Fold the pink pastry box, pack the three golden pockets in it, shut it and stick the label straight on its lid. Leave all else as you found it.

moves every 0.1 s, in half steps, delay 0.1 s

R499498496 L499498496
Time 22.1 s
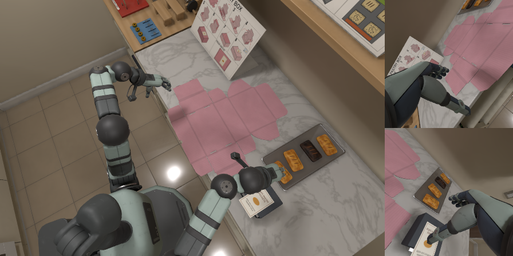C568 R559686279500600500594500534081t513490603i518589604m503590605r489590602e489647216 L459696368499600500406499466081t513510603i518411604m503411605r489410602e442638302

R499496496 L499496496
R498488498e500492502 L500488498e500490502
R498478498e500478502 L498476498e500478502
R497466497e502466502 L497466497e503466503
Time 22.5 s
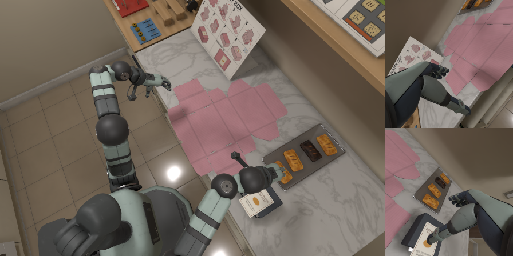C568 R559684279499600500594500534081t513490603i518589604m503590605r489590602e489646216 L460694368499600499406499466081t513510603i518411604m503411605r489410602e442638302

R499458496e502462502 L497456497e502460502
R499448496e501460504 L499448496e498456500
R500442498e499460506 L500442498e494456499
R497448497e499460506 L500448498e496456501
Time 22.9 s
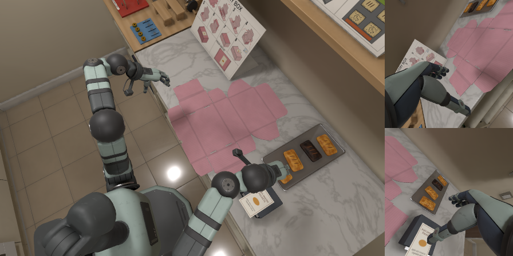C568 R559675278500600500594500534081t513490603i518589604m503590605r489590602e489638216 L459685368499600500406499466081t513510603i518411604m503411605r489410602e442629302

R497454497e501458504 L498454498e500458502
R499456496e502458502 L497458497e502458502
R500454498e502458502 L499454496e502458502
R499458496e502458502 L499456496e502458502
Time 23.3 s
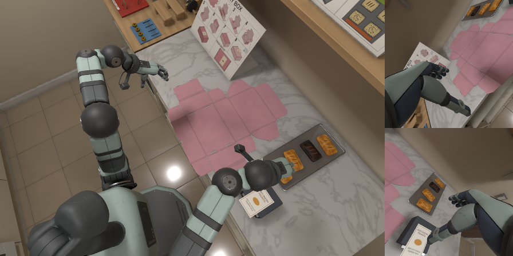C568 R559665279500600500594500534081t513490603i518589604m503590605r489590602e489629216 L459675368499600499406499466081t513510603i518411604m503411605r489410602e441620302

R497458497e502458502 L500456498e502458502
R497454497e500458502 L498454498e500458502
R498456498e503460503 L498456498e500458502
R500456498e503460503 L497456497e502458502
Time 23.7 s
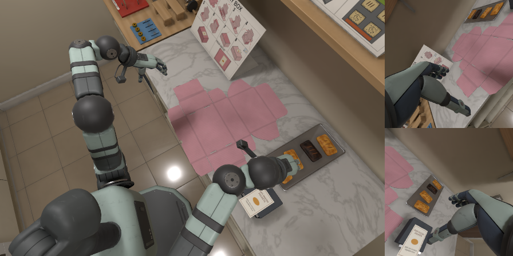C568 R559656279499600500594500534081t513490603i518589604m503590605r489590602e489620216 L459666368499600500406499466081t513510603i518411604m503411605r489410602e441611302

R499456496e502458502 L499456496e502458502
R499456496e500458502 L499454496e502458502
R497458497e502458502 L499456496e502458502
R497456497e502458502 L499456496e502458502
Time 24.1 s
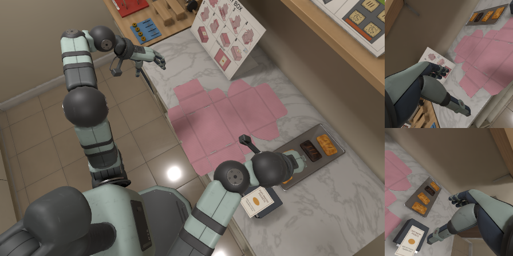C568 R559647279499600500594500534081t513490603i518589604m503590605r489590602e489611216 L459657368499600499406499466081t513510603i518411604m503411605r489410602e441602302

R499454496e502458502 L500454498e500456502
R499454496e500458502 L498454498e500456502
R497456497e500458502 L497454497e500458502
R497460497e502460502 L497460497e505460503
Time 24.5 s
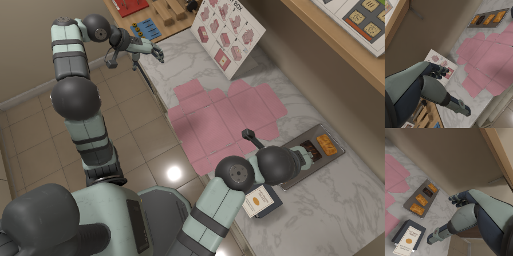C568 R559638279499600500594500534081t513490603i518589604m503590605r489590602e489602216 L459648368499600500406499466081t513510603i518411604m503411605r489410602e441593302

R499468496e506460499 L499468496e509460504
R499480496e506472499 L499480496e507472503
L499490496
hold
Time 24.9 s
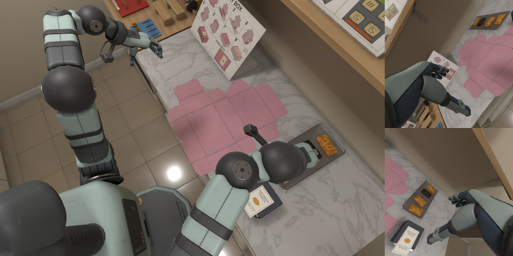C568 R559633279499600500594500534081t513490603i518589604m503590605r489590602e489594216 L459643368499600499406499466081t513510603i518411604m503411605r489410602e442585302

hold
hold
hold
B500505504
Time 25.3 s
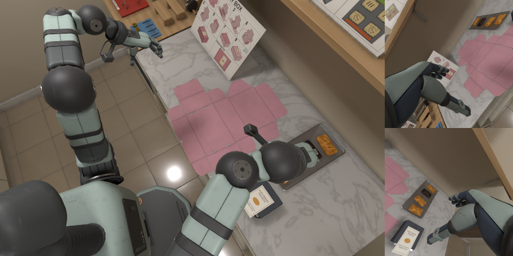C568 R559633279499600500594500534081t513490603i518589604m503590605r489590602e489594216 L459643368499600499406499466081t513510603i518411604m503411605r489410602e442585302

B499514511
B497524520
B496533528
B495542535
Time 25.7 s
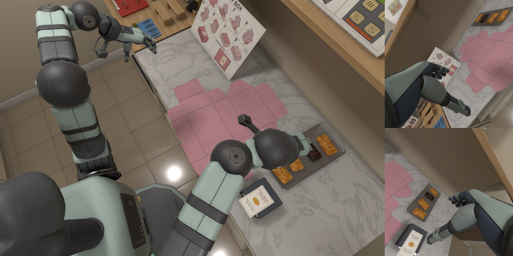C568 R555633288499600501593501537081t513490603i518589604m503590605r489590602e487594222 L452642373499600500408499462081t513510603i518411604m503411605r489410602e438585307

B494549541
B492554545
B492557548
B492558549
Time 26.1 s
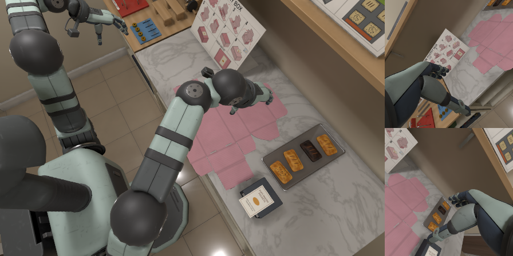C568 R536633323499600500588501548081t513490603i518589604m503590605r489590602e478594246 L423643395499600499413499451081t513510603i518411604m503411605r489410602e419585325

B492557549
B492555547
B493552544
B494546538
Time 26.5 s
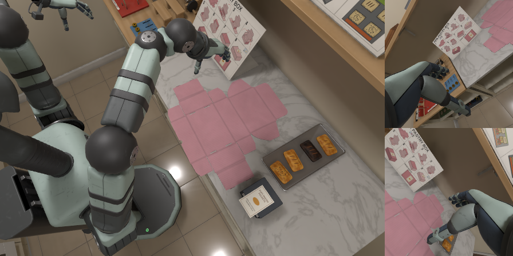C568 R510632358500600500580500560081t513490603i518589604m503590605r489590602e464594274 L388643414500600499420499439081t513510603i518411604m503411605r489410602e394585343

B495539532
B496530525
B498520518
B499510509
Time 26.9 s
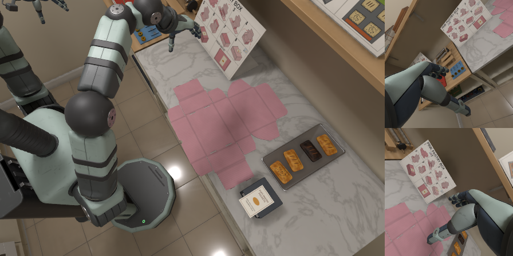C568 R491632378500600500574500567081t513490603i518589604m503590605r489590602e451593292 L365643423500600499426499433081t513510603i518411604m503411605r489410602e376585354

hold
hold
hold
hold
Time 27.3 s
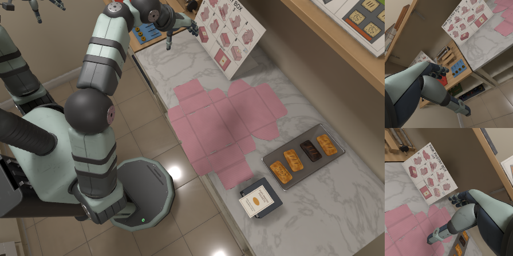C568 R490632379499600500574501567081t513490603i518589604m503590605r489590602e450594294 L364642423499600499427499432081t513510603i518411604m503411605r489410602e373585355

hold
R496498499 L496500499t501500500i500499500
Lt520487502i501492497m500496500r500499500
Lt544462495i502484491m500486497r499492497
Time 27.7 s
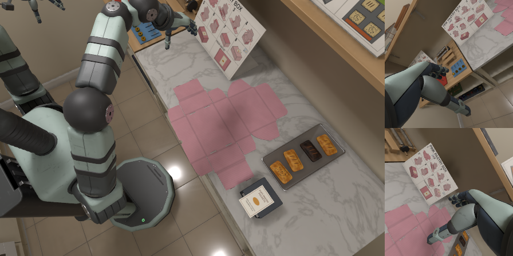C568 R489632380500600500574500567081t513490603i518589604m503590605r489590602e449594295 L363643424500600499427499432081t513510603i518411604m503410605r489410602e372585356

Lt549437479i504471480m500470488r498483492
Lt527424463i504473479m500471487r497479488
Lt497435463i503483485m500479487r497478485
Lt484460476r498487490
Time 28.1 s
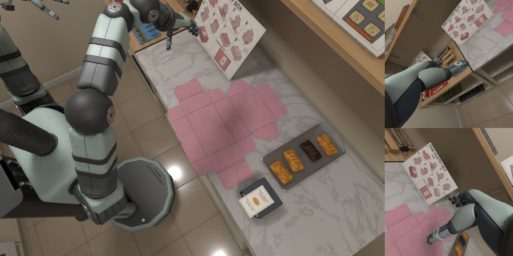C568 R490632379499600500574500567081t513490603i518589604m503590605r489590602e449594295 L363642423499600499427499432048t567443580i522383586m503380594r487391593e373585356

Lt485481489i501497496m500493493r499492493
Lt491493496r499496495
Rt501500500i500501500 Lt494496499i500498497
Rt520513502i501508497m500504499r500501500
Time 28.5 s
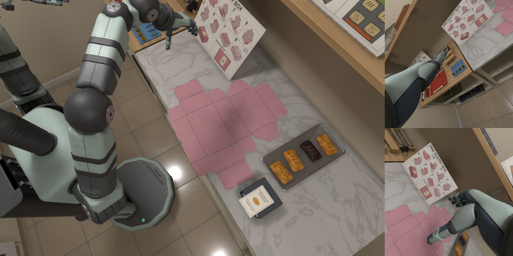C568 R489632380500600500574500567081t513490603i518589604m503590605r489590602e449594295 L363642423499600499427499432025t550414563i522381584m503372586r486380583e373585356

Rt544538495i502516491m500514497r499508497 Lr500499499
Rt550563479i504529480m500530489r498517492
Rt527576463i504527479m500529487r497521488
Rt496565463i503517485m500521487r497522485
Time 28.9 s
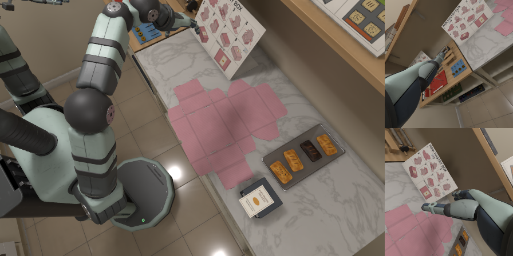C568 R489632380499600500574500567065t562532594i520609593m503611600r488601598e449594295 L363642423499600499427499432024t546413563i522382584m503371586r485378582e373585356

Rr498512491
Rt485518489i501503496m501507493r499508493
Rt491508495r499505495
Rt494505497i500502497
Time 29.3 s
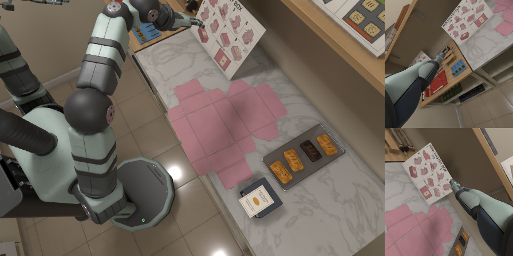C568 R489632380499600500574500567026t551584564i522619584m504627588r486618585e449594295 L363642423499600499427499432024t546413563i522382584m503371586r485378582e373585356

Rt496503499 L502500500
L507504503500504502500
Rt499500501 L514508509503506503500
L522514514503508505500e508504506
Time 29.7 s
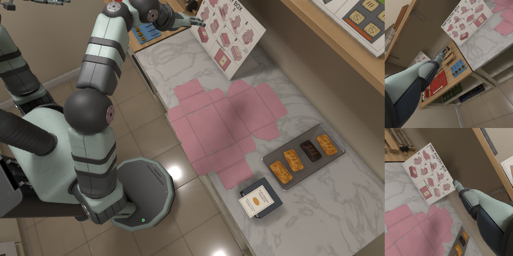C568 R489632380500600500574500567023t547588562i522618584m504629586r485622582e449594295 L364643424499600499425499433024t546413563i522382584m503371586r485378582e373585356

L529520518504512507500e508504506
L536524523506514509500e510504510
L543530527506516509500e516508515
Rt501500500 L551536527507520511500e519510518
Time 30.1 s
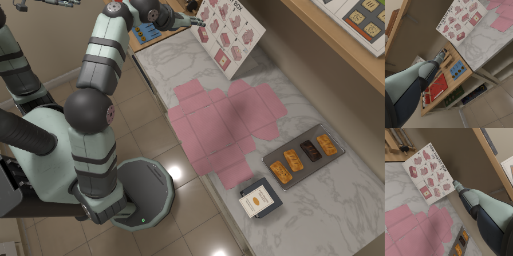C568 R489632380500600500574500567023t546588562i522618584m504629586r485622582e449594295 L370648429493600503420496440024t546413563i522382584m503371586r485378582e375586358

L558542530509524512500e521512520
L566548528511526514500e523512519
Rt498501500 L574554526511528514500e525514519
Rt497501500 L581558522512530516500e527516520
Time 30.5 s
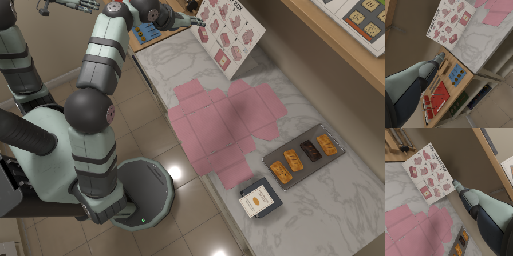C568 R489632380500600500574500567024t548587562i522618584m504629586r485622582e449594295 L382658436485598510411491454024t546413563i522382584m503371586r485378582e379588361

L588564519512532516500e530518522
Rt499500500 L595568511512536516500e532520521
Rt502499500 L599574502514538517500e532520521
Rt502499500 L601576495516540517500e533522519
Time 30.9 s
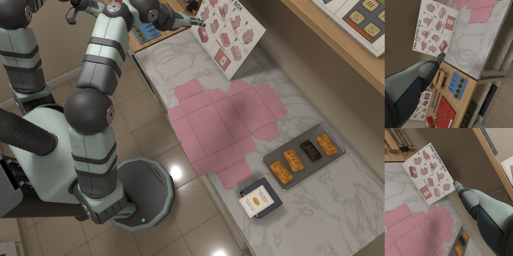C568 R489632380500600500574500567023t545588562i522618584m504629586r485622582e449594295 L401672441477595522404483476024t546413563i522382584m503371586r485378582e385591365

L605576484516542517500e534524521
L607576475514540517500e534528521
L606574470512536516500e532530523
L605572468509528512500e531534528
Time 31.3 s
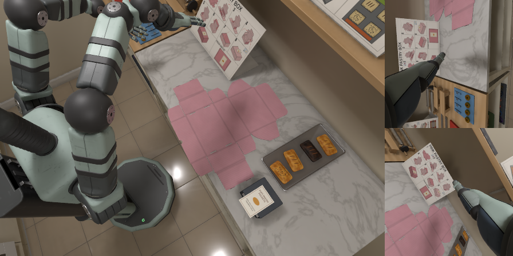C568 R489632380499600500574500567024t547587562i522618584m504629586r485622582e449593295 L422688438474589538404471502024t546413563i522382584m503371586r485378582e392596369

L605566464506520509500e529538530
L601558458503514505500e528540531
L598550453501508504500e528542531
L593540450e526542531
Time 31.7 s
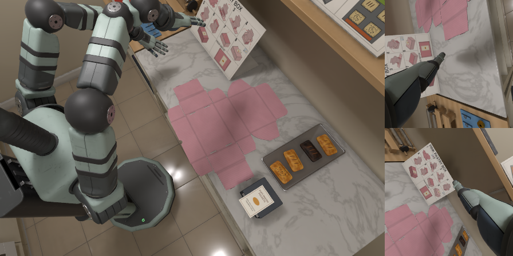C568 R490632380500600500574500567024t547587562i522619584m504629586r485622582e449594295 L444702431474585545408464515024t546413563i522382584m503371586r485378582e398603375

L589530449498496498500e521544530
L581522449493490497500e519546529
L568514449491486496500e518546527
L559508452489484496500e516544525
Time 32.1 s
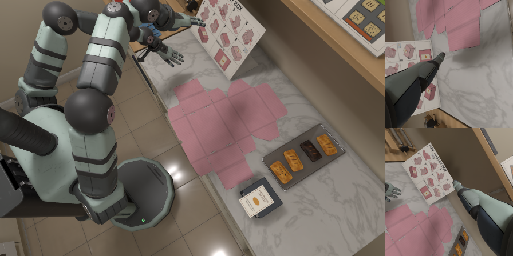C568 R490632380499600500574500567024t547587562i522619584m504629586r485622582e449594295 L462708421473587541407465512024t546413563i522382584m503371586r485378582e402612380

L550502452489482496500e514542524
L541498454487482497500e513540520
L529492458485480497500e510538518
L522490462484480500500e508538517
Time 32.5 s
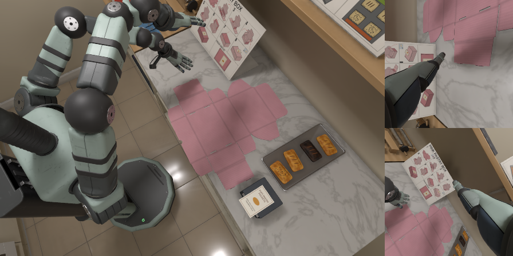C568 R490632380499600500574500567024t547587562i522619584m504629586r485622582e449593295 L472709412470591530405468504024t546413563i522382584m503371586r485378582e404619385

L515490466484478500500e507536515
L507490470482480502500e507534513
L502490473482482502500e505530511
L499490476484482502500e504524509
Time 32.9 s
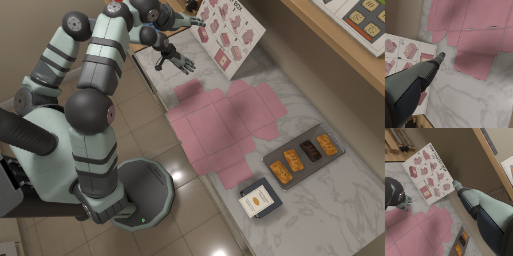C568 R490632380499600500574500567024t547587562i522619583m504629586r485622582e449594295 L475707405466593514406467494024t546413563i522382584m503371586r485378582e405626388

Ri500502497 L497490478486484503500e506524507
L494490483486486503500e506522507
L493492485486488503500e503520505
L493492487490490502500e503514503
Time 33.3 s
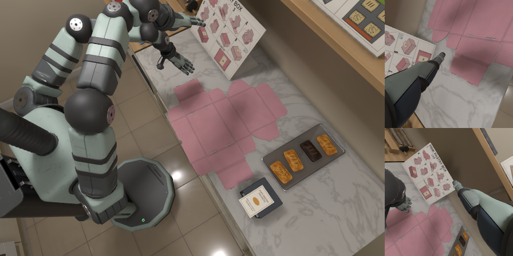C568 R490632380500600500574500567024t547587562i522619583m504629586r485622582e449593295 L474705401464593500408464487024t546413563i522382584m503371586r485378582e405631391

L495494489492494502500e504512501
L496496493496496501500e506510501
L497498495498498500500
hold
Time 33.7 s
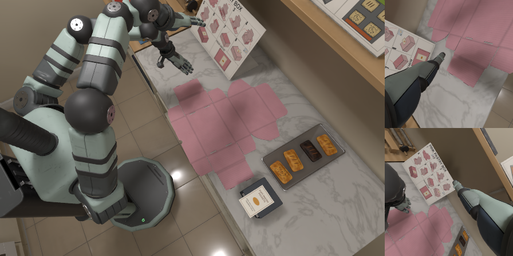C568 R490632380500600500574500567024t547587562i522619584m504629586r485622582e449594295 L473704399463593494409463484024t546413563i522382584m503371586r485378582e405633392

L499498496
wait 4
L499498494
hold
L499496494
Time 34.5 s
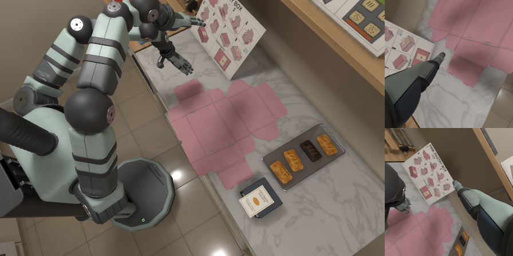C568 R490632380499600500574500567024t547587562i522619583m504629586r485622582e449593295 L473704398463593494409463484024t546413563i522382584m503371586r485378582e405633392

hold
hold
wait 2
Re495500503
R499500496
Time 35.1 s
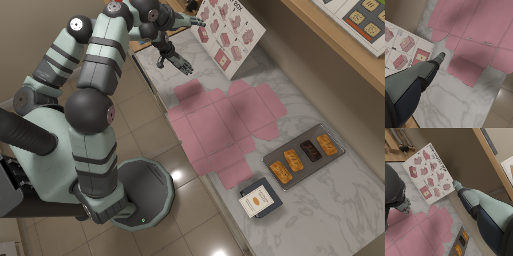C568 R490632380499600500574500567024t547587562i522619583m504629586r485622582e449593295 L473704398463593494409463484024t546413563i522382584m503371586r485378582e405633392

R510518481490506510500
R528544463475516526500
R542564451465522537500 L500500498
R548570450464522539500
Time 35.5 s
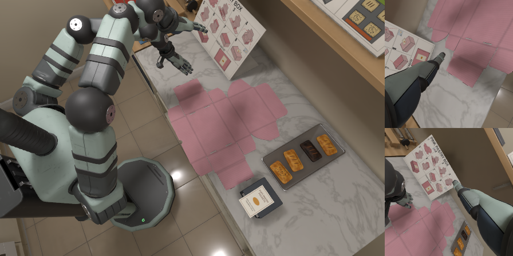C568 R492636376491599492577512563024t547587562i522619583m504629586r485622582e450595297 L473703398463593494408463484024t546413563i522382584m503371586r485378582e405633392

R548574442466522539500
R548578432472522539500
R549582419488522536500i500501499
R551588410503520532500
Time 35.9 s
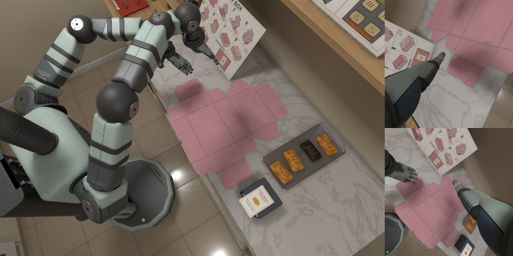C568 R501652364461588473577547544024t547587562i522620583m504629586r485622582e460604304 L473704399463593494409463484024t546413563i522382584m503371586r485378582e404633392

R548582407521516522500i500501498e605482384
R542574413537512510500i501502498e599482348
R532564417550510503500
R528566418555510500500i500501498
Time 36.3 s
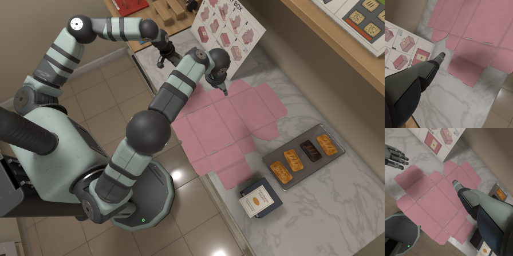C568 R511669347444582489573555541024t547587562i522620583m504629586r485622582e479601281 L473704398463593494409463484024t546413563i522382584m503371586r485378582e404632392

R532570415555508498500i500501498
R539576409549502497500
R543580408533496492500 L508508498
R547580411511488487500i500502498 L525522494
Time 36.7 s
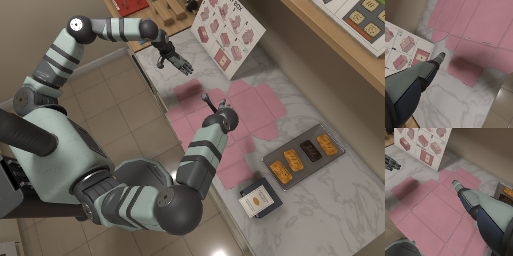C568 R518684331445580523575536555024t547587562i522619583m504629586r485622582e494610246 L473703398463593494409463484024t546413563i522382584m503371586r485378582e404633392

R550576415492480481500 L539534489
R551572419474474477500 L545540490
R552570422464470476500i500502498 L545542490
R552570424459470474500 L544542488
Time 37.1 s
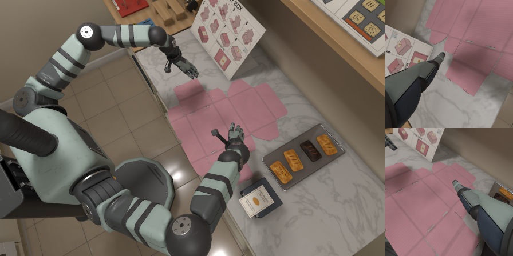C568 R528701312452587515571528564025t547587562i522621581m504629586r485622582e497618237 L481710396463593494409462484024t546413563i522382584m503371586r485378582e413637387

R549570427461470474500 L540542489
R544570432464472476500 L537546490
R537568446471478480500 L527552492
R526566469483488488500 L516558496
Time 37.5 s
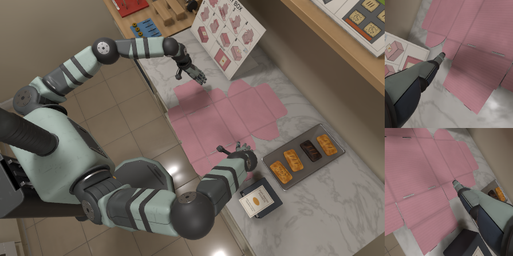C568 R540716296469593481562535570025t547587562i522621581m504629586r485622582e500617248 L490719394463593493409462484024t546413563i522382584m503371586r485378582e423645378

R512552489492494494500 L506548501
R503528497 L498526500
hold
hold
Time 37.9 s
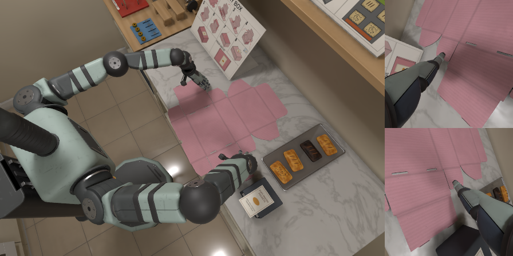C568 R544727292476593471560537571025t547587562i522621581m504629586r485622582e503622254 L494729394463593493409462484024t546413563i522382584m503371586r485378582e427653372

hold
hold
hold
R496496501 L492500502
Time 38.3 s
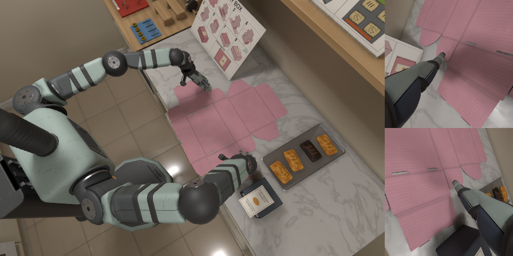C568 R544727291476593472560537571025t547587562i522621581m504629586r485622582e503623253 L493729394463593494409463484024t546413563i522382584m503371586r485378582e427653373

hold
hold
hold
hold
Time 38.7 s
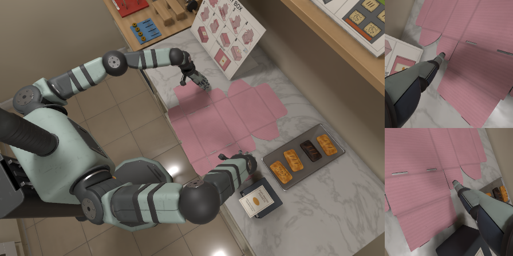C568 R544727292476593472560537571025t547587562i522621581m504629586r485622582e503622253 L493729394463593494409463484024t546413563i522382584m503371586r485378582e427653373

R496510499 L490514494
R494520499 L486528491
R494526499 L483536489
R494526499 L486534491500502500500
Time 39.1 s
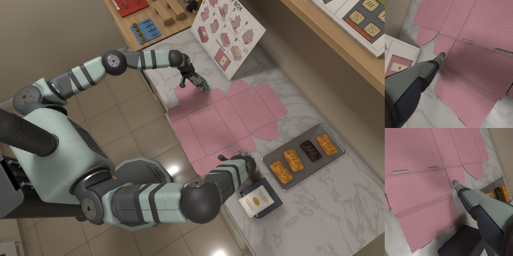C568 R544729291476593472560537571025t547587562i522621581m504629586r485622582e503624254 L492733393463593494409463484024t546413563i522382584m503371586r485378582e426654374

R494526499 L490522494
R494524499498502500500 L493506495m501499499
R496516499 Lm501501501
R498506500500500500500
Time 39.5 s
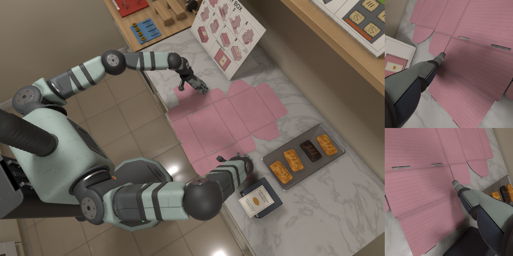C568 R543735291475593471560538570025t547587562i522621581m504629586r485622582e505627255 L491736392464593494408463485025t546413563i522381584m503370584r485378582e425656376

hold
Rm499500500 Li501498496m501501501
R496500499 L493502497498500502500i501497496m501502502
R493500497 L491504496i501497495m502502502
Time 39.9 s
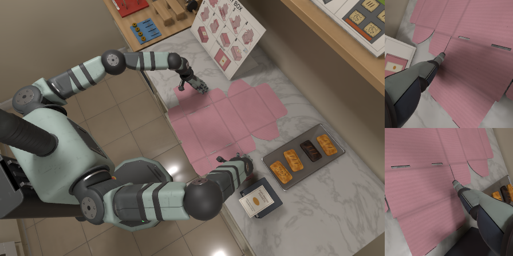C568 R543735291476593472560537571025t547587562i522621581m504629585r485622582e505628255 L491736392464593494408463485025t546413563i522381584m503370584r485378582e425656376

R491500496 L488504492i501497495
R488500494m500499501 L486504491i500498495m502503503
R486500493 L483504489497500505500
R479500490m501498503 L474502485i500499497m502503504
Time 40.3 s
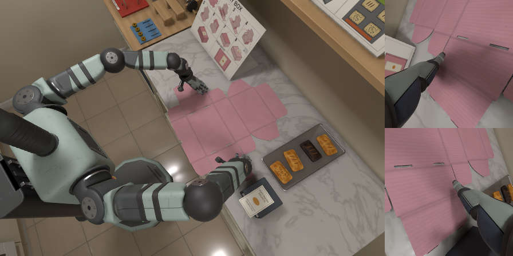C568 R542735291476593472560537571026t547587562i522621581m503630584r485622582e505627255 L490736392464593494408464484026t546413563i523379581m503369582r485378582e424655378

R472500486m501497503 L465502481i500500501m502505507
R467500483 L459502481i500501503m502506507
R467500483m501497503 L456502479
R468500485m501496504 L457504481i500501501m501507508
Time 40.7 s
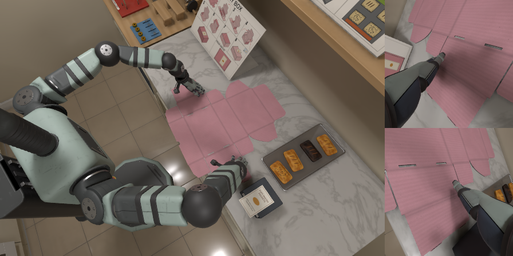C568 R537736288476593472561537571026t547587562i522621581m503630584r485622582e504625252 L485736388464593494408463485026t546413563i522379581m504368582r485378582e419653383

R468502487 L458504485m501506507
R466502493 L457504493
R466502502m502497504 L455504502m501507508
R466500512m503497504 L455504508
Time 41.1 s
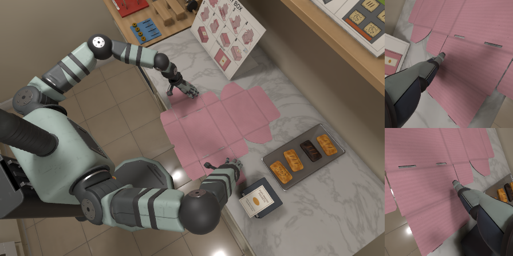C568 R531736286476593472561537571026t547587562i522621581m502630583r485622582e503624249 L477736386464593494408463485026t546413563i522380581m505369583r485378582e413650390

R470500519 L456504514m500508509
R470502523m503496506 L457504516m499508509
R473502525m503495506 L457506520m498508509
R473502527 L457506520m497508508
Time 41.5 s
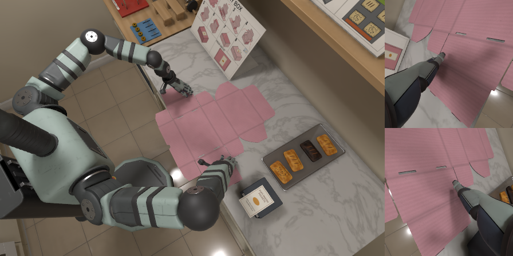C568 R525736290476593472561536570026t547587562i522621581m502631584r485622582e503623250 L470736389464593494408464485025t546413563i522380581m506370585r485378582e406649395

R473502527m505496505 L458506522
R471502527m505496504 L455506520m496507508
R469502528m506495505 L455506519m496507507
R473502516m506494506 L461506511
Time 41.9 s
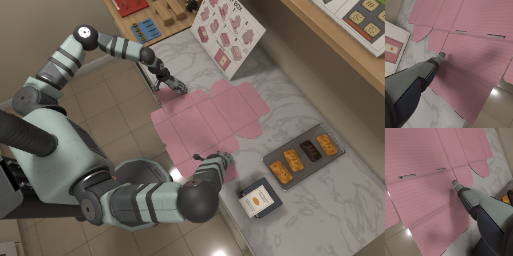C568 R521736295477593473561536570025t547587562i522621581m502629586r485622582e502622254 L463736392464593494408464486025t546413563i522380581m505370585r485378582e399648399

R478502503m506496504 L472506502m496506506
R483502496 L477506497m497507507
R484502493 L480504494
hold
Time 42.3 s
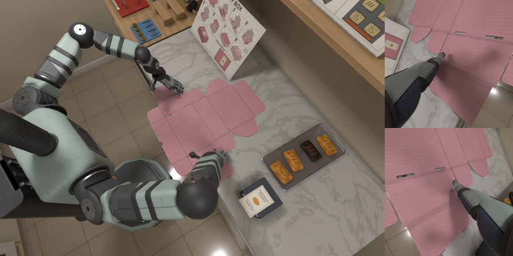C568 R517736296476593473561536570025t547587562i522621581m505629585r485622582e502621256 L459736393464593494408464485025t546413563i522380581m502371585r485378582e395647401

R493502497 Lm500507507
Rm502495505 L492506500m501507507
Rm501495505 L492506500m502507507
R500498498 L494502499
R513482495498496500500 L502480498498502511500m502507507
R529466491502492498500m500495505 L510458491497506515500m502507507
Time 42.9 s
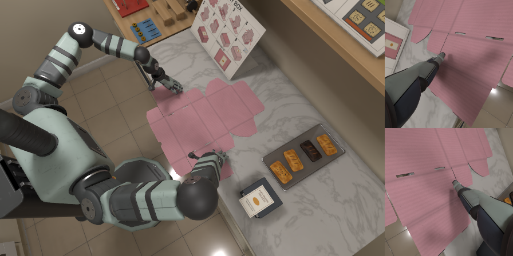C568 R516735295476593472561536571025t547587562i522621581m506629585r485622582e502621255 L458736393464593494408463485024t546413563i522380581m502372586r485378582e394647401

R544472494512486491500m499499501 L508446473499512515500m502505504
R547496498524482486500m498503497 L497452451500518510500m501496496
R545516500527480484500m498504496 L477470425499524504500m500494494
R542526505529480481500 L462486406498528498500m500493494e487492505
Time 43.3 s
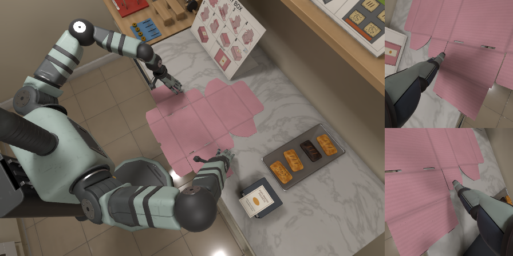C568 R524732295484596478556527578024t547587562i522621581m506625589r485622582e501620248 L459727388456590496411456492021t546413563i522380581m504378592r485378582e399640397

R541530509529480481500 L452498400499528494500
R540534511529480483500 L449504401498528492500
R540538515527478486500 L449504401498528490500m500500499
R539540516526478488500 L448506399498528492500
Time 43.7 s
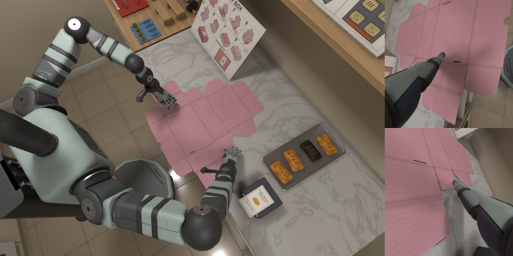C568 R534738297498600497545504589025t547587562i522621581m504628586r485622582e505632240 L451725369459591505410458511025t546413563i522380581m504371586r485378582e397638398

R523526509517486492500 L449512401498528492500e517514494
R507508503507494496500 L450520409497526495500m500501500
L459538436497518497500m500501500
L471552462499510496500
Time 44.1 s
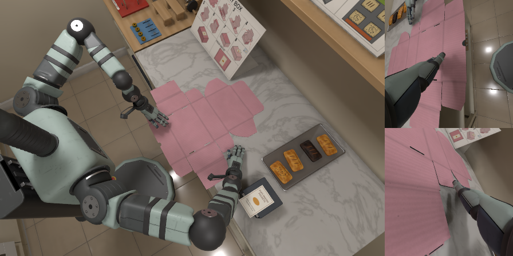C568 R540744299503600509535490593025t547587562i522621581m504628586r485622582e507641239 L441728349466593511412464529024t546413563i522380581m504373589r485378582e399640397

L484550483m500496495
L492536494
L498528500
Ri501500500 L498528500m501496495
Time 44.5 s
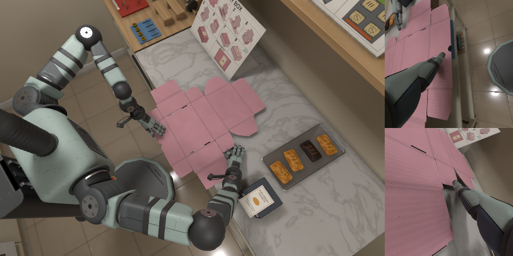C568 R540744299503600509535490593025t547587562i522621581m504628586r485622582e507641239 L437737344468594512412466533023t546413563i522380581m503374590r485378582e403647396

Ri501501499 L498528500m501497495
Rt501500500 L496526501m501497495e504528501
Rt500500501 L496516501m501497495
Lm501498495
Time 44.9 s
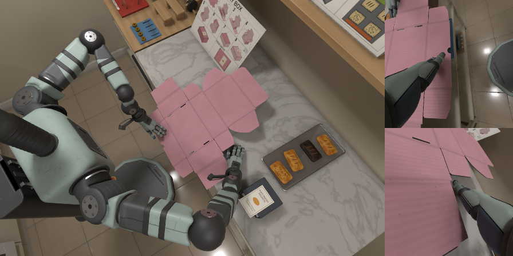C568 R540744299503600509535490593025t547587562i523622580m504628586r485622582e507641239 L437743344468594512412466534024t546413563i522380581m504372587r485378582e403651397

Rt499500500 L498500500m500498495
hold
Lm499498496
Lm499499500
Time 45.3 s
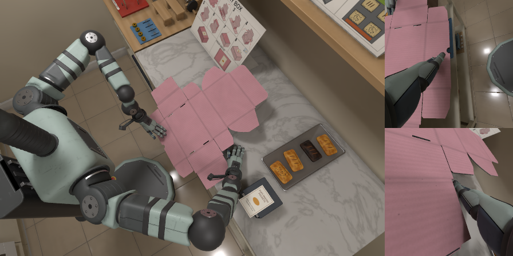C568 R540744299503600509535490593025t546587563i523622580m504628586r485622582e507641239 L437744344468594512412466534025t546413563i522380581m504370583r485378582e403652397

R498502517504496499500
R498508544509490496500
R500514564515482494500 Lm500502504
R502514571515476494500
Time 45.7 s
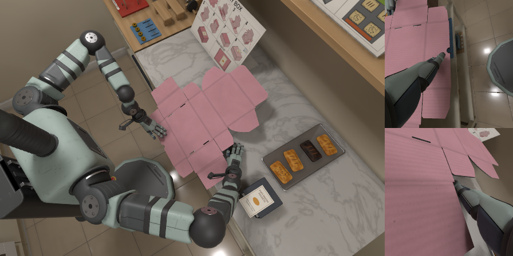C568 R540745303504599512532487594026t547587562i523622580m504628586r485622582e508643241 L437743344468594512412466534026t546413563i522380581m503369582r485378582e403652397

R503510567514470497500 Lm500502502
R504506563512468497500 Lm500502502
R507504556508466498500 Lm500504504
R507502550506464499500 Lm500504503
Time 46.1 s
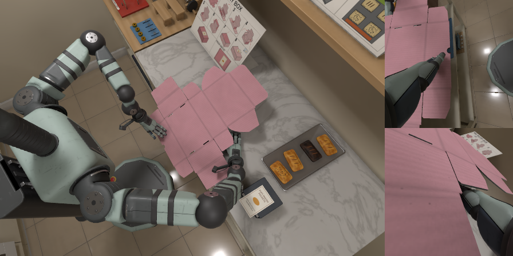C568 R541747317503597522513477597026t547587562i523622580m504628586r485622582e510652251 L437744344468594512412466534025t546413563i522380581m504371586r485378582e403652397

R509500547504464501500 Lm500499498
R510500543502464502500 Lm500497495
R508498533502474500500 Lm499496493
R502498516502486498500 Lm499496493
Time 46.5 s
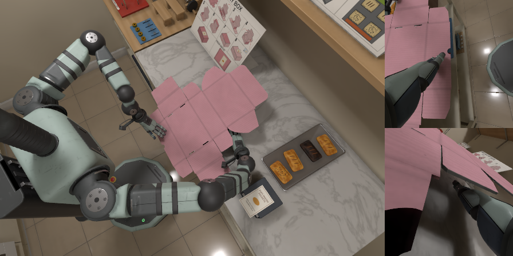C568 R544748327496597525487474596026t547587562i523622580m504628586r485622582e510662261 L437744344468594512412466534023t546413563i522380581m504375590r485378582e403652397

hold
R497498497500500500500 Lm499497496
R498498498 Lm499496494
Lm499499499
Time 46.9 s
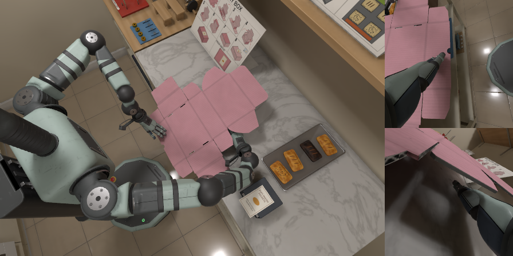C568 R544748329495597525481474595026t547587562i523622580m504628586r485622582e509666263 L437744344468594512412466534025t546413563i522380581m504371584r485378582e403652397

L500488502500500498500
L500470502498500492500m500499501
L507458503494500485500m501499500r499500500
L519460502491498479500m500502504
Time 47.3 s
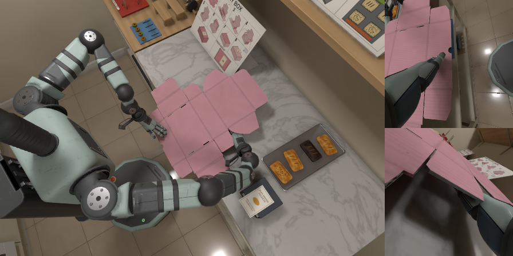C568 R544748329495597525481474595026t547587562i523622580m504628586r485622582e509666263 L438741344470595512412468534026t546413563i522380581m503369582r486379582e402650397

L531470501490496474500m500503504
L545482500489496468500
L554494502488496466500e455552520
L560504503490494463500e461564517
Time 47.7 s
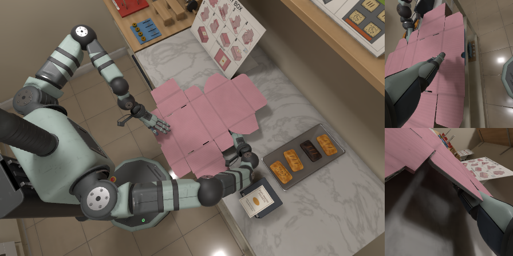C568 R544748329495597525481474595026t547587562i523622580m504628586r485622582e509666263 L445735344488599504407487534025t546413563i522380581m504371586r485379582e394651401

L558514503490494465500
L556520502491494469500
L553528500492494473500
L549538499495494479500
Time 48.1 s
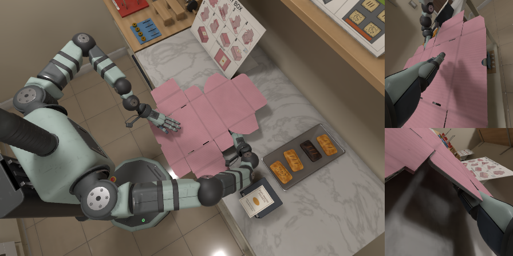C568 R544748329495597525481474595026t547587562i523622580m504628586r485622582e509666263 L459737343511599496406512531025t546413563i522380581m503371586r485379582e388663404

L537542500496496484500
L516536498
L502532498
L496530499
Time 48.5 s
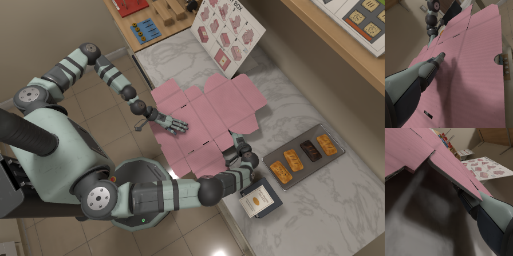C568 R544748329495597525481474595026t547587562i523622580m504628586r485622582e509666263 L467745343522597494407523527025t546413563i522380581m503371586r485379582e389673401

L496526501
Le497518495
L496512499r501502503
Lm501504505
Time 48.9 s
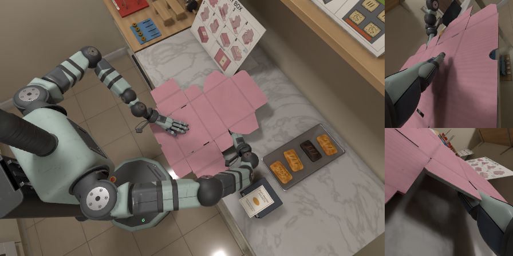C568 R544748329495597525482474595026t547587562i523622580m504628586r485622582e509666263 L467748343525597493407526527027t546413563i523379581m503368581r485375578e388677401

Lr501503504
L496512499i500501501m501505506r501504505
L496518499m501506507r501505507
L494522499
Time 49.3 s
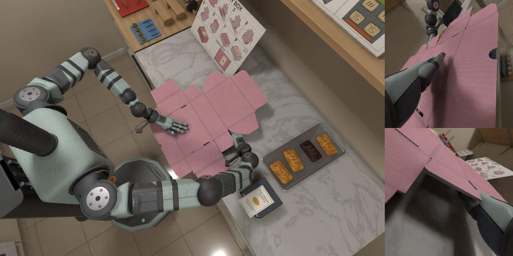C568 R544748329495597526481474595026t547587562i523622580m504628586r485622582e509666263 L467748343526596493407527527027t546413563i523379581m504368581r485375578e387678400

L494524499i499501502r500506507
L494526499m500509510
L494526499m500510511r500507508
L494528499i499503504m500511512
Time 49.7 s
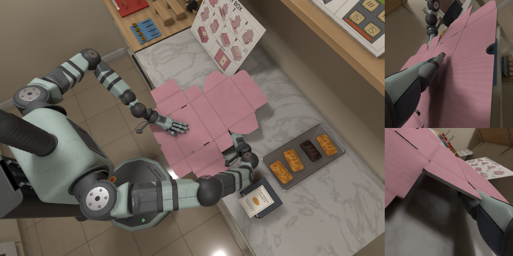C568 R544748329495597526482474595026t547587562i523622580m504628586r485622582e509667263 L468750343528596493408529526028t546413563i523378579m504367580r485374577e386679400

L492528500m500511513r500508509
L492528500m500512513r500509510
Rt501500500 Li499504505m500513514
Li499505505m500513515r500511512
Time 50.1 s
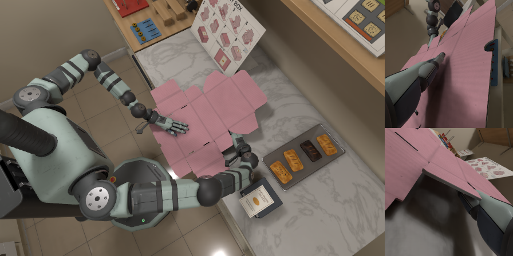C568 R544748329495597526481474595026t547587562i523622580m504628586r485622582e509667263 L468750343529595492408530526028t546413563i523377579m504367580r485375577e386680400

Li499505505m500514515r500512513
Rt500500499 Lm500513514
R503498503502494500500 L490530500m500513514r500511511
R507498511504480501500 L490534500i500504504m500514514r500512512
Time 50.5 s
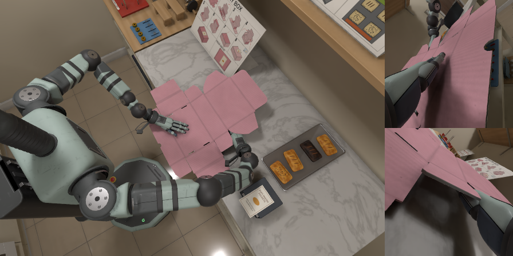C568 R544748329495597526481474595026t547587562i523622580m504628586r485622582e509667263 L468750343530595492409531526027t546413563i522379580m504368582r485376579e386680400

R503488512507476505500 Lm500514515
R493466514509482504500t499501500i500499501 Lm500515515
R483440516509490502500t499500500 L488534501502500518500
R472426513t497501500 L487536499i499503504
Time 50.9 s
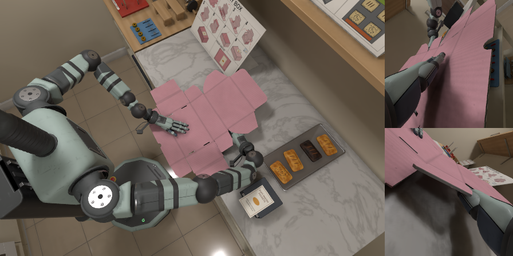C568 R544746331490595529470469590025t547587562i523622580m504628586r485622582e507676266 L468750343531595492409532526027t546413563i523379580m504368582r485376579e386681400

R466422502496500499500t499500500i499500500 Lm500516516
R460424489489500496500i499499500 Li500504505m501518517r501513514
R456430477485500495500 Li500505506m501518518r501514514
R452434470483500496500t501500499 Li500506507m501519517r501515514
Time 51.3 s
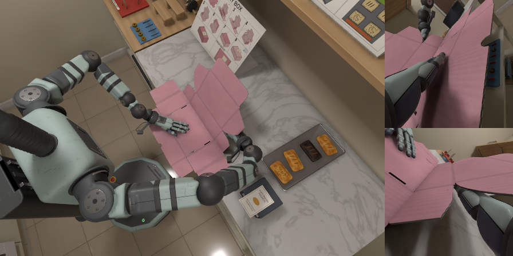C568 R538731332490595528468470590024t543588563i522621581m504628586r485622582e510653264 L469751343531595492409532526027t546413563i522377579m503368582r484377580e386681400

R461450474485500495500 L485534499i500506507m501520518r501515514
R480474484t500500499i500500501 Li500507507
Rt501500499e498492492 Lm501521517r502515514
Rt502500499i501500500 Li500506507
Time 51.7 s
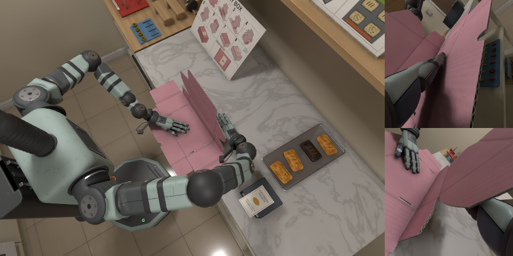C568 R531721327493598520468479592024t542588562i522620581m504628586r485622582e507634262 L469750343531595492409532526026t546413563i522379580m503370584r485378581e386681400

Rt501500500 Li500506507
Rt502499500 L483538498m501521517
Rt509497501i499500500
Rt524481509i498498503m500498502r500499500 Li499505505m501521517
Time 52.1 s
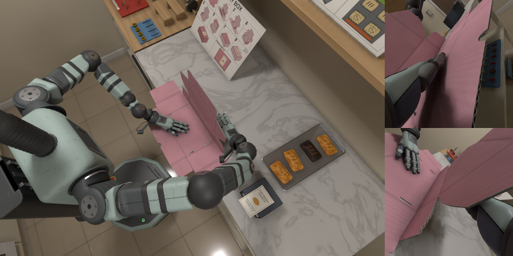C568 R531721327493598519467479592023t542588562i523620581m504628586r485622582e507634261 L469750343532595492409533526025t546413563i523379581m503371585r485379582e386681400

Rt529453522i497494506m499493504r501499501 Lm501522517
Rt510424532i496491507m499488504r503493504 Lm501522518r502513512
Rt474408528i497492506m499488502r504492504 Li499506506
Rt447418509m500490500r503494503
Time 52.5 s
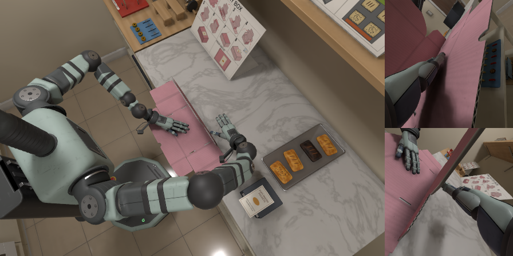C568 R531721327493598519467479592052t568553582i520615587m503621590r486620584e507634261 L469750343532595492409533526025t546413563i522380581m503371585r485379582e386681400

Rt449448497m500494500r502496501 Lm502522518
Rt465468483 Lr502513511
Rt481482482 Lr502512511
Rt496487485
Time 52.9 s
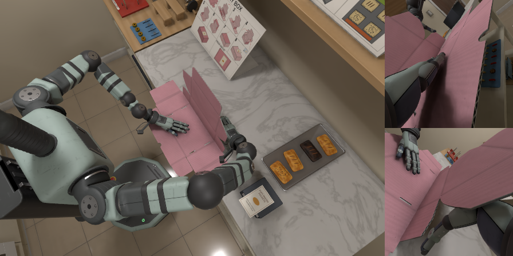C568 R531721327493598519467479592081t516472592i518610590m503611591r489612587e507634261 L469750343532595492409533525025t546413563i522380581m504371585r485379583e386681400

Rt497491488
Rt501491489
R501500504t502491489 L486540501i499505506 B499500499
R506500509t503491489 L489538505 B497501498
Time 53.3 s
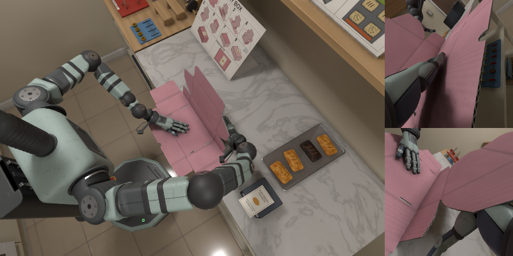C568 R531721327493598519467479592081t508469588i518610590m503611591r490611587e507634261 L469750343532595492409533525025t546413563i523380581m504371585r485379582e386681400

R509500514t504491489 L492538508503500522500 B494502496
R513500520500498500500t505491490 L497538513r501512511 B491504494
R516500523500496500500t506490490 L502538516504498519500i499507506 B488504492
R518500527t506490490 L504538518504498519500m501522519 B487505491
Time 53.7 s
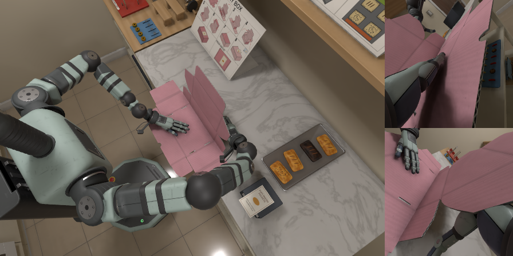C568 R531721327493598519468479592081t509469588i518610590m503611591r490611587e505637261 L469750343531595492409533526025t546413563i523379581m504371585r485379582e386680399

R519500529502496500500t505491490 L504538519503498522500i499506506r501512510 B486505491
R521500530t504491490 L504538519i499505505m501522518 B486505491
R521500530500496500500 L504538519503500520500m501521518 B486505491
R520500526t501491491 L502538516503498520500 B488505492
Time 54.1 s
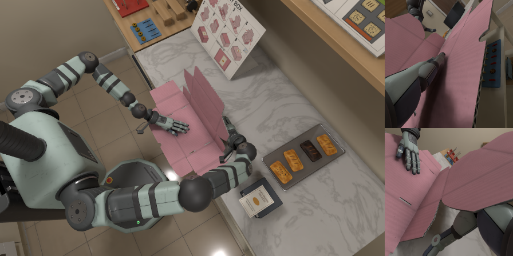C568 R531721327492598520467479592081t514468588i518610590m503611591r490611587e500643260 L469750343532595492409533526025t546413563i522380582m503371586r485379583e385679396

R516500523500498498500 L499538513r502510510 B489504493
R512500518 L496538509m502521517 B491503495
R509500510 L493538506m502522518e517502492 B494502496
R503500505 Li500505506m503522517e515504493
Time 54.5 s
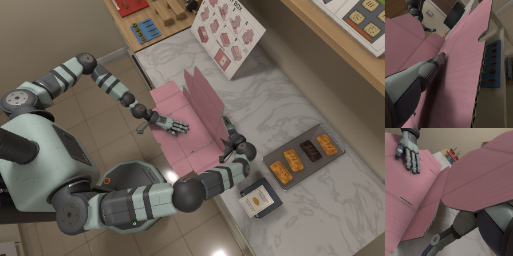C568 R531721327493598519468480592081t516468588i518610590m503611591r490611587e495648259 L469750343532595492409533526025t546413563i522380581m503371585r485379582e384679394

Rt500491492
Rt499491492 Lr503510509
Li501505505m503522517
Rt498492492 Li500504504
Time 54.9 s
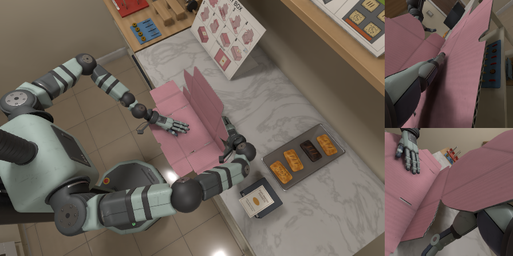C568 R531721327493598519468480593081t516468588i518610590m503611591r490611587e494649259 L469750343532594492409533526025t546413563i522380582m503371586r485379583e383679394

Rt497492492 L483538496505502521500i500504504
hold
Rt498492493 Lr502509508
hold
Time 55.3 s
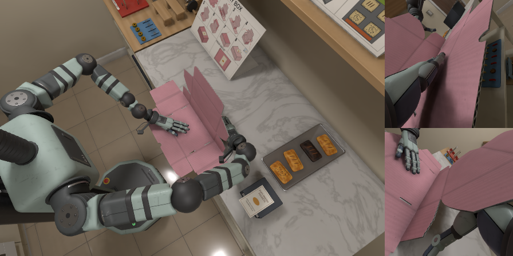C568 R531721327493598519468480593081t513468588i518610590m503611591r490611587e494649259 L469750343532595492409532525025t546413563i523380582m504371586r485379583e383679394

hold
R487506499490494502500t499492493
R476510495482488504500 Lr502510509
R470512497478484503500
R469514497478484503500t498492494 Lr502509508
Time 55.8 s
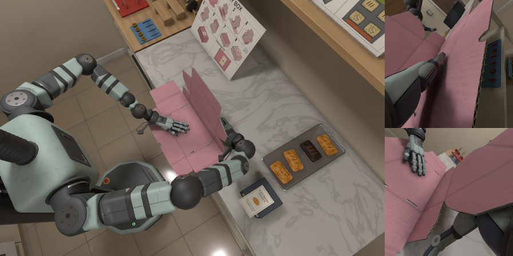C568 R528723326490599511463486592081t513468588i518610590m503611591r490611587e494649261 L469750343531595492409532525025t546413563i523380582m504371585r485379582e383679394

R469514497478484503500 Li500504504r502508508
R473514498478486503500
R493510506486490503500
R515508511494496501500t500493495 L485538495r502509509
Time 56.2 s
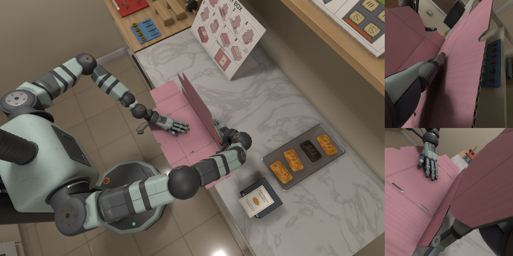C568 R522725325488599494454499589081t512469589i517610590m503611591r490611587e492647267 L469750343531595492409532525025t546413563i523380581m504371585r485379582e383679394

R530508514t501498498i501500500
R532508513500502498500t501499499 L485540495r502509509
R536512496503508495500
R540512477504516491500
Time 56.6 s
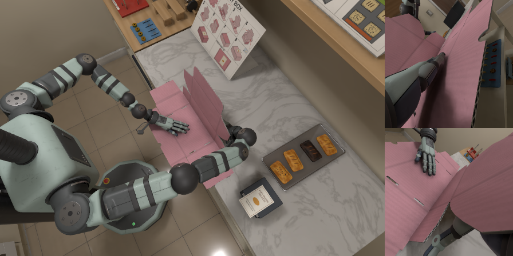C568 R528727328488599493454500589081t513469589i518610590m503611591r490611587e492658271 L469750343532595492409533525025t546413563i523379581m504371585r485378582e383679394

R547514452505524487500 Lm502523518
R546512434507530484500 L485538495r502509509
R542510414503538485500
R535506402500544490500t500501500 Lm502523519
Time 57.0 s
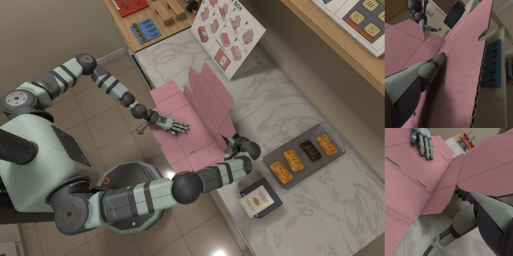C568 R538730317497600498471501596081t513468589i518610590m503611591r490611587e494655264 L469750343532595492409533525025t546413563i523379581m504371585r485378582e383680394

R532500396499546494500 Li500505505
R526498400495544497500
R516500435496528499500 Lm502524519
R507500476 Li499505506
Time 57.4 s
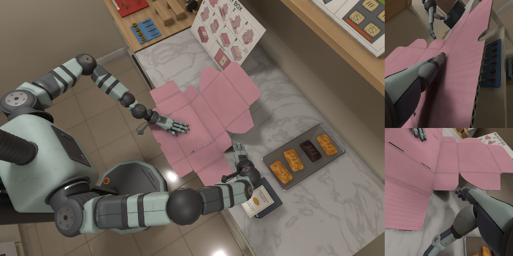C568 R543730297500600497502503600081t513469589i518610590m503611591r490611587e494641252 L469750343532595493409533525025t546413563i523380581m504371585r485378582e383679394

hold
Rt500499500
Lm502524519
hold
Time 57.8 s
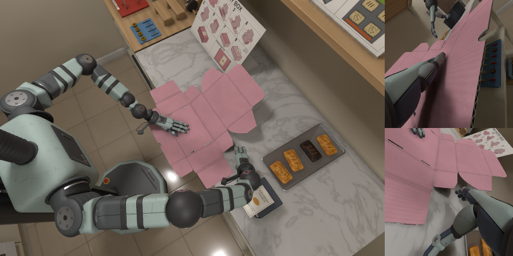C568 R544730296500600496503504600081t513469589i518610590m503611591r490611587e494640251 L469750343532595492409533525025t546413563i522379581m504371585r485378582e383679394

hold
R502502502
Lr502508508
Lm502525519
R500500500 Li500505505
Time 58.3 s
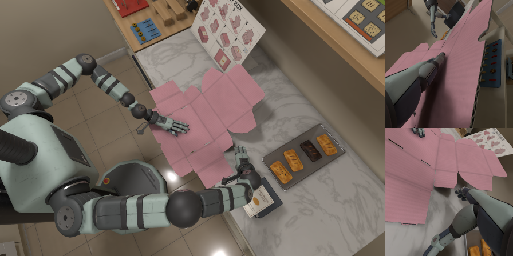C568 R544730296500600496503504600081t513469589i518610590m503611591r490611587e494641251 L469750343532595492409533525025t546413563i522379581m504371585r485378582e383679394

hold
Rt504503502
Rt528520509i501503498m500504500r500501500
Rt550549505i503505496m500509500r499504499
Rt553576489i504508493m500513498r497505499
Rt525590470i504506495m501514494r496508496
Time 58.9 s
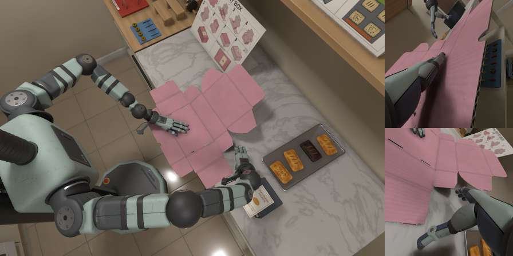C568 R544730296500600496503504600081t538485597i519613588m503615591r490613587e494641251 L469750343532594492409533525025t546413563i522380581m504371585r485379582e383679394

Rt489578467m501508496r497505497
Rt477547479i501502499
Rt480519493i500502498m500501500r499502498 Lr502507507
Rt491506498
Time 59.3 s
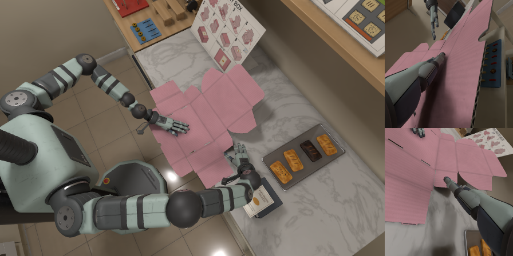C568 R544730296500600496503504600031t559580564i523619583m504628586r486620583e494641251 L469750343532594492409533525025t546413563i522380581m504371585r485379582e383679394

R496510493502502500500t493504499
R492528481507504496500t495502500
R490544474511506493500
R488550474513506493500
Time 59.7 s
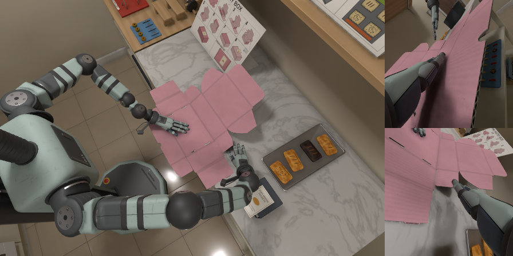C568 R543732294501600499505501600025t548587562i522621581m504629586r485622582e494641249 L469750343532594492409533525025t546413563i523380581m504371585r485379582e383679394

R486548491511502493500
R486542511511498493500
R486532530509494496500
R487520542506492501500t500501499
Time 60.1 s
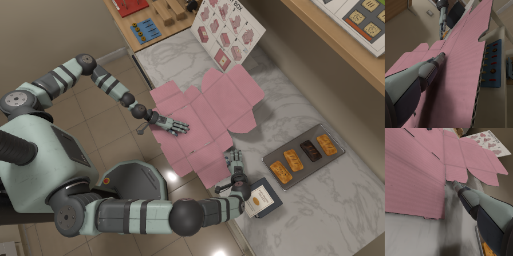C568 R541742292506600507506493600025t546587563i522621581m504629586r485622582e495647246 L469750343532595492409533525025t546413563i522380581m504371585r485379582e383679394

R484500539504486501500 Lr502507506
R481480523506480499500
R474462514505476495500i503502498
R472454513500474492500 Lr502506506
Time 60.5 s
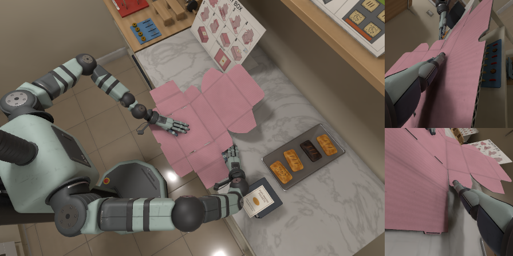C568 R539743298506599512498488599023t547588562i516616585m504629586r485622582e495650248 L469750343532594493409533525025t546413563i522380581m503371586r485379582e383680394

R471452517491474490500i507504496
R475454516485478489500i506503496
R476458520481478488500i506503497
R479462525478478486500 Lr502506507
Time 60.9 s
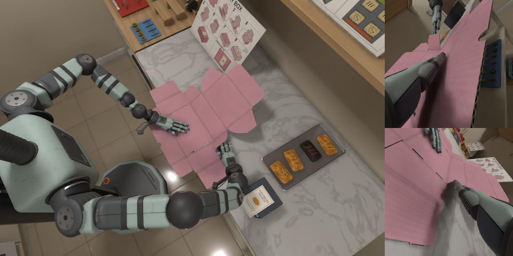C568 R533733301510599509481493598024t546588562i521620582m504629586r485622582e494639251 L469750343532594492409533525025t546413563i523380581m504371585r485379582e383680394

R485464534476478483500
R491470543471478480500i502502497
R495478548468478479500i500501498e464466578 Lr502507507
R498486552470480476500i497500500m500501499 Lm502525519
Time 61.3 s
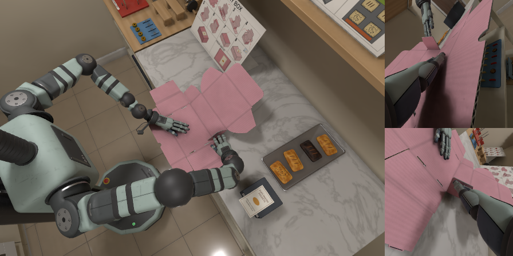C568 R531726307522598495466513593025t546588562i526622579m503628587r485622582e488628264 L469750343532595492409533525025t546413563i522380581m504371585r485378582e383679394

R499494551472482476500m501501498
R502500553474484477500
R501502533484490485500m501502497
R499496496500498500500m500501498 Lm502526519
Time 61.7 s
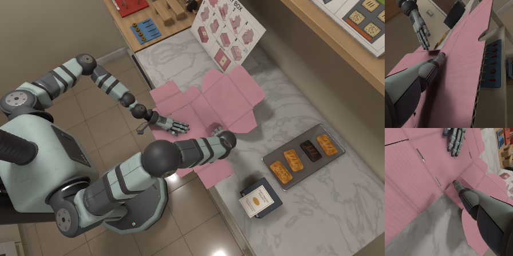C568 R531724317539590479459537583024t546588562i523621581m504628587r485622582e480625280 L469750343532595492409533525025t546413563i523380581m504371585r485379582e383680394

R499486467511504514500m500502498
R500480457515506519500
R500470463516506523500m500502498 Lr501506507
R500454471516504527500m500500501
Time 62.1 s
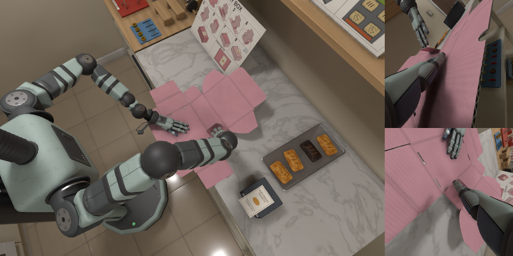C568 R530721313534592483457532585025t546588562i523621581m504630584r485622582e482623275 L469750343532595492409533525025t546413563i523380581m504371585r485379582e383680394

R496446501517500529500m500499501
R487452540519496529500
R478466575516496525500m500499501 Lr501506506
R475478596515496521500
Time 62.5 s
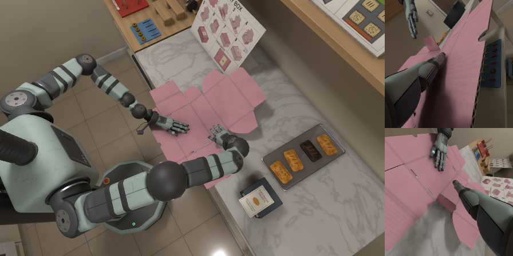C568 R528712314515599495453512588025t546588562i523621581m504629585r485622582e486624265 L469750343532595493409533525025t546413563i522380581m504371585r485378582e383680394

R478488581511496514500
R489496542506498507500 Lr502505505
Lm502526520
Lr501506505
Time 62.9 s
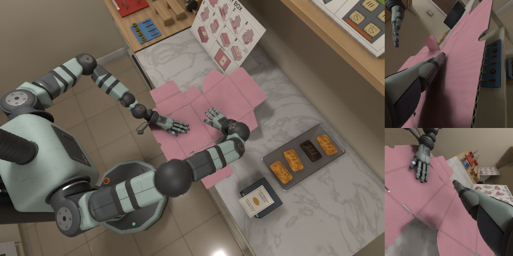C568 R524708329505600502450500587025t546588562i523621581m504629585r485622582e488630268 L469750343532594492409533525025t546413563i523380581m504371585r485378582e383680394

hold
hold
Ri500499500 Lr502507507
Rt512492503i499498502m500499501
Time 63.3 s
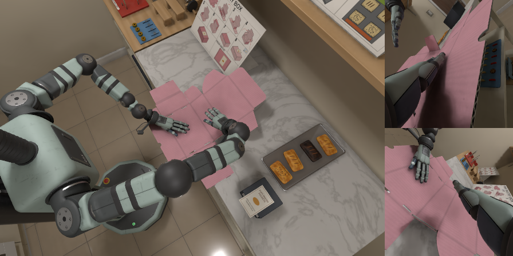C568 R524708329505600502451500587025t546588562i523621581m504629585r485622582e488631267 L469750343532595492409533525025t546413563i522379581m504371585r485379581e383680394

Rt525468515i498496504m500497502r501498502 Li500505506
Rt519439528i496494504m500488505r502496503
Rt490416532i496493504m499484504r504491505
Rt451411517m499489501r504491504 Li500504505
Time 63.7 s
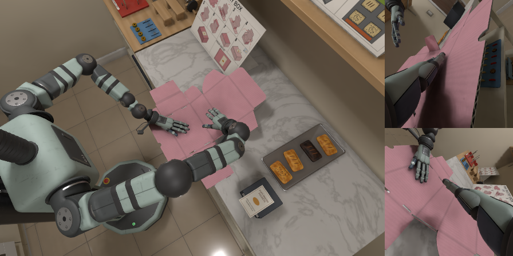C568 R524708329505600503451500587045t568562575i521616587m504625589r486620583e488631267 L469750343532595492409533525025t546413563i522379581m504371585r485379582e383680394

Rt449434502m500495500 Lm502527521
Rt461463491m500497500
Li500505506
Rt493494495 Lr501507508
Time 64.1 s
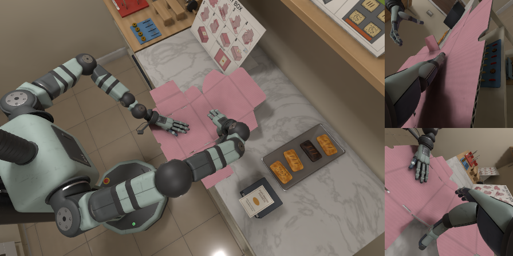C568 R524708329505600503451500587081t520474594i518610590m503612591r490611588e488631267 L469750343532595492409533525025t546413563i522379581m504371585r485379582e383680394

Rt497499499i500498502m500498502r500498502 Li500504505m502527520
R502512500t499504503i500495504m500495504r500495504 Li500505505
R502522502t499506505i500493505m500494505r500494505 Li500504505r502506506
R502528502t500509506i500491506m500491506r500492507 Li500505505
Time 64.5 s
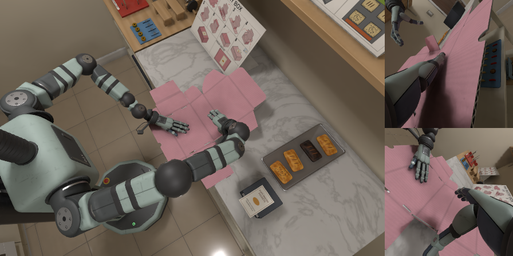C568 R524709329505600502451500587081t513470591i518608591m503609593r490609589e488631268 L469750343532594492409533525025t546413563i522380582m504371586r485379582e383680394

R504528501t500509506i500490507m500490507r500490507 Li500504504
R504528501t500507505i500490508m500489508r500489507
R504526501t500505504i500490507m500489507r500488507 Li500503503
R502526502t500505503i500489506m500489505r500489505 Lr501505505
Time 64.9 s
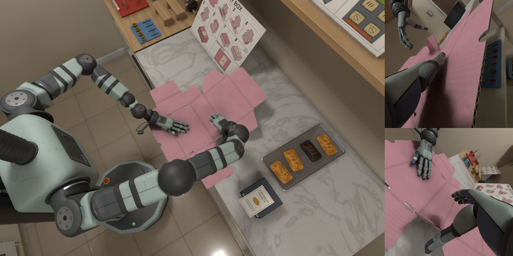C568 R525715330505600502451500587081t513480598i518598599m503598601r490598597e490635269 L469750343532594492409533525024t546413563i522380583m504372586r485379583e383680394

R502528502t500505503i500489504m500488502r500488503
R502528502t500506503i500489502m500488501r500489501 Li501503502m503526518r501504505
R504528501t500508503i500490501m500489500r499489500 Li501503502
R504526501502498500500t500510503i500490500m500489500r499489500 Li501503502m503525518
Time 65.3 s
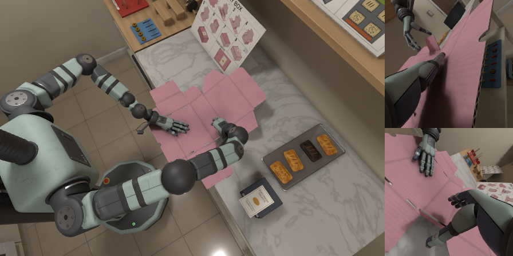C568 R525720330505600502450500587081t513486602i518584606m503583605r490584602e490640270 L469750343532594492409533525024t546413563i522380582m504372586r485379583e383680394

R502526500t500511502i500490500m500489500r500489500 Li500503501r501504504
R502516500t500510501i500489500m500489500r500489500 Li500502501m502526519
Rt500511500i500490500m500495500r500495500 Li500502500r501504504
Rt500511500i500496500m500495500r500495500 Li500503501r501504504
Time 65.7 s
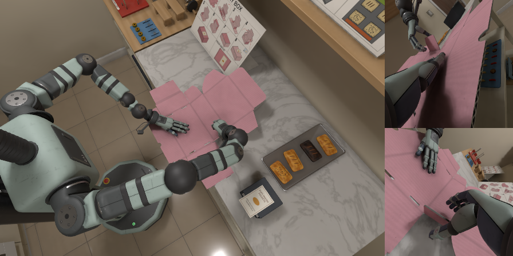C568 R526725330505600503450500586060t513498605i517571606m504570605r490570602e491644270 L469750343532595492409533525025t546413563i523379581m504371585r485378582e383680394

Rt500510500i500497500 Li500504503
Rt500499500m500499500 Li500503502r501505505
Rt500504500i500494500m500497500r500494500 Li500503503
Rt500501500i500497500m500497500r500497500 L485540495m502527521r501506506
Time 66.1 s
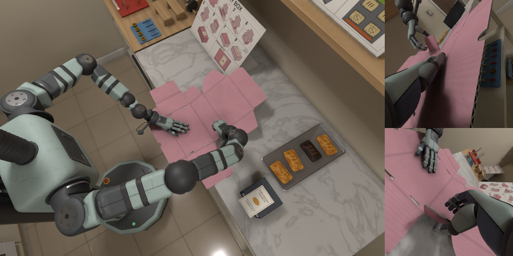C568 R526725330505600503450500586045t513508605i517566606m504566605r490566602e491644270 L469750343532595492409532525025t546413563i523380579m504371584r485378581e383680394

Rt500504500i500495500m500495500r500495500
Rt500504500i500494500m500495500r500495500 Li500503504m502528521
Rt500505500i500494500m500495500r500494500 L485538497
Rt500505500i500493500m500495500r500494500 Li500503505
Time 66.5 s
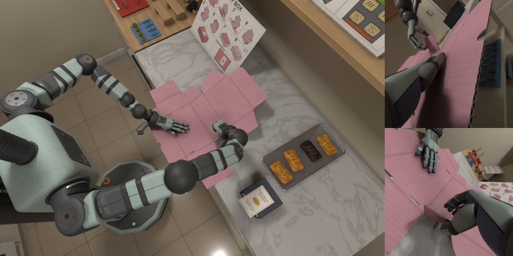C568 R526725330505600503450500586038t513510605i517560606m504561605r490560602e491644270 L469751343532595493409533525026t546413563i523379579m504370584r485377581e383680394

Rt500505500i500493500m500495500r500494500
Rt500506500i500493500m500495500r500494500 Li500504505r501507507
Rt500506500i500493500m500495500r500494500
Rt500506500i500493500m500495500r500494500 Li500504505r501507508
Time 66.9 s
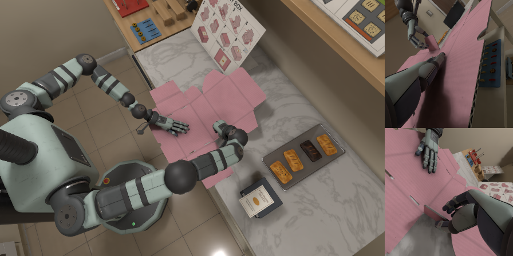C568 R526725330505600503450500586025t513516605i517552606m504555605r490553602e491644270 L469751343532595492409533525026t546413563i523379580m504370584r485378581e383680394

Rt500507500i500493500m500495500r500494500 Li500504505m502528522
Rt500507500i500494500m500495500r500494500
Rt500507500m500494500r500494500 Li500504506
Rt500507499m500494499
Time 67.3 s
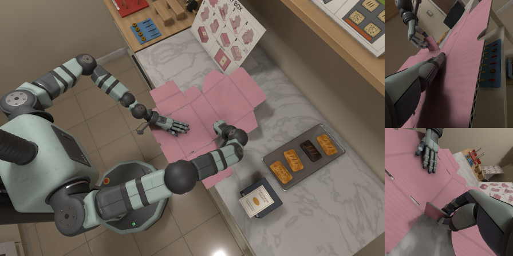C568 R526725330505600503450500586011t513523605i517544606m504549606r489546603e491644270 L469751343532594492409533525026t546413563i523379580m504370584r485378581e383680394

Rt500507500i500499500m500494500 Lm502528521
Rt500507500 Li500504504
Rt500505498i500498499m500500499r500498499 Li500505505
Rt501509496i500494498m500500498r500497499
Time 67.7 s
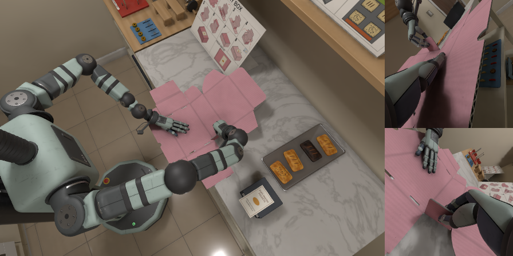C568 R526725330505600503450500586001t513529605i518543606m504543606r489543603e491644270 L469751343532594492409533525026t546413563i523379581m504370585r485378581e383680394

Rt501514494i499492497m500498498r501496498 Lm502528521r501507507
Li499505506
Rt501514495i499491496m500497499 Lm502529521
R498500498 Lr501507507
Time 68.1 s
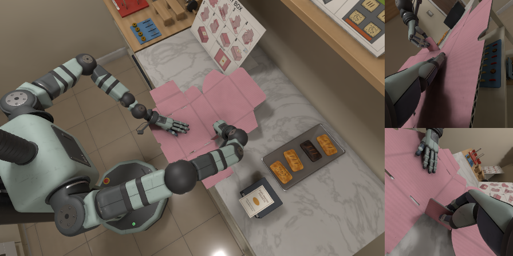C568 R526725330505600503450500586000t513530604i517541605m504543604r489542603e491644270 L469750343532594492409533525025t546413563i523379581m504371585r485378582e383680394

R489498496500502500500r500497499 Li500504504
R482496492i499492497 Li500504505r501507507
R479498488502500498500 Li500504504
R479500488501500496500 Li499505505m502528520
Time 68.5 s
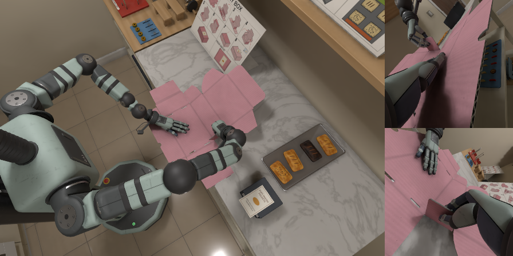C568 R524725330505600503450500587000t513530604i519541605m503542604r489542602e490641270 L469750343532594492409533525025t546413563i523379581m504371585r485379582e383680394

R481500488501500496500 Li499508508
R480502486501500496500 Li500505504
R480504486503500495500 Li500504503r501506506
R480506486503500495500 Li500504503
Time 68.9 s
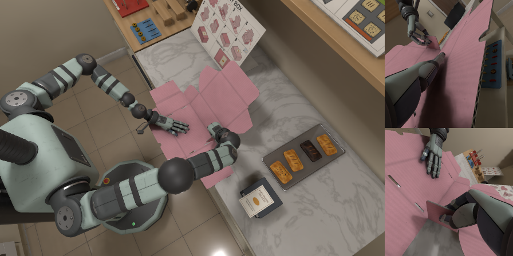C568 R520724327509599505450500587000t512530604i519541605m503542604r489542602e489634270 L469750343532594492409533525024t546413563i522380583m504372586r485379583e383680394

R481508488503500495500t504515495r501497499 Li500504502
R481510488503500495500 Lm502526519r501505505
R481510488503500495500
R481512488501502496500 Li499505503
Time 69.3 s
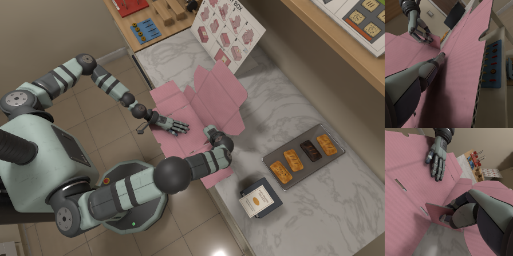C568 R516725325513599508450500587000t512530604i519541605m503542604r489542603e488630269 L469750343532594492409533525025t546413563i523380581m504371586r485379582e383680394

R483512489501502496500
R483514489503500495500
R483516488503500495500 Li500503503
R488514491502500498500 Li500503504
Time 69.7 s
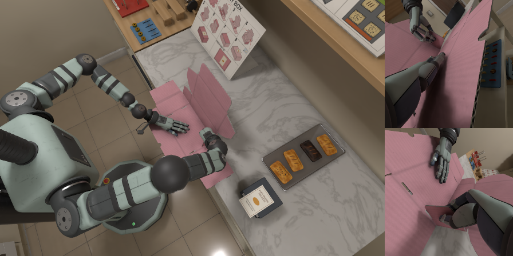C568 R512727323517598510450500587000t512530604i519541605m503542604r489542603e487628269 L469750343532594492409533525024t546413563i522381580m504371585r485378582e383680394

Li500504505
R497504497
Rt505515495i498491496m500498499r501496498
Li500505506
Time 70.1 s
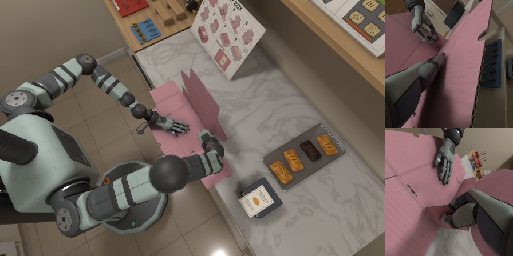C568 R511729322519598511450500587000t512530604i519541605m503542604r489542603e486627269 L469750343532594492409533525025t546413563i522380581m504371585r485378582e383680394

hold
R500504498t507524489i496486493m501495498
R500510498t508536478i495479487m501491495r501494497 Lm502528520
R500514498t509541473i495476485m501490494r501493496 Li500505506r501505506
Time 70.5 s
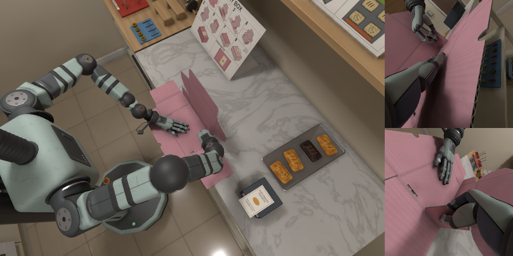C568 R511729322519598511450500587000t512530604i520540605m504542604r490541602e486627269 L469750343532594492409533525025t546413563i522380581m504371585r485378582e383680394

R502516498i496475484m500490494
R503516497m501490494r501494497
R503518497t509540473 Li500505506r501504505
R503520497
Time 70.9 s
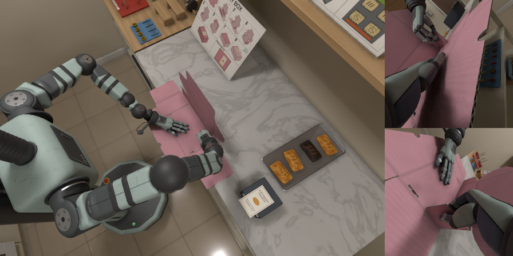C568 R510730322519598511450500587000t512531604i518540605m504541603r490541602e487628270 L469750343532594492409533525025t546413563i522379581m504371585r485378582e383680394

Lr501505505
R503520497t507540473i497476485r501495498 Lr501506506
Lr501505505
hold
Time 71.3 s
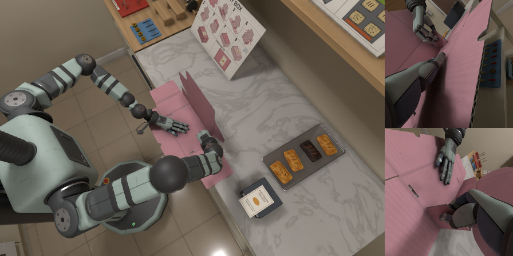C568 R510730322519598511450500587000t512531604i518540605m503541603r490541602e487629270 L469750343532594492409533525025t546413563i522379581m504371585r485378582e383680394

Lr501506505
Lm503529521
hold
Lr501507506
L485534495r501506506
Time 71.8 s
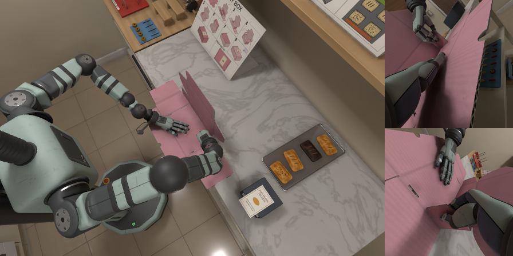C568 R510730322519598511450500587000t512532604i518540605m503541603r490541602e487628270 L469750343532594492409533525025t546413563i522379581m504371585r485379582e383680394

L487520495
L483506496503504520500r501505505
L476498495502506518500i500505505r501505505
R503520497 L457490493501508514500i501502501r501504504
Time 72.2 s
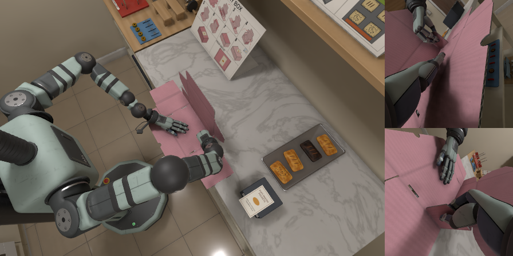C568 R510730322519598511450500587000t512532604i518540605m503541603r490541602e487628270 L468748343529595492408530526022t546413563i522382585m504375590r486382585e384678394

L432482491500512510500i500499498m503523515r500500501
L411482486499516504500i500496495r499496497e438482526
R503518497 L400490478498518500500i500496496m501511506r499495496e425496523
L401500469495520495500i500497497m500503502r499495495e424508515
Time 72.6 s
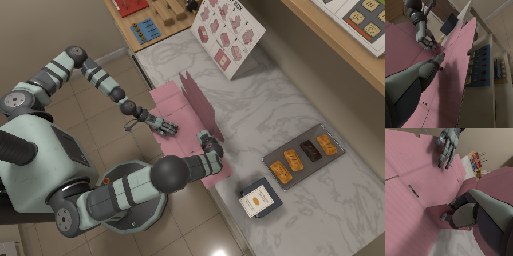C568 R510730322519598511450500587000t512532604i518540605m503541603r490541602e487628270 L454744340527596490410529533014t546413563i522382583m506391602r486382586e375673399

L405514460494522491500m499498499e428520506
L409524453493522489500m499494497e434532499
L414532448493522487500m499495497e441538493
L432528456493518487500m499495497
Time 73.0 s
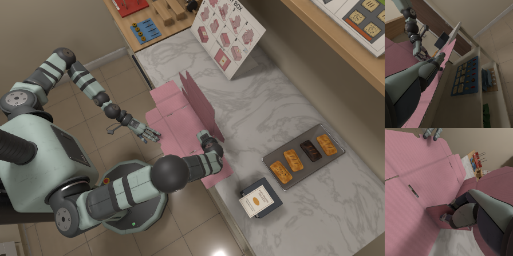C568 R510730322519598511450500587000t512532604i518540605m503541603r490541602e487628270 L435746332532593481419538544016t547413563i522380581m505388600r485378582e360677401

L464516477m499491493
R503520497 L490506492498504498500m499488490
Lm499488489
hold
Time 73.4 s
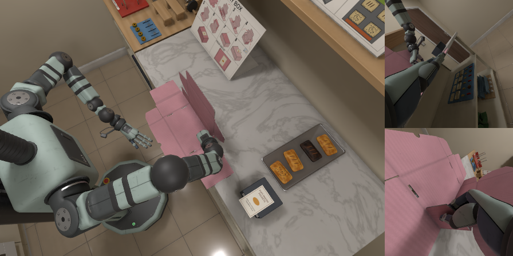C568 R510730322519598511450500587000t512532604i518540605m503541603r490541602e487628270 L428749327536590476424543548021t546413563i522380581m504378592r485378582e354682399

Lt503501500m500496496
Lt519516507i499502503m500501500r500501500
Lt525543520i497506505m500504501r501503502
Lt510572532i496508507m500512504r503505504
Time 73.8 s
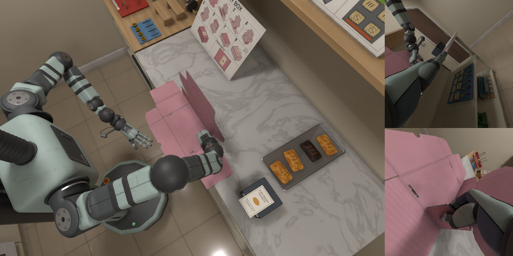C568 R510730322519598511450500587000t512532604i518540605m503541603r490541602e487628270 L428749327535590476424543548030t556419565i522380583m503373588r485379582e354682399

L502500500t474589528m500511502r504506503
Lt447581510i498505503m500511501r503507504
Lr502505502
Lt471527491r501503501
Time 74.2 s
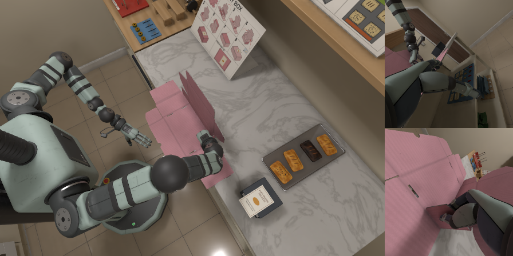C568 R510730322519598511450500587000t512532604i518540605m503541603r490541602e487628270 L428749327535590476424543548081t534514598i518389589m504387591r489387587e354682399

Lt488511493m500501500
hold
Lt497502497
L518526488496494491500
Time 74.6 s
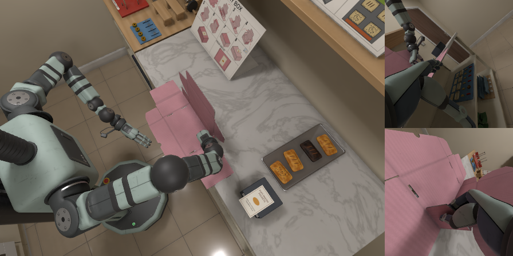C568 R510730322519598511450500587000t512532604i518540605m503541603r490541602e487628270 L428749327535590476424543548081t514531590i518390590m504389591r490389587e354682399

L540558470490488476500
L554564467487488472500
L559542480491488477500
L560514494495492487500
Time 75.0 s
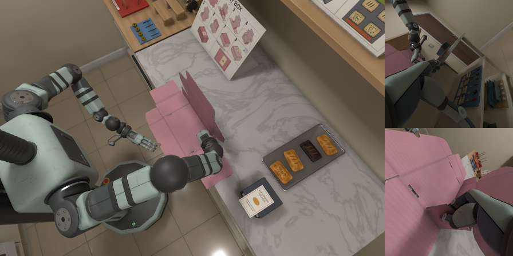C568 R510730322519598511450500587000t512532604i518540605m503541603r490541602e487628270 L437758323550582472428557539081t513531589i518390590m504389591r490389587e359694393

L553492498497494495500
L538476495
L518464488e505492505
L507456484503502503500e501484512
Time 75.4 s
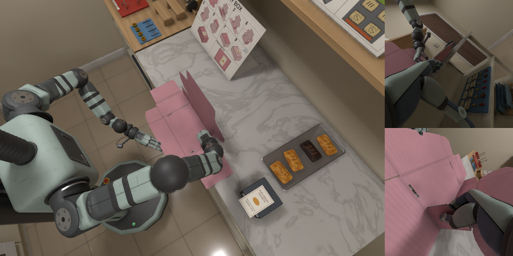C568 R510730322519598511450500587000t512531604i518540605m503541603r490541602e487628270 L446756322554580473428560535081t513531589i518390590m504389591r490389588e365698390

L503452487503504505500
R502518500 L510450498503504505500r500499499
L516454507504506507500
L522456515506506509500
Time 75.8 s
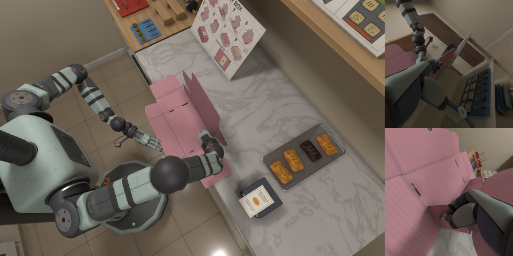C568 R511730322519598511450500587000t512531604i518540605m503540603r491540601e487628269 L447747320550582473427557538081t513531589i518390590m504390591r490391589e366693393

L527460520507506511500r499497498
R500518500 L532462523507506513500r499496497
L534466525507506515500
L537470526508506517500r498496497
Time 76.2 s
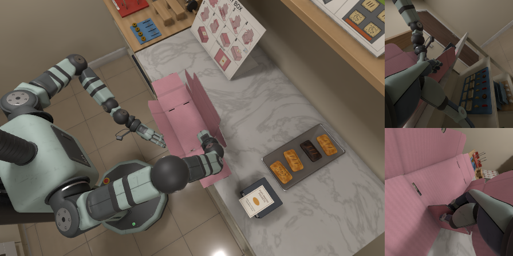C568 R511730322519598511450500587000t512531604i518540605m503540602r491539601e487628270 L451739324542587475425549545081t513531589i518390590m504389591r491391589e371683397

L539474526510504518500
L543476527513504522500r497496497
L544480529514504524500e548442495
R501520496 L544488531514504526500r496496497e553446488
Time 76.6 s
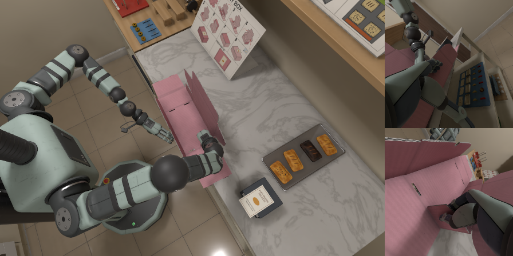C568 R511730323519598511450500587000t512531604i518540605m503540602r491539601e487628270 L458735329530594481422535551081t513531589i518390590m504389591r492390588e378671398

L544494531516504525500r495495496e557452481
L546500531518506527500
L546504529519504529500r494495496
L534506521516502523500r494496498
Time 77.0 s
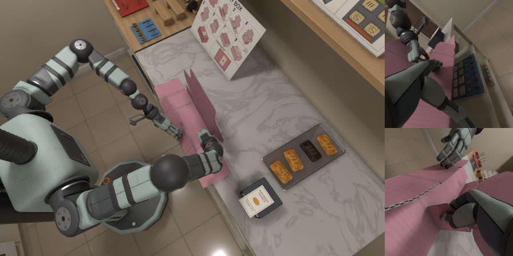C568 R510730323519598511450500587000t512532604i518541605m503540603r490540602e487628270 L465734336512599492420515558081t513531589i518390590m504389591r491388586e389661395

L519504510r494498499
Lr494499500
Lr494500501
L505506505501498504500r494501501
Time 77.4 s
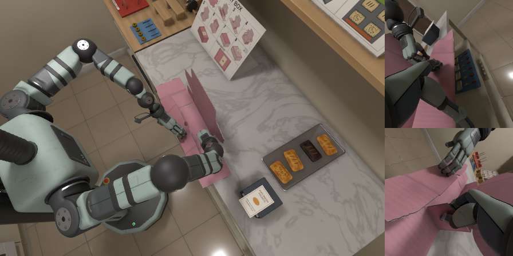C568 R511730323519597511450500587000t512532604i518541605m503541603r490540602e487628270 L468734338506600497420506560081t513531589i518390590m504389591r490386585e396657392

L509506510503500505500r494502502
L513508520504506507500
L517510529506508509500r493503503
R501522494 L517510531507508511500
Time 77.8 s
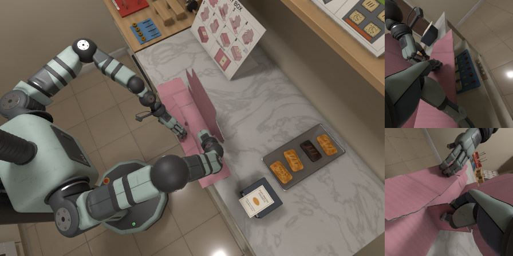C568 R511730323519597511450500587000t512532604i518541605m503541603r490540602e487628270 L469734339504600497423505563081t513531589i518390590m504389591r493386585e396656391

R501522494498500502500 L503508522500502502500r491504504
L485506506490494490500r489506505
L470502493482490484500
L464500486481490482500r493506504e438540533
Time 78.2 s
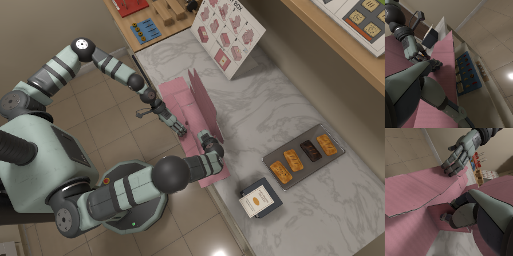C568 R511730323519597512450499587000t512532604i518541605m503540603r491539601e487629270 L468734341509599493425511565081t513531589i518390590m504389591r487387587e394656393

R498520492 L463500484484492483500r496505503
L465504483487492487500r498503502
L467508483489494488500r499502501
L467510483491496490500r501501500
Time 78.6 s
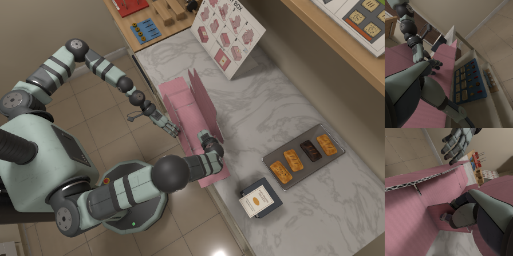C568 R511730323519597512450499587000t512532604i518541605m503540603r491539601e487628270 L461733337522596483424527559081t513531589i518390590m504389591r484392590e383663398

R499520494 L470512484492498492500r501500500
L470514486494498493500r502499499
L470512493r502498499
L468510503r504497498
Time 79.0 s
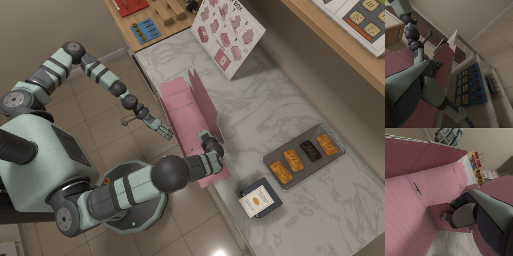C568 R511730323519597512450499587000t512532604i518541605m503540603r491539601e487628270 L455736334528594479425535557081t513531589i518390590m504389591r485392589e376668400

L458506530503500503500
L444504558506500509500e438478516
L439498582509500512500r501499500e426466517
L439496592509502512500e423462514
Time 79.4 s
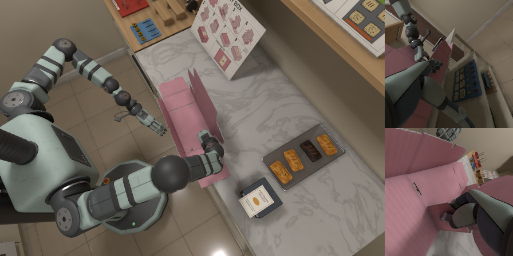C568 R511730323519597512450499587000t512532604i518541605m503540603r491539601e487628270 L445737342525595482424531557081t513531589i518390590m504389591r489389588e367667402

L444494597509502512500e432462507
L449492598509504512500e435466503
L455490601509504510500
L458492604507504511500
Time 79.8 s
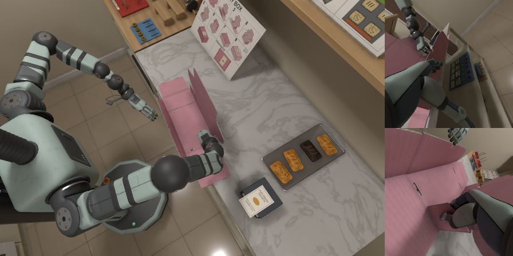C568 R511730323519597512450500587000t512532604i518541605m503540603r491539601e487628270 L433735362517598487423521561081t513531589i518390590m504389591r489389588e351659404

L467490606507504511500
L476488608509506510500
L499488605509504510500
L529488600509502510500
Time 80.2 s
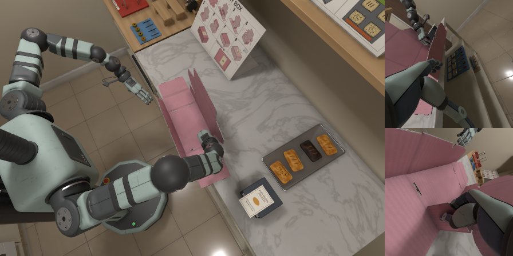C568 R511730323519597512450500587000t512532604i518541605m503540603r491539601e487628270 L426733385510599492424513564081t513531589i518390590m504389591r489389588e345654404

L561490587509500510500
L585492569509498510500e606494498
L600494553508496508500e616504488
L607498545508494506500e622508478
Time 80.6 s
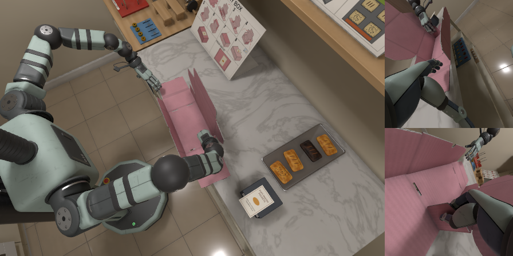C568 R511730323519597511450500587000t512532604i518541605m503540603r491539601e487628270 L440731403503600497423504564081t513531589i518390590m504389591r489389588e360651404

L608500543508492506500e628516467
L609502537506490507500
R499518494 L592504526505490505500
L567502515504492501500
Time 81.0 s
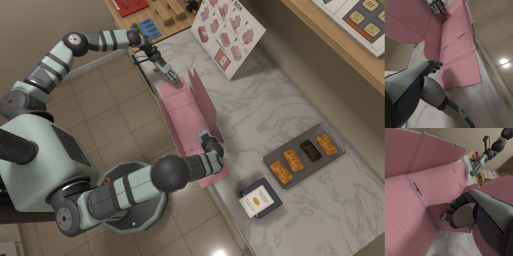C568 R511730323519597512450500587000t512532604i518541605m503540603r491539601e487628270 L462732411498600500420498559081t513531589i518390590m504389591r489389588e386654397

L548502512502494500500
L542504513502494500500e562544449
L543504511502494502500e562562439
L530500503e546554449
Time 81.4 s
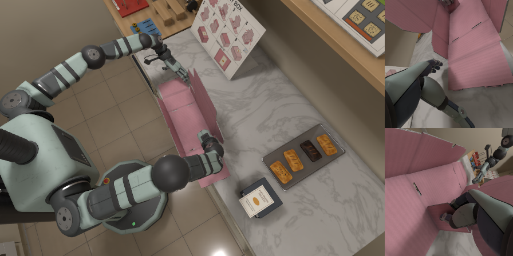C568 R511730323519597511450500587000t512532604i518541605m503540603r491539601e487628270 L472733414497600501417497555081t513531589i518390590m504389591r489389588e401661387

L512498497
R499520494
hold
L498498498
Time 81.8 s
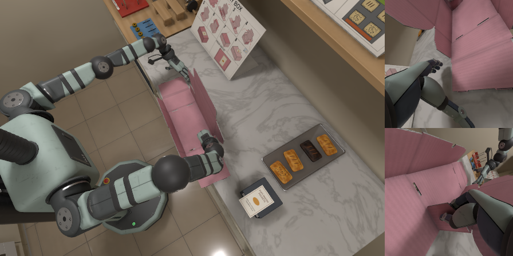C568 R511730323519597512450499587000t512532604i518541605m503540603r491539601e487628270 L475733415496600502416496555081t513531589i518390590m504389591r489389588e407668380

hold
L499498496
L501498496
hold
hold
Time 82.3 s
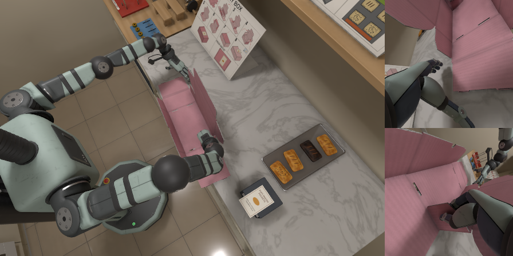C568 R511730323519597512450499587000t512532604i518541605m503540603r491539601e487628270 L476733415497600502416496554081t513531589i518390590m504389591r489389588e407668380

L509504486497488497500t500499501i500501501m500501501r500502501e484474520
L520506471496478491500t500496504i500504504m500505504r500506504e470454538
L524502464495474489500i500505504e464460541
L524502462495476489500t500495505i500505505m500506505r500506505e466484530
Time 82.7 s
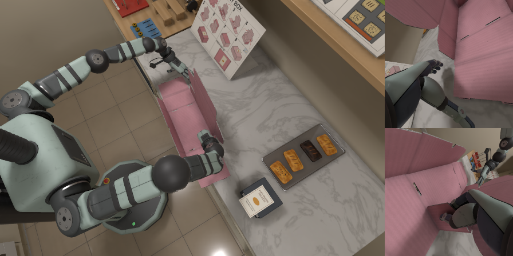C568 R511730323519597512450499587000t512532604i518541605m503540603r491539601e487628270 L479734411500600500411500546081t513529591i518392592m504392593r489392590e404663384

L526504463495476489500t500493505i500507505m500507505r500507506
L525508466495476489500t500491506r500505504
L520508471496482491500t500492505i500507505m500505504r500506504
L515508478497488495500t500493504i500505504m500505504r500506504
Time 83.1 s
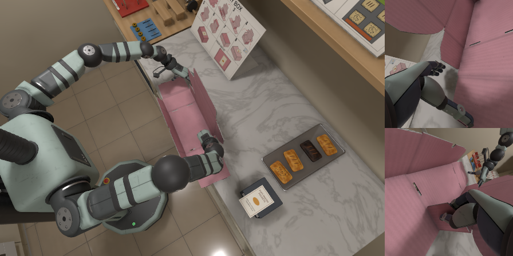C568 R511730323519597512450499587000t512532604i518541605m503540603r491539601e487628270 L484735404508600498405508530081t513521598i518399597m504399598r489399596e398661390

L511508483499492496500i500506503m500505503r500506503
L509512484500494498500t500501499i500505502m500505503
L507512486500498498500t500501499i500503501
L507512484500500498500t500499500
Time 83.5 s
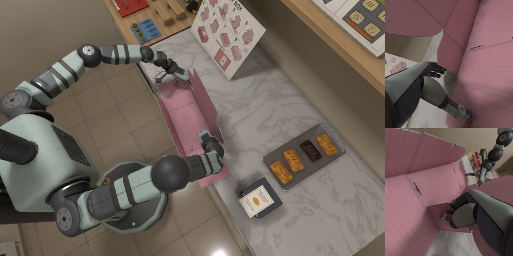C568 R511730323519597512450499587000t512532604i518541605m503540603r491539601e487628270 L486737400510599497404511525081t513517600i518406601m504405602r489405599e396663391

L502508491t500499500m500501500
Lt500489503i500506502m500505501r500502502
L500504498t501480505i500511504m500506501r500500501
Lt501481505
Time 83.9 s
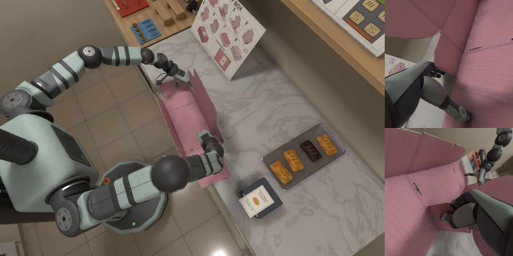C568 R511730323519597512450499587000t512532604i518541605m503540603r491539601e487628270 L487737399511599498404511525081t512515600i518409602m504408603r489406600e397664390

Lt501487503i500505501m500502500r500499499
R499520494 L502510498t500492503i500498500m500499500
L504512499t500496501i500495498m500497499
L504512499498500500500t500499501i500494499
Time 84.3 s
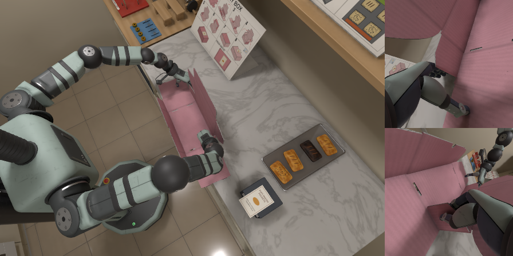C568 R511730323519597512450499587000t512532604i518541605m503540603r491539601e487628270 L487737399511599498404511525081t512510602i518414605m504411604r489405600e397663390

L500512498t500499500i500496498m500497499
L491510496t500502500i500497499m500499501r500502501
L483510496500496498500t500505498i500496498m500497499r501500500
L502500502500500500500m500498500r500499500
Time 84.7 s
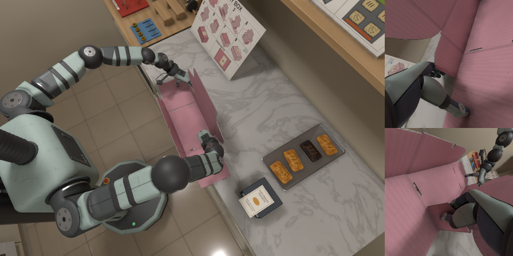C568 R511730323519597512450499587000t512532604i518541605m503540603r491539601e487628270 L487737399510599497404510525081t511510603i518409603m504408603r489406600e398663390

Lt503507497r500499500
hold
Lt501500500
hold
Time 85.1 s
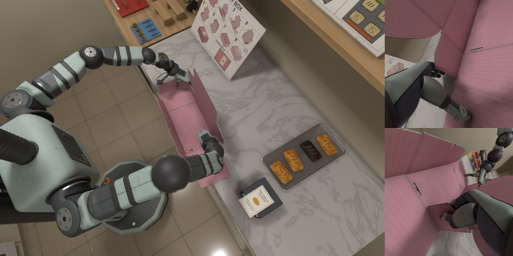C568 R511730323519597512450499587000t512532604i518541605m503540603r491539601e487628270 L487737399509600497404510525081t513517600i518406601m504406603r489405600e398663389

L500502498
L500506498
L500510498
L498514500500500498500t499499500
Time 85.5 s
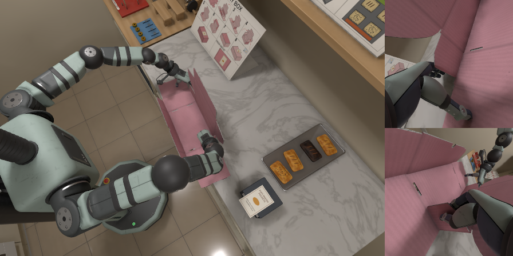C568 R511730323519597512450499587000t512532604i518541605m503540603r491539601e487628270 L487737399510599497404510525081t513516600i518406601m504406603r489405600e398664389

L498516500
L496516501500500498500t499498501
L494516499t499497501
L485514499500498498500
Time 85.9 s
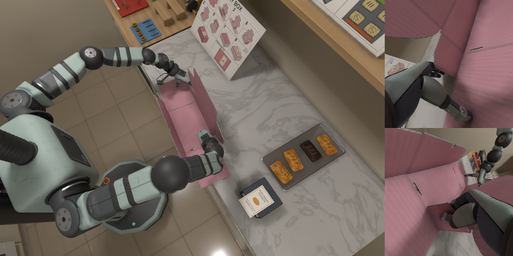C568 R511730323519597512450499587000t512532604i518541605m503541603r491539601e487628270 L488738399510599498404511525081t513517600i518406601m504406603r489405600e398664389

L479514497500494498500
L476516493498492498500t500498501
L473516492498492498500
L472516492498492498500t505503500
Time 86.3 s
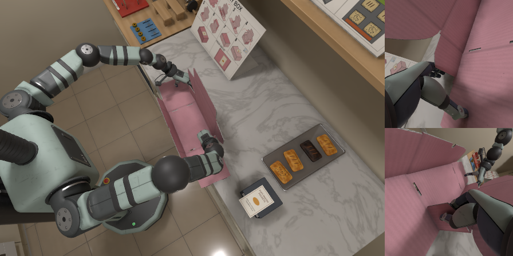C568 R511730323519597512450499587000t512532604i518541605m503540603r491539601e487628270 L485737398511599498403511521081t508511601i518406601m504406603r489405600e395663392

L473516490498492498500t507504500
L473516490498494498500t508505499
L473516490498494498500t509504499
L475514489498492498500t509503499
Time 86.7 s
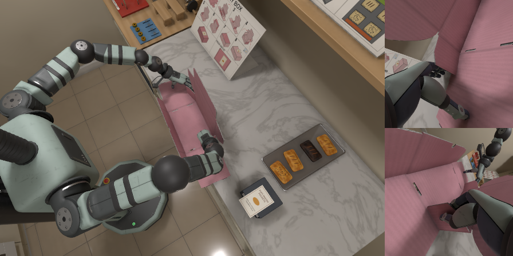C568 R511730323519597512450499587000t512532604i518541605m503540603r491539601e487628270 L481737397511599499402511517081t509514601i518406601m504406603r489405600e389662395

L477514489500492498500t508503500
L484514491t508502500
hold
Lt505499500
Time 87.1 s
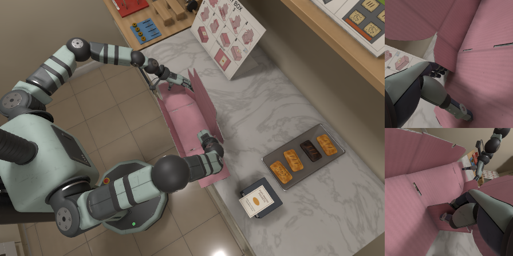C568 R511730323519597512450499587000t512532604i518541605m503540603r491539601e487628270 L478737396511599499401511512081t513517601i517406601m504406603r489405600e385661397

hold
L502498500500500500500
L502494500498500500500t505498501i501500501
L507490503498500502500t503498501
L509488514500502510500t497499500
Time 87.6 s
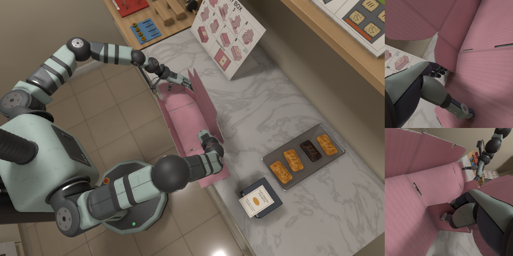C568 R511730323519597512450499587000t512532604i518541605m503540603r491539601e487628270 L478737396510599498401510512081t518516601i518405602m504406603r489405600e386661397

L512486526503504520500t495499500
L510492535504506528500i500501500
L510496535505506530500
L506506527503504524500
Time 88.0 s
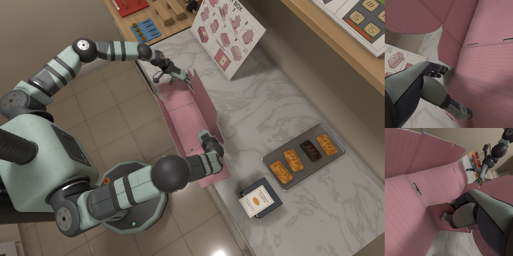C568 R511730323519597512450499587000t512532604i518541605m503540603r491539601e487628270 L479735402495600500401495516081t514515601i518407602m504406603r489405600e394657392

L506510515504502516500
L499518506
L498518500
L498514498500500502500
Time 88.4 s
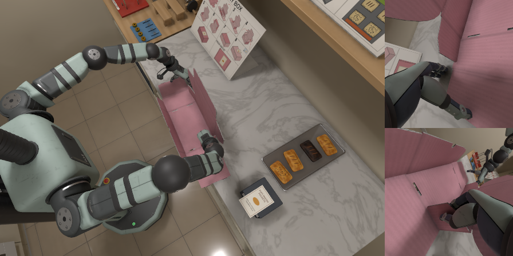C568 R511730323519597512450499587000t512532604i518541605m503540603r491539601e487628270 L480737405486599502403485517081t513515601i518407602m504406603r489405600e404659384

hold
L498510498
Lm499499500
hold
L491508496
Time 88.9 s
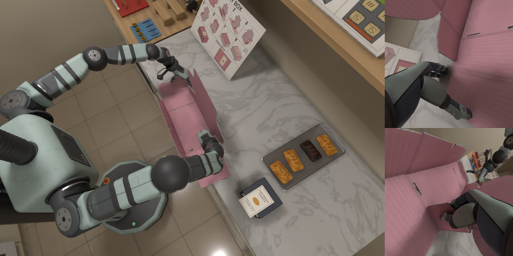C568 R511730323519597512450499587000t512532604i518541605m503540603r491539601e487628270 L480737406486599502402486517081t513515601i518407602m504406603r489405600e405660384

L488506494500498502500m498498501
L487506495
L487506495
L487506495500500500500m500503501
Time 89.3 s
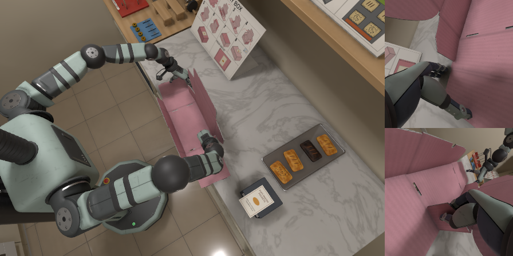C568 R511730323519597512450499587000t512532604i518541605m503540603r491539601e487628270 L479737405487599502402486516081t513515601i518407602m503402602r489405600e402658386

L485504495m501505501
L482504494500496502500m501506502
L482504492500494502500m501506502
L481506490498494502500m501506502
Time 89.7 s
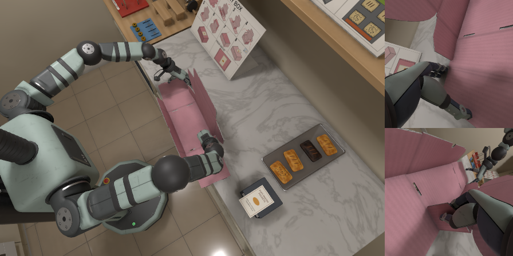C568 R511730323519597512450499587000t512532604i518541605m503540603r491539601e487628270 L476738404487599502402487515081t513515601i518407602m502402602r489405600e399657389

L479506488498494502500m501506501
L479506488498494502500i500501500m501506501
L479506488500494502500m501506501
L479506490501494504500
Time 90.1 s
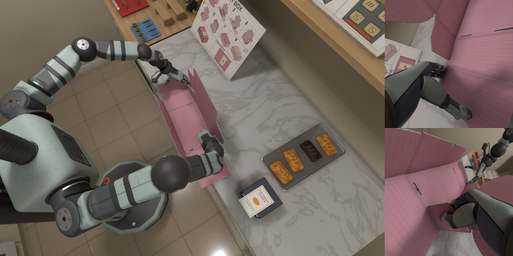C568 R511730323519597512450499587000t512532604i518541605m503540603r491539601e487628270 L473737403488599501401488511081t513515601i518405601m503405602r489405600e394656393

L479508488499494504500m502505501
L479508488498494502500i500502501
L477508489498494502500
L477506489499494504500m502506502
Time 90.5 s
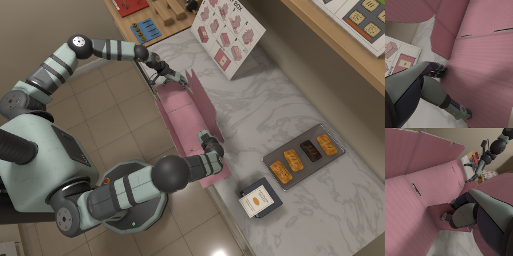C568 R511730323519597512450499587000t512532604i518541605m503541603r490540602e487628270 L470738401488599501401488507081t513515601i518405601m503405602r489405600e390655395

L479506488499496504500
hold
hold
L495508497m502507502
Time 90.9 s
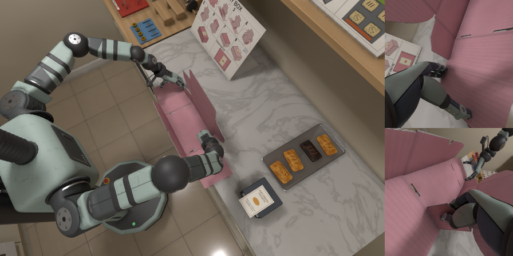C568 R511730323519597512450500587000t512532604i518541605m503541603r490540602e487628270 L467737399488599501401488504081t513515601i518406602m503404602r489405600e387654397

Lm502508502
L502498500500500500500
L504490501498500502500
L511486504498500500500m501507502
L526488504500504490500i500499500m500504501
L535494502499506480500m499498500
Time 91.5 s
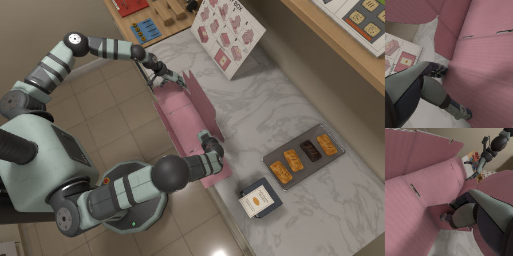C568 R511730323519597512450500587000t512532604i518541605m503541603r490540602e487628270 L468736400487599500401487504081t513515601i518407602m505410604r489405600e388653396

L537502500499508478500m499495499
L531508493499508478500m499494499
L524512486500508482500m499496499
L513512485499506488500
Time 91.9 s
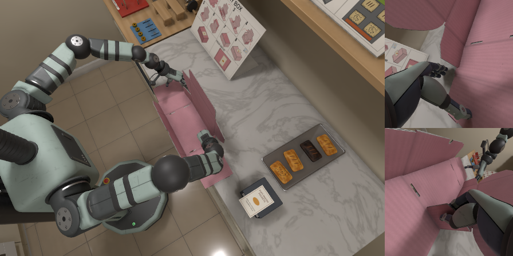C568 R511730323519597512450500587000t512532604i518541605m503541603r490540602e487628270 L475736400502600499400502509081t513515601i518406602m504407604r489405600e388657396

L508510482500506490500
L506508482500506492500
L504506489
hold
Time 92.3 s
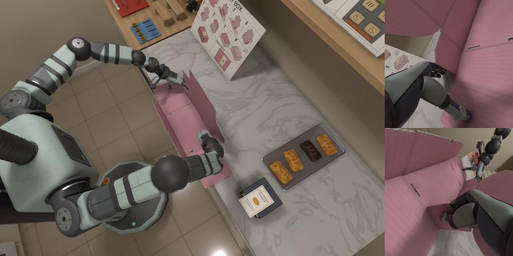C568 R511730323519597512450500587000t512532604i518541605m503541603r490540602e487628270 L478737397510599499401510513081t512516600i518406602m503405603r489405600e387660397

hold
L501506496498504498500
L499508494498518500500t503498501i500500499
L496508493498532500500
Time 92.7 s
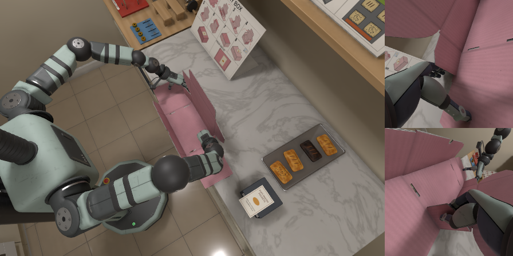C568 R511730323519597512450500587000t512532604i518541605m503541603r490540602e487628270 L478737396511599499402511515081t511517600i518406602m503405603r489405600e387660396

L492508494500540500500t502497501i500500499
L488510494500542500500
L485510495500542498500
L482512494500542498500t496497501
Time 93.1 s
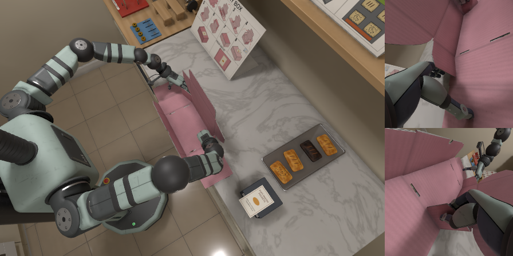C568 R511730323519597512450499587000t512532604i518541605m503541603r490541602e487628270 L477737394509599495409510539081t517516601i518406601m503405603r489405600e390659395

L482512494499542496500
L483512489497542495500t493499501
L487510487494540493500t492499500i500500501
L489510480492540494500t491500500i501500501
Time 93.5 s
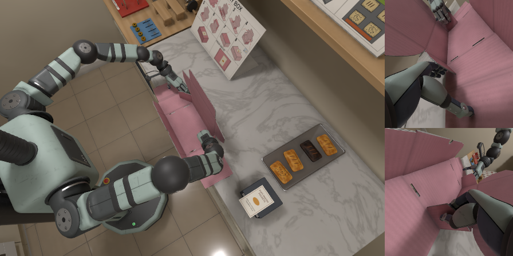C568 R511730323519597512450499587000t512532604i518541605m503541603r490541602e487628270 L474737392509599492424512563081t518514601i517406601m503405603r489405600e394660393

L492510473490540492500
L498508464490538490500t491498500i502500500
L505506460490530492500t492495501
L511504457490522494500t493492501i502498499
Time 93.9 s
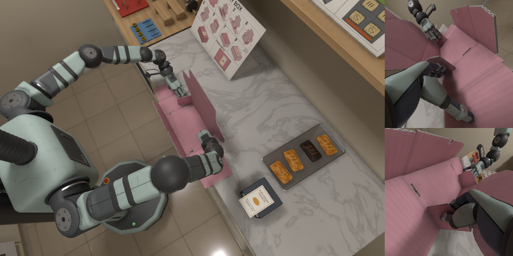C568 R511730323519597512450500587000t512532604i518541605m503541603r490541602e487628270 L473737387510598485443519580081t513520599i517408602m503405603r489405600e398662389

L514504454490514494500t496491502i502497499
L517506451491506496500t498491503
L524506451491492498500t501492503i500499500m502494498
L526506459493482497500t503492503i499500500m501497499r500497498
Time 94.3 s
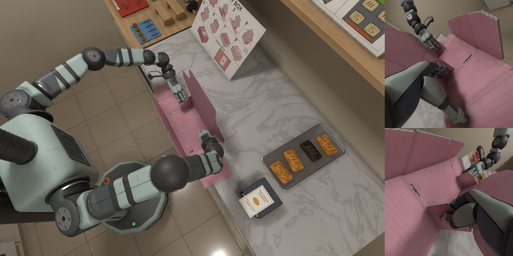C568 R511730323519597511450500587000t512532604i518541605m503541603r490540602e487628270 L476736381512597480450523584081t506517599i519406602m503407604r489408601e401664387

L517506474496484499500t505492503m500500499r500496498
L507506486496494499500t506493502m500501500
Lt508492503r499497499
Lt509491503r499497499
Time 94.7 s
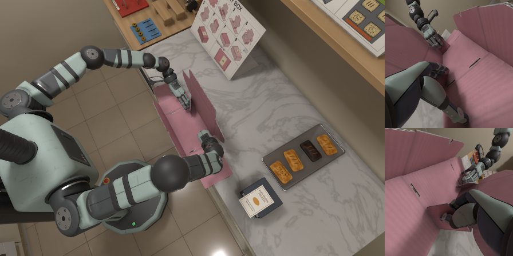C568 R511730323519597511450500587000t512532604i518541605m503541603r490540602e487628270 L479736377514597480443524579081t506517599i518406602m503405602r490406600e400663388

Lt509491503
Lt510490503
Lt511490503r498497499
Lt512490503
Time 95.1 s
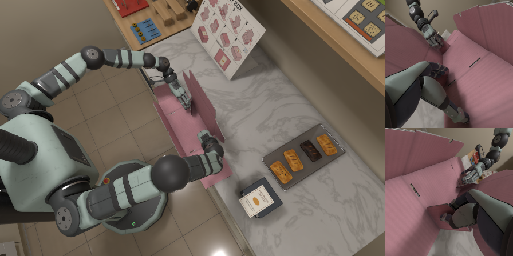C568 R511730323519597511450500587000t512532604i518541605m503541603r490540602e487628270 L479736377514597480443524579081t508517599i518406602m503406603r490405599e400663388

L494500493496506499500t512490503
L484494504498514498500t512489503
L480490513498516500500t511490503r499499500
R497518497 L480486521500512502500
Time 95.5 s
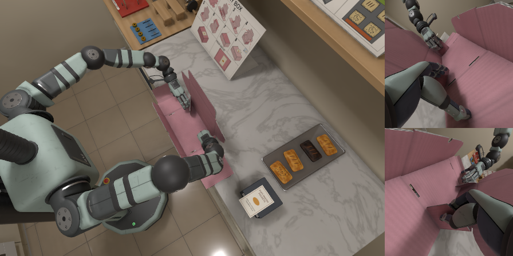C568 R511730322519597511450500587000t512532604i518541605m503541603r490541602e487628269 L477735377514597480448525582081t514513601i518406602m503406603r489404599e400663388

L478484528503508503500t505497501r499500500
L477482532505506503500t503505499i500499499m500498499r499498499
L476478530505500505500t496510498i500498499
L477474526508490506500t493510497i500499499r501500499
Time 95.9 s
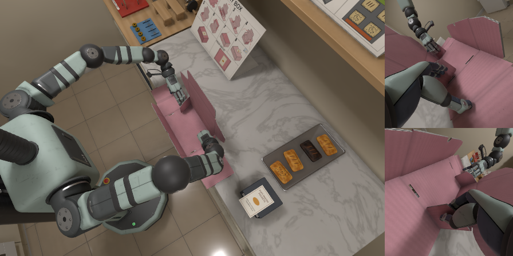C568 R511730322519597512450500587000t512532604i518541605m503541603r490541602e487628269 L473732383511597480453523586081t521506603i518406601m503405602r489403599e399660389

L470462519513472511500t493511496i500496498m500496498r501498498
L462450513516456515500i499500500m499500500r501501500
L461448499509446514500t498505497i500497498m500497498r500497498
L466456485499442513500t499502499i500500499m500500499r501500500e421460530
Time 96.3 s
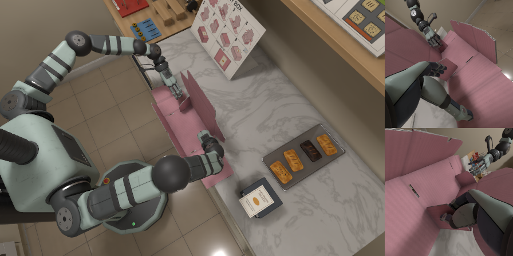C568 R511730322519597512450500587000t512532604i518541605m503541603r490541602e487628269 L467725388506599490438511577081t514518599i518403600m503402601r489402597e390647395

L474466475487440507500t499502498i500496497m500496497r500496498e424488528
L479474470480442501500t499501499i500498499m500498499r500499499
L481480463474444496500t498504497i500495497m500495497r500495497
R499520496 L482484459472446492500t500507495i500493495m500493495r500493495
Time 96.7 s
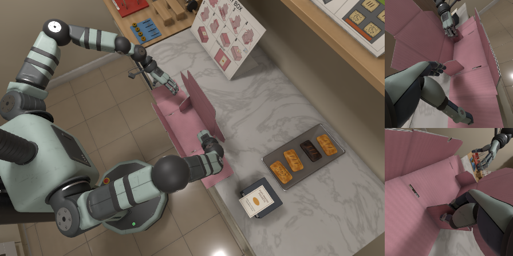C568 R511730322519597512450500587000t512532604i518541605m503541603r490541602e487628270 L460717383505599487411510544081t512521597i518401598m503400599r490399596e374642400

L484488457469446489500t501509492i500490492m500491492r500491493
L488490456466448487500t501507494m500493494r500493494
L488494456464448488500
L488496456466448487500i500499499
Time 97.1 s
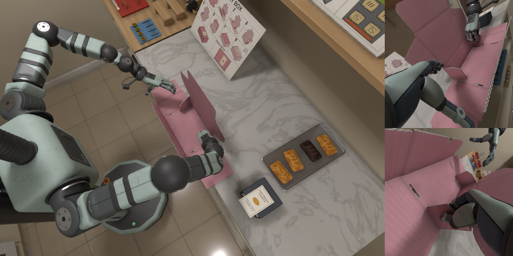C568 R511730323519597512450500587000t512532604i518541605m503541603r490541602e487628270 L457714374520594471403522504081t513530591i518391591m503391592r490391590e361647403

L489500453468450485500
L491504451470452484500t500500499
L494514454474460485500
L497524460480468486500
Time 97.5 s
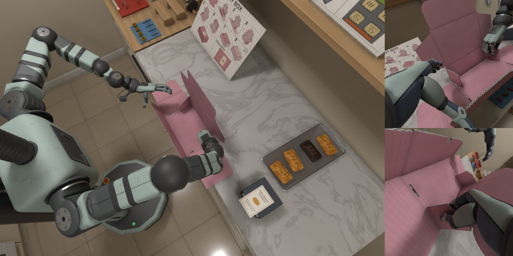C568 R511730323519597512450500587000t512532604i518541605m503541603r490541602e487628270 L456713364541582461411528464081t513531590i518390590m503390591r490389588e355655404

L503540469491480488500
L507550476500490490500e523566491
L507538486e515546493
hold
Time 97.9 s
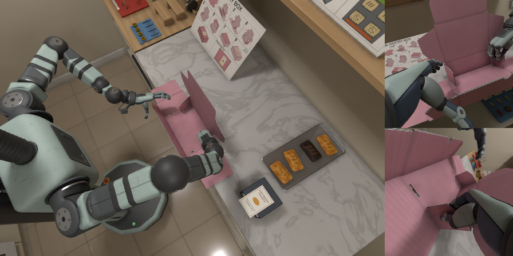C568 R511730323519597512450500587000t512532604i518541605m503541603r490541602e487628270 L456720357555575462421531447081t513531589i518390590m503390591r490389588e359667403

hold
hold
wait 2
L504502501
hold
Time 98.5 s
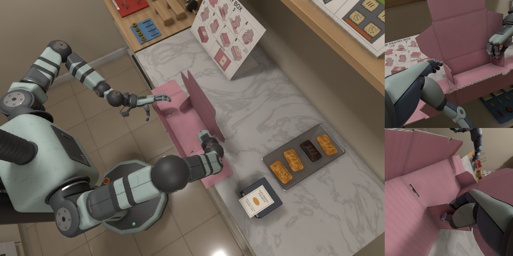C568 R511730323519597512450500587000t512532604i518541605m503541603r490541602e487628270 L457722356556574463421532447081t513531589i518390590m503390591r490389588e360669403

hold
hold
L514500491500498500500
L529502485502496500500
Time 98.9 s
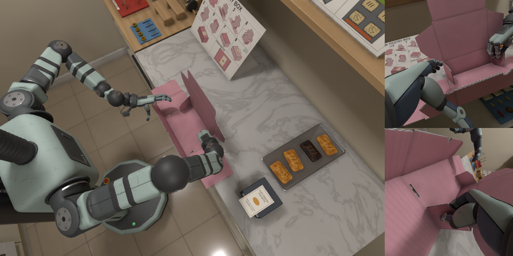C568 R511730323519597512450500587000t512532604i518541605m503541603r490541602e487628270 L457722356556574463421532447081t513531589i518390590m503390591r490389588e360669403

L538504485502494500500
L537504492
L530504497
L526504504500498500500
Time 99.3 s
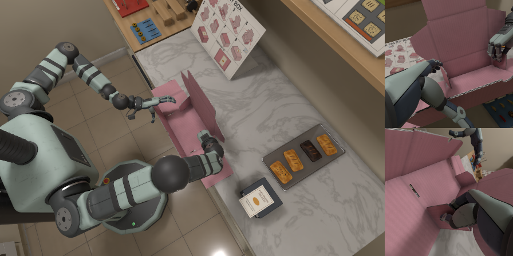C568 R511730323519597512450499587000t512532604i518541605m503541603r490541602e487628270 L464723354557574465423533446081t513531589i518390590m503390591r490389588e368671401

L524502507
L524502507
L524504507
L522506507
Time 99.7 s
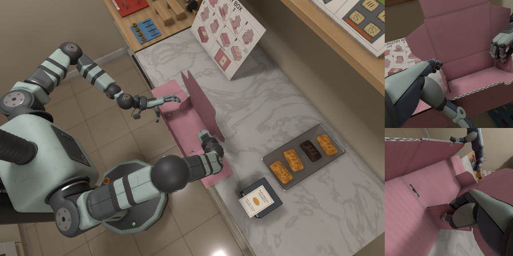C568 R511730323519597512450500587000t512532604i518541605m503541603r490541602e487628270 L469723355557574465424533445081t513531589i518390590m503390591r490389588e372670401

L515506505
L507502503498500500500t500500501
L502502500
L502500500500500500500
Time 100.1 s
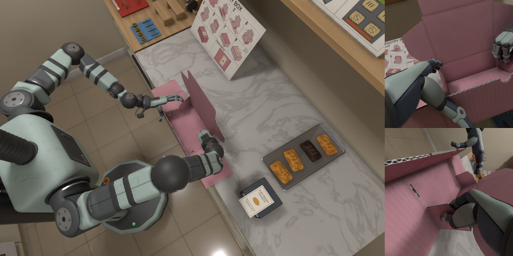C568 R511730323519597512450499587000t512532604i518541605m503541603r490541602e487628270 L472724356557575465423532445081t513531589i518390590m503390591r490389588e374670400

hold
L503498495497502505500
L505498495492502512500
L507498494491500514500
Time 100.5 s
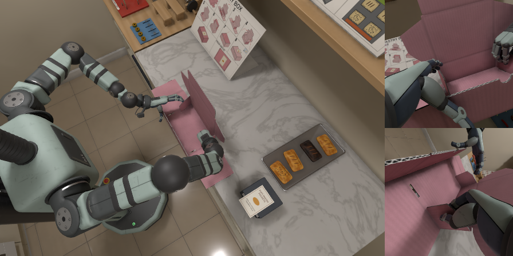C568 R511730323519597512450500587000t512532604i518541605m503541603r490541602e487628270 L472724356555575463422530445081t513531590i518390590m503390591r490389588e374669400

L505498497491500512500t500500499
L503500497491500512500
L504500499492500510500
L504500499495500507500
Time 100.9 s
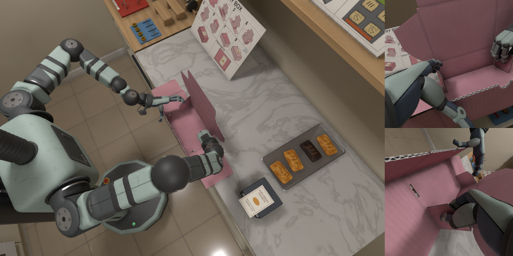C568 R511730323519597512450500587000t512532604i518541605m503541603r490541602e487628270 L472724355548577458420519443081t513531589i518390590m503390591r490389588e376665400

L502500500
hold
hold
L500504500
L498508502
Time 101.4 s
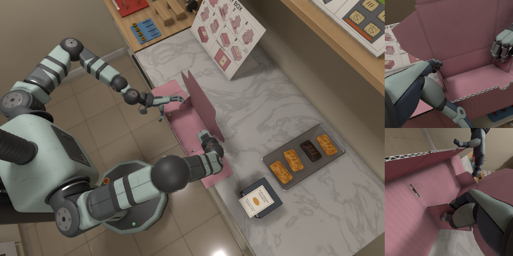C568 R511730323519597512450500587000t512532604i518541605m503541603r490541602e487628270 L472724355546578458420516443081t513531589i518390590m503390591r490389588e376664400

L499514504
L499516504t500500501
hold
L500514502
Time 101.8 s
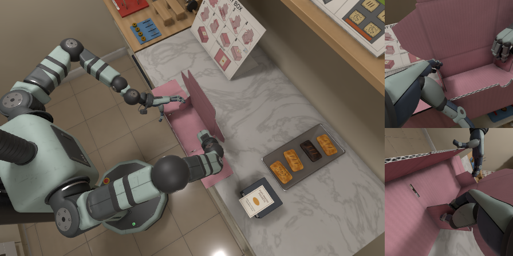C568 R511730323519597512450499587000t512532604i518541605m503541603r490541602e487628270 L472725356546578458420517443081t514531589i518390590m505389590r490389588e376665400

L500514500t499500500m496501501
hold
L500514500t498500500
L500514500m495502502
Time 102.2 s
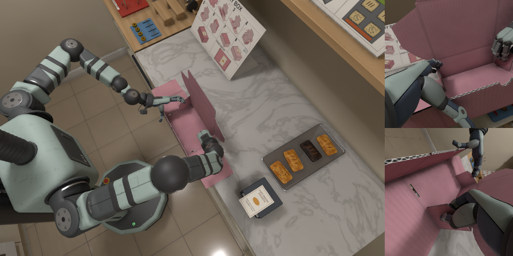C568 R511730323519597512450499587000t512532604i518541605m503541603r490541602e487628270 L472725356546578458420517443081t514531589i518390590m506389590r490389588e376665400

hold
Lt498500500m494503502
Lt499500499
Lm493503502
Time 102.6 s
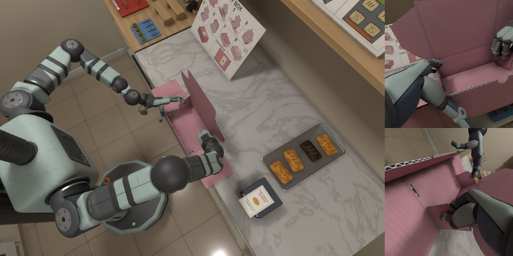C568 R511730323519597512450499587000t512532604i518541605m503541603r490541602e487628270 L472726356546578458420517443081t512531590i518390590m506388591r490389588e376665400

Lm493503502
L498510500497500505500m493504502
L498512502494500510500t501500500m493504502
L498514502491498514500m492504502
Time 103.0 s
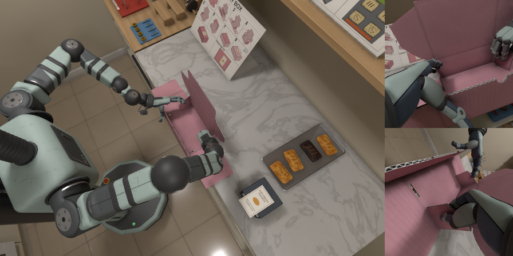C568 R511730323519597512450499587000t512532604i518541605m503541603r490541602e487628270 L472726355546578457419517444081t512531589i518390590m505388591r489389588e376665400

L498516502491498514500m492504502
L498516502493498514500m491505502
L497518503
L497520503
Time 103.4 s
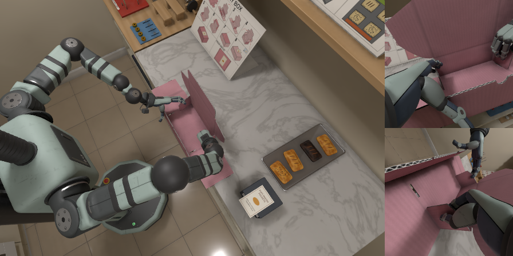C568 R511730323519597512450499587000t512532604i518541605m503541603r490541602e487629270 L472726355541579455419510443081t512531589i518390590m506389590r489388587e378663400

L495522503t500500501m489505503
Lm489506503
Lr502502501
L497522503m488507504
Lm487507504r502503502
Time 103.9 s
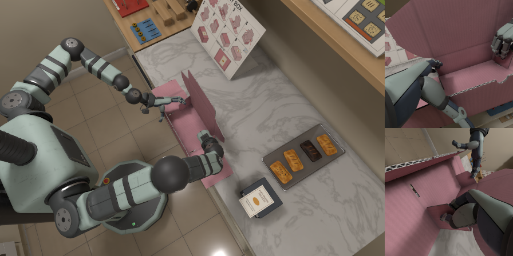C568 R511730323519597512450499587000t512532604i518541605m503541603r490541602e487629270 L472726355541580456418511443081t512531590i518390590m507388590r489388587e378663400

Lt500499500
hold
Lm486507504
L495520503492498510500t500499500m486508504r503503502
L495518503489500515500m485508504r503503503
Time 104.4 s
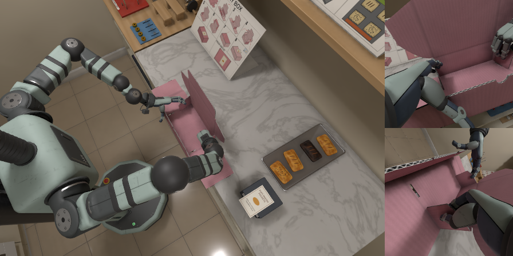C568 R511730323519597512450499587000t511532604i518541605m503541603r490541602e487629270 L472726355542580456419511443081t513531589i518390590m506389590r488388587e378663400

L497516503488500517500r503504503
L497518503486498518500t499500500m484509504
L496520501488498517500
Lm483508503r504504503
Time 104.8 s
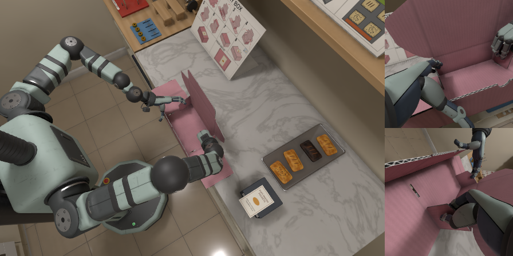C568 R511730323519597512450499587000t511532604i518541605m503541603r490541602e487629270 L472725355538580454418505443081t513531589i518390590m506389591r489388587e379661400

Lm483508503r504505503
Lm482508503
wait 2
Rt503522490i499487494m501495498r500497499 Lt501500500m481508503r505506504
Rt500499500i500499500m500499500r500499500 Lm481509502
Ri500501500m500501500r500501500
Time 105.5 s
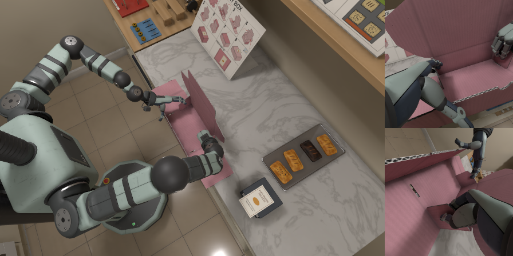C568 R511730323519597512450499587000t511532604i517541605m503541603r490541602e487629270 L472725355536581453418503442081t512531589i518390590m506390591r488388587e380660399

L494524501m480509502r506506504
Rt501500500i500501500m500500499r500501499 L494524501r506506504
Rt501500500m500501500r500501500 Lm479507502
Rt501496500i501508500m500505500r500506500 Lr507506504
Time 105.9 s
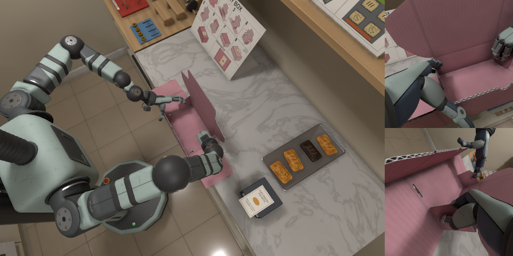C568 R510732322518598511450500587000t511529604i517542605m503543604r490543602e487630270 L472725356536581454419503442081t513531589i518390590m505391591r488389588e380660399

Rt501492500i501511498m500511501r500511500 L494522499
Rt501489500i501519496m500515500r500514500 Lm478507501
Rt501490500i500517498m500513501r500510500 Lt499500500
Rt500495500i500509501r500508500 Lr508507504
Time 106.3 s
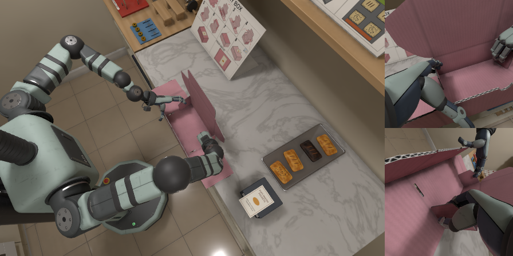C568 R511733322518598511450500587017t512523604i518552604m503553604r490552602e487630270 L472725356536581454419503442081t513531589i518390590m505390591r488389588e380660400

Ri500501502m500503501
Ri500498502 Lr509507504
hold
hold
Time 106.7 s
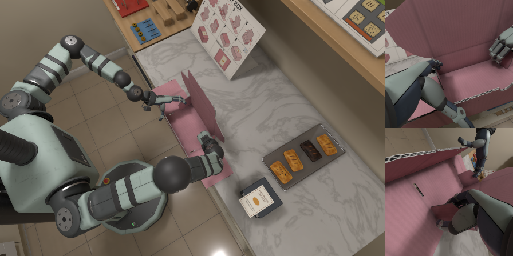C568 R511732322518598511450500587030t512518604i518561605m503560605r490560602e487630270 L472725356536581454419503442081t512531589i518390590m505390591r488389588e380660400

R498474500t500496500i500504500m500504500r499505500 Lt500500501m478506501r510507504
R495446497t501498501i500502500m500503501r499503500 Lr510508504
R495436487498502502500t501495501i500505500m500505500r500506500
R498442472495504507500t500499500i500501500m500501500r500501500 Lr511508504
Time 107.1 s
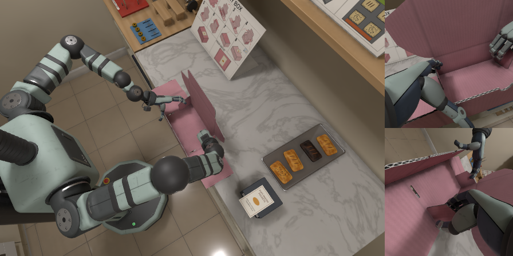C568 R510727322518598511450500587034t512516604i518563605m503563605r489563602e486626269 L472725356536581454419503442081t512531590i518390590m505390591r488389588e380660400

R504448446493510514500t500496500i500504500m500504500r500504500 Lt499500500
R510456420490514519500t500499500i500501500m500501500r500501500
R510476401492516520500t500496500i500504500m500504500r500504500 Lm478506500r511508504
R507494396494516520500t500499500i500501500m500501500r500501500 Lt499500499r512508504
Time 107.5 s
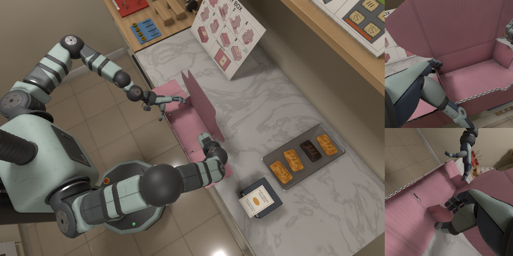C568 R510716311511599506456500590041t513513605i518566606m503566605r489567602e483617260 L472725356536581454419503442081t512531590i518390590m505390592r488389588e380660400

R501516397498514517500t500496500i500504500m500504500r500504500 Lr512509504
R498532402503514512500t500499500i500501500m500501500r500501500
R493546405506514507500t500496500i500504500m500504500r500504500 Lt501500499
R485550407507514505500t500499500i500501500m500501500r500501500 Lt501500500r513509504
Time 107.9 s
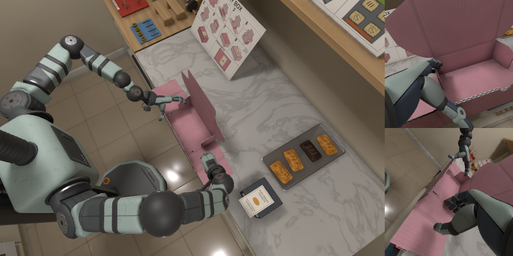C568 R511718289499600504466496594046t512510605i518569606m503569605r489569602e485617247 L472725356536581454419503442081t512531589i518390590m505390591r488389587e380660400

R472552412509514504500t500495500i500504500m500504500r500504500
R457550420509516502500t500498500i500501500m500501500r500501500 Lm478505500
R437548432509516502500t500495500i500504500m500504500r500504500 Lr513510504
R424544446509516502500t500493500i500507500m500507500r500507500 Lr514510504
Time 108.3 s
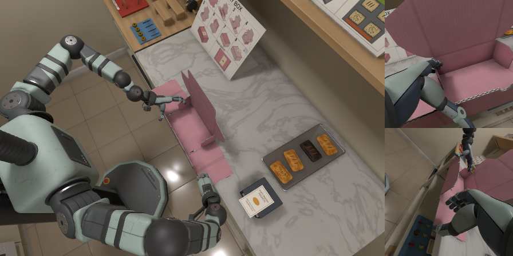C568 R505729271497599511477489597052t512507605i518572606m503572605r489572602e487623234 L472725356536581454419503442081t513531589i518390590m505390591r488389587e380660400

R416542472506514501500t500490500i500510500m500510500r500510500
R416542501502510502500t500489500i499510500m500511500r500511500
R433538538498504500500t500489499i500510499m500511500r500509500e513528505
R451532565496498501500t500490497i500510497m500511498r500511498e516526525 Lr515511505
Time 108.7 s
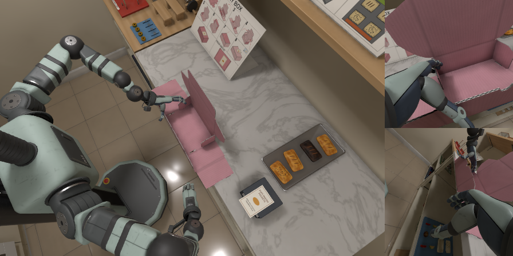C568 R488738264498599516487484598072t512497605i518582606m503581606r489582602e488629227 L472725356536581454419503442081t513531589i518390590m505390591r488389587e380660400

R473518553t500489495i500511495m500511496r500511496e512514526
R491506523498498500500t500489494i500511493m500512494r500511495e505506513 Lm477505500
Rt500488493i500513492m500512493r500510494e500498502
R500500500t498489493i500515489m500512492r500509494
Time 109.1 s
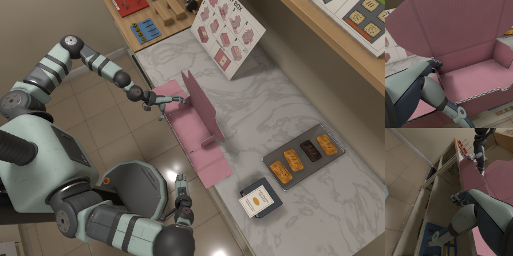C568 R482742273498599514486486598081t512484601i518593603m503595602r489595599e490632231 L472725356536581454419503442081t513531589i518390590m506390591r489389587e380660399

Rt500488491i500512490m500511491r500512491 L496522499r515511505
Rt501492493i500509493m500509493 Lt499499501
Rr500507494 Lr515512505
R502500502t501498498
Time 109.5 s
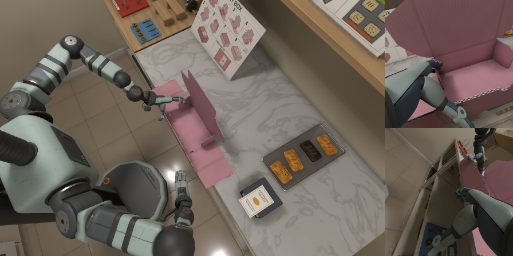C568 R482742273498599514486486598081t512471591i518608591m503608592r489608590e490632231 L472725356536581454419503441081t513531589i518390590m506390591r489389587e380660399

R521498510496492499500t500499499
R544496523491482498500 Lr515512505
R557494532487476497500
R558492536487476495500 Lm477504500r515512506
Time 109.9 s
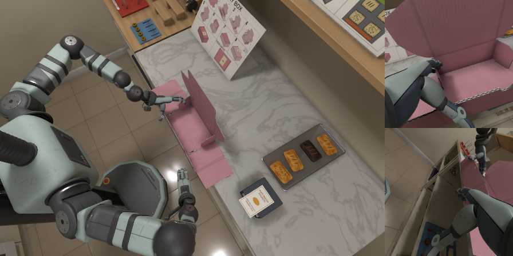C568 R486742275498599511480489597081t513469589i518610590m503611591r489611587e490631235 L472725356536581454419503441081t513531589i518390590m506390591r489389587e380660399

R554490539487478495500 Lt499500500
R551488542489482496500
R546486547493484497500
R541484552496484499500 Lm476504499r515513505
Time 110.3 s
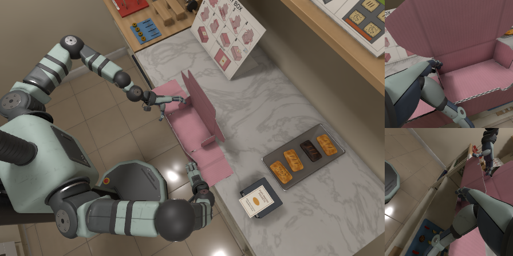C568 R498740282499600502464498593081t513469589i518610590m503611591r490610588e491629246 L472725356536581454419503441081t512531589i518390590m506390591r489389588e380660399

R530482559498486498500r499502499
R523482563500490500500r499503499
R508482564500492500500 Lt500500499
R496486563500494500500
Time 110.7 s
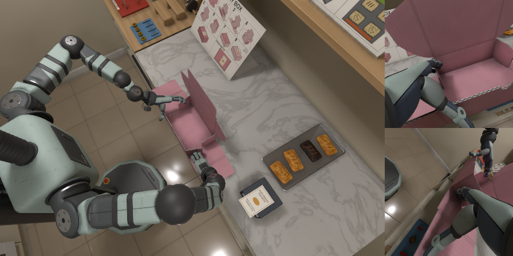C568 R505736293500600500455500589081t513469589i518610590m503610591r490611588e490629254 L472725356536581454419503441081t512531589i518390590m506390591r489389588e380660399

R482490555r500499500 Lm477504499
R475494543 Lr515513505
R486492518i500502498
R506488492 Lt500500501
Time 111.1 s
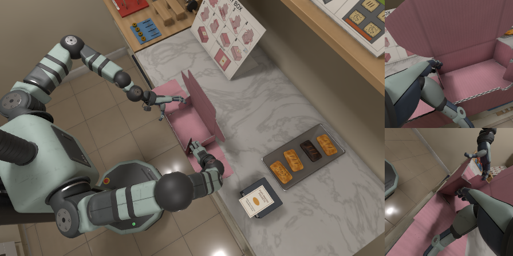C568 R502734304500600500452500588081t513469589i517608591m503611591r489611588e489628260 L472725356536581454419503441081t513531588i518390590m507390591r490389588e380660399

R521486477i501502498
R525484474
R525484474i501502499
R523486474
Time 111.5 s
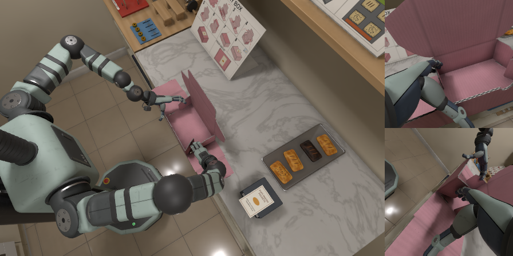C568 R505731301500600500453500588081t513469589i518610589m503611591r489611587e489626258 L472725356536581454419503441081t513531589i518390590m507390591r490389588e380660400

R522486472 Lm476503499r514514505
R523486474
R516490482i500499501 Lt500499500
hold
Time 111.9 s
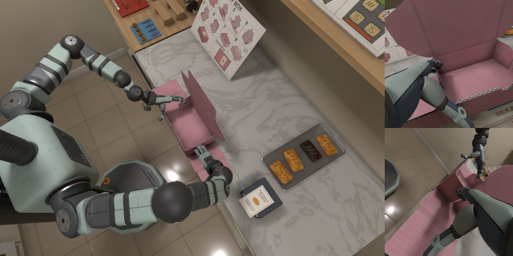C568 R510728296500600500453500588081t513469589i518612589m503611591r489611587e489625254 L472725356536581454419503441081t513531589i518390590m507390591r490389587e380660400

hold
Lr514514506
R500500500500502500500
R500486500508516500500 Lt499499501
R500468500517532502500
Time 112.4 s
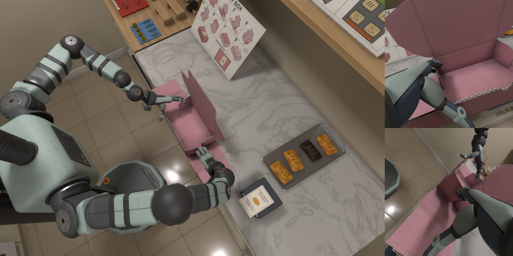C568 R510728295500600500453500588081t513469589i518611590m503611591r489611588e489625253 L472725356536581454419503441081t513531589i518390590m507390591r490389587e380660399

R500456500523544503500
R502456500524546505500e485480424
R502456500524546505500
R502456502523546503500 Lr514514507
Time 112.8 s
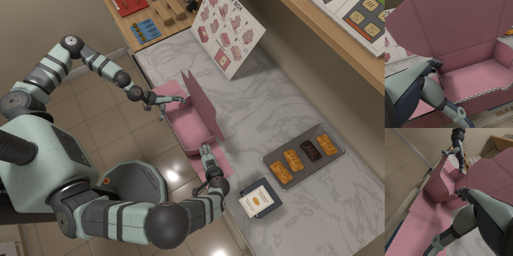C568 R511720295500599514479486597081t513469589i518611590m503611591r489611588e487621240 L472725356536581454419503441081t513531589i518390590m507390591r490389587e380660399

R501458506523546503500
R502462510521544503500 Lt499500500m476503498
R509468521519536502500
R514476534514530499500
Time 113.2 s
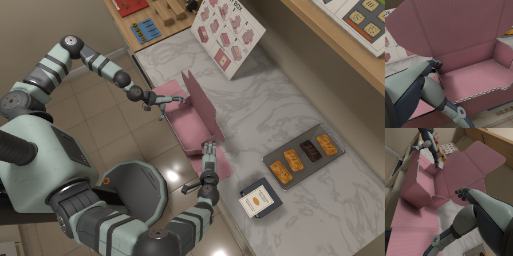C568 R511711296505595530511470595081t513469589i518611590m503611591r489611588e483618228 L472725356536581454419503441081t513531589i518390590m507390591r490389588e380660399

R523484540510520498500
R531492538504510499500 Lr514515506
R536498533502504500500
R535500527 Lm476502499r513515506
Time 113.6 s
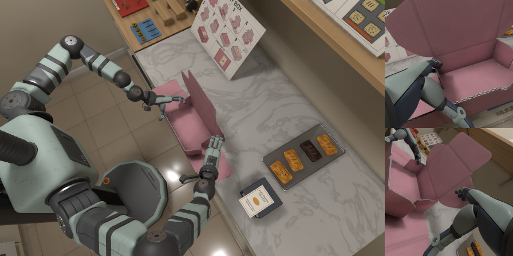C568 R516707303510593535526463589081t513469589i518611590m503611591r490611588e483619229 L472725356536581454419503441081t512531589i518390590m507390591r490389588e380660399

R536500524
R535500521 Lr513515507
R511502502500498500500r499501500 Lm476503499r513516507
R478506474500494500500
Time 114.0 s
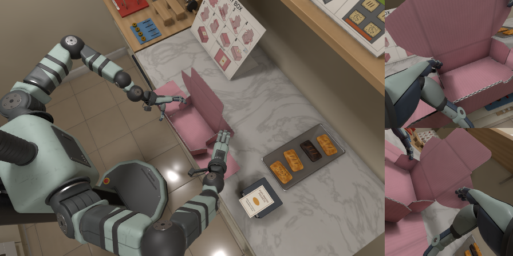C568 R524708308511593536526463589081t513469589i518611590m503611591r490610588e486621234 L473725356536581454419503441081t512531589i518390590m507389591r490389587e380660399

R461516456498490500500r499501500
R464524449496484499500 Lt500501500
R470538441492476500500
R477550434488466501500
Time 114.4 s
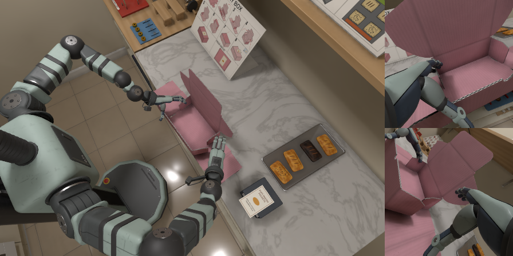C568 R518710301508593535520464591081t513469589i518611590m503611591r489612588e485621229 L473725356536581454419503442081t512531589i518390590m507389591r490389587e380660399

R483562428484458500500r500499500
R489566425484456500500 Lt501500500
R494568421486458501500
R498566418490462502500 Lt500499500r513517507
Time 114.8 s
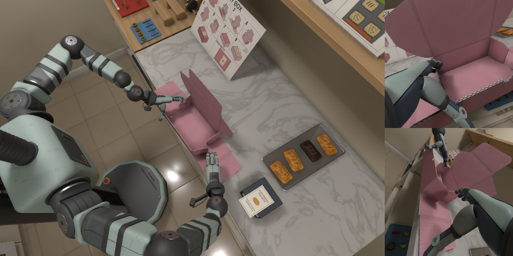C568 R514722286500596527493473596081t513469589i518611590m503611591r489611588e487627228 L473725356536581454419503442081t512532589i518390590m507389591r490389587e380660399

R505560415498470502500 Lt499499500
R512554411507482503500 Lt498499500m476504499
R515546421513492503500
R512538436515500505500
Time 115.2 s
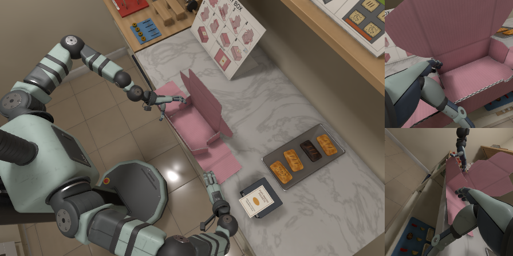C568 R515735267493597525473474593081t513469589i518611590m503611591r489611588e490641223 L473725356536581454419503442081t513531589i518390590m507389591r490389588e380660399

R513536448516504507500
R509536459513504505500
R506538472511504502500
R501540485509504502500e481562480 Lr512517507
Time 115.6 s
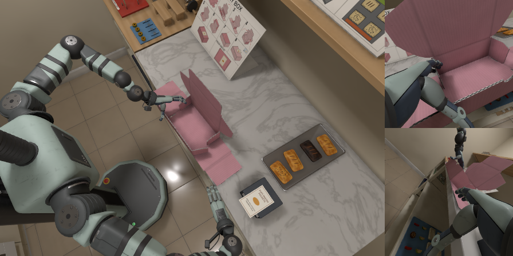C568 R517743256490593535475463590081t513469589i518611590m503611591r489611588e486659212 L473725356536581454419503441081t512531589i518390590m507390591r490389588e380660399

R498542490509504502500e480560484
R498540490509504502500e479562490 Lm476503499
R492540502507504503500e483552496
R482540521506504501500e491538504
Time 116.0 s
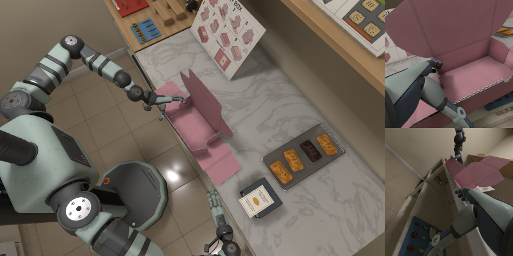C568 R518751252489591541477458588081t513469589i518611590m503611591r489611588e482672208 L473725356536581454419503441081t512531589i518390590m507390591r490389588e380660399

R482528529504502501500 Lr512517508
R490512519
hold
hold
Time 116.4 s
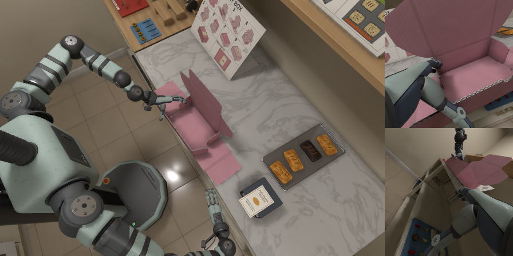C568 R515757256489589544479455587081t513469589i518611590m503611591r489611588e481677209 L473725356536581454419503441081t512531589i518390590m507390591r490389588e380660399

Lt499500500
Lt500500499
Lt500500499
R498498502 Lt501500500m476503498
Lt500500501r512518508
R498498502
Lt499500501
hold
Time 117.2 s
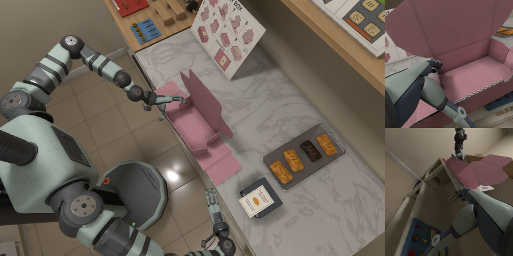C568 R515757256489589544479455587081t513469589i518611590m503611591r489611588e481677209 L473725356536581454419503442081t513531589i518390590m507390591r490389588e380660399

R498496502
R498484500493502497500 Lt498499500
R495472497489504496500
R494466493487506497500e500424471
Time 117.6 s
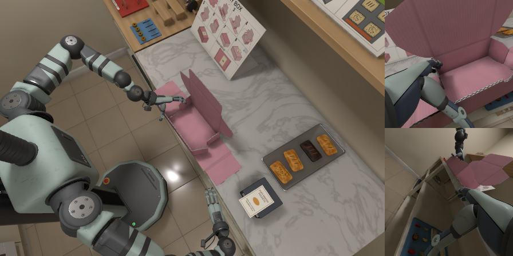C568 R515755256491590542480457588081t513469589i518611590m503611591r489611588e482674209 L473725356536581454419503442081t512531589i518390590m507390591r490389588e380660399

R492468494485506497500e488434464 Lt500500499
R492468494485506497500e481446463
R493466495485506497500e474462459
R495466497485506497500e467482456 Lt500499500m476502499
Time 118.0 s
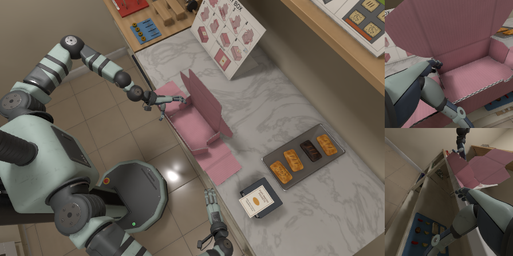C568 R513749254494594533483466593081t513469589i518611590m503611591r489611588e480660202 L473725356536581454419503441081t513531588i518390590m507390591r490389588e380660399

R494466499485506497500e462504458
R494466501485504499500e464514467 Lt500499501
R499458513479510499500e472518476 Lt500500501
R511446530469518499500e487508489
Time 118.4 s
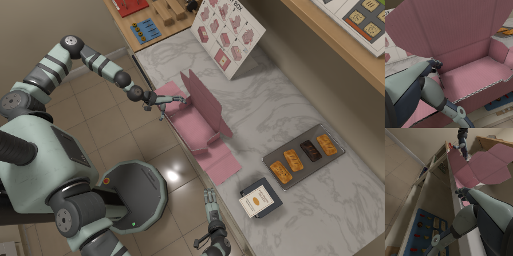C568 R513743254497597524487476596081t513469589i518611590m503611591r489611588e472660194 L473725356536581454419503442081t513531589i518390590m507389591r490389588e380660399

R527442553465524500500
R542450575463528500500 Lr512519508
R555460590467530501500
R559472595474530502500
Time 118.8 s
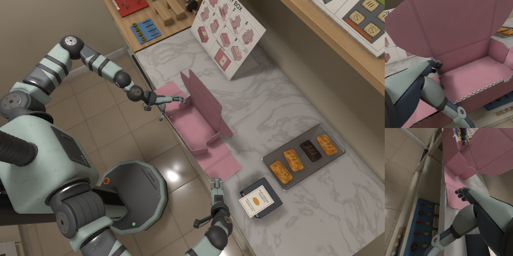C568 R519732265499600499504501600081t513469589i518611590m503611591r489611588e475656196 L473725356536581454419503442081t513531589i518390590m507389591r490389588e380660399

R561486595482526500500 Lt499500500m476503498
R562496592486520501500
R563508586490516500500 Lm476503498
R562518582494512499500
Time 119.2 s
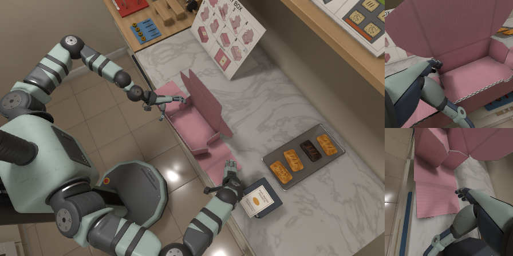C568 R533730283497599486521515597081t513469589i518611590m503611591r489611588e489642220 L473725356536581454419503442081t513531589i518390590m507390591r490389588e380660399

R549524563496508501500
R530526540 Lr511518508
R514528517500502500500
R505532505
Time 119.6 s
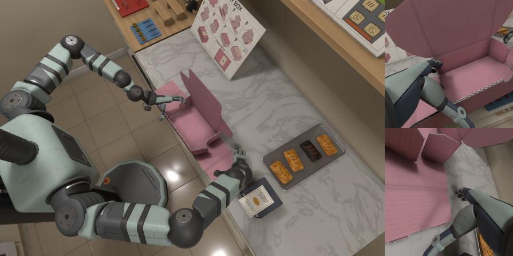C568 R542735295495598483526518595081t513469589i518611590m503611591r489611588e494645239 L473725356536581454419503442081t513531589i518390590m507390591r490389588e380660399

R500524502
R498512502 Lm476502498
Lt499500500
hold
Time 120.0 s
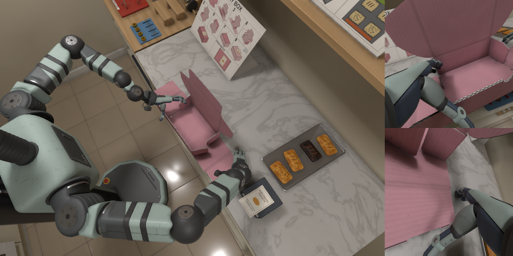C568 R542739295495599483526517595081t513469589i518611590m503611591r489611588e495648242 L473725356536581454419503442081t513531589i518390590m507390591r490389588e380660399

hold
hold
R500500498
hold
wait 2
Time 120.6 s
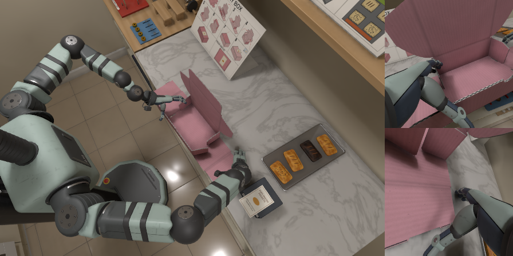C568 R542739295495599484526517595081t513469589i518611590m503611590r489611588e495648241 L473725356536581454419503442081t512531589i518390590m507390591r490389588e380660399

R498500500m501499501
R495502497 Lt501500500m476501498
R491504496
R490504494
R488504492498500500500m501498501
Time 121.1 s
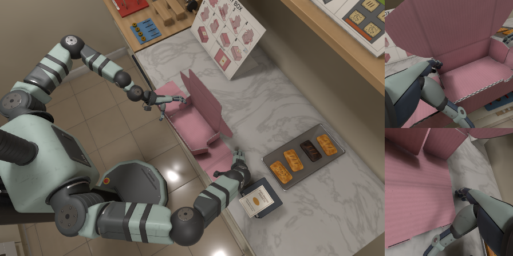C568 R541739294496599484526517595081t513469589i518611590m503612590r489611588e495648240 L473725356536581454419503442081t513531589i518390590m507390591r490389588e380660399

R483504488
R478504485m501496502 Lt499500500r511517508
R476504483
R475504481i500499500m501495502
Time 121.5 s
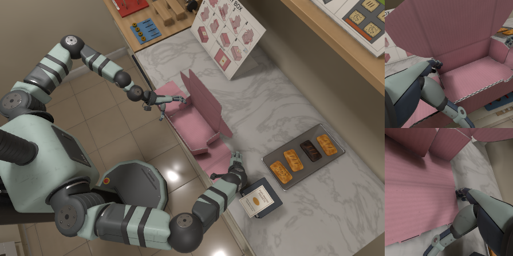C568 R538739292496599484527516595081t513469589i518611589m503612590r489611588e494647237 L473725356536581454419503442081t513531589i518390590m507389591r490389588e380660399

R475504481
R477506481m500496502
R477506481i500498502
R479504482m501496503
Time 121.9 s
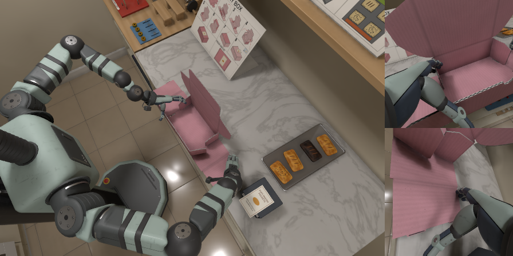C568 R534739289496599484527516595081t513469589i517611588m503611590r489611588e493646232 L473725356536581454419503442081t512531589i518390590m507389591r490389588e380660400

R485504487i501497502m501496503 Lm476502498
Ri501497502
R497506497i501497503m501496503 Lt501500500
hold
R500498502497502497500i500497502 Lr511518509
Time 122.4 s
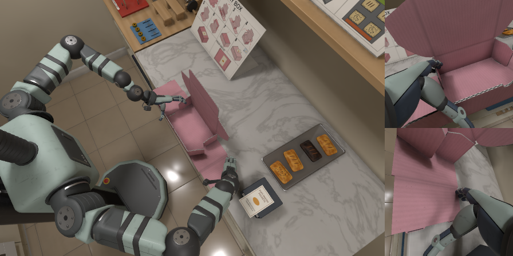C568 R532739287496599484527516595081t513469589i518611589m503611590r489611588e492645229 L473725356536581454419503442081t513531589i518390590m507389591r490389588e380660400

R501494506493504487500
R506492509490506482500m501496502 Lm476503498
R513494513492506483500m501498501 Lr511518508
R518498516496504491500i500501500m500502499
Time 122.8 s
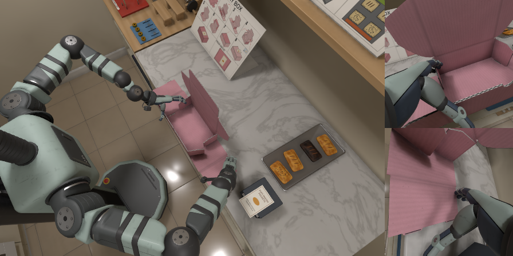C568 R533738288504598480531517593081t513469589i518608591m504607593r489611588e492644229 L473725356536581454419503442081t513531589i518390590m507390591r490389588e380660400

R515506513i500502499m499503498 Lt500499500
R508510508m499503498
R503508503
hold
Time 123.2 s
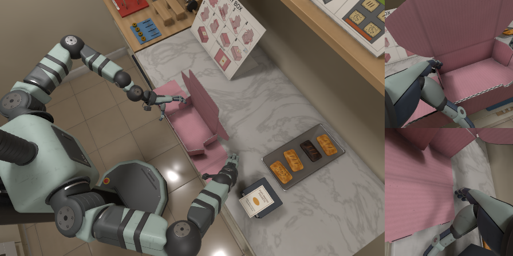C568 R535739290507598479533517593081t513469589i518610590m503610591r489611588e493644232 L473725356536581454419503441081t513531589i518390590m507390591r490389588e380660400

Rm500501500
Lm476502498
R500502500498500498500m500502500 Lr510518507
R498504500 Lt499500501
R496506499 Lm476501498
R496508499 Lt499500501
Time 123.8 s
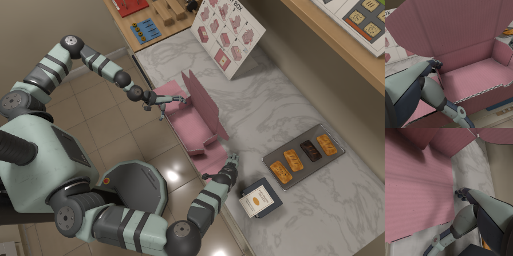C568 R536739290508598479533517593081t513469589i518610590m503611591r489611588e493644233 L473725356536581454419503441081t513531589i518390590m507390591r490389588e380660399

R493506497 Lm476501497
R488506494496500501500m501500500
R486506491
R483506489
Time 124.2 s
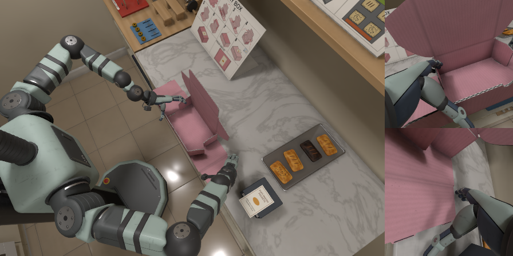C568 R535739290508598480533517593081t513469589i517611589m502613590r489611588e493644232 L473725356536581454419503442081t512531590i518390590m507390591r490389587e380660399

R483508488m502497502 Lm476501498r510518508
R483508488m503496502 Lt500500499
R480508486i501498501
R480508486m503495503
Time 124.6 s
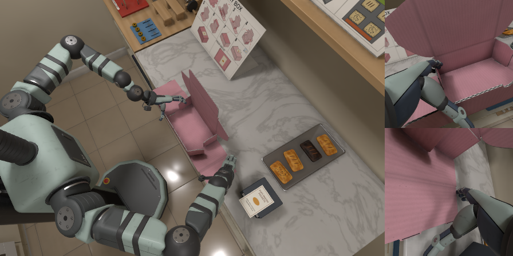C568 R532740288509598480534516593081t513469589i517612588m502614589r489611588e492644229 L473725356536581454419503442081t512531590i518390590m507390591r490389588e380660400

R482510486i502497502m503494504
hold
Rm502493504 Lr510518509
Ri502497503m502492505
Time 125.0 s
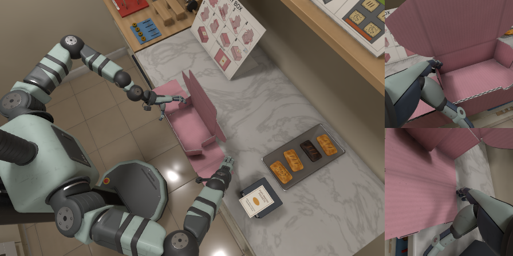C568 R530740287509598480534516593081t513469589i517611588m503614589r489611588e492644227 L473725356536581454419503442081t512531589i518390590m507390591r490389588e380660400

hold
R492504494i503496503m503491505
R490492494497494505500
R486478493499486506500m502492504
R472472492505472511500 Lt501500501
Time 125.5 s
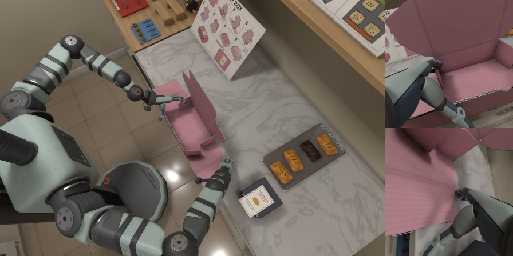C568 R529738286508598480531516594081t513469589i518609590m505607593r489611588e491643226 L473725356536581454419503442081t512531589i518390590m507390591r490389588e380660400

R455474492509460514500i500501500m498503499
R447482492512452516500i498502499m498506498
R448488496514450515500i498502498m498506497
R453494502513448513500 Lm476501498
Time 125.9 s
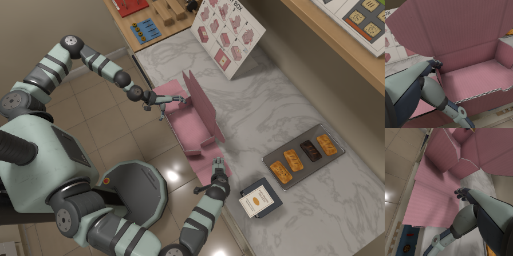C568 R519734285503599489501511599081t513469589i519609591m504609592r489611588e489642220 L473725356536581454419503441081t513531590i518390590m507390591r490389588e380660400

R460498511510448510500
R464502523510452506500
R468504532507458505500
R474504537505470503500 L493524495493502506500r510518508
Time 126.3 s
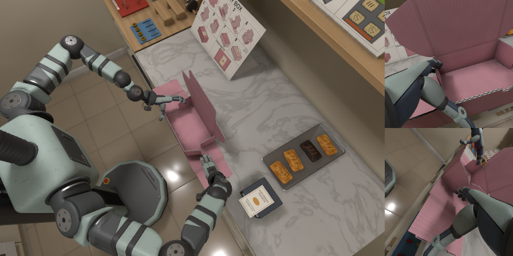C568 R511734288499600498466502594081t513469589i518610589m503611591r489611588e490642222 L473725356536581454419503441081t513531590i518390590m507389591r490389588e380660400

R480502537502480502500 L493526495495502503500t499500499
R482502537502488500500e509504529 L493526495494502501500
R485500534500492500500e507506523 L493526495494502501500
R490500521e505506511 L493526495496502501500
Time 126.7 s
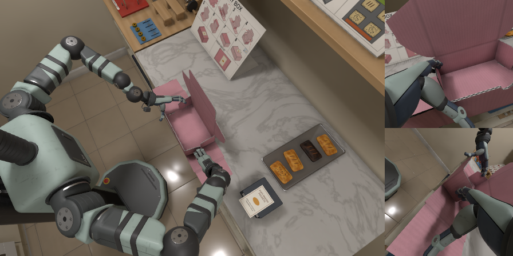C568 R507734296499600499453500588081t513469589i518610589m503611591r489611588e492641229 L473725356539580455419507441081t513531589i518390590m507389591r490389588e379661400

R495500507500500500500e501500506 L493526495496502501500t499499500
hold
Lm476502497
R500498502
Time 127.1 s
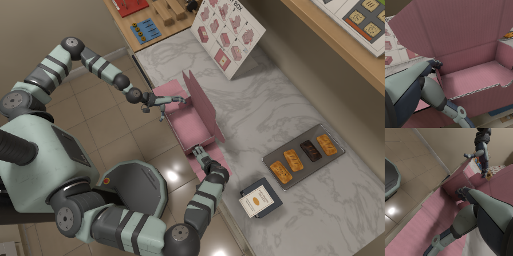C568 R506734297499600499453500588081t513469589i518610589m503611591r489611588e492642231 L473726356541580456419510442081t514531588i518390590m506389591r489390588e378662400

L491526498t498499501
hold
hold
Lt497499501r512517507
hold
hold
R498500502 Lm476502498
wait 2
R506500482502504500500
R511498460504508501500
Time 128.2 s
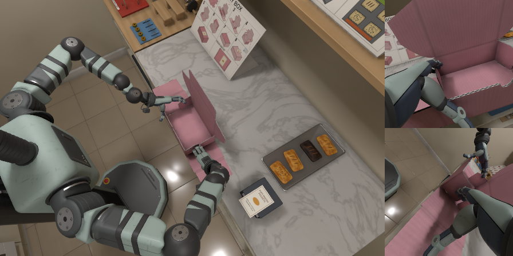C568 R506734297499600499453500588081t513469589i518610589m503611591r489611588e492642231 L473726356541580456419510442081t513531589i518390590m506389591r489390588e378662400

R514498445509510502500
R513498440511512504500
R512498426515516505500 Lr513517507
R512500409520520508500
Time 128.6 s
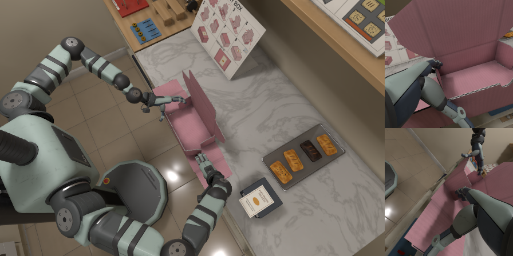C568 R509734287498600505459494591081t513469589i518610589m503611591r489611588e489643220 L473726356541580456419510442081t513531589i518390590m506389591r489390588e378662400

R515510402523518509500 Lr513516507
R521520403525516509500 Lm476503498
R525530410525512509500
R524536418524508507500
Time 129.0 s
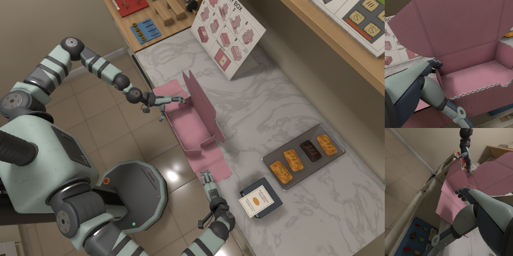C568 R512735269494597522472477593081t513469589i518610589m503611591r489611588e480652203 L473726356541580456419510442081t512531589i518390590m506389591r489389588e378662400

R518538443517504504500 Lt499500501
R509536467511504504500
R504532483509504502500
R505532485509504502500 Lt498500500m476503498r513516507
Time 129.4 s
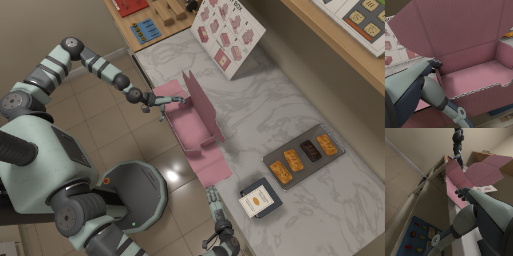C568 R516743256491593535477464590081t513469589i518610589m503611591r489611588e480658202 L473726356541580456419510442081t512531590i518390590m506389591r489389588e378662400

R503534485509502502500
R494544493509502502500
R489552505509504502500 Lr514516507
R481552517509504502500 Lt500500499
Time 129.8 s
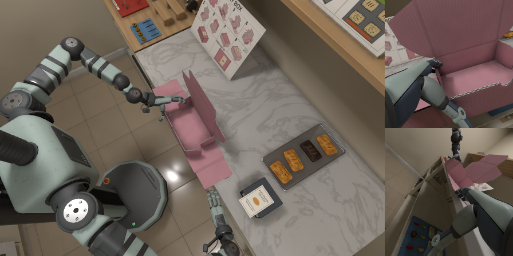C568 R517750253491591541479458588081t513469589i518610589m503611591r489611588e481667205 L473726356541580456419510442081t510531590i518390590m506389591r489389588e378663400

R475536534
R471516546
R481502535 L493524497t501500499
hold
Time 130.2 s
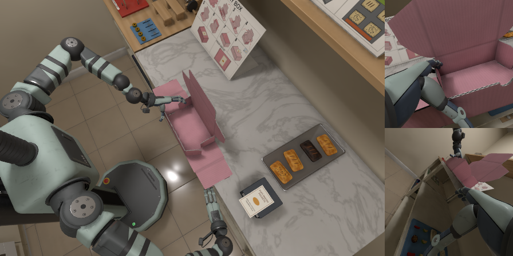C568 R513757259490589545481454587081t513469589i518610589m503611591r489611588e481674208 L473726356541580456419510442081t512531589i518390590m506389591r489389588e378663400

Lt500499500
hold
R498496502 L493522497492502508500
R497480507 L495518497487502515500t498499501
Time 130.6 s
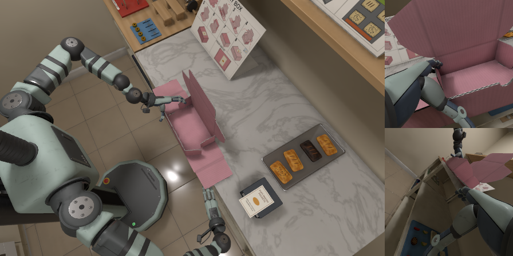C568 R512758260491589544481455587081t513469589i518610589m503611591r489611588e481673208 L473726356541580456419510442081t514531588i518390590m506389591r489389588e378663400

R498462509 L497512497483502522500t497499501m476504499r514517507
R498454511 L497508497480502527500m476504499
R501454512500498500500 L497508497482502527500r514517507
R502452516500494502500 L495514497484502520500
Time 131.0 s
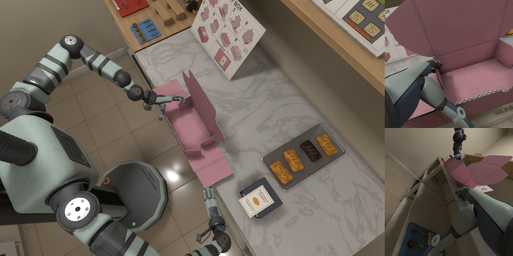C568 R511751262491589544481455587081t513469589i518610589m503611591r489611588e481667205 L473724356534581453419499441081t512531589i518390590m506390591r490389588e381659399

R503448520500492502500 Lm476502498
R504444526500490502500 L493520495t501500501
R505446532502488500500
R506450536502488502500 Lm476501498
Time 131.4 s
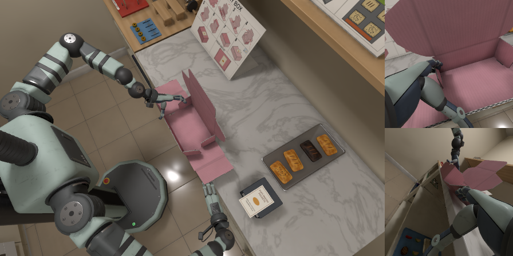C568 R512741266488589545477454586081t513469589i518610589m503611591r489611588e480661203 L473723356530582451420494441081t512531589i518390590m506391591r490389588e382656399

R507454539502490502500
R508456543504490501500
R508462543504490501500
R504476528 Lt501500499m476501498r513518507
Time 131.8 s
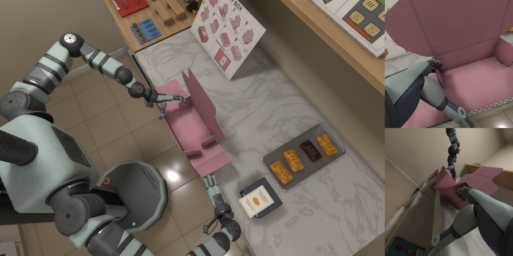C568 R513731273484587546471451582081t513469589i518610589m503610591r489611588e482658205 L473723356530582451420494441081t512531590i518390590m506390591r490389588e382656399

hold
hold
Rm500501499
Lt499500500m476501497
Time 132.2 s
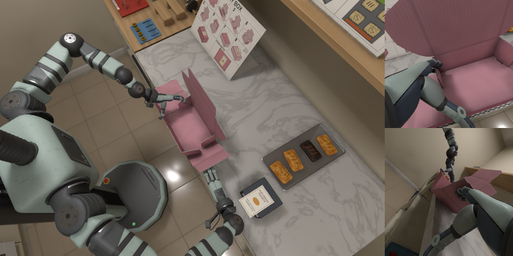C568 R514728277482587546469450581081t513469589i518610589m503610591r489611588e483657207 L473723356530582451420494441081t513531589i518390590m506390592r490389588e382656399

R501498504
R504490519502496502500
R509482539507492503500t500501501i500499502m500500501r500499501
R507478550507490503500t500502501i500499501m500500501r500498502 L493524495493504506500
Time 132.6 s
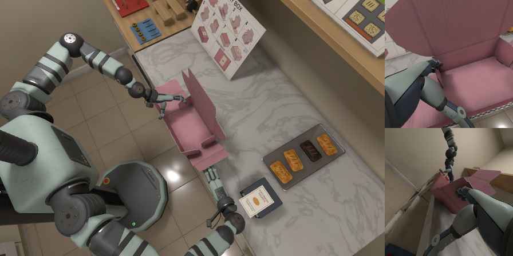C568 R515727279481586547468449580081t513469589i518610589m504610591r489611588e484657208 L473723356530582451420493441081t513531589i518390590m506390591r490389587e382656399

R505478548507492503500t500507505i500496503m500498501r500496504 L493526495496504501500t500500501
R500478545507492505500t500517511i500489506m500494503 L493528495496504499500
R497482542507494505500t500523512i499486507m500492503r500495504 L493528495496502499500m476500497
R497482542507496503500t501529511i499484507m500491503 L491530496498502498500t495499501r513518507
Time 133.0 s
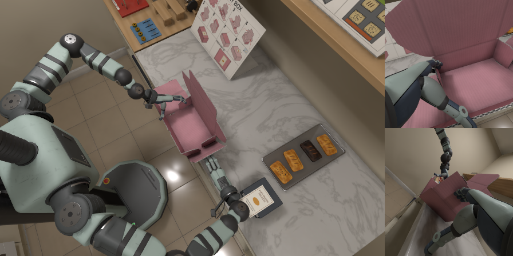C568 R515723289475583550464444575081t513479596i518603594m504605594r489607591e488659214 L473724356533581451419498441081t517532589i518390590m506390591r489389588e381658399

R497482542507496503500t502527508i499486505m500492503r500497502 L491530496500502498500
R497482542507494503500t501521505i500490504m500494503r500498502 Lt494498502
R497484540507494505500t501521501i500490503m500494503 Lt489498502
R498490527t501518499i500490503m500493503r500499501 Lt487497502
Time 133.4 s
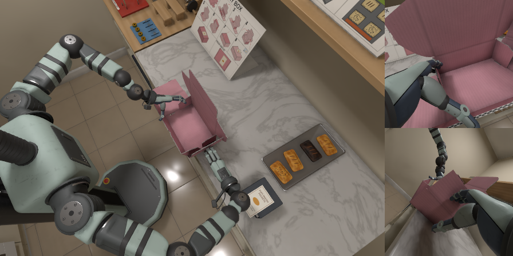C568 R515719297472580553463440571070t514509607i517586601m504596597r490602595e490660219 L472724356535581452419501442081t521532588i518390590m506389591r489389587e380659400

R498496511t499467491i501510499m499500504r500495504 Lt486497502
Ri501517496m499506501r499498502 Lt487497502m476502497r514519508
Rt496463491i501518495m500509499r499501500 L493528497498500502500t485497503
Rt497484493r499503498 Lt484496503
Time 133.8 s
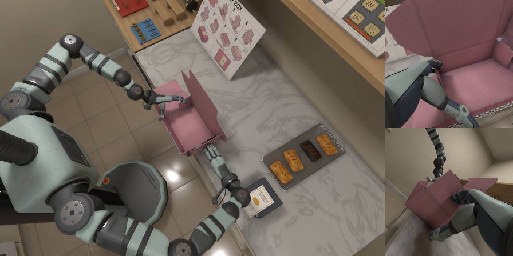C568 R515718299471579554463438569081t513488602i517595600m503597601r490598598e490661220 L472724356535581452419500442081t519532588i518390590m506389591r489389587e380659400

Rt499494497i500504498m500504498r500503498 Lt482496503
Rt501498498m500503498 Lt482496502
R497504495497502497500i500502498 L495528497497502503500t481495502m476502498
R488512476488504494500t501500500 L497524497494502510500t480495502
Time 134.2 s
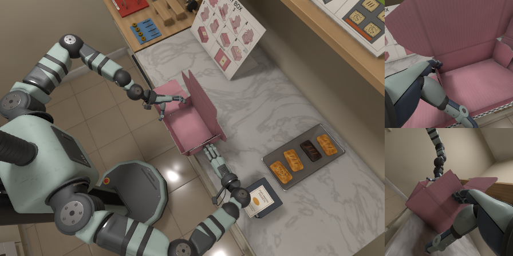C568 R515718299471579554463438569081t512478597i518600598m503601599r489601596e490661220 L472724356534581452419500441081t517532589i518390590m506389591r489389587e380659400

R479518462484506491500 L497520497491502514500
R470522460481508490500i500500501 L497518497489502517500r514520509
R455526465479510490500i500500501 L495518497489502515500
R432530472479510490500e466480442 Lt492497500m476502497
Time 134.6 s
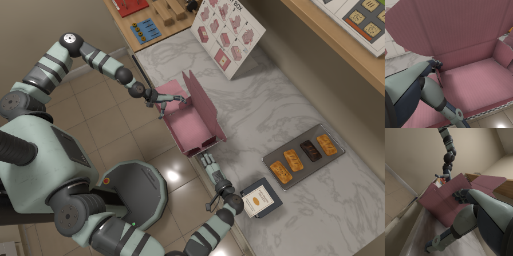C568 R510722291478586547463449578081t513478597i518601597m503602598r489602596e488655214 L473723356529581450420492441081t504530590i518390590m506390591r490389587e382656399

R410532482479510490500i500499500m500500501e459498440 L493522497492504508500t497498500r513520509
R398532493480510492500m500499501e460512441 Lt500499500
R399528507482510494500 Lt502499501
R407526525487508495500 Lt503499501
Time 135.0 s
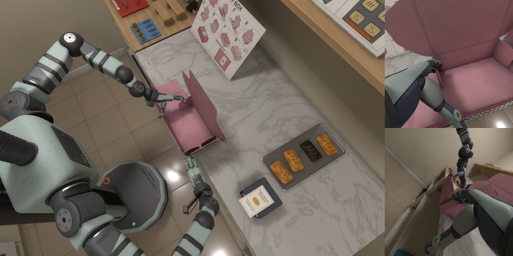C568 R492729288487593535467462587081t513478597i518600598m503601599r489601596e480654202 L473723356528582450420491441081t503529589i518390590m506391591r490389588e383655398

R427520541491506496500 Lt504500501
R454512551496504499500 Lt506500501m476500497
R483502549 Lt506500501
R503496538 Lt506501500r513520508
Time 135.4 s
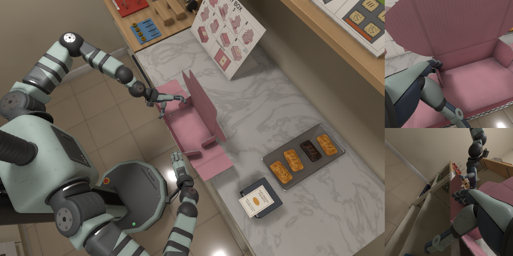C568 R479732296490595531470468590081t513478597i518600598m503601599r490601596e481654204 L473723356528582450420491441081t508530590i518390590m506391592r490389588e383655399

R516492525 Lm476500496
R522490517 Lt502501499
R521490512r499500499 L493524495491502506500m476499496
R512494508 L491526496495502503500
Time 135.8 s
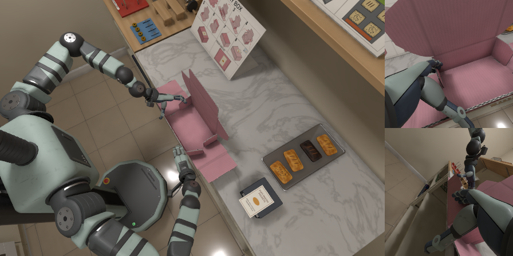C568 R482731301490595531470468590081t513478597i518600598m503601599r490601596e485651210 L473723356528582450420492441081t513530590i518390590m506391591r490389588e383655399

L491530496498502498500
L491530496497502497500
L491530496497502497500e488534503
Rr498502499 L491532496497502497500m476500496e488534503
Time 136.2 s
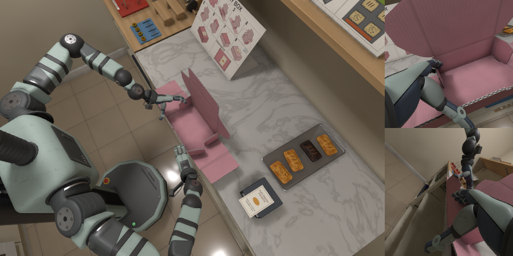C568 R483731301490595531470467590081t513479597i518600598m503601599r490600595e486651211 L473724356534581453419499441081t514531589i518390590m506389591r490390588e381657399

L491530496498502498500r512519508
Rr499501500 Lt498500500
Rr501500501 L491524498t497500500
Lt496500500
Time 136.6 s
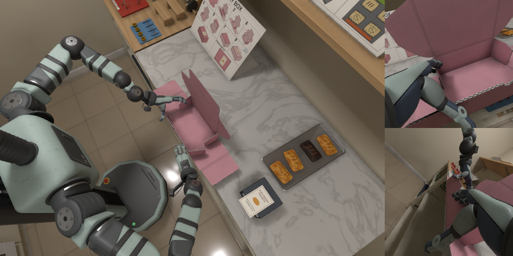C568 R483731301490595531470467590081t513479597i518600598m503601599r488602595e486651211 L473725356537581454419504442081t515531589i518390590m507389591r490390588e380661400

hold
R500500500r500499500 L491524498
R513498485493496497500 Lt496499501m476501497
R527494467487492495500 Lm476502497r512518508
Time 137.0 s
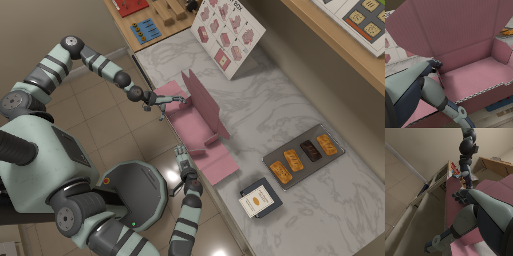C568 R483731301490595531470468590081t513479597i518600597m503601599r489601596e486651211 L473725356537581454419504442081t514532589i518390590m507389591r490389588e380661400

R537490457482490494500
R539488456480490492500
R544486459475490489500 Lt496500500
R549484462468488487500
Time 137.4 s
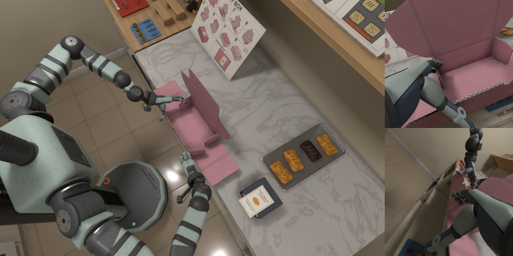C568 R491729292493598518462481591081t513479597i518600597m503601599r489601595e484648208 L473725356537581455419504442081t512531590i518390590m507389591r490389588e380661400

R555484473464488486500 Lt497500499
R561484488463488484500e523450566 Lt497500499m476502497
R563486508468488485500
R563490525472488486500 Lt499499500m476503498
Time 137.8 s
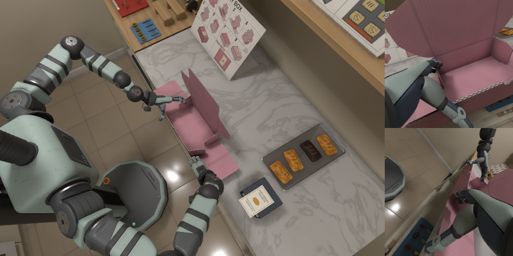C568 R504726286503600494454507588081t513479597i518600597m503601599r489601595e487638217 L473725356537581455419504442081t511531589i518390590m507389590r490389588e379661400

R550496538479490488500
R533498546486494491500
R513500546492496494500
R495502542495498497500
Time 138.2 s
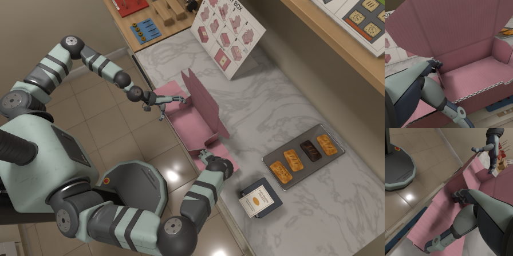C568 R514725293511597481450523583081t513479597i518600597m503601599r489601595e491632235 L473725356537581455419504442081t513531588i518390590m507389591r490389588e380661400

R484504537 Lr511518508
R481502535
R487502524 Lt499499501
Lm476503498
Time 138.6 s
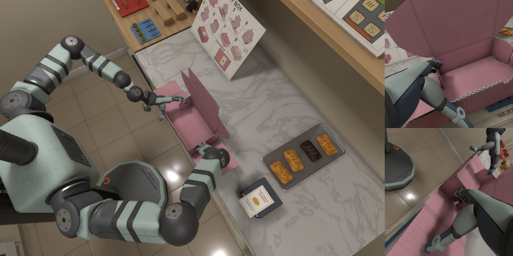C568 R511725300512597479449524583081t513479597i518600597m503601599r489601595e492632242 L473725356537581455419505442081t511531589i518390590m507389591r490389588e379661400

Lt500499501
Lr511517508
L493522495491502506500
R501494494502500500500 Lt500500501
R508486480504502501500m500500499 Lt501500501m476504499
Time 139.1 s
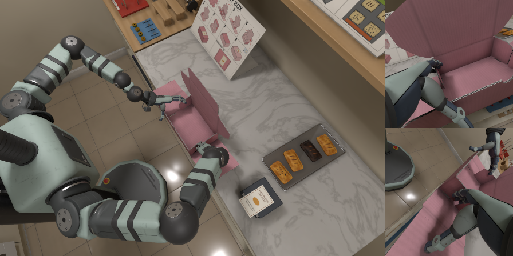C568 R511725301512597479449524583081t513479597i518600597m503601599r489601595e492632243 L473725356538581455419505442081t512531589i518390590m507389591r490390588e379661400

R515480466507504505500
R517480459509506504500 L493522495t501500500
R519480448510508506500
R522480433512512506500 Lr511517507
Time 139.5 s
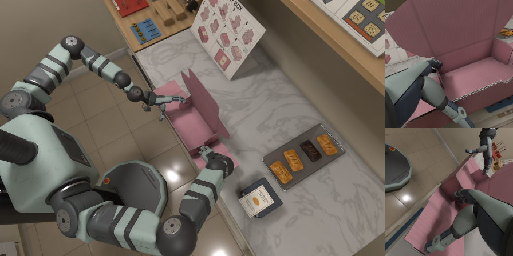C568 R513722294510598485452518586081t513479597i518600597m503601598r489601595e491632235 L473725356538581455419505442081t513531590i518390590m507389591r490390588e379661400

R524480417516516507500e479524410
R526484406518520508500m500500501 Lt500500499
R526492400521522510500 Lr511516507
R527504404525520511500
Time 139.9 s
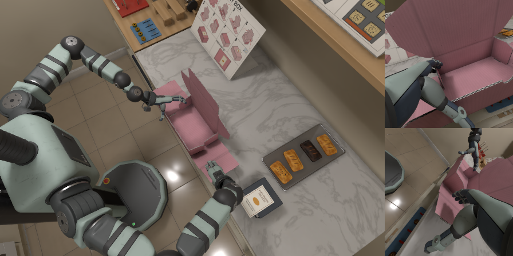C568 R518718276503600496462505592081t513479597i518600597m503601598r489601595e486635217 L473725356538581455419506442081t513531589i518390590m507389591r490390588e379661400

R525520410529520512500 Lt499500500
R523536421533522511500
R519552438533520509500
R512564464530516507500 Lt499500500r511516508
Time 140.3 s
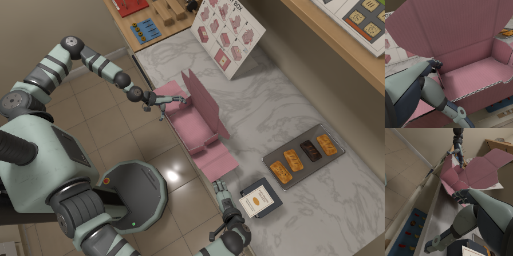C568 R523723259496598519477481595081t513479597i518600597m503601599r489601595e479647202 L473725356538581455419505442081t513531589i518390590m507389591r490390588e379661400

R504566491524512505500
R495560513519510504500
R491548531517506502500 Lr511516508
R482530547515500503500
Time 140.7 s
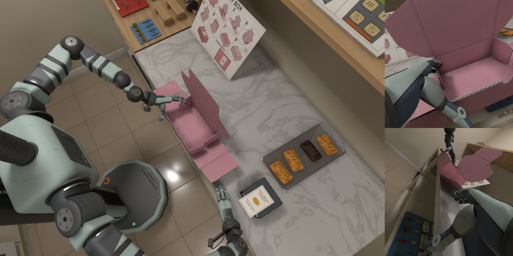C568 R524736258494594535486465592081t513479597i518600597m503601599r489601595e479655201 L473725356538581455419505442081t513531589i518390590m507389591r490389588e379661400

R478512554513496501500 Lm477505498
R482500539508498500500 Lr510515507
hold
hold
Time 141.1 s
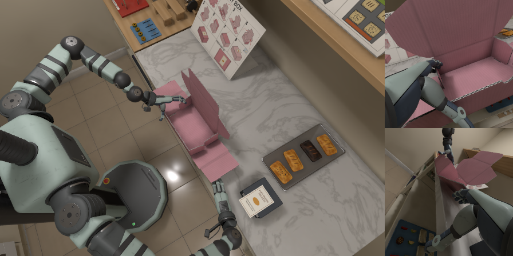C568 R521739266493591541485458589081t513479597i518600597m503601599r489601595e482659204 L473725356538581455419505442081t513531589i518390590m507390590r490390588e379661400

Lm477504499
R499496504500498500500
R495478515502496500500
R492460527504492501500
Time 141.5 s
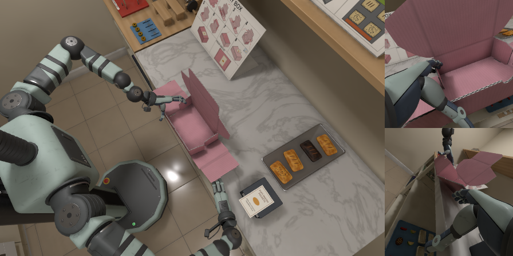C568 R521738266493591542484458589081t513479597i518600597m503601599r489601595e482659204 L473725356538581455419505442081t513531589i518390590m507390590r490389588e379661400

R492452537505486503500 Lm476504500
R495454542507482503500
R501460547507478503500 Lt500499501
R503464551509476502500
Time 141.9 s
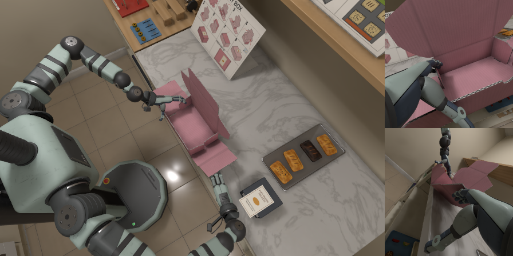C568 R520729274487588545476453585081t513479597i518600597m503601599r489601595e483656206 L473725356538581455419505442081t513531589i518390590m507389591r490389588e379661400

R504468554509476504500
R504472554509480504500
R502476553509482504500
R500480553509486504500m500501499
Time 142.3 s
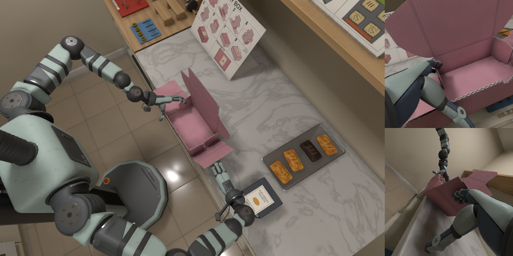C568 R521722285478585548464448577081t513479597i518600597m503600599r489601595e488657215 L473725356538581455419505442081t513531589i518390590m507389591r490389588e379661400

R496484552509488504500
R496486552509490504500 Lm477506499
R495488550510492506500 Lt499500500r510514508
R495488548508492506500
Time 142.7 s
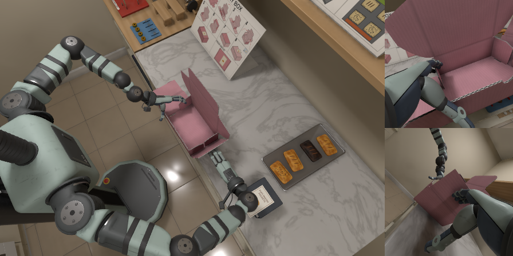C568 R520719295471581551459441570081t513479597i518600597m503601598r489601595e491662223 L473725356538581455419505442081t513531589i518390590m507389591r490390588e379661400

R495492532505496503500
hold
Ri500501500 Lr510514507
Rm500501500
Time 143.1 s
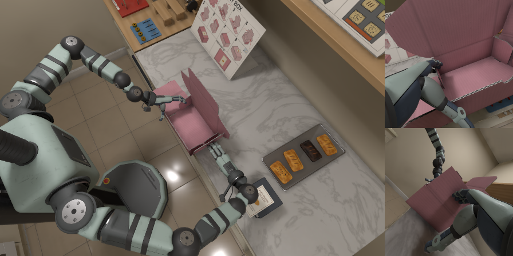C568 R520718301468579552459438567081t513479597i518600598m503601598r489601595e492665227 L473725356538581455419505442081t512531589i518390590m507390591r490389588e379661400

R497500505t500501501i500499501m500500501r500499501
R490498519502500502500t500503501i500498501m500499500r500498501
R481498533507498503500t500510504i500494502m500497501r500496503 Lt500500499
R477498542510498506500t501522507i500488505m500494502 Lr510514506
R475498543510500506500t501526507i500486505m500493502r500496503 Lt501500500
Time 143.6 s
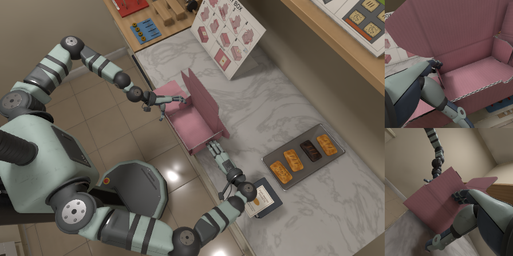C568 R518717304467577554459436566081t513482599i518598599m504599599r489599597e492665228 L473725356538581455419505442081t512531589i518390590m507390591r490389588e379661400

R476498538510500508500t502533504i499483504m500491502
R477498536512500508500t501528500i499485503m500492502r500497501
R477500536512500509500t500479495i500509498m499502502
R479500535514500509500t499471496i501510499m499503503r500498501 Lt499500500
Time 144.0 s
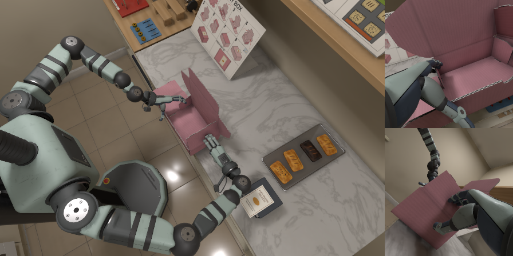C568 R514717311463571560463429560056t514516605i517579604m504588601r489594600e492670230 L473725356538581455419505442081t513531589i518390590m506390591r490390588e379661400

R479502535514500507500i501515498m499504503 Lm477505500
R479502534512500506500t499488497i501502500m500504500r500500501
R479504532505500505500t499499500i500498501m500500501r500497502
R479506532498500500500t500504502i500495502m500495501r500495502
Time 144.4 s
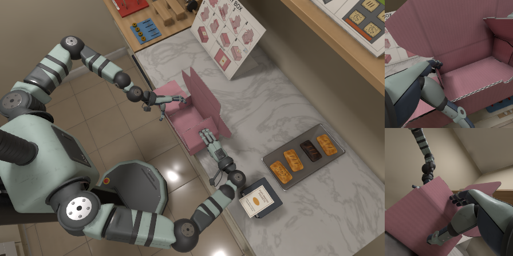C568 R510716318459562567467422553081t513488602i518592603m503592604r489593601e491676233 L473725356538581455419505441081t513531589i518390590m506389591r489389588e379661400

R482510529486500491500t500508503m500491502r500494501
R485514522476500485500t500508502m500495501r500495500
R492512510481500488500t500500501i500497501m500496501r500495500 L491522496
Rt500497499i500495500m500495500r500496500
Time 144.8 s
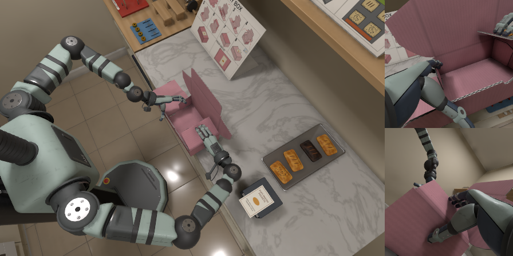C568 R506718323462568562464427558081t513491604i518587605m503587605r490587602e493672235 L473725356538581455419505442081t513531589i518390590m507390591r489389588e379661400

Rt500504501i500495501m500497500r500495500
hold
Rt500511503i500493501m500494500r500494500
Rr500495500 Lm476505501r510514507
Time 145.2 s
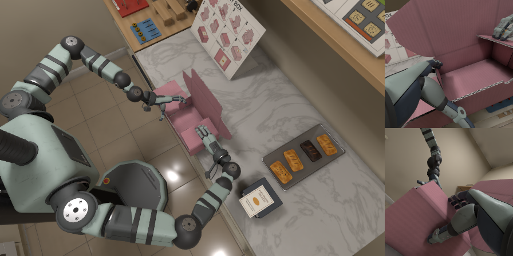C568 R506719324463571560462430561081t512490603i518584605m503585605r490581602e493670235 L473725356538581455419505442081t513531589i518390590m507389591r489389588e379661400

hold
Rr500498500
R497500505
R497500505498500498500 Lm477506500
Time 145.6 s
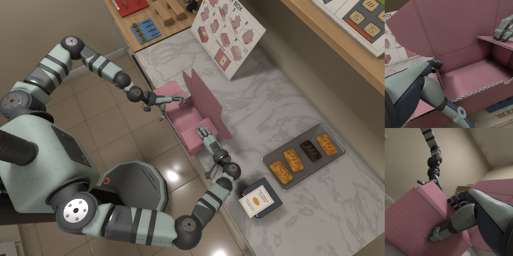C568 R506719323463571560462430561075t512492604i518580606m503581605r490577602e493670235 L473725356538581455419506442081t513531589i518390590m507389591r489389588e379661400

R497504507490500494500 Lr511514508
R495508507483500489500 Lm477507500
R495510507478500486500
R497512507476500487500t500508501i500496500m500498500 Lt499499500m477507499
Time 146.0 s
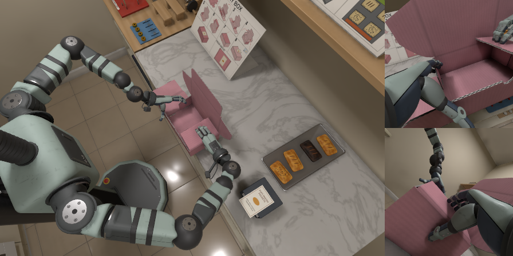C568 R506720324466576555460435565074t513494605i518580606m503580605r490576602e494666236 L473725356538581455419506442081t513531589i518390590m507389591r489389588e379661400

R497514507476498487500t500507501r500499500
R497514507476498485500m500497500r500498500 Lr511514507
R499514504474500485500t500505501i499496501m500497501r500497500 Lm477506500
R498516502474500485500 Lt499500501
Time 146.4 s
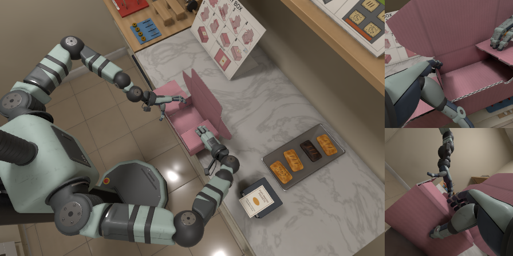C568 R506722324474587542454451574067t513498605i518578605m503578605r490575602e495657239 L473725356538581455419506442081t513531589i518390590m507390591r489389588e379661400

R502518498476500485500t500504500i499496500m500498500
R505518493478500485500e500474516 Lr510514506
R505512493483500489500t500502500i500498500e500488508
Rt500502500i500497500m500499500r500498500e499494506
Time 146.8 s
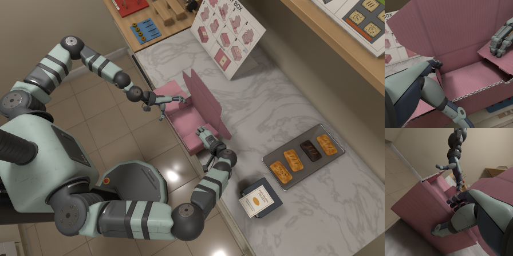C568 R507726323483595526450469581060t513503606i517575606m503576605r490573602e495650243 L473725356538581455419506441081t512531589i518390590m507390591r490389588e379661400

Rt500503500m500498500 Lr510514507
hold
Ri500497500r500498500
R500500500t500501500i500496500m500498500r500498500 L500500500500500500500t500500499
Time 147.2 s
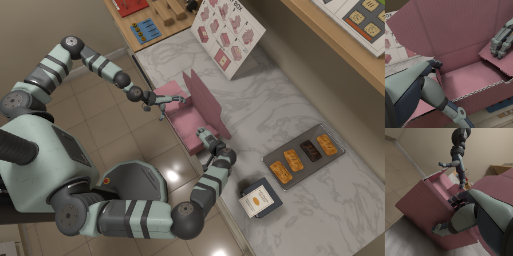C568 R507726323485596523449472581057t513505606i517575606m503575605r490572602e495649244 L473725356538581455419506442081t512531590i518390590m506390591r489389588e379661400

Rr500498500 Lr511515507
Rt500501500i500496500m500498500r500497500 Lm478504500
Rt500502500m500498500 Lr514511505
Ri500497500m500498500 Lt501500501m481501498r514510504
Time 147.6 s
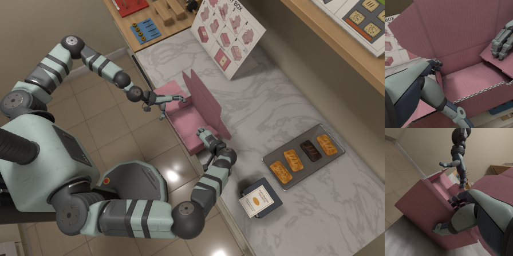C568 R507726323485596523449472581055t513506606i518573606m503574605r490571602e495649243 L473724357539581457419508441081t512531589i518390590m502393593r486392590e379661400

Ri500497500m500498500r500499500 Lm481500497r515510504
Ri500496500m500498500 Lr515510504
R499500496t500501499r500499500 Lm482499496r516509503
R499500494502502500500m500498500
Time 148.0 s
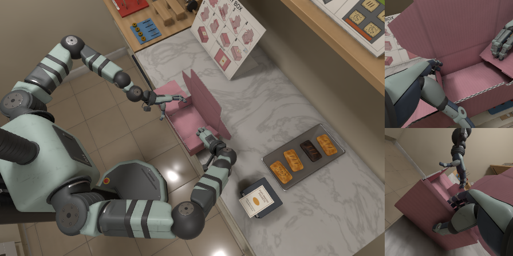C568 R507726323485596523449472581052t513508606i518572606m503572605r490570602e495649243 L473724357539581456419507442081t513531590i518390590m502392593r486392590e379661400

Rt500502499i500496500m500498500 Lm482499496r517508503
Rt500504500i500495500m500496500r500499500 Lm482499496
Rt500505500i500494500m500495500 Lt499500499m483499495r518508503
Rm500495500 Lm483498495
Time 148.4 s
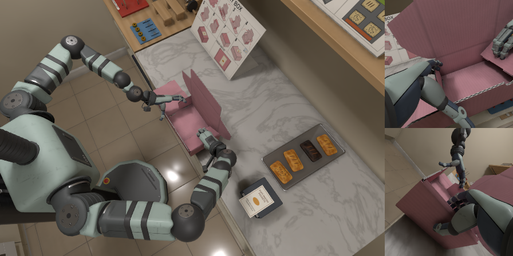C568 R507726322485596524450472582048t513509605i517569606m503570605r490569602e495649242 L473724357539581456419507442081t513531590i518390590m502391592r486391589e379661400

Rt500506500i500495500r500499500 Lr519509502
Rt500507499i500495499 Lr519509502
Rt501508499m500497500 Lr520509502
R496500499t501510499i500494499m500496500r500499500 Lm484498496
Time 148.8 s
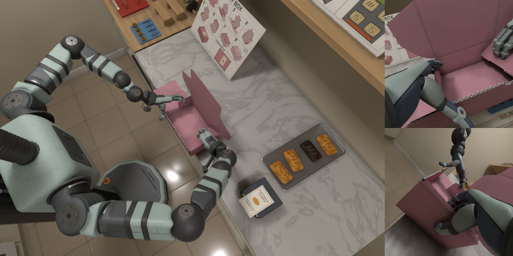C568 R507726322485596524450472582043t513510605i517566605m503567605r490568602e495649242 L473725357539581456419507441081t513531589i518390590m502390591r486390588e379661400

Rt501511499i500494500m500496500 Lr521509503
Rt501512498i500493499m500495499r500498500
Rt501513498i500493499m500495499 Lt499500501m484498497r522509503
Rt501514498i500492499m500495499r500498500
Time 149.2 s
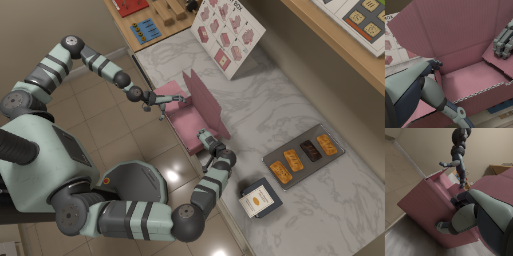C568 R507727322485596524450472582035t513515604i517562605m503563605r490567602e495649242 L473725357538581456419507441081t513531589i518390590m502390590r486389588e379661400

Rt501514498i500492499m500495499r500498500 Lm485498497r523510503
Rt501514497i500492499m500495499r500498500
Rt501515497i500492499m500495500r500498500 Lt499499500r524511503
Rt501515497i500492499m500496500r500497500 Lt501499500m485499498
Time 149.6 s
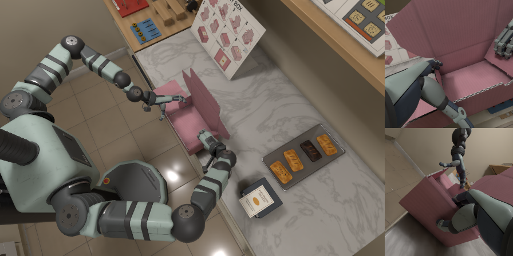C568 R507727321485596524450472582025t513519604i518557605m503558604r490565602e495649242 L473725357539581456419507441081t512531589i518390590m503389591r487388588e379661400

R497498503500500498500t500509498i500495499r500498500 Lt500499500
Rt500507499m500498500 Lt501500500m485500498r523512503
R497498505500500500500t500505499i500498499r500499500 Lm485501498
Rt500503500i499500500m501500500 Lt501500500r523513503
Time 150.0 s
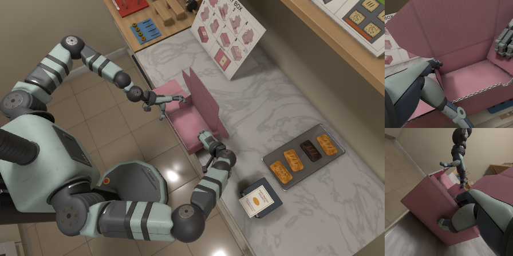C568 R507727321486596523450472582020t513522604i518554605m503555605r490563602e495648242 L473725357539581456419507441081t512531589i518390590m503388591r487388588e379661400

Rt500503500i499500500m501500500 Lm485501498
R498500500497500497500t500502500i500499500m500500499 Lm485501498
R498502500492500494500t499501500i500501500m500501500r500499500
R500504498490500492500t500506499i500498500m500499500r500495500 Lr522513503
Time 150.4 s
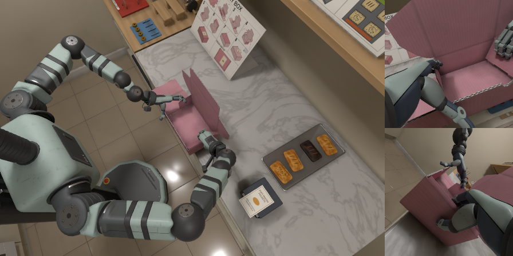C568 R507727322486597522449474582023t513519604i517555605m504556605r490562602e495648242 L473725357539581456419507441081t513531589i518390590m504389591r488389588e379661400

R500504498488502492500t500513497i500495499m500497500r500492500
R499504496488502492500t502525492i500487496m500493498r500490500
R500504498488500494500t504536483i499479492m500489496
R498504498488500494500t505537479i499479490m500489495
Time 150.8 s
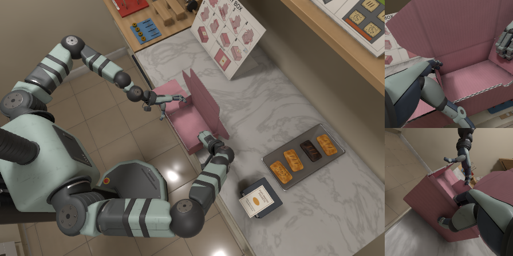C568 R508728321492599514449484585013t513526603i517551604m504552604r490553602e495645245 L473725357539581456419507441081t513531589i518390590m504389591r488389587e379661400

R498504500490500492500t505535480i500478490m500488495r500498500
R496504501490500492500r500492497 Lm484501499
R498504500488500492500m501489495
R498506500488500492500i500479490 Lt499499501r522513504
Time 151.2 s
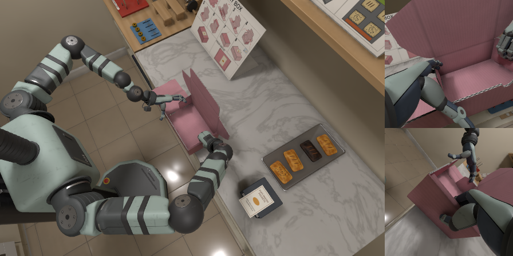C568 R508729320496600507449492585006t513531602i516549604m503549603r490550602e494642247 L473725357539581456419507441081t513531589i518390590m504389591r488389587e379661400

R500508498488502492500m501490496 Lm484501498
hold
R500508498496502499500
Lr522514504
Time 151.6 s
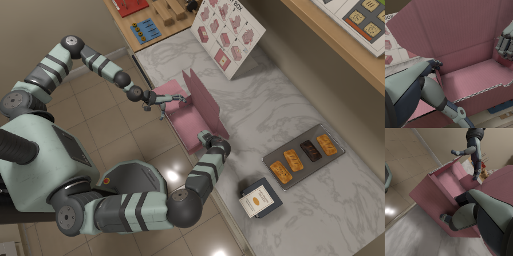C568 R508729320500600500449500586003t513532602i516547603m504548603r489548601e494639250 L473725357539581456419507441081t513531589i518390590m504390591r488389588e379661400

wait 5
R500510498 Lt500500499
R500512498
R500516498
Lt499500501
R500518498 Lt500500501
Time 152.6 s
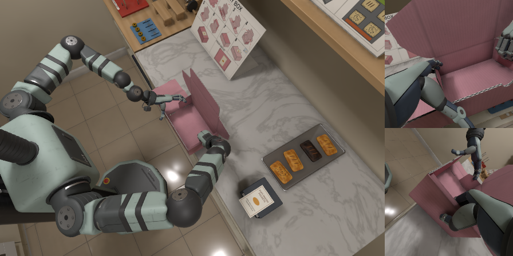C568 R508729320500600500449500586003t514532602i517547603m504547603r489548601e494640251 L473725357539581456419507441081t513531588i518390590m503390591r488389588e379661400

Rt505532480i500483491m500493497 Lt499500501
hold
Lr522515505
Lm484501498
Lt499499500
hold
Lt500499500
hold
Rt503527486i499486494m500495498r501497499 Lt501500500
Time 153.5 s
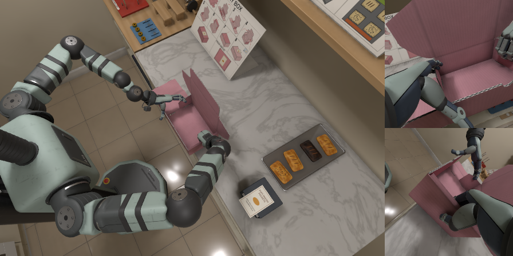C568 R508729320500600500449500586003t514532602i518547603m504548603r490548601e494640251 L473725357539581456419507441081t513531589i518390590m504390591r488389588e379661400

Rt502521491i499490496m500497499r501498500
Rt502517493i499492497m500498499r500499500
Rt501514495i499494498m500499500
Rt501512496i500495498
R499516496t501511496i500496498m500499500
Rt501510497i500496499m500499500
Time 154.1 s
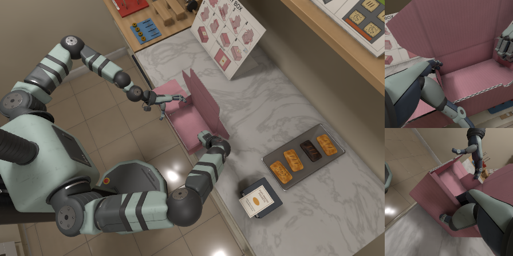C568 R509730320500600500449500586005t514531602i517548604m504548604r489548602e494640251 L473725357539581456419507441081t513531589i518390590m504390591r488389588e379661400

R497514497t500509497i500497499 Lt499500501m483500498
R497516497t500508497
Rr500499500
R497510497t501507498 Lr522515504
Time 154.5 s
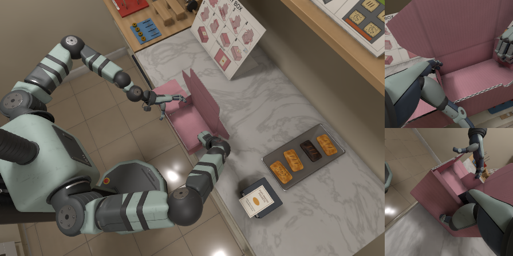C568 R509732320500600500449500586005t513531602i517548604m504549604r489548602e494641251 L473725357539581456419507441081t512531590i518390590m503390591r488389588e379661400

Rm500499499
Rt501509498i500495499m500497499
Lt500500499m483500497
hold
R499510496t501508498i500496499m500498500
R499514496t501506498i500497499m500499500
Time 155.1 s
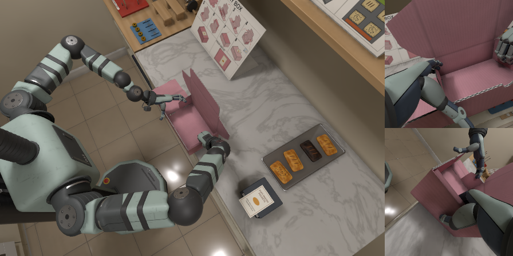C568 R508732320500600500449500586005t513531603i518548604m504548604r489549602e494641251 L473725357539581456419507441081t512531589i518390590m503390591r488389588e379661400

R499516496
R499514496t501505498 Lm483500497
R497512497
R497512497t500504499
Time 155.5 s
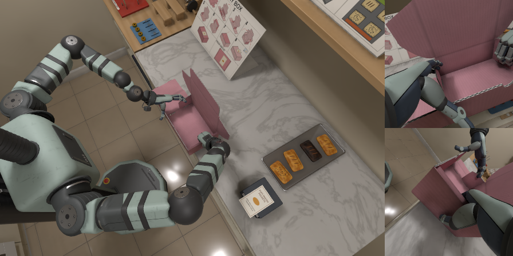C568 R509734320500600500449500586006t513530603i518548604m504549604r489549602e494642252 L473725357539581456419507441081t513531589i518390590m503390591r488389588e379661400

R499514496i499498500
R499514496
R500512498t501505499i500497500
R500512498i500496499m500498500
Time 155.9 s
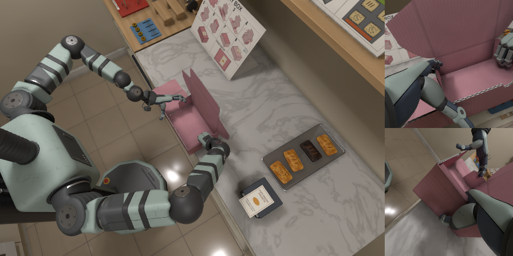C568 R508736320500600500449500586006t513530603i517549605m504549604r489549602e494643252 L473725357539581456419507441081t513531589i518390590m503390591r488389588e379661400

R499514496
R499514496t500506498 Lm483499497
R499516496
R499518494 Lt500499501
R499518494
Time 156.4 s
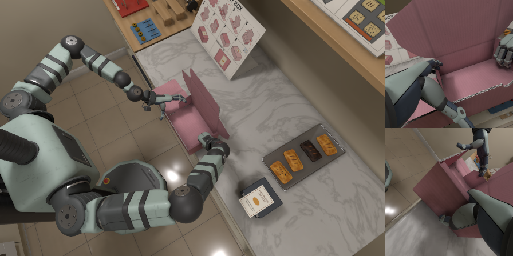C568 R509736320501600500449500586006t514529604i517548605m503548605r489548602e494644253 L473725357539581456419507441081t513531589i518390590m503390591r488389588e379661400

hold
Lm483499496
hold
Rt500507498m500498499r500501500 Lt499500500
R499520494
R499526494t501507498r500499500
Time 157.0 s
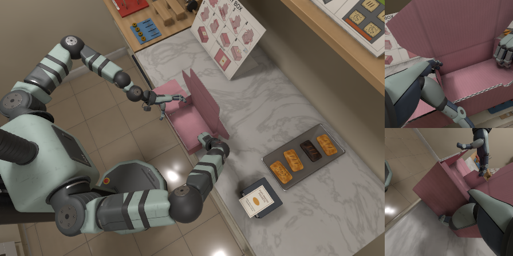C568 R509736320501600500449500586006t514529603i517547605m503548604r489548602e494644253 L473725357539581456419507441081t513531589i518390590m503390591r488389588e379661400

R499530494t500506499m500499500r500499500
R498532492
R498532492t500507498
R498534490 Lm483499497
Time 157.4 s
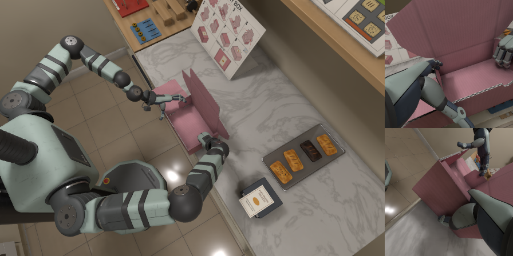C568 R508737321501600500449500586007t513527604i517546604m503547604r489548602e494644254 L473725357539581456419507441081t513531589i518390590m503390591r488389588e379661400

R500534490
R500536490 Lt500500499
hold
hold
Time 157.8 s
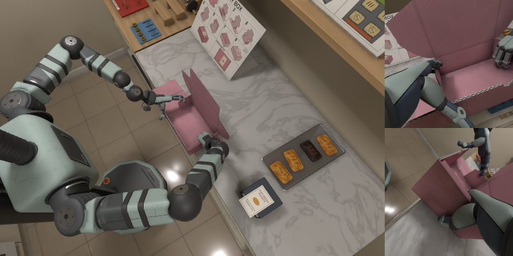C568 R508737321502600500449501586007t514527604i517546604m503547604r489548602e494645254 L473725357539581456419506441081t513531589i518390590m503389591r488389588e379661400

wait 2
Lm482500497
Lt500500501
hold
Rt501520493i500494497m500497498r500498499 Lt499499501
R499532488t503533484i499486493m500493496r501496499
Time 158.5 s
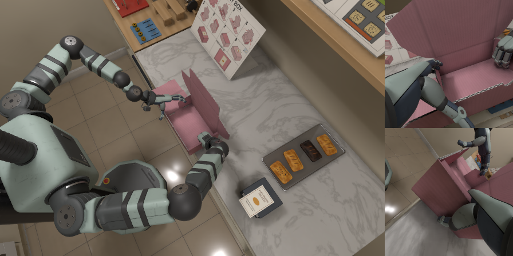C568 R508737321502600500449501586007t514526604i517546604m503547604r489548602e494645255 L473725357539581456419507441081t513531589i518390590m503390591r488389588e379661400

Rt505541475i499481489m501490495r501495498
hold
R499530488t506540474i502482490r500496499 Lr522516505
hold
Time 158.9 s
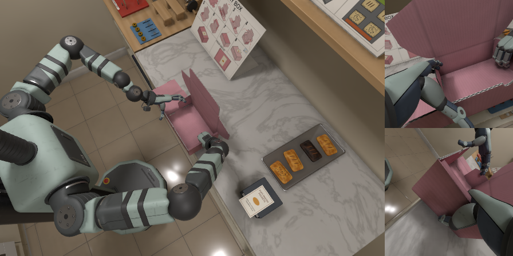C568 R509737321503600499449502586003t514528604i517544603m505544603r490545601e494644255 L473725357539581456419507441081t513531589i518390590m503390591r488389588e379661400

Lt500500501
Rr501496498
Rr501495498
hold
Lt499500500
Lm482499497
hold
R497534488t504535480i500485492m499493496r500496499 Lt499500500
R499536488t503531484i500487494m499494497r500497499 Lt500499500r522515504
R499538486t503529486i500489495m499495498
Rt502527488i500490496m500496498 Lt501500500
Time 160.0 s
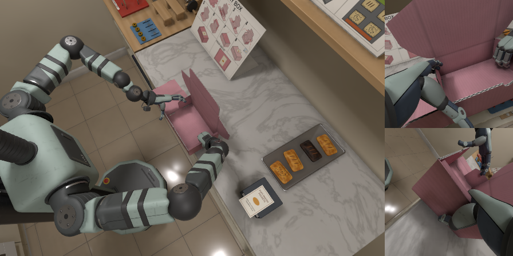C568 R509737321503600499449502586003t514528604i517544603m504544603r489545602e494644255 L473725357539581456419507441081t511531590i518390590m503390591r488389588e379661400

R501540485t502525489i500491496
Rt502524490i500492497m500497499
R500540484r500498499
Rt502523491i501493497 Lt500500499
hold
Rt502522491m500498499 Lm482499496
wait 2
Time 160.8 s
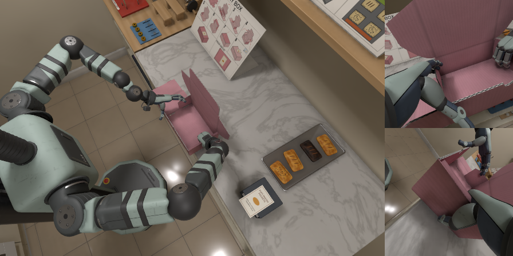C568 R509737321503600500449502586005t514527604i517544604m504545603r490545602e494645255 L472725357539581456419507441081t513531589i518390590m503390591r488389588e379661400

R500542484t501519493i499495498m500499499r501499500
R502542481t501517495i499497499m500499500
Rt500515495
R503544479t500514496i500498499m500499500
Rt500513496m500500499 Lt499500501
Rt500512496i500498499r500499500 Lm482498496r522514504
Rm500501500
Ri500499499
Rt500511497m500500501 Lt499499500
hold
Ri500498500m500499500
hold
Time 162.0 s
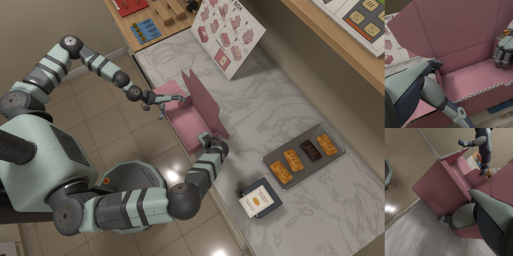C568 R509737321503600500449502586006t514527604i517545603m504546605r490545602e494645255 L472725357539581456419507441081t512531589i518390590m503390591r488389588e379661400

hold
R502538481
R502532483
R501526485 Lt500499500
R499522486 Lt501500500
R499520486 L503504495
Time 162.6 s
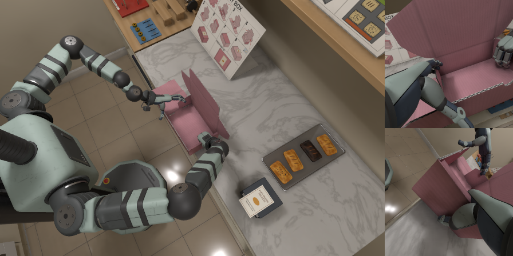C568 R509737321503600499449502586006t514527604i517545604m503546604r490545602e494644255 L472725357539581456419507441081t512531589i518390590m503390591r488389588e379661400

L505502497
Ri500498499 L506500499
L507500496m482498495
L505500497
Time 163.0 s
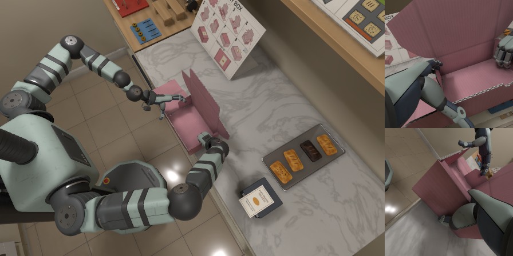C568 R509737321502600499449502586006t513527605i517545604m503546604r490546602e494644254 L473724357539581456419506441081t513531589i518390590m503390592r488390588e379661400

L503500495
Lt499500501
Lr522513504
Lm482497495
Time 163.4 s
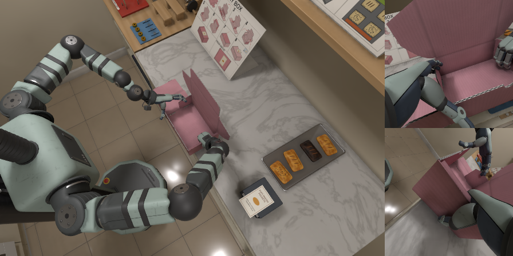C568 R509737321502600499449502586006t513527605i518545604m503546604r490545602e494644254 L473724357538581456419506441081t512531589i518390590m503391591r488390588e380660400

hold
Lt499500500m482496495
R499516488 Lt501500500r522513503
R498512490 Lt501500499
R498510490
R498506490
L502500500r522512503
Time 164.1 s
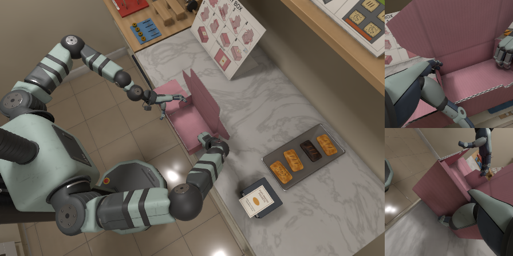C568 R509737321502600499449502586006t513527605i518546604m503546604r490545602e494644254 L473724357538581456419506441081t513531589i518390590m503390591r488390588e380660400

R496506493 L504498499m482497494
Rr500498499 L504498501
L504496501
hold
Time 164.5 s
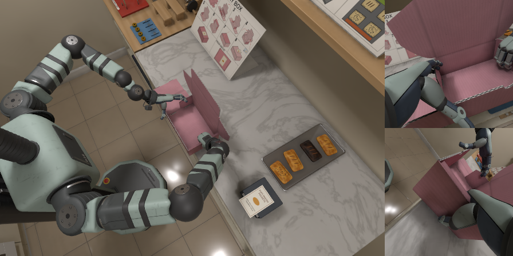C568 R509737320501600499449502586006t513527605i518546604m503546604r490545602e494643254 L474724358538581455419506442081t513531589i518390590m503390591r488390588e380660399

Lm482496495
L500500498
hold
Lm482496495
hold
Rr500499500
Lm482496494
hold
Rr500498499 L498498498
Lm482495494
Lt499500501
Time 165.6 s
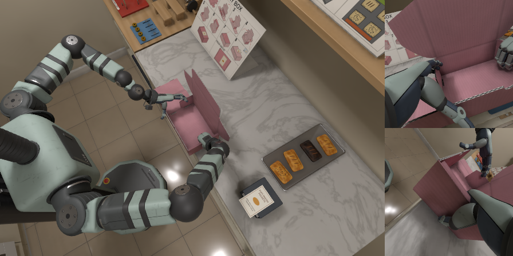C568 R509737320501600499449501586006t513527605i518546604m503546604r489545602e494643253 L474724358538581455419506442081t513531589i518390590m503390591r488389588e380660399

Rt502511497 L498500498
hold
R497504497t501508498i500499500m500501500r500499500 Lt501500500r522512503
R497498497t501507498
Rt501506498i500501500 Lm483496494
R497498497t501505499 L500496498
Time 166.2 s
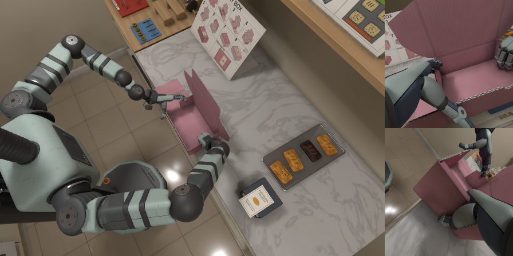C568 R509737320501600499449501586007t513527605i518546605m503547604r489545603e494643253 L474724358538581455419505442081t513531590i518390590m503389591r488389588e380660400

Rt501504499
Rt500504499i500501500
hold
Rt500504499m500501501 Lt499500499
L498498500
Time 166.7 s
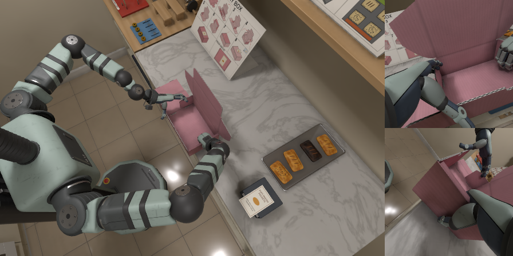C568 R508736320500600499449501586009t513526605i518547604m503547605r489545603e494643253 L475724358538581455419505442081t513531589i518390590m503390591r488389588e380660399

Rt500504499
Lr522512502
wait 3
Lt499500501
hold
L498496500m484495495r522511503
hold
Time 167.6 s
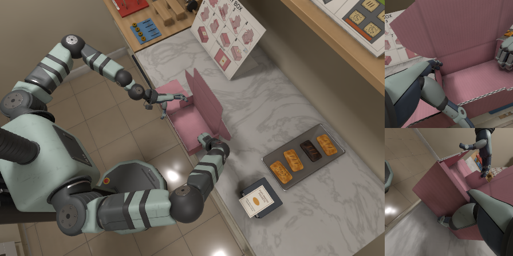C568 R508736320500600499449501586009t513526605i518547604m503548605r489545603e494643253 L475724358538581455419505442081t513531589i518390590m503390591r488389587e380660400

Lt498499500
L498498498r522512504
Rt500505498
R498504498t501510497i500497499m500498499r501497499 Lt500499500m484497495
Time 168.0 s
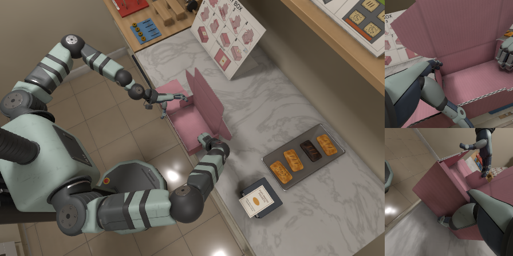C568 R508736320500600499449501586009t513526605i518547604m503548605r489545603e494643253 L475723358538581455419505442081t512531589i518390590m503388591r488389588e380659400

R498510498t501515495i500495498m500497498 Lr522513504
R498516498t501516495i500494498m500497498
R498520498 Lt500500501
R498522498i499497499 Lm484497495
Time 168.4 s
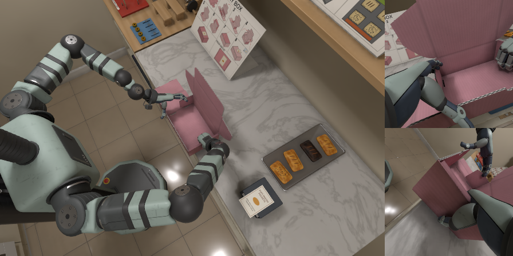C568 R509737320501600500449501586006t513527604i518544603m503545604r490544602e494644253 L474723358538581455419505442081t513531589i518390590m503389591r488389588e380659400

R498526498
R497526497r500498499
R497526497 Lm484497495
R497526497
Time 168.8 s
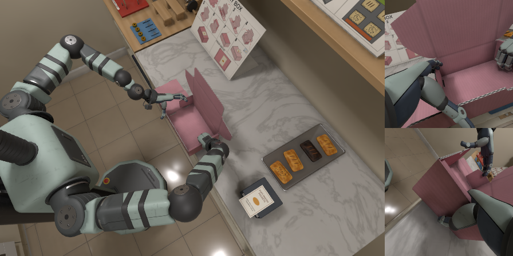C568 R509737320501600500449501586006t513526604i517544603m503545603r490544602e494644254 L474723358538581455419505442081t513531590i518390590m503389591r488389588e380659399

R497528497
Lt500500499r521513503
hold
Lr521514503
Lm485497495
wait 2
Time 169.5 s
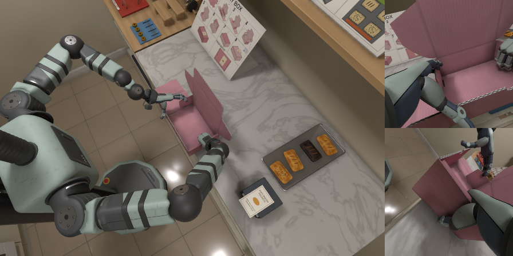C568 R509737320502600500449501586006t513526605i517544603m503545603r490543602e494644254 L474723358538581455419505442081t513531589i518390590m503390591r488389588e380660399

L490496494t499500500
L479490488
L470484484t498499501
L466480485500502500500t500500501
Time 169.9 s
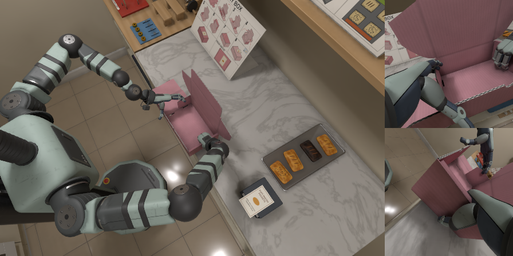C568 R508738321502600500449501586005t513527604i517544603m503545603r489544602e494644254 L471722356538581455419506441081t513531589i518390590m503390591r488389587e379659400

L460478495507508503500
L454478506516516507500t501500500r518513504
R500520490 L452480523527526510500e459464509
R501516487 L451480536534534515500m485496495e457462508
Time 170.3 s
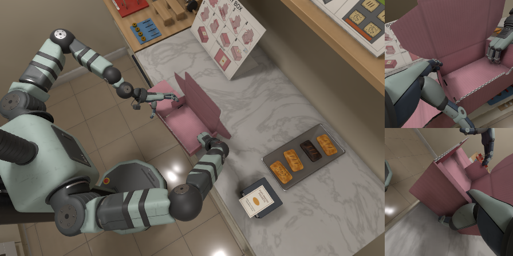C568 R508737321501600501448499585005t512528604i517545603m503547604r489548603e494645254 L462718357532585459415507449081t513531589i518390590m503390591r492390587e373654402

R501508487r501494498 L451480546541538517500m485495495r517512504
R501504487 L450482548542540515500
R501504485 L446486549542540513500m484493494
R498506484t503512496i500494498m500495498r501492497 L440492551540540511500m482492493
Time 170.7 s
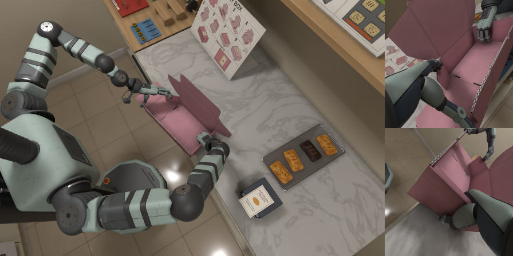C568 R508737321499600502446498584006t512529604i517546604m503549605r489550604e494644253 L452716366512597477403506478081t513531589i518390590m504391591r496392589e365646403

R487504489 L435502546534546507500m494497498r502501500
R486504491t502513496 L432516544527552502500m498498499r497498499
R488504491r500496498 L428530537518556498500m500499500r496498499e420532502
R488504491m501497499 L425542530509556494500r497498499
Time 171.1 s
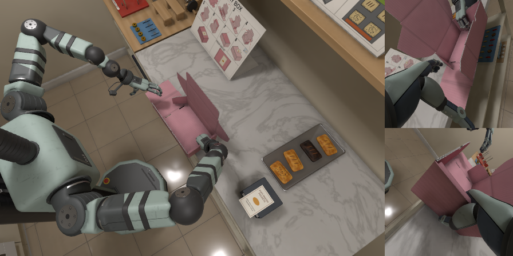C568 R506737319501600500449500586005t512528604i517546604m503547604r490547603e494643252 L438717377504600496401505514081t513531589i518390590m503389590r494391589e352644403

L427556515502556491500r498498499
L438568498500554490500r497499499
L455582473497548488500
Rr500498499 L472584459495538489500r499500500
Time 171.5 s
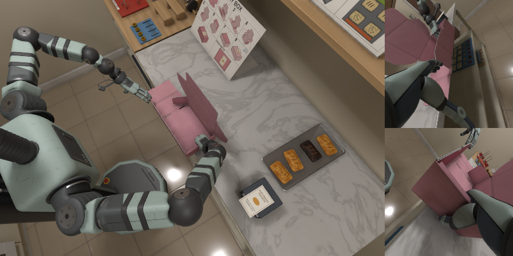C568 R505737318501600500449501586005t512528604i517546604m504547604r489547603e494643251 L425729378510599494414511551081t513531589i518390590m503389591r490389588e339652402

L487556468497522495500
L495522487500508498500
L499502496
hold
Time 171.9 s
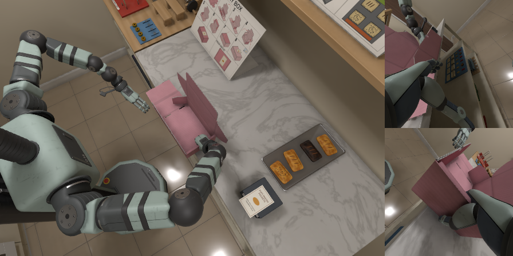C568 R505737318501600500449501586005t512529604i517546604m504547604r489547603e494643251 L423739373513599490423516562081t513531589i518390590m503389591r490389588e341656403

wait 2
L502498498
hold
L502500498
hold
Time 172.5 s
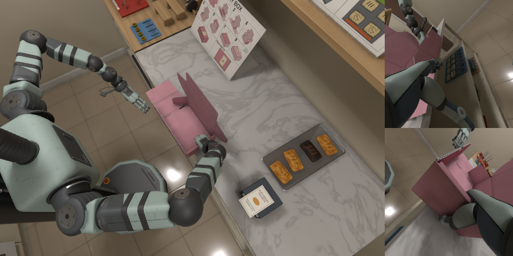C568 R505737318501600500449501586005t512529604i517546604m504547604r489547603e494643251 L423739373513599490423516561081t513531589i518390590m503389591r490389588e341657403

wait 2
R497508497t503522491i499489495m500495498r501497499
R497512497t505531484i499484492m500492496r501496499
R497516497t505532483
Rt505533483i500484492m500492496
R497518497r501496498
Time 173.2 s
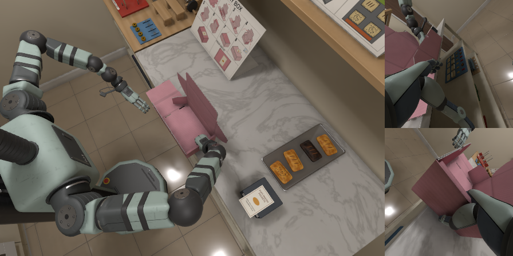C568 R505737318501600500449501586004t513529604i518545604m504546604r489547603e494643251 L423739373513599490423516561081t513531589i518390590m503389591r490389588e342657403

hold
R499520494i500485493r501494497
hold
hold
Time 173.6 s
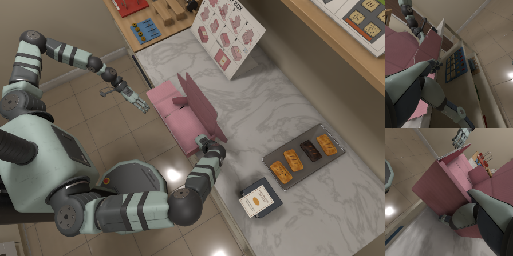C568 R505737318501600500449501586004t512529604i515544604m503545604r490546602e494643252 L423739373513599490423516561081t513531589i518390590m503389591r490389588e342657403

hold
R499518496498500500500 L526502498506512507500
R499518496496500499500 L550504495509522512500
R499520496493500497500 L564500500511526514500
L559496509511522512500
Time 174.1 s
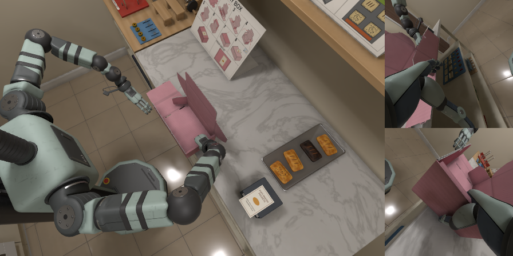C568 R505737318502600498448502586004t512528604i514544604m503545604r490546602e494643253 L427740372508599493427511568081t513531589i518390590m503389591r490389588e351655404

R499518494496502499500 L558492513510520508500
L558492513508516506500e573494489
L560488511505514503500r499499499
L559486505502512502500r498499499
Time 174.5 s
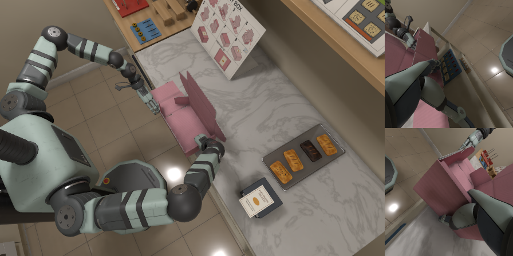C568 R505737318503600495449506586003t512529604i514544604m503545604r490545602e494641254 L439739375500600499438501578081t513531589i518390590m503389591r491390589e368652403

R497518495 L556484495502512500500
L557484487500510500500r497498498
L552484478500506500500r497497498
L546486469500504500500
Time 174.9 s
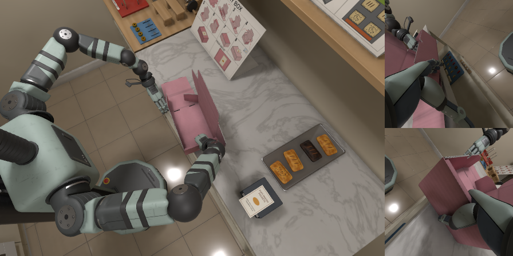C568 R506737318503600495449506586003t514528604i514544604m503543603r490542600e494641254 L450736375500600500445500583081t513531589i518390590m503389591r491391589e380651399

L535490463r497497498
L524494462r497497498
L510496461
L503498467r496497498
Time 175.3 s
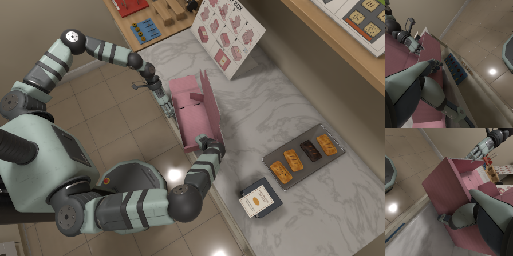C568 R506737318503600496449506586003t515529604i514544604m504543603r490541600e494641254 L458734368500600500447500585081t513531589i518390590m503389591r490390588e387650396

L500498492
L500498516
L497498531
L494498536
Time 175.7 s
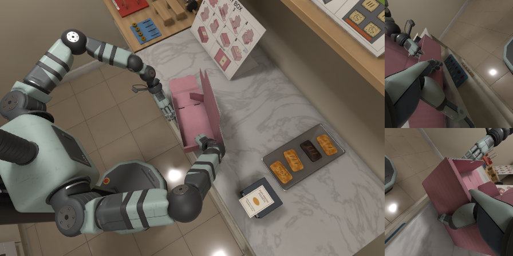C568 R506737318503600496449506586003t515529604i514545604m504543603r490541600e494641254 L458734366500600500447500585081t513531589i518390590m503389591r489388587e388650396

L490500535
L487500534
L485500532r498501500
L484500530r498501501e485506507
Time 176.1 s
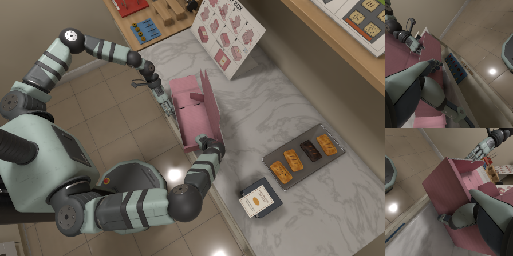C568 R506737318503600495449506586003t515529604i514545604m504543603r490541600e494641254 L456733372500600500447500585081t513531589i518390590m503389591r489387586e386649397

L482500531r499501501
L481500533r501501501
L481498533r502501501
L482500531
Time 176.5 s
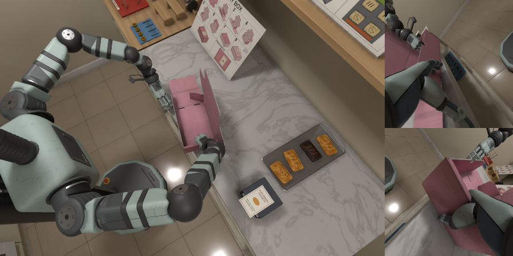C568 R506737318503600495449506586003t515529604i514545604m504543603r490541600e494641254 L453733379500600500446500584081t513531589i518390590m503389591r487388587e382650398

L488500519
L495500507
hold
hold
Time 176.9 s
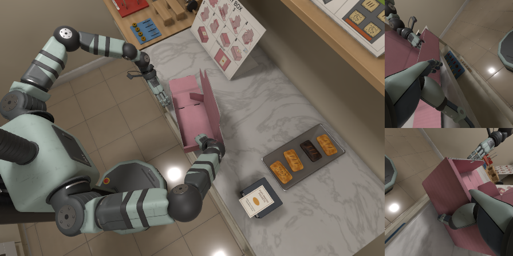C568 R506737318503600495449506586003t515529604i514545604m504543603r490541600e494641254 L450733383500600499446500584081t513531589i518390590m503389591r489389588e380649399

hold
L512486499500518500500
L523472501502534500500
L531464501502542500500
L531466499502540502500
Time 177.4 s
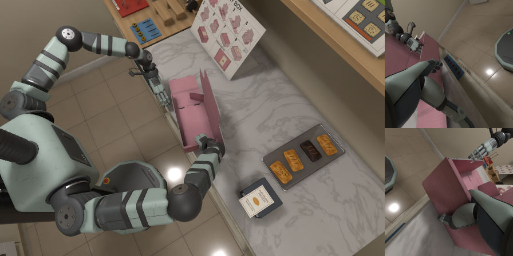C568 R506737318503600495449506586003t515529604i514545604m504543603r490541600e494641254 L453731384500600500456500590081t513531589i518390590m503389591r489389588e385647397

L531464499502540502500
L534462498502540500500
L541458493500536500500
L552458484500526500500
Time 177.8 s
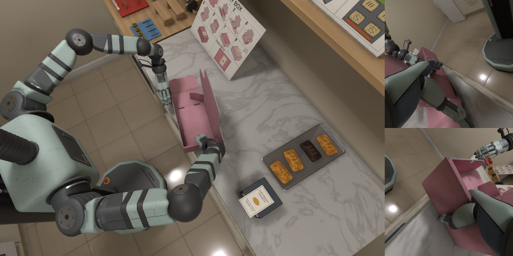C568 R506737318503600495449506586003t515529604i514545604m504543603r490541600e494641254 L459723384500600500483500599081t513531589i518390590m503389591r489389588e399643388

L560472476500502500500
L565492471500482500500
L552522478500478500500
L534546486500484500500
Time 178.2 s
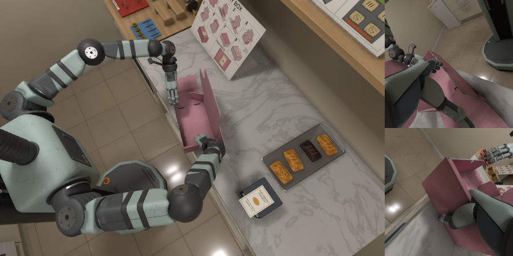C568 R506737318503600495449506586002t515529604i514545604m504543603r490541600e494641254 L472717380500600500488500599081t513531589i518390590m503389591r489389588e410646378

L511552493500490500500
L493546497
L478528495500494498500
L469512489500492498500
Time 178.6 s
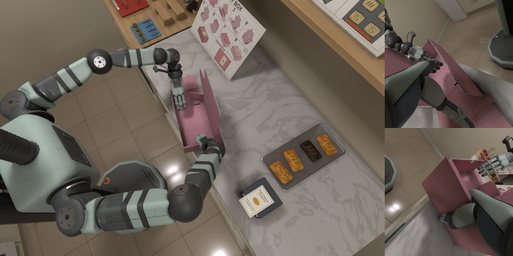C568 R506737318503600495449506586002t515529604i514545604m504543603r490541600e494641254 L476727378499600500480500598081t513531589i518390590m503389591r489389588e413654376

L463500484500488500500e460478542
L463500480500484500500e455488543
L464500477500484500500
L464498477500484500500
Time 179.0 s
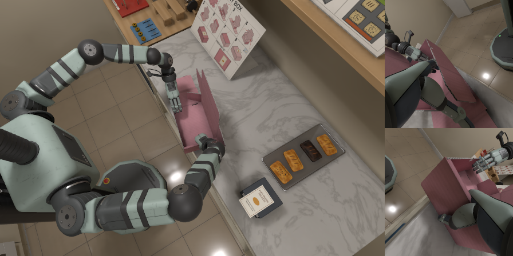C568 R505737319503600495449506586003t514529604i514545604m504543603r490541600e494641254 L469728374500600500472500596081t513531589i517390590m503389591r489389588e404650385

L466500475498484500500
L467500473498482500500
L469500470500482500500
L469498470500484500500i502499500
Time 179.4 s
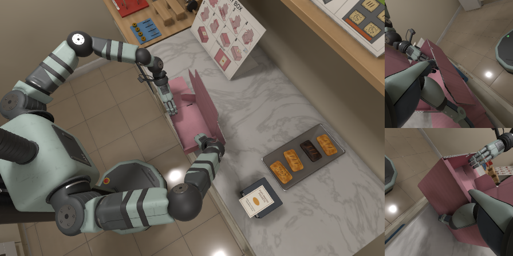C568 R505737319503600496449505586003t513529604i514545604m503544603r490543601e494641254 L462728370500600500461500592081t513531589i517390590m503389591r489389588e394649393

L471498470500484500500
L473498471500486500500
L483500481500490500500
L494500491i502500499
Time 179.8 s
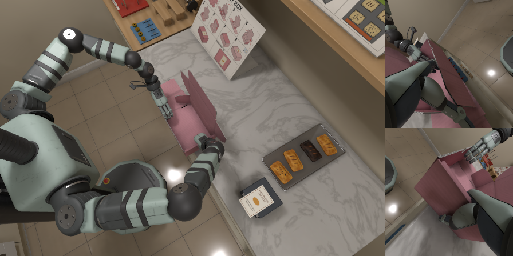C568 R505737319503600496448505585003t512529604i514545604m503545604r490545601e494641254 L456728364500600501450499587081t513531589i517390590m503389591r489389588e385649397

Rt505532483r500497499
hold
R502500498500500500500
Li503499500
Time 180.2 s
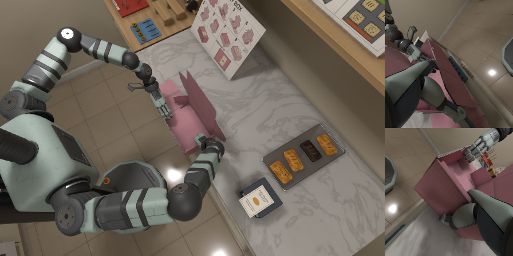C568 R505737319503600496448505585003t512529604i514545604m503545604r490545602e494641254 L455728364500600500448500585081t513531589i517390590m503389591r489389588e384649398

Li502500500
hold
hold
R498498498500500500500
hold
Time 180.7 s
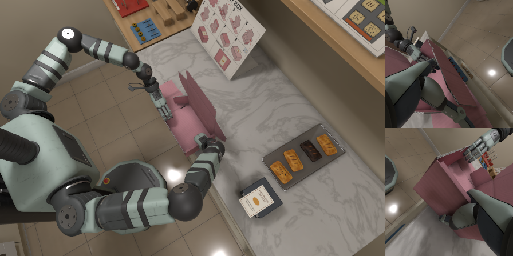C568 R505737319503600496447505585003t512529604i514545604m503546604r490545602e494641254 L455728363500600500448499586081t513531589i519390590m503389591r489389588e384649398

hold
Li500499500
Rt504525489i502487494m500494498
Rt501509497i501496498m500498499r500499500 Li499500500
Rt500499500i500501500m500501500r500501500
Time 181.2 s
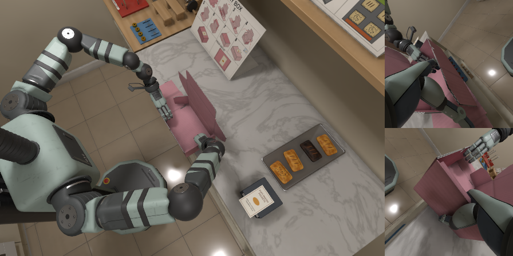C568 R505737319503600495447506585004t512529604i514545604m503546604r490545602e494641254 L455728363500600500449499586081t513531589i519390590m503389591r489389588e384649398

hold
Ri500501500m500501500r500501500
Rt500500499i500501500m500501500r500502500
Rt500498499i499503500m500503500r500503500
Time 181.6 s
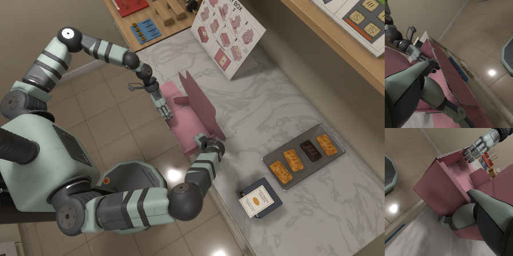C568 R505737319503600495447505585008t512526604i514547604m503547604r489547602e494641254 L455728363500600500449499586081t513531589i518390590m503389591r489389588e384649398

Rt500495499i500508500m500507500r500509500
Rt501491500i500512501m500511501r500509500
Ri502510501m500510501r500510500
Rt501496501r500507500
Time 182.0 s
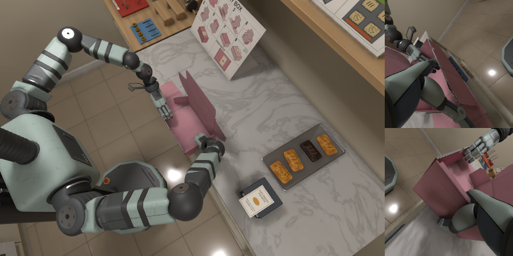C568 R505737319503600495447505585023t512520604i514555605m503556605r489555602e494641254 L455728363500600500449499586081t513531589i518390590m503389591r489389588e384649398

Ri503503500
Ri503503500
Rt500501500
hold
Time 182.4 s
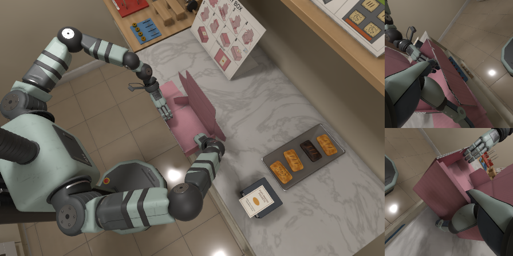C568 R505737319503600495447505585029t513518605i517560605m503560605r489561602e494641254 L455728363500600500449499586081t513531589i518390590m503389591r489389588e384649398

hold
R499480496500504500500t500497500i500504501m500504500r500504500 L502480508500502500500
R500458492502506500500t500498500i500503501m500503500r500502500 L502462518
R499436494502510502500t500495500i500505500m500505500r500505500 L493450522498500498500
R494426499503516505500t500499500i500500499m500501500r500501500 L476450520498496498500
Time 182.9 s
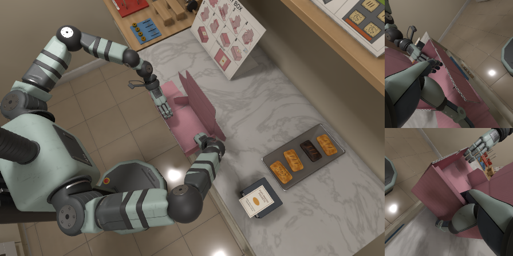C568 R505733318503600496449505586034t513517604i518563606m503562605r489563602e493638252 L456725365500600500449500586081t513531589i518390590m503389591r489389588e384647398

R487424515504522507500t500496500i500503500m500504500r500504500 L453462517498492498500
R480432529504528507500t500499500i500501500m500501500r500501500 L434480515498490498500
R470458550501528506500t500495500i500504500m500504500r500504500 L421500514495488497500
R466482565501526506500t500499500i500501500m500501500r500501500 L419514512495488497500
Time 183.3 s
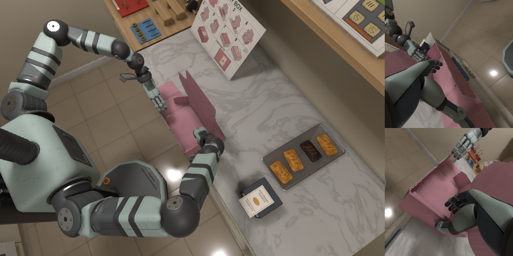C568 R503719321498600498463501593040t513514604i518566605m503566605r489566602e491631246 L448717369501600499445502584081t513531589i518390590m503389591r489389588e372643401

R466514567501520504500t500496500i500504500m500504500r500504500 L425532515495488497500e421532514
R471536560500516502500t500499500i500501500m500502500r500502500 L438548516496488499500
R481554541500512500500t500495500i500504500m500505500r500505500e508542545 L457560516498490498500
R491564525t500493500i500507500m500507500r500507500 L471566515500492498500
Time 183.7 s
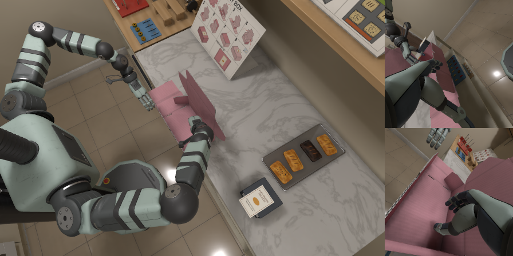C568 R497720334495600499478500597046t512510605i518569605m503569605r489569602e492633254 L433723372504600496438506578081t513531589i518390590m503389591r489389588e356648404

R498568509t500490500i500510500m500510500r500510500 L481570515500492498500
R499564504t500489500i500511500m500511500r500511500 L487566513500492500500
R498552502t500488500i500511500m500511500r500510500 L492542508500496500500
R498538500t500489499i500510499m500511500r500511500 L496516501
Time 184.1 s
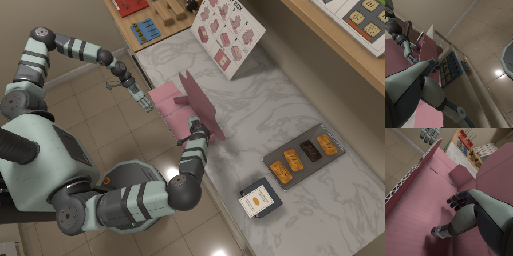C568 R496733338495600499480500598065t512501605i518578605m503578605r489579602e493642260 L428737375505600495434507574081t513531589i518390590m503389591r489389588e352655404

R500530498t501489497i500510497m500511498r500511498
R497530495t501492496i500508496m500512497r500509497
R499532494t500495497m500515497 L500500500
Rt501497498m501516498
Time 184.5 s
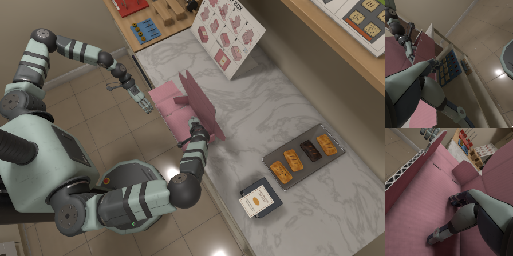C568 R496738339496600502480498598081t513487602i518589604m503584603r489592601e493646262 L428739375505600495433507574081t513531589i518390590m503389591r489389588e353656404

Rt501494498i500503498m500513500
Rt499494496i500500499m500505501
R496522493t499506502i499493502m500494503
Rt500524506i499484502m500488503
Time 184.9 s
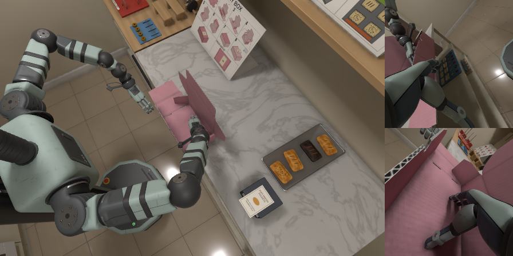C568 R496739340496600502480497598081t514482600i518590604m504596601r489594599e493646262 L428739376505600495433507574081t513531589i518390590m503389591r489389588e353656404

R498522490492500502500t502534507i499479502m500485503 L502498498
Rt501529507i500483502m500488503
Rt501523504i500490501m500493501 L504498499
Rt500515502i500499500m500500501
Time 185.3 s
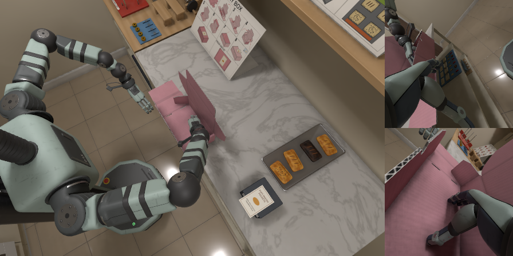C568 R496738340496600502480497598081t513490603i517581605m503587604r489594599e493646263 L428739375505600495433507574081t513531589i518390590m503389591r489389588e353656404

Rt500507501i500503499m500502500
Rt500503500i500505499m500503500
Rt499498499i500507498m500503500 L513500501500502502500
Rt500496498i500507498m500504500 L532500507503504503500
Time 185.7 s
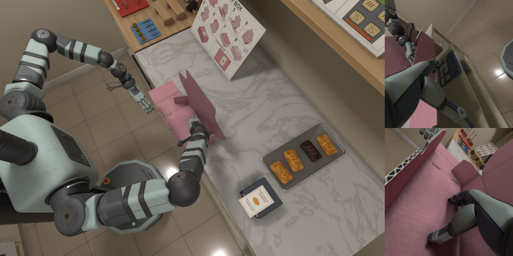C568 R496738340496600501481499598081t513491603i517583605m503589603r489594599e493646263 L428739375505600495433507574081t513531589i518390590m503389591r489389588e353656404

Rt500494498i500505498 L548498514505508505500
Ri500504499 L553496515508512506500
Rt500495498m500506500 L554494512507512505500
Rt500498499i500501500m500505501 L553492508505512503500
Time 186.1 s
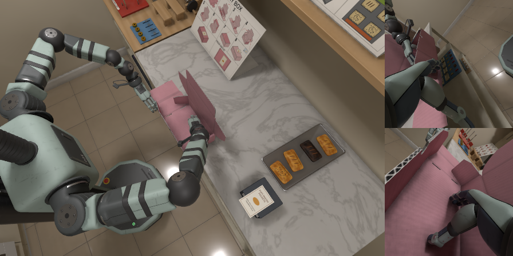C568 R496738340496600501480498598081t513488601i517591603m503588602r489594599e493646263 L436739378501600498437503578081t513531589i518390590m503389591r490389588e364654404

Rt500503501i500497501m500503501 L553492506502512502500
Rt500506503i500495502m500502502 L554490504502512502500r499499499
Ri500496501 L543492500500508500500r499498498
Rt500506502 L522496499
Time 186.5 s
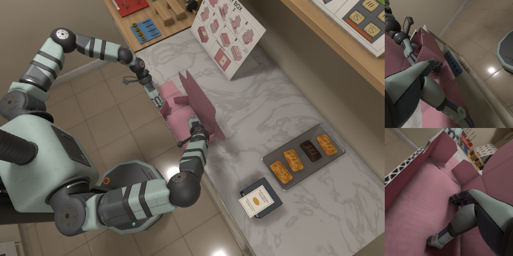C568 R496738340496600501481498598081t513487601i517590603m504589602r489594599e493646262 L446737380500600500445500583081t513531589i518390590m503389591r490391589e377652401

Rt500504501i500500499 L506500499500500500500r498498498
Rt500501500i500502499m500503501 Lr498498498
Rt500499499i500503499m500503501
Rt500497499i500503500
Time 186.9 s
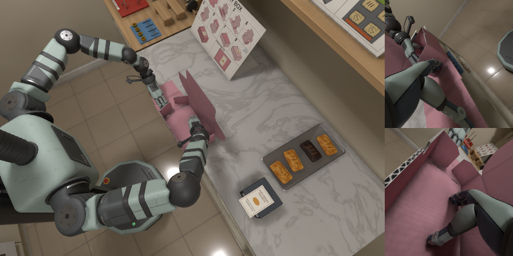C568 R496738340496600501481498598081t513488602i517588603m504590602r489594599e493646262 L449737380500600500446500584081t513531589i518390590m503389591r490390588e379652400

Rt500498499i500502500 L502500502r499498499
Rt500502501i500499501m500503501 L503502503
Rt500502500i500498500
Rt500501500i500499500
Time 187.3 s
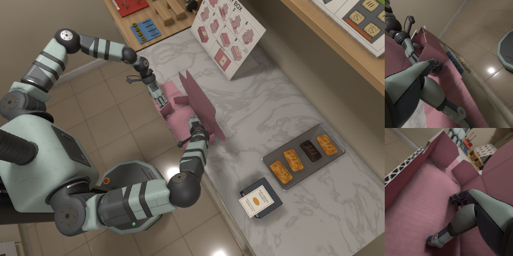C568 R496738340496600502480497598081t513486601i517591603m504589602r489594599e493646262 L449737380500600500446500584081t513531589i518390590m503389591r489389587e379652400

Rt500499499i500501499 L500502500
Rt500501500 Lr500499500
Rt500505502i500498501m500502501 L503500497
Rt500507502i500496501m500501501 L520494487500504500500r500500501
Rt500509503 L538488477500506500500e536502486
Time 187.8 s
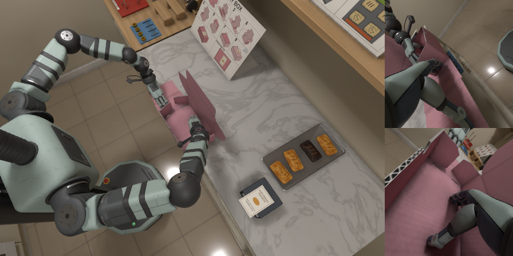C568 R496738340496600502481498598081t513487601i517590603m504589602r489594599e493646262 L449737380500600500446500584081t513531589i518390590m503389591r489388588e380653400

Rt500508502 L546484469500506500500e541502482
Rt500505501i500501500m500501501 L543488463r500501500e537500483
Rt500502500m500502501 L530492460500502500500e526502488
Rt500499499i500503499 L517496459
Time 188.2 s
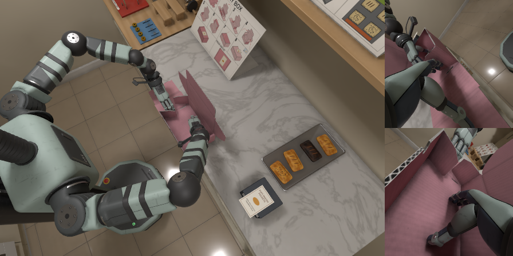C568 R496738339496600501481499598081t513488602i517588604m504590602r489594599e493645263 L458734373500600500449500586081t513531589i518392591m504389591r489389588e387652397

Rt500498499i500503499m500503501 L506498462i500497499
Rt500502501i500501500m500502502 L499500469
Rt500508503i500497501m500501502 L497500495i500498499
Rt500511503i500494502m500500502 L496498519i501499499
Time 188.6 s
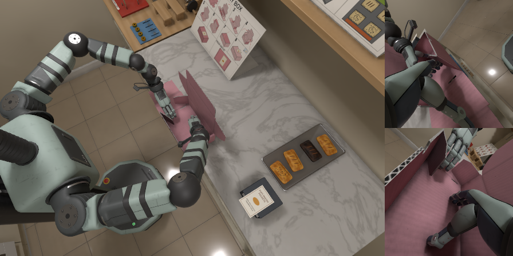C568 R496738340496600502480498598081t513487601i517590603m504589602r489594599e493646262 L459734367500600500449500586081t513531589i517390590m504389591r489389588e388653396

Rt500509502i500496501 L497498533i501499499
Rt500505501i500500499m500501501 L496500536
Rt500501500i500503499m500501501 L492500535
Rt500499499i500504499m500502501 L487500534
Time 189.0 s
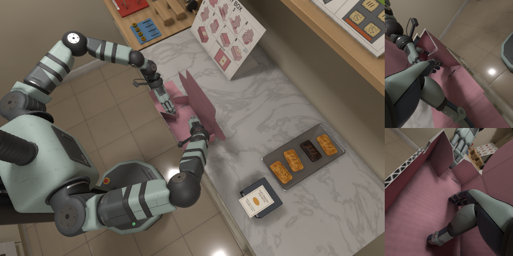C568 R496738339496600501481498598081t513489602i517587604m504591602r489594599e493646263 L458734373500600500449500586081t513531589i517389589m504389591r489389588e388652396

R496526493t500497499i500504499 L485500534i501500500
Rt500498499 L483502535
Rt500502501i500499500m500502501 L483502535i500501500
Rt500505501i500497501 L484502537
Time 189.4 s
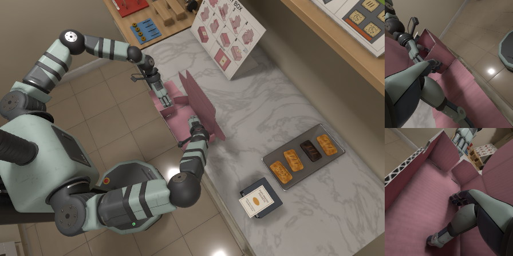C568 R496738340496600502480498598081t513487601i518591603m504589602r489594599e493646262 L454734380500600500449500586081t513531589i518389590m504389591r489389588e385651397

Rt500507502i500496501m500501501 L484502539
L484504537
L491502523
Rt500503501i500501500m500502501
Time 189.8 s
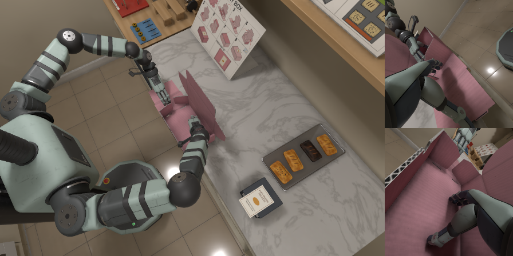C568 R496738339496600501481498598081t513488601i517587604m504590602r489594599e493646262 L451734387500600500449500586081t513531589i518390590m504389591r489389588e383651398

Rt500501500i500503499 L500500502
Rt500498499i500504499m500503501
Rt500497499i500504499 L505500503
Rt500501500i500501500m500502501 L524502515502496500500
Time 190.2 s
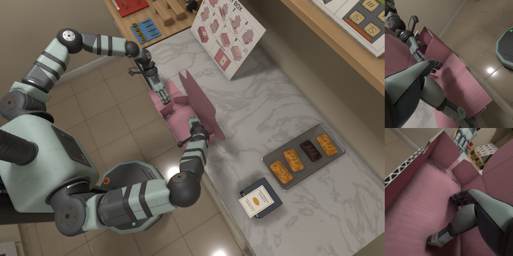C568 R496738340496600501481498598081t513487601i518590603m504590602r489594599e493646263 L451734388500600500449500586081t513531589i518390590m504389591r489389588e383651398

Rt500506502i500496501m500501501 L545502527502492500500
Rt500507502 L559502523500490500500
L559502509500492500500
L549502483
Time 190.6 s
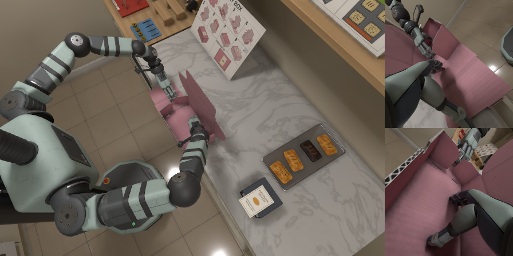C568 R496738340496600501481498598081t513487601i517588603m504590602r489594599e493646262 L460734392500600500444500583081t513531589i518390590m504389591r489389588e389653395

Rt500503501i500501500m500502502 L536500459502502500500
Rt500500499i500502500 L527500447500504500500
Rt500498499i500503499m500503501 L524498445500504500500e517508486
Rt500497499i500503499 L528500451
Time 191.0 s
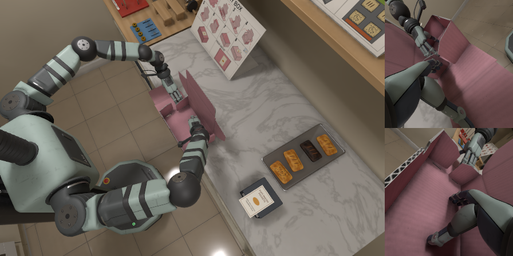C568 R496738339496600501481498598081t513487601i518589603m504590602r489594599e493646263 L467734384500600500445500584081t513531589i518390590m503390591r489389588e396654391

Rt500499500i500501500m500503501 L530498460
Rt500504501i500498501m500502501 L533498472500498500500r501499499
Rt500507502i500496501m500502501 L529498485
Rt500505502i500497501 L508500498
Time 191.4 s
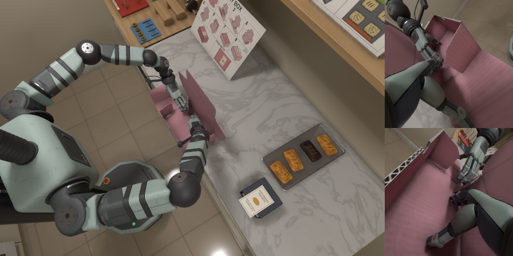C568 R496738340496600502481498598081t513487601i518590603m504589602r489594599e493646262 L474734377500600501445499584081t513531589i518390590m503389591r490390588e400655388

Rt500503501i500499500m500502501 L486500511500502500500r499498499
Ri500501500 L472498523
Rt500501500i500502499m500502501 L473498525500502500500
Rt500499499m500503501 L478498528
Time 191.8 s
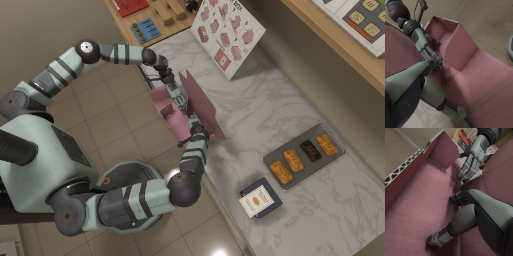C568 R496738340496600501481498598081t513487602i518589604m504590602r489594599e493646263 L471733379500600501446499584081t513531589i518390590m503389591r490389587e400655389

Rt500498499i500502499 L480500529r499500500
Rt500501500i500501500 L480502531
Rt500505502i500498501m500501502 L480502531
Rt500510503i500494502m500500502 L477500532500498500500r500501500
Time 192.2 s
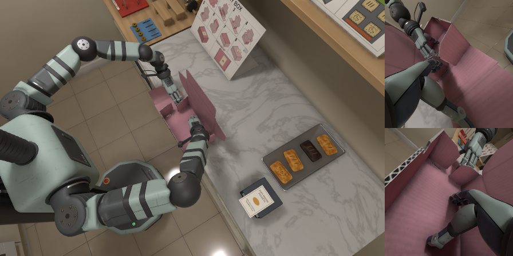C568 R496738340496600502481498598081t513486601i518591603m504590602r489594599e493646262 L467734385500600501446500584081t513531589i518390590m503389591r489388588e396654391

L472500531500496500500
Rt500507502i500498500m500501501 L462500529497494497500
Rt500503501i500502500m500501501 L448500524493494495500
Rt500500499i500504499m500502501 L421502524488490492500
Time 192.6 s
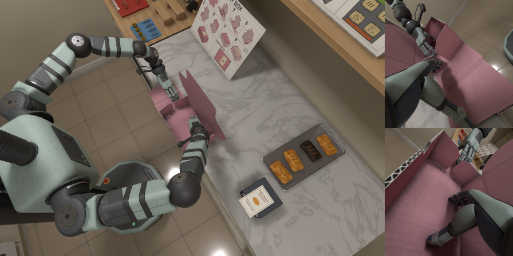C568 R496738339496600501481498598081t513488602i518586604m504591602r489594599e493645262 L460733391502600499444501582081t513531589i518390590m503389591r489390588e390653395

Rt500499499i500504499 L401504525483486488500e377518547
Rt500498499i500503499 L393508535480484484500
Rt500498499i500502499m499503501 L396516548478486483500
Rt500500501i500500499m500503501 L408528562478490483500
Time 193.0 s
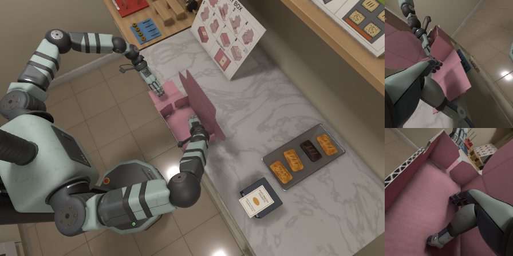C568 R496738340496600502481498598081t513487601i518591603m503590602r489594599e493646262 L440734397512599488437517576081t513531589i518390590m503389591r489390588e367656403

Ri500499500 L422542571478492483500
Rt500503501m500503501 L441564563479492482500
Rt500505501i500498501m500502501 L455582545482494484500
Rt500503501i500499501m500503501 L478586511487494487500
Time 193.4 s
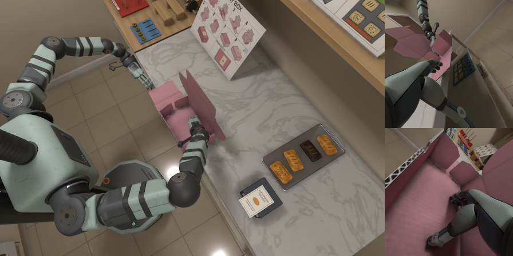C568 R496738340496600502481498598081t512486601i518590603m503589602r489594599e493646262 L426744409526593473436537567081t513531589i518390590m503389591r489389588e356665404

Rt500501500i500501500m500503501 L500576482491496490500
L521546456495496495500
Rt500499499m500504501 L531516448
Rt500498499i500502499 L524500464
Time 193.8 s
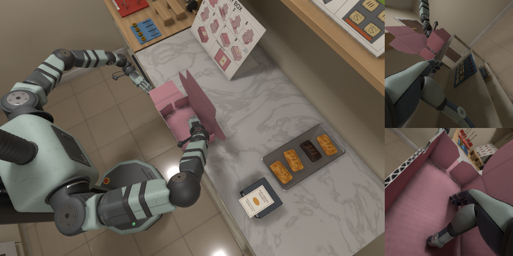C568 R496738340496600502480498598081t513486601i518591603m503589602r489594599e493646262 L427757405532589468436545562081t513531589i518390590m503389591r489389588e358679400

hold
Rt500501501i500499500m500503501 L502500498
Rt500504502i500497501
Rt500506502i500496501m500502501 L502496498
L503472497
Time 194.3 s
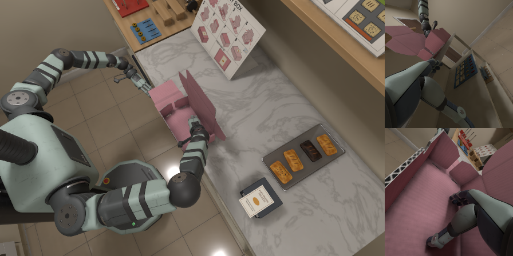C568 R496738340496600502481497598081t512486601i518591603m503589602r489594599e493646262 L428757402532589469436545562081t513531589i518390590m503389591r489389588e357678400

Rt500503500i500501500m500502501 L507446494500502498500
Rt500501500m500503501 L515432493500506498500
Rt500500499i500502499 L520432489498508498500e498470509
Rt500501500m500502501 L530434489498510498500
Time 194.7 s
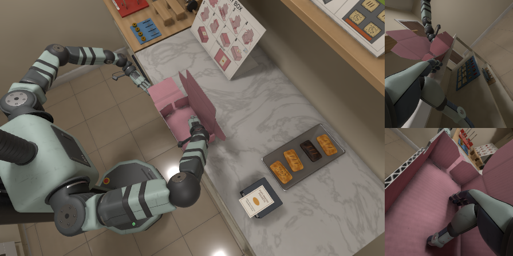C568 R496738339496600501481498598081t512487601i518590603m503590602r489594599e493646262 L429748401532589468438545564081t513531589i518390590m503389591r489389588e354673402

Rt500502501 L534438486498512498500
Rt500506502i500497501m500501501 L543442484498514498500
Rt500512504i500494502m500499502 L549448481496514499500
Rt500513503i500494502 L553452480495512497500
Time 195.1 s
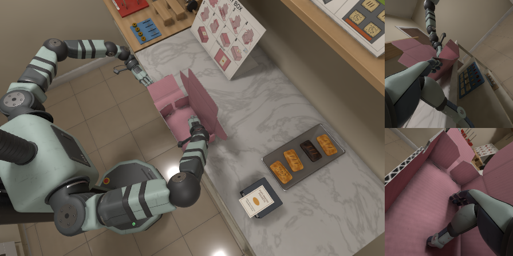C568 R496738340496600501481498598081t512486601i518590603m503590602r489594599e493646262 L436735398531588464444547568081t513531589i518390590m504390592r489389588e357667403

Rt500511503m500499502 L549456481495510497500m499499499
Rt500507502i500501500m500501502 L532472487498506498500m499499498
Rt500503500i500503499m500501501
Rt500501500i500504499m500502501
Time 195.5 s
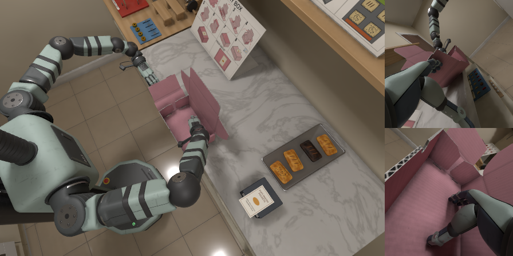C568 R496738339496600501481498598081t513488602i518586604m504591602r489594599e493646263 L445726394530587460449550570081t513531589i518390590m503390591r489389588e365664403

Rt500499499i500504499 Lm500498499
Rt500498499i500504499m500503501 L505500497500502500500t500498502i500501502m500500501r500501502
Rt500499500i500501500m500503501 L523488484495504497500t500499501i500500501m500499500r500503503
Rt500502501i500499500m500503501 L542478470490508494500t500499501r500505505
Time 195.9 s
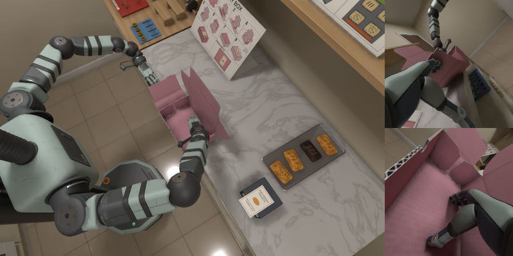C568 R496738340496600502481498598081t513486601i518591603m504590602r489594599e493646262 L445726394529587460450550570081t513531589i518390590m503390591r489390588e365664403

Rt500504501i500497500m500502501 L553474463488508494500t500499501i500501500m500500501r500505504
Rt500508502i500492503m500497503r500496503 L557472460488508494500
R498524490t501522504i499484505m500492504 L553476461488506492500m500501501
Rt501539503i499472504m500482503r500492502 L548480460488506492500r500501501
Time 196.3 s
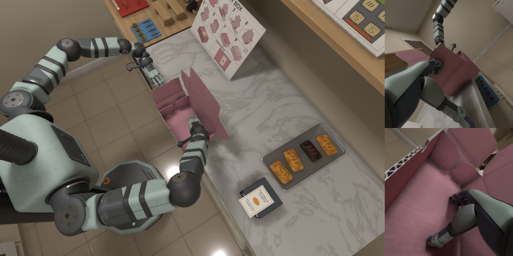C568 R496738340496600501481498598081t513486601i518588603m504590602r489594600e493646262 L455721387530582452456557569081t513529591i518392591m503391592r490395593e373666401

R498524490t502544501i499470502m500481502 L544486461490504494500
R497524488i500472498m500478500r500492500 L541490464490502494500i500500501
Rt502535497i500476496 L537496463488500492500t500499501i500501501r500501500
R499528488t502533497i500480495m500491499r500492500 L532498462486500493500r500501500
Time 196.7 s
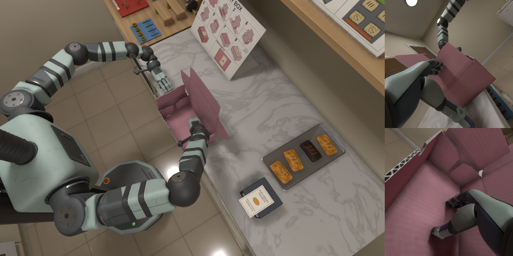C568 R496737340496600501480499598051t513507605i517570608m504572605r489585602e493645263 L464717379533576444461565566081t513529591i518391591m503392592r490396594e380669398

Rt502527494i500493498m500498500 L526500463486500491500m500500501
Rt501519495i500505500m500501500 L523502466486500491500r500501501
R494526499t500510497i500510502m500504501r500498500 L521502468484500491500
R494524501t499502499i500507501m500498501r500489501 L522502470484500491500t500499501i500501501m500501500
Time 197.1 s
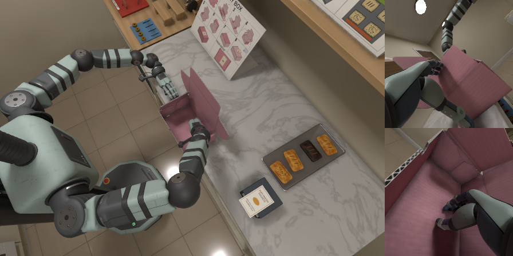C568 R496737338496600498481501598026t514521605i517554604m504565604r489578602e493644263 L470716371537568437465573559081t513528592i518393592m503392593r490397594e383676395

R494520501t499492501i501508501m500500502r500489500 L521504468488500494500
R495520497t498487501i501513501m500504502r500493500 L519506467498500498500
Rt498486500i501513500m500507501 L518510469512500506500
Rt498487500i500511500m500509501r500501500 L513514476524500513500t500499500r500501501
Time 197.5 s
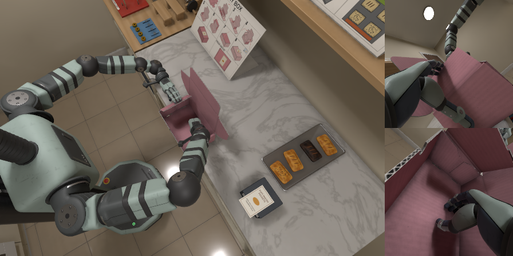C568 R496737339496600499480500598031t514518604i518562605m504562604r489568602e493645263 L474717365540561432469579553081t513527593i518393593m503393593r490397594e385681393

Rt498486500i500508500m500509501 L509510486521500512500i500501500
Rt498486501m500509502
Rt498485501i500502500
Rt498484501i500497500m499508502 L500500498
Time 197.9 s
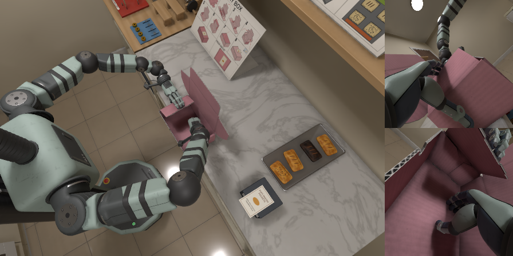C568 R496738340496600500480499598042t513516603i518573605m504567604r489569602e493645263 L475719362536571439464570561081t513526593i518394593m503393593r490398595e387676394

Rt498484500i500495500
Rt498484500
Ri500497500 Lr500501500
Rt499492500i500499500m500504501
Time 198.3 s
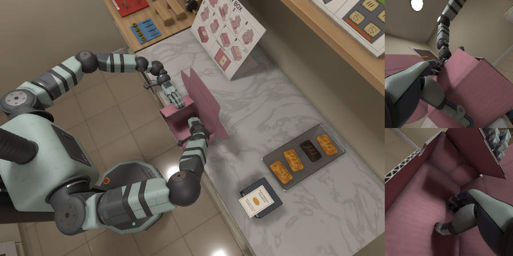C568 R496737340496600500480499598045t512511604i518570605m503569605r489569602e493645262 L475719362536571440464570561081t513526593i518395593m503393593r489397595e386676394

Rt500503500i500497500m500499500
Rt501510499i500494500m501496500
Rt501512499i500494500
Rt501510499
Rt500506500i499500500m500496500
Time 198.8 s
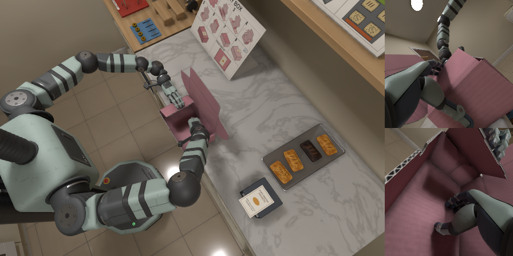C568 R496737339496600500480499598042t513512604i518564605m504570605r489569602e493645262 L475719362536571440464570561081t513526593i518395593m503393593r489398595e386676394

Rt500503500i500502500
Rt500502500i500503500m500497500
Rt500501500
Rt500501500i500502500
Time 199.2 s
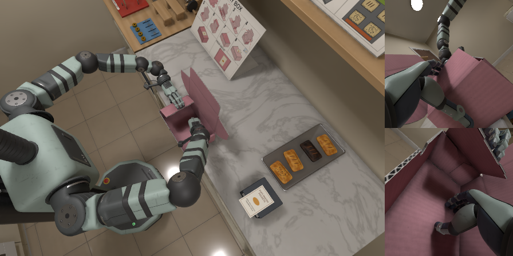C568 R496737339496600500480499598042t513513604i518565605m504570605r489569602e493645262 L475719362536571439464570561081t513526593i518395593m503393593r489398594e387676394

hold
Rt500500501
Ri500502500
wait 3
Rm500499501
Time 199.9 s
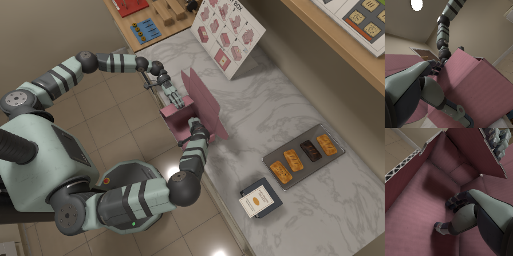C568 R496737339496600500480499598044t513512604i518567605m504569605r489569602e493645263 L475719362536571440464570561081t513526593i518395593m503393593r489398594e386676394

Rt500499500
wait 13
Lt500497502i500502501m500501501
Lt500485508i500508505m500505503
Lt501471512i499516508m500510504
Lt502463511i499520508m500511504
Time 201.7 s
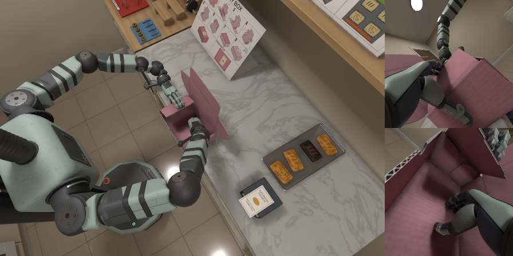C568 R496737339496600500480499598044t513512604i518567605m504569605r489569602e493645262 L475719362536571440464570561081t513519598i517398595m503396595r489398595e386676394

Lt502466506i500519506m500510503r500502501
Lt501474502i500514504m500507503r500503502
Lt501482501i500507502m500504502r500504503
Lt500485500i500511504m500509505r500505504
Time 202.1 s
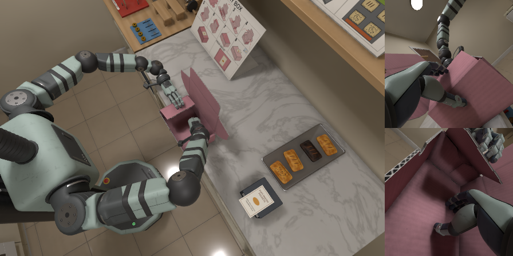C568 R496737340496600500480499598045t513510604i518567605m504567605r489569602e493645262 L475719363536572440463570561072t514496606i517415602m504407599r489400596e386676394

Lt499487499i500508504m500507505r500508505
Lt499490501i500506504m500506505r500510504
Lt499492502i500505503m500506503r500511503
Lt499498501i501500501m500502501r500511501
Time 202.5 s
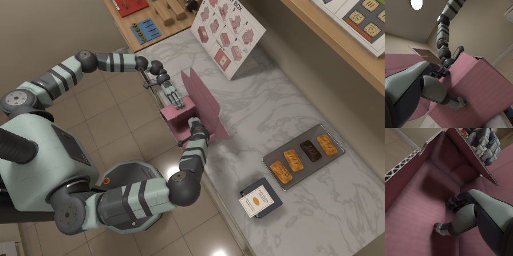C568 R496737340496600500480499598044t513511604i518567605m504568605r489569602e493645262 L475719363535572440463570562068t514498606i517420606m504415605r489410601e386676394

Lt499501500i501498500
Lm500498500
hold
Lt499496500i500502500m500501500r500503500
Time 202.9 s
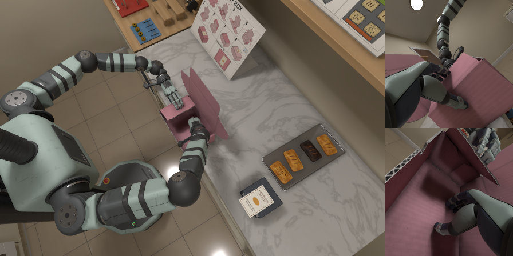C568 R496737339496600500480499598044t513511604i518567605m504568605r489569602e493645262 L475719363535572440464570562072t514502606i518418606m504416605r490418602e386676394

hold
L505502493502500502500
L506506490512500509500m500502500
L507510486524500515500t499495500e515474501
L507512486529500518500t499495500i500503500m500502500r500501500
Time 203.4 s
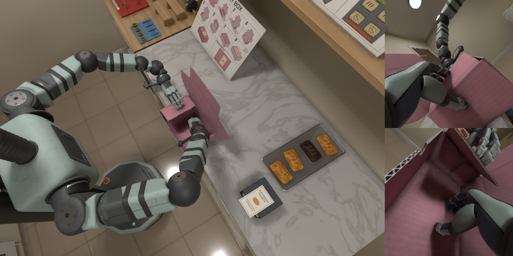C568 R496737339496600500480499598044t513511604i518567605m504568605r489569602e493645262 L475719362534574442462567564071t514501605i518419606m504417605r490421602e387674394

L505514487529500518500
L506516488531500518500t500494500i500503500m500502500r500502500
L502518491531500520500i500503500m500502500r500503500
L500520498531500520500t500494500m500503500
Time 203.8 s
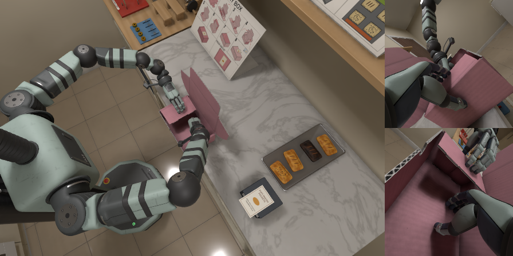C568 R496737339496600500480499598044t513511604i518567605m504568605r489569602e493645262 L476722361524588459455547576066t513499605i518421606m504419605r490422602e390667394

L498520502526500517500t500495500i500503500m500503500r500503500
L498514502517500511500t500495500i500504500m500503500r500503500
Lt500496500i500505500m500504500r500504500
Lt500496500
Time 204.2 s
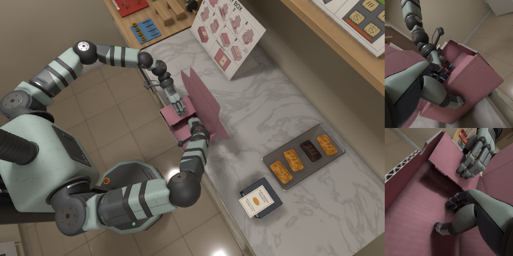C568 R496737339496600500480499598044t513512604i518567605m504569605r489569602e493645262 L475726362514596476451528582058t513493605i517423606m504422605r490426602e394660393

Lt500496500i500505500m500504500r500504500
Lt500496500i500505500
Lt500496500i500505500m500504500r500501500
Lt500495500i500505500r500501500
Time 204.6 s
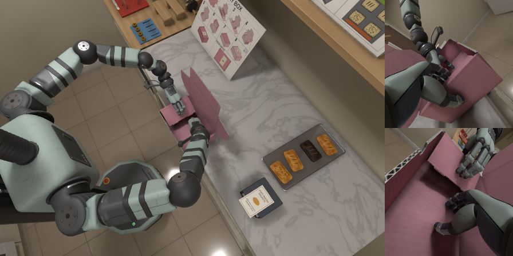C568 R496737339496600500480499598044t513512604i518567605m504569605r489569602e493645262 L475726362514596476451527583053t513491605i517426605m504425605r490429602e394660393

hold
L500500500t500495499
Lt500494499i500505500m500503500
L500504500504500501500r500501500
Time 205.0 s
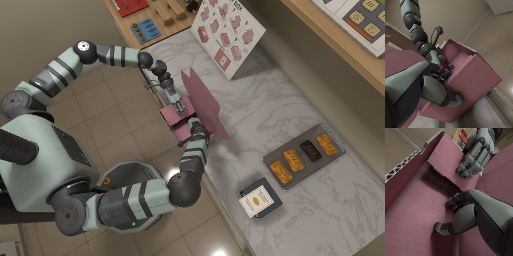C568 R496737339496600500480499598044t513512604i518567605m504569605r489569602e493645262 L475726362513596476451527583051t513490605i518427605m504426605r490429602e394660393

L498506502507500505500i500506500m500504500
L498508502510502506500t501494500m500504500
L498510502510500506500i500506500m500505500r500501500
L498510502510500506500t501495500i500506500
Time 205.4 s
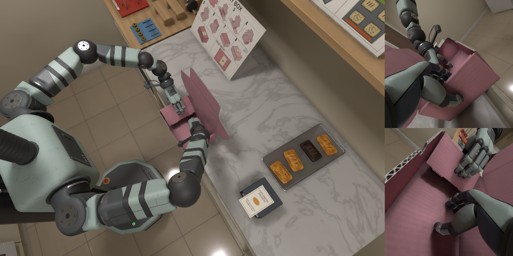C568 R496737339496600500480499598044t513512604i518567605m504569605r489569602e493645262 L474727363511597480451523584046t513487604i518429605m504428605r490430602e395659392

L498510502510500506500i500506500m500504500
L498510502510500506500t500496499i500506499m500504499r500501500
L498510502512500506500t500496499m500504499
L498510502511500504500t500496500i500505500m500504500
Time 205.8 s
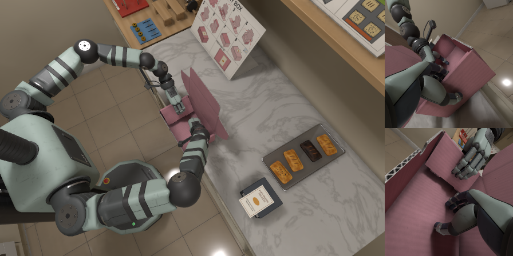C568 R496737339496600500480499598044t513512604i518567605m504569605r489569602e493645262 L474729364507599487450515585039t513484604i518433605m504432605r490430602e397657391

L498510502509500504500t500496500i500504500r500501500
L497512503510500506500i500504500m500503500
L498512502510500506500t500496500i500505500m500504500
L498510502510500506500t500495499i500506499r500501500
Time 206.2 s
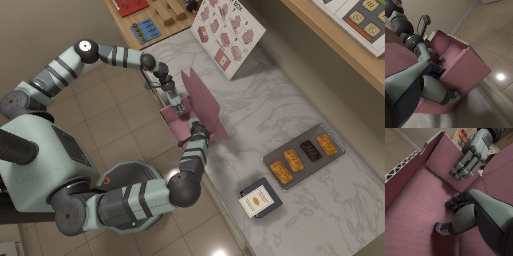C568 R496737339496600500480499598044t513512604i518567605m504569605r489569602e493645262 L473731365504600494449507586031t513480604i518436605m504435605r490431602e399655390

L499510504510500506500t500494499i500506500m500504500
L498506502507500505500t500493498i500507499m500504499r500501500
Lt500493498i500507499m500504499r500502500
Lt500492498i500508499m500505499
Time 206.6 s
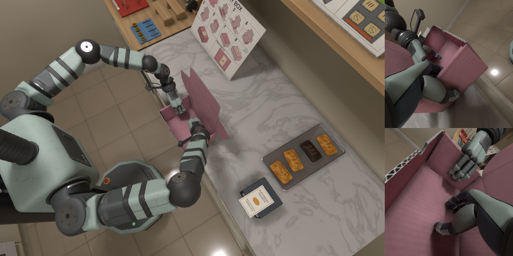C568 R496737339496600500480499598044t513512604i518567605m504569605r489569602e493645262 L473732365500600500450500586024t514476603i518439605m504439605r490432602e401654388

Lt500492498
Li499508498r500502500
hold
L498504502t501490497i500509498r500502500
Lt501487496i500510498m500505499r500502500
L497502505500498500500t501485496i500511498m500506499r500502500
L497500505t501485495i499512497m500507498r500503500
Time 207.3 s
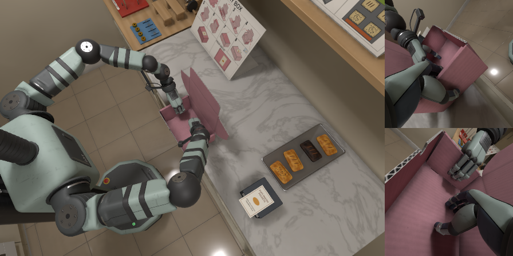C568 R496737339496600500480499598044t513512604i518567605m504569605r489569602e493645262 L473732365500600500450500586022t513475603i518440605m504440605r490436602e401654388

L497500505t501484495i499513497m500508498
L497500505t502484494i500514496r500503500
L497498505498498502500t502483493i500515496r500503500
L497498505
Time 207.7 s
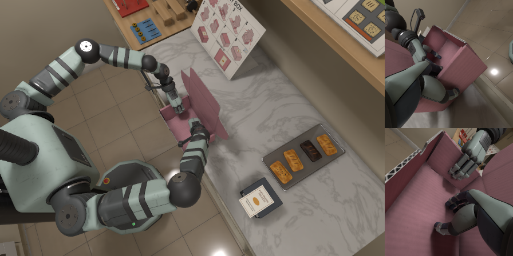C568 R496737339496600500480499598044t513512604i518567605m504569605r489569602e493645262 L473732366500600500449500586021t513473603i518440605m504440605r490439602e400654388

L497498505500498500500t502481493i499516496m500510497r500503499
Lt502480492i499517495r500504499
hold
Lt503479491i500518495m500510497
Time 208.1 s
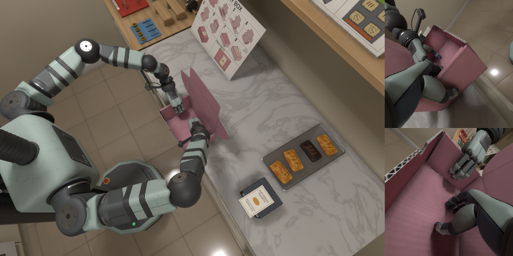C568 R496737339496600500480499598044t513512604i518567605m504569605r489569602e493645262 L473732366500600500448500586020t513472603i517441605m503440605r490440602e400654388

Lt503478490i500519494m500511496
hold
Lt504475488i499520493m501512496r500503500
hold
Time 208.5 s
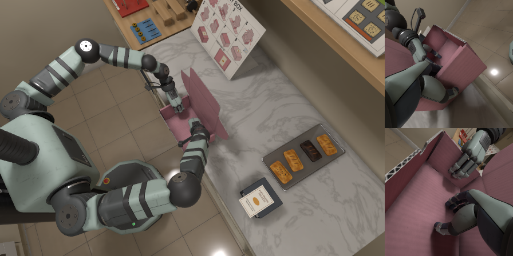C568 R496737339496600500480499598044t513512604i518567605m504569605r489569602e493645262 L473732366500600500448500586014t513471602i518444605m503443604r490442601e400654389

Lt503476489i499518494r500503500
hold
Lt503479490i499514495m500506499r500503499
Lt503478489r500503499
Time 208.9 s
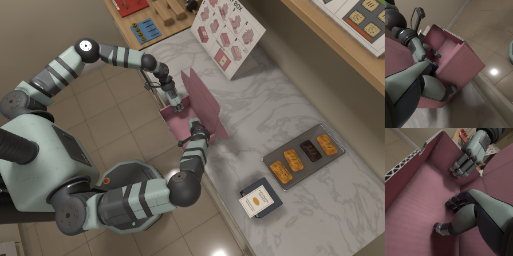C568 R496737339496600500480499598044t513511604i518567605m504568605r489569602e493645262 L472732367500600500448500585004t514466602i517450604m504449603r490445601e399654389

L501498496t502481492i500513496r500502500
L502504498t502485494i501510497m500504499
L502510498t501488495i501508497r500500501
L502516498t501489496i499507497m500503499
L500520498t500490497i499506498m500502499
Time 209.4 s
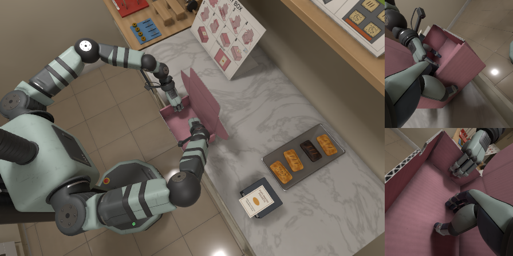C568 R496737339496600500480499598044t513511604i518567605m504568605r489569602e493645262 L472732367500600500448501585005t514467603i518451604m504449604r490447601e400654389

L500524498t500491497i499505498r500501500
L500524498i500504499
L500520498
L500518498t501491497m499501500
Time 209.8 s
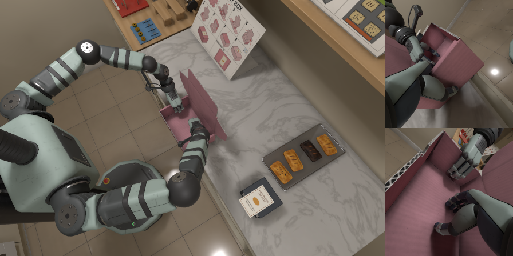C568 R496737339496600500480499598044t513511604i518567605m504568605r489569602e493645262 L472735367500600500448501585005t513468603i517451604m504450604r490448602e400656388

L500520498i500504499
L500522498t501492497
L498524498i500503499
L498526498
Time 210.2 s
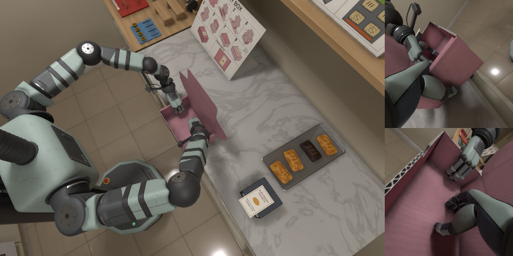C568 R496737339496600500480499598044t513511604i518567605m504569605r489569602e493645262 L473736367501600500448501585006t513468603i517451604m503450604r490448602e401656388

L498528498i500503499
L498528498
hold
hold
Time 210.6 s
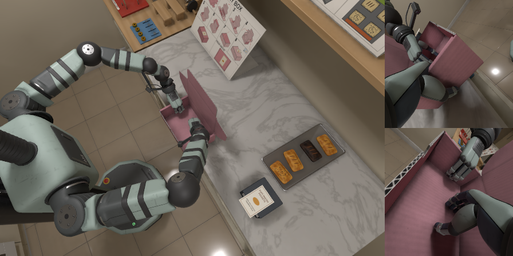C568 R496737339496600500480499598044t513512604i518567605m503569605r489569602e493645262 L473737367501600500448501585006t513469603i518451604m503450604r490448602e401657388

R500502492
R500482492 L496530499
R501464494 L496530499
R501448496500496500500m500499500r500499500
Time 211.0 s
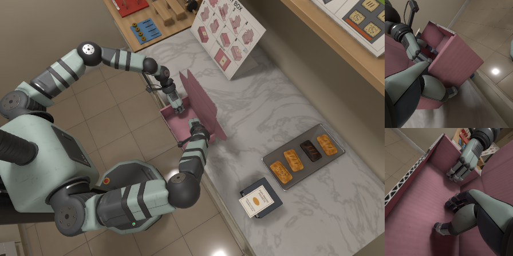C568 R496735338495600499480500598044t513511604i518567605m504568605r489569602e493644262 L473737367502600500448501586006t514470603i518452604m503450604r490448602e401657388

R501436494500488498500
R502424489499482496500e491452479
R509422475499476496500t500501500i500499500m500499500e491454469
R517430457499472496500
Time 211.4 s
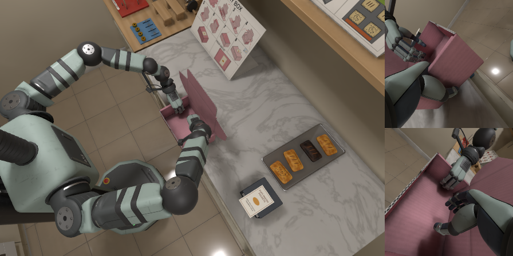C568 R496721336498600499471500596044t513511604i518567605m504568605r489568602e492635258 L473737367501600500448501586006t514470603i518452604m503450604r490448602e401657388

R526458436500470498500
R534488425500472500500t500501500i500499500m500499500r500499500
R531524431498478500500
R525552449498486500500t500501500i500498500m500498500r500498500
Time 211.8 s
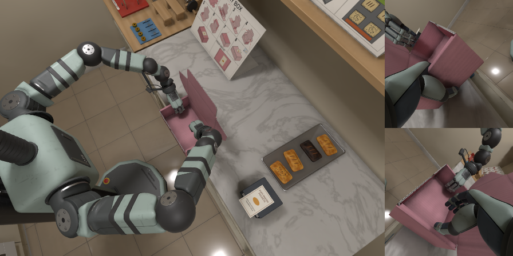C568 R501714323499600499453500588042t513512604i518566605m504567605r489567602e491629249 L473737367501600500448501585006t514470603i518452604m503450604r490448602e401657388

R512572473498492500500t500503500r500498500
R506578490t500508499i500496499m500497499r500496500
R500566500t500502500i500498500m500497500r500497500
R500552500t500501500m500499500r500496500
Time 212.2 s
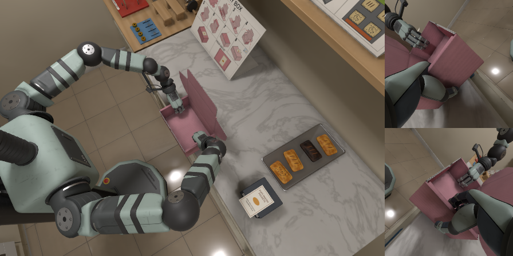C568 R503728318499600498448501586035t513516604i518563605m504564605r489564602e493635250 L473737367501600500448501585006t514470603i518452604m503450604r490448602e401657388

R500544500t500506500i500496500m500497500r500495500
R500542500t500502500i500498500r500497500
R500526500t499500500i500500501m500499500r500498500
R500510500t500506499i500496500m500497500r500499500
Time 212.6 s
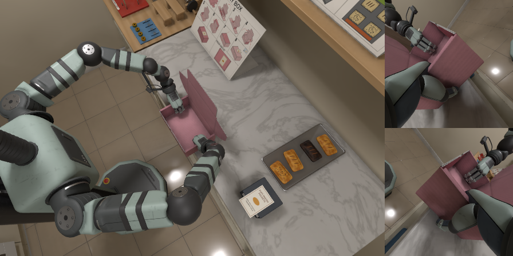C568 R503737318499600498448501586029t513519604i518561605m504561605r489560602e494641252 L473737366501600500448501585006t514470603i518452604m503450604r490448602e401657388

Rt500499500i500499500m500499500r500498500
R502508498500500502500t500503501i500496500m500496500r500495500
Rt500502501i500495500m500495500r500495500 L494530499
Rr500495500
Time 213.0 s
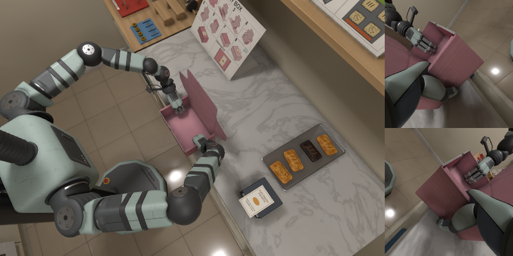C568 R503737318499600499448501585026t513520604i517559605m504559605r489557602e494642252 L473737366501600500448501585006t514470603i518452604m503450604r490448602e401657388

Rt500505500i500494500m500495500r500494500
Rt500505500i500495500m500495500r500494500
Rt500505500i500495500m500495500r500494500
Rt500505500i500494500m500495500r500494500
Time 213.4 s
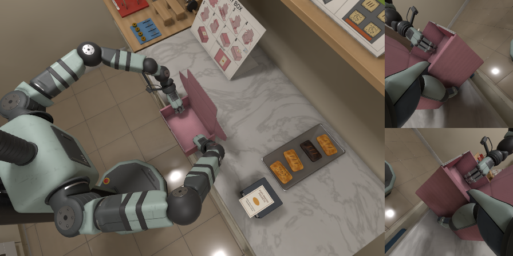C568 R503737318499600499448501585014t513526605i517552606m504553605r489550602e494642252 L473737366501600500448501585006t514470603i518452604m503450604r490448602e401657388

Ri500494500m500495500r500494500
Rt500500499i500494500m500495500r500498500
Ri500494500m500495500r500500499
Ri500499499m500495500
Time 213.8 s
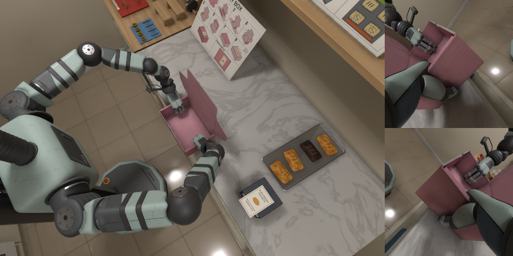C568 R503737318499600499448501585007t513527605i518546606m504547605r489546603e494642252 L473737366501600500448501585006t514470603i518452604m503450604r490448602e401657388

Rt500506499i500496498m500499499r500498499
Rt501514496i499492497m500498498
Rt502521493i499488495m500496497r501498499
Rt502521492i499487495m500495497r501497499
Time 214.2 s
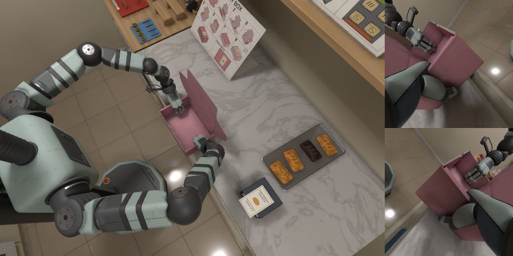C568 R503737318499600499448501585005t513528604i518545606m504546605r489546602e494642252 L473737366501600500448501585006t514470603i518452604m503450604r490448602e401657388

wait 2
R502510498t502519493i498489495
R502516498t501518494m500496498
R502520498t501517494
R502524498i500491496
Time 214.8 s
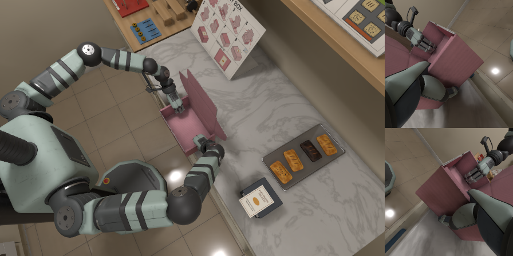C568 R503737318500600499448501585004t513528604i516544605m503545605r490545602e494642253 L473737366501600500448501585006t514470603i518452604m503450604r490448602e401657388

Rt501517494r500498499 L496532499
R503526495m500497499
Rt501516495
hold
R503528495
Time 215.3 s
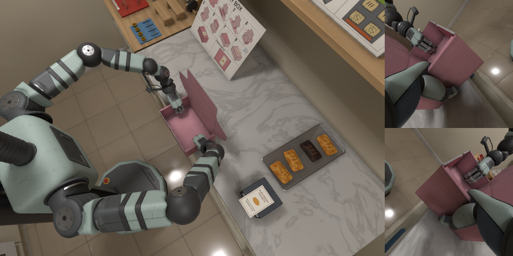C568 R503737318500600499448500585005t513527605i517544605m503545605r489545602e494642253 L473737366501600500448501585006t513470603i518452604m503450604r490448602e402657387

hold
hold
R503508497t501516495i500492497m501498499r500499500
R503512495t501514496i500493498
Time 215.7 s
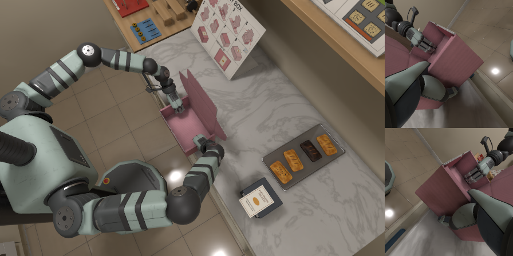C568 R503737318500600499448500585005t513527605i517544605m503545605r489545602e494642253 L473737366501600500448501585006t513470603i518452604m503450604r490448602e402657387

R503508495t501513496
R503502493498502500500t501512496i500493497m500498499
R504502491t501511497
R506502488i499493497
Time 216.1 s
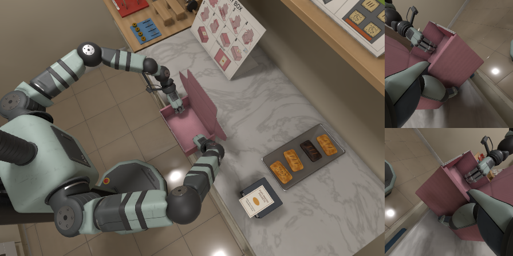C568 R503737318500600498448502585005t513528605i518545606m504546605r489546602e494641253 L473737366501600500448501586006t514470603i518452604m503451604r490448602e401657387

Rt501510497r501497499
R506504490t501509497
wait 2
R506506492
R506512492
R506518492
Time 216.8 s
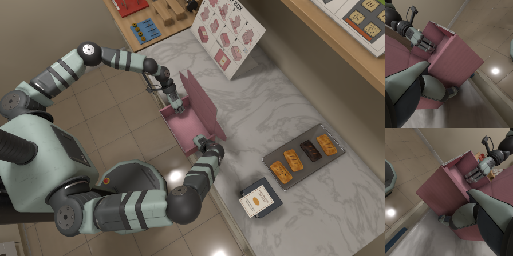C568 R503737318500600498448502585005t513528604i517546606m503547605r490546603e494641253 L473737366501600500448501586006t514470603i518452604m503451604r490448602e401657387

R506522490
R506528490
R506530490i500493498m500498499r500498499
R506532488
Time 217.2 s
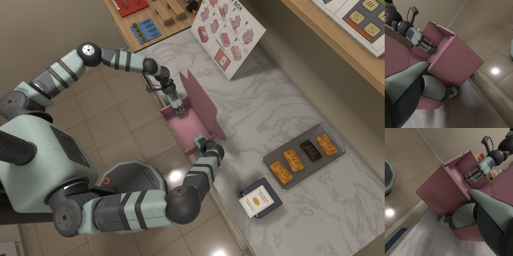C568 R503737318500600499448501585005t513528604i517545606m503546605r490545602e494642253 L473737366501600500448501585006t513470603i518452604m503450604r490448602e402657387

Rt500510497
L494534501
R508534488
hold
hold
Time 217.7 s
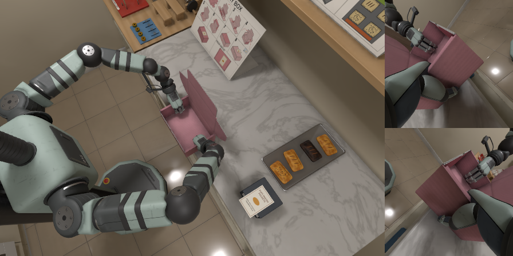C568 R503737318501600499448501585005t514527604i518545606m503546605r490545602e494642253 L473737366501600500448501585006t513470603i518452604m503450604r490448602e402657387

R506526488t500512496i499493497m500498499 L494528501499500504500t501488496i500504499r500501500
R506520488497500503500t501518493i499490495m500496498r500498499 L496522501t501485494i500505498m501501499
R506512488t501521493i499488495 L496516501
R506508492496502501500 L498512502501500504500t502484494i499507498m500503499r500501500
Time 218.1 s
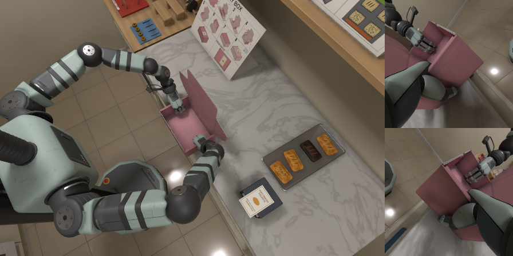C568 R503737318501600498447502585005t514528604i518545606m503546605r489545602e494642253 L473737366500600500448500586005t513469603i518452604m503450604r490449602e402657387

R516506500496500501500t501520493i498487495m501495498 L508510508501498504500r500501500
R529506510498498502500 L521510518498494502500
R537508518500496502500 L529512526498492500500t501485494i500509496m500504499r500502500
R537508520500496502500 L529512528498492500500m501505499
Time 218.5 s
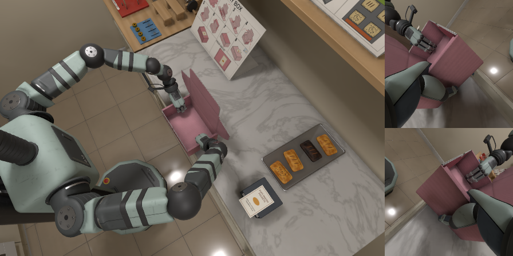C568 R507737319500600497446503584004t513529605i517546606m504546605r489546602e494642255 L476737368499600501447499585005t513468603i517451605m503450604r490449602e404657385

R535508521498496502500 L527512529498492502500
R534508521498496502500 L528512531498492502500t501484494i499509497r500502499
R534508521500496500500 L528514531500492502500
R535508521500496500500 L525514527500492500500
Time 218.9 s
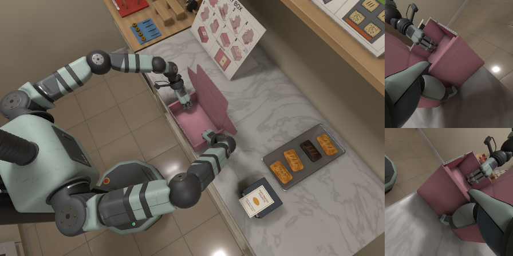C568 R514737324500600497443503582004t513529605i517546606m504546605r489546602e493646262 L483737373499600501443499582005t513469603i518452604m504451605r490450602e409659380

R538510522500496502500 L515516519
R535510521 L503518514
R524512513500498500500
R511514504 L494518508498498502500
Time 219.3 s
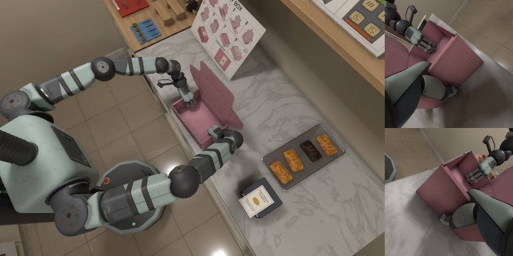C568 R520737329500600497441502580004t513529605i517545606m504546605r489546602e492652269 L487737375500600501441499581005t513468603i517452605m504451605r490450602e413662374

R504516499
hold
R504514499498502502500
hold
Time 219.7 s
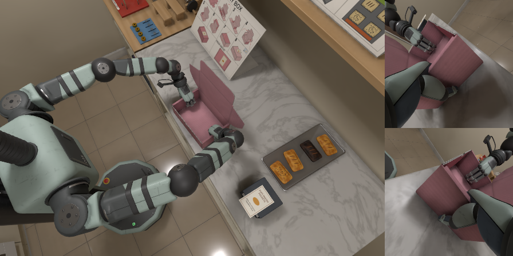C568 R521737329501600497440503580004t514529605i517545606m504546605r489546602e492653270 L487737375499600501441499581004t513468603i517452605m504451605r490450602e414663374

hold
R500502502500500500500
hold
L493518506
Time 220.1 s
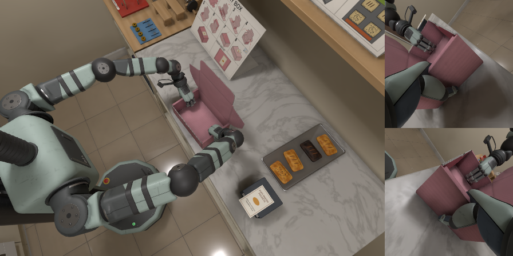C568 R521737329501600497440503580004t513529605i517545606m504546605r489546602e492653270 L487737375499600501441499581004t513468603i517452605m504451605r490450602e414663374

hold
hold
R498500502500500500500
hold
hold
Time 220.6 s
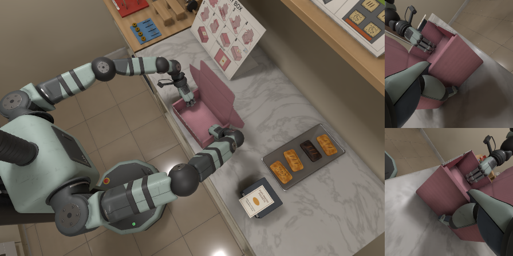C568 R521737329501600497440503580004t513529605i517545606m504546605r489546602e492653270 L487737375499600501441499581005t513468603i517452605m504451605r490450602e413662374

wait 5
Rt502517493i500489495m500496498
Rt501507498i500495498m500498499r500499500
Rt500499500i500501500m500501500r500501500
hold
Rm500501500r500501500
Rt500500499i500501500m500501500r500502500
Rt500498500i499502500m500503500r500503500
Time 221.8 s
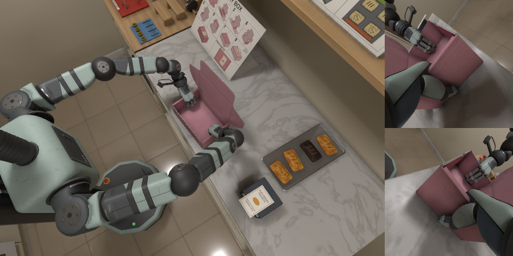C568 R521737329501600497440503580008t513526605i517547606m504547605r489546602e492653270 L487737375499600501441499581005t513468603i517452605m504451605r490450602e413662375

Rt500495499i499508499m500506500r500507500
Rt500492500i500511499m500509500r500509500
Rt500491500i501512499m500511500r500512500
Ri501509500m500510500r500510500
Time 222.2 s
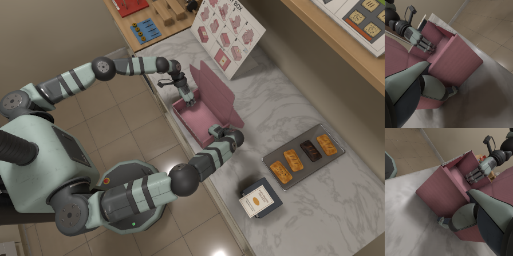C568 R521737329501600497440503580018t513522604i516553605m504552605r489553602e492653270 L487737375499600501441499581005t513468603i517452605m504451605r490450602e413662375

Rt499497500
hold
hold
hold
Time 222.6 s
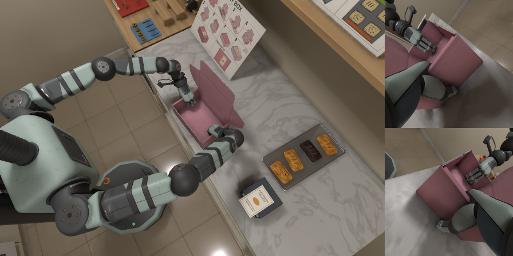C568 R521737329501600497440503580033t512516605i517561605m504562605r489563602e492653270 L487737375499600501441499581005t513468603i517452605m504451605r490450602e413662374

hold
R502500498
R506500492498502502500
R508500490
R508502490500502502500
hold
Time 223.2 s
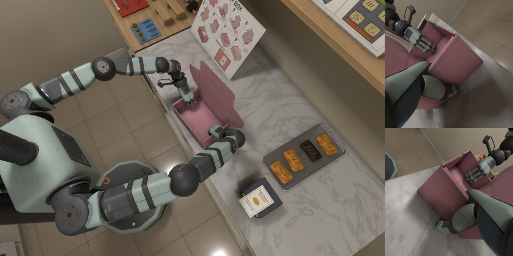C568 R522736328500600496440503580033t512516605i517561605m504562605r489563602e492653270 L487737375500600501441499581004t513468603i517452605m504451605r490450602e413662374

hold
R503506495
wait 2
R503512495
R503516495
R503518495
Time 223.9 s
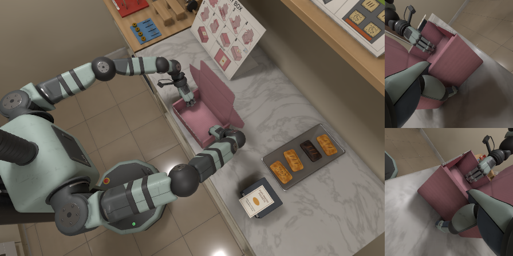C568 R522736328501600497440503580033t512516605i517561605m504562605r489563602e492653269 L487737375499600501441499581004t513468603i517452605m504451605r490450602e413662374

R503518493
R503520493
hold
hold
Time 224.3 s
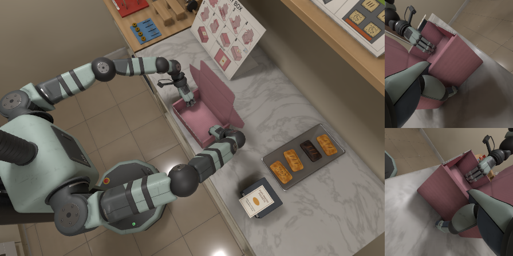C568 R522736328501600497440503580033t512516605i517561605m504562605r489563602e492653270 L487737375499600501441499581004t513468603i517452605m504451605r490450602e414663374

R502522491
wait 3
L502502500500500500500
hold
hold
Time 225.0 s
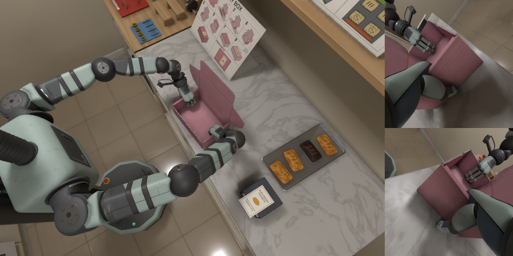C568 R522736328501600497440503580033t512516605i517561605m504562605r489563602e492653269 L487737375499600502441498581005t513468604i517452605m504451605r490450602e414662374

R502520491
hold
L502500498
hold
L502500498500500500500
hold
R502518491i501501500 Lt502486495i500506498m500503499r500501500
R500504492 Lt501495498i500502499m500501499
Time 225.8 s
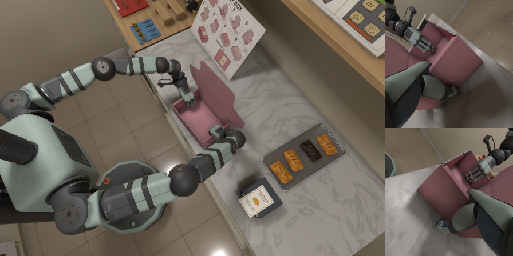C568 R522736328501600498440503580033t512516605i517561605m504562605r489563602e492653269 L487736375499600501441498581005t513469604i517452605m504451605r490450602e414662374

R499486494496502501500t500499500i500501500m500501500r500501500 Lt500501500i500499500m500499500r500499500
R497468497i500502500
R494452501i500501500 L496500499
R492436500t500497500i500503500m500503500r500503500 Lr500499500
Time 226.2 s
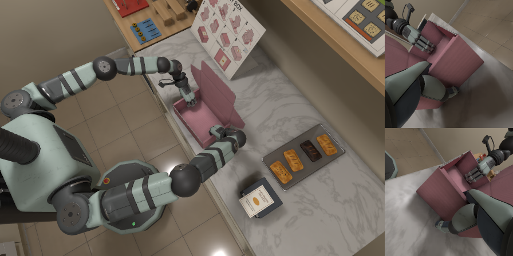C568 R523734328501600496441504581035t512516605i518563605m504563605r489563602e492649268 L488737375499600501441498581008t514471604i517451605m504450605r490450602e414662374

R493424497t500499500i500501500m500501500r500501500 L492500500t499500500i500499500m500498500r500498500
R495422487500510498500t500496500i500504500m500504500r500504500 L490490500498498500500t500505500i500495500m500495500r500495500
R494428475500522498500t500499500i500501500m500501500r500501500 L488476503498498502500t499503500i500498500m500498500r500498500
R495444460500536500500t500496500i500504500m500504500r500504500 L488456503t500505500i500496500m500496500r500496500
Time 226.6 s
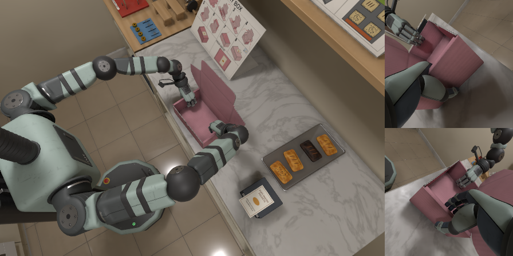C568 R522720327501600496443504582039t512514605i518565605m504565605r489565602e492638264 L487736375499600501441499581011t513472604i517449605m504448605r490447602e413661375

R497460451502544500500t500499500i500501500m500501500r500501500 L492442500t500502500m500499500r500498500
R496476446502550500500t500496500i500504500m500504500r500504500 L491430498t500505500i500494500m500495500r500495500
R498482445500554498500t501499500i500501500m500501500r500501500e493484417 L485422499t500502500i500497500m500498500r500498500
R498488445500556498500t501496500i500504500m500504500r500504500e489490418 L466424506500494500500t500505500i500495500m500495500r500495500
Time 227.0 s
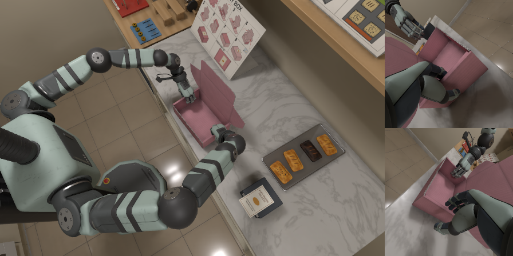C568 R522711318500600497469503595044t512511605i518568605m504568605r489568602e490628248 L486725376498600501441498580019t513476604i517445605m504445605r490443602e411653378

R498488445502556498500t500499500i500501500m500501500r500501500 L443436513500488500500t500507500i500493500m500493500r500493500
R496490446502556498500t500496500i500504500m500504500r500504500 L421452520500482500500t500508500m500492500
R496492446500556498500t500499500i500501500m500501500r500501500 L407466523498478500500
R498494445500556500500t500496500i500504500m500504500r500504500 L399478525498476498500e389492562
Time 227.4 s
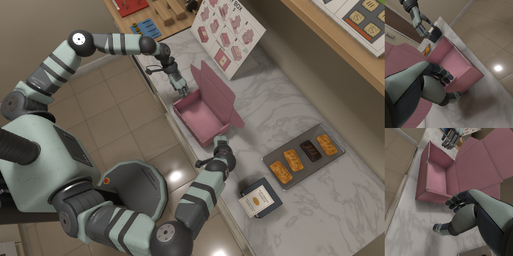C568 R522709306500600497510503599050t513508605i518571605m504571605r489571602e487626230 L476712378498600502435497576033t513483604i517437605m504437605r490436602e397642389

R500494445500556500500t500498500i500501500m500501500r500501500 L397484526498476498500e385502553
R500494445502554498500t500495500i500504500m500504500r500504500 L397488526498476500500
R498494445502554498500t500498500i500501500m500501500r500501500 L397488526498476500500
R497494443500556498500t500495500i500504500m500504500r500505500 L397488526500476500500
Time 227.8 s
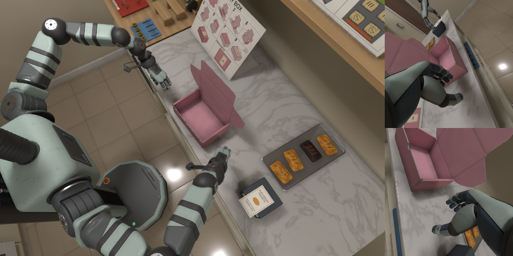C568 R522708295500600498548502588056t513505605i518574605m504574605r489574602e483627218 L456708383499600501423499563038t513486604i517436605m504435605r490435602e372640400

R499492443500556498500t500498500i500501500m500502500r500502500 L398486528500478500500
R500492445500556498500t500495500i500505500m500505500r501505500 L398488528498478500500
R498494447502554500500t500496500i500505500m500505500r501504500e491500486 L398488528498476500500
R498496466500536500500e496500493 L398488528500476502500
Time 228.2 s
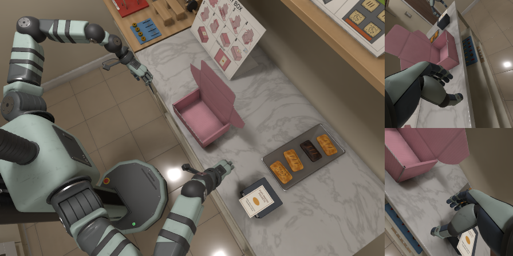C568 R522707284500600498579501561063t513501605i518577606m504577605r489578602e479627211 L435706389499600500413499549038t513486604i517436605m504435605r490435602e348641402

R498498484r500502500e500498502 L403488524500478502500
L436492515500484500500
L473496506
hold
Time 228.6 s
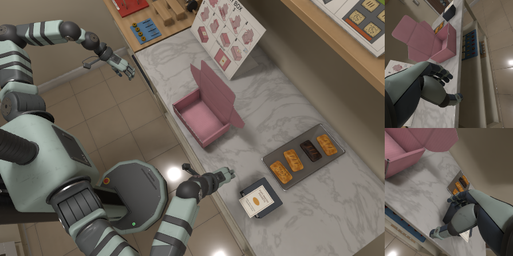C568 R521706279499600498588501548071t512498605i518581606m504581605r490581602e478627210 L416704394499600500406499535038t513486604i517436605m504435605r490435602e328646399

hold
hold
hold
L495498497
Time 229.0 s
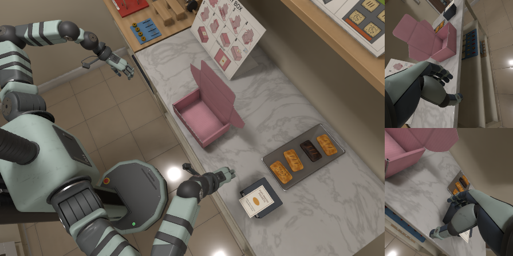C568 R522706279499600498588501548071t512498605i518581606m504581605r490581602e478627210 L416704394499600500406499535038t513486604i517436605m504435605r490435602e328646399

R497498497 L493496497
R497498497 L495496497
hold
hold
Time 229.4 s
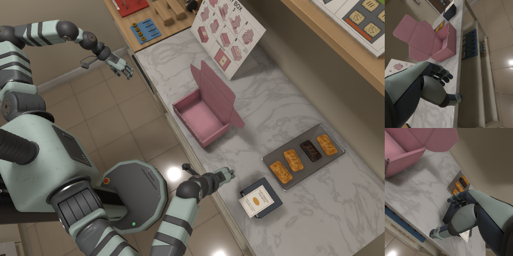C568 R522706279499600498588501548071t512498605i518581606m504581605r490581602e478627210 L415703394499600500406499535038t513486604i517436605m504435605r490435602e327646398

hold
L498500498 B500498502
B500493506
B500484513
R501500496 B500475521
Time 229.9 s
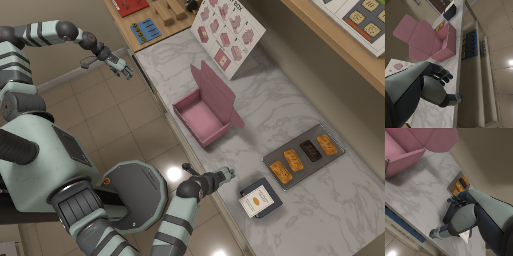C568 R522706280500600498587501549071t512498605i518581606m504581605r490581602e479627209 L415703394499600500406499534038t513486604i517436605m504435605r490435602e327646397

B501465529
B501457535
B502450541
B502444547
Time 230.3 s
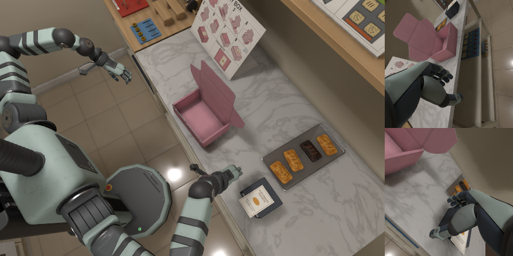C568 R530706281500600498583501555071t512498605i518581606m504581605r490581602e493627208 L415703386499600500404499527038t513486604i517436605m504435605r490435602e327646383

B503439551
B503436554
B504433556
B504431558
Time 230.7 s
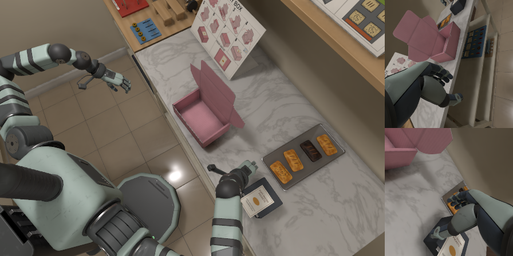C568 R545706285500600498574501567071t512498605i518581606m504581605r490581602e519627208 L416703373499600500401499513038t513486604i517436605m504435605r490435602e329646357

B504430558
B503432557
B503434555
B503438552
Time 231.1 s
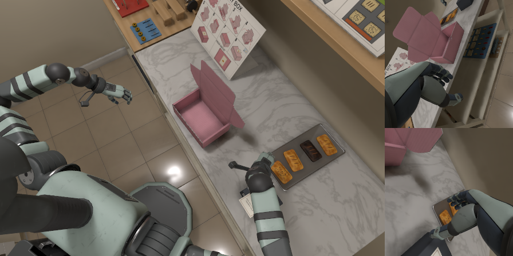C568 R562706292500600498562501578071t512498605i518581606m504581605r490581602e548627212 L420703358499600500400499496038t513486604i517436605m504435605r490435602e336646328

B503442548
B502449543
B501456537
B501463531
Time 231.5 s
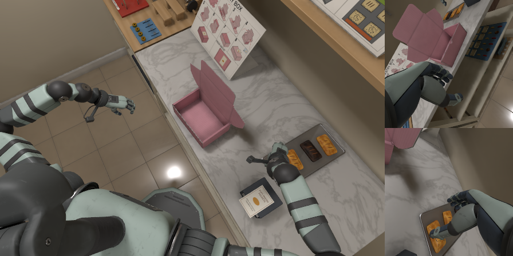C568 R575706301500600498551501586071t512498605i518581606m504581605r490581602e573627220 L425703345499600500402499482038t513486604i517436605m504435605r490435602e346646304

B501471524
B500481516
B500490508
hold
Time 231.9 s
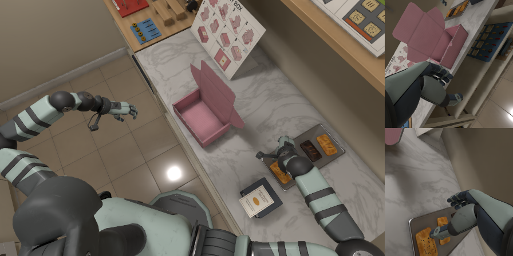C568 R581706306500600498544501590071t512498605i518581606m504581605r490581602e585627225 L428703339499600500403499475038t513486604i517436605m504435605r490435602e353646293

hold
hold
hold
hold
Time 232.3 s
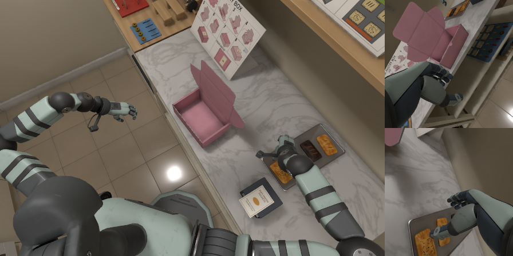C568 R580706307501600498544501590071t512498605i518581606m504581605r490581602e585627225 L427703339499600500403499474038t513486604i517436605m504435605r490435602e353646292

R527516494502522500500
R552532492502544500500
R566542491502554500500
R564540492502554500500
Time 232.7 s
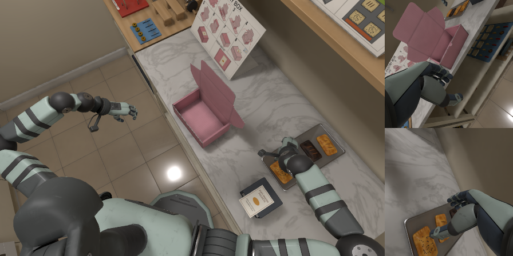C568 R586709306500600499557501582071t512498605i518581606m504581605r490581602e585627228 L428703339499600500403499475038t513486604i517436605m504435605r490435602e353646292

R563540490502554500500
R563540490502556502500
R565540489502556500500
R560536492502550500500
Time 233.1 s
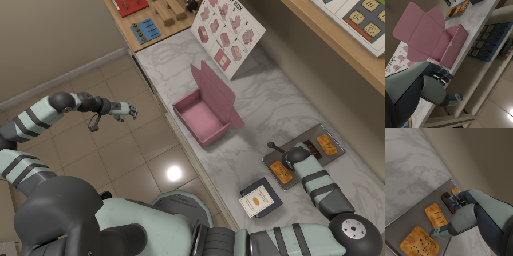C568 R599718304500600499584501554071t512498605i518581606m504581605r490581602e584627238 L428703339499600500403499475038t513486604i517436605m504435605r490435602e353646292

R538524495502532500500
hold
hold
hold
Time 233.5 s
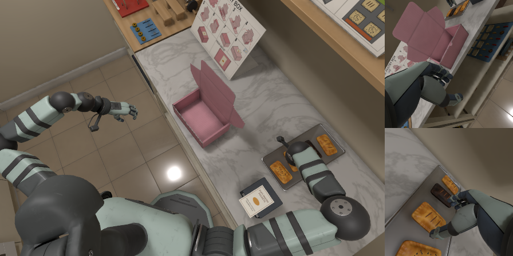C568 R608724304500600500595500532071t512498605i518581606m504581605r490581602e583630245 L428703339499600500403499475038t513486604i517436605m504435605r490435602e353646292

R499516496
R502536498
R502548498498500500500
R500544498
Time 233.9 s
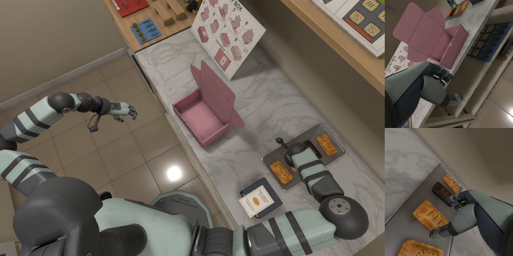C568 R608727303500600500595500532071t512498605i518581606m504581605r490581602e583631246 L428703339499600500403499474038t513486604i517436605m504435605r490435602e353646292

R500534498e503524514
R499522496
R499518496
R498516498
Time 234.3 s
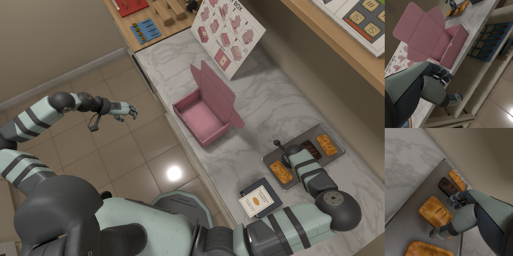C568 R608735303500600499595500532071t512498605i518581606m504581605r490581602e584636249 L428703339499600500403499475038t513486604i517436605m504435605r490435602e353646292

R500510498
R500504498
R500500498
Rt500501500i500499500m500498500r500499500
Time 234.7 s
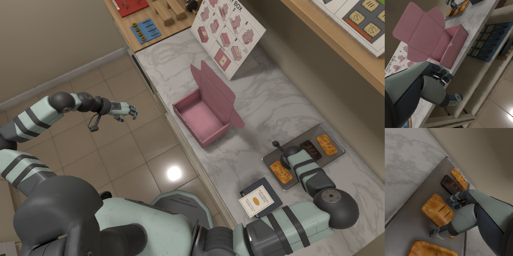C568 R608737303500600500595500532071t512498605i518581606m504581605r490581602e584637250 L428703339499600500403499475038t513486604i517436605m504435605r490435602e353646292

Rt500504500i500495500m500495500r500496500
Rt500508500i500492500m500492500r500492500
Rt500510500i500490500m500490500r500490500
Rt500511500i500489500m500489500r500489500
Rt500501500i500499500m500499500r500495500
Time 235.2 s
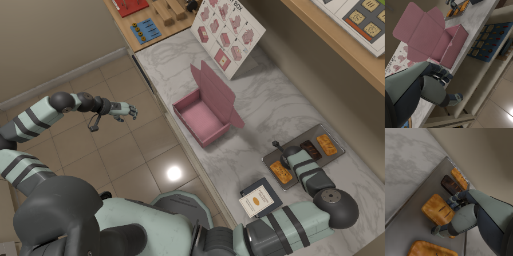C568 R608737303500600500595500532057t513505605i518574606m504574605r490574602e584637250 L428703339499600500403499475038t513486604i517436605m504435605r490435602e353646292

Rt500505500i500498500m500499500r500496500
Rt500511500i500497500r500499500
Rt500511499m500498499r500498500
Rt500511499i500494499m500496499
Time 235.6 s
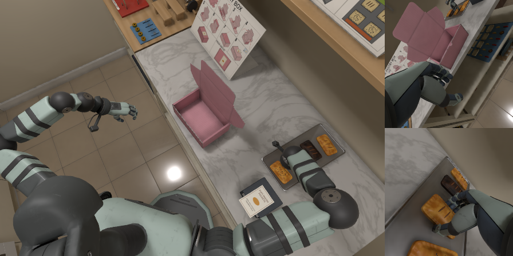C568 R608737303500600500595500532051t513508605i518571606m504571605r490570603e584637250 L428703339499600500403499475038t513486604i517436605m504435605r490435602e353646292

Ri500493499m500495499
Rt500511499m500495500
Rr500497499
hold
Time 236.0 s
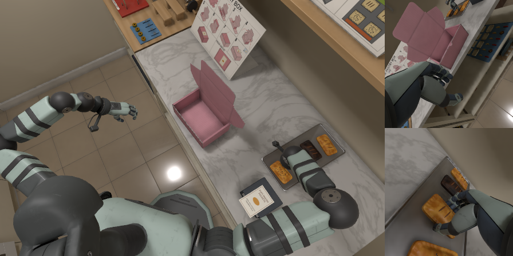C568 R608737303500600500595500532048t513509605i518569605m504569605r490570603e584637250 L428703339499600500403499475038t513486604i517436605m504435605r490435602e353646292

hold
hold
R502498500
hold
hold
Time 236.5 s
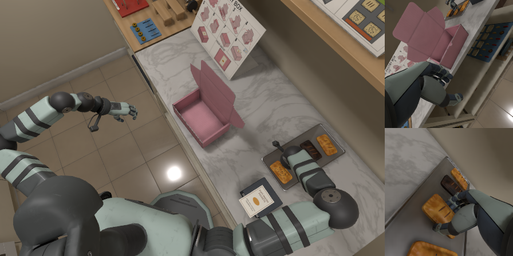C568 R608737303500600500595500532048t513509605i518569605m504569605r490569602e584637250 L428703339499600500403499475038t513486604i517436605m504435605r490435602e353646292

hold
R498470498
R498442498502498500500
R487430499502492500500
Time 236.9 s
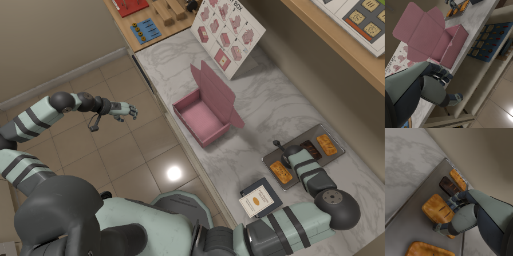C568 R608734303500600500595500532048t513509605i518569605m504569605r489569602e584636250 L428703339499600500403499475038t513486604i517436605m504435605r490435602e353646292

R475434500500484500500
R456440504500470500500
R436444508500456498500
R420454510500446498500e502484456
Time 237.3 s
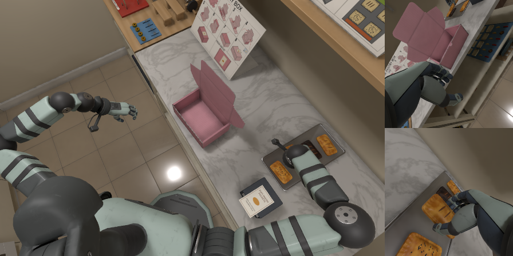C568 R601721304500600501588500547048t513509605i518569605m504569605r489569602e584629242 L428703339499600500403499475038t513486604i517436605m504435605r490435602e353646292

R412462510498442500500t499511499e503492460
R408468511498440500500e505496466
R409472513500440500500
R407476515500440500500
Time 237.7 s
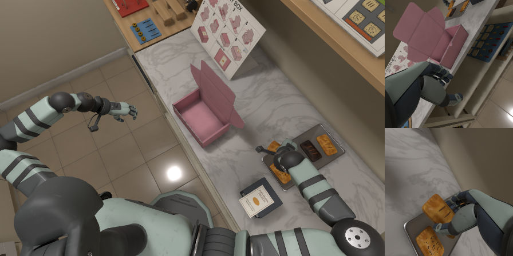C568 R583713307501600500561500579048t513509605i518569605m504569605r489569602e584626233 L428703339499600500403499475038t513486604i517436605m504435605r490435602e353646292

R402476518500438500500
R396478520500438500500
R394482520500440502500
R392488523498444502500
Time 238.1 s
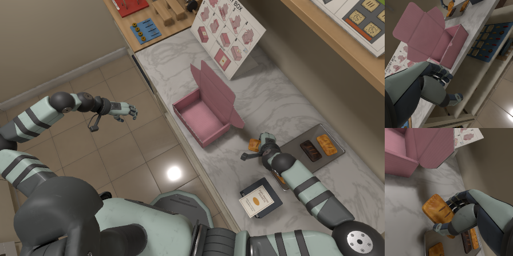C568 R563708311501600500521499598048t513509605i518569605m504569605r489569602e584624233 L428703339499600500403499475038t513486604i517436605m504435605r490435602e353646292

R391492525498444500500
R392494529500446500500e475486563
R393494535500450502500e471490568
R399496544500456502500e463490578
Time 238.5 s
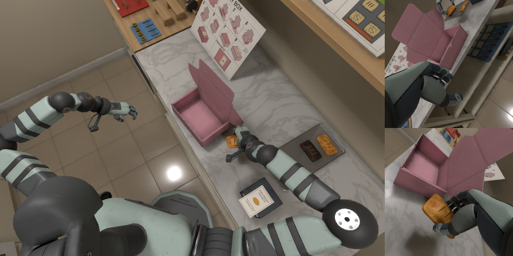C568 R540707317501600500482500598048t513509605i518569605m504569605r489569602e579620243 L428703339499600500403499475038t513486604i517436605m504435605r490435602e353646292

R403498553500460500500e454492584
R410502564500468500500
R418506572500474502500
R426508581500480502500
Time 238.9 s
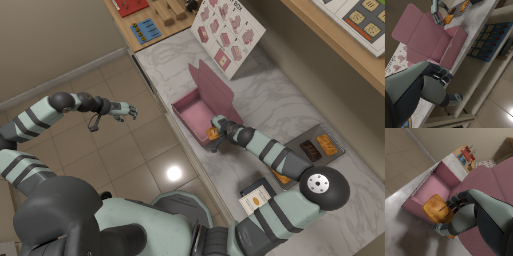C568 R521707330501600500457501590048t513509605i518569605m504569605r489569602e569618260 L428703339499600500403499475038t513486604i517436605m504435605r490435602e353646292

R431508585500486502500
R434508587502488502500
R436508587502488500500
R436508587502488500500
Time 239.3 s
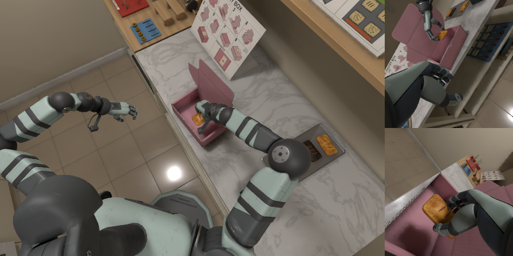C568 R506709348500600500447500585048t513509605i518569605m504569605r489569602e556622277 L428703339499600500403499475038t513486604i517436605m504435605r490435602e353646292

R441508581500490502500
R462504550502494502500
R488500517
R502496498502500500500
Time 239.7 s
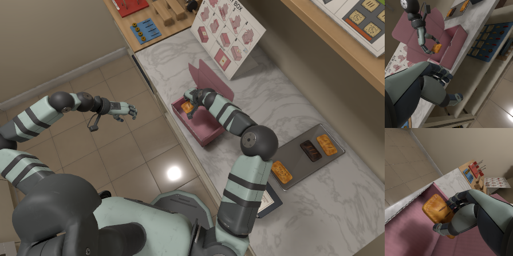C568 R496711362500600500442500581048t513509605i518569605m504569605r489569602e542628287 L427703340499600499403499474038t513486604i517436605m504435605r490435602e353646292

hold
R503498495
hold
hold
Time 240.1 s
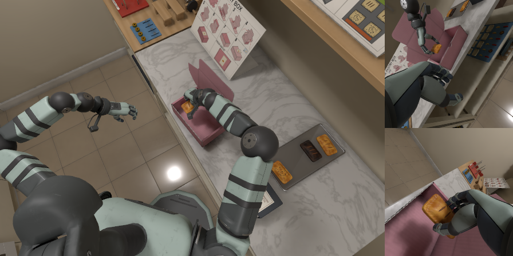C568 R496711362500600500442500581048t513509605i518569605m504569605r489569602e542628288 L428703339499600500403499475038t513486604i517436605m504435605r490435602e353646292

R503500497
R505500497
hold
hold
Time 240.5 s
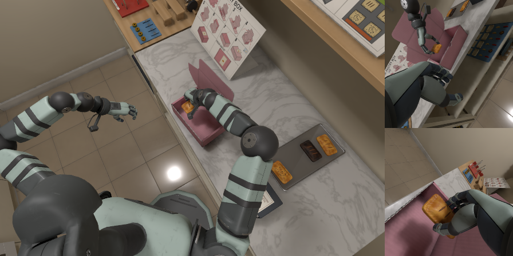C568 R496711362500600500442500581048t513509605i518569605m504569605r489569602e542629288 L427703339499600500403499475038t513486604i517436605m504435605r490435602e353646292

hold
R498526502t499516498i499492500m500495499r501497500
R497554507500498500500t500530493i499484498m500491498r501495500
R498570509t503543485i499475495m500486496r501493500
R500566510t503541486i500476495
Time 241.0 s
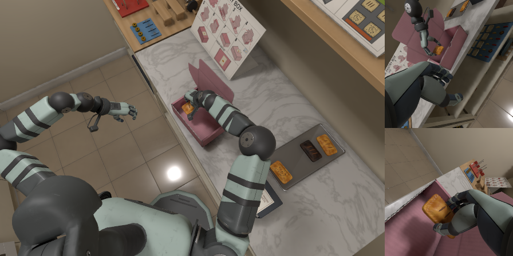C568 R496717363500600500441500581046t512510605i517569605m503569605r490569602e541632289 L427703339499600500403499475038t513486604i517436605m504435605r490435602e353646292

R497566507500498502500t503539487m500485497
R499562504t502533490i500480496m501487497r500494499e493558514
R500548502t501525494i499485497m501491498r500496500
R502532500t500518497i499490499m500494499r500497500
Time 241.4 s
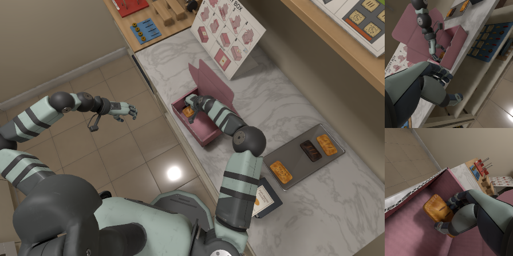C568 R496731365500600500440500580042t513512604i518567605m503567605r490567602e539643293 L427703339499600500403499475038t513486604i517436605m504435605r490435602e353646292

R500522498t499513498i499493499m500495499r500498500
R501520496t499508499i500495500m500497500r500499500
R502514498t500504500i500498500m500499500
Rt500501500i501500500m501500500r500501500
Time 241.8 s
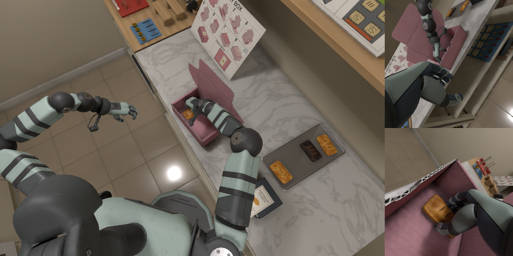C568 R495737365500600500440500580044t512510604i517567605m503567605r490567603e538648294 L427703339499600500403499475038t513486604i517436605m504435605r490435602e353646292

Ri500501500m500501500
Rt500502500i500501500m500501500r500501500
Rt500501500i500501500m500502500r500501500
Rt500499500i500503500m500504500r500503500
Rt500494500i500507500m500508500r500507500
Rt500492500i500511500m500512500r500508500
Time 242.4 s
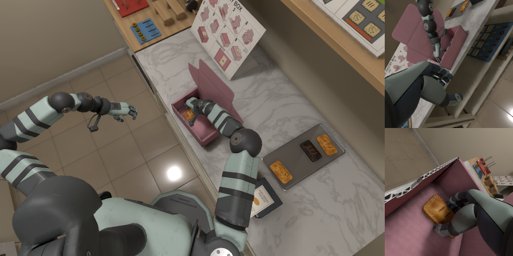C568 R496737365500600500440500580049t513508605i518570605m504569605r490570603e538649294 L428703339499600500403499475038t513486604i517436605m504435605r490435602e353646292

Ri500511499m500513499r500505500
Ri500505499m499511499r500501500
Rt500501500i500499500m499503500
Rm500499501
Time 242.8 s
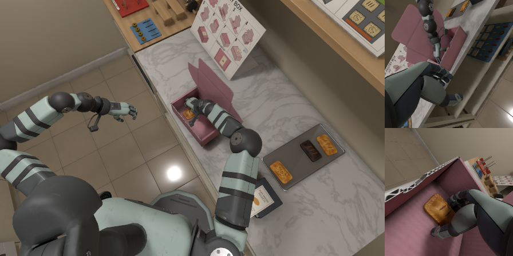C568 R496737365500600500440500580066t512501605i518580605m504580605r490576603e538649294 L428703339499600500403499475038t513486604i517436605m504435605r490435602e353646292

Rt501514500i500491501m500494500
Rt502528498i499484501m500490500
Rt502535494i499480499m500487499
Rt502526495i500486498r500493500
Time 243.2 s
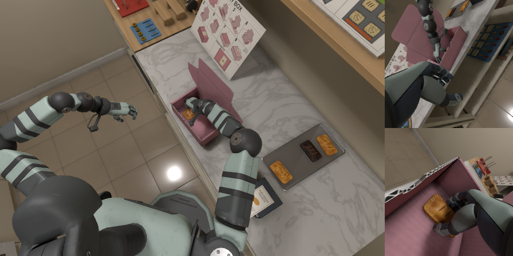C568 R496737365500600500440500580048t513512605i517571606m503573605r490576603e538648294 L427703339499600500403499475038t513486604i517436605m504435605r490435602e353646292

Rt501515497i500488498m500492499r500490500
Rt500504499i500494499m500496500
Rt499496500i500499500m500499501r500501499
Rt499496500i500501500r500500499
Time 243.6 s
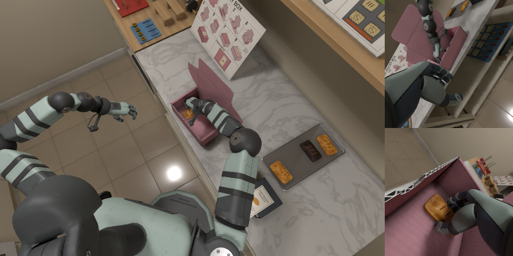C568 R495737366500600500440500580045t513512604i518570605m503570605r490570603e537649294 L427703339499600500403499474038t513486604i517436605m504435605r490435602e353646292

R503498493
R503482493m500501500
R501464494
R499446496
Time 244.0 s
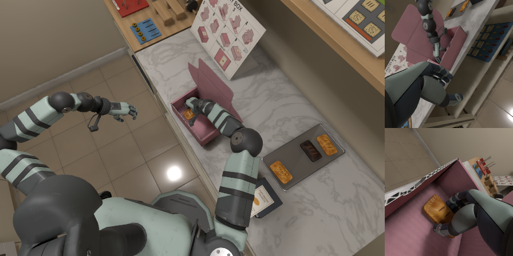C568 R496735365500600500440500580050t512509604i518571605m503571605r490570602e538648294 L428703339499600500403499475038t513486604i517436605m504435605r490435602e353646292

R500438492t500498500i500501500r500502500
R504418491500500498500t500495500i500504500m500504500r500505500
R511404483t500498500i500501500m500501500r500502500
R526414459500504500500t500496500i500504500m500504500r500504500e539436464
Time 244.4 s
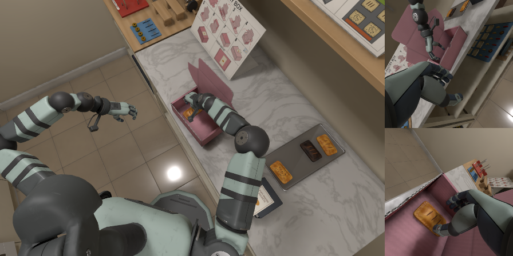C568 R496721364500600500440500580054t512506605i518573605m503573605r490573602e539638291 L427703339499600500403499475038t513486604i517436605m504435605r490435602e353646292

R542436433500508500500t500498500i500501500m500501500r500501500
R557462415500512500500t500496500i500504500m500504500r500504500
R561478408500512500500t500498500i500501500m500501500r500501500
R563490406498512500500t500496500i500504500m500504500r500504500
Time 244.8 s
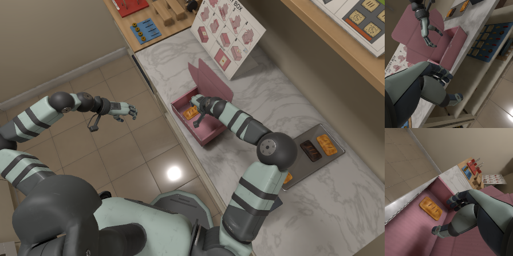C568 R505709350500600500446500584060t512503605i518576605m503576605r490576602e550624281 L428703339499600500403499475038t513486604i517436605m504435605r490435602e353646292

R563494408498514500500t500498500i500501500m500501500r500502500
R563496408500514500500t500497500i500503500m500503500r500504500
R563494408500514500500r500502500e563494424
R567494409500516498500t501497500i500503500m500503500r500502500e561500418
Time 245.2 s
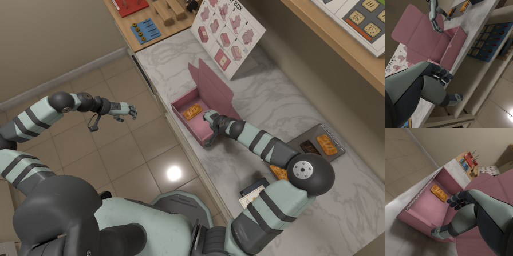C568 R517708331500600500454500589065t512500605i518578605m503578605r489579602e564619267 L427703339499600500403499475038t513486604i517436605m504435605r490435602e353646292

R573496414500520498500
R580498420500526500500m500502500r500502500
R586500427498534500500
R592500436498540500500r500501500
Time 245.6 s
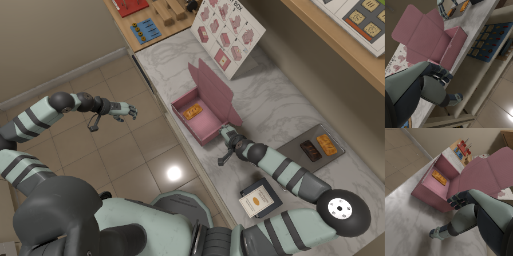C568 R532707314500600500469500595070t513498605i518580605m503581605r489581602e577620248 L428703339499600500403499475038t513486604i517436605m504435605r490435602e353646292

R596502445500544500500
R600506452500550498500
R601510456500554498500e523540431
R600516461500558498500e518542445
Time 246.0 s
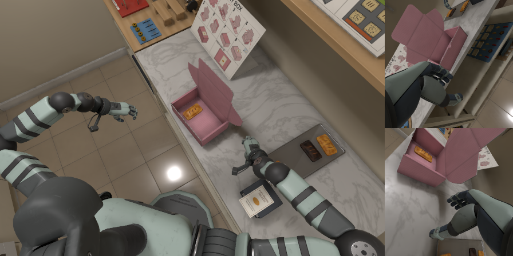C568 R552708303500600500502500600071t513498605i518581605m503581605r489581602e585626228 L428703339499600500403499475038t513486604i517436605m504435605r490435602e353646292

R596522464500560500500
R593526468500560498500
R590530471500562498500
R582532475500560498500
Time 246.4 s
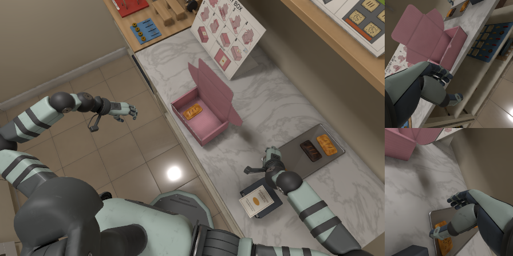C568 R571714296500600500543500590071t513498605i518581605m503581605r489581602e588634219 L428703339499600500403499475038t513486604i517436605m504435605r490435602e353646292

R579534478500560498500
R579536478500560498500
R573534479502556500500
R546520485502536500500
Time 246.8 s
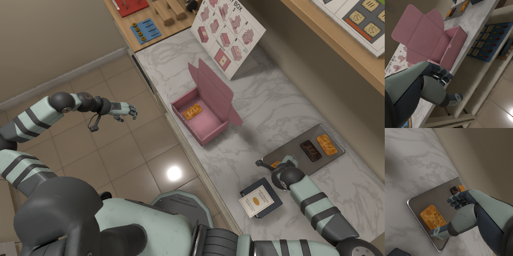C568 R588721292500600499577501564071t513498605i518581605m503581605r489581602e587632224 L428703339499600500403499475038t513486604i517436605m504435605r490435602e353646292

R517506492
hold
hold
hold
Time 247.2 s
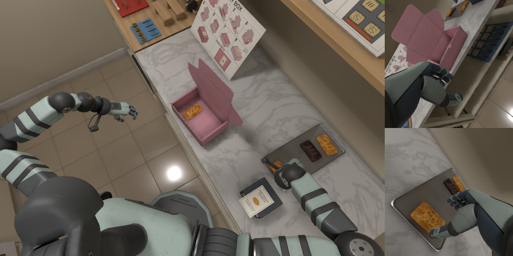C568 R592723290500600500583500555071t513498605i518581605m503581605r489581602e587632227 L428703339499600500403499475038t513486604i517436605m504435605r490435602e353646292

hold
R498500498
R498498498
R498498498
hold
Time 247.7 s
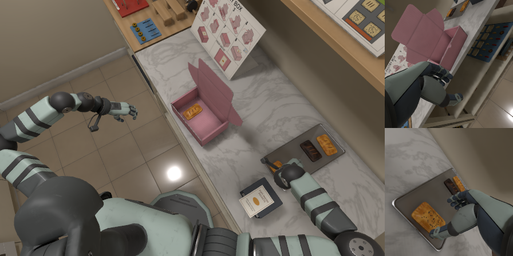C568 R592723291500600500583500555071t513498605i518581605m503581605r489581602e587632227 L428703339499600500403499475038t513486604i517436605m504435605r490435602e353646292

hold
R504534499500502500500t500501500r500498500e506520515
R508564500t500506501i500497501m500498500
R508560500500502500500t500501500i500499500m500499500
R504532501t500502500i500499500r500499500
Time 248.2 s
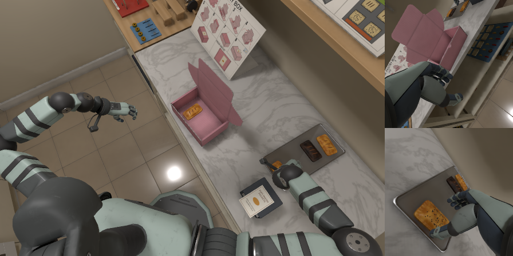C568 R593730291500600499584500555069t513499605i518580606m503581605r489580602e588635230 L428703339499600500403499474038t513486604i517436605m504435605r490435602e353646292

R500518498t500505500i500497500m500499500
R500514498t499500500i500500499
R506508501
R512502506t500497500i500501500
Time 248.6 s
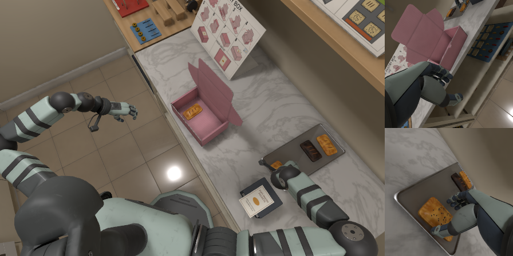C568 R593735291500600500584500554063t513503605i518577606m503579605r490579602e588638232 L428703339499600500403499475038t513486604i517436605m504435605r490435602e353646292

R514500507
R514500509
R514500507
R512498506
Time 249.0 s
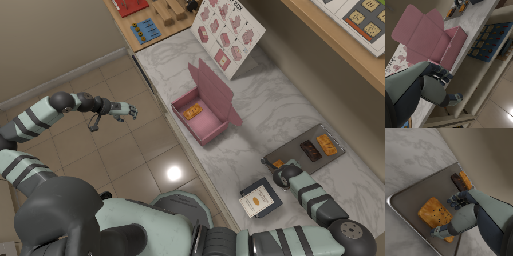C568 R596736293500600500584500554067t513500605i518579605m503579605r490579602e588638233 L428703339499600500403499475038t513486604i517436605m504435605r490435602e353646292

R502500498
R490504492
R488508491
R492508494
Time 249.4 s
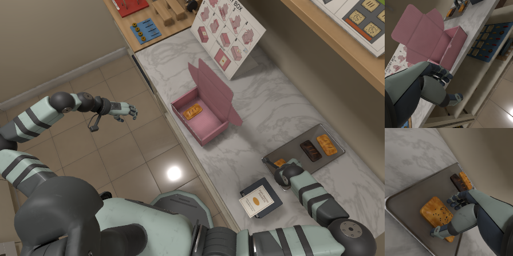C568 R597736293500600500584500554066t513500605i518578606m503579605r490579602e588638233 L428703339499600500403499475038t513486604i517436605m504435605r490435602e353646292

hold
hold
Rt500502500i500499500m500499500r500497500
Rt500507500i500496500m500497500r500494500
Rt500511500i500494500m500496500
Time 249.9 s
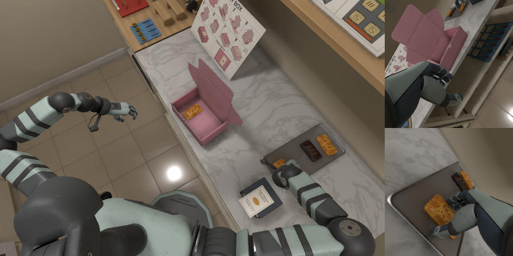C568 R596737293500600500584500554066t513500605i518578606m503579605r490579602e588638234 L428703339499600500403499475038t513486604i517436605m504435605r490435602e353646292

Rt500511500i500494500m500495500r500496500
Rt500511500i500494500m500495500r500496500
Rt500510500i500494500m500495500r500495500
Rt501510500i500494500m500495500r500495500
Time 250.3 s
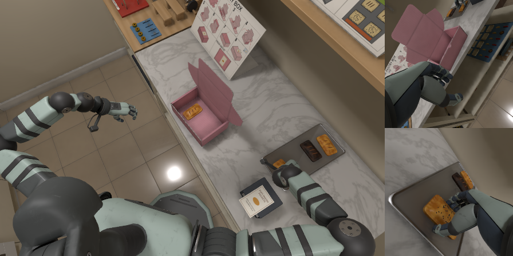C568 R595737292500600500584500554054t513507605i518572606m503574605r490573602e588638234 L428703339499600500403499475038t513486604i517436605m504435605r490435602e353646292

Rt501511499m500496500r500496500
Rm500497500r500499500
R502496500t501512499i500495500m500497500r500499500
R502472500t500512499i500494500m500496500
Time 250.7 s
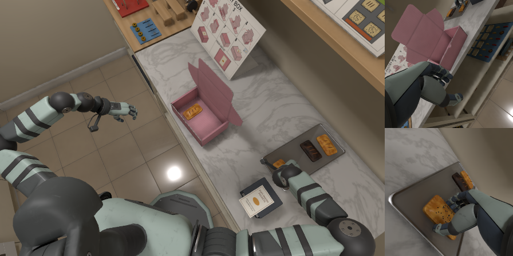C568 R595737292500600500584500554049t513508605i518570606m503570605r489570602e588638234 L428703339499600500403499475038t513486604i517436605m504435605r490435602e353646292

R500444498i500493499m500495499
R492430500500494500500e498480466
R480432503500484500500r500498500e499484461
R457436508500470500500
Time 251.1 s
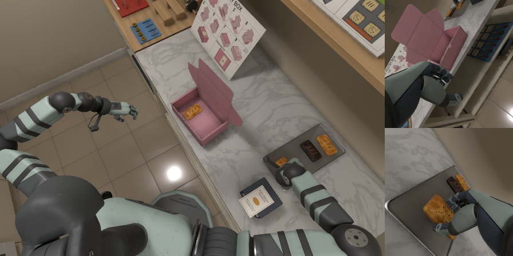C568 R595728293500600500583500556048t513509605i518569605m503569605r489570602e588635229 L428703339499600500403499475038t513486604i517436605m504435605r490435602e353646292

R435442513500456500500
R422452516500446500500
R414458518500440500500
R406464519500438500500
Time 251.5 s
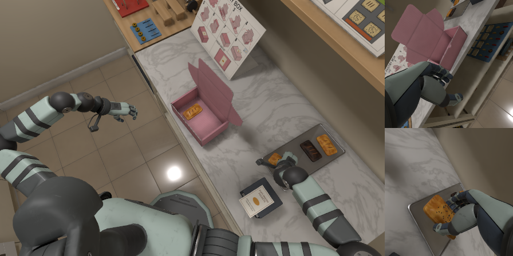C568 R583717296500600500564500577048t513509605i518569605m503569605r489569602e588633221 L428703339499600500403499475038t513486604i517436605m504435605r490435602e353646292

R403470524500438500500
R400474529500438500500
R397478532498440500500e489472543
R393484535498442500500e483468561
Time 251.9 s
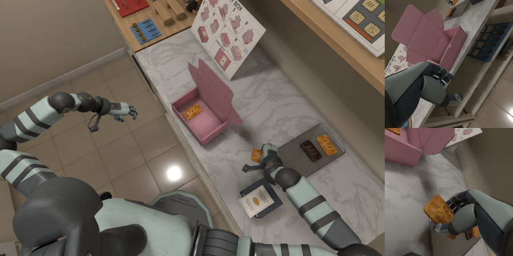C568 R564710301500600500524500597047t513509605i518569605m503569605r489569602e586629223 L428703339499600500403499475038t513486604i517436605m504435605r490435602e353646292

R392490537500446502500e476464573
R393492545500450502500e470464585
R399496550500454502500
R405500559500458502500
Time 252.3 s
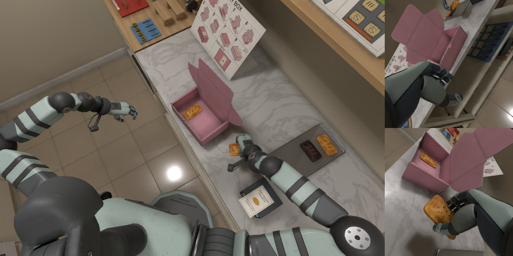C568 R542708309500600500485501599048t513509605i518569605m503569605r489569602e582622237 L428703339499600500403499475038t513486604i517436605m504435605r490435602e353646292

R411502568500462502500
R422504579500468502500
R427506586502474502500
R435506591502478502500
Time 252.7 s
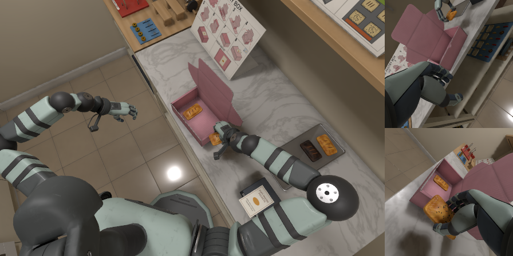C568 R523708324500600499458501591048t513509605i518569605m503569605r489569602e571619258 L428703339499600500403499475038t513486604i517436605m504435605r490435602e353646292

R439506594500480502500
R444508595500482500500
R448508588502482500500t499512499m501497500
R465504555
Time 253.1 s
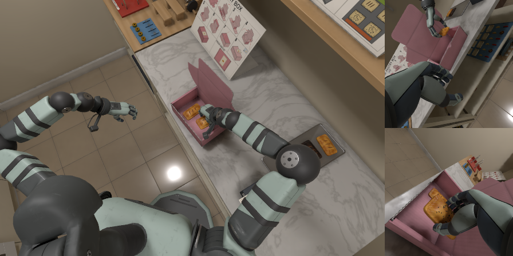C568 R510710344500600499445501584048t513509605i518569605m503569605r489569602e558622275 L428703339499600500403499475038t513486604i517436605m504435605r490435602e353646292

hold
R502496498
hold
hold
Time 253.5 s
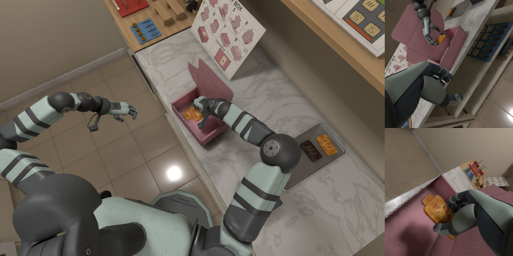C568 R506711351500600500441500581048t512509605i518569605m504570605r489569602e553625280 L427703339499600500403499475038t513486604i517436605m504435605r490435602e353646292

hold
R502500500
hold
R505498497
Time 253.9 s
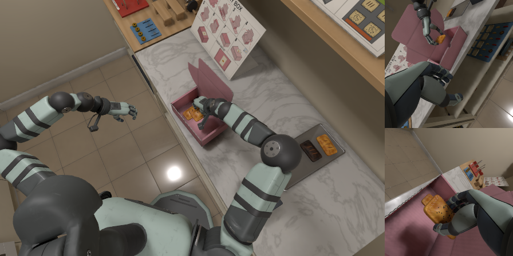C568 R506711351500600500441500581048t512509605i518569605m504570605r489569602e553625280 L427703339499600500403499475038t513486604i517436605m504435605r490435602e353646292

hold
hold
hold
R501526496
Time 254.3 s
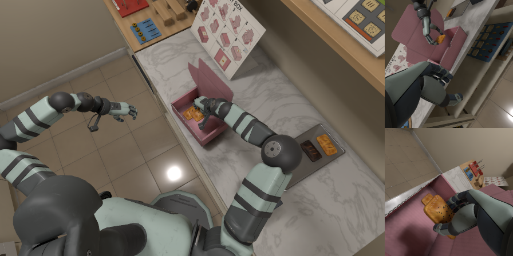C568 R506711351500600500441500581048t512509605i518569605m504570605r489569602e553625280 L428703339499600500403499475038t513486604i517436605m504435605r490435602e353646292

R501554496500498500500
R503570495e503552522
R501568496
R503568495t501511499m499496499r501498500
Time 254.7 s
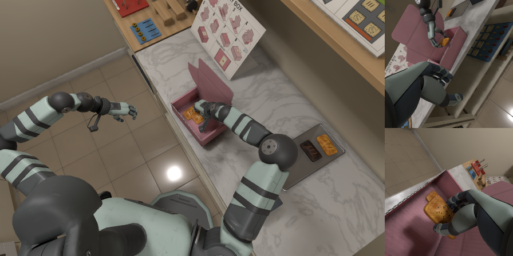C568 R506720351500600500440500580048t512509605i518569605m504570605r489569602e553630283 L427703339499600500403499475038t513486604i517436605m504435605r490435602e353646292

R501564494
R499548496
R500530500
R498518502
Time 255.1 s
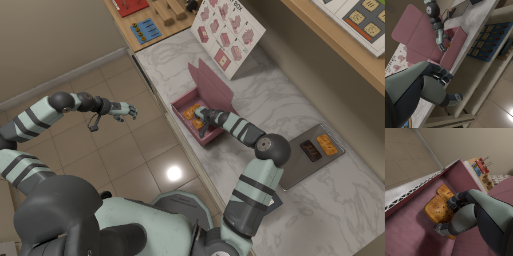C568 R506733350500600500440500580048t513509605i518569605m503569605r490569602e552639286 L428703339499600500403499475038t513486604i517436605m504435605r490435602e353646292

R495516505
R492512508
R489508513
R487502515
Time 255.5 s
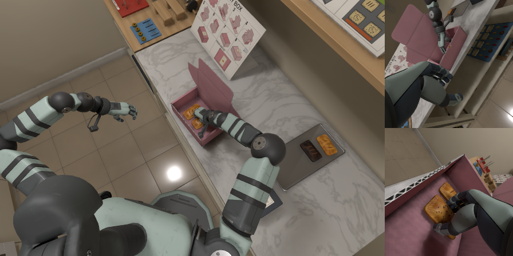C568 R505737352500600500440500580048t513509605i518569605m503569605r490569602e551642288 L428703339499600500403499475038t513486604i517436605m504435605r490435602e353646292

R487500515
R487500515
R489500515t500509499i500496500m500498500
R492498508t500503500i500499500m500499500r500499500
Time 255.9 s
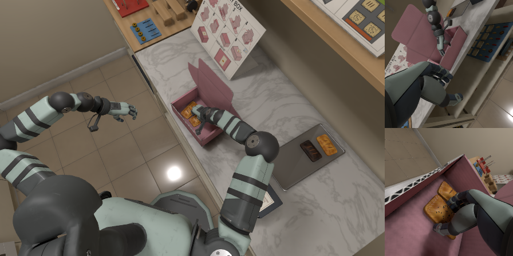C568 R502737356500600500440500580047t513509605i518569605m503569605r490569602e547644290 L427703339499600500403499475038t513486604i517436605m504435605r490435602e353646292

Rt500499500i500501500m500501500r500501500
hold
Ri500501500m500501500r500502500
Rt500499500i500501500m500501500
Rt500498500i500503500m500504500r500503500
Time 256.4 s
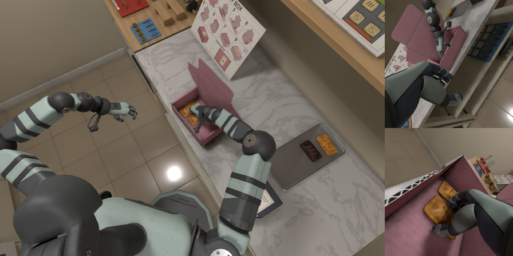C568 R501737357500600500440500580051t513507605i518571605m503570605r490570602e546645291 L428703339499600500403499475038t513486604i517436605m504435605r490435602e353646292

Rt500496500i500505500m500506500r500504500
Ri500505500m500506500
R502500498t500498500i500502500
Rm500503500r500501500
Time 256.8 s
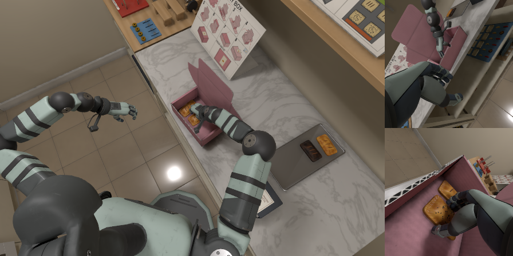C568 R501737357500600500440500580058t513503605i518575605m503574605r490574602e546645291 L428703339499600500403499475038t513486604i517436605m504435605r490435602e353646292

Rm500503500
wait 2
R500480498m500502500
R500460498
R500444498m500499500r500501500
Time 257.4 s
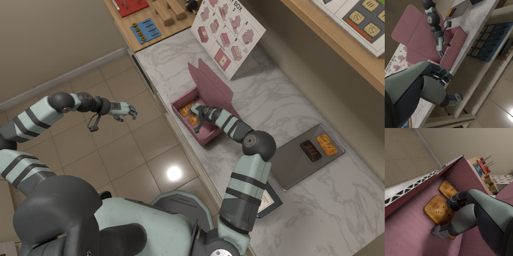C568 R501736357500600500440500580061t513503605i518575605m503577605r490575602e546644290 L428703339499600500403499475038t513486604i517436605m504435605r490435602e353646292

R501434494
R506416488t500501500m500498500
R514404480498502500500t500499500i500501500m501500500r500502500e521440468
R531416456498508500500
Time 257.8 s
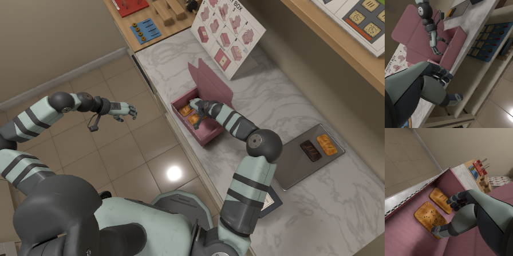C568 R501723357500600500440500580060t513503605i518575605m503576605r490575602e547634287 L427703339499600500403499475038t513486604i517436605m504435605r490435602e353646292

R546440430500514500500t500498500i500502500m500502500r500502500
R556466411500516500500i500502500r500502500
R561482406500516500500t500498500i500502500m500502500
R563490406500518500500t500498500i500502500m500502500r500502500
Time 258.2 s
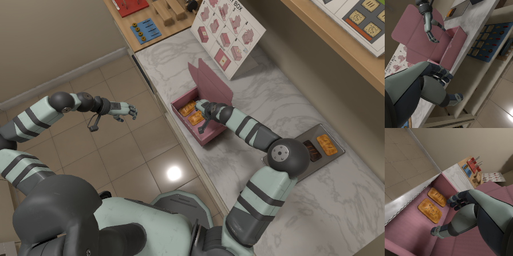C568 R509709344500600500447500585063t513502605i518577605m503577605r490577602e558622275 L428703339499600500403499475038t513486604i517436605m504435605r490435602e353646292

R563492406500518500500
R565494409498522500500t500498500i500502500m500502500r500502500e559496419
R573496414498526500500i500502500e558504415
R583498424500532500500t500498500i500502500m500502500r500502500e554510412
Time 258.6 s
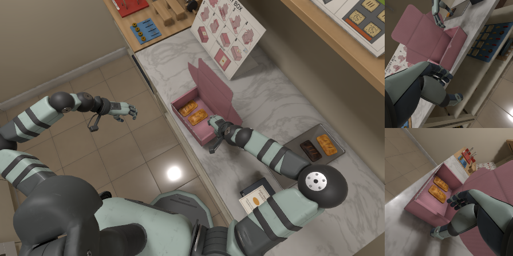C568 R522708325499600500460500591067t513499605i518579605m503579605r490579602e571619259 L428703339499600500403499475038t513486604i517436605m504435605r490435602e353646292

R589498432500536498500e545514412
R596500443500542498500
R602502454500548500500
R606504463500550500500
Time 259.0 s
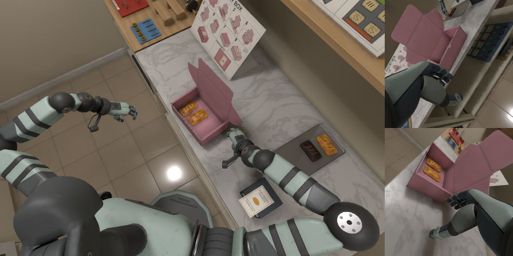C568 R540707311500600500484500599071t513497605i518581605m503581605r490581602e581622239 L428703339499600500403499475038t513486604i517436605m504435605r490435602e353646292

R608504471498552498500
R611506481498550498500
R610508489500548498500
R610510497500544498500e510526481
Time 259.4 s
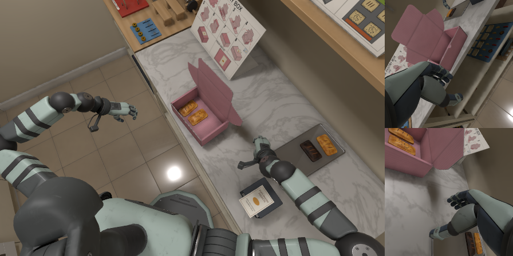C568 R562709305499600500520501598071t513497605i518581605m503581605r490581602e586628226 L428703339499600500403499475038t513486604i517436605m504435605r490435602e353646292

R610512504500542500500e507520496
R609516510500540500500
R608516516500538498500
R605516519500536498500
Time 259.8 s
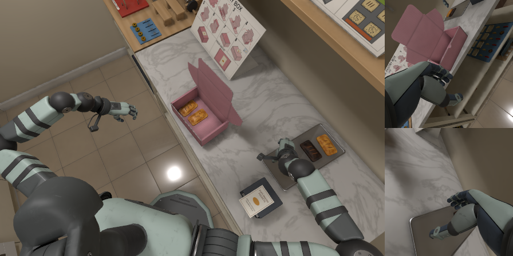C568 R585712306499600500549501587071t513497605i518581605m503581605r490581602e587632224 L428703339499600500403499475038t513486604i517436605m504435605r490435602e353646292

R605514519502536498500
R605516519502536500500
R605516519502536500500
R605516521500536500500
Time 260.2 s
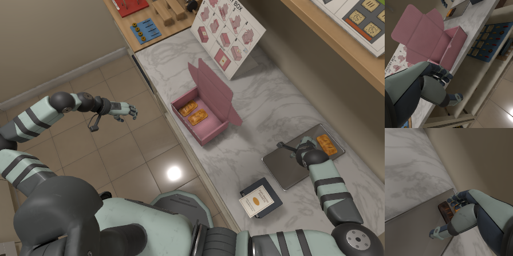C568 R608716310499600499570501571071t513497605i518581605m503581605r490581602e586631233 L428703339499600500403499475038t513486604i517436605m504435605r490435602e353646292

R605516519500536498500
R595516521502532498500
R586516519502528500500
R574514520500522500500
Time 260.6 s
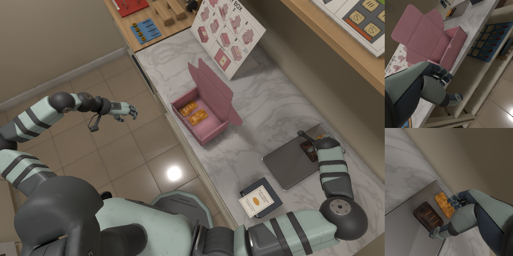C568 R629719314499600499586501551071t513497605i518581605m503581605r490581602e584635247 L428703339499600500403499475038t513486604i517436605m504435605r490435602e353646292

R566514520500518498500
R563514523502516498500
R558514520502512500500
R536508514502506500500
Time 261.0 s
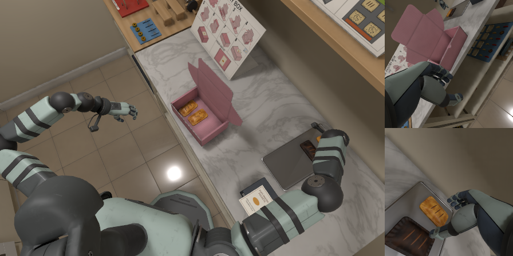C568 R644723319499600499592501538071t513497605i518581605m503581605r490581602e580645261 L428703339499600500403499475038t513486604i517436605m504435605r490435602e353646292

hold
hold
hold
hold
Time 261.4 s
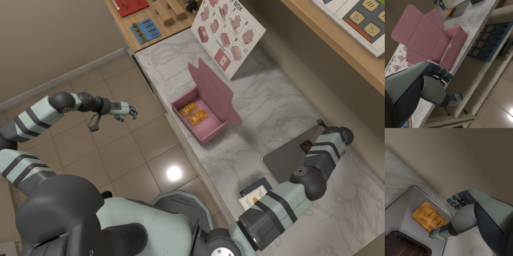C568 R649724321499600500593501536071t513497605i518581605m503581605r490581602e577652266 L428703339499600500403499475038t513486604i517436605m504435605r490435602e353646292

hold
R495496497
hold
hold
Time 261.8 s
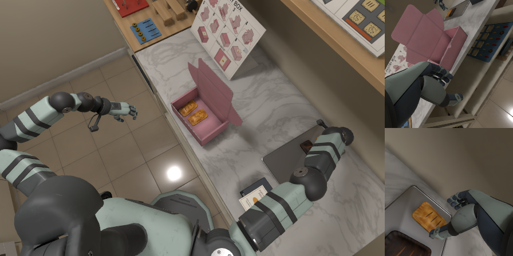C568 R649724321499600500593501536071t513497605i518581605m503581605r490581602e577651266 L428703339499600500403499475038t513486604i517436605m504435605r490435602e353646292

hold
hold
R499528496500502498500t500501500i500498500m500498500r500499500
R501554494t500502500i500499500m500499500r500496500
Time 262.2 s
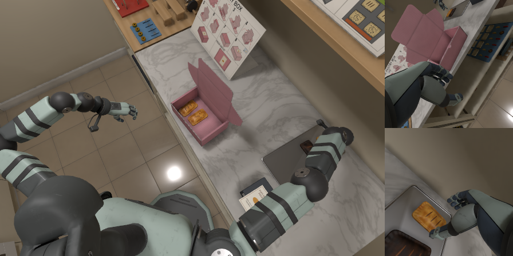C568 R649724321500600500593500536071t513497605i518581605m503581605r490581602e578651266 L428703339499600500403499475038t513486604i517436605m504435605r490435602e353646292

R499554494t500505500i500497500m500498500
R499532496t500501500i500499500r499500500
R497520497r500499500
R497516495t500504500i500497500m500498500
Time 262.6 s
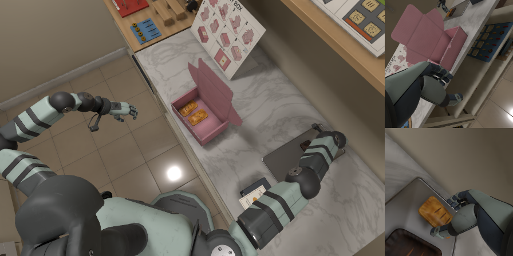C568 R649734320500600499594500535066t513501605i518578605m503579605r490579602e577658267 L428703339499600500403499475038t513486604i517436605m504435605r490435602e353646292

R495512495t500501500i500499500r500499500
R495508495t500502500i500498500
R493508497t500499500i500501500
R493506495
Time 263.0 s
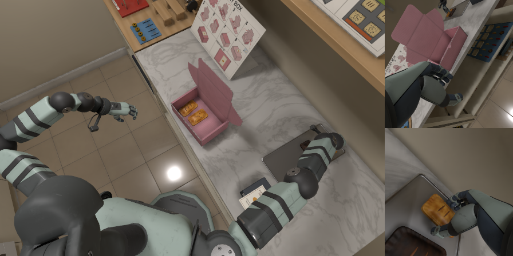C568 R648736320500600500594500535062t513502605i518577605m503578605r490578602e576660267 L428703339499600500403499475038t513486604i517436605m504435605r490435602e353646292

R495502497
hold
R497500497
Rt500501500i500498500m500498501r500499500
Rt500504500i500495500m500494501r500495500
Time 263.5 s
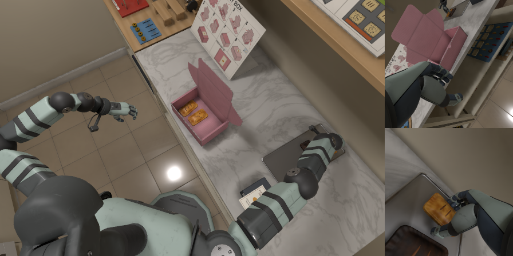C568 R648737320500600500594500535064t513502605i518577605m503578605r490578602e576660267 L428703339499600500403499475038t513486604i517436605m504435605r490435602e353646292

Rt500507500i500491500m500491500r500492500
Rt500510500i500494500m500488500r500490500
Rt500504500i500495500r500495500
Rt500498500i499500500m500495500r500501500
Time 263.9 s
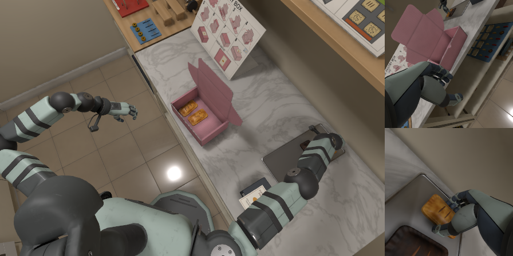C568 R648737320501600500594499535053t513506605i518571605m503573605r490571602e577660267 L428703339499600500403499475038t513486604i517436605m504435605r490435602e353646292

Rt499500500i500499500m500499500r500500499
Rt500505500i500498500
Rt500511500i500494500m500497500r500499500
Rt500512499m500496499r500498500
Ri500494499
Rt500511499i500493499m500495499
Rt500512499i500492499r500498500
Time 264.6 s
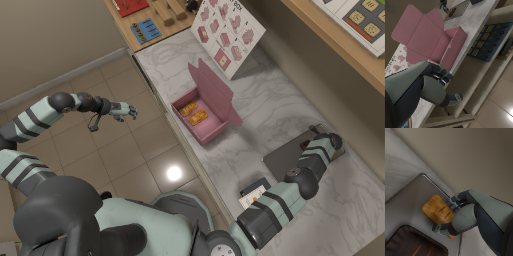C568 R648737320500600500594500535049t513508605i518569605m503570605r489570602e577660267 L428703339499600500403499475038t513486604i517436605m504435605r490435602e353646292

Rm500495500r500498500
hold
R499496496
R499474496
R499446496
R490430494502498500500
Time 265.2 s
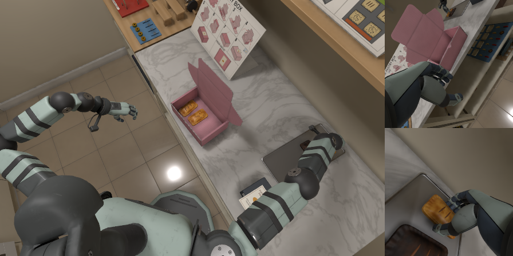C568 R648736320500600499594500535048t513508605i518568605m503568605r489569602e577658267 L428703339499600500403499475038t513486604i517436605m504435605r490435602e353646292

R475432491502494500500
R452442486500486500500
R428452482500478500500
R409464478500472500500
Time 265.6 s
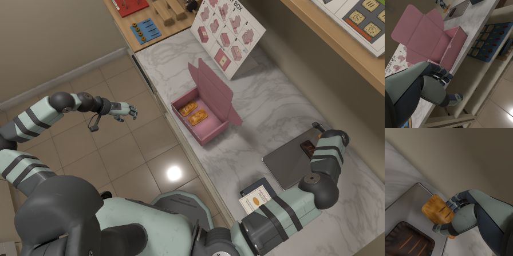C568 R643723319500600500592500540048t513508605i518568605m503568605r489569602e581643259 L428703339499600500403499475038t513486604i517436605m504435605r490435602e353646292

R398474476500468500500
R394480475498466500500e515470429
R394484475498466500500
R394484475500466500500
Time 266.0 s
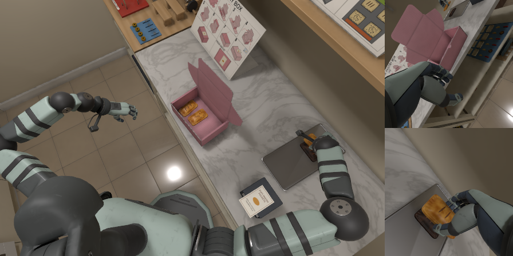C568 R623717314501600500581499559048t513508605i518568605m503568605r489569602e584632243 L428703339499600500403499475038t513486604i517436605m504435605r490435602e353646292

R394484475500466500500
R394484475498466502500
R396484475498466502500
R394484475498466500500
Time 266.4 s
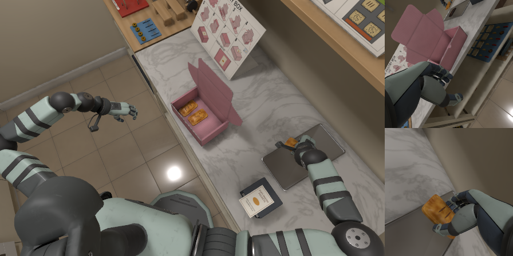C568 R601714310501600501564499577048t513508605i518568605m503568605r489569602e586630231 L428703339499600500403499475038t513486604i517436605m504435605r490435602e353646292

R396484475500466500500
R395484479500466500500e500498484
R396486483500464500500
R391488492498460500500
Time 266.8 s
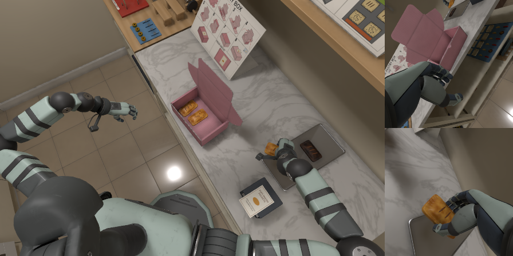C568 R579711306501600501544499590048t513508605i518568605m503568605r489569602e586629225 L428703339499600500403499475038t513486604i517436605m504435605r490435602e353646292

R391488500498458500500
R392490510498454502500
R394492520500452502500
R396496528500452502500
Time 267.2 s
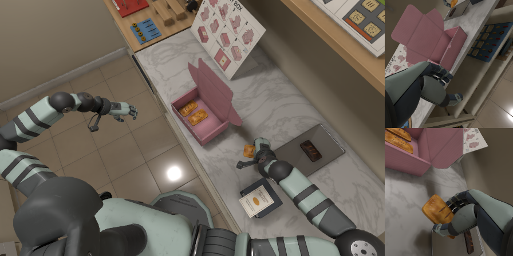C568 R557708306501600500515500599048t513508605i518568605m503568605r489569602e584624230 L428703339499600500403499475038t513486604i517436605m504435605r490435602e353646292

R397496534500450500500
R403498543500452500500
R408500554500454502500e464494584
R416502564500460502500e460502587
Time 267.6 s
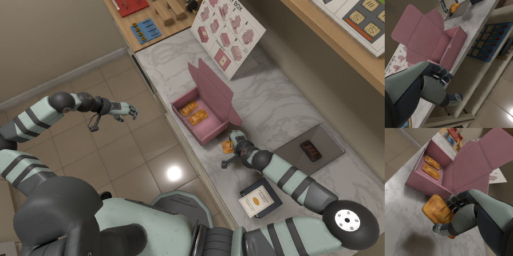C568 R536708313501600500480500598048t513508605i518568605m503568605r489569602e577618245 L428703339499600500403499475038t513486604i517436605m504435605r490435602e353646292

R425504575500464502500e455506588
R435506583500468502500e448512588
R440508588500472500500e447520584
R445510591502476500500e444526578
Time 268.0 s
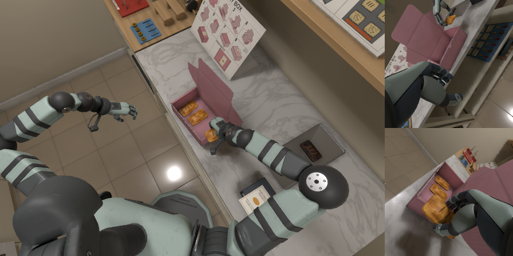C568 R520709329500600500454500589048t513508605i518568605m503568605r489569602e568619263 L428703339499600500403499475038t513486604i517436605m504435605r490435602e353646292

R449508583502478502500
R469504552500486502500
hold
R503498497502500500500
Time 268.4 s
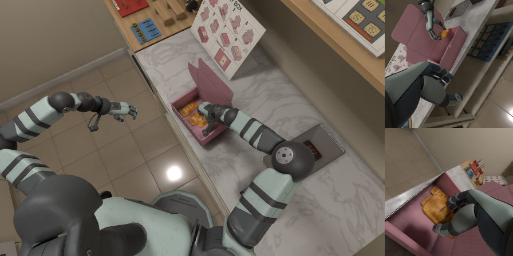C568 R510711345500600500441500581048t513508605i518568605m503568605r489569602e558624276 L427703340499600500403499474038t513486604i517436605m504435605r490435602e353646292

R505498495
hold
Rt501512499m501496499r500498500
hold
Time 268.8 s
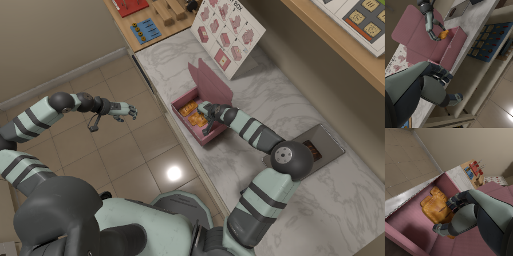C568 R510711345500600500441500581048t513508605i518568605m503568605r489569602e557624276 L428703339499600500403499475038t513486604i517436605m504435605r490435602e353646292

R504500499
hold
hold
hold
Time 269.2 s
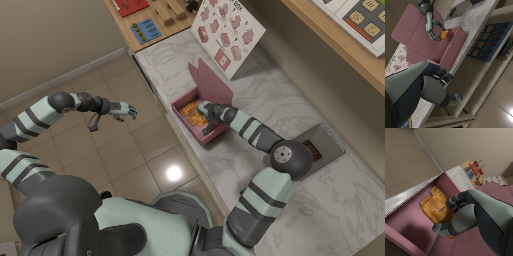C568 R510711346500600500441500581047t514508605i518568605m504568605r489569602e558624276 L427703339499600500403499475038t513486604i517436605m504435605r490435602e353646292

hold
R502526498498500500500
R502554498498500498500
R502568498497498497500
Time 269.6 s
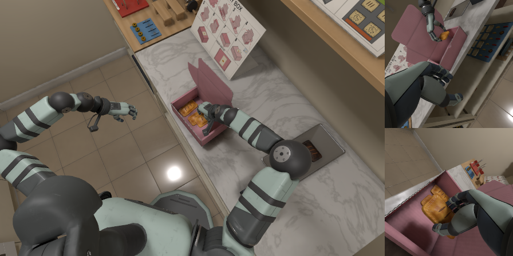C568 R510715345500600499441501581047t514508605i518568605m504568605r489569602e557625277 L427703339499600500403499475038t513486604i517436605m504435605r490435602e353646292

R502566498495498497500
R501566496
R503562495498500498500
R503546495
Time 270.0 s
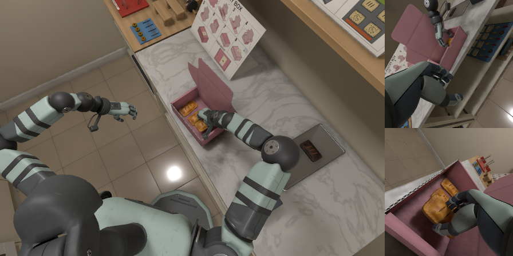C568 R510729345502600497440504580047t514508605i518568605m504568605r489569602e555633282 L427703339499600500403499475038t513486604i517436605m504435605r490435602e353646292

R501530496
R502522498
R500520498500500500500t499509500i499495500m500497500
R500512498t500503500i500498500m500499500r500499500
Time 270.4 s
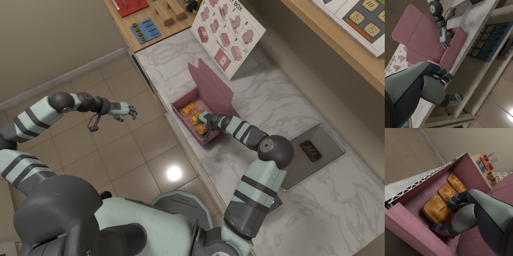C568 R511736345503600496440505580047t514508605i518568605m504568605r489568602e554638285 L428703339499600500403499475038t513486604i517436605m504435605r490435602e353646292

Rt500499500i500501500m500501500r500501500
hold
Ri500501500m500502500r500502500
Rt500500499i500501500m500502500r500502500
Rt500498500i500504500m500504500r500504500
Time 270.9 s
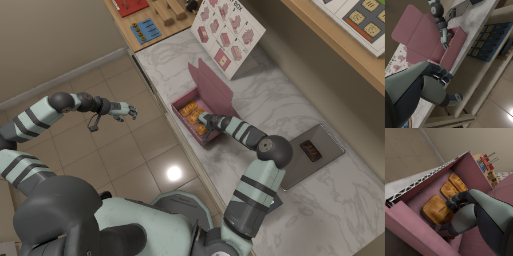C568 R510737345503600496440505580051t514505605i518569605m504569605r489569602e554639285 L428703339499600500403499475038t513486604i517436605m504435605r490435602e353646292

Rt500496500i500507500m500507500r500505500
Rt499496500i500508500m500508500
Rt499499500i500507500m500507500r500503500
Rt499501500
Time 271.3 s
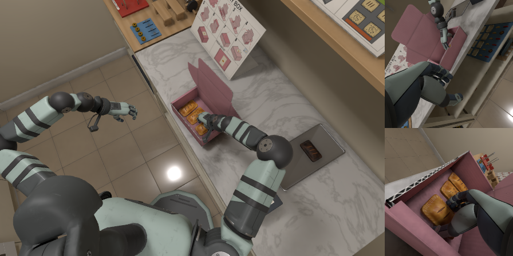C568 R510737345503600496440505580060t513502604i518575605m504574605r489574602e554639285 L428703339499600500403499475038t513486604i517436605m504435605r490435602e353646292

Ri500499500
Ri500497500
Rm500502501
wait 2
R502482498m500501501
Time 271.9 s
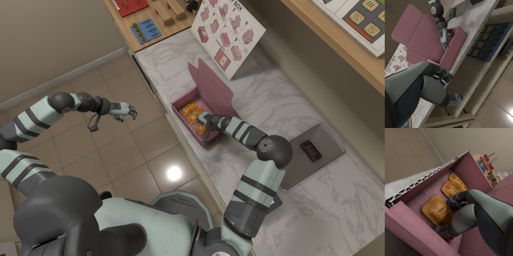C568 R510737345503600496440505580060t513503604i518576605m504577605r489576602e554639285 L428703339499600500403499475038t513486604i517436605m504435605r490435602e353646292

R502460498
R502440498m500499500e509466484
R503428493502500502500t500501500i500499500r500499500
R506410490503502503500t500502500m500501499
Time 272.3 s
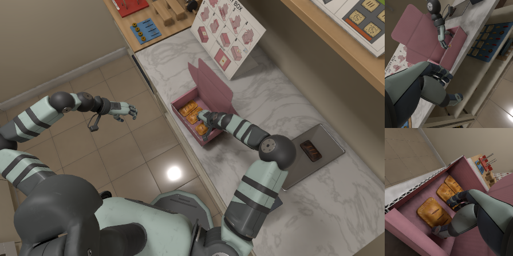C568 R510730345503600496440505580061t513503604i518575605m504578606r489576602e555635283 L427703339499600500403499475038t513486604i517436605m504435605r490435602e353646292

R510398481504504507500t500507500i500496500m500499499r500496500
R525406457503508512500t500502500i500498500r500498500
R544426432501512514500t500504500i500495500m500495500r500496500
R557448415498516517500t500505500i500494500m500495500r500495500
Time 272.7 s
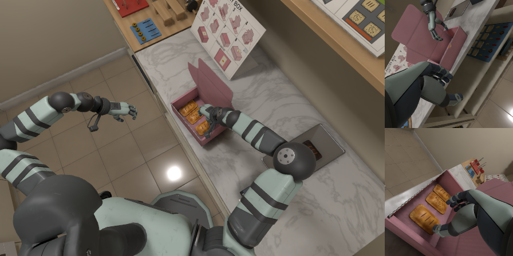C568 R512711341498600499443500582055t513507604i518573605m504577605r489573602e561623273 L427703339499600500403499475038t513486604i517436605m504435605r490435602e353646292

R558466413496518517500m500495500r500495500
R538484440496512511500m500495500r500496500e549510435
R513494476m500495500e519510477
Rt500501500i500499500m500500501e504504499
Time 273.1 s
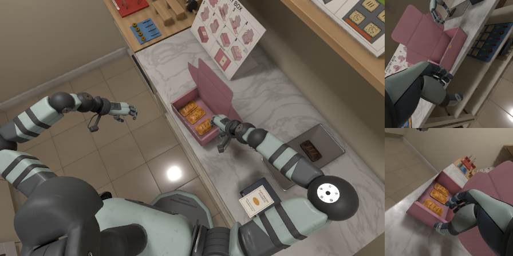C568 R522703325487599498452495588045t513511604i518567605m504571605r489568602e575621254 L428703339499600500403499475038t513486604i517436605m504435605r490435602e353646292

Rt500506500i500496500m500499500
R500500498500500500500t500499500i500500501
R501498496t500499500i500501500m500497500 B500505495
B499513486
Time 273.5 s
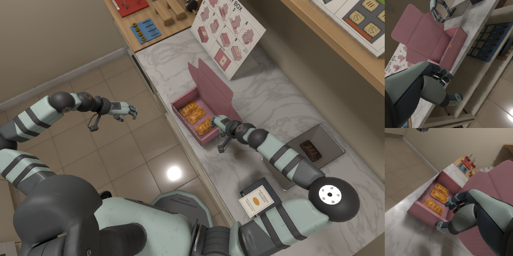C568 R522703326487599498452496588040t513515604i518565605m504569605r489567602e575622254 L427703340499600499403499475038t513486604i517436605m504435605r490435602e353646292

B499523476
B499533467
B499542458
B499549449
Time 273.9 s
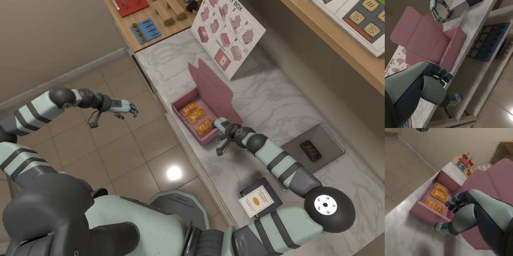C568 R521703323486599499458495591042t513512604i518567605m504567605r489567602e569622249 L428703343499600500402499481038t513486604i517436605m504435605r490435602e349646301

B499555443
B499560438
B499563434
B500565432
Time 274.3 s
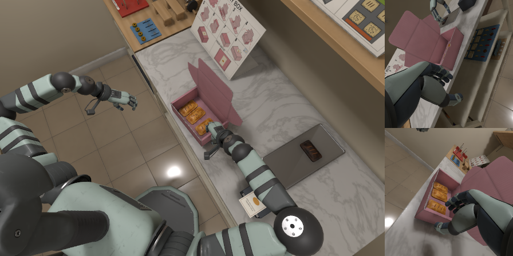C568 R515703319486599501473495596042t513512604i518567605m504566605r489567602e551622238 L426703353499600500400499496038t513486604i517436605m504435605r490435602e342646324

B500566432
B500565433
B500562436
B500557440
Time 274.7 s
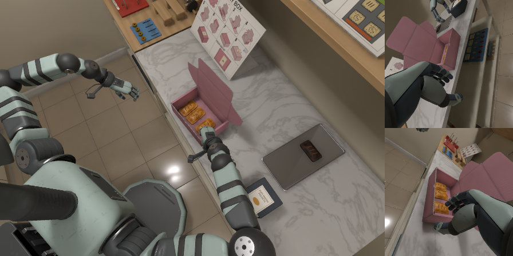C568 R507703315487599503492496600042t513512604i518567605m504566605r489567602e526622228 L426703366499600500401499516038t513486604i517436605m504435605r490435602e339646353

B499552446
B499545453
B499537462
B499528471
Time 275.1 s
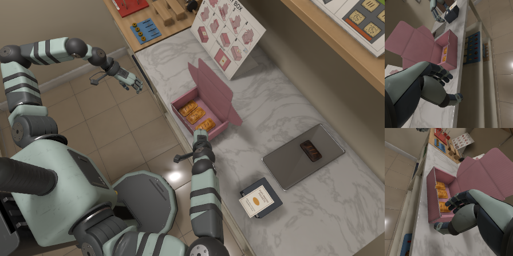C568 R500703313488599505508496600042t513512604i518567605m504566605r489567602e506622224 L428703376499600500405499532038t513486604i517436605m504435605r490435602e341646377

B499519480
B499509490
hold
hold
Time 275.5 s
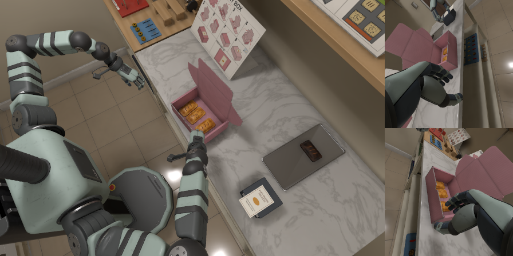C568 R497703313488599506515496599042t513512604i518567605m504566605r489567602e497622223 L430703380499600500407499537038t513486604i517436605m504435605r490435602e342646387

hold
hold
hold
L518494516484484493500t500501500i500499500r500499500
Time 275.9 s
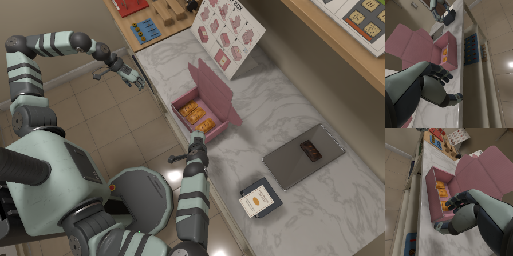C568 R498703312488599506514495599042t513512604i518567605m504566605r489567602e497622223 L430703379499600500407499537038t513486604i517436605m504435605r490435602e342646386

L542488529469470489500
L551486535462462486500
R507498496502502502500 L551486535461462484500
R534490488513516513500 L549486536461462484500
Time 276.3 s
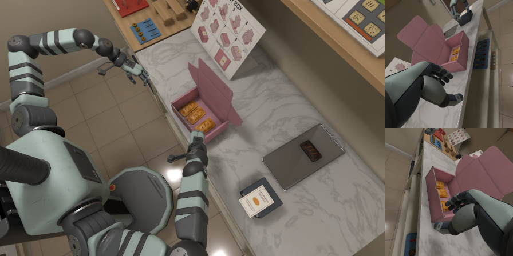C568 R497703312488599506514496599042t513512604i518567605m504566605r489567602e497622223 L437701384506598483402510520039t513486604i517435605m504435605r490434602e344647387

R564484477525532527500 L547488536461460484500
R584482471530542534500 L548488532461460484500
R587482470531542536500 L550486532461462484500
R584480475531542536500 L551486534461462484500
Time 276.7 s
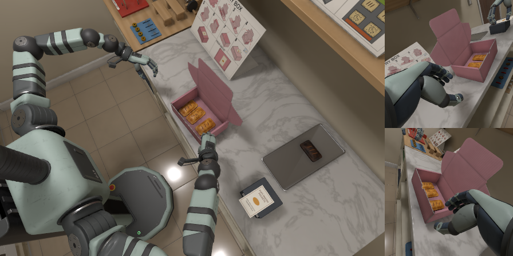C568 R508701310476594523534486593042t513512604i518567605m504566605r489567602e498629212 L448699391524589461403521487039t513487604i517435605m504435605r490434602e346649388

R581482479531542536500 L547490534461462484500
R579482486530542534500 L547490534461460484500
R576484493530542534500 L546490532461460484500t500501500i500499500m500499500r500499500
R573486504532542534500 L546488532461462484500
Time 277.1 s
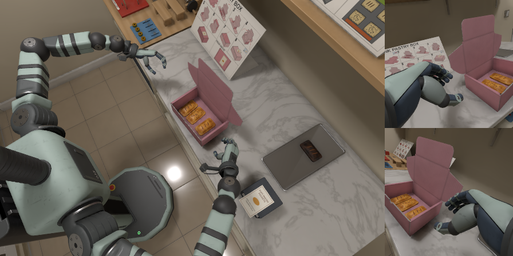C568 R526697306465578552564480574042t513512604i518567605m504566605r489567602e498639203 L460696398545572448413522455039t513487604i517435605m504435605r490434602e350653389

R569488515532542534500 L548490530461462484500
R564490530530542534500 L548490532461460484500
R559490542531542536500 L548490530461460484500
R556492549533544536500 L548490530461462484500e538524504
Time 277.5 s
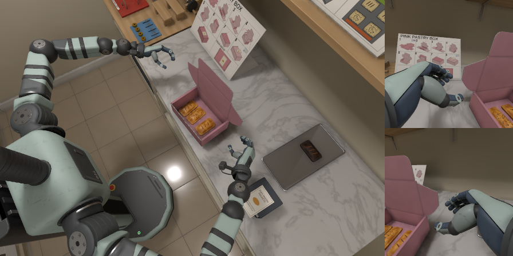C568 R541694310468555577587486547042t513512604i518567605m504566605r489567602e500645205 L471694404567551446432514428041t513487604i517434605m504434605r489433602e356656391

R552492548530540532500 L543490527464464486500e535528502
R532494532519526520500 L526494517477476491500e523514501
R509494512
L498496498500498498500
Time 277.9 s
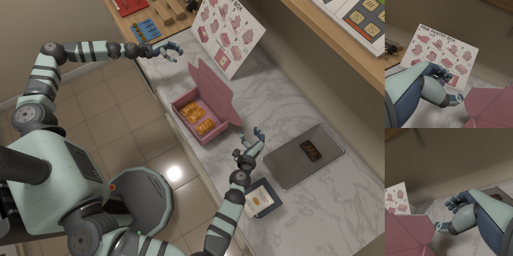C568 R552692320480533592598500521042t513512604i518567605m504566605r489567602e504649214 L481692410583533454452500413041t513487604i517434605m504434605r489433602e362660391

hold
hold
hold
L502502500
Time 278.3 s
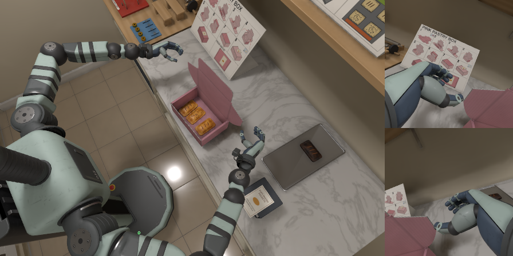C568 R552691320481532593598500520042t513512604i518567605m504566605r489567602e504650214 L481691410583532455452500412041t513487604i517434605m504434605r489433602e362660391

L502502498
hold
hold
hold
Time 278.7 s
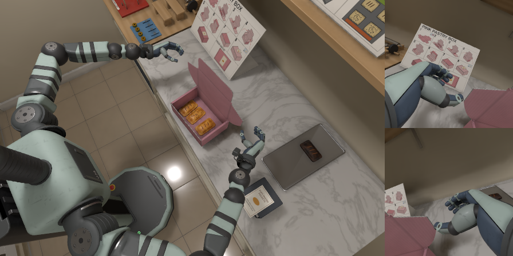C568 R552692320481533593598500520042t513512604i518567605m504566605r489567602e504650214 L481692410583532455452500412041t513487604i517434605m504434605r489433602e362660391

hold
R491502514500494500500r500498500 L513502485500508500500t500499500r500502501
R481506533500486500500t500505500i500497500m500498500r500495500 L528506471500514500500t500495500i500502500m500501500r500504501
R477508542502482500500t500501500i500499500r500499500 L537508465500518500500t500498500i500501500r500501500
R478508540502482500500t500504500i500496500m500495500r500497500 L535508465500518500500t500496500i500504500m500504500r500503500
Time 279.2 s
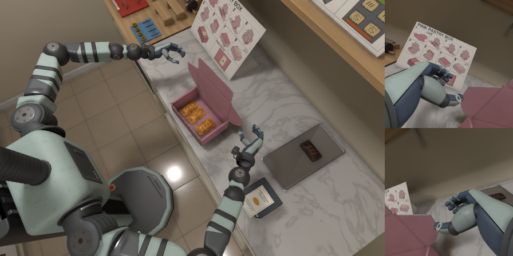C568 R550692323477533592597500525041t513513604i518567605m504566605r489565602e504650217 L484692407581532451448500415040t513486604i517434605m504434605r490435602e365660391

R476508540500482500500t500504500i500495500m500495500r500496500 L535508463502518500500t500496500i500504500m500504500r500504500
R476506536500482500500 L531506464502516500500m500504500
R485502522t500501500i500499500m500499500 L519504477t500500501i500499500m500499500
R494500508502496500500t500506499i500497499m500498499 L506500490500504500500t500496500i500502500m500501500
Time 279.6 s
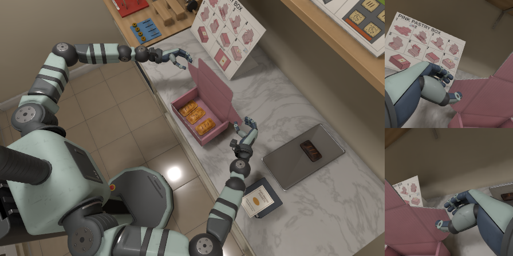C568 R545694332465532588593500537031t513517604i518561605m504561605r489561602e506651225 L491695400574532441438500422031t513482604i517438605m504438605r490439602e373661391

Rt500499500i501500500m500499500 Lt500501500i500500501
R497498497500500500500t500503500i500498500m500498500r500496500 Lt500497500i500504501m500504501r500502500
Rt500499500i500500501m500499500r500499500 Lt500496500i500504500m500504500r500505500
Rt500504500i500496500m500496500r500496500 Li500506500m499504500r500506500
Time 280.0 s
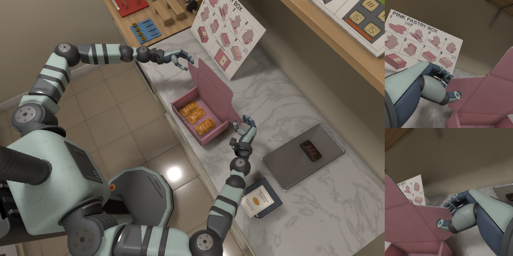C568 R544694333463532587592499539028t513519604i518560605m504559605r489559602e506652226 L492695399573532440436500423029t513481604i517439606m504439605r490440602e374661391

Rt500504500i500495500m500495500r500495500 Lt500496500i500506500m499505500r500506500
Ri500494500 Lt500496500i500505500m500505500r500506500
Rt500504500i500495500m500495500r500495500 Lt500496500i500506500m500505500r500506500
Rt500503500i500495500m500495500r500495500 Lt500496500i500506500m500505500r500506500
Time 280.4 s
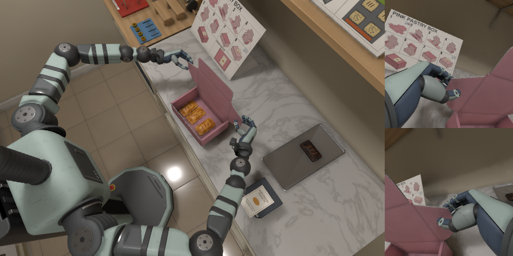C568 R545694333463532587592500539020t513523604i518555605m504555605r489554602e506652226 L492695399573532440436500423018t513476604i517446606m503445605r490447602e374661391

Rt500503500i500495500m500495500r500495500 Lt500496500i500506500m500505500r500506500
Rt500504500i500495500m500495500r500495500 Lt500496500i500506500m500505500r500502499
Ri500495500m500495500r500495500 Lt500495500i500507500m500505500r500500499
Rt499504500i500494500m500495500r500495500 Lt500495500m500505500
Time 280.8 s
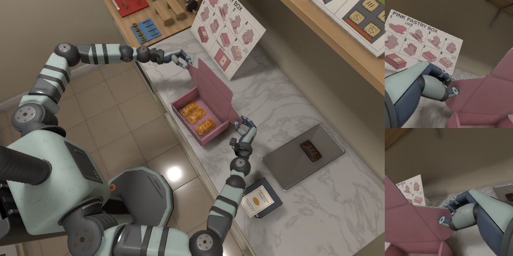C568 R545694333463532587592500539010t513526604i518550606m504549605r489548602e506652226 L492695399573532440436500423007t513471605i517453606m503450605r489453603e374661391

Rt499504500i500494500m500495500r500495500 Lt500495500i500504499m500505500
Rt500504500i500495500m500496500 Lt500499500m500501500
Rt500502499i500498499m500500499r500498499 Lt500495498i500505498m500501499
Rt501506498i499497498m500499499r501497499 Lt501491496i500507497m500501498
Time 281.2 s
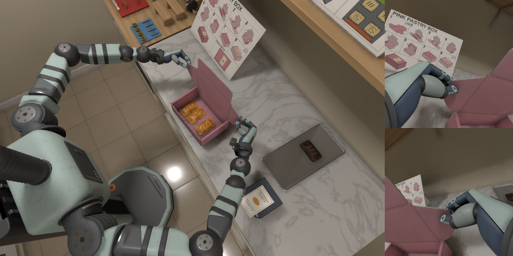C568 R545694333463532587592500539002t512529605i518544606m504544606r489544603e506652226 L492695399573532440436500423001t513469605i518456606m503455606r489452602e374661391

Rt501508497i499497498 Li499506498
Rt501509497m500499499 Lt501491497i499507498m500502499
Rt501511497i500497499m500497499
hold
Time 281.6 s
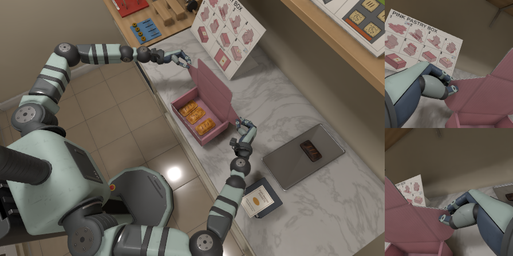C568 R545694333463532587592500539000t513529604i517541605m504543605r490543603e506652226 L492695399573532440436500423000t513467604i518456606m503454605r489452602e374661391

Rt501510497i500498499m500498500
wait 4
L496496499
hold
hold
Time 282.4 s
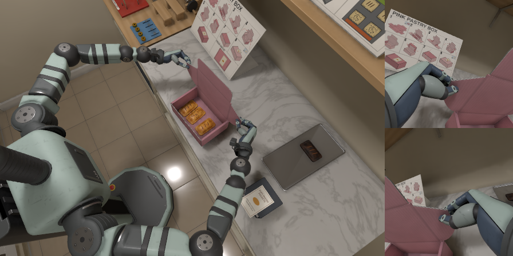C568 R545694333463532587592500539000t513529605i517541605m504542605r490543603e506652226 L492695399573533440436500423000t513468604i518457606m503455605r489452602e374661391

R498498498
hold
R497498497500502500500 L496498499500496500500
R491498486500516500500 L485498495500484500500
R484498473500530500500 L472498492500470500500
R480498466500538500500 L463498490500462500500
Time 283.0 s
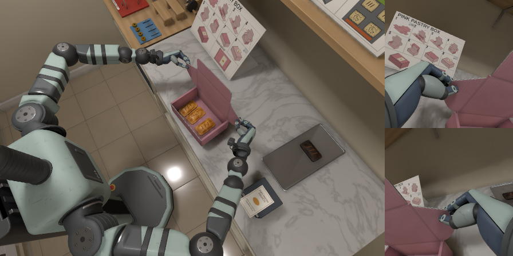C568 R544694332469532590595500533000t513529605i517541605m504542605r490544603e506651224 L491695399577533445442500419000t513469605i518457606m503455605r489452602e372661391

R479496464500540500500e494500466 L460498489500460500500
R474496469498540500500i500499500m500498499e497502478 L465498483500460500500e473510500
R468498479498538500500 L471500474500464500500
R461496490500532500500 L479500462498468500500m500501500
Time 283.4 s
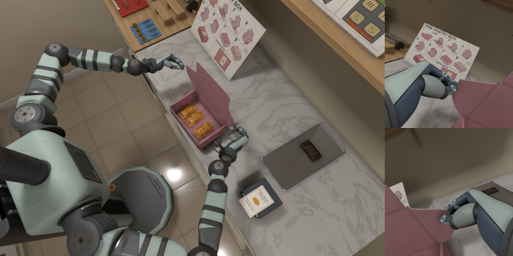C568 R539694325495533594600501506001t512528605i517541605m504542605r490544603e504650217 L484694396589533468466500406000t512465604i518459605m503456604r489452602e365661391

R456496498500526500500 L485500460498474500500t501493498
R453498502500522500500 L488500458500478500500
R454498506500520498500 L492500457500482500500
R457500510500516500500 L496500458500484500500m500501500
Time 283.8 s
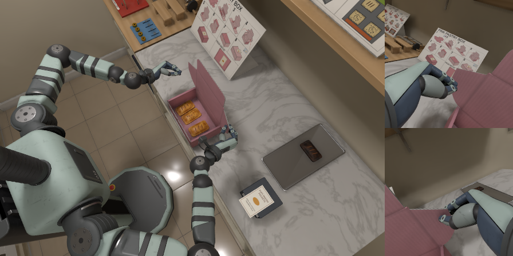C568 R532694325512533594599500487001t512529604i517542606m504542605r490544603e505650219 L481694389593533485484500401000t511465604i518459605m503457604r489452602e366663391

R460500511500512500500 L499502459500488500500
R460502513502510500500 L501504459500490500500t502498499i500502499m501500500
R463502517502508500500m500497498 L505504458500492498500
R463504519500506500500 L507504459
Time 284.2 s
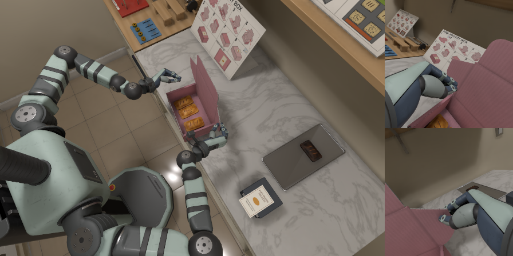C568 R524694328520532593598500479001t512529604i518542606m504543605r490544603e506650225 L482695381594533493493500400000t512465604i518459605m503457605r489452602e372665391

R466506520 L510504461500498500500t501497499
R466506522 L512504462
R468508522 L512504464m499500500
R479508515 L507502478i500499500
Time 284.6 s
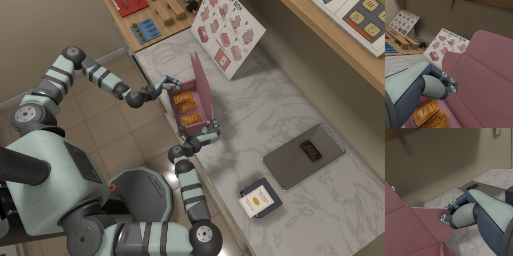C568 R518694332522532592597500477000t513530604i517542605m503543605r490544603e506653231 L484696373594533494494500400000t512467604i518460605m504457605r489452602e380665390

Le508508498
hold
hold
Rt499508498m501495498 L498500500
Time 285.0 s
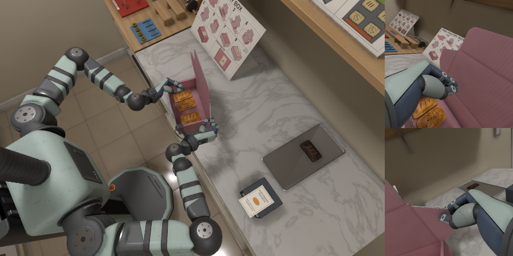C568 R516695333522532592597500477000t513530604i517542605m503543605r490545603e506655234 L485696371594533494494500400000t512467604i518460605m503457605r489452602e383665389

R504506499498496500500 L490498509500502500500t501497499
R521506493498488500500 L471496527500510500500t501501500i501495501m500497501r500499500
R536504488498480500500 L455492543500516498500t500502500i501492501r500500501
R543504484498478500500 L450490550500518498500t500507500i501488501m500493500r500497500
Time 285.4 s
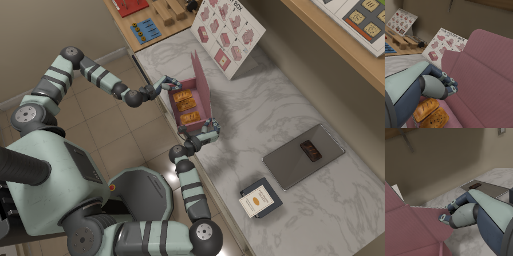C568 R519695332517532593598500482000t513530605i517542605m504542605r490544603e506652233 L481695375594533490490500401000t512467604i518459605m503456605r489452602e378665390

R547502481500476500500 L457488553502520500500t500502500i500493500m500497500r500501500
R551500480500476500500 L465490555502522500500t501505500i500493499m500495500r500497500
R551500482500476500500 L475492559500524500500t501501500i500497499m500498500r500499500
R548500487498474500500 L484492565500524500500t501504500i500495500m500495500r500495500
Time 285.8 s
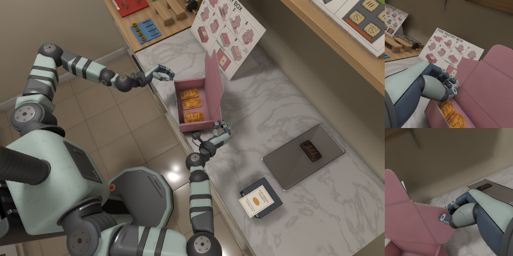C568 R527695330501532595600500499000t514530605i518542606m504541605r490542602e505647225 L473694386592532477475500403009t512472604i518450605m503450605r489450602e359662391

R549500491500474500500 L491494568502526500500t500502500i499497500m500497500r500497500
R551498497500472500500t498509497i500496498m499498498 L497496568502526500500t500505500i499495500m500494500r500494500
R548498501500472500500 L501496567500526500500t500503500i500498500m500497500r500497500
R548498505500470500500 L501496567500526502500t500506500i500495500m500495500r500495500
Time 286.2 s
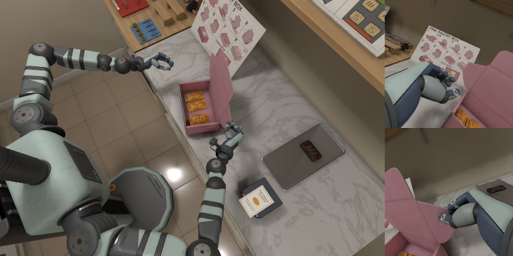C568 R537695329483533593598501518000t514530605i518542605m504541604r490542602e505647221 L472693400586532461458500409018t512475604i517445605m503445605r489445602e352659390

R547500508500470500500 L500496553500520500500t500508500i500493500m500493500r500493500
R545500510500472500500 L500496527502510500500t500510500i500490500m500490500r500490500
R534500507500476500500 Lt500509500i500491500r500491500
R518498500 L499496496500500500500
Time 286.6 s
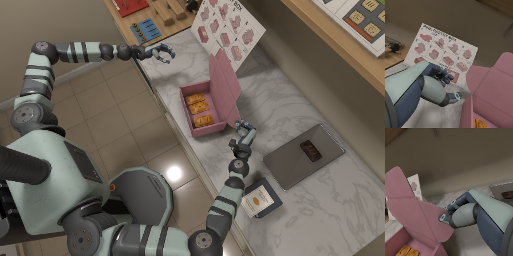C568 R546695331464533587592501538000t514530605i518541605m503541603r490542602e506649226 L472693409581532451448500414035t512484604i518437605m503437605r489437602e355658390

Rt497509497i500498499 Lr500498500
hold
hold
L541498509504506509500
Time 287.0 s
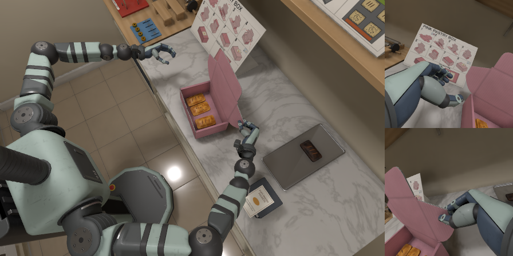C568 R547695331461533586591501541000t513530605i518541605m503541603r490542602e506650228 L472693409581532451448500414042t512488604i518433605m503434605r489433602e354658390

L580498519509512521500
R502500500 L603496521510516524500
L603498521510514524500
L601498518512514524500
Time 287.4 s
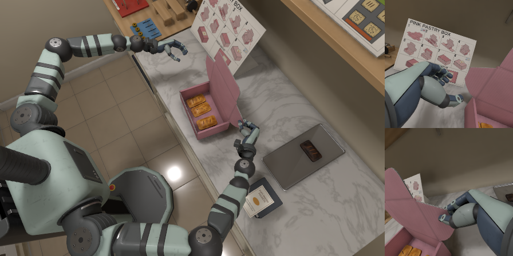C568 R547695332461533586591501541000t513530605i518541605m503541604r490542602e506650228 L487693413571545446441497419042t512488604i518433605m503434605r489433602e370655391

L593498512512514524500t500499500i500501500r500501500
L583498504509510521500
L570498494507508515500t500498500m500501500
L555502479504504509500t501497500i500501500r500501500
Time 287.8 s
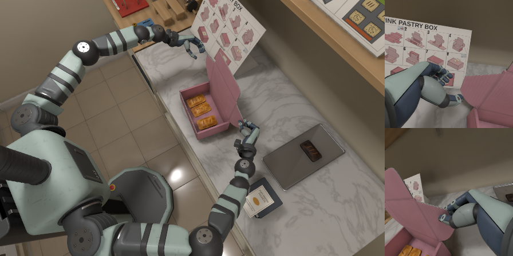C568 R547695331461532586591501541000t513530605i518541605m503541604r490542602e506650228 L506694415558558443435492425041t512488604i518434605m503434605r489434602e399652384

L539502466503502505500t501493500i500504500m500502500r500502500
L530504460t500498500i500502500
L523504458t500497500i500502500
L514502470t500502500
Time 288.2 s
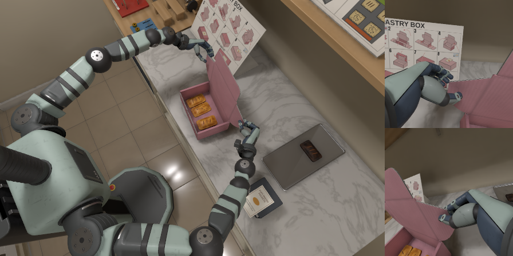C568 R547695331461532586591501541000t513530605i518541605m503541604r490542602e506650228 L515695408555562443433491426035t513483604i518436605m503436605r489435602e411653377

L503500487
hold
hold
hold
hold
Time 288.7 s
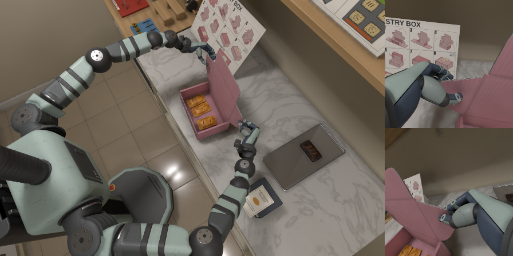C568 R547695331461532586591501541000t513530605i518541605m503541604r490542602e506650228 L516695406555562444434491426036t513485604i518437605m503436605r489436602e412653377

L495498497
hold
L495498497
hold
hold
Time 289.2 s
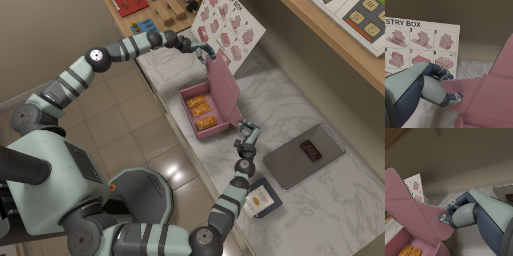C568 R547695331461532586591501541000t513530605i518541605m503541604r490542602e506650228 L516696406555562444434491426036t513485604i518437605m503436605r489436602e411653377

R489500496500514498500t496510497m501499500 L489498496500498498500t500499500i500501500m500501500r500502500
R482500494500530498500t497517494i499495498m501497499r500498499 L480496494500496498500t500496500i500505500m500505500r500505500
R475500491500538500500t499526488i498489495m501494497r500497499 L476496493501496496500t500492500i500508500m500508500r500508500
R475500491500538500500t500528486i498487494 L476496495501496496500t500496500i500505500m500505500r500505500
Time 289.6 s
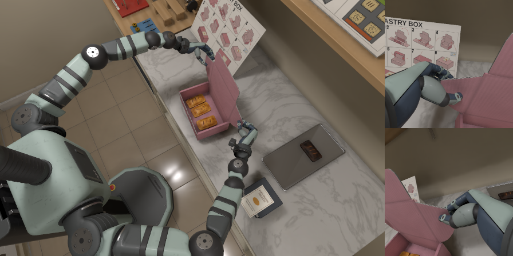C568 R546695331473533591596500529000t513530605i518541605m504541604r490541602e506648226 L514695405557561445435492425032t513483604i518439605m503439605r489439602e408652379

R478500493500538498500t500529486i499486493m500492496r500497499 L478498495500496498500t500497500i500505500m500505500r500505500
R480502494500536498500i500486493r501496498 L481498496500496498500t500497500i500505500m500505500
R485500495500524500500 L487498497500496498500i500505500r500501500
Ri498487494m503491495 Lt500497500i500505500m500505500
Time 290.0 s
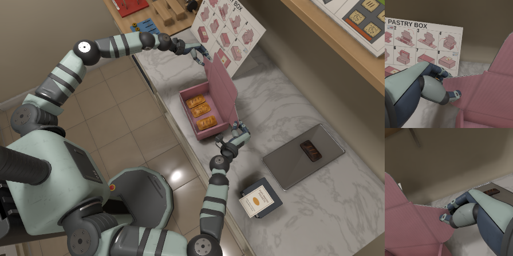C568 R542694330496532595600499504000t512531604i518541605m502541604r489542603e505646224 L510695405560560447437494423020t513478604i518446605m503445605r489444603e401650383

L497498497t500497500i500505500m500505500
Lt500497500i500505500m500505500
Lt500496500i500506500m501500500
Li500506500m500499500
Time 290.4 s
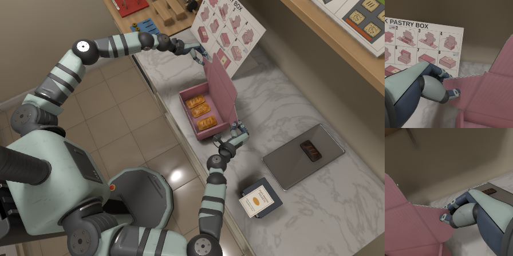C568 R542694329498533595600499502000t512531604i518541605m502541604r490542603e505646224 L510695405560560447437494422011t513475604i518452606m503450606r489443603e400650384

Lt500496501i500506500
Lt499496500i500502499
Lt499496500
Rm503490494r501494497 Lt500495498i500505498m500502499r500502499
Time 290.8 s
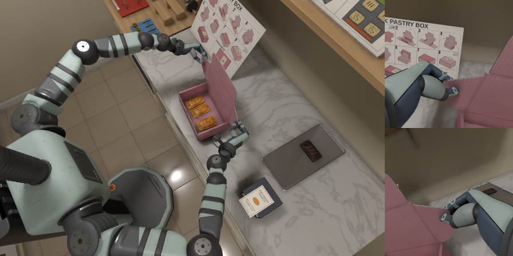C568 R542694330498533595600499502000t512531604i518541605m502541604r490542603e505646224 L510695405560560447437493422007t513472605i518457606m503449606r489443603e400650384

Lt502485494i499510496m501505498r500503499
Lt503475489i498514494m501508497r500504499
Lt504470486i498514493m501507497
Li498514493m500505498r500503499
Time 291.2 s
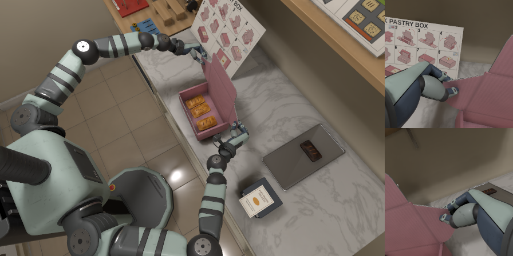C568 R542694329498533595600499502000t512531604i518541605m502541604r490542603e505646224 L510695404560560446437493422000t512470604i519461605m504455603r489446602e400650384

hold
R487500497500508500500 L488498494503492497500t504474487i497516492m500504498r500502500
R472500496500514502500 L478498486503484497500
R464500496498518502500 L473496482503478497500e463500517
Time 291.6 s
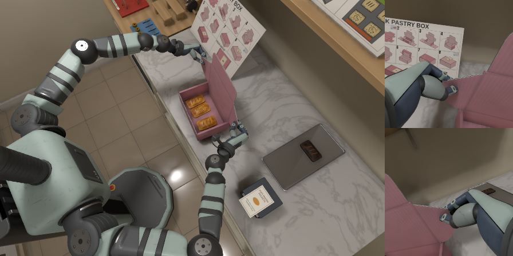C568 R541694329501533595600499499000t512531604i518541605m502541604r490542603e505646224 L509695404562560449440495420000t512468604i518459605m504454603r489449601e399650384

R465500500500520502500e502506516 L477496479502474500500t504475488m500505498r501502500e470496511
R466498506500518500500 L482498477502470500500e485496506
R469498507500516500500m503489493 L488496474502468500500
R467498510500514500500 L491498469500466500500
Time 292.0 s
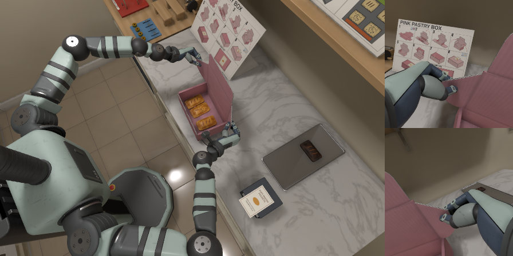C568 R535694329513533593599500486000t511531604i518541605m502541604r490542602e505646225 L505695401571560464457497410000t512467603i518459605m504454604r490449602e391648387

R468498513502510502500 L492498467500466500500
R469496515502508502500m502490495 L496498464500468500500t505477489i497518491m500506497r500502499
R473496516 L498498464500468500500
R479496515500502500500 L500498471500478500500
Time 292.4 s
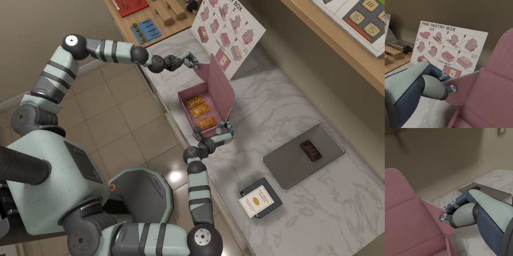C568 R530694331521533592598500478000t512531604i518542605m503541604r490539601e506647229 L503694397577561482480497402000t513466603i518458606m503455603r490451601e393646386

Rt501528486i498485493m501491495r500499499
hold
Rm501492496
Rt500524489i499487494m499494497 L502498491500500500500
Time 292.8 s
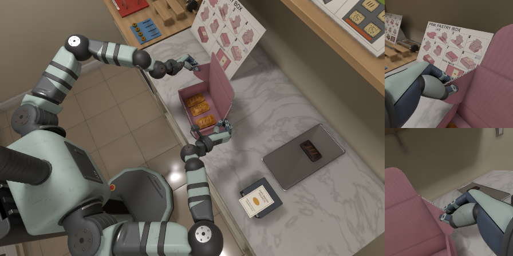C568 R529694332522533592597500477000t513531604i517542605m506541604r490539601e506648231 L503694395579561488487498401000t514467604i518457606m503456603r490452601e396646385

R483496508502498502500t500511496i500495498m498497498r500499500 L505498487500496500500
R474496514504498501500t500499500i501500500m499500500r500501500 L508498482502488500500
R469498517i501500500 L510502479502480500500
R467498518502496500500i500499500 L512502479502474498500t503476488i497520490m501502499
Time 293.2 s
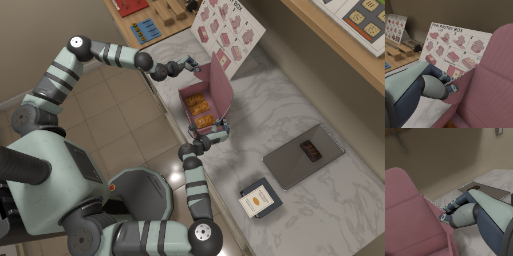C568 R526694333522532592597500477002t513529605i518544606m505542605r490539601e506648232 L503694394579561495494499400000t514467604i518457606m503457602r490452601e398646384

R467498518i499499499m500500499r500501500 L512504479501472496500
R466498520t499502499i499499499m500500499r500502500 L513504476501472496500
R470500521t499500498i499505500m500502498r500505500 L512504479501474496500
R473500525t499499498i500510498m500508499r500508500 L512506481501478496500
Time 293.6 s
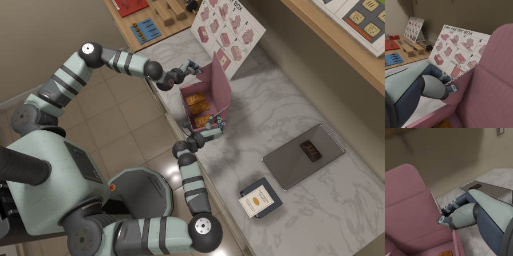C568 R521694336521532592597500478010t513523606i517546606m505545605r490541601e506650236 L506695392580558512514500401000t514467604i518457606m504457602r490452601e409648378

R479500523t499497498i500515496m500513499r500512501 L511506483501484496500
R485502522t499493499i500516495m498514501r500514501 L509506486501490496500
R491500514500496500500t499492499i500520495m498510501r500511501 L508506488
R495498507t500496500i501516498r500510501 L504506491500500498500
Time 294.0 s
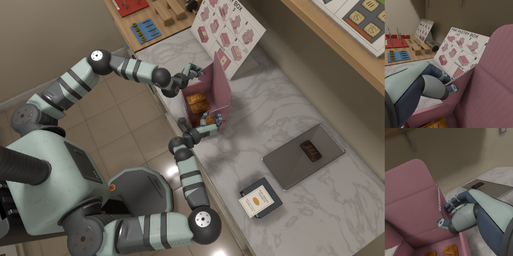C568 R517695340520532593598500479029t512518604i517561603m505558605r490555601e506653240 L507695390581555521525501403000t515467604i518457606m504457602r490452601e416651373

Rt500500501i501505501
R498498500i500493504 Lt501476488
Rt500500501i500492504m500504501r500503500
R488504501i500494502 L490510494499506496500
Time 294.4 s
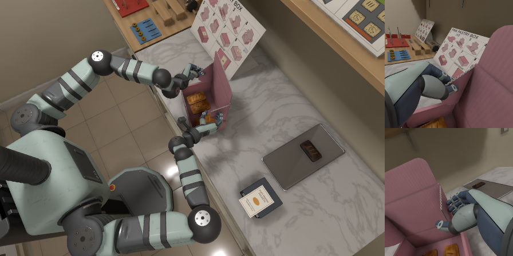C568 R517695341519532593598500480036t512516605i518568604m503561605r490562602e506652241 L508695390581554522525501403000t515467604i518457606m504457602r490452601e417651372

R473512500t500498500r500502500 L478516493502512489500
R464518502500498498500t500497500i500499500m500502500r500503500 L470524493505516485500
R460520503501498496500t500499500i500497500m500501500r500501500 L465528492506518480500i498519491
R464522502501500496500t500496500i500500499m500503500r500504500 L467530491507516478500
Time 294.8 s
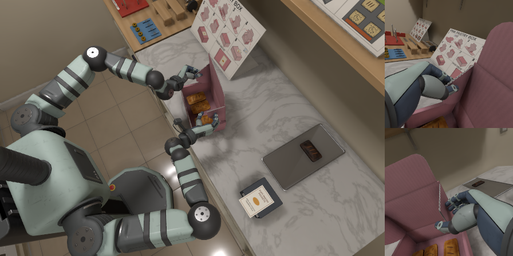C568 R512697341519532593598499480039t512514605i518567606m503565606r490565602e506652243 L503697390587546517518502402000t515467604i518457606m504457602r490452601e411652377

R467524499501500496500i500500499 L471532488508512480500
R479518499 L481526490505508487500t500476488i498521489m500501499
R491508498i500500501
L500508492
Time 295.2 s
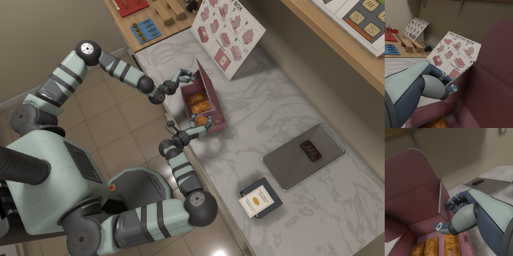C568 R507701341520531593598497480044t512511605i517567605m503567606r490568602e504650250 L498701389593533513513504401000t515467604i518457606m504457602r490452601e405649381

R500500498
Ri500499500
hold
R493508495500498498500t501499500i500501500m500501500r500501500 L491518490501504496500
R484522491t501500500 L480534486505504485500
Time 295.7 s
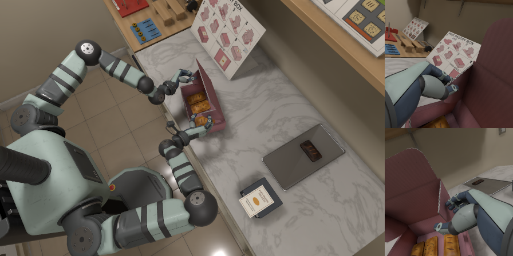C568 R507701341520531593598497480044t512511605i517567605m503568606r490568602e504650251 L498701389593533513512504401000t515467604i518457606m504457602r490452601e405648381

R481530488501498496500t500498500i500503500m500502500r500502500 L474542485505504478500t499477489i498520491m499501500
R483530488501498496500 L477544491507504478500i498521490
R489526486i501503500 L481540496508506480500i497522489
R494524483502500498500 L485534499507508484500
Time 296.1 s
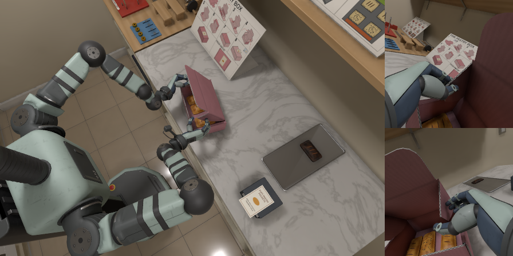C568 R504707339520530593598495481047t513510605i517569605m503569606r490570602e501645259 L494707388597519513512506401000t514467604i518457606m504457602r490452601e410646377

R499516486502500498500 L492522500506506488500
Li497520490
hold
hold
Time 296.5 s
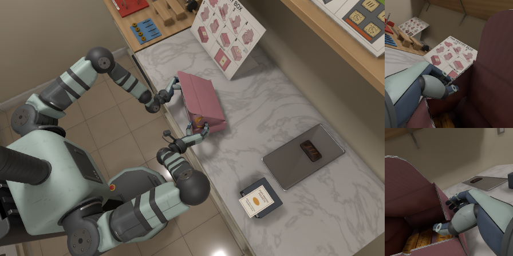C568 R503710336520529594598493481049t512509605i518571605m503569606r490570602e499644263 L492712389599510511510508401000t514468604i518457606m503457603r490452601e417647371

R499494476i500499500
R498490455t500499500i500500499m500501500r500501500
R502480446496498499500
R506468447491496498500t500498500i500501500m500502500r500502500
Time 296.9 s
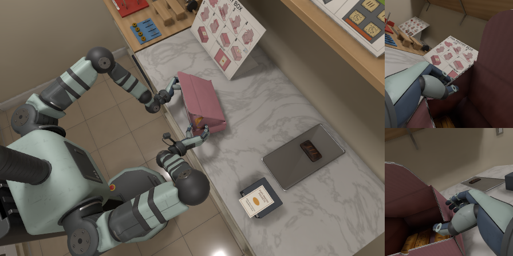C568 R503709332520529593598493481049t512509605i518570605m503570606r490570602e498640263 L492712389599510511510508401000t513468604i518458606m503457603r490452601e417647371

R520446446485492495500t500496500i500504501m500505500r500504500
R530426452476488493500t500498500i500501501m500502500r500502500
R531414472472486492500t500496500i500503500m500504500r500504500e494422384
R525414494469484491500t500498500i500501500m500501500r500502500e501454377
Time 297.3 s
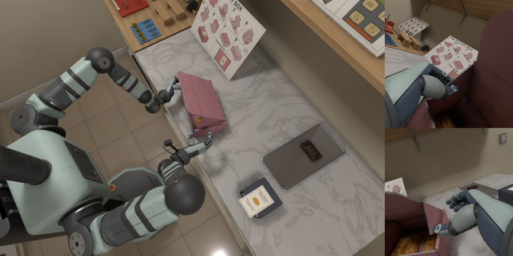C568 R507699322516539591599489488055t512506605i518574606m503573606r490573602e494622255 L492712389599510511510508401000t513468604i518458606m503457603r490452601e417647371

R525414521467484491500t500495500i500504500m500504500r500504500e481452426
R519414547465484492500r500503500
R508422570465484490500i500503500
R499436584465484490500
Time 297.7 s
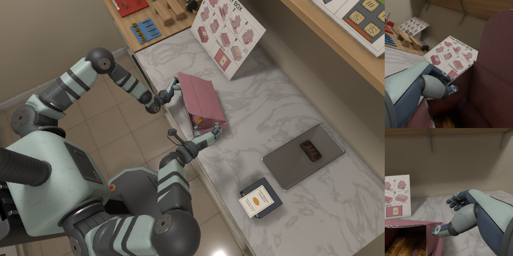C568 R512682325508557581598482503062t512502605i518576606m503576606r490577602e490610239 L492712388599510511510508401000t513468604i518458606m503457603r490452601e417647371

R490460591470486493500
R485480594472486494500
R479500595476488493500
R474512592478488493500
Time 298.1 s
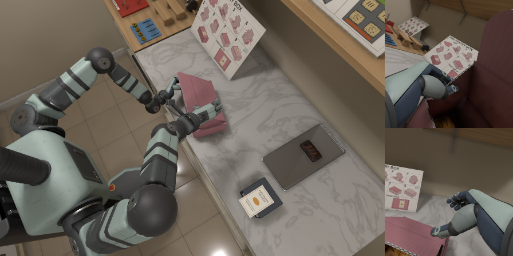C568 R511673343504574567596479518064t512501605i518578606m503577606r490578602e481603251 L492712388599510511510508401000t513468604i518458606m503457603r490452601e417647371

R476514565485492495500
R488506529
Lt499476488m501502499
hold
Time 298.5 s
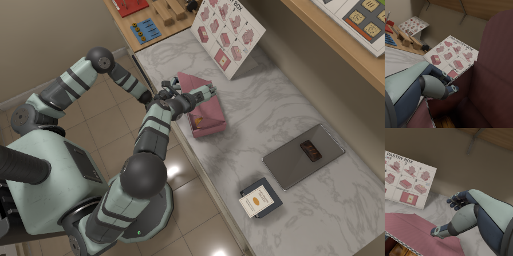C568 R507676357503581558594478526064t512501605i518578606m503577606r490578602e476605264 L492712388599510510510508401000t513468604i518458605m503457603r490452601e418647371

L500502498
hold
R495502497
R486510491500502502500
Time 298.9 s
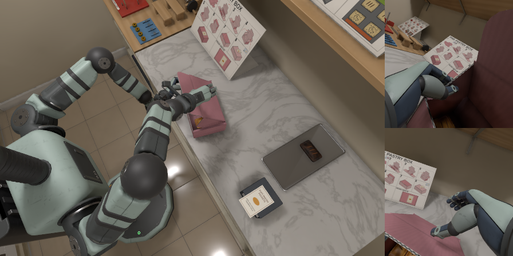C568 R507676356503581559594478526064t512501605i518578606m503577606r490578602e476605264 L492712388599510511510508401000t513468604i518458605m504457603r490452601e417647371

R476520487
R473526488500502500500
R473528490500502500500
R475530491
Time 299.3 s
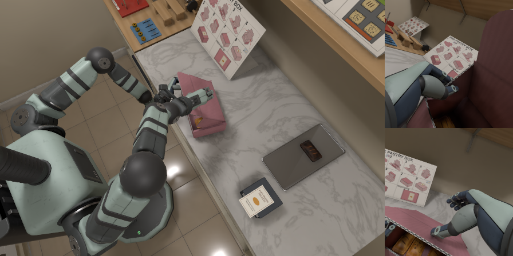C568 R503679355503581559594478525064t512501605i518578606m503577606r490578602e475605266 L492712388599510511510508401000t513468604i518458606m504457603r490452601e417647371

R477532491
R480536492
R484534493t498498499
R491524496 Lt502475488m500501500
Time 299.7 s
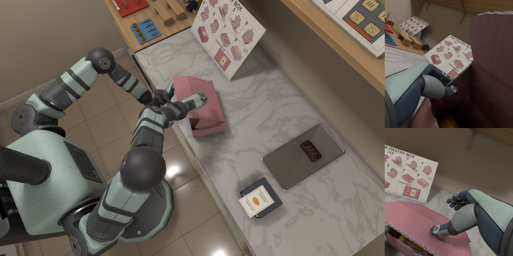C568 R499685353503581559595479524063t515502605i518578606m503577606r490578602e475607269 L492713388599510510510508401000t511468604i518459605m504457602r490452601e418647371

Rt495497499
Rt494497499
hold
R500502498498500500500t493496500i500501500m500502500r500502500 L500498500
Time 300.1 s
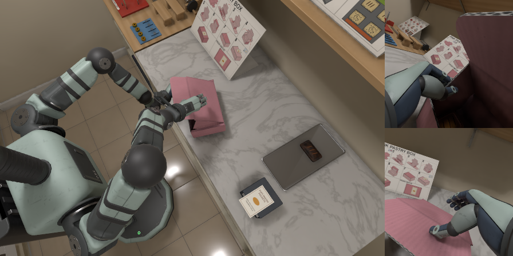C568 R498688353503581559595479524064t516501604i518578606m503577606r490578602e475608270 L492712388599510510510508401000t511469604i518459605m504457603r490452601e418647371

R500498498497504505500t492496500 L502504500
R502490498497506507500t491496500 L506508501
R502486498498506509500t492495499i500502500m500502500r500501500 L508512500t504474488
R502484500498506509500t495493499i500503500m500503500r500502500 L508514500
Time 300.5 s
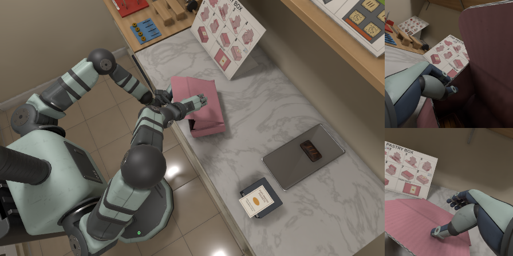C568 R498686353501582558596483521066t511500605i518579606m503579606r490580602e475607270 L493713389599510510510508401000t512469604i518459605m504457603r490452601e418648371

R504484499498508509500 L508516498
R502486500498506509500t500495499 L506518499
R500492500t501497499 L502516498
R500496500t502498499
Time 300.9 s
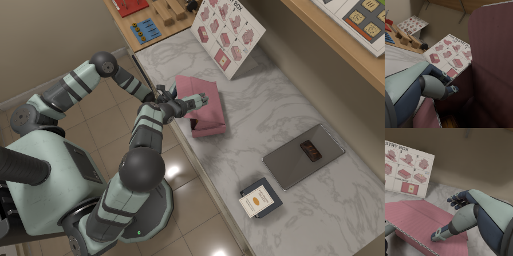C568 R499684353498582557598490517074t508495604i518582606m503582606r490581602e475606268 L495715389599509511510509401000t512469604i518459605m504457603r491452600e419651370

Rt502499499
Rt503500499
hold
Rt503501500
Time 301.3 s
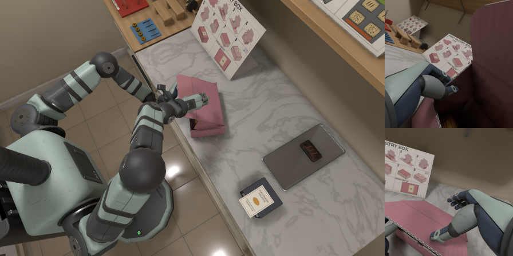C568 R499684353498582557598490517074t511495603i518582606m503582606r490581602e475606268 L496715389599509511510509401000t512469604i518459605m504457603r491452600e419651370

hold
Rt501502501
R498500502
hold
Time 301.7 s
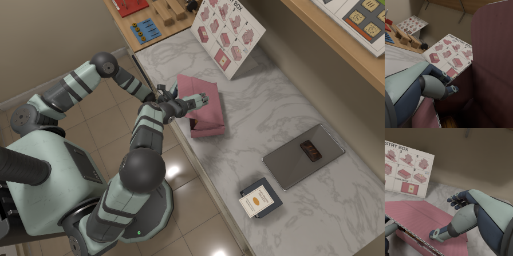C568 R499684353498582557598490517073t513496604i518582606m503582606r490581602e475606268 L496715389599509511510509401000t513469604i518459605m504457603r491452600e419651370

hold
hold
R489502507498506502500t500502501i500498500m500498500r500499500
R478504513499512504500t500506501i499499500m500499500
R474512512500510502500t500512501i499495501m500498500
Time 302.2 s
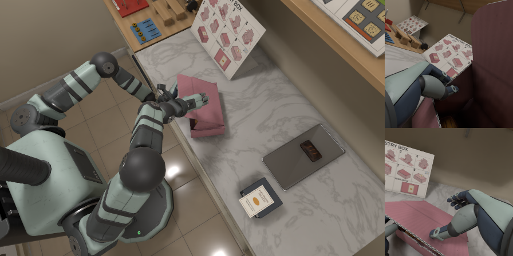C568 R499684354499583556598491516071t513498604i518581606m503581606r490581602e474606269 L496715389599509511510509401000t512468604i518459605m504457603r491452600e419651370

R479520507500506500500t501518500i499492501m500496500r500499500
R484526502500502498500t501518499i500490501m500494500 Lt504474488m500501499r499499501
R490528500501502496500t499489499i500502499m500500499
R494530499501500494500t497479499m500502500
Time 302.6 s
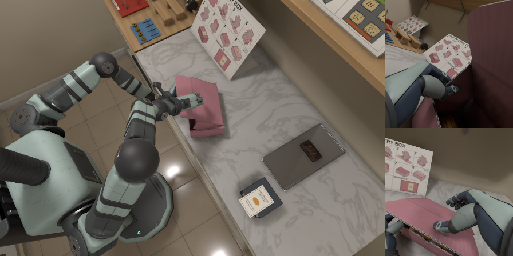C568 R495687355501583556599491511047t515516605i517573607m503577606r490580602e471608274 L495715389599509511510509401000t512469604i518459605m504457603r491452600e419651370

R494530499499500494500t496473498
R494524499499500496500t496477496
Rt494481496
Rt494486496 Lt506474487i498518491r498500500
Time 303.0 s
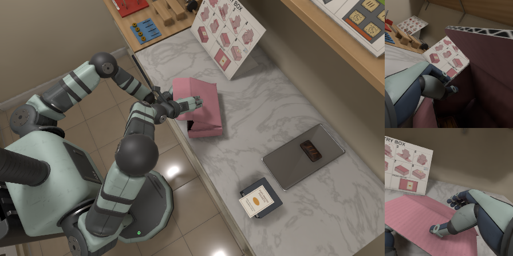C568 R494691355504582557599488510066t516500605i517579605m503579605r490580602e470610278 L495715388599509510510509401000t512469604i518459605m504457602r491452601e420651370

Rt493492498
Rt494496499
R496504501t494500499
Rt494502500
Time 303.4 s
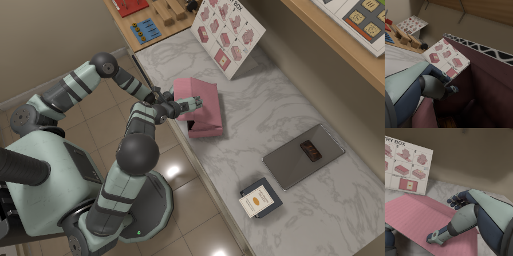C568 R494692355504582557599488510077t514489603i517579605m503579606r490580602e470611278 L495715388599509510510509401000t512469604i517459605m504457602r491452600e420651370

Rt494504500
Rt495505500
Rt495506500
Rt496506500
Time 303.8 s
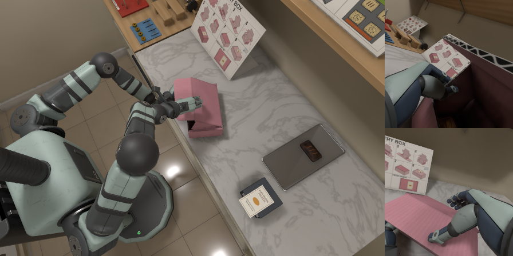C568 R494692355504582557599488510074t512492603i517579605m503579606r490580602e470611278 L496715388599509510510509401000t512469604i517459605m504457602r491452600e420651370

Rt496506500
Rt497505500
R500506500499496496500t497504500 Lt507474487
R501514504501488494500
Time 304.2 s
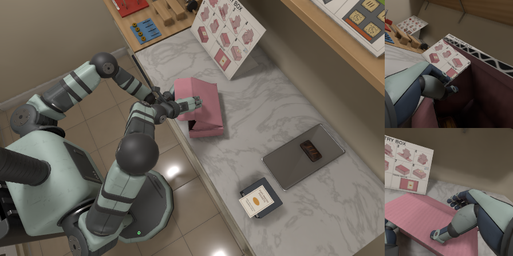C568 R494692355504582557599488510069t511497603i517579605m503579606r490580602e470611278 L496715388599509510510509401000t512468604i517459605m504457602r491452600e420651370

R503522505502482489500t498503501
R506524507504480489500t498503501
R508524508502480489500t498504501
R512524508502480491500t498505500
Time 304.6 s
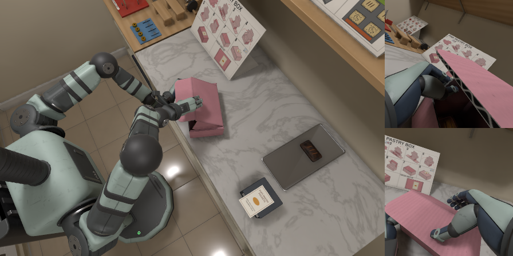C568 R494695356502581558596483521069t511498604i517579605m503579606r490580602e472612278 L496715388599509511510509401000t512468604i517459605m504457602r491451600e420651370

R512520506503484493500t499506500
R509510502501490496500
hold
Rt499504501
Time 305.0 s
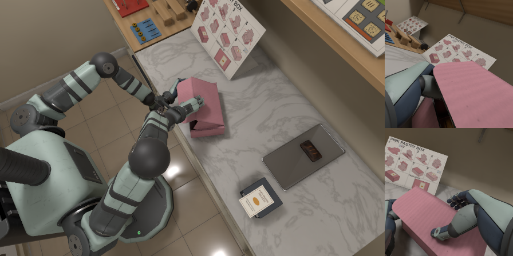C568 R495699358498581559593480531066t512500604i517579605m503579606r490580602e476615276 L496715389599509511510509401000t513468604i517458605m504457603r491451600e420651370

hold
Lt504485494i499510496r499500500
L491508498t500499500i500501500m500501500r500501500
Rt498503500 L491504498t500501500i500499500m500499500r500499500
L491502498
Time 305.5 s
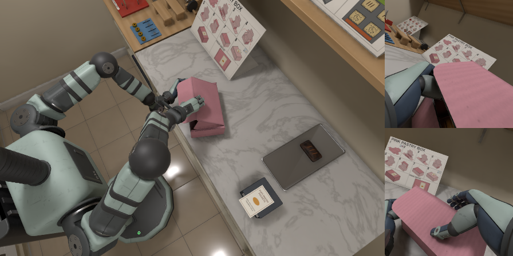C568 R495699358498581559593479532066t513500605i517579605m503579606r490580602e476614276 L495715389599509511510509401000t513469604i516458605m504457603r491451600e419651370

R500500500 Lt500500499i500499500m500498500r500499500
L495498497500500500500t500500499m500498500r500499500
L489498496t500503499i500496500m500495500r500496500
Rt499503501 L472496496t500507500i500490500m500490502r500490500
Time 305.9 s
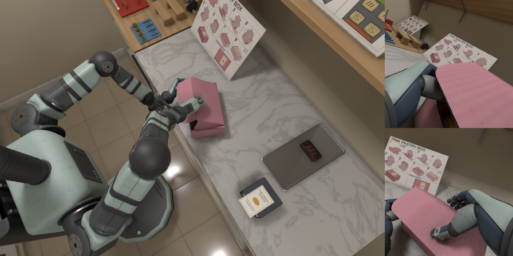C568 R496699358498581559593479532067t512500604i517579605m503579606r490580602e476614276 L494715389599510510510508401003t513471604i517456606m504455603r491449601e419650370

L457496500500500502500i500489500r499491501
L452496505499498504500t500503501m499494502r499494501
L455496517498496511500i501496500r499499501
L459492536498496519500t500499500r500501500
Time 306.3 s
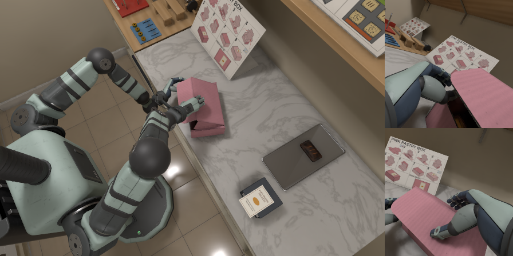C568 R496699358498581559593479532068t512499605i517579605m503579606r490580602e476614276 L487715389599512511510508401018t512477604i517446606m504446605r490440602e417647371

Rt499504500 L471488552496494528500r500502500
L491484558493492534500r500503500
L511480557492490539500r500503500
Rt499504500 L527476555492490539500r500503500
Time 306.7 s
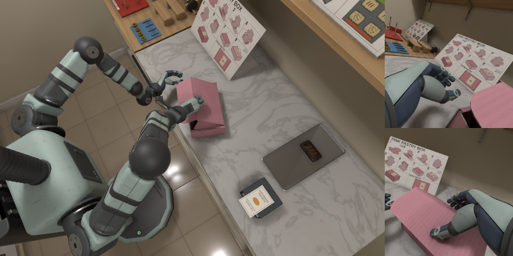C568 R496699358498581559593479532067t512499605i517579605m503579606r490580602e476614276 L481713398594530514513507401018t513476604i518445606m503446605r490441602e407640378

L537474553492490539500r500503500
L542474550492490539500r500502500
Rt500503500 L534480539493492532500
L517488519496496517500
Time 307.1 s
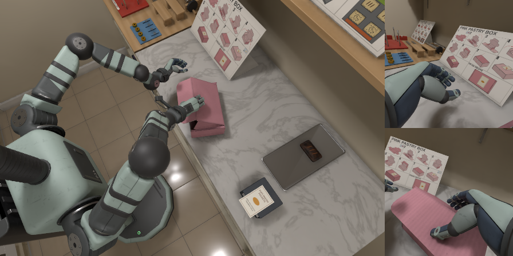C568 R495699358498581559593479532067t513500604i517579605m503579606r490580602e476614276 L488709410582555518518506402018t513476604i518445606m503446605r490445602e401642382

Rt499503500
hold
hold
hold
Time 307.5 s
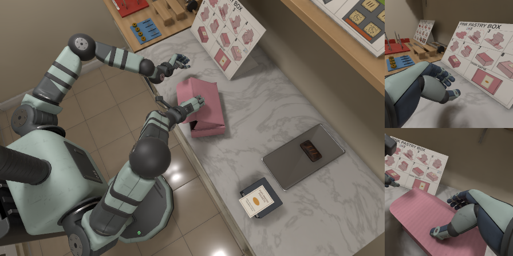C568 R496699358498581559593479531067t513500604i517579605m503579606r490580602e476614276 L489708413577561519519506402018t513476604i518445606m503446605r490445602e403641381

Rt498502501
L505500497
hold
hold
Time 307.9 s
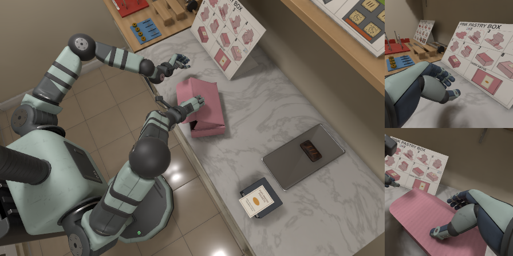C568 R496699358498581559593479532067t513499605i517579605m503579606r490580602e476614276 L490708413577561519519506402018t513476604i518445606m503446605r490445602e403641381

hold
R500500498499500506500t497500500i500503500m500503500r500502500
R498498498497498513500t497499500r500503500
R498498500495496515500t497496500i500505500m500505500r500505500
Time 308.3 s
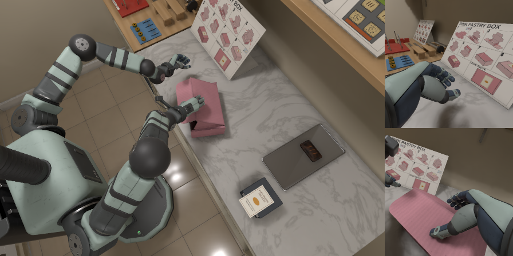C568 R495699358497581559593481532068t513499605i517579605m503580606r490580602e476614276 L490708413577561519519506402018t513476604i518445606m503446605r490445602e403641381

R500496500495496515500i500502500m500502500r500502500
R496498499495496513500t498494499i500504500m500505500r500504500 L499498496
R492498500497496513500m500503500
R490498500496498511500t499493498i500505499m500506500r500506500
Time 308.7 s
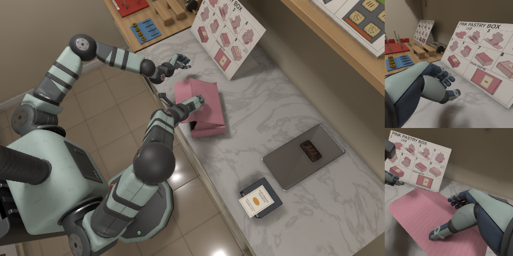C568 R495699358486582556594492534077t512495605i517584605m503584606r490584602e479614272 L490708413577561519519506402018t513476604i518445606m503446605r490445602e403641381

R490500502498498509500t500496499i500501500m500502500r500502500
R490502502t500493498i500504499m500504499r500504499
R488506503498500502500i500502499m500502499
R490508502500500500500t501493497i500505498m500505498r500505498
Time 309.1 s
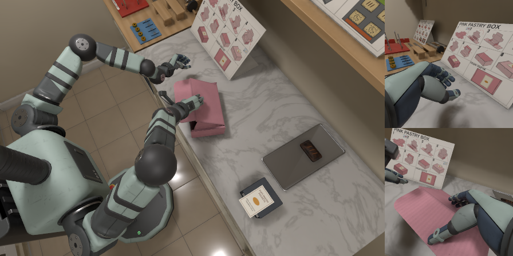C568 R493699359480582554593499536081t511489603i517588605m503589606r489589602e480614272 L490708413577561519519506402018t513476604i518445606m503446605r490445602e403641381

R490508502502500498500t501497499i500502499m500501499r500501500
R492510502503500495500t501495497i500506497m500504498r500504498
R492510502503500495500t500500499i500502499m501500500r500499500
R494510501503500493500t500498497i500506497m500503498r500503498
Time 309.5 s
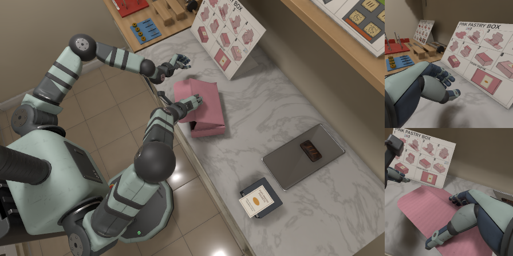C568 R491700360482582554593497536081t513483601i517589604m503592604r489594600e479615274 L490708413577561519519506402018t513476604i518445606m503446605r490445602e403641381

R494510501t499495496i501511494m500506496r500505496
R496508501501500496500t500491494i500512492m500509494r500507495
Rt498489493i500514491m500511493r500511491
Rt500489492i500513490m500510493r500512491
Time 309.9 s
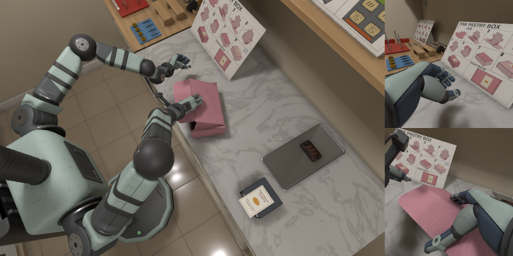C568 R490703361485582555593493536081t513477596i518597601m503598600r490600596e478616276 L490708413577561519519506402018t513476604i518445606m503446605r490445602e403641381

Rt498491492i500507494r500507495
Rt504494493r500502499
Rt500498497
R499498496t500501501r500499501
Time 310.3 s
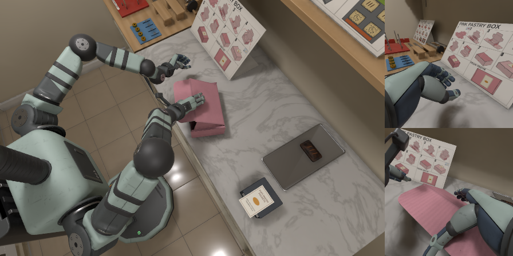C568 R491703361485582555593493536081t513469590i518607592m503608593r490610589e478617276 L490708413577561519519506402018t513476604i518445606m503446605r490445602e403641381

R501498494t500502502
hold
Rt499502501
Rt497502501
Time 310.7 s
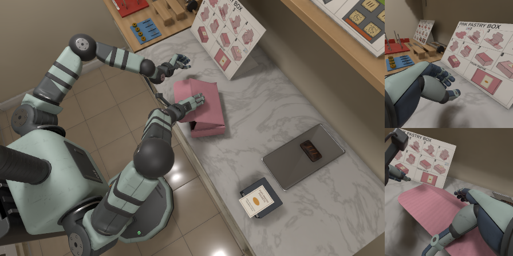C568 R491703361485582555593493536081t515470591i518607592m503608593r490609590e478616276 L490708413577561519519506402018t513476604i518445606m503446605r490445602e403641381

Rt495502501
R500500498496498499500t497502500
R500506500487496499500
R500510500483492496500t500501500m500499500r500499500
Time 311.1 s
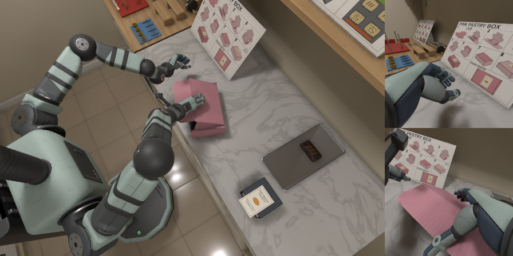C568 R491703361485582554593493536081t512471592i517607592m503608593r490609590e478616276 L490708413577561519519506402018t513476604i518445606m503446605r490445602e403641381

R500512502482492492500t500501501
R500512502487492487500t500501502r500498501
R500512500492492481500t500503503i500497502m500499501
R502512498497494478500t500506504i500496503m500498501r500494505
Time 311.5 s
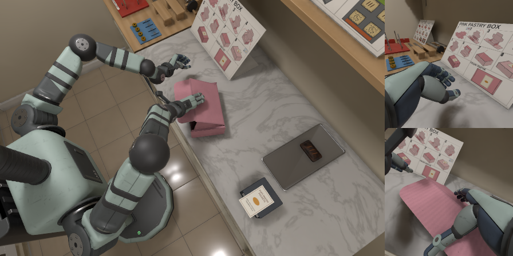C568 R491705361487589543591493542081t512471591i517607592m503607593r490608590e475616279 L490708413577561519519506402018t513476604i518445606m503446605r490445602e403641381

R502510498503496479500t500504502i500497502r500495504
R503508497508498480500t499504502i500498501m500498501r500495504
R505508495510500479500r500499500
R503508495507500484500t499503502i500499501r500499500
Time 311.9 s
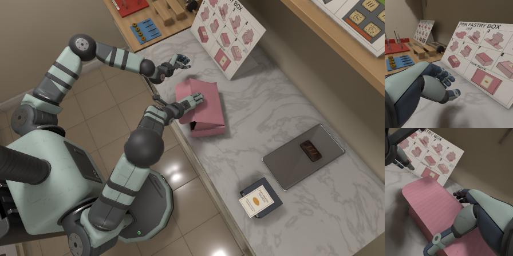C568 R492707361499590544587480545081t513474593i517604595m503605594r490603594e471618283 L490708413577561519519506402018t513476604i518445606m503446605r490445602e403641381

R502504498504500491500r500499500
Rr500501500
Rt499502502i500499501m500499501
Rr500501500
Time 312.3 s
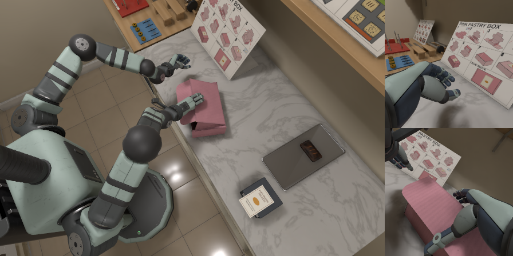C568 R492708361506588546585472544081t514476595i517602596m503604595r490603594e470619285 L490708413577561519519506402018t513476604i518445606m503446605r490445602e403641381

Rt499503502i500499501m500499501r500499500
Rt499504502i500498501m500498501
Rt499499499i500501499m500500501r500501499
hold
R502500498t498498499
Rt498499499
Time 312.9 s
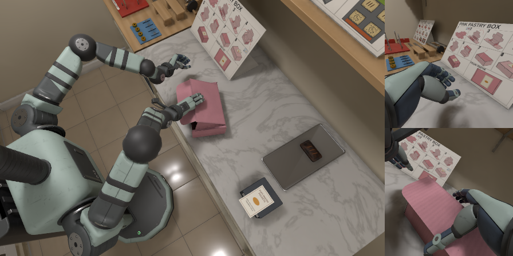C568 R492708361506588546585472544081t514475595i517603595m503604596r490604593e470619285 L490708413577561519519506402018t513476604i518445606m503446605r490445602e403641381

hold
R499500496t498500500
Rt498499500m500499501
R503500495503498493500t499500500m500499500r500497502
R505502493505498487500t499505503i500498502m500498501r500495504e507514505
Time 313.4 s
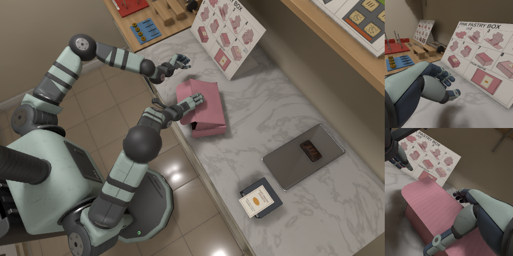C568 R492708361506588546585471544081t513473594i517603595m503603597r490604593e470619285 L490708413577561519519506402018t513476604i518445606m503446605r490445602e403641381

R508504492507496484500i500498501
R508504492509496484500t499506503i500497502m500498501r500496503
R509502494509494484500t499505502i500497501m500498501r500497502
R507500494509494484500i500498501e511518504
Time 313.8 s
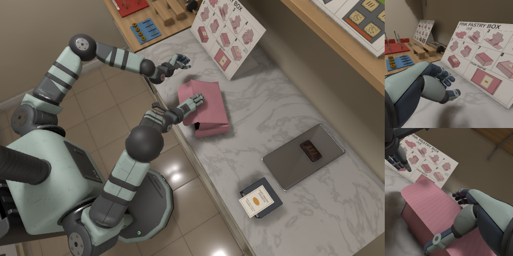C568 R494709360514585551580460544081t514477596i517601597m503601598r490598597e470621286 L490708413577561519519506402018t513476604i518445606m503446605r490445602e403641381

R509498496509492484500t499503502e518518498
R509500494509492486500t499503502i500498502m500498502r500498501e518518498
R507500494508494488500e510514500
Rt499503502i500497502m500497502r500498501
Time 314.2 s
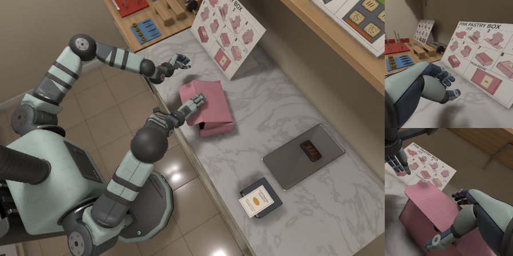C568 R496709360520580556573449546081t513481598i517599598m503600599r490596599e473624286 L490708413577561519519506402018t513476604i518445606m503446605r490445602e403641381

Rt500504502i500497502m500497502r500497502
Ri500497501m500497501
Rt500504501i500497501r500497502
Rt500503501m500498501r500498501
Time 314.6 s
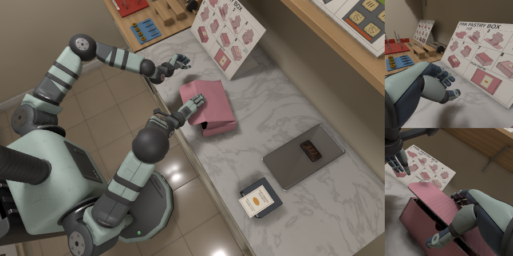C568 R497709360522579557572448546081t513484600i517595600m503596601r490595600e473625286 L490708413577561519519506402018t513476604i518445606m503446605r490445602e403641381

Ri500499501
R498500500t500501501i500499501m500498501
Rt500502501i500498501m500498501
Ri500497501m500497501r500497501
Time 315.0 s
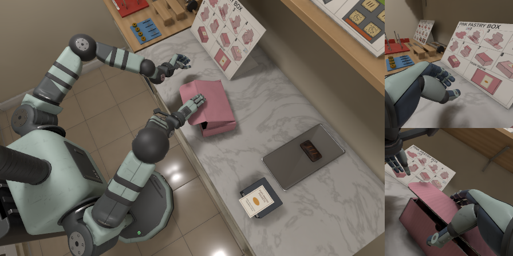C568 R497709360522579557572448545081t513487601i517594601m503595602r489594600e473625286 L490708413577561519519506402018t513476604i518445606m503446605r490445602e403641381

Rt500503501
hold
Ri501498501m500498501
R497496497i500499501r500499500
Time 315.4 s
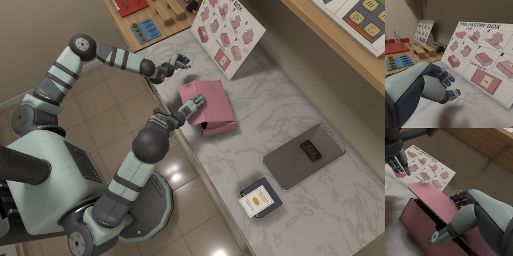C568 R497709360522579557572448545081t513489602i517592602m503594602r489593601e473625286 L490708413577561519519506402018t513476604i518445606m503446605r490445602e403641381

R491484496t500499500i500499500m500499500
R486466493i500501499m500501499r500501500
R488450492i500501499
R492438494t500501500i500499501m500499500r500499501 L497492495502502502500t500502500i500498500m500497500r500497500
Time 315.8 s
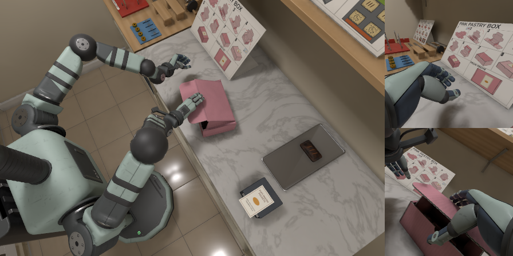C568 R495704360521579557572448546081t513489602i517592601m503594602r489594601e473623285 L490708413577561519519506402018t513476604i518445606m503446605r490445602e403641381

R501430494498498498500i500497502r500498501 L493478489506512509500t500505500i500495500m500495500r500495500
R515428493493494495500t500499500i500504499m500500501r500496501 L490462484511522514500t500502500i500498500m500498500r500498500
R541440491485482487500t500500501i500501500m500498502 L487454480514528517500t500504500i500496500m500496500r500496500
R567458487477472479500i500498502m500496503r500496501 L485454479514528517500t500501500i500499500m500498500r500499500
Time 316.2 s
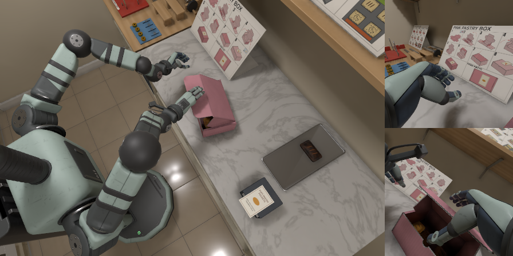C568 R496691359521581555569448550081t513489602i517593602m503593603r489591602e471612279 L489703411574565514508512401025t512479604i518442606m503442605r490442602e400637381

R583476485472466476500t500502501r500496501 L487454478514528517500t500505500i500495500m500495500r500495500
R589492486469462474500t500505502i500495503m500495502r500494500 L490456476514528517500t500502500i500499500m500499500r500499500
R591504487469460472500t500498499i500493502m500493500r500495500 L490460476515528519500t500505500i500496500m500496500r500496500
R590512488469460472500i500494501r500495500 L491464471515528519500t500501500i500499500m500499500r500499500
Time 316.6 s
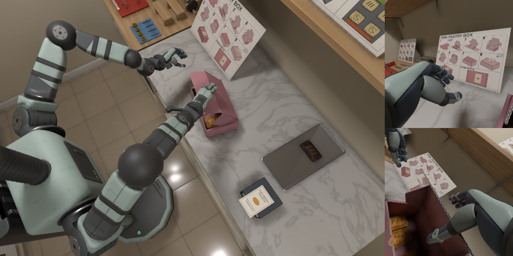C568 R513687356524587543545451575081t513491604i517588604m503588606r489585602e474607270 L486695407568573507486522403031t512483604i518439606m503439605r490438602e393627381

R586518491469462472500i500492501m500492500r500495500 L494468466512528518500t500504500i500496500m500495500r500495500
R582524491469462472500i500494500m500491500r500493500 L499470461512528518500t500501500i500499500m500499500r500499500
R579540494467462473500i501499500m500489500r500492500 L502478454514528517500t500505500i500496500m500496500r500496500
R575556497467462473500m500489500r500490500 L508486447514528517500t500502500i500499500m500499500r500499500
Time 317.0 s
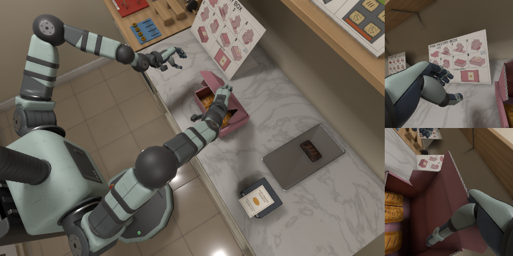C568 R531691354532590531512464592081t513487602i517583605m503578605r489578602e480614271 L484689400558581501464527411037t512485604i518436606m503435605r490435602e389620379

R571578504468464475500m500489500r500489500 L513494442512528518500t501505500i500496500m500496500r500496500
R561588508470466476500t499510503i501491502m500499500r500498500 L517500441512526516500t501501500i500499500m500499500r500499500e519488485
R545586508473472482500t499521505i500484503m501497499 L519506440511524514500t500504500i500496500m500496500r500496500e525492484
R528576506480480486500t500531504i500480502m501495498 L519508438509522514500t500501500i500498500m500499500r500499500e530492481
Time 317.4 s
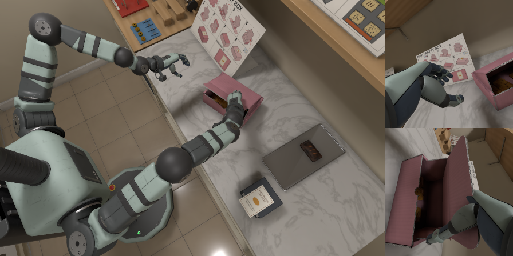C568 R546705355542588522482484597075t514491604i517586604m503571605r489570602e488632276 L487688388548588499444530423044t513489604i518433606m503432605r489432602e390616375

R511566502488490491500t500529502i500479502m500494499 L517508439509520514500t500504500i500495500m500496500r500495500e532492478
R498558498t500524499i501480500m500493499 L514506437511520514500t500501500i500499500m500499500r500499500
R491546496r500498500 L516508437511522514500t500505500i500496500m500496500r500495500
R488536494t499514495i501476497m500490499r500496500 L517508439509522514500t500502500i500499500m500498500r500499500
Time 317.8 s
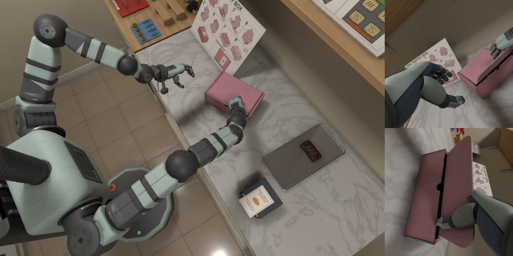C568 R548717356545587521474490596036t515521607i516575606m503565604r489572602e491647278 L490690375539592499430529435050t513492604i518429606m503430605r489429602e396613371

R484528493494502499500t500517492i502471496m500481499r500492500 L519508440509520512500t500505500i500496500m500495500r500495500
R480528492t499511494i503474497m500485499r500490500 L519510440509520512500t500502500i499498500m500498500r500499500
R482528494t498505497i503478498m500491500r500489500 L519512440509522512500t500505500i499495500m500496500r500495500
R488530494t497498500i504483498m500499500r500489500 L519512440509522514500t500502500i500498500m500498500r500498500
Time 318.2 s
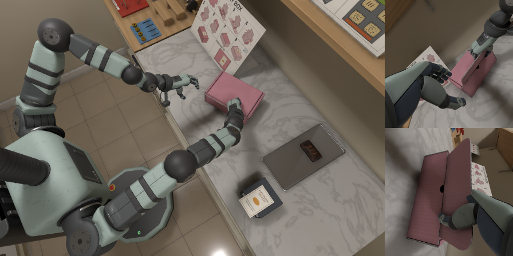C568 R547717355546586522475489596015t516531602i513568606m503548603r489563602e490646278 L494692363530595500419526448057t512496604i518426606m503426605r489425602e403612365

Rt497494501i504486498m500502501r500489500 L519510440511520514500t500505500i500495500m500495500r500495500
Rt497492501i505488499 L516508445511518512500t500507500i500493500m500493500r500493500
Rt498492501i505490499m500502501 L510504465506512507500t500510499i500491499m500490500r500491500
Rt499493501m500502501 Lt500510498i500490498m500489500r500490500
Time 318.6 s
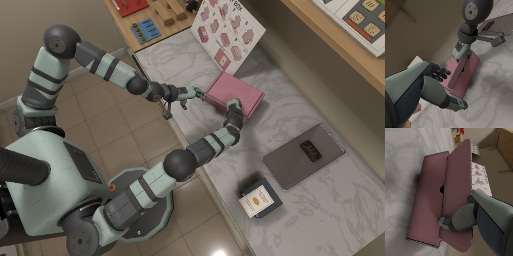C568 R547718355546586522475489596021t514524603i513567605m503549604r489551602e490646279 L497695352521598504410521462070t512502605i518419606m503419605r489419602e410611357

Rt499494501i505491500m500502501 Lt500511497i500490497m500489498r500489498
L498500502t500511495i500489495m501489496r500489496
Rt499497501i505492500 Lt500512495i500489494m501489494r500490495
Rt499498500m500501500 Lt500511493i500489492m500489493r500491494
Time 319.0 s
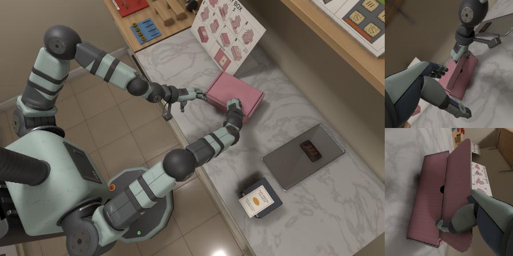C568 R547717355547586522475489596029t513517604i513567605m503551605r489551602e490645279 L497694351521598504410521462081t512515601i518407602m503406603r489406600e411610357

L500500502t499508495i500491494m500492495r500491494
L501502504
Rt500503500i505490499 Lt500502498
Rt500507499i504487499m500499500 L500500502t501501499m500499499
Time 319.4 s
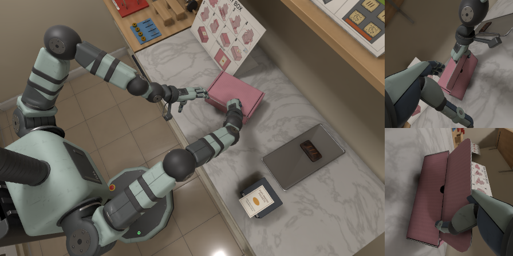C568 R547717355547586521475490596031t513516604i513567605m503551605r489551602e490645279 L497695352521598504410521462081t512524595i518397595m503397597r489396593e411611357

Rt501510498i504486498m500498499
Li500501501m500501501r500501500
R492526492t500503500i504487499m501500500r500501500 L480486503t500497502i500505503m500504503r500504503
R491522490t499498501i504490500m500505501r500505500 L452466505502502502500t500495503i500506504m500505504r500505504
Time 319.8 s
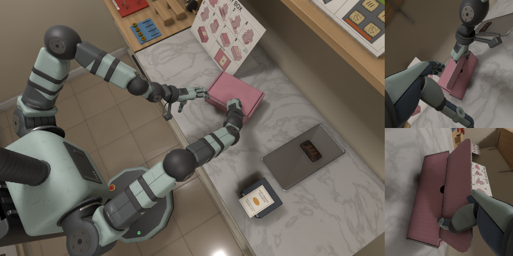C568 R547718355546586522475489596022t514524603i513567605m503550604r489551602e490646279 L497694352521598503410521462081t513525595i518397595m503396597r489396593e411611357

R491518490493500504500t499492502i504495500m500512501r500512500 L433458521507508503500t500492505i500508505m500508505r500508506
R491514490t499492501i504496500m500510501 L430464543512516506500t500490506i500505503r500506504e421478539
R491510490t499492501i505495500m500510501r500509500 L436476562516520507500t500492505i500506504m500507504r500507504e420494547
R492506492497502503500 L443484573518522508500t500494503i500508504m500508503r500508504
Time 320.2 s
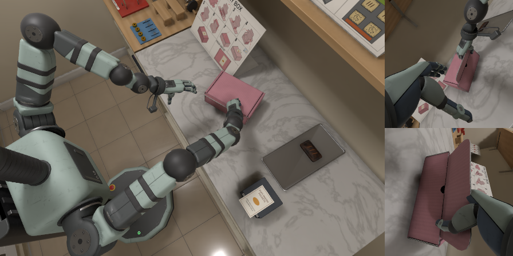C568 R546717354546586521474490596034t513517604i513569605m503559605r489561602e490645278 L484687358519598507407521471081t513516600i518404600m503404602r489404599e398605361

R494502493t499493500i505494499m500506500r500504500 L446490576518524508500t500495503i500510505m500510503r500510503
R496500493t499496500 L448490576520524508500t500493503i500511503m500511502r500511501
R494498485t499494500i504496500m500504500r500504500 L448492578521524510500t500491502i500510501m500510500r500511500
R494498473498500502500t500496500i503497500 L448492578521526510500t500489501i500509500m500510500r500511500
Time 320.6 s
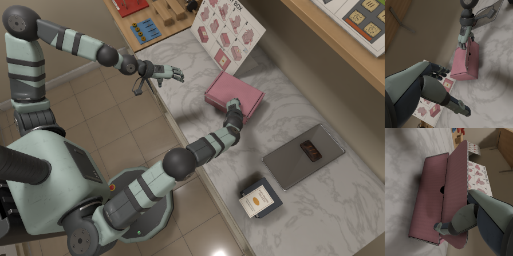C568 R546717354545587521475490596043t512511605i517566605m503566605r489566602e489643278 L473685374516597517402518490080t512509604i518416606m504416605r489416602e382605369

R494496464t500494499i503501500m500504500r500504500 L462494558516520507500t500491500i500508500m500510500r500506500
R495496462 L481496525t500491500m500505500r500506500
R493494463t500495499i501503500m500504500r500504500 Lt500495500i500506500m500505500r500505500
R495492462r500502500 Lt500495500
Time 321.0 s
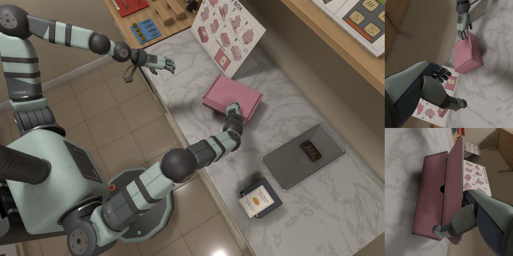C568 R545716347545587521475490596052t513505604i520569605m503570605r489570602e490637276 L466684384515596523401515502059t512497604i518425605m504426605r489425602e373607373

R493490463t500496500i501505500m500504500r500504500 Lt500492500i500504500m500503500
R492488465t500497501i500503501r500502500 Lt500499500i500501500m500501500
R488482464t500496501i500505501m500504500r500505500 Lt500496500i500503500m500502500
R484474457i499503500r500502500 Lt500501500i500499500m499500500
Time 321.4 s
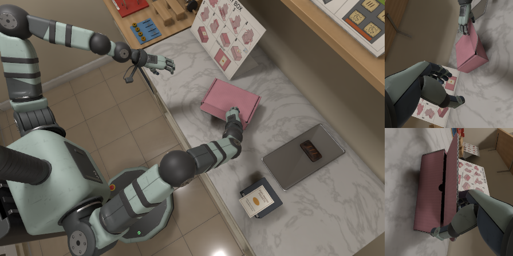C568 R544714340545587521475490596062t513500604i520576605m503574605r489573602e489631273 L466684384514596523401514502051t513492605i517429605m504429605r489428602e373607373

R481466453i499504500m500505500r500505500 Lm500499500
R479460452i498503500r500504500 Lm500499500
R477458454t500498500i498505500m500507500r500507500 Lt500501500
R475458454t500495500i499506500m501508500r500509500
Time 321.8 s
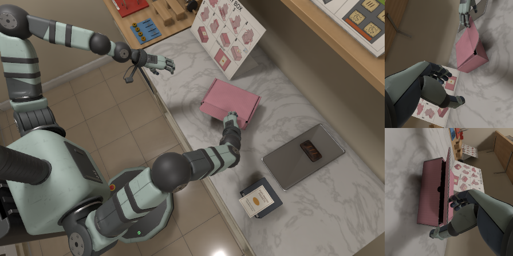C568 R540707331545587521475490596069t513498605i518581606m503578605r489578602e487621269 L466684384514596524401514502051t513492605i517429605m503428605r489428602e373607373

R482468465t500492499i500508499m501510500r500510500
Rt500490497i500509497m500511498r500511498
Rt500492496i500507496m500509497r500509497
Rt500494497
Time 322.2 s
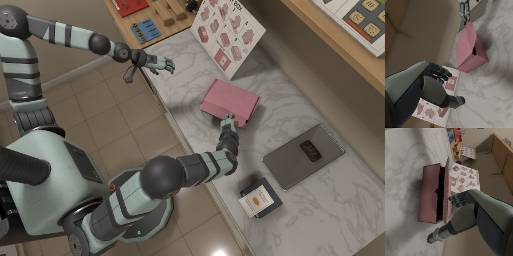C568 R537702326544587521475490596081t513489603i518589604m503590605r489591602e484614265 L466684384514596524401514502052t512493605i517429605m503428605r489428602e373607373

hold
R497498497
hold
L495496495
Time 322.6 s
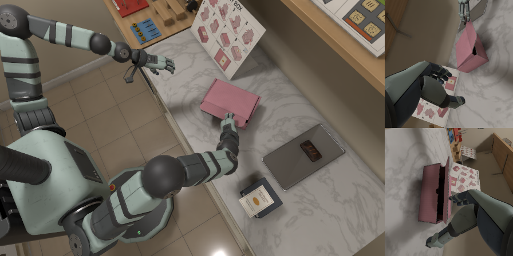C568 R537702326544587520475490596081t513485601i518590604m503594603r489595600e484614265 L467684384514596524401514502052t512493605i517429605m503428605r489428602e373607373

hold
hold
hold
R486474476501506504500t500503502i500498501m500497502r500496502
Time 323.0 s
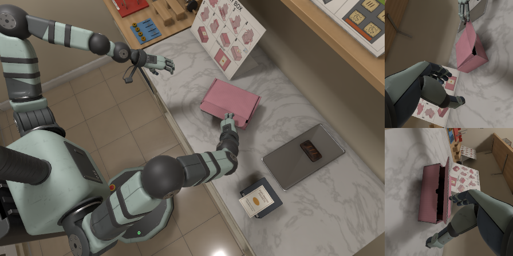C568 R537702326544587520475490596081t513485601i518591604m503594603r489595600e484614265 L466684383514596524401514502052t512493605i517429605m503428605r489428602e372607372

R471450455503514512500t500505503i500496502m500495503r500494502
R470450458509526521500i500495501
R475470473513536530500t500507502i500495501m500494501r500494501e490472465
R483486488515548540500t500507502i500495500m500494500r500493501e497482470
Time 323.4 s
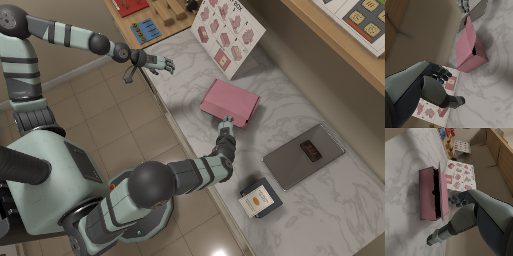C568 R532694319538591519489484598081t513489603i518586605m503590605r489589602e480606260 L466684383514596524401514502052t512493605i517429605m503428605r489428602e372607372

R484492491517556547500i500494500m500494500r500492500e497486476
R484494493520560551500t500506501i500495500m500495500
R483494496520560551500t500507500i500495500m500494500r500495500 L498498498
R483496496520562551500t500509500i500495500m500495500r500494500
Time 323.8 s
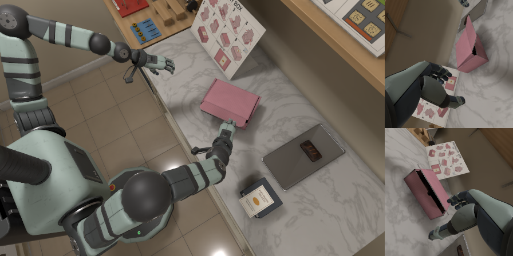C568 R528693318513597521535476591072t513496605i517579605m504583605r489581602e479602255 L466684383514596523401514502052t512493605i517429605m503428605r489428602e373607372

R485496495520562551500t500509500i500495500m500494500r500494500
R485498497520562551500t500503500i500495500m500495500r500495500
R487500499520560551500t500504500i500495500m500495500r500495500
R485502499520560551500i500497500m500495500r500496500
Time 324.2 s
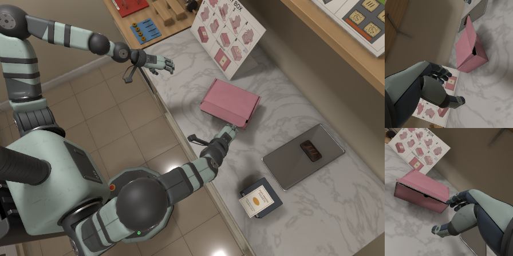C568 R524693318489594534577486562057t513505605i517573605m504576605r489575602e478600251 L466684383514596524401514502052t512493605i517429605m503428605r489428602e372607372

R485500499520562551500i500498500m500495500r500497500
R484500502520562551500t500501500i500498500m500499500r500498500
R486502503520562551500t500510500i500493500m500498500
R486504503520562551500t500501500i501500500
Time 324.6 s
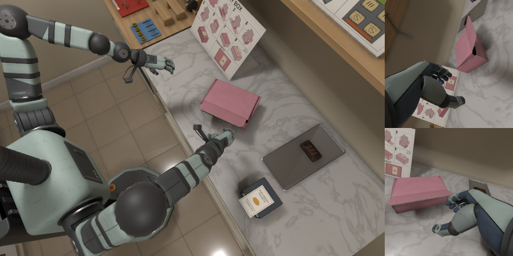C568 R521693319476581554596513523051t513507605i517570605m504572605r489571602e478600249 L466684383514596524401514502052t512493605i517429605m503428605r489428602e372607372

R487504505520562551500t500507500i500497500m500497500
R485506507520560551500t500497500i500503500m500499500
R486508509522560550500
R486510511520562551500
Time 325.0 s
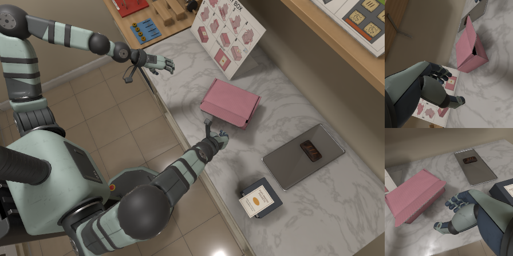C568 R519693322478563575587547486045t513511605i518568605m504570605r489571602e479600248 L466684383514596524401514502052t512493605i517429605m503428605r489428602e372607372

R487512513520562553500
R487514515520562553500
R487516515520562551500
R488518519520562551500
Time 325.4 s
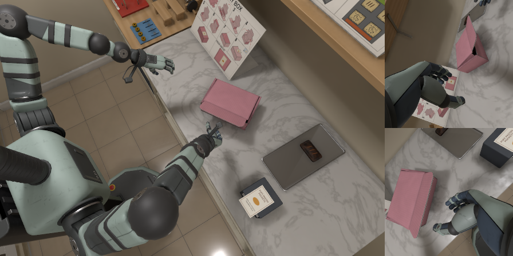C568 R517696325495546589551577463048t513509605i518569605m504570605r489571602e482604248 L466684383514596524401514502052t512493605i517429605m503428605r489428602e372607372

R488518521520560551500
R486520522520560551500
R488516519519558547500
R492510512513538530500
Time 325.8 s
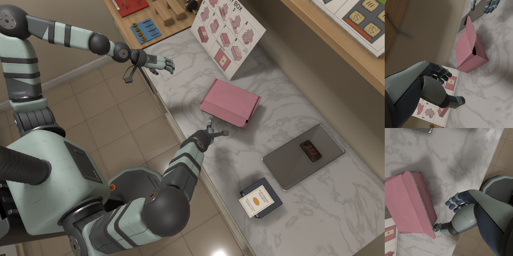C568 R515700330520536591503593463048t513509605i518569605m504570605r489571602e487609248 L466684383514596524401514502052t512493605i517429605m503428605r489428602e372607372

R497502503505514511500
hold
R498498498500500500500
hold
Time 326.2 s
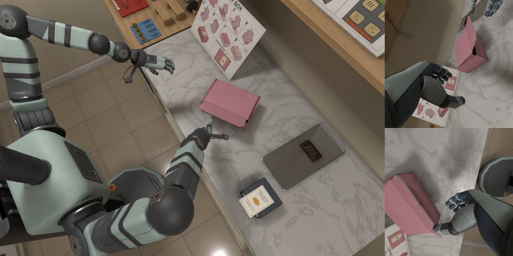C568 R515700331527535590490594467048t513509605i518569605m504570605r489571602e489611249 L466684383514596524401514502052t512493605i517429605m503428605r489428602e372607372

hold
R505504511502500500500t500501500i500498500m500498500r500498500
R508510527t500502500m500499500r500496500
R510514535504500499500t500507499i500495500m500498500
R508514537t500502500i500498500m500497500
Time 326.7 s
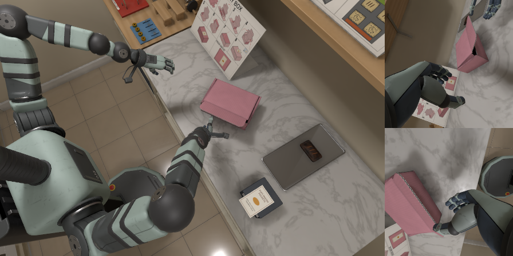C568 R516702334528534590490594467047t513509605i518568605m504569605r489569602e490613251 L466684383514596524401514502052t512493605i517429605m503428605r489428602e372607372

R508514535t500504500i500497500m500495500r500497500
R508512535504500499500t500503500i500498500m500498500r500495500
R510512533t500501500i500499500m500499500r500499500
R509512531t500503500i500497500m500497500r500498500
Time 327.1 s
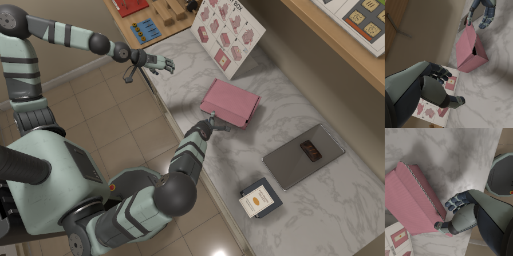C568 R518705342528532591491595469038t513514605i517565605m504565605r489565602e491617257 L466684383514596524401514502052t512493605i517429605m503428605r489428602e372607372

R504508519502500500500t500505499m500498499r500499500
Rt500501500i500499500m500499500
Rt500502500i500499500m500499500
Rt500506499i500496499m500498500r500494500
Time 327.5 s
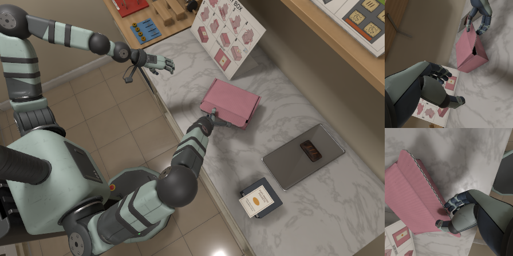C568 R520707347528531591491595470032t513518604i517562605m504563605r489563602e491621261 L466684384514596523401514502052t512493605i517429605m503428605r489428602e372607372

Rt500502500i500497500r500497500
Rt500504500i500495500m500495500r500495500
Rt500502500r500495500
Rt500503500i500496500m500496500
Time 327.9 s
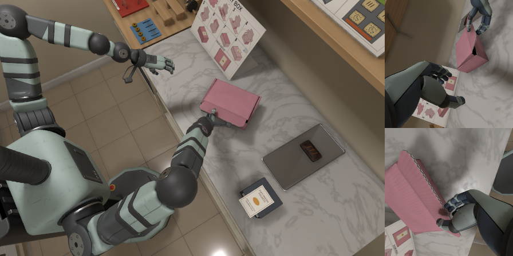C568 R519707346528531591491595471027t513520604i517559605m504561605r489559602e491621261 L466684383514596524401514502052t512493605i517429605m503428605r489428602e372607372

Rt500503500i500495500m500495500r500495500
Rt500503500r500495500
Rt500503500i500495500m500496500r500495500
Rt500503500i500495500m500495500r500495500
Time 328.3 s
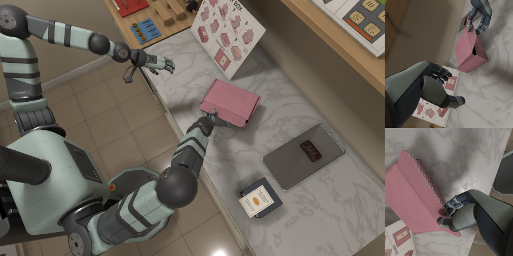C568 R520707346528531591491595471018t513524604i517554605m504555605r489553602e491621261 L466684383514596524401514502052t512493605i517429605m503428605r489428602e372607372

Rt500503500i500495500r500495500
Rt500504500i500495500m500495500r500495500
Rt499504500i500495500m500495500r500495500
Rt499504500i500495500m500495500r500495500
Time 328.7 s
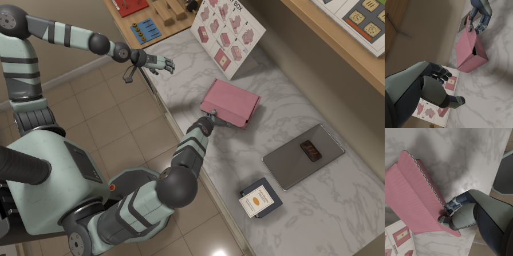C568 R520707346528531591491595471009t513527604i517548605m504550605r489547602e491621261 L466684383514596524401514502052t512493605i517429605m503428605r489428602e372607372

Rt500504500i500495500m500495500
Rt500503500m500495500
Rt500504499i500497499m500500499r500497500
Rt501510496i500494497m500499498
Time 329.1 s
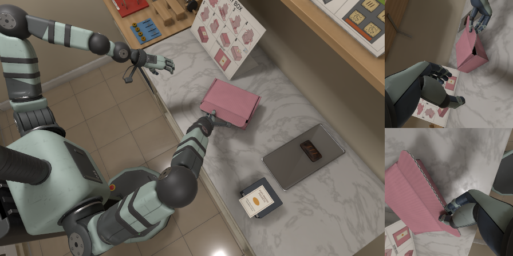C568 R520707346528531591491595471002t513530605i518544606m504544605r489542602e491621261 L466684383514596524401514502052t512493605i517429605m503428605r489428602e372607372

Rt502516493i499491495m500498498
Rt502516493i499490495r501497499
Rt501516494r501496498
Rm500498499
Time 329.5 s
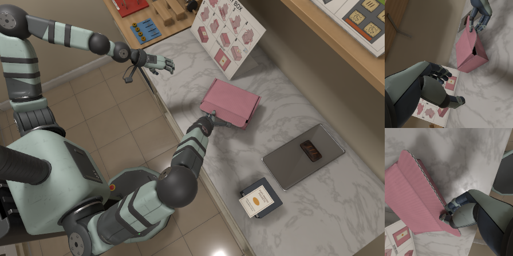C568 R520707346528531591491595471000t513532604i518544605m504543604r489540602e491621261 L466684383514596524401514502052t512493605i517429605m503428605r489428602e372607372

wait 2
R486498491 L528502498506512501500t500497500i500503500m500503500r500503500
R472498484500502500500 L559508499515524501500t500494500m500502500r500506500
R465500481 L577512497516530500500t500499500i500501500m500501500r500501500
R467500481500504500500 L577512497516528498500t500497500i500503500m500503500r500503500
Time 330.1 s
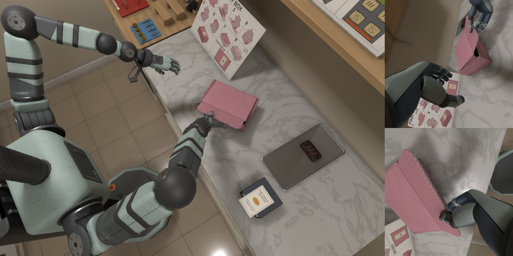C568 R516706345529531591491595470000t513532604i518544605m504543604r489540602e491619260 L474685384517595528402513514046t513489605i517431605m503430605r489432602e378607372

R465498481 L573516498514526499500t500496500i500505500m500505500r500505500
R463498482500504500500 L569520497514526499500r500505500
R463498482e490488502 L569524495512524499500t500496500i500505500m500505500r500505500
R465498481500504500500 L567530495512520497500t500496500i500504500m500505500r500503500
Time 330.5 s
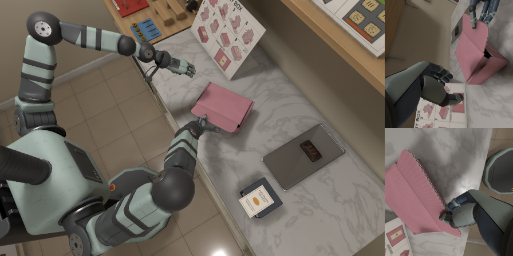C568 R509707341531531590490595471000t513532604i518544605m504543604r489540602e489617259 L490689384523592533406511534038t513486605i517435605m503435605r489436602e392612371

R465500481 L567534495510518498500t500493499i500504500m500502500
R465500483 L565538495510516500500t499500500i500501500
R465500483500502502500 L564540494508514500500t500500499i500501500m500501500r500501500
R465498481500504502500 L562540492508514498500t500495499i500504499m500503499r500501500
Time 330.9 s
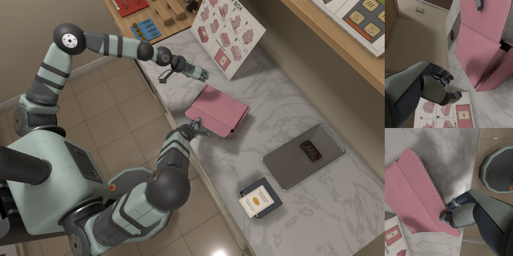C568 R502707338532531589490595471000t513532604i518544605m504543604r489540602e487614259 L504697384527589536412508546031t512482604i517439605m503437605r489438602e406620369

R465498481500504500500 L562540494508514498500t500499500i500501500m500501500
R463498482 L556538493508514498500t500497500i500502500m500501500
R463498484502502500500 L534524494t501492499i500505499m500503500
R466498485502504500500 Lt500501500i500499500m500501500
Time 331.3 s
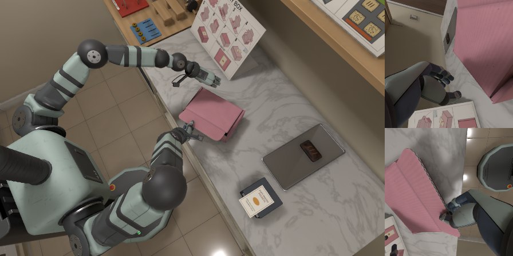C568 R495707335534531589489595471000t513532604i518544605m504543604r489540602e485611259 L517705382531588537417507555027t513480604i517441605m503439605r489439602e418632366

R477498489 L498496498
hold
Lt500503501
hold
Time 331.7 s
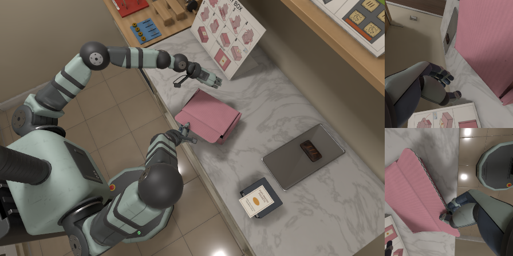C568 R492706333536530588489595472000t513532604i518544605m504543604r489540602e484610260 L518705382532587537417507555028t512481604i517440605m503440605r489439602e420634365

hold
hold
L500500500
hold
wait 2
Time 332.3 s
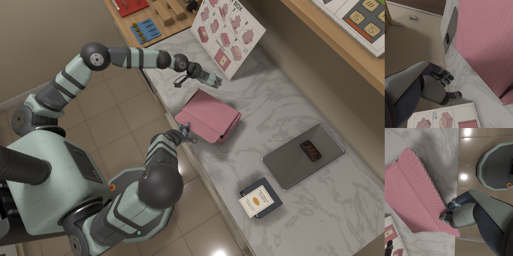C568 R492706333536530588489595472000t513532604i518544605m504543604r489540602e484610260 L518705383531587537417507555029t513481605i517440605m503440605r489439602e420635365

L502520500502502500500
R498502498 L504542499502504500500
R497512497504500499500 L506556499500506500500
R496524493507500496500 L506552499500504500500
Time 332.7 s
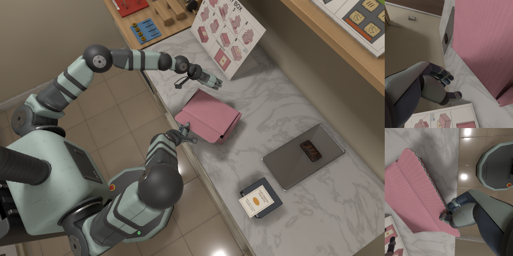C568 R492707333536530588489595472000t513532604i518544605m504543604r489540602e484610260 L519710383532587537417506556029t513481605i517440605m503440605r489439602e421638365

R496530493509500496500 L503546497500504500500
R494532493511500495500t500515495i499491497m500497499r501495498 L501534496
R495532495511500495500 L498522492
R497532495514500497500 L496516491
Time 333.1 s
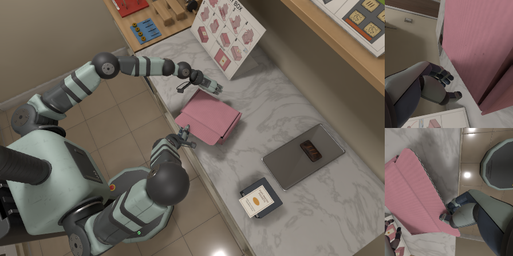C568 R491712332537524590492597478000t513532604i517543605m504543604r489540602e487616262 L520719383533587536419507558029t513481605i517440605m503440605r489439602e424646365

R497530497514500497500 L491510490
R498532500513500495500 L489508488
R499530504515500494500
R501530506517500494500t502516493i500494497
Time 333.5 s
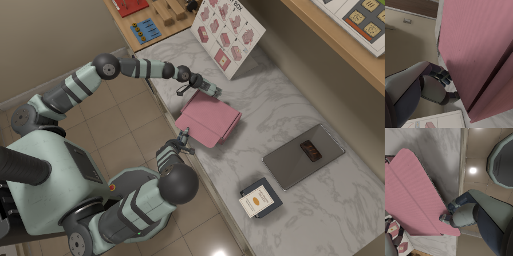C568 R491718331537514592495599487000t512531605i517542605m503542604r489541603e492624263 L519722380533587536419507558029t513481605i517440605m503440605r489439602e424647365

R504528509517498494500r502494497 L498500498500502500500
R506526509515500494500
R505514505509500496500i500495498r502492496
Rt503516494r502491495 Li501501500
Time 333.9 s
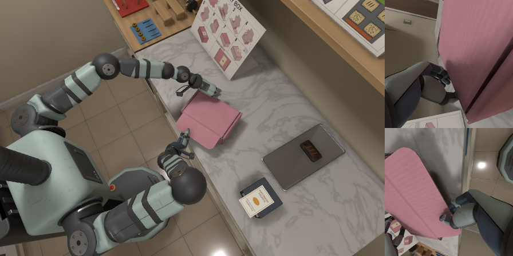C568 R492724333537502593499600498000t511531604i517541604m503543604r489543604e497636264 L519722380533587536419507559029t513481605i517439605m503440605r489439602e423647365

hold
R500500502
R501500504502500502500 Li501501500
R505504511508500500500i499496498
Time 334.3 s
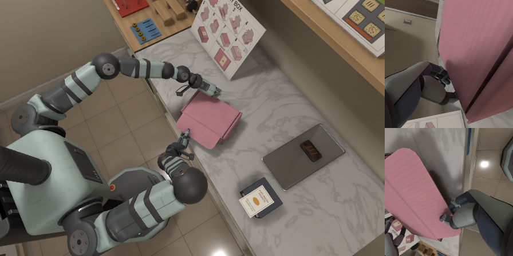C568 R492725333538500593501600499000t511531604i518541605m503543604r489543604e497637264 L519722381534587536419507559029t513481605i517439605m503440605r489439602e423647365

R510506516516500496500 Li502501500
R513498520519500496500t504516494 L497500497
R512486518521500493500
R510476518519500494500m500497498r503489494
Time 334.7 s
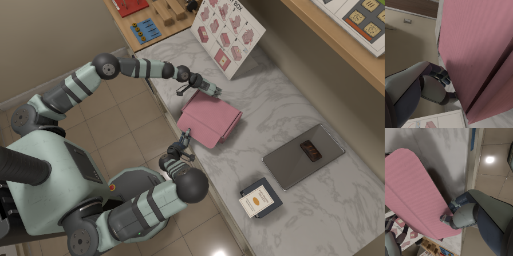C568 R493726334538492592503600508000t511531604i517541604m503543604r488544604e498643265 L519722381534587536419507558029t512481605i517440605m503440605r489439602e423647365

R510470516515500494500i500496499
R510468516514500497500
R509470514514500497500i500497499r501490495
R511472514512498497500t505516495
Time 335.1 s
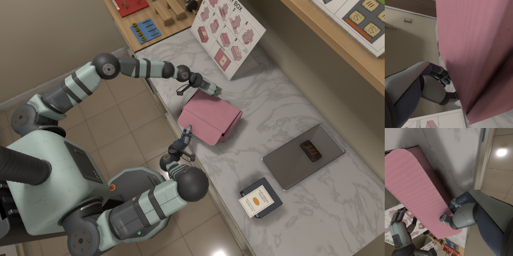C568 R494721336537481591507598518000t511531604i518541605m503543604r490544604e498645265 L519721381534587536419507558029t512481605i517440605m503440605r489439602e423647365

R512474516511498495500 Li502500501
R512472516511500495500r503489494
R510474516512500497500t506517494
R510474518512500497500
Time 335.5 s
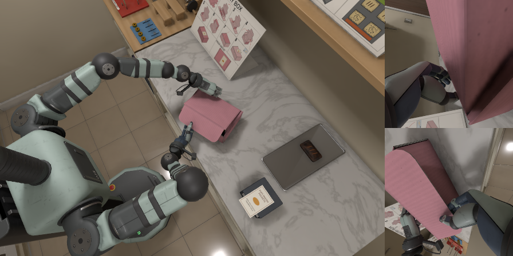C568 R496716338536473589510596525000t510530604i518541604m503543604r488544604e498645266 L519721381534587536419507558029t512481605i517439606m503440605r489439602e423647365

R512478518512498497500t507517494i499498499
R512478518512498497500 Lt501501499i502501499
R512480518510498498500r502489494
R507486513508500498500i500499500 Li503501499
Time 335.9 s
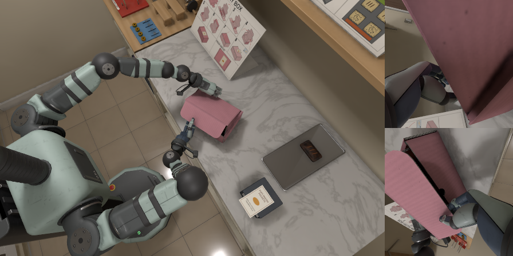C568 R498711341536465587513594532000t511530604i517541604m503543604r489544604e498646266 L519721381534587536419507558029t512481604i517440606m503440605r489439602e423647365

hold
Lt501500501
Ri500498499r502489494 Lt500497500i500502500m500501500
R500496502 Lt500491499i500505500m500502500
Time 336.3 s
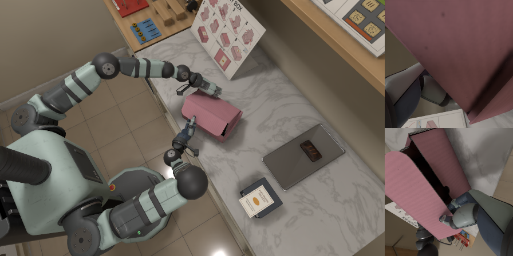C568 R499710343536462585514593535000t511530604i517541605m503543604r489544604e498647267 L519721381534587536419507558029t513482604i518440605m503440605r489439602e423647365

R503494505t507517494 Lt501485497i499508499m500504499
R507492511498498500500r501490494 Lt501490498i500506499m500502499
R507492513e498480500 Lt501497500i501503499
R507494513 Lt500504501i501500500m500498501
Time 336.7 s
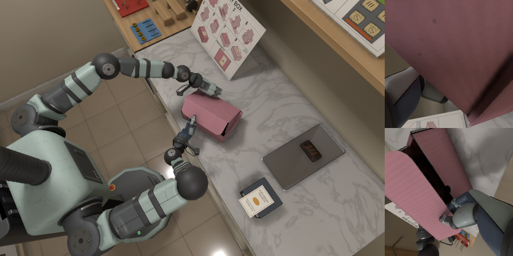C568 R500709344535463586514593534000t511530604i517541605m503543604r490545603e497646267 L519721381534587536419507558014t513470602i516444605m504443604r489439602e423647365

R507494515498498502500t508518494 Lt500506501i501499500
R507494515497498503500m501496498 Lt500506501i501499500
Rr502490494 Lt500505501m500499500
Li501499500m500499500
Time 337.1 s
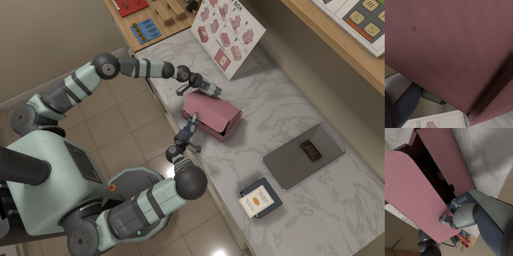C568 R502708346536464586514593534001t511529605i517542605m503543604r489546603e497644267 L519721381534587536419507558021t512476603i516442605m503442605r489439602e423647365

Lt501503501
Rr501490495
Rt506514495m500497498r500493497 Lt501503500
R499500504t502505499i500499500m500499500r500497499 Lt501502500
R499500506496498501500t500499500i500501500m500501500r501500500
R497500507r501501500
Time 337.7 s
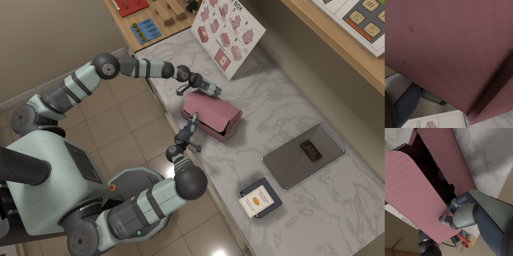C568 R502708346536464586514593533002t511529604i517543605m504544604r490546604e497643267 L519721381534587536419507558026t512479604i516441605m503441605r489439602e423647365

R495498505495498503500r500500499 Lm500499500
R495498505487498507500
R497498503477498509500t500501500i500502500m500502500r500502499
R496498501472498511500t500498499i500506500m500506500r500506499
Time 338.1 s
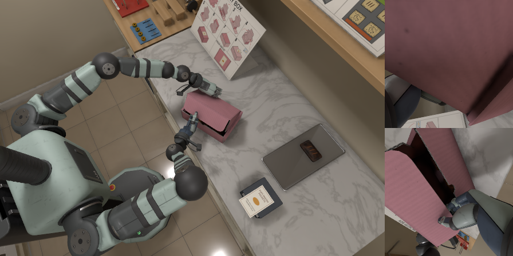C568 R501709347536469588511595529006t511525605i517543605m504545604r490548603e497641265 L519722381534587536419507558026t512480604i516441605m503440605r489439602e423646365

R498498500470500513500t501502499m500503500r500504499
R498498500470500513500t501499499i500507500m500505500r500506499
R500498498468500513500t501501499r500502500
R498498498468500511500t502498499i500506500m500506500r500504500
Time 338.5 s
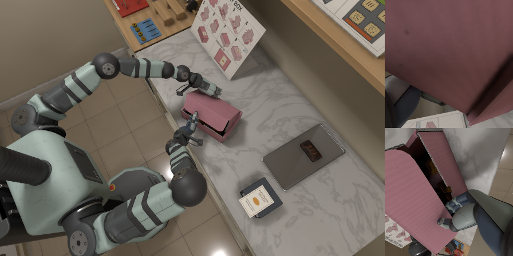C568 R501710347537489592504599510014t511523605i517549605m504549604r490553602e496632262 L519721381534587536419507559026t512480604i516441605m503440605r489439602e423646365

R500498498470500511500t502500499i500504500r499501500
R500498498470500511500t502497500i500506501m500506501r499504500
R500498498470502513500t502499500
R500498498470502513500t502496500i500506500m500506501r500506500
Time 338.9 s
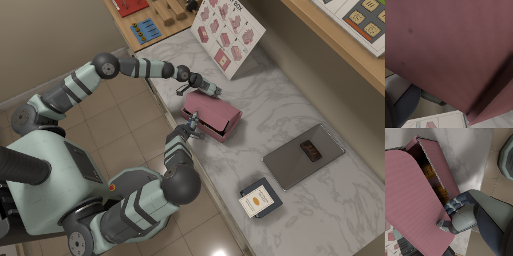C568 R501711346537512592496599489024t512519604i517555605m504555605r490556602e492625263 L519721381534587536419507559026t512480604i516441605m503440605r489439602e423647365

R500500498470500511500t502499500i500503500m500503500r500503500
R502502498470500511500t502497500i500504500m500505500r500504500
R502504500472502513500m500502500r500502500
R502504500472502513500t503497500i500503500m500503500r500503500
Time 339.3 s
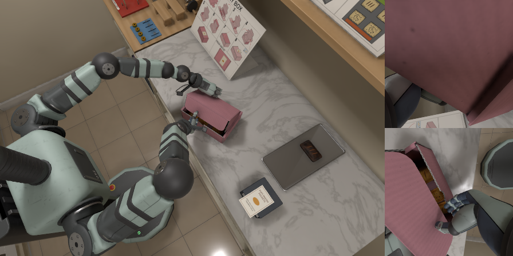C568 R501712345535533588488594469034t512514604i517560606m504560605r489561602e488621266 L519721381534587536419507559026t512480604i516441605m503440605r489439602e423647365

R500504500474500510500t503499500
R500500500481500506500
R500500500i500503500
Rt502501500i500504500
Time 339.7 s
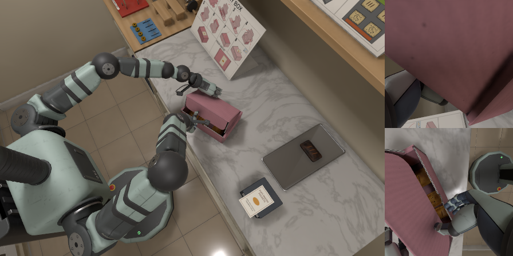C568 R501713345532549581482587454038t513511604i517561605m504563605r489564602e485620270 L519721381534587536419507559027t512480604i516441605m503440605r489439602e423647365

hold
Rt502500501i501507500m500502500r500502500
R497502497495502503500
R495502495489502505500t502499501i501509500m500503500r500502500
R495504495485500506500i500506500
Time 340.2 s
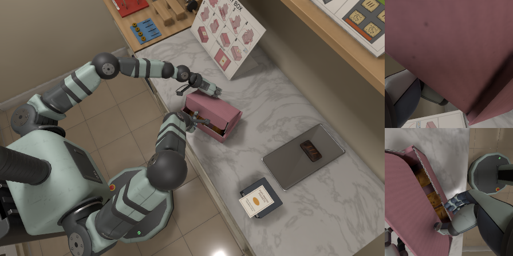C568 R500714345532551580481586453040t513511604i518563605m504564605r489565602e485620270 L519721381534587536419507559027t512480604i516441605m503440605r489439602e423647365

R495504495487500505500i499500500r500501500
R495506495489500505500i499497501
R495508495491500504500t500501500i500498501r500501500
R497508497493500504500t499502500i500499500
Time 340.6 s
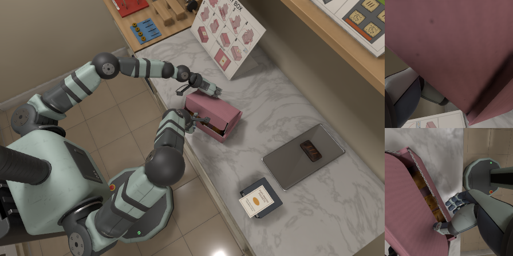C568 R499715343530559575478581445044t514511605i517568605m504566605r489566602e484620273 L519722381534587536419507559027t512480604i516441605m503440605r489439602e423646365

R497510497493500504500
R497510497495500503500t499501500
R497508497495500503500
R500504498t499500500
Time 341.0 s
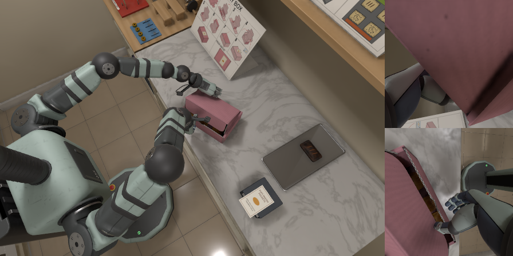C568 R499718343529563572476578442041t513513605i518567605m504566605r489567602e483621274 L519722381534587536419507559027t512480604i516441605m503440605r489439602e423646365

hold
hold
Rt500499499
hold
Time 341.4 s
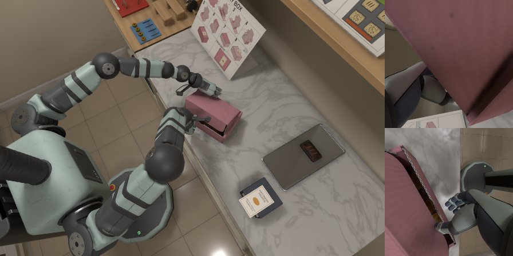C568 R499718343528564571475577441041t512513605i518567605m504566605r489567602e483622275 L519722381534587536419507559027t512480604i516441605m503440605r489439602e423646365

L494500493
Rt501498500 L494494491498502502500
R498500498 L494490491497504505500e499506504
L494486491495504505500i501499500
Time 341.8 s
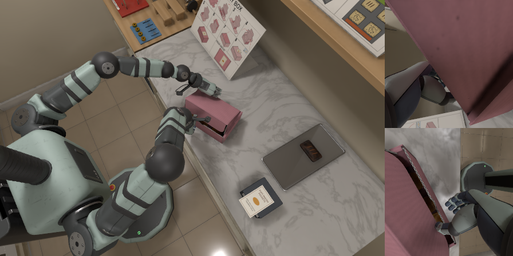C568 R499718343528564571475577440041t512513604i518567605m504566605r489567602e483622275 L519721380533588535420507559027t512480604i516441605m503440605r489439602e423646365

Rt501497501 L491486490495504503500
L491486490495502503500
L491486488495502505500t500499500i501501500
L491488486495502505500t500498500m500501500
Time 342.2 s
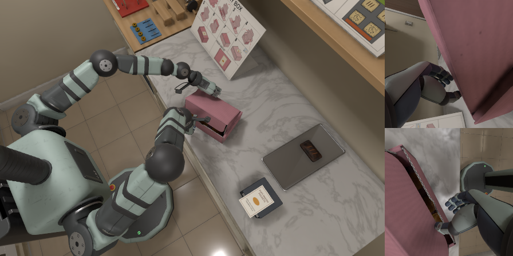C568 R499718342528564571475577441041t513513604i518567605m504566605r489567602e483622275 L518718379531590531420507560028t513480604i517440605m503440605r489439602e422645366

L490488484495502505500i501502500
L488488482493500506500t500502500i501499500m500499500
Rt501497501 L485488481493500506500m500499500
L486490483495502503500i501498501
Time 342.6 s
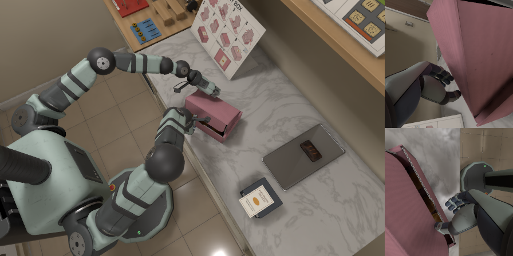C568 R499718342528564571475577441041t513513604i518567605m504566605r489567602e483622275 L516716377528592528420506560026t513479604i517441605m503440605r489439602e421642366

L491494490
Li502499501
Rt500496500
R500498498 L498498498500500500500
hold
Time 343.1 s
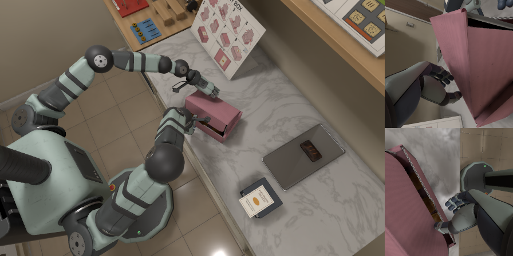C568 R499718342528564571475576440042t513512605i518567605m504566605r489567602e483622275 L515714375528593526421507560029t513481604i518440606m503439605r489439602e420640366

Rt500496499 L497500497
hold
hold
L497498497
L497496495498502502500i501499500
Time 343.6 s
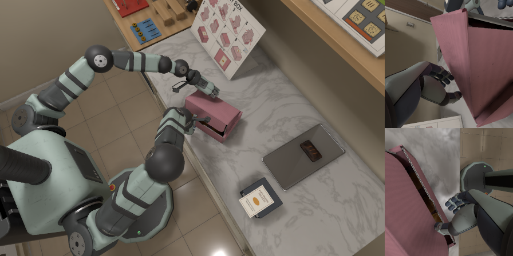C568 R499718342528564571475576440042t512512604i518567605m504566605r489567602e483622274 L515714375528593526420507560029t513481604i518440606m503439605r489439602e420640367

L491490490497502503500
L488486484497500503500
L485484481495500503500
Rt501497501 L485484479495500505500
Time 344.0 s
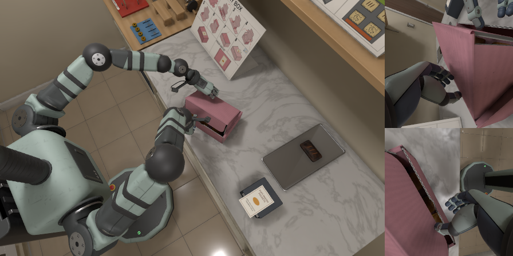C568 R499718342528564571475577440042t512512604i518567605m504566605r489567602e483622274 L513712373526594524421507560029t513481604i518439606m503439605r489439602e419638367

L483482479495502505500
L483482479495502503500i500501499
L483482479495500503500
L485484481495500503500
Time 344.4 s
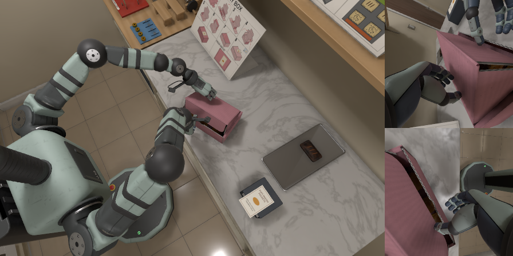C568 R499718342528564571475577441042t512512605i518567605m504566605r489567602e483622274 L510709369524595520421507561029t513481604i518439605m503439605r489439602e417633367

Rt501498500 L485484481495500505500
L485486481495500505500
L488490482495502503500
L488494484495502503500i500500501
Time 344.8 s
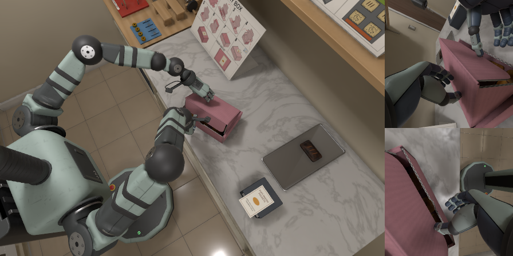C568 R499718342528564571475577441042t512512605i518567605m504566605r489567602e483622274 L507706366521596516420507560029t513481604i518440605m503439605r489439602e416630367

L489500486495502505500
L491506488495500505500
L491508490495500505500
Rt501497500 L491510490495500503500i500499500
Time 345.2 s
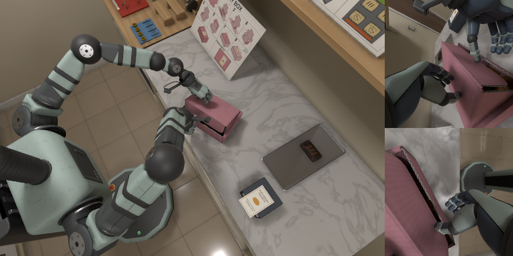C568 R499718342528564571475576440041t513513605i518567605m504566605r489567602e483622275 L506706363518598513420507560029t513481604i517440605m503439605r489439602e415629367

L492510492497500503500
L494512491497502503500
Lt501501501
Rt501495500 L497504495
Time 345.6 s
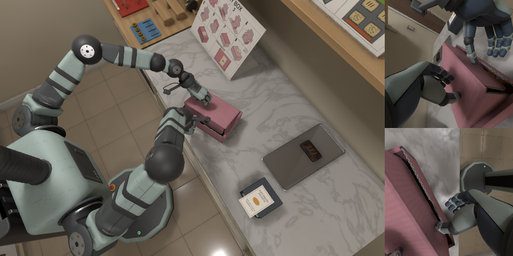C568 R498718342528564571475576440040t513514604i518567605m504566605r489567602e483622275 L505708362516598510421507561029t511481604i517440605m503439605r489439602e415630368

Rt501494500 Lt502501501
Li501500500
Rt501493501 Lt503501500
R497498495
R491496486t501493501 Lt504501500
R487492480502500500500t501493500 L495506497
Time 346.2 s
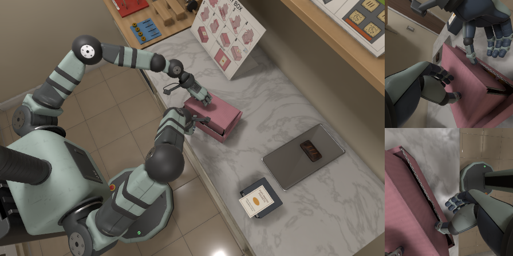C568 R498718342528565571475576440041t513513605i518567605m504566605r489567602e483622274 L505708362516598510421507561029t511481604i518440605m503439605r489439602e415630368

R487490478504500499500m500501500 L495510495498498502500
R488490474504500499500t499501500i500501500r500501500 L494512493497498503500
R489486470505500497500t499502500i500502500m500502500r500502500 L494514493497498503500
R491478461509500496500t499503500 L494514493497498503500t503501500
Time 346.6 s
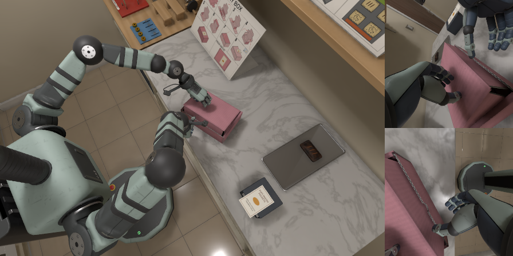C568 R496717338528563572476578442047t513507605i518567605m504567605r489567602e484619271 L504710361514599508420507560029t512481604i518440605m503439605r489439602e415631368

R491470451515500493500t500501500i500502500m500502500r500502500 L494514493497500503500
R491466445519500492500t500499500i500502500m500502500r500502500 L496514493497500503500t503501501
R491464443519500492500t500500499i500501500m500501500r500501500 L497516495496500501500
R491464443519500492500t500498500i500502500m500503500r500503500 L497516497496500501500
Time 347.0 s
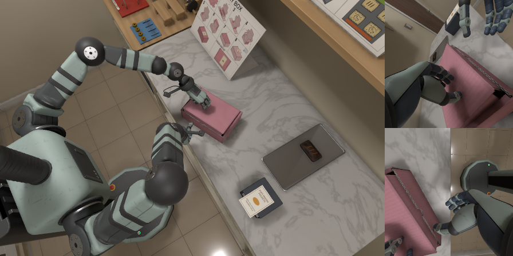C568 R494711329531554578480584450047t513509605i518569605m504569605r489569602e486613260 L503713360512599506420506560030t513482604i518440605m503439605r489439602e416633368

R491464445519500492500i500502500 L495516497t502500500
R495472460513500495500 L495516497498500502500
R497486480 L497516497498500502500t501500500
R499496496502500500500 L498514498t501500500
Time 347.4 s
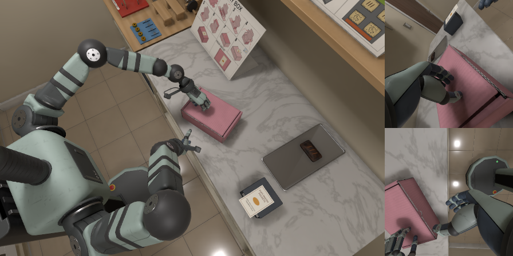C568 R493704319534543584484591461052t513507605i518571605m504572605r489572602e488609246 L503716360511599504420507560030t514482605i518440605m503439605r489439602e417635369

L498508500498500500500
R498500500
Lt499500500
L498504498
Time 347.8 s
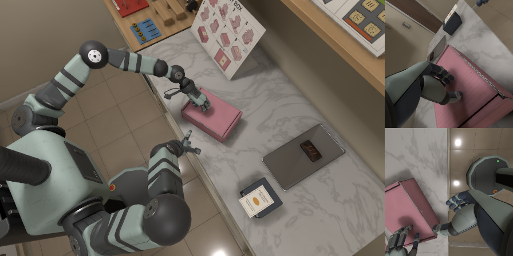C568 R493703318534542584484591461052t513507605i518571605m504572605r489572602e488609245 L503717359510599503420506560030t514482605i518440605m503439605r489439602e417636368

hold
L498506498
L498508500t499500499
L498512500
Lt498499500
hold
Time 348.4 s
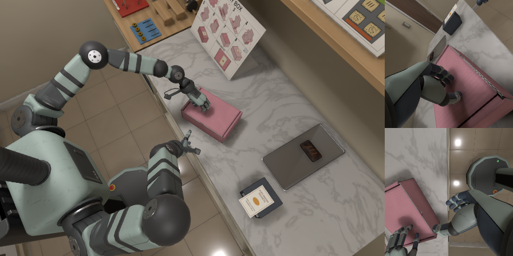C568 R493703318534542584484591461052t513507605i518571605m504572605r489572602e488609245 L503718359510599503420506560030t514482604i518440605m503439605r489439602e417637368

L498502500
L498492500t498501500
L495482503t500499500i500501500m500501500r500501500
L489474507500498498500t500501500i499500500m500500501
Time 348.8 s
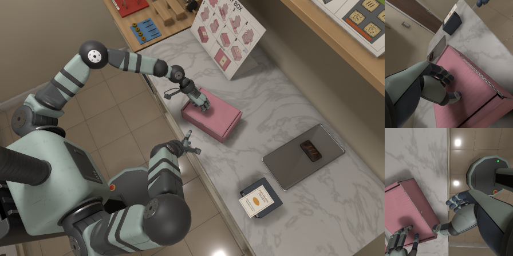C568 R493704318534542584484591461052t513507605i518571605m504572605r489572602e488609245 L503717360510599503420506560029t512482604i518440605m503439605r489439602e417636368

L481472508501496496500t501498500i500501500m500501500
L478474511501496496500t501492498i500505499m500502499r500503500
L470472519503494497500t500497500i500503500m500503499
L459466528503490497500t500496500r500504500e455470520
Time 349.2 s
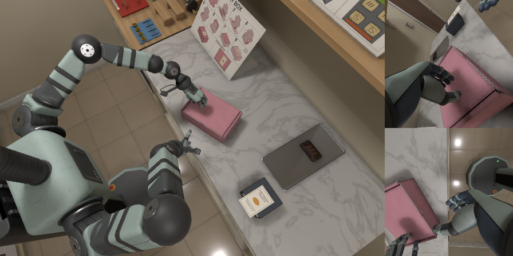C568 R493703318534542584484591461052t513507605i518571605m504572605r489572602e488609245 L499712362512599504419507558023t513478604i518443605m503441605r489441602e413632370

L448458534505488495500t501491498i500505499m500504499r500503500
L443458538505486493500t500500501i500502501m500502501
L441460538505486493500t500499501i500503500m500504501r500503500
L441462538505486495500t499504501i500499500m500499501r500503500
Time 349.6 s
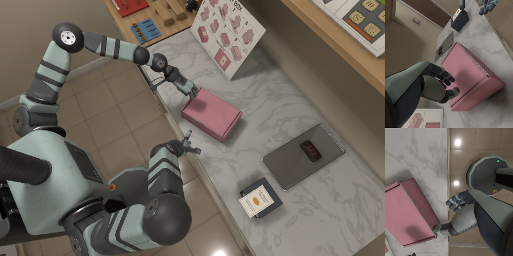C568 R493704318534542584484591461052t513507605i518571605m504572605r489572602e488609245 L489704369515598509414509550016t513474604i518446605m503444605r490445602e402624374

L443460540505486495500t500492498i500505498m500502499r500504500
L443462540505486495500t500499500i500502500m500502500r500501500
L457470528505490497500t500499500i500499500m500501500r500502500
L478486511t501491497i500504499m500504499
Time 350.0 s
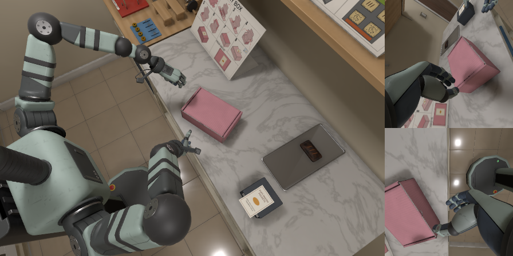C568 R493704318534542584484591461052t513507605i518571605m504572605r489572602e488609245 L478697378518597514410511542012t513472604i518449605m503446605r490448602e388617377

L494496501500498500500t500501501i500500501m500501500
Lt500498500i500501500m500501500
Lt499506502i500497501m500499501
Lt500502500i500499500 B499501494
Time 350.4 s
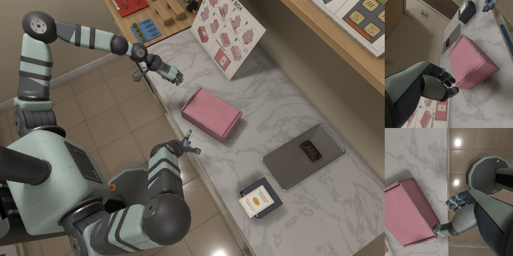C568 R493704318534542584484591461052t513507605i518571605m504572605r489572602e488609245 L476696379518597514409511541009t513470604i518449605m503448605r490449602e384616377

Lt501492498i500505499m500503499 B497504480
Lt500500501i500501500m500502500 B494507462
Lt500497499i500501499m500502499 B491510447
Lt501491497i500505499m500504499 B490512439
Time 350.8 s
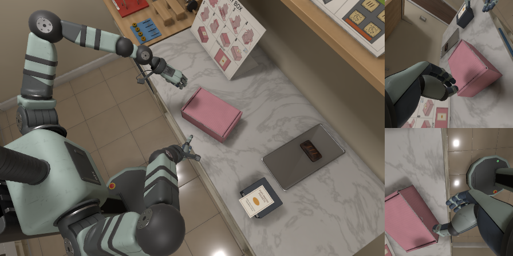C568 R494704311540542581481591462052t513507605i518571605m504572605r489572602e485609240 L482696372519597513413511547006t513468604i518451605m503449605r490449602e389616377

Lt500503501i500499501m500500501 B491512440
Lm500499501 B492510449
Lt499508502i500497501 B494506465
B497503484
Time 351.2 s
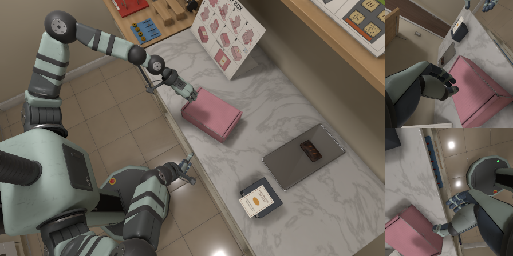C568 R494703294553542574476591466052t513507605i518571605m504572605r489572602e474609225 L492695357521597510421511561007t513470604i518450605m503450605r490449602e402616377

hold
hold
hold
hold
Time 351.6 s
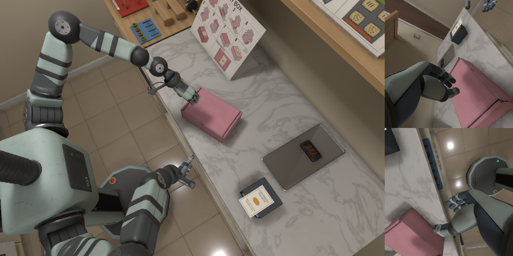C568 R495704293554542573475591466052t513507605i518571605m504572605r489572602e471609223 L493696356521597509422511562010t513472604i518450605m503449605r490449602e404616377

hold
Rt500499500i500501500m500499500
Rt500496500i499505501m500490497r500494499
Rt500490500i497512500m500472482r501477491
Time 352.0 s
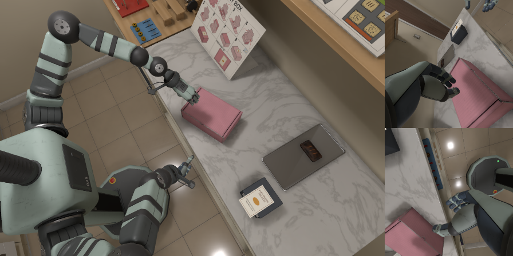C568 R494703293554542573475591466052t513507605i518572605m504571605r489572602e471609223 L493696356521597509422511562010t513472604i518450605m503449605r490449602e404616377

Rt500485499i496515499m501468467r502463471
Rt500486498i496512498m502477463r502469458
Rr502484463
Rt500496499r501497480
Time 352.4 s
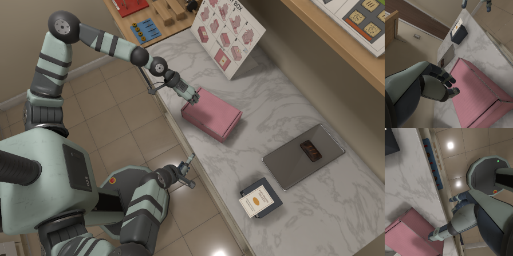C568 R494704293554542573475591466058t513492604i513588604m505538570r491534568e471609223 L493696356521597509422511562010t513472604i518450605m503449605r490449602e404616377

Rm500499496
Rr500500498
R506502488502502500500t500502501i500498501
R518506473503504497500m500500499
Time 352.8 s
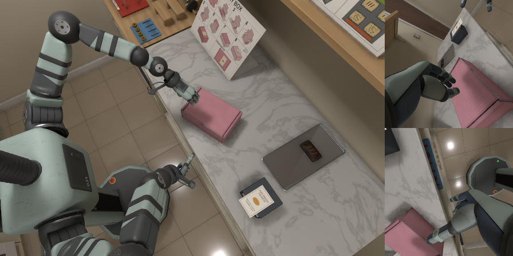C568 R495704293554542573475591466061t512489603i513589604m505537563r492533556e471609223 L493696356521597509422511562010t513472604i518450605m503449605r490449602e404616377

R529510458503506495500t500503501i500497501
R534510453505508495500
R535510455505508497500t500507502i500494502m500500498r500500498
R533510456505508495500t500503501i500496501m501500500r500501500
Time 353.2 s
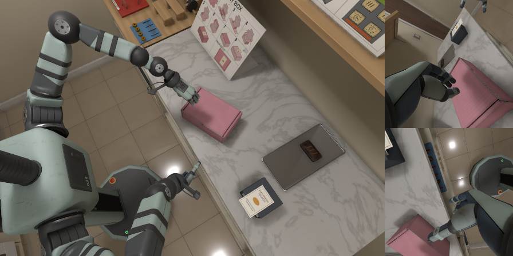C568 R501706285558538572476593470057t513492604i513586605m505537562r492533556e473611216 L493696356521597509422511562010t513472604i518450605m503449605r490449602e404616377

R533510457505508495500t500505500i500495500m500500501
R531510456505508495500m500500501r500500501
R533510456505508495500i500498499
R533510456505508495500t500503500i500497500
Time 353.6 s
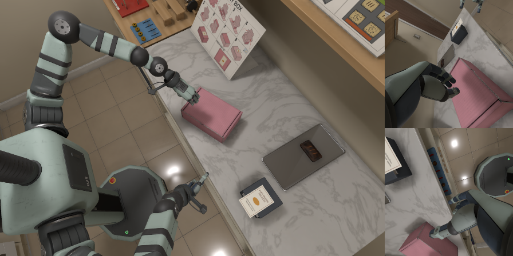C568 R508708276563534570478594475048t513498605i513580605m505537563r492534556e474616206 L493696356521597509422511562010t513472604i518450605m503449605r490449602e404616377

R533510456503508495500t500504500i500495500
R533510457503508495500t500505500
R533510457505508495500i500495500
R533510457505508497500t500504500
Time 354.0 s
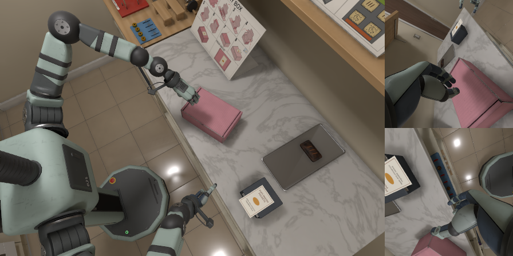C568 R516710267568530567480596479041t513502605i513575605m505537563r492534556e473621198 L493696355521597509422511562010t513472604i518450605m503449605r490449602e404616377

R533510457505506497500t500504500i500495500
R534510459505506495500
R534512459503506495500t500503500i500495500
R534514461503506497500t500503500
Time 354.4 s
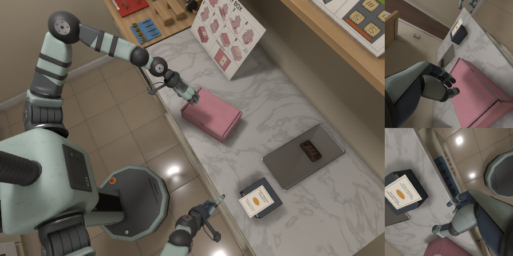C568 R523713258572525565481597483035t513506605i513570605m505537563r492534556e472626189 L493696355521597509422511562010t513472604i518450605m503449605r490449602e404616377

R534516461503506497500t500506500i500495500
R537518465t500503500i500495500
R538522467502502498500t500506500i500495500
R538524471t500504500i500495500
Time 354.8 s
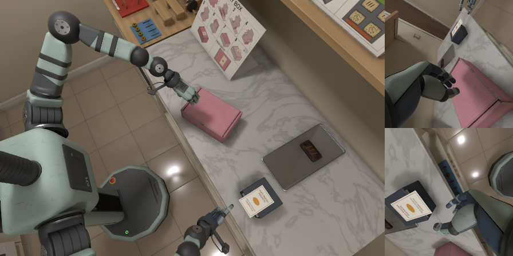C568 R531716251575523563482597486027t513511605i513565605m505537563r492534556e471631185 L493696355521597510422511562010t513472604i518450605m503449605r490449602e404616377

R530520477t500504500
Rt500504500
Rt500504500
Ri500496499m500500499r500500499
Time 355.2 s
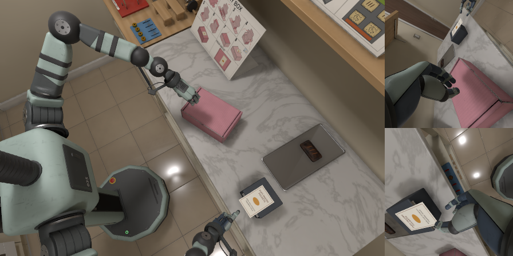C568 R537720247575522563483597486021t513515605i513561605m505537563r492534556e472634184 L493696355521597510422511562010t513472604i518450605m503449605r490449602e404616377

Rt500501500i500499500m500500499r499500500
R498498500t500502500i500499500m499500500r500501500
Rt500501500i500501501m500500501r500500501
R498498502
hold
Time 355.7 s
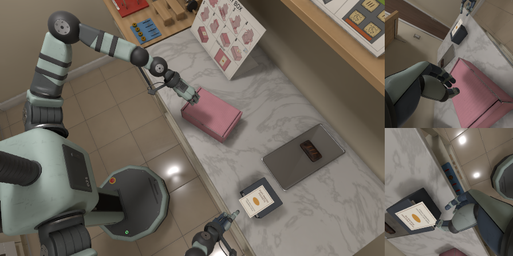C568 R537720247575522563483598486017t513518605i513560605m505537562r492534556e472634184 L493696355521597510422511562010t513472604i518450605m503449605r490449602e404616377

hold
hold
R512502506502500498500t500502500i500499500
R525504511503500495500i500498500
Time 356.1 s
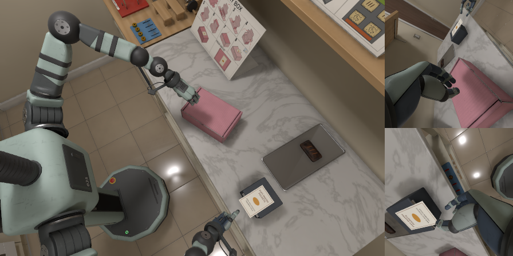C568 R537720247575522563483598486017t513518605i513560606m505537563r492534556e472634184 L493696355521597510422511562010t513472604i518450605m503449605r490449602e404616377

R530506516505500495500t500504499i500495499m500500499r500500499
R530506516505500495500t499502500i499497500m500500499
R530506514505500493500t500503499i500496499
R527504512505500493500t500505499i500494499m500500498r500500498
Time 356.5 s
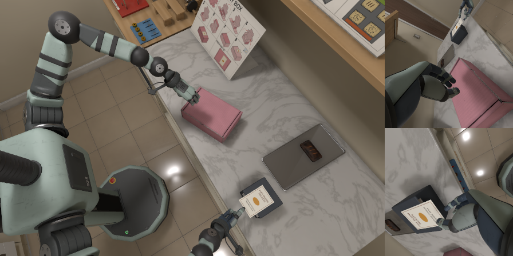C568 R544721250576517563487598489012t513521604i513556606m505537562r492534555e476637188 L493696355521597510422511562010t513472604i518450605m503449605r490449602e404616377

R516502507t500501500i500501500m500500501r500500501
Rr500500501
Rt500498501r500500501
Rt500500501i500498500
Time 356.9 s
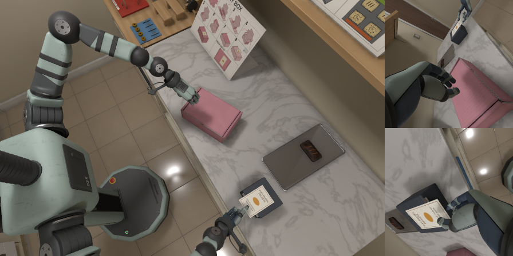C568 R547722251576515563489599491011t513523604i513556605m505536562r492534556e478639191 L493696355521597510422511562010t513472604i518450605m503449605r490449602e404616377

R498498500t500504500i500495500
Rt500506500i500494500
Rt500506500i501495500
Rt500505500i501494500
Rt500505500i501494500
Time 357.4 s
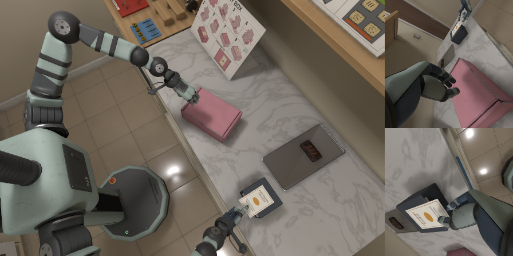C568 R547722251576515563489599491004t513527605i513551606m505536563r492534556e478639191 L493696355521597510422511562010t513472604i518450605m503449605r490449602e404616377

Rt500505500i500494500
Rt500505500i501494499
Rt499505500i500496499
Rt500504499i501495499m500500499
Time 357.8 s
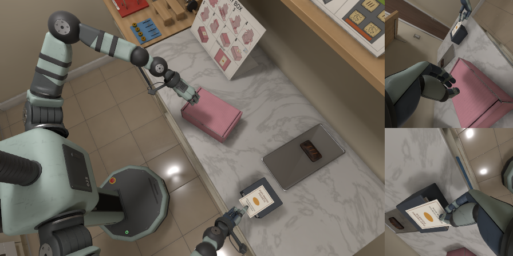C568 R547722251576515563489599491000t513533605i514545606m505536563r492534556e478639191 L493696355521597510422511562010t513472604i518450605m503449605r490449602e404616377

Rt500506498i501493498m500500497r500500498
hold
Rt500507497i501492497m500500497r500500497
R498496500m500500497
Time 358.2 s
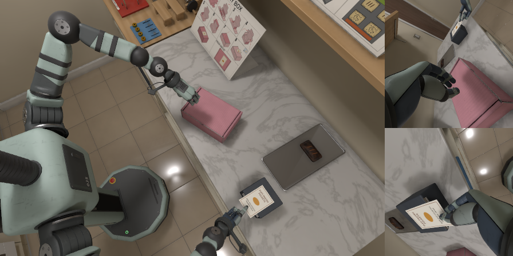C568 R547722251576515563489599491000t513533605i514543606m505537560r492534554e478638191 L493696355521597510422511562010t513472604i518450605m503449605r490449602e404616377

R496486499t501507498r500500498
R495476497m500500497r500500498
R493470497
R493468495498500502500r500501498
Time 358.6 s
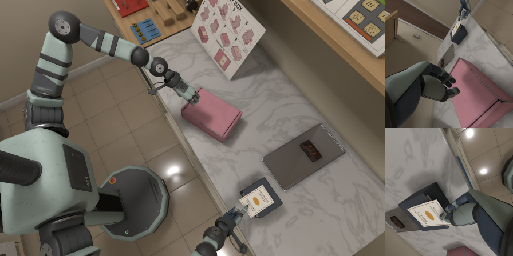C568 R547720252576514563489599491000t513534605i514543605m505537557r492534552e477637190 L493696355521597509422511562010t513472604i518450605m503449605r490449602e404616377

R493458497
R495452497498500502500
R494450499
R488450503498500502500
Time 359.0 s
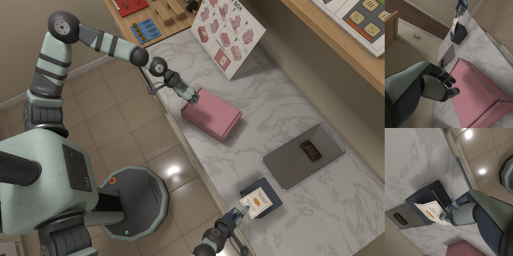C568 R546712251576516563488599490000t513534605i514543605m505537556r492535550e474633188 L493695355521597510422511562010t513472604i518450605m503449605r490449602e404616377

R479446507497500503500
R472442513497500503500
R465444516497500503500
R463450517497500503500
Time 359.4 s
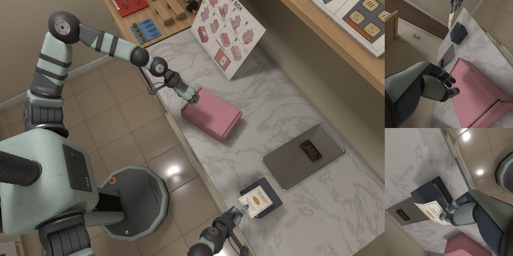C568 R543701252575518563486598488000t513534605i514543605m505537556r492535550e470626186 L493696355521597510422511562010t513472604i518450605m503449605r490449602e404616377

R474468512
hold
hold
hold
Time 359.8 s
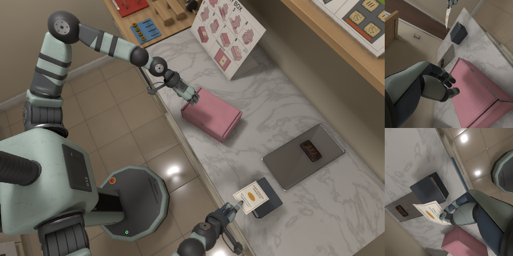C568 R538694255575520563484598487000t513534605i514543605m505537556r492535550e467621186 L493696355521597509422511562010t513472604i518450605m503449605r490449602e404616377

R484496537500494502500 L507500529501498504500t500502500i500498500m500498500r500498500
R468494573500488502500 L515502558504494507500
R460494593501486504500 L521504575504492509500t500505500i500495500m500495500r500495500
R462496593503486503500 L521506575502494510500t500501500i500498500m500499500r500499500
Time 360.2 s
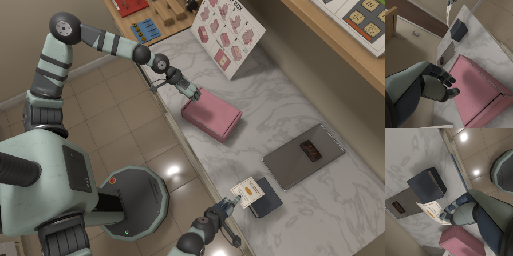C568 R535694262572521566484598487000t513534605i514543605m505537556r492535550e469620190 L495696361518598511421508560012t513473604i518449605m503448605r490448602e405617376

R461496591503484503500 L521502573502494510500t500504500i500496500m500496500r500496500
R461496591503484503500 L519502565504494509500t500506500i500494500m500494500r500494500
R465496590503486503500 L511500540t500508500i500492500m500492500r500492500
R470500591501486504500 L504498516502498502500i500494500
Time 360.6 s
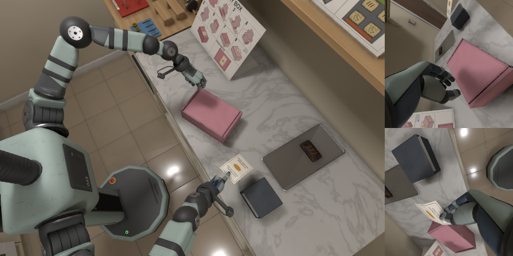C568 R527694281564522573483598486000t513534605i514543605m505537556r492535550e473617202 L500697376511599513418501557021t512477604i518444605m503444605r489443602e410620376

R472502593501486504500
R476502594503486503500
R483506594502488502500
R487508595500490502500
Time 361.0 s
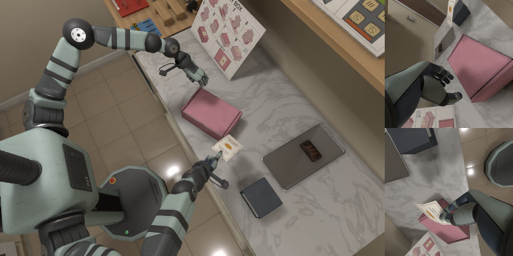C568 R522694301556523579481597486000t513534605i514543605m505537556r492535550e476616217 L500697378510598514417500556033t512483604i518438605m503438606r489438602e411621375

R487508595500490502500
R487508595503488503500
R489510595503488503500
R488512593502490502500 L497498497
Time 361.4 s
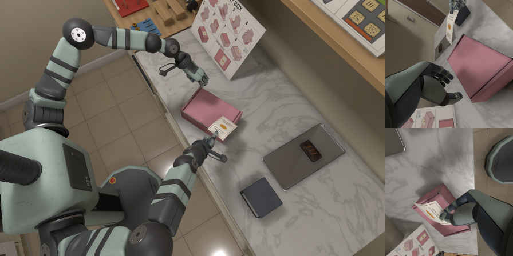C568 R520696321550523584481597485000t513534605i514543605m505537556r492535550e478619234 L501697378510598514417500556033t512483604i518438605m503438606r489438602e411621375

R488514583502492502500
R485518571500492502500
R485524553
R484530539
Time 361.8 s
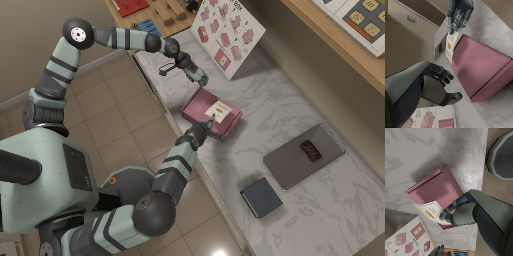C568 R517699340543523587480597484000t513534605i514543605m505537556r492535550e478626248 L500697378510598514417500556033t512483604i518438605m503438606r489438602e411621375

R488522519502500500500
hold
hold
hold
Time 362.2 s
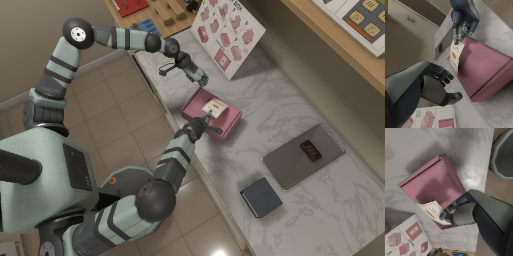C568 R515704346543523588480597484000t513534605i514543605m505537556r492535550e478630254 L500697379510598514417500556033t512483604i518438605m503438606r489438602e411621375

hold
hold
R501498496
R501498494
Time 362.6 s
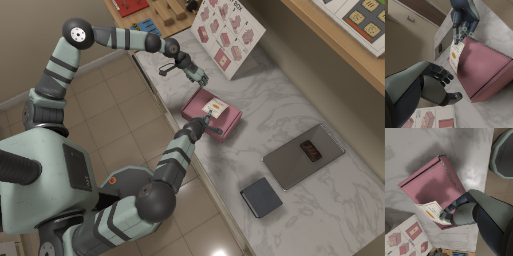C568 R515704345543523588480597485000t513534605i514543605m505537556r492535550e478630253 L500697378510598514417500556033t512483604i518438605m503438606r489438602e411621375

hold
hold
hold
R497504497
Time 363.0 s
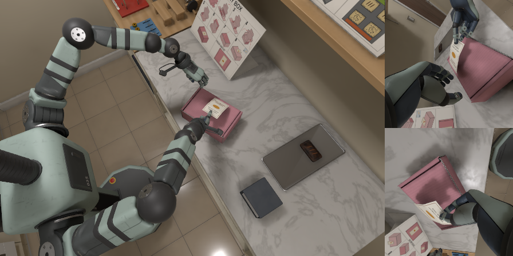C568 R515704345543523588480597484000t513534605i514543605m505537556r492535550e478630253 L500697378510598514417500556033t512483604i518438605m503438606r489438602e411621375

R497510497
R499514496500502500500
R500514498
R500514498
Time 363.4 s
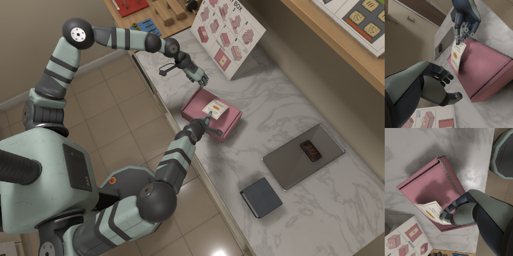C568 R515706345543523587480597485000t513534605i514543605m505537556r492535550e478631253 L500697378510598514417500556033t512483604i518438605m503438606r489438602e411621375

R497512497
R497510495497502503500
R497508495491502506500
R497506497488500509500
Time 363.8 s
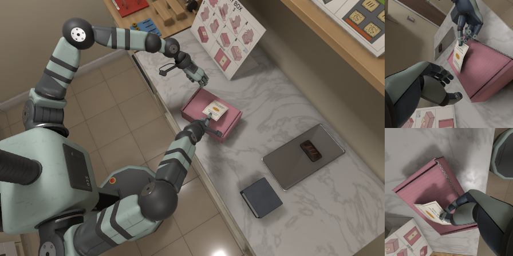C568 R515709345544525586479596483000t513534605i514543605m505537556r492535550e478632254 L500697378510598514417500556033t512483604i518438605m503438606r489438602e411621375

R497506497488500509500
R497508497488500509500
R499508496490500509500
R499508494490500509500
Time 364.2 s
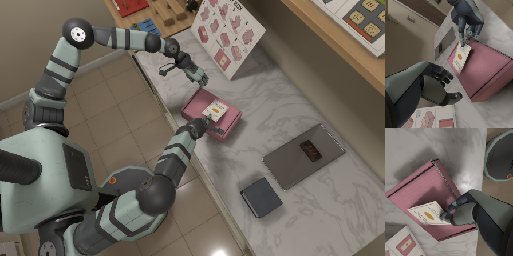C568 R515711344542535584473593474000t513534605i514543605m505537556r492535550e477633257 L500697378510598514417500556033t512483604i518438605m503438606r489438602e411621375

R497508495490500509500
R497504497493500506500
hold
hold
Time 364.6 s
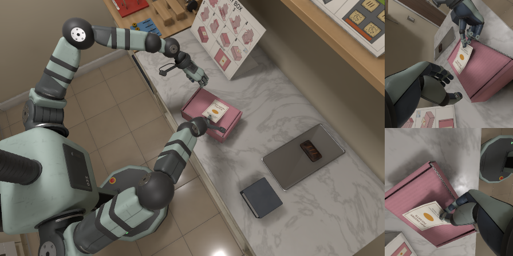C568 R515713344540542581468590469000t513534605i514543605m505537556r492535550e476634260 L500697378510598514417500556033t512483604i518438605m503438606r489438602e411621375

hold
L531514474497500503500
L563530453495500503500
L580542439493502506500
L579540441495502505500
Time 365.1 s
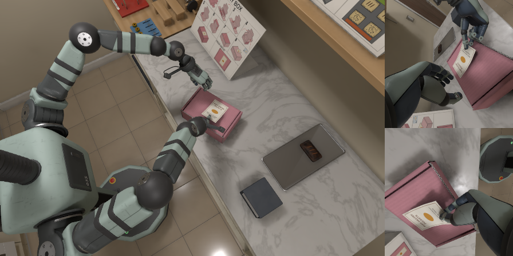C568 R514713344540542581468590469000t513534605i514543605m505537556r492535550e476634260 L506700374508599512417500556033t512483604i518438605m503438606r489438602e418625372

L568540447495502503500
L554534459496500501500
L535526472496500501500
L520518481
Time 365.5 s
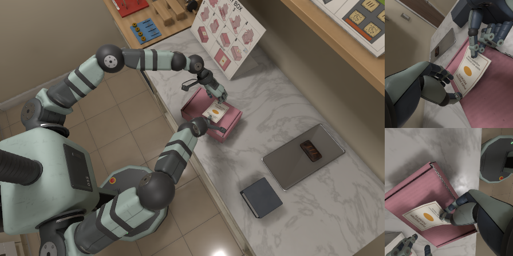C568 R515713344540542582468590469000t513534605i514543605m505537556r492535550e476634260 L522709364505600508418499557033t512483604i518438605m503438606r489438602e432638363

L510518490
L504522491
L501524494500500500500
L497522497
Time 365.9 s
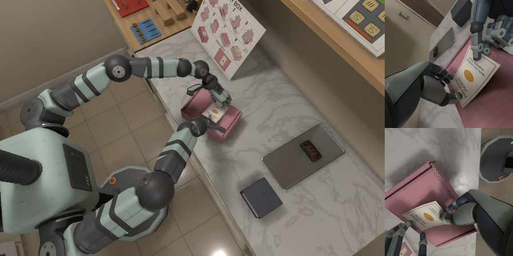C568 R515713344540542582468590469000t513534605i514543605m505537556r492535550e476634260 L525713361505600507418500557033t512483604i518438605m503438606r489438602e435644360

L496514499
hold
hold
hold
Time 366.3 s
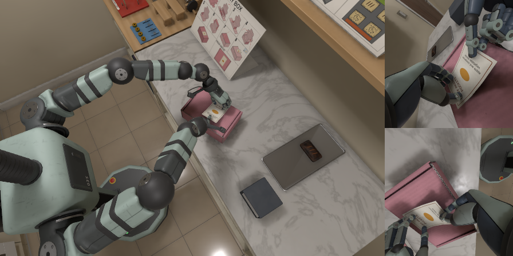C568 R515713344540542582468590469000t513534605i514543605m505537556r492535550e476634260 L525717361505600507418500557033t512483604i518438605m503438606r489438602e436647359

hold
L497496497
L497496495
hold
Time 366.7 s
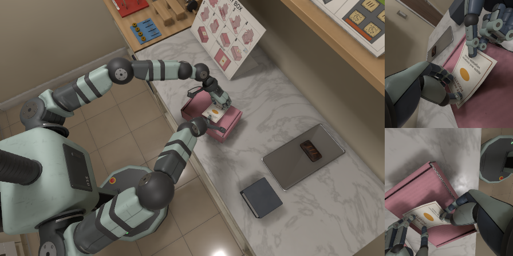C568 R515713344540542582468590469000t513534605i514543605m505537556r492535550e476634260 L525716361505600507418500557033t512483604i518438605m503438606r489438602e436647359

hold
hold
L495500497
L495502497
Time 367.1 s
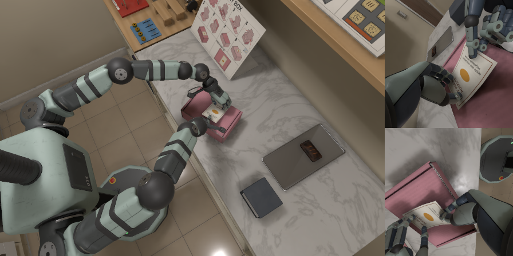C568 R515713344540542582468590469000t513534605i514543605m505537556r492535550e476634260 L525716361505600507418500557033t512483604i518438605m503438606r489438602e436647359

L495504497
L495506497
L497506497
L496506499
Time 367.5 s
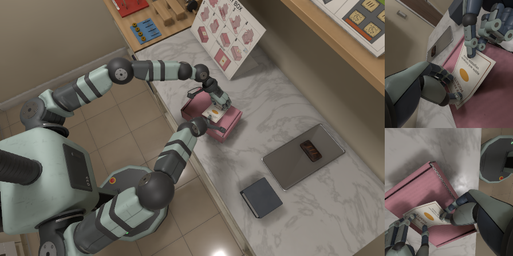C568 R515713344540542582468590469000t513534605i514543605m505537556r492535550e476634260 L525717361505600507418500557033t512483604i518438605m503438606r489438602e436647360

L496506499
hold
hold
Rt500504499i500497499 L497508497
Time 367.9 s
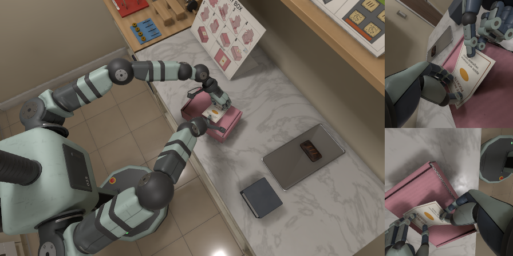C568 R515713344540542582468590469000t513534605i514543605m505537556r492535550e476634260 L525717361505600507418500557033t513483604i518438605m503438606r489438602e436647359

Rt500501500i500500501
Rt500499500 L495508497
Ri500501500 Lt499499500
Rt500499500
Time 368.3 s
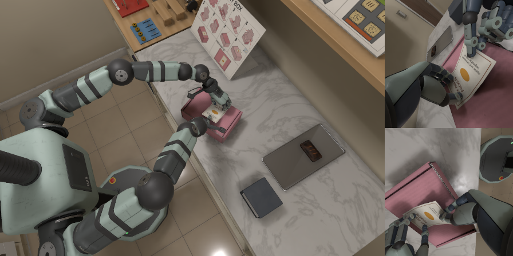C568 R515713344540542582468590469000t513533605i514544606m505537556r492535550e476634260 L525717361505600507418500557033t513484604i518438605m503438606r489438602e436648359

Rt500499500i499503500
Rt500495499i499508499
Rt500492499i498516500m500500503r500499503
Rt500493499i498515497m500500505r500499504
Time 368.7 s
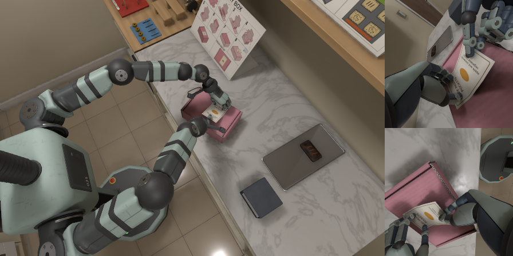C568 R515713344540542582468590469000t513531605i514544606m505537556r492535550e476634260 L525717361505600507418500557033t513484604i518438605m503438606r489438602e436648359

Rt500497500i499512497m500500502r500499504 Lt499498501
Ri499507498m500500502r500500503
Ri499503499m500500502
Ri500500501m500500503 L495508497t499500500
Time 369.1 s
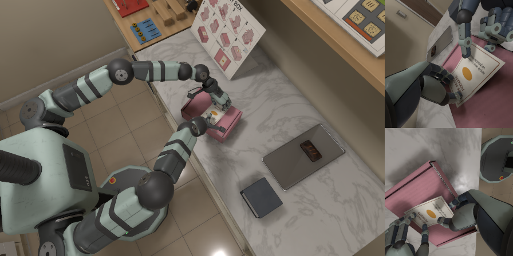C568 R515713344540542582468590469011t512525604i512560603m505537559r492534554e476634260 L525717361505600507418500557032t513482605i518438605m503438606r489438602e436647359

Ri500497501r500500501 Lt499501500
Ri500496502
Ri500495501
Ri500494501 Lt500501500
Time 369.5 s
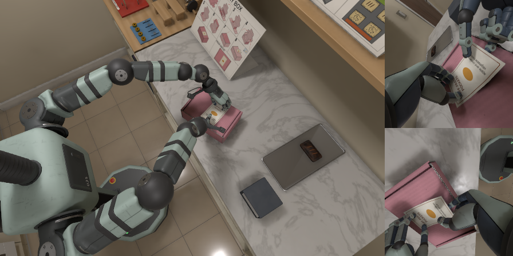C568 R515713344540542582468590469010t513525605i512559604m506536562r492534555e476634260 L525717361505600507418500557032t512482605i518438605m503438606r489438602e436647359

Ri501495500 Lt500502500
hold
R498500498 L496506499
hold
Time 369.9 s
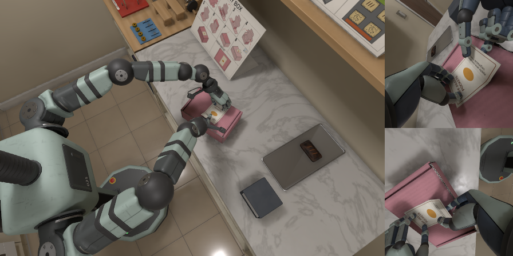C568 R515713344540542582468590469007t513525605i513554605m506536562r492534556e476634260 L525717361505600507418500557032t512483605i518438605m503438606r489438602e436648359

L496508499t500502500
hold
hold
hold
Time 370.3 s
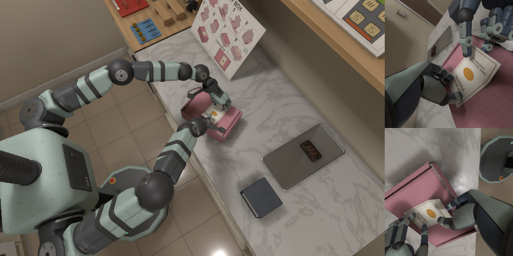C568 R515713344540542582468590469007t513525605i513553605m506536562r492534556e476634260 L525717361505600507418500557032t513483604i518438605m503438606r489438602e436648359

hold
hold
R498500500 Lt500502500
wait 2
Lt499503501
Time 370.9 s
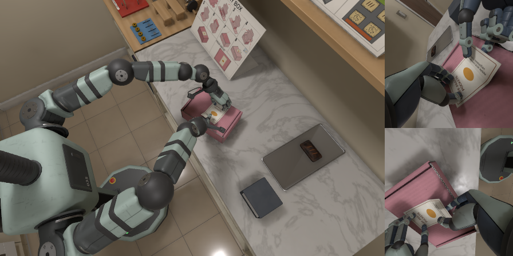C568 R515713344540542582468590469007t513525605i513553605m506536562r492534556e476634260 L525717361505600507418500557032t513483604i518438605m503438606r489438602e436648359

hold
R497500497
R494498491
R493498487
R491498488
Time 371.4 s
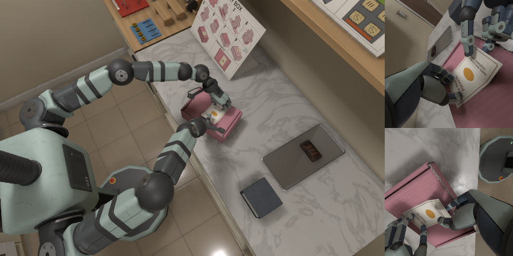C568 R514713343540542582468590469007t513525605i513553605m506536562r492534556e476634260 L525717361505600507418500557033t513483605i518438605m503438606r489438602e436648359

R491498488
R491498488
R491498490
R491498490
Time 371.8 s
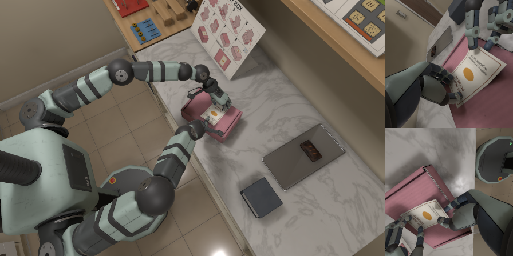C568 R512713341540542582468590469007t513525605i513553605m506536562r492534556e477632257 L525717361505600507418500557033t513483605i518438605m503438606r489438602e436648359

R491498488
R491498488
R491498490
Lt500503500
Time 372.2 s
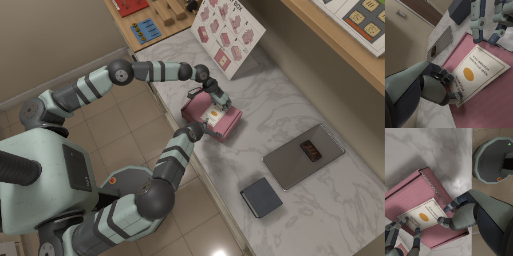C568 R511712338540542582468590469007t513525605i513553605m506536562r492534556e477630255 L525717361505600507418500557033t512483605i518438605m503438606r489438602e436648359

hold
R500500500
hold
R493490485502500498500t500496500i499504500
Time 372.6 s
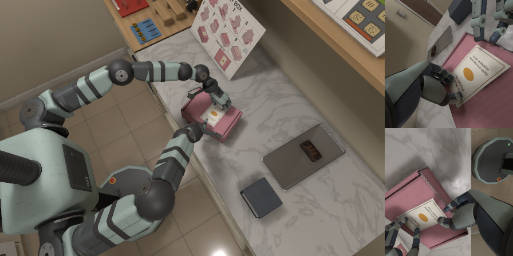C568 R511712338540542582468590469007t513525605i513553605m506536562r492534556e477630255 L525717361505600507418500557033t513483604i518438605m503438606r489438602e436648359

R478472460505500495500t500494500i499506500
R474454440507500494500t500496500i499504500
R478448431507500494500t500495500i500505500
R484448432507500494500t500498500i500502500
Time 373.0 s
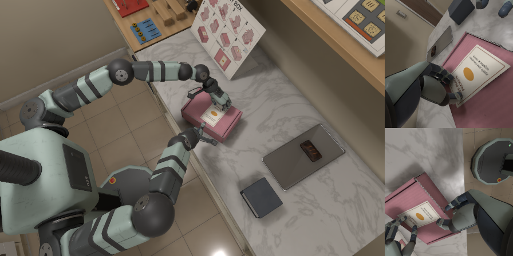C568 R507706330541538583471592472014t512521605i512558605m505537562r492534556e478624247 L525717361505600507418500557033t513483604i518438605m503438606r489438602e436648359

R489448433507500494500t500495500i500505500
R492458448t500493500i500507500
R496478474t500490500i500510500e492484475
R499496494500498500500t500488500i500511500e497494497
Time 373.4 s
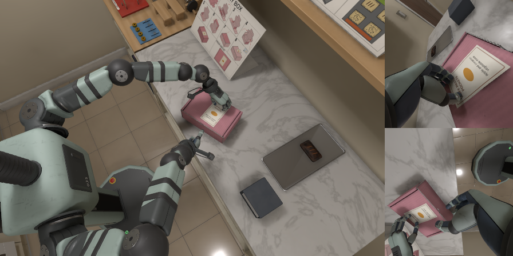C568 R505696318542533584474594476023t512515605i512564605m505537562r492534556e477616231 L525717361505600507418500557033t512483604i518438605m503438606r489438602e436648359

Rt500488500i500511500
Rt500488500i500511500 L494510501
hold
L494508499
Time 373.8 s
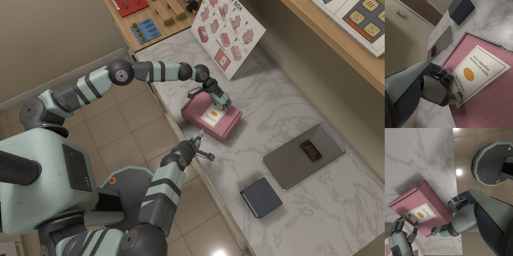C568 R505696318542533585474594476044t512501605i512578605m505537562r492534556e476615231 L525717361505600507418500557033t513483604i518438605m503438606r489438602e436648359

L497508503499500504500
R498498500 L500508510498500509500t500503501
L498506509498500509500
L489506496
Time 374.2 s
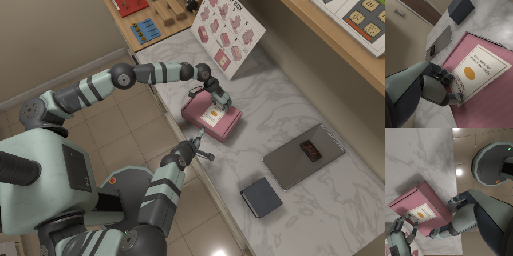C568 R505696317542533585474594476048t512498605i512580605m505537562r492534556e476615231 L526717362501600506418498557035t513485605i518438605m503438605r489438602e438651357

L480506484t500499500
L476506477t500497500
L476504475
L478504476t500497500
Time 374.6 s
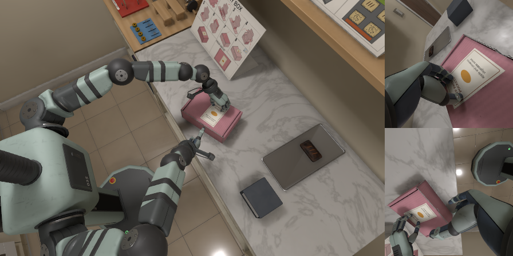C568 R505696318542533585474594476048t512498605i512580605m505537562r492534556e476615231 L523717359501600506418497557034t512485605i517438605m503438605r489438602e437647359

L480504476t500498499
L480504476
L483504481i500500501
Lt500501500
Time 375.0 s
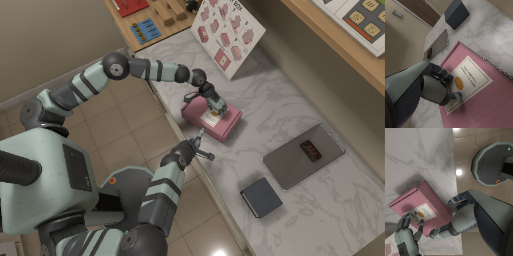C568 R505696318542533585474594476048t512498605i512580605m505537562r492534556e476615231 L520718355501600506418497557032t512482604i517438605m503438605r489438602e435641360

hold
hold
L495504497
L490504490i501499500
L486506483498500500500
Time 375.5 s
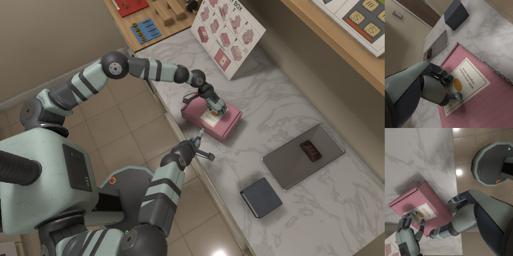C568 R505696318542533585474594476048t512498605i512580605m505537562r492534556e476615231 L520717354501600506418497557032t512483604i517439606m503438605r489438602e434640361

L483506481
L483506481
L483504481
L483506479
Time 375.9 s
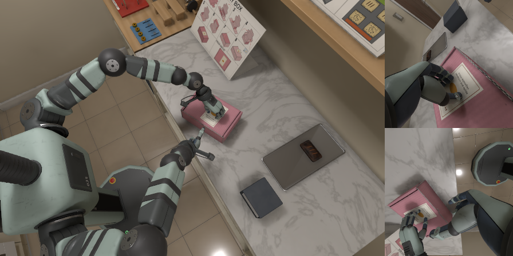C568 R505696318542533585474594476048t512498605i512580605m505537562r492534556e476615231 L517718351501600505418498557032t512483604i518439606m503438605r489438602e433638362

L483506479500500500500i501498500
L483506479
L481506482
L484504483i500499500
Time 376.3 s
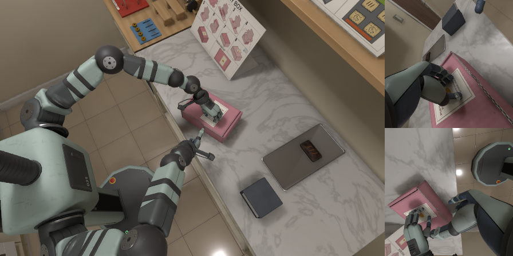C568 R505696318542533585474594476048t512498605i512580605m505537562r492534556e476615231 L514718347502600505418499557033t512483604i518438605m503438605r489438602e432635362

L489504488
L494504493
Lt501500500
hold
L498504498
L504506507t502500500
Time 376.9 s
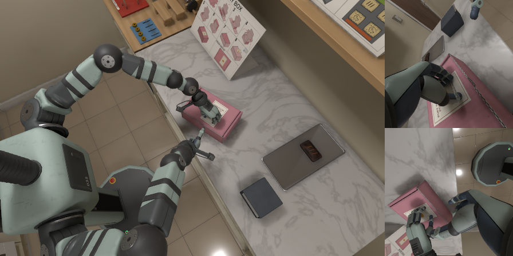C568 R505696318542533585474594476048t512498605i512580605m505537562r492534556e476615231 L513718345501600505418498557033t512483604i518438605m503438605r489438602e431634362

L510506516
L516506523500500500500i500501500
L518506525t499500500
L516508525
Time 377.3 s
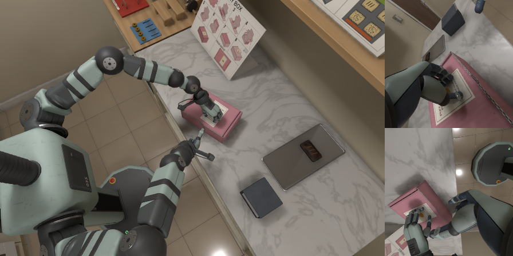C568 R505696317542533585474594476048t512498605i512580605m505537562r492534556e476615231 L515718348501600505418498557033t515483604i518438605m503438605r489438602e432636362

L516508525t497500500
L516508525i500499500
L516508525
L514508526t496501500
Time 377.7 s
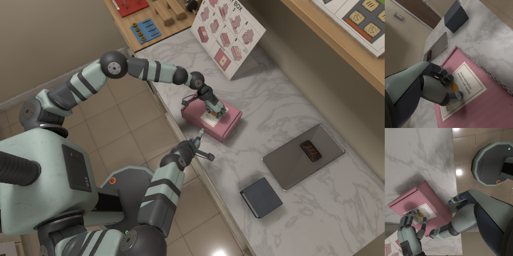C568 R505696317542533585474594476048t512498605i512580605m505537562r492534556e476615231 L519718352501600505418499557032t515483604i518439605m503438605r489438602e434640361

L514508526i499499500
L514508527t496501501
L514508526t496501501
L516508525500502500500
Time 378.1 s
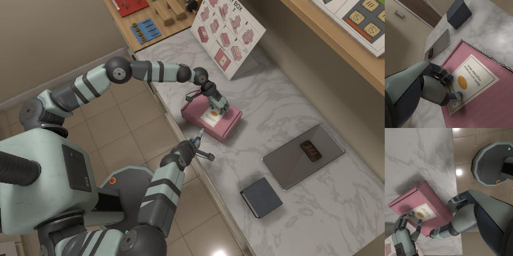C568 R505696317542533585474594476048t512498605i512580605m505537562r492534556e476615231 L523718357501600504418499557033t514483604i517438605m504438605r489438602e436646359

L514508524t495501500
hold
L499510506t495500499i501501500
hold
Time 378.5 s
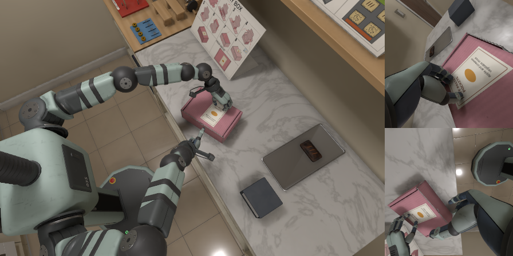C568 R505696317542533585474594476048t512498605i512580605m505537562r492534556e476615231 L526717361501600504418498558034t514484605i517438605m503438605r489438602e439654356

hold
L493482504501500496500t496500500i500500501
L485466507505498493500t497502500i500498501m500498500r500498500
L476454512t500503500i500497500m500497500r500497500
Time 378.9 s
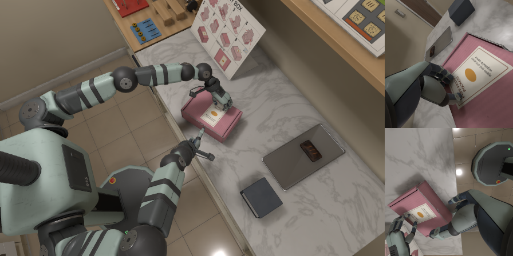C568 R505696318542533585474594476048t512498605i512580605m505537562r492534556e476615231 L526717361502600505418499558033t510484604i518438605m503438605r489438602e438652357

L462454513503500495500t503501500i500499500m500499500r500499500
L445446521t503503500i500497500m500497500r500496500
L431440528t503501500i500499500m500499500r500499500
L422438534t501504500i500496500m500496500r500496500
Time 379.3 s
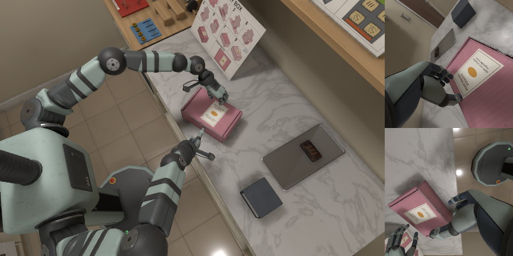C568 R505696318542533585474594476048t512498605i512580605m505537562r492534556e476615231 L520707365506600507418500557038t511486604i518436606m503436605r489435602e430636364

L419442539t501501500i500499500m500499500r500499500
L416444538t500504500i500496500m500496500r500496500
L416444538t500501500i500499500m500499500r500499500
L418442537t500504500i500496500m500496500r500496500
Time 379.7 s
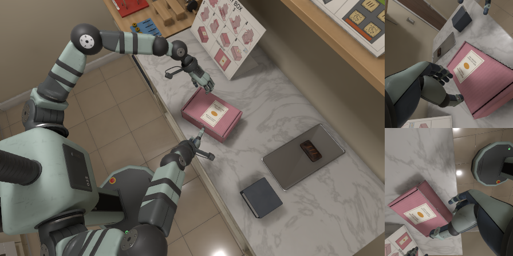C568 R505696318542533585474594476048t512498605i512580605m505537562r492534556e476615231 L503695373506600507418501557043t513488604i518433606m503433605r489432602e415621372

L424446534t500507500i500494500m500493500r500494500
L451466519t500510500i500490500m500490500r500490500
Lt500511500i500489500m500489500r500489500
L498498498t500512500i499489500m500489500r500489500
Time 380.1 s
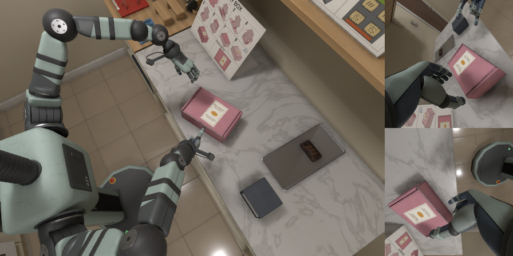C568 R505696318542533585474594476048t512498605i512580605m505537562r492534556e476615231 L489685379506600507418501557057t512495605i518426606m503426606r489426602e401613376

L502500498t500511499i500489499m500489500r500489500
Lt500511497i500490497m500489498r500489498
Lt500509496i500491496m500490497r500490497
Li500493497
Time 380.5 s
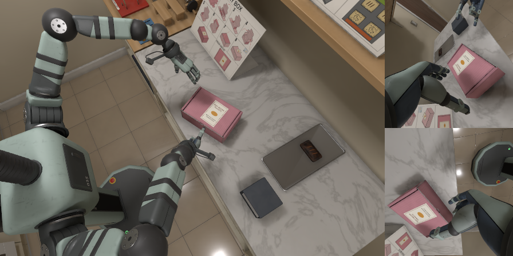C568 R505697318542533585474593476048t512498605i512580605m505537562r492534556e476615231 L489686379505600507418500557081t512509604i518413605m503412605r489412602e401613376

Lt500504498
hold
hold
Li500497498
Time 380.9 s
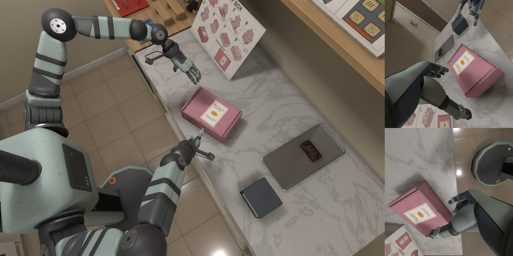C568 R505696318542533585474594476048t512498605i512580605m505537562r492534556e476615231 L489685379505600507418500557081t512515601i518409604m503406603r489405600e401613376

Li500497498
Li500497498
Li500497498
Li500497498
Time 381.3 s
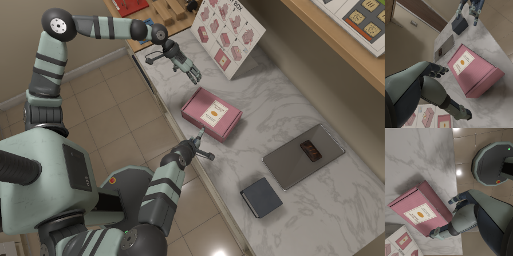C568 R505696318542533585474594476048t512498605i512580605m505537562r492534556e476615231 L489685379505600507418500557081t512515601i518409604m503406603r489405600e401613376

Li500497498
hold
hold
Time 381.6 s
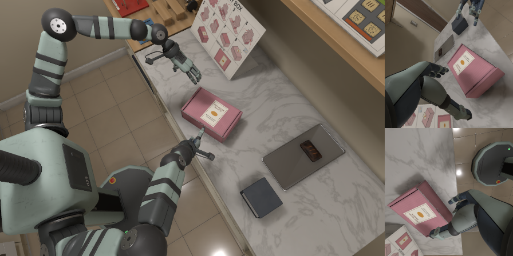C568 R505696318542533585474594476048t512498605i512580605m505537562r492534556e476615231 L489685379505600507418500557081t512515601i517410604m503406603r489405600e401613376

hold
hold
hold
hold
hold
hold
hold
hold
hold
hold
hold
hold
Li500497498
Li500497498
Li500497498
hold
hold
hold
hold
hold
hold
hold
hold
hold
hold
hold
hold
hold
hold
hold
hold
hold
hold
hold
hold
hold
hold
Li500497498
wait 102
done
